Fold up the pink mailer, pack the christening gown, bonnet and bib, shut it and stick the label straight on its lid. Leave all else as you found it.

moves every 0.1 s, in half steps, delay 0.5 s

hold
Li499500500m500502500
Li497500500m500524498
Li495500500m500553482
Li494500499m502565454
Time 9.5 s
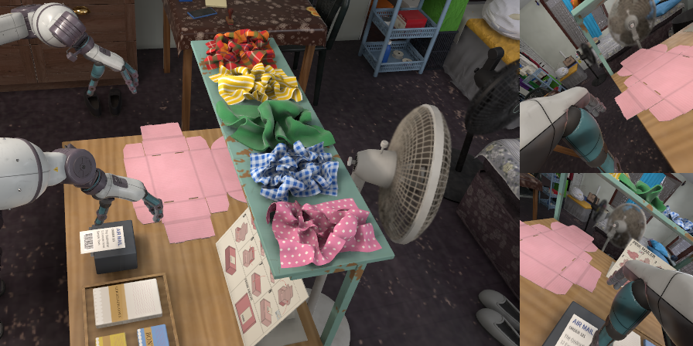C544 R446768478500600500595500531119t521486652i530630654m506630655e345667395 L406773623500600500405500469119t522514652i530370654m506370654e317762699

Li495500499m503546450
Li497498499m502519466
hold
Lm500502492
Lm500500494
Ri499500500m500498500
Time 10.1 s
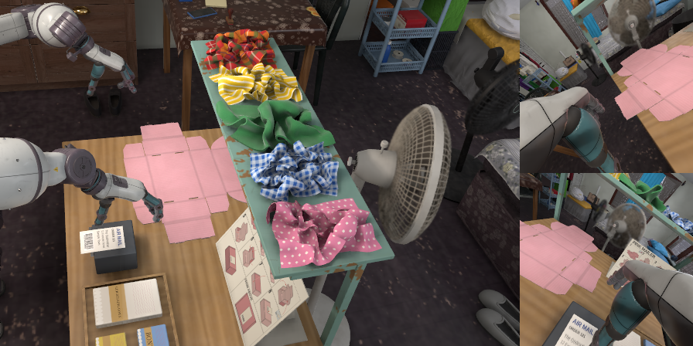C544 R446768478500600500595500530119t521486652i530630654m506630655e345667395 L406773623500600500405500469088t522514652i524374654m507436621e317762699

Ri497500500m500476498
Ri494500500m501446482
Ri493500499m502435454
Rm502454449
Rm502481465
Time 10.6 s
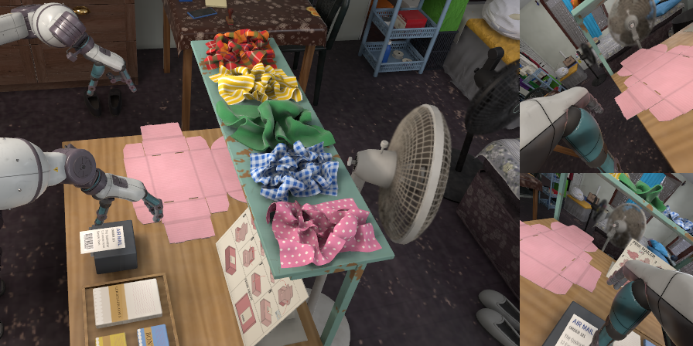C544 R446768478500600500595500530119t521486652i530630654m506630655e345667395 L406773623500600500405500469085t522514652i522370653m508446594e317762699

hold
Rm500499493
Rm500500495
R500496500 L500496500
R500488500e499508487 L500488500e503504494
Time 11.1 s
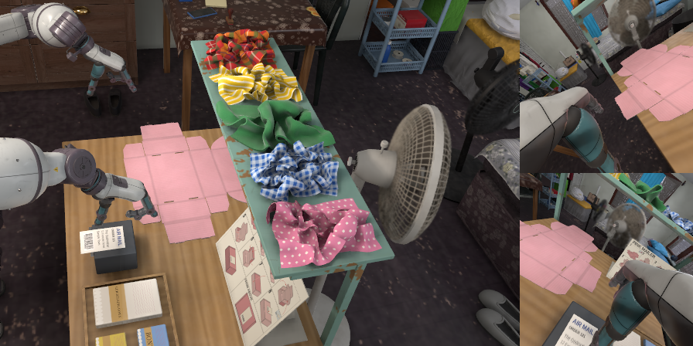C544 R446768478500600500595500530084t521486652i522626654m508556605e345667395 L406773623500600500405500469085t522514652i522370653m508445593e317762699

R500476500e500510479 L500476500e503504489
R500466500e501504477 L500468500e502496487
R499458498e498492480 L500458500e504484486
R500450500e497486483 L500450500e506476487
R500444500e496484484 L498444501e508474486
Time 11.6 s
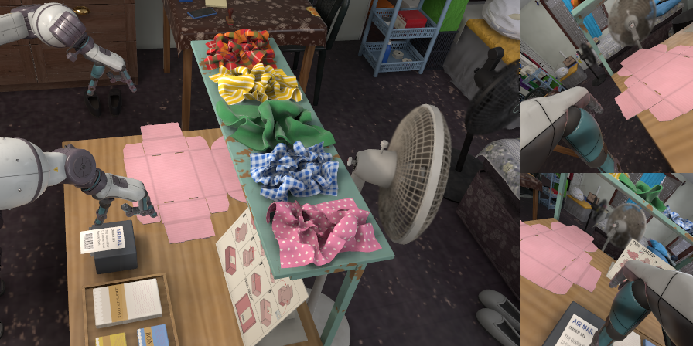C544 R446767478500600500595500530083t521486652i522626654m508554594e345668395 L406773623500600500405500469085t522514652i522370653m508445593e318763699

R500450500e498480488 L500450500e505472488
R500454500e499476489 L499454498e501470490
R500458500e500474491 L500458500e498468492
R500454500499500498500e500474491 L500456500e499466494
R500454500e500474491 L500454500e501464493
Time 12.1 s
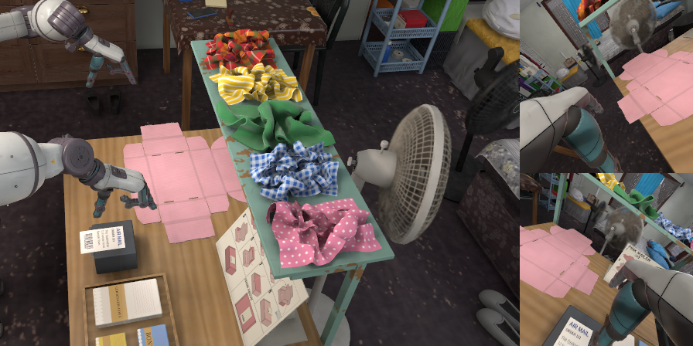C544 R446757478500600500595500531083t521486652i522626654m508554593e345666390 L406762623500600500405500469085t522514652i522370653m508445593e319759696

R500452500e500472491 L500452500501500497500e501464493
R500456500e501472493 L500454500e499464494
R501456502e499472494 L500458500e499466494
R500460500e499474494 L500460500e501466493
R500458500e499474494 L500460500e501466493
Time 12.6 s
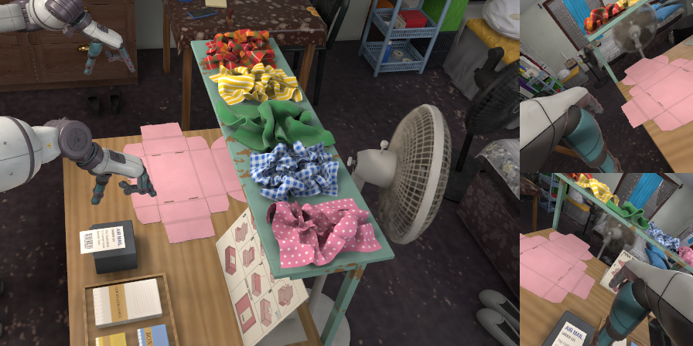C544 R446744477500600500595500531083t521486652i522626654m508554593e345660387 L406750623500600500405500469085t522514652i522370653m508445593e319750694

R500458500502500499500e499472494 L500458500e501466493
R500460500e500470496 L500458500e498464492
R500458500e501468495 L500458500e498462492
R500456500e502466496 L500458500e496460493
R500456500e502466496 L500456500e495460491
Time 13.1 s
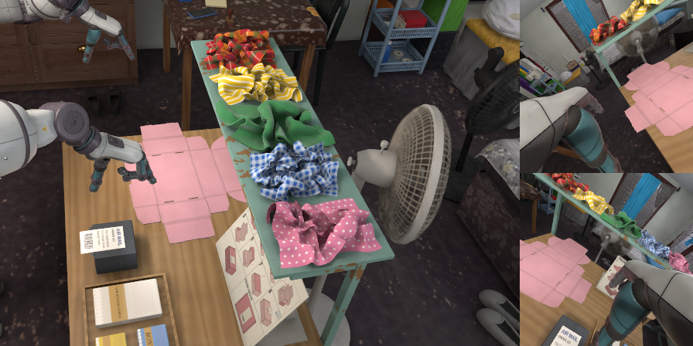C544 R446733477500600500595500531083t521486652i522626654m508554593e345653386 L406739623501600501405501469085t522514652i522370653m508445593e319741692

R500454500e502464496 L500454500e495458491
R500454500e501462497 L500456500e492460491
R500456500e501460497 L500456500e492460491
R500460500e502460499 L500460500e491462489
R500464500e504460500 L500466500e488466486
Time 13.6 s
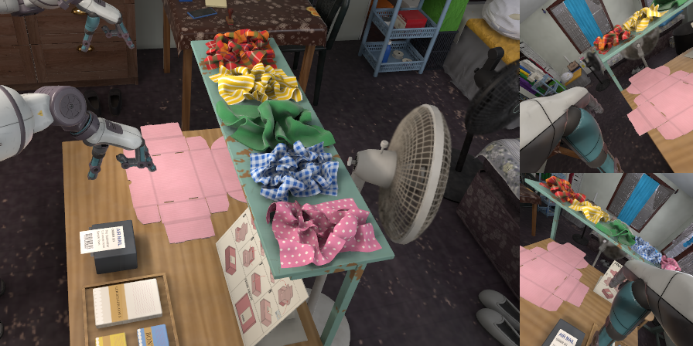C544 R446722478501600500595499531083t521486652i522626654m508554593e345645385 L406728623501600501405501469085t522514652i522370653m508445593e318732690

R500478500e505458501 L500478500499500503500e480470486
R500490500499500503500e508472502 Le486486487
R500502500e507492501 L500502500
R500508500
hold
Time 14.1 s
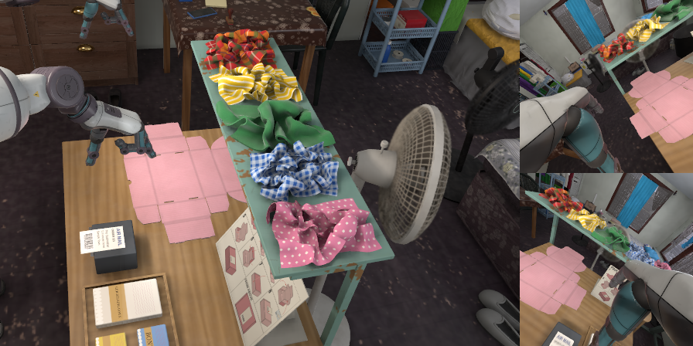C544 R446711478501600500595499531083t521486652i522626654m508554593e345635384 L406717623501600501405501469085t522514652i522370653m508445593e316722688

hold
hold
hold
B500498500
B502493501
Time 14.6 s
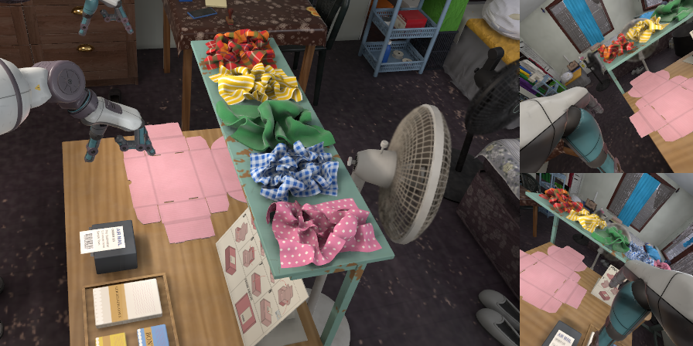C544 R446711478499600500595501531083t521486652i522626654m508554593e347632384 L406716623499600500405499469085t522514652i522370653m508445593e314721686

B504487503
B506480504
B508474505
B510469505
B511465506
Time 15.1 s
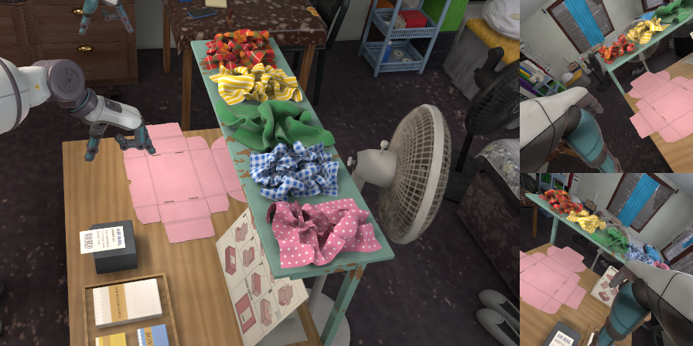C544 R446710477499600500595501531083t521486652i522625654m508554593e347632384 L406716623500600500405500469085t522514652i522370653m508445593e314720685

B511463507
B511463507
B511464507
B510466506
B509469506
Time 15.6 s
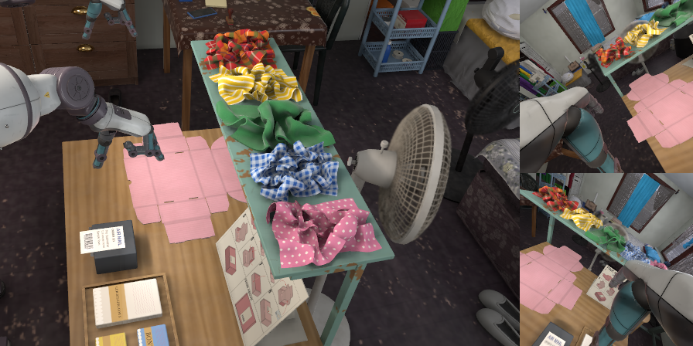C544 R454710470500600500595501532083t521486652i522625654m508554593e358632374 L412715614500600500405500468085t522514652i522370653m508445593e320720674

B508474505
B506479504
B504486503
B502493501
hold
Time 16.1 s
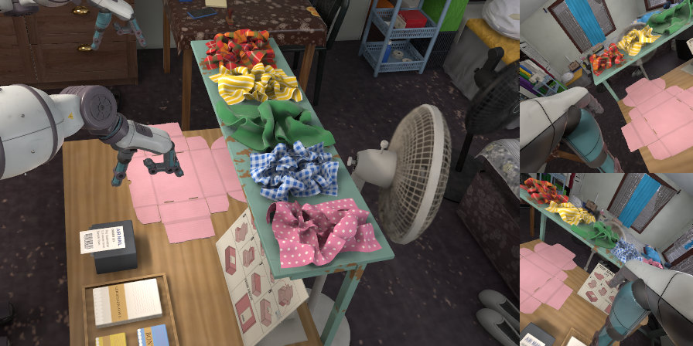C544 R467710458499600500594501534083t521486652i522626654m508554593e372632360 L421715602500600500406500465085t522514652i522370653m508445593e327720660

hold
hold
hold
hold
hold
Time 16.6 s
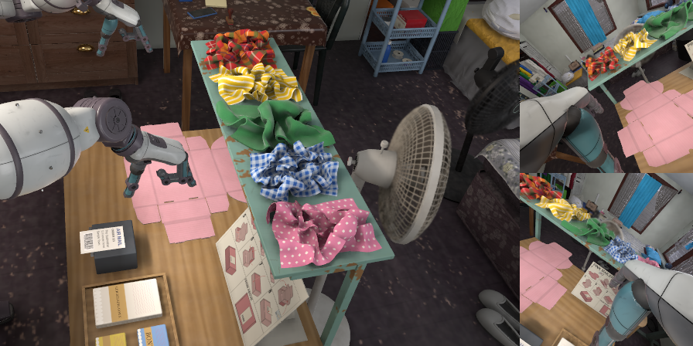C544 R472710453499600500594501535083t521486652i522625654m508554593e377632356 L425715596500600501407500464085t522514652i522370653m508445593e330720655

L500500500
hold
hold
hold
hold
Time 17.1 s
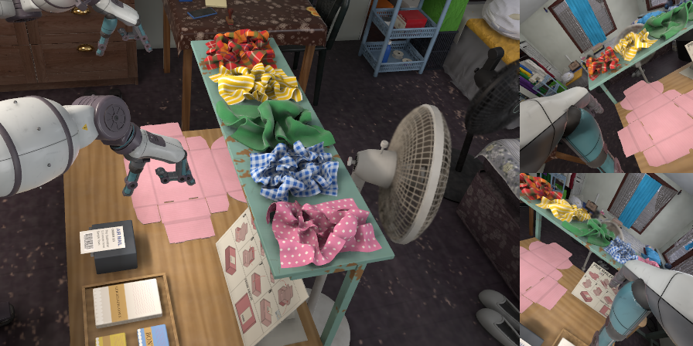C544 R472710454499600500594501535083t521486652i522625654m508554593e377632356 L425715597500600500407500464085t522514652i522370653m508445593e330720655

L501504497
L503512494500504500500
L507524489499508498500e496520493
L509536483499510498500e493532488
L510546478499512498500e491540484
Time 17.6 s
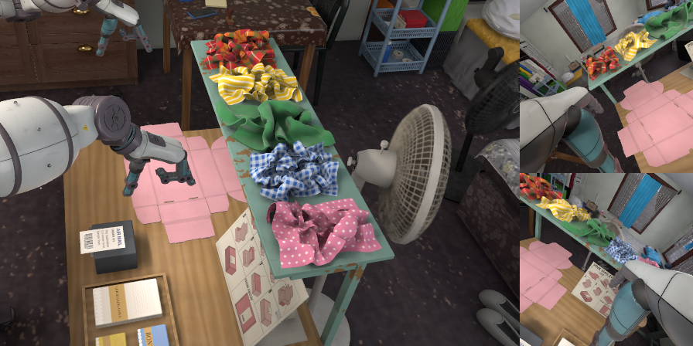C544 R472710454499600500594501535083t521486652i522625654m508554593e377632356 L425715597500600500407500464085t522514652i522370653m508445593e330720655

L512556472501516497500e486546480
L513566467500518496500e483554478
L510572462499520494500e478562473
L508576458499520494500e471566470
L505580456501522493500e468568468
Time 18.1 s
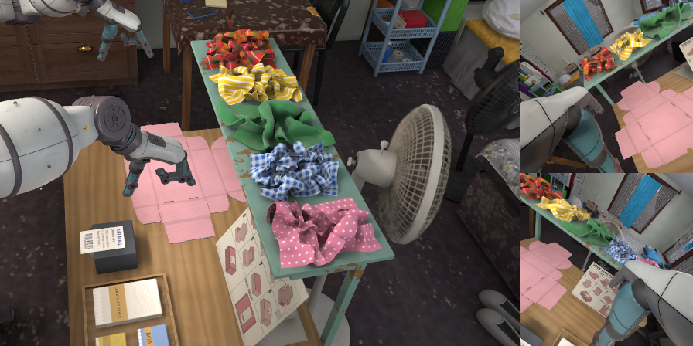C544 R472710454499600500594501535083t521486652i522625654m508554593e377632356 L426721594500600500405500470085t522514652i522370653m508445593e329726653

L503582452500522491500e464568465
L499586450500522491500e458570462
L496580452501520490500e457566460
L493576451501520490500e454562460
L489574453501518490500e452560461
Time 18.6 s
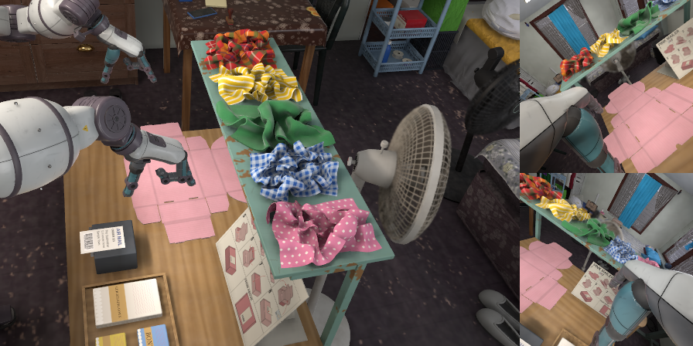C544 R472710454499600500594501535083t521486652i522625654m508554593e377632356 L429738585504600499401504486085t522514652i522370653m508445593e323741646

L489564456501518490500e452552461
L486558460501516490500e454548464
L486550464500512491500e456540467
L487544468501510493500e461534472
L491532475501508493500e468526477
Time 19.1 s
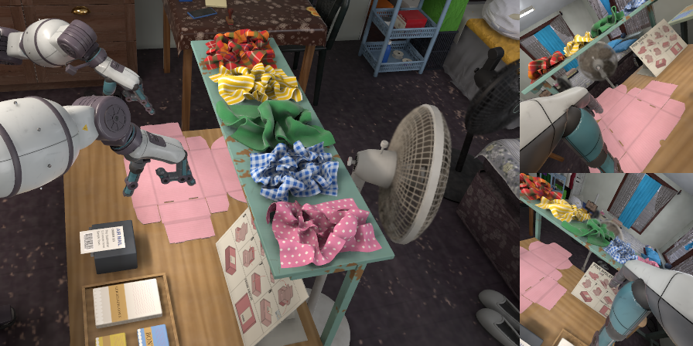C544 R472710454499600500594501535083t521486652i522625654m508554593e377632356 L429759572511599499401511505085t522514652i522370653m508445593e313757636

L492528482501508495500e474520483
L493520488e481514488
Le492506493
L499502498
hold
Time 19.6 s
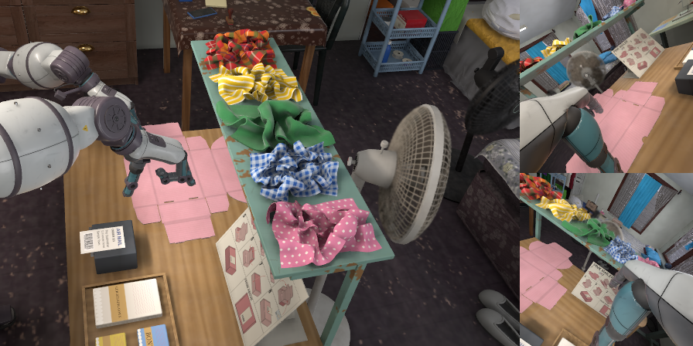C544 R472710454500600500594500535083t521486652i522625654m508554593e377632356 L426771563518598498403518517085t522514652i522370653m508445593e303767628

L500500500
hold
hold
hold
R501502497
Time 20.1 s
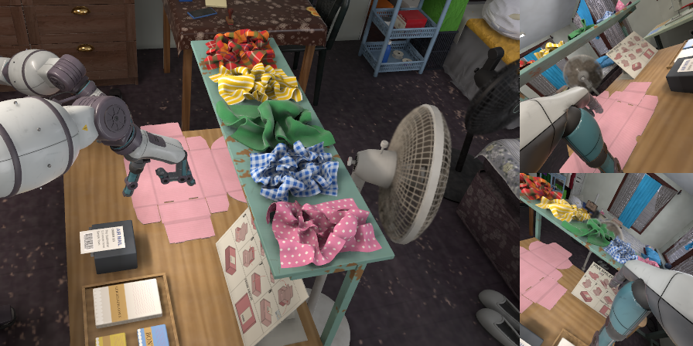C544 R472710454499600500594501535083t521486652i522626654m508554593e377632356 L425775561520598498404520520085t522514652i522370653m508445593e301769626

R501504495500498500500
R504506491e498518492
R505508488500496500500e499526489
R504512484499496498500e497532486
R505512481499496498500e494530485
R507516480497494499500e496536484
R509518479497492499500e497546483
R509522476499492498500e497556483
R508526474499492498500e494558481
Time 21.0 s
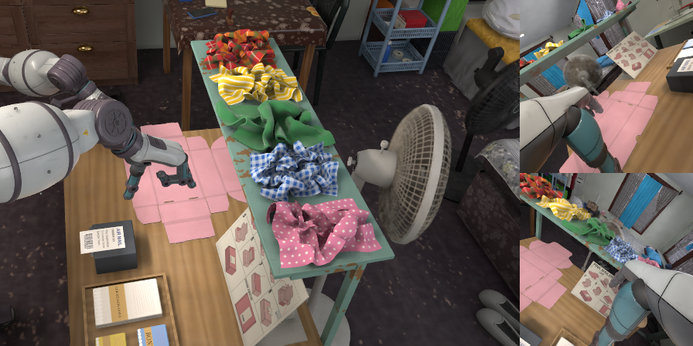C544 R473711452499600500593501537083t521486652i522626654m508554593e376636353 L425775561520598498404520520085t522514652i522370653m508445593e301769627

R507532475497490499500e494562481
R508532477497488499500e495568482
R509540479497488499500e497570486
R508542482499486498500e496576489 L500500500
R507546484499484498500e497582490
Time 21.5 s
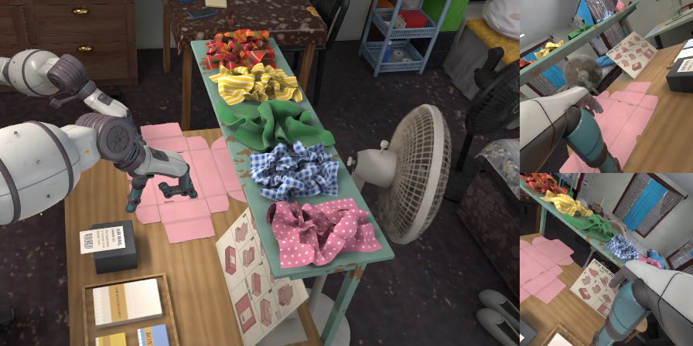C544 R475716446501600498591500542083t521486652i522626654m508554593e375649349 L425774561520598498404520520085t522514652i522370653m508445593e301769627

R506550487497484499500e499588494
R506554490497484499500e502590499
R505560497497482499500e502596503
R506558503499478498500e502598508
R506562510499478498500e502600512
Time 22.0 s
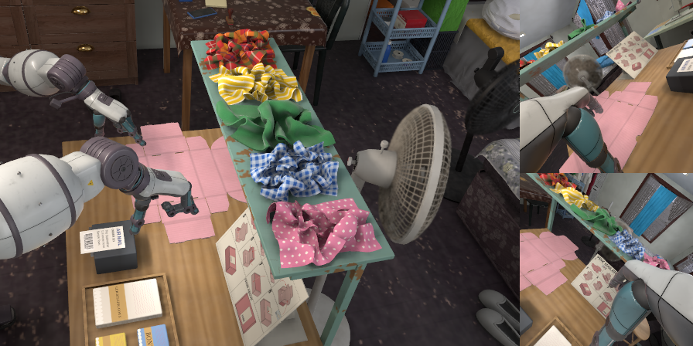C544 R476725441502600497585500552083t521486652i522625654m508554593e374667345 L425775561520598498404520520085t522514652i522370653m508445593e301769627

R504566519501476497500e504600519
R503566526500476496500e505600525
R503566533500474496500e509600532
R500566541500472496500e510600538
R503566549500472496500e513598543
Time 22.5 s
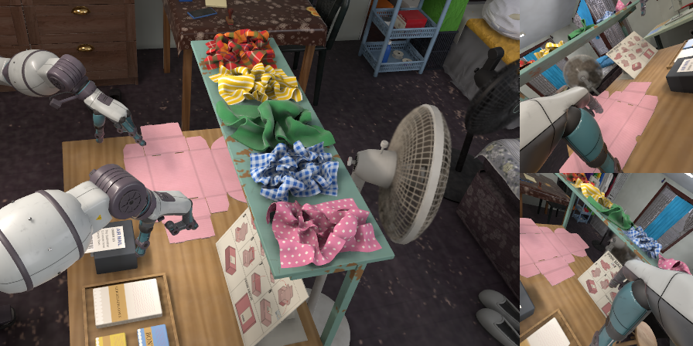C544 R478739440504600496575500566083t521486652i522626654m508554593e374692347 L425774561520598498404520520085t522514652i522370653m508445593e301769627

R500562557501472495500e513596548
R500560564502470492500e515594554
R498556570502470492500e515588558
R498550577502470492500e515582563
R495548581502470492500e515580567
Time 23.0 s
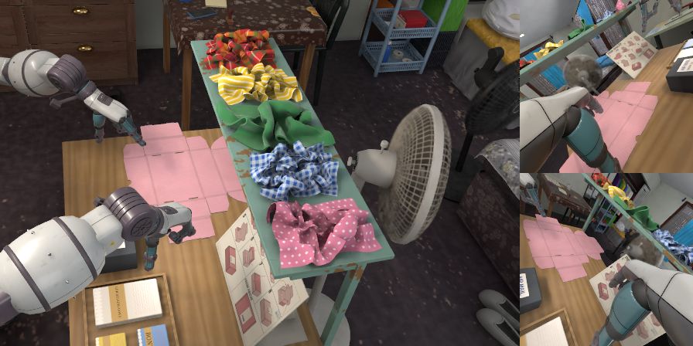C544 R479756448508600498558497581083t521486652i522625654m508554593e376717355 L425775561520598498404520520085t522514652i522370653m508445593e301768626

R494546586504468491500e515576570
R493540589505468488500e516570572
R493534592505470488500e516564572
R492528595505470488500e517558573
R490524596505470488500e517552573
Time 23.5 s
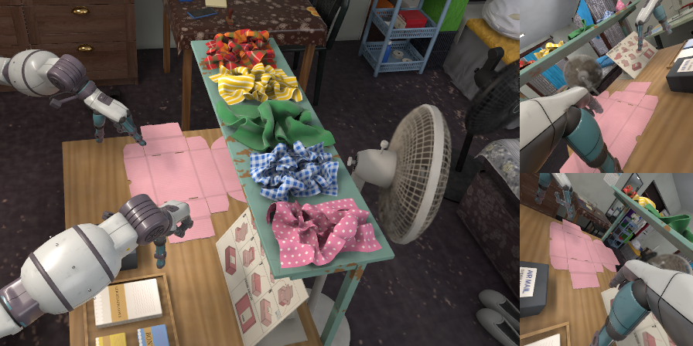C544 R479771465514599503535492593083t521486652i522625654m508554593e380739370 L425774561520598498404520520085t522514652i522370653m508445593e301769626

R489518594505472488500e516546572
R487516590505474488500e513542571
R488510588505474488500e512538569
R488508583505476488500e510534566
R486506580506478490500e510530561
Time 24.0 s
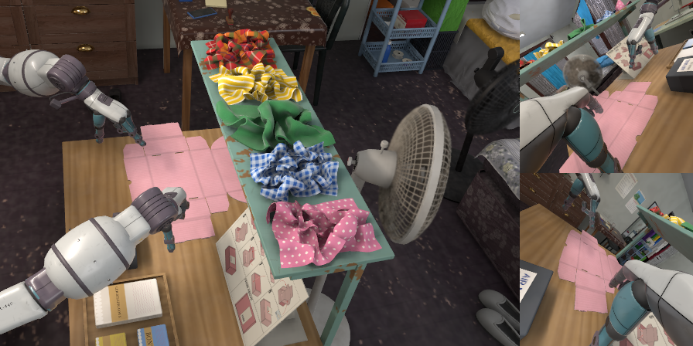C544 R477780489522597512507487599083t521486652i522625654m508554593e385755388 L425775561520598498404520520085t522514652i522370653m508445593e301769626

R487502574506480490500e509524557
R489500569506480490500e509520552
R489498562504482491500e507516549
R487498554504484491500e506514543
R490496547503488494500e505512536
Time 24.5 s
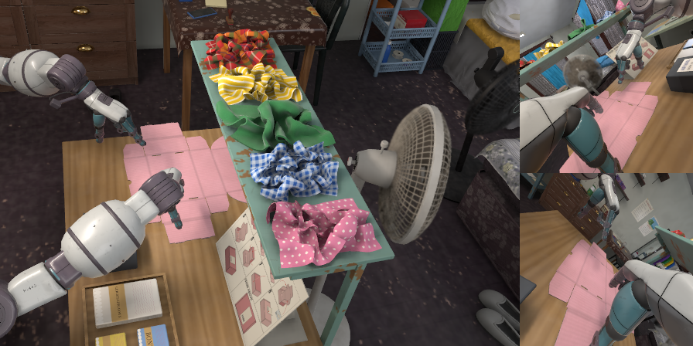C544 R475783512528594521483483597083t521486652i522625654m508554593e388764406 L425775561520598498404520520085t522514652i522370653m508445593e301769626

R491498537503490494500e503510530
R495496531504492495500e502506524
R496498521502494496500e502504515
R496500514e501504511
hold
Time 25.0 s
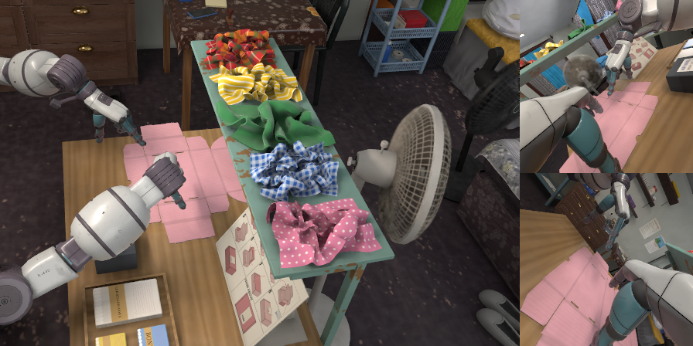C544 R472782528531590530466482592083t521486652i522626654m508554593e390768417 L425775561520598498404520520085t522514652i522370653m508445593e301769626

hold
hold
hold
R502504503t500502501i500497501 L503504501t500498501i500503501
R505508509t500506501i500493500 L504508502t500494502i500506502
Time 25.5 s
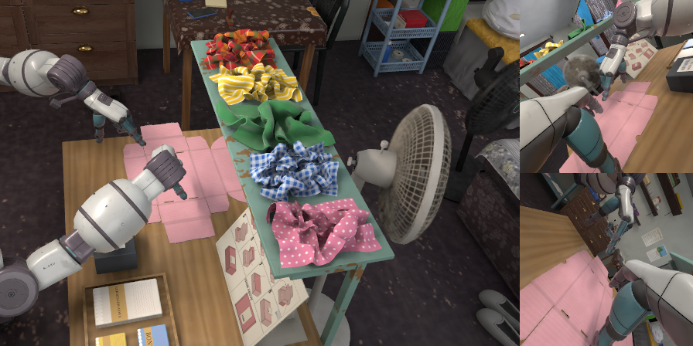C544 R470782534532589533461481590083t521486652i522626654m508554593e390769421 L425775561520598498404520520085t522514652i522370653m508445593e301769626

R506512510t500509501i500491500 L505510501t500491501i500509501
R506512510t500511501i500491499 L505510501t500489501i500510501
R506510510t500511501i500491500 L505508501t500490500i500509500
R506510510498500501500t500506499i500490500 L505508501498500501500t499490500i499509500
R506510510t500504499i500490496 L505508501t499490500i499510500
R506510510t500506499i501490489 L506510503t500490499i500510498
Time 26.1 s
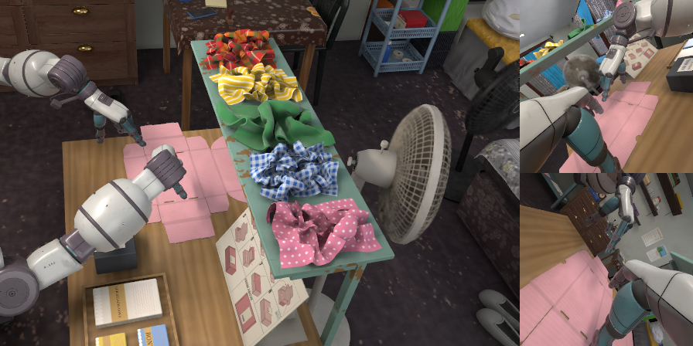C544 R471783535532589533461481590077t521489652i522619655m508554593e390769422 L425776561520598498404520520079t522510653i522375654m508445593e301769626

R506510510t500509499i500495492 L505510501t501491495i501510492
R508510509501498502500t500509498i501496492 L505510501t501491489i501507491
R508512509t500509492 L505508501t501494490i501504492
R506512510 L505508501t500501499i501503494
R503512510t500503493 L505508501t500499497
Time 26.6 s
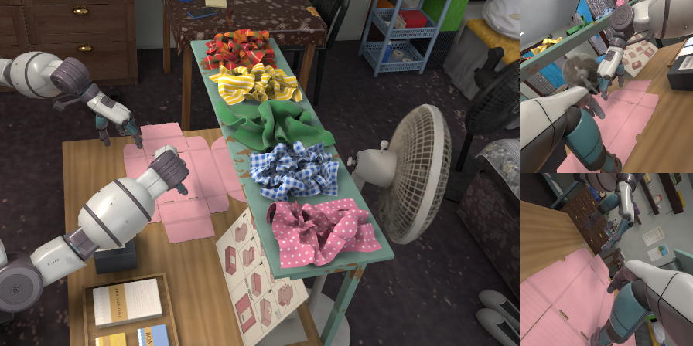C544 R472786538532589532461481590054t522503654i522602652m508554593e391769425 L427778561519598497404519519053t521493654i521392655m508445593e301769626

R505510509t501503494 L505510501t501496495i499497508m500500499
R506510510t500503500i500498499m500500499 L506510503499500503500t501492494i499497512m500500497
R506512510t500500499i500501500 L505510501t500500498i500501497m500501500
R506512510498500501500t501500497 L506508503t499500501i500504495
R506512510 L505510501t500496501i501508495m500500498
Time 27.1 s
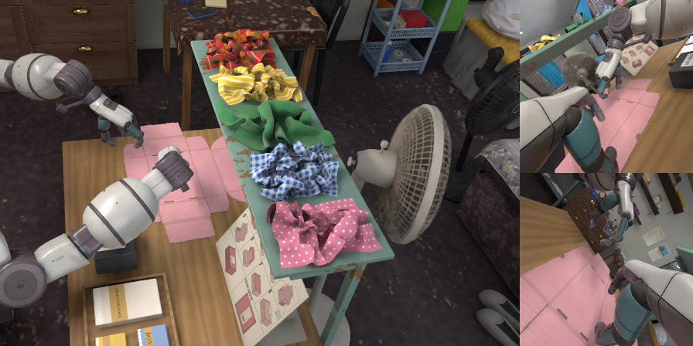C544 R474789540531589533460481590037t522517646i523596641m508554593e392770428 L428780562519598497404519519038t522483645i523404642m508445593e301770625

R506508510 L505510501t501488498i502512498m500501496
R505510509 L505510501m500500496
R507510508 L504510502t500495498i500504499m500500496
R506512510 L505508501t500500499i500499500m501500496
R506510510501500502500 L505510501t500503500i500497499m501500496
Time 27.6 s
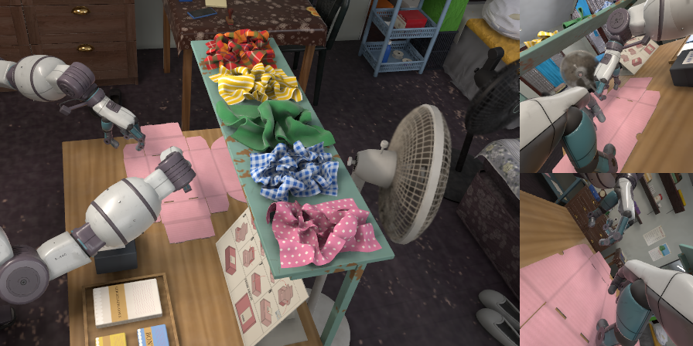C544 R475792543530590532460481590035t523519641i523596641m508554593e393770431 L430782562518598497404518519033t523478640i522404645m508446593e302770625

R504512511 L505508501t500512502i499489498m500500507
R506512510 L504510502498500501500t498511502i499490498
R506510510 L505508501
R504506507 L504506502
hold
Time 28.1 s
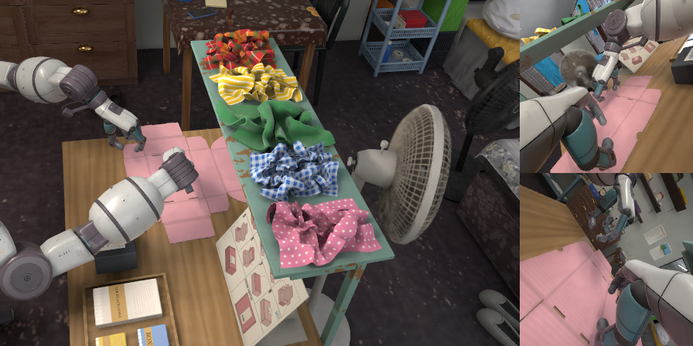C544 R477794545530590532460481590036t523519640i523597641m508554593e394770433 L431785563518598497404518519018t524468638i524414644m509446586e302770624

hold
Lt501500500
hold
R503508501492502502500 L499508498500492500500
R505522504480508505500 L498520492502478499500
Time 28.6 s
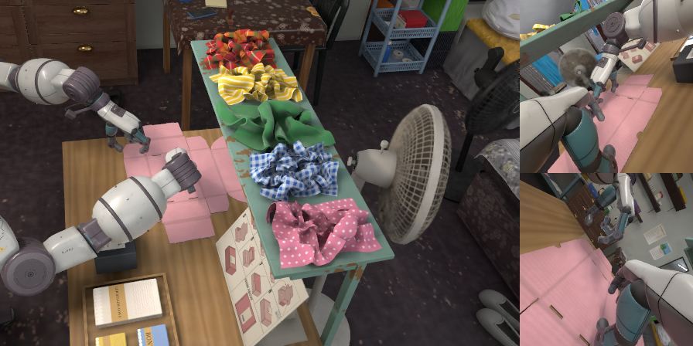C544 R478797548529590532460480590036t523519640i523597641m508554593e395770436 L432787563517598496403518519034t522480640i523404641m509446593e302770624

R508532507474510503500 L496530489502468499500
R507536508474510503500 L495530487501462497500
R505536504480506502500 L495530487501462497500
R502534503 L494532485501462497500
R500536500 L496532489502464496500
R500538500500502500500 L497532490503468498500
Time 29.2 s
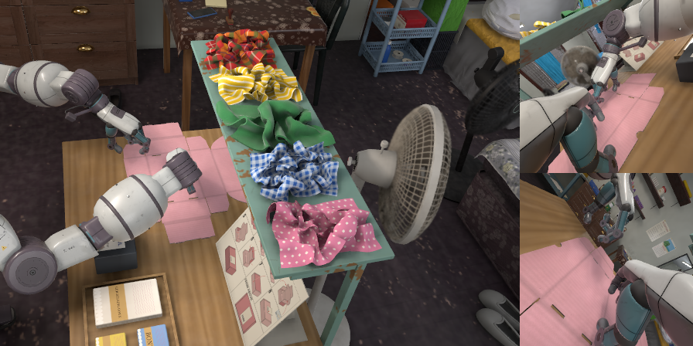C544 R479799548529593524464488592036t523519640i523597641m508554593e397768438 L432789562518598498402518510034t523480640i523404641m509446593e300775618

R500536500t500500501 L501534493503476498500e494520453
R500536500i500499500 L505538497502486499500
L508540502
Rt502499502i500498501 L509538504
L508528502
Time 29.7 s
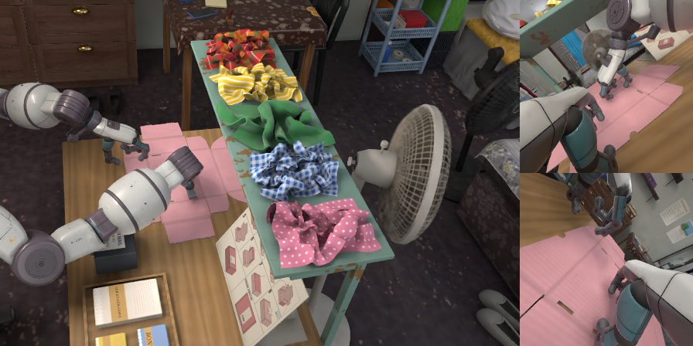C544 R480807548529595512467498594035t523520639i523597641m508554593e398767441 L431797560520598503404521479034t523480640i523404641m509446593e296785599

Rt502498503 L508514502
Rt503498503
R501536502i500498501 Lt501502501
Lt501503502
Ri500498502
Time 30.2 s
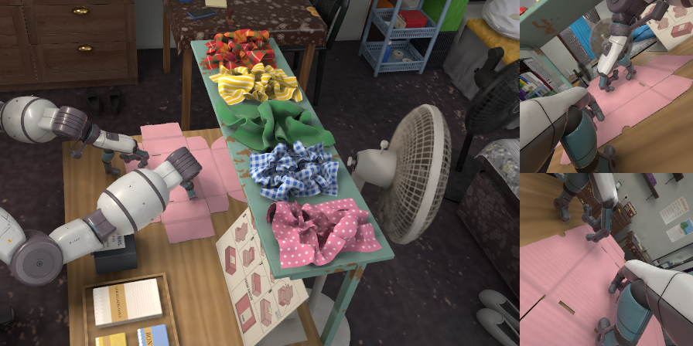C544 R480807548529595512468498595035t522521638i523597640m508554593e398767441 L431805559520598506407521471034t523479639i523404641m509446593e294787595

R499536498t504499504 L517506506t501503502
R499538494 L527504510
L535504512
L532500512t501502502
L524492509t501501501
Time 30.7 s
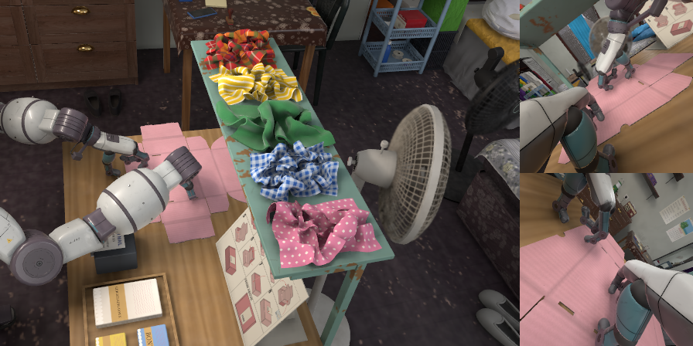C544 R480807548529595512469498595035t522520639i523597641m508554593e398768441 L431805559520598506406521471034t522479639i523404641m509446593e295787595

Rt505498502i500498500 L515484505
L510478501t500499500
Rt506498502 L504476500t499498499
L494484497
L481494495e487500505
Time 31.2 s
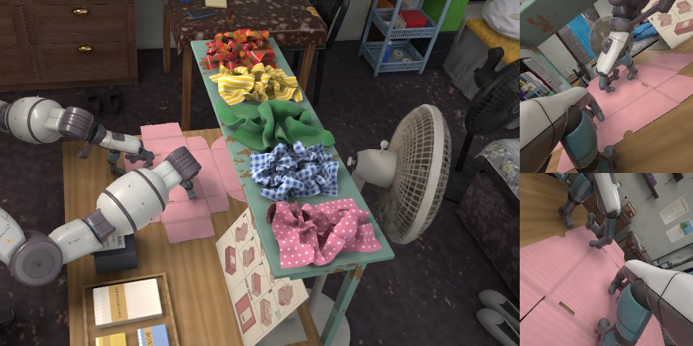C544 R479807548529595512469498595034t521521640i523597642m508554593e398768440 L436805561520598506406521471036t523482641i523404641m509446593e299786595

Rt507498502 L474502492e478500506
Ri500497500 L474504492
L485512495
L499522498
Rt508497503 L505530501
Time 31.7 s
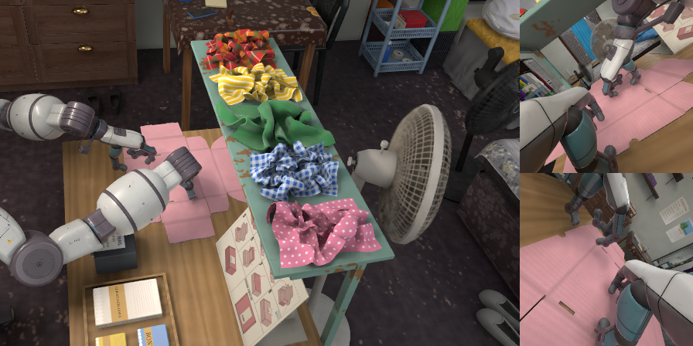C544 R479807548529595512468498595035t522521639i523597641m508554593e398768440 L435800561520598506407521471035t523480640i523404641m509446593e299786596

L508528502
Ri501496501 L517518506
Rt508498502 L527508507
Rt508498502 L534502511
L530502508
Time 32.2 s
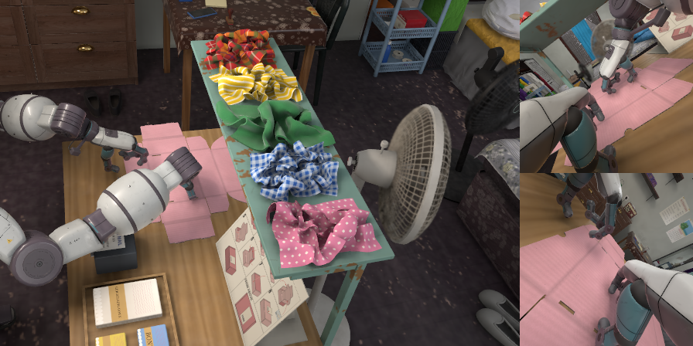C544 R480807548529595512468498595035t522521639i523597641m508554593e398768440 L431802559521598506407521471035t523480640i523404641m509446593e295787596

L522490506
Rt507498502 L513478502
L512464505e521494509
L517460506e529492511
L526458508
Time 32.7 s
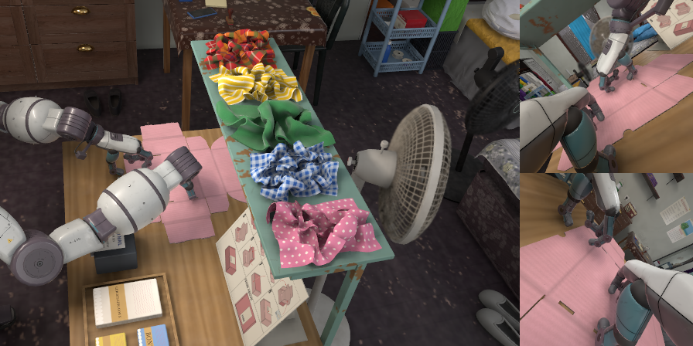C544 R480807548529595512468498595035t522520639i523597641m508554593e398767440 L435805561520598506407521471035t523480640i523404641m509446593e298787595

Rt506499502 L533460509
Ri501496501 L539464512
L543470515
Ri501496500 L547476514
L550482515
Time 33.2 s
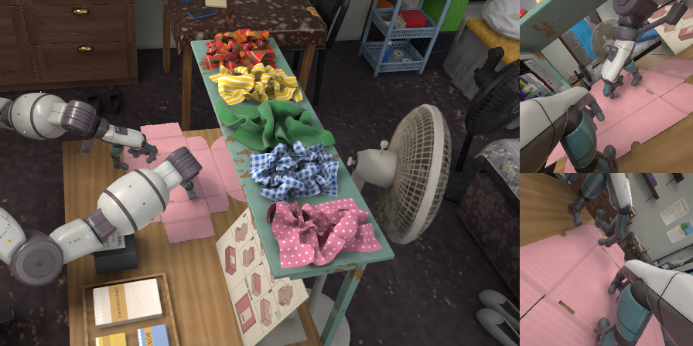C544 R480807548529595512468498595035t522520639i523597641m508554593e398768440 L438797562521598506407522471035t523480640i523404641m509446593e304785597

Rt505499502 L553494516
Ri501495500 L553508516e537488504
L551518517
L548526516
L543536515
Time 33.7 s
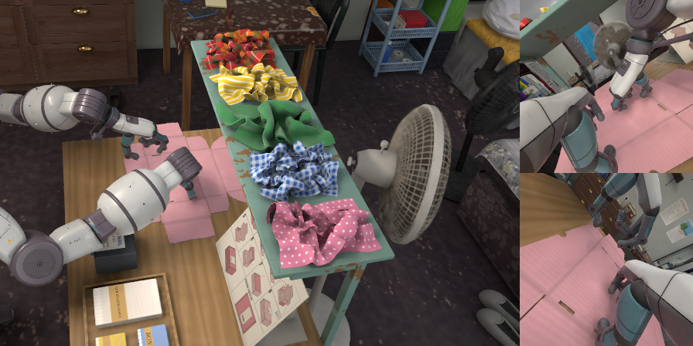C544 R480807548529595512468498595035t522520639i523597641m508554593e398768440 L448788565520598506407521471035t523480640i523404641m509446593e315783597

L538544510
Rt504499502 L533548509
L527548507
L517532506
L506512503
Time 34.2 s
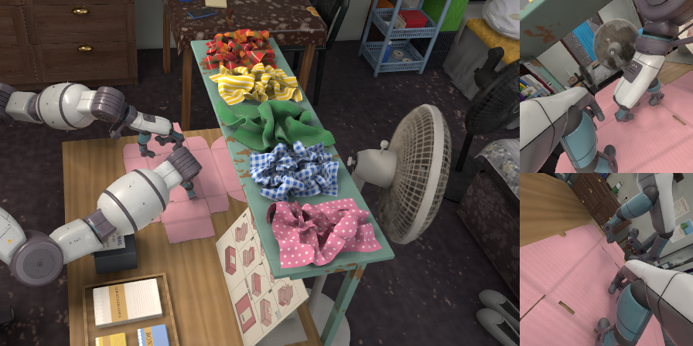C544 R480807548529595512468498595035t522520639i523597641m508554593e398768440 L460791569520598506407521471035t523480640i523404641m509446593e323781597

L488484495498502501500
Ri501494501 L470466487499504503500
Rt504500502 L459454484500506504500e487496521
Rt503500502 L457454485499506505500t501498497i501502497
L447454489499506505500t500498500i500503500m500500499
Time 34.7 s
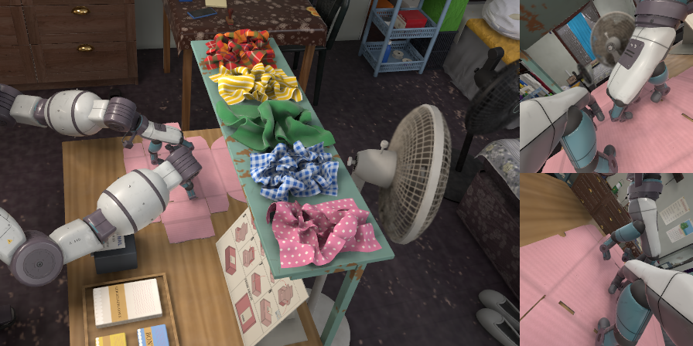C544 R480807548529595512468498595035t522520639i523597641m508554593e398768440 L466800571520598506407521471035t523480640i523404641m509446593e324781595

R497534495 L433458495499506505500t500499498i500501498m500499500
R497508495 L418470514499512510500t500498500i500502499m500500499
R489484493498498504500 L415482537499520514500t501495499i501504498m500500497
R456478484495498515500 L412492555498528517500t500500499i500499499m500500501e435464592
R423484475492500526500t500499500i499503499 L409498563498532520500m500500501e433450600
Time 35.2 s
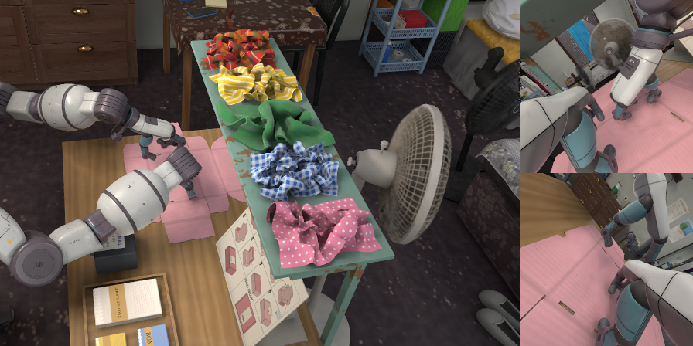C544 R479807548529595513468497595035t522520639i523596642m508554593e398768440 L456790567519598505405519475033t523479638i524405640m509446593e320780599

R411508470491500528500i499505499 L407502567498534522500t500503499
R431522475493500525500 L408502564498534522500
R460536486496500516500t499500499 L410506565498536524500
R486542496 L417506561497534523500
R497532499 L446504542497522515500
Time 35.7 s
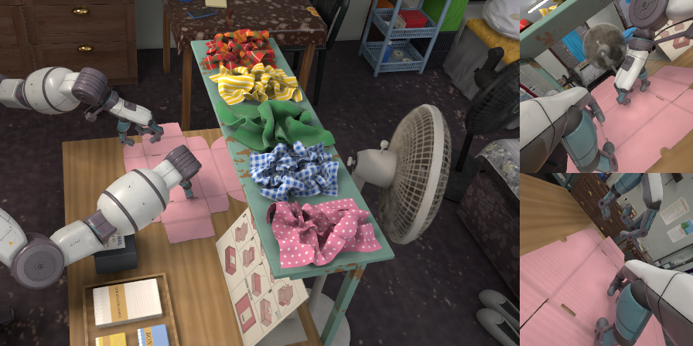C544 R474804545523597510468497595032t524520641i524591642m508554593e397768437 L435784574510599503401511490029t523476637i524407638m509446592e305775617

hold
R498528501i500500501
R498528501t500499502
hold
hold
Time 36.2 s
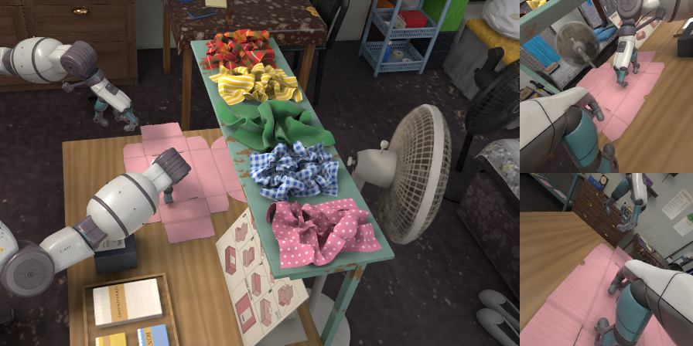C544 R462807541510599506468497595035t523520639i523596641m508554593e394769434 L412783589494600502402494519032t524478637i524405638m509446593e290761636

Ri500500502
Rt501499503 L505506504
hold
hold
Ri500502501
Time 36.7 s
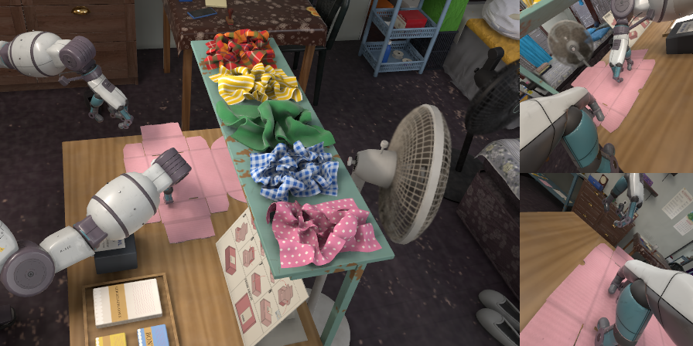C544 R461807541510599506469497595035t523520639i523596641m508554593e395769434 L411784590492600502402492520032t524478637i524405638m509446593e290761637

hold
hold
R499510498 L523502475501486493500t498501502i499498503
R503494501e498504504 L540504449501472486500
R531488510504500491500t501499502i500502501 L549502428501466481500t499501502
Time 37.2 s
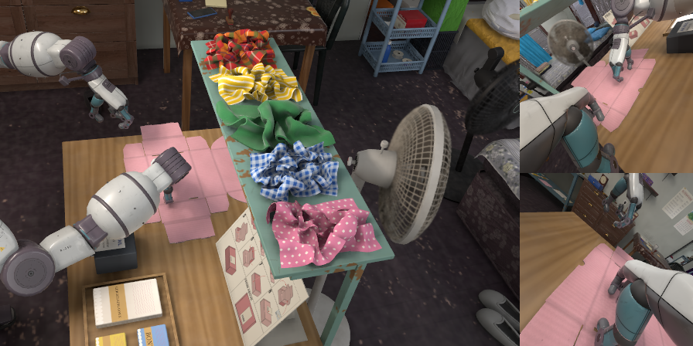C544 R461807541510599506469498595035t523520639i523595641m508554593e395769434 L411784591492600501402492520032t524478637i524405638m509446593e290761637

R562484520509500479500 L547498429502466478500t501501502
R579486526510500473500t500500499i500499499 L545498430503464477500
R578498527510500473500t500501498 L545504430504464479500
R555516519507500480500 L545504430502466480500
R526530508 L542512432502468480500
R503540501 L527542443503476485500
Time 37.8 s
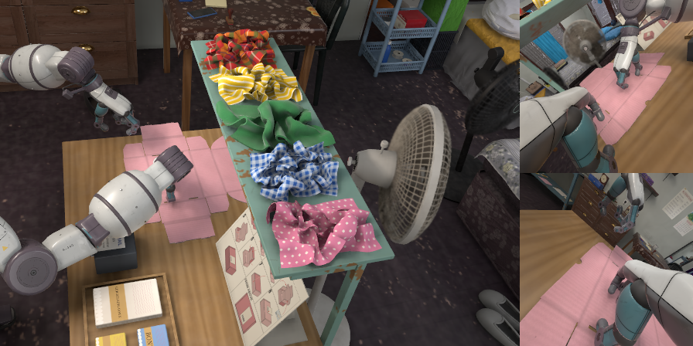C544 R468805543515599507468498595036t523519642i523597642m508554593e396769436 L420784579503600501400503500035t522480639i523403641m509446593e295771624

R497538499 L510572457502486492500
R496538500 L503590477e465516471
Rt501498502 L506588490e469510486
L516570500e483506494
R498536501t502497502i500499501 L523548503499500498500e497504495
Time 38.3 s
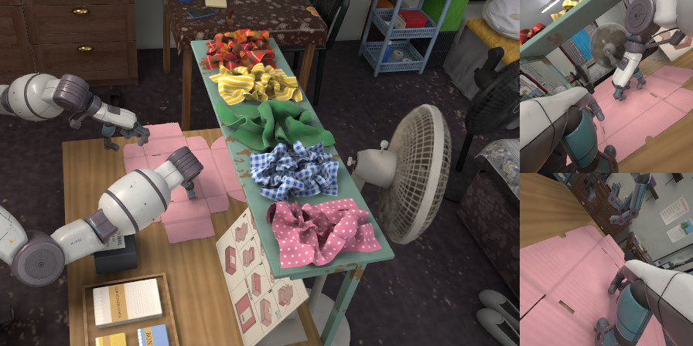C544 R480807547528595512468498595034t523521639i523596641m508554593e398768440 L431787563518598505406519473035t523480640i523403641m509446593e301784600

Rt502498503 L530524508
Rt502497503i500500502 L531508510
Ri500500502 L524496509
Rt503497504 L515486505
L509478504
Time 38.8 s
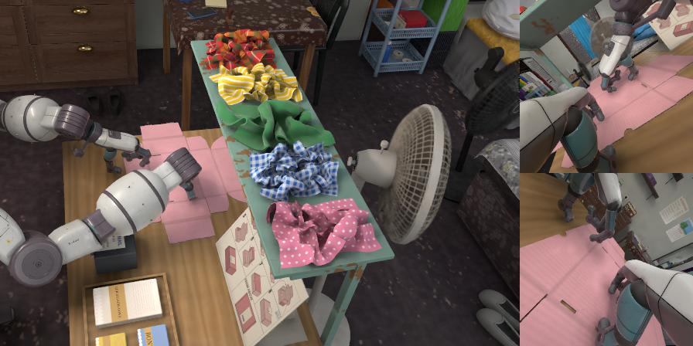C544 R480807547529595512469498595034t522521638i523596640m508554593e398768440 L433805560520598506407521471035t523480640i523403641m509446593e297786595

L505476501
Ri500501502 L495484499t499497499
L483492494t499497499
Ri500502502 L474500492t500499499
L474504492
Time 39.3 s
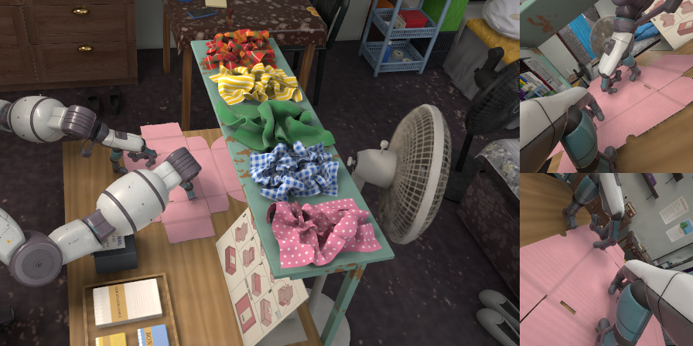C544 R479807547529595512469498595034t522520639i523595641m508554593e398768440 L437803561520598506407521471037t523482641i523403641m509446593e300786596

Rt503498503 L486514496e484500504
Ri499503501 L499522498
Rt504499503 L505528501
L508528502
Ri500503502 L517518506
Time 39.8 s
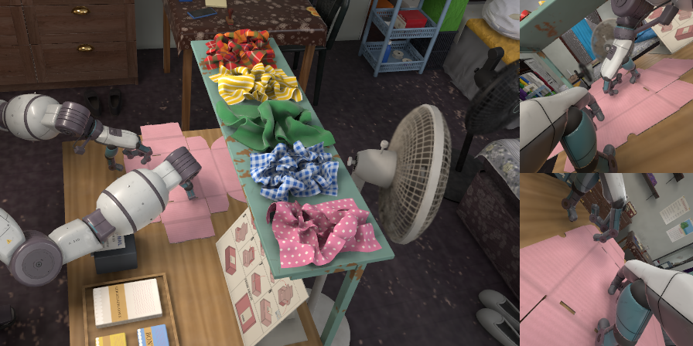C544 R479807547529595512468498595034t522520639i523595641m508554593e398768440 L432800560521598506407521471034t523479639i523403641m509446593e296787595

Rt504498502 L528508509
Ri499503501 L534504511t500501501
Ri499504501 L531502510
Rt505499502 L523492508
L515480505
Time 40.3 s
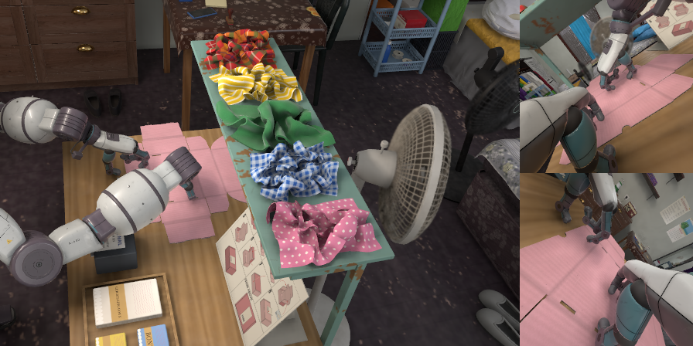C544 R479807547529595512468498595034t522521639i523596641m508554593e398768440 L432805560520598506407521471034t523479639i523403641m509446593e295787595

L515466505
L517458506t501497499e527492510
Ri499504502 L527456510
Rt505499502 L532460512
L539464512t499500500
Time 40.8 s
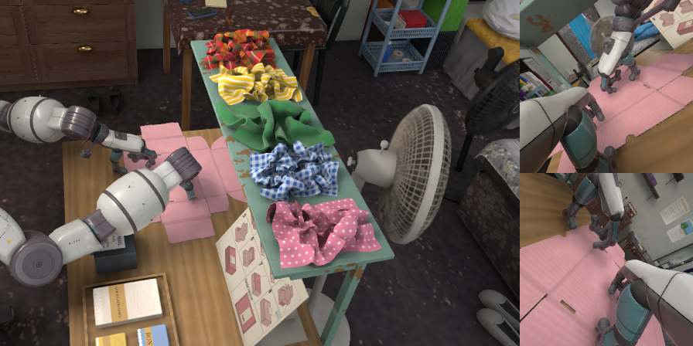C544 R479807547529595512468498595034t522521639i523596641m508554593e398768440 L437803561520598506407521471037t523482641i523403641m509446593e300786595

L545468514
Rt504499502 L548478516
L551484517
L554494518
L553506516
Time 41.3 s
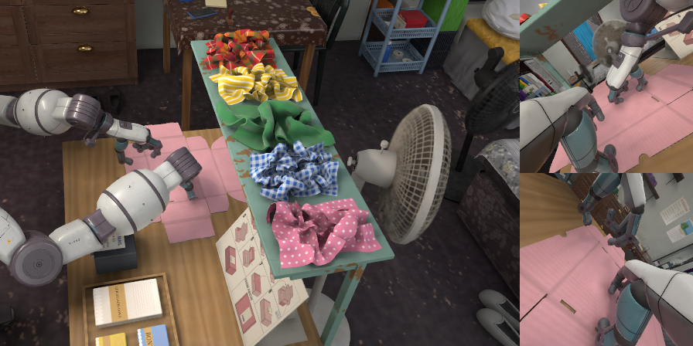C544 R479807547529595512468498595034t522521639i523596641m508554593e398768440 L443792563521598506407521471034t523480640i523403641m509446593e308784597

Rt503499502i499504503 L551520517e530490504
L547528517
L544536516
Ri499505502 L539544512
Rt502500502 L534548511
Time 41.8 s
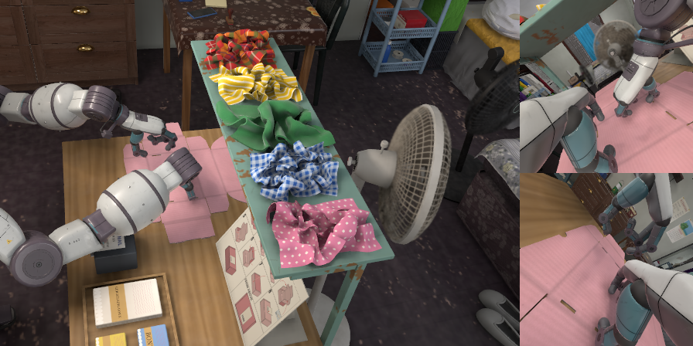C544 R479807547529595512468498595034t522521638i523596641m508554593e398768440 L454788567520598506407521471035t522480640i523403641m509446593e319782596

L528548509
L517534506
L505512501
L486484496500502500500
L469466490499506503500
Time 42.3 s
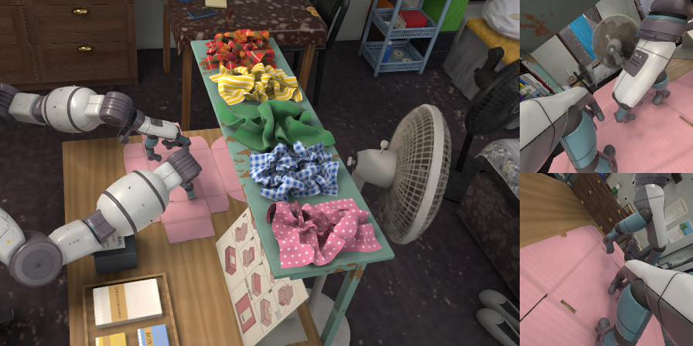C544 R479807547529595513468497595034t522521638i523596641m508554593e398768440 L464797570520598506407521471035t522480640i523403641m509446593e324780596

Rt502500502 L460454486499506505500
L457454485499506505500t501499497i501502497e488496523
Rt501500502 L447454489499504505500t501498500i501503500
R498532501 L434458496499506505500t501499498i501501498
R498508501 L421470515498512508500i500500499
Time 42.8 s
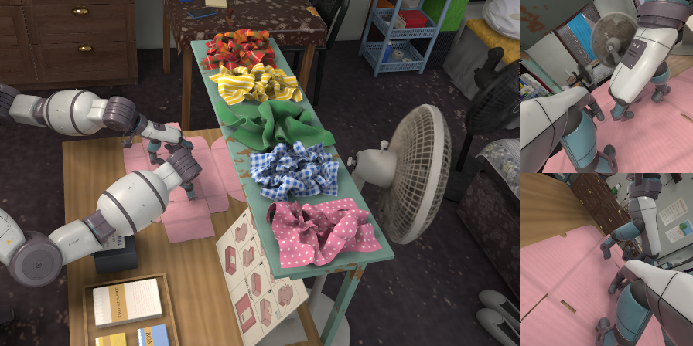C544 R479807547529595513468497595034t522521638i523596641m508554593e398768440 L463796570520598506406521472035t522480640i523403641m509446593e323781596

R490482499498498504500t501499502 L412484536498520513500
R455478489495498515500 L410494556499528519500t500500499
R422484476492500526500i501499499 L409496563498534522500
R411508470489500529500i501496498 L408500564498534522500e434442602
R432522474491500524500t501499499 L408502564498534522500
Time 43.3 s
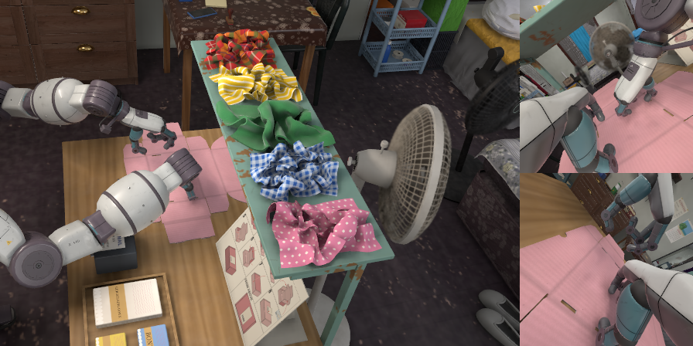C544 R479807547528595513468497595033t521522639i523597642m508554593e398768440 L447785568517598504404517478032t524478637i524405639m509446593e315780603

R461536488495500515500 L410504565497536523500
R484544496 L416506562497534523500
R497532499 L445506541497522515500
Rt500500501 L478506517
hold
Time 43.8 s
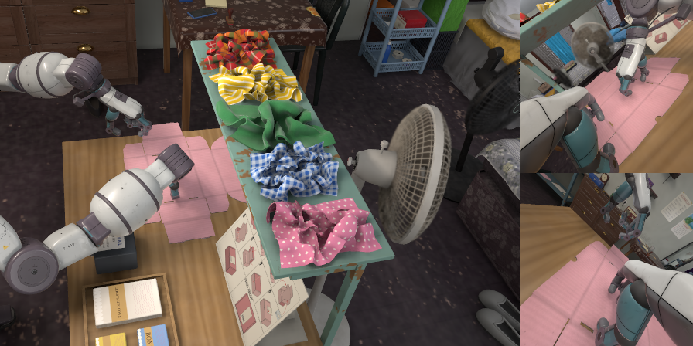C544 R463805542512599507468497595035t523520640i523597641m508554593e395769435 L423784582502600502400502505032t524478636i524405639m509446593e298769626

Ri500499501
Rt501499502
R497518499 L512510484501492497500t499502503i499499503
R500500500i500498502 L530524451502476487500
R516490504502498496500t501499502 L544536420501464481500
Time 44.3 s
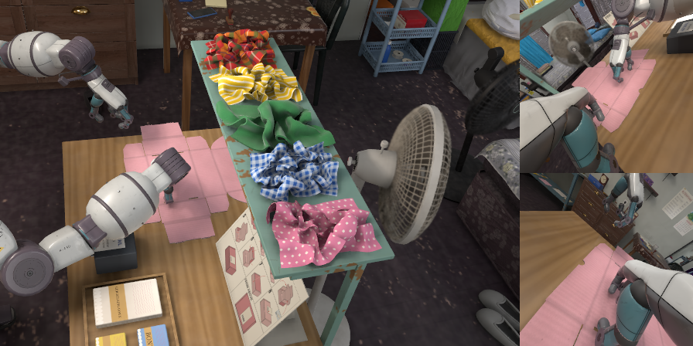C544 R462807541510599506469497595035t523520639i523597640m508554593e394770434 L411784590493600501402493520032t524478636i524405639m509446593e290761637

R546484513505498485500 L549538408502458476500
R573484523509500476500 L548536406503458473500
R583492529509500472500t500501499i500501499e514492529 L545540405503458473500
R567506524508500477500 L545544417503464477500
R537522513505500485500 L540546433503472482500
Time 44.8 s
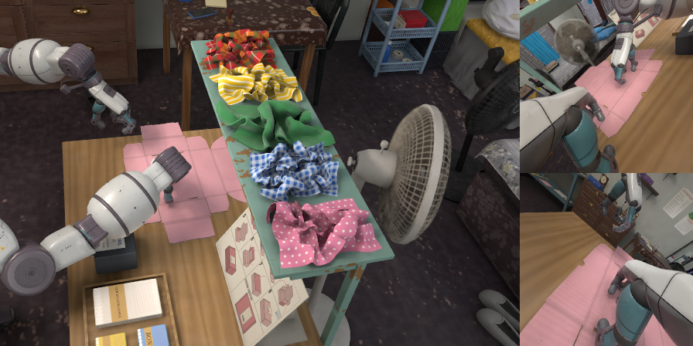C544 R462807542510599506468498595035t523519640i523595642m508554593e395769435 L416789583499600501400499507035t523480639i523404642m509446593e292769628

R511536503 L532548459502480487500
R499544498 L523552484
R497540499 L521544500
Rt501498501 L521530509502500499500
Rt501498502 L527514510
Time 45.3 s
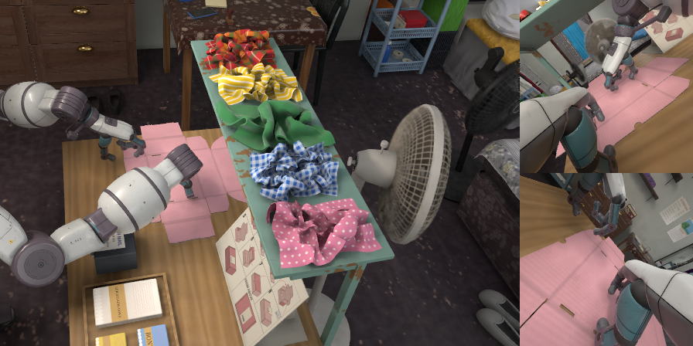C544 R479806547527595512467497594035t523520640i523596641m508554593e399767440 L429798562517598504405518475034t523480639i523404642m509446593e295786598

Rt502497503i500499501 L528508509
L523508508
R498538501 L515508505t501501501
hold
Rt503497504i500499502 Lt501501502
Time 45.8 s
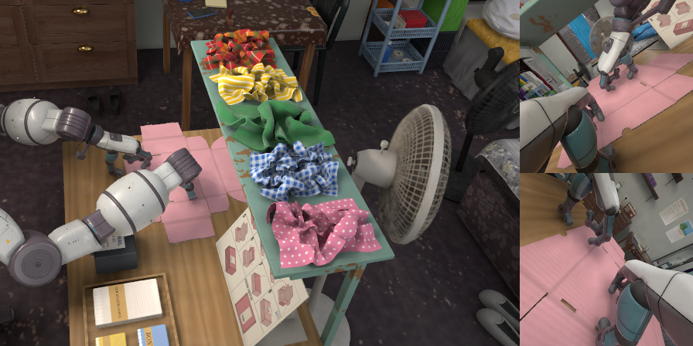C544 R480807547529595513468497595034t522521638i523597640m508554593e398768440 L434805560520598506407521471034t523479639i523404642m509446593e296788592

R500538500499498503500
hold
hold
Rt504497504 L510508506
Ri500501501 L513508506
hold
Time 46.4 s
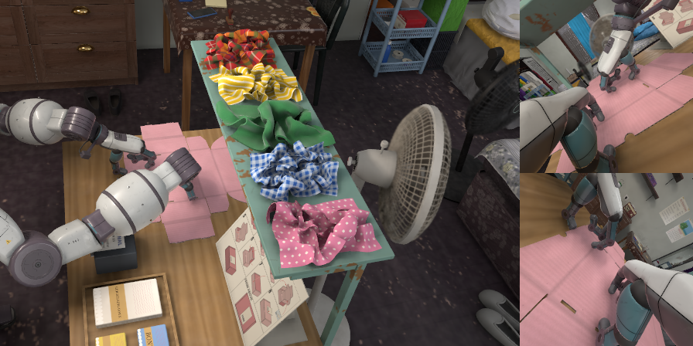C544 R479807547529595512468498595035t521520639i523596641m508554593e398768440 L436805561520598506407520471035t523480639i523404642m509446593e298788592

Rt505498503i500501501
hold
Lt500498500
Ri500501501
L512510505t500497500
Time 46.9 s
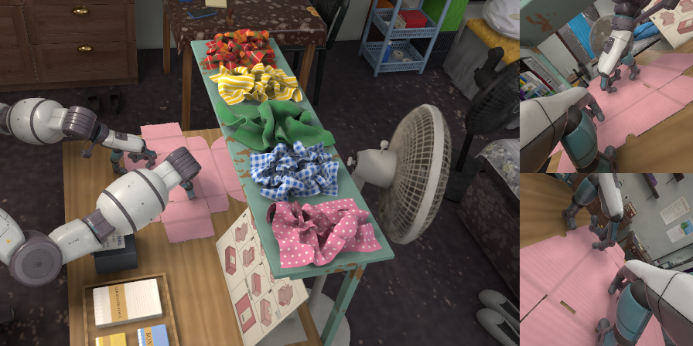C544 R479807547529595512468498595034t522520639i523596641m508554593e398768441 L437805561519598506406520471036t524482640i523404642m509446593e299788592

Ri500502501 L515510505
Rt506498502 L516504504t499497500
L516498504t499496499
L516490504
Rt506498502 L515482505t500494498
L514484504
L511492503t502493497
Rt507498502 Lt502493497
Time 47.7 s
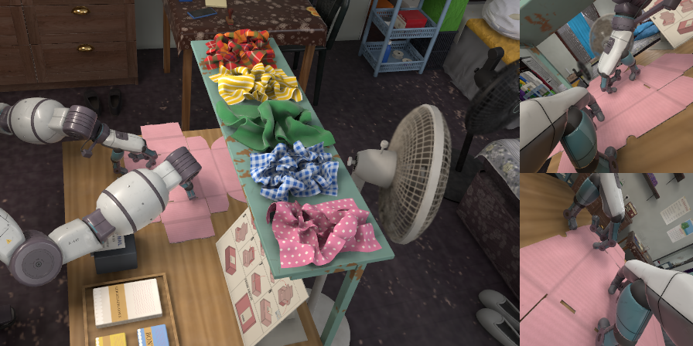C544 R479807547529595512468498595034t522520639i523596641m508554593e398768441 L437804561519598506406520471038t523483641i523404642m509446593e300788592

Lt502492496
Rt506498502i500502502
L513498502t503493496
L517486506t503493496e512494509
Rt505499502 L522474510
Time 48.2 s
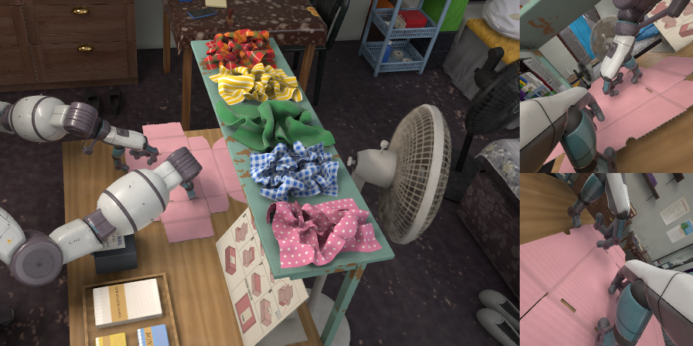C544 R480807547529595512468498595034t522520639i523596641m508554593e398768441 L438801562520598506406521471036t521482641i523404642m509446593e301787593

L528464512t503493496
Rt504499502 L533466509t503493497
L543466510t503494497
Ri500502501 L549470513t503495498
Rt504499502 L555476515
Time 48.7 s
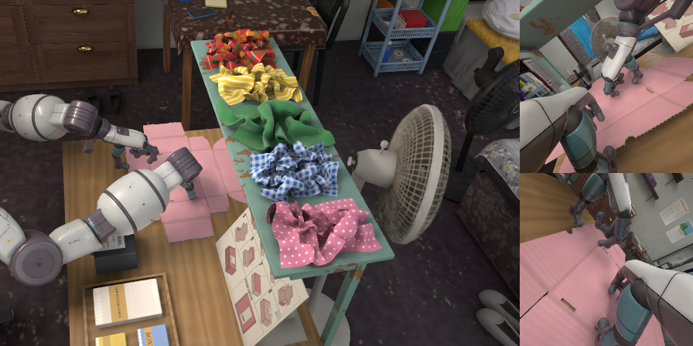C544 R480807547529595513468497595034t523520639i523596642m508554593e398768441 L439799563520598506406521471035t522480640i523404642m509446593e302786594

Rt503499502 L557484516t503497500
L557496516t503498500
L557508516
L555522515t502499501e530490504
Rt503498502 L550530515e525492504
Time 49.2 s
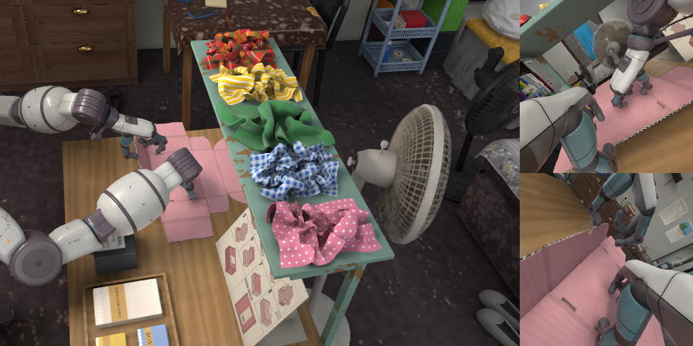C544 R480807547529595513468497595034t522521639i523597641m508554593e398768441 L447789566520598506407521471032t523477637i523404642m509446593e312784595

L546538515t501499502e518496499
Ri500501501 L542544513t500499502
Rt502498502 L536550511t499500502
L530550508t498500502
Ri500500501 L517540506t497500502
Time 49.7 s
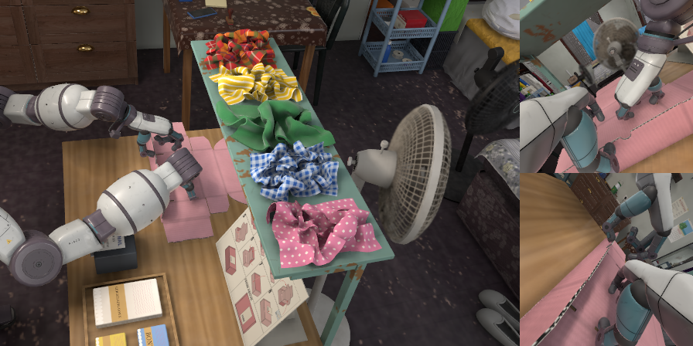C544 R480807547529595513468497595034t522521638i523597641m508554593e398768440 L459791569519598506407520471033t525479638i523404642m509446593e322781595

hold
Rt503498502 L509532508t498500502
Lt498500502
hold
hold
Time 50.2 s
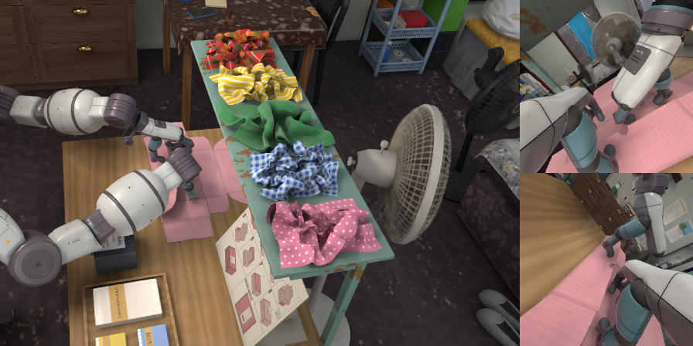C544 R480807547529595513468497595034t520521638i523597641m508554593e398768441 L465797571519598506407520471033t523479638i523404642m509446593e325781593

Rt504498502 L494508506501506497500
Ri500499501 L477488499500510500500t497499502
Ri500499502 L465468495500512500500t497500502
L460454491498512501500t500499499i500501497
Rt504498502i500499502 L446450494499510503500t503498499i500502500
R499534498498500501500 L433456499499508503500t503496498i500503500m500500498e459494537
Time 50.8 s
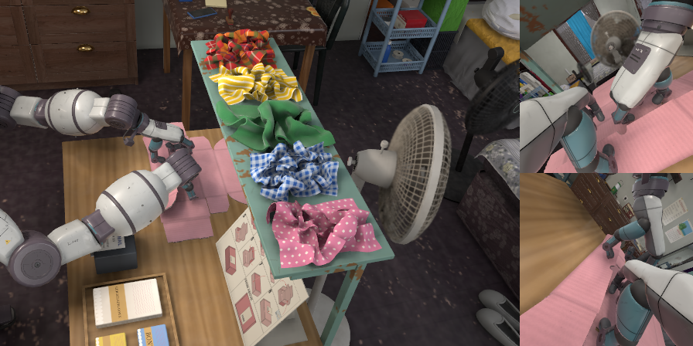C544 R479807547529595513468497595034t520521638i523597641m508554593e398768440 L465797570518598506406519471033t522478638i523404642m509446593e325781593

R498508501498504501500 L420470521499514507500t502496498i500504500m500501496
R493484499498508504500 L416484543499522514500t501496499
R457478490495506515500 L415494560499528519500i500503499m500500496
R421484478493504527500t501500500i500500499 L412498564498532520500t501504499i500497498m500499504
R410508475492500530500t499501500 L409502566498534522500
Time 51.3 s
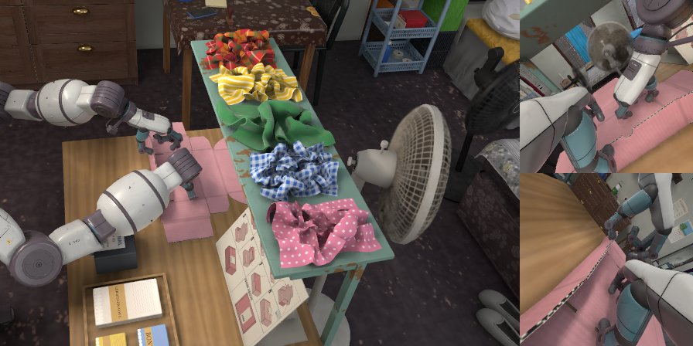C544 R479807547529595513468497595034t521521639i523597641m508554593e398768440 L452786569518598504404518480031t522477639i523406641m509446592e318781600

R430524478493500525500 L410502568498536522500
R461536488495500515500 L412504568499536523500
R485544495 L419506564498532522500
R497534499t500500499 L445504541497522515500
R497530499
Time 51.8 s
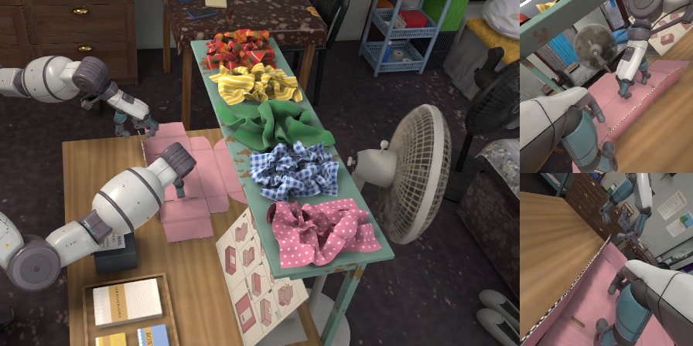C544 R467804544516598508472497596035t524519640i523596642m508554593e395769436 L430784582505600502400505503030t524477637i524407639m509446592e302772622

hold
Rt500500501 L504504500
hold
Rt500499502i500500501 L501528502
L500572500
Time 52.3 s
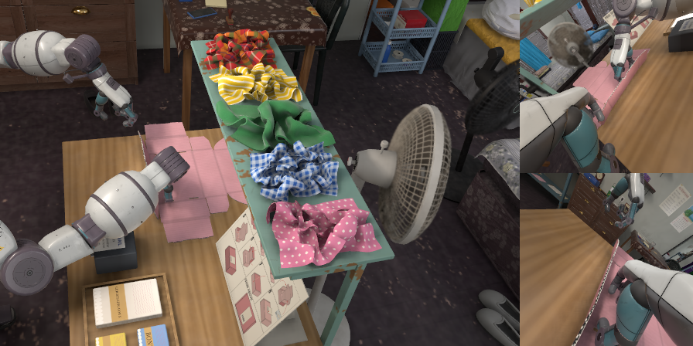C544 R462807542511599506473498596035t523520639i523596641m508554593e393770435 L413784594493600502403493524032t524478636i524406638m509446593e291761636

L509592504
L524570514
Rt501499502 L541536527
L551516533
L561508530
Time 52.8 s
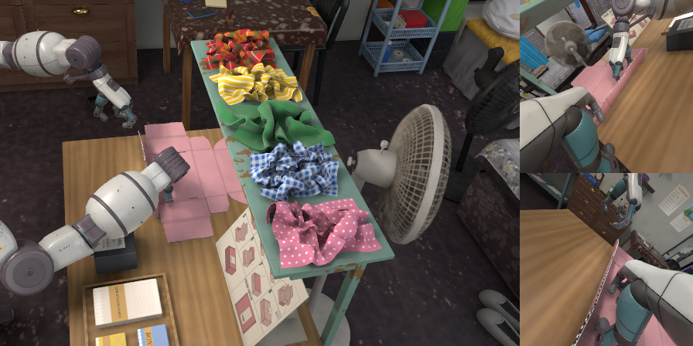C544 R462807542510599505473498596035t523520639i523596641m508554593e394770435 L414790594492600502403492524032t524478636i524406638m509446593e290762635

Rt501499503 L567504517
Ri500501502 L569504500t500499499i500500499
L566504483t500499500
L558506469t500498500i500501500
L552504459t500496499i500503500m500500498
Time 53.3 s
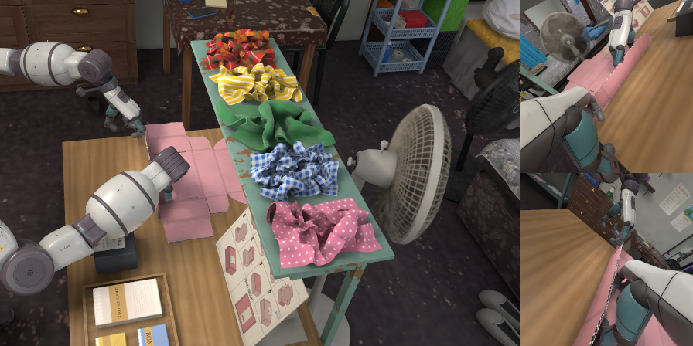C544 R462807542510599505473498596035t523520639i523596641m508554593e394770435 L423799599492600501403492525032t524478636i524406638m509446593e295764633

L545504449t500493498i501506499m500501496
Ri500502501 L535506443t501490497i502509497
L524506440t501489497i502511496m500500496
Rt501500502 L513504442t500502499i500498499m500499503
Ri500502501 L505502453t500507500i500497500
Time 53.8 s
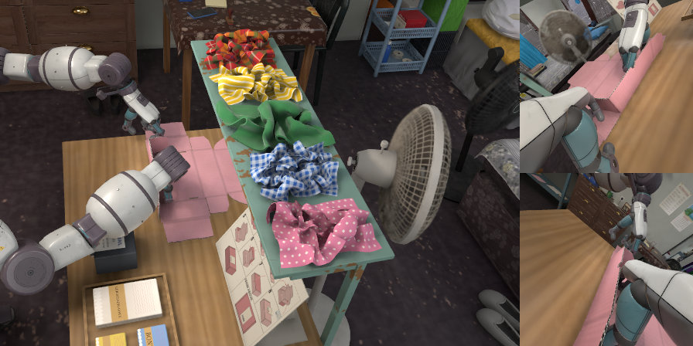C544 R462807543510599505473498596035t523520640i523595641m508554593e394770436 L438800595492600501403492524029t524476636i524408638m509446593e310766627

L500504463t499504501i499496501
L498506476t500502500
Ri499503501 L500504484t501494498i501506498m500500499
Rt501500501 L500504488t501487496i502513495m500501496
L501504490t502484495i503516494
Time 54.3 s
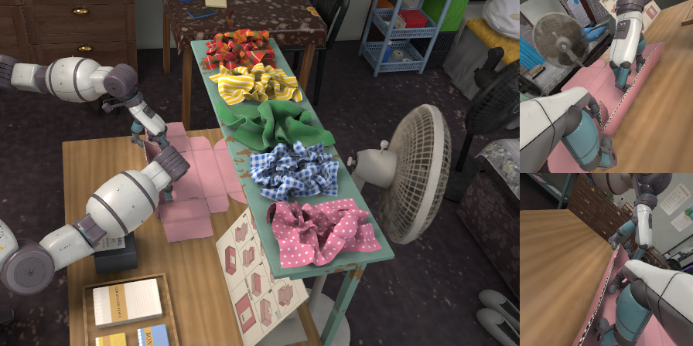C544 R462807542510599505473498596035t523520640i523596641m508554593e394770436 L443800581492600501403492524020t524471633i525414635m509446592e317769620

Ri500503501 L498486497t500496499i500503499m500500499
L498454508t499509502i498491503m500500503
L498428517
L499422523t499508503i499493502m500499502
Ri500502502 L506436527501508497500t500504500i500497500
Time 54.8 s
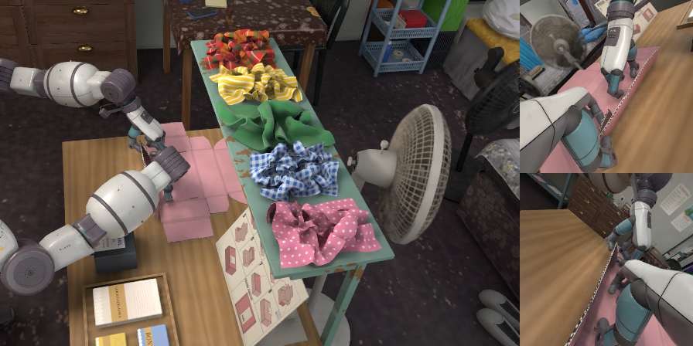C544 R462807542510599505472498596035t523520639i523596641m508554593e394770435 L442801576492600502403492524006t525462631i527424631m509446589e318771618

Rt502500501 L520456535501520490500t500503500i500496500
R498520501 L534474543500530484500t500506503i499493502
R500502500t501500501 L543488547499538478500t497507508i497491507m500500501
R516490504501500497500 L547496549499542473500t497505505i498493506
R546486513505500488500 L548498551499544473500t499503503
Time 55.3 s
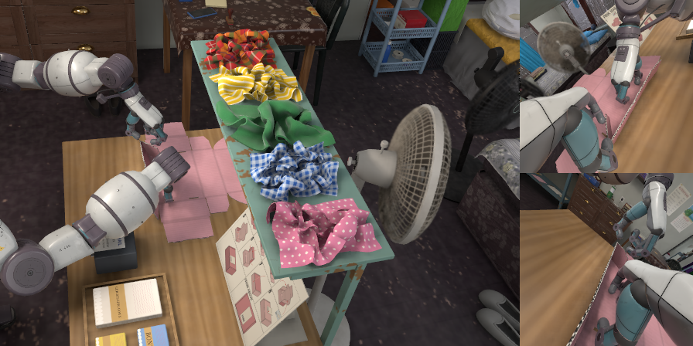C544 R462807542510599505472498596035t523520639i523596641m508554593e394770435 L441785580494600502404493526021t524472633i525414634m509445592e320766623

R575486522506500478500i500500499 L548498551499544473500
R588492526506500474500t499500500i500498499 L549504550499544473500
R577504523508500477500e515492531 L555516547501542474500
R553516516506500483500 L559532542503538477500
R526530508 L567548537507536480500
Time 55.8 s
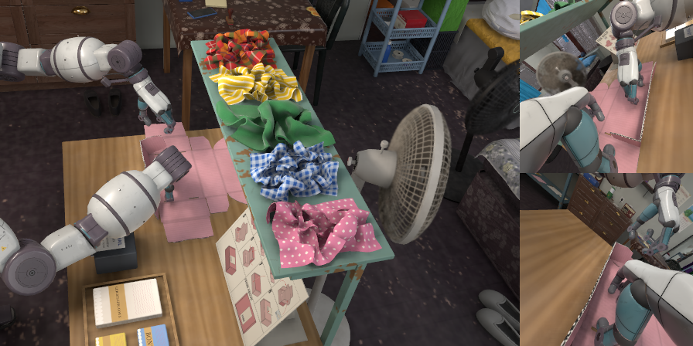C544 R466805544513599507472497596036t524520640i523598643m508554593e395769436 L452781591513599502417510555034t522479639i523404641m509445593e320760631

R511534503 L573562535509534483500
R503532501 L576570533512534484500
Rt500499501 L576576533513532483500
R500530500500498500500t500498501i500499500 L564562528511524487500
L537534516506512494500
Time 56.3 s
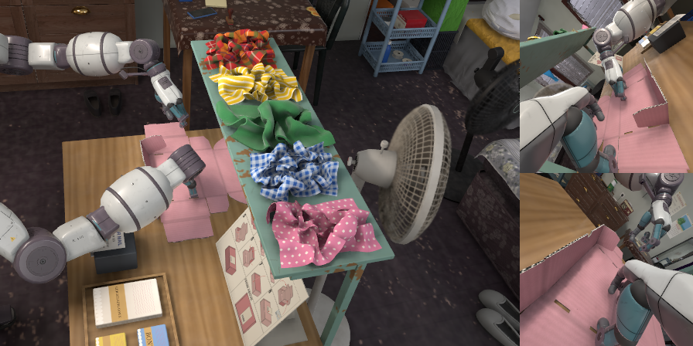C544 R483807548528595511472497596035t523520640i523596642m508554593e399767443 L467785603532595495446523581035t523480640i523404641m509445593e329756631

Rt500498502
hold
Rt500497503
hold
L505504501500500500500
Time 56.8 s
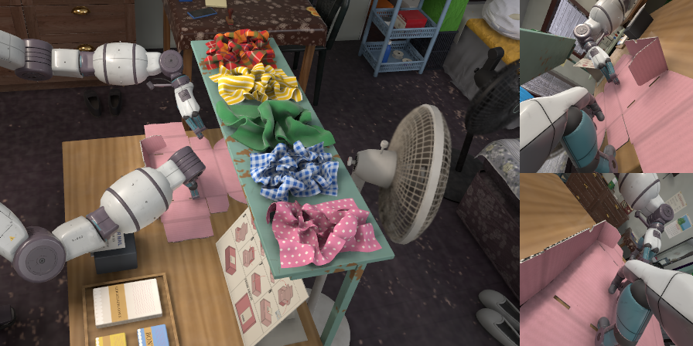C544 R483807548529595511472498596034t523521638i523597641m508554593e399767443 L484799609542591493469522593035t523480640i523404641m509445593e348751622

R500530500 L503514498
R500532500 L502534492
R500534500t501497504i500499501 L503542485500498500500
R500536500 L507532480
R501538497 L510514478
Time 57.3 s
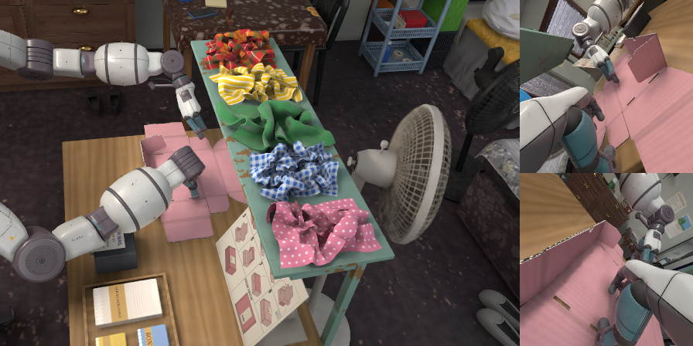C544 R483807549529595511472498596035t523520639i523596641m508554593e399767443 L483799610542591494469521593035t523480640i523404641m509445593e347752622

L513512474
R502538499 L512510477
hold
Ri500500501 Lt502497499
Ri500501501 Lt503495499
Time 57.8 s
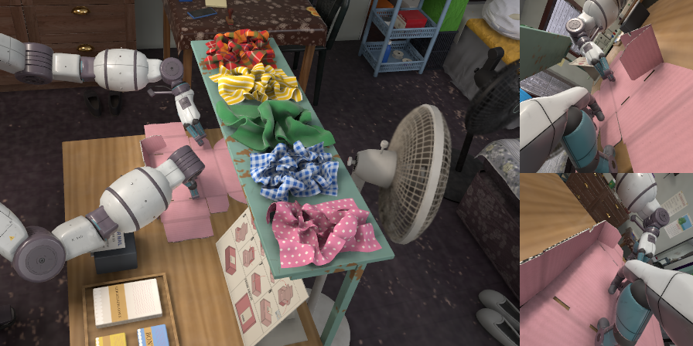C544 R483807549530595510472498596035t523520639i523596641m508554593e399767443 L483804606542590494468521592035t522480640i523404641m509445593e347754619

Lt504495499
Rt502498503 Lt504494499
Ri500502501 L508506491t504494498
Rt502499502 L508496493t504494498
L508484491t505493497
L510472485
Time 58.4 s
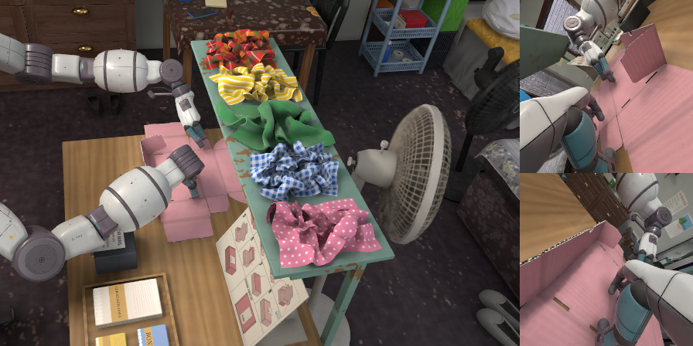C544 R483807549530595510472499596035t522520639i523595641m508554593e399767443 L484804605542591496468519593038t521483641i523404641m509445593e347754619

Rt502499502 L513460474
L514456464t503492496
Ri500502501 L519460452
L519470445t503492496
L521482440
Rt503499502 L522490441
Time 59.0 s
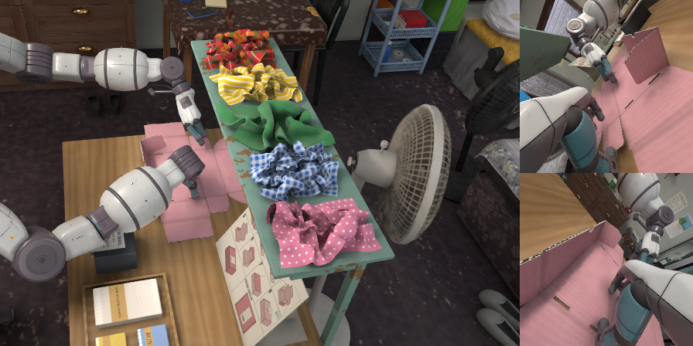C544 R483807549530595510472499596035t523520639i523596641m508554593e399767443 L484799605542590495468520593037t523482641i523404641m509445593e347753620

Ri500501502 L521500444498502501500t502501501
Rt502499502 L520508447499506503500
L518522451502508503500t499502502
L516534452502510503500t498502502
Rt501499502i500501502 L512546461502510503500t499502501
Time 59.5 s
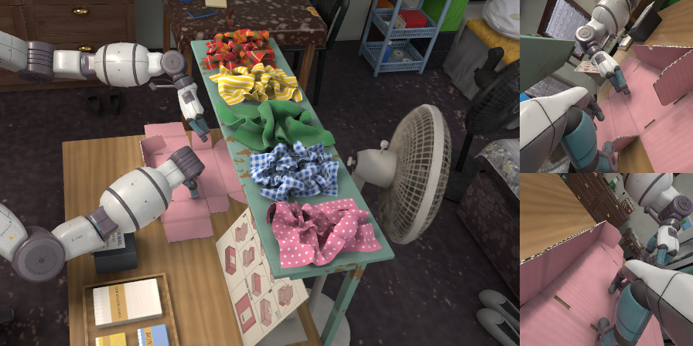C544 R483807548530595511472498596034t522521638i523597641m508554593e399767443 L487789593542591495468520593030t524475636i523404641m509445593e350753618

L512552465502510503500t499502501
L510556473502508503500t499502501
L509554476502506503500t498502501
Rt500500502i500501502 L508540486
L505514497498502501500
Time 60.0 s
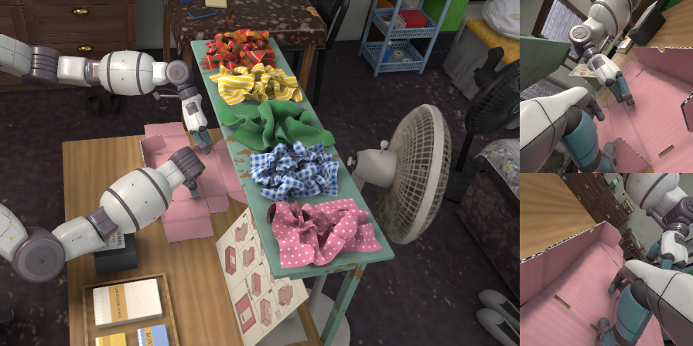C544 R483807548529595511471498596034t523521638i523597641m508554593e399767443 L490793580540591493473518595033t524478639i523404641m509445593e356753611

L494474517492504498500
Rt500500502 L483438539486506492500t501501501
L474418556483506491500e465494552
Rt499500502 L466428561483506494500t501500500
L457456570487504501500
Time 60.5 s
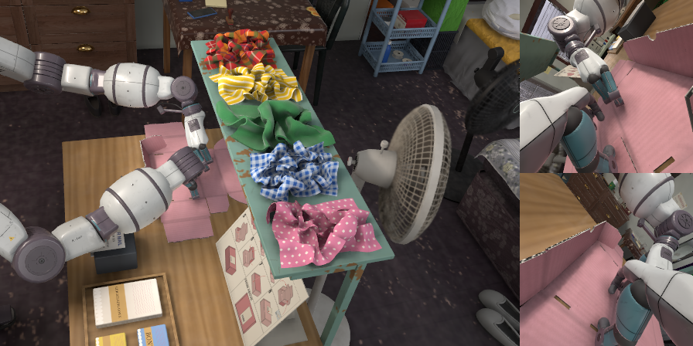C544 R483807548529595511471497596034t522521639i523596641m508554593e399767443 L492802575538592493478516596035t522480639i523404641m509445593e360753607

L446488579492502507500
L437508587494500510500
Rt499500502 L433512589495500512500
L434520586499500514500
L435528581502500515500
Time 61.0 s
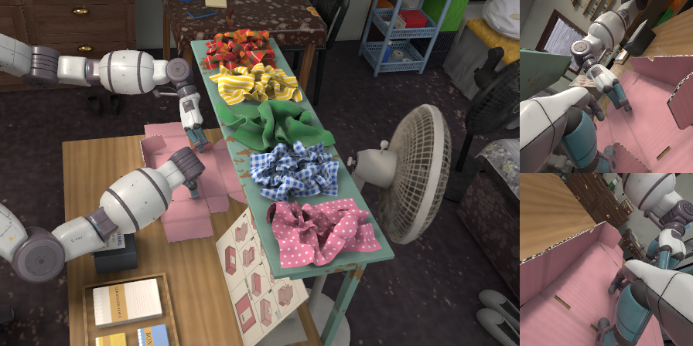C544 R483807548529595511472497596034t522521639i523596641m508554593e399767443 L485786584542589481484528595036t523481640i523404641m509445593e351753617

Ri500501501 L435542576507498517500e452492541
Rt498500501 L435550572510498517500e451492539
L437554568510496517500e455492535
Rt498500502 L442554563510496517500
L462536542
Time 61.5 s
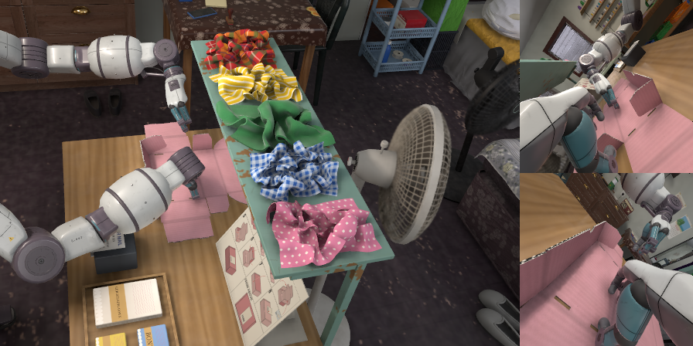C544 R483807548529595512472497596034t522521639i523596641m508554593e399767443 L468787604535592479481528594036t523481640i523404641m509445593e339753628

L487516517503500505500
hold
Ri500501502
Rt500499502
L505506501
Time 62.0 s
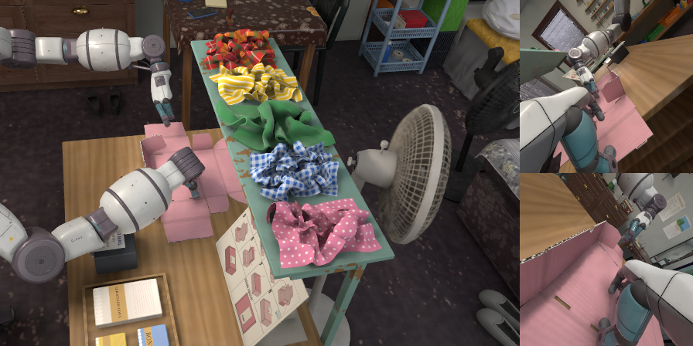C544 R483807548529595512472497596034t521521638i523596641m508554593e399767443 L450798622523597488475518595036t523481640i523404641m509445593e328751636

hold
L507508501
Rt501499502
L507506501
Ri500502502
hold
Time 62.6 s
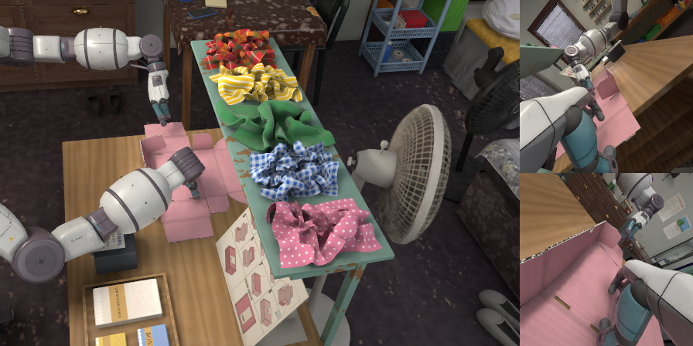C544 R483807549529595512472497596033t520521639i523596641m508554593e399767443 L449799622522597488475517595036t523481640i523404641m509445593e328751636

hold
Rt501498502 L508524498
L510540494500502500500
L511542487
L513526483
Ri500502503 L513516479
L510508478
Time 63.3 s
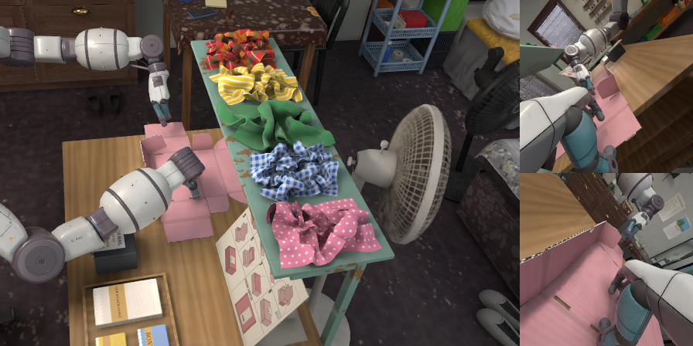C544 R483807549529595512472497596033t520521639i523596641m508554593e399767443 L450799622522597488475517595036t523481640i523404641m509445593e328751635

Ri500503503 L507498484
L506488490t500497499
Rt501499502 L507480492t500495498
L507474489t500494497
Ri500505502 L510468481t500493497
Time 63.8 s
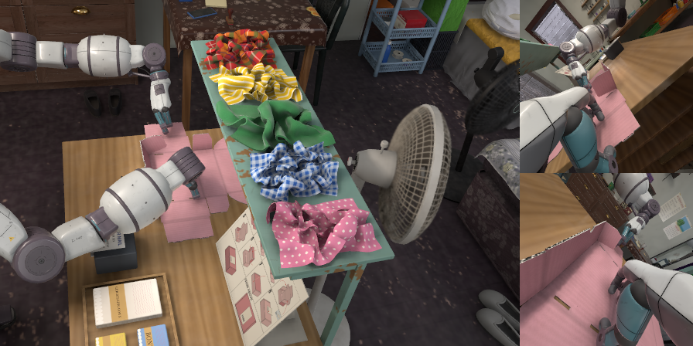C544 R483807549529595512471497596033t520521639i523595641m508554593e399767443 L452805619522597488476517596037t523482640i523404641m509445593e330753632

L514462471
L517460461t500492496
Rt502500501i499506502 L519464452t499491496
Ri499507502 L520476447t498489495
Ri499507502 L520488454t498492496
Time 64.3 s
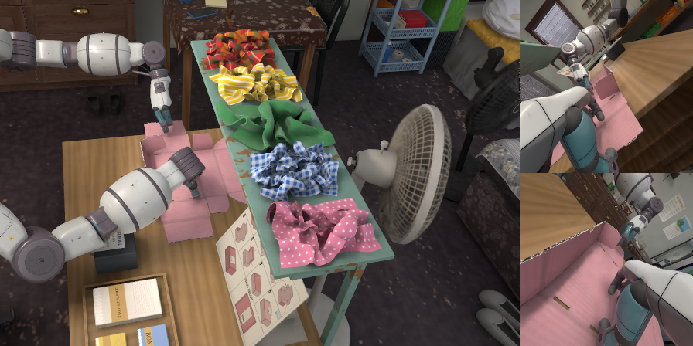C544 R483807549529595512471497596034t520520639i523595641m508554593e399767443 L452801617522597489476517596039t523484641i523404641m509445593e330752634

Ri499507502 L514510469496502500500
Rt503500501 L510532478496502500500i500502501
L509548483496502500500t497495498
L510548481496502500500i500504502
Rt504500502i499507503 L511524471491504500500t496495498i500504503
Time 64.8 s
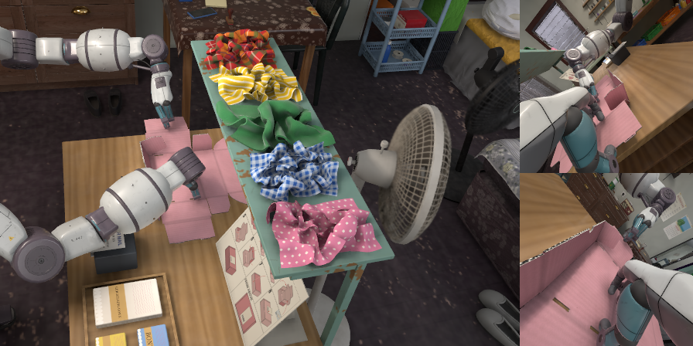C544 R483807548530595512471497596034t520521639i523595641m508554593e399767443 L454790609522597489476517596035t524480639i523403640m509445593e332752633

Ri499508503 L513492458487506498500t496494498i500503504
L516470452481506495500i500504504e511508487
L516454452474506492500t498496499
L519448448467508491500t499497501i500500499
Rt504500502 L519460441465508490500t500497501
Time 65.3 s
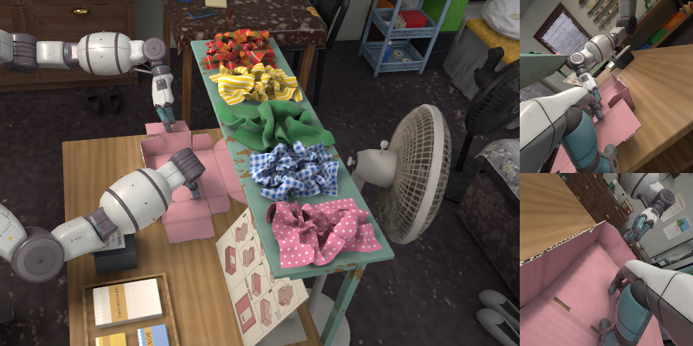C544 R483807548530595512471497596034t520521639i523595641m508554593e399767443 L456791605524595481477525594036t525480639i523402638m509445593e333754630

Ri499509503 L525476426467508491500t500495500i500498499
Ri499509502 L530492411470508492500t500492499
L533506408474506494500
Rt505503501 L528520412476506495500t501496501
L521522440t501500501
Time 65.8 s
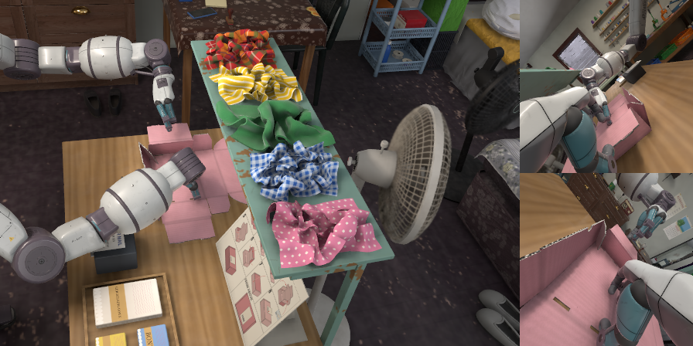C544 R483807548530595512471497596034t520520639i523595641m508554593e399767443 L458781594528587460483545587037t522483640i523405642m509445593e335757625

Rt506501501 L512504477494500497500t502499501m500501500
Rt507501501 L507486484497500495500t501497500
Ri500505502 L509466479496500493500e502500499
Rt507501501 L512450472497502490500m500501499e503498501
L509448476498502492500
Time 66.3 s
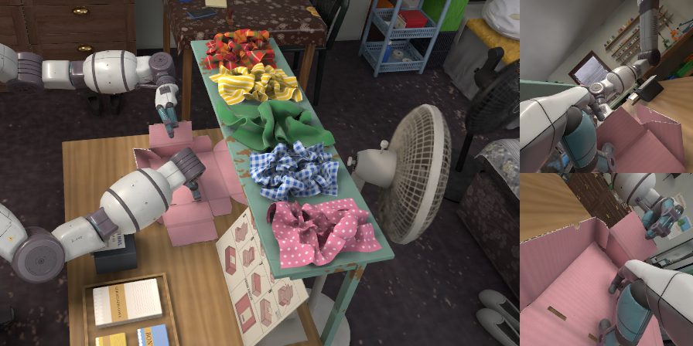C544 R483807548530595512471497596035t519521639i523598641m508554593e399767442 L464778573530575441490563577034t522479639i523404642m509445593e341763613

Rt508501501i500505502 L509448476498500492500t500499500
Ri500504502 L509452479498500492500t500501500
L506470487
Rt508501501 Lt500502500
Ri499504502
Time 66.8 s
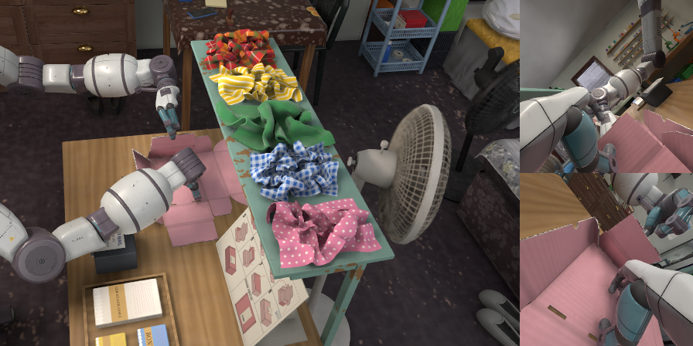C544 R484807548530595512471497596035t520521639i523598641m508554593e399767442 L465770567534573440494565576032t523478640i523404642m509446593e342763613

Rt509501501 Lt500502501
Ri499503502
Lt500501500
Rt509501501
hold
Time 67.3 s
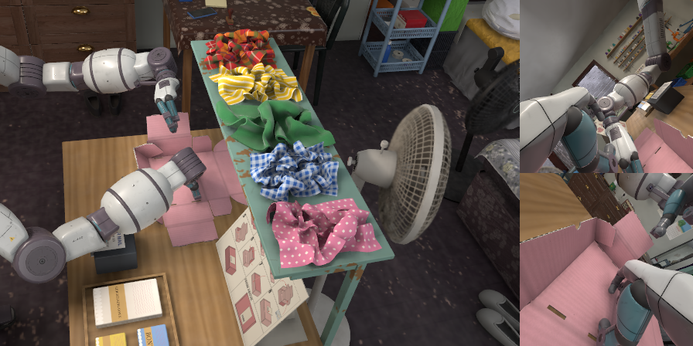C544 R484807548530595512471498596035t520520639i523598641m508554593e399767443 L466761563537571440497565576033t523479639i523404642m509446593e342763612

Rt510501501
R496532500t506503498i500499499
R493496488504498502500t504505494i501495494 L505506501
R488454467508498502500 L505508501503500501500t500498497i500501497
R484420440513512502500t500503497i501495496 L506522499513496502500t500498500i500501500
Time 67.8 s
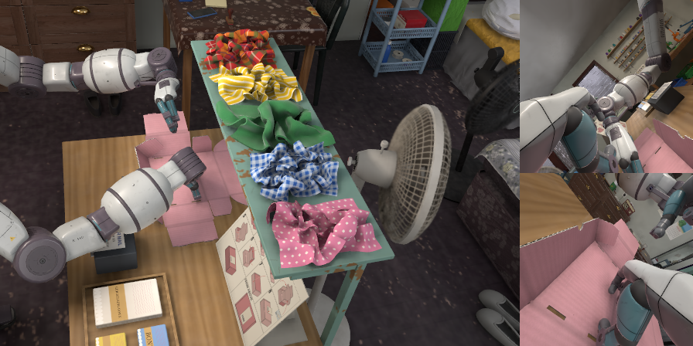C544 R484807548530595511470498595035t521520639i523597641m508554593e400767443 L466761563537571440497566575035t523480640i523404642m509446593e342763612

R472418419516528504500i501496499 L504538495523490503500t500493499i501506499m500500498
R462438409516540507500t500502500 L503558494530486504500t500498497i500501498m500499500
R461446412517544509500t500503500i501495500e424530419 L506560494532486504500t500497499i500504498m500500499
R457464428510548513500t500505500i500495500e422530441 L510562497533486506500t501494499i501507498m500500496
R448486445503550517500i500495500e425530462 L511566499533486506500t501501497i501500497m500500501
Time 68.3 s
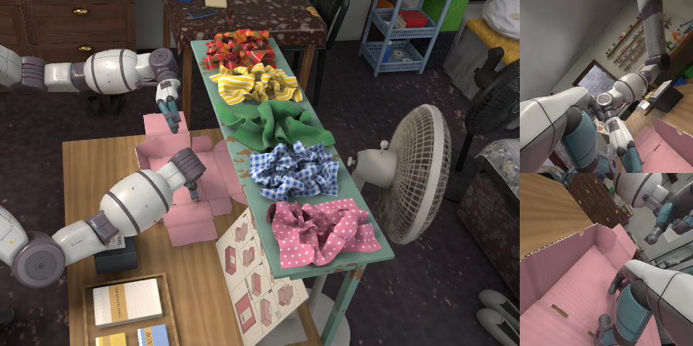C544 R482799543529594515472493596027t524525634i524592635m508554593e398767435 L467763564537573442496563577033t523479638i523405640m509446593e342763613

R442496459499550519500t500503500e432530477 L511570499533486506500t500502500i500498500m500500501
R438500464498550520500t500502500i500498500e434532489 L511574499533488506500t500502497i500497498m500500503
R438504464496552521500t500502500e436532502 L510582497534488508500t500502498i500498498
R439502466494552522500t500499499i500498499e439530510 L512584498536488507500
R439504466494552522500t500503498i501495498m500500498e442528515 L511584499533488506500
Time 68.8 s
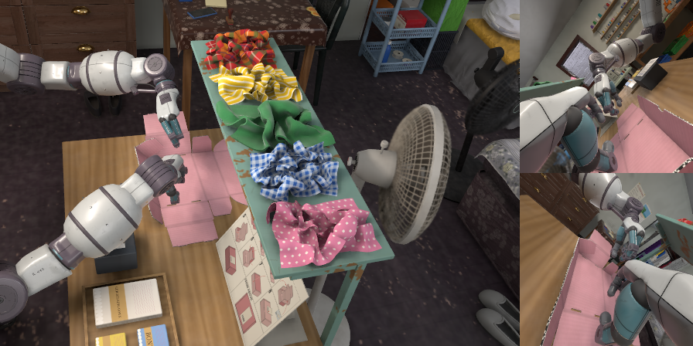C544 R472786523527595514511483598019t524530634i525584635m508554593e381774418 L469778564539587469484540590023t524472636i525412637m509446590e340762616

R441504465493550520500t500502500i500500501m500500501e444528518 L509578500529490506500
R441504465493550520500t500502500i500499500m501500500 L503564498518494503500
R439502466494552522500t500500501i500503501m500500501 L501552497
R439504466494552522500 L497546499
R443504468495548519500 L497542499
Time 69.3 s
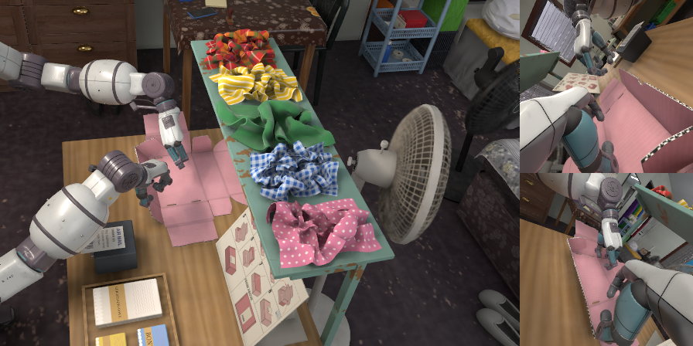C544 R456786514513599503554491583014t524533633i526581634m508554592e365782418 L472798565535594500472510596029t524476633i525408635m509446593e342761615

R464504477494530513500 L497540499i500500501
Lt501501502i500500502
R503504501498502504500 L497538499t502501503
hold
R504502502 Lt502502503i499500503
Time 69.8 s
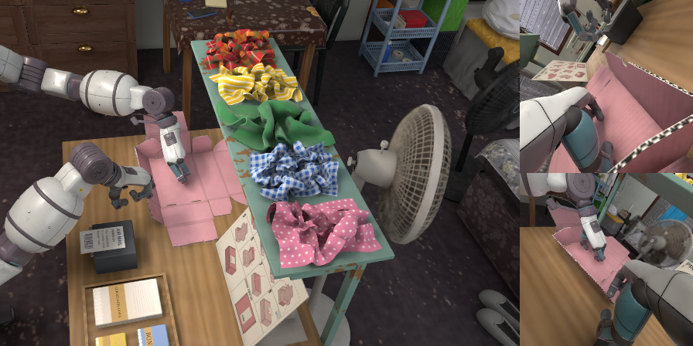C544 R440786505495600498585505552014t524534633i526583635m509554593e351787424 L473808566534594508470503595029t523476632i525407634m509446593e343762612

Lt503502503i500501503
Lt503503504
R510502501 Li500501503
hold
R508502502 Li500500503
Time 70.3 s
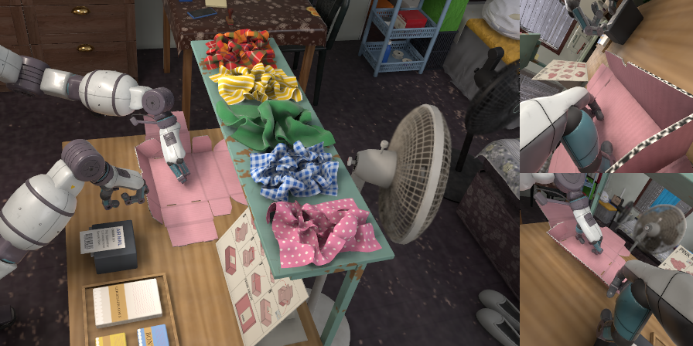C544 R438787504492600496588509548014t524534634i526583635m508554593e350788425 L473808566534594508469503595028t523475632i524407634m509446593e343762612

Lt504503504
hold
R505502501
R508516502 Lt504504504
R514556504 Lt505504504
R521586504500500500500 Li500499503
R534580503501500497500
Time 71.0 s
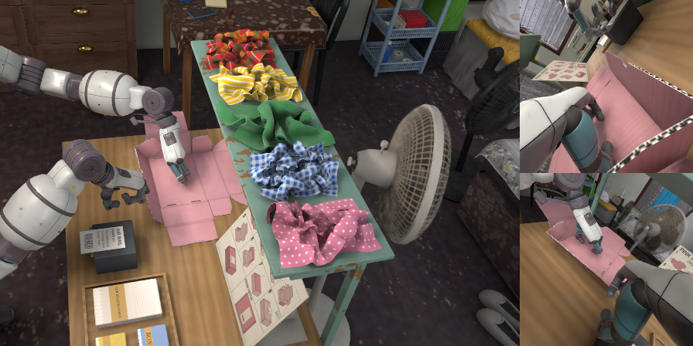C544 R438787504492600496588509548014t524534634i526583635m508554593e351788426 L473807565534594508469503595028t523476633i524408635m509446593e343762612

R550550504501502495500 Lt505504504
R563528501503504494500 Li499498502
R570530502500504496500t500499500i498508503 Lt505504504
R569528504498500497500t500498500i498511503 Li499497502
R562526508498494497500t500499500i498512504
R551526512498488497500t500497500i498514503
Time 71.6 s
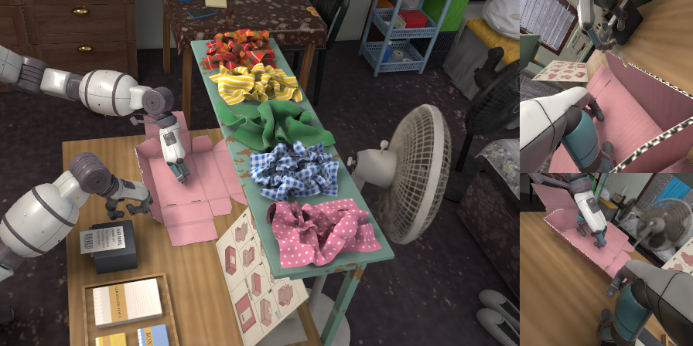C544 R443799505494600497588506548011t524534633i527577633m508554593e347789424 L473807565534594508470503595028t523476634i524408636m509446593e343762612

R538506515501484490500t500498500i499507501 Lt506504503
R527498519502482487500t500495500i499508500 Li500497501
R520498523502482487500t500497500i499504499
R518498527499482487500t500494500i499506499
R511500528500482488500i499505499 Lt506503504
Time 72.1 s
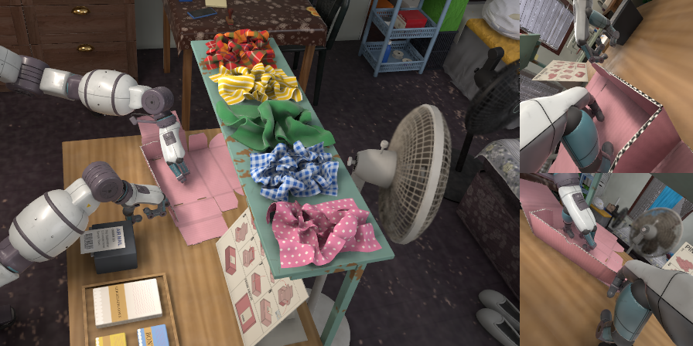C544 R457803506503600499587498550017t524533633i525586636m508554593e352788424 L473807566534594509469502595029t524476634i524408636m509446593e343762613

R503498533500482491500t499494504i498507503 Li500496502
R497496534500484491500t500497502i499503502
R492494539498486492500t497497505i498504506
R487496542499488494500t499498503i499502504
R481502548499490498500i499500504 Li499496503
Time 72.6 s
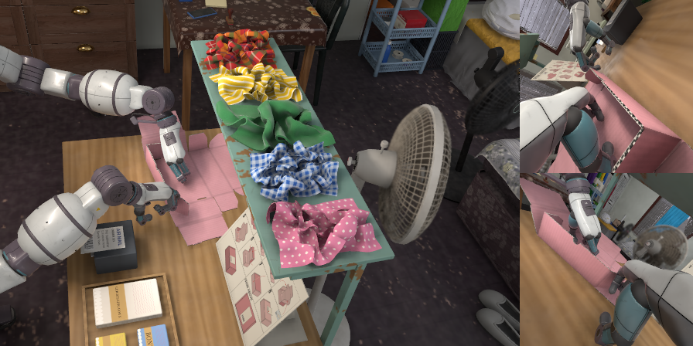C544 R462801511514599501577488562028t524526633i524595636m508554593e355786421 L473807566534594509470502595029t524477633i524408635m509446593e343762613

R478510547498492501500t502502496i501494496
R486512536t501504498i501493500
R494514522498496504500t500507498i501490499m500500498
R499512514497496506500t501512498i502486499m500500496
R502512512497496506500t501511498i502487497 Lt506503505
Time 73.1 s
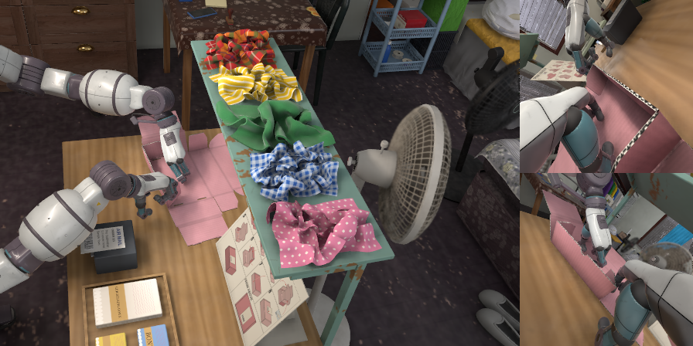C544 R460800519521598503569483571037t522520639i522602642m508554593e357786423 L473807566534594509470502595029t524477633i525408635m509446593e344762613

R504510511496496509500t501514496i502485495m500500496
R506506510495498512500t501507499i501492498m500500496
R506504510496500514500t500494499i500505496m500500505 Li499495503
R503504510496500514500t499494499i500503496
R506504510495500515500i500503496
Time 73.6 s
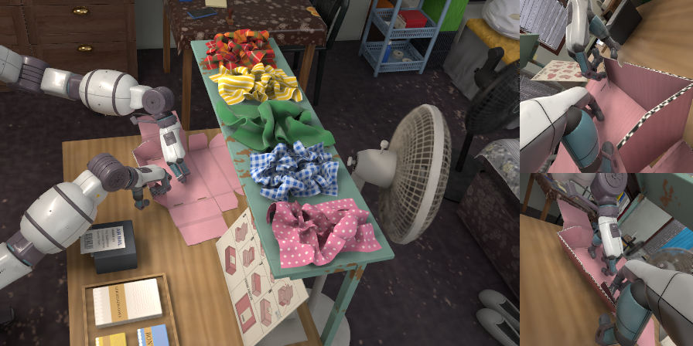C544 R456801526518598502566487574019t524531635i524587640m508554589e358786427 L473807566534594509470502595029t524477633i524408635m509446593e343762613

R509504508495500515500t499500500i500501500
R509504508495500515500t500501500 Li499495502
R506496503495500512500i500500501 Lt506503504
R508466493498500508500t500496502i499503502e522494510
R507440484t498491505i498508505
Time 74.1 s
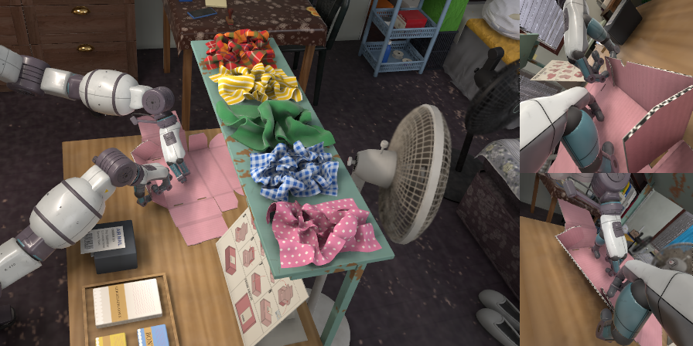C544 R456802528509600499566495575016t524532633i525584635m508554592e364785431 L473807566534594509470502595029t524476634i524408635m509446593e344762613

R507426480t498490505i498509505 Li499494502
R512432481502496499500t497491504i498508504
R530450483504484495500i499504502
R547470485506474490500
R564486487508464486500
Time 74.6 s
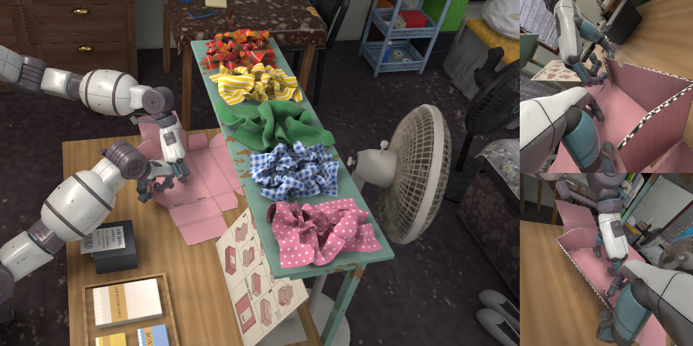C544 R456797528500600496566503575020t524530634i525587636m508554593e370783434 L473807566534594509470502595029t524476634i524408635m509446593e344762613

R573496486512458484500t501500501
R578498488513454483500t502500500
R579502489515454482500t502500500e535472477
R579504489515456482500e537472488 Li499495503
R578514492512456484500e542472497
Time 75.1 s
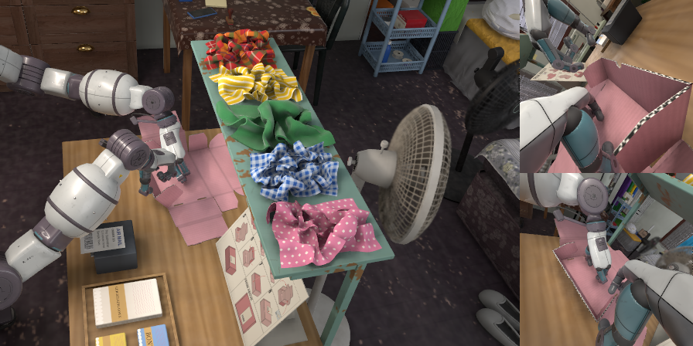C544 R462783524506600499556498583035t521520640i523597642m508554593e379778428 L473807566534594509470502595029t524476633i524407635m509446593e344762613

R581526497509456483500e552468510
R584544505504454484500e556468526 Lt506504504
R585560511500456484500e561464541
R585570516497456483500e565460557
R588574517496456481500
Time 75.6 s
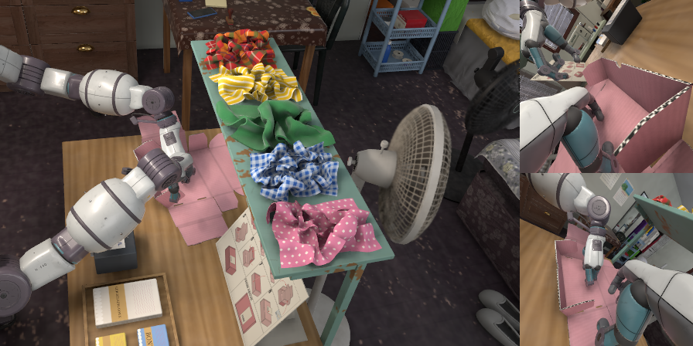C544 R481782521519597515519482597035t523520640i523597642m508554593e389770423 L473807566534594509470502595029t524476634i524407635m509446593e344762613

R577566514496460484500
R546542508497476490500
R518518503
hold
hold
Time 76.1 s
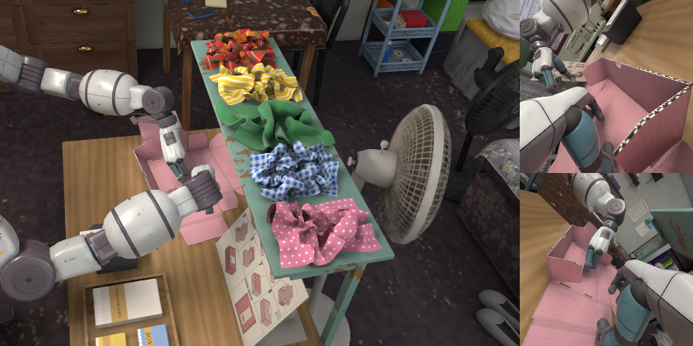C544 R501794524524594525477480595035t523520640i523597642m508554593e405761435 L473807566534594509470502595029t524476634i524407635m509446593e343762613

hold
hold
R505508501
R505510501
R505512501
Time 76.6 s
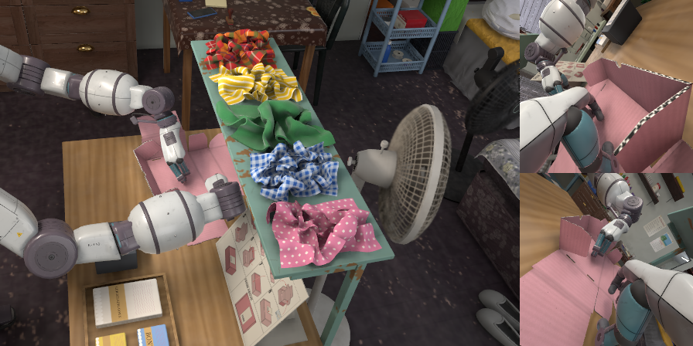C544 R509800525526592528462483591035t523520640i523597642m508554593e410756440 L473807566534594509470502595029t524476634i524407635m509446593e344762613

hold
hold
hold
R524510518508508498500
R541514536517516497500
R538526543517516497500
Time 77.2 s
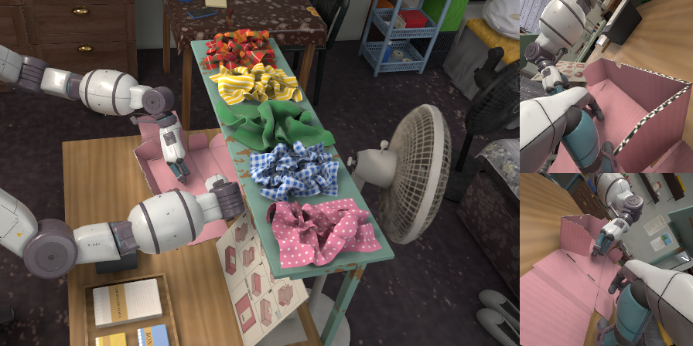C544 R509801525526592528463483591035t523520640i523597642m508554593e410757440 L473807566534594509470502595029t524476634i524407635m509446593e343762613

R524532534511510496500
R508530526
R498522524502502499500
R493514525
R492510523
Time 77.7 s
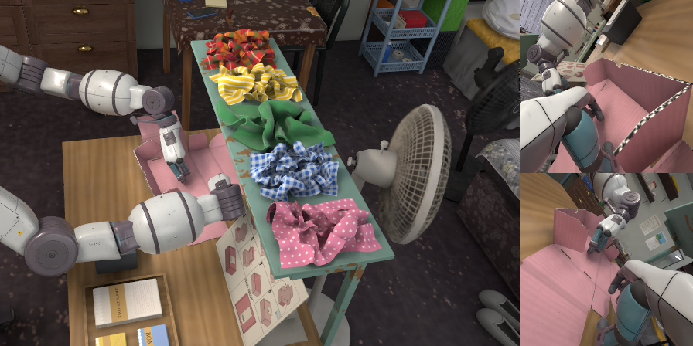C544 R514802530529590532468477592035t523520640i523597642m508554593e410757445 L473807566534594509470502595029t524476634i524407635m509446593e343762613

R497510515t501500500 Li499494502
R500510509
hold
Rt502502500 Lt506505504
Rt503502500
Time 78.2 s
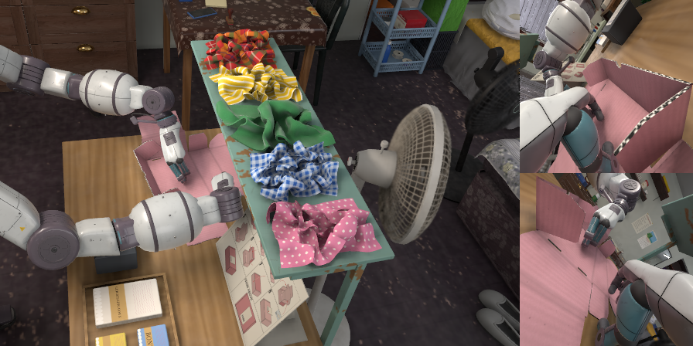C544 R514806536532588534471475592035t522520640i523597642m508554593e408759448 L473807566534594509470502595029t524476634i524407635m509446593e344762613

R502506508
R502498508t503502499
R501486511t504503499
R501472513t504503498 Lt506504505i499494503
R495464519t503504498
R491460528
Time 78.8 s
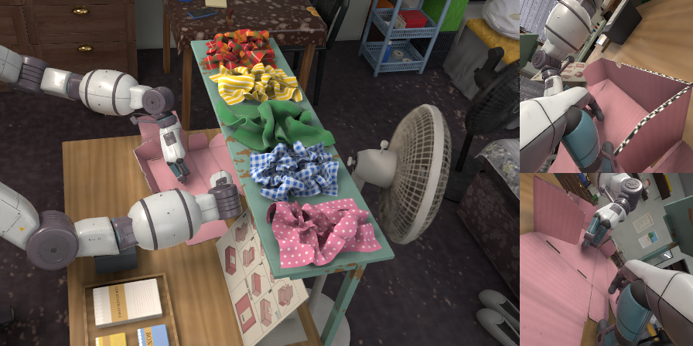C544 R513805536532588534471476592036t522519641i523597642m508554593e408759448 L473807566534594509470502595029t524477633i524407635m509446593e344762613

R485462538t503505498
R483468547t503505497
R479480551
R480486553
R478498554501498502500 Li499495502
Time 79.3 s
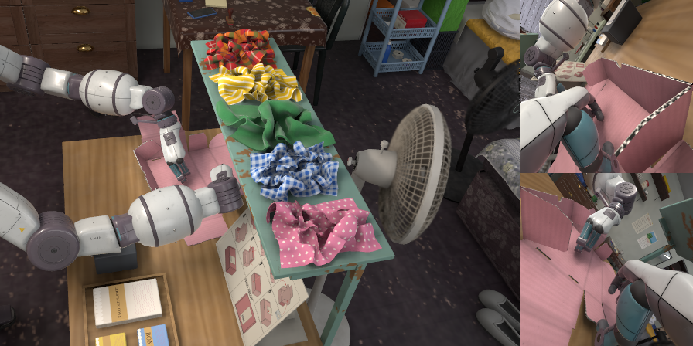C544 R512797538533588534470476592037t522518641i523597642m508554593e409759447 L473807566534594509470501595030t524477634i524407635m509446593e344762613

R477510552499492503500t502499501
R479522549495486503500
R481532543492482502500t500498502 Lt506504504i500496502
R483542539490480503500
R484550532490480503500
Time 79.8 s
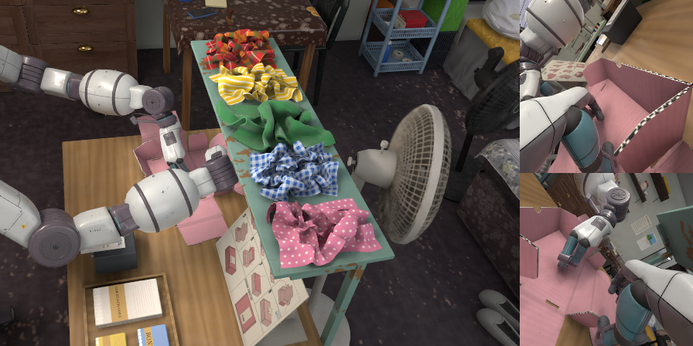C544 R507790550532589534470476592032t524523638i523597642m508554593e408760451 L473807566534594509470502595030t524476634i524406636m509446593e344762613

R486554529490482503500t499500501
R487556526492486502500
R494546517
R499528510498496501500t499500500 Li499497502
R508512498499500498500t501504494i501496494
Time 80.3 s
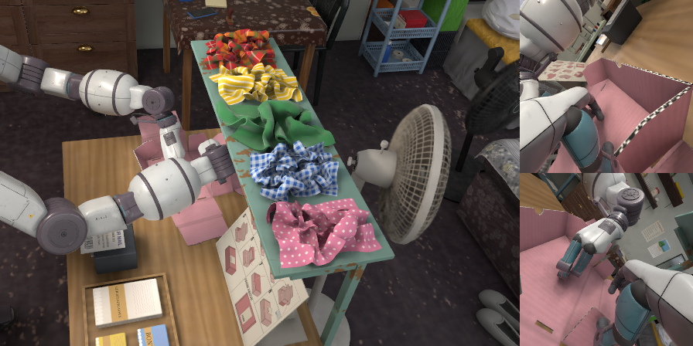C544 R500797560526591532457481588035t525520640i523597642m508554593e411757460 L473807566534594509470502595030t524477634i524407635m509446593e344762613

R519504489499502494500t502505494i502495494
R528496480499504489500i501495495
R530486476498504488500t501503498i501496498
R527490475498504488500t500505499i501494499
R526494476498504488500t500508499i501491500
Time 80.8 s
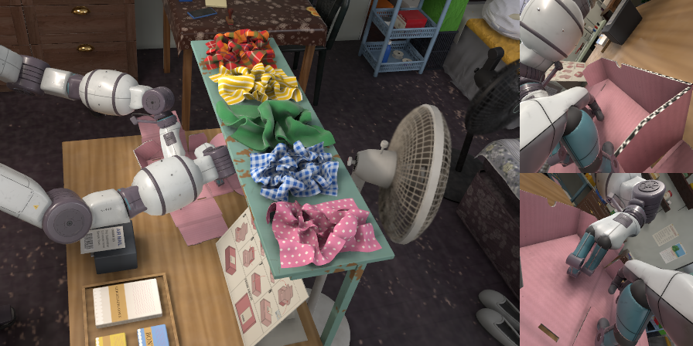C544 R498804563524592530451485586033t523521638i523595640m508554593e412755464 L473807566534594509470502595030t524477634i524407635m509446593e344762613

R527498478497504490500t500508500i501490501
R525502479498502492500t500509500i501490500 Lt505503504
R525502479496502493500t500507500i501495500
R523506480496504493500t500506500i501496500
R524504482496504493500t500495500i500498500 Li499498502
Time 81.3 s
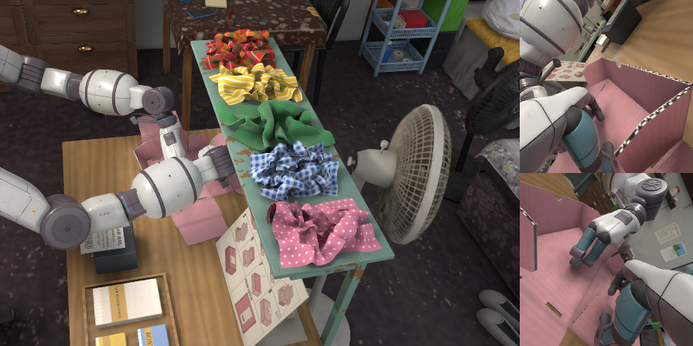C544 R504801557534590527452491588020t524529633i525585635m508554593e412756459 L473807566534594509470502595030t524477634i524407635m509446593e344762613

R523506480499504494500t500500498i501492497m500500497
R521504481499502494500t501506496i502488495m500500496 Li500498502
R521506484498502497500t502514494i503485493m500500496
R516506488498502497500t501514495i502488495m500500496
R513506495i501492497m500500496
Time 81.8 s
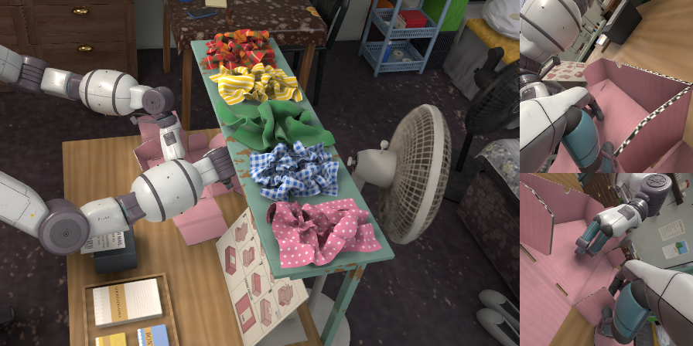C544 R509800552541588524454497589006t524538633i527575635m508554592e412755455 L473807566534594509470502595030t524477634i524407635m509446593e344762613

R511506499t501511497i502491497m500500496
R513506499t501511495i502490495m500500496
Rt501513495i501487494m500500496
R512508498t500514494m500500496
R506498494 Li500499502
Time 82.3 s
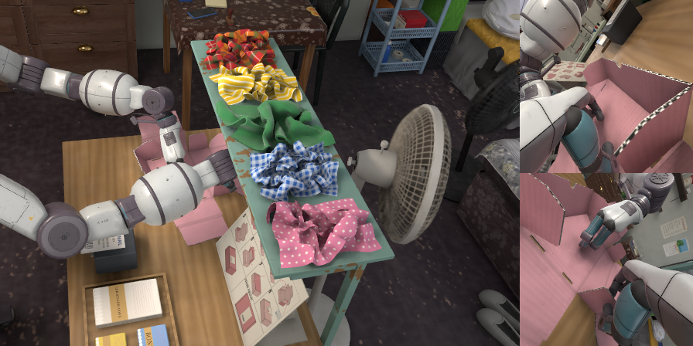C544 R512799548545586522456500590000t525544630i528564632m509554586e412755453 L473807566534594509470502595030t524477634i524407635m509446593e344762613

R491486489501500497500i503486491m500501498
R474478483503500494500
R462476478502500492500 Lt505502504
R456484475503500494500
R454490476503500494500t500515493i503483489
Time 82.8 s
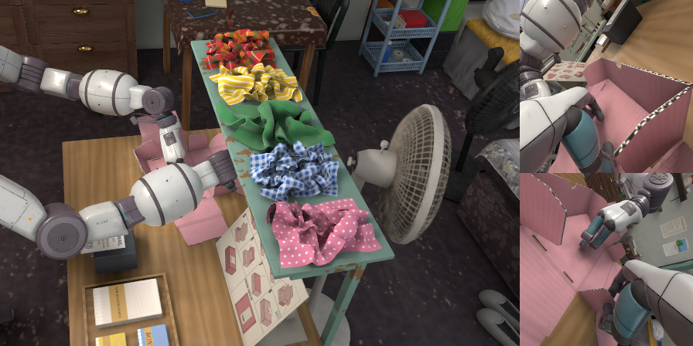C544 R513799547545586522456500590000t525545632i528564634m509554580e412755452 L473807566534594509470502595030t524477634i524407636m509446593e344762613

R452500477503500494500
R452510477503500494500
R453520474503500494500
R454530476503498494500 Li499499501
R464532481502498496500
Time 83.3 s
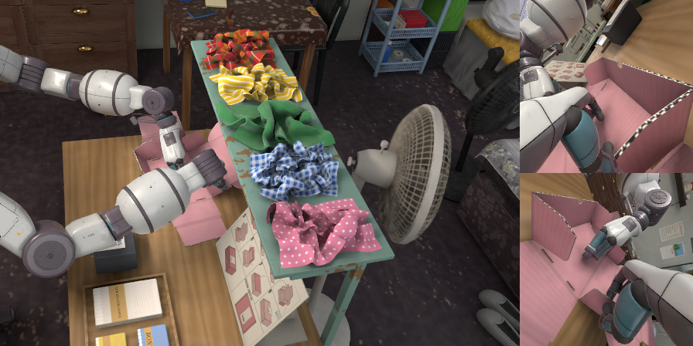C544 R504793542551582525456500590000t525546632i528564635m509555579e405762440 L473807565534594509470502595030t524477634i524407636m509446593e343762613

R482524489
Rt503514492i503483487
hold
Li500500502
R502512499
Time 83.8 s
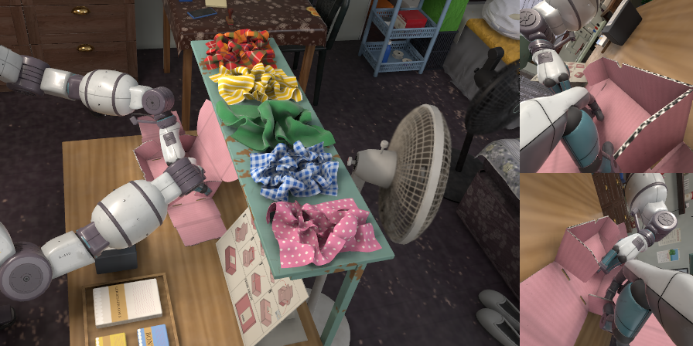C544 R492795536556578528456500590000t524546633i529564636m509555579e394769429 L473807565534594509470502595030t524476634i524407635m509446593e344762612

R494520497
R486530492
R488534491 L501532502t506502504
R495532496 L499524503
R499524498498504501500 L499522503498502501500i500500501
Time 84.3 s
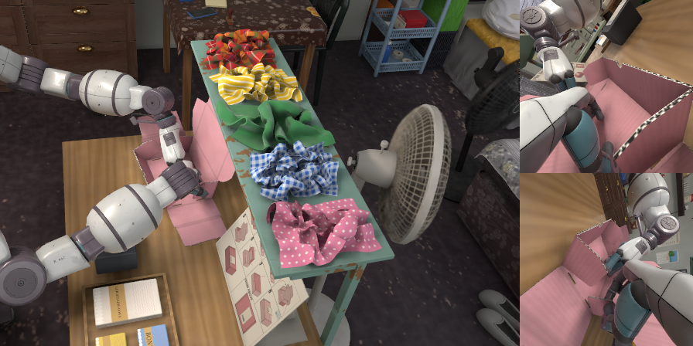C544 R491796536556578528456500590000t524546632i528564635m509555579e393769428 L473807565534594509470502595030t524476634i524407635m509446593e344762613

R496518500498508501500 L498522504498506501500
R492518498498508501500 L498524504498508501500i500501500
R487518498499508503500 L496524505497508499500t505503502
R485516497499510503500 L496524505497508499500t504504502
R483516498498510501500 L494524506497508499500i500501499
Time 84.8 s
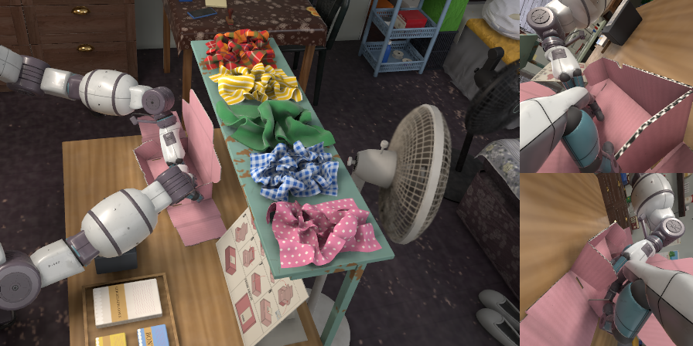C544 R488799535557577528456500590000t524545632i528564635m509555579e390771426 L473807565534594509471502596029t524476635i524407636m509446593e344762613

R486516499498508501500 L496522505498508501500t503505502
R486516499498508501500 L496522505498508501500
Lt502506503
L499520505t501506503
hold
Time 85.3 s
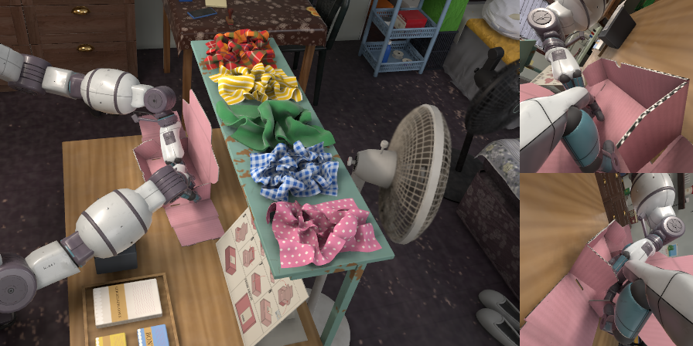C544 R486800534558578524463499593000t523545632i528564635m509555579e386773425 L472807566534594506477502597027t526475634i524407636m509446593e344761613

Lt500507503
hold
L500506504496492500500t498510507i499497504
Rt504515494 L499478507493478499500t497510507
R496518500 L495448512486476496500t497510506
R496520500 L486422512475490493500t499503501
R497522502 L478412515466504492500t498498501i500499503
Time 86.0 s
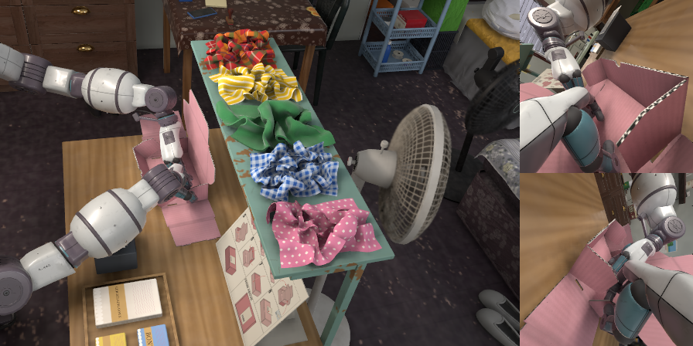C544 R484800534559578522466500594000t523545632i528564635m509555579e384774425 L472807566534594505481502598028t526475633i524408635m509446593e345760614

R497524502 L474414519461510492500t498496500
L471422535461512492500t500497500
Rt503516492i503485490 L466432554460514491500
L464438574460514491500
L462442582458512492500
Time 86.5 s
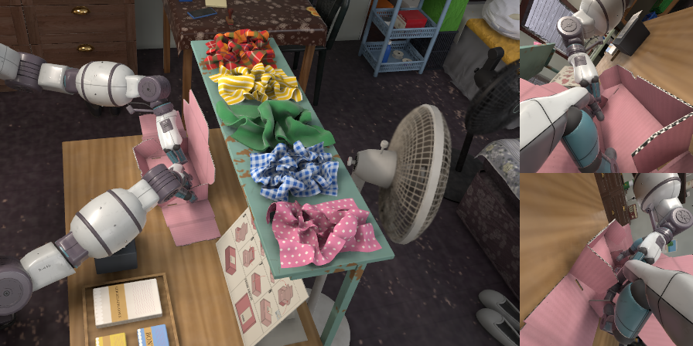C544 R484800534559577522466500594000t523545632i528564635m509555579e384774425 L469793567537593495471517594038t523484640i523404640m509446593e338762618

L463446585461512492500t499502505i498497505
L463454588465512495500
L463470593473508497500i499498503
L462490600483504503500t500501501e478484531
L460508603491502505500t500503504i499498504e478478538
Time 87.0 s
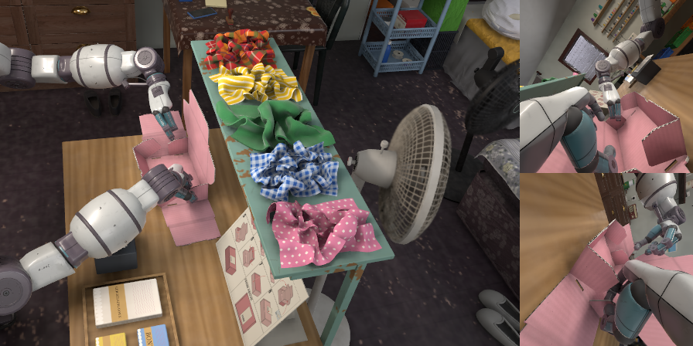C544 R484800534559578522466500594000t522545632i528564635m509555579e384774424 L460773579542582461483549586035t522480640i523404642m509446593e329762623

R498522501 L462518607497502506500t500504505i500497505e481476539
L463536601499502507500e485480530
L469552596500500509500i500500501e492482523
L473566589502500508500e497482518
L473574587502500508500
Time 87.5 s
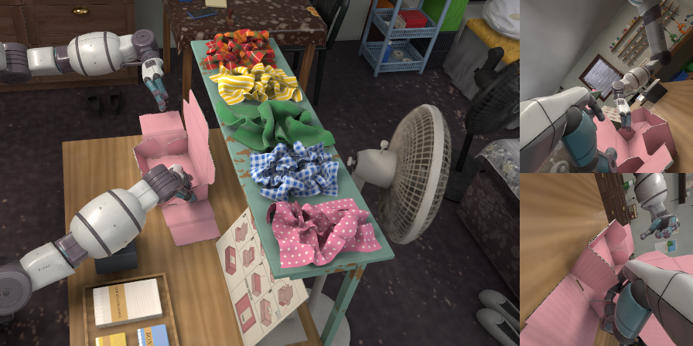C544 R484800534559578522466500594000t522545632i528564635m509555579e384774424 L450766602541572444488565575041t522484646i522400648m509446593e323760629

L479562567
L491534537502500503500
hold
hold
hold
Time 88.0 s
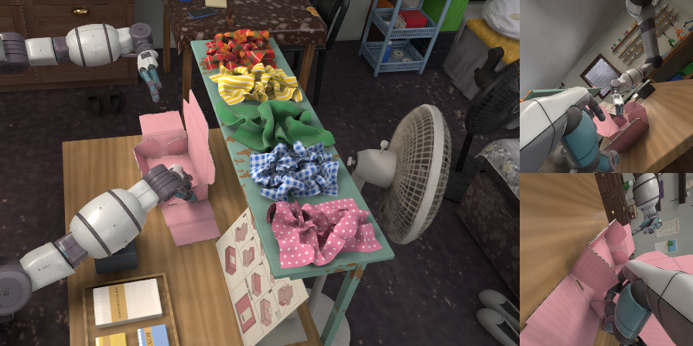C544 R484800534559578522466500594000t522545632i528564635m509555579e384774424 L442778626537574444485564575044t522486650i521398651m509446593e321755635

hold
hold
L502502499
L499500498
hold
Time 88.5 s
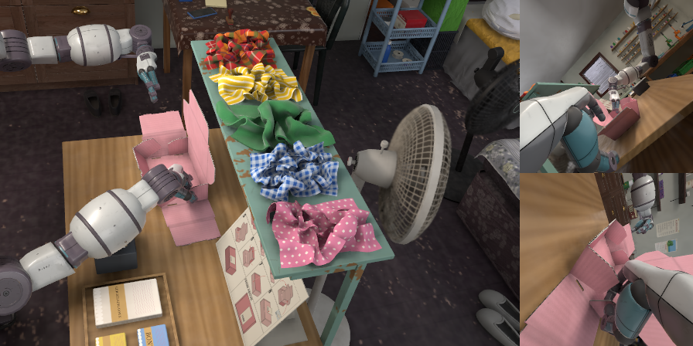C544 R484800534559578522466500594000t522545632i528564635m509555579e384774424 L440782631536575444484564575044t522487650i521398651m509446593e322754635

hold
hold
hold
Lt500503501i500496501
Lt500511503i499487503
Lt501519503i500479502
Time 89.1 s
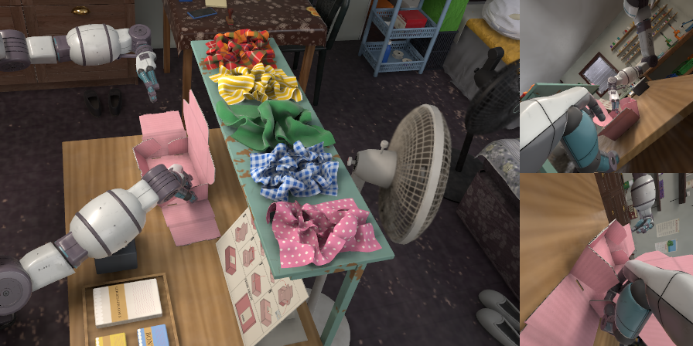C544 R484800534559578522466500594000t522545632i528564635m509555579e384774424 L440782631536575445484563576044t522487650i521398651m509446593e322755636

Lt501517502i501481500
Lt500516499i501490500
Li500495499
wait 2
Li500497499
hold
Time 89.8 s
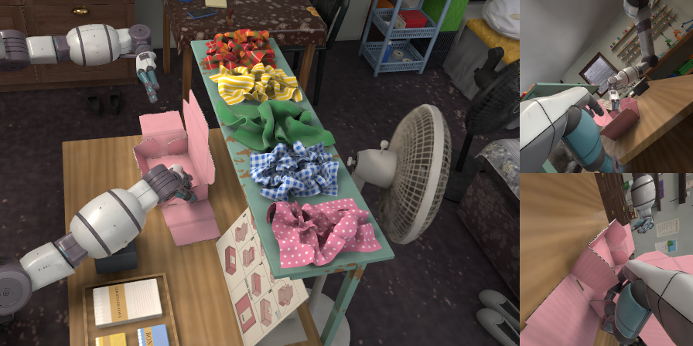C544 R484800534559578522466500594000t522545632i528564635m509555579e384774424 L440782631536575444484564575077t522507653i521374653m509446593e322755635

hold
hold
L509520508t499497501i500502501
L513538515498500501500t499495502
L517550518i500504501
L518550515498498501500t500492501i500505501m500500499
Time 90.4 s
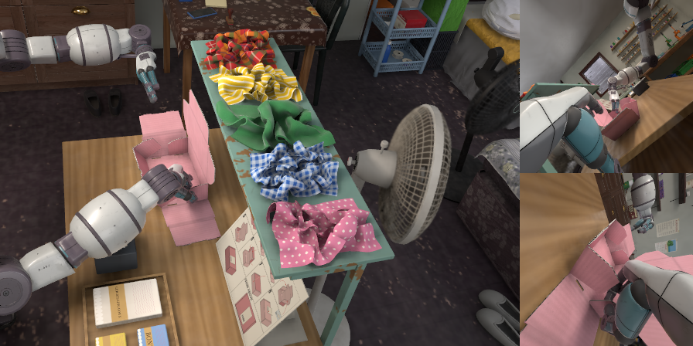C544 R484800534559578522466500594000t522545632i528564635m509555579e384774424 L440782631536575444484564575085t522514652i521371653m509446593e322755635

L518544503t500498500m500499500
L516542488498500501500t500498500i500505501m500500499
L518538471t500494501i500508501m500500498
L519536461498500501500t500497500i500503500m500500501
L517534458t500498500i500501500m500500501
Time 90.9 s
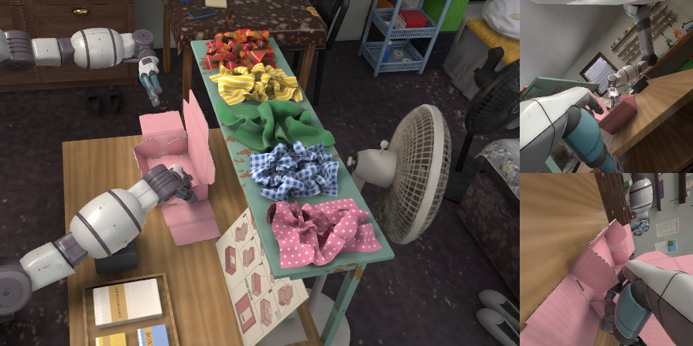C544 R484800534559578521466500594000t522545632i528564635m509555579e384774424 L442790634536574443483565574076t521507653i521376654m509446593e328754633

L517524458t500495501i500504501m500500498
L516500463501500502500t500499500i500501500m500500501e491510496
L515470466504498502500m500500501e482506505
L514454469506498503500t500497500i500503500m500500499e477504508
L514452464506498503500t500501499i500500499m500500501
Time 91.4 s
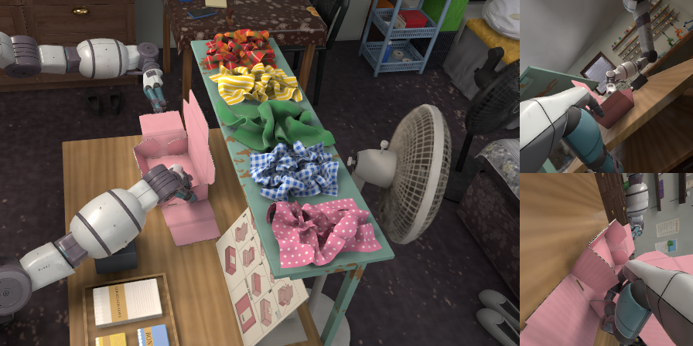C544 R484800534559578522466500594000t522545632i528564635m509555579e384774424 L446799627536573442483566573068t521502654i521382655m509446593e333756628

L515458462506498503500t500498499i500501499m500500501
L519460457508498502500t500499500i500501500m500500501
L521462456509500504500t500492501i500508501m500500497
L521466451509500504500t500491501i500509501m500501496
L522470450511498503500t500488500i501511500m500500496
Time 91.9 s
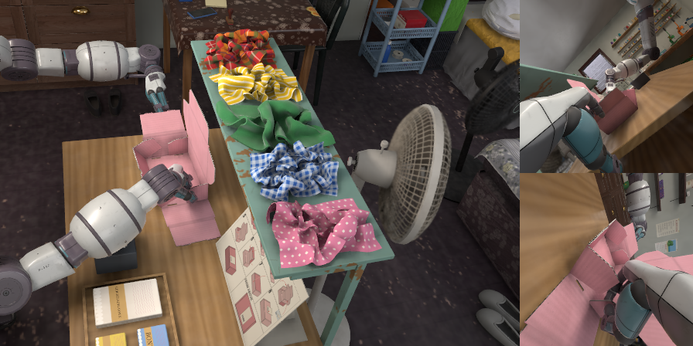C544 R484800534559578522466500594000t522545632i528564635m509555579e384774424 L450793618534576445481563576062t522499654i521387655m509446592e329758628

L522474446511498503500t500493500i500504500m500500496
L523482443506498503500t500490499i500506499m500500496
L523492443t500503499i499493499m500500505e512504489
L520504442496500500500i499490499e510512481
L518512443491502496500t499501500i499493499e510518473
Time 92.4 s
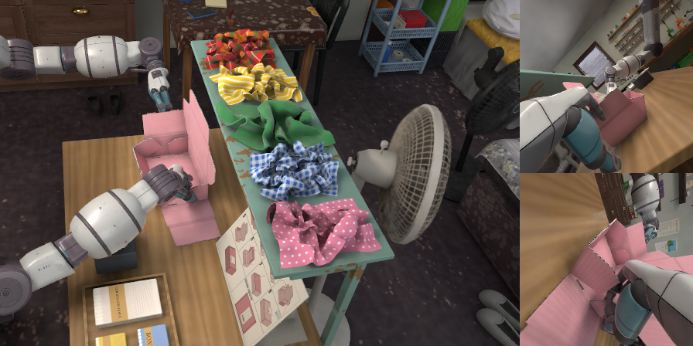C544 R484800533559578521466500594000t522545632i528564634m509555579e384774424 L454783607532582453478555581046t522489654i522399656m509446589e328758628

L510524446488502495500t500499500i500494499
L504532447487502494500t500497500i500498500
L499536450492502491500t500495500i500499501
L496534452499502487500i500500501
L495528455504500486500i499493501
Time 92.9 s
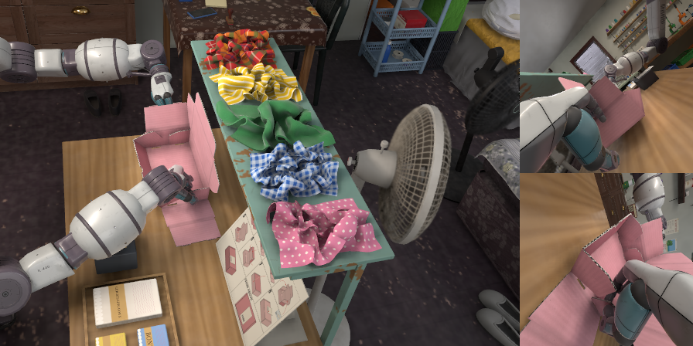C544 R485800533559578522467499594000t523542632i528563634m509555579e384774424 L458781593532582453478555580044t521488653i521401654m509446593e331760625

L493522460505500485500i498488501
L498518471i497484502
L504512484504498495500i497482502
Li497479502
L510508490i496477501
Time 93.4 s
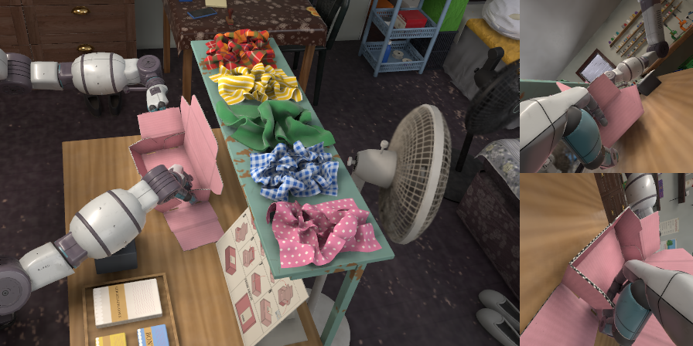C544 R485800533559578521467499594000t523541634i528563634m509555579e384774424 L456785584540574445487564576031t521482653i523414653m509446593e327767618

Li496475501
Li495473501
Li495472500
L510508490501498502500i495471500
Li495471499
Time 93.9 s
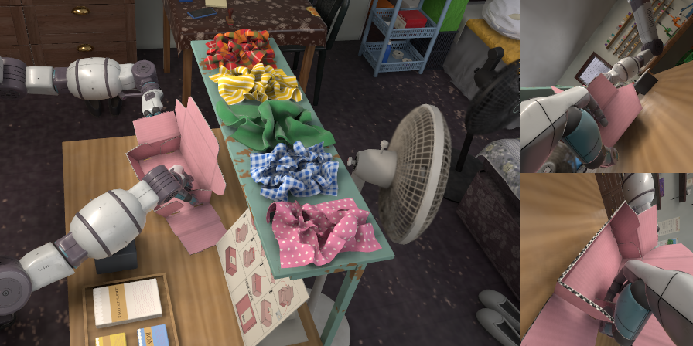C544 R485800533560578521467500595000t523541634i528563634m509555579e384774424 L455786582543572446490563577031t521481653i523413653m509446593e324769617

hold
Li495473498
hold
hold
hold
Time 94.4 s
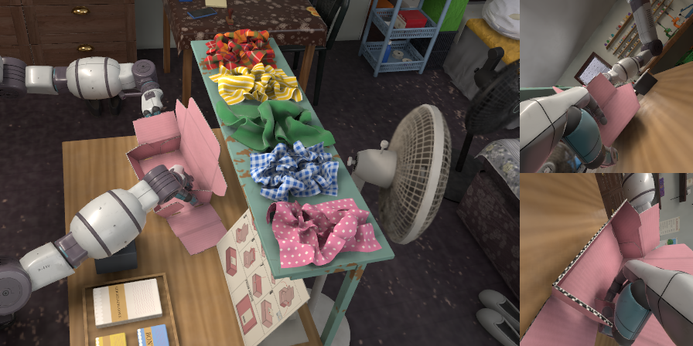C544 R485800533560577521467500595000t524540634i528563634m509555579e384774424 L454786582543572446490563577035t521481653i522406655m509446593e324769617

L511512487t500499500i496479498
L501516497503484505500i499495500
L487520510502470508500t500495500i500503500m500500499
L478520522500462509500t501491499i501509499m500500496
L471512530498462508500t501490499i501507499
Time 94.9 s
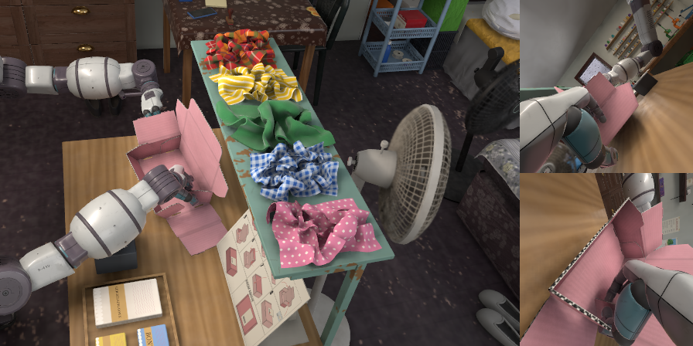C544 R485800533560577521468500595000t524540635i528563634m509555579e384774424 L454786582543572445491564577037t521481653i521401655m509446593e324769617

L468514537497466506500t501488498i501511498m500500496
L466516538499474505500t500504501i499497501m500500504e427508509
L470518540497486502500t499508501i498492501m500500503e449500508
L472520544497498499500t499505501i498494502
L473524545496504498500i499499501m500500501
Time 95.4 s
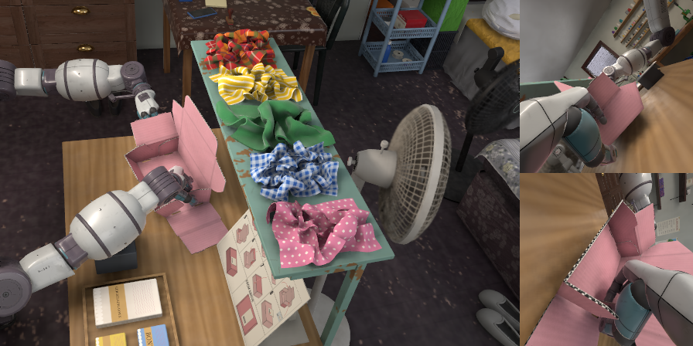C544 R484801533559578521467500594000t523542634i528562633m509555579e384775424 L450789585550574455472563572024t522473653i523410654m509446589e310774617

L472528548496506498500i500503500
L471526546496506498500
L471520546496506498500t500498500i501505499
L467512544497506499500
L466498545496504498500t500495499i501507499m500500499
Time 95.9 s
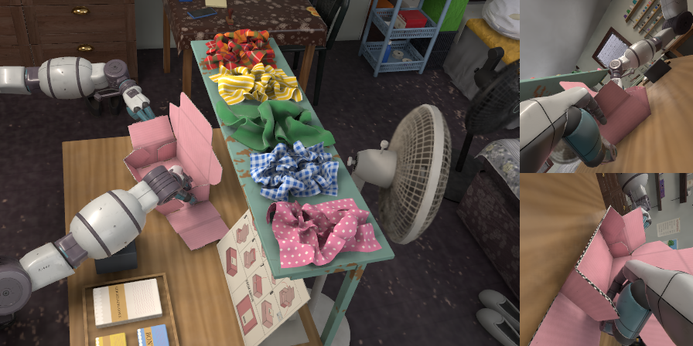C544 R484802534559578521466500594000t523543633i529562633m509555579e384774425 L443793596553574458464564567028t521475653i521407655m509446592e299774619

L464482541496504498500t500498500i500501500m500500501
L466466533495502499500t500498500i500502500m500499500
L476436514494502501500t500493499i500506499m500500497e476484527
L486420492493502504500t500500501i499500500m500500501e481482527
L495438487t500502501i500497501m500500502
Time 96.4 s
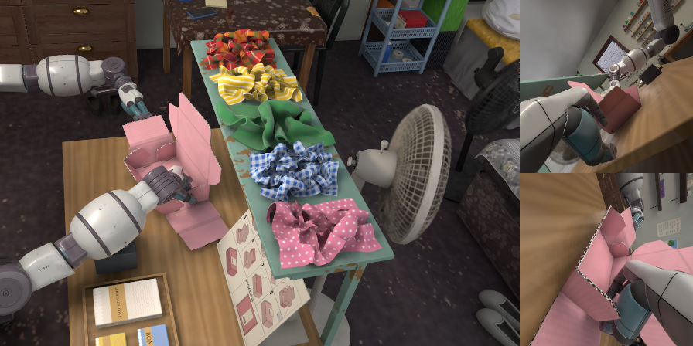C544 R484802534559578521466500594000t523543633i529562633m509555579e383774425 L435796608553571454469567567022t521472653i523413654m509446592e295773621

L499474494497500502500
hold
hold
hold
hold
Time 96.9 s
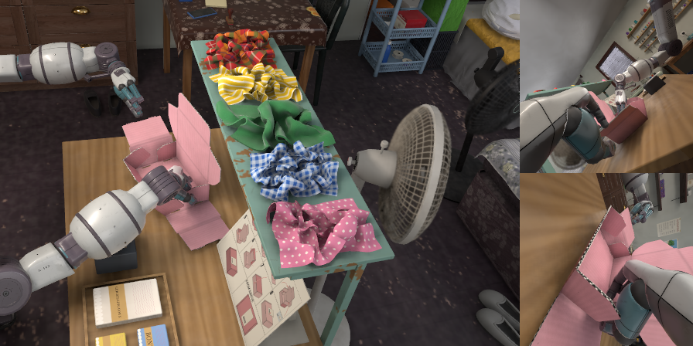C544 R484802534559578521466500594000t523543633i529562633m509555579e384774425 L429781610552569450469570564019t521469653i522415655m509446593e290770627

hold
hold
L500500500
hold
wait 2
Rt504516492i502488493 L509506479500502500500
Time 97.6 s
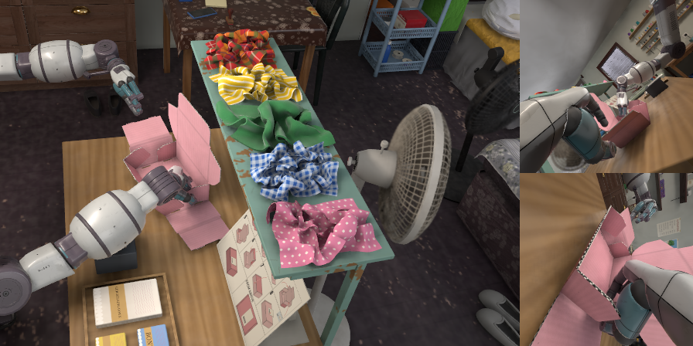C544 R484802534559578521466500594000t523543633i529562633m509555579e383774425 L429781610552569449469571564021t521470654i523413655m509446593e290770626

Rt504514493i502490494 L518512460500504500500
Rt504513494i502491495 L522514446500506500500
L523512448503504501500t500496500i500503500
Rt504512495i502492496 L522512450503504501500t500493500i500506500
L520510454501504502500i500506500
Rt504511495 L513508470t500494500i501506500
Lt500495500i501506500
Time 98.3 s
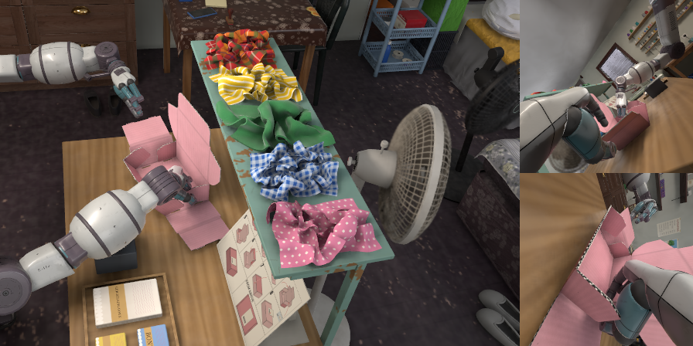C544 R484802534559578521466500594000t523543633i529562633m509555579e383774425 L431782604551569448470571564021t521471654i523413655m509446593e293771624

Lt500495500i501506500
Lt500495500i501506500
Lt500494500i501506500
Lt499494500i500506500
Lt499494500i500506500
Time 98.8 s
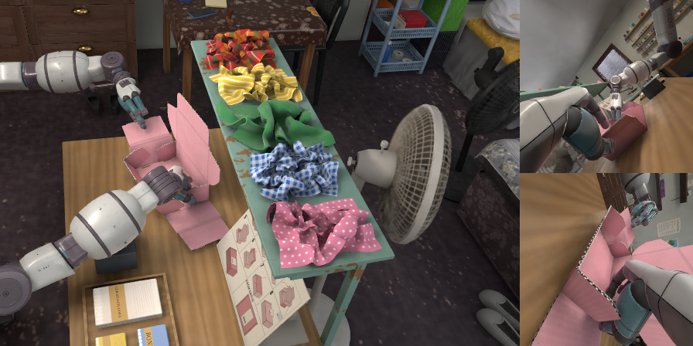C544 R484802534559578521467500594000t524544633i530562634m509555579e383774425 L436784594549570448471570566009t522462654i523421655m509446593e297773621

Lt500494500i501506500
L501500502t501496498i501505498m500500499
Lt501490496i502511496m500500496
Lt502484494i503516493
R501504502 L500500500t502483494i503517493m500500496
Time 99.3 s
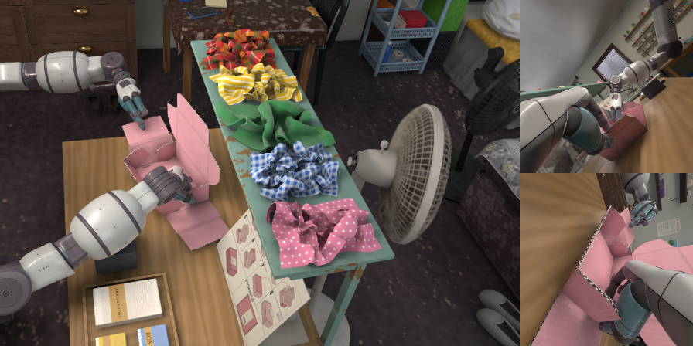C544 R484802534559578521467500594000t524543633i530562634m509555579e383774425 L435784594549570447471570566000t521454654i524430656m509446593e297773621

R503502501 Lt501483494m500500496
L501500502500502500500m500500496
R502502503 L510502513500506500500m500500496
L519502526502510499500m500500496
R499502505 L526504534502514499500
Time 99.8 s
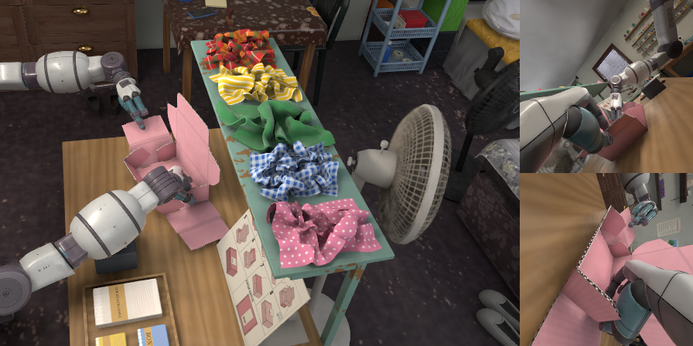C544 R484802534559578521467500594000t524543633i530562634m509555579e383774425 L435784594549570447471570566000t522452653i525432655m509446589e297773621

R497504506 L527506535500514500500t501485495m500500496e557476518
R497504506 L526504534500514500500
R497502506 L526504534501514502500
R497502506 L530504532501514502500m500499498
L530504532501514502500
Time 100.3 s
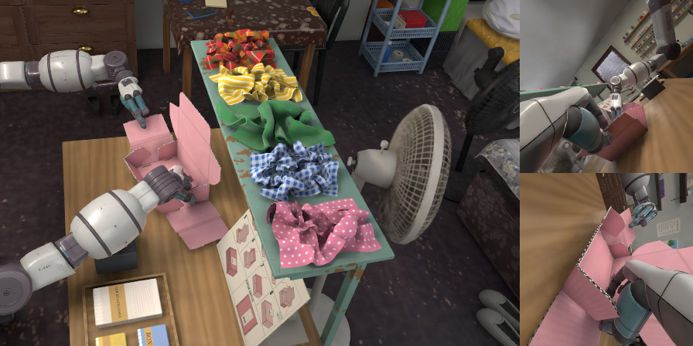C544 R484802534559578521467500594000t524543633i530562634m509555579e384774425 L437784598547569445475570567000t522451653i525432655m509445583e303771623

R498502504 L530504532503514501500
R496502505 L529504530503514501500
R497502506 L529504530503514501500
R497502506 L528504528503512501500
L517502518503508501500
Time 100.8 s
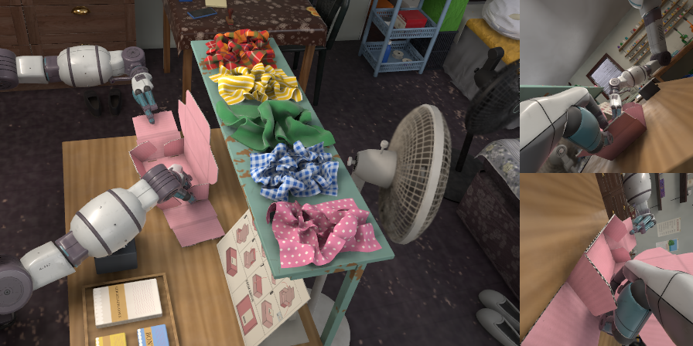C544 R484802535559578521467500594000t524543634i530562634m509555579e384775426 L444785606540569439483571569000t522451653i525432655m509445579e319765626

L508500507
hold
hold
Rt503510496i500492495
L500502500
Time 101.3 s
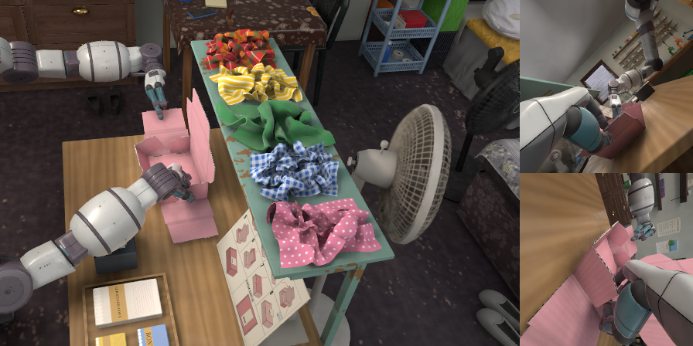C544 R483802536559578521467500594000t524543633i530562634m509555579e384775426 L450785614533569436491570571000t522451653i525432655m509444578e334757626

R501500502t503512495i500490494 L501498495508498502500t502481493i503520492
R501498502i500489493 L504490486525494507500i503521492
R503496501 L506484478538492510500t502480493
R503494501t504513494 L507484475543492510500i504521491
R503496501 L506488474544492509500t502480492e473482534
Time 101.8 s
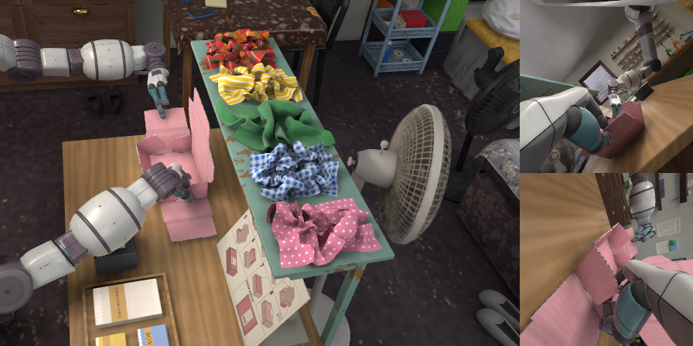C544 R483802537559578521466500594000t524543634i530562634m509555579e384775426 L451785614532570436491570571000t522451653i525432655m509444578e334757626

R503496501 L507490473544490509500e478478533
R503496501 L506492471543490507500
L508490470542490506500
L510490469542492506500
L511490466541492507500
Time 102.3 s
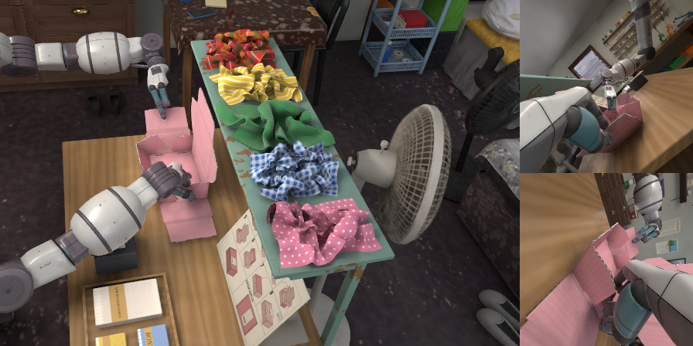C544 R483801537559578521467500594000t525543634i529562634m509555579e384775426 L452783611530585458483549586000t522452653i525433655m509444578e328754633

L511494464540490505500
L512498461537490504500
L511500459530492504500
R501502502500500500500 L512504461521496504500
L511506464514498504500
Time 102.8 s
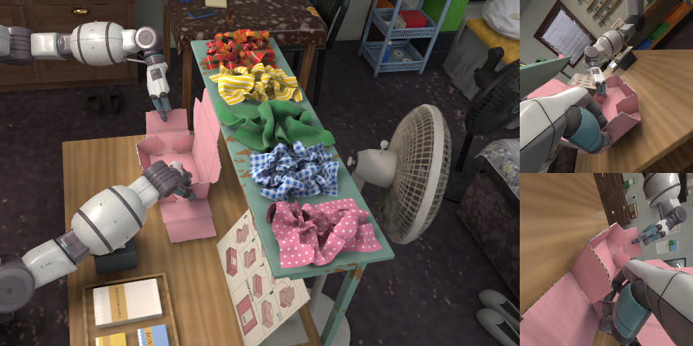C544 R484800537559578521467500594000t525543634i529561634m509555579e385774426 L453781605526596495473512595000t522451653i526433655m509444578e328749638

L511508464510498501500
L509508472507498501500t504482494
hold
L503502498497502499500t503491497i501510496
L499498507492504498500t500499500i500501500
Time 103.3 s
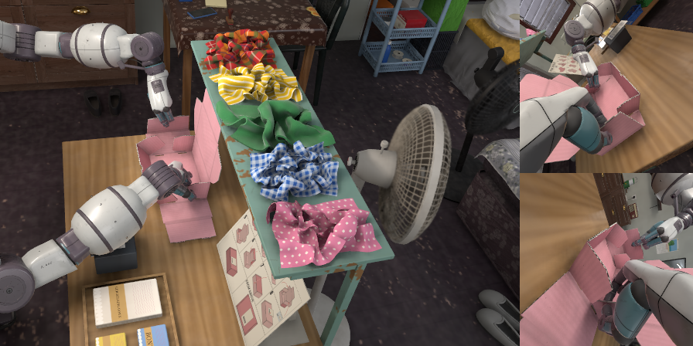C544 R484800537559578521467500594000t525543634i529561634m509555579e385774427 L456781597521595522466486593000t521450652i526433655m509444578e335746636

L499494510486504496500t500500499i500499500
L498492513484504496500t500501500
L496492514484504496500t500499500
L497492515486504496500t501500500
L497492515486504496500t501503500i500497500
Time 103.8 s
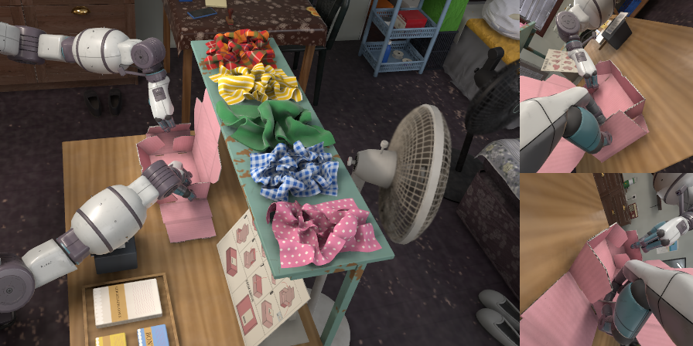C544 R483800537559578521467500594000t525543634i529561634m509555579e385774427 L457781593520594526465482592000t520450652i526432655m509444578e337747635

L497492515486504496500t501509500i499492499m500501505
L496490514485506495500t501505500i499496500
L495484515482506492500t501505500i499496500m500501506
L492476514477508488500t500506500i498495500m500500507
L489468518472510484500t500509501i498491500m500500503
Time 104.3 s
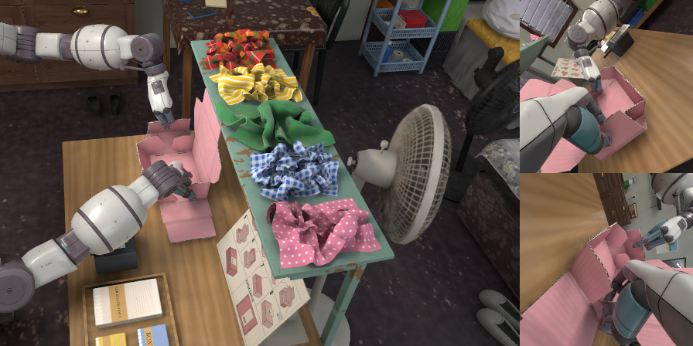C544 R484800537559578521467500594000t525543634i529561634m509555579e385774426 L456779595524596514468494595000t520452652i526431655m509444578e333748636

L490466519469510483500t500503501i499497501m500500503
L489470520469510483500t500504500i499496500m500500503
L491478521472508488500t500506500i499495500
L493490525478506494500t500509500i499491499m500500503
L495500528484506500500t501511500i499490500m500500503
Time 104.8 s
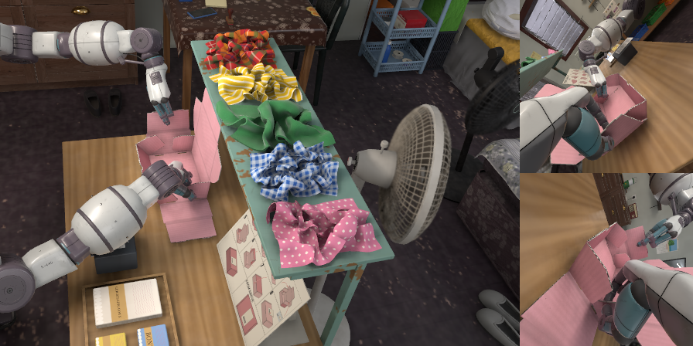C544 R484800537559578521467500594000t525543634i529561634m509555579e385774427 L455774597532595497474512596007t521462652i524422654m509446587e327750638

Rt502513494i502490494 L495508528488504502500t500511500i499489500
L497506527488504502500t500511500i499489500
L497508527486502503500t500511500i500489500
L497508527487502505500t500509500i500491500
R500500500 L495508528489502504500i500495500
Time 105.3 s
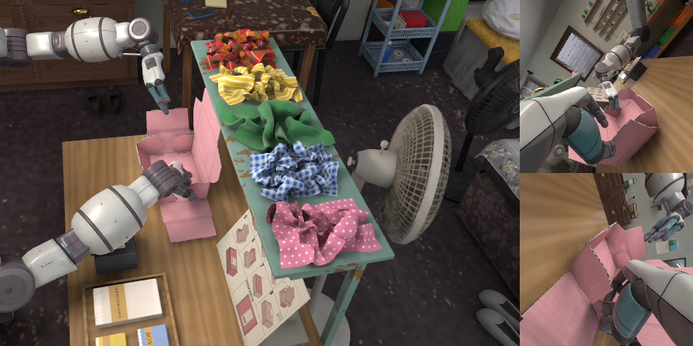C544 R484800537559578521467500594000t525543634i529561634m509555579e385774427 L453768602540588474483535592023t521472653i522412655m509446591e324753637

L497508527489504504500
L497508527489504504500
L497508527489504504500
L496506530489502504500
L496506530489502504500
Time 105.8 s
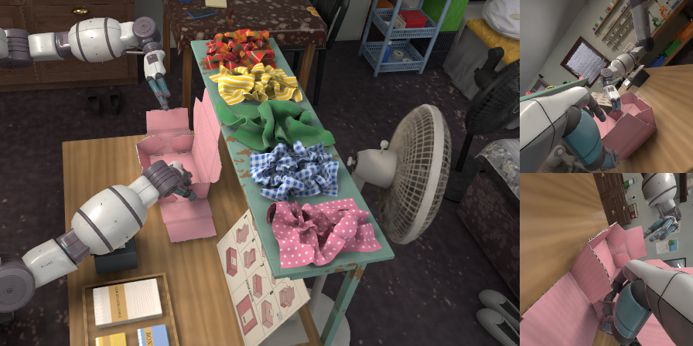C544 R484800537559578521467500594000t525543634i528562634m509555579e385774427 L452769608537585463484545588047t521488653i521395655m509446593e325753636

L495508528489502504500e513490502
L498508520490502503500e511492503
hold
L499502503
hold
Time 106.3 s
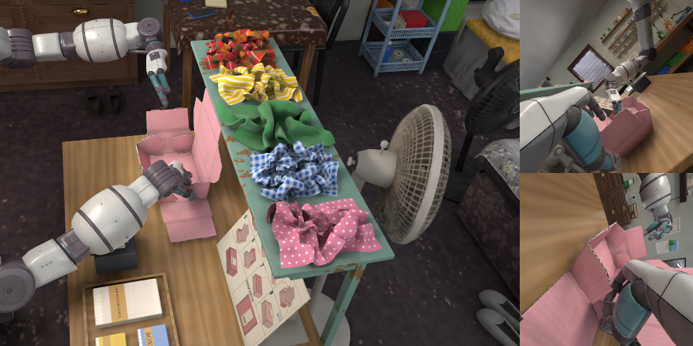C544 R484800537559578521467500594000t525543634i528562634m509555579e385774427 L451770615533582453485554583049t521490653i521395655m509446593e328752635

hold
hold
hold
hold
R497496499
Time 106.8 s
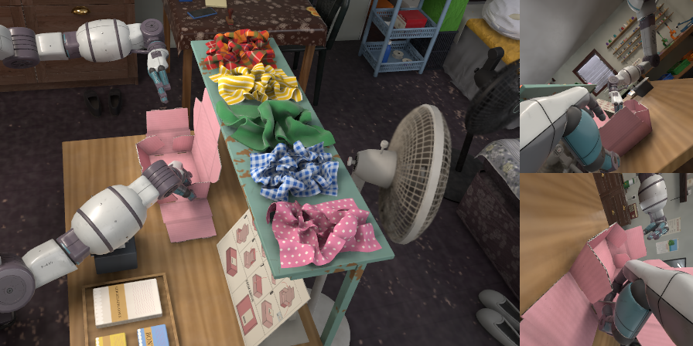C544 R484800537559578521467500594000t524543634i528562634m509555579e385774426 L450771619531580448485558580049t521490653i521395655m509446593e329751636

R495496499
hold
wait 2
L506526494505500501500
R500504500t501512494 L512550489514500504500
R500506500 L517556481516500504500
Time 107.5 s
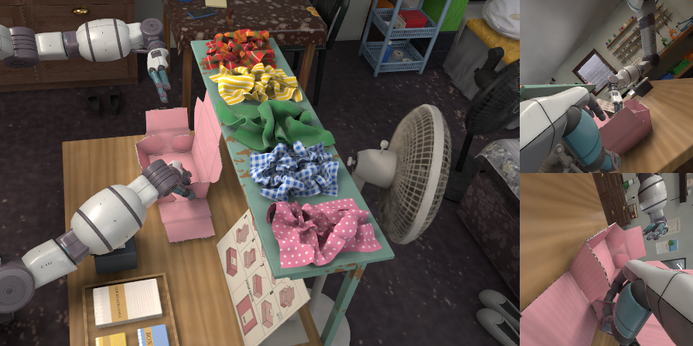C544 R483799537559578521467500594000t524543634i528562634m509555579e384774426 L450771619531580448485558580049t521490653i521395655m509446593e329751636

R500506500 L518542478516500504500
L516520468514498504500
L513502458511498503500
L514498453
L515506454497500499500
L515516454492500498500
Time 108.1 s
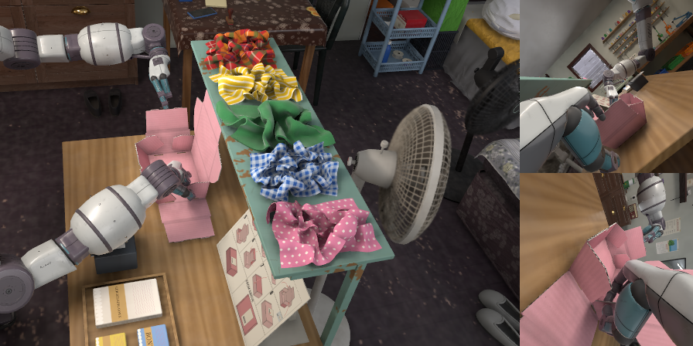C544 R483800537559578521467500594000t524543634i528562634m509555579e384774426 L453780617529584455484551585049t521490653i521394655m509446593e332751634

Rt501511495i502491494 L514520455489502497500e509516479
L513518458488502495500
L515514457485502495500
L513512454484502496500
L508510454484504496500t500497500i500501500
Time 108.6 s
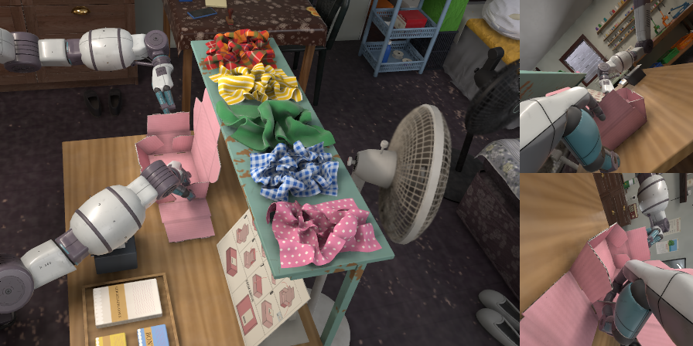C544 R483800537559578521467500594000t524543634i528562634m509555579e384775426 L456782606528587459482547587049t521490653i521395655m509446593e333754630

L502508455488502495500t500493500i500505500
L498506460493502495500
L494506469496502493500t500495500i500505500
L493506479498500492500m500500499
L494506485500500491500t500492499i501509499m500500497
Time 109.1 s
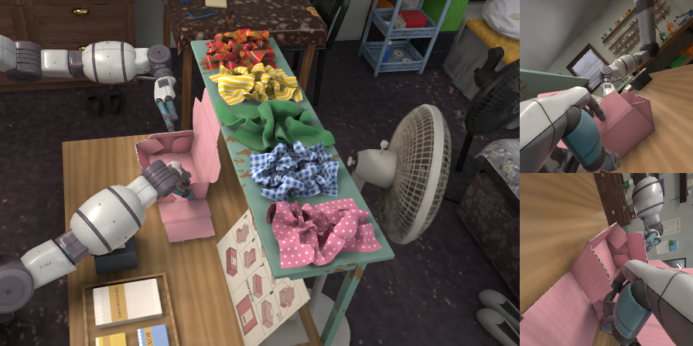C544 R483800537559578521467500594000t524543634i528562634m509555579e384775426 L460786595530580448486558581048t521489653i521396655m509446593e336759623

L494504485501500490500t501485498i502515498m500501496
L494504485501500490500t500501500i501500500m500500501
L494506485502500492500i500496501
L496506489501502495500t500509501i500494501
Lt501505501i500497501
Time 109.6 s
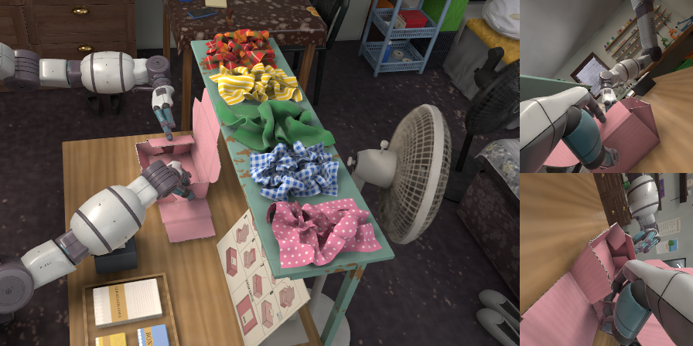C544 R483800537559578521467500594000t524543634i528562634m509555579e384775426 L459787586534575443490563577037t521482653i521402655m509446592e333763619

Lt501503501
hold
Lt500499500
Rt500506498i501495497 Lt500496499i501503499
Rt501500500i500499500 Lt500492499i501507499m500500498
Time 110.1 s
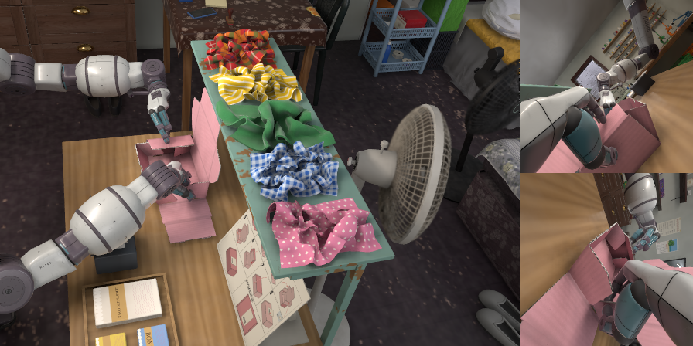C544 R483800537559578521467500594000t524543634i528562634m509555579e384775426 L458787583539573443495563578037t521482653i521402655m509446592e331766618

Rt500499500i500501500 Lt500492499m500501496
Lt500494500i501506500
Rt500499499i500501500 Lt500494500i501506500m500500496
Rt500499500i500501501 Lt500495500i501506500m500500496
Rt500495500i499505501m500500501 Lm500500496
Rt500493500i498512501m500499507 Lm500499497
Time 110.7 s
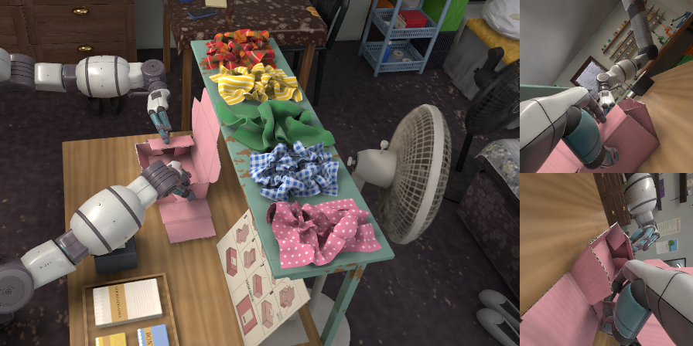C544 R483800537559578521467500594000t524542634i528562634m509555579e384775426 L458787583539573443495563578036t522481653i521402655m509446590e331765618

Rt500496499m500500507 Lm500499499
Rt500500499m500501506 Lt500498500i500503500m500500501
Rt501502500m500500507 Lt500499500i500502500m500500503
Rt500502500m500499506 Lm500500504
R506492499499502503500t500498500i499503500m500500503
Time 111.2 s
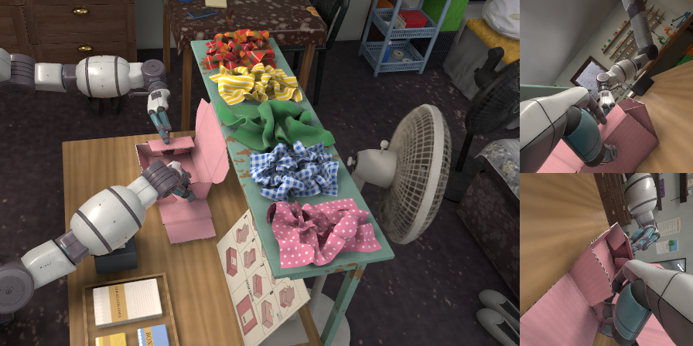C544 R483800537559578521467500594005t524537634i527569635m509555581e384775426 L458787583539573443495563578030t522476653i522406655m509446584e331765618

R514474497498504508500i500503500m500500502 Li500501500m500500503
R518454495499508514500t500496500i499504500m500500502
R514442492505514518500t500494500i499506500
R500440488513522523500i499504500 Li500502500m500500501
R488438486519530526500t500494500i499506499e482514508
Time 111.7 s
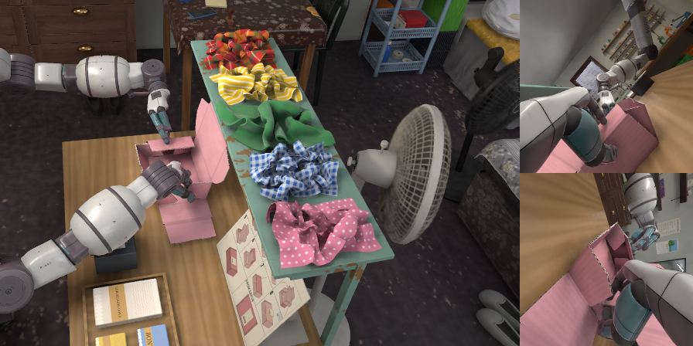C544 R483800537558579520467500594008t524536633i526576636m509555591e385774426 L458787583539573443495563578029t521476653i521406655m509446588e331765618

R481452488524534530500 Lm500500501
R480474493523536533500t500498500
R485492497521538536500t500501500i500502500
R486496499521538536500
R486498499521538536500t500502500
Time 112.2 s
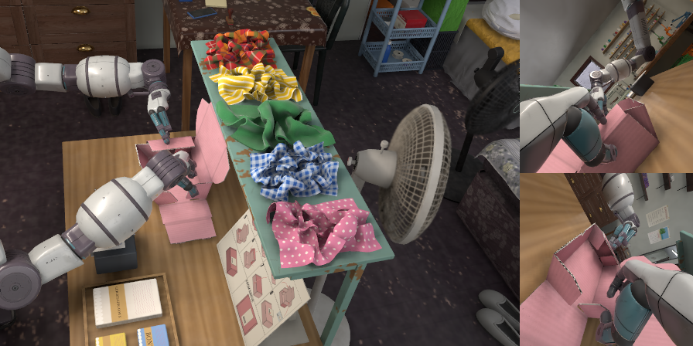C544 R484786534548586519482489598020t524529633i525584635m509554593e387773428 L458787583539573443496563578029t521476653i521406655m509446590e331765618

R485498497521536536500
R485498497521536536500
R485498497518538536500e457526538
R483500498518538536500e456526544 Lm500500501
R483500498518536536500e460522534
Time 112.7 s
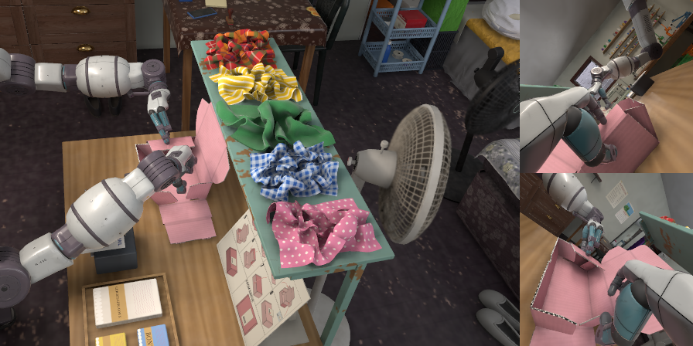C544 R479782533526593524521470593022t524528633i525587635m509554593e379779434 L458787583539573443495563578029t521476653i521406655m509446591e331765618

R484500496521536536500e471512505
R484502496521538536500e473508493 Lt500505500i500498500
R485502495518538536500e477506483
R482500497518536536500e473508490
R484500496521536536500e477508483 Lt500501500m500500501
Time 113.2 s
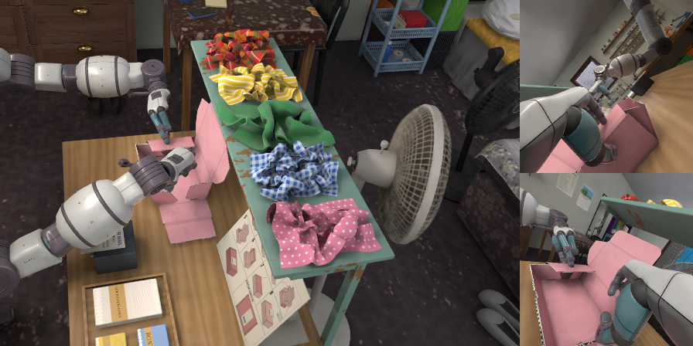C544 R474782533505593536559468574021t524529633i525588635m509554593e369786443 L458787583539573443495563578029t521476653i521406655m509446591e331765618

R482500497521538536500e472510491 Lt500502500i500499499
R481504495521538536500e471508486 Lt500501500
R480500498521536536500e470508496 Lt500501500
R485502497516528528500e478504494
R493502499508516514500 L500502500i501500500
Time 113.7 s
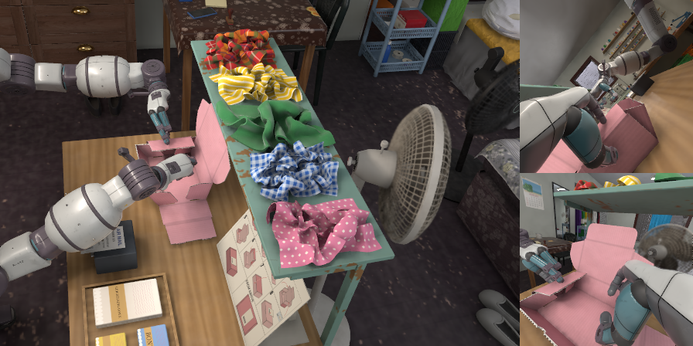C544 R469781533490584553587482546021t524529633i525588635m509554593e362787440 L458787583539573443495563578035t521480653i521404655m509446592e331765618

hold
hold
R500500500
Li500501501
Rt500494506i499509504m500501506
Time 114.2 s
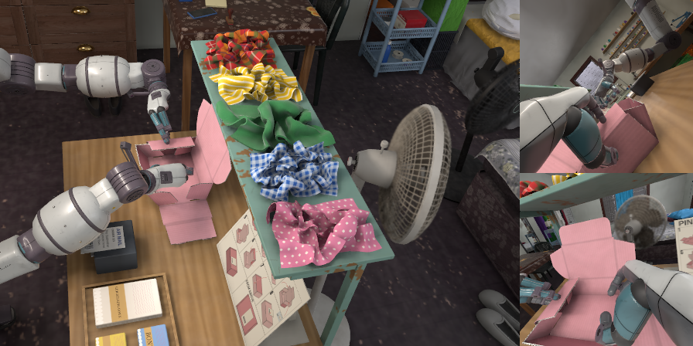C544 R465781533486573567598501519021t524529633i525588635m509554593e356789438 L458787583539573443495563578037t521481653i521402654m509446592e331765618

Rt500475516i499529506m498515527 Li500502501
Rt499452513i502552502m497557546
Rt497438492i505556492m497588533 Li501502500
Rt497455484i505535491m500580510 Li501502499
Rt498476483i503519492m501544494
Rt500492491m500521492
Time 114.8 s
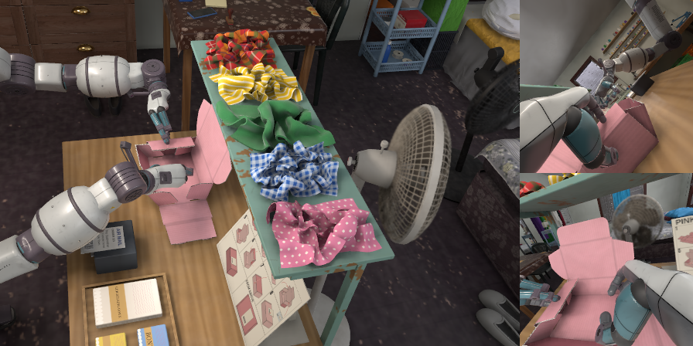C544 R465781533486573567598501519029t524525637i525594638m509555598e356789438 L458787583539573443495563578037t521481653i521402655m509446592e331765618

Ri501504498m500510495
Rt501499499 Li500503500
Rt500501501i500498502m500499502
R502506496t500501500i500499500m500499500
R505512493499500503500t500503502i500498501m500499500
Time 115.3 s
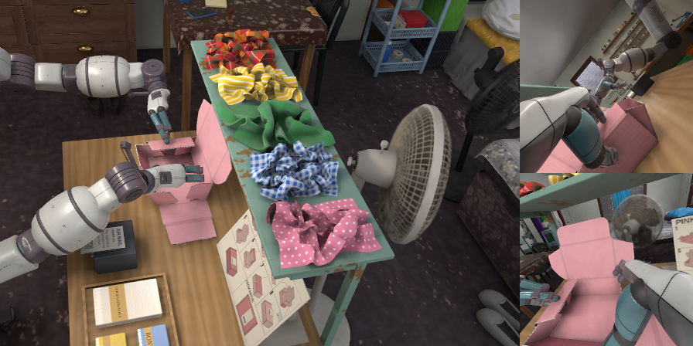C544 R465781533486573567598501519119t521457632i529658632m506652636e356789438 L458787583539573443495563578037t521481653i521402654m509446592e331765618

R506516490t500501500i500499501m500498501
R507516492499500503500t500504504i500497504m500496505
R505528493499500507500t500505505i500497504 Li501503500
R504536495499500510500t500504505i500495505m500496505
R501536497499500510500t500504505i500495505m500496504
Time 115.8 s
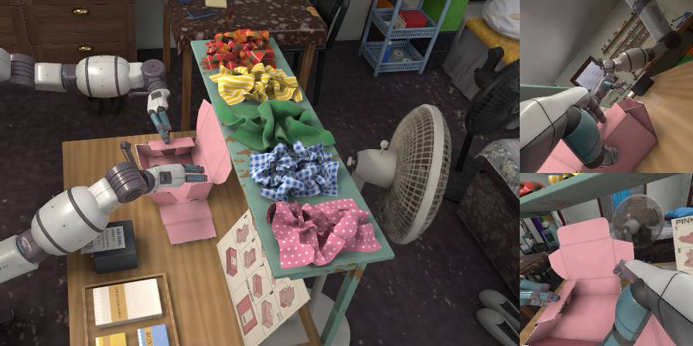C544 R465782532486573567598501519119t521457631i530658632m506658633e356789438 L458787583539573443495563578037t521481653i521402654m509446592e331765618

R497528499498500508500t500502501i500498501m500498501
R494524497t500504502i499495502m500497500
R493528495t500506504i497493503m500497501
R493528495499498505500
R494528497
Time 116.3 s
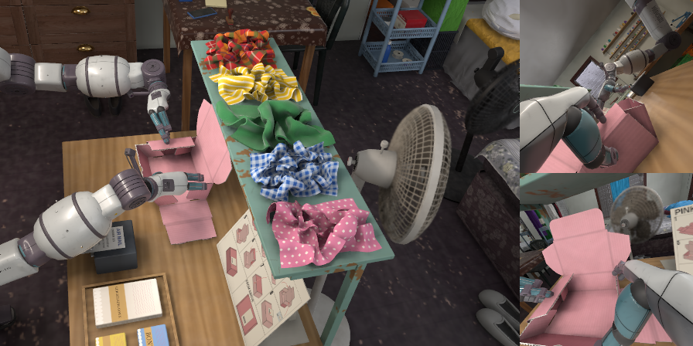C544 R466788530482572567598507519119t521462637i530653637m506653639e356789437 L458787583539573443495563578037t521481653i521402655m509446592e331765618

R497526499
R498522501t500501500
Li500501500
hold
hold
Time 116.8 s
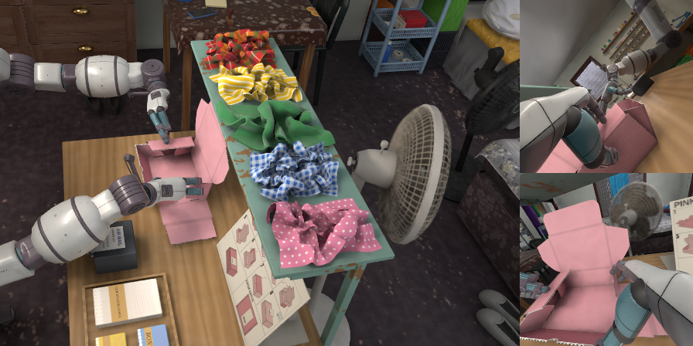C544 R464791529483572567598505520119t521469642i538654637m506649641e353789435 L457787583539573443495563578036t521481653i522404654m509446592e331765618

Li500500501
hold
hold
hold
L504502500i501499499
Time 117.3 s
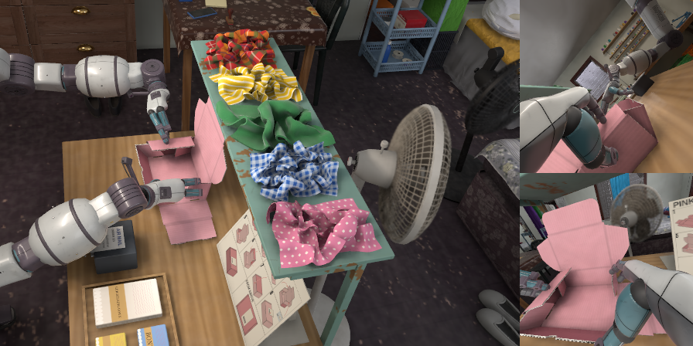C544 R464792529484572568598504520119t521470642i539654637m506649641e352790435 L457787583539573443495563578036t521481653i521404654m509446592e331765618

hold
hold
hold
hold
hold
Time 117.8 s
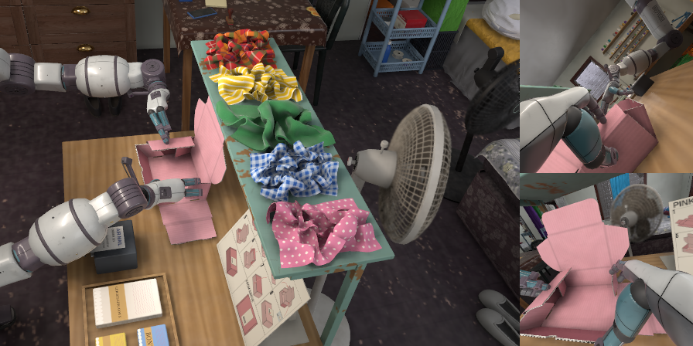C544 R464792529484572568598504520119t521470642i539654637m506649641e352790435 L457787583539573443496563578036t521481653i521404655m509446592e331765618

Li499500500
hold
hold
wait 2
Li500500501
hold
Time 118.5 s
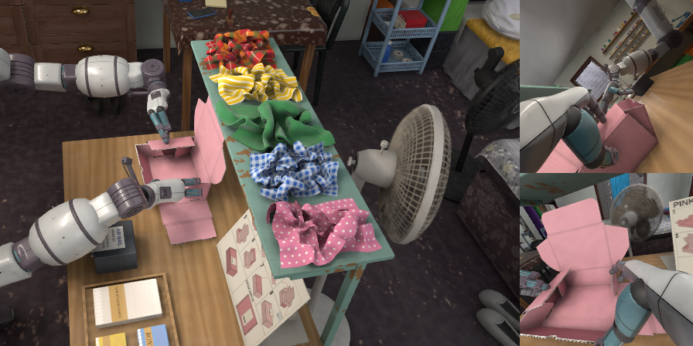C544 R464792529484572568598504520119t521470642i539653637m506649641e352790435 L457787583539573443496563578037t521481653i521403654m509446592e331765618

hold
hold
Li501501500
hold
hold
Li501501499
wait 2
Li500501500
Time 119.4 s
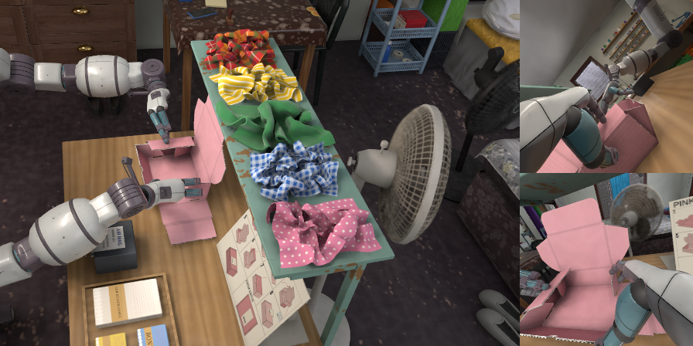C544 R464792529484572568598504520119t521470642i539653637m506649641e352790435 L457787583539573443496563578037t521481653i521402655m509446592e331765618

hold
hold
hold
hold
hold
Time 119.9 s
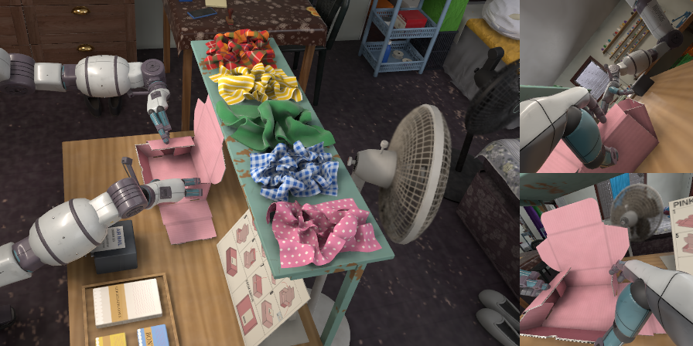C544 R464792529484572568598504520119t521470642i539653637m506649641e352790435 L457787583539573443496563578037t521481653i522403654m509446592e331765618

hold
hold
hold
hold
hold
Li500501501
hold
hold
hold
hold
hold
Li500500499
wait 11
Li500501501
hold
hold
hold
hold
hold
Li500500499
hold
hold
hold
hold
hold
hold
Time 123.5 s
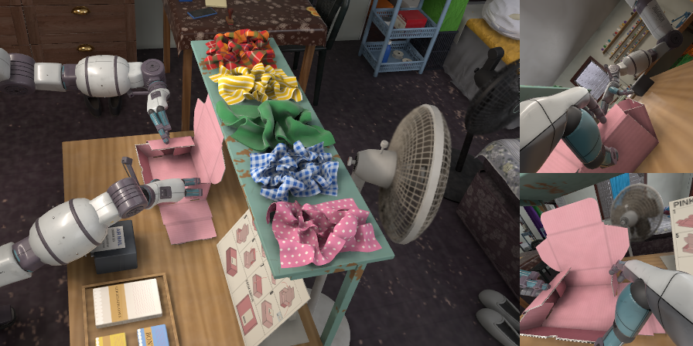C544 R464792529484572568598504520119t521470642i539653637m506649641e353790435 L457787583539573443496563578036t521481653i521403654m509446592e331765618

hold
hold
hold
hold
hold
Li500501501
hold
hold
hold
hold
hold
Li500500499
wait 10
Li501501501
hold
hold
hold
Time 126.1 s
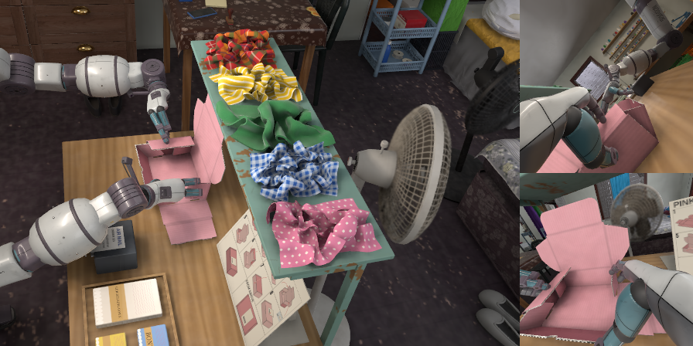C544 R464792529484572568598504520119t521470642i539653637m506649641e353790435 L457787583539573443496563578036t521481653i521403655m509446592e331765618

hold
hold
hold
Li500500499
hold
hold
Li500501500
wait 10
Li500501501
hold
hold
hold
hold
hold
Li500500499
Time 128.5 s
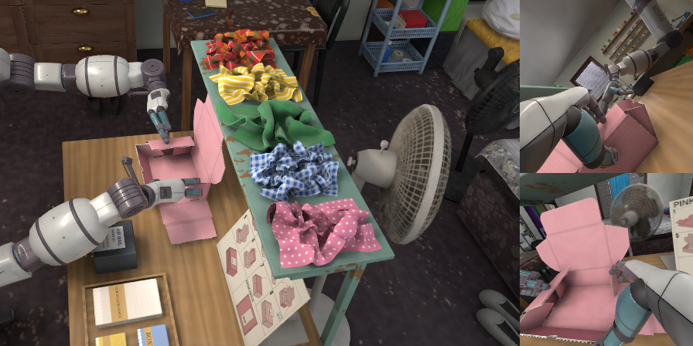C544 R464792529483572567598504520119t521470642i539653637m506649641e353790435 L457787583539573443496563578036t521481653i521403655m509446592e331765618

hold
hold
hold
Li501501500
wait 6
Li500501500
hold
hold
hold
hold
R501522502497500511500t500502501i491493504m500499500 Li500501501
R501524502498500508500
R502524503497500506500t500506503i491491505m500497501
R504524502497500506500t500504502m500498500
R504526502497500506500t500504503i491490505m500498501
R501526502497500506500t500501501i491492504
R501526502497500506500t500504502i491490505m500498502 Li500500499
R502526503497500506500t500503501m500498502
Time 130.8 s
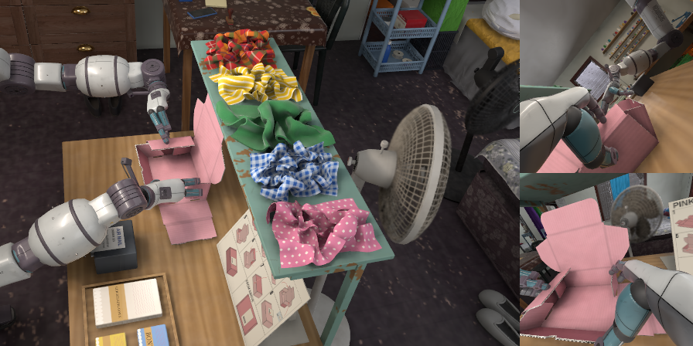C544 R464792529485572568598501520119t521472643i539652638m506648641e351790435 L457787583539573443496563578036t521481653i521403655m509446592e331765618

R504526502497500506500t500505501i491489506m500497502
R506524503t500502500
R508522502495502512500t500505501i491489506m500497502
R511522503495502512500t500505502i491489506m500497502
R512522505495502512500t500506502i491489505m500497502
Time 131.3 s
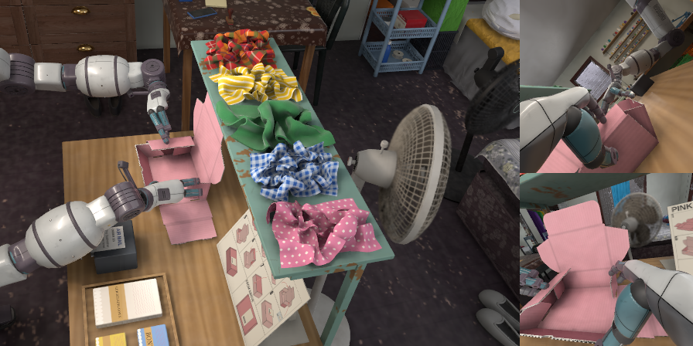C544 R465794529490572569598495519119t521479647i539649640m506645643e349790434 L457787583539573443496563578036t521481653i521403655m509446592e331765618

R512522505496502514500t500505501i491489505m500497502
R514520504t500505501i491491504m500497502
R515520503496504514500i492493503
R515520503t500504502i492494503m500497502
R516522504t500504502i492495503m500497502
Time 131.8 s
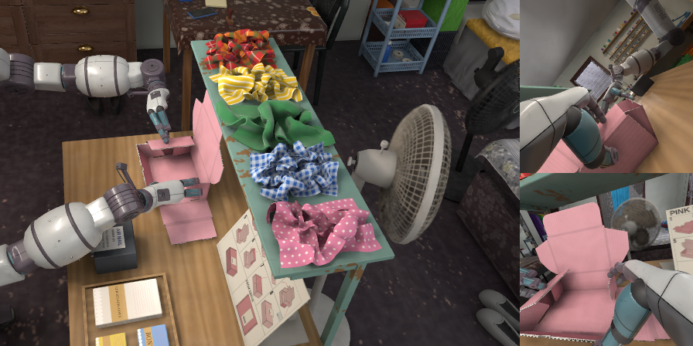C544 R466794529493572569598492518119t521485648i539643644m506640646e349791435 L457786583539573443496563578036t521481653i521403654m509446592e331765618

R516522504495502512500t500504501i492496502m500497502 Li501500501
R518522503495504512500t500505501i493496502m500496502
R518524503t500505501i493497502m500496502
R516520504495504512500t500511504i494489505m500491504
Rm500492504
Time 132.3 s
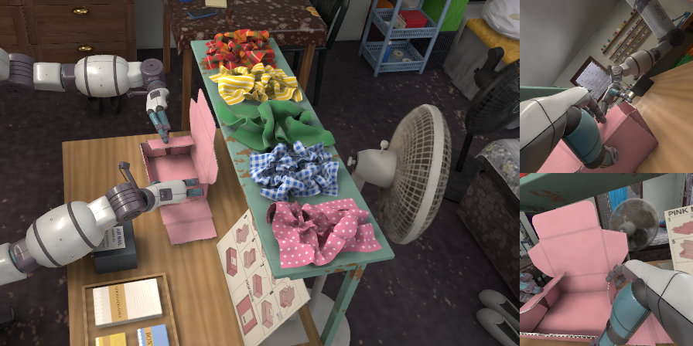C544 R468793530494572570598492517119t521491650i538631650m506636649e350790436 L457786583539573443496563578036t521481653i521403654m509446592e331765618

R510520506i495492503
R507518505498500508500t500507503i496493503m501493502 Li500500499
Rt501512502i496487502m501488501
Ri496488501 Li499501499
hold
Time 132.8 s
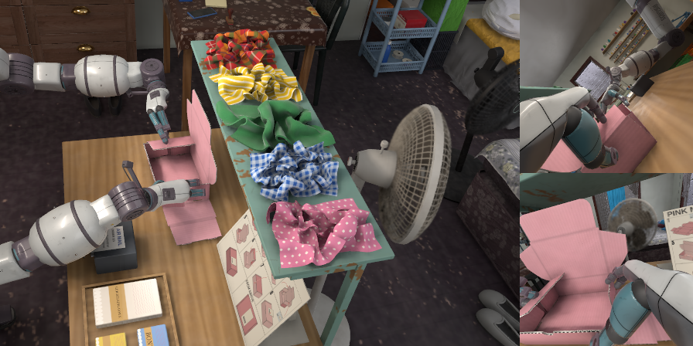C544 R471794529495572569599494514107t521499653i534624654m505629653e351790438 L457786583539573443496563578037t521481653i522402655m509446592e331765618

R505516504e508496491
Rt500508500e520490463
Re531482441 Li500501501
Rt501506500i497499500m502492500e535476432
Re536474434
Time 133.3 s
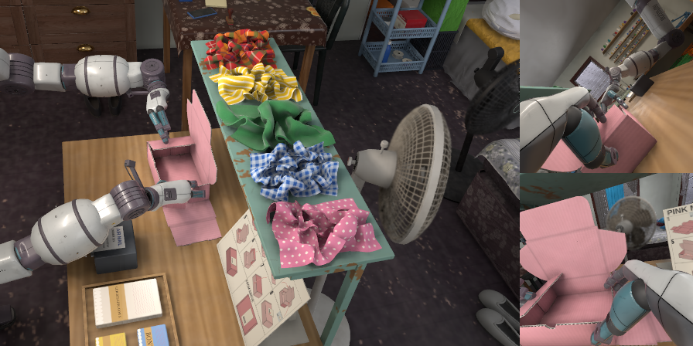C544 R471794530494572569599495514091t522506656i533611657m504624654e352790438 L457786583539573443496563578037t521481653i521402654m509446592e331765618

Rt500507499i497499499e537470435
Rm501493500e539468439
Rt499507499i497499499m501492500e540466440
Rt500508499i497498499m501490500e537468449
Rt500504499i498500499
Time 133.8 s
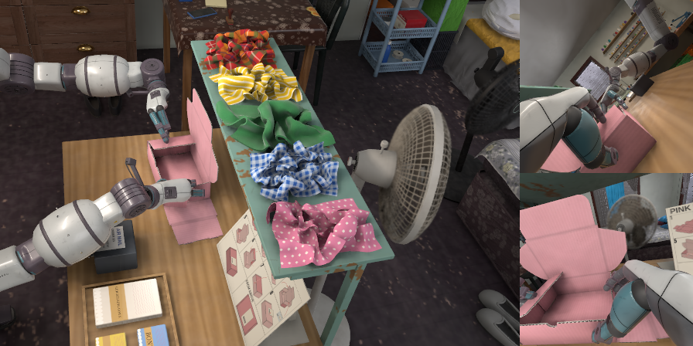C544 R471794531494573568599496514085t522509656i533608657m504621654e359786425 L457787584539573443496563578037t521481653i521403655m509446592e331765618

Rt500501499i498502499 Li501501499
Rm502490500
Rt499500499
hold
Rm502490501
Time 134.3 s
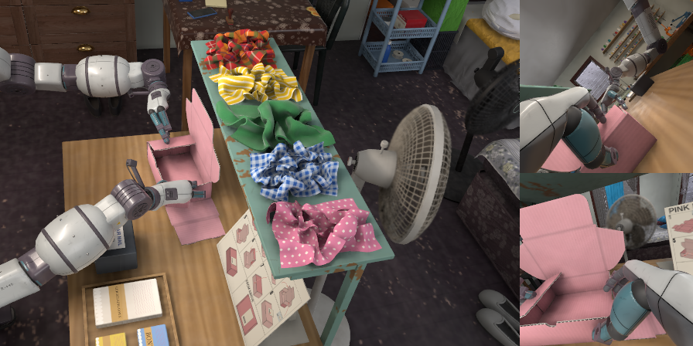C544 R471795530494573568599496514080t522511654i532604656m504619654e366779413 L458787583539573443496563578037t521481653i521403655m509446592e331765618

R500500500500500500500m502489500
hold
Rm502490500 Li500501501
Ri498503499m502491500
R500504500
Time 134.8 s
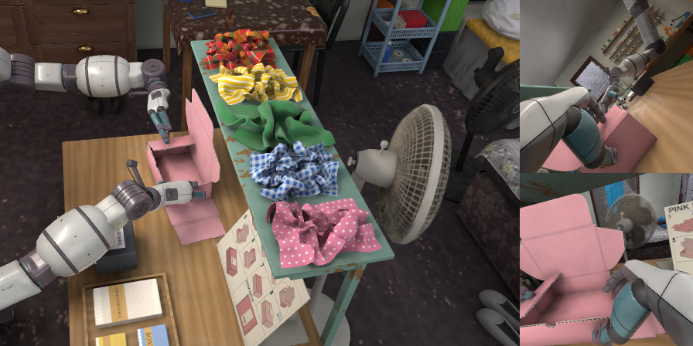C544 R472795530493573568599496514081t521509653i532603655m504618654e366779413 L458787583539573443496563578036t521481653i522403654m509446592e331765618

R500506500i498504500
R498510501500500504500t501496501i498509501m502497501
R497512499t500490500i498514500m502503500
R498512501500498504500t500488500i498517499m502505500
Ri498516498
Ri497513498 Li500501499
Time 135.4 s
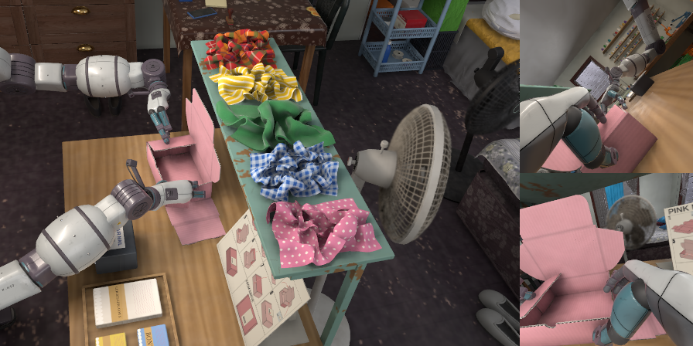C544 R472794530494573568599495514080t521509653i532603655m504615654e366779413 L458787583539573443496563578036t521481653i522403655m509446592e331765618

Ri496511498
R500508500i495510498m502493501
R500508500m502491501
Ri495508498m503489502
Ri494508497m503488502
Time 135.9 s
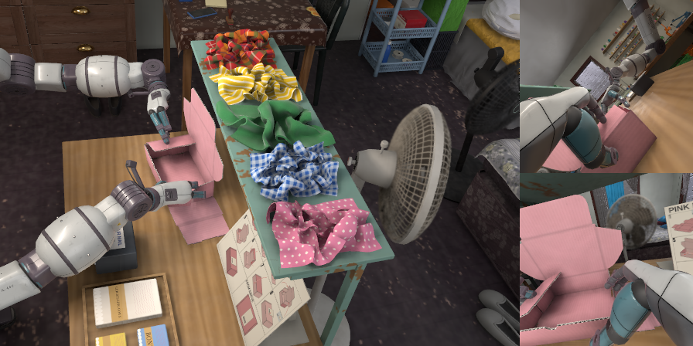C544 R471795530493573568599496514105t521496653i532617655m505626654e366779413 L458787583539573443495563578037t521481653i521403655m509446592e331765618

R498510501m504486502
Ri494509497m504485502
Rm504484501 Li500501501
R498510501i493509497m504482501
Rm505481501
R497510499i492510497m505480501 Li501501500
R496512500m505478501
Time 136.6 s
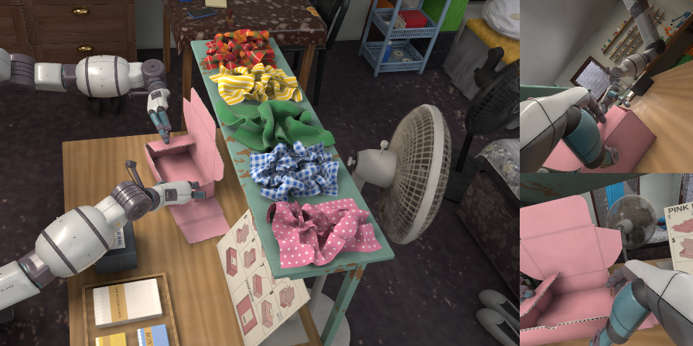C544 R471795530494573568599495514107t521496653i532619655m504627654e366779412 L457787583539573443496563578036t521481653i521403654m509446592e331765618

Rm505477501
Ri491510497m505475501
Rm506474501
Rm506473500 Li500502499
Ri490510496m506472500
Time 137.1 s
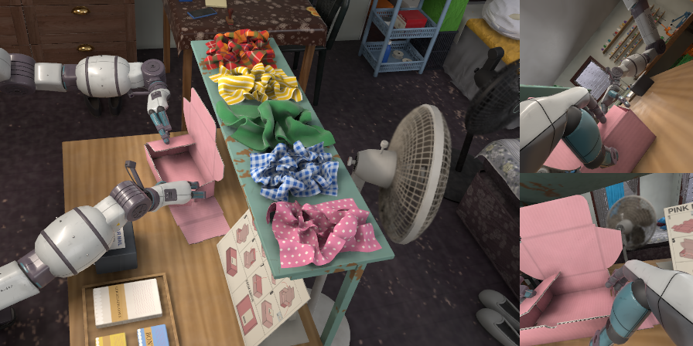C544 R471795530494573568599494514107t521496653i531619655m504627654e365779412 L458787583539573443496563578037t521481653i521402655m509446592e331765618

R496512500500500509500m506470500
Rm506469499
Ri489512496m506468499
R496512500m506468499
Ri488513496m506467498 L502502499503498501500t500499500
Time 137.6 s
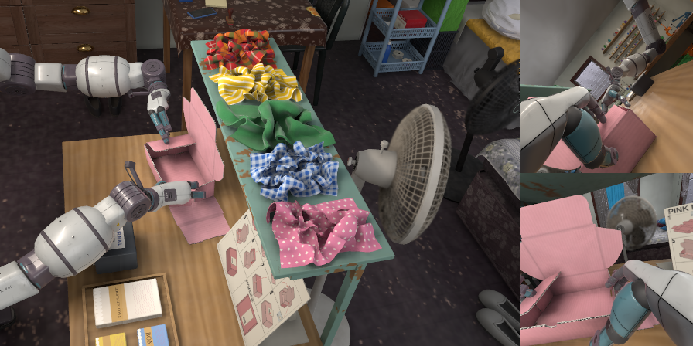C544 R471795530495573568599494514107t521496653i531619655m504627654e365779412 L458787583539573443495563578037t521481653i521402654m509446592e331765618

Rm506465498 L502502496512492505500t500495500i500505501
Ri488514496m507464498 L502504492524484509500
Ri487514495m507464497 L504504491530478513500t500496500i500505500
Rm507463497 L503506489532476512500t500499500i500503500
Ri487515494m507462496 L506506490532476512500t500494499i501508499m500500499
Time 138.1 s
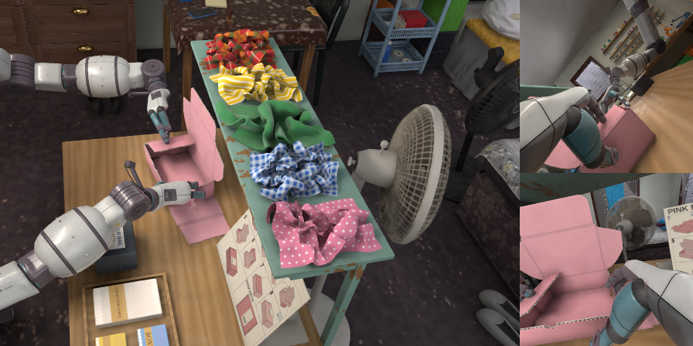C544 R471795530495573568599494514106t521496653i531618655m504626654e365779412 L458787583539573444495563578037t521481653i521402654m509446592e331765618

Ri486516494m507462496 L505508488532478512500t501489498i502513498m500501496
Ri486517494m507461496 L506508490533480513500t501493499i501509499
Ri485518494m507461496 L506510490534482515500t500497500i500505500m500500496
Ri485519493 L507508492534484515500t501496500i500503500
Ri484520493m507460496 L506512494534488515500t501495500
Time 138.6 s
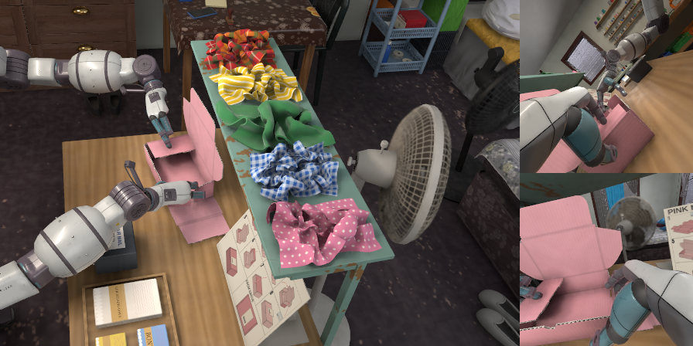C544 R471795530495573568599494514105t521496653i531617655m504625654e365779412 L458789582538587470476541588028t521475653i522407655m509446592e325764624

Ri484520492 L505510497526492513500t501494500i500503500
Ri484521492 L504510500516494507500
Ri483521491m508459495 L504508502504498502500t501495499i500503500
Ri483522491 L502508503494502497500t501494499i500504500
Ri482523491 L500508504485506495500t501494499i500504499
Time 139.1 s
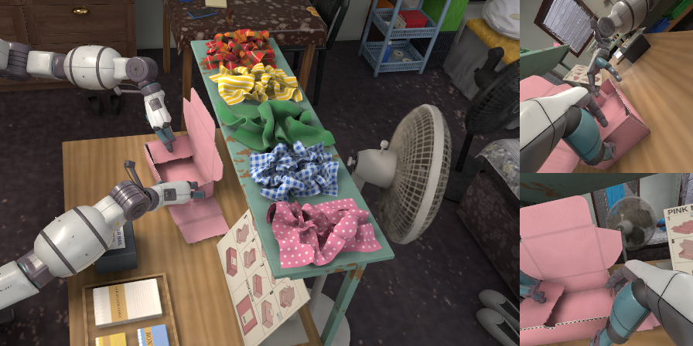C544 R471795530495573568599494514104t521496653i531616656m504624654e365779412 L458791581529596502459511591019t521470653i523414654m509446587e328758628

Ri482524491 L500508504483506494500t501493499i501506499
Ri481524490 L500508504483504494500t501492499i501507499m500499499
Ri481524490 L500506504484504493500t501491499i501508499m500499498
Ri481525489 L500508504484506493500t501491498i501508498
Ri480525489m509459495 L502508503484506493500t502491498i501509498m500500498
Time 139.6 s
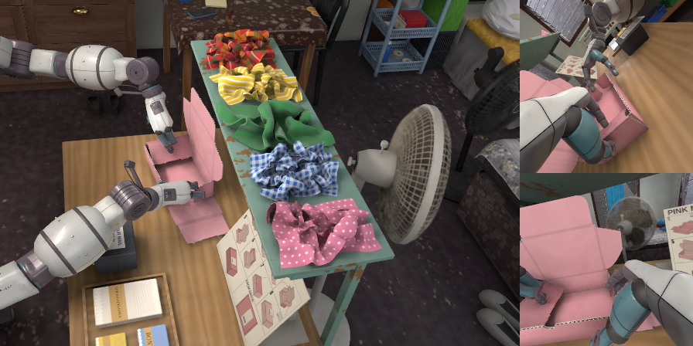C544 R471795530495574568599494514104t521496653i531616655m504624654e365780412 L458792582528596504458508590016t521468653i523416655m509446587e329758629

Ri480526488 L503510501483506494500t501491498i501509498m500500498
L503510501482504492500t501490498i501509498m500500498
Ri479527488 L503510501482504492500t501489498i501509498m500500498
L503512501483506494500t502489497i502510497
Ri478528488m509458495 L503510498488504495500t502489497m500500498
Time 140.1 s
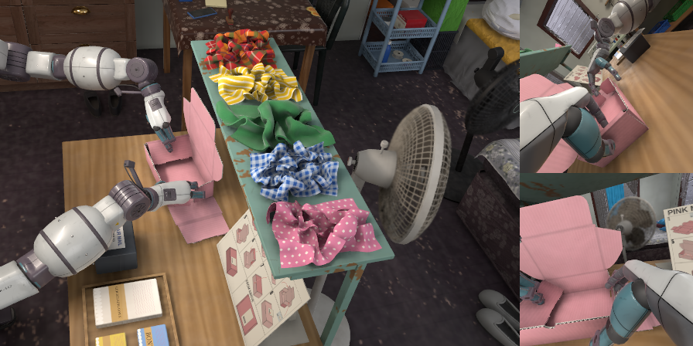C544 R471795530495574568599494514104t521496653i531616655m504624654e365780412 L458792583533594491463522590012t522465652i523419654m509445585e325760628

Ri478528487 Lt502488497i501510497
Ri477528487 Li501510497m500499498
Ri477528486 Lt502488497i501510497
Ri476528486m510458495 L504508495m500499499
Ri476529485 Lm500500499
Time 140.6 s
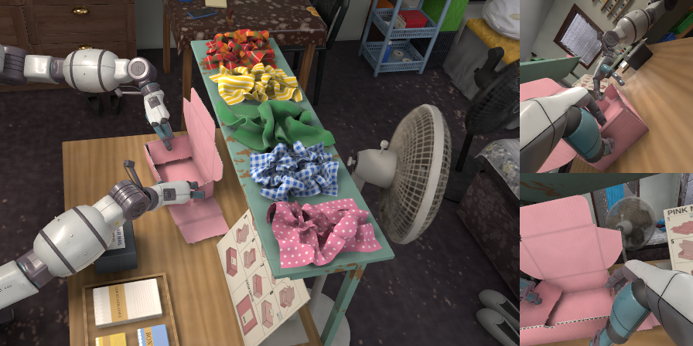C544 R471795530496574567599494514105t521496653i531617655m504625654e365780412 L458792583538590478467535588008t522462651i524422654m509445582e323763626

hold
Lt503490498
Ri475529485 Lt503489498i502510497
hold
Ri475530485 Li501509498
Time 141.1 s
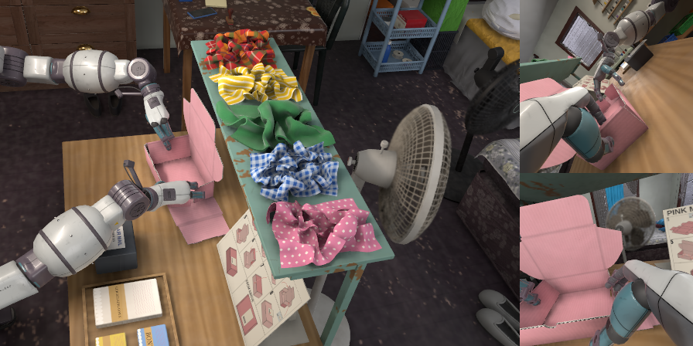C544 R471795529496574567599494513105t521496653i531618655m504624654e365780412 L458793583538590478467535588004t522459651i524425653m509444579e323764625

Rm511458495 Lt502490498i501508498
hold
hold
Ri475530484 L505516497494500506500t503488497i501509497
L503526498493500511500t503487496i501510496
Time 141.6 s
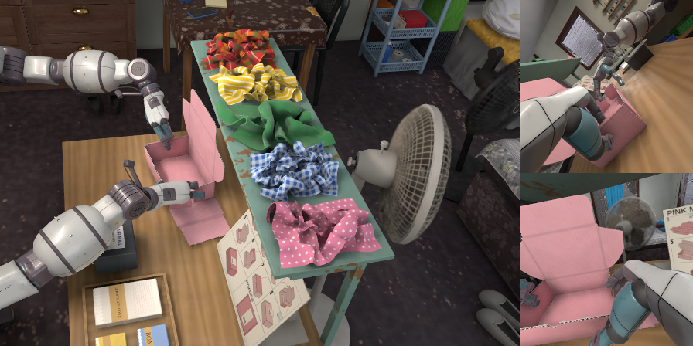C544 R471795529496574567599494513105t521496653i531618655m504624654e365780412 L458793583538590478467535588000t523456650i525429652m509444579e323764625

L503532498494500513500t503487496i502511496
L504540495495500512500i502512495
L505544493500500512500t502490497i503514495
Ri475530484 L505542493501500511500
L505538493506500510500i502514495
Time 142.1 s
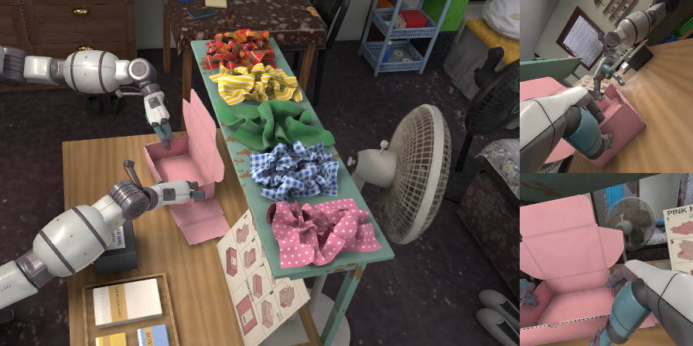C544 R471795529496574567599494513106t521496653i531619655m504625653e365780412 L458794584535591476466536587000t522453650i524428653m509444579e324763625

L505542493510498510500
L507542492516498512500
L506544490520498514500
L506544490521498516500
L507544492521498516500
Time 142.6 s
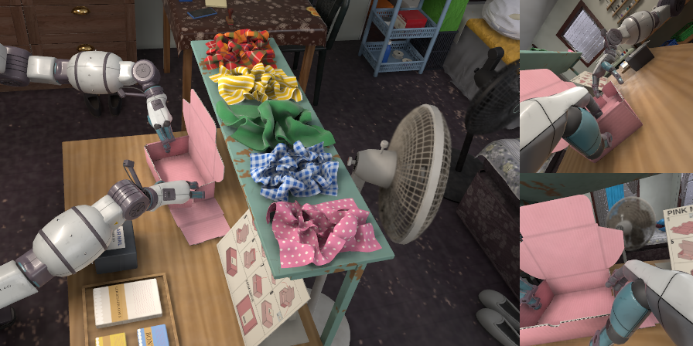C544 R471795529496574567599494514107t521496653i532620655m504626653e365779413 L458796584528593477462533587000t521451649i525427653m509444578e326762625

L505544493514500513500e517492502
Ri475528485
hold
hold
L502534496498502504500t502492498i502510497
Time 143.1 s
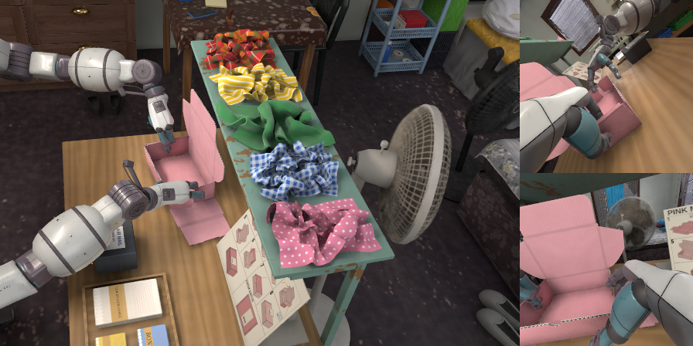C544 R470795529495574567599494514107t521496653i532621654m504626653e365779412 L458797584521597492457516589000t521452649i524428652m509444575e330758627

L502524496497500502500t501495499i501508498
L502514496494500501500t501496499i501506498
Ri475528485 L502506496494500501500t502497499i501505498
L502504496496502500500i501504499
Ri475528486 Lt502495499i501505499
Lt500494499
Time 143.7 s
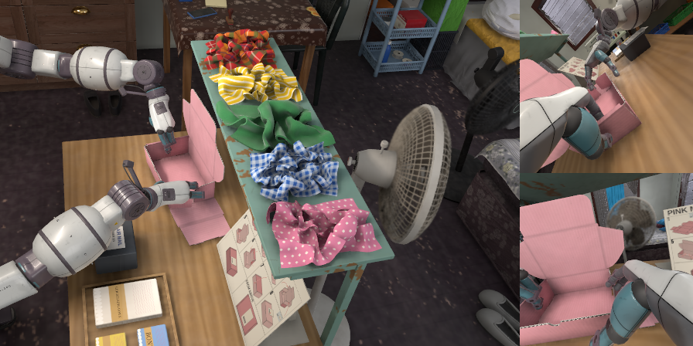C544 R470795529495574567599494514107t521496653i532621655m504626653e365780412 L458797583520598494457514589000t521453650i525429652m509444576e331758628

Li500504499
hold
Ri475528484 Li500505499
Ri475528483 Li501505499
Ri475528483
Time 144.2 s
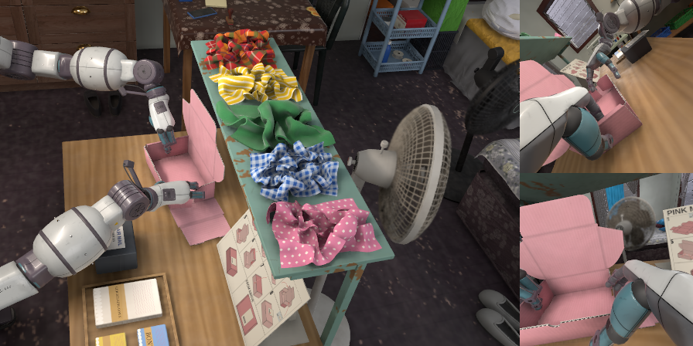C544 R471795529495574567599494514107t521496653i531621656m504625653e365780412 L458796583520598491457517589000t522455651i525429653m509444579e330758628

Li501506499
Rt500502500i487518492m509476500
R503514501t500503500i495505497m504487501
R505514501t500504500i498498498m502491501 Lt500495499i500504498
R508514502t500504500i498495498m502492501 Lt500497500i500502499
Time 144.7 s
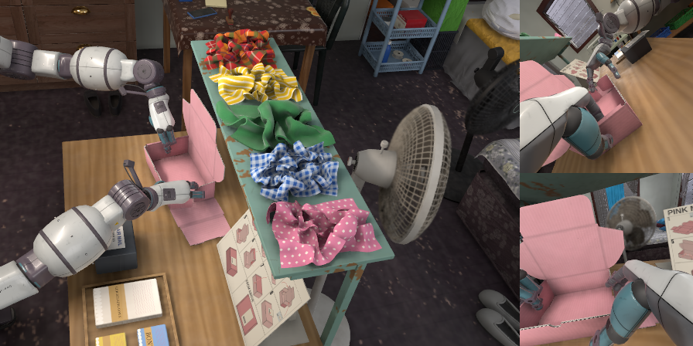C544 R471795530495574567599494514107t521496653i532621656m504625653e365780412 L458796583520598491457517589000t522455651i525429653m509444579e330758628

R506514503t500504500i498497498m501492501 Lt500498500i500500499
R506514503t500504500
R506512503t500505500i497499500m501492501 Li500501500
R508514502t500505500i497498499m501490500 Lt500495499i500503500
R508514502t500503500i497499499m501494500 Lt501493498i501506498
Ri497500499m502494500 Lt501494498i501505498
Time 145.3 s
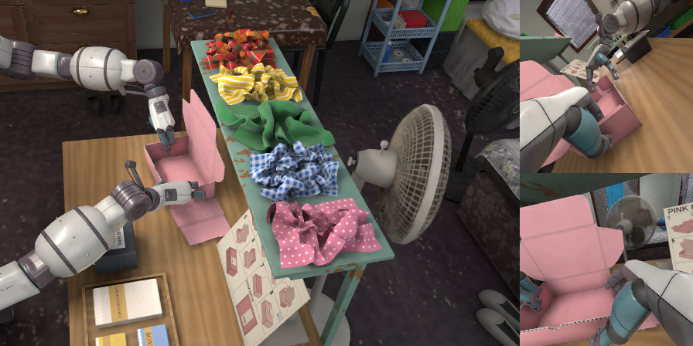C544 R472795530494573568599495514095t521502653i533613655m505621654e366779412 L458796583520598491457517589000t521456652i524429653m509444579e330758628

Rt500499500m502494501 Lt500496499i500503499
hold
Lt500495499
R500514500i497502500
Lt500496499
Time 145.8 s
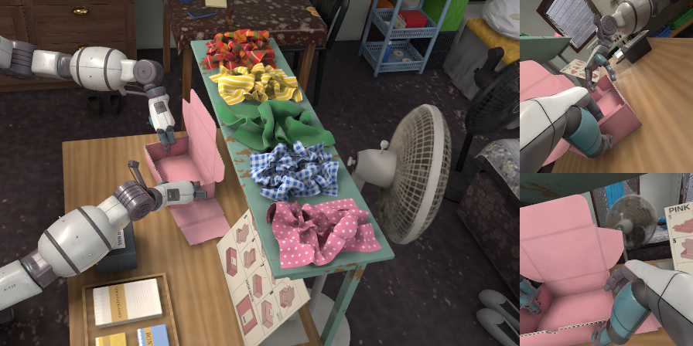C544 R473795530494573569599495514086t521505653i533607655m504616654e367779413 L458796583520598491457517589000t521455652i524429653m509444579e330758628

Lt500497500i500502500
Lt500498500i500501500
R501514502t500504500i497497500m501498500 Lm500500501
Rt500509501i497494500m501496501 Lt500499500i500499500m500501503
Rt500513500i497492499m501495500 Lt500501500m500501504
Rt500511500 Li500499500m500501505
R503510501t500510500i498496500m501493500 Lt500501500i500499500m500500505
Rt500507499m501493500 Lm499500506
Rt500504499i499500500 Lt500498500i500502500
Rt500502500i500499500m501495500 L501508502t501496499i501505499m500500502
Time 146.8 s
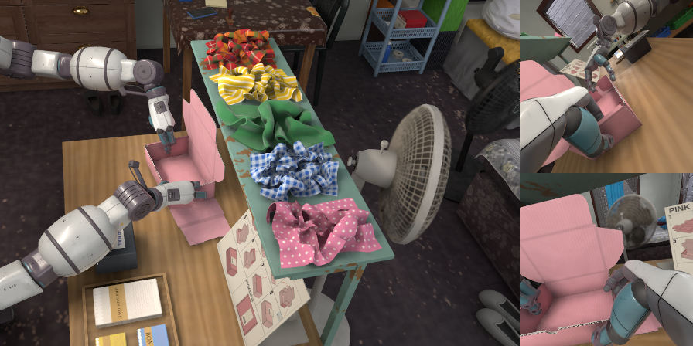C544 R473795530493573568599496514079t522509654i532601655m504615654e367779413 L458796583520598491457517589000t521456653i524427654m509445580e330758628

Rt499493500i500509500 Li501506499m500499499
Rt499493500
R503502501t499491500i500509500m500501500 Lt500499500i500502500
Rt500496500m500502500 L500508500498500501500m500500501
Rt500499500i500503500 Lt501500500i499500500m500501503
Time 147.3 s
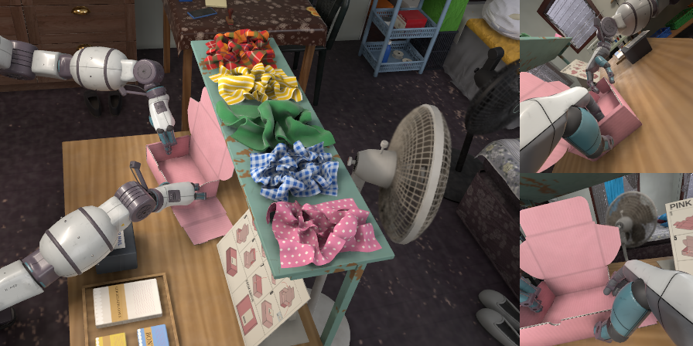C544 R473796530492573568599497514065t522517653i530597654m505608654e368779413 L458796583521597491457517589001t521457653i524424655m508446585e330758628

Lm500501504
Rt500501500 Lm500500504
R503502501 Lt500501500m500500504
Rt500501500i500499500m500499500 Lm500500505
R504502502
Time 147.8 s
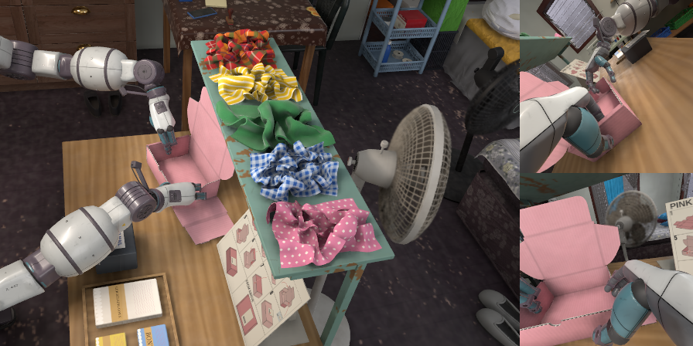C544 R474796530492573568599498514078t521508653i530606655m506607654e368779414 L458796583520597491457517589001t521457653i524426655m509445583e330758628

Lt500501501i500500499m500498506
Lm500498506
L500510500m499498507
Li500502500
Lm499499507
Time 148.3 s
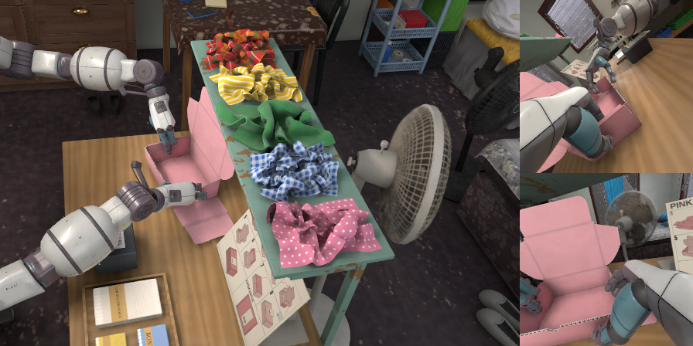C544 R474796530492573568599498514077t521509653i530607655m506607654e368779414 L458796583521597491457518589002t522458653i524424655m509447586e330758628

L503502501500500500500m500499507
Li500503500m500499508
Lm500499507
hold
Li501503499
Li501504499
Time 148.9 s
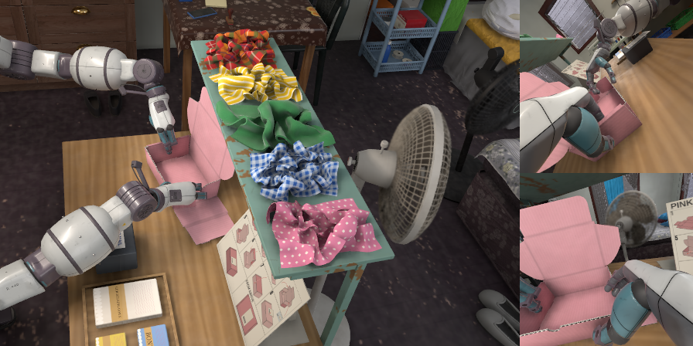C544 R474796531492573568599498514076t521509653i530606655m506606654e368779414 L458795583521597491457518589004t521459654i523423655m508446590e330758628

Rt500501500 L499510498m500499503
R503502501t500505500i500497500m500499500 L499518498500500504500i500504498
R505502501t501509500i500495500m500497500 L499524498m500499502
Rt500501500i500499500m500499500 L499524498500502504500
Rt500499500i500502500
hold
Rt500498500
hold
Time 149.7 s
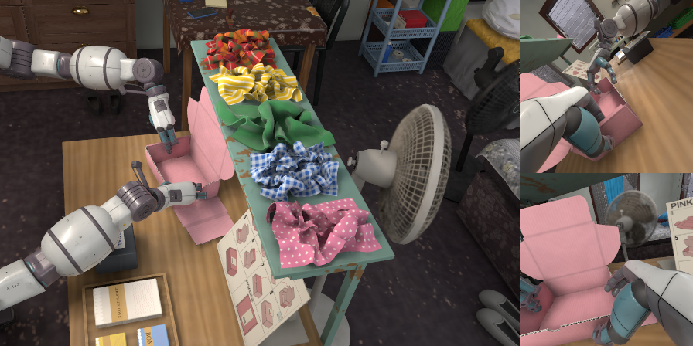C544 R474796531492573568599498514073t521511653i530604655m506605654e369779414 L458795583521597491457518588003t521459654i524424655m508446593e330758628

Li500503500
hold
hold
R504502502t501501500 Lm500499506
R505502504
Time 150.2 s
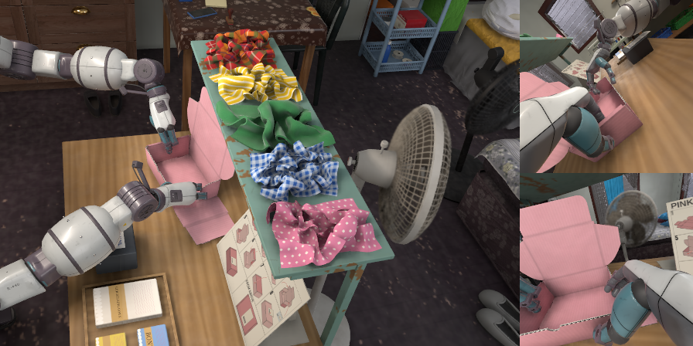C544 R474796531492573568599498514074t521510653i530604655m506605654e369779414 L458795583521597491457518589003t521459654i524425654m509446592e331758628

Ri500501500
hold
Rm500501501
Rt501502501
Rt501501501i500502500m500502501
R501492502t501500500i500504500m500504500
R500478500t501500500
R501466497499496498500t501496500i500506500m500507500 Lm499499506
R505464493501490497500t501498500i500501500m500503500
R510466490501484495500t500495500i500503500m500503500
R515470489503480494500t499497500i500501500m500501500 L497522499m500499506
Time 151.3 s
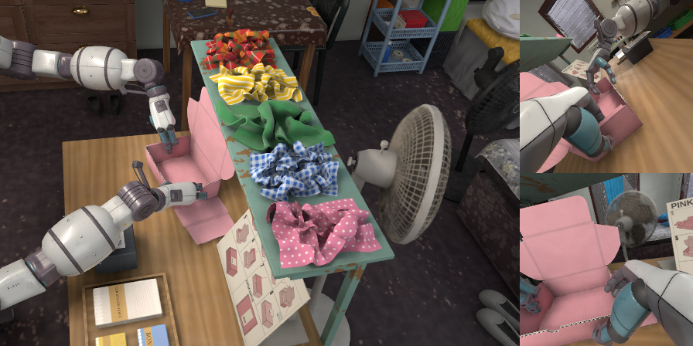C544 R474796531492573568599498514075t521510654i530606655m506605655e369779414 L458795583521597491457518589003t521459654i524425655m509446592e331758628

R516476491501482495500t499495500i500504500m500504500
R514482497501486497500t500498500i500502500m500502500
R511492503502490499500t500496500i500505500m500504500
R512498505500494500500t500498500i500502500m500502500
R510504506499496503500t500495500i500505500m500505500 Li501503498
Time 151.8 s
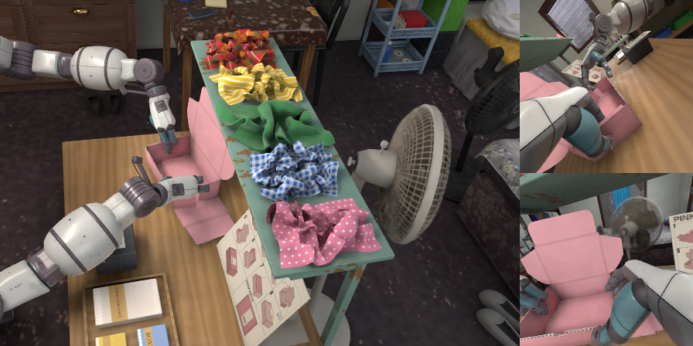C544 R475787529489573568597494523086t522505654i530611655m506611655e375774409 L458795583521597491457518589003t521459654i524425655m508446592e331758628

R511502507498496501500t500498500i500502500m500502500
R511504507t500496500i500504500m500505500
R511504507501496502500i500502500m500502500 Li500503499
R509508508499496503500t500495500i500505500m500505500 Li500503500
R511510507498498504500m500502500
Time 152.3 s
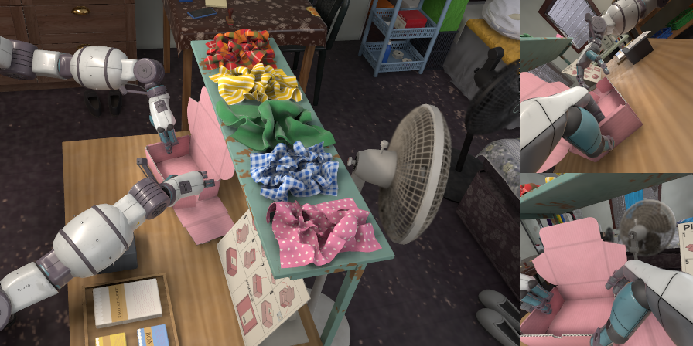C544 R478784529484573567595493531096t521500654i530616655m506616655e380770407 L458795583521597491457518589003t521459654i524425655m509446592e331758628

R510522506496500509500t500496500i500504500m500505500
R508534502496500514500
R504538502496500514500t500496499i500504499m500507499
R501530502t500499500i500501500m500502500
R500528500498500504500t500496499i498504499m500505500
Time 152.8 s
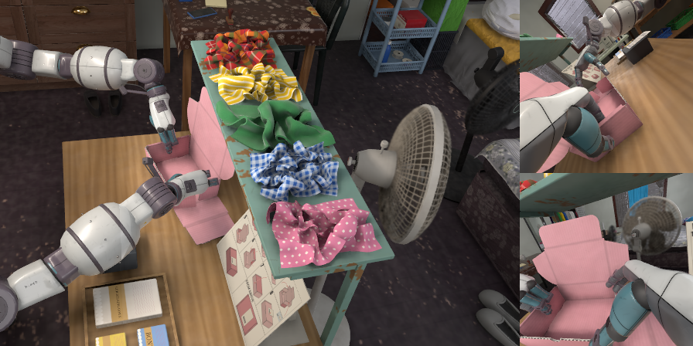C544 R480785531481573566594494534109t521493654i530623655m506622655e383769409 L458795583521597491457517589003t521459654i524425655m509446592e331758628

R500528500t500499500i496501500m501501500
R500528500498500501500t500498500i495503499m501502500
R498530501498500501500m502501500
R499528503i494503499
R500522504499498505500i493502499m503498501
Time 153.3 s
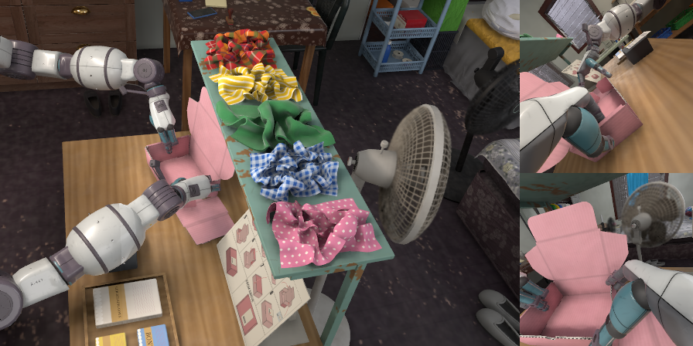C544 R480791531476572565594501534119t521488652i534627654m505629654e384769411 L458795583521597491457518589003t521459654i524424655m509446593e331758628

Rt500501500m503496501 Li500504499
Ri492503498m504494501
Ri494501500m503496501
R499514507t500501500i496499500m502493501
Rt500499500i496502499m503494502 Lm500499505
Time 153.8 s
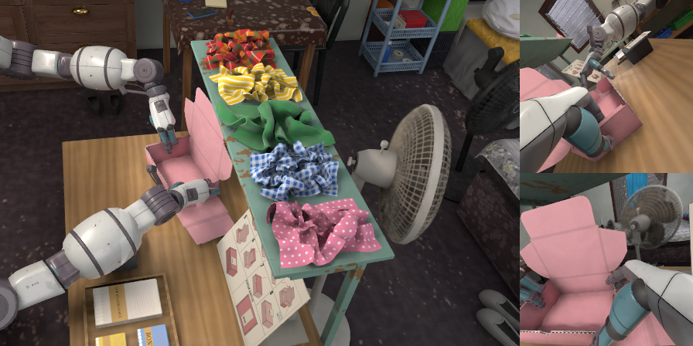C544 R480794530479573565594497533119t522486652i534629654m504635653e382770410 L458795583520597491457518589003t521459654i524424655m509446593e331758628

Rt500499500m503492502
Ri495503499m504491503
Ri495504499m504490503
Rt500499500i496502499m503493502 Lt500501499i500503499
Rt500501500i497501499m502497500 L497520499i500502499
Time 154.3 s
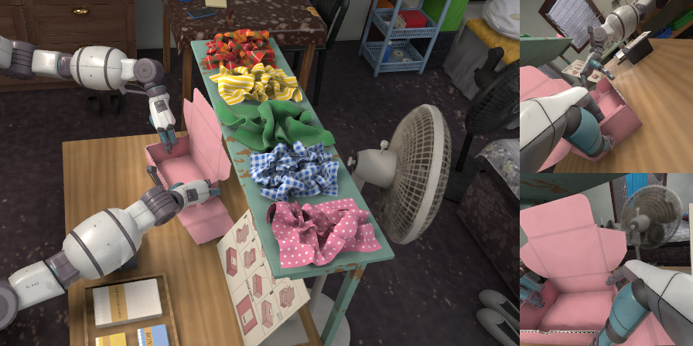C544 R480794530479573565594497533119t522487652i532626655m503635653e382770411 L458795583521597491457518589003t521459654i524425655m509446593e331758628

R499512507t500506502i498498501m502496501 L497516499t500501500m499499505
R500512509499498505500t500511503i498497501m502495501 L498514501
Rt500512503i498496501m502494501 L499512498i500502500
R499512507 L499512498
Rt500508502i497497500m502492502 Lm500499504
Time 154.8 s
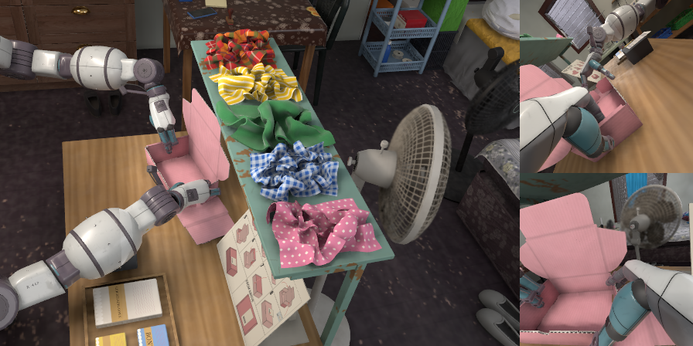C544 R480794530479573565594498533119t521484651i532624655m504634653e382770411 L458795583521597491457518589004t521460653i524424655m509446593e331758628

R501512506 Lm500499503
R501512506500500504500
R501512506t500506501i498499500
L500512500
R501510506 Li500502499m500499502
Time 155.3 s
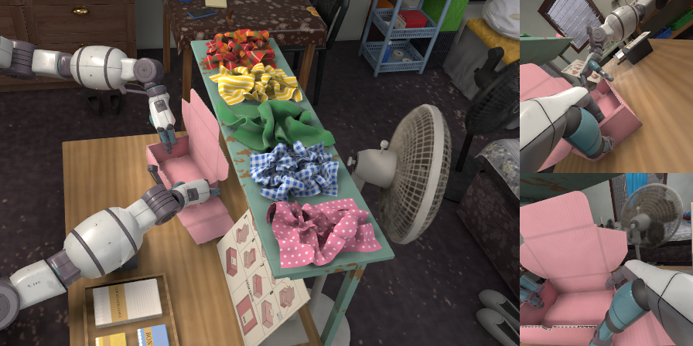C544 R481794530479573565594498533112t521493654i532619657m504633653e383770411 L458795583520598491457517589005t521460654i524424655m508446594e331758628

hold
R501512506
R501512506499500505500
hold
R501512506 L500512500m500499502
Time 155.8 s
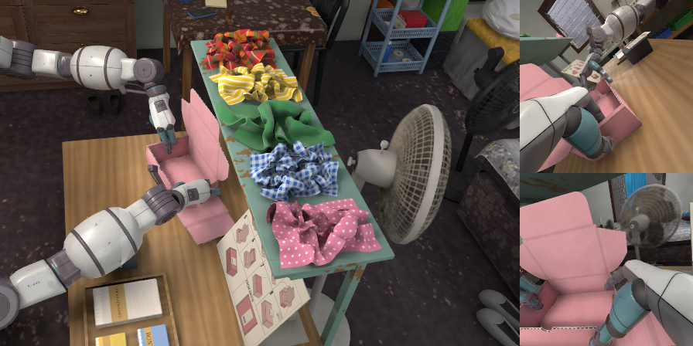C544 R481794531480573565595498532106t521497655i532615657m504631654e382771411 L458795583520598491457517589005t521460654i524424655m508446594e331758628

Rt501506501i498500499m502493501
R501512506
R501512506
Ri498501499m502492501 Lm500500502
R501512506499500505500
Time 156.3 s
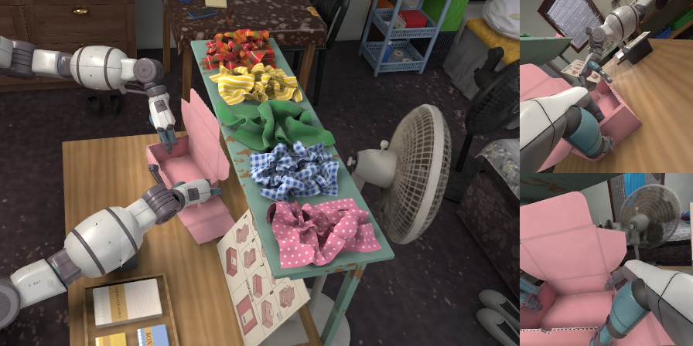C544 R481794531480573565595498532106t520497654i532615657m504631654e383771412 L458795583520598491457517589005t521460654i524424655m508446593e331758628

hold
Rt501508502i498501500m502491501
hold
Li500501500
Lm500500503
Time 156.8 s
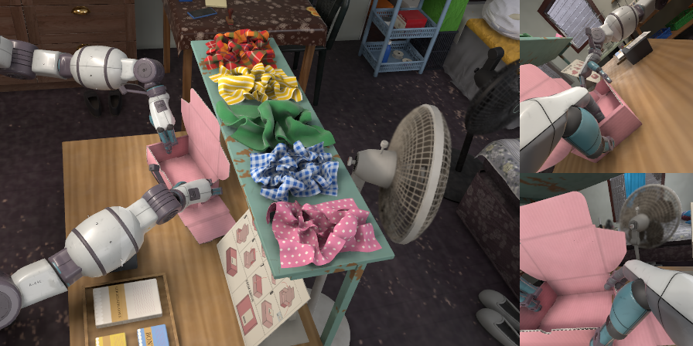C544 R482794531480573565595498532105t520497654i532612656m504631654e383771412 L458795583520598491457517589005t521460654i524424655m509446593e331758628

Lt500498500m500500502
L500512500498498501500t500495500i500499500m500500501
L500512500497496499500t500494500
L500514500497494499500t500494500m500500501
L500514500497494499500t500497499i500502500m500500501
L500514500496494500500t501490496i502510497m500500498
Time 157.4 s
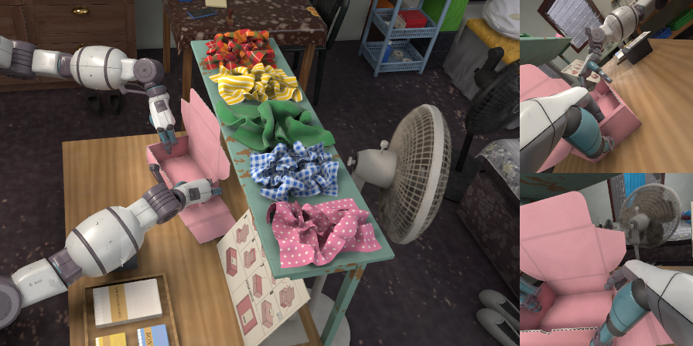C544 R482794531480573565595498532107t520495654i532613656m504631654e383771412 L458795583520598491457517589004t521460654i524424655m509446593e331758628

L500514500496492500500t502482493i503518494m500500496
L500518500t502479492i503520493m500500496
L499524498t503479493i503518494m500500496
L501530497500500500500t503480493m500500496
L502538496501500502500t503481493m500500496
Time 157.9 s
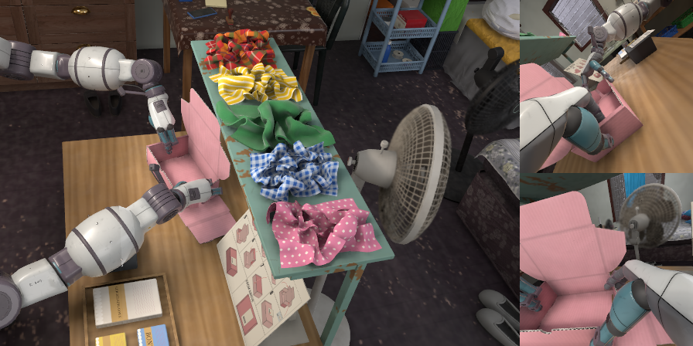C544 R482794531479573565595498532106t520496654i532613656m504631654e383770412 L458795583521597490453519586001t521456653i524425655m509445591e329759628

L502542496502500503500m500500496
L502544496503500505500
L502546496507500508500m500500497
L504546495509500508500
L504546495508500507500i503518493m500500497
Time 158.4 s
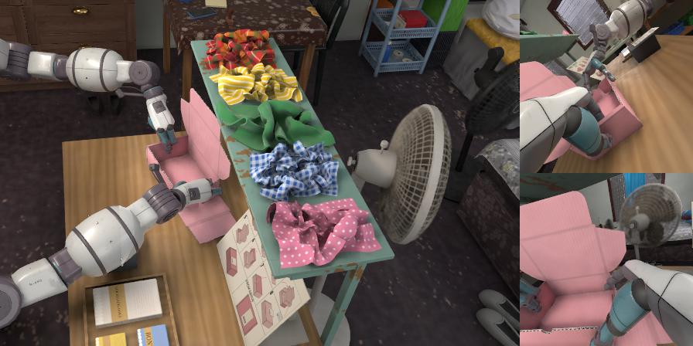C544 R482794531479573565595499532106t519496655i532614656m504631654e383770413 L458796583522597491450520585000t520454652i524426654m509445584e327760628

L502544496
L501544497500502504500
hold
hold
L502534499t504477492i503521492
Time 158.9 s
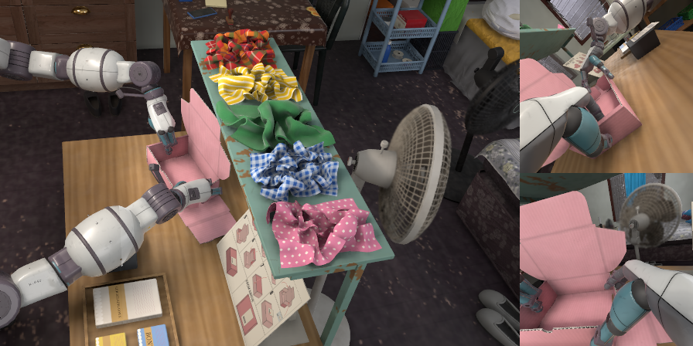C544 R481794531479573565595499532105t519497655i532614656m504632653e383770413 L458797583520598497449513585000t520454652i524426654m509444579e329758628

L502524499497502502500t505471489i505527489
L502516499496502500500t505471488
L502506499t505471488
L502500499495502499500
L502494499492502498500
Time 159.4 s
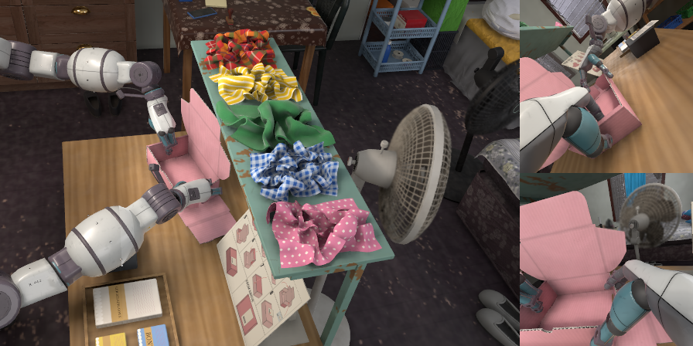C544 R481794531479573565595499532105t520497655i532614656m504631653e383770412 L458797582519598497449512585000t520454652i524427653m509443578e330758628

L502492499491502496500
L501496497491502496500i505525488
L499500498491502496500
L499502498490502494500
hold
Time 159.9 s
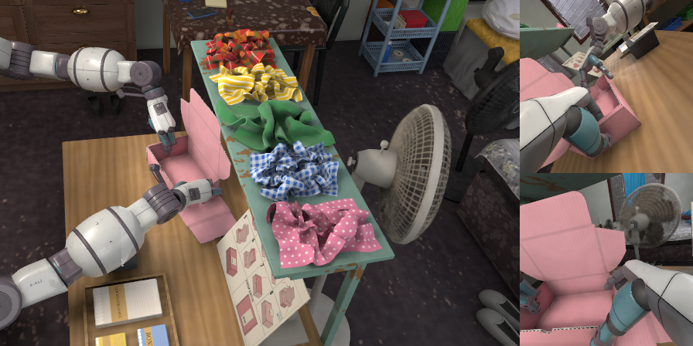C544 R482794531479573565595498532105t520497655i532614656m504631653e383771412 L458796583519598495449515585000t520453652i525430653m509444578e329759628

L501502497
hold
hold
hold
L501510497t505474490i505523490
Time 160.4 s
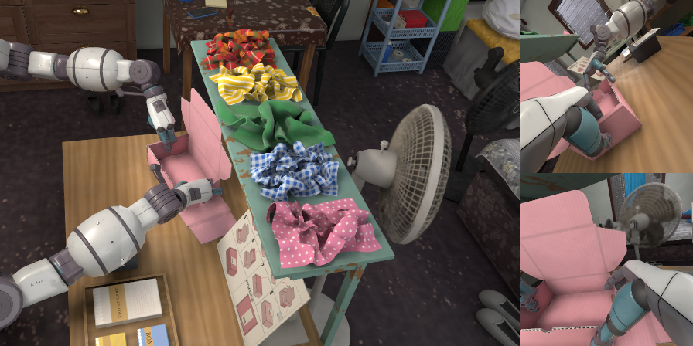C544 R482794531479573565595499532104t519497655i532613656m504631654e383770412 L458795583523597489450521584000t520453652i524430653m509443578e327760628

L500520496498502501500t505476491i504521491
L501526495t502478492i499521491
L501530493t498478492i494520491
L502538496500502500500t502479492i500519492
L504544495501500502500
R500512504 L504546495506500506500i502518492
L506546494509500508500
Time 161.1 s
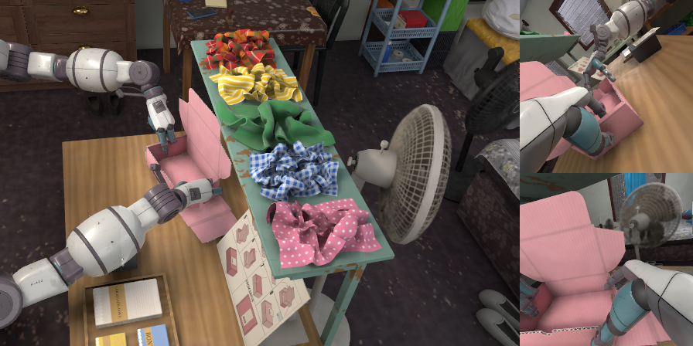C544 R482794531479573565595499532104t519498655i532614656m504631654e384770412 L458796583522597489450521584000t524453652i531429654m509444578e327760627

L506546494510500510500
L506546494510500510500t502480493i501517493
hold
Lt503480493
L505546497
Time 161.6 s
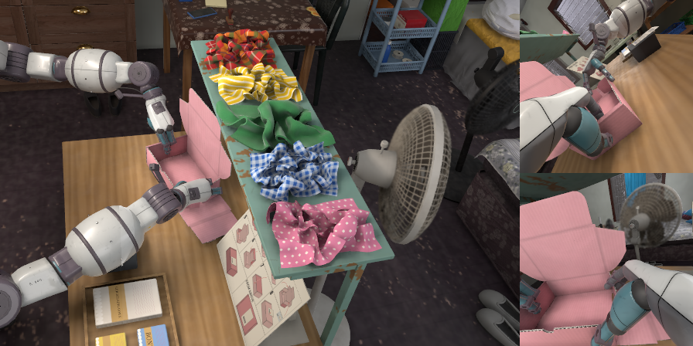C544 R481794531479573565595499532102t519500655i532614656m504631653e383770413 L458797583521597492450518585000t521453652i526429653m509443576e328759627

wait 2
Rt502502500i497500500m502491501
Rt502496499i497506499m502493501
Rt502490497i497508499m502496501
Rt501488497i498512498m502497501
Ri497512497m502495501
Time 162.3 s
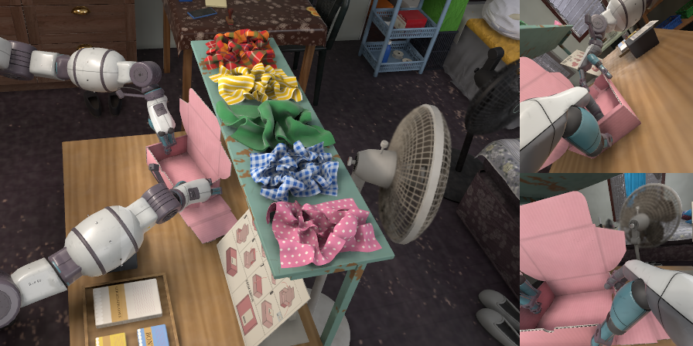C544 R481794531479573565595498532102t519501655i533614656m504631653e383771413 L458797582518598498449511585000t520453652i525430653m509443575e330758628

Ri497511497m503493502
Ri496510497m503492502
Ri496510496m503490502
Ri495508497m504488503
Ri495509496m504487503
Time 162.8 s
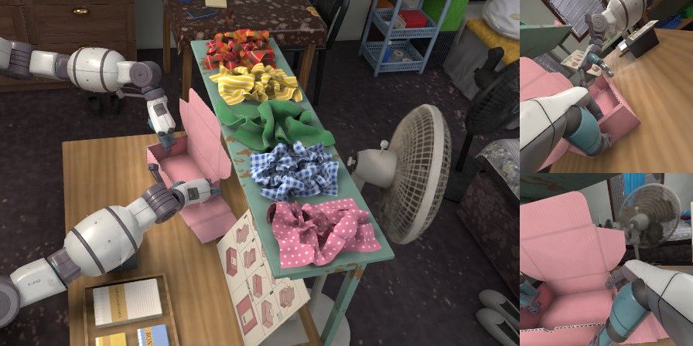C544 R481794531480573565595498531118t521490652i532621656m504634653e383771413 L458797582518598498449511585000t520453652i525430653m509443575e330758628

Ri494507497m505485503
Rm505484503
Ri493503499m505482503
Ri493501499m506481503
Ri493500500m506480503
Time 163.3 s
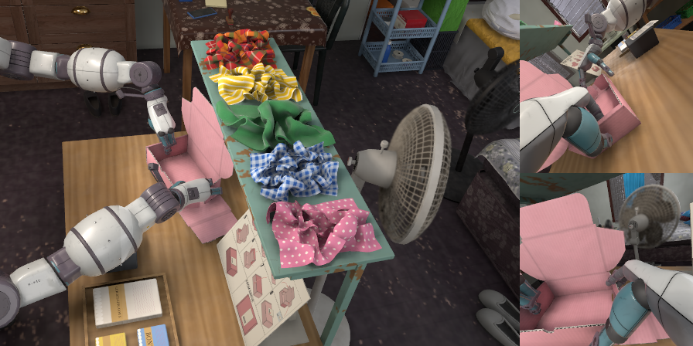C544 R481794531480574565595498531119t521488652i532626654m504635653e383771413 L458797582518598498449511585000t520453652i525430653m509443576e330758628

Rm507480503
Ri493502499m507479502
Ri493505498
Ri492505498m507479502
Ri492505498m508479502 L505544497t503481493i502516494
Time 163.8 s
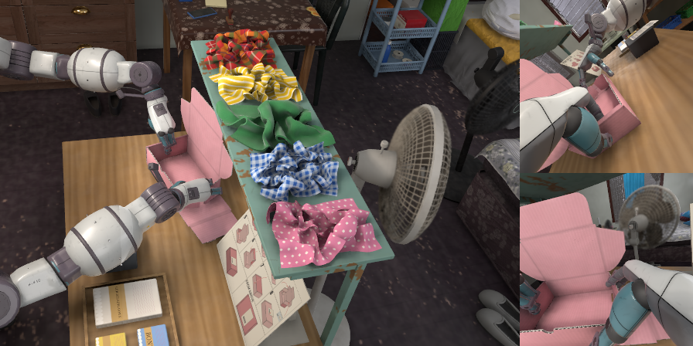C544 R482794531481574565595498531118t521488652i531621656m503633654e383771413 L458797582518598498449511585000t520453652i525430653m509443575e330758628

Rm508478502 L505534497498500501500t503483494i502514495
Rm508477501 L503522498495500499500t503484495i502513496
Ri492504498 L503508498491498496500t503484495i502512496
Ri491505498m509477501 L502500496488500495500t503485495
Ri491505498m509477501 L502498496483502487500i502511496
Ri491505498m509477501 L502500499477504481500
L500510500477504481500t503485495
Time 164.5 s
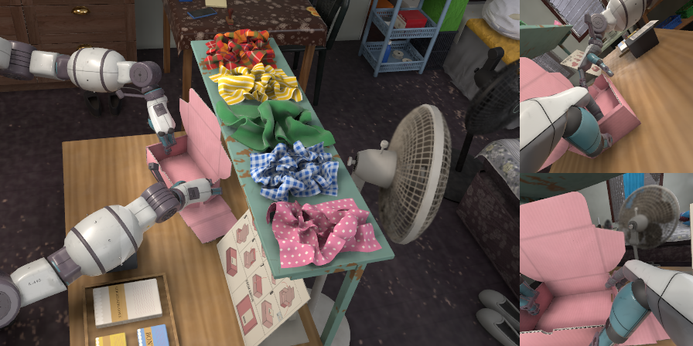C544 R482794531481574565595498530116t521488652i531618656m504631654e383771413 L457797582518598498448512585000t520453652i525430653m509444576e329759628

Rm510477500 L502516499483504487500
Ri491506498 L502524496490502494500
L504528495496500500500
L504538495498500504500
Ri490507498m511476501 L504544495499500507500
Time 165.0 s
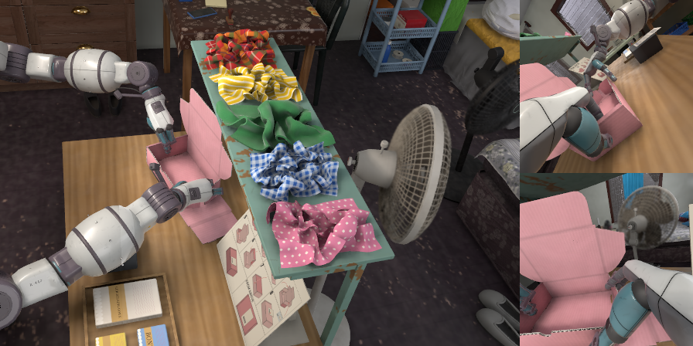C544 R483794531481574565595498530114t521488652i530616657m504629654e383771413 L457796582527595485451527583000t520454652i525430653m509444578e323763627

L504546495503500510500
Ri490508496m512475500 L506546494509500511500t503486496i501511496
Ri489508496m512474500 L505548493511498512500
Ri489510495 L505548493512498514500
Ri489511496m512472501 L505548493512498514500
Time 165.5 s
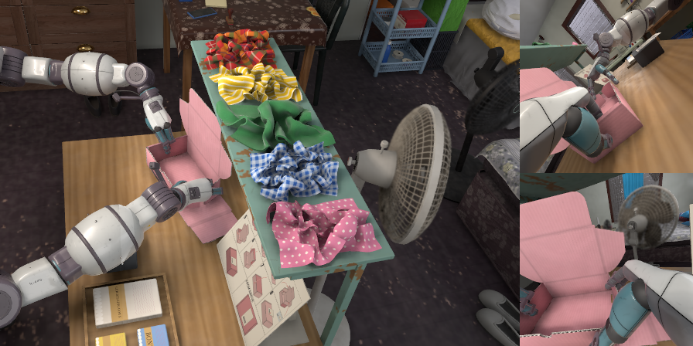C544 R482794531481574564595498530115t521488652i530617657m504630654e383770413 L457797582530593481452533582000t520454652i525429653m509443578e322763626

Ri489510496 L505548493512500514500
Ri489509497m512470501
Rm512469501 L504548495
Ri488508497
Ri488507497m512468500
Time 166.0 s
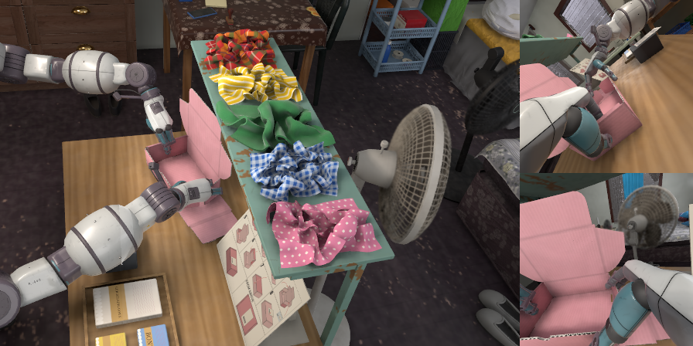C544 R482794531482574564595498530116t521488652i530618656m504632654e383771413 L457797582525596490449522583000t520454652i524429653m509443575e326761627

Rm512467500
Ri488507497
Rm512466500
L503542498t503488497i501508498e502502496
Ri487507497m512465500 L503528498498502504500t503489497i501507498
Rt501500500m512465499 L503514498497502502500t503490498i501506498
Ri487506497m512465499 L504502500494502501500t503491498i501506498
Rt500501500i487508496 L504496500491502496500t503492498i501505498
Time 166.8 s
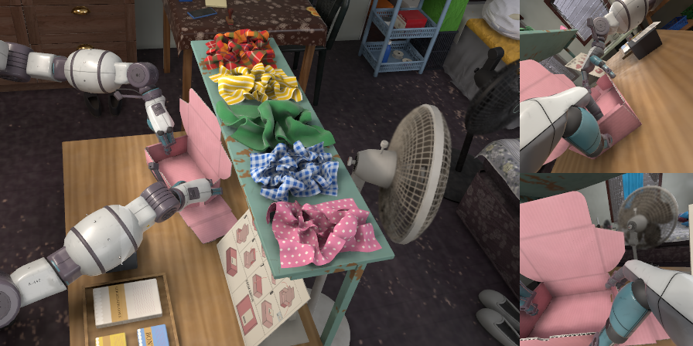C544 R482794531482574564595498530116t521488652i530618656m504631654e383771413 L458797582522597494448517584000t520454652i525430653m509444574e327760627

Ri487509496m512466499 L503496501487502489500
Rt500502500i487509496m512466498 L500500500482504485500t501492498
Ri487509497 L500504500481504483500
Rt500502500m512466498 L502506499485504486500
Rt500503500i487510496 L503506498491502492500i501505499
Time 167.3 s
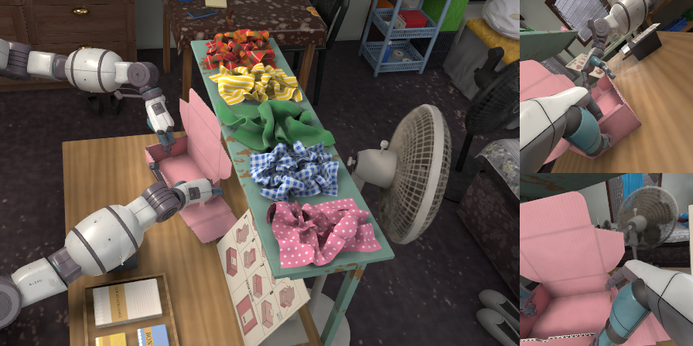C544 R483794531482574564596497530114t522487652i530615657m505629654e383771412 L458796582521597492448518584000t520454652i525429654m509444578e326760629

Rt501505501i487513494
Ri487515494m513466498
Rt500503501i487513495
Ri487513496
Rt499505502i487515496m512462497
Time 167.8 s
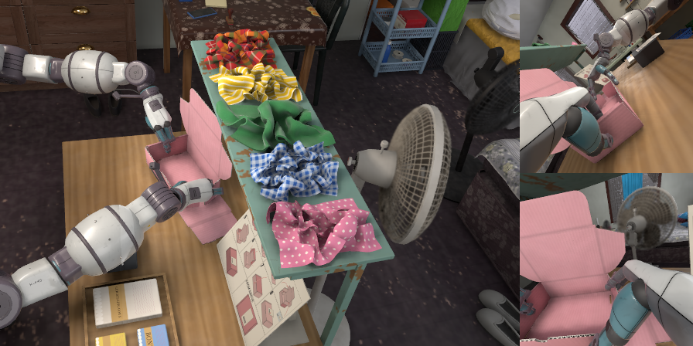C544 R483794531482575564596497529112t522489652i530615657m505628654e383771413 L458795582532593480454533582000t521454653i525428654m509444578e321763627

Ri487516495
Ri487516494m512461496
Ri487517493
Rt499500500i497510497m506489501
R491516508t499502501i499510498m502495501
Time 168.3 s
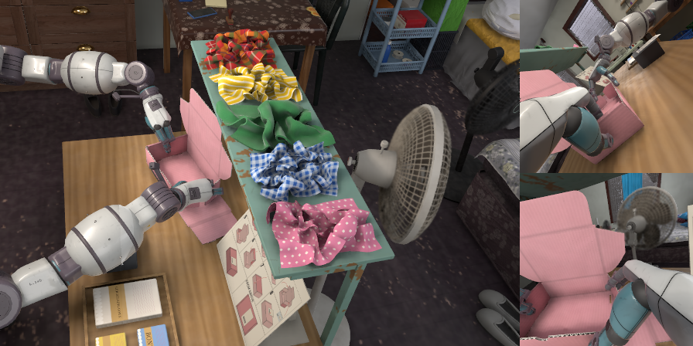C544 R483794531482575564596497529109t522492652i529614657m505629654e383771413 L458795582532592480454534582000t521455653i525428654m509444578e321763627

Rt500505501i500506499m501495501
Rm501494501 Lt499492497i500505498
hold
R498514504
Rt500502500
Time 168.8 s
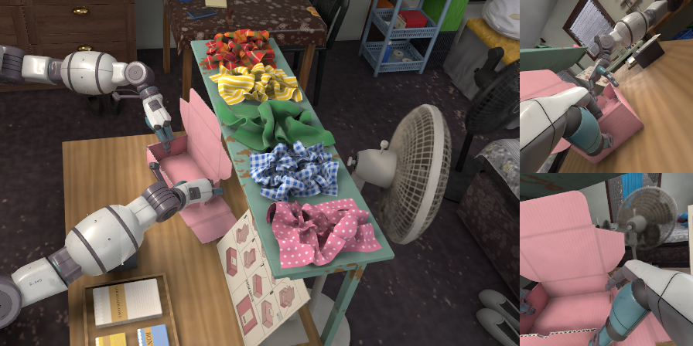C544 R483794531482574564596497529108t521494654i530616657m505630654e383771413 L458795582532592480454534582000t521455653i525428654m509444578e321763626

Rt500503500i498502499
Rt500504501m502492502
Rt500505501i498501500
hold
hold
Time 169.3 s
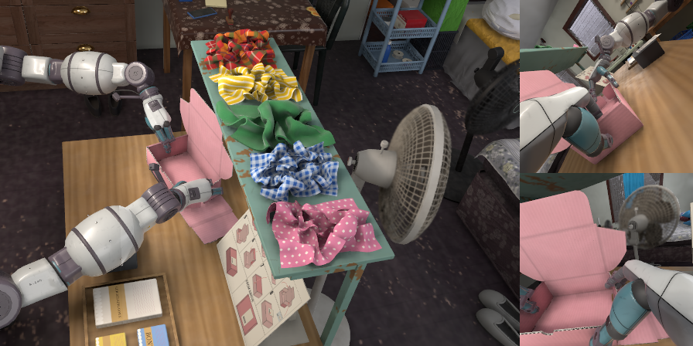C544 R482794531481573565595498531106t521498654i532618657m504632653e383771413 L458795582532592480454534582000t521454652i524428654m509444578e321763626

hold
hold
L503512498498500501500t500490497i502508497m500500501
L503522498499500503500t501482494i503516494m500501502
L503528498500500504500t502477492i504520492
R499514503 L503534498501500506500i503520492m500500501
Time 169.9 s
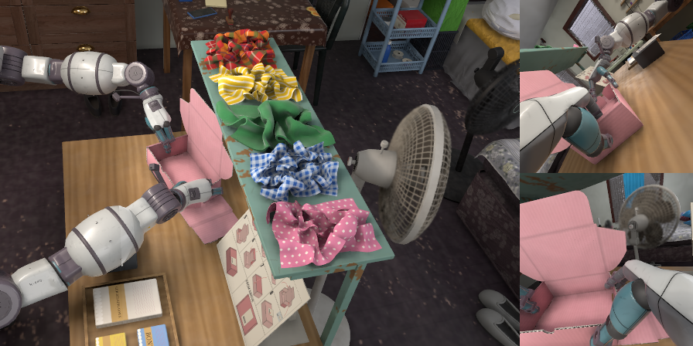C544 R482794531481573565595498531104t521500655i532617657m504632653e383771413 L458795582532592480454534582000t521454652i524428654m509444578e321763626

L503542498502500508500t504478492m500500499
L505548497503500510500
L505548497507500512500
L505548497510500513500
L506550494512498514500
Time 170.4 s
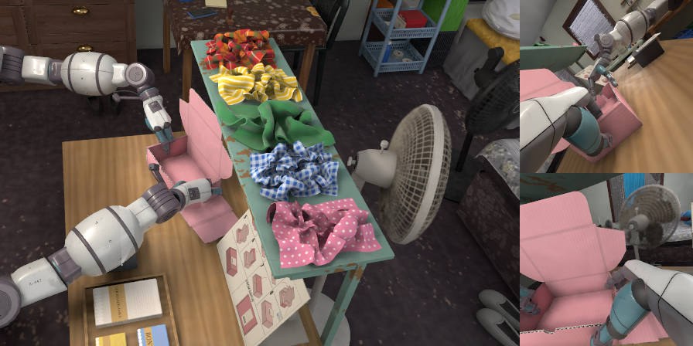C544 R482794532480573565595498531104t521501655i532618657m504632654e383771413 L457796582531593480453533582000t521453652i525428654m509444579e322763626

L506550494513498515500
L506550494514498517500
L504552495513500515500
L504552495515500514500
L505552497513500515500
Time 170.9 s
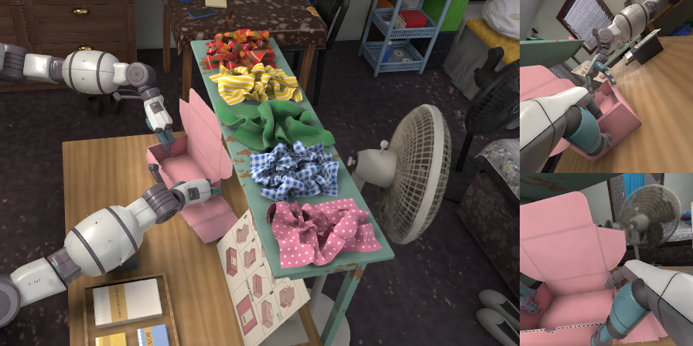C544 R482794531480573565595498531103t521502655i532618657m504633654e383771413 L458797582526596488450525583000t521453652i524429653m509443575e325761627

L503552498510500513500
hold
hold
Lt503480493i503517494
L503552501499500505500t503484495i502513496
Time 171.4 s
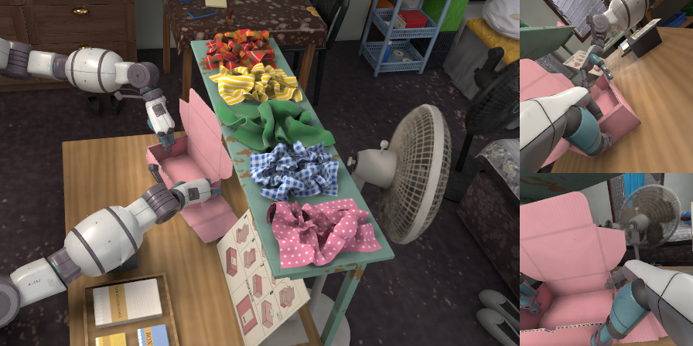C544 R482794531480573565595498531103t521502655i532618657m504633654e383771413 L458797582518598500447510584000t521453652i525430653m509444574e330758628

L503552501498502504500t503487496i502510497
Lt502489496i501509497
L503554501t502490497i501507498
L502556499502500508500t502491497i501506498m500500505
L502558499t502491498
L502560499503500510500i501505499
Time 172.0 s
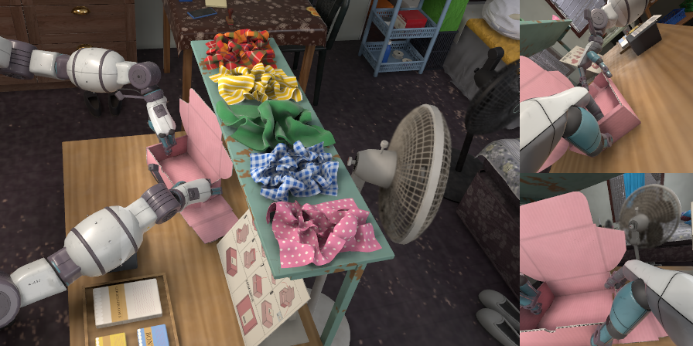C544 R482794531480573565595498531103t521502655i532618657m504633654e383771413 L458797582518598501446509584000t521453652i525429653m509444574e330758628

L501560502502500508500t502491498
Lt502491498i501504499
hold
hold
Rt501500500i497502499 Lt501492498
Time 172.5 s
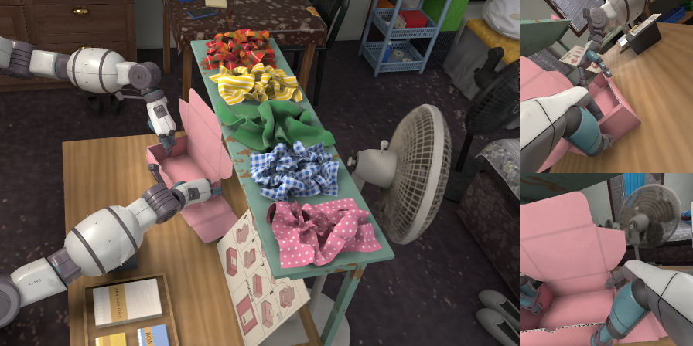C544 R482794531480573565595498531103t521502655i532618657m504633654e383771413 L458797582517599503446507584000t521455652i525430653m509444573e331757628

Rt501499500i497503499m502492501
Rt501498500 Li500503499
Rt500498499i498504499
Rt500498499i498504499
Rm502492501
Rt500498500
hold
Ri498504499
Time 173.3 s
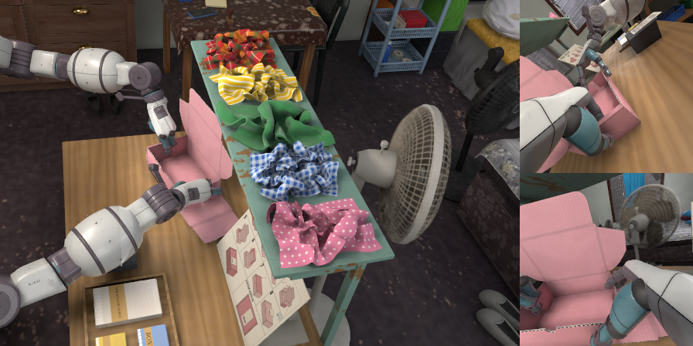C544 R482794531480573565595498531105t522500655i532618657m504634653e383771413 L458797582517599504446506584000t521455653i525430653m509445573e331757628

R506508503500500500500 L506508503500500500500
hold
L508510502498500501500t501491498i500505499
Li501505499
R498506501i498504499
Li501505498
Ri498504499
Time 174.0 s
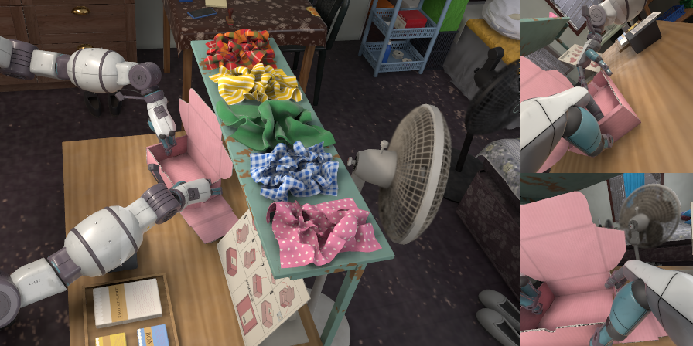C544 R482795531481573566595497531107t521498654i532618657m504633653e382772412 L458797582517598504446506584000t521455653i524429654m509444576e331758629

hold
hold
R494514501499498507500 L497536499498502504500t500492498i500504499
R490518503499496510500 L495558499497502506500t500494498i500503499
R492520502499496510500m502492502 L493560499t501494498i500502500
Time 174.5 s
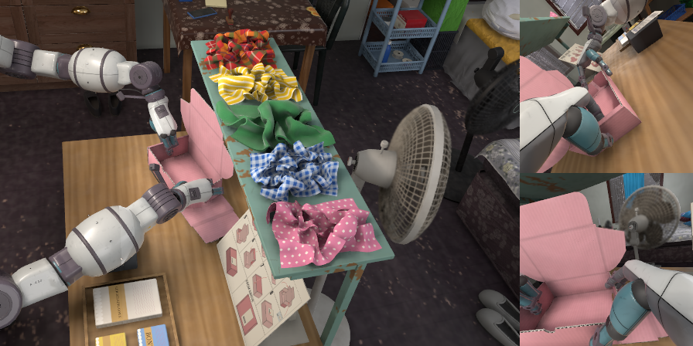C544 R483794532481573565595497531107t521498654i532618656m504633653e383771413 L459797582517598504445506584000t521454653i525429654m509444577e331757628

L493560499t501494498i500501500m500501504
Lt501494499m500501505
Lt501494499m500501506
Li500500499m500501507
Lt501494498m500501508
hold
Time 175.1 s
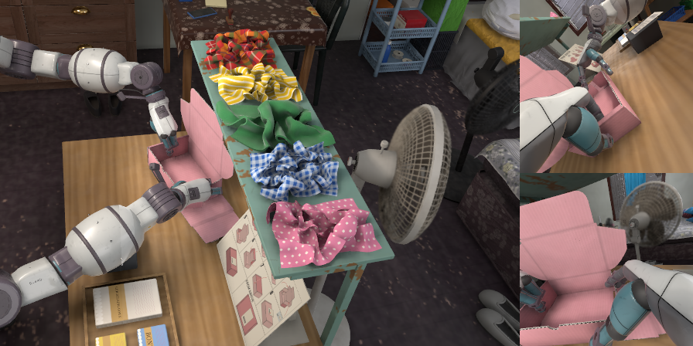C544 R481794531478573565595500532110t521498654i533621656m504636653e383770413 L459797582516599503446506584000t521456653i524429654m509444575e332757628

hold
Li500500501m500501509
L497560502t501491498i500503500m500501508
L497560502499500507500t501489497i501505499m500500507
L498562501m500500506
L498564501501500506500m500500505
L500564500501500506500
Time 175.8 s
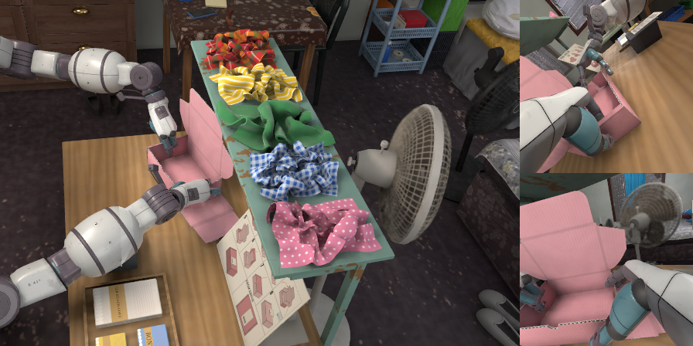C544 R481795531479573565595499532110t521498654i534621656m504636653e383771413 L459797581516599503446506584000t521457653i524429654m509444574e332757628

L499566498m500500505
L499566498499502507500
hold
hold
hold
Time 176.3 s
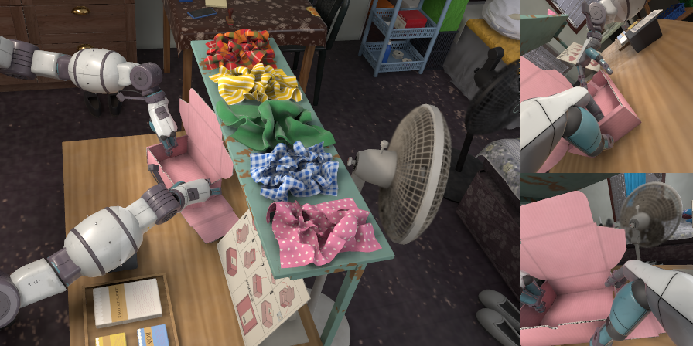C544 R481795531479573565595499532110t521498654i534621656m504636653e383771413 L459798581515599506445504584000t521457653i525431653m509444573e333757628

hold
hold
hold
hold
hold
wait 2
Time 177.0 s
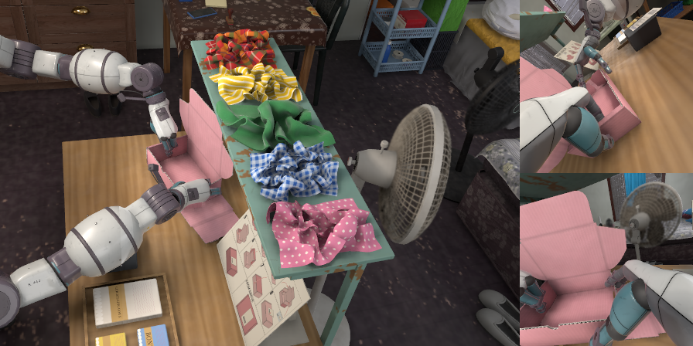C544 R481794531479573565595499532110t521498654i533621656m504636653e383771413 L459798581514599507445502584000t521457654i525431653m509445572e334757627

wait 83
R506516506i496501500 L496550505492500502500
Rt500504501i496498500m502489502 L497536506488502500500
R506514506 L495522507486502499500
R506512506 L495510507486502496500t501491498i500502499m500500503
Rt500502500 L497502506484502493500t500497499i500501499m500500501
R503510505 L498498508482502489500t500501500i500501500m500501499
L498492508481504488500t500501500i501500500
Rt500501500 L498492504483504487500t500501500i500499500
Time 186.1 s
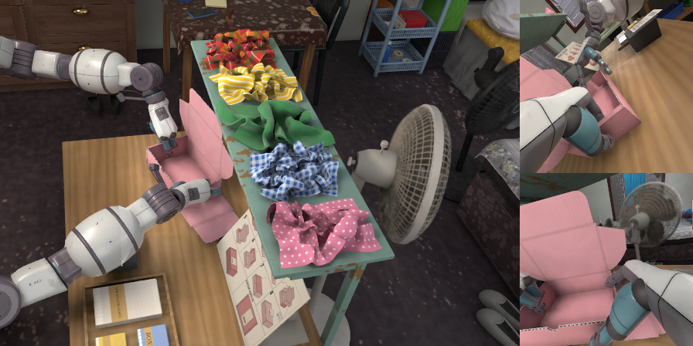C544 R481794531479573565595499532106t521500655i533618657m503633653e383771413 L459798581515599504446505584000t521457654i525431653m509444574e332757628

Rt500499500 L497492502482504485500t500501500m500500499
Rt500499500i498504499 L497498502483502487500t500502500i499499500m500501501
Rt500498500 L498500501489502493500i500499500
Rt500490498i498509498m503492501
Ri497511497m503491501 Lm500500502
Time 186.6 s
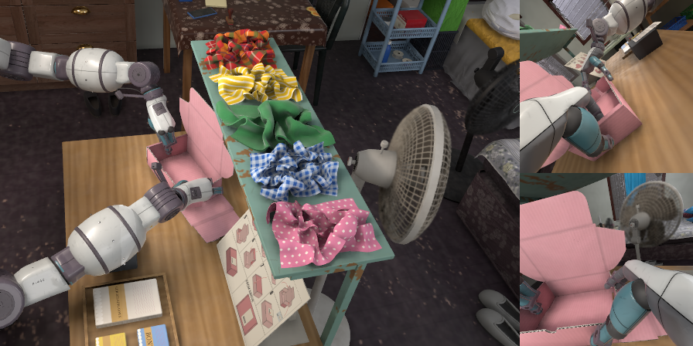C544 R482794532478573565595500532101t522502655i532616657m503632654e384770413 L458795582523597492449519584002t521459654i525429654m509444575e326760628

Ri497512497m504489501 Li500501500m500500502
Ri497512496m504487501
R499512503i496512496m504485501 Lt501499499
Ri496512496m504483501 L500508500
Ri496513496m505481501 L500510500
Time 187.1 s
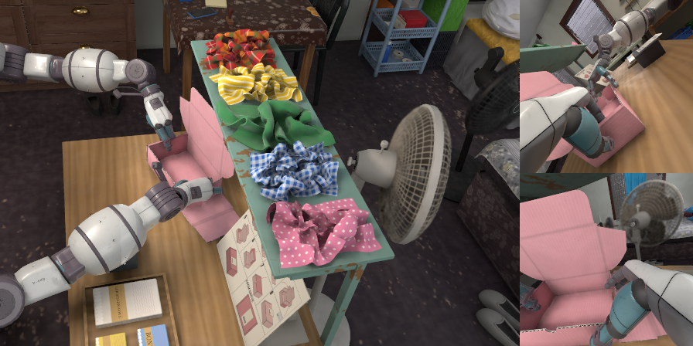C544 R482794532478573565595500532108t521496654i532617657m503632654e384770413 L458793582530594483453531583004t521461654i525428654m509445575e323762627

Ri495513496m505479502 L499512498
Ri495514495m505478501
Ri494514495m506476501
Rm506475501 Lt500499500
Ri494514495m506473501
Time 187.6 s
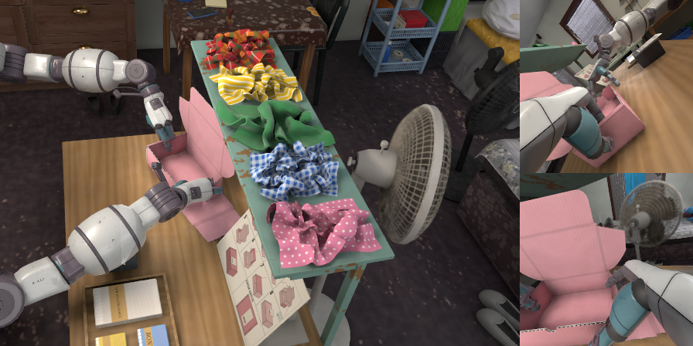C544 R482794532478573565595500532115t521492653i531620656m503634653e384770413 L458793582530594483453530583003t522461653i525429654m509445577e323762627

Rt500502500i496505498m504491501
Rt500506501i498499500m503496501
Ri498498500m502497500 Lt499498500
Rt500504501 Li500502500
Rt500501501m502498501
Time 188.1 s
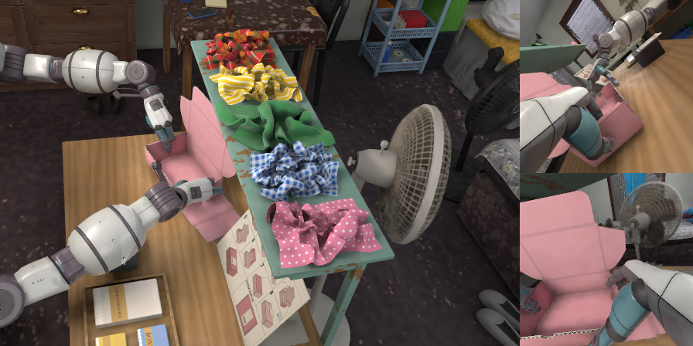C544 R482794532479573565595499532116t521492653i531622655m504634653e384770413 L458794581530594483453530583005t522462653i524428654m509445577e323762627

Rt500502501i498500500m502497501
R500510500 Li501503499
Lt500497499
Rt500502500 Li501504498
Lt500497499
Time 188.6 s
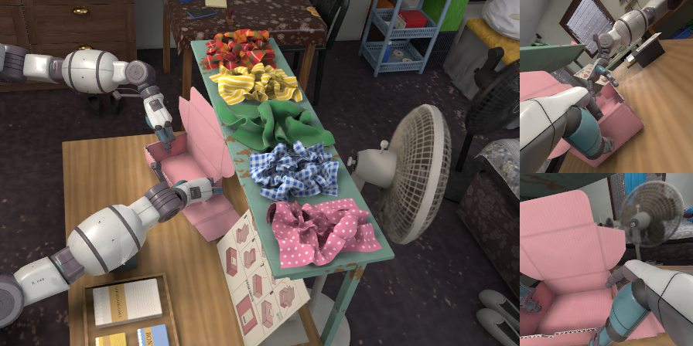C544 R482794532478573565595500532109t521497654i532618655m504634652e384770413 L458794581530594483453530583005t521462654i524427654m509445577e323762627

hold
Li500503499
Lt500497500
hold
hold
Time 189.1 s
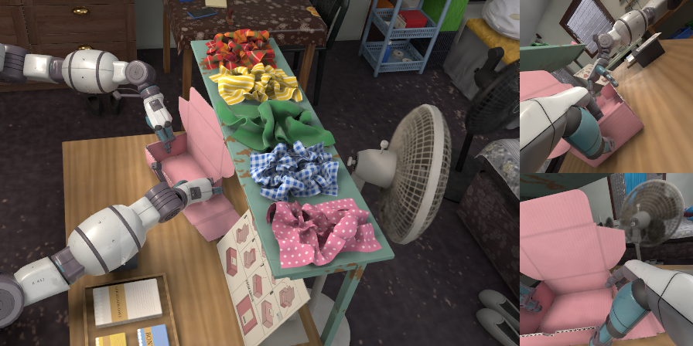C544 R482794532478573565595500532107t522499655i532618655m504634652e384770413 L458794581530594483452530583004t521462653i525428654m509445577e323762627

Li500503500
hold
R498510501
hold
Lt500496499
Ri497500500
hold
Li501502499
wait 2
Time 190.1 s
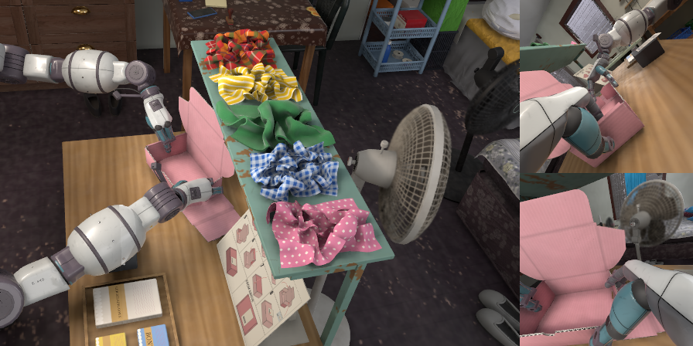C544 R482794532478573565595500532107t522499655i532618656m505635652e384770413 L458794582530594483452530583004t521461654i525428654m509445577e323762627

Li500502499
Lt500496499
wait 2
Lt499497498
hold
R500508500 Lt500497499
hold
L501502502i500499500m499501515
Lt501493499i500502500m499501512
Lt501492498i501504499m500499504
Li501506498m500500496
Lt500495499i500504499m500500496
R498508501499502505500 Lt500497499i500501500m500500497
R498508501499504505500 Lm500499498
R498508504499508505500 Lt500498500i500500501m500499500
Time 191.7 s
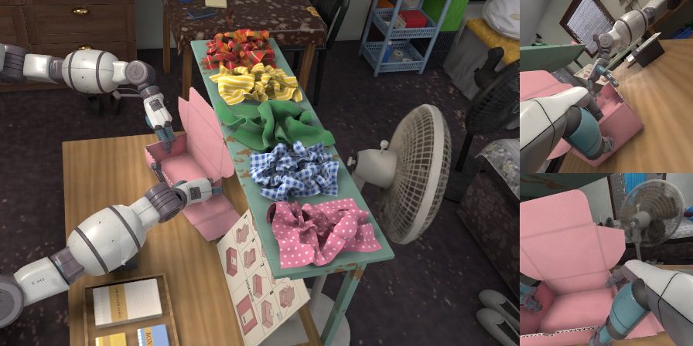C544 R482794532478573565595500532107t522499655i532618656m505635652e384770413 L458794582530594483452531583002t521460653i524427654m508447588e323762627

R497508506499510503500 Lt500498500i500499500m500500502
R494508510499512503500 Lt500499500m500500503
R494508510499512503500 Lm500500504
R496508509499512505500 Li499500500
R498508508499512505500 Lm500500503
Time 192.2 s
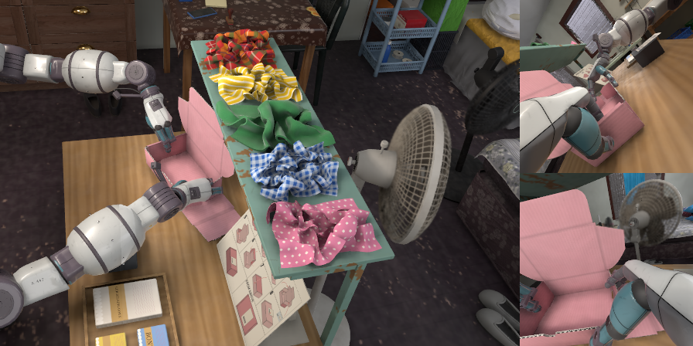C544 R482794532478573565595501530107t521499655i532618656m505635652e383771413 L458794582530594483452530583002t521459653i525428654m509445582e323762627

R499508505500510504500 Li500501500
R498508504 Lm500500502
Rt502501500m500495501 Lt500498500
Lm500500502
Li500501500
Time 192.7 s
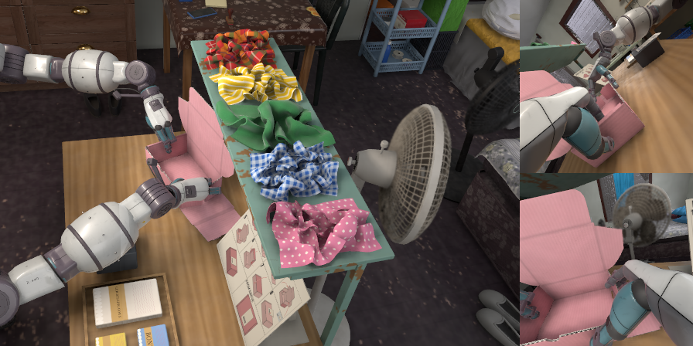C544 R481794534485573567598501521107t521498654i532617656m505635652e379774416 L458794582530594483453530583005t521461653i524425655m509445587e323762627

hold
Lt500498499
Lm500500501
Lt500497499i500504499
L500502500500498500500t501492498i502511497m500500499
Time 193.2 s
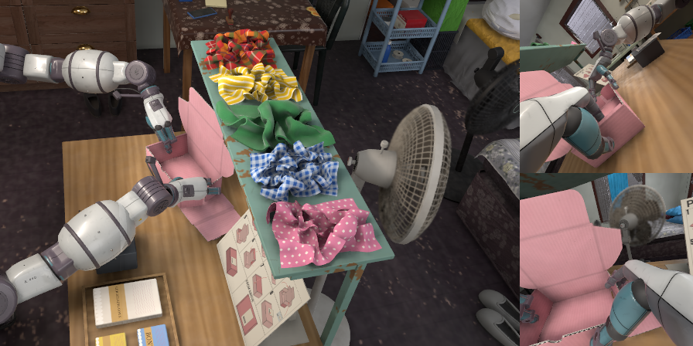C544 R481795535487572568598501518108t521498654i532617656m505636652e378775417 L458794582530594483453530583006t521461654i524425655m509446589e323762627

Lt501485496i503517494m500500497
L500504500500498500500t502481494i503518493m500500496
Rt502502500i499501499 L502504499500498500500t502482494i502512495m500500496
L502504499500496500500m500500496
L502502499m500500496
Rm500494502 Lm500500496
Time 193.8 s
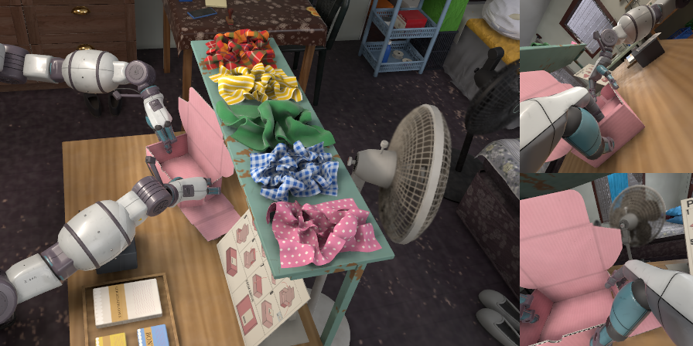C544 R481795535487572568598500518108t521498654i532617656m505636652e378775417 L458794582530594483452531582002t521460653i524429654m509446589e322762627

Rt501500500i498503500 L502504499i502512495m500500496
Rt501499500i498504500m500495502 L502512499499500503500
Rt501498500 L503522498500500504500m500499498
Ri498503499 L503526498500500504500
Rt499500500i498501499m501495501 L502530496503500505500
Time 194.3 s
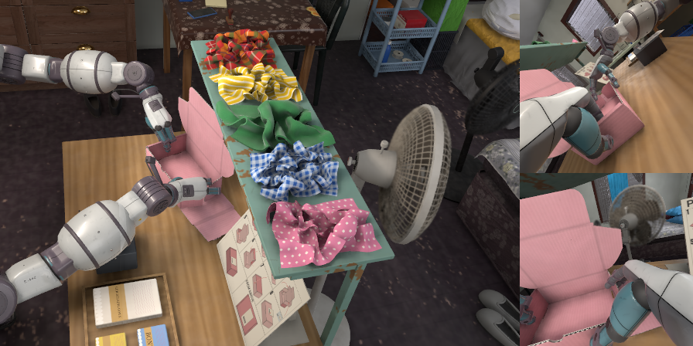C544 R480795535487573568598501518107t521499654i532616655m505636652e378776417 L458795582531594484450530581000t521457652i525432653m509446582e322763627

Rt500503500i498500499m501494501 L504538495503500505500
L504544495502500508500
Rt500501500 L504546495505500509500
Rt500499500i498503500 L504550495508498509500
Rt500498500m501495501 L505550493509498511500
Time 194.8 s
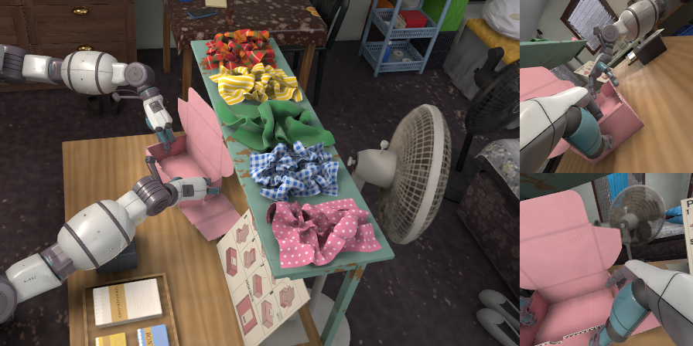C544 R480794535487573568598501518110t522497654i532617656m505636653e378775417 L458796582529594484449529581000t521455652i525431653m509444579e322762627

Rt500498500 L505550493510500513500
Rt500495499i498505499m501490501 L505550493512500514500
Ri497506499m501489502 L505550493511500512500
Ri497507499m501487502 L503550494508500509500
Rt500498500i497508498m501485502 L504550495
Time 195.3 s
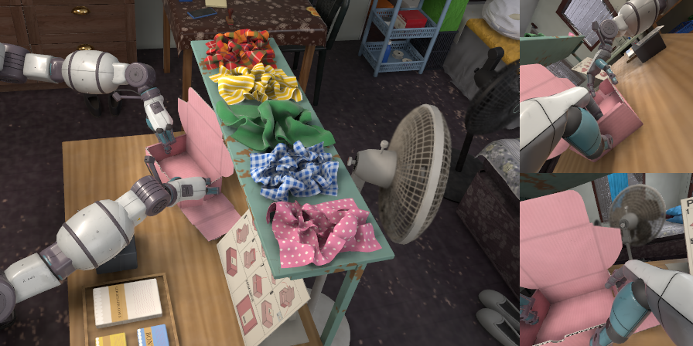C544 R480795535487572568598501518108t522498654i532617655m505636653e378775417 L458797582526596489447523581000t521455651i525431653m509444576e325761627

R508506502i496508497m501483502
R507506501500500500500i496509497m502481502 L507506501500500500500
Rm502479502
R505506501i496511497m503477502 L507508501
Ri496512497m503476502
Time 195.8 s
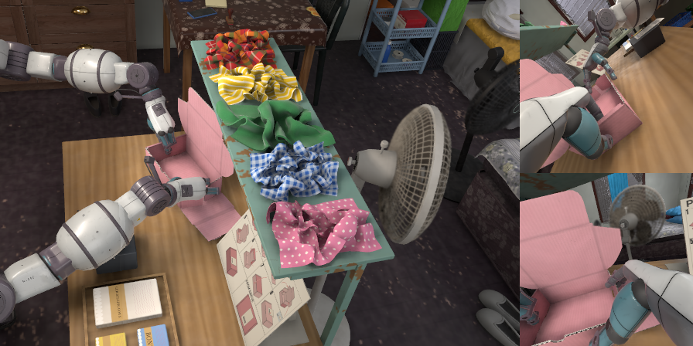C544 R480795535487573568598501518115t521493653i532620656m505635652e378776417 L458797582520598497445514582000t521455651i525431653m509444574e328759628

Rm504475502
Ri495512496m504474502
Ri495514495m504472501
Ri495514495m504471501 L503510501
R499508503500500509500i495515494m505470501 L502524499500500504500
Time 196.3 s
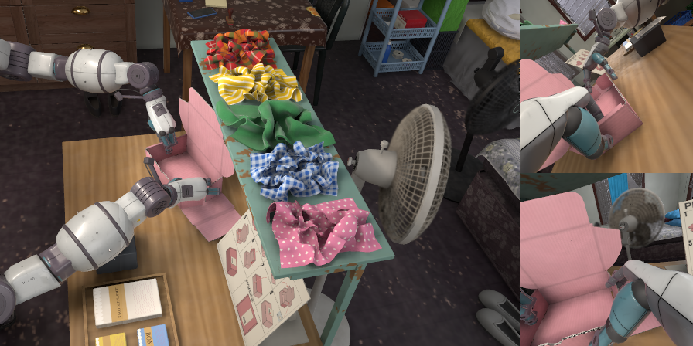C544 R481795535489573568598498518114t521492653i531620656m504633653e377776417 L458797582521598497445514582000t521456651i525431653m509444578e328759628

R502508503500500512500i494516494m505468501 L502540499501500506500
Ri494518494m505467500 L502544499
Rm506465500 L500544500
Ri494520493m506464500
Ri493521493m506463500 L500542500
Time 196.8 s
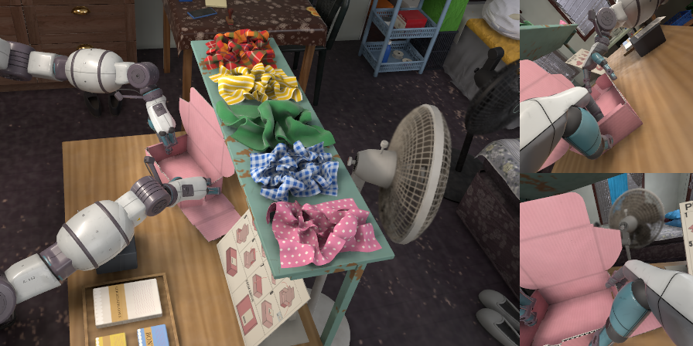C544 R481794535489573567599499517113t521492653i531619656m504632653e377776417 L458797582520598497445514582000t521456651i525431653m509444577e328759628

Rm506461499
Ri493522492m506460499
Ri493522492m506458499
Ri492523491m506457498
Ri492524491m506456498
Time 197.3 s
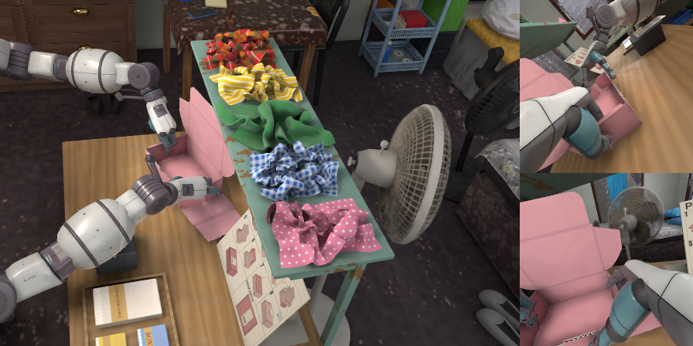C544 R481794535489573567599500517113t521492653i531619656m504632653e378776418 L458797582519598498444512582000t521455651i525432653m509443577e329759628

Ri492525490 L500538500
Rm506455497 L500528500
Ri491526489m507455497 L500518500
Ri491527489 L502508499
R497510502i491528489 L500502500499504503500
R488510500500500509500i490529488 L502502503498508501500
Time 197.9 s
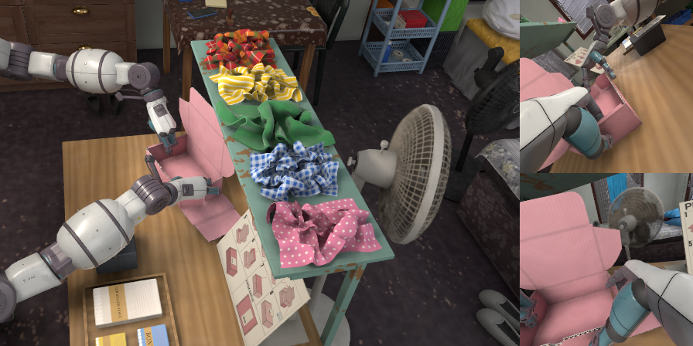C544 R481794535489573567599500517113t521492653i531619656m504632653e378776418 L458797582519598498444512582000t521455651i525432653m509443577e329759628

R480510498i490529488 L502502508498512501500
R474510494501500511500m507455497 L502504508498514501500
R473510493501500511500i490530487 L501504506500514500500
R474510494i489529487 L504506507500514500500
R475510496503500510500m508455498 L504506507498514501500
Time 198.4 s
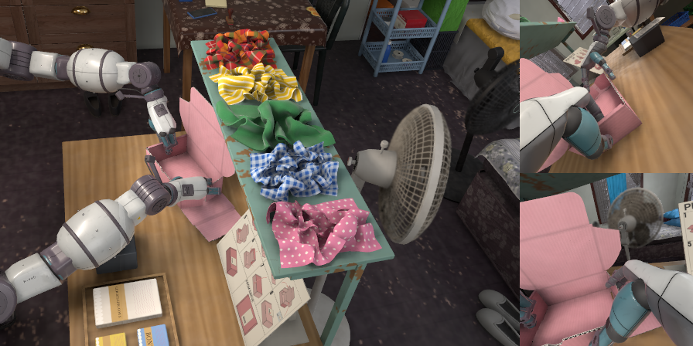C544 R481794534490574567599499516114t521492653i531620655m504632653e377776417 L458797582518598498446512584000t521455651i525431653m509444578e330758628

R475510496503500510500i489529487 L504506507498514501500
R472510495 L503508505500514500500
R472510495502498508500i488527487 L502506503500514500500
R470510496503500510500i488528486m508451498 L503506505499514503500
R471510498 L504506502499514503500
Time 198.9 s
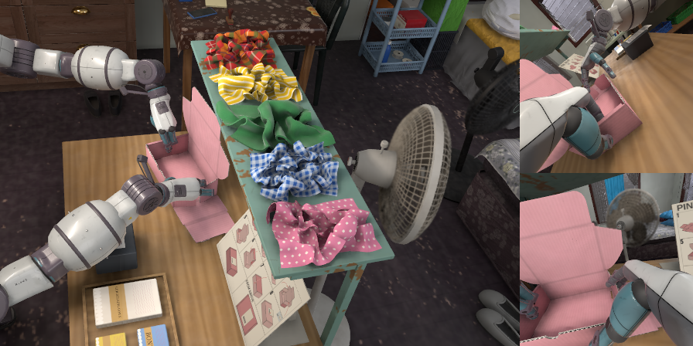C544 R475794533491574567599500514116t521492653i531622655m504634653e372778415 L459796585518598495457512589000t521456652i525431653m509444578e332756629

R472510500 L505506504500514500500
R472510500505498509500i487527486m509451498 L504508500500514500500
R473510501 L504506500498512501500
R481510504 L503506498498508501500
hold
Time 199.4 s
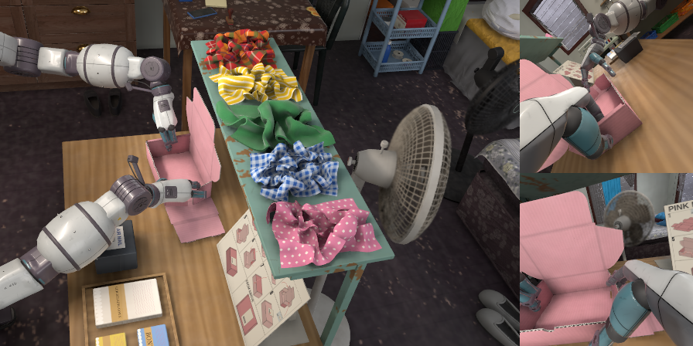C544 R470794531493574567599500511118t521492653i531625655m504634652e366779413 L459796587517598493467512594000t521456652i525431653m509444578e336754628

hold
Ri486526486
Ri499500499m502495501
Ri498501499
Rt500498500i497502499m502466497
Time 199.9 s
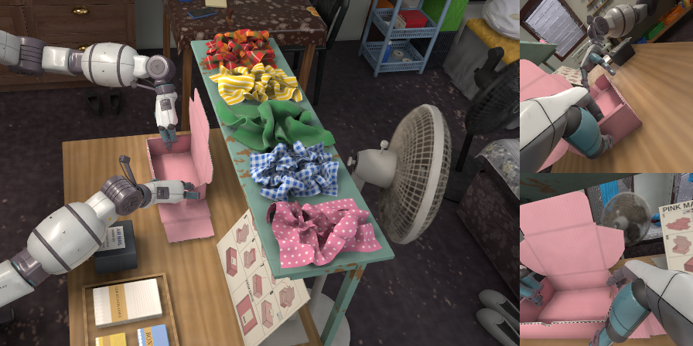C544 R466794529495574567600499509118t521492653i531626655m504634652e362781412 L459796587516598492475512596000t521456652i525432653m509444578e339753628

Rt500496499i495505498m502434477
R498508501t500495499i491506498m505426454
Ri489512496m508442451
Ri496507497
Ri497504498m500495487
Ri498502499m500498490
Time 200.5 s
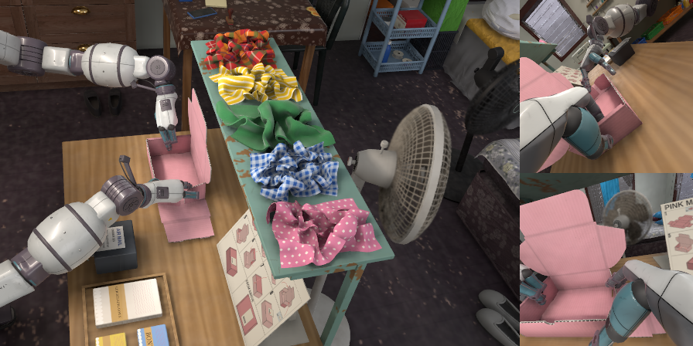C544 R466794530493573568599500510112t521490653i532619657m502626651e363780412 L459797587516598492475512596000t521456652i525432653m509444578e339753628

Rm500499496
Rm501499497
Ri500503499
hold
R500500500t500503501i500499500
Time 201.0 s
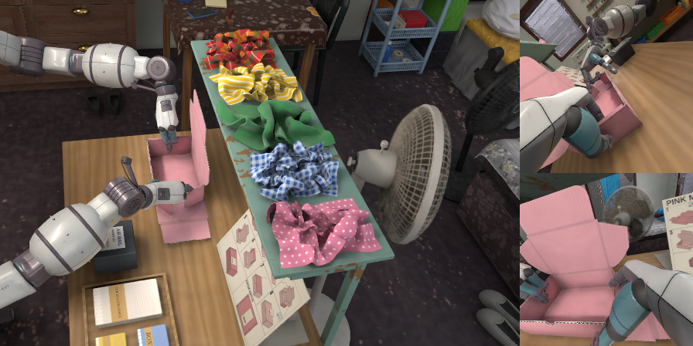C544 R465795530490573568599503511084t521486652i522625654m508555598e364780412 L460797587516598492475512596000t521455651i525431653m509444578e339753628

R503488498501500495500i500499500 L498506501t501486496i502512496
R508470493500502488500t500505501i500499500 L499510503
R507448489500508488500i500499500 L499514503t502487496
R502432487499514494500t500503501i500499500 L499518503
R499448487492508498500t500508502i500495501m500500498
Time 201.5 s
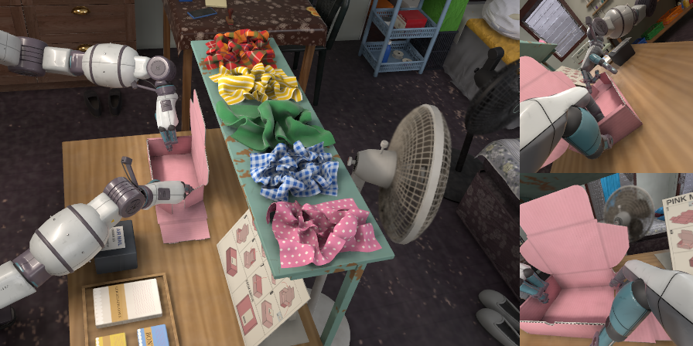C544 R465795530490572568599503512084t521486652i521628653m509554593e364780412 L460797587516598492475512596000t521455651i525431653m509444578e339753628

R499474487486496499500t500503500i499504498m500501500 L499518503501500502500
R501494486482486497500t500505499i499503498 Lt502488497i502512496
R500500484482482497500t500505499i500501498
R498502485481480495500t500508500i500498498
R498502485481480495500t500510500i500497498
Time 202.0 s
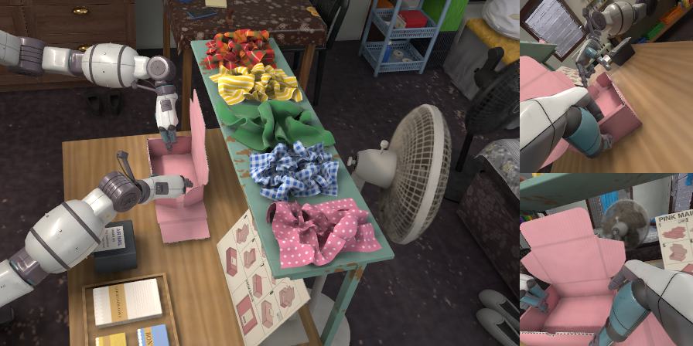C544 R466784528499573568600496505073t521492653i522617656m509554593e363780412 L460797587516598492475512596000t521455652i525431653m509444578e339753627

R498502485481480495500t500510500i500496499
R498502485482480497500t500509496i500493499
R498504485480480498500t501509491i500491496
R500504484480480498500t502510485i501490490
R499504487482480497500t502507487
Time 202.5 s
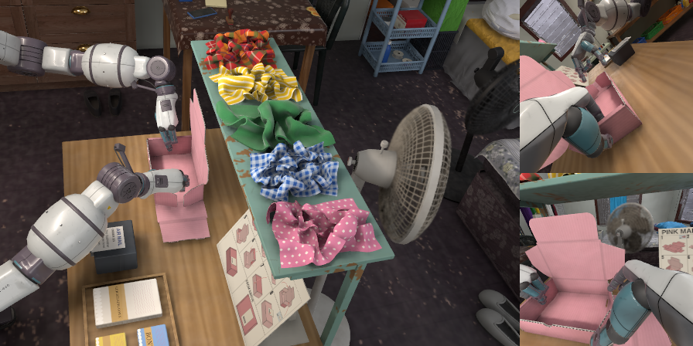C544 R465783523494583556598494519060t521503654i522612655m509555593e371773404 L460797587516598492475512596000t520455652i525430654m509444578e339753628

R499502487482480497500i501496492
R497504486481480495500i500497496
R498504485479480496500t498500500i501498495
R497504486480480498500t500499500i501499496
R498502485482480497500
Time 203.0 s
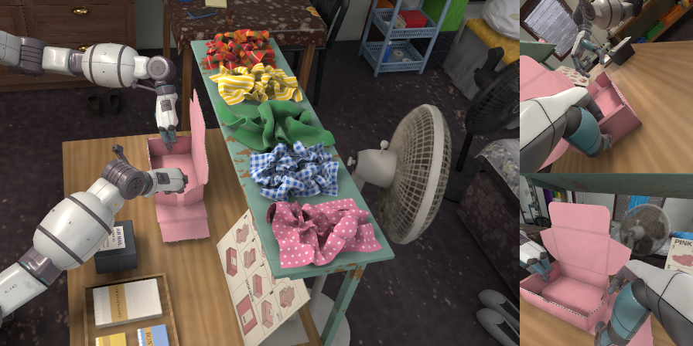C544 R464784518489591539593495536036t523520641i522599647m509555593e380765398 L460797587516598492475512596000t520455652i525430654m509444578e339753628

R497504486482480497500t501500500i500500499
R497506486481480495500
R498504488481480495500
R497506486480480498500
R498504485480482498500
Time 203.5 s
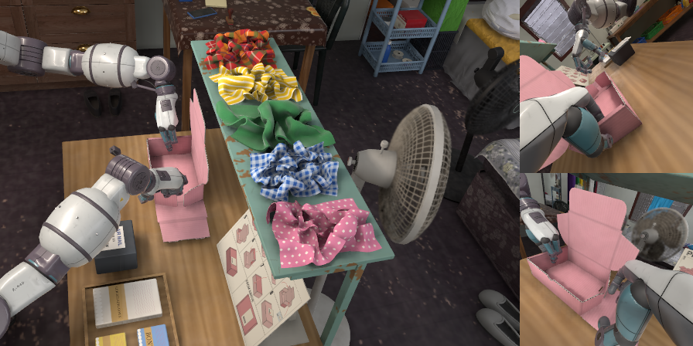C544 R463784514488597522585499552033t523522637i524595639m509555593e386758395 L460797587516598492475512596000t520455652i525430654m509444578e339753628

R497508486482482497500
R497524490485484497500
R499550494487488498500
R502572503
R506580515497498499500
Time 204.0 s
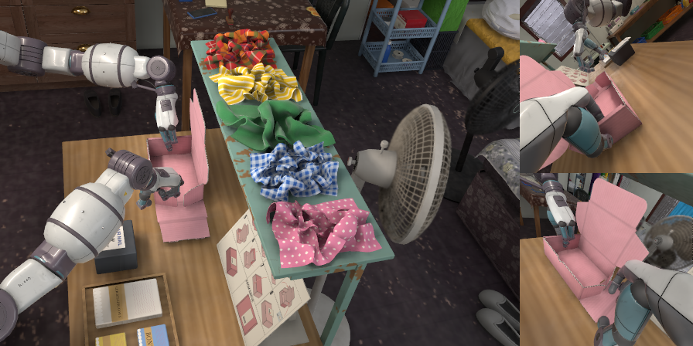C544 R462786509490599503575506566032t524522637i524595638m509555593e392753393 L460797587516598492475512596000t520455652i525430654m509444578e339753628

R514558536
R521524553
R514502565t500500499i500499499
R502502568t500501498i501498498
R488506564t500501500i500499500
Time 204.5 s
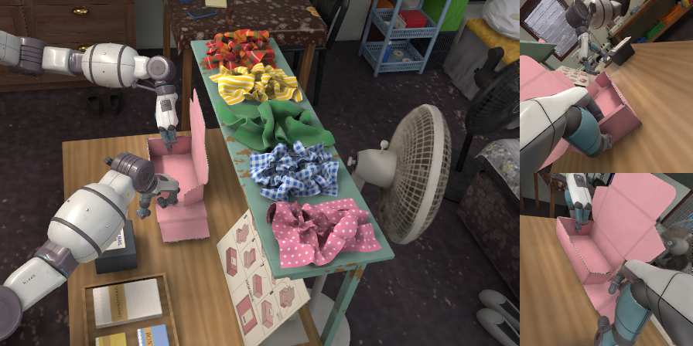C544 R461796507492599492568511572032t524522637i524595638m509555593e391754395 L460797587516598492475512596000t520455652i525430654m509444578e339753628

R480506562t500504499i500496499m500499498e509514543
R480504550t501507499i501493499m500499496
R483504535t501507498i501493498
R486506524t501509496i502492496m500500496
R489504518i501494497m500500496
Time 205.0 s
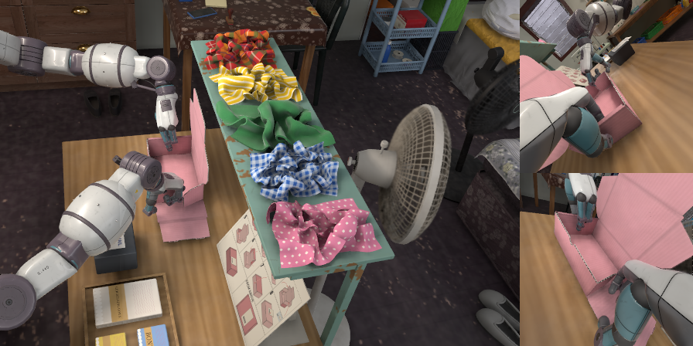C544 R463802521492599492568511572031t524523636i524593637m509555593e395760409 L460797587516598492475512596000t520455652i525430654m509444578e339753628

R493502516t501507497i501495497m500500496
R495502512i500497499m500500496
R499502510t500507498i501495499m500500496
R499504510t500507499i501495500m500500496
R500504509t500508499i501495500m500500497
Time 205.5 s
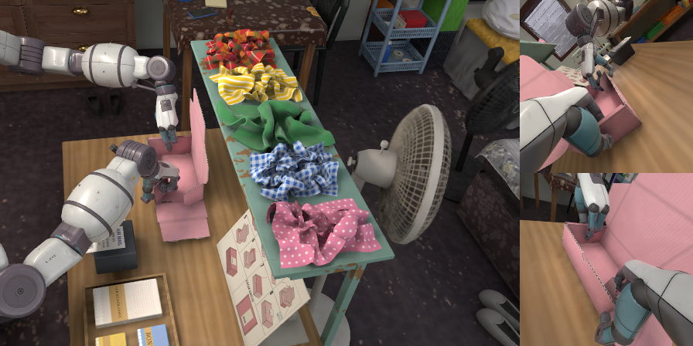C544 R458802530492599492568511572018t524531633i526584634m509554587e396762414 L460797587516598492475512596000t520455652i525430654m509444578e339753627

R500502509t500508498i500495499m500501498
R500502509t500508498i500495499m500501498
R500502509t501508497m500501498
R501502506t501508498i501496500m500501499
R500498504t500507498
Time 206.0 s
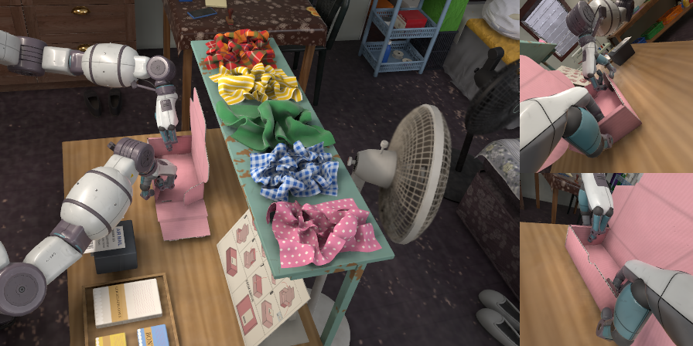C544 R457803532493599492568511572008t525537632i527577633m509554581e395763416 L460797587516598492475512596000t520455652i525430654m509444578e339753628

R502480499t500502499i500499499
R502458492t500499499i500501499m500499500
R504440484
R504438479t499498500i500501500
R505440481t500498500i500501500
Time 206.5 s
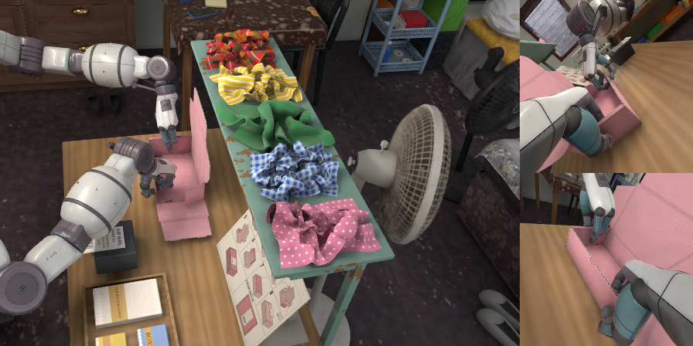C544 R456803533492599492568511572003t525540632i527573633m509556579e395763416 L460797587516598492475512596000t520455652i525431654m509444578e339753628

R504444484t500496500i500503499
R503464489t500493501i499508500m500500504
R502484496t499491501i498512502m500500507
Rt499488504i498513503m500500507
Rt498488507i497512507m500500508
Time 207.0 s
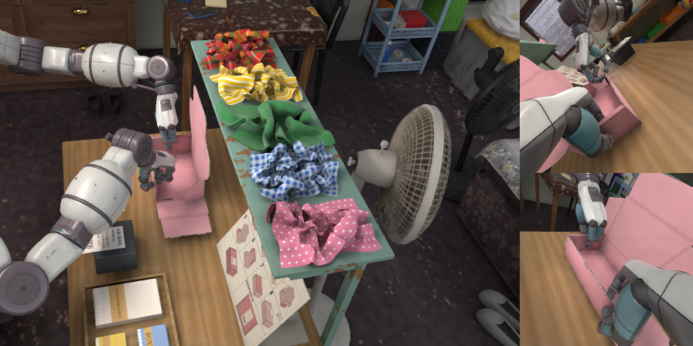C544 R457791530493599492568510572005t525539632i527575633m509555579e399759414 L460797588516598492475512596000t520455652i525431653m509444578e339753628

Rt498492505i498509507m500500507
Rt498496504
hold
Rm500500501
R509502504501492495500 L500520500t503481493i503517493
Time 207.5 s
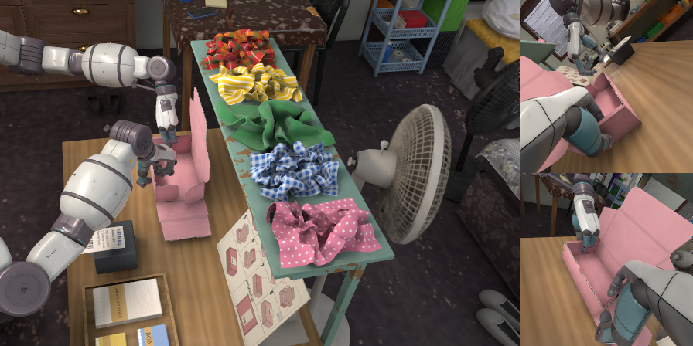C544 R457784528493599492568511572025t524526635i525589635m509555586e400757413 L460797587516598493475511596000t520455652i525431653m509444578e339753628

R526502506506474483500t501500499 L500522500t504476490i504522490
R541502507512460472500 L500526500t504475490i504523490
R550500506514454469500 L500528500
R550502506514452469500
R551502508514452469500 L497530499
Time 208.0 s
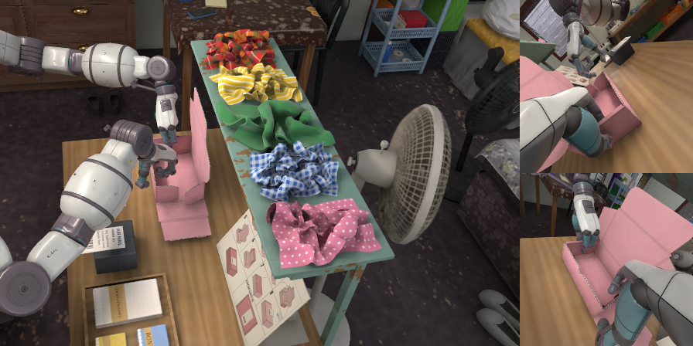C544 R457784528493599492568511573035t522520640i523596641m509555592e400757412 L460797587516598493475511596000t520455652i525431653m509444578e339753628

R549504509514452469500
R551502508516452468500
R551504505516452468500
R553504504516454468500
R551508505513456470500
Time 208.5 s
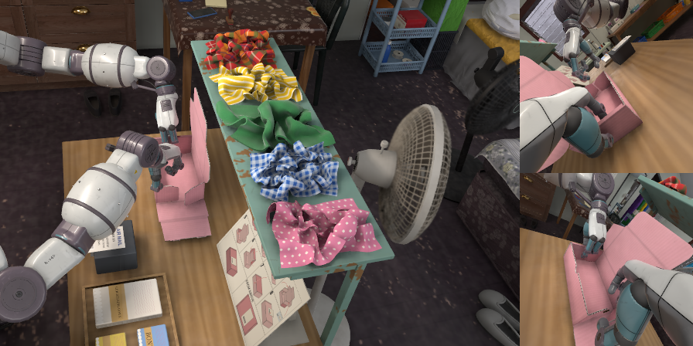C544 R468784530518598503538490592035t523520639i523596641m509555593e401752405 L460797588517598493474512596000t523454652i534432654m509444578e339753627

R547520505510462473500
R533540509505474481500
R512562514497490490500
R491562524493500495500
R471536535495504499500
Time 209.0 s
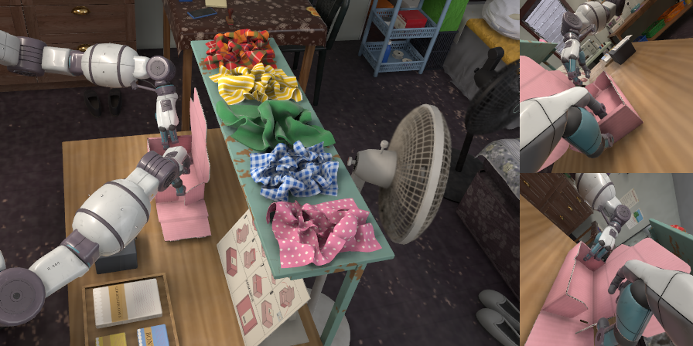C544 R481783533538588527493474596035t523520639i523596641m509555593e404746400 L460797588517598493474512596000t523454652i535432654m509444578e339753627

R465512548
R474502559
R493502564
R508502567e524506553
R523502561
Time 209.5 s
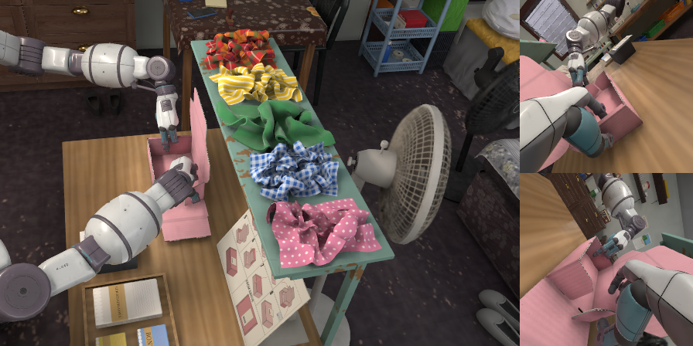C544 R484794536544584533477476594035t523520639i523596641m509555593e403750405 L460797588517598493474512596000t523454652i535432654m509444578e339753627

R533502550
R532502537t500500501
R526502522
R519502512 L495530499
hold
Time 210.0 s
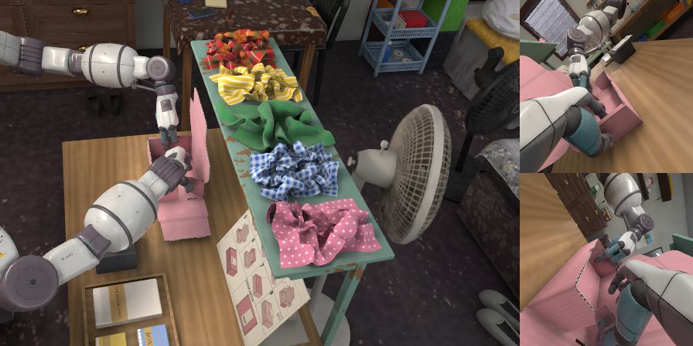C544 R481795551544584532477476594035t523520639i523596641m509555593e407753417 L460797588517598493474512596000t523454652i535432654m509444578e339753627

R500492496502498499500t496502500
R484468479504496500500
R473450460505494501500t496502499
R469446446506494503500
R477456432503494510500
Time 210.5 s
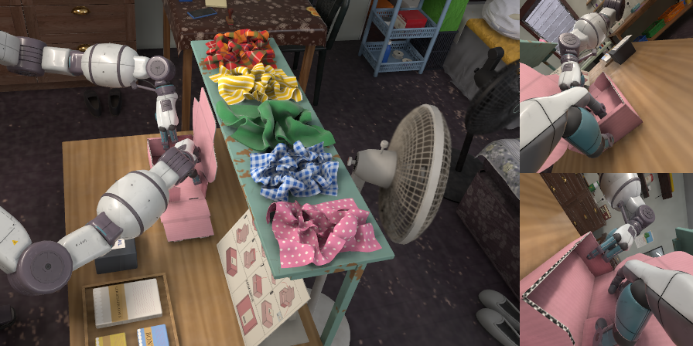C544 R486795558544584532478476594037t526518640i523596641m509555593e410752423 L460797588517598493474512596000t523454652i535431654m509444578e339753628

R489474412496496516500t501499500
R501490396490496522500t502499500
R506498389489498525500
R509510391488496523500
R515530397486494520500
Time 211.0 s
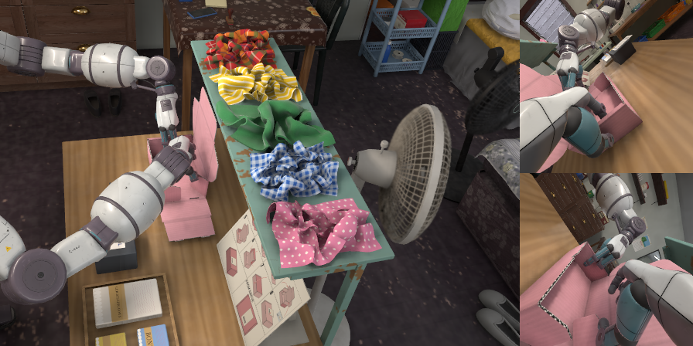C544 R481785550542583536475472593034t521521640i523596641m509555593e407749410 L460797588517598493474512596000t523454652i535431654m509444578e339753628

R522550405485492518500
R526564412486492515500e500486484
R528568412485492513500
R528570412485492513500
R522560430488494511500
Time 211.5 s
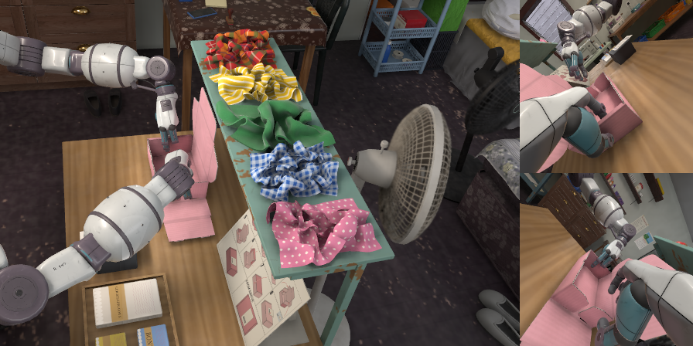C544 R480783524527591531477475594035t523520640i523596641m509555593e405741396 L460797588517598493474512596000t523454652i535431654m509444578e339753628

R513536463
hold
hold
hold
hold
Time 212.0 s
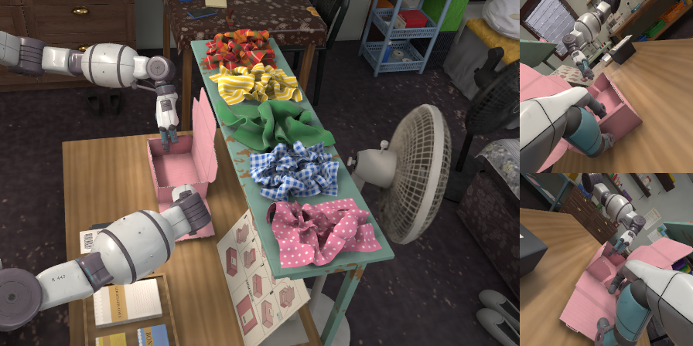C544 R485799501514597521473483595035t523520640i523596641m509555593e405739394 L460797588517598493474512596000t523454652i535431654m509444578e339753628

hold
R503504501
hold
hold
hold
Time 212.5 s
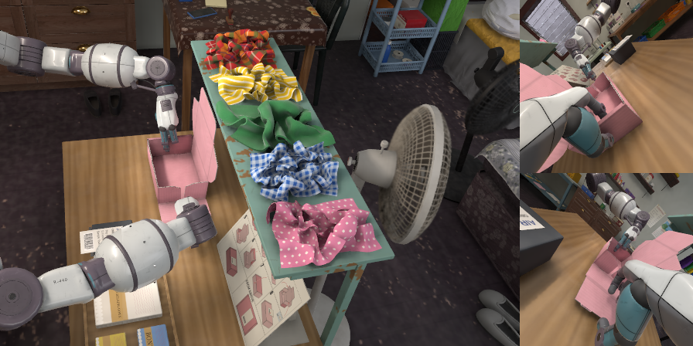C544 R486801498512597519472485595035t523520640i523596641m509555593e405739394 L460797588517598493474512596000t523454652i535431654m509444578e339753628

L492524498499502498500t501486496i495515494
L492518498500500491500t500499500i499501500m500500501
L489512497501500486500t500501500i501500500
R500502500 L489500497502500483500i502500500
L483470498500500475500t501500499i501500499
L480438498499502466500t500498499i500501499
L476418495498504460500t499503500i497496500m500501505
L478424485500504463500t499508501i495491501m500501506
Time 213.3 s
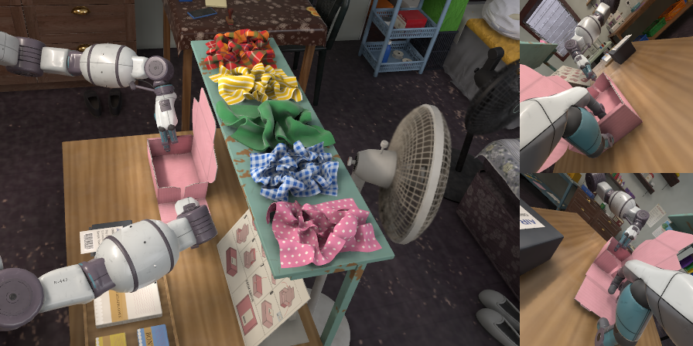C544 R486801498512597519472485595035t523520640i523596641m509555593e405739394 L460797587521597493474513596000t523455652i533430655m509444578e335755628

L494450448504500484500t499514501i490485500m500500507
L514480411509496504500t499513501i491486500m500500507
L524524405512494516500t500509501i495490500m500501506
R503510498 L521560428512492521500t500505500i497496500m500501505
R505524504500496500500 L511592455513492523500
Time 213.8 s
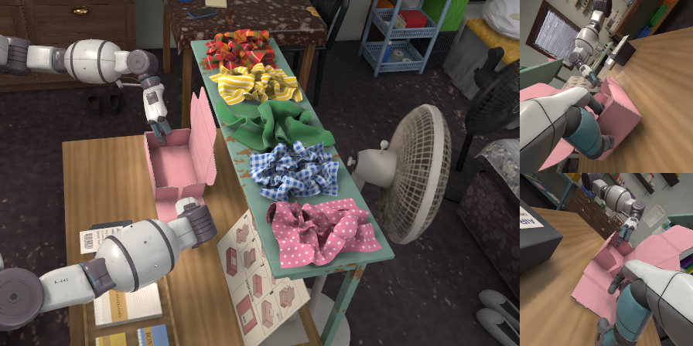C544 R486801498512597519472485595035t523520640i523596641m509555593e405739394 L456784586546589493479519596002t523458652i533427654m509445582e320758633

R505536513500494500500 L509598472509492520500m500500502
R503536514 L504588486507496512500
R502524512 L501566495503498505500
R500510509 L498550497
R495508512 L499544498
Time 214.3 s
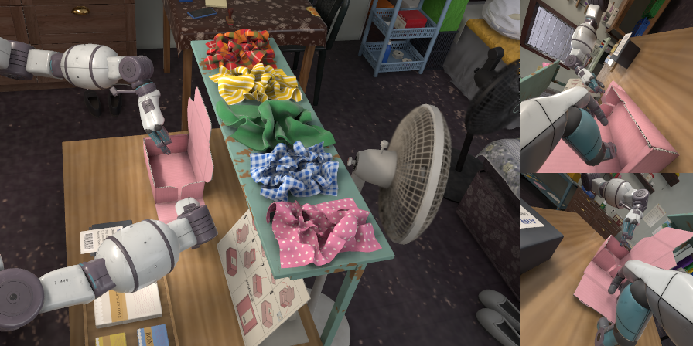C544 R486802497512597519472485595035t523520640i523596641m509555593e406740395 L459787569540592503474508596025t522473653i523410655m509446591e331760626

R496508514t500499501 L498540501
R499510514 L502540503t503500501
R502510515 Lt503496501i500504500m500500499
R502510515 Lt503493500i501507499m500501496
Rt501499501 Lt503491499i501509499
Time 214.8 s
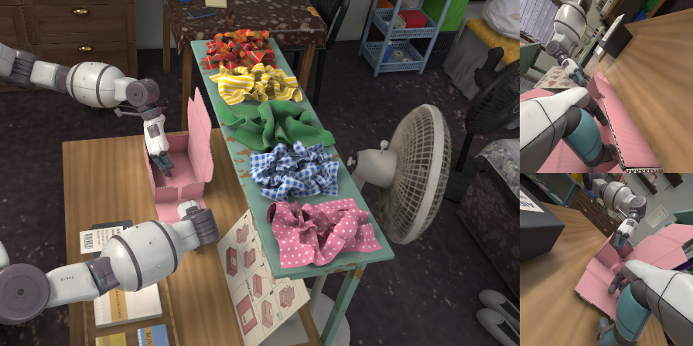C544 R487807500512597519470485594035t523520639i523596641m509555593e406742399 L459803566533594508471502596026t519475652i522410655m509446593e333762621

Li501508499m500500496
R504510507 Lt504492499i501507499m500500496
Lt504494500i501505500m500500496
Lt504496500i500504499m500500496
Rt501500501 Li500503500m500500497
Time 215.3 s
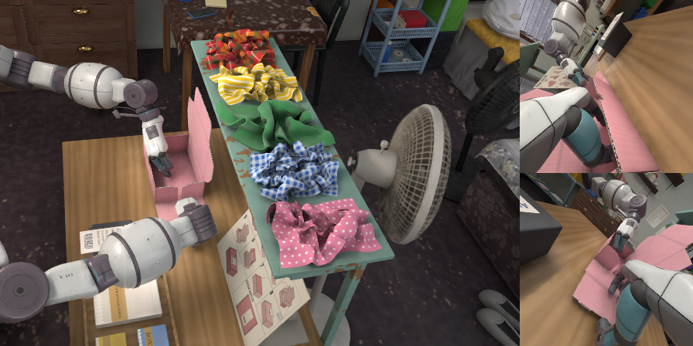C544 R486807503512597519470485594035t523520639i523596641m509555593e407742400 L459803566534594509470502595026t518475653i522411654m509446590e332762621

Lt504497501i500502500m500499498
R499510507 Lm500499500
R491508512501498502500 Lm500499501
R487508514 Lt504498500m500500502
Rt503502500 Lt504499500i500501500m500500502
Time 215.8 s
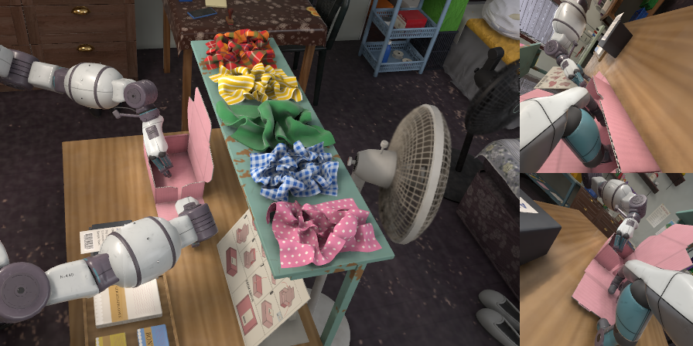C544 R486807503512597519470486594036t523519640i523596641m509555593e407742400 L459803566534594508470502595024t517474652i522412654m509446584e332763621

R495510512t504503500 Lm500500503
Rt505504500 Lm500500503
Lt504497500i500501500
Rt506505499 Lt504496500i500503500m500501500
Rt506506498 Lt504495500m500500498
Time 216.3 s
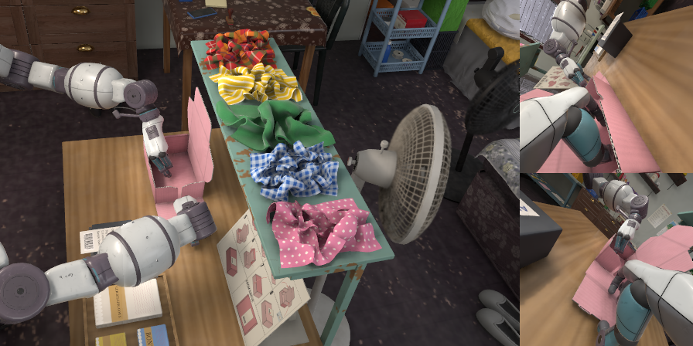C544 R484806503512598518469486594038t520517641i523596641m509555593e407742400 L459803566534594509470502595025t518474652i522412654m509445585e332763621

R495510512 Li500504500m500500497
R494502510t507506498e499496494 Lm500500497
R493494511t506506498 Lm500500497
R495484512 Lt504495500i500502500
R498476513 Lt504496500i500501500m500499500
R494466522t501506497 Lt504497500m500500502
R493462532t500506497 Li500500501m500500503
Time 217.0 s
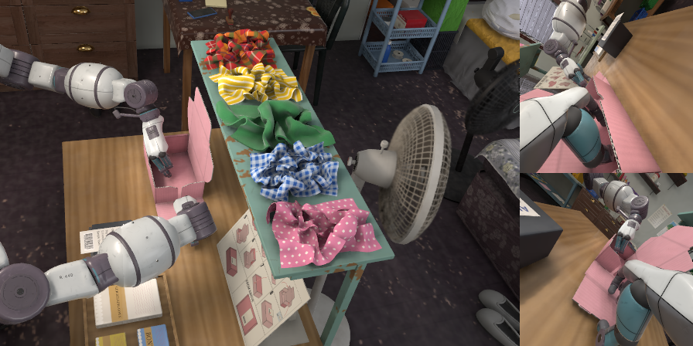C544 R484806503512598519469486594037t523518641i523596641m509555593e407742399 L459803566534594508470502596025t517475652i522413654m509446584e332763621

R489462541 Li500501500
R487468546t499506497 Lt504495500i500501500
R485478550t499506498
R487492549504500502500
R492516539t500504500 Lt504494500i500503500m500500499
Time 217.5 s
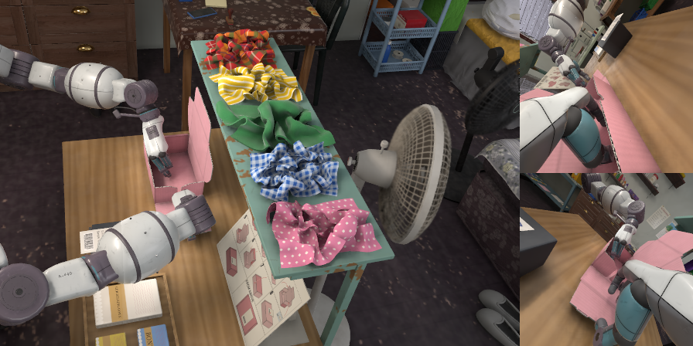C544 R483799505512597519469486594036t526519640i523596641m509555593e408739398 L459803566534594508471502596025t517475652i522413654m509445585e332763621

R497536527506498503500t500502501 Lm500500498
R499550519506498503500 Lm500500497
R503536514508500502500t501499501
R503520510t500499501
Rt499499501 Lt504496501i500503500
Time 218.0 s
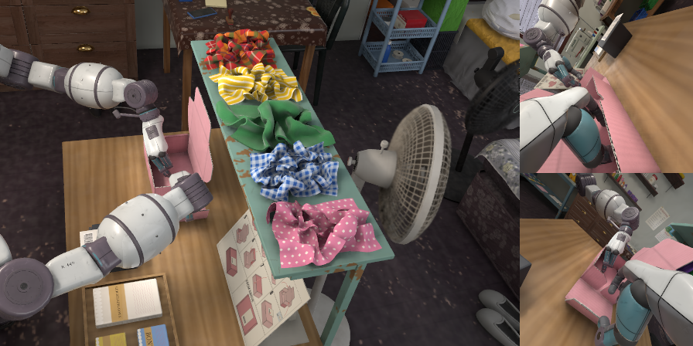C544 R480791515512597519469486594031t523524636i523596641m509555593e410739401 L459803566534594508471503596025t517474652i522412654m509445585e332762621

Rt499499501 Li500502500m500500501
Rt499500501 Lt504497500
Li500501500m500500502
R500492509504498502500e503496498 Lt504498500m500500503
R493468525512498505500e501498497 Li500499500m500500504
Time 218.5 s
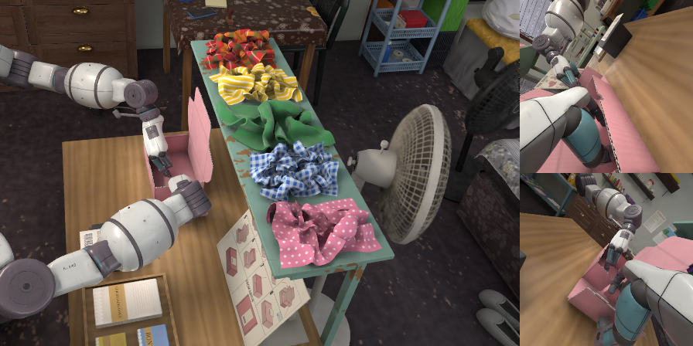C544 R479798518511597523469481593034t523521639i523596641m509555593e408743403 L459803566534594508471503596025t517474652i522412654m509445582e332763621

R490448538523498508500e497506502 Li500501500
R488446544529496511500t499502499 Lt504496500i500502500m500500501
R488450548535494512500 Lt504494500i500504500m500500498
R486456556536494511500 Li500505500m500500496
R484470564535494512500
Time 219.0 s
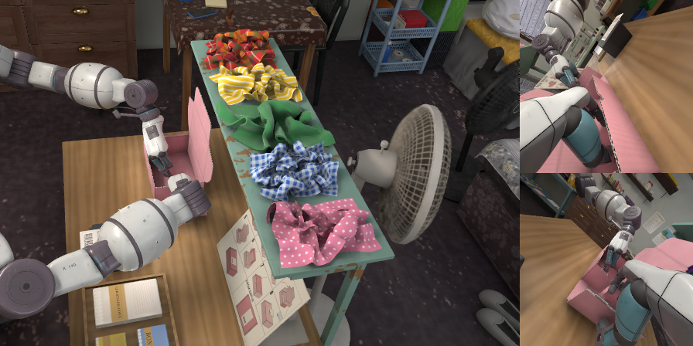C544 R478795519510596526468478592036t522519640i523596641m509555593e408743403 L459803566534594508471502596025t517474652i522412654m509445586e332763621

R482482570529494511500 Li500504500m500500496
R483494574526496508500t501501500 Lt504495500i500502500m500500498
R482508577523496508500e491536556 Lt504496500i500501500m500500501
R486514563516498507500 Lt504497500m500500503
R495512540t501500501 Lt504498500i500500501m500500504
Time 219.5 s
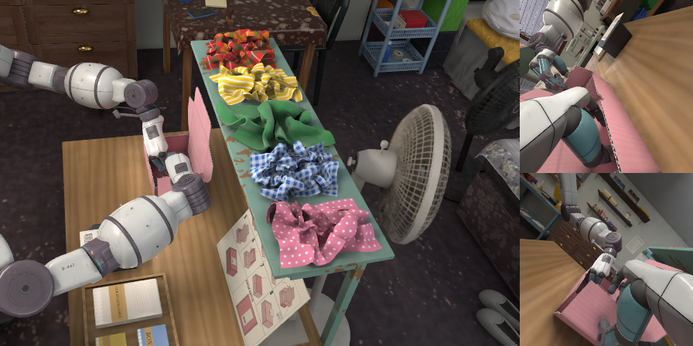C544 R473781533500585552468451581034t521521639i523596641m509555593e406749408 L459803566534594508471502596025t517474652i522413654m509445584e332763621

R506496499503500501500t501499501 Lt504498501m500500503
R520464454503500501500 Lm500500503
R531452420505500501500t500496504i499503505
R535466404506498503500t499497503e494480446 Lm500500502
R534496398509498504500t498499502e488488451
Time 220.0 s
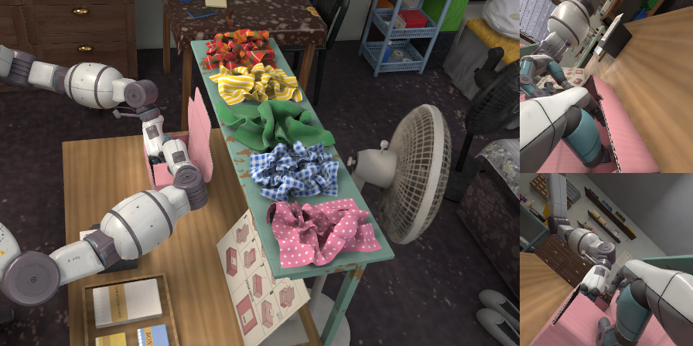C544 R468779549494576564469437571033t521522639i523596641m509555593e404756420 L459803566534594508471503596025t517474652i522412654m509445585e332762621

R537514391509498504500t497501500e485492458 Lt504499500i500499499m500500502
R536520390509498504500t500497505i499502504e484494463
R538514389t501494508i499505508e490486462 Li500499500
R536508390t501494508e493480460 Lt504498501i500501501m500500501
R535502388t502497505i500503504e498476460 Lt504494500i500504500m500500499
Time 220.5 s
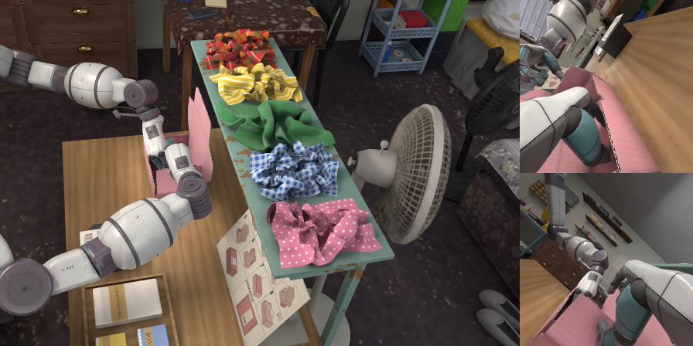C544 R473771530493573568469434568038t521519643i522599646m509555593e403753409 L459803566534594508471503596024t517474653i522413655m509446588e332763621

R533514392496500500500t500498502i500501501e496474461 Lt505491499i501507499m500500496
R528534396487500498500t502498501e496474461 Lt505493500i501505500
R521540424486500499500t502498501e497480470 Lt504495500i500503500m500500496
R512528461491500500500t500499500e498490485 Lt504496500m500500496
Lt504496500i500501500m500500498
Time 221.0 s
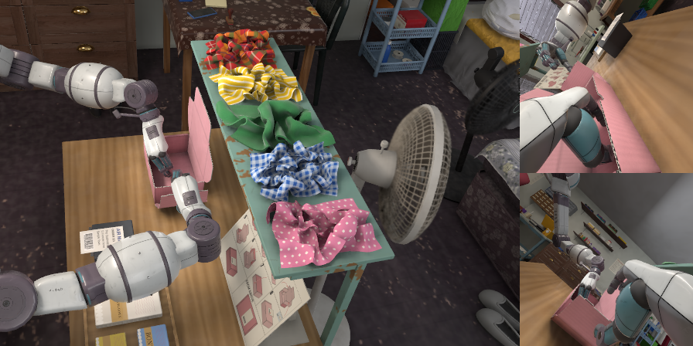C544 R481772502492570571469431565047t521512652i521605654m509555593e400749399 L459803566534594508471502596024t517474653i522412654m509446590e332762621

Lt504497500m500500501
Lt504498500i500500501m500500503
Lm500500504
Li500499500
R506506503 Lt504498501m500500503
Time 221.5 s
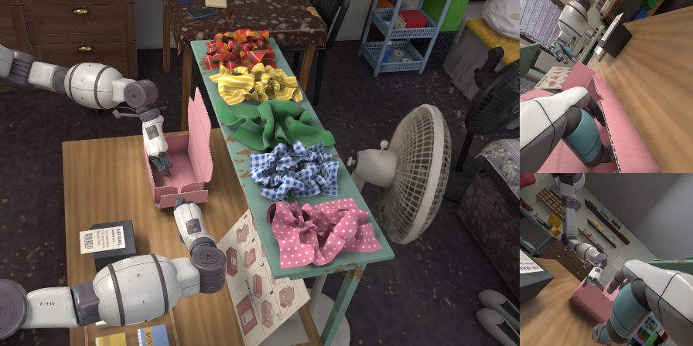C544 R484777486493574567469435569049t522511653i521605655m509555593e399745393 L459803566534594508471502596025t517474653i522412654m509446583e332763621

R509508504 Lt504499501
Lt504498501i500501500m500500502
Lt504496500i500503500m500500499
Lt504495500m500500497
Lm500500496
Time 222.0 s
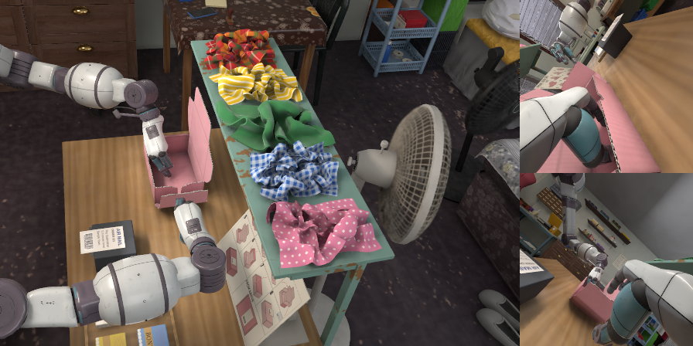C544 R484777486493575566469435570049t522511653i521605655m509555593e399745393 L459803566534594508471503596025t517474652i522412654m509446588e332763621

Lm500500497
Rt500498501i500503501 Lt504496500m500500498
Rt500491501i500511501
Rt500483500i501515500
Rt500481499i501518498
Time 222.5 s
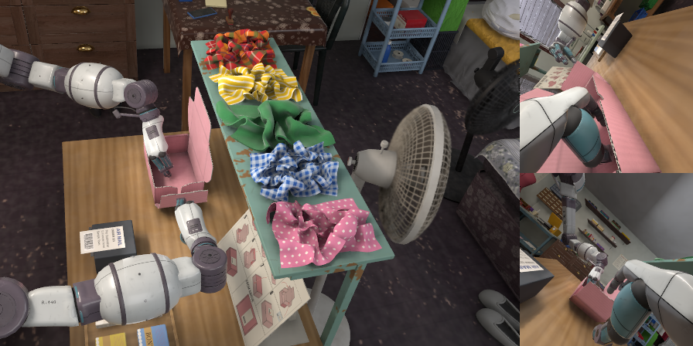C544 R484777486493575566469435570049t522511653i521605655m509555593e400745393 L459803566534594508470502596024t517474652i522412654m509446586e332763621

Rt500485498i500513497
hold
hold
hold
hold
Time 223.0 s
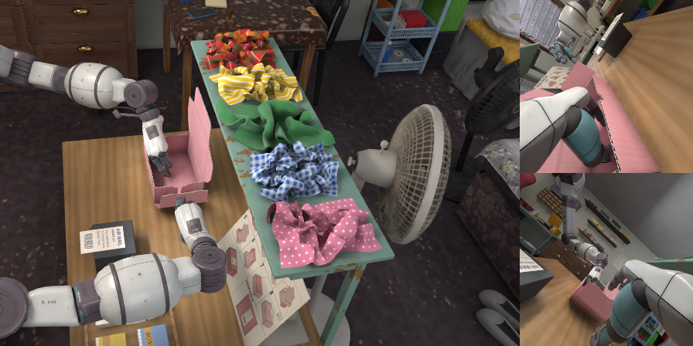C544 R484777486493575566469435570075t522494653i522623655m509555593e400745393 L459803566534594508470502596024t517474652i522412654m509446585e332763621

Li500502500
hold
Lt504497500m500500501
Rt500506501i500491502 L502536503i500501500
R506506506t500510501i500488502 L502522503
R507508508497502499500t500512501i500487501 L502508503t504495500i500503500m500500501
R506506510t500511500i500489500 L498500508t505492500i501507500m500500499
R504504507496500498500t500510500i500490500 L495496515499502503500t504491499i501508499m500500497
R500504509496500498500i500494500 L493502516t503495500i500504500m500500496
R500504509t500507500i500495500 L493510511t501505501i499494501m500500503
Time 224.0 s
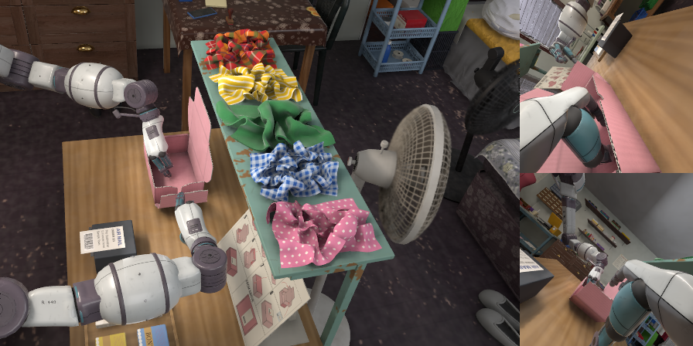C544 R484777486493575566469435570079t522490653i521624654m509555593e400745393 L459803566534594508471502596024t517474652i522412654m509446585e332763621

R500506509496500500500t500504500 L494528506t500508501i499492501
R501506506t500501500i500499500 L497532502m499500508
R502502499502500499500t500502500 L500500500t501509501m500500503
R501504497503500501500t499507500i500494500m500499499 Lt502511502i500495500m500500503
Rt500513500i501487500m500499496 Lt502509502i499496500m500500503
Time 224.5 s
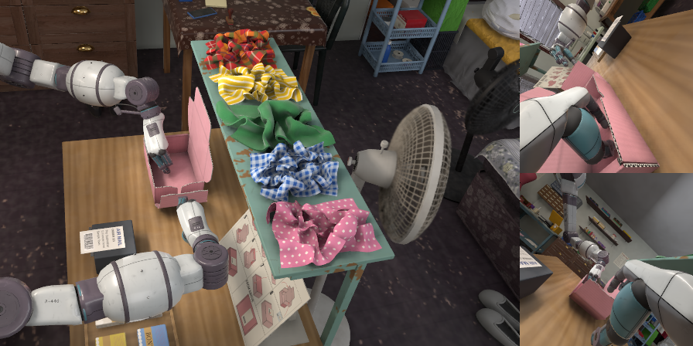C544 R486778488495576564468438572056t522505653i522608654m509555593e400745394 L459802569533594508472502596014t521466652i523418654m509446583e331762623

Rt500518499i501484499 Lt501501500i500499500
Rt501513499m500500496 Lt500499500i500501500
Rt500493500i499508500m500500504 L500504500
Rt500485501i499515501 Lt500498500
Rt499486501i499514501
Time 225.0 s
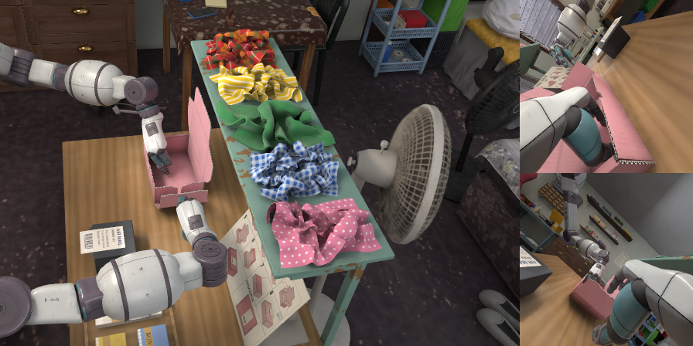C544 R486778489495577564468438572045t521513653i522602654m509554592e400745394 L458802569532594508471502596026t521475653i522410654m509446590e331762623

Ri500506500
L497508499
R500502504 L496522500499500498500t501498500
R500502509499498498500 L496532500
R501504511 L496534500499502498500
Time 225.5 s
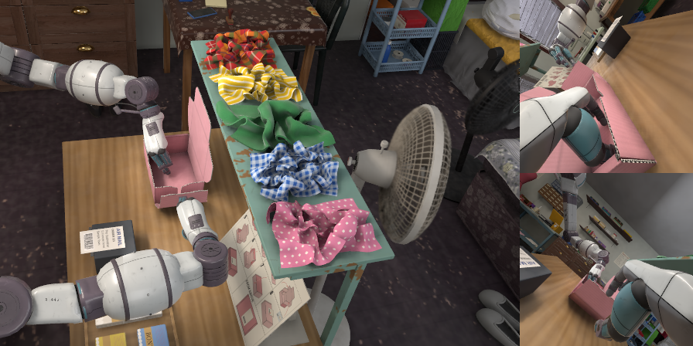C544 R486778489495577564468438572043t522514653i521602655m509554593e400745394 L458802569532594508471502596026t521475653i522410654m509446593e332762623

R506508510497500499500 L500532500497502499500
R508510509496502500500 Lt505499501
R506506510
R506504510497500499500 Lt506498501i500501501
R506506510497500499500 L501532502t507498501
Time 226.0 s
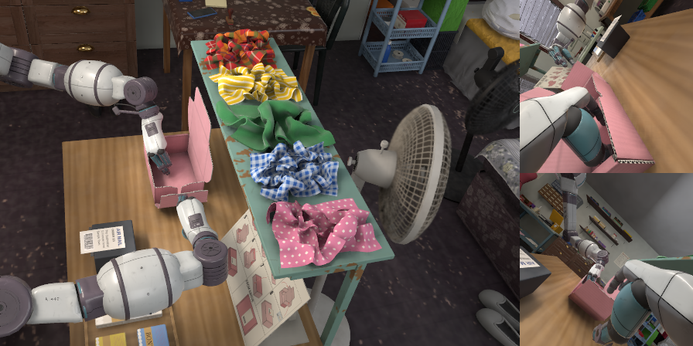C544 R485777490495577564467438571049t521510654i521606654m509554593e401745395 L458803569534594509471502596025t518474653i522410654m509446593e330762623

R506508510495500499500
R505520513493502499500 Lt508498501
R501550522484504500500 Lt508498501
R496570532479504500500 Lt509498501
R491550544e505506513
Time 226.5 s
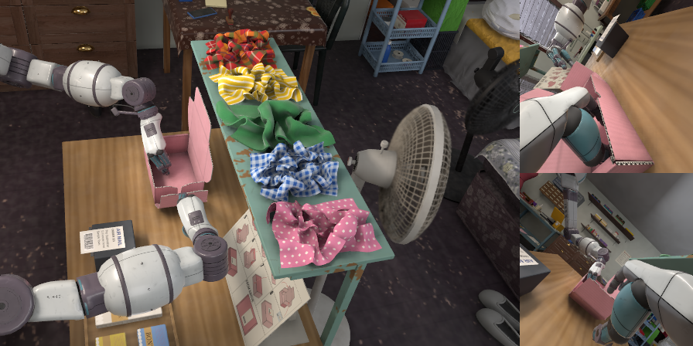C544 R486779492496578562467440573049t521510654i521606654m509554593e402745396 L458803569535593509471501596025t518474653i522411655m509446593e330762623

R490514552496500500500 Lt510497500
R488488555501500502500
R485482559506500503500 Lt511497500
R486482561508500502500 Lt511497500
R486488563508498502500 Lt512497500i500500499
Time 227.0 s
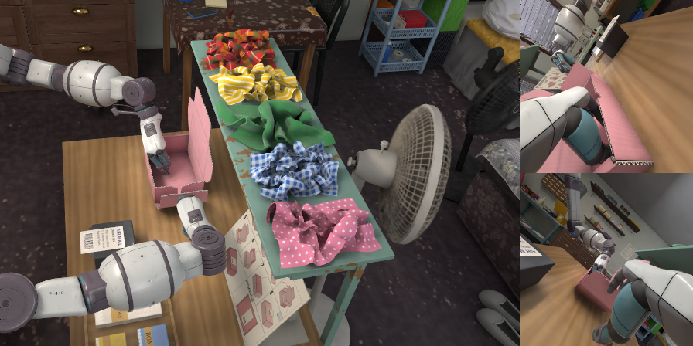C544 R485789497497585553468449580049t521510654i521606654m509554593e402747399 L458803569535593509472501596025t519474654i522411655m509446593e330762623

R487494563506498503500
R487504565506498503500e503516530
R486514563508500502500e502518531 Lt513497500
R486520563508500502500t500503500i499497501
R486524556507500501500t500505500i500494500
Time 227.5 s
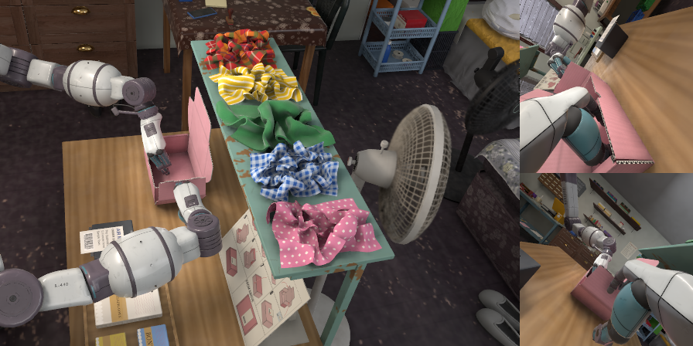C544 R480786511496583555469446578049t521510654i522605654m509554593e403750404 L458803569535593509472501596025t519474653i522411655m509446593e330762623

R488522548t500505500i500495500 Lt513497500
R490516531499500494500t500504500i500496500 Lt514497500
R492508518496502489500t500504500i500496500 Li500500501
R493506511495502487500t500504500i500496500
R492506509495502487500t500504500 Lt514497501i500501501
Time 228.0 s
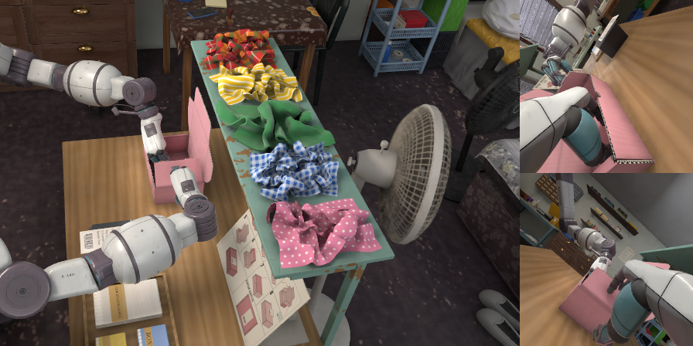C544 R476787527493579561469441574047t521512654i521603655m509554593e403755412 L458803569535593509472501596025t520474653i522410654m509446593e331762623

R491506512495502487500t501502500i501496500m500500499 Lt515496501
R493506511493502488500t500507499i501491499m500500497
R495508512487504489500t501513498i502485498m500499496
R499508510480506489500t501511498i502488498m500500496 Lt515497500
R501510511471508489500t500504500i500494500m500500496e526464481
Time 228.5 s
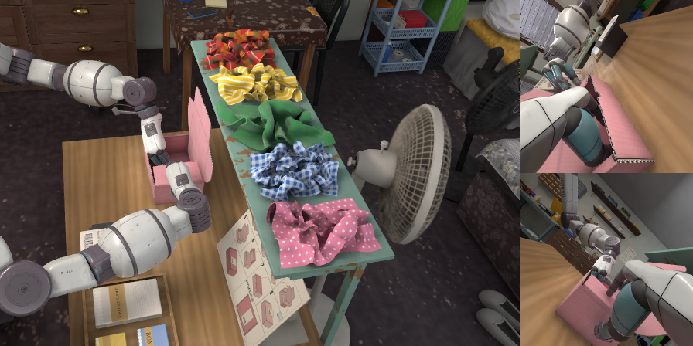C544 R473789533500580560465444575037t521518654i521597655m509554593e401756412 L458803569535593509473501596025t520474653i522411655m509446593e330762623

R502512512465510488500
R504512511464512489500t501502500m500501498 Li500500499
R504514511462512490500t500503500i500497500m500501500 Lt516497499
R505514509462510490500t500504500
R506514506467510491500i500497500 Li500499500
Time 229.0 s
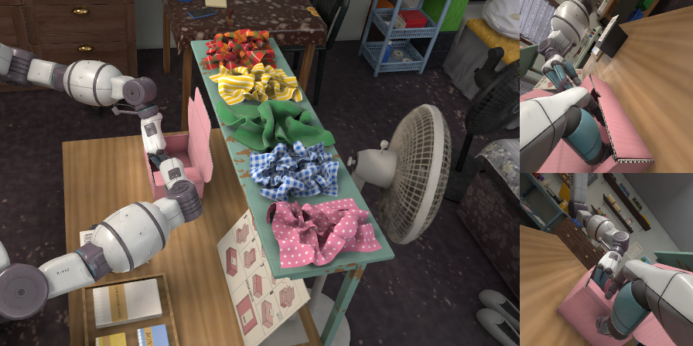C544 R471790535511586550463457582021t522528652i523586653m509554588e403752408 L458803569535593509473501596024t520473654i522411655m509446593e331762623

R506512503478508494500t500504500i500497500
R505510501489504497500t501504500i500497500
R504508500500498500500i500497500
R506508499509496504500t501505499i501496499 Lt516497501
R508508498515496505500t501506499i501495499
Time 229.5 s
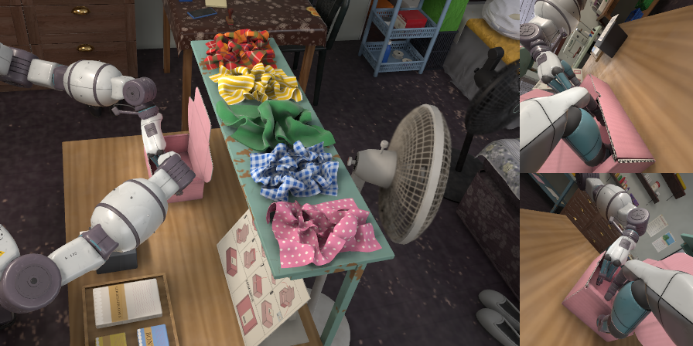C544 R471793536523596519468489594018t521531653i523583654m509555586e411744409 L458803569535593510473500596024t521473653i522411654m509446593e331762623

R507508496516496507500t501507499i501494499m500500499
R505508497517494506500t501507499i501493499 Lt517497500
R506508499517494506500t501508499i501493499m500500498
R504508500517494506500t501509498i501492498m500500498
R504508500516496507500t501510498i501492498m500500498
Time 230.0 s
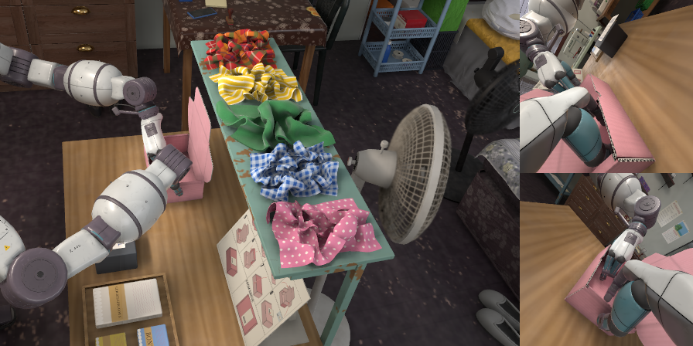C544 R472794535524596515469492595013t522534653i523580654m509555587e411744409 L458803569535593510473500596024t521473653i522411654m509446593e331762623

R505510501517496506500t501511498i501491498m500500498 Lt517498500i500500501
R504510502517494506500t502511498i501492498
R504512502517494506500t502512497i501492498m500500498
R505512504516496507500t502513497i501491497e490514506
Ri501490497m500501498 Lt517497500
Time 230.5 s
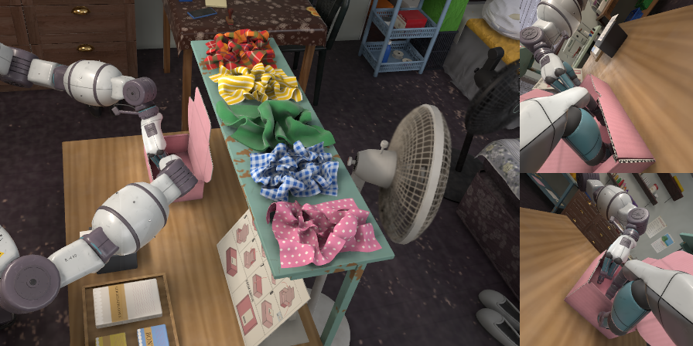C544 R472794534519594529466478591008t522537652i524576654m509555584e407747408 L458803569535593510472500596024t521473653i522410654m509446593e331762623

Ri502489496 Li499499500
R500510509503498501500t503513497i502488496m500501498
hold
Rt503513496
Rt503514496i502487496
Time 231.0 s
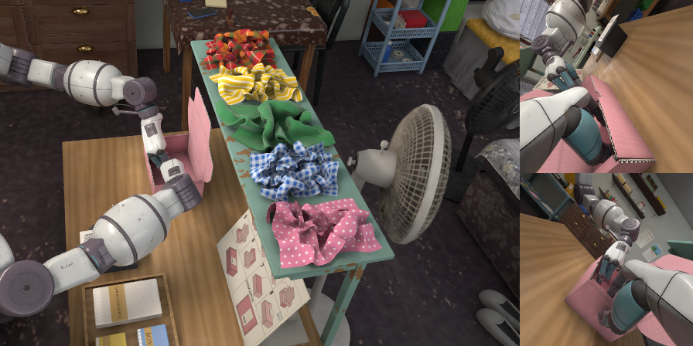C544 R473794533513590541464465587005t522539652i524574654m509555581e405750408 L458803569535593510473500596024t521474653i522411655m509446593e331762623

R502512508501498506500t503517495i502484494 Lt517497499i500499499
R504514507499498510500
R506518506498498513500t504518494i503483493
R506520503498498513500t504518494i503482493
R505520504496500509500t504518495i503481493
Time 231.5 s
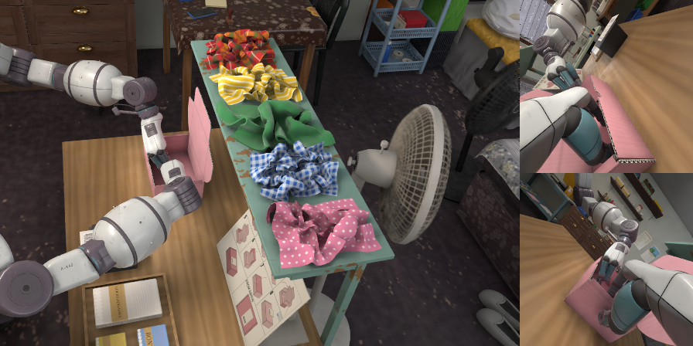C544 R473795533513590542464465586005t522539652i524574654m509556579e405750408 L458803569535593510473500596024t521474653i522411655m509446593e331762623

R503520505493500504500t504516495
R503524505492500502500
R503530505494500501500
R503536505495502503500t502516495m500500499 Lt517497501i499501501
R502542508493502504500
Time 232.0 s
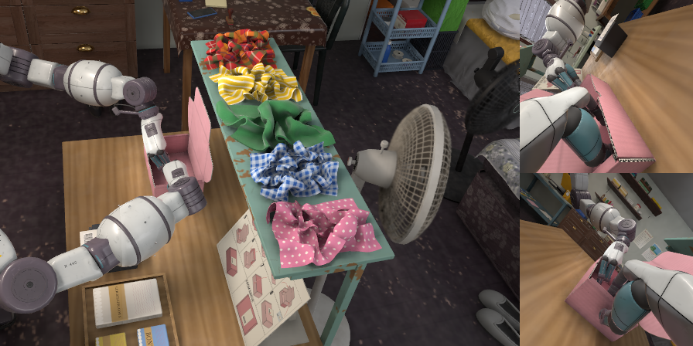C544 R473795533506591540466464587003t522542650i524575654m509556579e407749410 L458803569535593510473500596025t521473653i522410654m509446593e331762623

R502546508493500504500
R503548510492500502500
R501544511489500501500 Lt517496500
R501546511487500501500
R501546511487500501500
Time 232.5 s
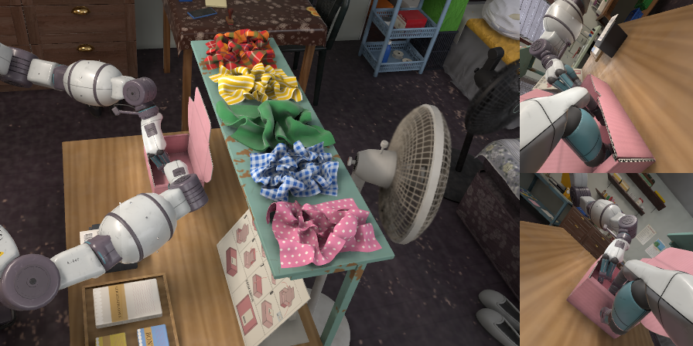C544 R473796532506593535467469589000t521546649i524574653m509556579e408748411 L458803569535593510473500596025t521474653i522411655m509446593e331762623

R501546511484502500500 Lt517496499i500500499
R501546511484502500500
R501544511483502498500
R500542509487500501500 Lt516496500
R502542508492500502500
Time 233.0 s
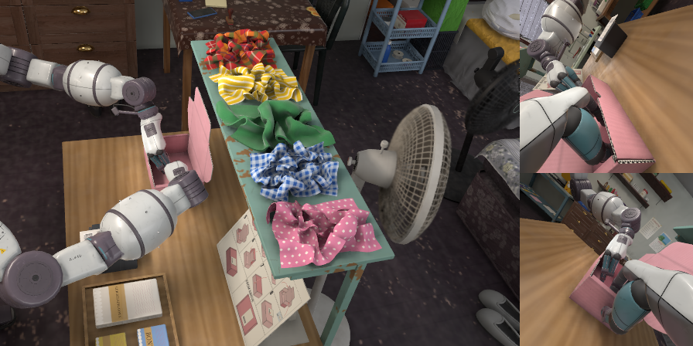C544 R473798532507596528468476592000t520547649i525570652m509557577e410746412 L458803569535593510473500596024t521474654i522411655m509446593e331762623

hold
hold
R502532503499498498500t502508498i502491497m500500502
R501524502503498494500t500502499i500498499m500500501
R500514500506498490500t500499500i500501500
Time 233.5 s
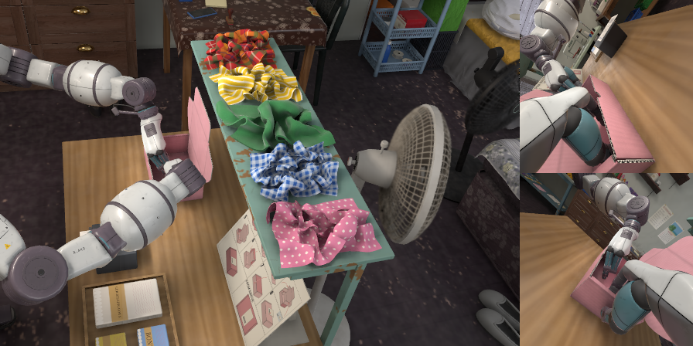C544 R473799533511598517469487594000t521546649i525570652m509556576e413744413 L458803569535593510473500596025t520473653i522411654m509446593e331762623

R498500497506498487500t500501500i499500500e489498472 Li500500501
R493472495512498481500t500501500
R486442492520496475500t500501500i500500499 Lt515497500
R481424490524496470500t500497500i500503500 Li499500500
R481428488525498472500t500499500i500501500m500500501
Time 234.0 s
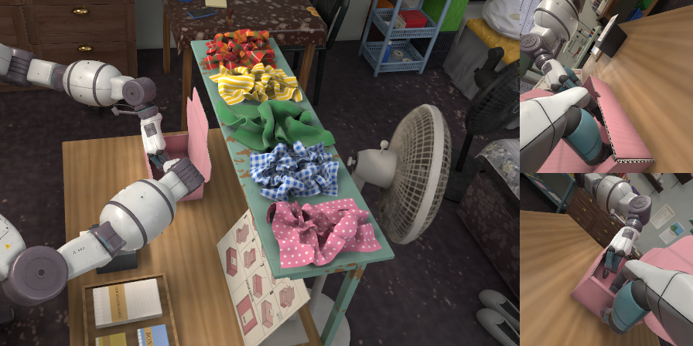C544 R473799533514597518468487594000t521544649i525570652m509556576e411745410 L458803569535593510473500596024t521473653i522411654m509446593e331762623

R490450478526510485500i500501501m500499503 Lt514498500
R497474467530526499500t501497502i499503502m500499507
R501490458532538512500t501495503i499505502m500499507 Lt513498500
R502494455535542517500t501495502i499505501e437504437
R505496453534542520500t500497501m500497506
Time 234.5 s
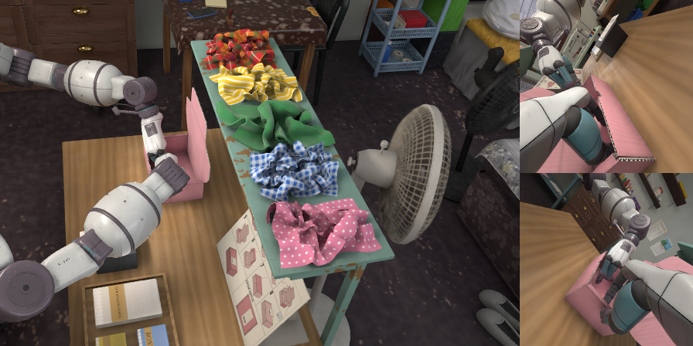C544 R471786531533589532463481591002t520543650i524573652m509556577e405743397 L458803569535593510472500596023t521473653i522411655m509446593e331762623

R507500457532544521500t500498501i500502500m500498506 Li500499500
R509500463531542526500 Lt512498500
R513500470529538530500i500501500m499501503
R519500477525534536500
R525502483521530541500m500501502
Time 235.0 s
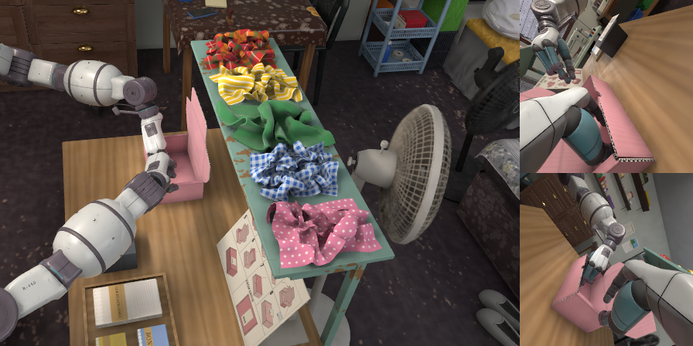C544 R470778523541580543489457590009t521537652i523579655m509555585e390743381 L458803569535593510472500596024t521473653i522411655m509446593e331762623

R528502489520528546500m500501502
R530502492518526547500
R529502495517524550500 Lt511498500i499499499
R532504496517522550500
R532504496517524550500
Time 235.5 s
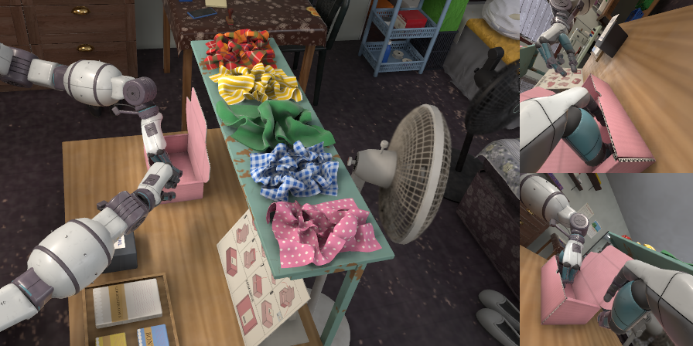C544 R472776515535579550530440574011t521536653i523581655m508553591e379750378 L458803569535593510472500596024t521473653i522411655m509446593e331762623

R531504494517524550500
R529502495517524550500 Lt511498501
R529502495519522549500 Li499500501
R529504495519522549500
R529506495516522548500
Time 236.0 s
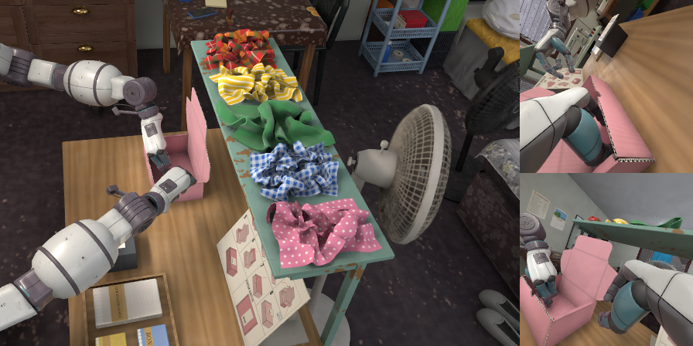C544 R478775513512581558568451555011t521536653i523581655m509554593e377759387 L458803569535593510472500596024t521473653i522410654m509446593e331762623

R535506496515524547500
R542504506514524540500
R565506525509522525500
R578508543503522510500t501503500
R552508558498524501500t500505500i500496500
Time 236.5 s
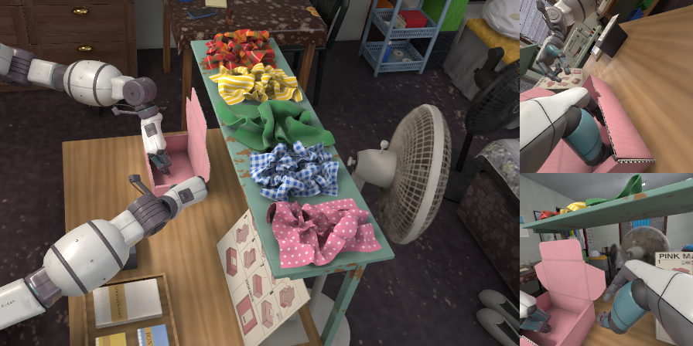C544 R483774512490570570592480533011t521536653i523581655m509554593e379763394 L458803569535593510472500596024t521473653i522411655m509446593e331762623

R512506565497528499500t500505500
R484504564499532498500i500496500 Lt511498501
R476502560499534498500t500502499
R474506540497538499500t501508498i501493498m500500497
R476504518497540499500t500501500i500498500m500501500
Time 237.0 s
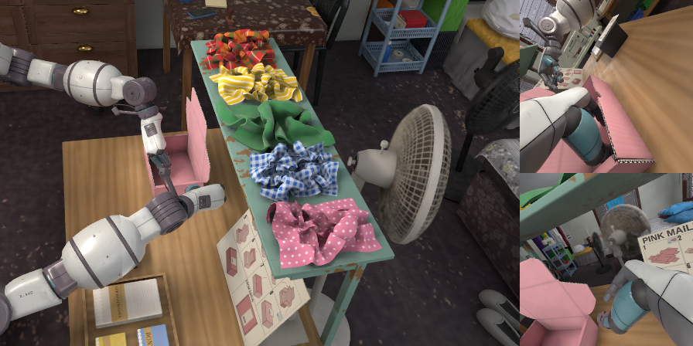C544 R497774517489561579599501513010t521537653i523581655m509554593e385767408 L458803569535593509472501596024t521473653i522411655m509446593e331762623

R475506505499542498500t500502499i500498499m500501500
R474504503499542498500t500506498i501494498m500500497
R472504504497542499500t500497501i500501501m500500501e428542587
R471504505497540499500t500493502i499506502e447526560 Lt511498500i500499499
R467506507497536499500t500492502i499507502m500500502e464516530
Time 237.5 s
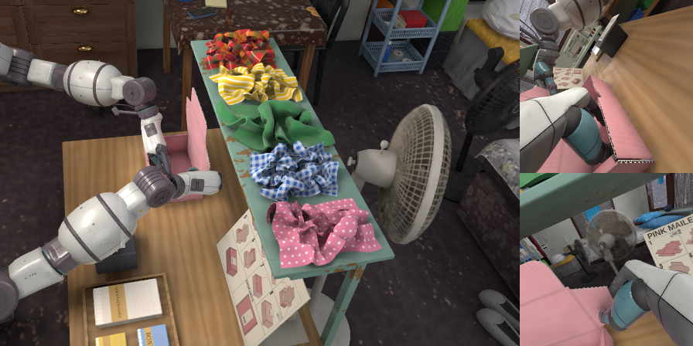C544 R494775530512561578599501484000t522545652i524573654m509554591e373781427 L458803569535593510472500596024t520473654i522411655m509446593e331762623

R467504510497528499500e478508510
R466504513t499496500i499504500e492502486
R468504516t500494500i499504499e503496468 Li500500501
R467504519500496500500e501496469
R470504524500494500500e496500484
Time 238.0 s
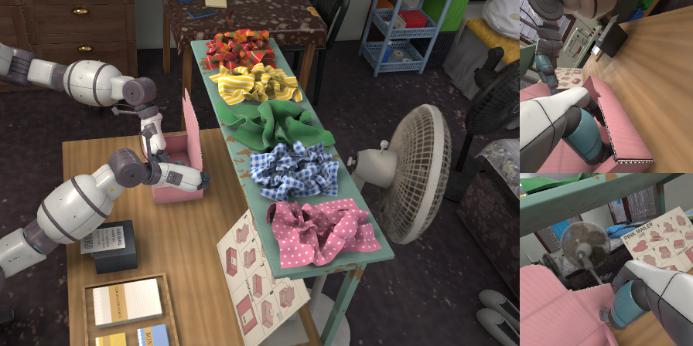C544 R487774530538561569587501451004t522542653i524577655m509555593e358789443 L458803569535593510472500596024t520473653i522410654m509446593e331762623

R476502530498492501500i501495499
R483500535498490501500i501493498
R490500538i501492498
R492500534500494500500t500498500i501494499
R483496503i501495499
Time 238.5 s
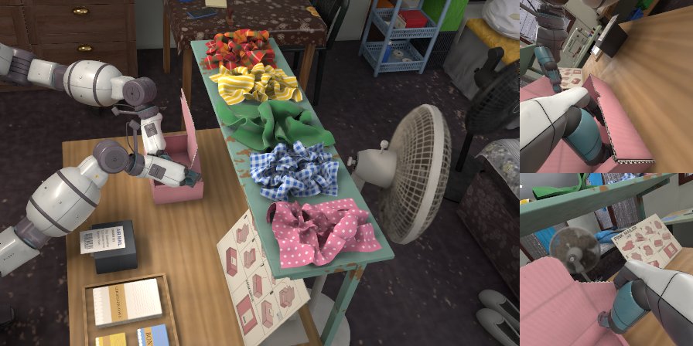C544 R479775532544561566583500444017t521534654i522589656m509555593e357789439 L458803569535593510472500596024t520474653i522411655m509446593e331762623

R475490464500494500500i501494499e486496451
R470488439500494500500e481494426
R472486438500494500500
R483494462
Ri499500501
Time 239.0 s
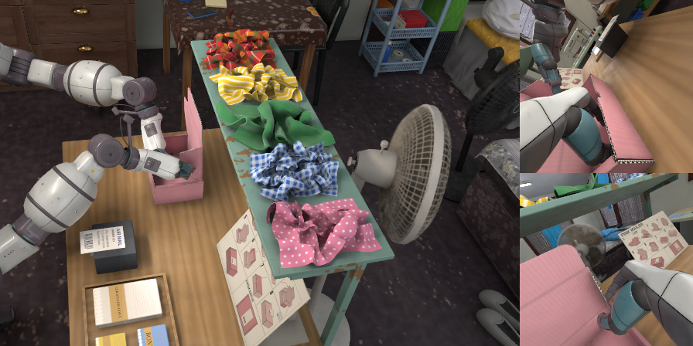C544 R475774540541562568586500449017t521533653i522586655m509555593e357790441 L458803569535593509472501596024t520473653i522411655m509446593e331762623

Ri499503501
R506504503
hold
hold
hold
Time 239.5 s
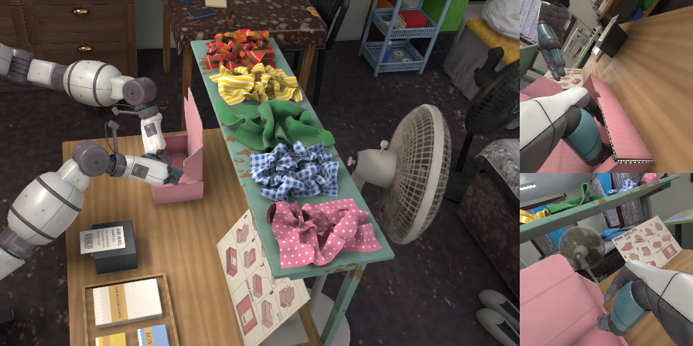C544 R467770528538561569588500452015t521532653i523581654m509555593e352789428 L458803569535593509472501596024t520473653i522411655m509446593e331762623

R503502501
hold
hold
R504504500
hold
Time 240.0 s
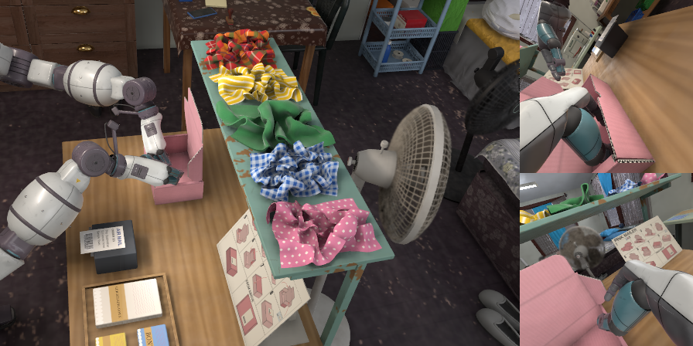C544 R468770528538561569588500452016t521532653i523583655m509555593e353789428 L458803569535593509472501596024t520473653i522411655m509446593e331762623

hold
R494504457495510507500t500497500i500503500 L497492495t511501500i499497500
R484502412491520512500t500494500i499507500e474498471 L497450490495498499500i499496500
R477498384490528515500t500491500i499509500e469496462 L497410490494500490500i500497500
R474496381489528513500t500490500i499510500e472494467 L494392497495502482500t495498500i500503500
R471502385486528515500t500489500i499511500e473496469 L484406509490502483500t492495500i501508500
R475504388486528515500t500489500i499511500e480494472 L482424529487502485500t492492500i501510500
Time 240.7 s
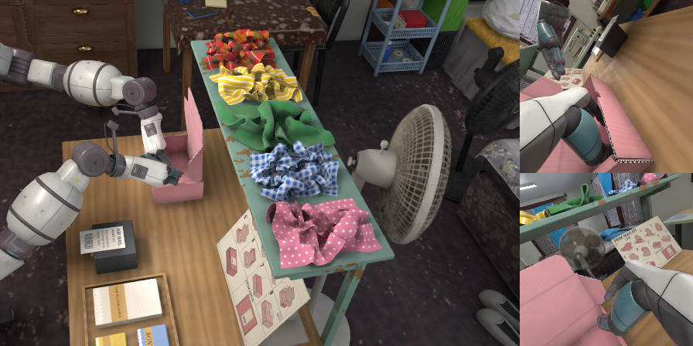C544 R467771525539563568587501450017t521531653i523584655m509555593e352789427 L457802569534594509472501596025t523473653i522410655m509446593e331762623

R479506387487530517500t500489500i500511500e481494471 L473454562478500490500t496490500i501511500
R478512386487528517500t500489500i500510500e479494471 L462480586470500496500t498490500i501511500
R477516387487528517500t500489500i500510500e478494469 L453494603466498497500t500490500i501506500
R475520388486528515500t500489500i500511500e476492470 L452494606464498497500t500497500i501506500
R478528388486528515500t500489500i500511500e473492469 L450498607464498497500t500496500
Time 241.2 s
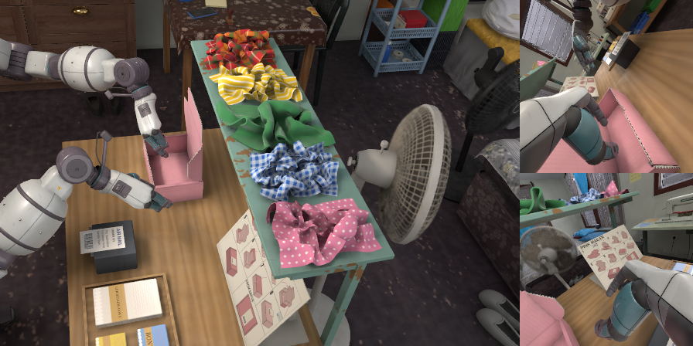C544 R461770496545573552572504431041t521516654i521600655m509555593e345788419 L456779569545589503474510596018t523469653i522414655m509446593e326758630

R479532387487528514500t500489500i500509500e473492469 L457496598467498498500t500497499i501505499
R480534389488528516500t501490498i501509498e476492470 L472502564478500498500t500499500i500501500
R478534388487528517500t501492498i501507498e477490472 L490504527491500500500t500499500
R480532389486528515500e480488472 L499502503
R481534394487528514500e480488472
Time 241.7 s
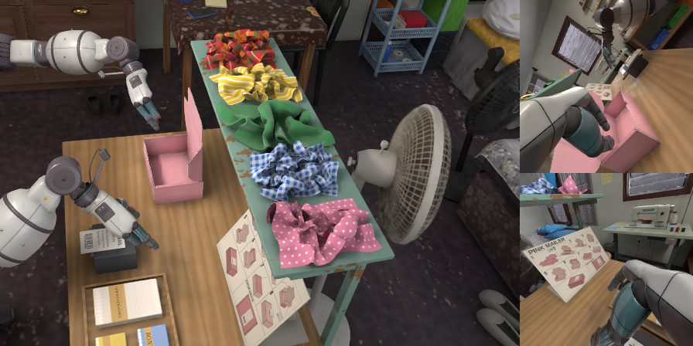C544 R456774467545583533553505415068t521498654i521619655m509555593e338786411 L445774592549585479474537589001t522458653i524426655m509446593e307758637

R487522429492518509500t500499500e490494483
Re499498494
R498504497497502502500
hold
R500502500
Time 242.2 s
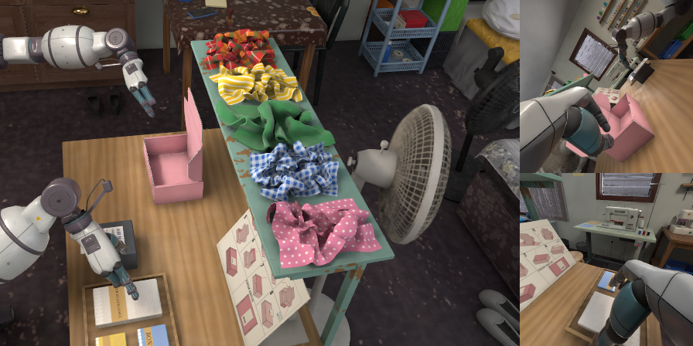C544 R451782438540590515532502405084t522487652i522628653m509555593e331784403 L442774599549582471473545585000t522456653i524427655m509446593e302758638

hold
hold
R497500499 L500498500
R496500500 L500496500
hold
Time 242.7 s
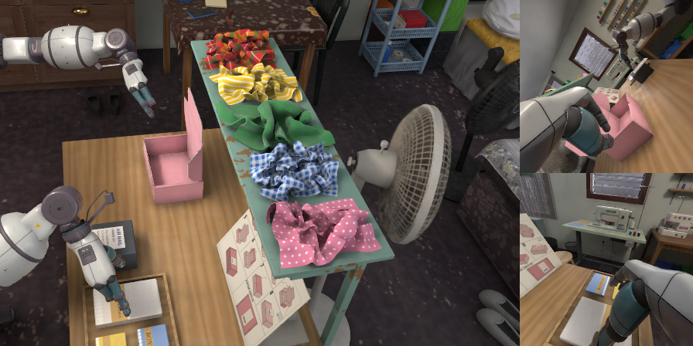C544 R450783435539591512528500404085t522486652i522629653m509555593e331783403 L441774600549582471473545585000t522456653i524427655m509446593e302759638

hold
hold
hold
hold
hold
hold
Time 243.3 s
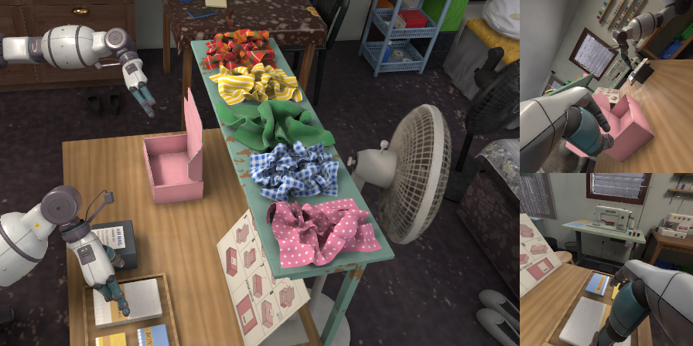C544 R449783435539591511528500404085t522486652i522629653m509555593e331783402 L441773599549582471473545585000t522456653i524427655m509446593e302758638

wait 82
R504538502500498500500
R507574505t500502501i500499501e469502502
R507584505500498500500e466500501
R504562502t500503501e475500500
R500542500i500499501
R498530501
R500518500
R500516500t499502500i499495501
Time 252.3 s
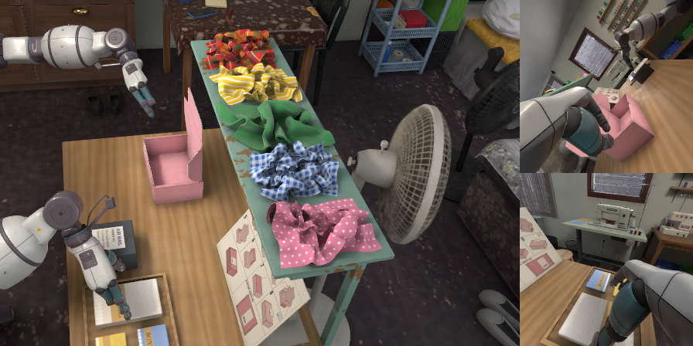C544 R450792435538592512529500404084t522487652i522627653m509555593e327784403 L441773599549582471473545585000t522456653i524427655m509446593e302758638

Rt499505501i499492501
Rt500501500
Ri500496500
Rt499506502i500498501
Rt500514503i501492502m500500497
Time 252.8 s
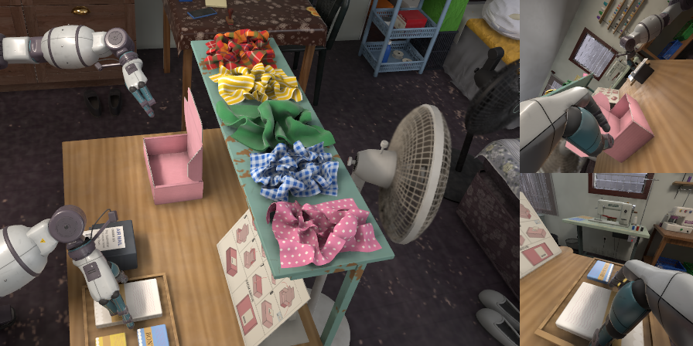C544 R450801436539591512530500404080t522489653i522626654m509555593e323784404 L441773599549582471473545585000t522456653i524427655m509446593e302758638

Rt500521503i501485502m500499496
Rt500521503i501483502m500500496
Rt499519503m500500496
Rm500500496
Rm500500496
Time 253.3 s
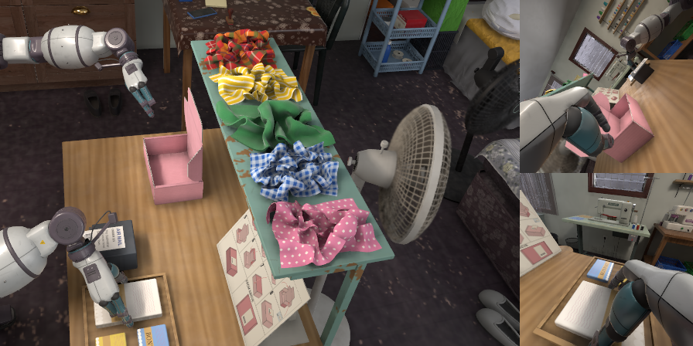C544 R450801435539591513530501405076t522490653i521619655m509555592e323784404 L441773599549582471473545585000t522456653i524427655m509446593e302758638

Rm500500496
hold
Rm500500496
R500500500
R500480500
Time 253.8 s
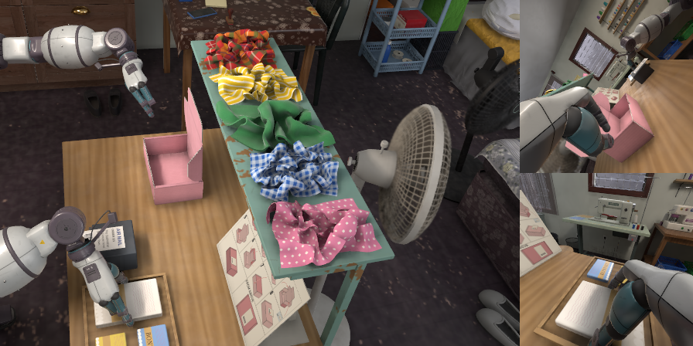C544 R450801436539591513530501405073t522492654i522617656m509554585e323784404 L441773599549582471473545585000t522456653i524427655m509446593e302758638

R501456502m500501498e519496494
R502426512499494498500e533494490
R502412524499490498500e543494491
R501410538498486497500e549496497 L499502498
R502420552496482498500e549494497
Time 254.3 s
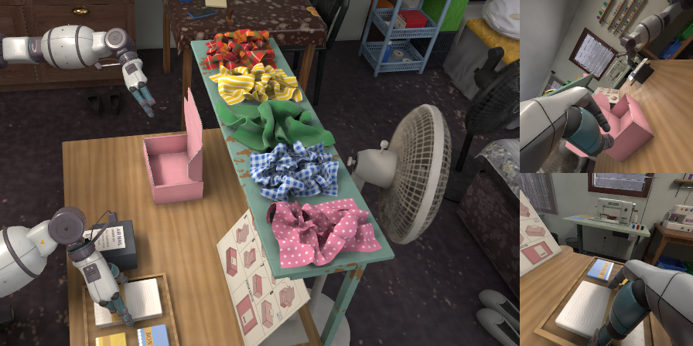C544 R450801436539591513530501404073t522493654i522617656m509555580e323784404 L441773599549582471473545585000t522456653i524427655m509446593e302758638

R502446572495472496500t502518503e538496499
R503470590497466495500e527496499
R502492600496462493500e520498498
R503496606498460492500e518496499
R502502609498458492500e518498499
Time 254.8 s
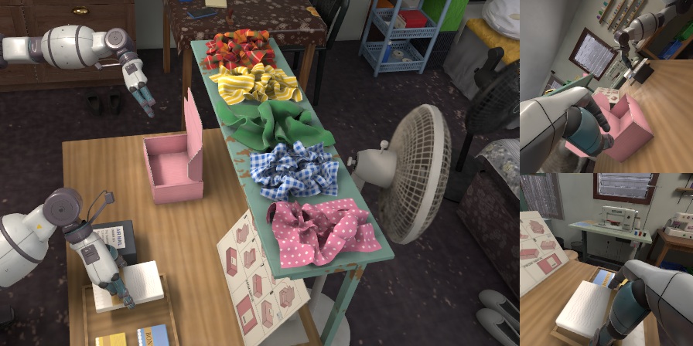C544 R451782441540591514536499407073t521493654i522618655m509556578e333783402 L441773599549582471473545585000t522456653i524427655m509446593e302758638

R503500611498458492500e523498501
R503502611498458492500e527498503
R505500610500458491500e531498505
R503502611500456491500e532496507
R502500609498456492500e537496509
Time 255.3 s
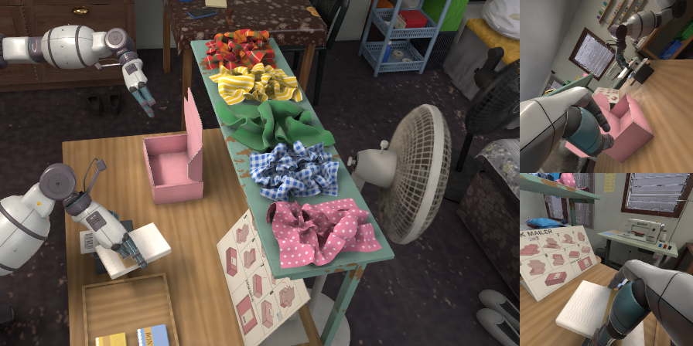C544 R451777465539589522563492422073t522493654i521618655m509556578e340782402 L441773599549582471473545585000t522456653i524427655m509446593e302758638

R503500611498458492500e542494513
R505500610498458492500e544494516
R506500612500458491500e547494517
R505500610500458491500e550494520
R510502610498458492500e557492523
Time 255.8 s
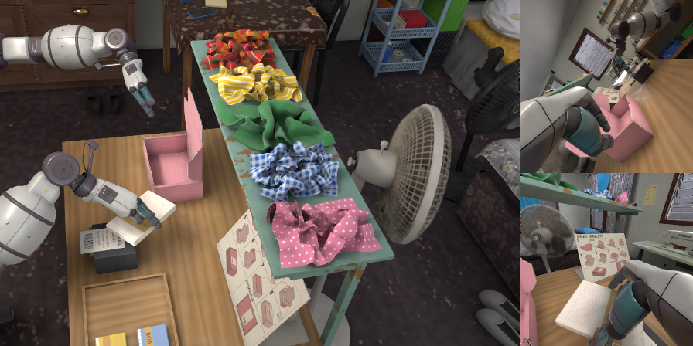C544 R452777494535588533585485450073t522493654i521618655m509556578e349782405 L441773599549582472473545585000t522456653i524427655m509446593e302758638

R514500609498456492500e563486526
R520498611498456492500e569482528
R523498609500456491500e572478530
R526498610500456491500e576474533
R524498602498458492500
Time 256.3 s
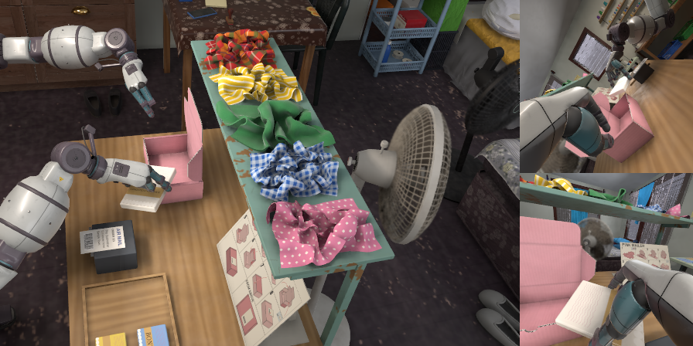C544 R453777522528587540596477483073t522493654i521617655m509556578e362780411 L441773599549582472473545585000t522456653i524427655m509446593e302758638

R515498567500472496500
hold
hold
R499498498
hold
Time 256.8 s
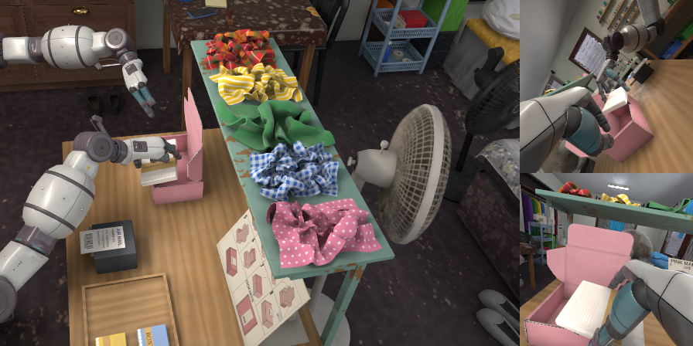C544 R458777549518587545593470520073t522493654i521617655m509556578e381774420 L441773599549582472473545585000t522456653i524427655m509446593e302758638

hold
hold
R501500502
hold
hold
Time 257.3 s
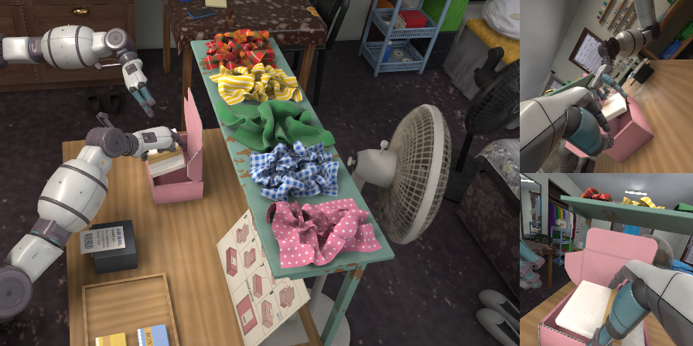C544 R459777555515587547591469528073t522493654i521617655m509556578e383773421 L441773599549582472473545585000t522456653i524427655m509446593e302758638

hold
R524510509500500496500
R543522519495500491500
R535534517491502492500
R515534510489504493500
R499524503
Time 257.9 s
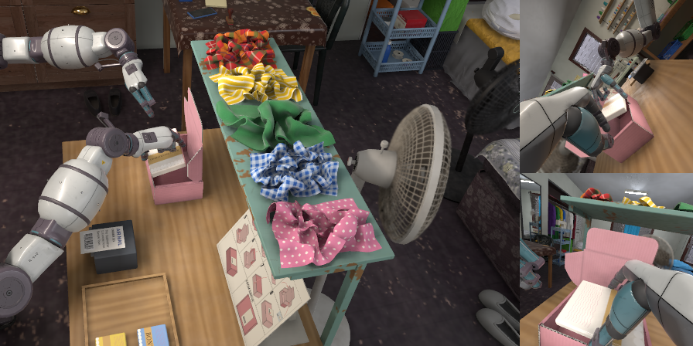C544 R459777556515587547591469528073t522493654i521617655m509556578e383774421 L441773599549582471473545585000t522456653i524427655m509446593e302758638

R497508499496502498500
hold
hold
hold
hold
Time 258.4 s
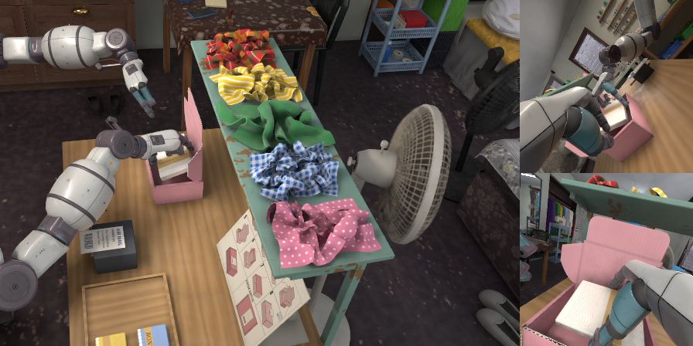C544 R465784558520589541590466529073t522493654i521617655m509555578e384775426 L442773599549582471473545585000t522456653i524427655m509446593e302758638

R500498500
R499496498
hold
hold
hold
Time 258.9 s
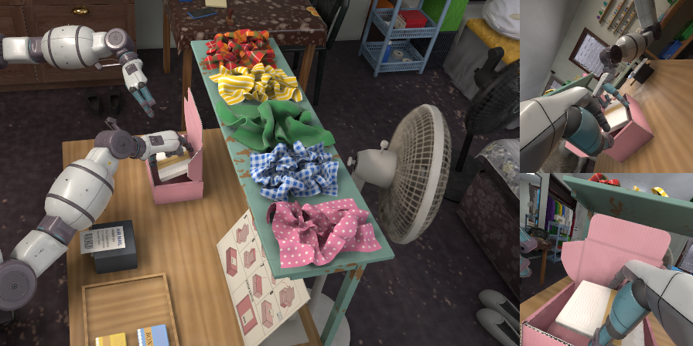C544 R465784558521589541590466529073t522493654i521617655m509555578e384775426 L441773599549582471473545585000t522456653i524427655m509446593e302758638

R500502500
R498506501498502501500
R497510499497502502500
R497512499497502502500e505498501
R498512501497500502500
R498512501496500500500
R498510501496500500500
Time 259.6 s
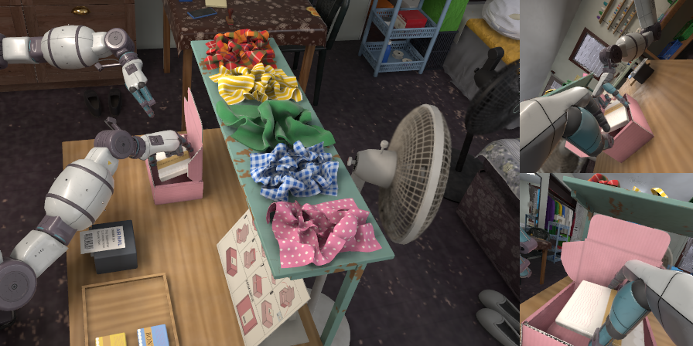C544 R465785558521589540590466528073t522493654i521617655m509555578e384775426 L441773599549582471473545585000t522456653i524427655m509446593e302758638

R497512499497502502500
R497510499497502502500
R497512499495500503500
R498512501498500504500
R501510502498500504500
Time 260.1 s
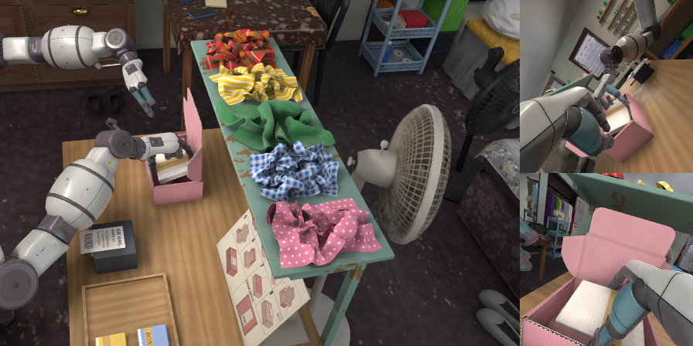C544 R464788558520591537590468529073t522493654i521618655m509555578e384775427 L441773599549582471473545585000t522456653i524427655m509446593e302758638

R500512500498500504500
R500510500498500504500
R500512500498502504500
R501512502498502504500
R501512502498500504500
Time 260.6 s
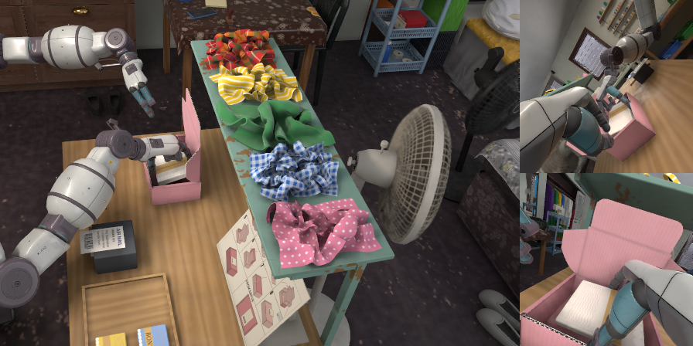C544 R464791558518592534591472529073t522494654i521618655m509555578e385775428 L441773599549582471473545585000t522456653i524427655m509446593e302758638

R502512499497500506500
R502510499497500506500
R503510501499500505500
R503512501499500505500
R502508499499500505500
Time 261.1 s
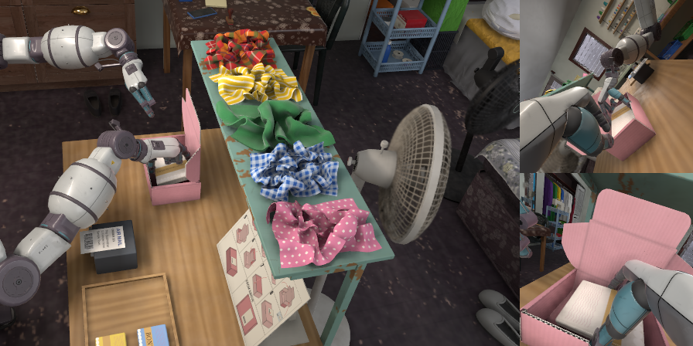C544 R464794558515594532592475529073t522494654i521618655m509555578e385775430 L441773599549582471473545585000t522456653i524427655m509446593e302758638

R500502500
hold
hold
L503502494501502502500
Rt500517503i500483502 L519508461507508508500
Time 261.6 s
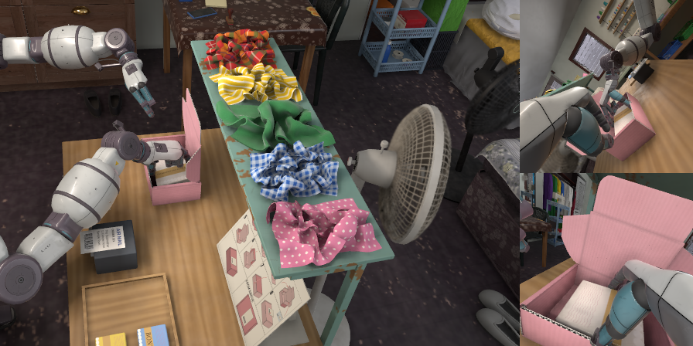C544 R464797558510595530594481529073t522494654i521618655m509555578e386775431 L441773599549582471473545585000t522456653i524427655m509446593e302758638

L537516424511516515500
L546522403514518517500
L546528407515518519500
L540538429518510515500
Rt500513502i501487501 L535546448519500510500
R497500499t500504501i500496501 L528554461520494507500
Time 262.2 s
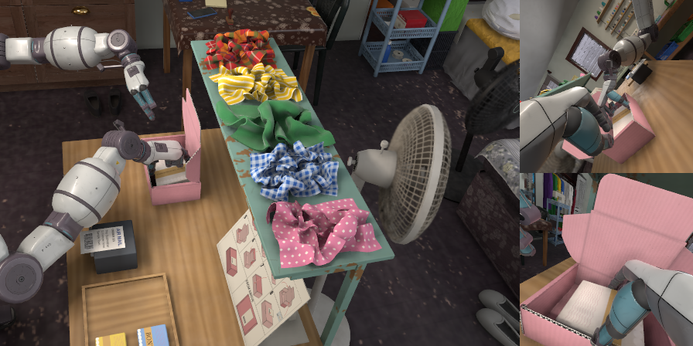C544 R464797558510595530594481530073t522493654i521618655m509555578e386775431 L445775592544586472476541588000t522456653i524427655m509446593e310758637

R495500496t500499500i500501500 L527552466519494505500
R495500491 L520548479514496504500
R495498491 L512544489
R497498495 L505542497503500501500
L502538499
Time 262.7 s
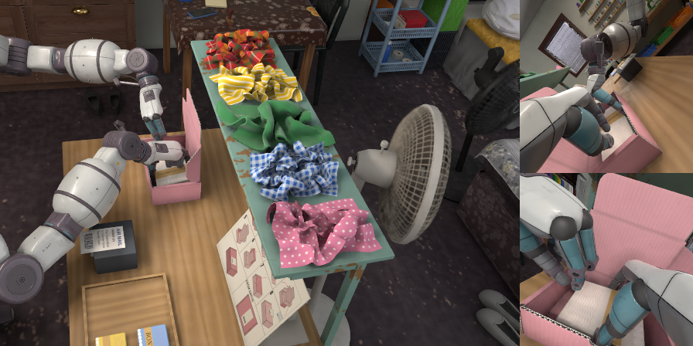C544 R464797558510595530594481530074t522493654i521618655m509555578e386775431 L454786576531594483477524594000t522456653i524427655m509446593e327757630

L500528500502500499500
Ri500503500m500499505 Lt500502501
Lt501503501
Ri500503500
Rt499499500i500503499 Lt502504501
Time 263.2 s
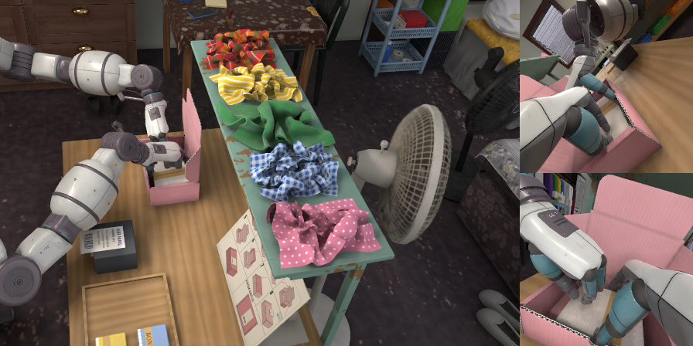C544 R463797556510595530594481529075t522492654i521619655m509555578e385775429 L457797573529595490476517595000t521455653i524427655m509446593e331759626

Ri500504499 Lt502505501
Ri500505499 L501510502
R504500502t499498499i500506498 Lt502506502
R505502501i500506498
Ri500507498 Lt503506502
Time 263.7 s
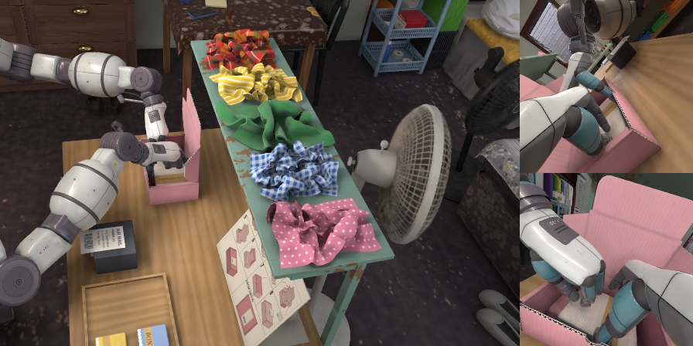C544 R463797556510595530594481530073t522493654i521619656m509554583e385775429 L457797573530595491475516596000t520453653i524427655m509446593e331759626

Rt499496499i500509497 Lt503507502
Ri500510497
R503502501500500500500i500510497 Lt503508502
R503498501t499500500i500505498m500500510
R503492501499500503500t499506501i500499500m500500509 Lt503509502
R504488502t500513502i501491501m500500502
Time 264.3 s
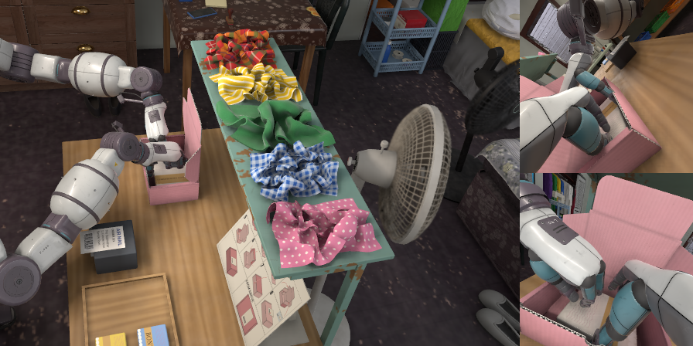C544 R463797556510595530594481529072t522494654i521618656m509555583e385775430 L457797573530595491475516596000t521454653i524427655m509446593e331759626

R502486503t501518503i501487502m500500496 Lt503509502
R501486502498500501500t500514502
R501486502t500492497i499516496m500500505 Lt503509502
Rt500488497i499518496 Lt504510502
Rt500491497i499515496
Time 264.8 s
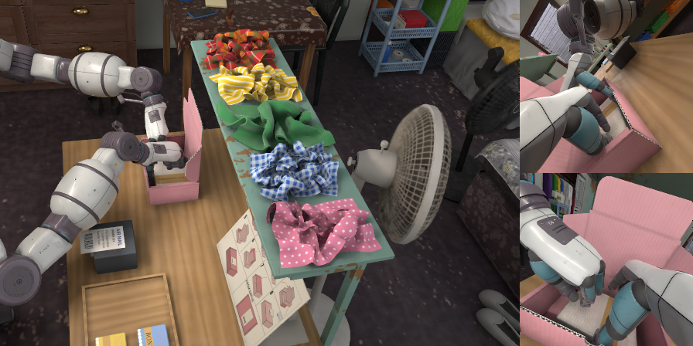C544 R463796556509595530594482529068t521496654i522615657m509554591e386775430 L457797573530595491476517596000t521454653i524427655m509446593e331759626

Rt500499499i500507497 L501502502500500500500
hold
Ri500503498 L501502502
Ri500501499 Lt502507501
Rt500508501i500494501m500500498 Lt501506501
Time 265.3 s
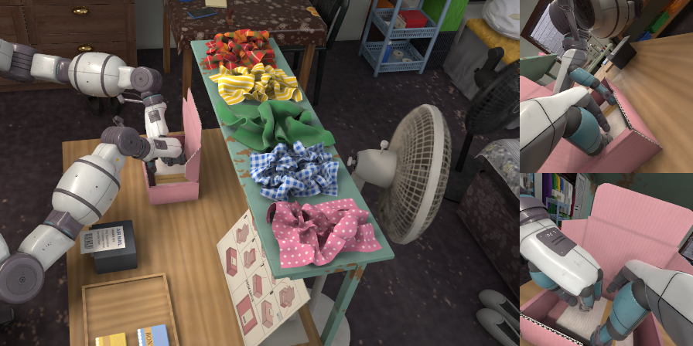C544 R463793557508595529594483529064t522499654i522613657m509554593e387774431 L457797573530595491476517596000t521455653i524427655m509446593e331759626

R500500500t500501500i500499500m500500499
R500484500497500499500i500499500m500500501 L499512503498500501500t500504501
R502460499492502498500t500496500m500500501 L499520505t500503501
R498438497488502495500t500496500i500502500 L499522505497500502500t500502501
R492432491485502497500t500499500i500501500 L499520505
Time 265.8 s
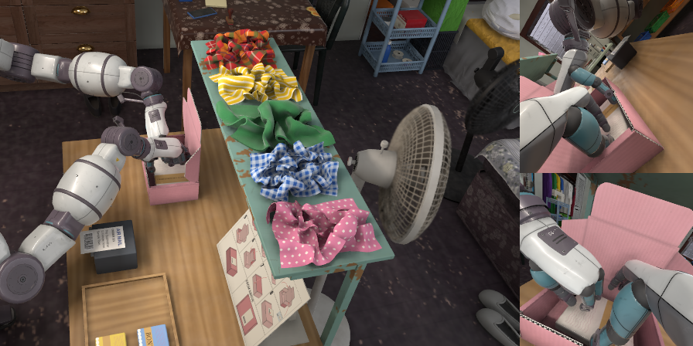C544 R463793557508595529594483529065t522500653i522618655m509554593e387774431 L458796573530595492475516596002t523459654i524427655m509446593e331759626

R486440471480498498500t500496500i500504500 L492490509491502496500t501503501
R479450447473492497500t500494500i500505500e538466469 L480448518485504490500
R482470428471478494500t500495500e533456433 L469414531479504484500
R491484420476464491500e522448402 L462406542478502482500t500499500
R501504417481454490500e511442383 L450432558478496485500t499497499
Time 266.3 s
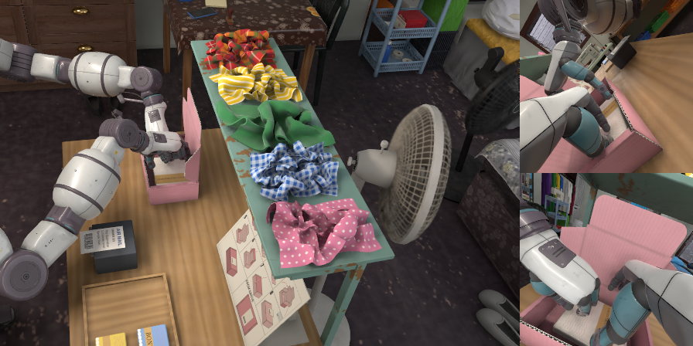C544 R463784555511596524594482529066t521499653i522617655m509554593e391772433 L457797573529595492475516595000t521457653i524427655m509446593e331759626

R508508417483450491500 L446454579480490489500t499496499
R511508418483448491500 L443468594480486489500
R509508419483448491500 L441474598480486489500
R508508417483450491500 L454482572486490492500
R508506417483450491500 L478490533
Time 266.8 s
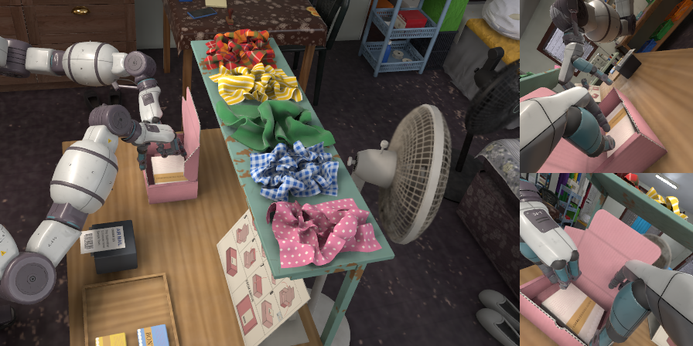C544 R460776540515599506586484548074t521494653i522622655m509554593e398761415 L451782579538590479479530593002t522459654i524427655m509446593e319758633

R509508414483450491500 L498498504497498499500
R510510413485450490500 L503502498
R511508411486454492500
R509506407487460494500
R510504400490468494500
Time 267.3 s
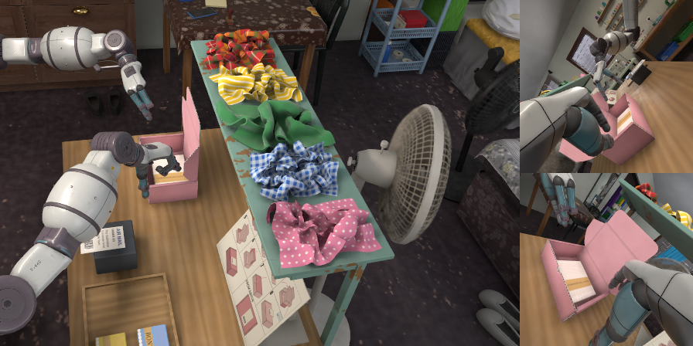C544 R462777519523597499555487582074t521494653i522622655m509554593e398742389 L439773599548583471474545585000t521456653i524427655m509446593e300758638

R509506391491474496500
R512508385494478497500
R513508382495480499500
R513508382495482499500
R511506383495484499500
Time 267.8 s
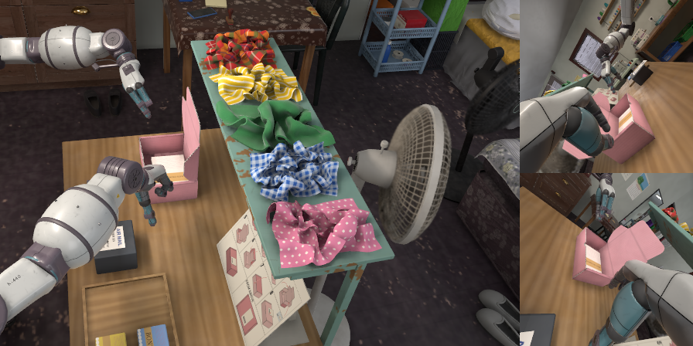C544 R464778497533594498519496598074t521494653i522622655m509554593e394721369 L439773599548582471473546585000t521456653i524427655m509446593e300759638

R511504383494484497500
R511506383494482497500
R511506383494482497500
R511506383494482497500
R512506385494484497500
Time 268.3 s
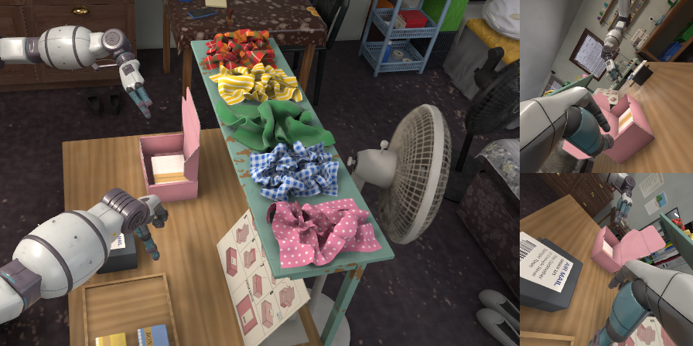C544 R467780468536593499500501600074t521494653i522622655m509554593e384701354 L439773598548582471473546585000t521456653i524427655m509446593e300759638

R512506385494484497500
R512506385494482497500
R511504386494482497500
R508504417495488499500
R502504460
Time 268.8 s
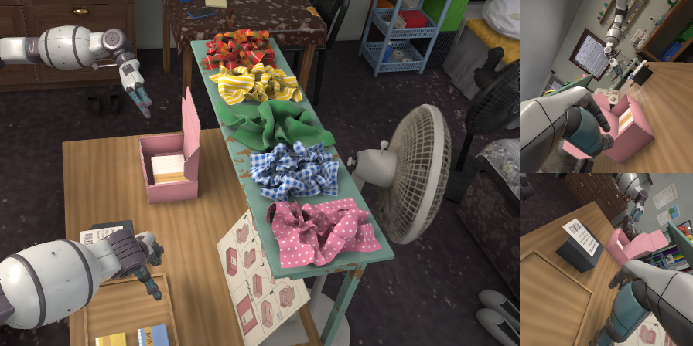C544 R470781439540592500485506599074t521494653i522622655m509554593e376685346 L439773598548582471473546585000t521456653i524427655m509446593e300759638

R501502493
hold
hold
hold
L500500500
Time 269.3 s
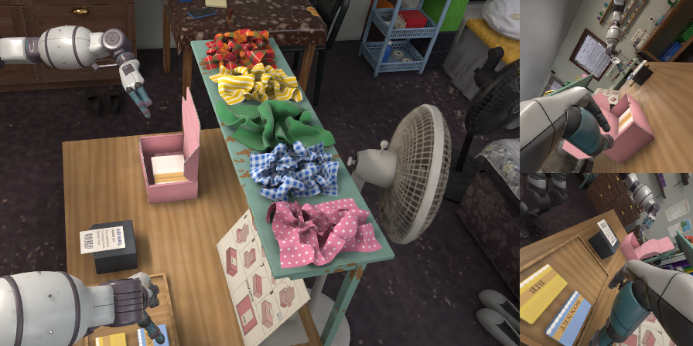C544 R473782413542591502473511596074t521494653i522622655m509554593e372677344 L439773598548582471473546585000t521456653i524427655m509446593e300759638

R499500498
hold
R499500498
L500498500
hold
hold
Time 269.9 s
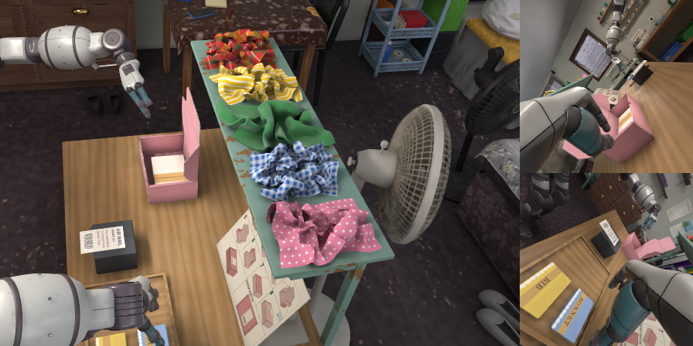C544 R473782413542591501473511596074t521494653i522622655m509554593e372677344 L439773599548582471473546585000t521456653i524427655m509446593e300759638

R496536500500498500500t500499500i500501500
R490570499
R488590500500498500500 L500502500
R492580498
R495560499
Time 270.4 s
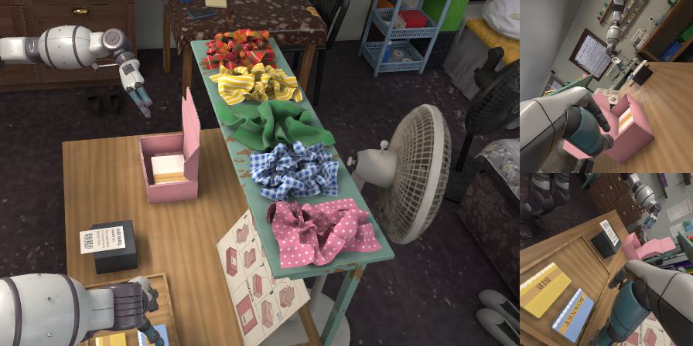C544 R472782413542591501473511596074t521494653i522622655m509554593e372676344 L439773599548582471473546585000t521456653i524427655m509446593e300759638

R496540500t500502500i500499500
R499516503i500498500
R497508506t500507501i500494501m500500497
R499506505497500499500t500513502i501487502m500499496
R499506505t500513502i501487502m500500496
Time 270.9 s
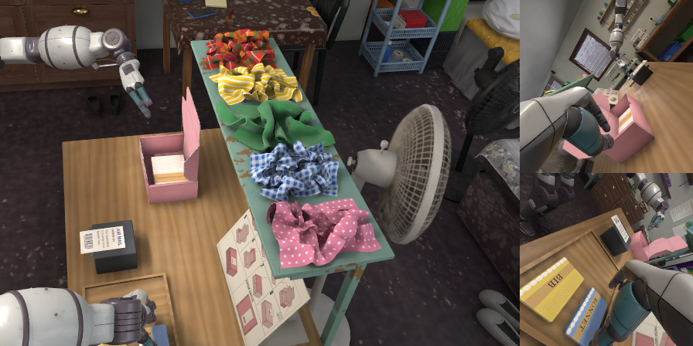C544 R470799413542591502472511595076t521493653i522623655m509554593e374686346 L439773599548583471473546585000t521456653i524427655m509446593e300759638

R500506504t501514501i501485502m500500496
R500506504t501508501i501491502m500500496
R499508503496500500500t502507500i502491501m500500496
R499508503t502503500i502496500m500500496
R499508505t502506500i502492500m500500496
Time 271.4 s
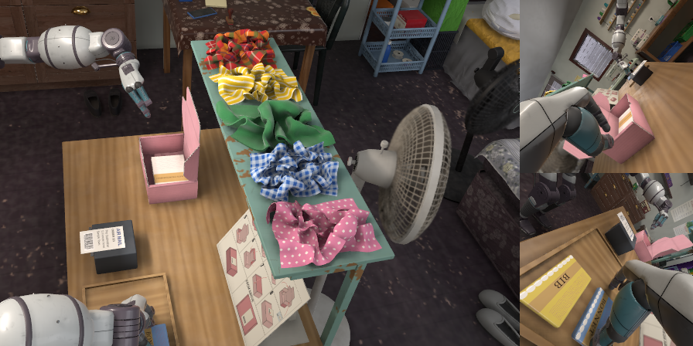C544 R470801414542591502472511595064t520501654i520617655m509554590e375688346 L439773599548582471473546585000t521456653i524427655m509446593e300759638

Rm500500496
R499498503i502493501
R500488500t501508500i502493500
R501486497t500503500i500498500m500500501
R501488495500500500500t499495500i498505500m500500503
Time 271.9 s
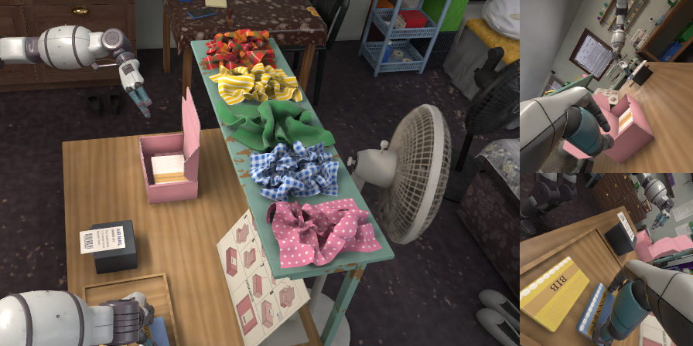C544 R470801415543591501471512595053t521508655i520609656m509554583e375688346 L439773599548582471473546585000t521456653i524427655m509446593e300759638

R501496495503500501500t499491500i498509500m500500503
R503498494t500487499i500512499m500500506
R502500492504500502500t500485499i501514498m500500507
R502500492505500501500t500486498i501513497m500500507
R501500493i501508498m500500505
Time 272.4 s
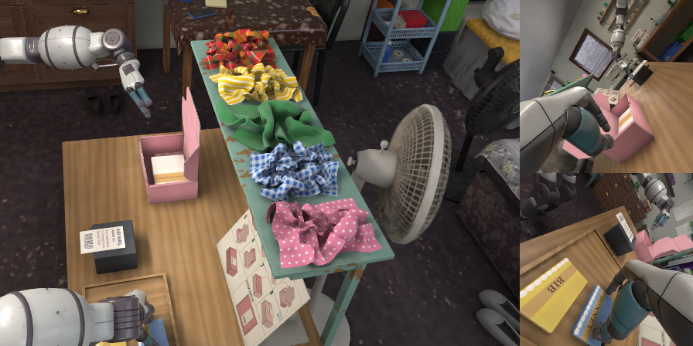C544 R470799415542591500472513595047t522512655i521604657m509554581e374686346 L439773599548582471473546585000t521456653i524427655m509446593e300759638

R501500493503500501500t501496499
R501500495503500501500
R503500494505500501500m500501501
R503500494
R502502492505500501500
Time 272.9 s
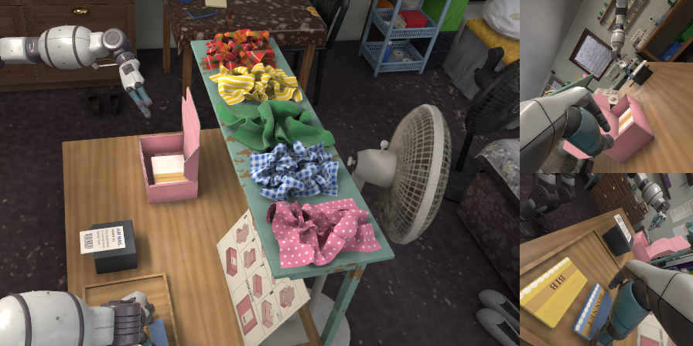C544 R470799414541591503471509595078t521491653i521624654m509554590e374686346 L439773599548582471473546585000t521456653i524427655m509446593e300759638

R501508495505500501500
R501516495505500501500
R501524497506500503500
R501528497508500502500t500504501i500495501e505518504
R500520500t500507501i500491501e507512505
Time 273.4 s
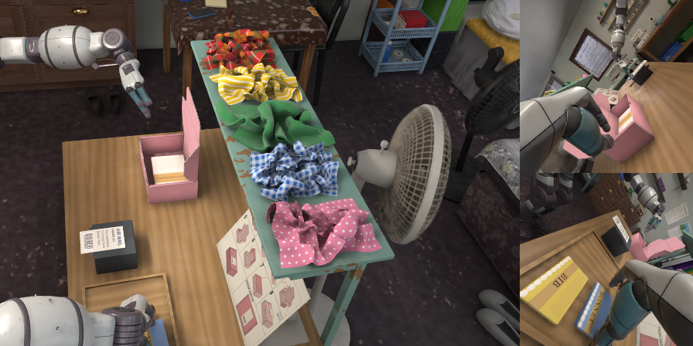C544 R471798412541591506471506596082t522489653i521627654m509555593e374686346 L439773599548582471473546585000t521456653i524427655m509446593e300759638

R500510500t502512501i500489500
R501510502t503515501i500494500
R500510504t503516501i500496500
Rt502504501i500496500
R500504504t501505502i501488501m500500498
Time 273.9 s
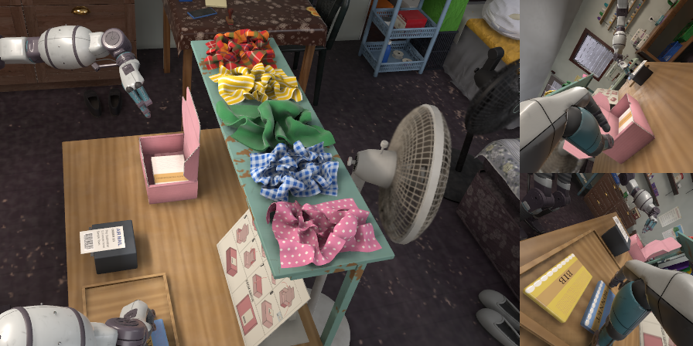C544 R470802411539591511472501596081t519487652i522623654m509555593e375689346 L439773599548582471473546585000t521456653i524427655m509446593e300759638

R499504503t501512502i502481501m500499496
R501504502t501518502i502479501
R501504502t501519502m500500496
Rt501519501m500500496
R501506502m500500496
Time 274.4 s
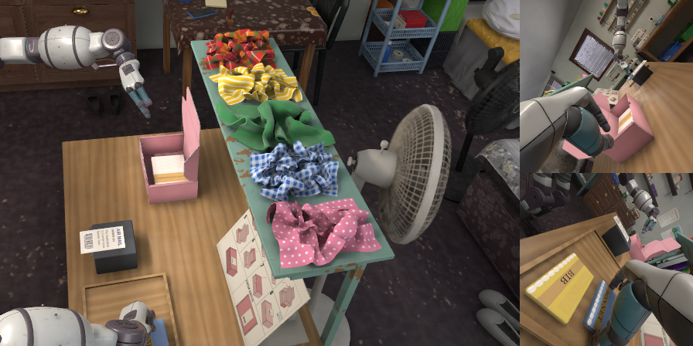C544 R470803412539591512471500596067t520498653i521615654m509555593e375690347 L439773599548582471473546585000t521456653i524427655m509446593e300759638

R499502503m500500496
R499482503
R500460504i502481500m500500496
R500444528
R492444558m500501497
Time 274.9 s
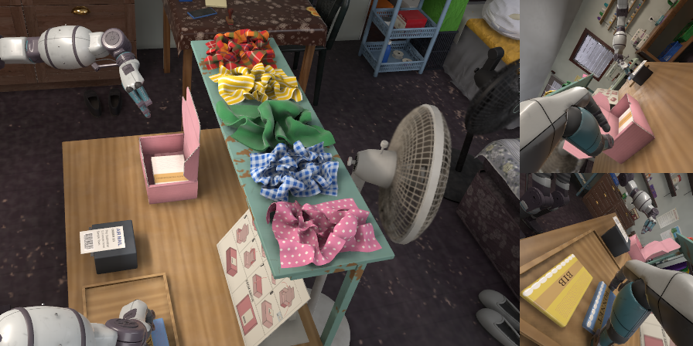C544 R470803413539591512471500596064t520498653i521612655m509554586e375690347 L439773599548582471473546585000t521456653i524427655m509446593e300759638

R488448583
R490448596
R490452603
R488458604
R487466606
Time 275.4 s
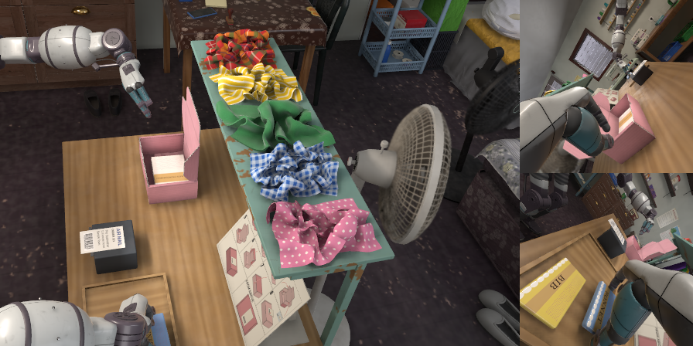C544 R470795416539591512471500596064t520498653i521611655m509554581e374685346 L439773599548582471473546585000t521456653i524427655m509446593e300759638

R486478609
R486490612
R487496614e539556533
R487500614
R489498614
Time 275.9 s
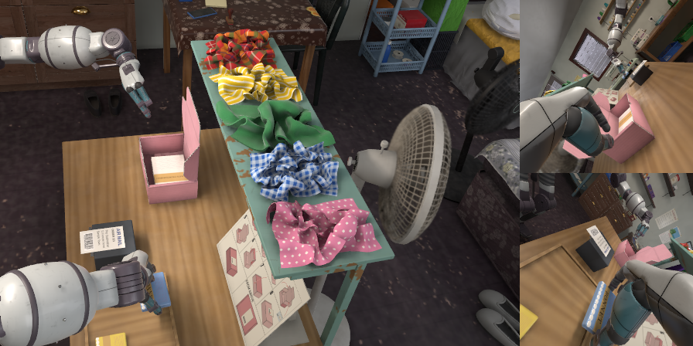C544 R467783441539591511471500596065t520498653i521611655m509555579e377689348 L439773599548582471473546585000t521456653i524427655m509446593e300759638

R485500615
R487500614
R487500614
R487498614
R487500614e550556571
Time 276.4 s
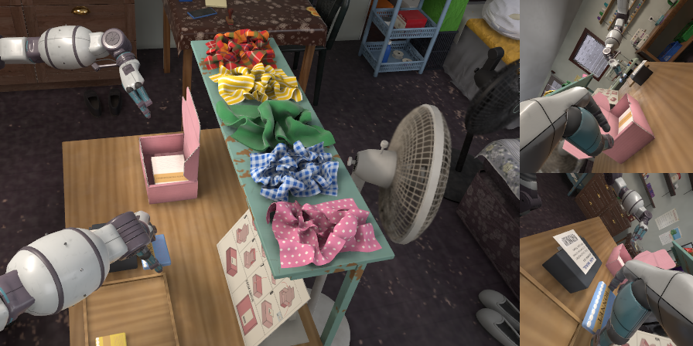C544 R464781469539591512471500596065t520498653i521611655m509555579e387704356 L439773599548583471473546585000t521456653i524427655m509446593e300759638

R487500614
R487498614
R485498615
R487498614
R485500615
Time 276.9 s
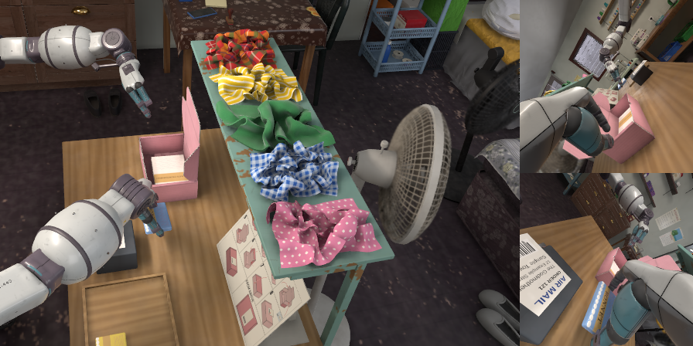C544 R460781498539591512471500596065t520498653i521611655m509555579e399720372 L439773599548583471473546585000t521456653i524427655m509446593e300759638

R487500614
R487500614500502500500
R487498614
R485498607
R489500569e517512562
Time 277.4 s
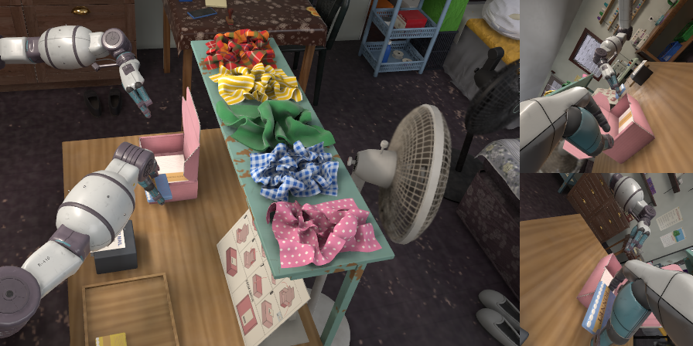C544 R457781527539591512471500596065t520498653i521611655m509555579e410734394 L439773599548583471473546585000t521456653i524427655m509446593e300759638

hold
hold
R500502496
hold
R512514505
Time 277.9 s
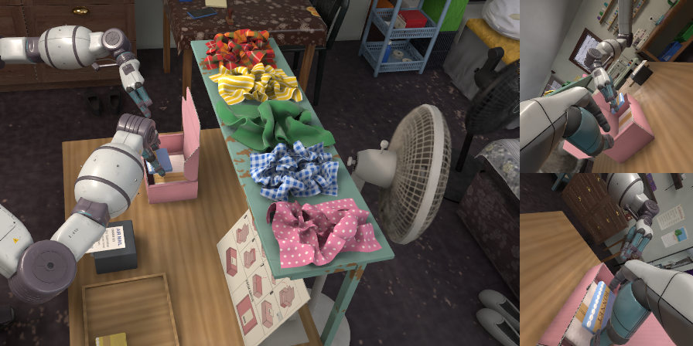C544 R454782555538592511472500596065t520498653i521611655m509555579e417742418 L439773599548583471473546585000t521456653i524427655m509446593e300759638

R530538513
R537560513
R526570508
R510566501
R500550500
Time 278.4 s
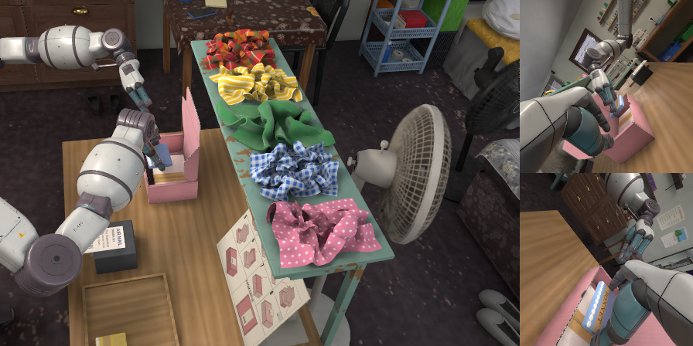C544 R454781556539591512472500596065t520498653i521611655m509555579e417741418 L439773598548582471473546585000t521456653i524427655m509446593e300759638

R500530500t500509501i501491501
Rt499500500i500499500
Rt500499500i500501500
hold
Rt501500500i500501500
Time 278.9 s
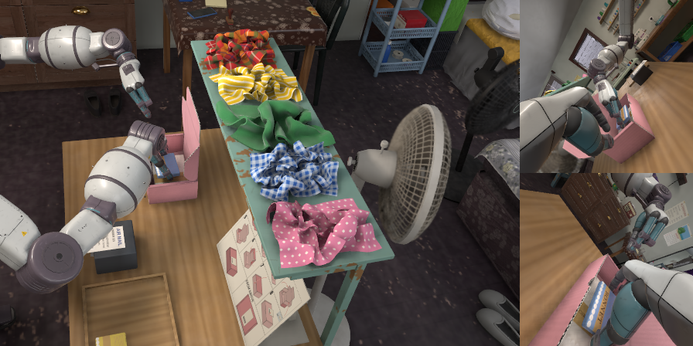C544 R460796558538592511472500596065t520498653i521611655m509555579e415746421 L439773599548583471473546585000t521456653i524427655m509446593e300759638

hold
Rt500496500i500504500m500500501
Rt500494500i500509500m500499506
Rm500498509
Rt501500500i500503500m500499509
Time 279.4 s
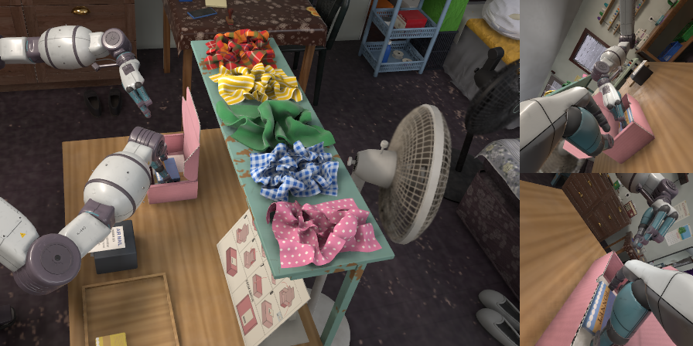C544 R460799559539591512472500596068t520496653i522614654m509555579e414747422 L439773599548582471473546585000t521456653i524427655m509446593e300759638

Rt501503500i500499500m500500507
Rt501503500m500501504
Rt500502500
hold
Rm500500501
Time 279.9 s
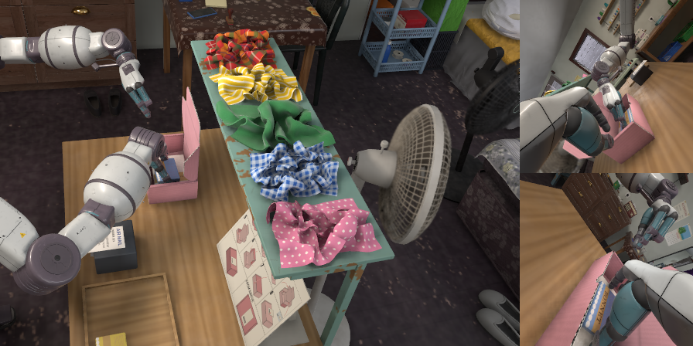C544 R460799558539591512472500596078t521490653i521623654m509553587e414747422 L439773599548582471473546585000t521456653i524427655m509446593e300759638

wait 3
R491458496499500498500t500498500i500502500
R482418492501500497500t500499500i500501500
R474400478503500494500
R467424459502500492500
R480456429
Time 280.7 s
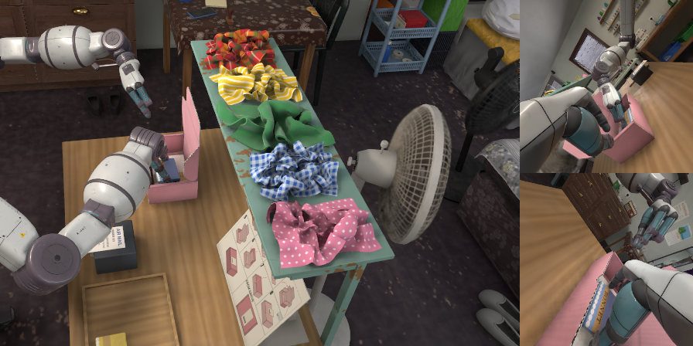C544 R460799558539591512472500596074t521494653i521622654m509554593e414747422 L439773599548582471473546585000t521456653i524427655m509446593e300759638

R496480403497500499500
R505494387
R505496384
R504496385497498502500
R505496387e467440406
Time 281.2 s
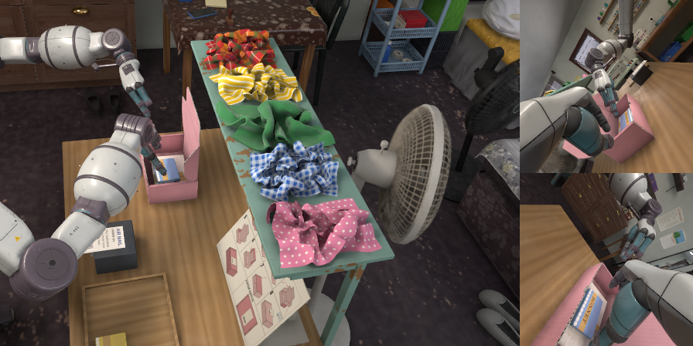C544 R454780551544589513472500596075t521493653i521623654m509554593e414741411 L439773599548582471473546585000t521456653i524427655m509446593e300759638

R505496387498500504500
R505498387498500504500
R504498385497500502500
R505496387497500502500
R505496387497500502500
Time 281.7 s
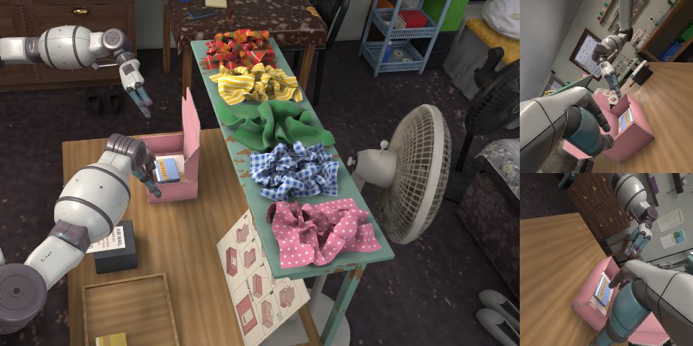C544 R455779522543589511471502596075t521493653i521623654m509554593e406729386 L439773599548582471473546585000t521456653i524427655m509446593e300759638

R503496388497500502500
R502498386497500502500
R500500387497500502500
R496504387
R489506389498500504500
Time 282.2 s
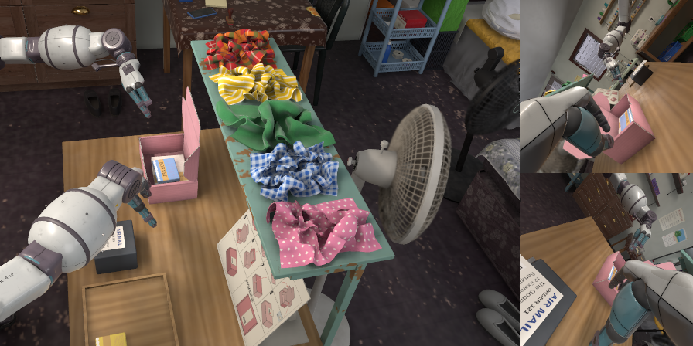C544 R456778493542590509471504596075t521493653i521623654m509554593e394713365 L439773599548582471473546585000t521456653i524427655m509446593e300759638

R487508388
R485508389497500502500
R483510390497500502500
R483510390497500502500
R482512388497500502500
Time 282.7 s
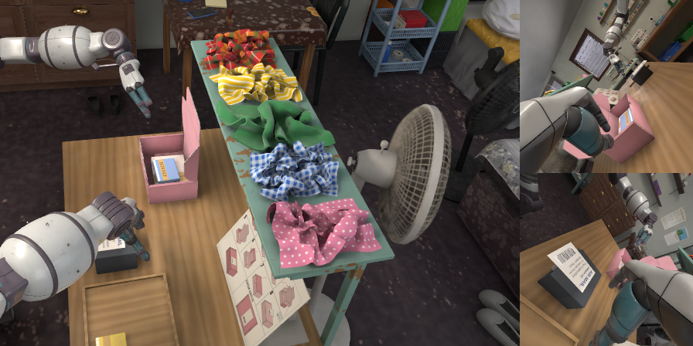C544 R455778464541591507471505596075t521493653i521623654m509554593e381693350 L439773599548582471473546585000t521456653i524427655m509446593e300759638

R482510388497500502500
R483510390e462446490
R485510389497500502500e459454489
R483512390e463460491
R483508394497500502500e469462495
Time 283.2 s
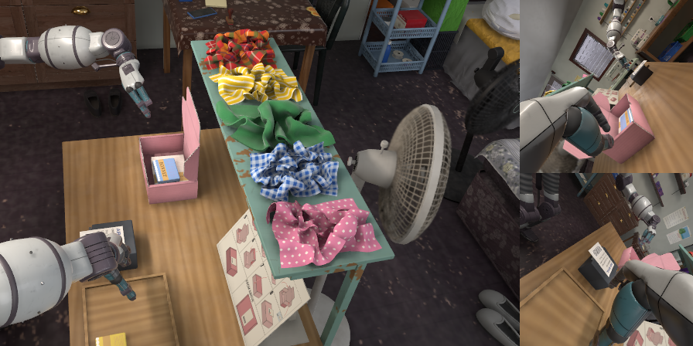C544 R450780436540592505471507596075t521493653i521623654m509554593e369671343 L439773599548582471473546585000t521456653i524427655m509446593e300759638

R489508433e482480497
R497504474e492492498
R500502500e503500501
hold
hold
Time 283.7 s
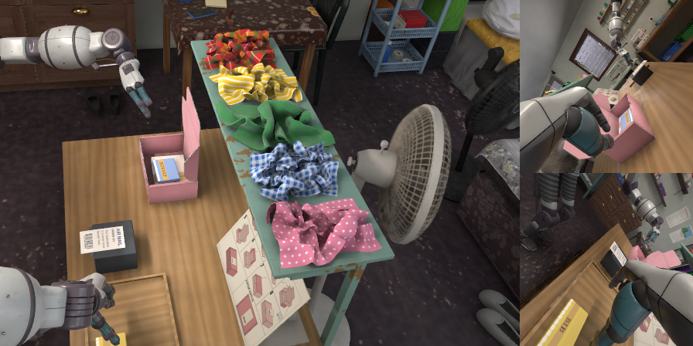C544 R446783408539592503471509595075t521493653i521623654m509554593e360659341 L439773599549582471473546585000t521456653i524427655m509446593e300759638

R501534502
R502568503
R502586503500502500500
R505574501
R503556501
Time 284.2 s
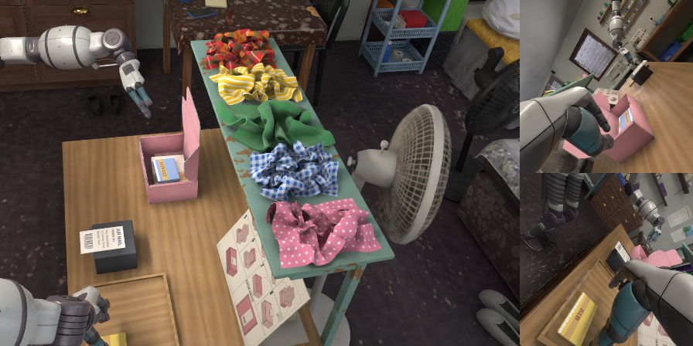C544 R445783405538592503471509595076t521493653i521623654m509554593e359658341 L439773599548582471473546585000t521456653i524427655m509446593e300759638

R499536503t500503500i500498500
R499516503t500504501i500496501m500500499
R498506504t500502500i500498500m499500500
R498506504m499500500
R499506505t501506501i501495501m500500499
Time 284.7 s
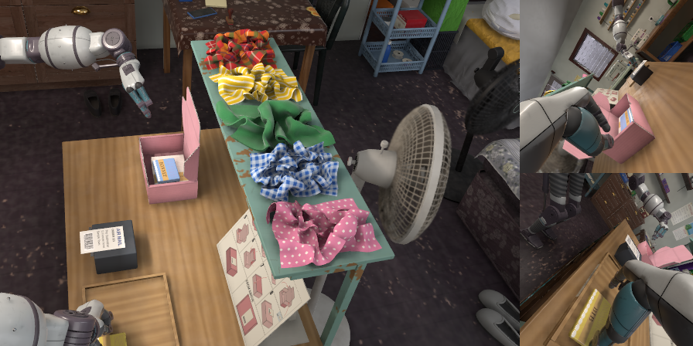C544 R446800405538592502472509596076t521493653i521623654m509554593e365669342 L439773599548583471473546585000t521456653i524427655m509446593e300759638

R499506505497500499500t501513502i502489502m501500496
R499506505t501513502i502488502
R500506504t501515501i502485502m500500496
R500508504496502500500t501510500i501488501m500500496
R499508503t502509500i502488501m500500496
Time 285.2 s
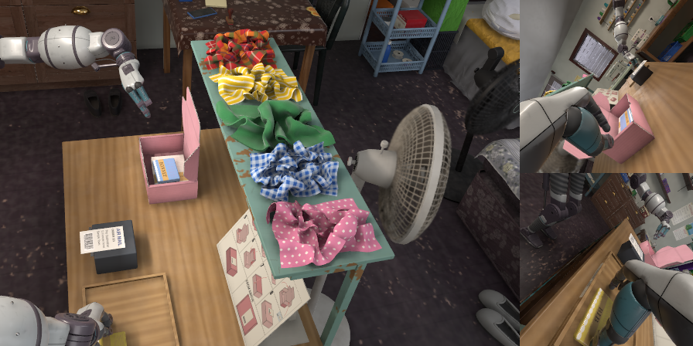C544 R445802406538592503472509596071t521495653i520620655m508554592e366670342 L439773599548582471473546585000t521456653i524427655m509446593e300759638

R501508502t501509500i502487500m500500496
R502498499m500500496
R502488499t501508500i502490500m500500498
R502486496497500499500t500503500i500498500m500500501
R501490495t500497500i499506500m500500503
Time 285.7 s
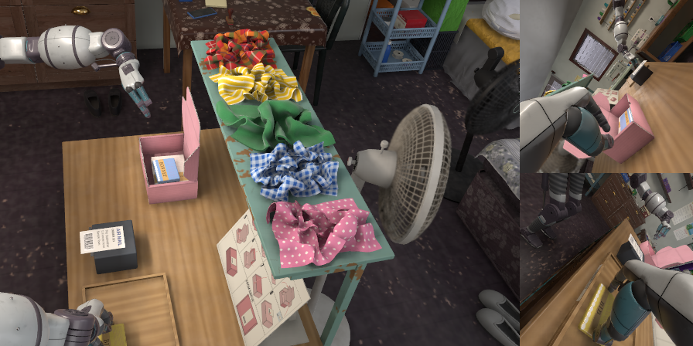C544 R445801408538592502472509596053t520509654i520610656m509554586e366670342 L439773599548582471473546585000t521456653i524427655m509446593e300759638

R501498493502500499500t500486500i499515500m500500506
R501500493503500501500t500483499i500513500m500500507
R503500494503500501500t501483499i501514498m500500506
R503500494503500501500t501488498i501510497m500500504
R501500495503500501500t500493499
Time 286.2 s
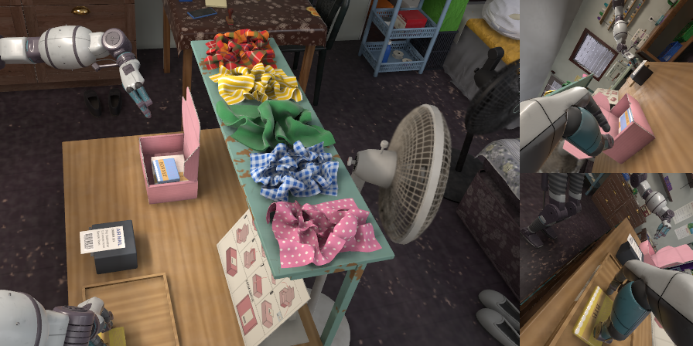C544 R445799408539592501472511595048t521512655i521607656m509554584e365668342 L439773599548582471473546585000t521456653i524427655m509446593e300759638

R501500495503500501500i500503499
R501500495503500501500
R502502492503500501500
R502502492503500501500
R502502492503500501500
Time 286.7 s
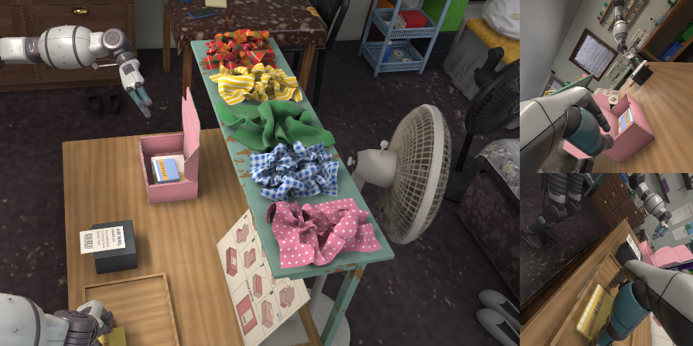C544 R446799406538592503472508596078t521490653i522623655m509554592e365668342 L439773599548582471473546585000t521456653i524427655m509446593e300759638

R501506495504500502500
R501512497505500501500
R502520499508500502500
R501522497508500502500t500504501i500498501
R500516500t500507501i500494501
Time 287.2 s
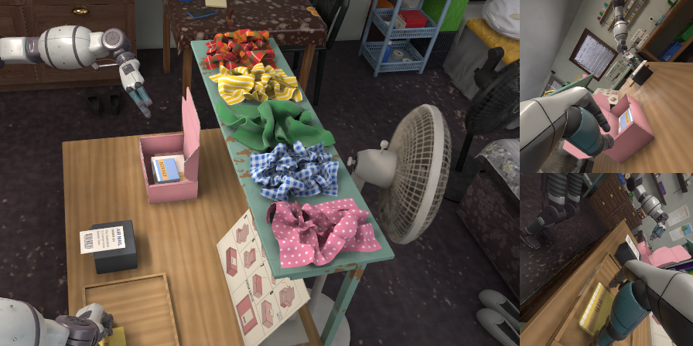C544 R446799405538592505472506596081t521489653i521625654m509554592e365669342 L439773599548582471473546585000t521456653i524427655m509446593e300759638

Rt502512501i500491500
Rt504515501i500491499
R502510503t504514502i500499500
R499510507t503511502i500496501
Rt501513501i501486501m500500497
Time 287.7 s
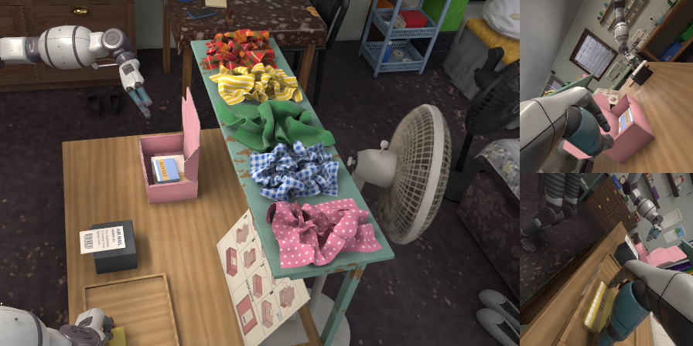C544 R446802404537593509473501596079t518488652i522622655m509554592e366671342 L439773599548582471473546585000t521456653i524427655m509446593e300759638

R499506505t500519501i502478500m500499496
Rt501519501m500500496
R501506502t501520501m500500496
R501506502m500500496
Rm500500496
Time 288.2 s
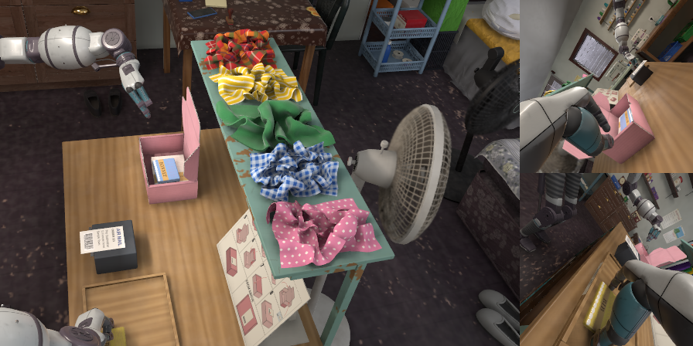C544 R446803405536593510472500596065t520499653i520615655m509554592e366672342 L439773599548582471473546585000t521456653i524427655m509446593e300759638

R499502503
R499484503m500500496
R501462506
R503446526i502481501m500501497
R500444553
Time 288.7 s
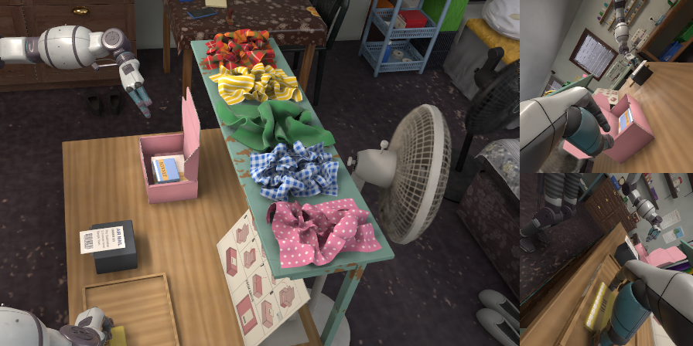C544 R446803405536593511472500596064t519499653i520613654m509554585e366672342 L439773599548582471473546585000t521456653i524427655m509446593e300759638

R501446578
R503446590m500501499
R505448598
R505450601502498499500
R503458602
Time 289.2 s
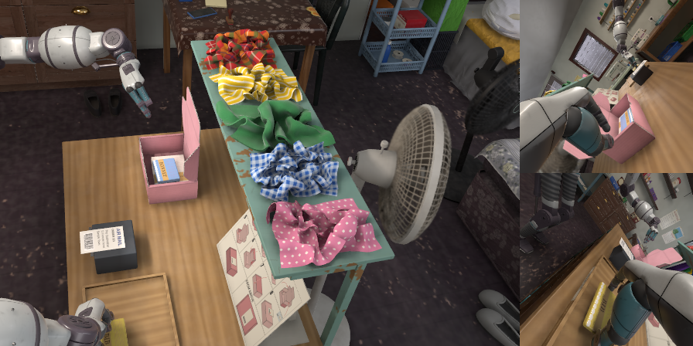C544 R446794411536593510472500596064t520499653i522613655m509555580e364668341 L439773599548582471473546585000t521456653i524427655m509446593e300759638

R504468604
R506482607502500499500
R505494610
R505500610
R504500613
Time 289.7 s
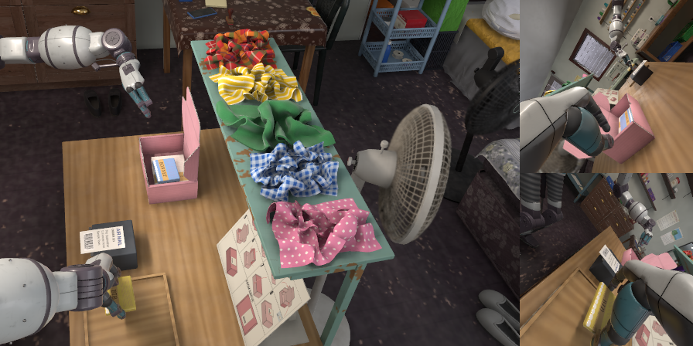C544 R447781435536593511472500596064t520499653i522613655m509556579e367670342 L439773599548582471473546585000t521456653i524427655m509446593e300759638

R506500612501500497500
R504502613
R503502611
R504502613e559576559
R504502613
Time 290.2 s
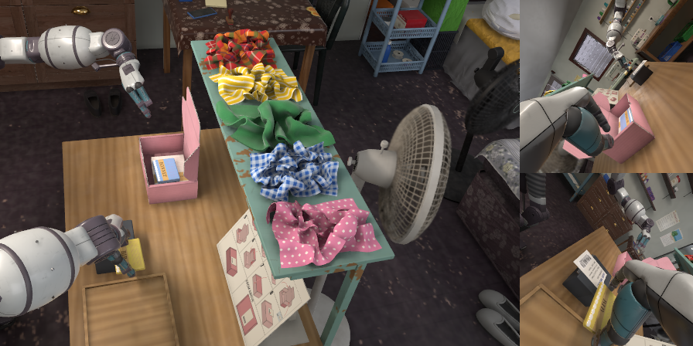C544 R449779463537592511471500596064t520499653i522613655m509556579e378688348 L439773599548583471473546585000t521456653i524427655m509446593e300759638

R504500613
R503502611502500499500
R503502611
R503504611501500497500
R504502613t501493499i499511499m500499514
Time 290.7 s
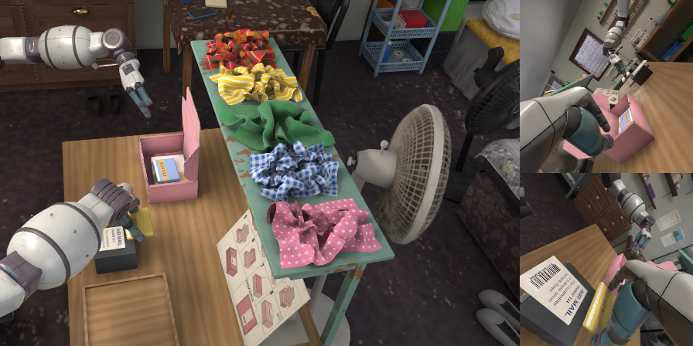C544 R450780491537592511471500596064t520499653i522613655m509556579e392709362 L439773599548583471473546585000t521456653i524427655m509446593e300759638

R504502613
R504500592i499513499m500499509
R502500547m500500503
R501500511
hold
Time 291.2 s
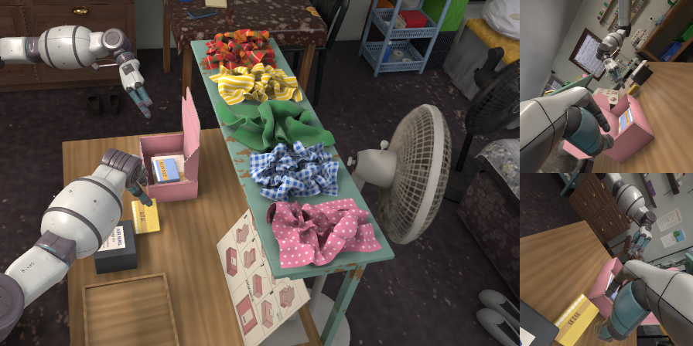C544 R451781519538592512471500596041t521515654i523598655m509555583e405726383 L439773599548583471473546585000t521456653i524427655m509446593e300759638

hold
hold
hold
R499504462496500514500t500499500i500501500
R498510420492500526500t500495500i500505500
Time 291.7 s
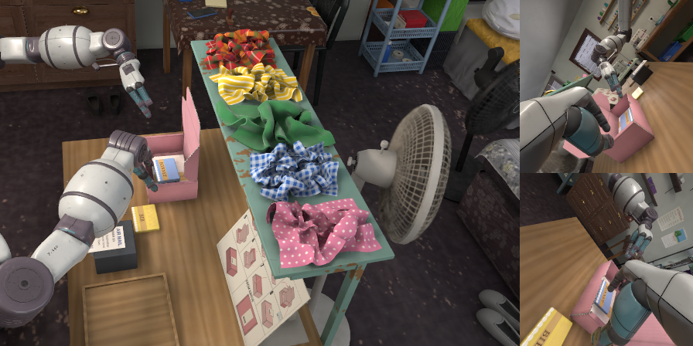C544 R452781531538592512471500596057t521505653i521611655m509554593e410732393 L439773599548582471473546585000t521456653i524427655m509446593e300759638

R502514398489500534500t500492500i500508500
R499522406491498533500t500490500i500510500
R501550437492498523500t500490500i500510499
R501578469495500512500t501500500i500499500
R498586492t500501500i500499500
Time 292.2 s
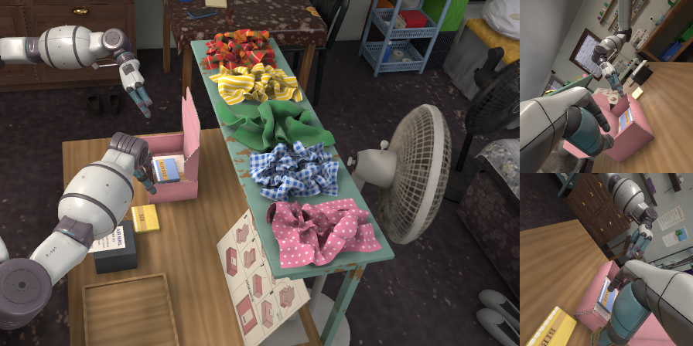C544 R451782524531595509471500596060t521503653i521613655m509554593e409729389 L439773599548582471473546585000t521456653i524427655m509446593e300759638

R499570498t500501500i500498500
R500550500t499500500
R501536497t500501500
R502526499
R500522500
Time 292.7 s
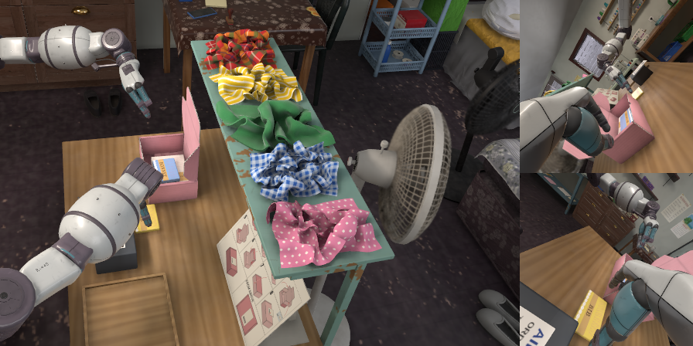C544 R450796510515599505471500596072t522495653i521621655m509554593e405729384 L439774599548583471473546585000t521456653i524427655m509446593e300759638

hold
R500504500
hold
R500502500t500504500i500495500
Rt500505500i500494500
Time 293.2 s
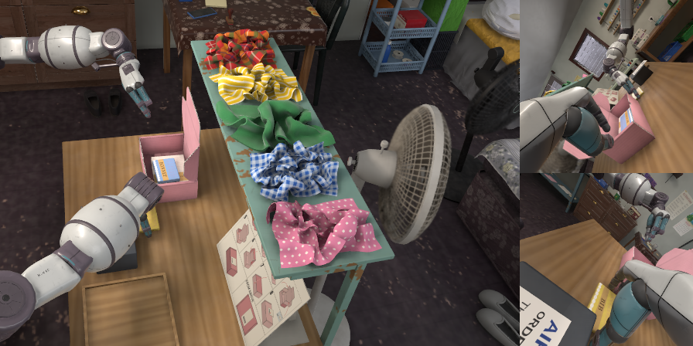C544 R450805510515599505471500596072t521495653i521621654m509554593e403733386 L439773599548582471473546585000t521456653i524427655m509446593e300759638

Rt500505500i500493500
Rt500506500i500493500
Rt500506500
Rt501505501i501494501m500500499
Rt501512502i501487502m500500497
Rt501518502i501481502m500499496
Rt501519501i502480501m500500496
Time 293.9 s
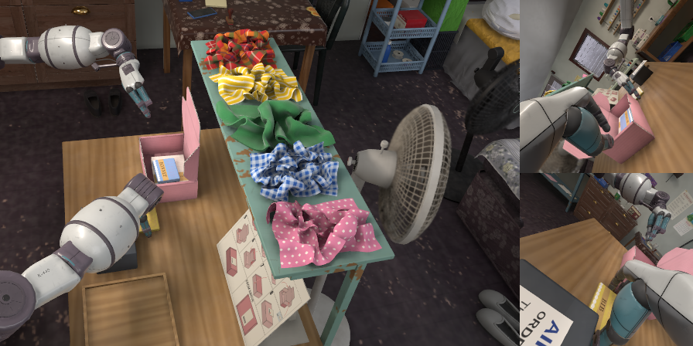C544 R450805510515599505471500596067t521498653i521616654m509554593e403733386 L439773599548582471473546585000t521456653i524427655m509446593e300759638

Rt501520501i502480501m500500496
Rm500500496
Rm500500496
hold
Rm500500496
R499492498
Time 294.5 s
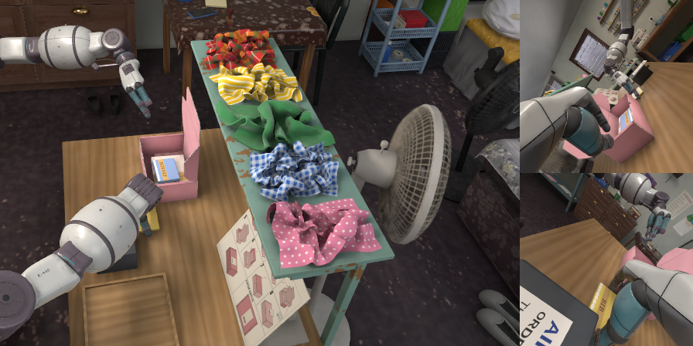C544 R450805510515599505471500596063t521500653i521614654m509554588e403733386 L439773599548582471473546585000t521456653i524427655m509446593e300759638

R499470494m500500496e507480492
R500442496e511468487
R499420498m500501498
R499412505
R501410513
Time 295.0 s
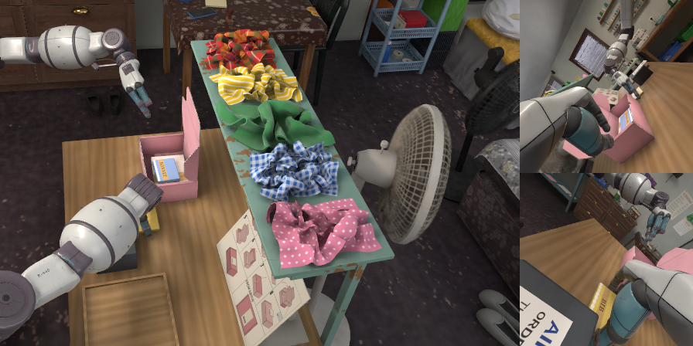C544 R450805510515599505471500596063t521500653i521614655m509554582e403733385 L439773599548582471473546585000t521456653i524427655m509446593e300759638

R505428534
R510460561
R511488584500500500500
R513500596
R513500599501500497500
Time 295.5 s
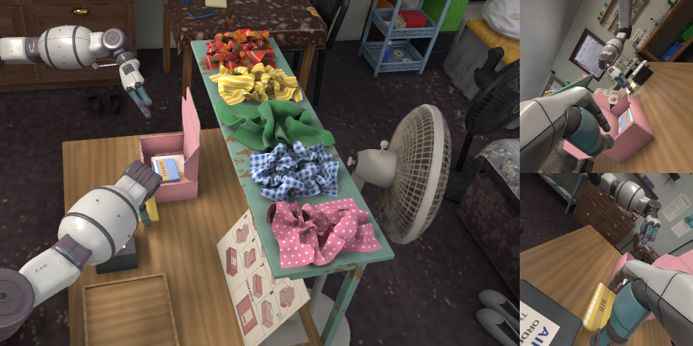C544 R450788510516599505471500596064t521500653i521613655m509555579e406725383 L439773599548582471473546585000t521456653i524427655m509446593e300759638

R514500600e536520588
R513500599501502497500e533516587
R513502599500502496500e530516589
R513504599e526518589
R513500599502500496500e524514590
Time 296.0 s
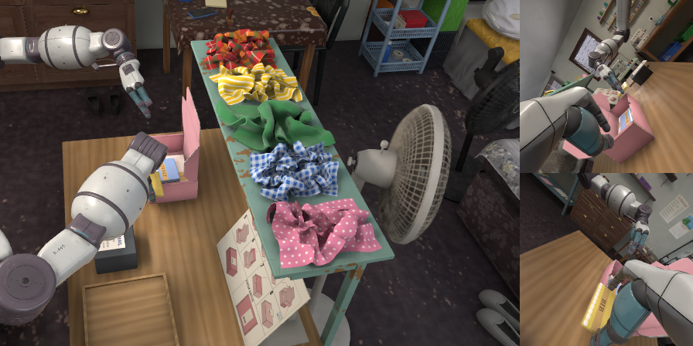C544 R453781528515599505471500596064t521500653i521613655m509555579e415730400 L439773599548583471473546585000t521456653i524427655m509446593e300759638

R510500577e516508569
R505500541
hold
hold
R498502497
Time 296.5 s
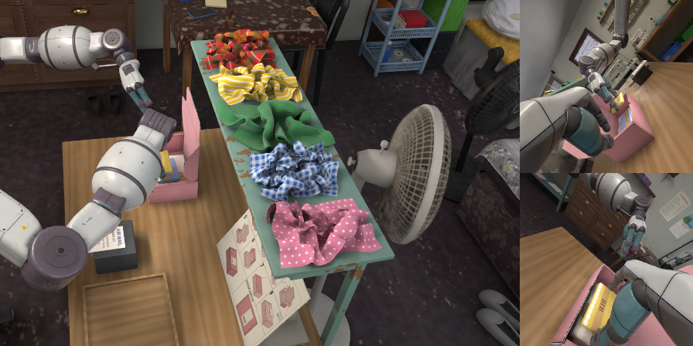C544 R456781553517598504472501596064t521500653i521613655m509555579e423734423 L439773599548583471473546585000t521456653i524427655m509446593e300759638

hold
hold
hold
R500500500
hold
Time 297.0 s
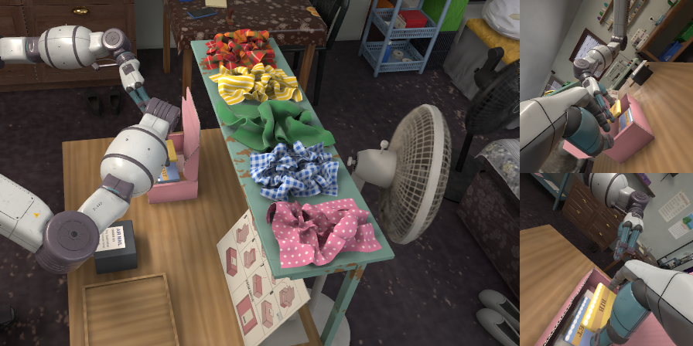C544 R457781561518598505472500596064t521500653i521613655m509555579e424735428 L439773598548582471473546585000t521456653i524427655m509446593e300759638

hold
hold
R507524496
R514548492499500503500
R516558491
R515546494499500503500
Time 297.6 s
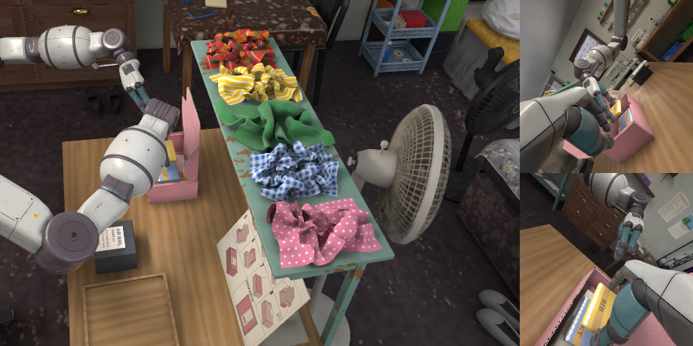C544 R457781561518598505472500596064t521500653i521613655m509555579e424735428 L439773599548582471473546585000t521456653i524427655m509446593e300759638

R507538496499500503500
R502530499499500503500t501515501i500486501m500501500
R500518500t500505501i500495501m500501500
R500506500t500499500i501500500m500499500
Ri501500500m500499500
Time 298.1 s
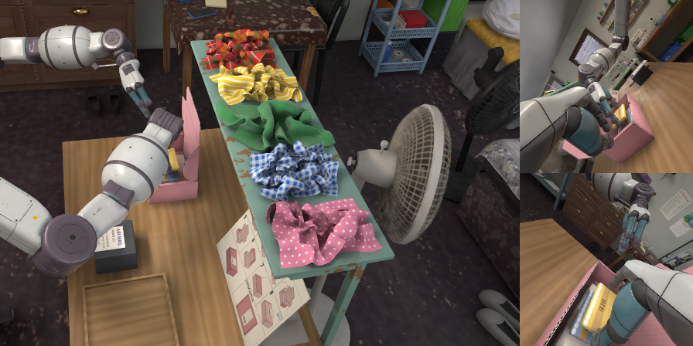C544 R460791560516599505472500596064t521500653i521613655m509555579e422738429 L439773599548582471473546585000t521456653i524427655m509446593e300759638

Ri500501500
Rt500499500
Rt500498500i500502500
Rt500495500i500505500m500500504
Rm500500507
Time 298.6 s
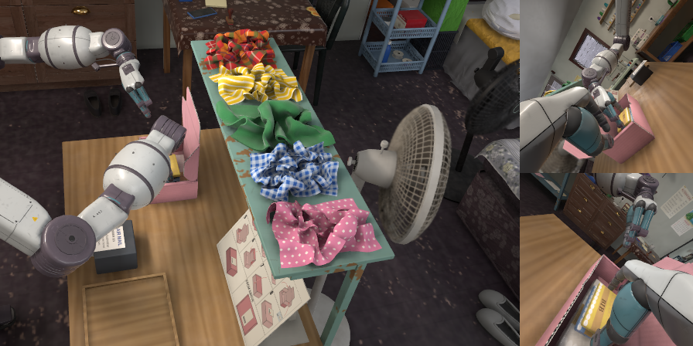C544 R460795559515599505472500596067t521498653i522616654m509555579e421739429 L439773599548582471473546585000t521456653i524427655m509446593e300759638

Rt501499500m500499509
Rm500500508
Rt500502500m500500506
Rt500501500
Rm500500502
hold
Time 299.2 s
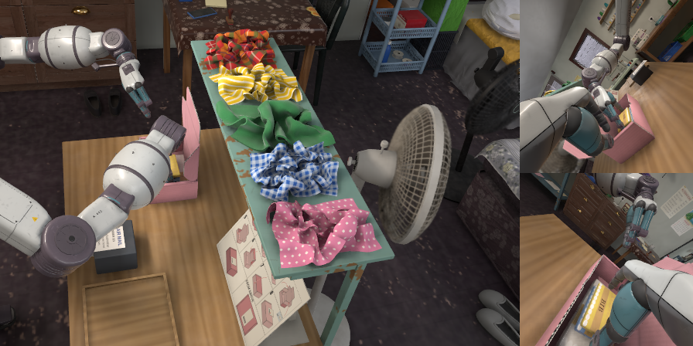C544 R460795559515599505472500596075t521493653i521622654m509554584e421739429 L439773599548582471473546585000t521456653i524427655m509446593e300759638

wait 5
R500498500
hold
hold
hold
R499488498503500489500 L507500508486486512500t500501500i500499500
R496474498506500478500t500501500i500498500 L512498514473472525500t500505500i499495500
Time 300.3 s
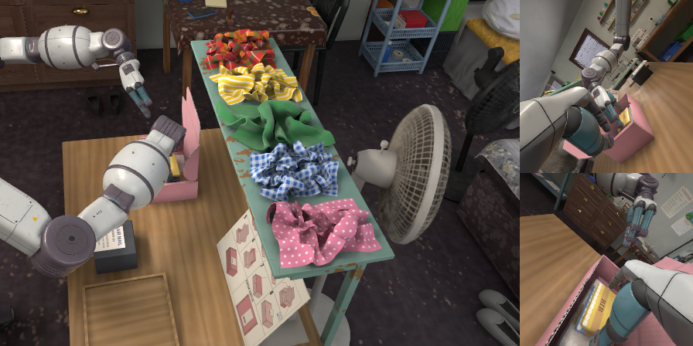C544 R460795559515599505472500596072t522495653i521622654m509554592e421739429 L439773599548582471473546585000t521456653i524427655m509446593e300759638

R494470497507500475500t500505500i500494500 L517498518465464531500t500508500i499492500
R491478496505500481500t500508500i500491500 L514498517465464531500t500507500
R494490497504500486500t500510500i500490500 L515502519468464532500
R496498498504500491500t500510500i500490500 L515502519468464532500
R497500499505500493500t500511500i500490500 L517500518467464530500
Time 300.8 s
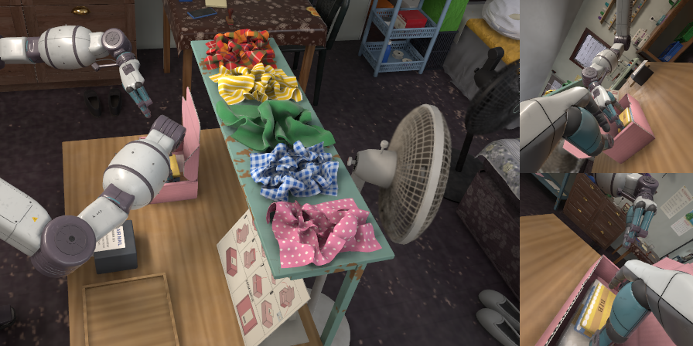C544 R460793559520598506472500596072t522495653i521622654m509554592e421739427 L440773600546583469465549580000t521457653i524427655m509446593e300759638

R496500498503500494500t500510500i500490500 L515500519465464531500
R496500498502500492500t500510500i500490500 L514500520467464530500
R496500498502498492500t500508500i500495500 L514502520467462530500e487488514
R495502499503498494500t500502500i500496500 L514504517467462530500
R496502498503500494500t500502500 L514502517467464530500
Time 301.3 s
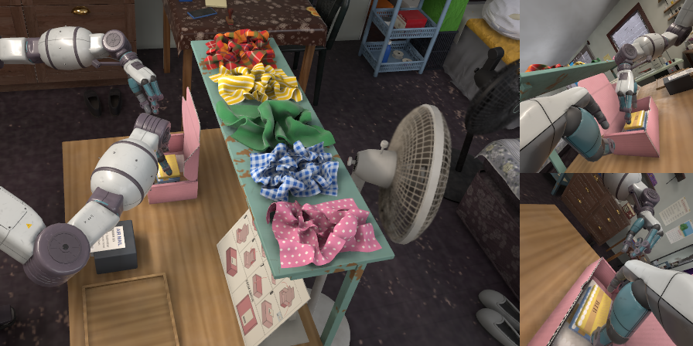C544 R459789559533594510472500596052t522508653i522607655m509554592e419740422 L443773603533584456430553548011t521464653i523419655m509446593e299759638

R496502498503500494500i500497500 L514500517467464530500
R498500497503500494500t500509499i501490499m500500498 L512502516468464532500
R498500497503500494500t500502500i500499500m500500501 L512502516468464532500
R496502498502500492500i500503500 L516500516467464530500
R495502496502500492500 L532502516473466525500
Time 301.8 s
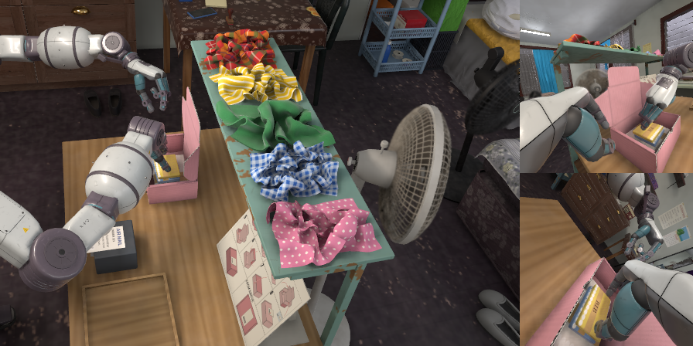C544 R459789558539591512471499596035t522519654i522596655m509554592e418741419 L447773607527576441408538507011t521464653i523419655m509446593e297756641

R496502498503500494500 L551502512480470518500t500497500i500503500
R496500498503500494500 L568500507490474510500i500504499
R496502498503498494500 L574500497496478505500t501489497i502511497m500500498
R496500498502498492500 L555500483501480502500t500497500i500502500m500499500
R498502497503500494500 L527500471502480499500t500496499i500504499m500500499
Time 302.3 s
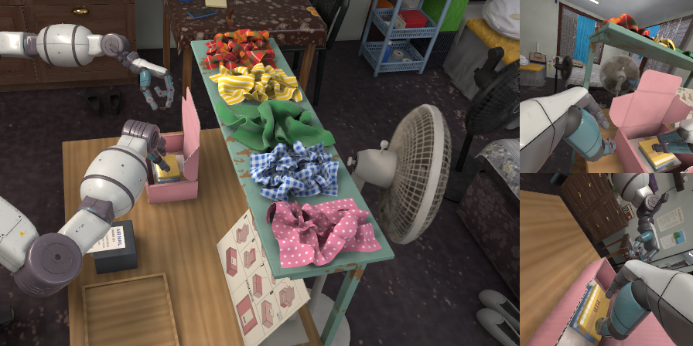C544 R458790558544588514471499596030t522523653i522593654m509554593e416742417 L451773611528564429405508470011t521464653i523419655m509446593e298754642

R496508498501500495500 L509500463502480499500t501491497i501509497m500500497
R496518498502500496500e494504494 L505500460502482499500t500502500i500499500m500500501
R497530499501500497500 L508498461502482499500t500499500i500501500m499500500
R502538499 L506500462500480500500t500496499i500504499m500500496
R500530500t501499500 L498502469500474500500t501488496i502512496m500500496
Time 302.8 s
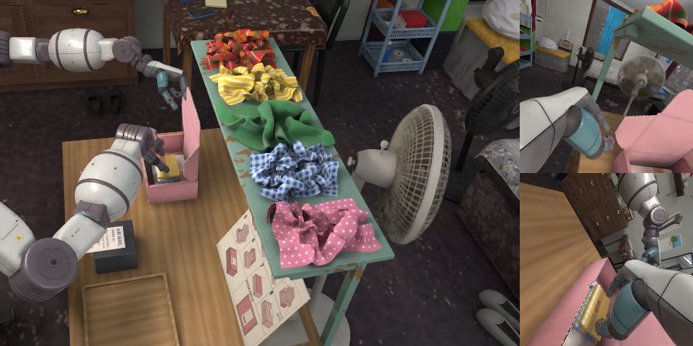C544 R458790557549585517470498595031t522522653i522595654m509554593e414743415 L466773611538561431412499452001t522458652i524426654m509446592e308758637

Rt504499500 L489506476501466502500t500505502i499493502m500500503e486556432
R503526498 L483506482501462502500t500504502i499497501m500500504e485562417
Rt506500501 L482506480501458502500t501499500i500503499m500500499e488566403
Rt507500501i500500501 L480504481501458502500t500504501i500498501m500500501e491564392
L479504480501458502500t500507501i499494501m500500502e497558389
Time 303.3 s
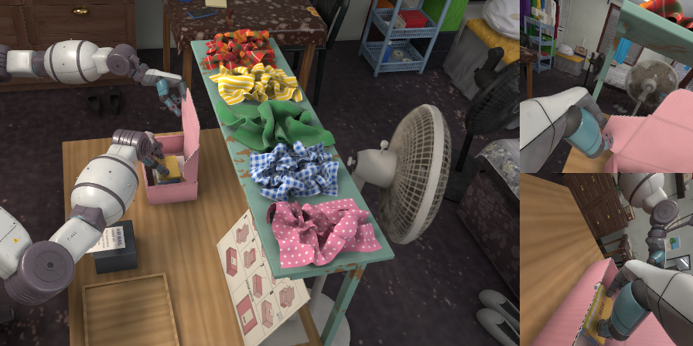C544 R457793557552583518471498596032t518522653i521594654m509554593e413745414 L467772602549561438422500438000t522452651i525432653m508446588e308768626

Rt508499501 L477504476501462502500i499493502e498548395
Rt509500500 L478506473501468502500
L479506471t500504501i499496500
Rt510499501 L480506470t500505501i499495499
Rt511499501 L484504468501502502500t500504500
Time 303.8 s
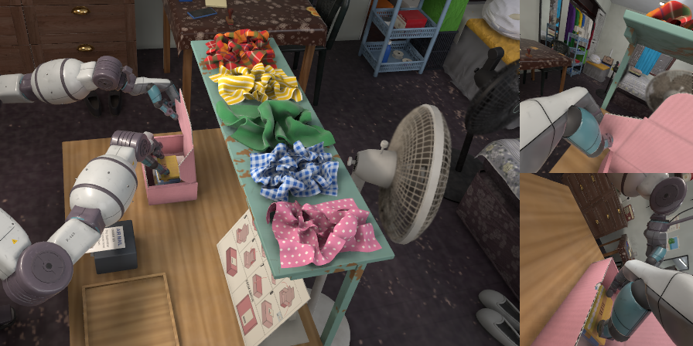C544 R457793557553583518471497596032t518522653i521594655m509554593e412745414 L463773598567561458447500415000t522456652i524426655m508446591e304783602

Rt512499501 L489504465500506500500i500500499
L497500463500508500500i500503499
Rt513500501 L504498463500510500500i500506498e502498503
L513498463i500506498e511498499
Rt514500501i500501500 L512500468t500503500i500505499
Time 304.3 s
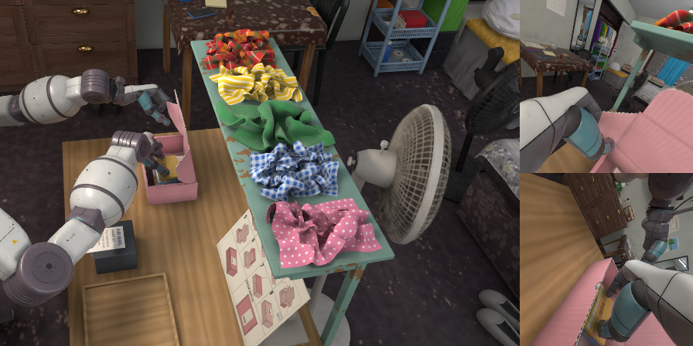C544 R457793557553583519470497595032t518522653i521594655m509554593e413745414 L457773592573561471463500407014t521464654i523414656m508446593e302789588

L490492490498504501500
Rt514500501 L463486519500506500500t500502500
Rt515500501 L444482539500506500500i500504499
Rt515499500 L444484539i500504500
Rt516499500 L467488523500504500500e467490535
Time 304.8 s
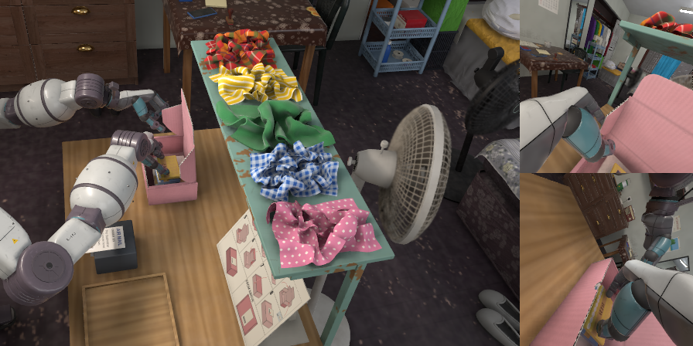C544 R457793557553583518470498595032t519522653i521594655m509554593e413745414 L456773583572561467458500409015t521465653i522414654m508446593e302789587

Li500500501
Rt516500500i500501500 L505502501i500498500
Rt517500500
hold
hold
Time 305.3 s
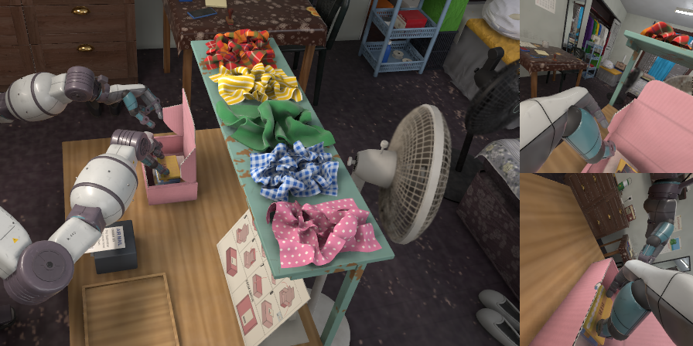C544 R457793557553583518470499595032t519522653i521594655m509554593e413744414 L445769587571561464455500411015t521468653i523418654m508446593e291787594

Rt517499501
L505504504
Rt518500501
hold
Rt518499500
L504502500
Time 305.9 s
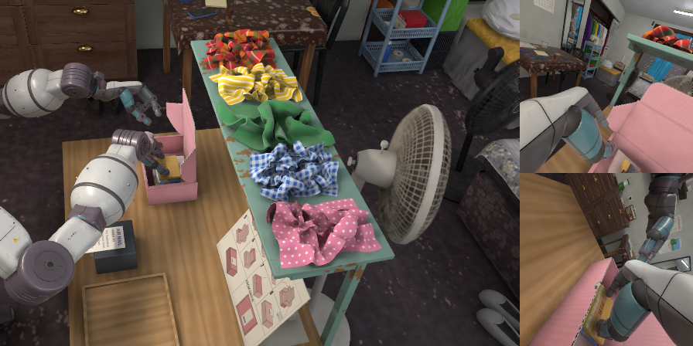C544 R457793557553583518470499595032t520522653i521594654m509554593e413744415 L445769588570561464454500411016t521468653i523417654m508446593e291787596

Rt518499500
L503496514495508496500t500504500i499496500
Rt519499500 L503484542490526487500t500507500i499492500
Ri500499500 L503470565484540479500t500510500i498490500
L507458572481546474500t500511500i499489500
L519446558478540473500t500511500i499489500e479406645
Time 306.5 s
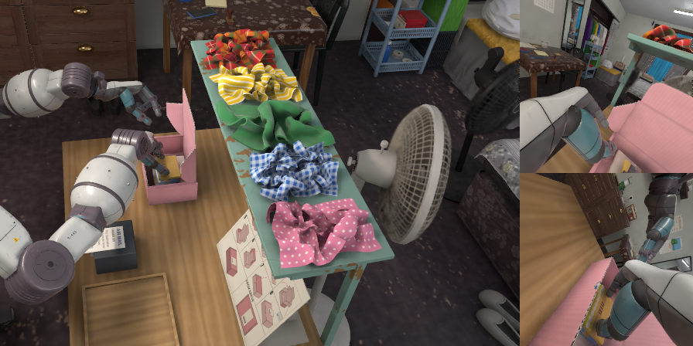C544 R457793557553583517470500595032t520522653i521594654m509554593e413744415 L445769588570561464454500411016t521468653i523417654m508446593e291787596

Rt519499500 L545434534477530476500t500509500i500491500e521424605
L569426511476520479500e557446567
L581422497477518481500e576458544
R500528496 L576432484478514482500e576472524
Rt519499501 L564448463482510485500e569498493
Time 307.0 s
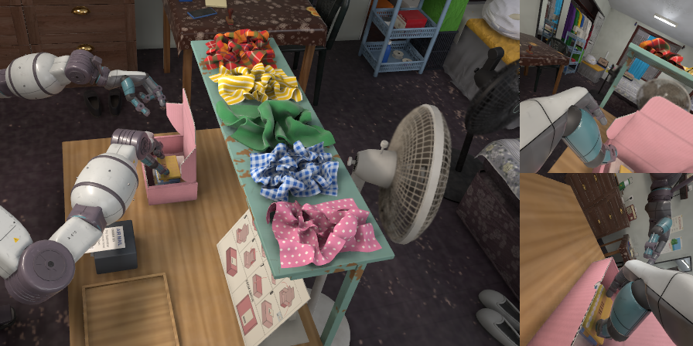C544 R457793557553583517470500595032t521521653i521594654m509554593e413744415 L446762598564547440432500427035t521480653i521404654m508446593e284772624

Ri500500501 L552472434487506489500
Rt520500501 L544488408491502492500
Rt520500500 L527500406
Ri500501500 L497504430
L468502461
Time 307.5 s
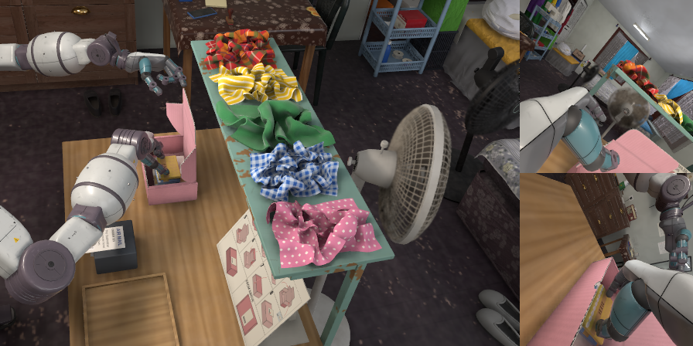C544 R457793557553583517470500595032t521521653i521594654m509554593e413744415 L461743597559524423420500439045t521487653i521397654m508446593e300763634

L451504479
L447504484501500502500
Rt519499500 L446508482502500503500
L446510482505500504500
L444514483507502505500
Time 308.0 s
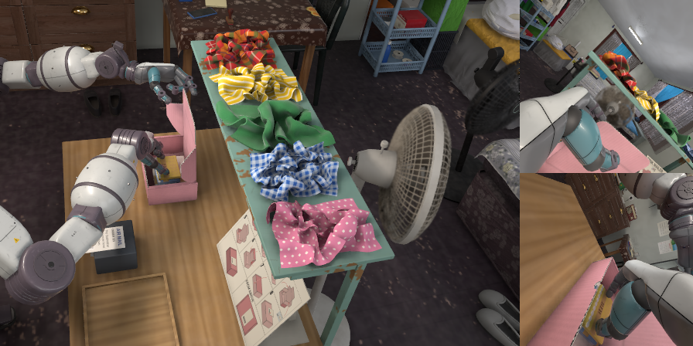C544 R457793557553583517470500595031t521523653i521595655m509554593e413744415 L466740578558517421419500441045t521487653i521397654m508446593e306773619

Rt518499500i500500499 L447518484509502508500e451496512
L448522486512502509500
L455526486517500513500i500505500
L463530487524500518500i499506500
L472536488530500524500i499508500
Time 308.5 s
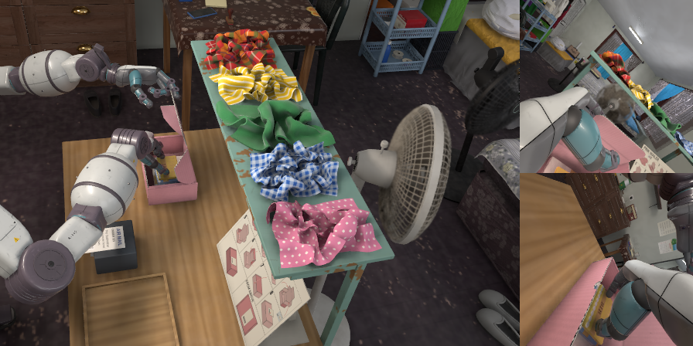C544 R457793557553583517470500595032t521522653i521594655m509554593e413744415 L452741573559520422420500440046t521487653i521395654m508446593e293777617

Rt517498500 L482544492533500525500i499509500
L494550494531500526500i499510500
Ri500500501 L507554496529500527500i498510500
Rt512499501i500501501 L524566498526500529500i496511500
Rt504504500i500497500m500500498 L543566503519500526500i495511500
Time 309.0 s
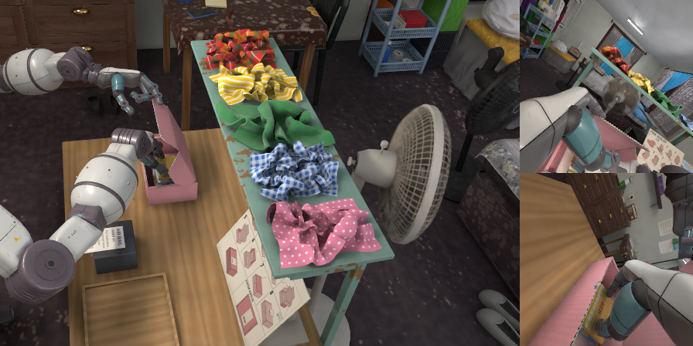C544 R457793557554583516470500595032t521522653i521594654m509554593e413744415 L440747570555538426420501441048t521487653i522392654m508446593e287775619

Rt502507500i501495500m500499496 L540520509507502512500i497503500
Rt502505500i501496500 L503474510489502497500i497499500e497488515
Rt502503500i500497500m500500496 L478440522478500485500i497496500e461488520
Rm500500497 L483428542473500481500i498495500
Rt503501500i500498500m500501498 L496442569477500483500i498494499
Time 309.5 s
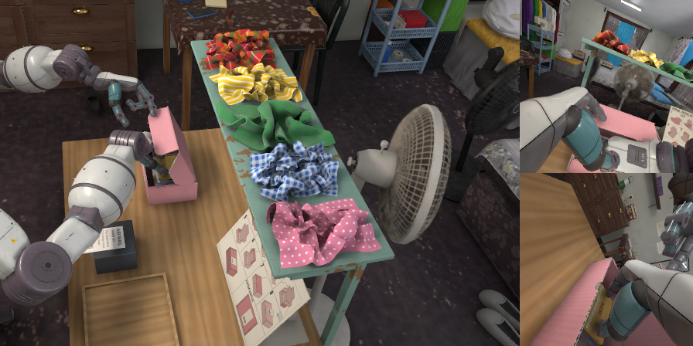C544 R457793557554582518470499595032t520522653i521594655m509554593e413745414 L440760569546564439420502440042t521487653i522403655m508446593e296773622

Rt504500500m500501500 L497468592485500490500i498495499
Rm500501501 L489486605493500495500i499496499
Ri500499500m500500502 L483492611494500497500i500498500
Rm500500502 L484496592i501500500
Rt504500501m500500502 L493500552
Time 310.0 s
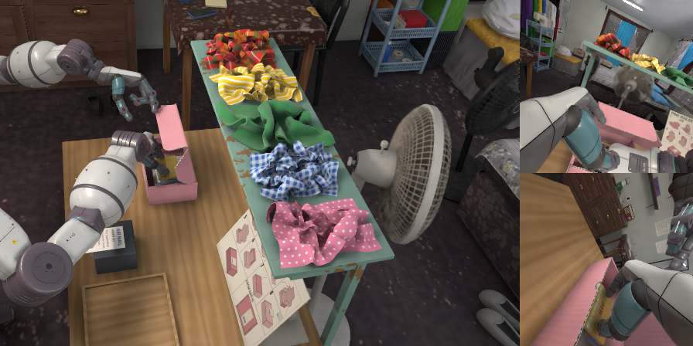C544 R457793557553583519471497596030t518523653i521594655m509554587e412745414 L440749575550554432419500441043t521487653i521401655m508446593e290769627

hold
Rm500500501
Rm500500501
hold
Ri500499500
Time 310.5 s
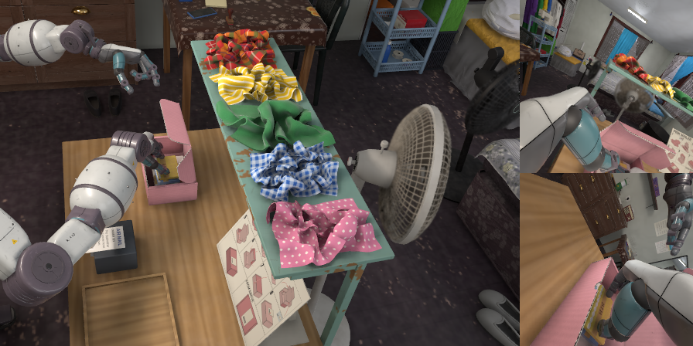C544 R457793557553583519471497596031t518523653i521594655m509554589e412745414 L436745598552547429419500441045t521487653i521397654m508446593e279758640

Rt504499500
L503506501
Rm500500501
hold
hold
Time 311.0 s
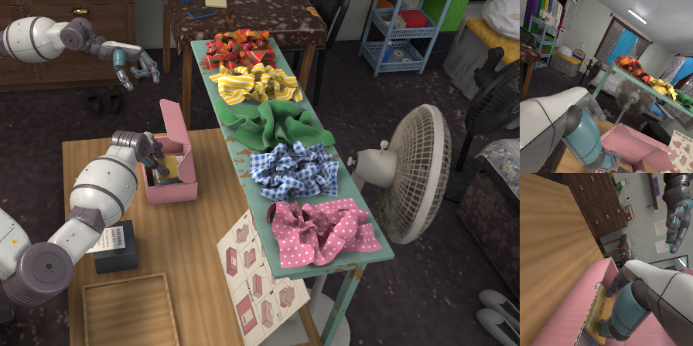C544 R457793557553583519471497596031t517523653i521594655m509554591e412745414 L437744599552547429419500441045t521487653i521397654m508446593e280758639

R496510493499498503500 L503516498522516494500t500496500i500504500
R490496487503496501500t504498501i500501500 L501526495545534490500t500493500i500508500
R487480485507494501500t504496501i500502500m500500501 L500532496558542488500t500490500i500510500
R486466483509494500500t503501501i500498500 L496530493558544488500t500489500i501510500
R484460472513496499500t501505500i501495500 L492532491558544488500t500490500i500504500
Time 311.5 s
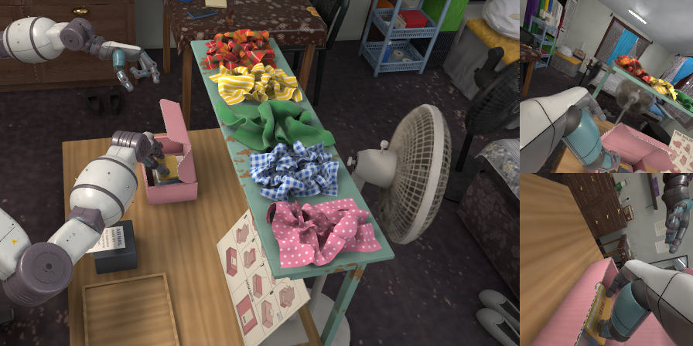C544 R457793557552583519471497596031t517523652i521594655m509554591e412745414 L436745599552547429419500441045t521487653i521397654m508446593e279758639

R484462461519496501500 L492530491558544485500t500498500i500504500
R487464445526496501500t500505500i500495500 L495530491557544483500t500498500i500504500
R488460435532496503500t500504500i500496500 L497528495555546483500t500498500
R485464430533496502500t500506499i500493499m500500499 L500522496553546479500i500502500
R489462433531494501500t500501500i500499500m500500501 L499518498550546478500t501489498i501509498m500500497
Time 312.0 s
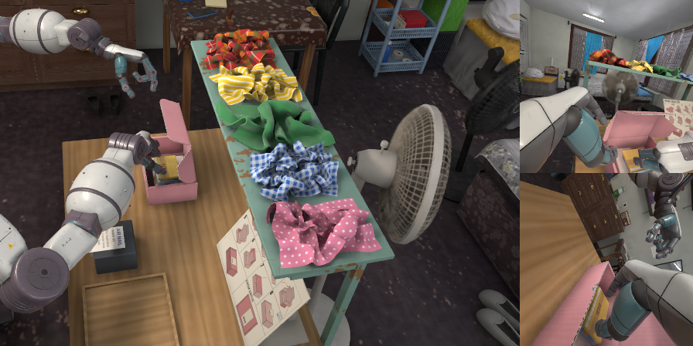C544 R454787554552581526467491594030t521523653i522593655m509554592e411742406 L435753598536573441407527477026t521474653i522409654m508446593e282742653

R497466442522490494500t500503500i500497500 L501516502548548475500t500500499i500499500m500500501
R510468453511488487500t500499500i500502500 L504512502547548473500t500495499i500505500m500500499
R519474464500486479500i500501500e510434469 L504514502546548471500t499505501i499497501m500500502
R524474470493482476500 L505510501545548470500t500503501
R528474472490480474500 L505506501542546469500
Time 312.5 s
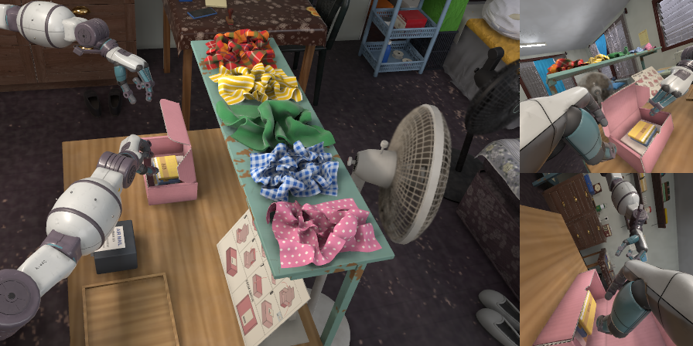C544 R450776539550573547464468588019t522530653i523585654m509554592e403731384 L434760597532589468414542530018t522469653i523415654m508446592e288733658

R526474473490480474500 L507502501541546467500
R525476472490482474500 L507500501540546466500
R525474472490482474500 L511496499536544463500
R527474471489482472500 L512494498535544461500
R528474472489482472500 L512492498533544461500
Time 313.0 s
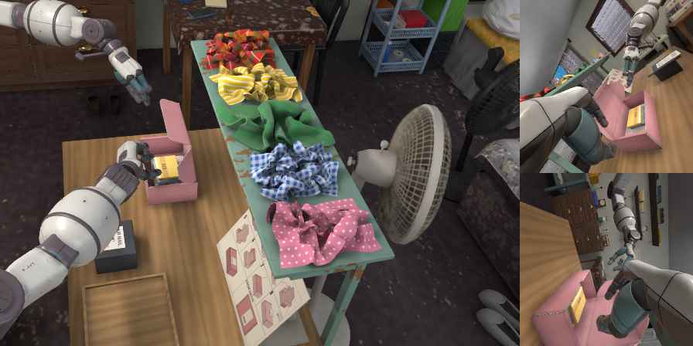C544 R455768530555563555448475582021t521529653i523587655m509554593e404717375 L436762599547587487448539576020t521470653i522414654m509446593e292732658

R527476471490482474500 L514488497533544461500
R526476473491482475500 L515488498533544461500
R517486481493490483500 L518488499533544461500
L516490500529540463500
L511494499518526476500
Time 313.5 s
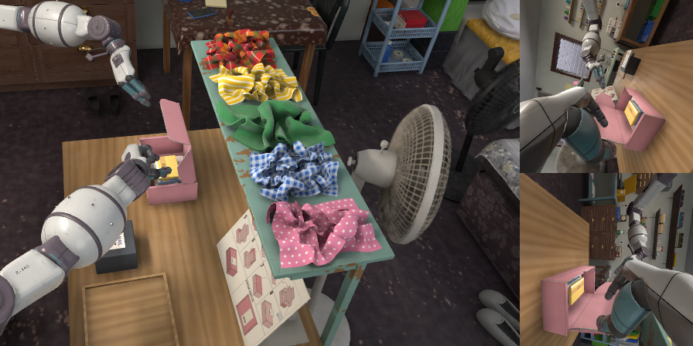C544 R462761523560554559432497573021t521529653i523587655m509554593e402715372 L439760599570571490493520598020t522470653i522414654m509446593e296736656

R501500502500500500500 L504498500508510491500
hold
hold
L499502498500500500500
hold
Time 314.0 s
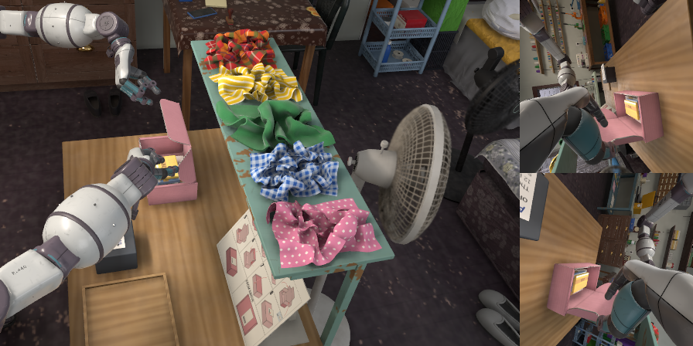C544 R466758519562550561426509567021t521529653i523587655m509554593e402713371 L444756598584550478529492595020t522470653i522414654m509446593e301740653

L500502500
R506506506t500503500i500498500e507500508 L508506498t500496500i500502500
R519514517t500504500i500496500e516510521 L523516492500498500500t500495500i501504500
R529522527t500504500e522520531 L536524486498496501500t500495500
R533528530t500503500i501496500e523526535 L542528485i501504500
R533524530t500501500i500498500 L542524485500496500500t500496499i500504499m500500499
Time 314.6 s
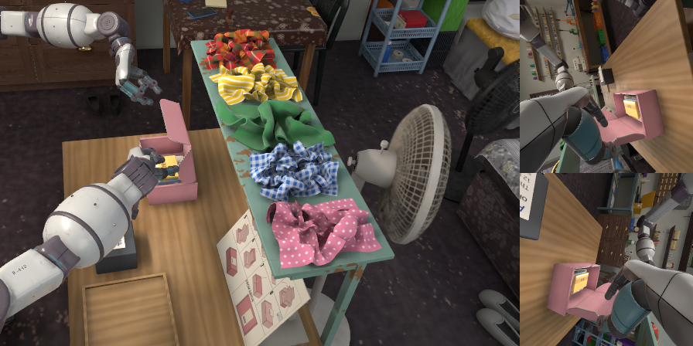C544 R466757519562549561426509567021t521529653i523587655m509554593e402713371 L444756598584550478530491595020t522470653i522414654m509446593e301740653

R532522528499500503500t500507498i501492498m500500497 L540524486500496500500t499500500i499500500m500499500
R525518523t500501500i500499500m499500500 L530520488t499500500i499500500m500499500
R514508513500500500500t500503500i500497500m500500499 L517510493500498500500t501493499i501507499m500500498
R504502502t501509498i501492498m500500497 Lt500501500i500499500m500501500
Rt500498501i500502501m500500501 Lt500499500i500500501
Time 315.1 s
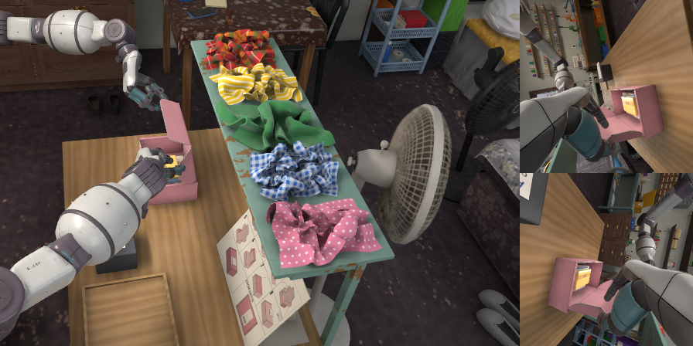C544 R472762525562549561426509567014t522534653i523582655m509554593e406717378 L452761595584550480528491596011t522464653i524419654m509446593e308744649

R497500499t500502500i500499500m500500501 Lt500495499i500504499m500500498
Rt499496502i499504502m500500503 Lt500499501i500501501m500500501
Rt500502501i500498501m500500501 Lt500498501i500503501
Rt499503501i500497501 L500500500t500498501i500502501m500500502
Rt500506500i501494500 Lt500496500i501506500
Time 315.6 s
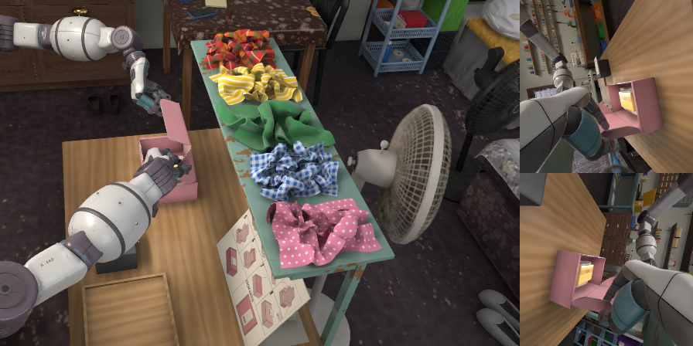C544 R475765528561550561426509567003t522541652i524575653m509554590e408720382 L456763593585550481527491596009t521462653i523420654m509446592e312746647

R498500501t500506500i501493500 Lt500495500i501507500
Rt500506500i501493500 Lt500495500i501506500
Rt500505500i501493500 Lt500496500i501507500
Rt500505500 Lt500499499
Rt500506498i501493498m500500499 Lt500492497i501509496m500500498
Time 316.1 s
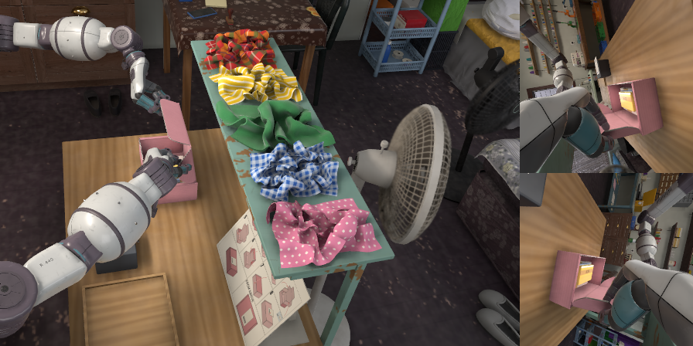C544 R475765528561550561426509567002t521542654i524574655m509554593e408720382 L456763593585550481527492596001t522458653i524426655m509446593e312746647

Rt501514494i502486494m500500496 Lt502484494i503516493m500501496
Rt502521491i504478490 Lt502479492i503518491
Rm500500496 Lt502481493m500500496
Rm500500496 Li504519492m500500496
Ri504480492m500500496 L499500498m500500496
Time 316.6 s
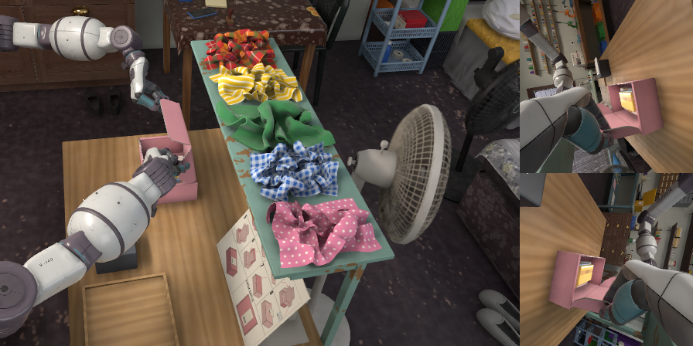C544 R475765528561550561426509567000t521547654i525567656m509554593e408720382 L456763593585550481527492596000t522454653i525434655m509446593e312746647

R498500501m500500496 Li503519492m500500496
L499502498
R498502501i497480491m500500496 L501500497m500500496
R498502501
Ri496480491m500501497 Lm500499497
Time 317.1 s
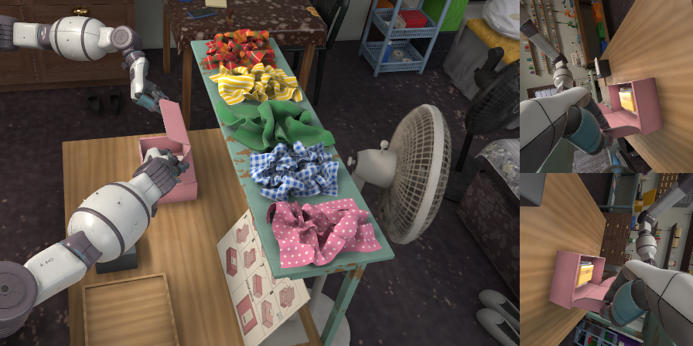C544 R475765528561550561426508567000t522549653i527566655m509554586e408720382 L456763593585550481527492596000t523451652i528434655m509447586e312746647

R492504507499502498500 L498500492500498500500
R486504515501504497500t501520492m500501498 L495502480501496497500e489500501
R479506524501506495500 L494504469501494495500m500499499
R478508526501506495500 L495504466501492495500
R476510527501506493500 L495508466501492495500
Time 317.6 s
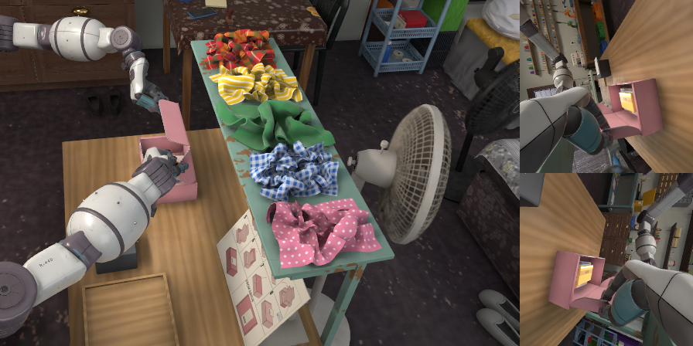C544 R475765528561550561426508567000t524548653i531565655m509555580e408720382 L456764593585550481527492596000t522451652i525434654m509446581e312746647

R478514526499506494500e512494509 L496508468503494494500
R477518520495506491500 L491514473508494493500
R473526513492504491500 L483520478511496496500
R469532506490504490500 L477526483514496497500
R470536503488504491500 L475530484514496497500
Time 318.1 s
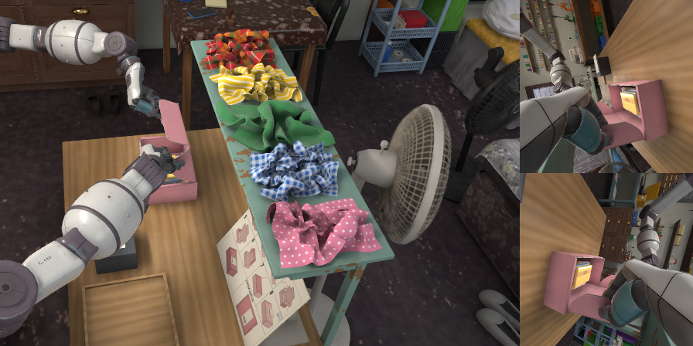C544 R471765533566546559430510571000t525547653i530566655m509556579e409720383 L455764587587547486521490597000t523451652i525433655m509445579e309747646

R473538501488504491500 L477532488514496497500
R474540499488504491500 L478536490515496498500
R478540498490506490500 L480536493515494498500
R480542498490508490500 L481538495514492497500t499481493
R483542498490510490500 L484538496514490497500
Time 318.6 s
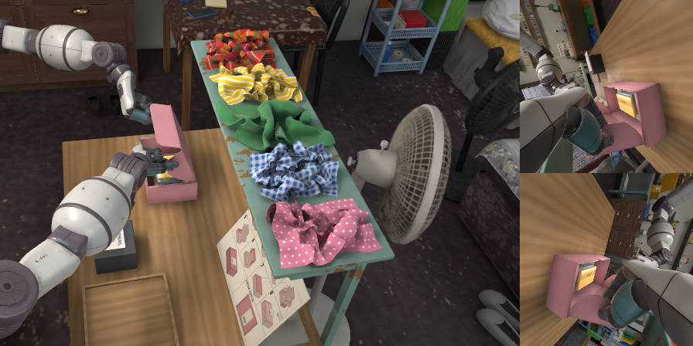C544 R465769533575543551437521574000t524545653i530566655m509556579e408721382 L450768583590543497514479597000t524453652i525433655m509445579e303748647

R487542498491510492500 L488538495511490496500
R489544497491510492500 L490538494511490496500
R491546496491512492500 L489540497511488496500
R493538495493510492500t499521492 L492534498510490497500t498482493
R497524495495506496500 L496520500506494499500
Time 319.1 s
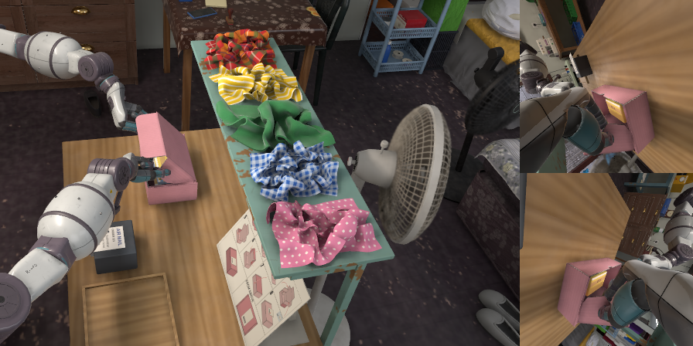C544 R460777532582538543445533576000t524546653i530566656m509556579e401732383 L445777582592539508506467594000t524452652i525433655m509445579e297751646

hold
hold
R502500499500500500500
Lt497483494i504521491
R502502499
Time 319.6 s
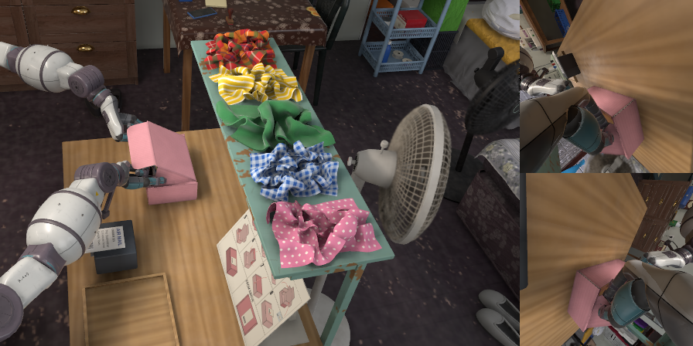C544 R458784531588533535453540579000t524547653i529568656m509556579e395743385 L443784582593533518497460592000t524451652i525432655m509445579e292757640

hold
R500500500500500500500
hold
hold
hold
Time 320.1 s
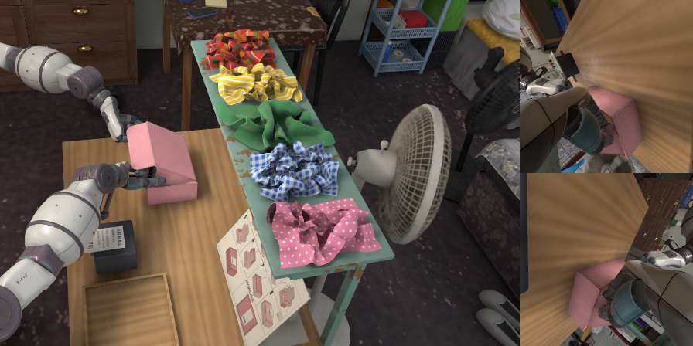C544 R458784531588532535454540579000t525547653i530568656m509556579e394743385 L443783582593533518497460591000t524451652i525432655m509445579e292757640

Rt498519494 Lt496484494i503521492
Rt499509498i499488496 Lt498492498i501510497
Rt500500499i500501500 Lt501500500i501500500
Rt500499500 Lt501501500i501500500
Lt500501500i501500500
Rt499499500i500500499 Li500500499
Rt499499500i500501500 Lt500501499i500499499
Rt499495499i500505499m500500502 Lt499505499i499495499m500500501
Rt498490500i498511499m500499507 Lt498510500i498490499m500500502
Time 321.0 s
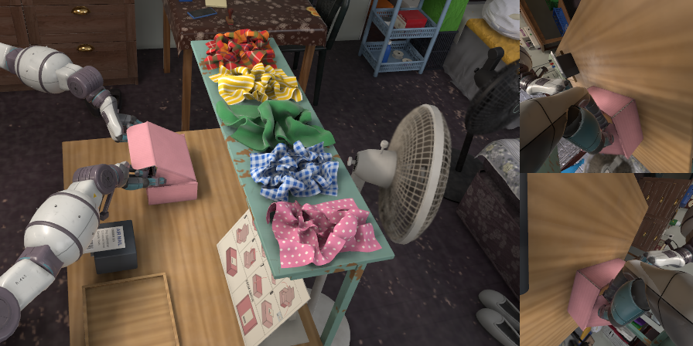C544 R458784531588531536454539580000t525546653i529570656m509556579e394744385 L443784582592533518497459591000t524452653i525430656m509445579e292757640

Rt497491500i495509499m500500507 Lt498508501m500501509
Rt498496500i496505500m500500507 Li499496500m500501506
Rt498500500i496500500m500500507 Li500500501m500503506
Rt499502500i498499500m500499506 Lt499500500m500501505
Lt499500500m500501504
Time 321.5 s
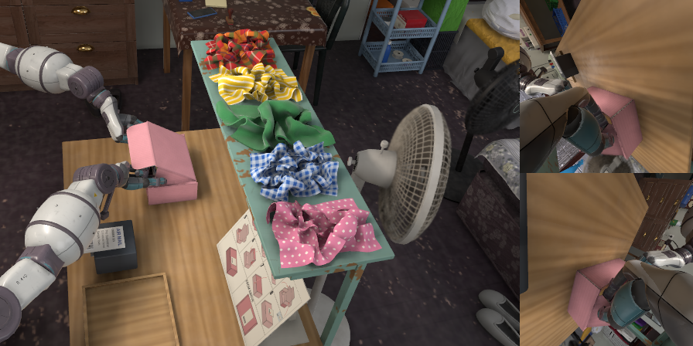C544 R458784531588532536454540579002t525542653i529573655m509555580e394743385 L443784582592534518497459591000t524456652i525426655m509445580e292757640

Rm500500502
Lm500499502
hold
hold
Rt500499500i500501500 L500500500m500499501
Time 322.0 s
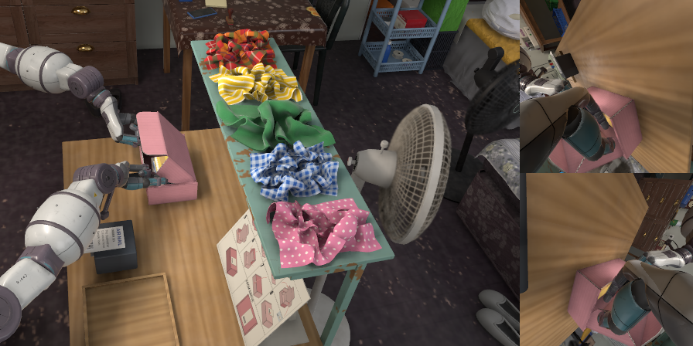C544 R458784531588532535454540579010t522537653i524580655m509554592e394743385 L443784582592534518497459591008t522463653i523420655m509447590e292757640

R485490478495498507500t500498500 L479488512498504504500t500502500i500499500
R463476443497494515500t500499500 L445470529492510509500t500501500i500501500
R458458427508498523500t500496500i499503500 L439464542483512514500t500496500i500505500
R470458439524506530500i499504500 L462476542470510520500i500506500
R490456462534514536500 L496492541459506526500t500495500i501506500e506458531
R505456472540518537500 L521500541454504529500t500496500i501506500
R509456476542520538500 L529504539451504530500t500496500i501506500
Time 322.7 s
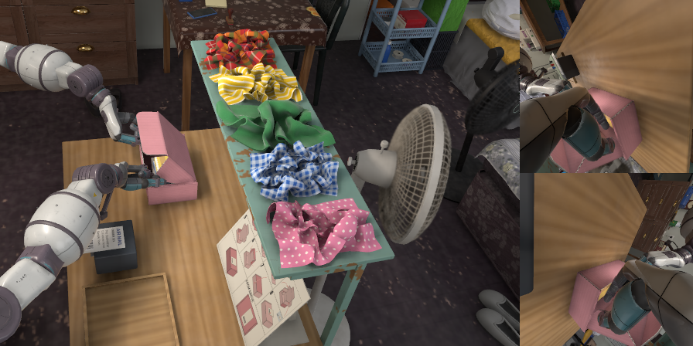C544 R455782527586536536451539578011t522536653i524580655m509554593e395737380 L438782584592537515500461592010t521464653i523420655m509446593e289752645

R508452477542520538500 L529502539451504530500t500496500i501506500
R507450480542520538500t500496500i500503500 L527502540451504530500t500496500i501506500
R505448485542520538500t500495500i499505500 L526504538452502529500t500496500
R509446495544522537500 L532504537452502529500t500496500
R512444505544522537500 L543502535455502530500t500495500
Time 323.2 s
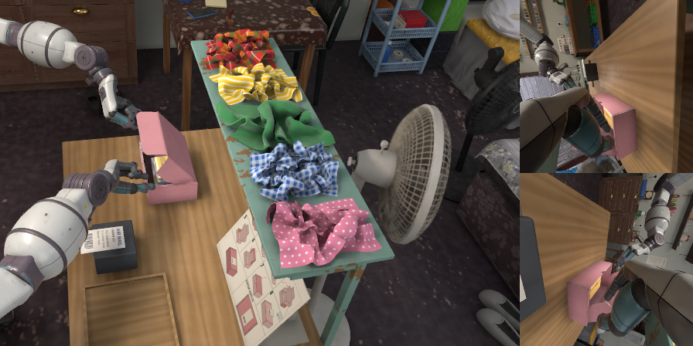C544 R452772516577550539455501589016t521533653i523584655m509554593e388726366 L436780593582558495510495599000t522457653i524430655m509446593e290742653

R513442511542522538500 L564492528462504531500t500498499i500501499
R514440513541522536500 L586480522472504532500t500497499i500502499m500500498e627486476
R512440514543522535500 L604472517479504535500t500498499i499500500e646470474
R511442512543522535500 L610470515483504535500t500496499i500499500m500500499e657458464
R511448515539524535500 L595476497485504530500e636464459
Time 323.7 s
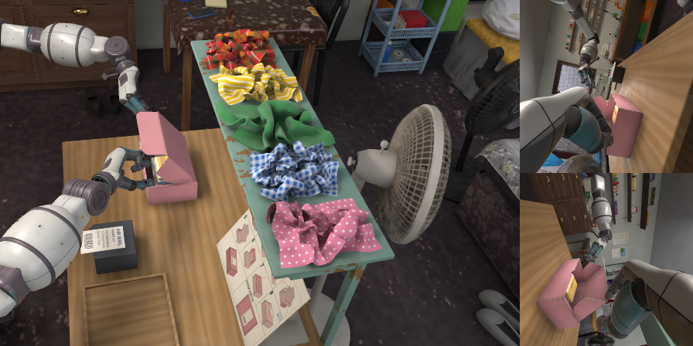C544 R453759514566559546479456587023t521528653i522589655m509554593e379730363 L442781602564569466508538592000t522453654i525436655m509446593e303748647

R509454525532526532500e440634613 L573478470490502522500t501495499i501504499m500500498
R505470534523530528500e451628632 L544488447495500515500m500500497
R502478545513534523500e462614648 L524488433499500507500t500496499m500500496
R501486550505536520500e474598656 L509492428m500500497
R501492559498540522500e490580664 L507496415501500502500t500497499i500503499
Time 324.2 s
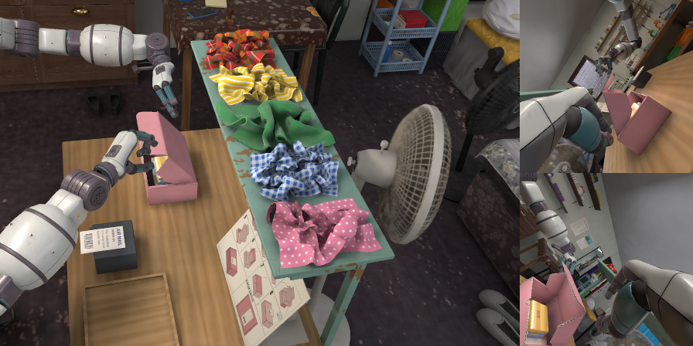C544 R456744518556561556513427567023t521528653i522589655m509554593e366756376 L465774606542574448498558582000t521452653i525435655m509446591e338742638

R503496570495546524500e515560671 L507496404i500502499m499500500
R499500583494550526500e537538670 L510494393498498501500t500498499m500500501
R491508593493550527500e557516656 L511494390499498503500t500499499i500499500m500500502
R480516601492548526500e556502655 L507492411498500501500m500500503
R469528607490544527500e560488645 L504494454t500496499i500499500
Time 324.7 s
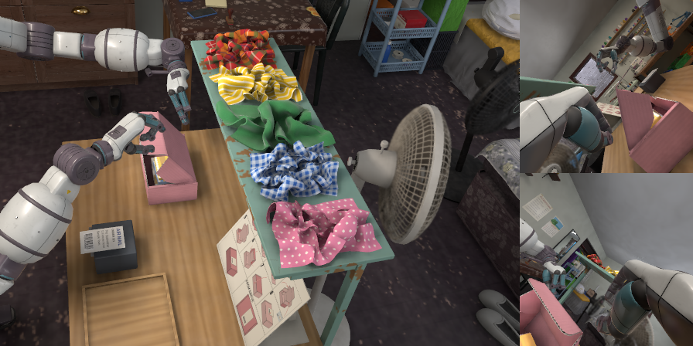C544 R457739528556568547546427550023t521528653i522589655m509554593e358782411 L472772589536576446494559580000t521452653i525436655m509446587e345743633

R468526590491532521500e553482608 Lm500500501
R480512550493516511500e536484555 L499500503m500500499
hold
R501500497 Lt500497499i500498501
hold
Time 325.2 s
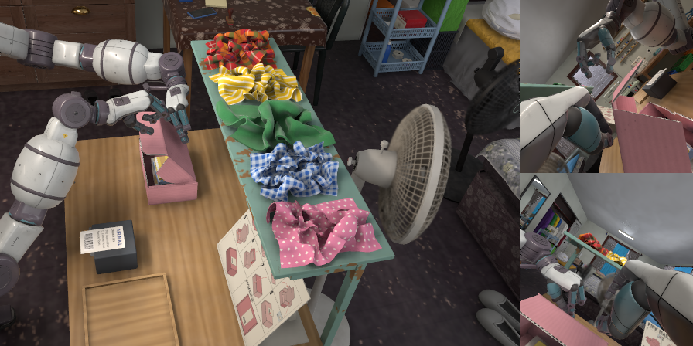C544 R454744549552583521578444528023t521528653i522589655m509554593e369786450 L474771566535577446493559580000t521454653i526438654m508446590e347746628

Lm500500501
Lt500496499i500501500m501500500
R500500504 L499500503m500500499
R499500503 L498498501m500500497
R499500503 L497496499
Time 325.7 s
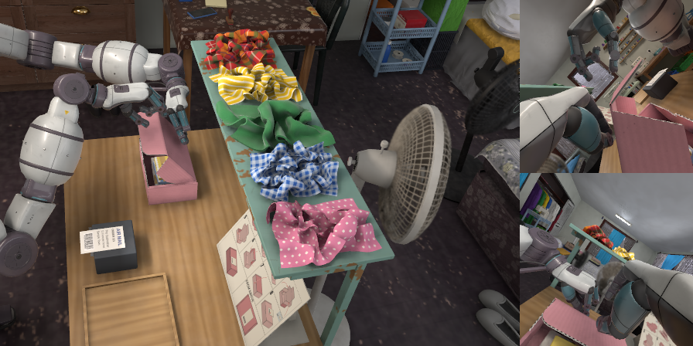C544 R452745555549586514583449523023t521528653i522589655m509554593e374784457 L474771566535576446493560580000t521453653i526436655m508446589e347746628

Lm500500498
hold
hold
R494516497e505498476 L497508502499500503500t501497499
R485534495e497502463 L492516502498500508500
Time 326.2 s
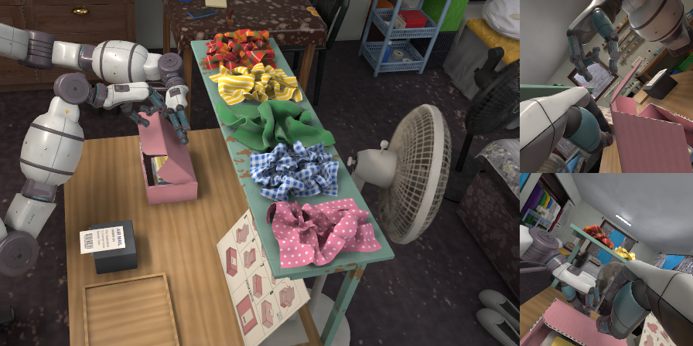C544 R452746556549586514583449524023t521528653i522589655m509554593e374784457 L473771567535576446493560580000t521452653i525435655m509446587e347746629

R482546492 L488520502498498508500
R482544492 L489518501498498508500
R483542494 L488516502498500508500
R484542496 L489516501498500508500
R495540496 L492514502
R504536500t500499501e491504480 Lt502497499i501504498
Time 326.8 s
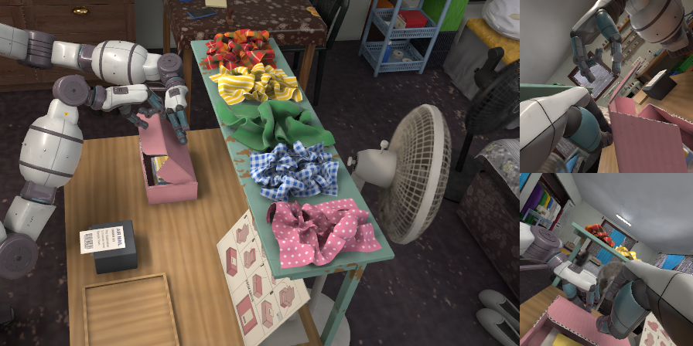C544 R450750556549586514583449524023t521528653i522589655m509554593e372785452 L472772567533577445491560579000t521452653i525435655m509446586e346747629

R511532503 Lt502494498i502508497m500500498
R515530505 Lt502493498i502509497m500500496
R516528504 L500502500t501500500i500502499
R516524504
R516522504 L497502499t501501500m500500501
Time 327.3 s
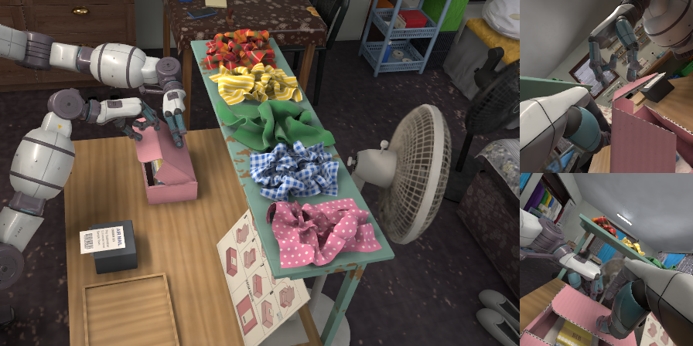C544 R447760554549586514583449524023t521528653i522589655m509554593e366787446 L469776567529578444487561578000t520450652i525434655m509446586e345748629

R516522504t500500499 Lm500500502
R516520504 L498504501m500500502
R516520504t501501499 L497504499t502497499i501505499m500500502
R516520504 L497504499t502498499i501504499m500500501
R516520504t501502500 L497504499t502495499i501507498m500500499
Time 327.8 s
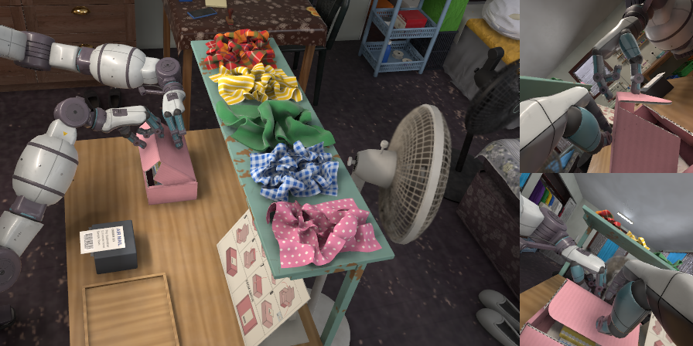C544 R450767555549586514583449524025t521527654i522589655m509554593e366787445 L469776567529578444487561578000t520450652i526434655m509446582e344748629

R511520503t501503500 L497504499t502494498i501508497m500499497
R505518501 L495506499t502500500i500501500m500500496
R500520500t501504500e497500486 L495508499t502501500m500500499
R497520499 L494508497t502500500i500502499m500500502
R496520498t501504500 L494510497t503496499i501507498m500500502
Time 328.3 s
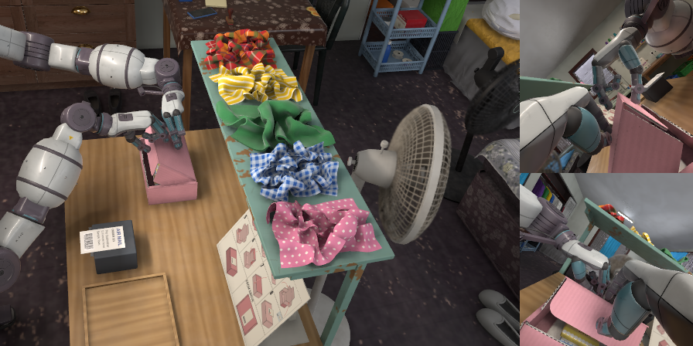C544 R453772556549586514583449524026t521525653i522589655m509554593e366787445 L469777567529578445487561578000t519450652i526435655m509446585e344748629

R495522499t500504500 L492510498t503494498i501508497m500500499
R493520499t500504500 L492510498m500499497
R492520498 L494510497
R492516498 L495510496t503502501i500499500m500499497
R492516498t501504500 L496510498t504499500i501503499m500500501
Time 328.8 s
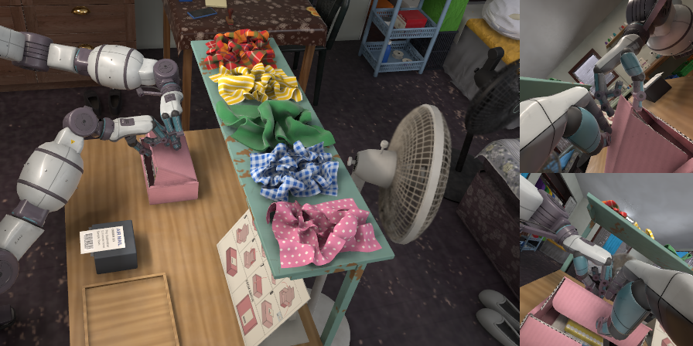C544 R453776556549586514583449524025t522526653i522589655m509554593e364788443 L467778567530578445487561578000t518450651i526435655m509445583e342749629

R492512498 L496510498t504496499i501507498m500501501
R492512498t501502500i500501500 L496510498m500501500
R489510497499500505500t500498500i499505500 L495508496t504497499i501506498m500500498
R486510496497500511500t500495500i499507499 L495508496
R486512496494500517500t500495500
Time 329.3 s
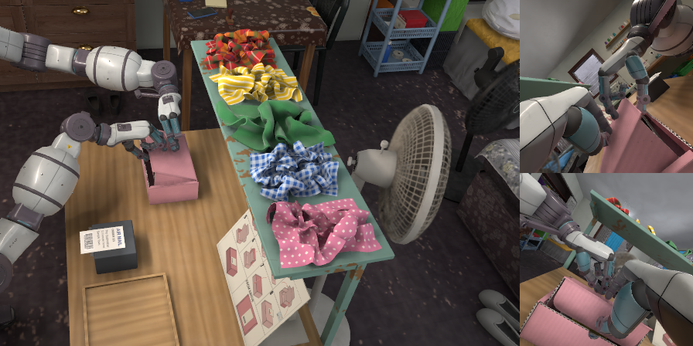C544 R451780555549586514583449524024t521527653i522589655m509554593e361789441 L466779566530578445487561578000t517449651i526435655m509444579e341750629

R486518496492500523500t500496500i500503499 Lt504501500i500502499m500499498
R490520499493500525500e515496514 L499504498t503503501i499500500m500499499
R495524499494500522500e516496512 Lt502503501i499499500m500500502
R497526499494500517500i501496501 L503492501m500501505
R497526499496500514500i501494501 L506482503t501509501i499496501m500502515
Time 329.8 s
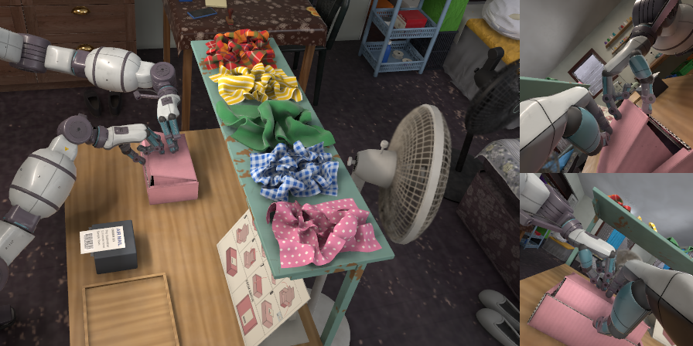C544 R448783554545588513585453524031t522524654i521596655m509554593e359789441 L465780566530578445487561578000t517448650i528436655m509445579e340751629

R500514500498500508500i501493500 L514476524501500497500t501505501
R500508500i501493500 L518480547501500495500i500498501e513480511
Ri501491500 L528488578503500489500t501501501i500501500e516476512
Ri501490500 L532490592504500486500t501500501e521474509
Ri501490499 L524496567t500499501e516482504
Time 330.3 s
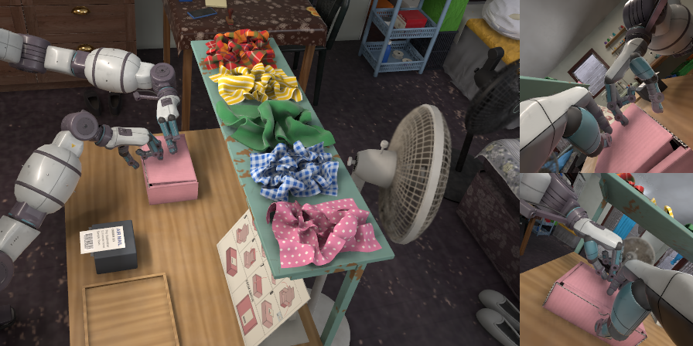C544 R445789554529595508592470526036t522521654i521600655m509554593e362789445 L465780566529578444487561578000t520452651i527435655m509445582e341750629

Ri501489499 L510498526t500497500i499501499
L503502501t500496500i499501500
Ri502488499 L502498499502500499500t500496500i499501500
Ri502487499 Lt500497500
Ri502487499 Lt500496500
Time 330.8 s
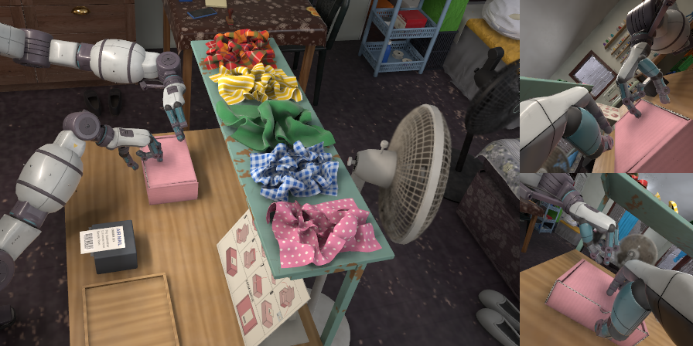C544 R445789554528596508592471526036t522521654i521599655m509554593e362788445 L471776582535576446492560579000t521458653i526433656m509446593e345745631

R498492492499500503500t500503500i501494500 L485498518501500497500t500502500i499495499
R496462477501500497500t500507500i501493500 L459492549502498492500t500506500i498488501
R496444449503500489500t500509500i501493500 L435484576503496489500t501510500i499488500
R495448418504500479500t499504500e484492408 L426480584502496487500t501510500i499490499e414496551
R492468394506500474500t499504500i500495500e464488373 L423482579498490488500t501500500i500502499e401500549
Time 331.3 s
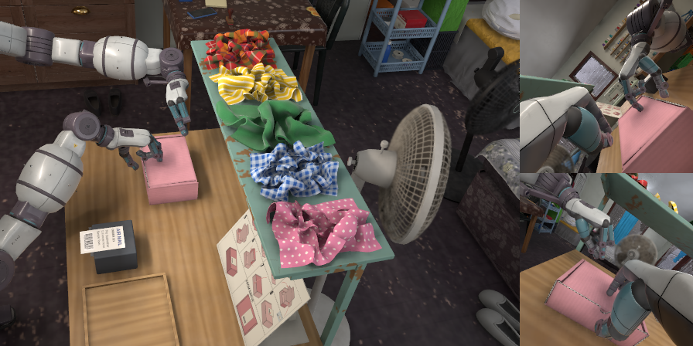C544 R445789554528596508592471526035t522521654i521599655m509554593e362789445 L472776583536576446492560580000t521453653i525434655m509446593e345745631

R495478386509500472500t500499500i500499500e449480359 L421484571492480491500t500501500i500501500e381508545
R495480386509500472500t500504499i500497500m500500499e440474359 L416484566489472493500t500503500i500497500e361512538
R494478388508500470500t500502500i500499500m499500500e437464361 L410482565484466493500t500508500i499492500e348510532
R492480389507500468500t500502500m499500500e431458367 L408484564483462494500t500510500i499490500e344506522
R493480391508500470500t500505499i500495499m500500499e424452375 L408484561481462495500t500511500i499489500e346502512
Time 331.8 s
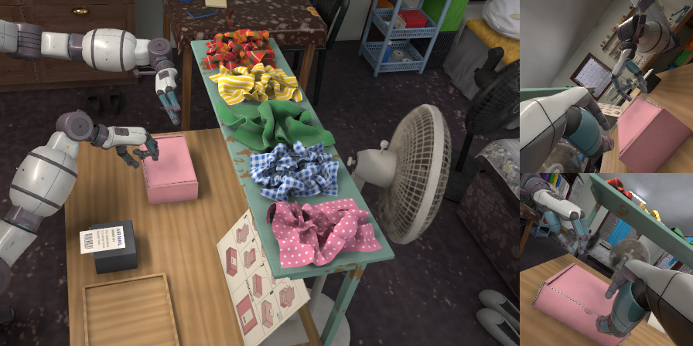C544 R445780542537592510589462526023t521529654i522589655m509554593e359787429 L459773598543574449495559581008t522462653i523421655m509446593e326745642

R495480390508500470500t500499500i500499500m501500500e417448386 L428488551485468495500t500509500i499491500e377500503
R497480389508500470500e409444397 L460494527491482496500
R496482387507500468500t500497500m500500501e398446413
R498482388509502467500t500499500e384454435
R496488408507502473500
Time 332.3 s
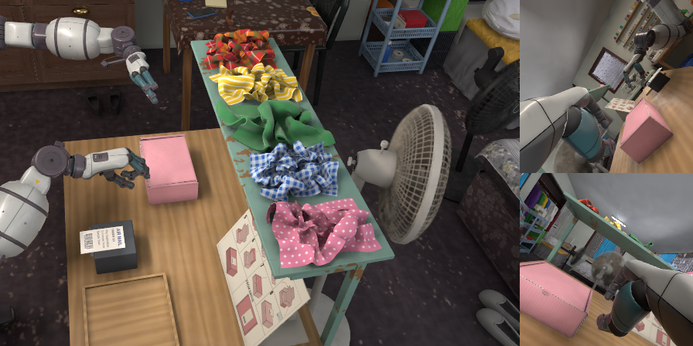C544 R444774514558579517576439522018t521532653i523586655m508554593e343778395 L438768614560566456478567571019t522470653i523414655m509446593e289746650

R496492449
hold
hold
hold
R500502500
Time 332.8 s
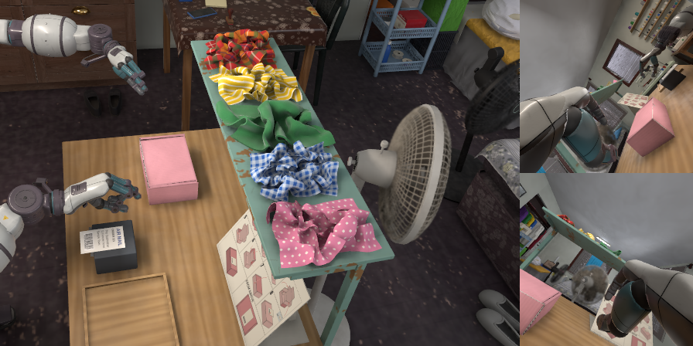C544 R444768487576561523558421517019t521531653i523585655m509554593e319765375 L432766619566563459472571564029t521477653i522407655m509446593e281746649

hold
R496500498 L499500498
R498500497 L498500497
hold
hold
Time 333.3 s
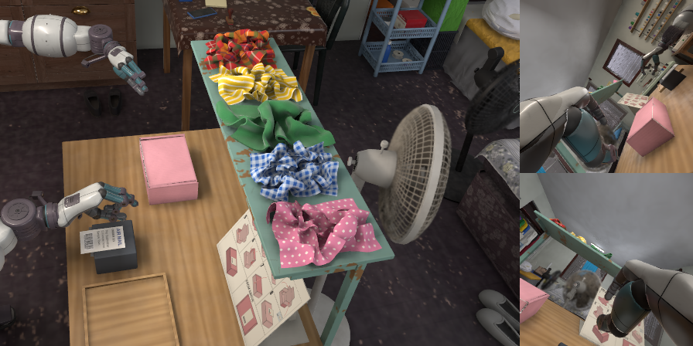C544 R444767483578558523555418516019t521531653i523585655m509554593e316765375 L432766619566563459472572564029t521477653i522407655m509446593e281747649

hold
B498500500
B488500500
B474500499
R494498497 B458500499
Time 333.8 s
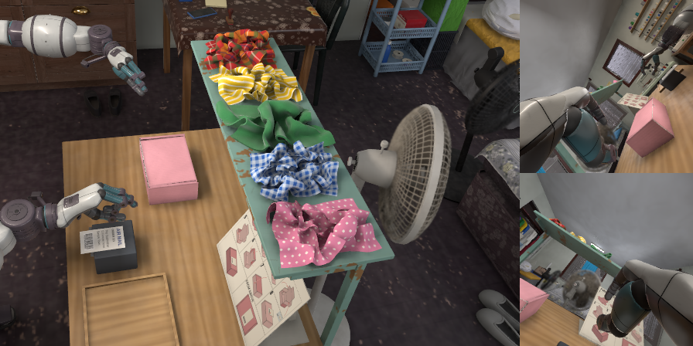C544 R443767482578558523555418516019t521531653i523585655m509554593e315765375 L431766619567563459472572564029t521477653i522407655m509446593e280747649

B446500499
L491492496 B438500499
B437500499
B441500499
B449500499
B461500499
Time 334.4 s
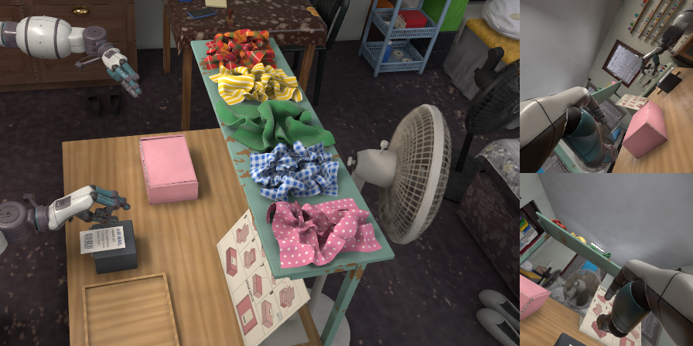C544 R433768478578558523556418516019t521531653i523585655m509554593e301765369 L422767615566563459472572564029t521477653i522407655m509446593e267747644

B477500500
hold
hold
hold
hold
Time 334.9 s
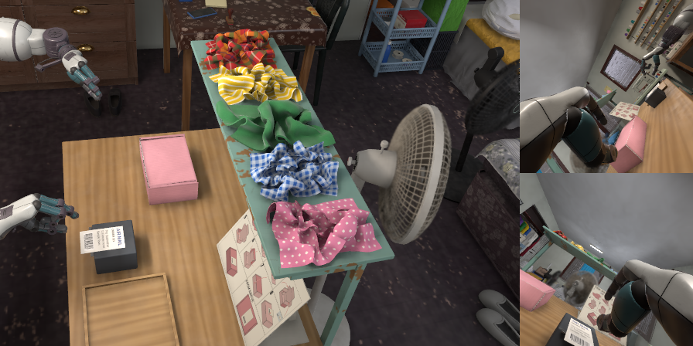C544 R404767467579557523555418516019t521531653i523585655m509554593e274765360 L393765603567562459472572564029t521477653i522407655m509446593e241747635

hold
hold
hold
hold
hold
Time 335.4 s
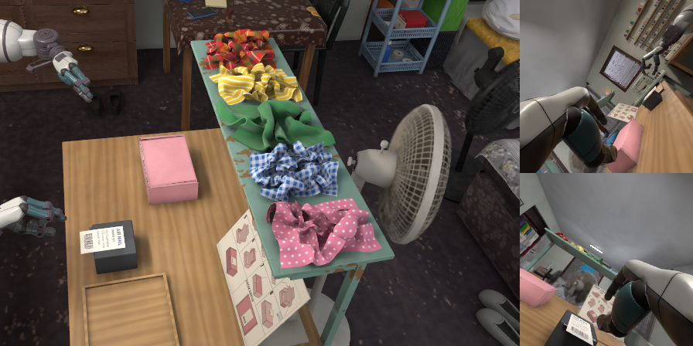C544 R402767466578558523556418516019t521531653i523585655m509554593e273765359 L391767603566563459472572564029t521477653i522407655m509446593e240747634

hold
R499540503
R501580506e458530543
R505604509e451538556
R509592508t500502500i500499500e462534554
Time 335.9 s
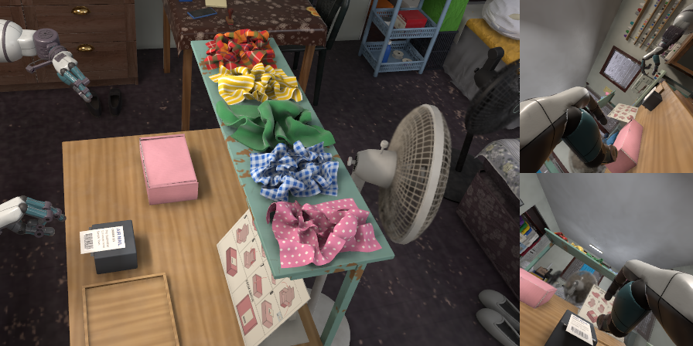C544 R402767466579558523555418516019t521531653i523585655m509554593e273765359 L390766602566563459472572564029t521477653i522407655m509446593e240747634

R521566509500498500500e489530541
R535532512t501505499i501495499m500500497e521522525
R544510512t500502500i500498500m500500501e542516513
R545502514t500503500i500497500m500500501e545512511
R539504512t500502501i500498501e542510508
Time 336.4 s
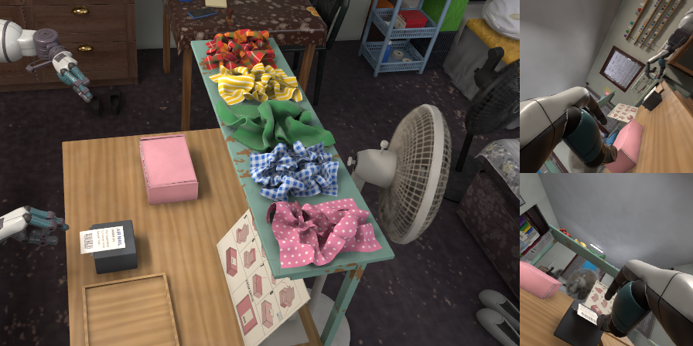C544 R402782467579557523555418516019t521531653i523585655m509554593e265772369 L390766602566563459472572564029t521477653i522407655m509446593e240746634

R534500511t500503500i500496500e536508507
R519500505i500498500e523504503
Rt500506499i501494499m500500497e509500500
Rt499500500i500499500m499500500
Rt500503499i501497499m500500499
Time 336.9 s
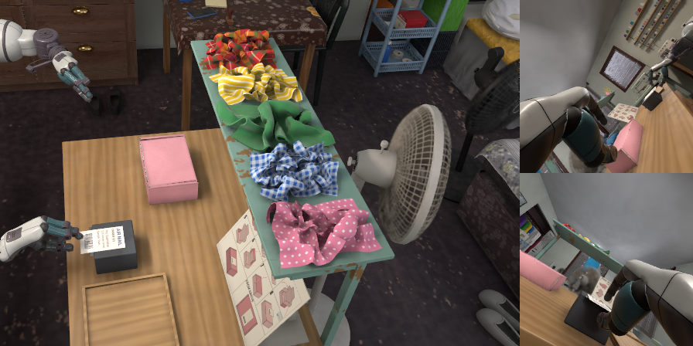C544 R411789470579557523555418516012t522535653i523582655m509554593e273776374 L390766602566563459472571564029t521477653i522407655m509446593e240747634

Rt500499501i500501501m500500502
Rt500503501i500497501
hold
Rt500505500i501494500
Rt500506500i501493500
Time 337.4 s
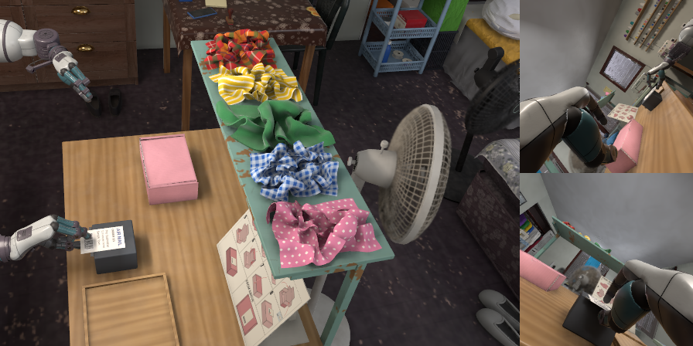C544 R415789471579557523555418516006t521539653i524577654m508554592e275777374 L390766602566563459472572564029t521477653i522407655m509446593e239747634

Rt500506500i501493500
Rt500505500i501493500
Rt500504499i500497499
Rt500504498i501494498m500500499
Rt500508497i501492497m500500496
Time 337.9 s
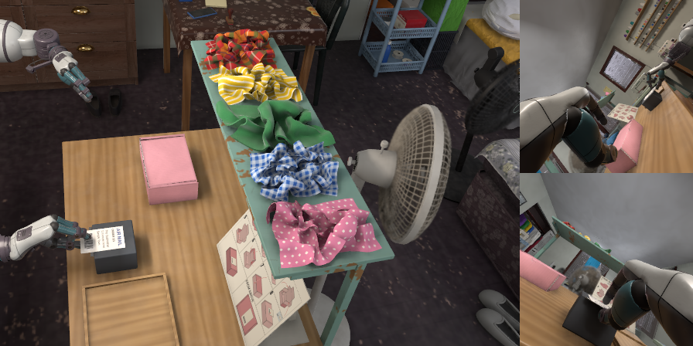C544 R415789471579557523555418516000t522543654i524572655m508554593e275777374 L390766602566563459472572564029t521477653i522407655m509446593e239747634

Rt501510496i501493497
Rm500500496
Rt501510497m500500496
Rm500500496
hold
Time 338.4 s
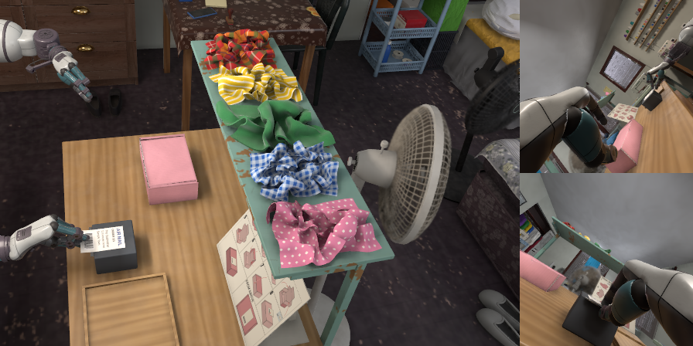C544 R415788471579557523555418516000t521546654i525566655m508554592e275777374 L390766602566563459472572564029t521477653i522407655m509446593e239747634

R500498500i501495498m500500496
R500482500
R503462501i501495498m500500496
R506444503e540480470
R512434505m500501497e552476466
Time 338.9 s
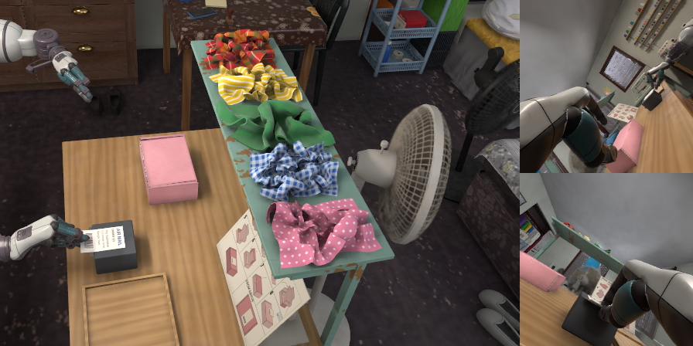C544 R415788471579557523555418516000t522546653i525565655m508554585e275777375 L390766602566563459472572564029t521477653i522407655m509446593e240747634

R519420505e568474466
R528416512e576476473
R534428531e585490495
R539446556e585508528
R540474583e580528563
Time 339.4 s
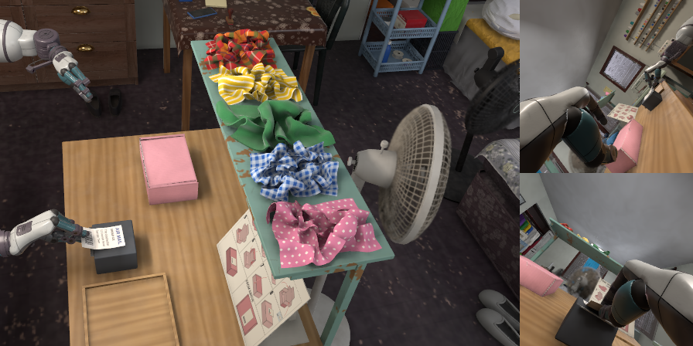C544 R416780472579557523555418516000t522547653i525563654m508554580e282773370 L390766602566563459472572564029t521477653i522407655m509446593e240747634

R544486601e576540588
R545498610e571542600
R546498612e567538605
R545496610t504509498i500498499e563530607
R545498610e559524607
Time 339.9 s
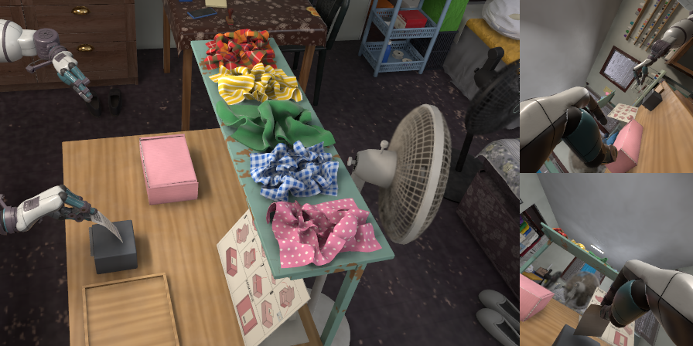C544 R424763480579557523555418516000t520547653i526562654m508555579e302773372 L390766602566563459472571564029t521477653i522407655m509446593e240747634

R545498610
R545498610
R545498610e550508607
R545498610e549500606
R545498610e546494605
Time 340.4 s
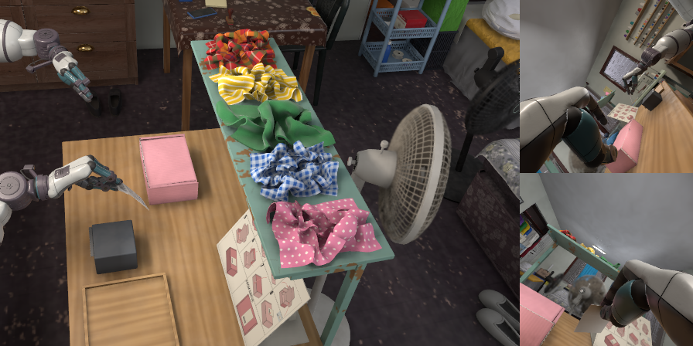C544 R435762507579557523555418516000t520547653i525562654m508555579e319782399 L390766602566563459472571564029t521477653i522407655m509446593e240747634

R545498610t505509497i500499499
R545500610500498500500e555478593
R541500603e577460567
R528500565e562464532
R513502523e528482509
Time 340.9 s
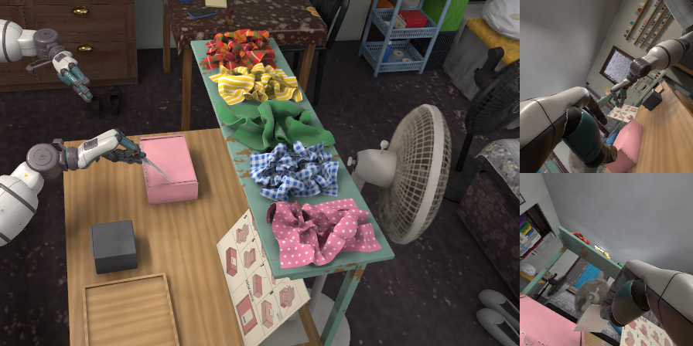C544 R447762535579557523555418516000t520547653i525562654m508555579e332783427 L390766602566563459472571564029t521477653i522407655m509446593e240747634

R500504500
hold
hold
hold
R503502501
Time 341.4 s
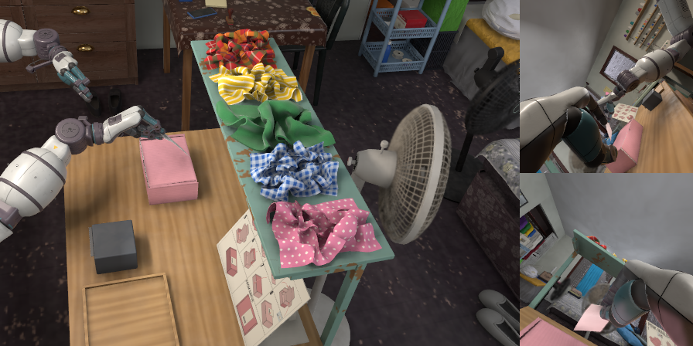C544 R456761558579557523555418517000t520547653i525562654m508555579e345777442 L390766603566563459472572564029t521477653i522407655m509446593e240747634

R504502500
hold
hold
hold
R503516501
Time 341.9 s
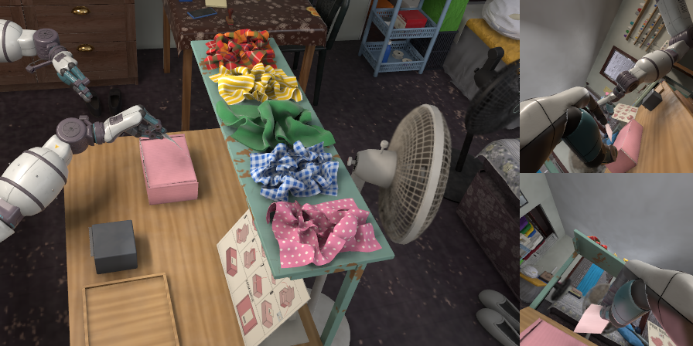C544 R456761558579557523555418517000t520547653i525562654m508555579e345777442 L390766602566563459472572564029t521477653i522407655m509446593e240747634

R505530501
R505540501
R504536500
R495536499
R486534496t505512497e487508489
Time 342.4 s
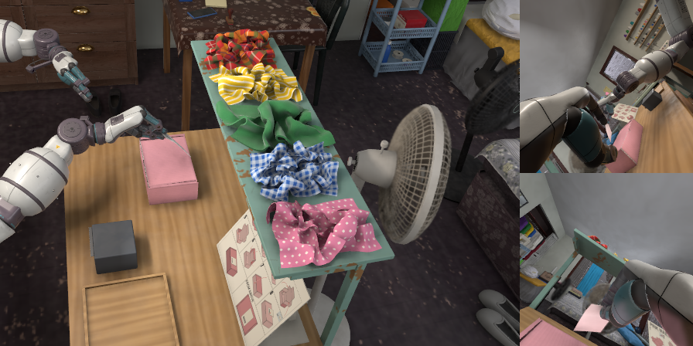C544 R457762558579557524555418517000t520547653i525562654m508555579e345777442 L390766602566563459472572564029t521477653i522407655m509446593e240747634

R481532495t504508498i500501500
R482530492t503505499i500502500m500500502
R481532495m500500504
R484534496
R486538496t503506498m500499503
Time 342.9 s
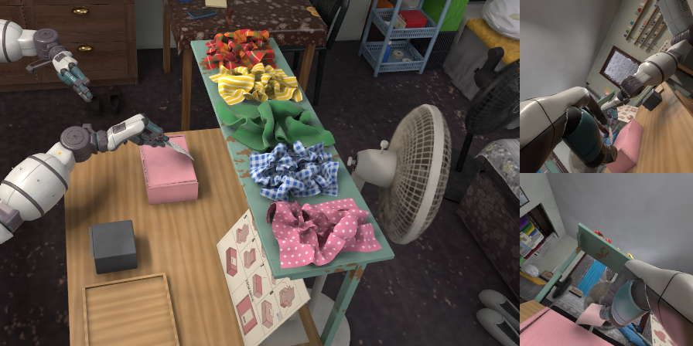C544 R457771558579557524555418517000t521546653i525562654m508555579e341779442 L390766602566563459472572564029t521477653i522407655m509446593e240747634

R489534497
R495520499m500500501
R497510499t503507498
hold
Rm500500499
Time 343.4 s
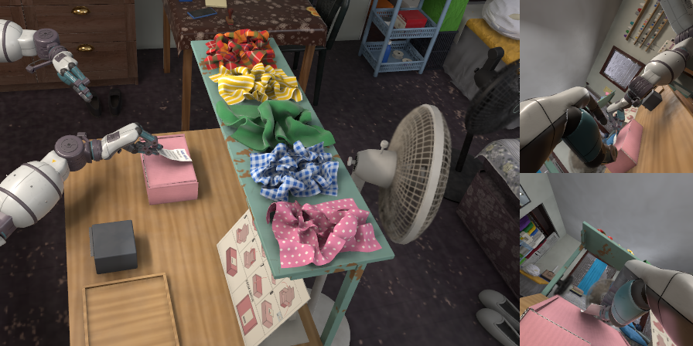C544 R452779556579557524555418517000t521546653i526562654m508555583e336782440 L390766602566563459472572564029t521477653i522407655m509446593e240747634

Ri499501500
hold
R500498500t503508498i500501500m500500499
R500496500
hold
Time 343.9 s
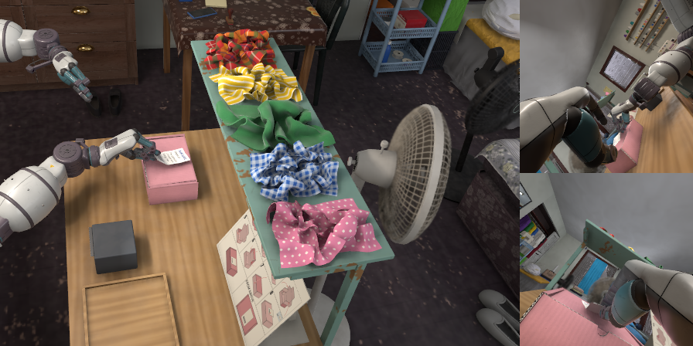C544 R451783556579557524555418517000t521546653i526562654m508555584e335782440 L390766602566563459472572564029t521477653i522407655m509446593e240747634

Rm500500499
Rt504509498
Rm500501499
Ri500500499m500501499
R498500501505500501500t504509497m500500499
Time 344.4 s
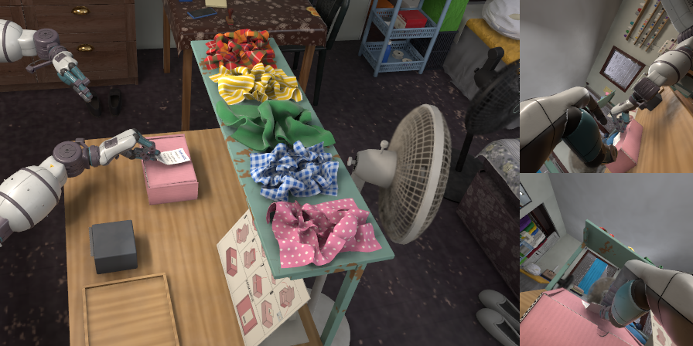C544 R451783556579557524555418517000t521547653i526562654m508555582e335782440 L390766602566563459472572564029t521477653i522407655m509446593e240747634

R497498499514504504500m500500499
R497498499519508505500m500500499e496502509
R498498501519510505500m500500499e509496504
R502498499517512506500i500499499m500500499e510494506
R497502499516514504500i500499499
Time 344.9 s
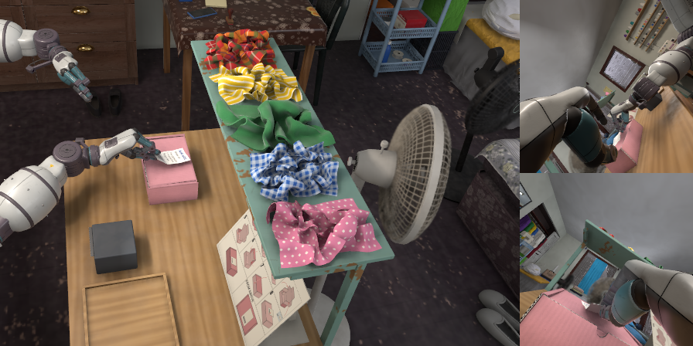C544 R451782556579557524555418517000t521547653i526563654m508556581e335783440 L390766602566563459472572564029t521477653i522407655m509446593e240747634

R497502502515516505500i500499499
R495506503515516505500t504510497i500499499
R498502501511514503500i500499499
hold
R500498500
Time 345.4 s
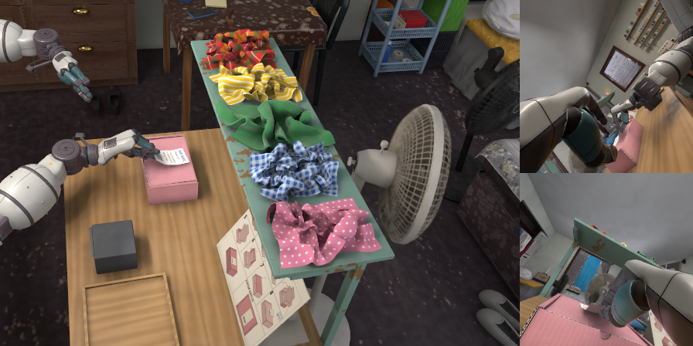C544 R451782556578557527559419500000t521547653i526562654m509555579e335783443 L390766602566563459472572564029t521477653i522407655m509446593e240747634

hold
hold
R500500500501506502500
R499500503503510501500
R498500504503510501500
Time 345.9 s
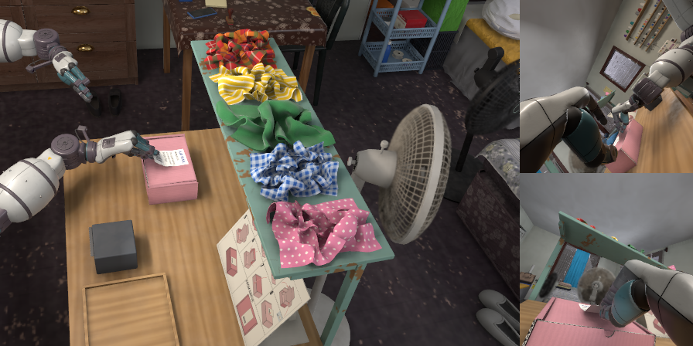C544 R450783556579557524561422487000t521547653i525562654m509555579e331784448 L390766602566563459472572564029t521477653i522407655m509446593e240747634

R498500504503510501500
hold
hold
hold
hold
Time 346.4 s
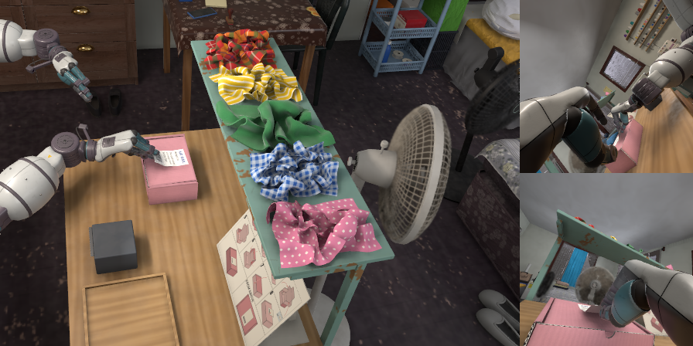C544 R450783556580557521560422483000t521547653i525562654m509555579e330784452 L390766602566563459472572564029t521477653i522407655m509446593e240747634

R503496501
R505492501
R505490501
R505490501
R505490501e510496501
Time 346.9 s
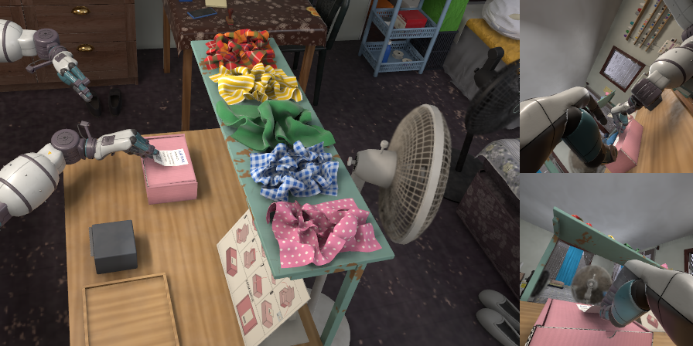C544 R450783557580557519560422481000t521547653i525562654m509555579e330784454 L390766602566563459472572564029t521477653i522407655m509446593e240747634

R505488501e513494499
R505490501e514494497
R505488501e513494499
R505490501e515494498
R505488501e515494498
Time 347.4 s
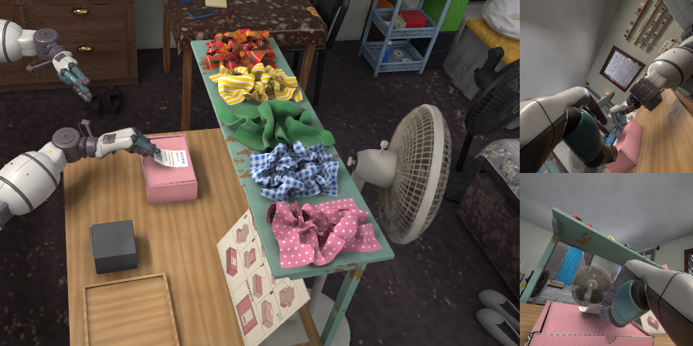C544 R451781557580557519560422480000t521547653i525562654m509555579e331783454 L390766602566563459472572564029t521477653i522407655m509446593e240747634

R507490501e514494497
R505490501e512494498
R505490501e513492499
R504488502e513492499
R505490501e512494500
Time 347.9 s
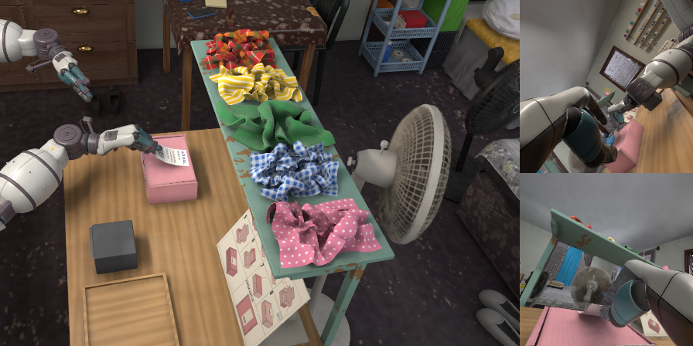C544 R452778557580557519560422480000t521547653i525562654m509555579e334782454 L390766602566563459472572564029t521477653i522407655m509446593e240747634

R503496501e506498499
hold
hold
hold
R496502500501498502500
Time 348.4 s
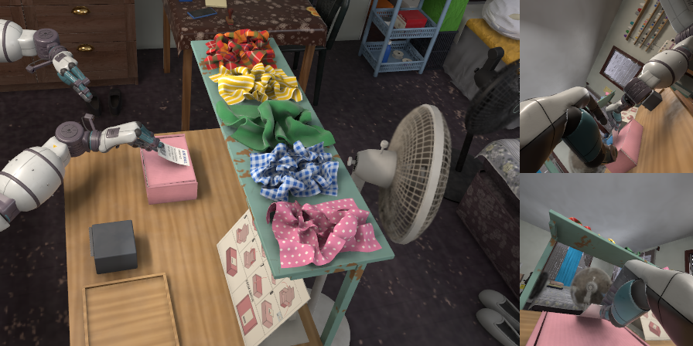C544 R454775558580557519560422480000t521547653i525562654m509555579e338780453 L390766602566563459472572564029t521477653i522407655m509446593e240747634

R491504500
R488504500500496500500
R488504500
R492508498500496500500
R492514498
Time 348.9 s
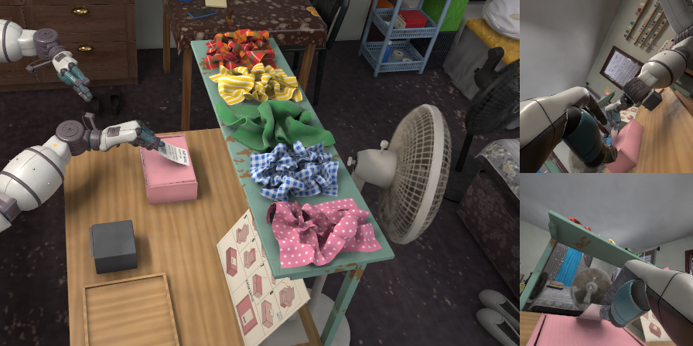C544 R454775558580557519560422480000t521547653i525562654m509555579e338780453 L390766602566563459472572564029t521477653i522407655m509446593e240747634

R494518497
R495516499
R497510499
hold
hold
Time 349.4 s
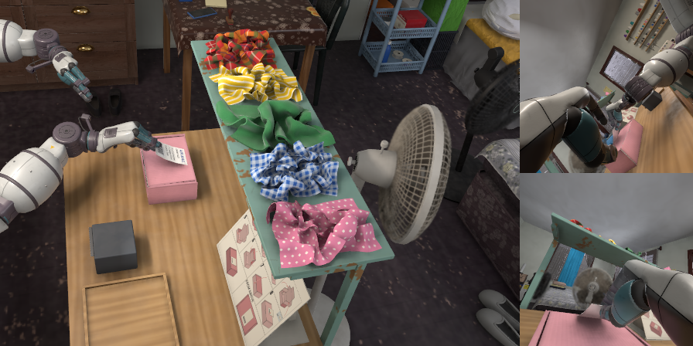C544 R451776558579557522561423482000t521547653i525562654m509555579e336781450 L390766602566563459472572564029t521477653i522407655m509446593e240747634

hold
R497510499
R497520499t503507498
R497522499t501502499i500499500
R500512500501500502500t500499500i500501500
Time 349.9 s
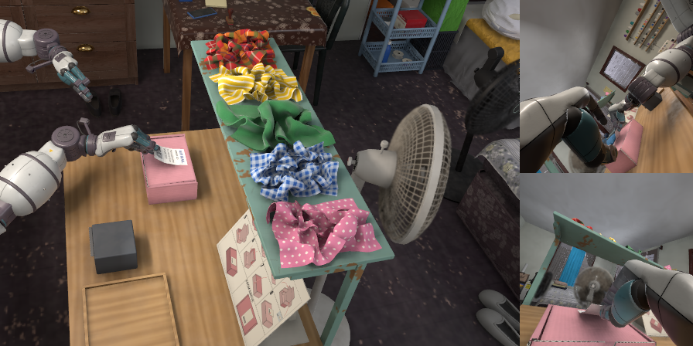C544 R450779557579557522561423482000t521547653i525562654m509555579e335782450 L390766602566563459472572564029t521477653i522407655m509446593e240747634

R502504499499500505500
R503500498498500508500
R506496499495500512500i500503501
R507496501495500519500t500501499i499504501e512492509
R512492500491500528500t501497499i499508502e528484509
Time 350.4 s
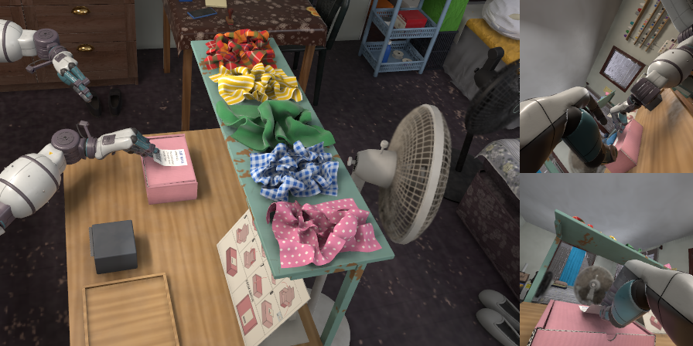C544 R450782557579558522561423482000t521546653i525562654m509555579e334782450 L390766602566563459472572564029t521477653i522407655m509446593e240747634

R512492500489500536500t501500500i499507502m500499503e551472505
R513494502487500542500t501497500i499509501e556468514
R513494502486500545500t500499500i499505500m500499505e560460521
R512496505486500547500t499495500i498510501m500500506e555460531
R514496504486500547500t499498500i499504500m500500506e551456537
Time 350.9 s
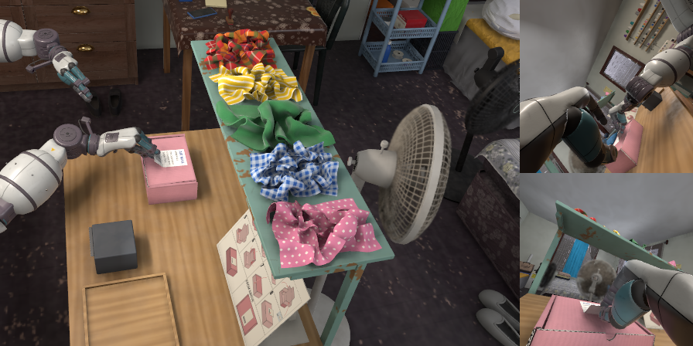C544 R451782557570569519571431485000t521544653i526562654m509555579e337781451 L390766602566563459472572564029t521477653i522407655m509446593e240747634

R512502505486500547500t500495500i499511501m500500505e561448534
R515504503486500547500t500499500i499504499m500500504e565440534
R515506503486500547500t501496500i499508499m500500503e556444542
R514506504486500545500t501493500i499511500m500500503e540450551
R509508504489500536500t501489500i499510499e529458546
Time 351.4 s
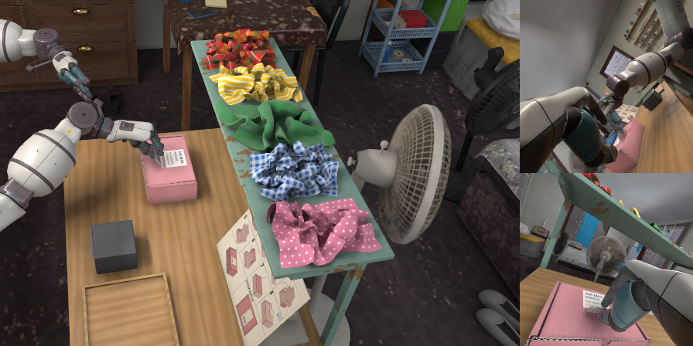C544 R453782557540591509592461491001t521540653i524568656m509554587e351771457 L390766602566563459472572564029t521477653i522407655m509446593e240747634

R506508503493500527500t501486500i499509499
R504512502495500524500t501484500i499508499
R505512501495500519500t500492500i499503500
R501510502495500512500t500492500i499506501
R496510500t500497500i499510501
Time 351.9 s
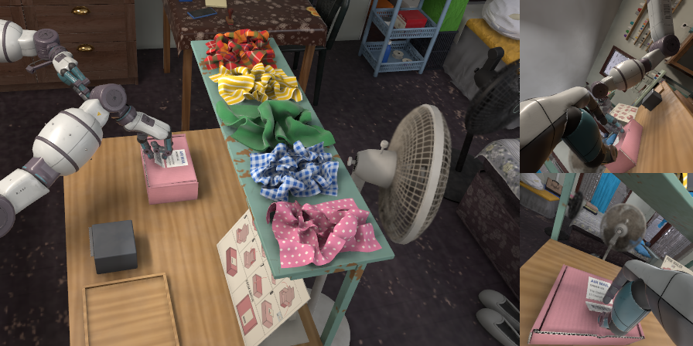C544 R455784557503600498600497494015t521532653i523580656m509554593e363759467 L390766602566563459472572564029t521477653i522407655m509446593e240747634

R493512499500500500500i498514501
R495512499t499502501i498513501
R495512499t499499500i498516500
R496512498500500500500t499500500i498515500
R496512498t500497500i498518500
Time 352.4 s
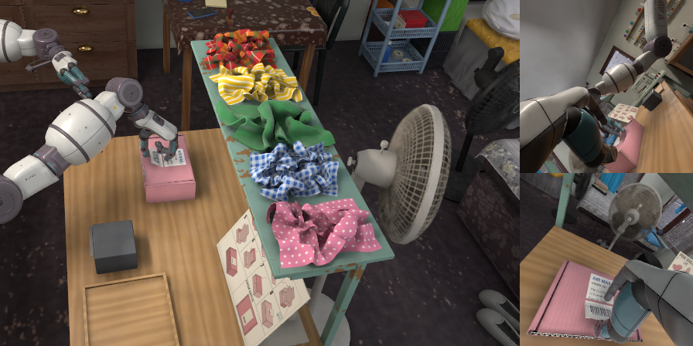C544 R455785558490599494599509494031t522518653i523585654m509554593e366753473 L390766602566563459472572564029t521477653i522407655m509446593e239747634

R498512497500500500500t500499500
R498512497500500500500t500495500i499517500
R498514497500502500500t501497500i500514500
R498514497500502500500t500499500
R501514497t500501500i500508500
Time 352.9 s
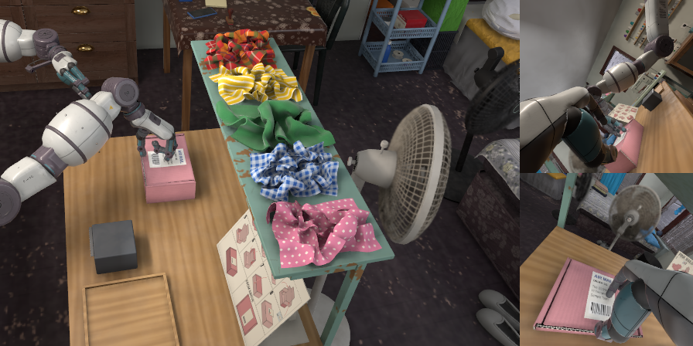C544 R452785558492600495600508494037t521517653i521595654m509554593e364755472 L390766602566563459472572564029t521477653i522407655m509446593e239747634

Rt500502500i500506500
Rt500501500i500504500
Ri500503500
R503506498t500503500i500498500
R503492498t500506500i500493500
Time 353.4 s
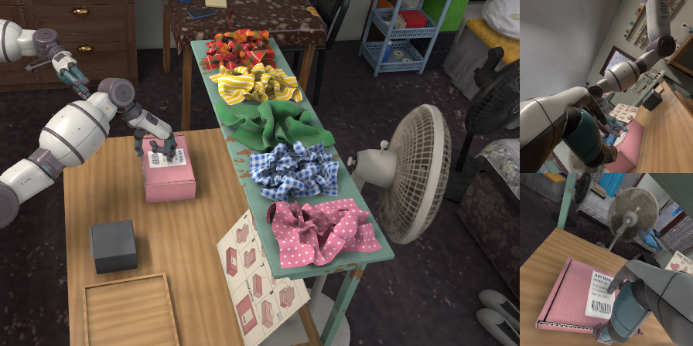C544 R451785558494600496600506494045t521514653i521606654m509554593e363757471 L390766602566563459472572564029t521477653i522407655m509446593e240747634

R503482498499500503500t500509500i500489500
R503478501501498502500t500511500i501488500
R504484502502494499500t500510500i501489500
R508494502502492499500t500509500i501489500
R510500501501490497500t500509500i501489500
R510504501501490497500t500509500i501489500
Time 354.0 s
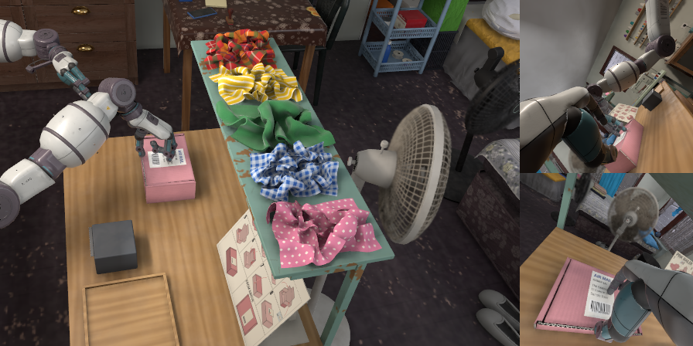C544 R452784558493600495600506494035t521521653i521599654m509554593e364756471 L390766602566563459472572564029t521477653i522407655m509446593e240747634

R508504502503490498500t500510500i501489501
R510502501503490498500t500501499i500498499
R510502501502490496500t501510497i502490497m500500497
R510502501501492497500t500501500i500498500m500501500
R509504504502492499500i500500501m500500501
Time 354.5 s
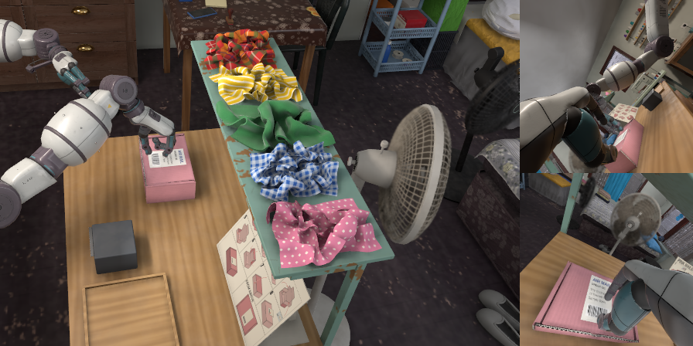C544 R454782558495600496600505501011t521536653i523581655m509554593e365755470 L390766602566563459472572564029t521477653i522407655m509446593e239747634

R509502504502490499500
R509504504503490498500t501509497i502491497m500500498
R510502501502490496500t500501500i500500501m499500500
R508502502502490496500t500502500i499500500m499500500
R508502502502490496500t500506498i500495498m500500498
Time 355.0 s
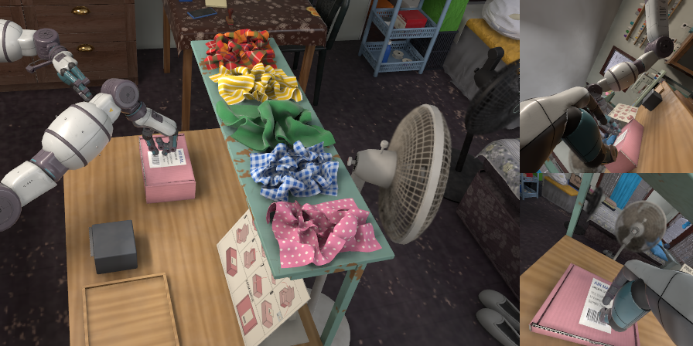C544 R456782559497600497600503509002t522542653i524574654m509555592e366755468 L390766602566563459472572564029t521477653i522407655m509446593e240747634

R509502504503490498500t500498500i500501500m501500501
R510502501502490499500t499496501
R510504501502490499500i499505502
R510506501502492499500t500498501
R505516501502494499500e503500489
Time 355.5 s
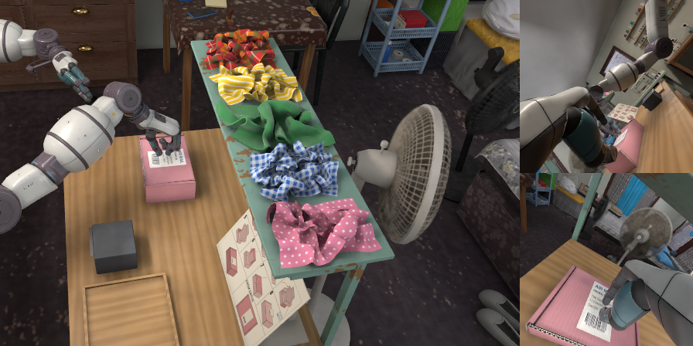C544 R459783560500600499598501518000t522547652i525570653m508554592e367755466 L390766602566563459472572564029t521477653i522407655m509446593e240747634

R504526502
R500530500t500497500i500503500
R500518500
hold
Ri499505501
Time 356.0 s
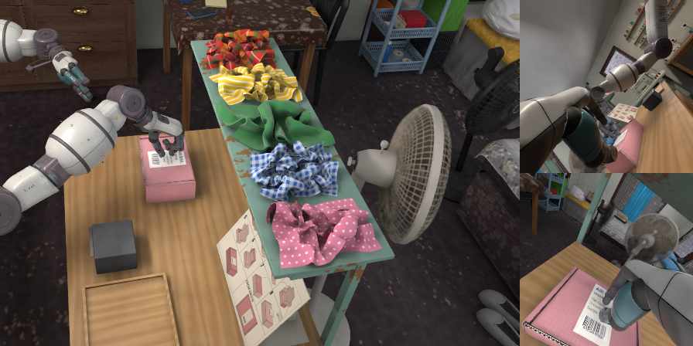C544 R461784560500600500597500526001t521543653i524573655m509554593e368755464 L390766602566563459472572564029t521477653i522407655m509446593e240747634

Rt501497500i499508501
Rt500497500i498510501
Ri498511502
Ri498511502
Rt501493501i498514502
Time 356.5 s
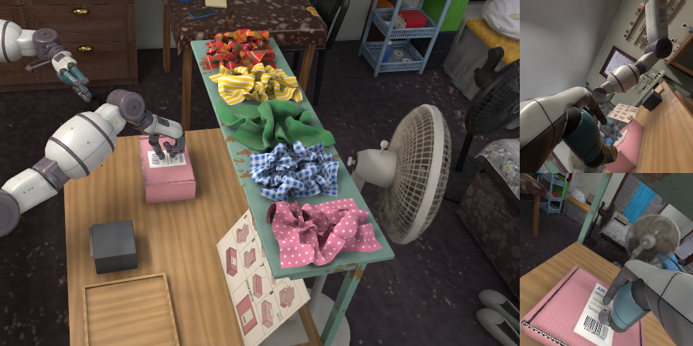C544 R461786560502600501597498526003t521540653i524573654m509554593e367755463 L390766602566563459472572564029t521477653i522407655m509446593e240747634

R501516502t501493501i498516502
Rt501491501i498517502
Rt501491501i498517502
Rt500490501i497517502
Rt500491500i498516501
Ri498515501
hold
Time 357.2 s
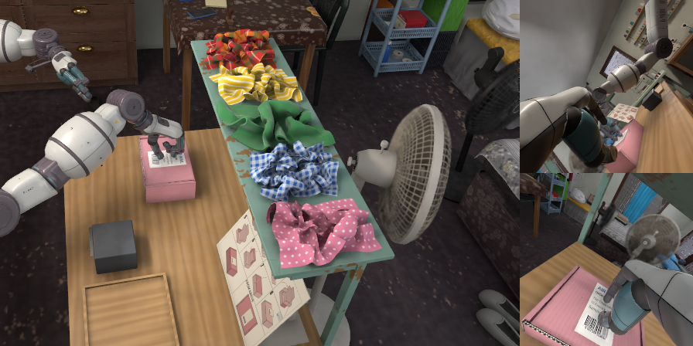C544 R461786561501600501597498526011t521535653i523580654m509554593e367755463 L390766602566563459472572564029t521477653i522407655m509446593e239747634

Rt500496500i498513501
Rt500499500i499508501
Rt500507500i500497500m500500498
Rt500515498i501488498m500499496
Rt501520496i503482496
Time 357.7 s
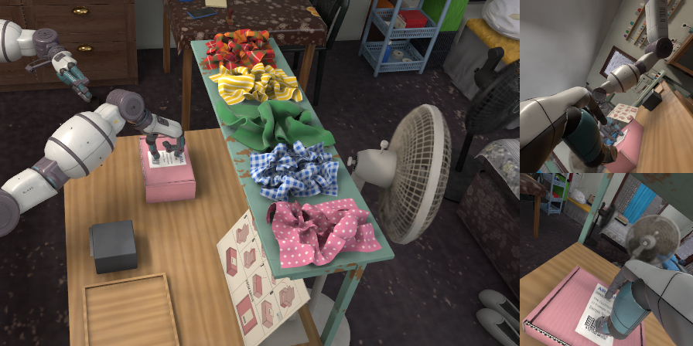C544 R461786561502600501596498526028t522524653i522590654m509554593e367756463 L390766602566563459472572564029t521477653i522407655m509446593e239747634

Rt501515497i502484497m500500496
Rt500506499i501491499m500500498
Rt499493502i499504502m500500501
Rt499484503i498512502m500500503
Rt499483502i498514502
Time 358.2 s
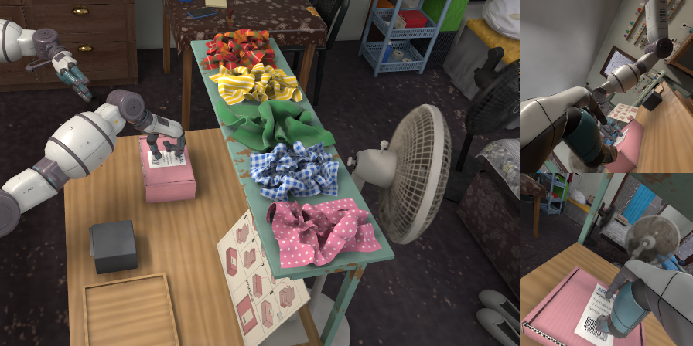C544 R462786561502600501597498526012t522536651i523584653m509554590e367755463 L390766602566563459472572564029t521477653i522407655m509446593e240747634

Rt500486502i498516502m500500503
Rt500488501i498514502m500501503
Rt500491501i498514502
Rt500493501i498513502
Ri498513501
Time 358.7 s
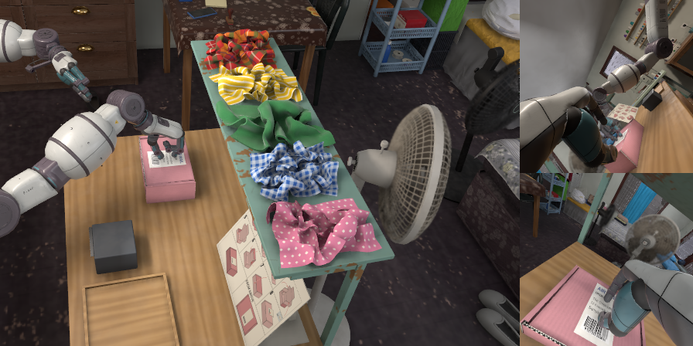C544 R461786561502600501597498526016t522532652i523582653m509554590e367755463 L390766602566563459472572564029t521477653i522407655m509446593e239747634

Rt500498500i498512501
Rt500497500i498513501
Ri499512501
Rt500497500i499514500
Rt500500499i499514500
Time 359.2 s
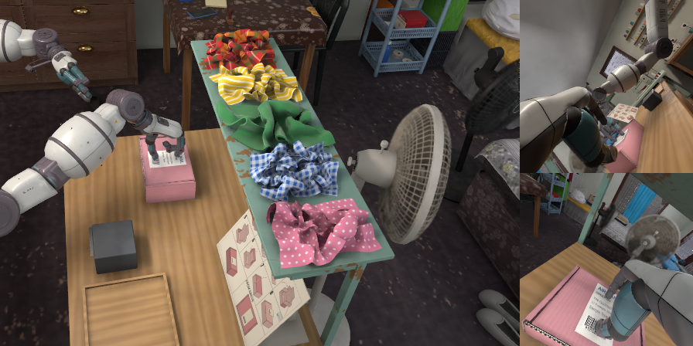C544 R461786561502600501597498526033t521520654i522591655m509555593e367755463 L390766602566563459472572564029t521477653i522407655m509446593e239747634

Ri499512499
Rt500503500i500505500
Rt500508500i501494500m500500498
Rt501514499i502485499m500499496
Rt502520497i503478497
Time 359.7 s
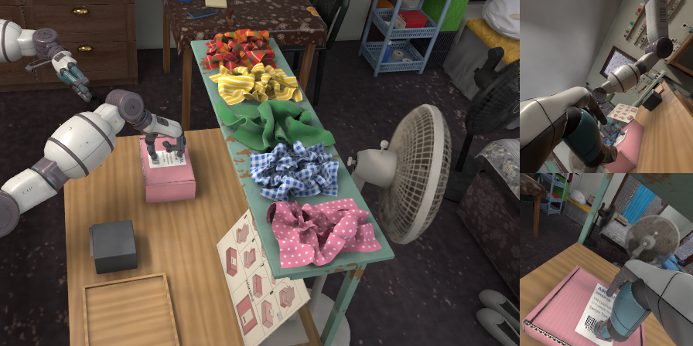C544 R461786561502600501596498526040t521517653i521601655m509555593e367756463 L390766602566562459472572564029t521477653i522407655m509446593e240747634

Rt501512498i502481498m500500496
Rt500504499i501489499m500500498
Rt499491502i500503501m500500501
Rt499483502i499511501m500500503
Rt499482502i499514502m499500505
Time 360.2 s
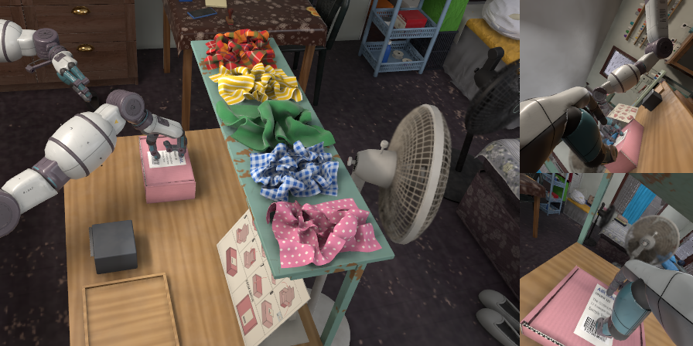C544 R462786561503600501597497526022t522531652i522593654m509554590e367755463 L390766602566563459472572564029t521477653i522407655m509446593e240747634

Rt499484501i498515501
Rt500488500i499515501
Rt500492500i499515501
Rt500497500i499513501
Rt500502500i499512500
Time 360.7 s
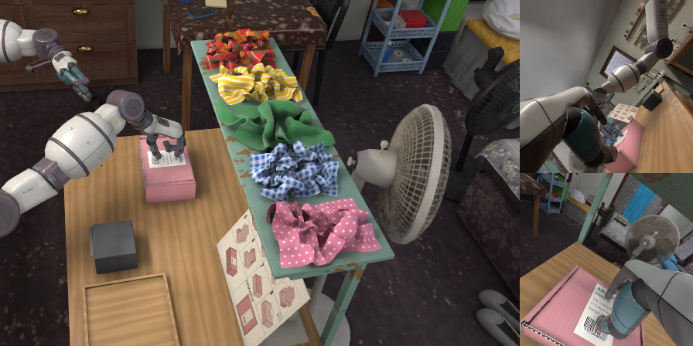C544 R461786561502600501597498526028t522523653i522590654m509554591e367756463 L390766602566563459472572564029t521477653i522407655m509446593e239747634

Rt500504500
Rt500501500i499512499
hold
Rt500497500i500511499
Ri500508500
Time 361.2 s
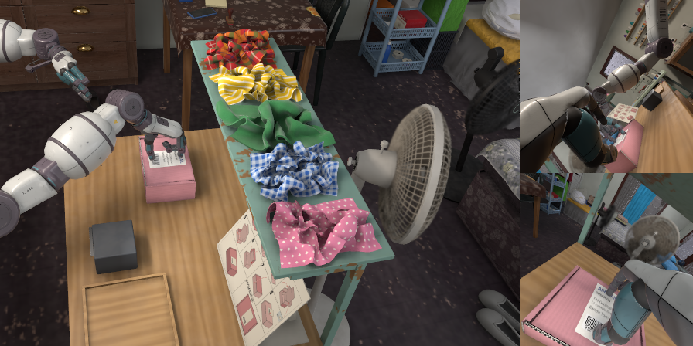C544 R461786561502600501596497526045t521512653i521600655m508554593e367756463 L390766602566562459472572564029t521477653i522407655m509446593e239747634

Rt500495500i501506500
Rt500494500
Rt500494500i501503500
Ri501502500
Ri501501500
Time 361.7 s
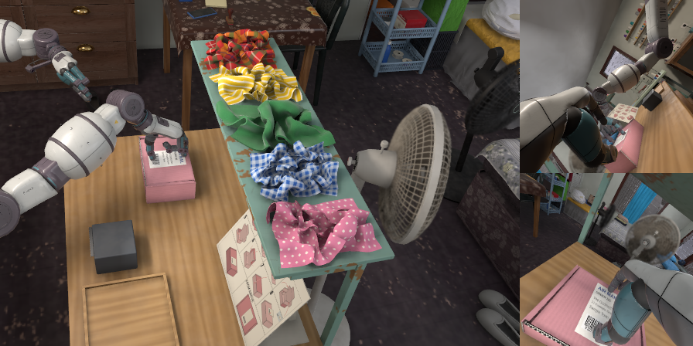C544 R461786561502600501597498526051t522512653i521612654m508554593e367755463 L390766602566563459472572564029t521477653i522407655m509446593e240747634

Ri501500501
Ri500499501
R500512500t499497500i500502501
R500502500t500499500
R500490500t500501500i501502500
R500478500499500503500i501501499
R493468495500498500500t500497500i500502499
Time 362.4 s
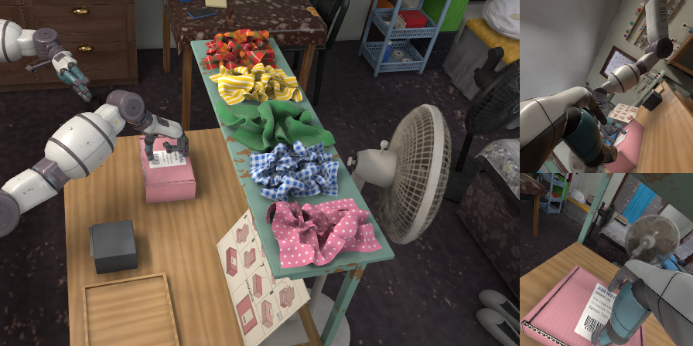C544 R461786561502600501597498526057t522505653i521612655m508554593e367756463 L390766602566563459472572564029t521477653i522407655m509446593e240747634

R464460477504494491500e501514444
R433458455506490483500e493530396
R412460442508486477500e469550384
R405458439509484476500e451556394
R404458440510486478500e447552399
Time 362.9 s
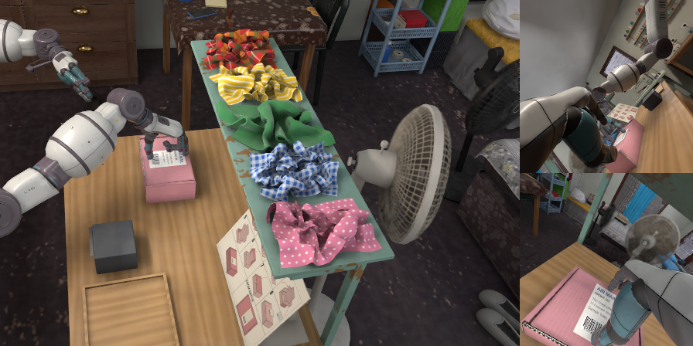C544 R461783561501600501597498526058t521505653i522613655m508554593e368755463 L391766602566563459472572564029t521477653i522407655m509446593e240747634

R406458441509486476500
R406458441508486477500
R411460445509486479500
R441476462506490487500
R475494484
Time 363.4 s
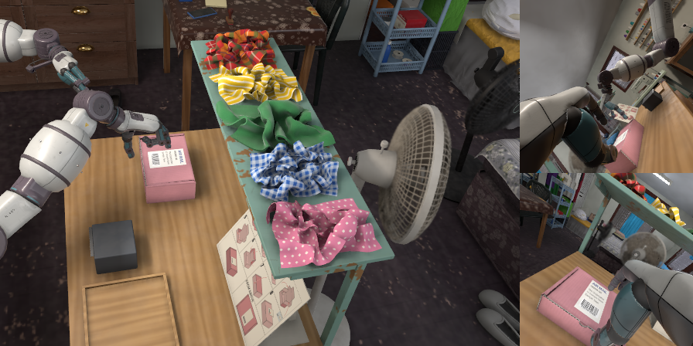C544 R444772549519598508591480535063t521501653i522615654m508554593e360766437 L390766602566563459472572564029t521477653i522407655m509446593e240747634

hold
R502504503498500501500
R501502502
hold
hold
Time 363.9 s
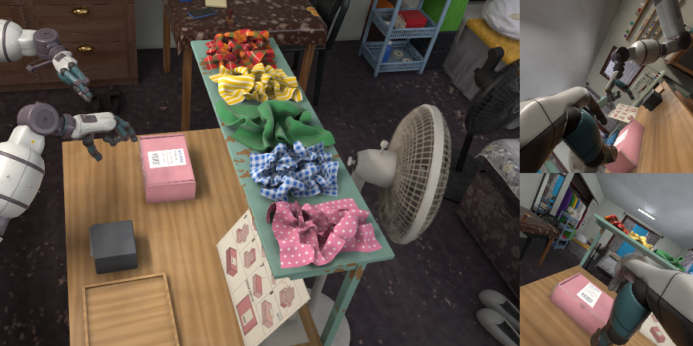C544 R425762537534592518582462542063t521501653i522615654m508554593e350772419 L390765602566562459472572564029t521477653i522407655m509446593e240747634

hold
hold
hold
hold
hold
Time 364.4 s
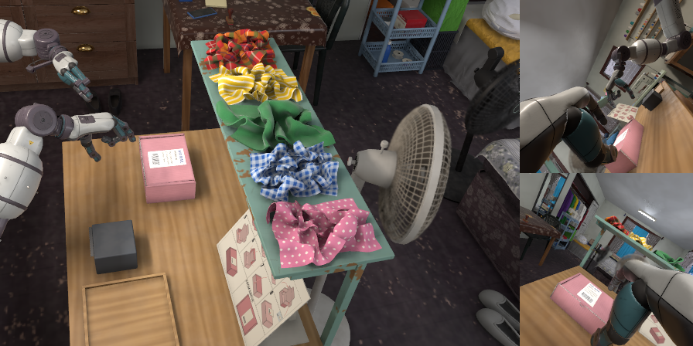C544 R425762538534593517583462542063t521501653i522615654m508554593e350771419 L390766602566563459472572564029t521477653i522407655m509446593e240747634

hold
R500500500
hold
hold
hold
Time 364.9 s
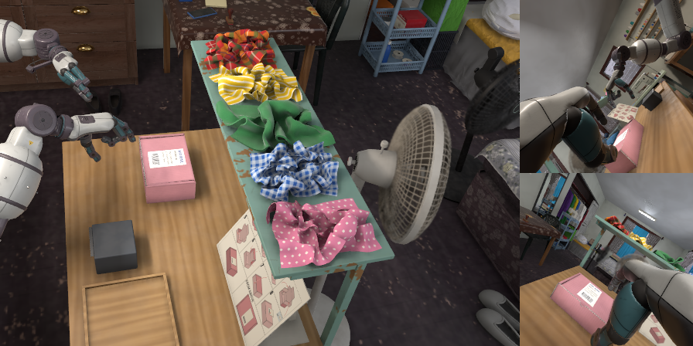C544 R425763538534593517583462542063t521501653i522615654m508554593e350772419 L390766602566563459472572564029t521477653i522407655m509446593e240747634

hold
hold
hold
hold
hold
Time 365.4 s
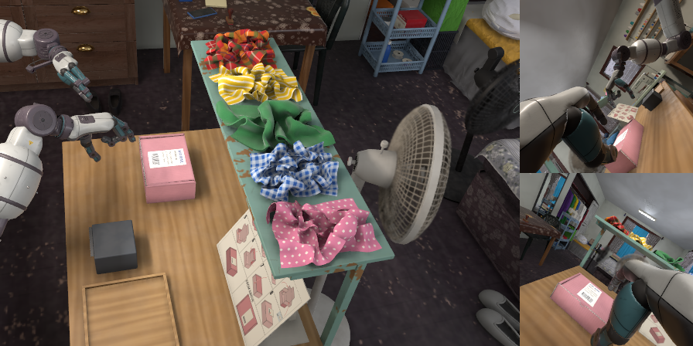C544 R425763538534593517583462542063t521501653i522615654m508554593e350771419 L390766602566563459472572564029t521477653i522407655m509446593e240747634

done
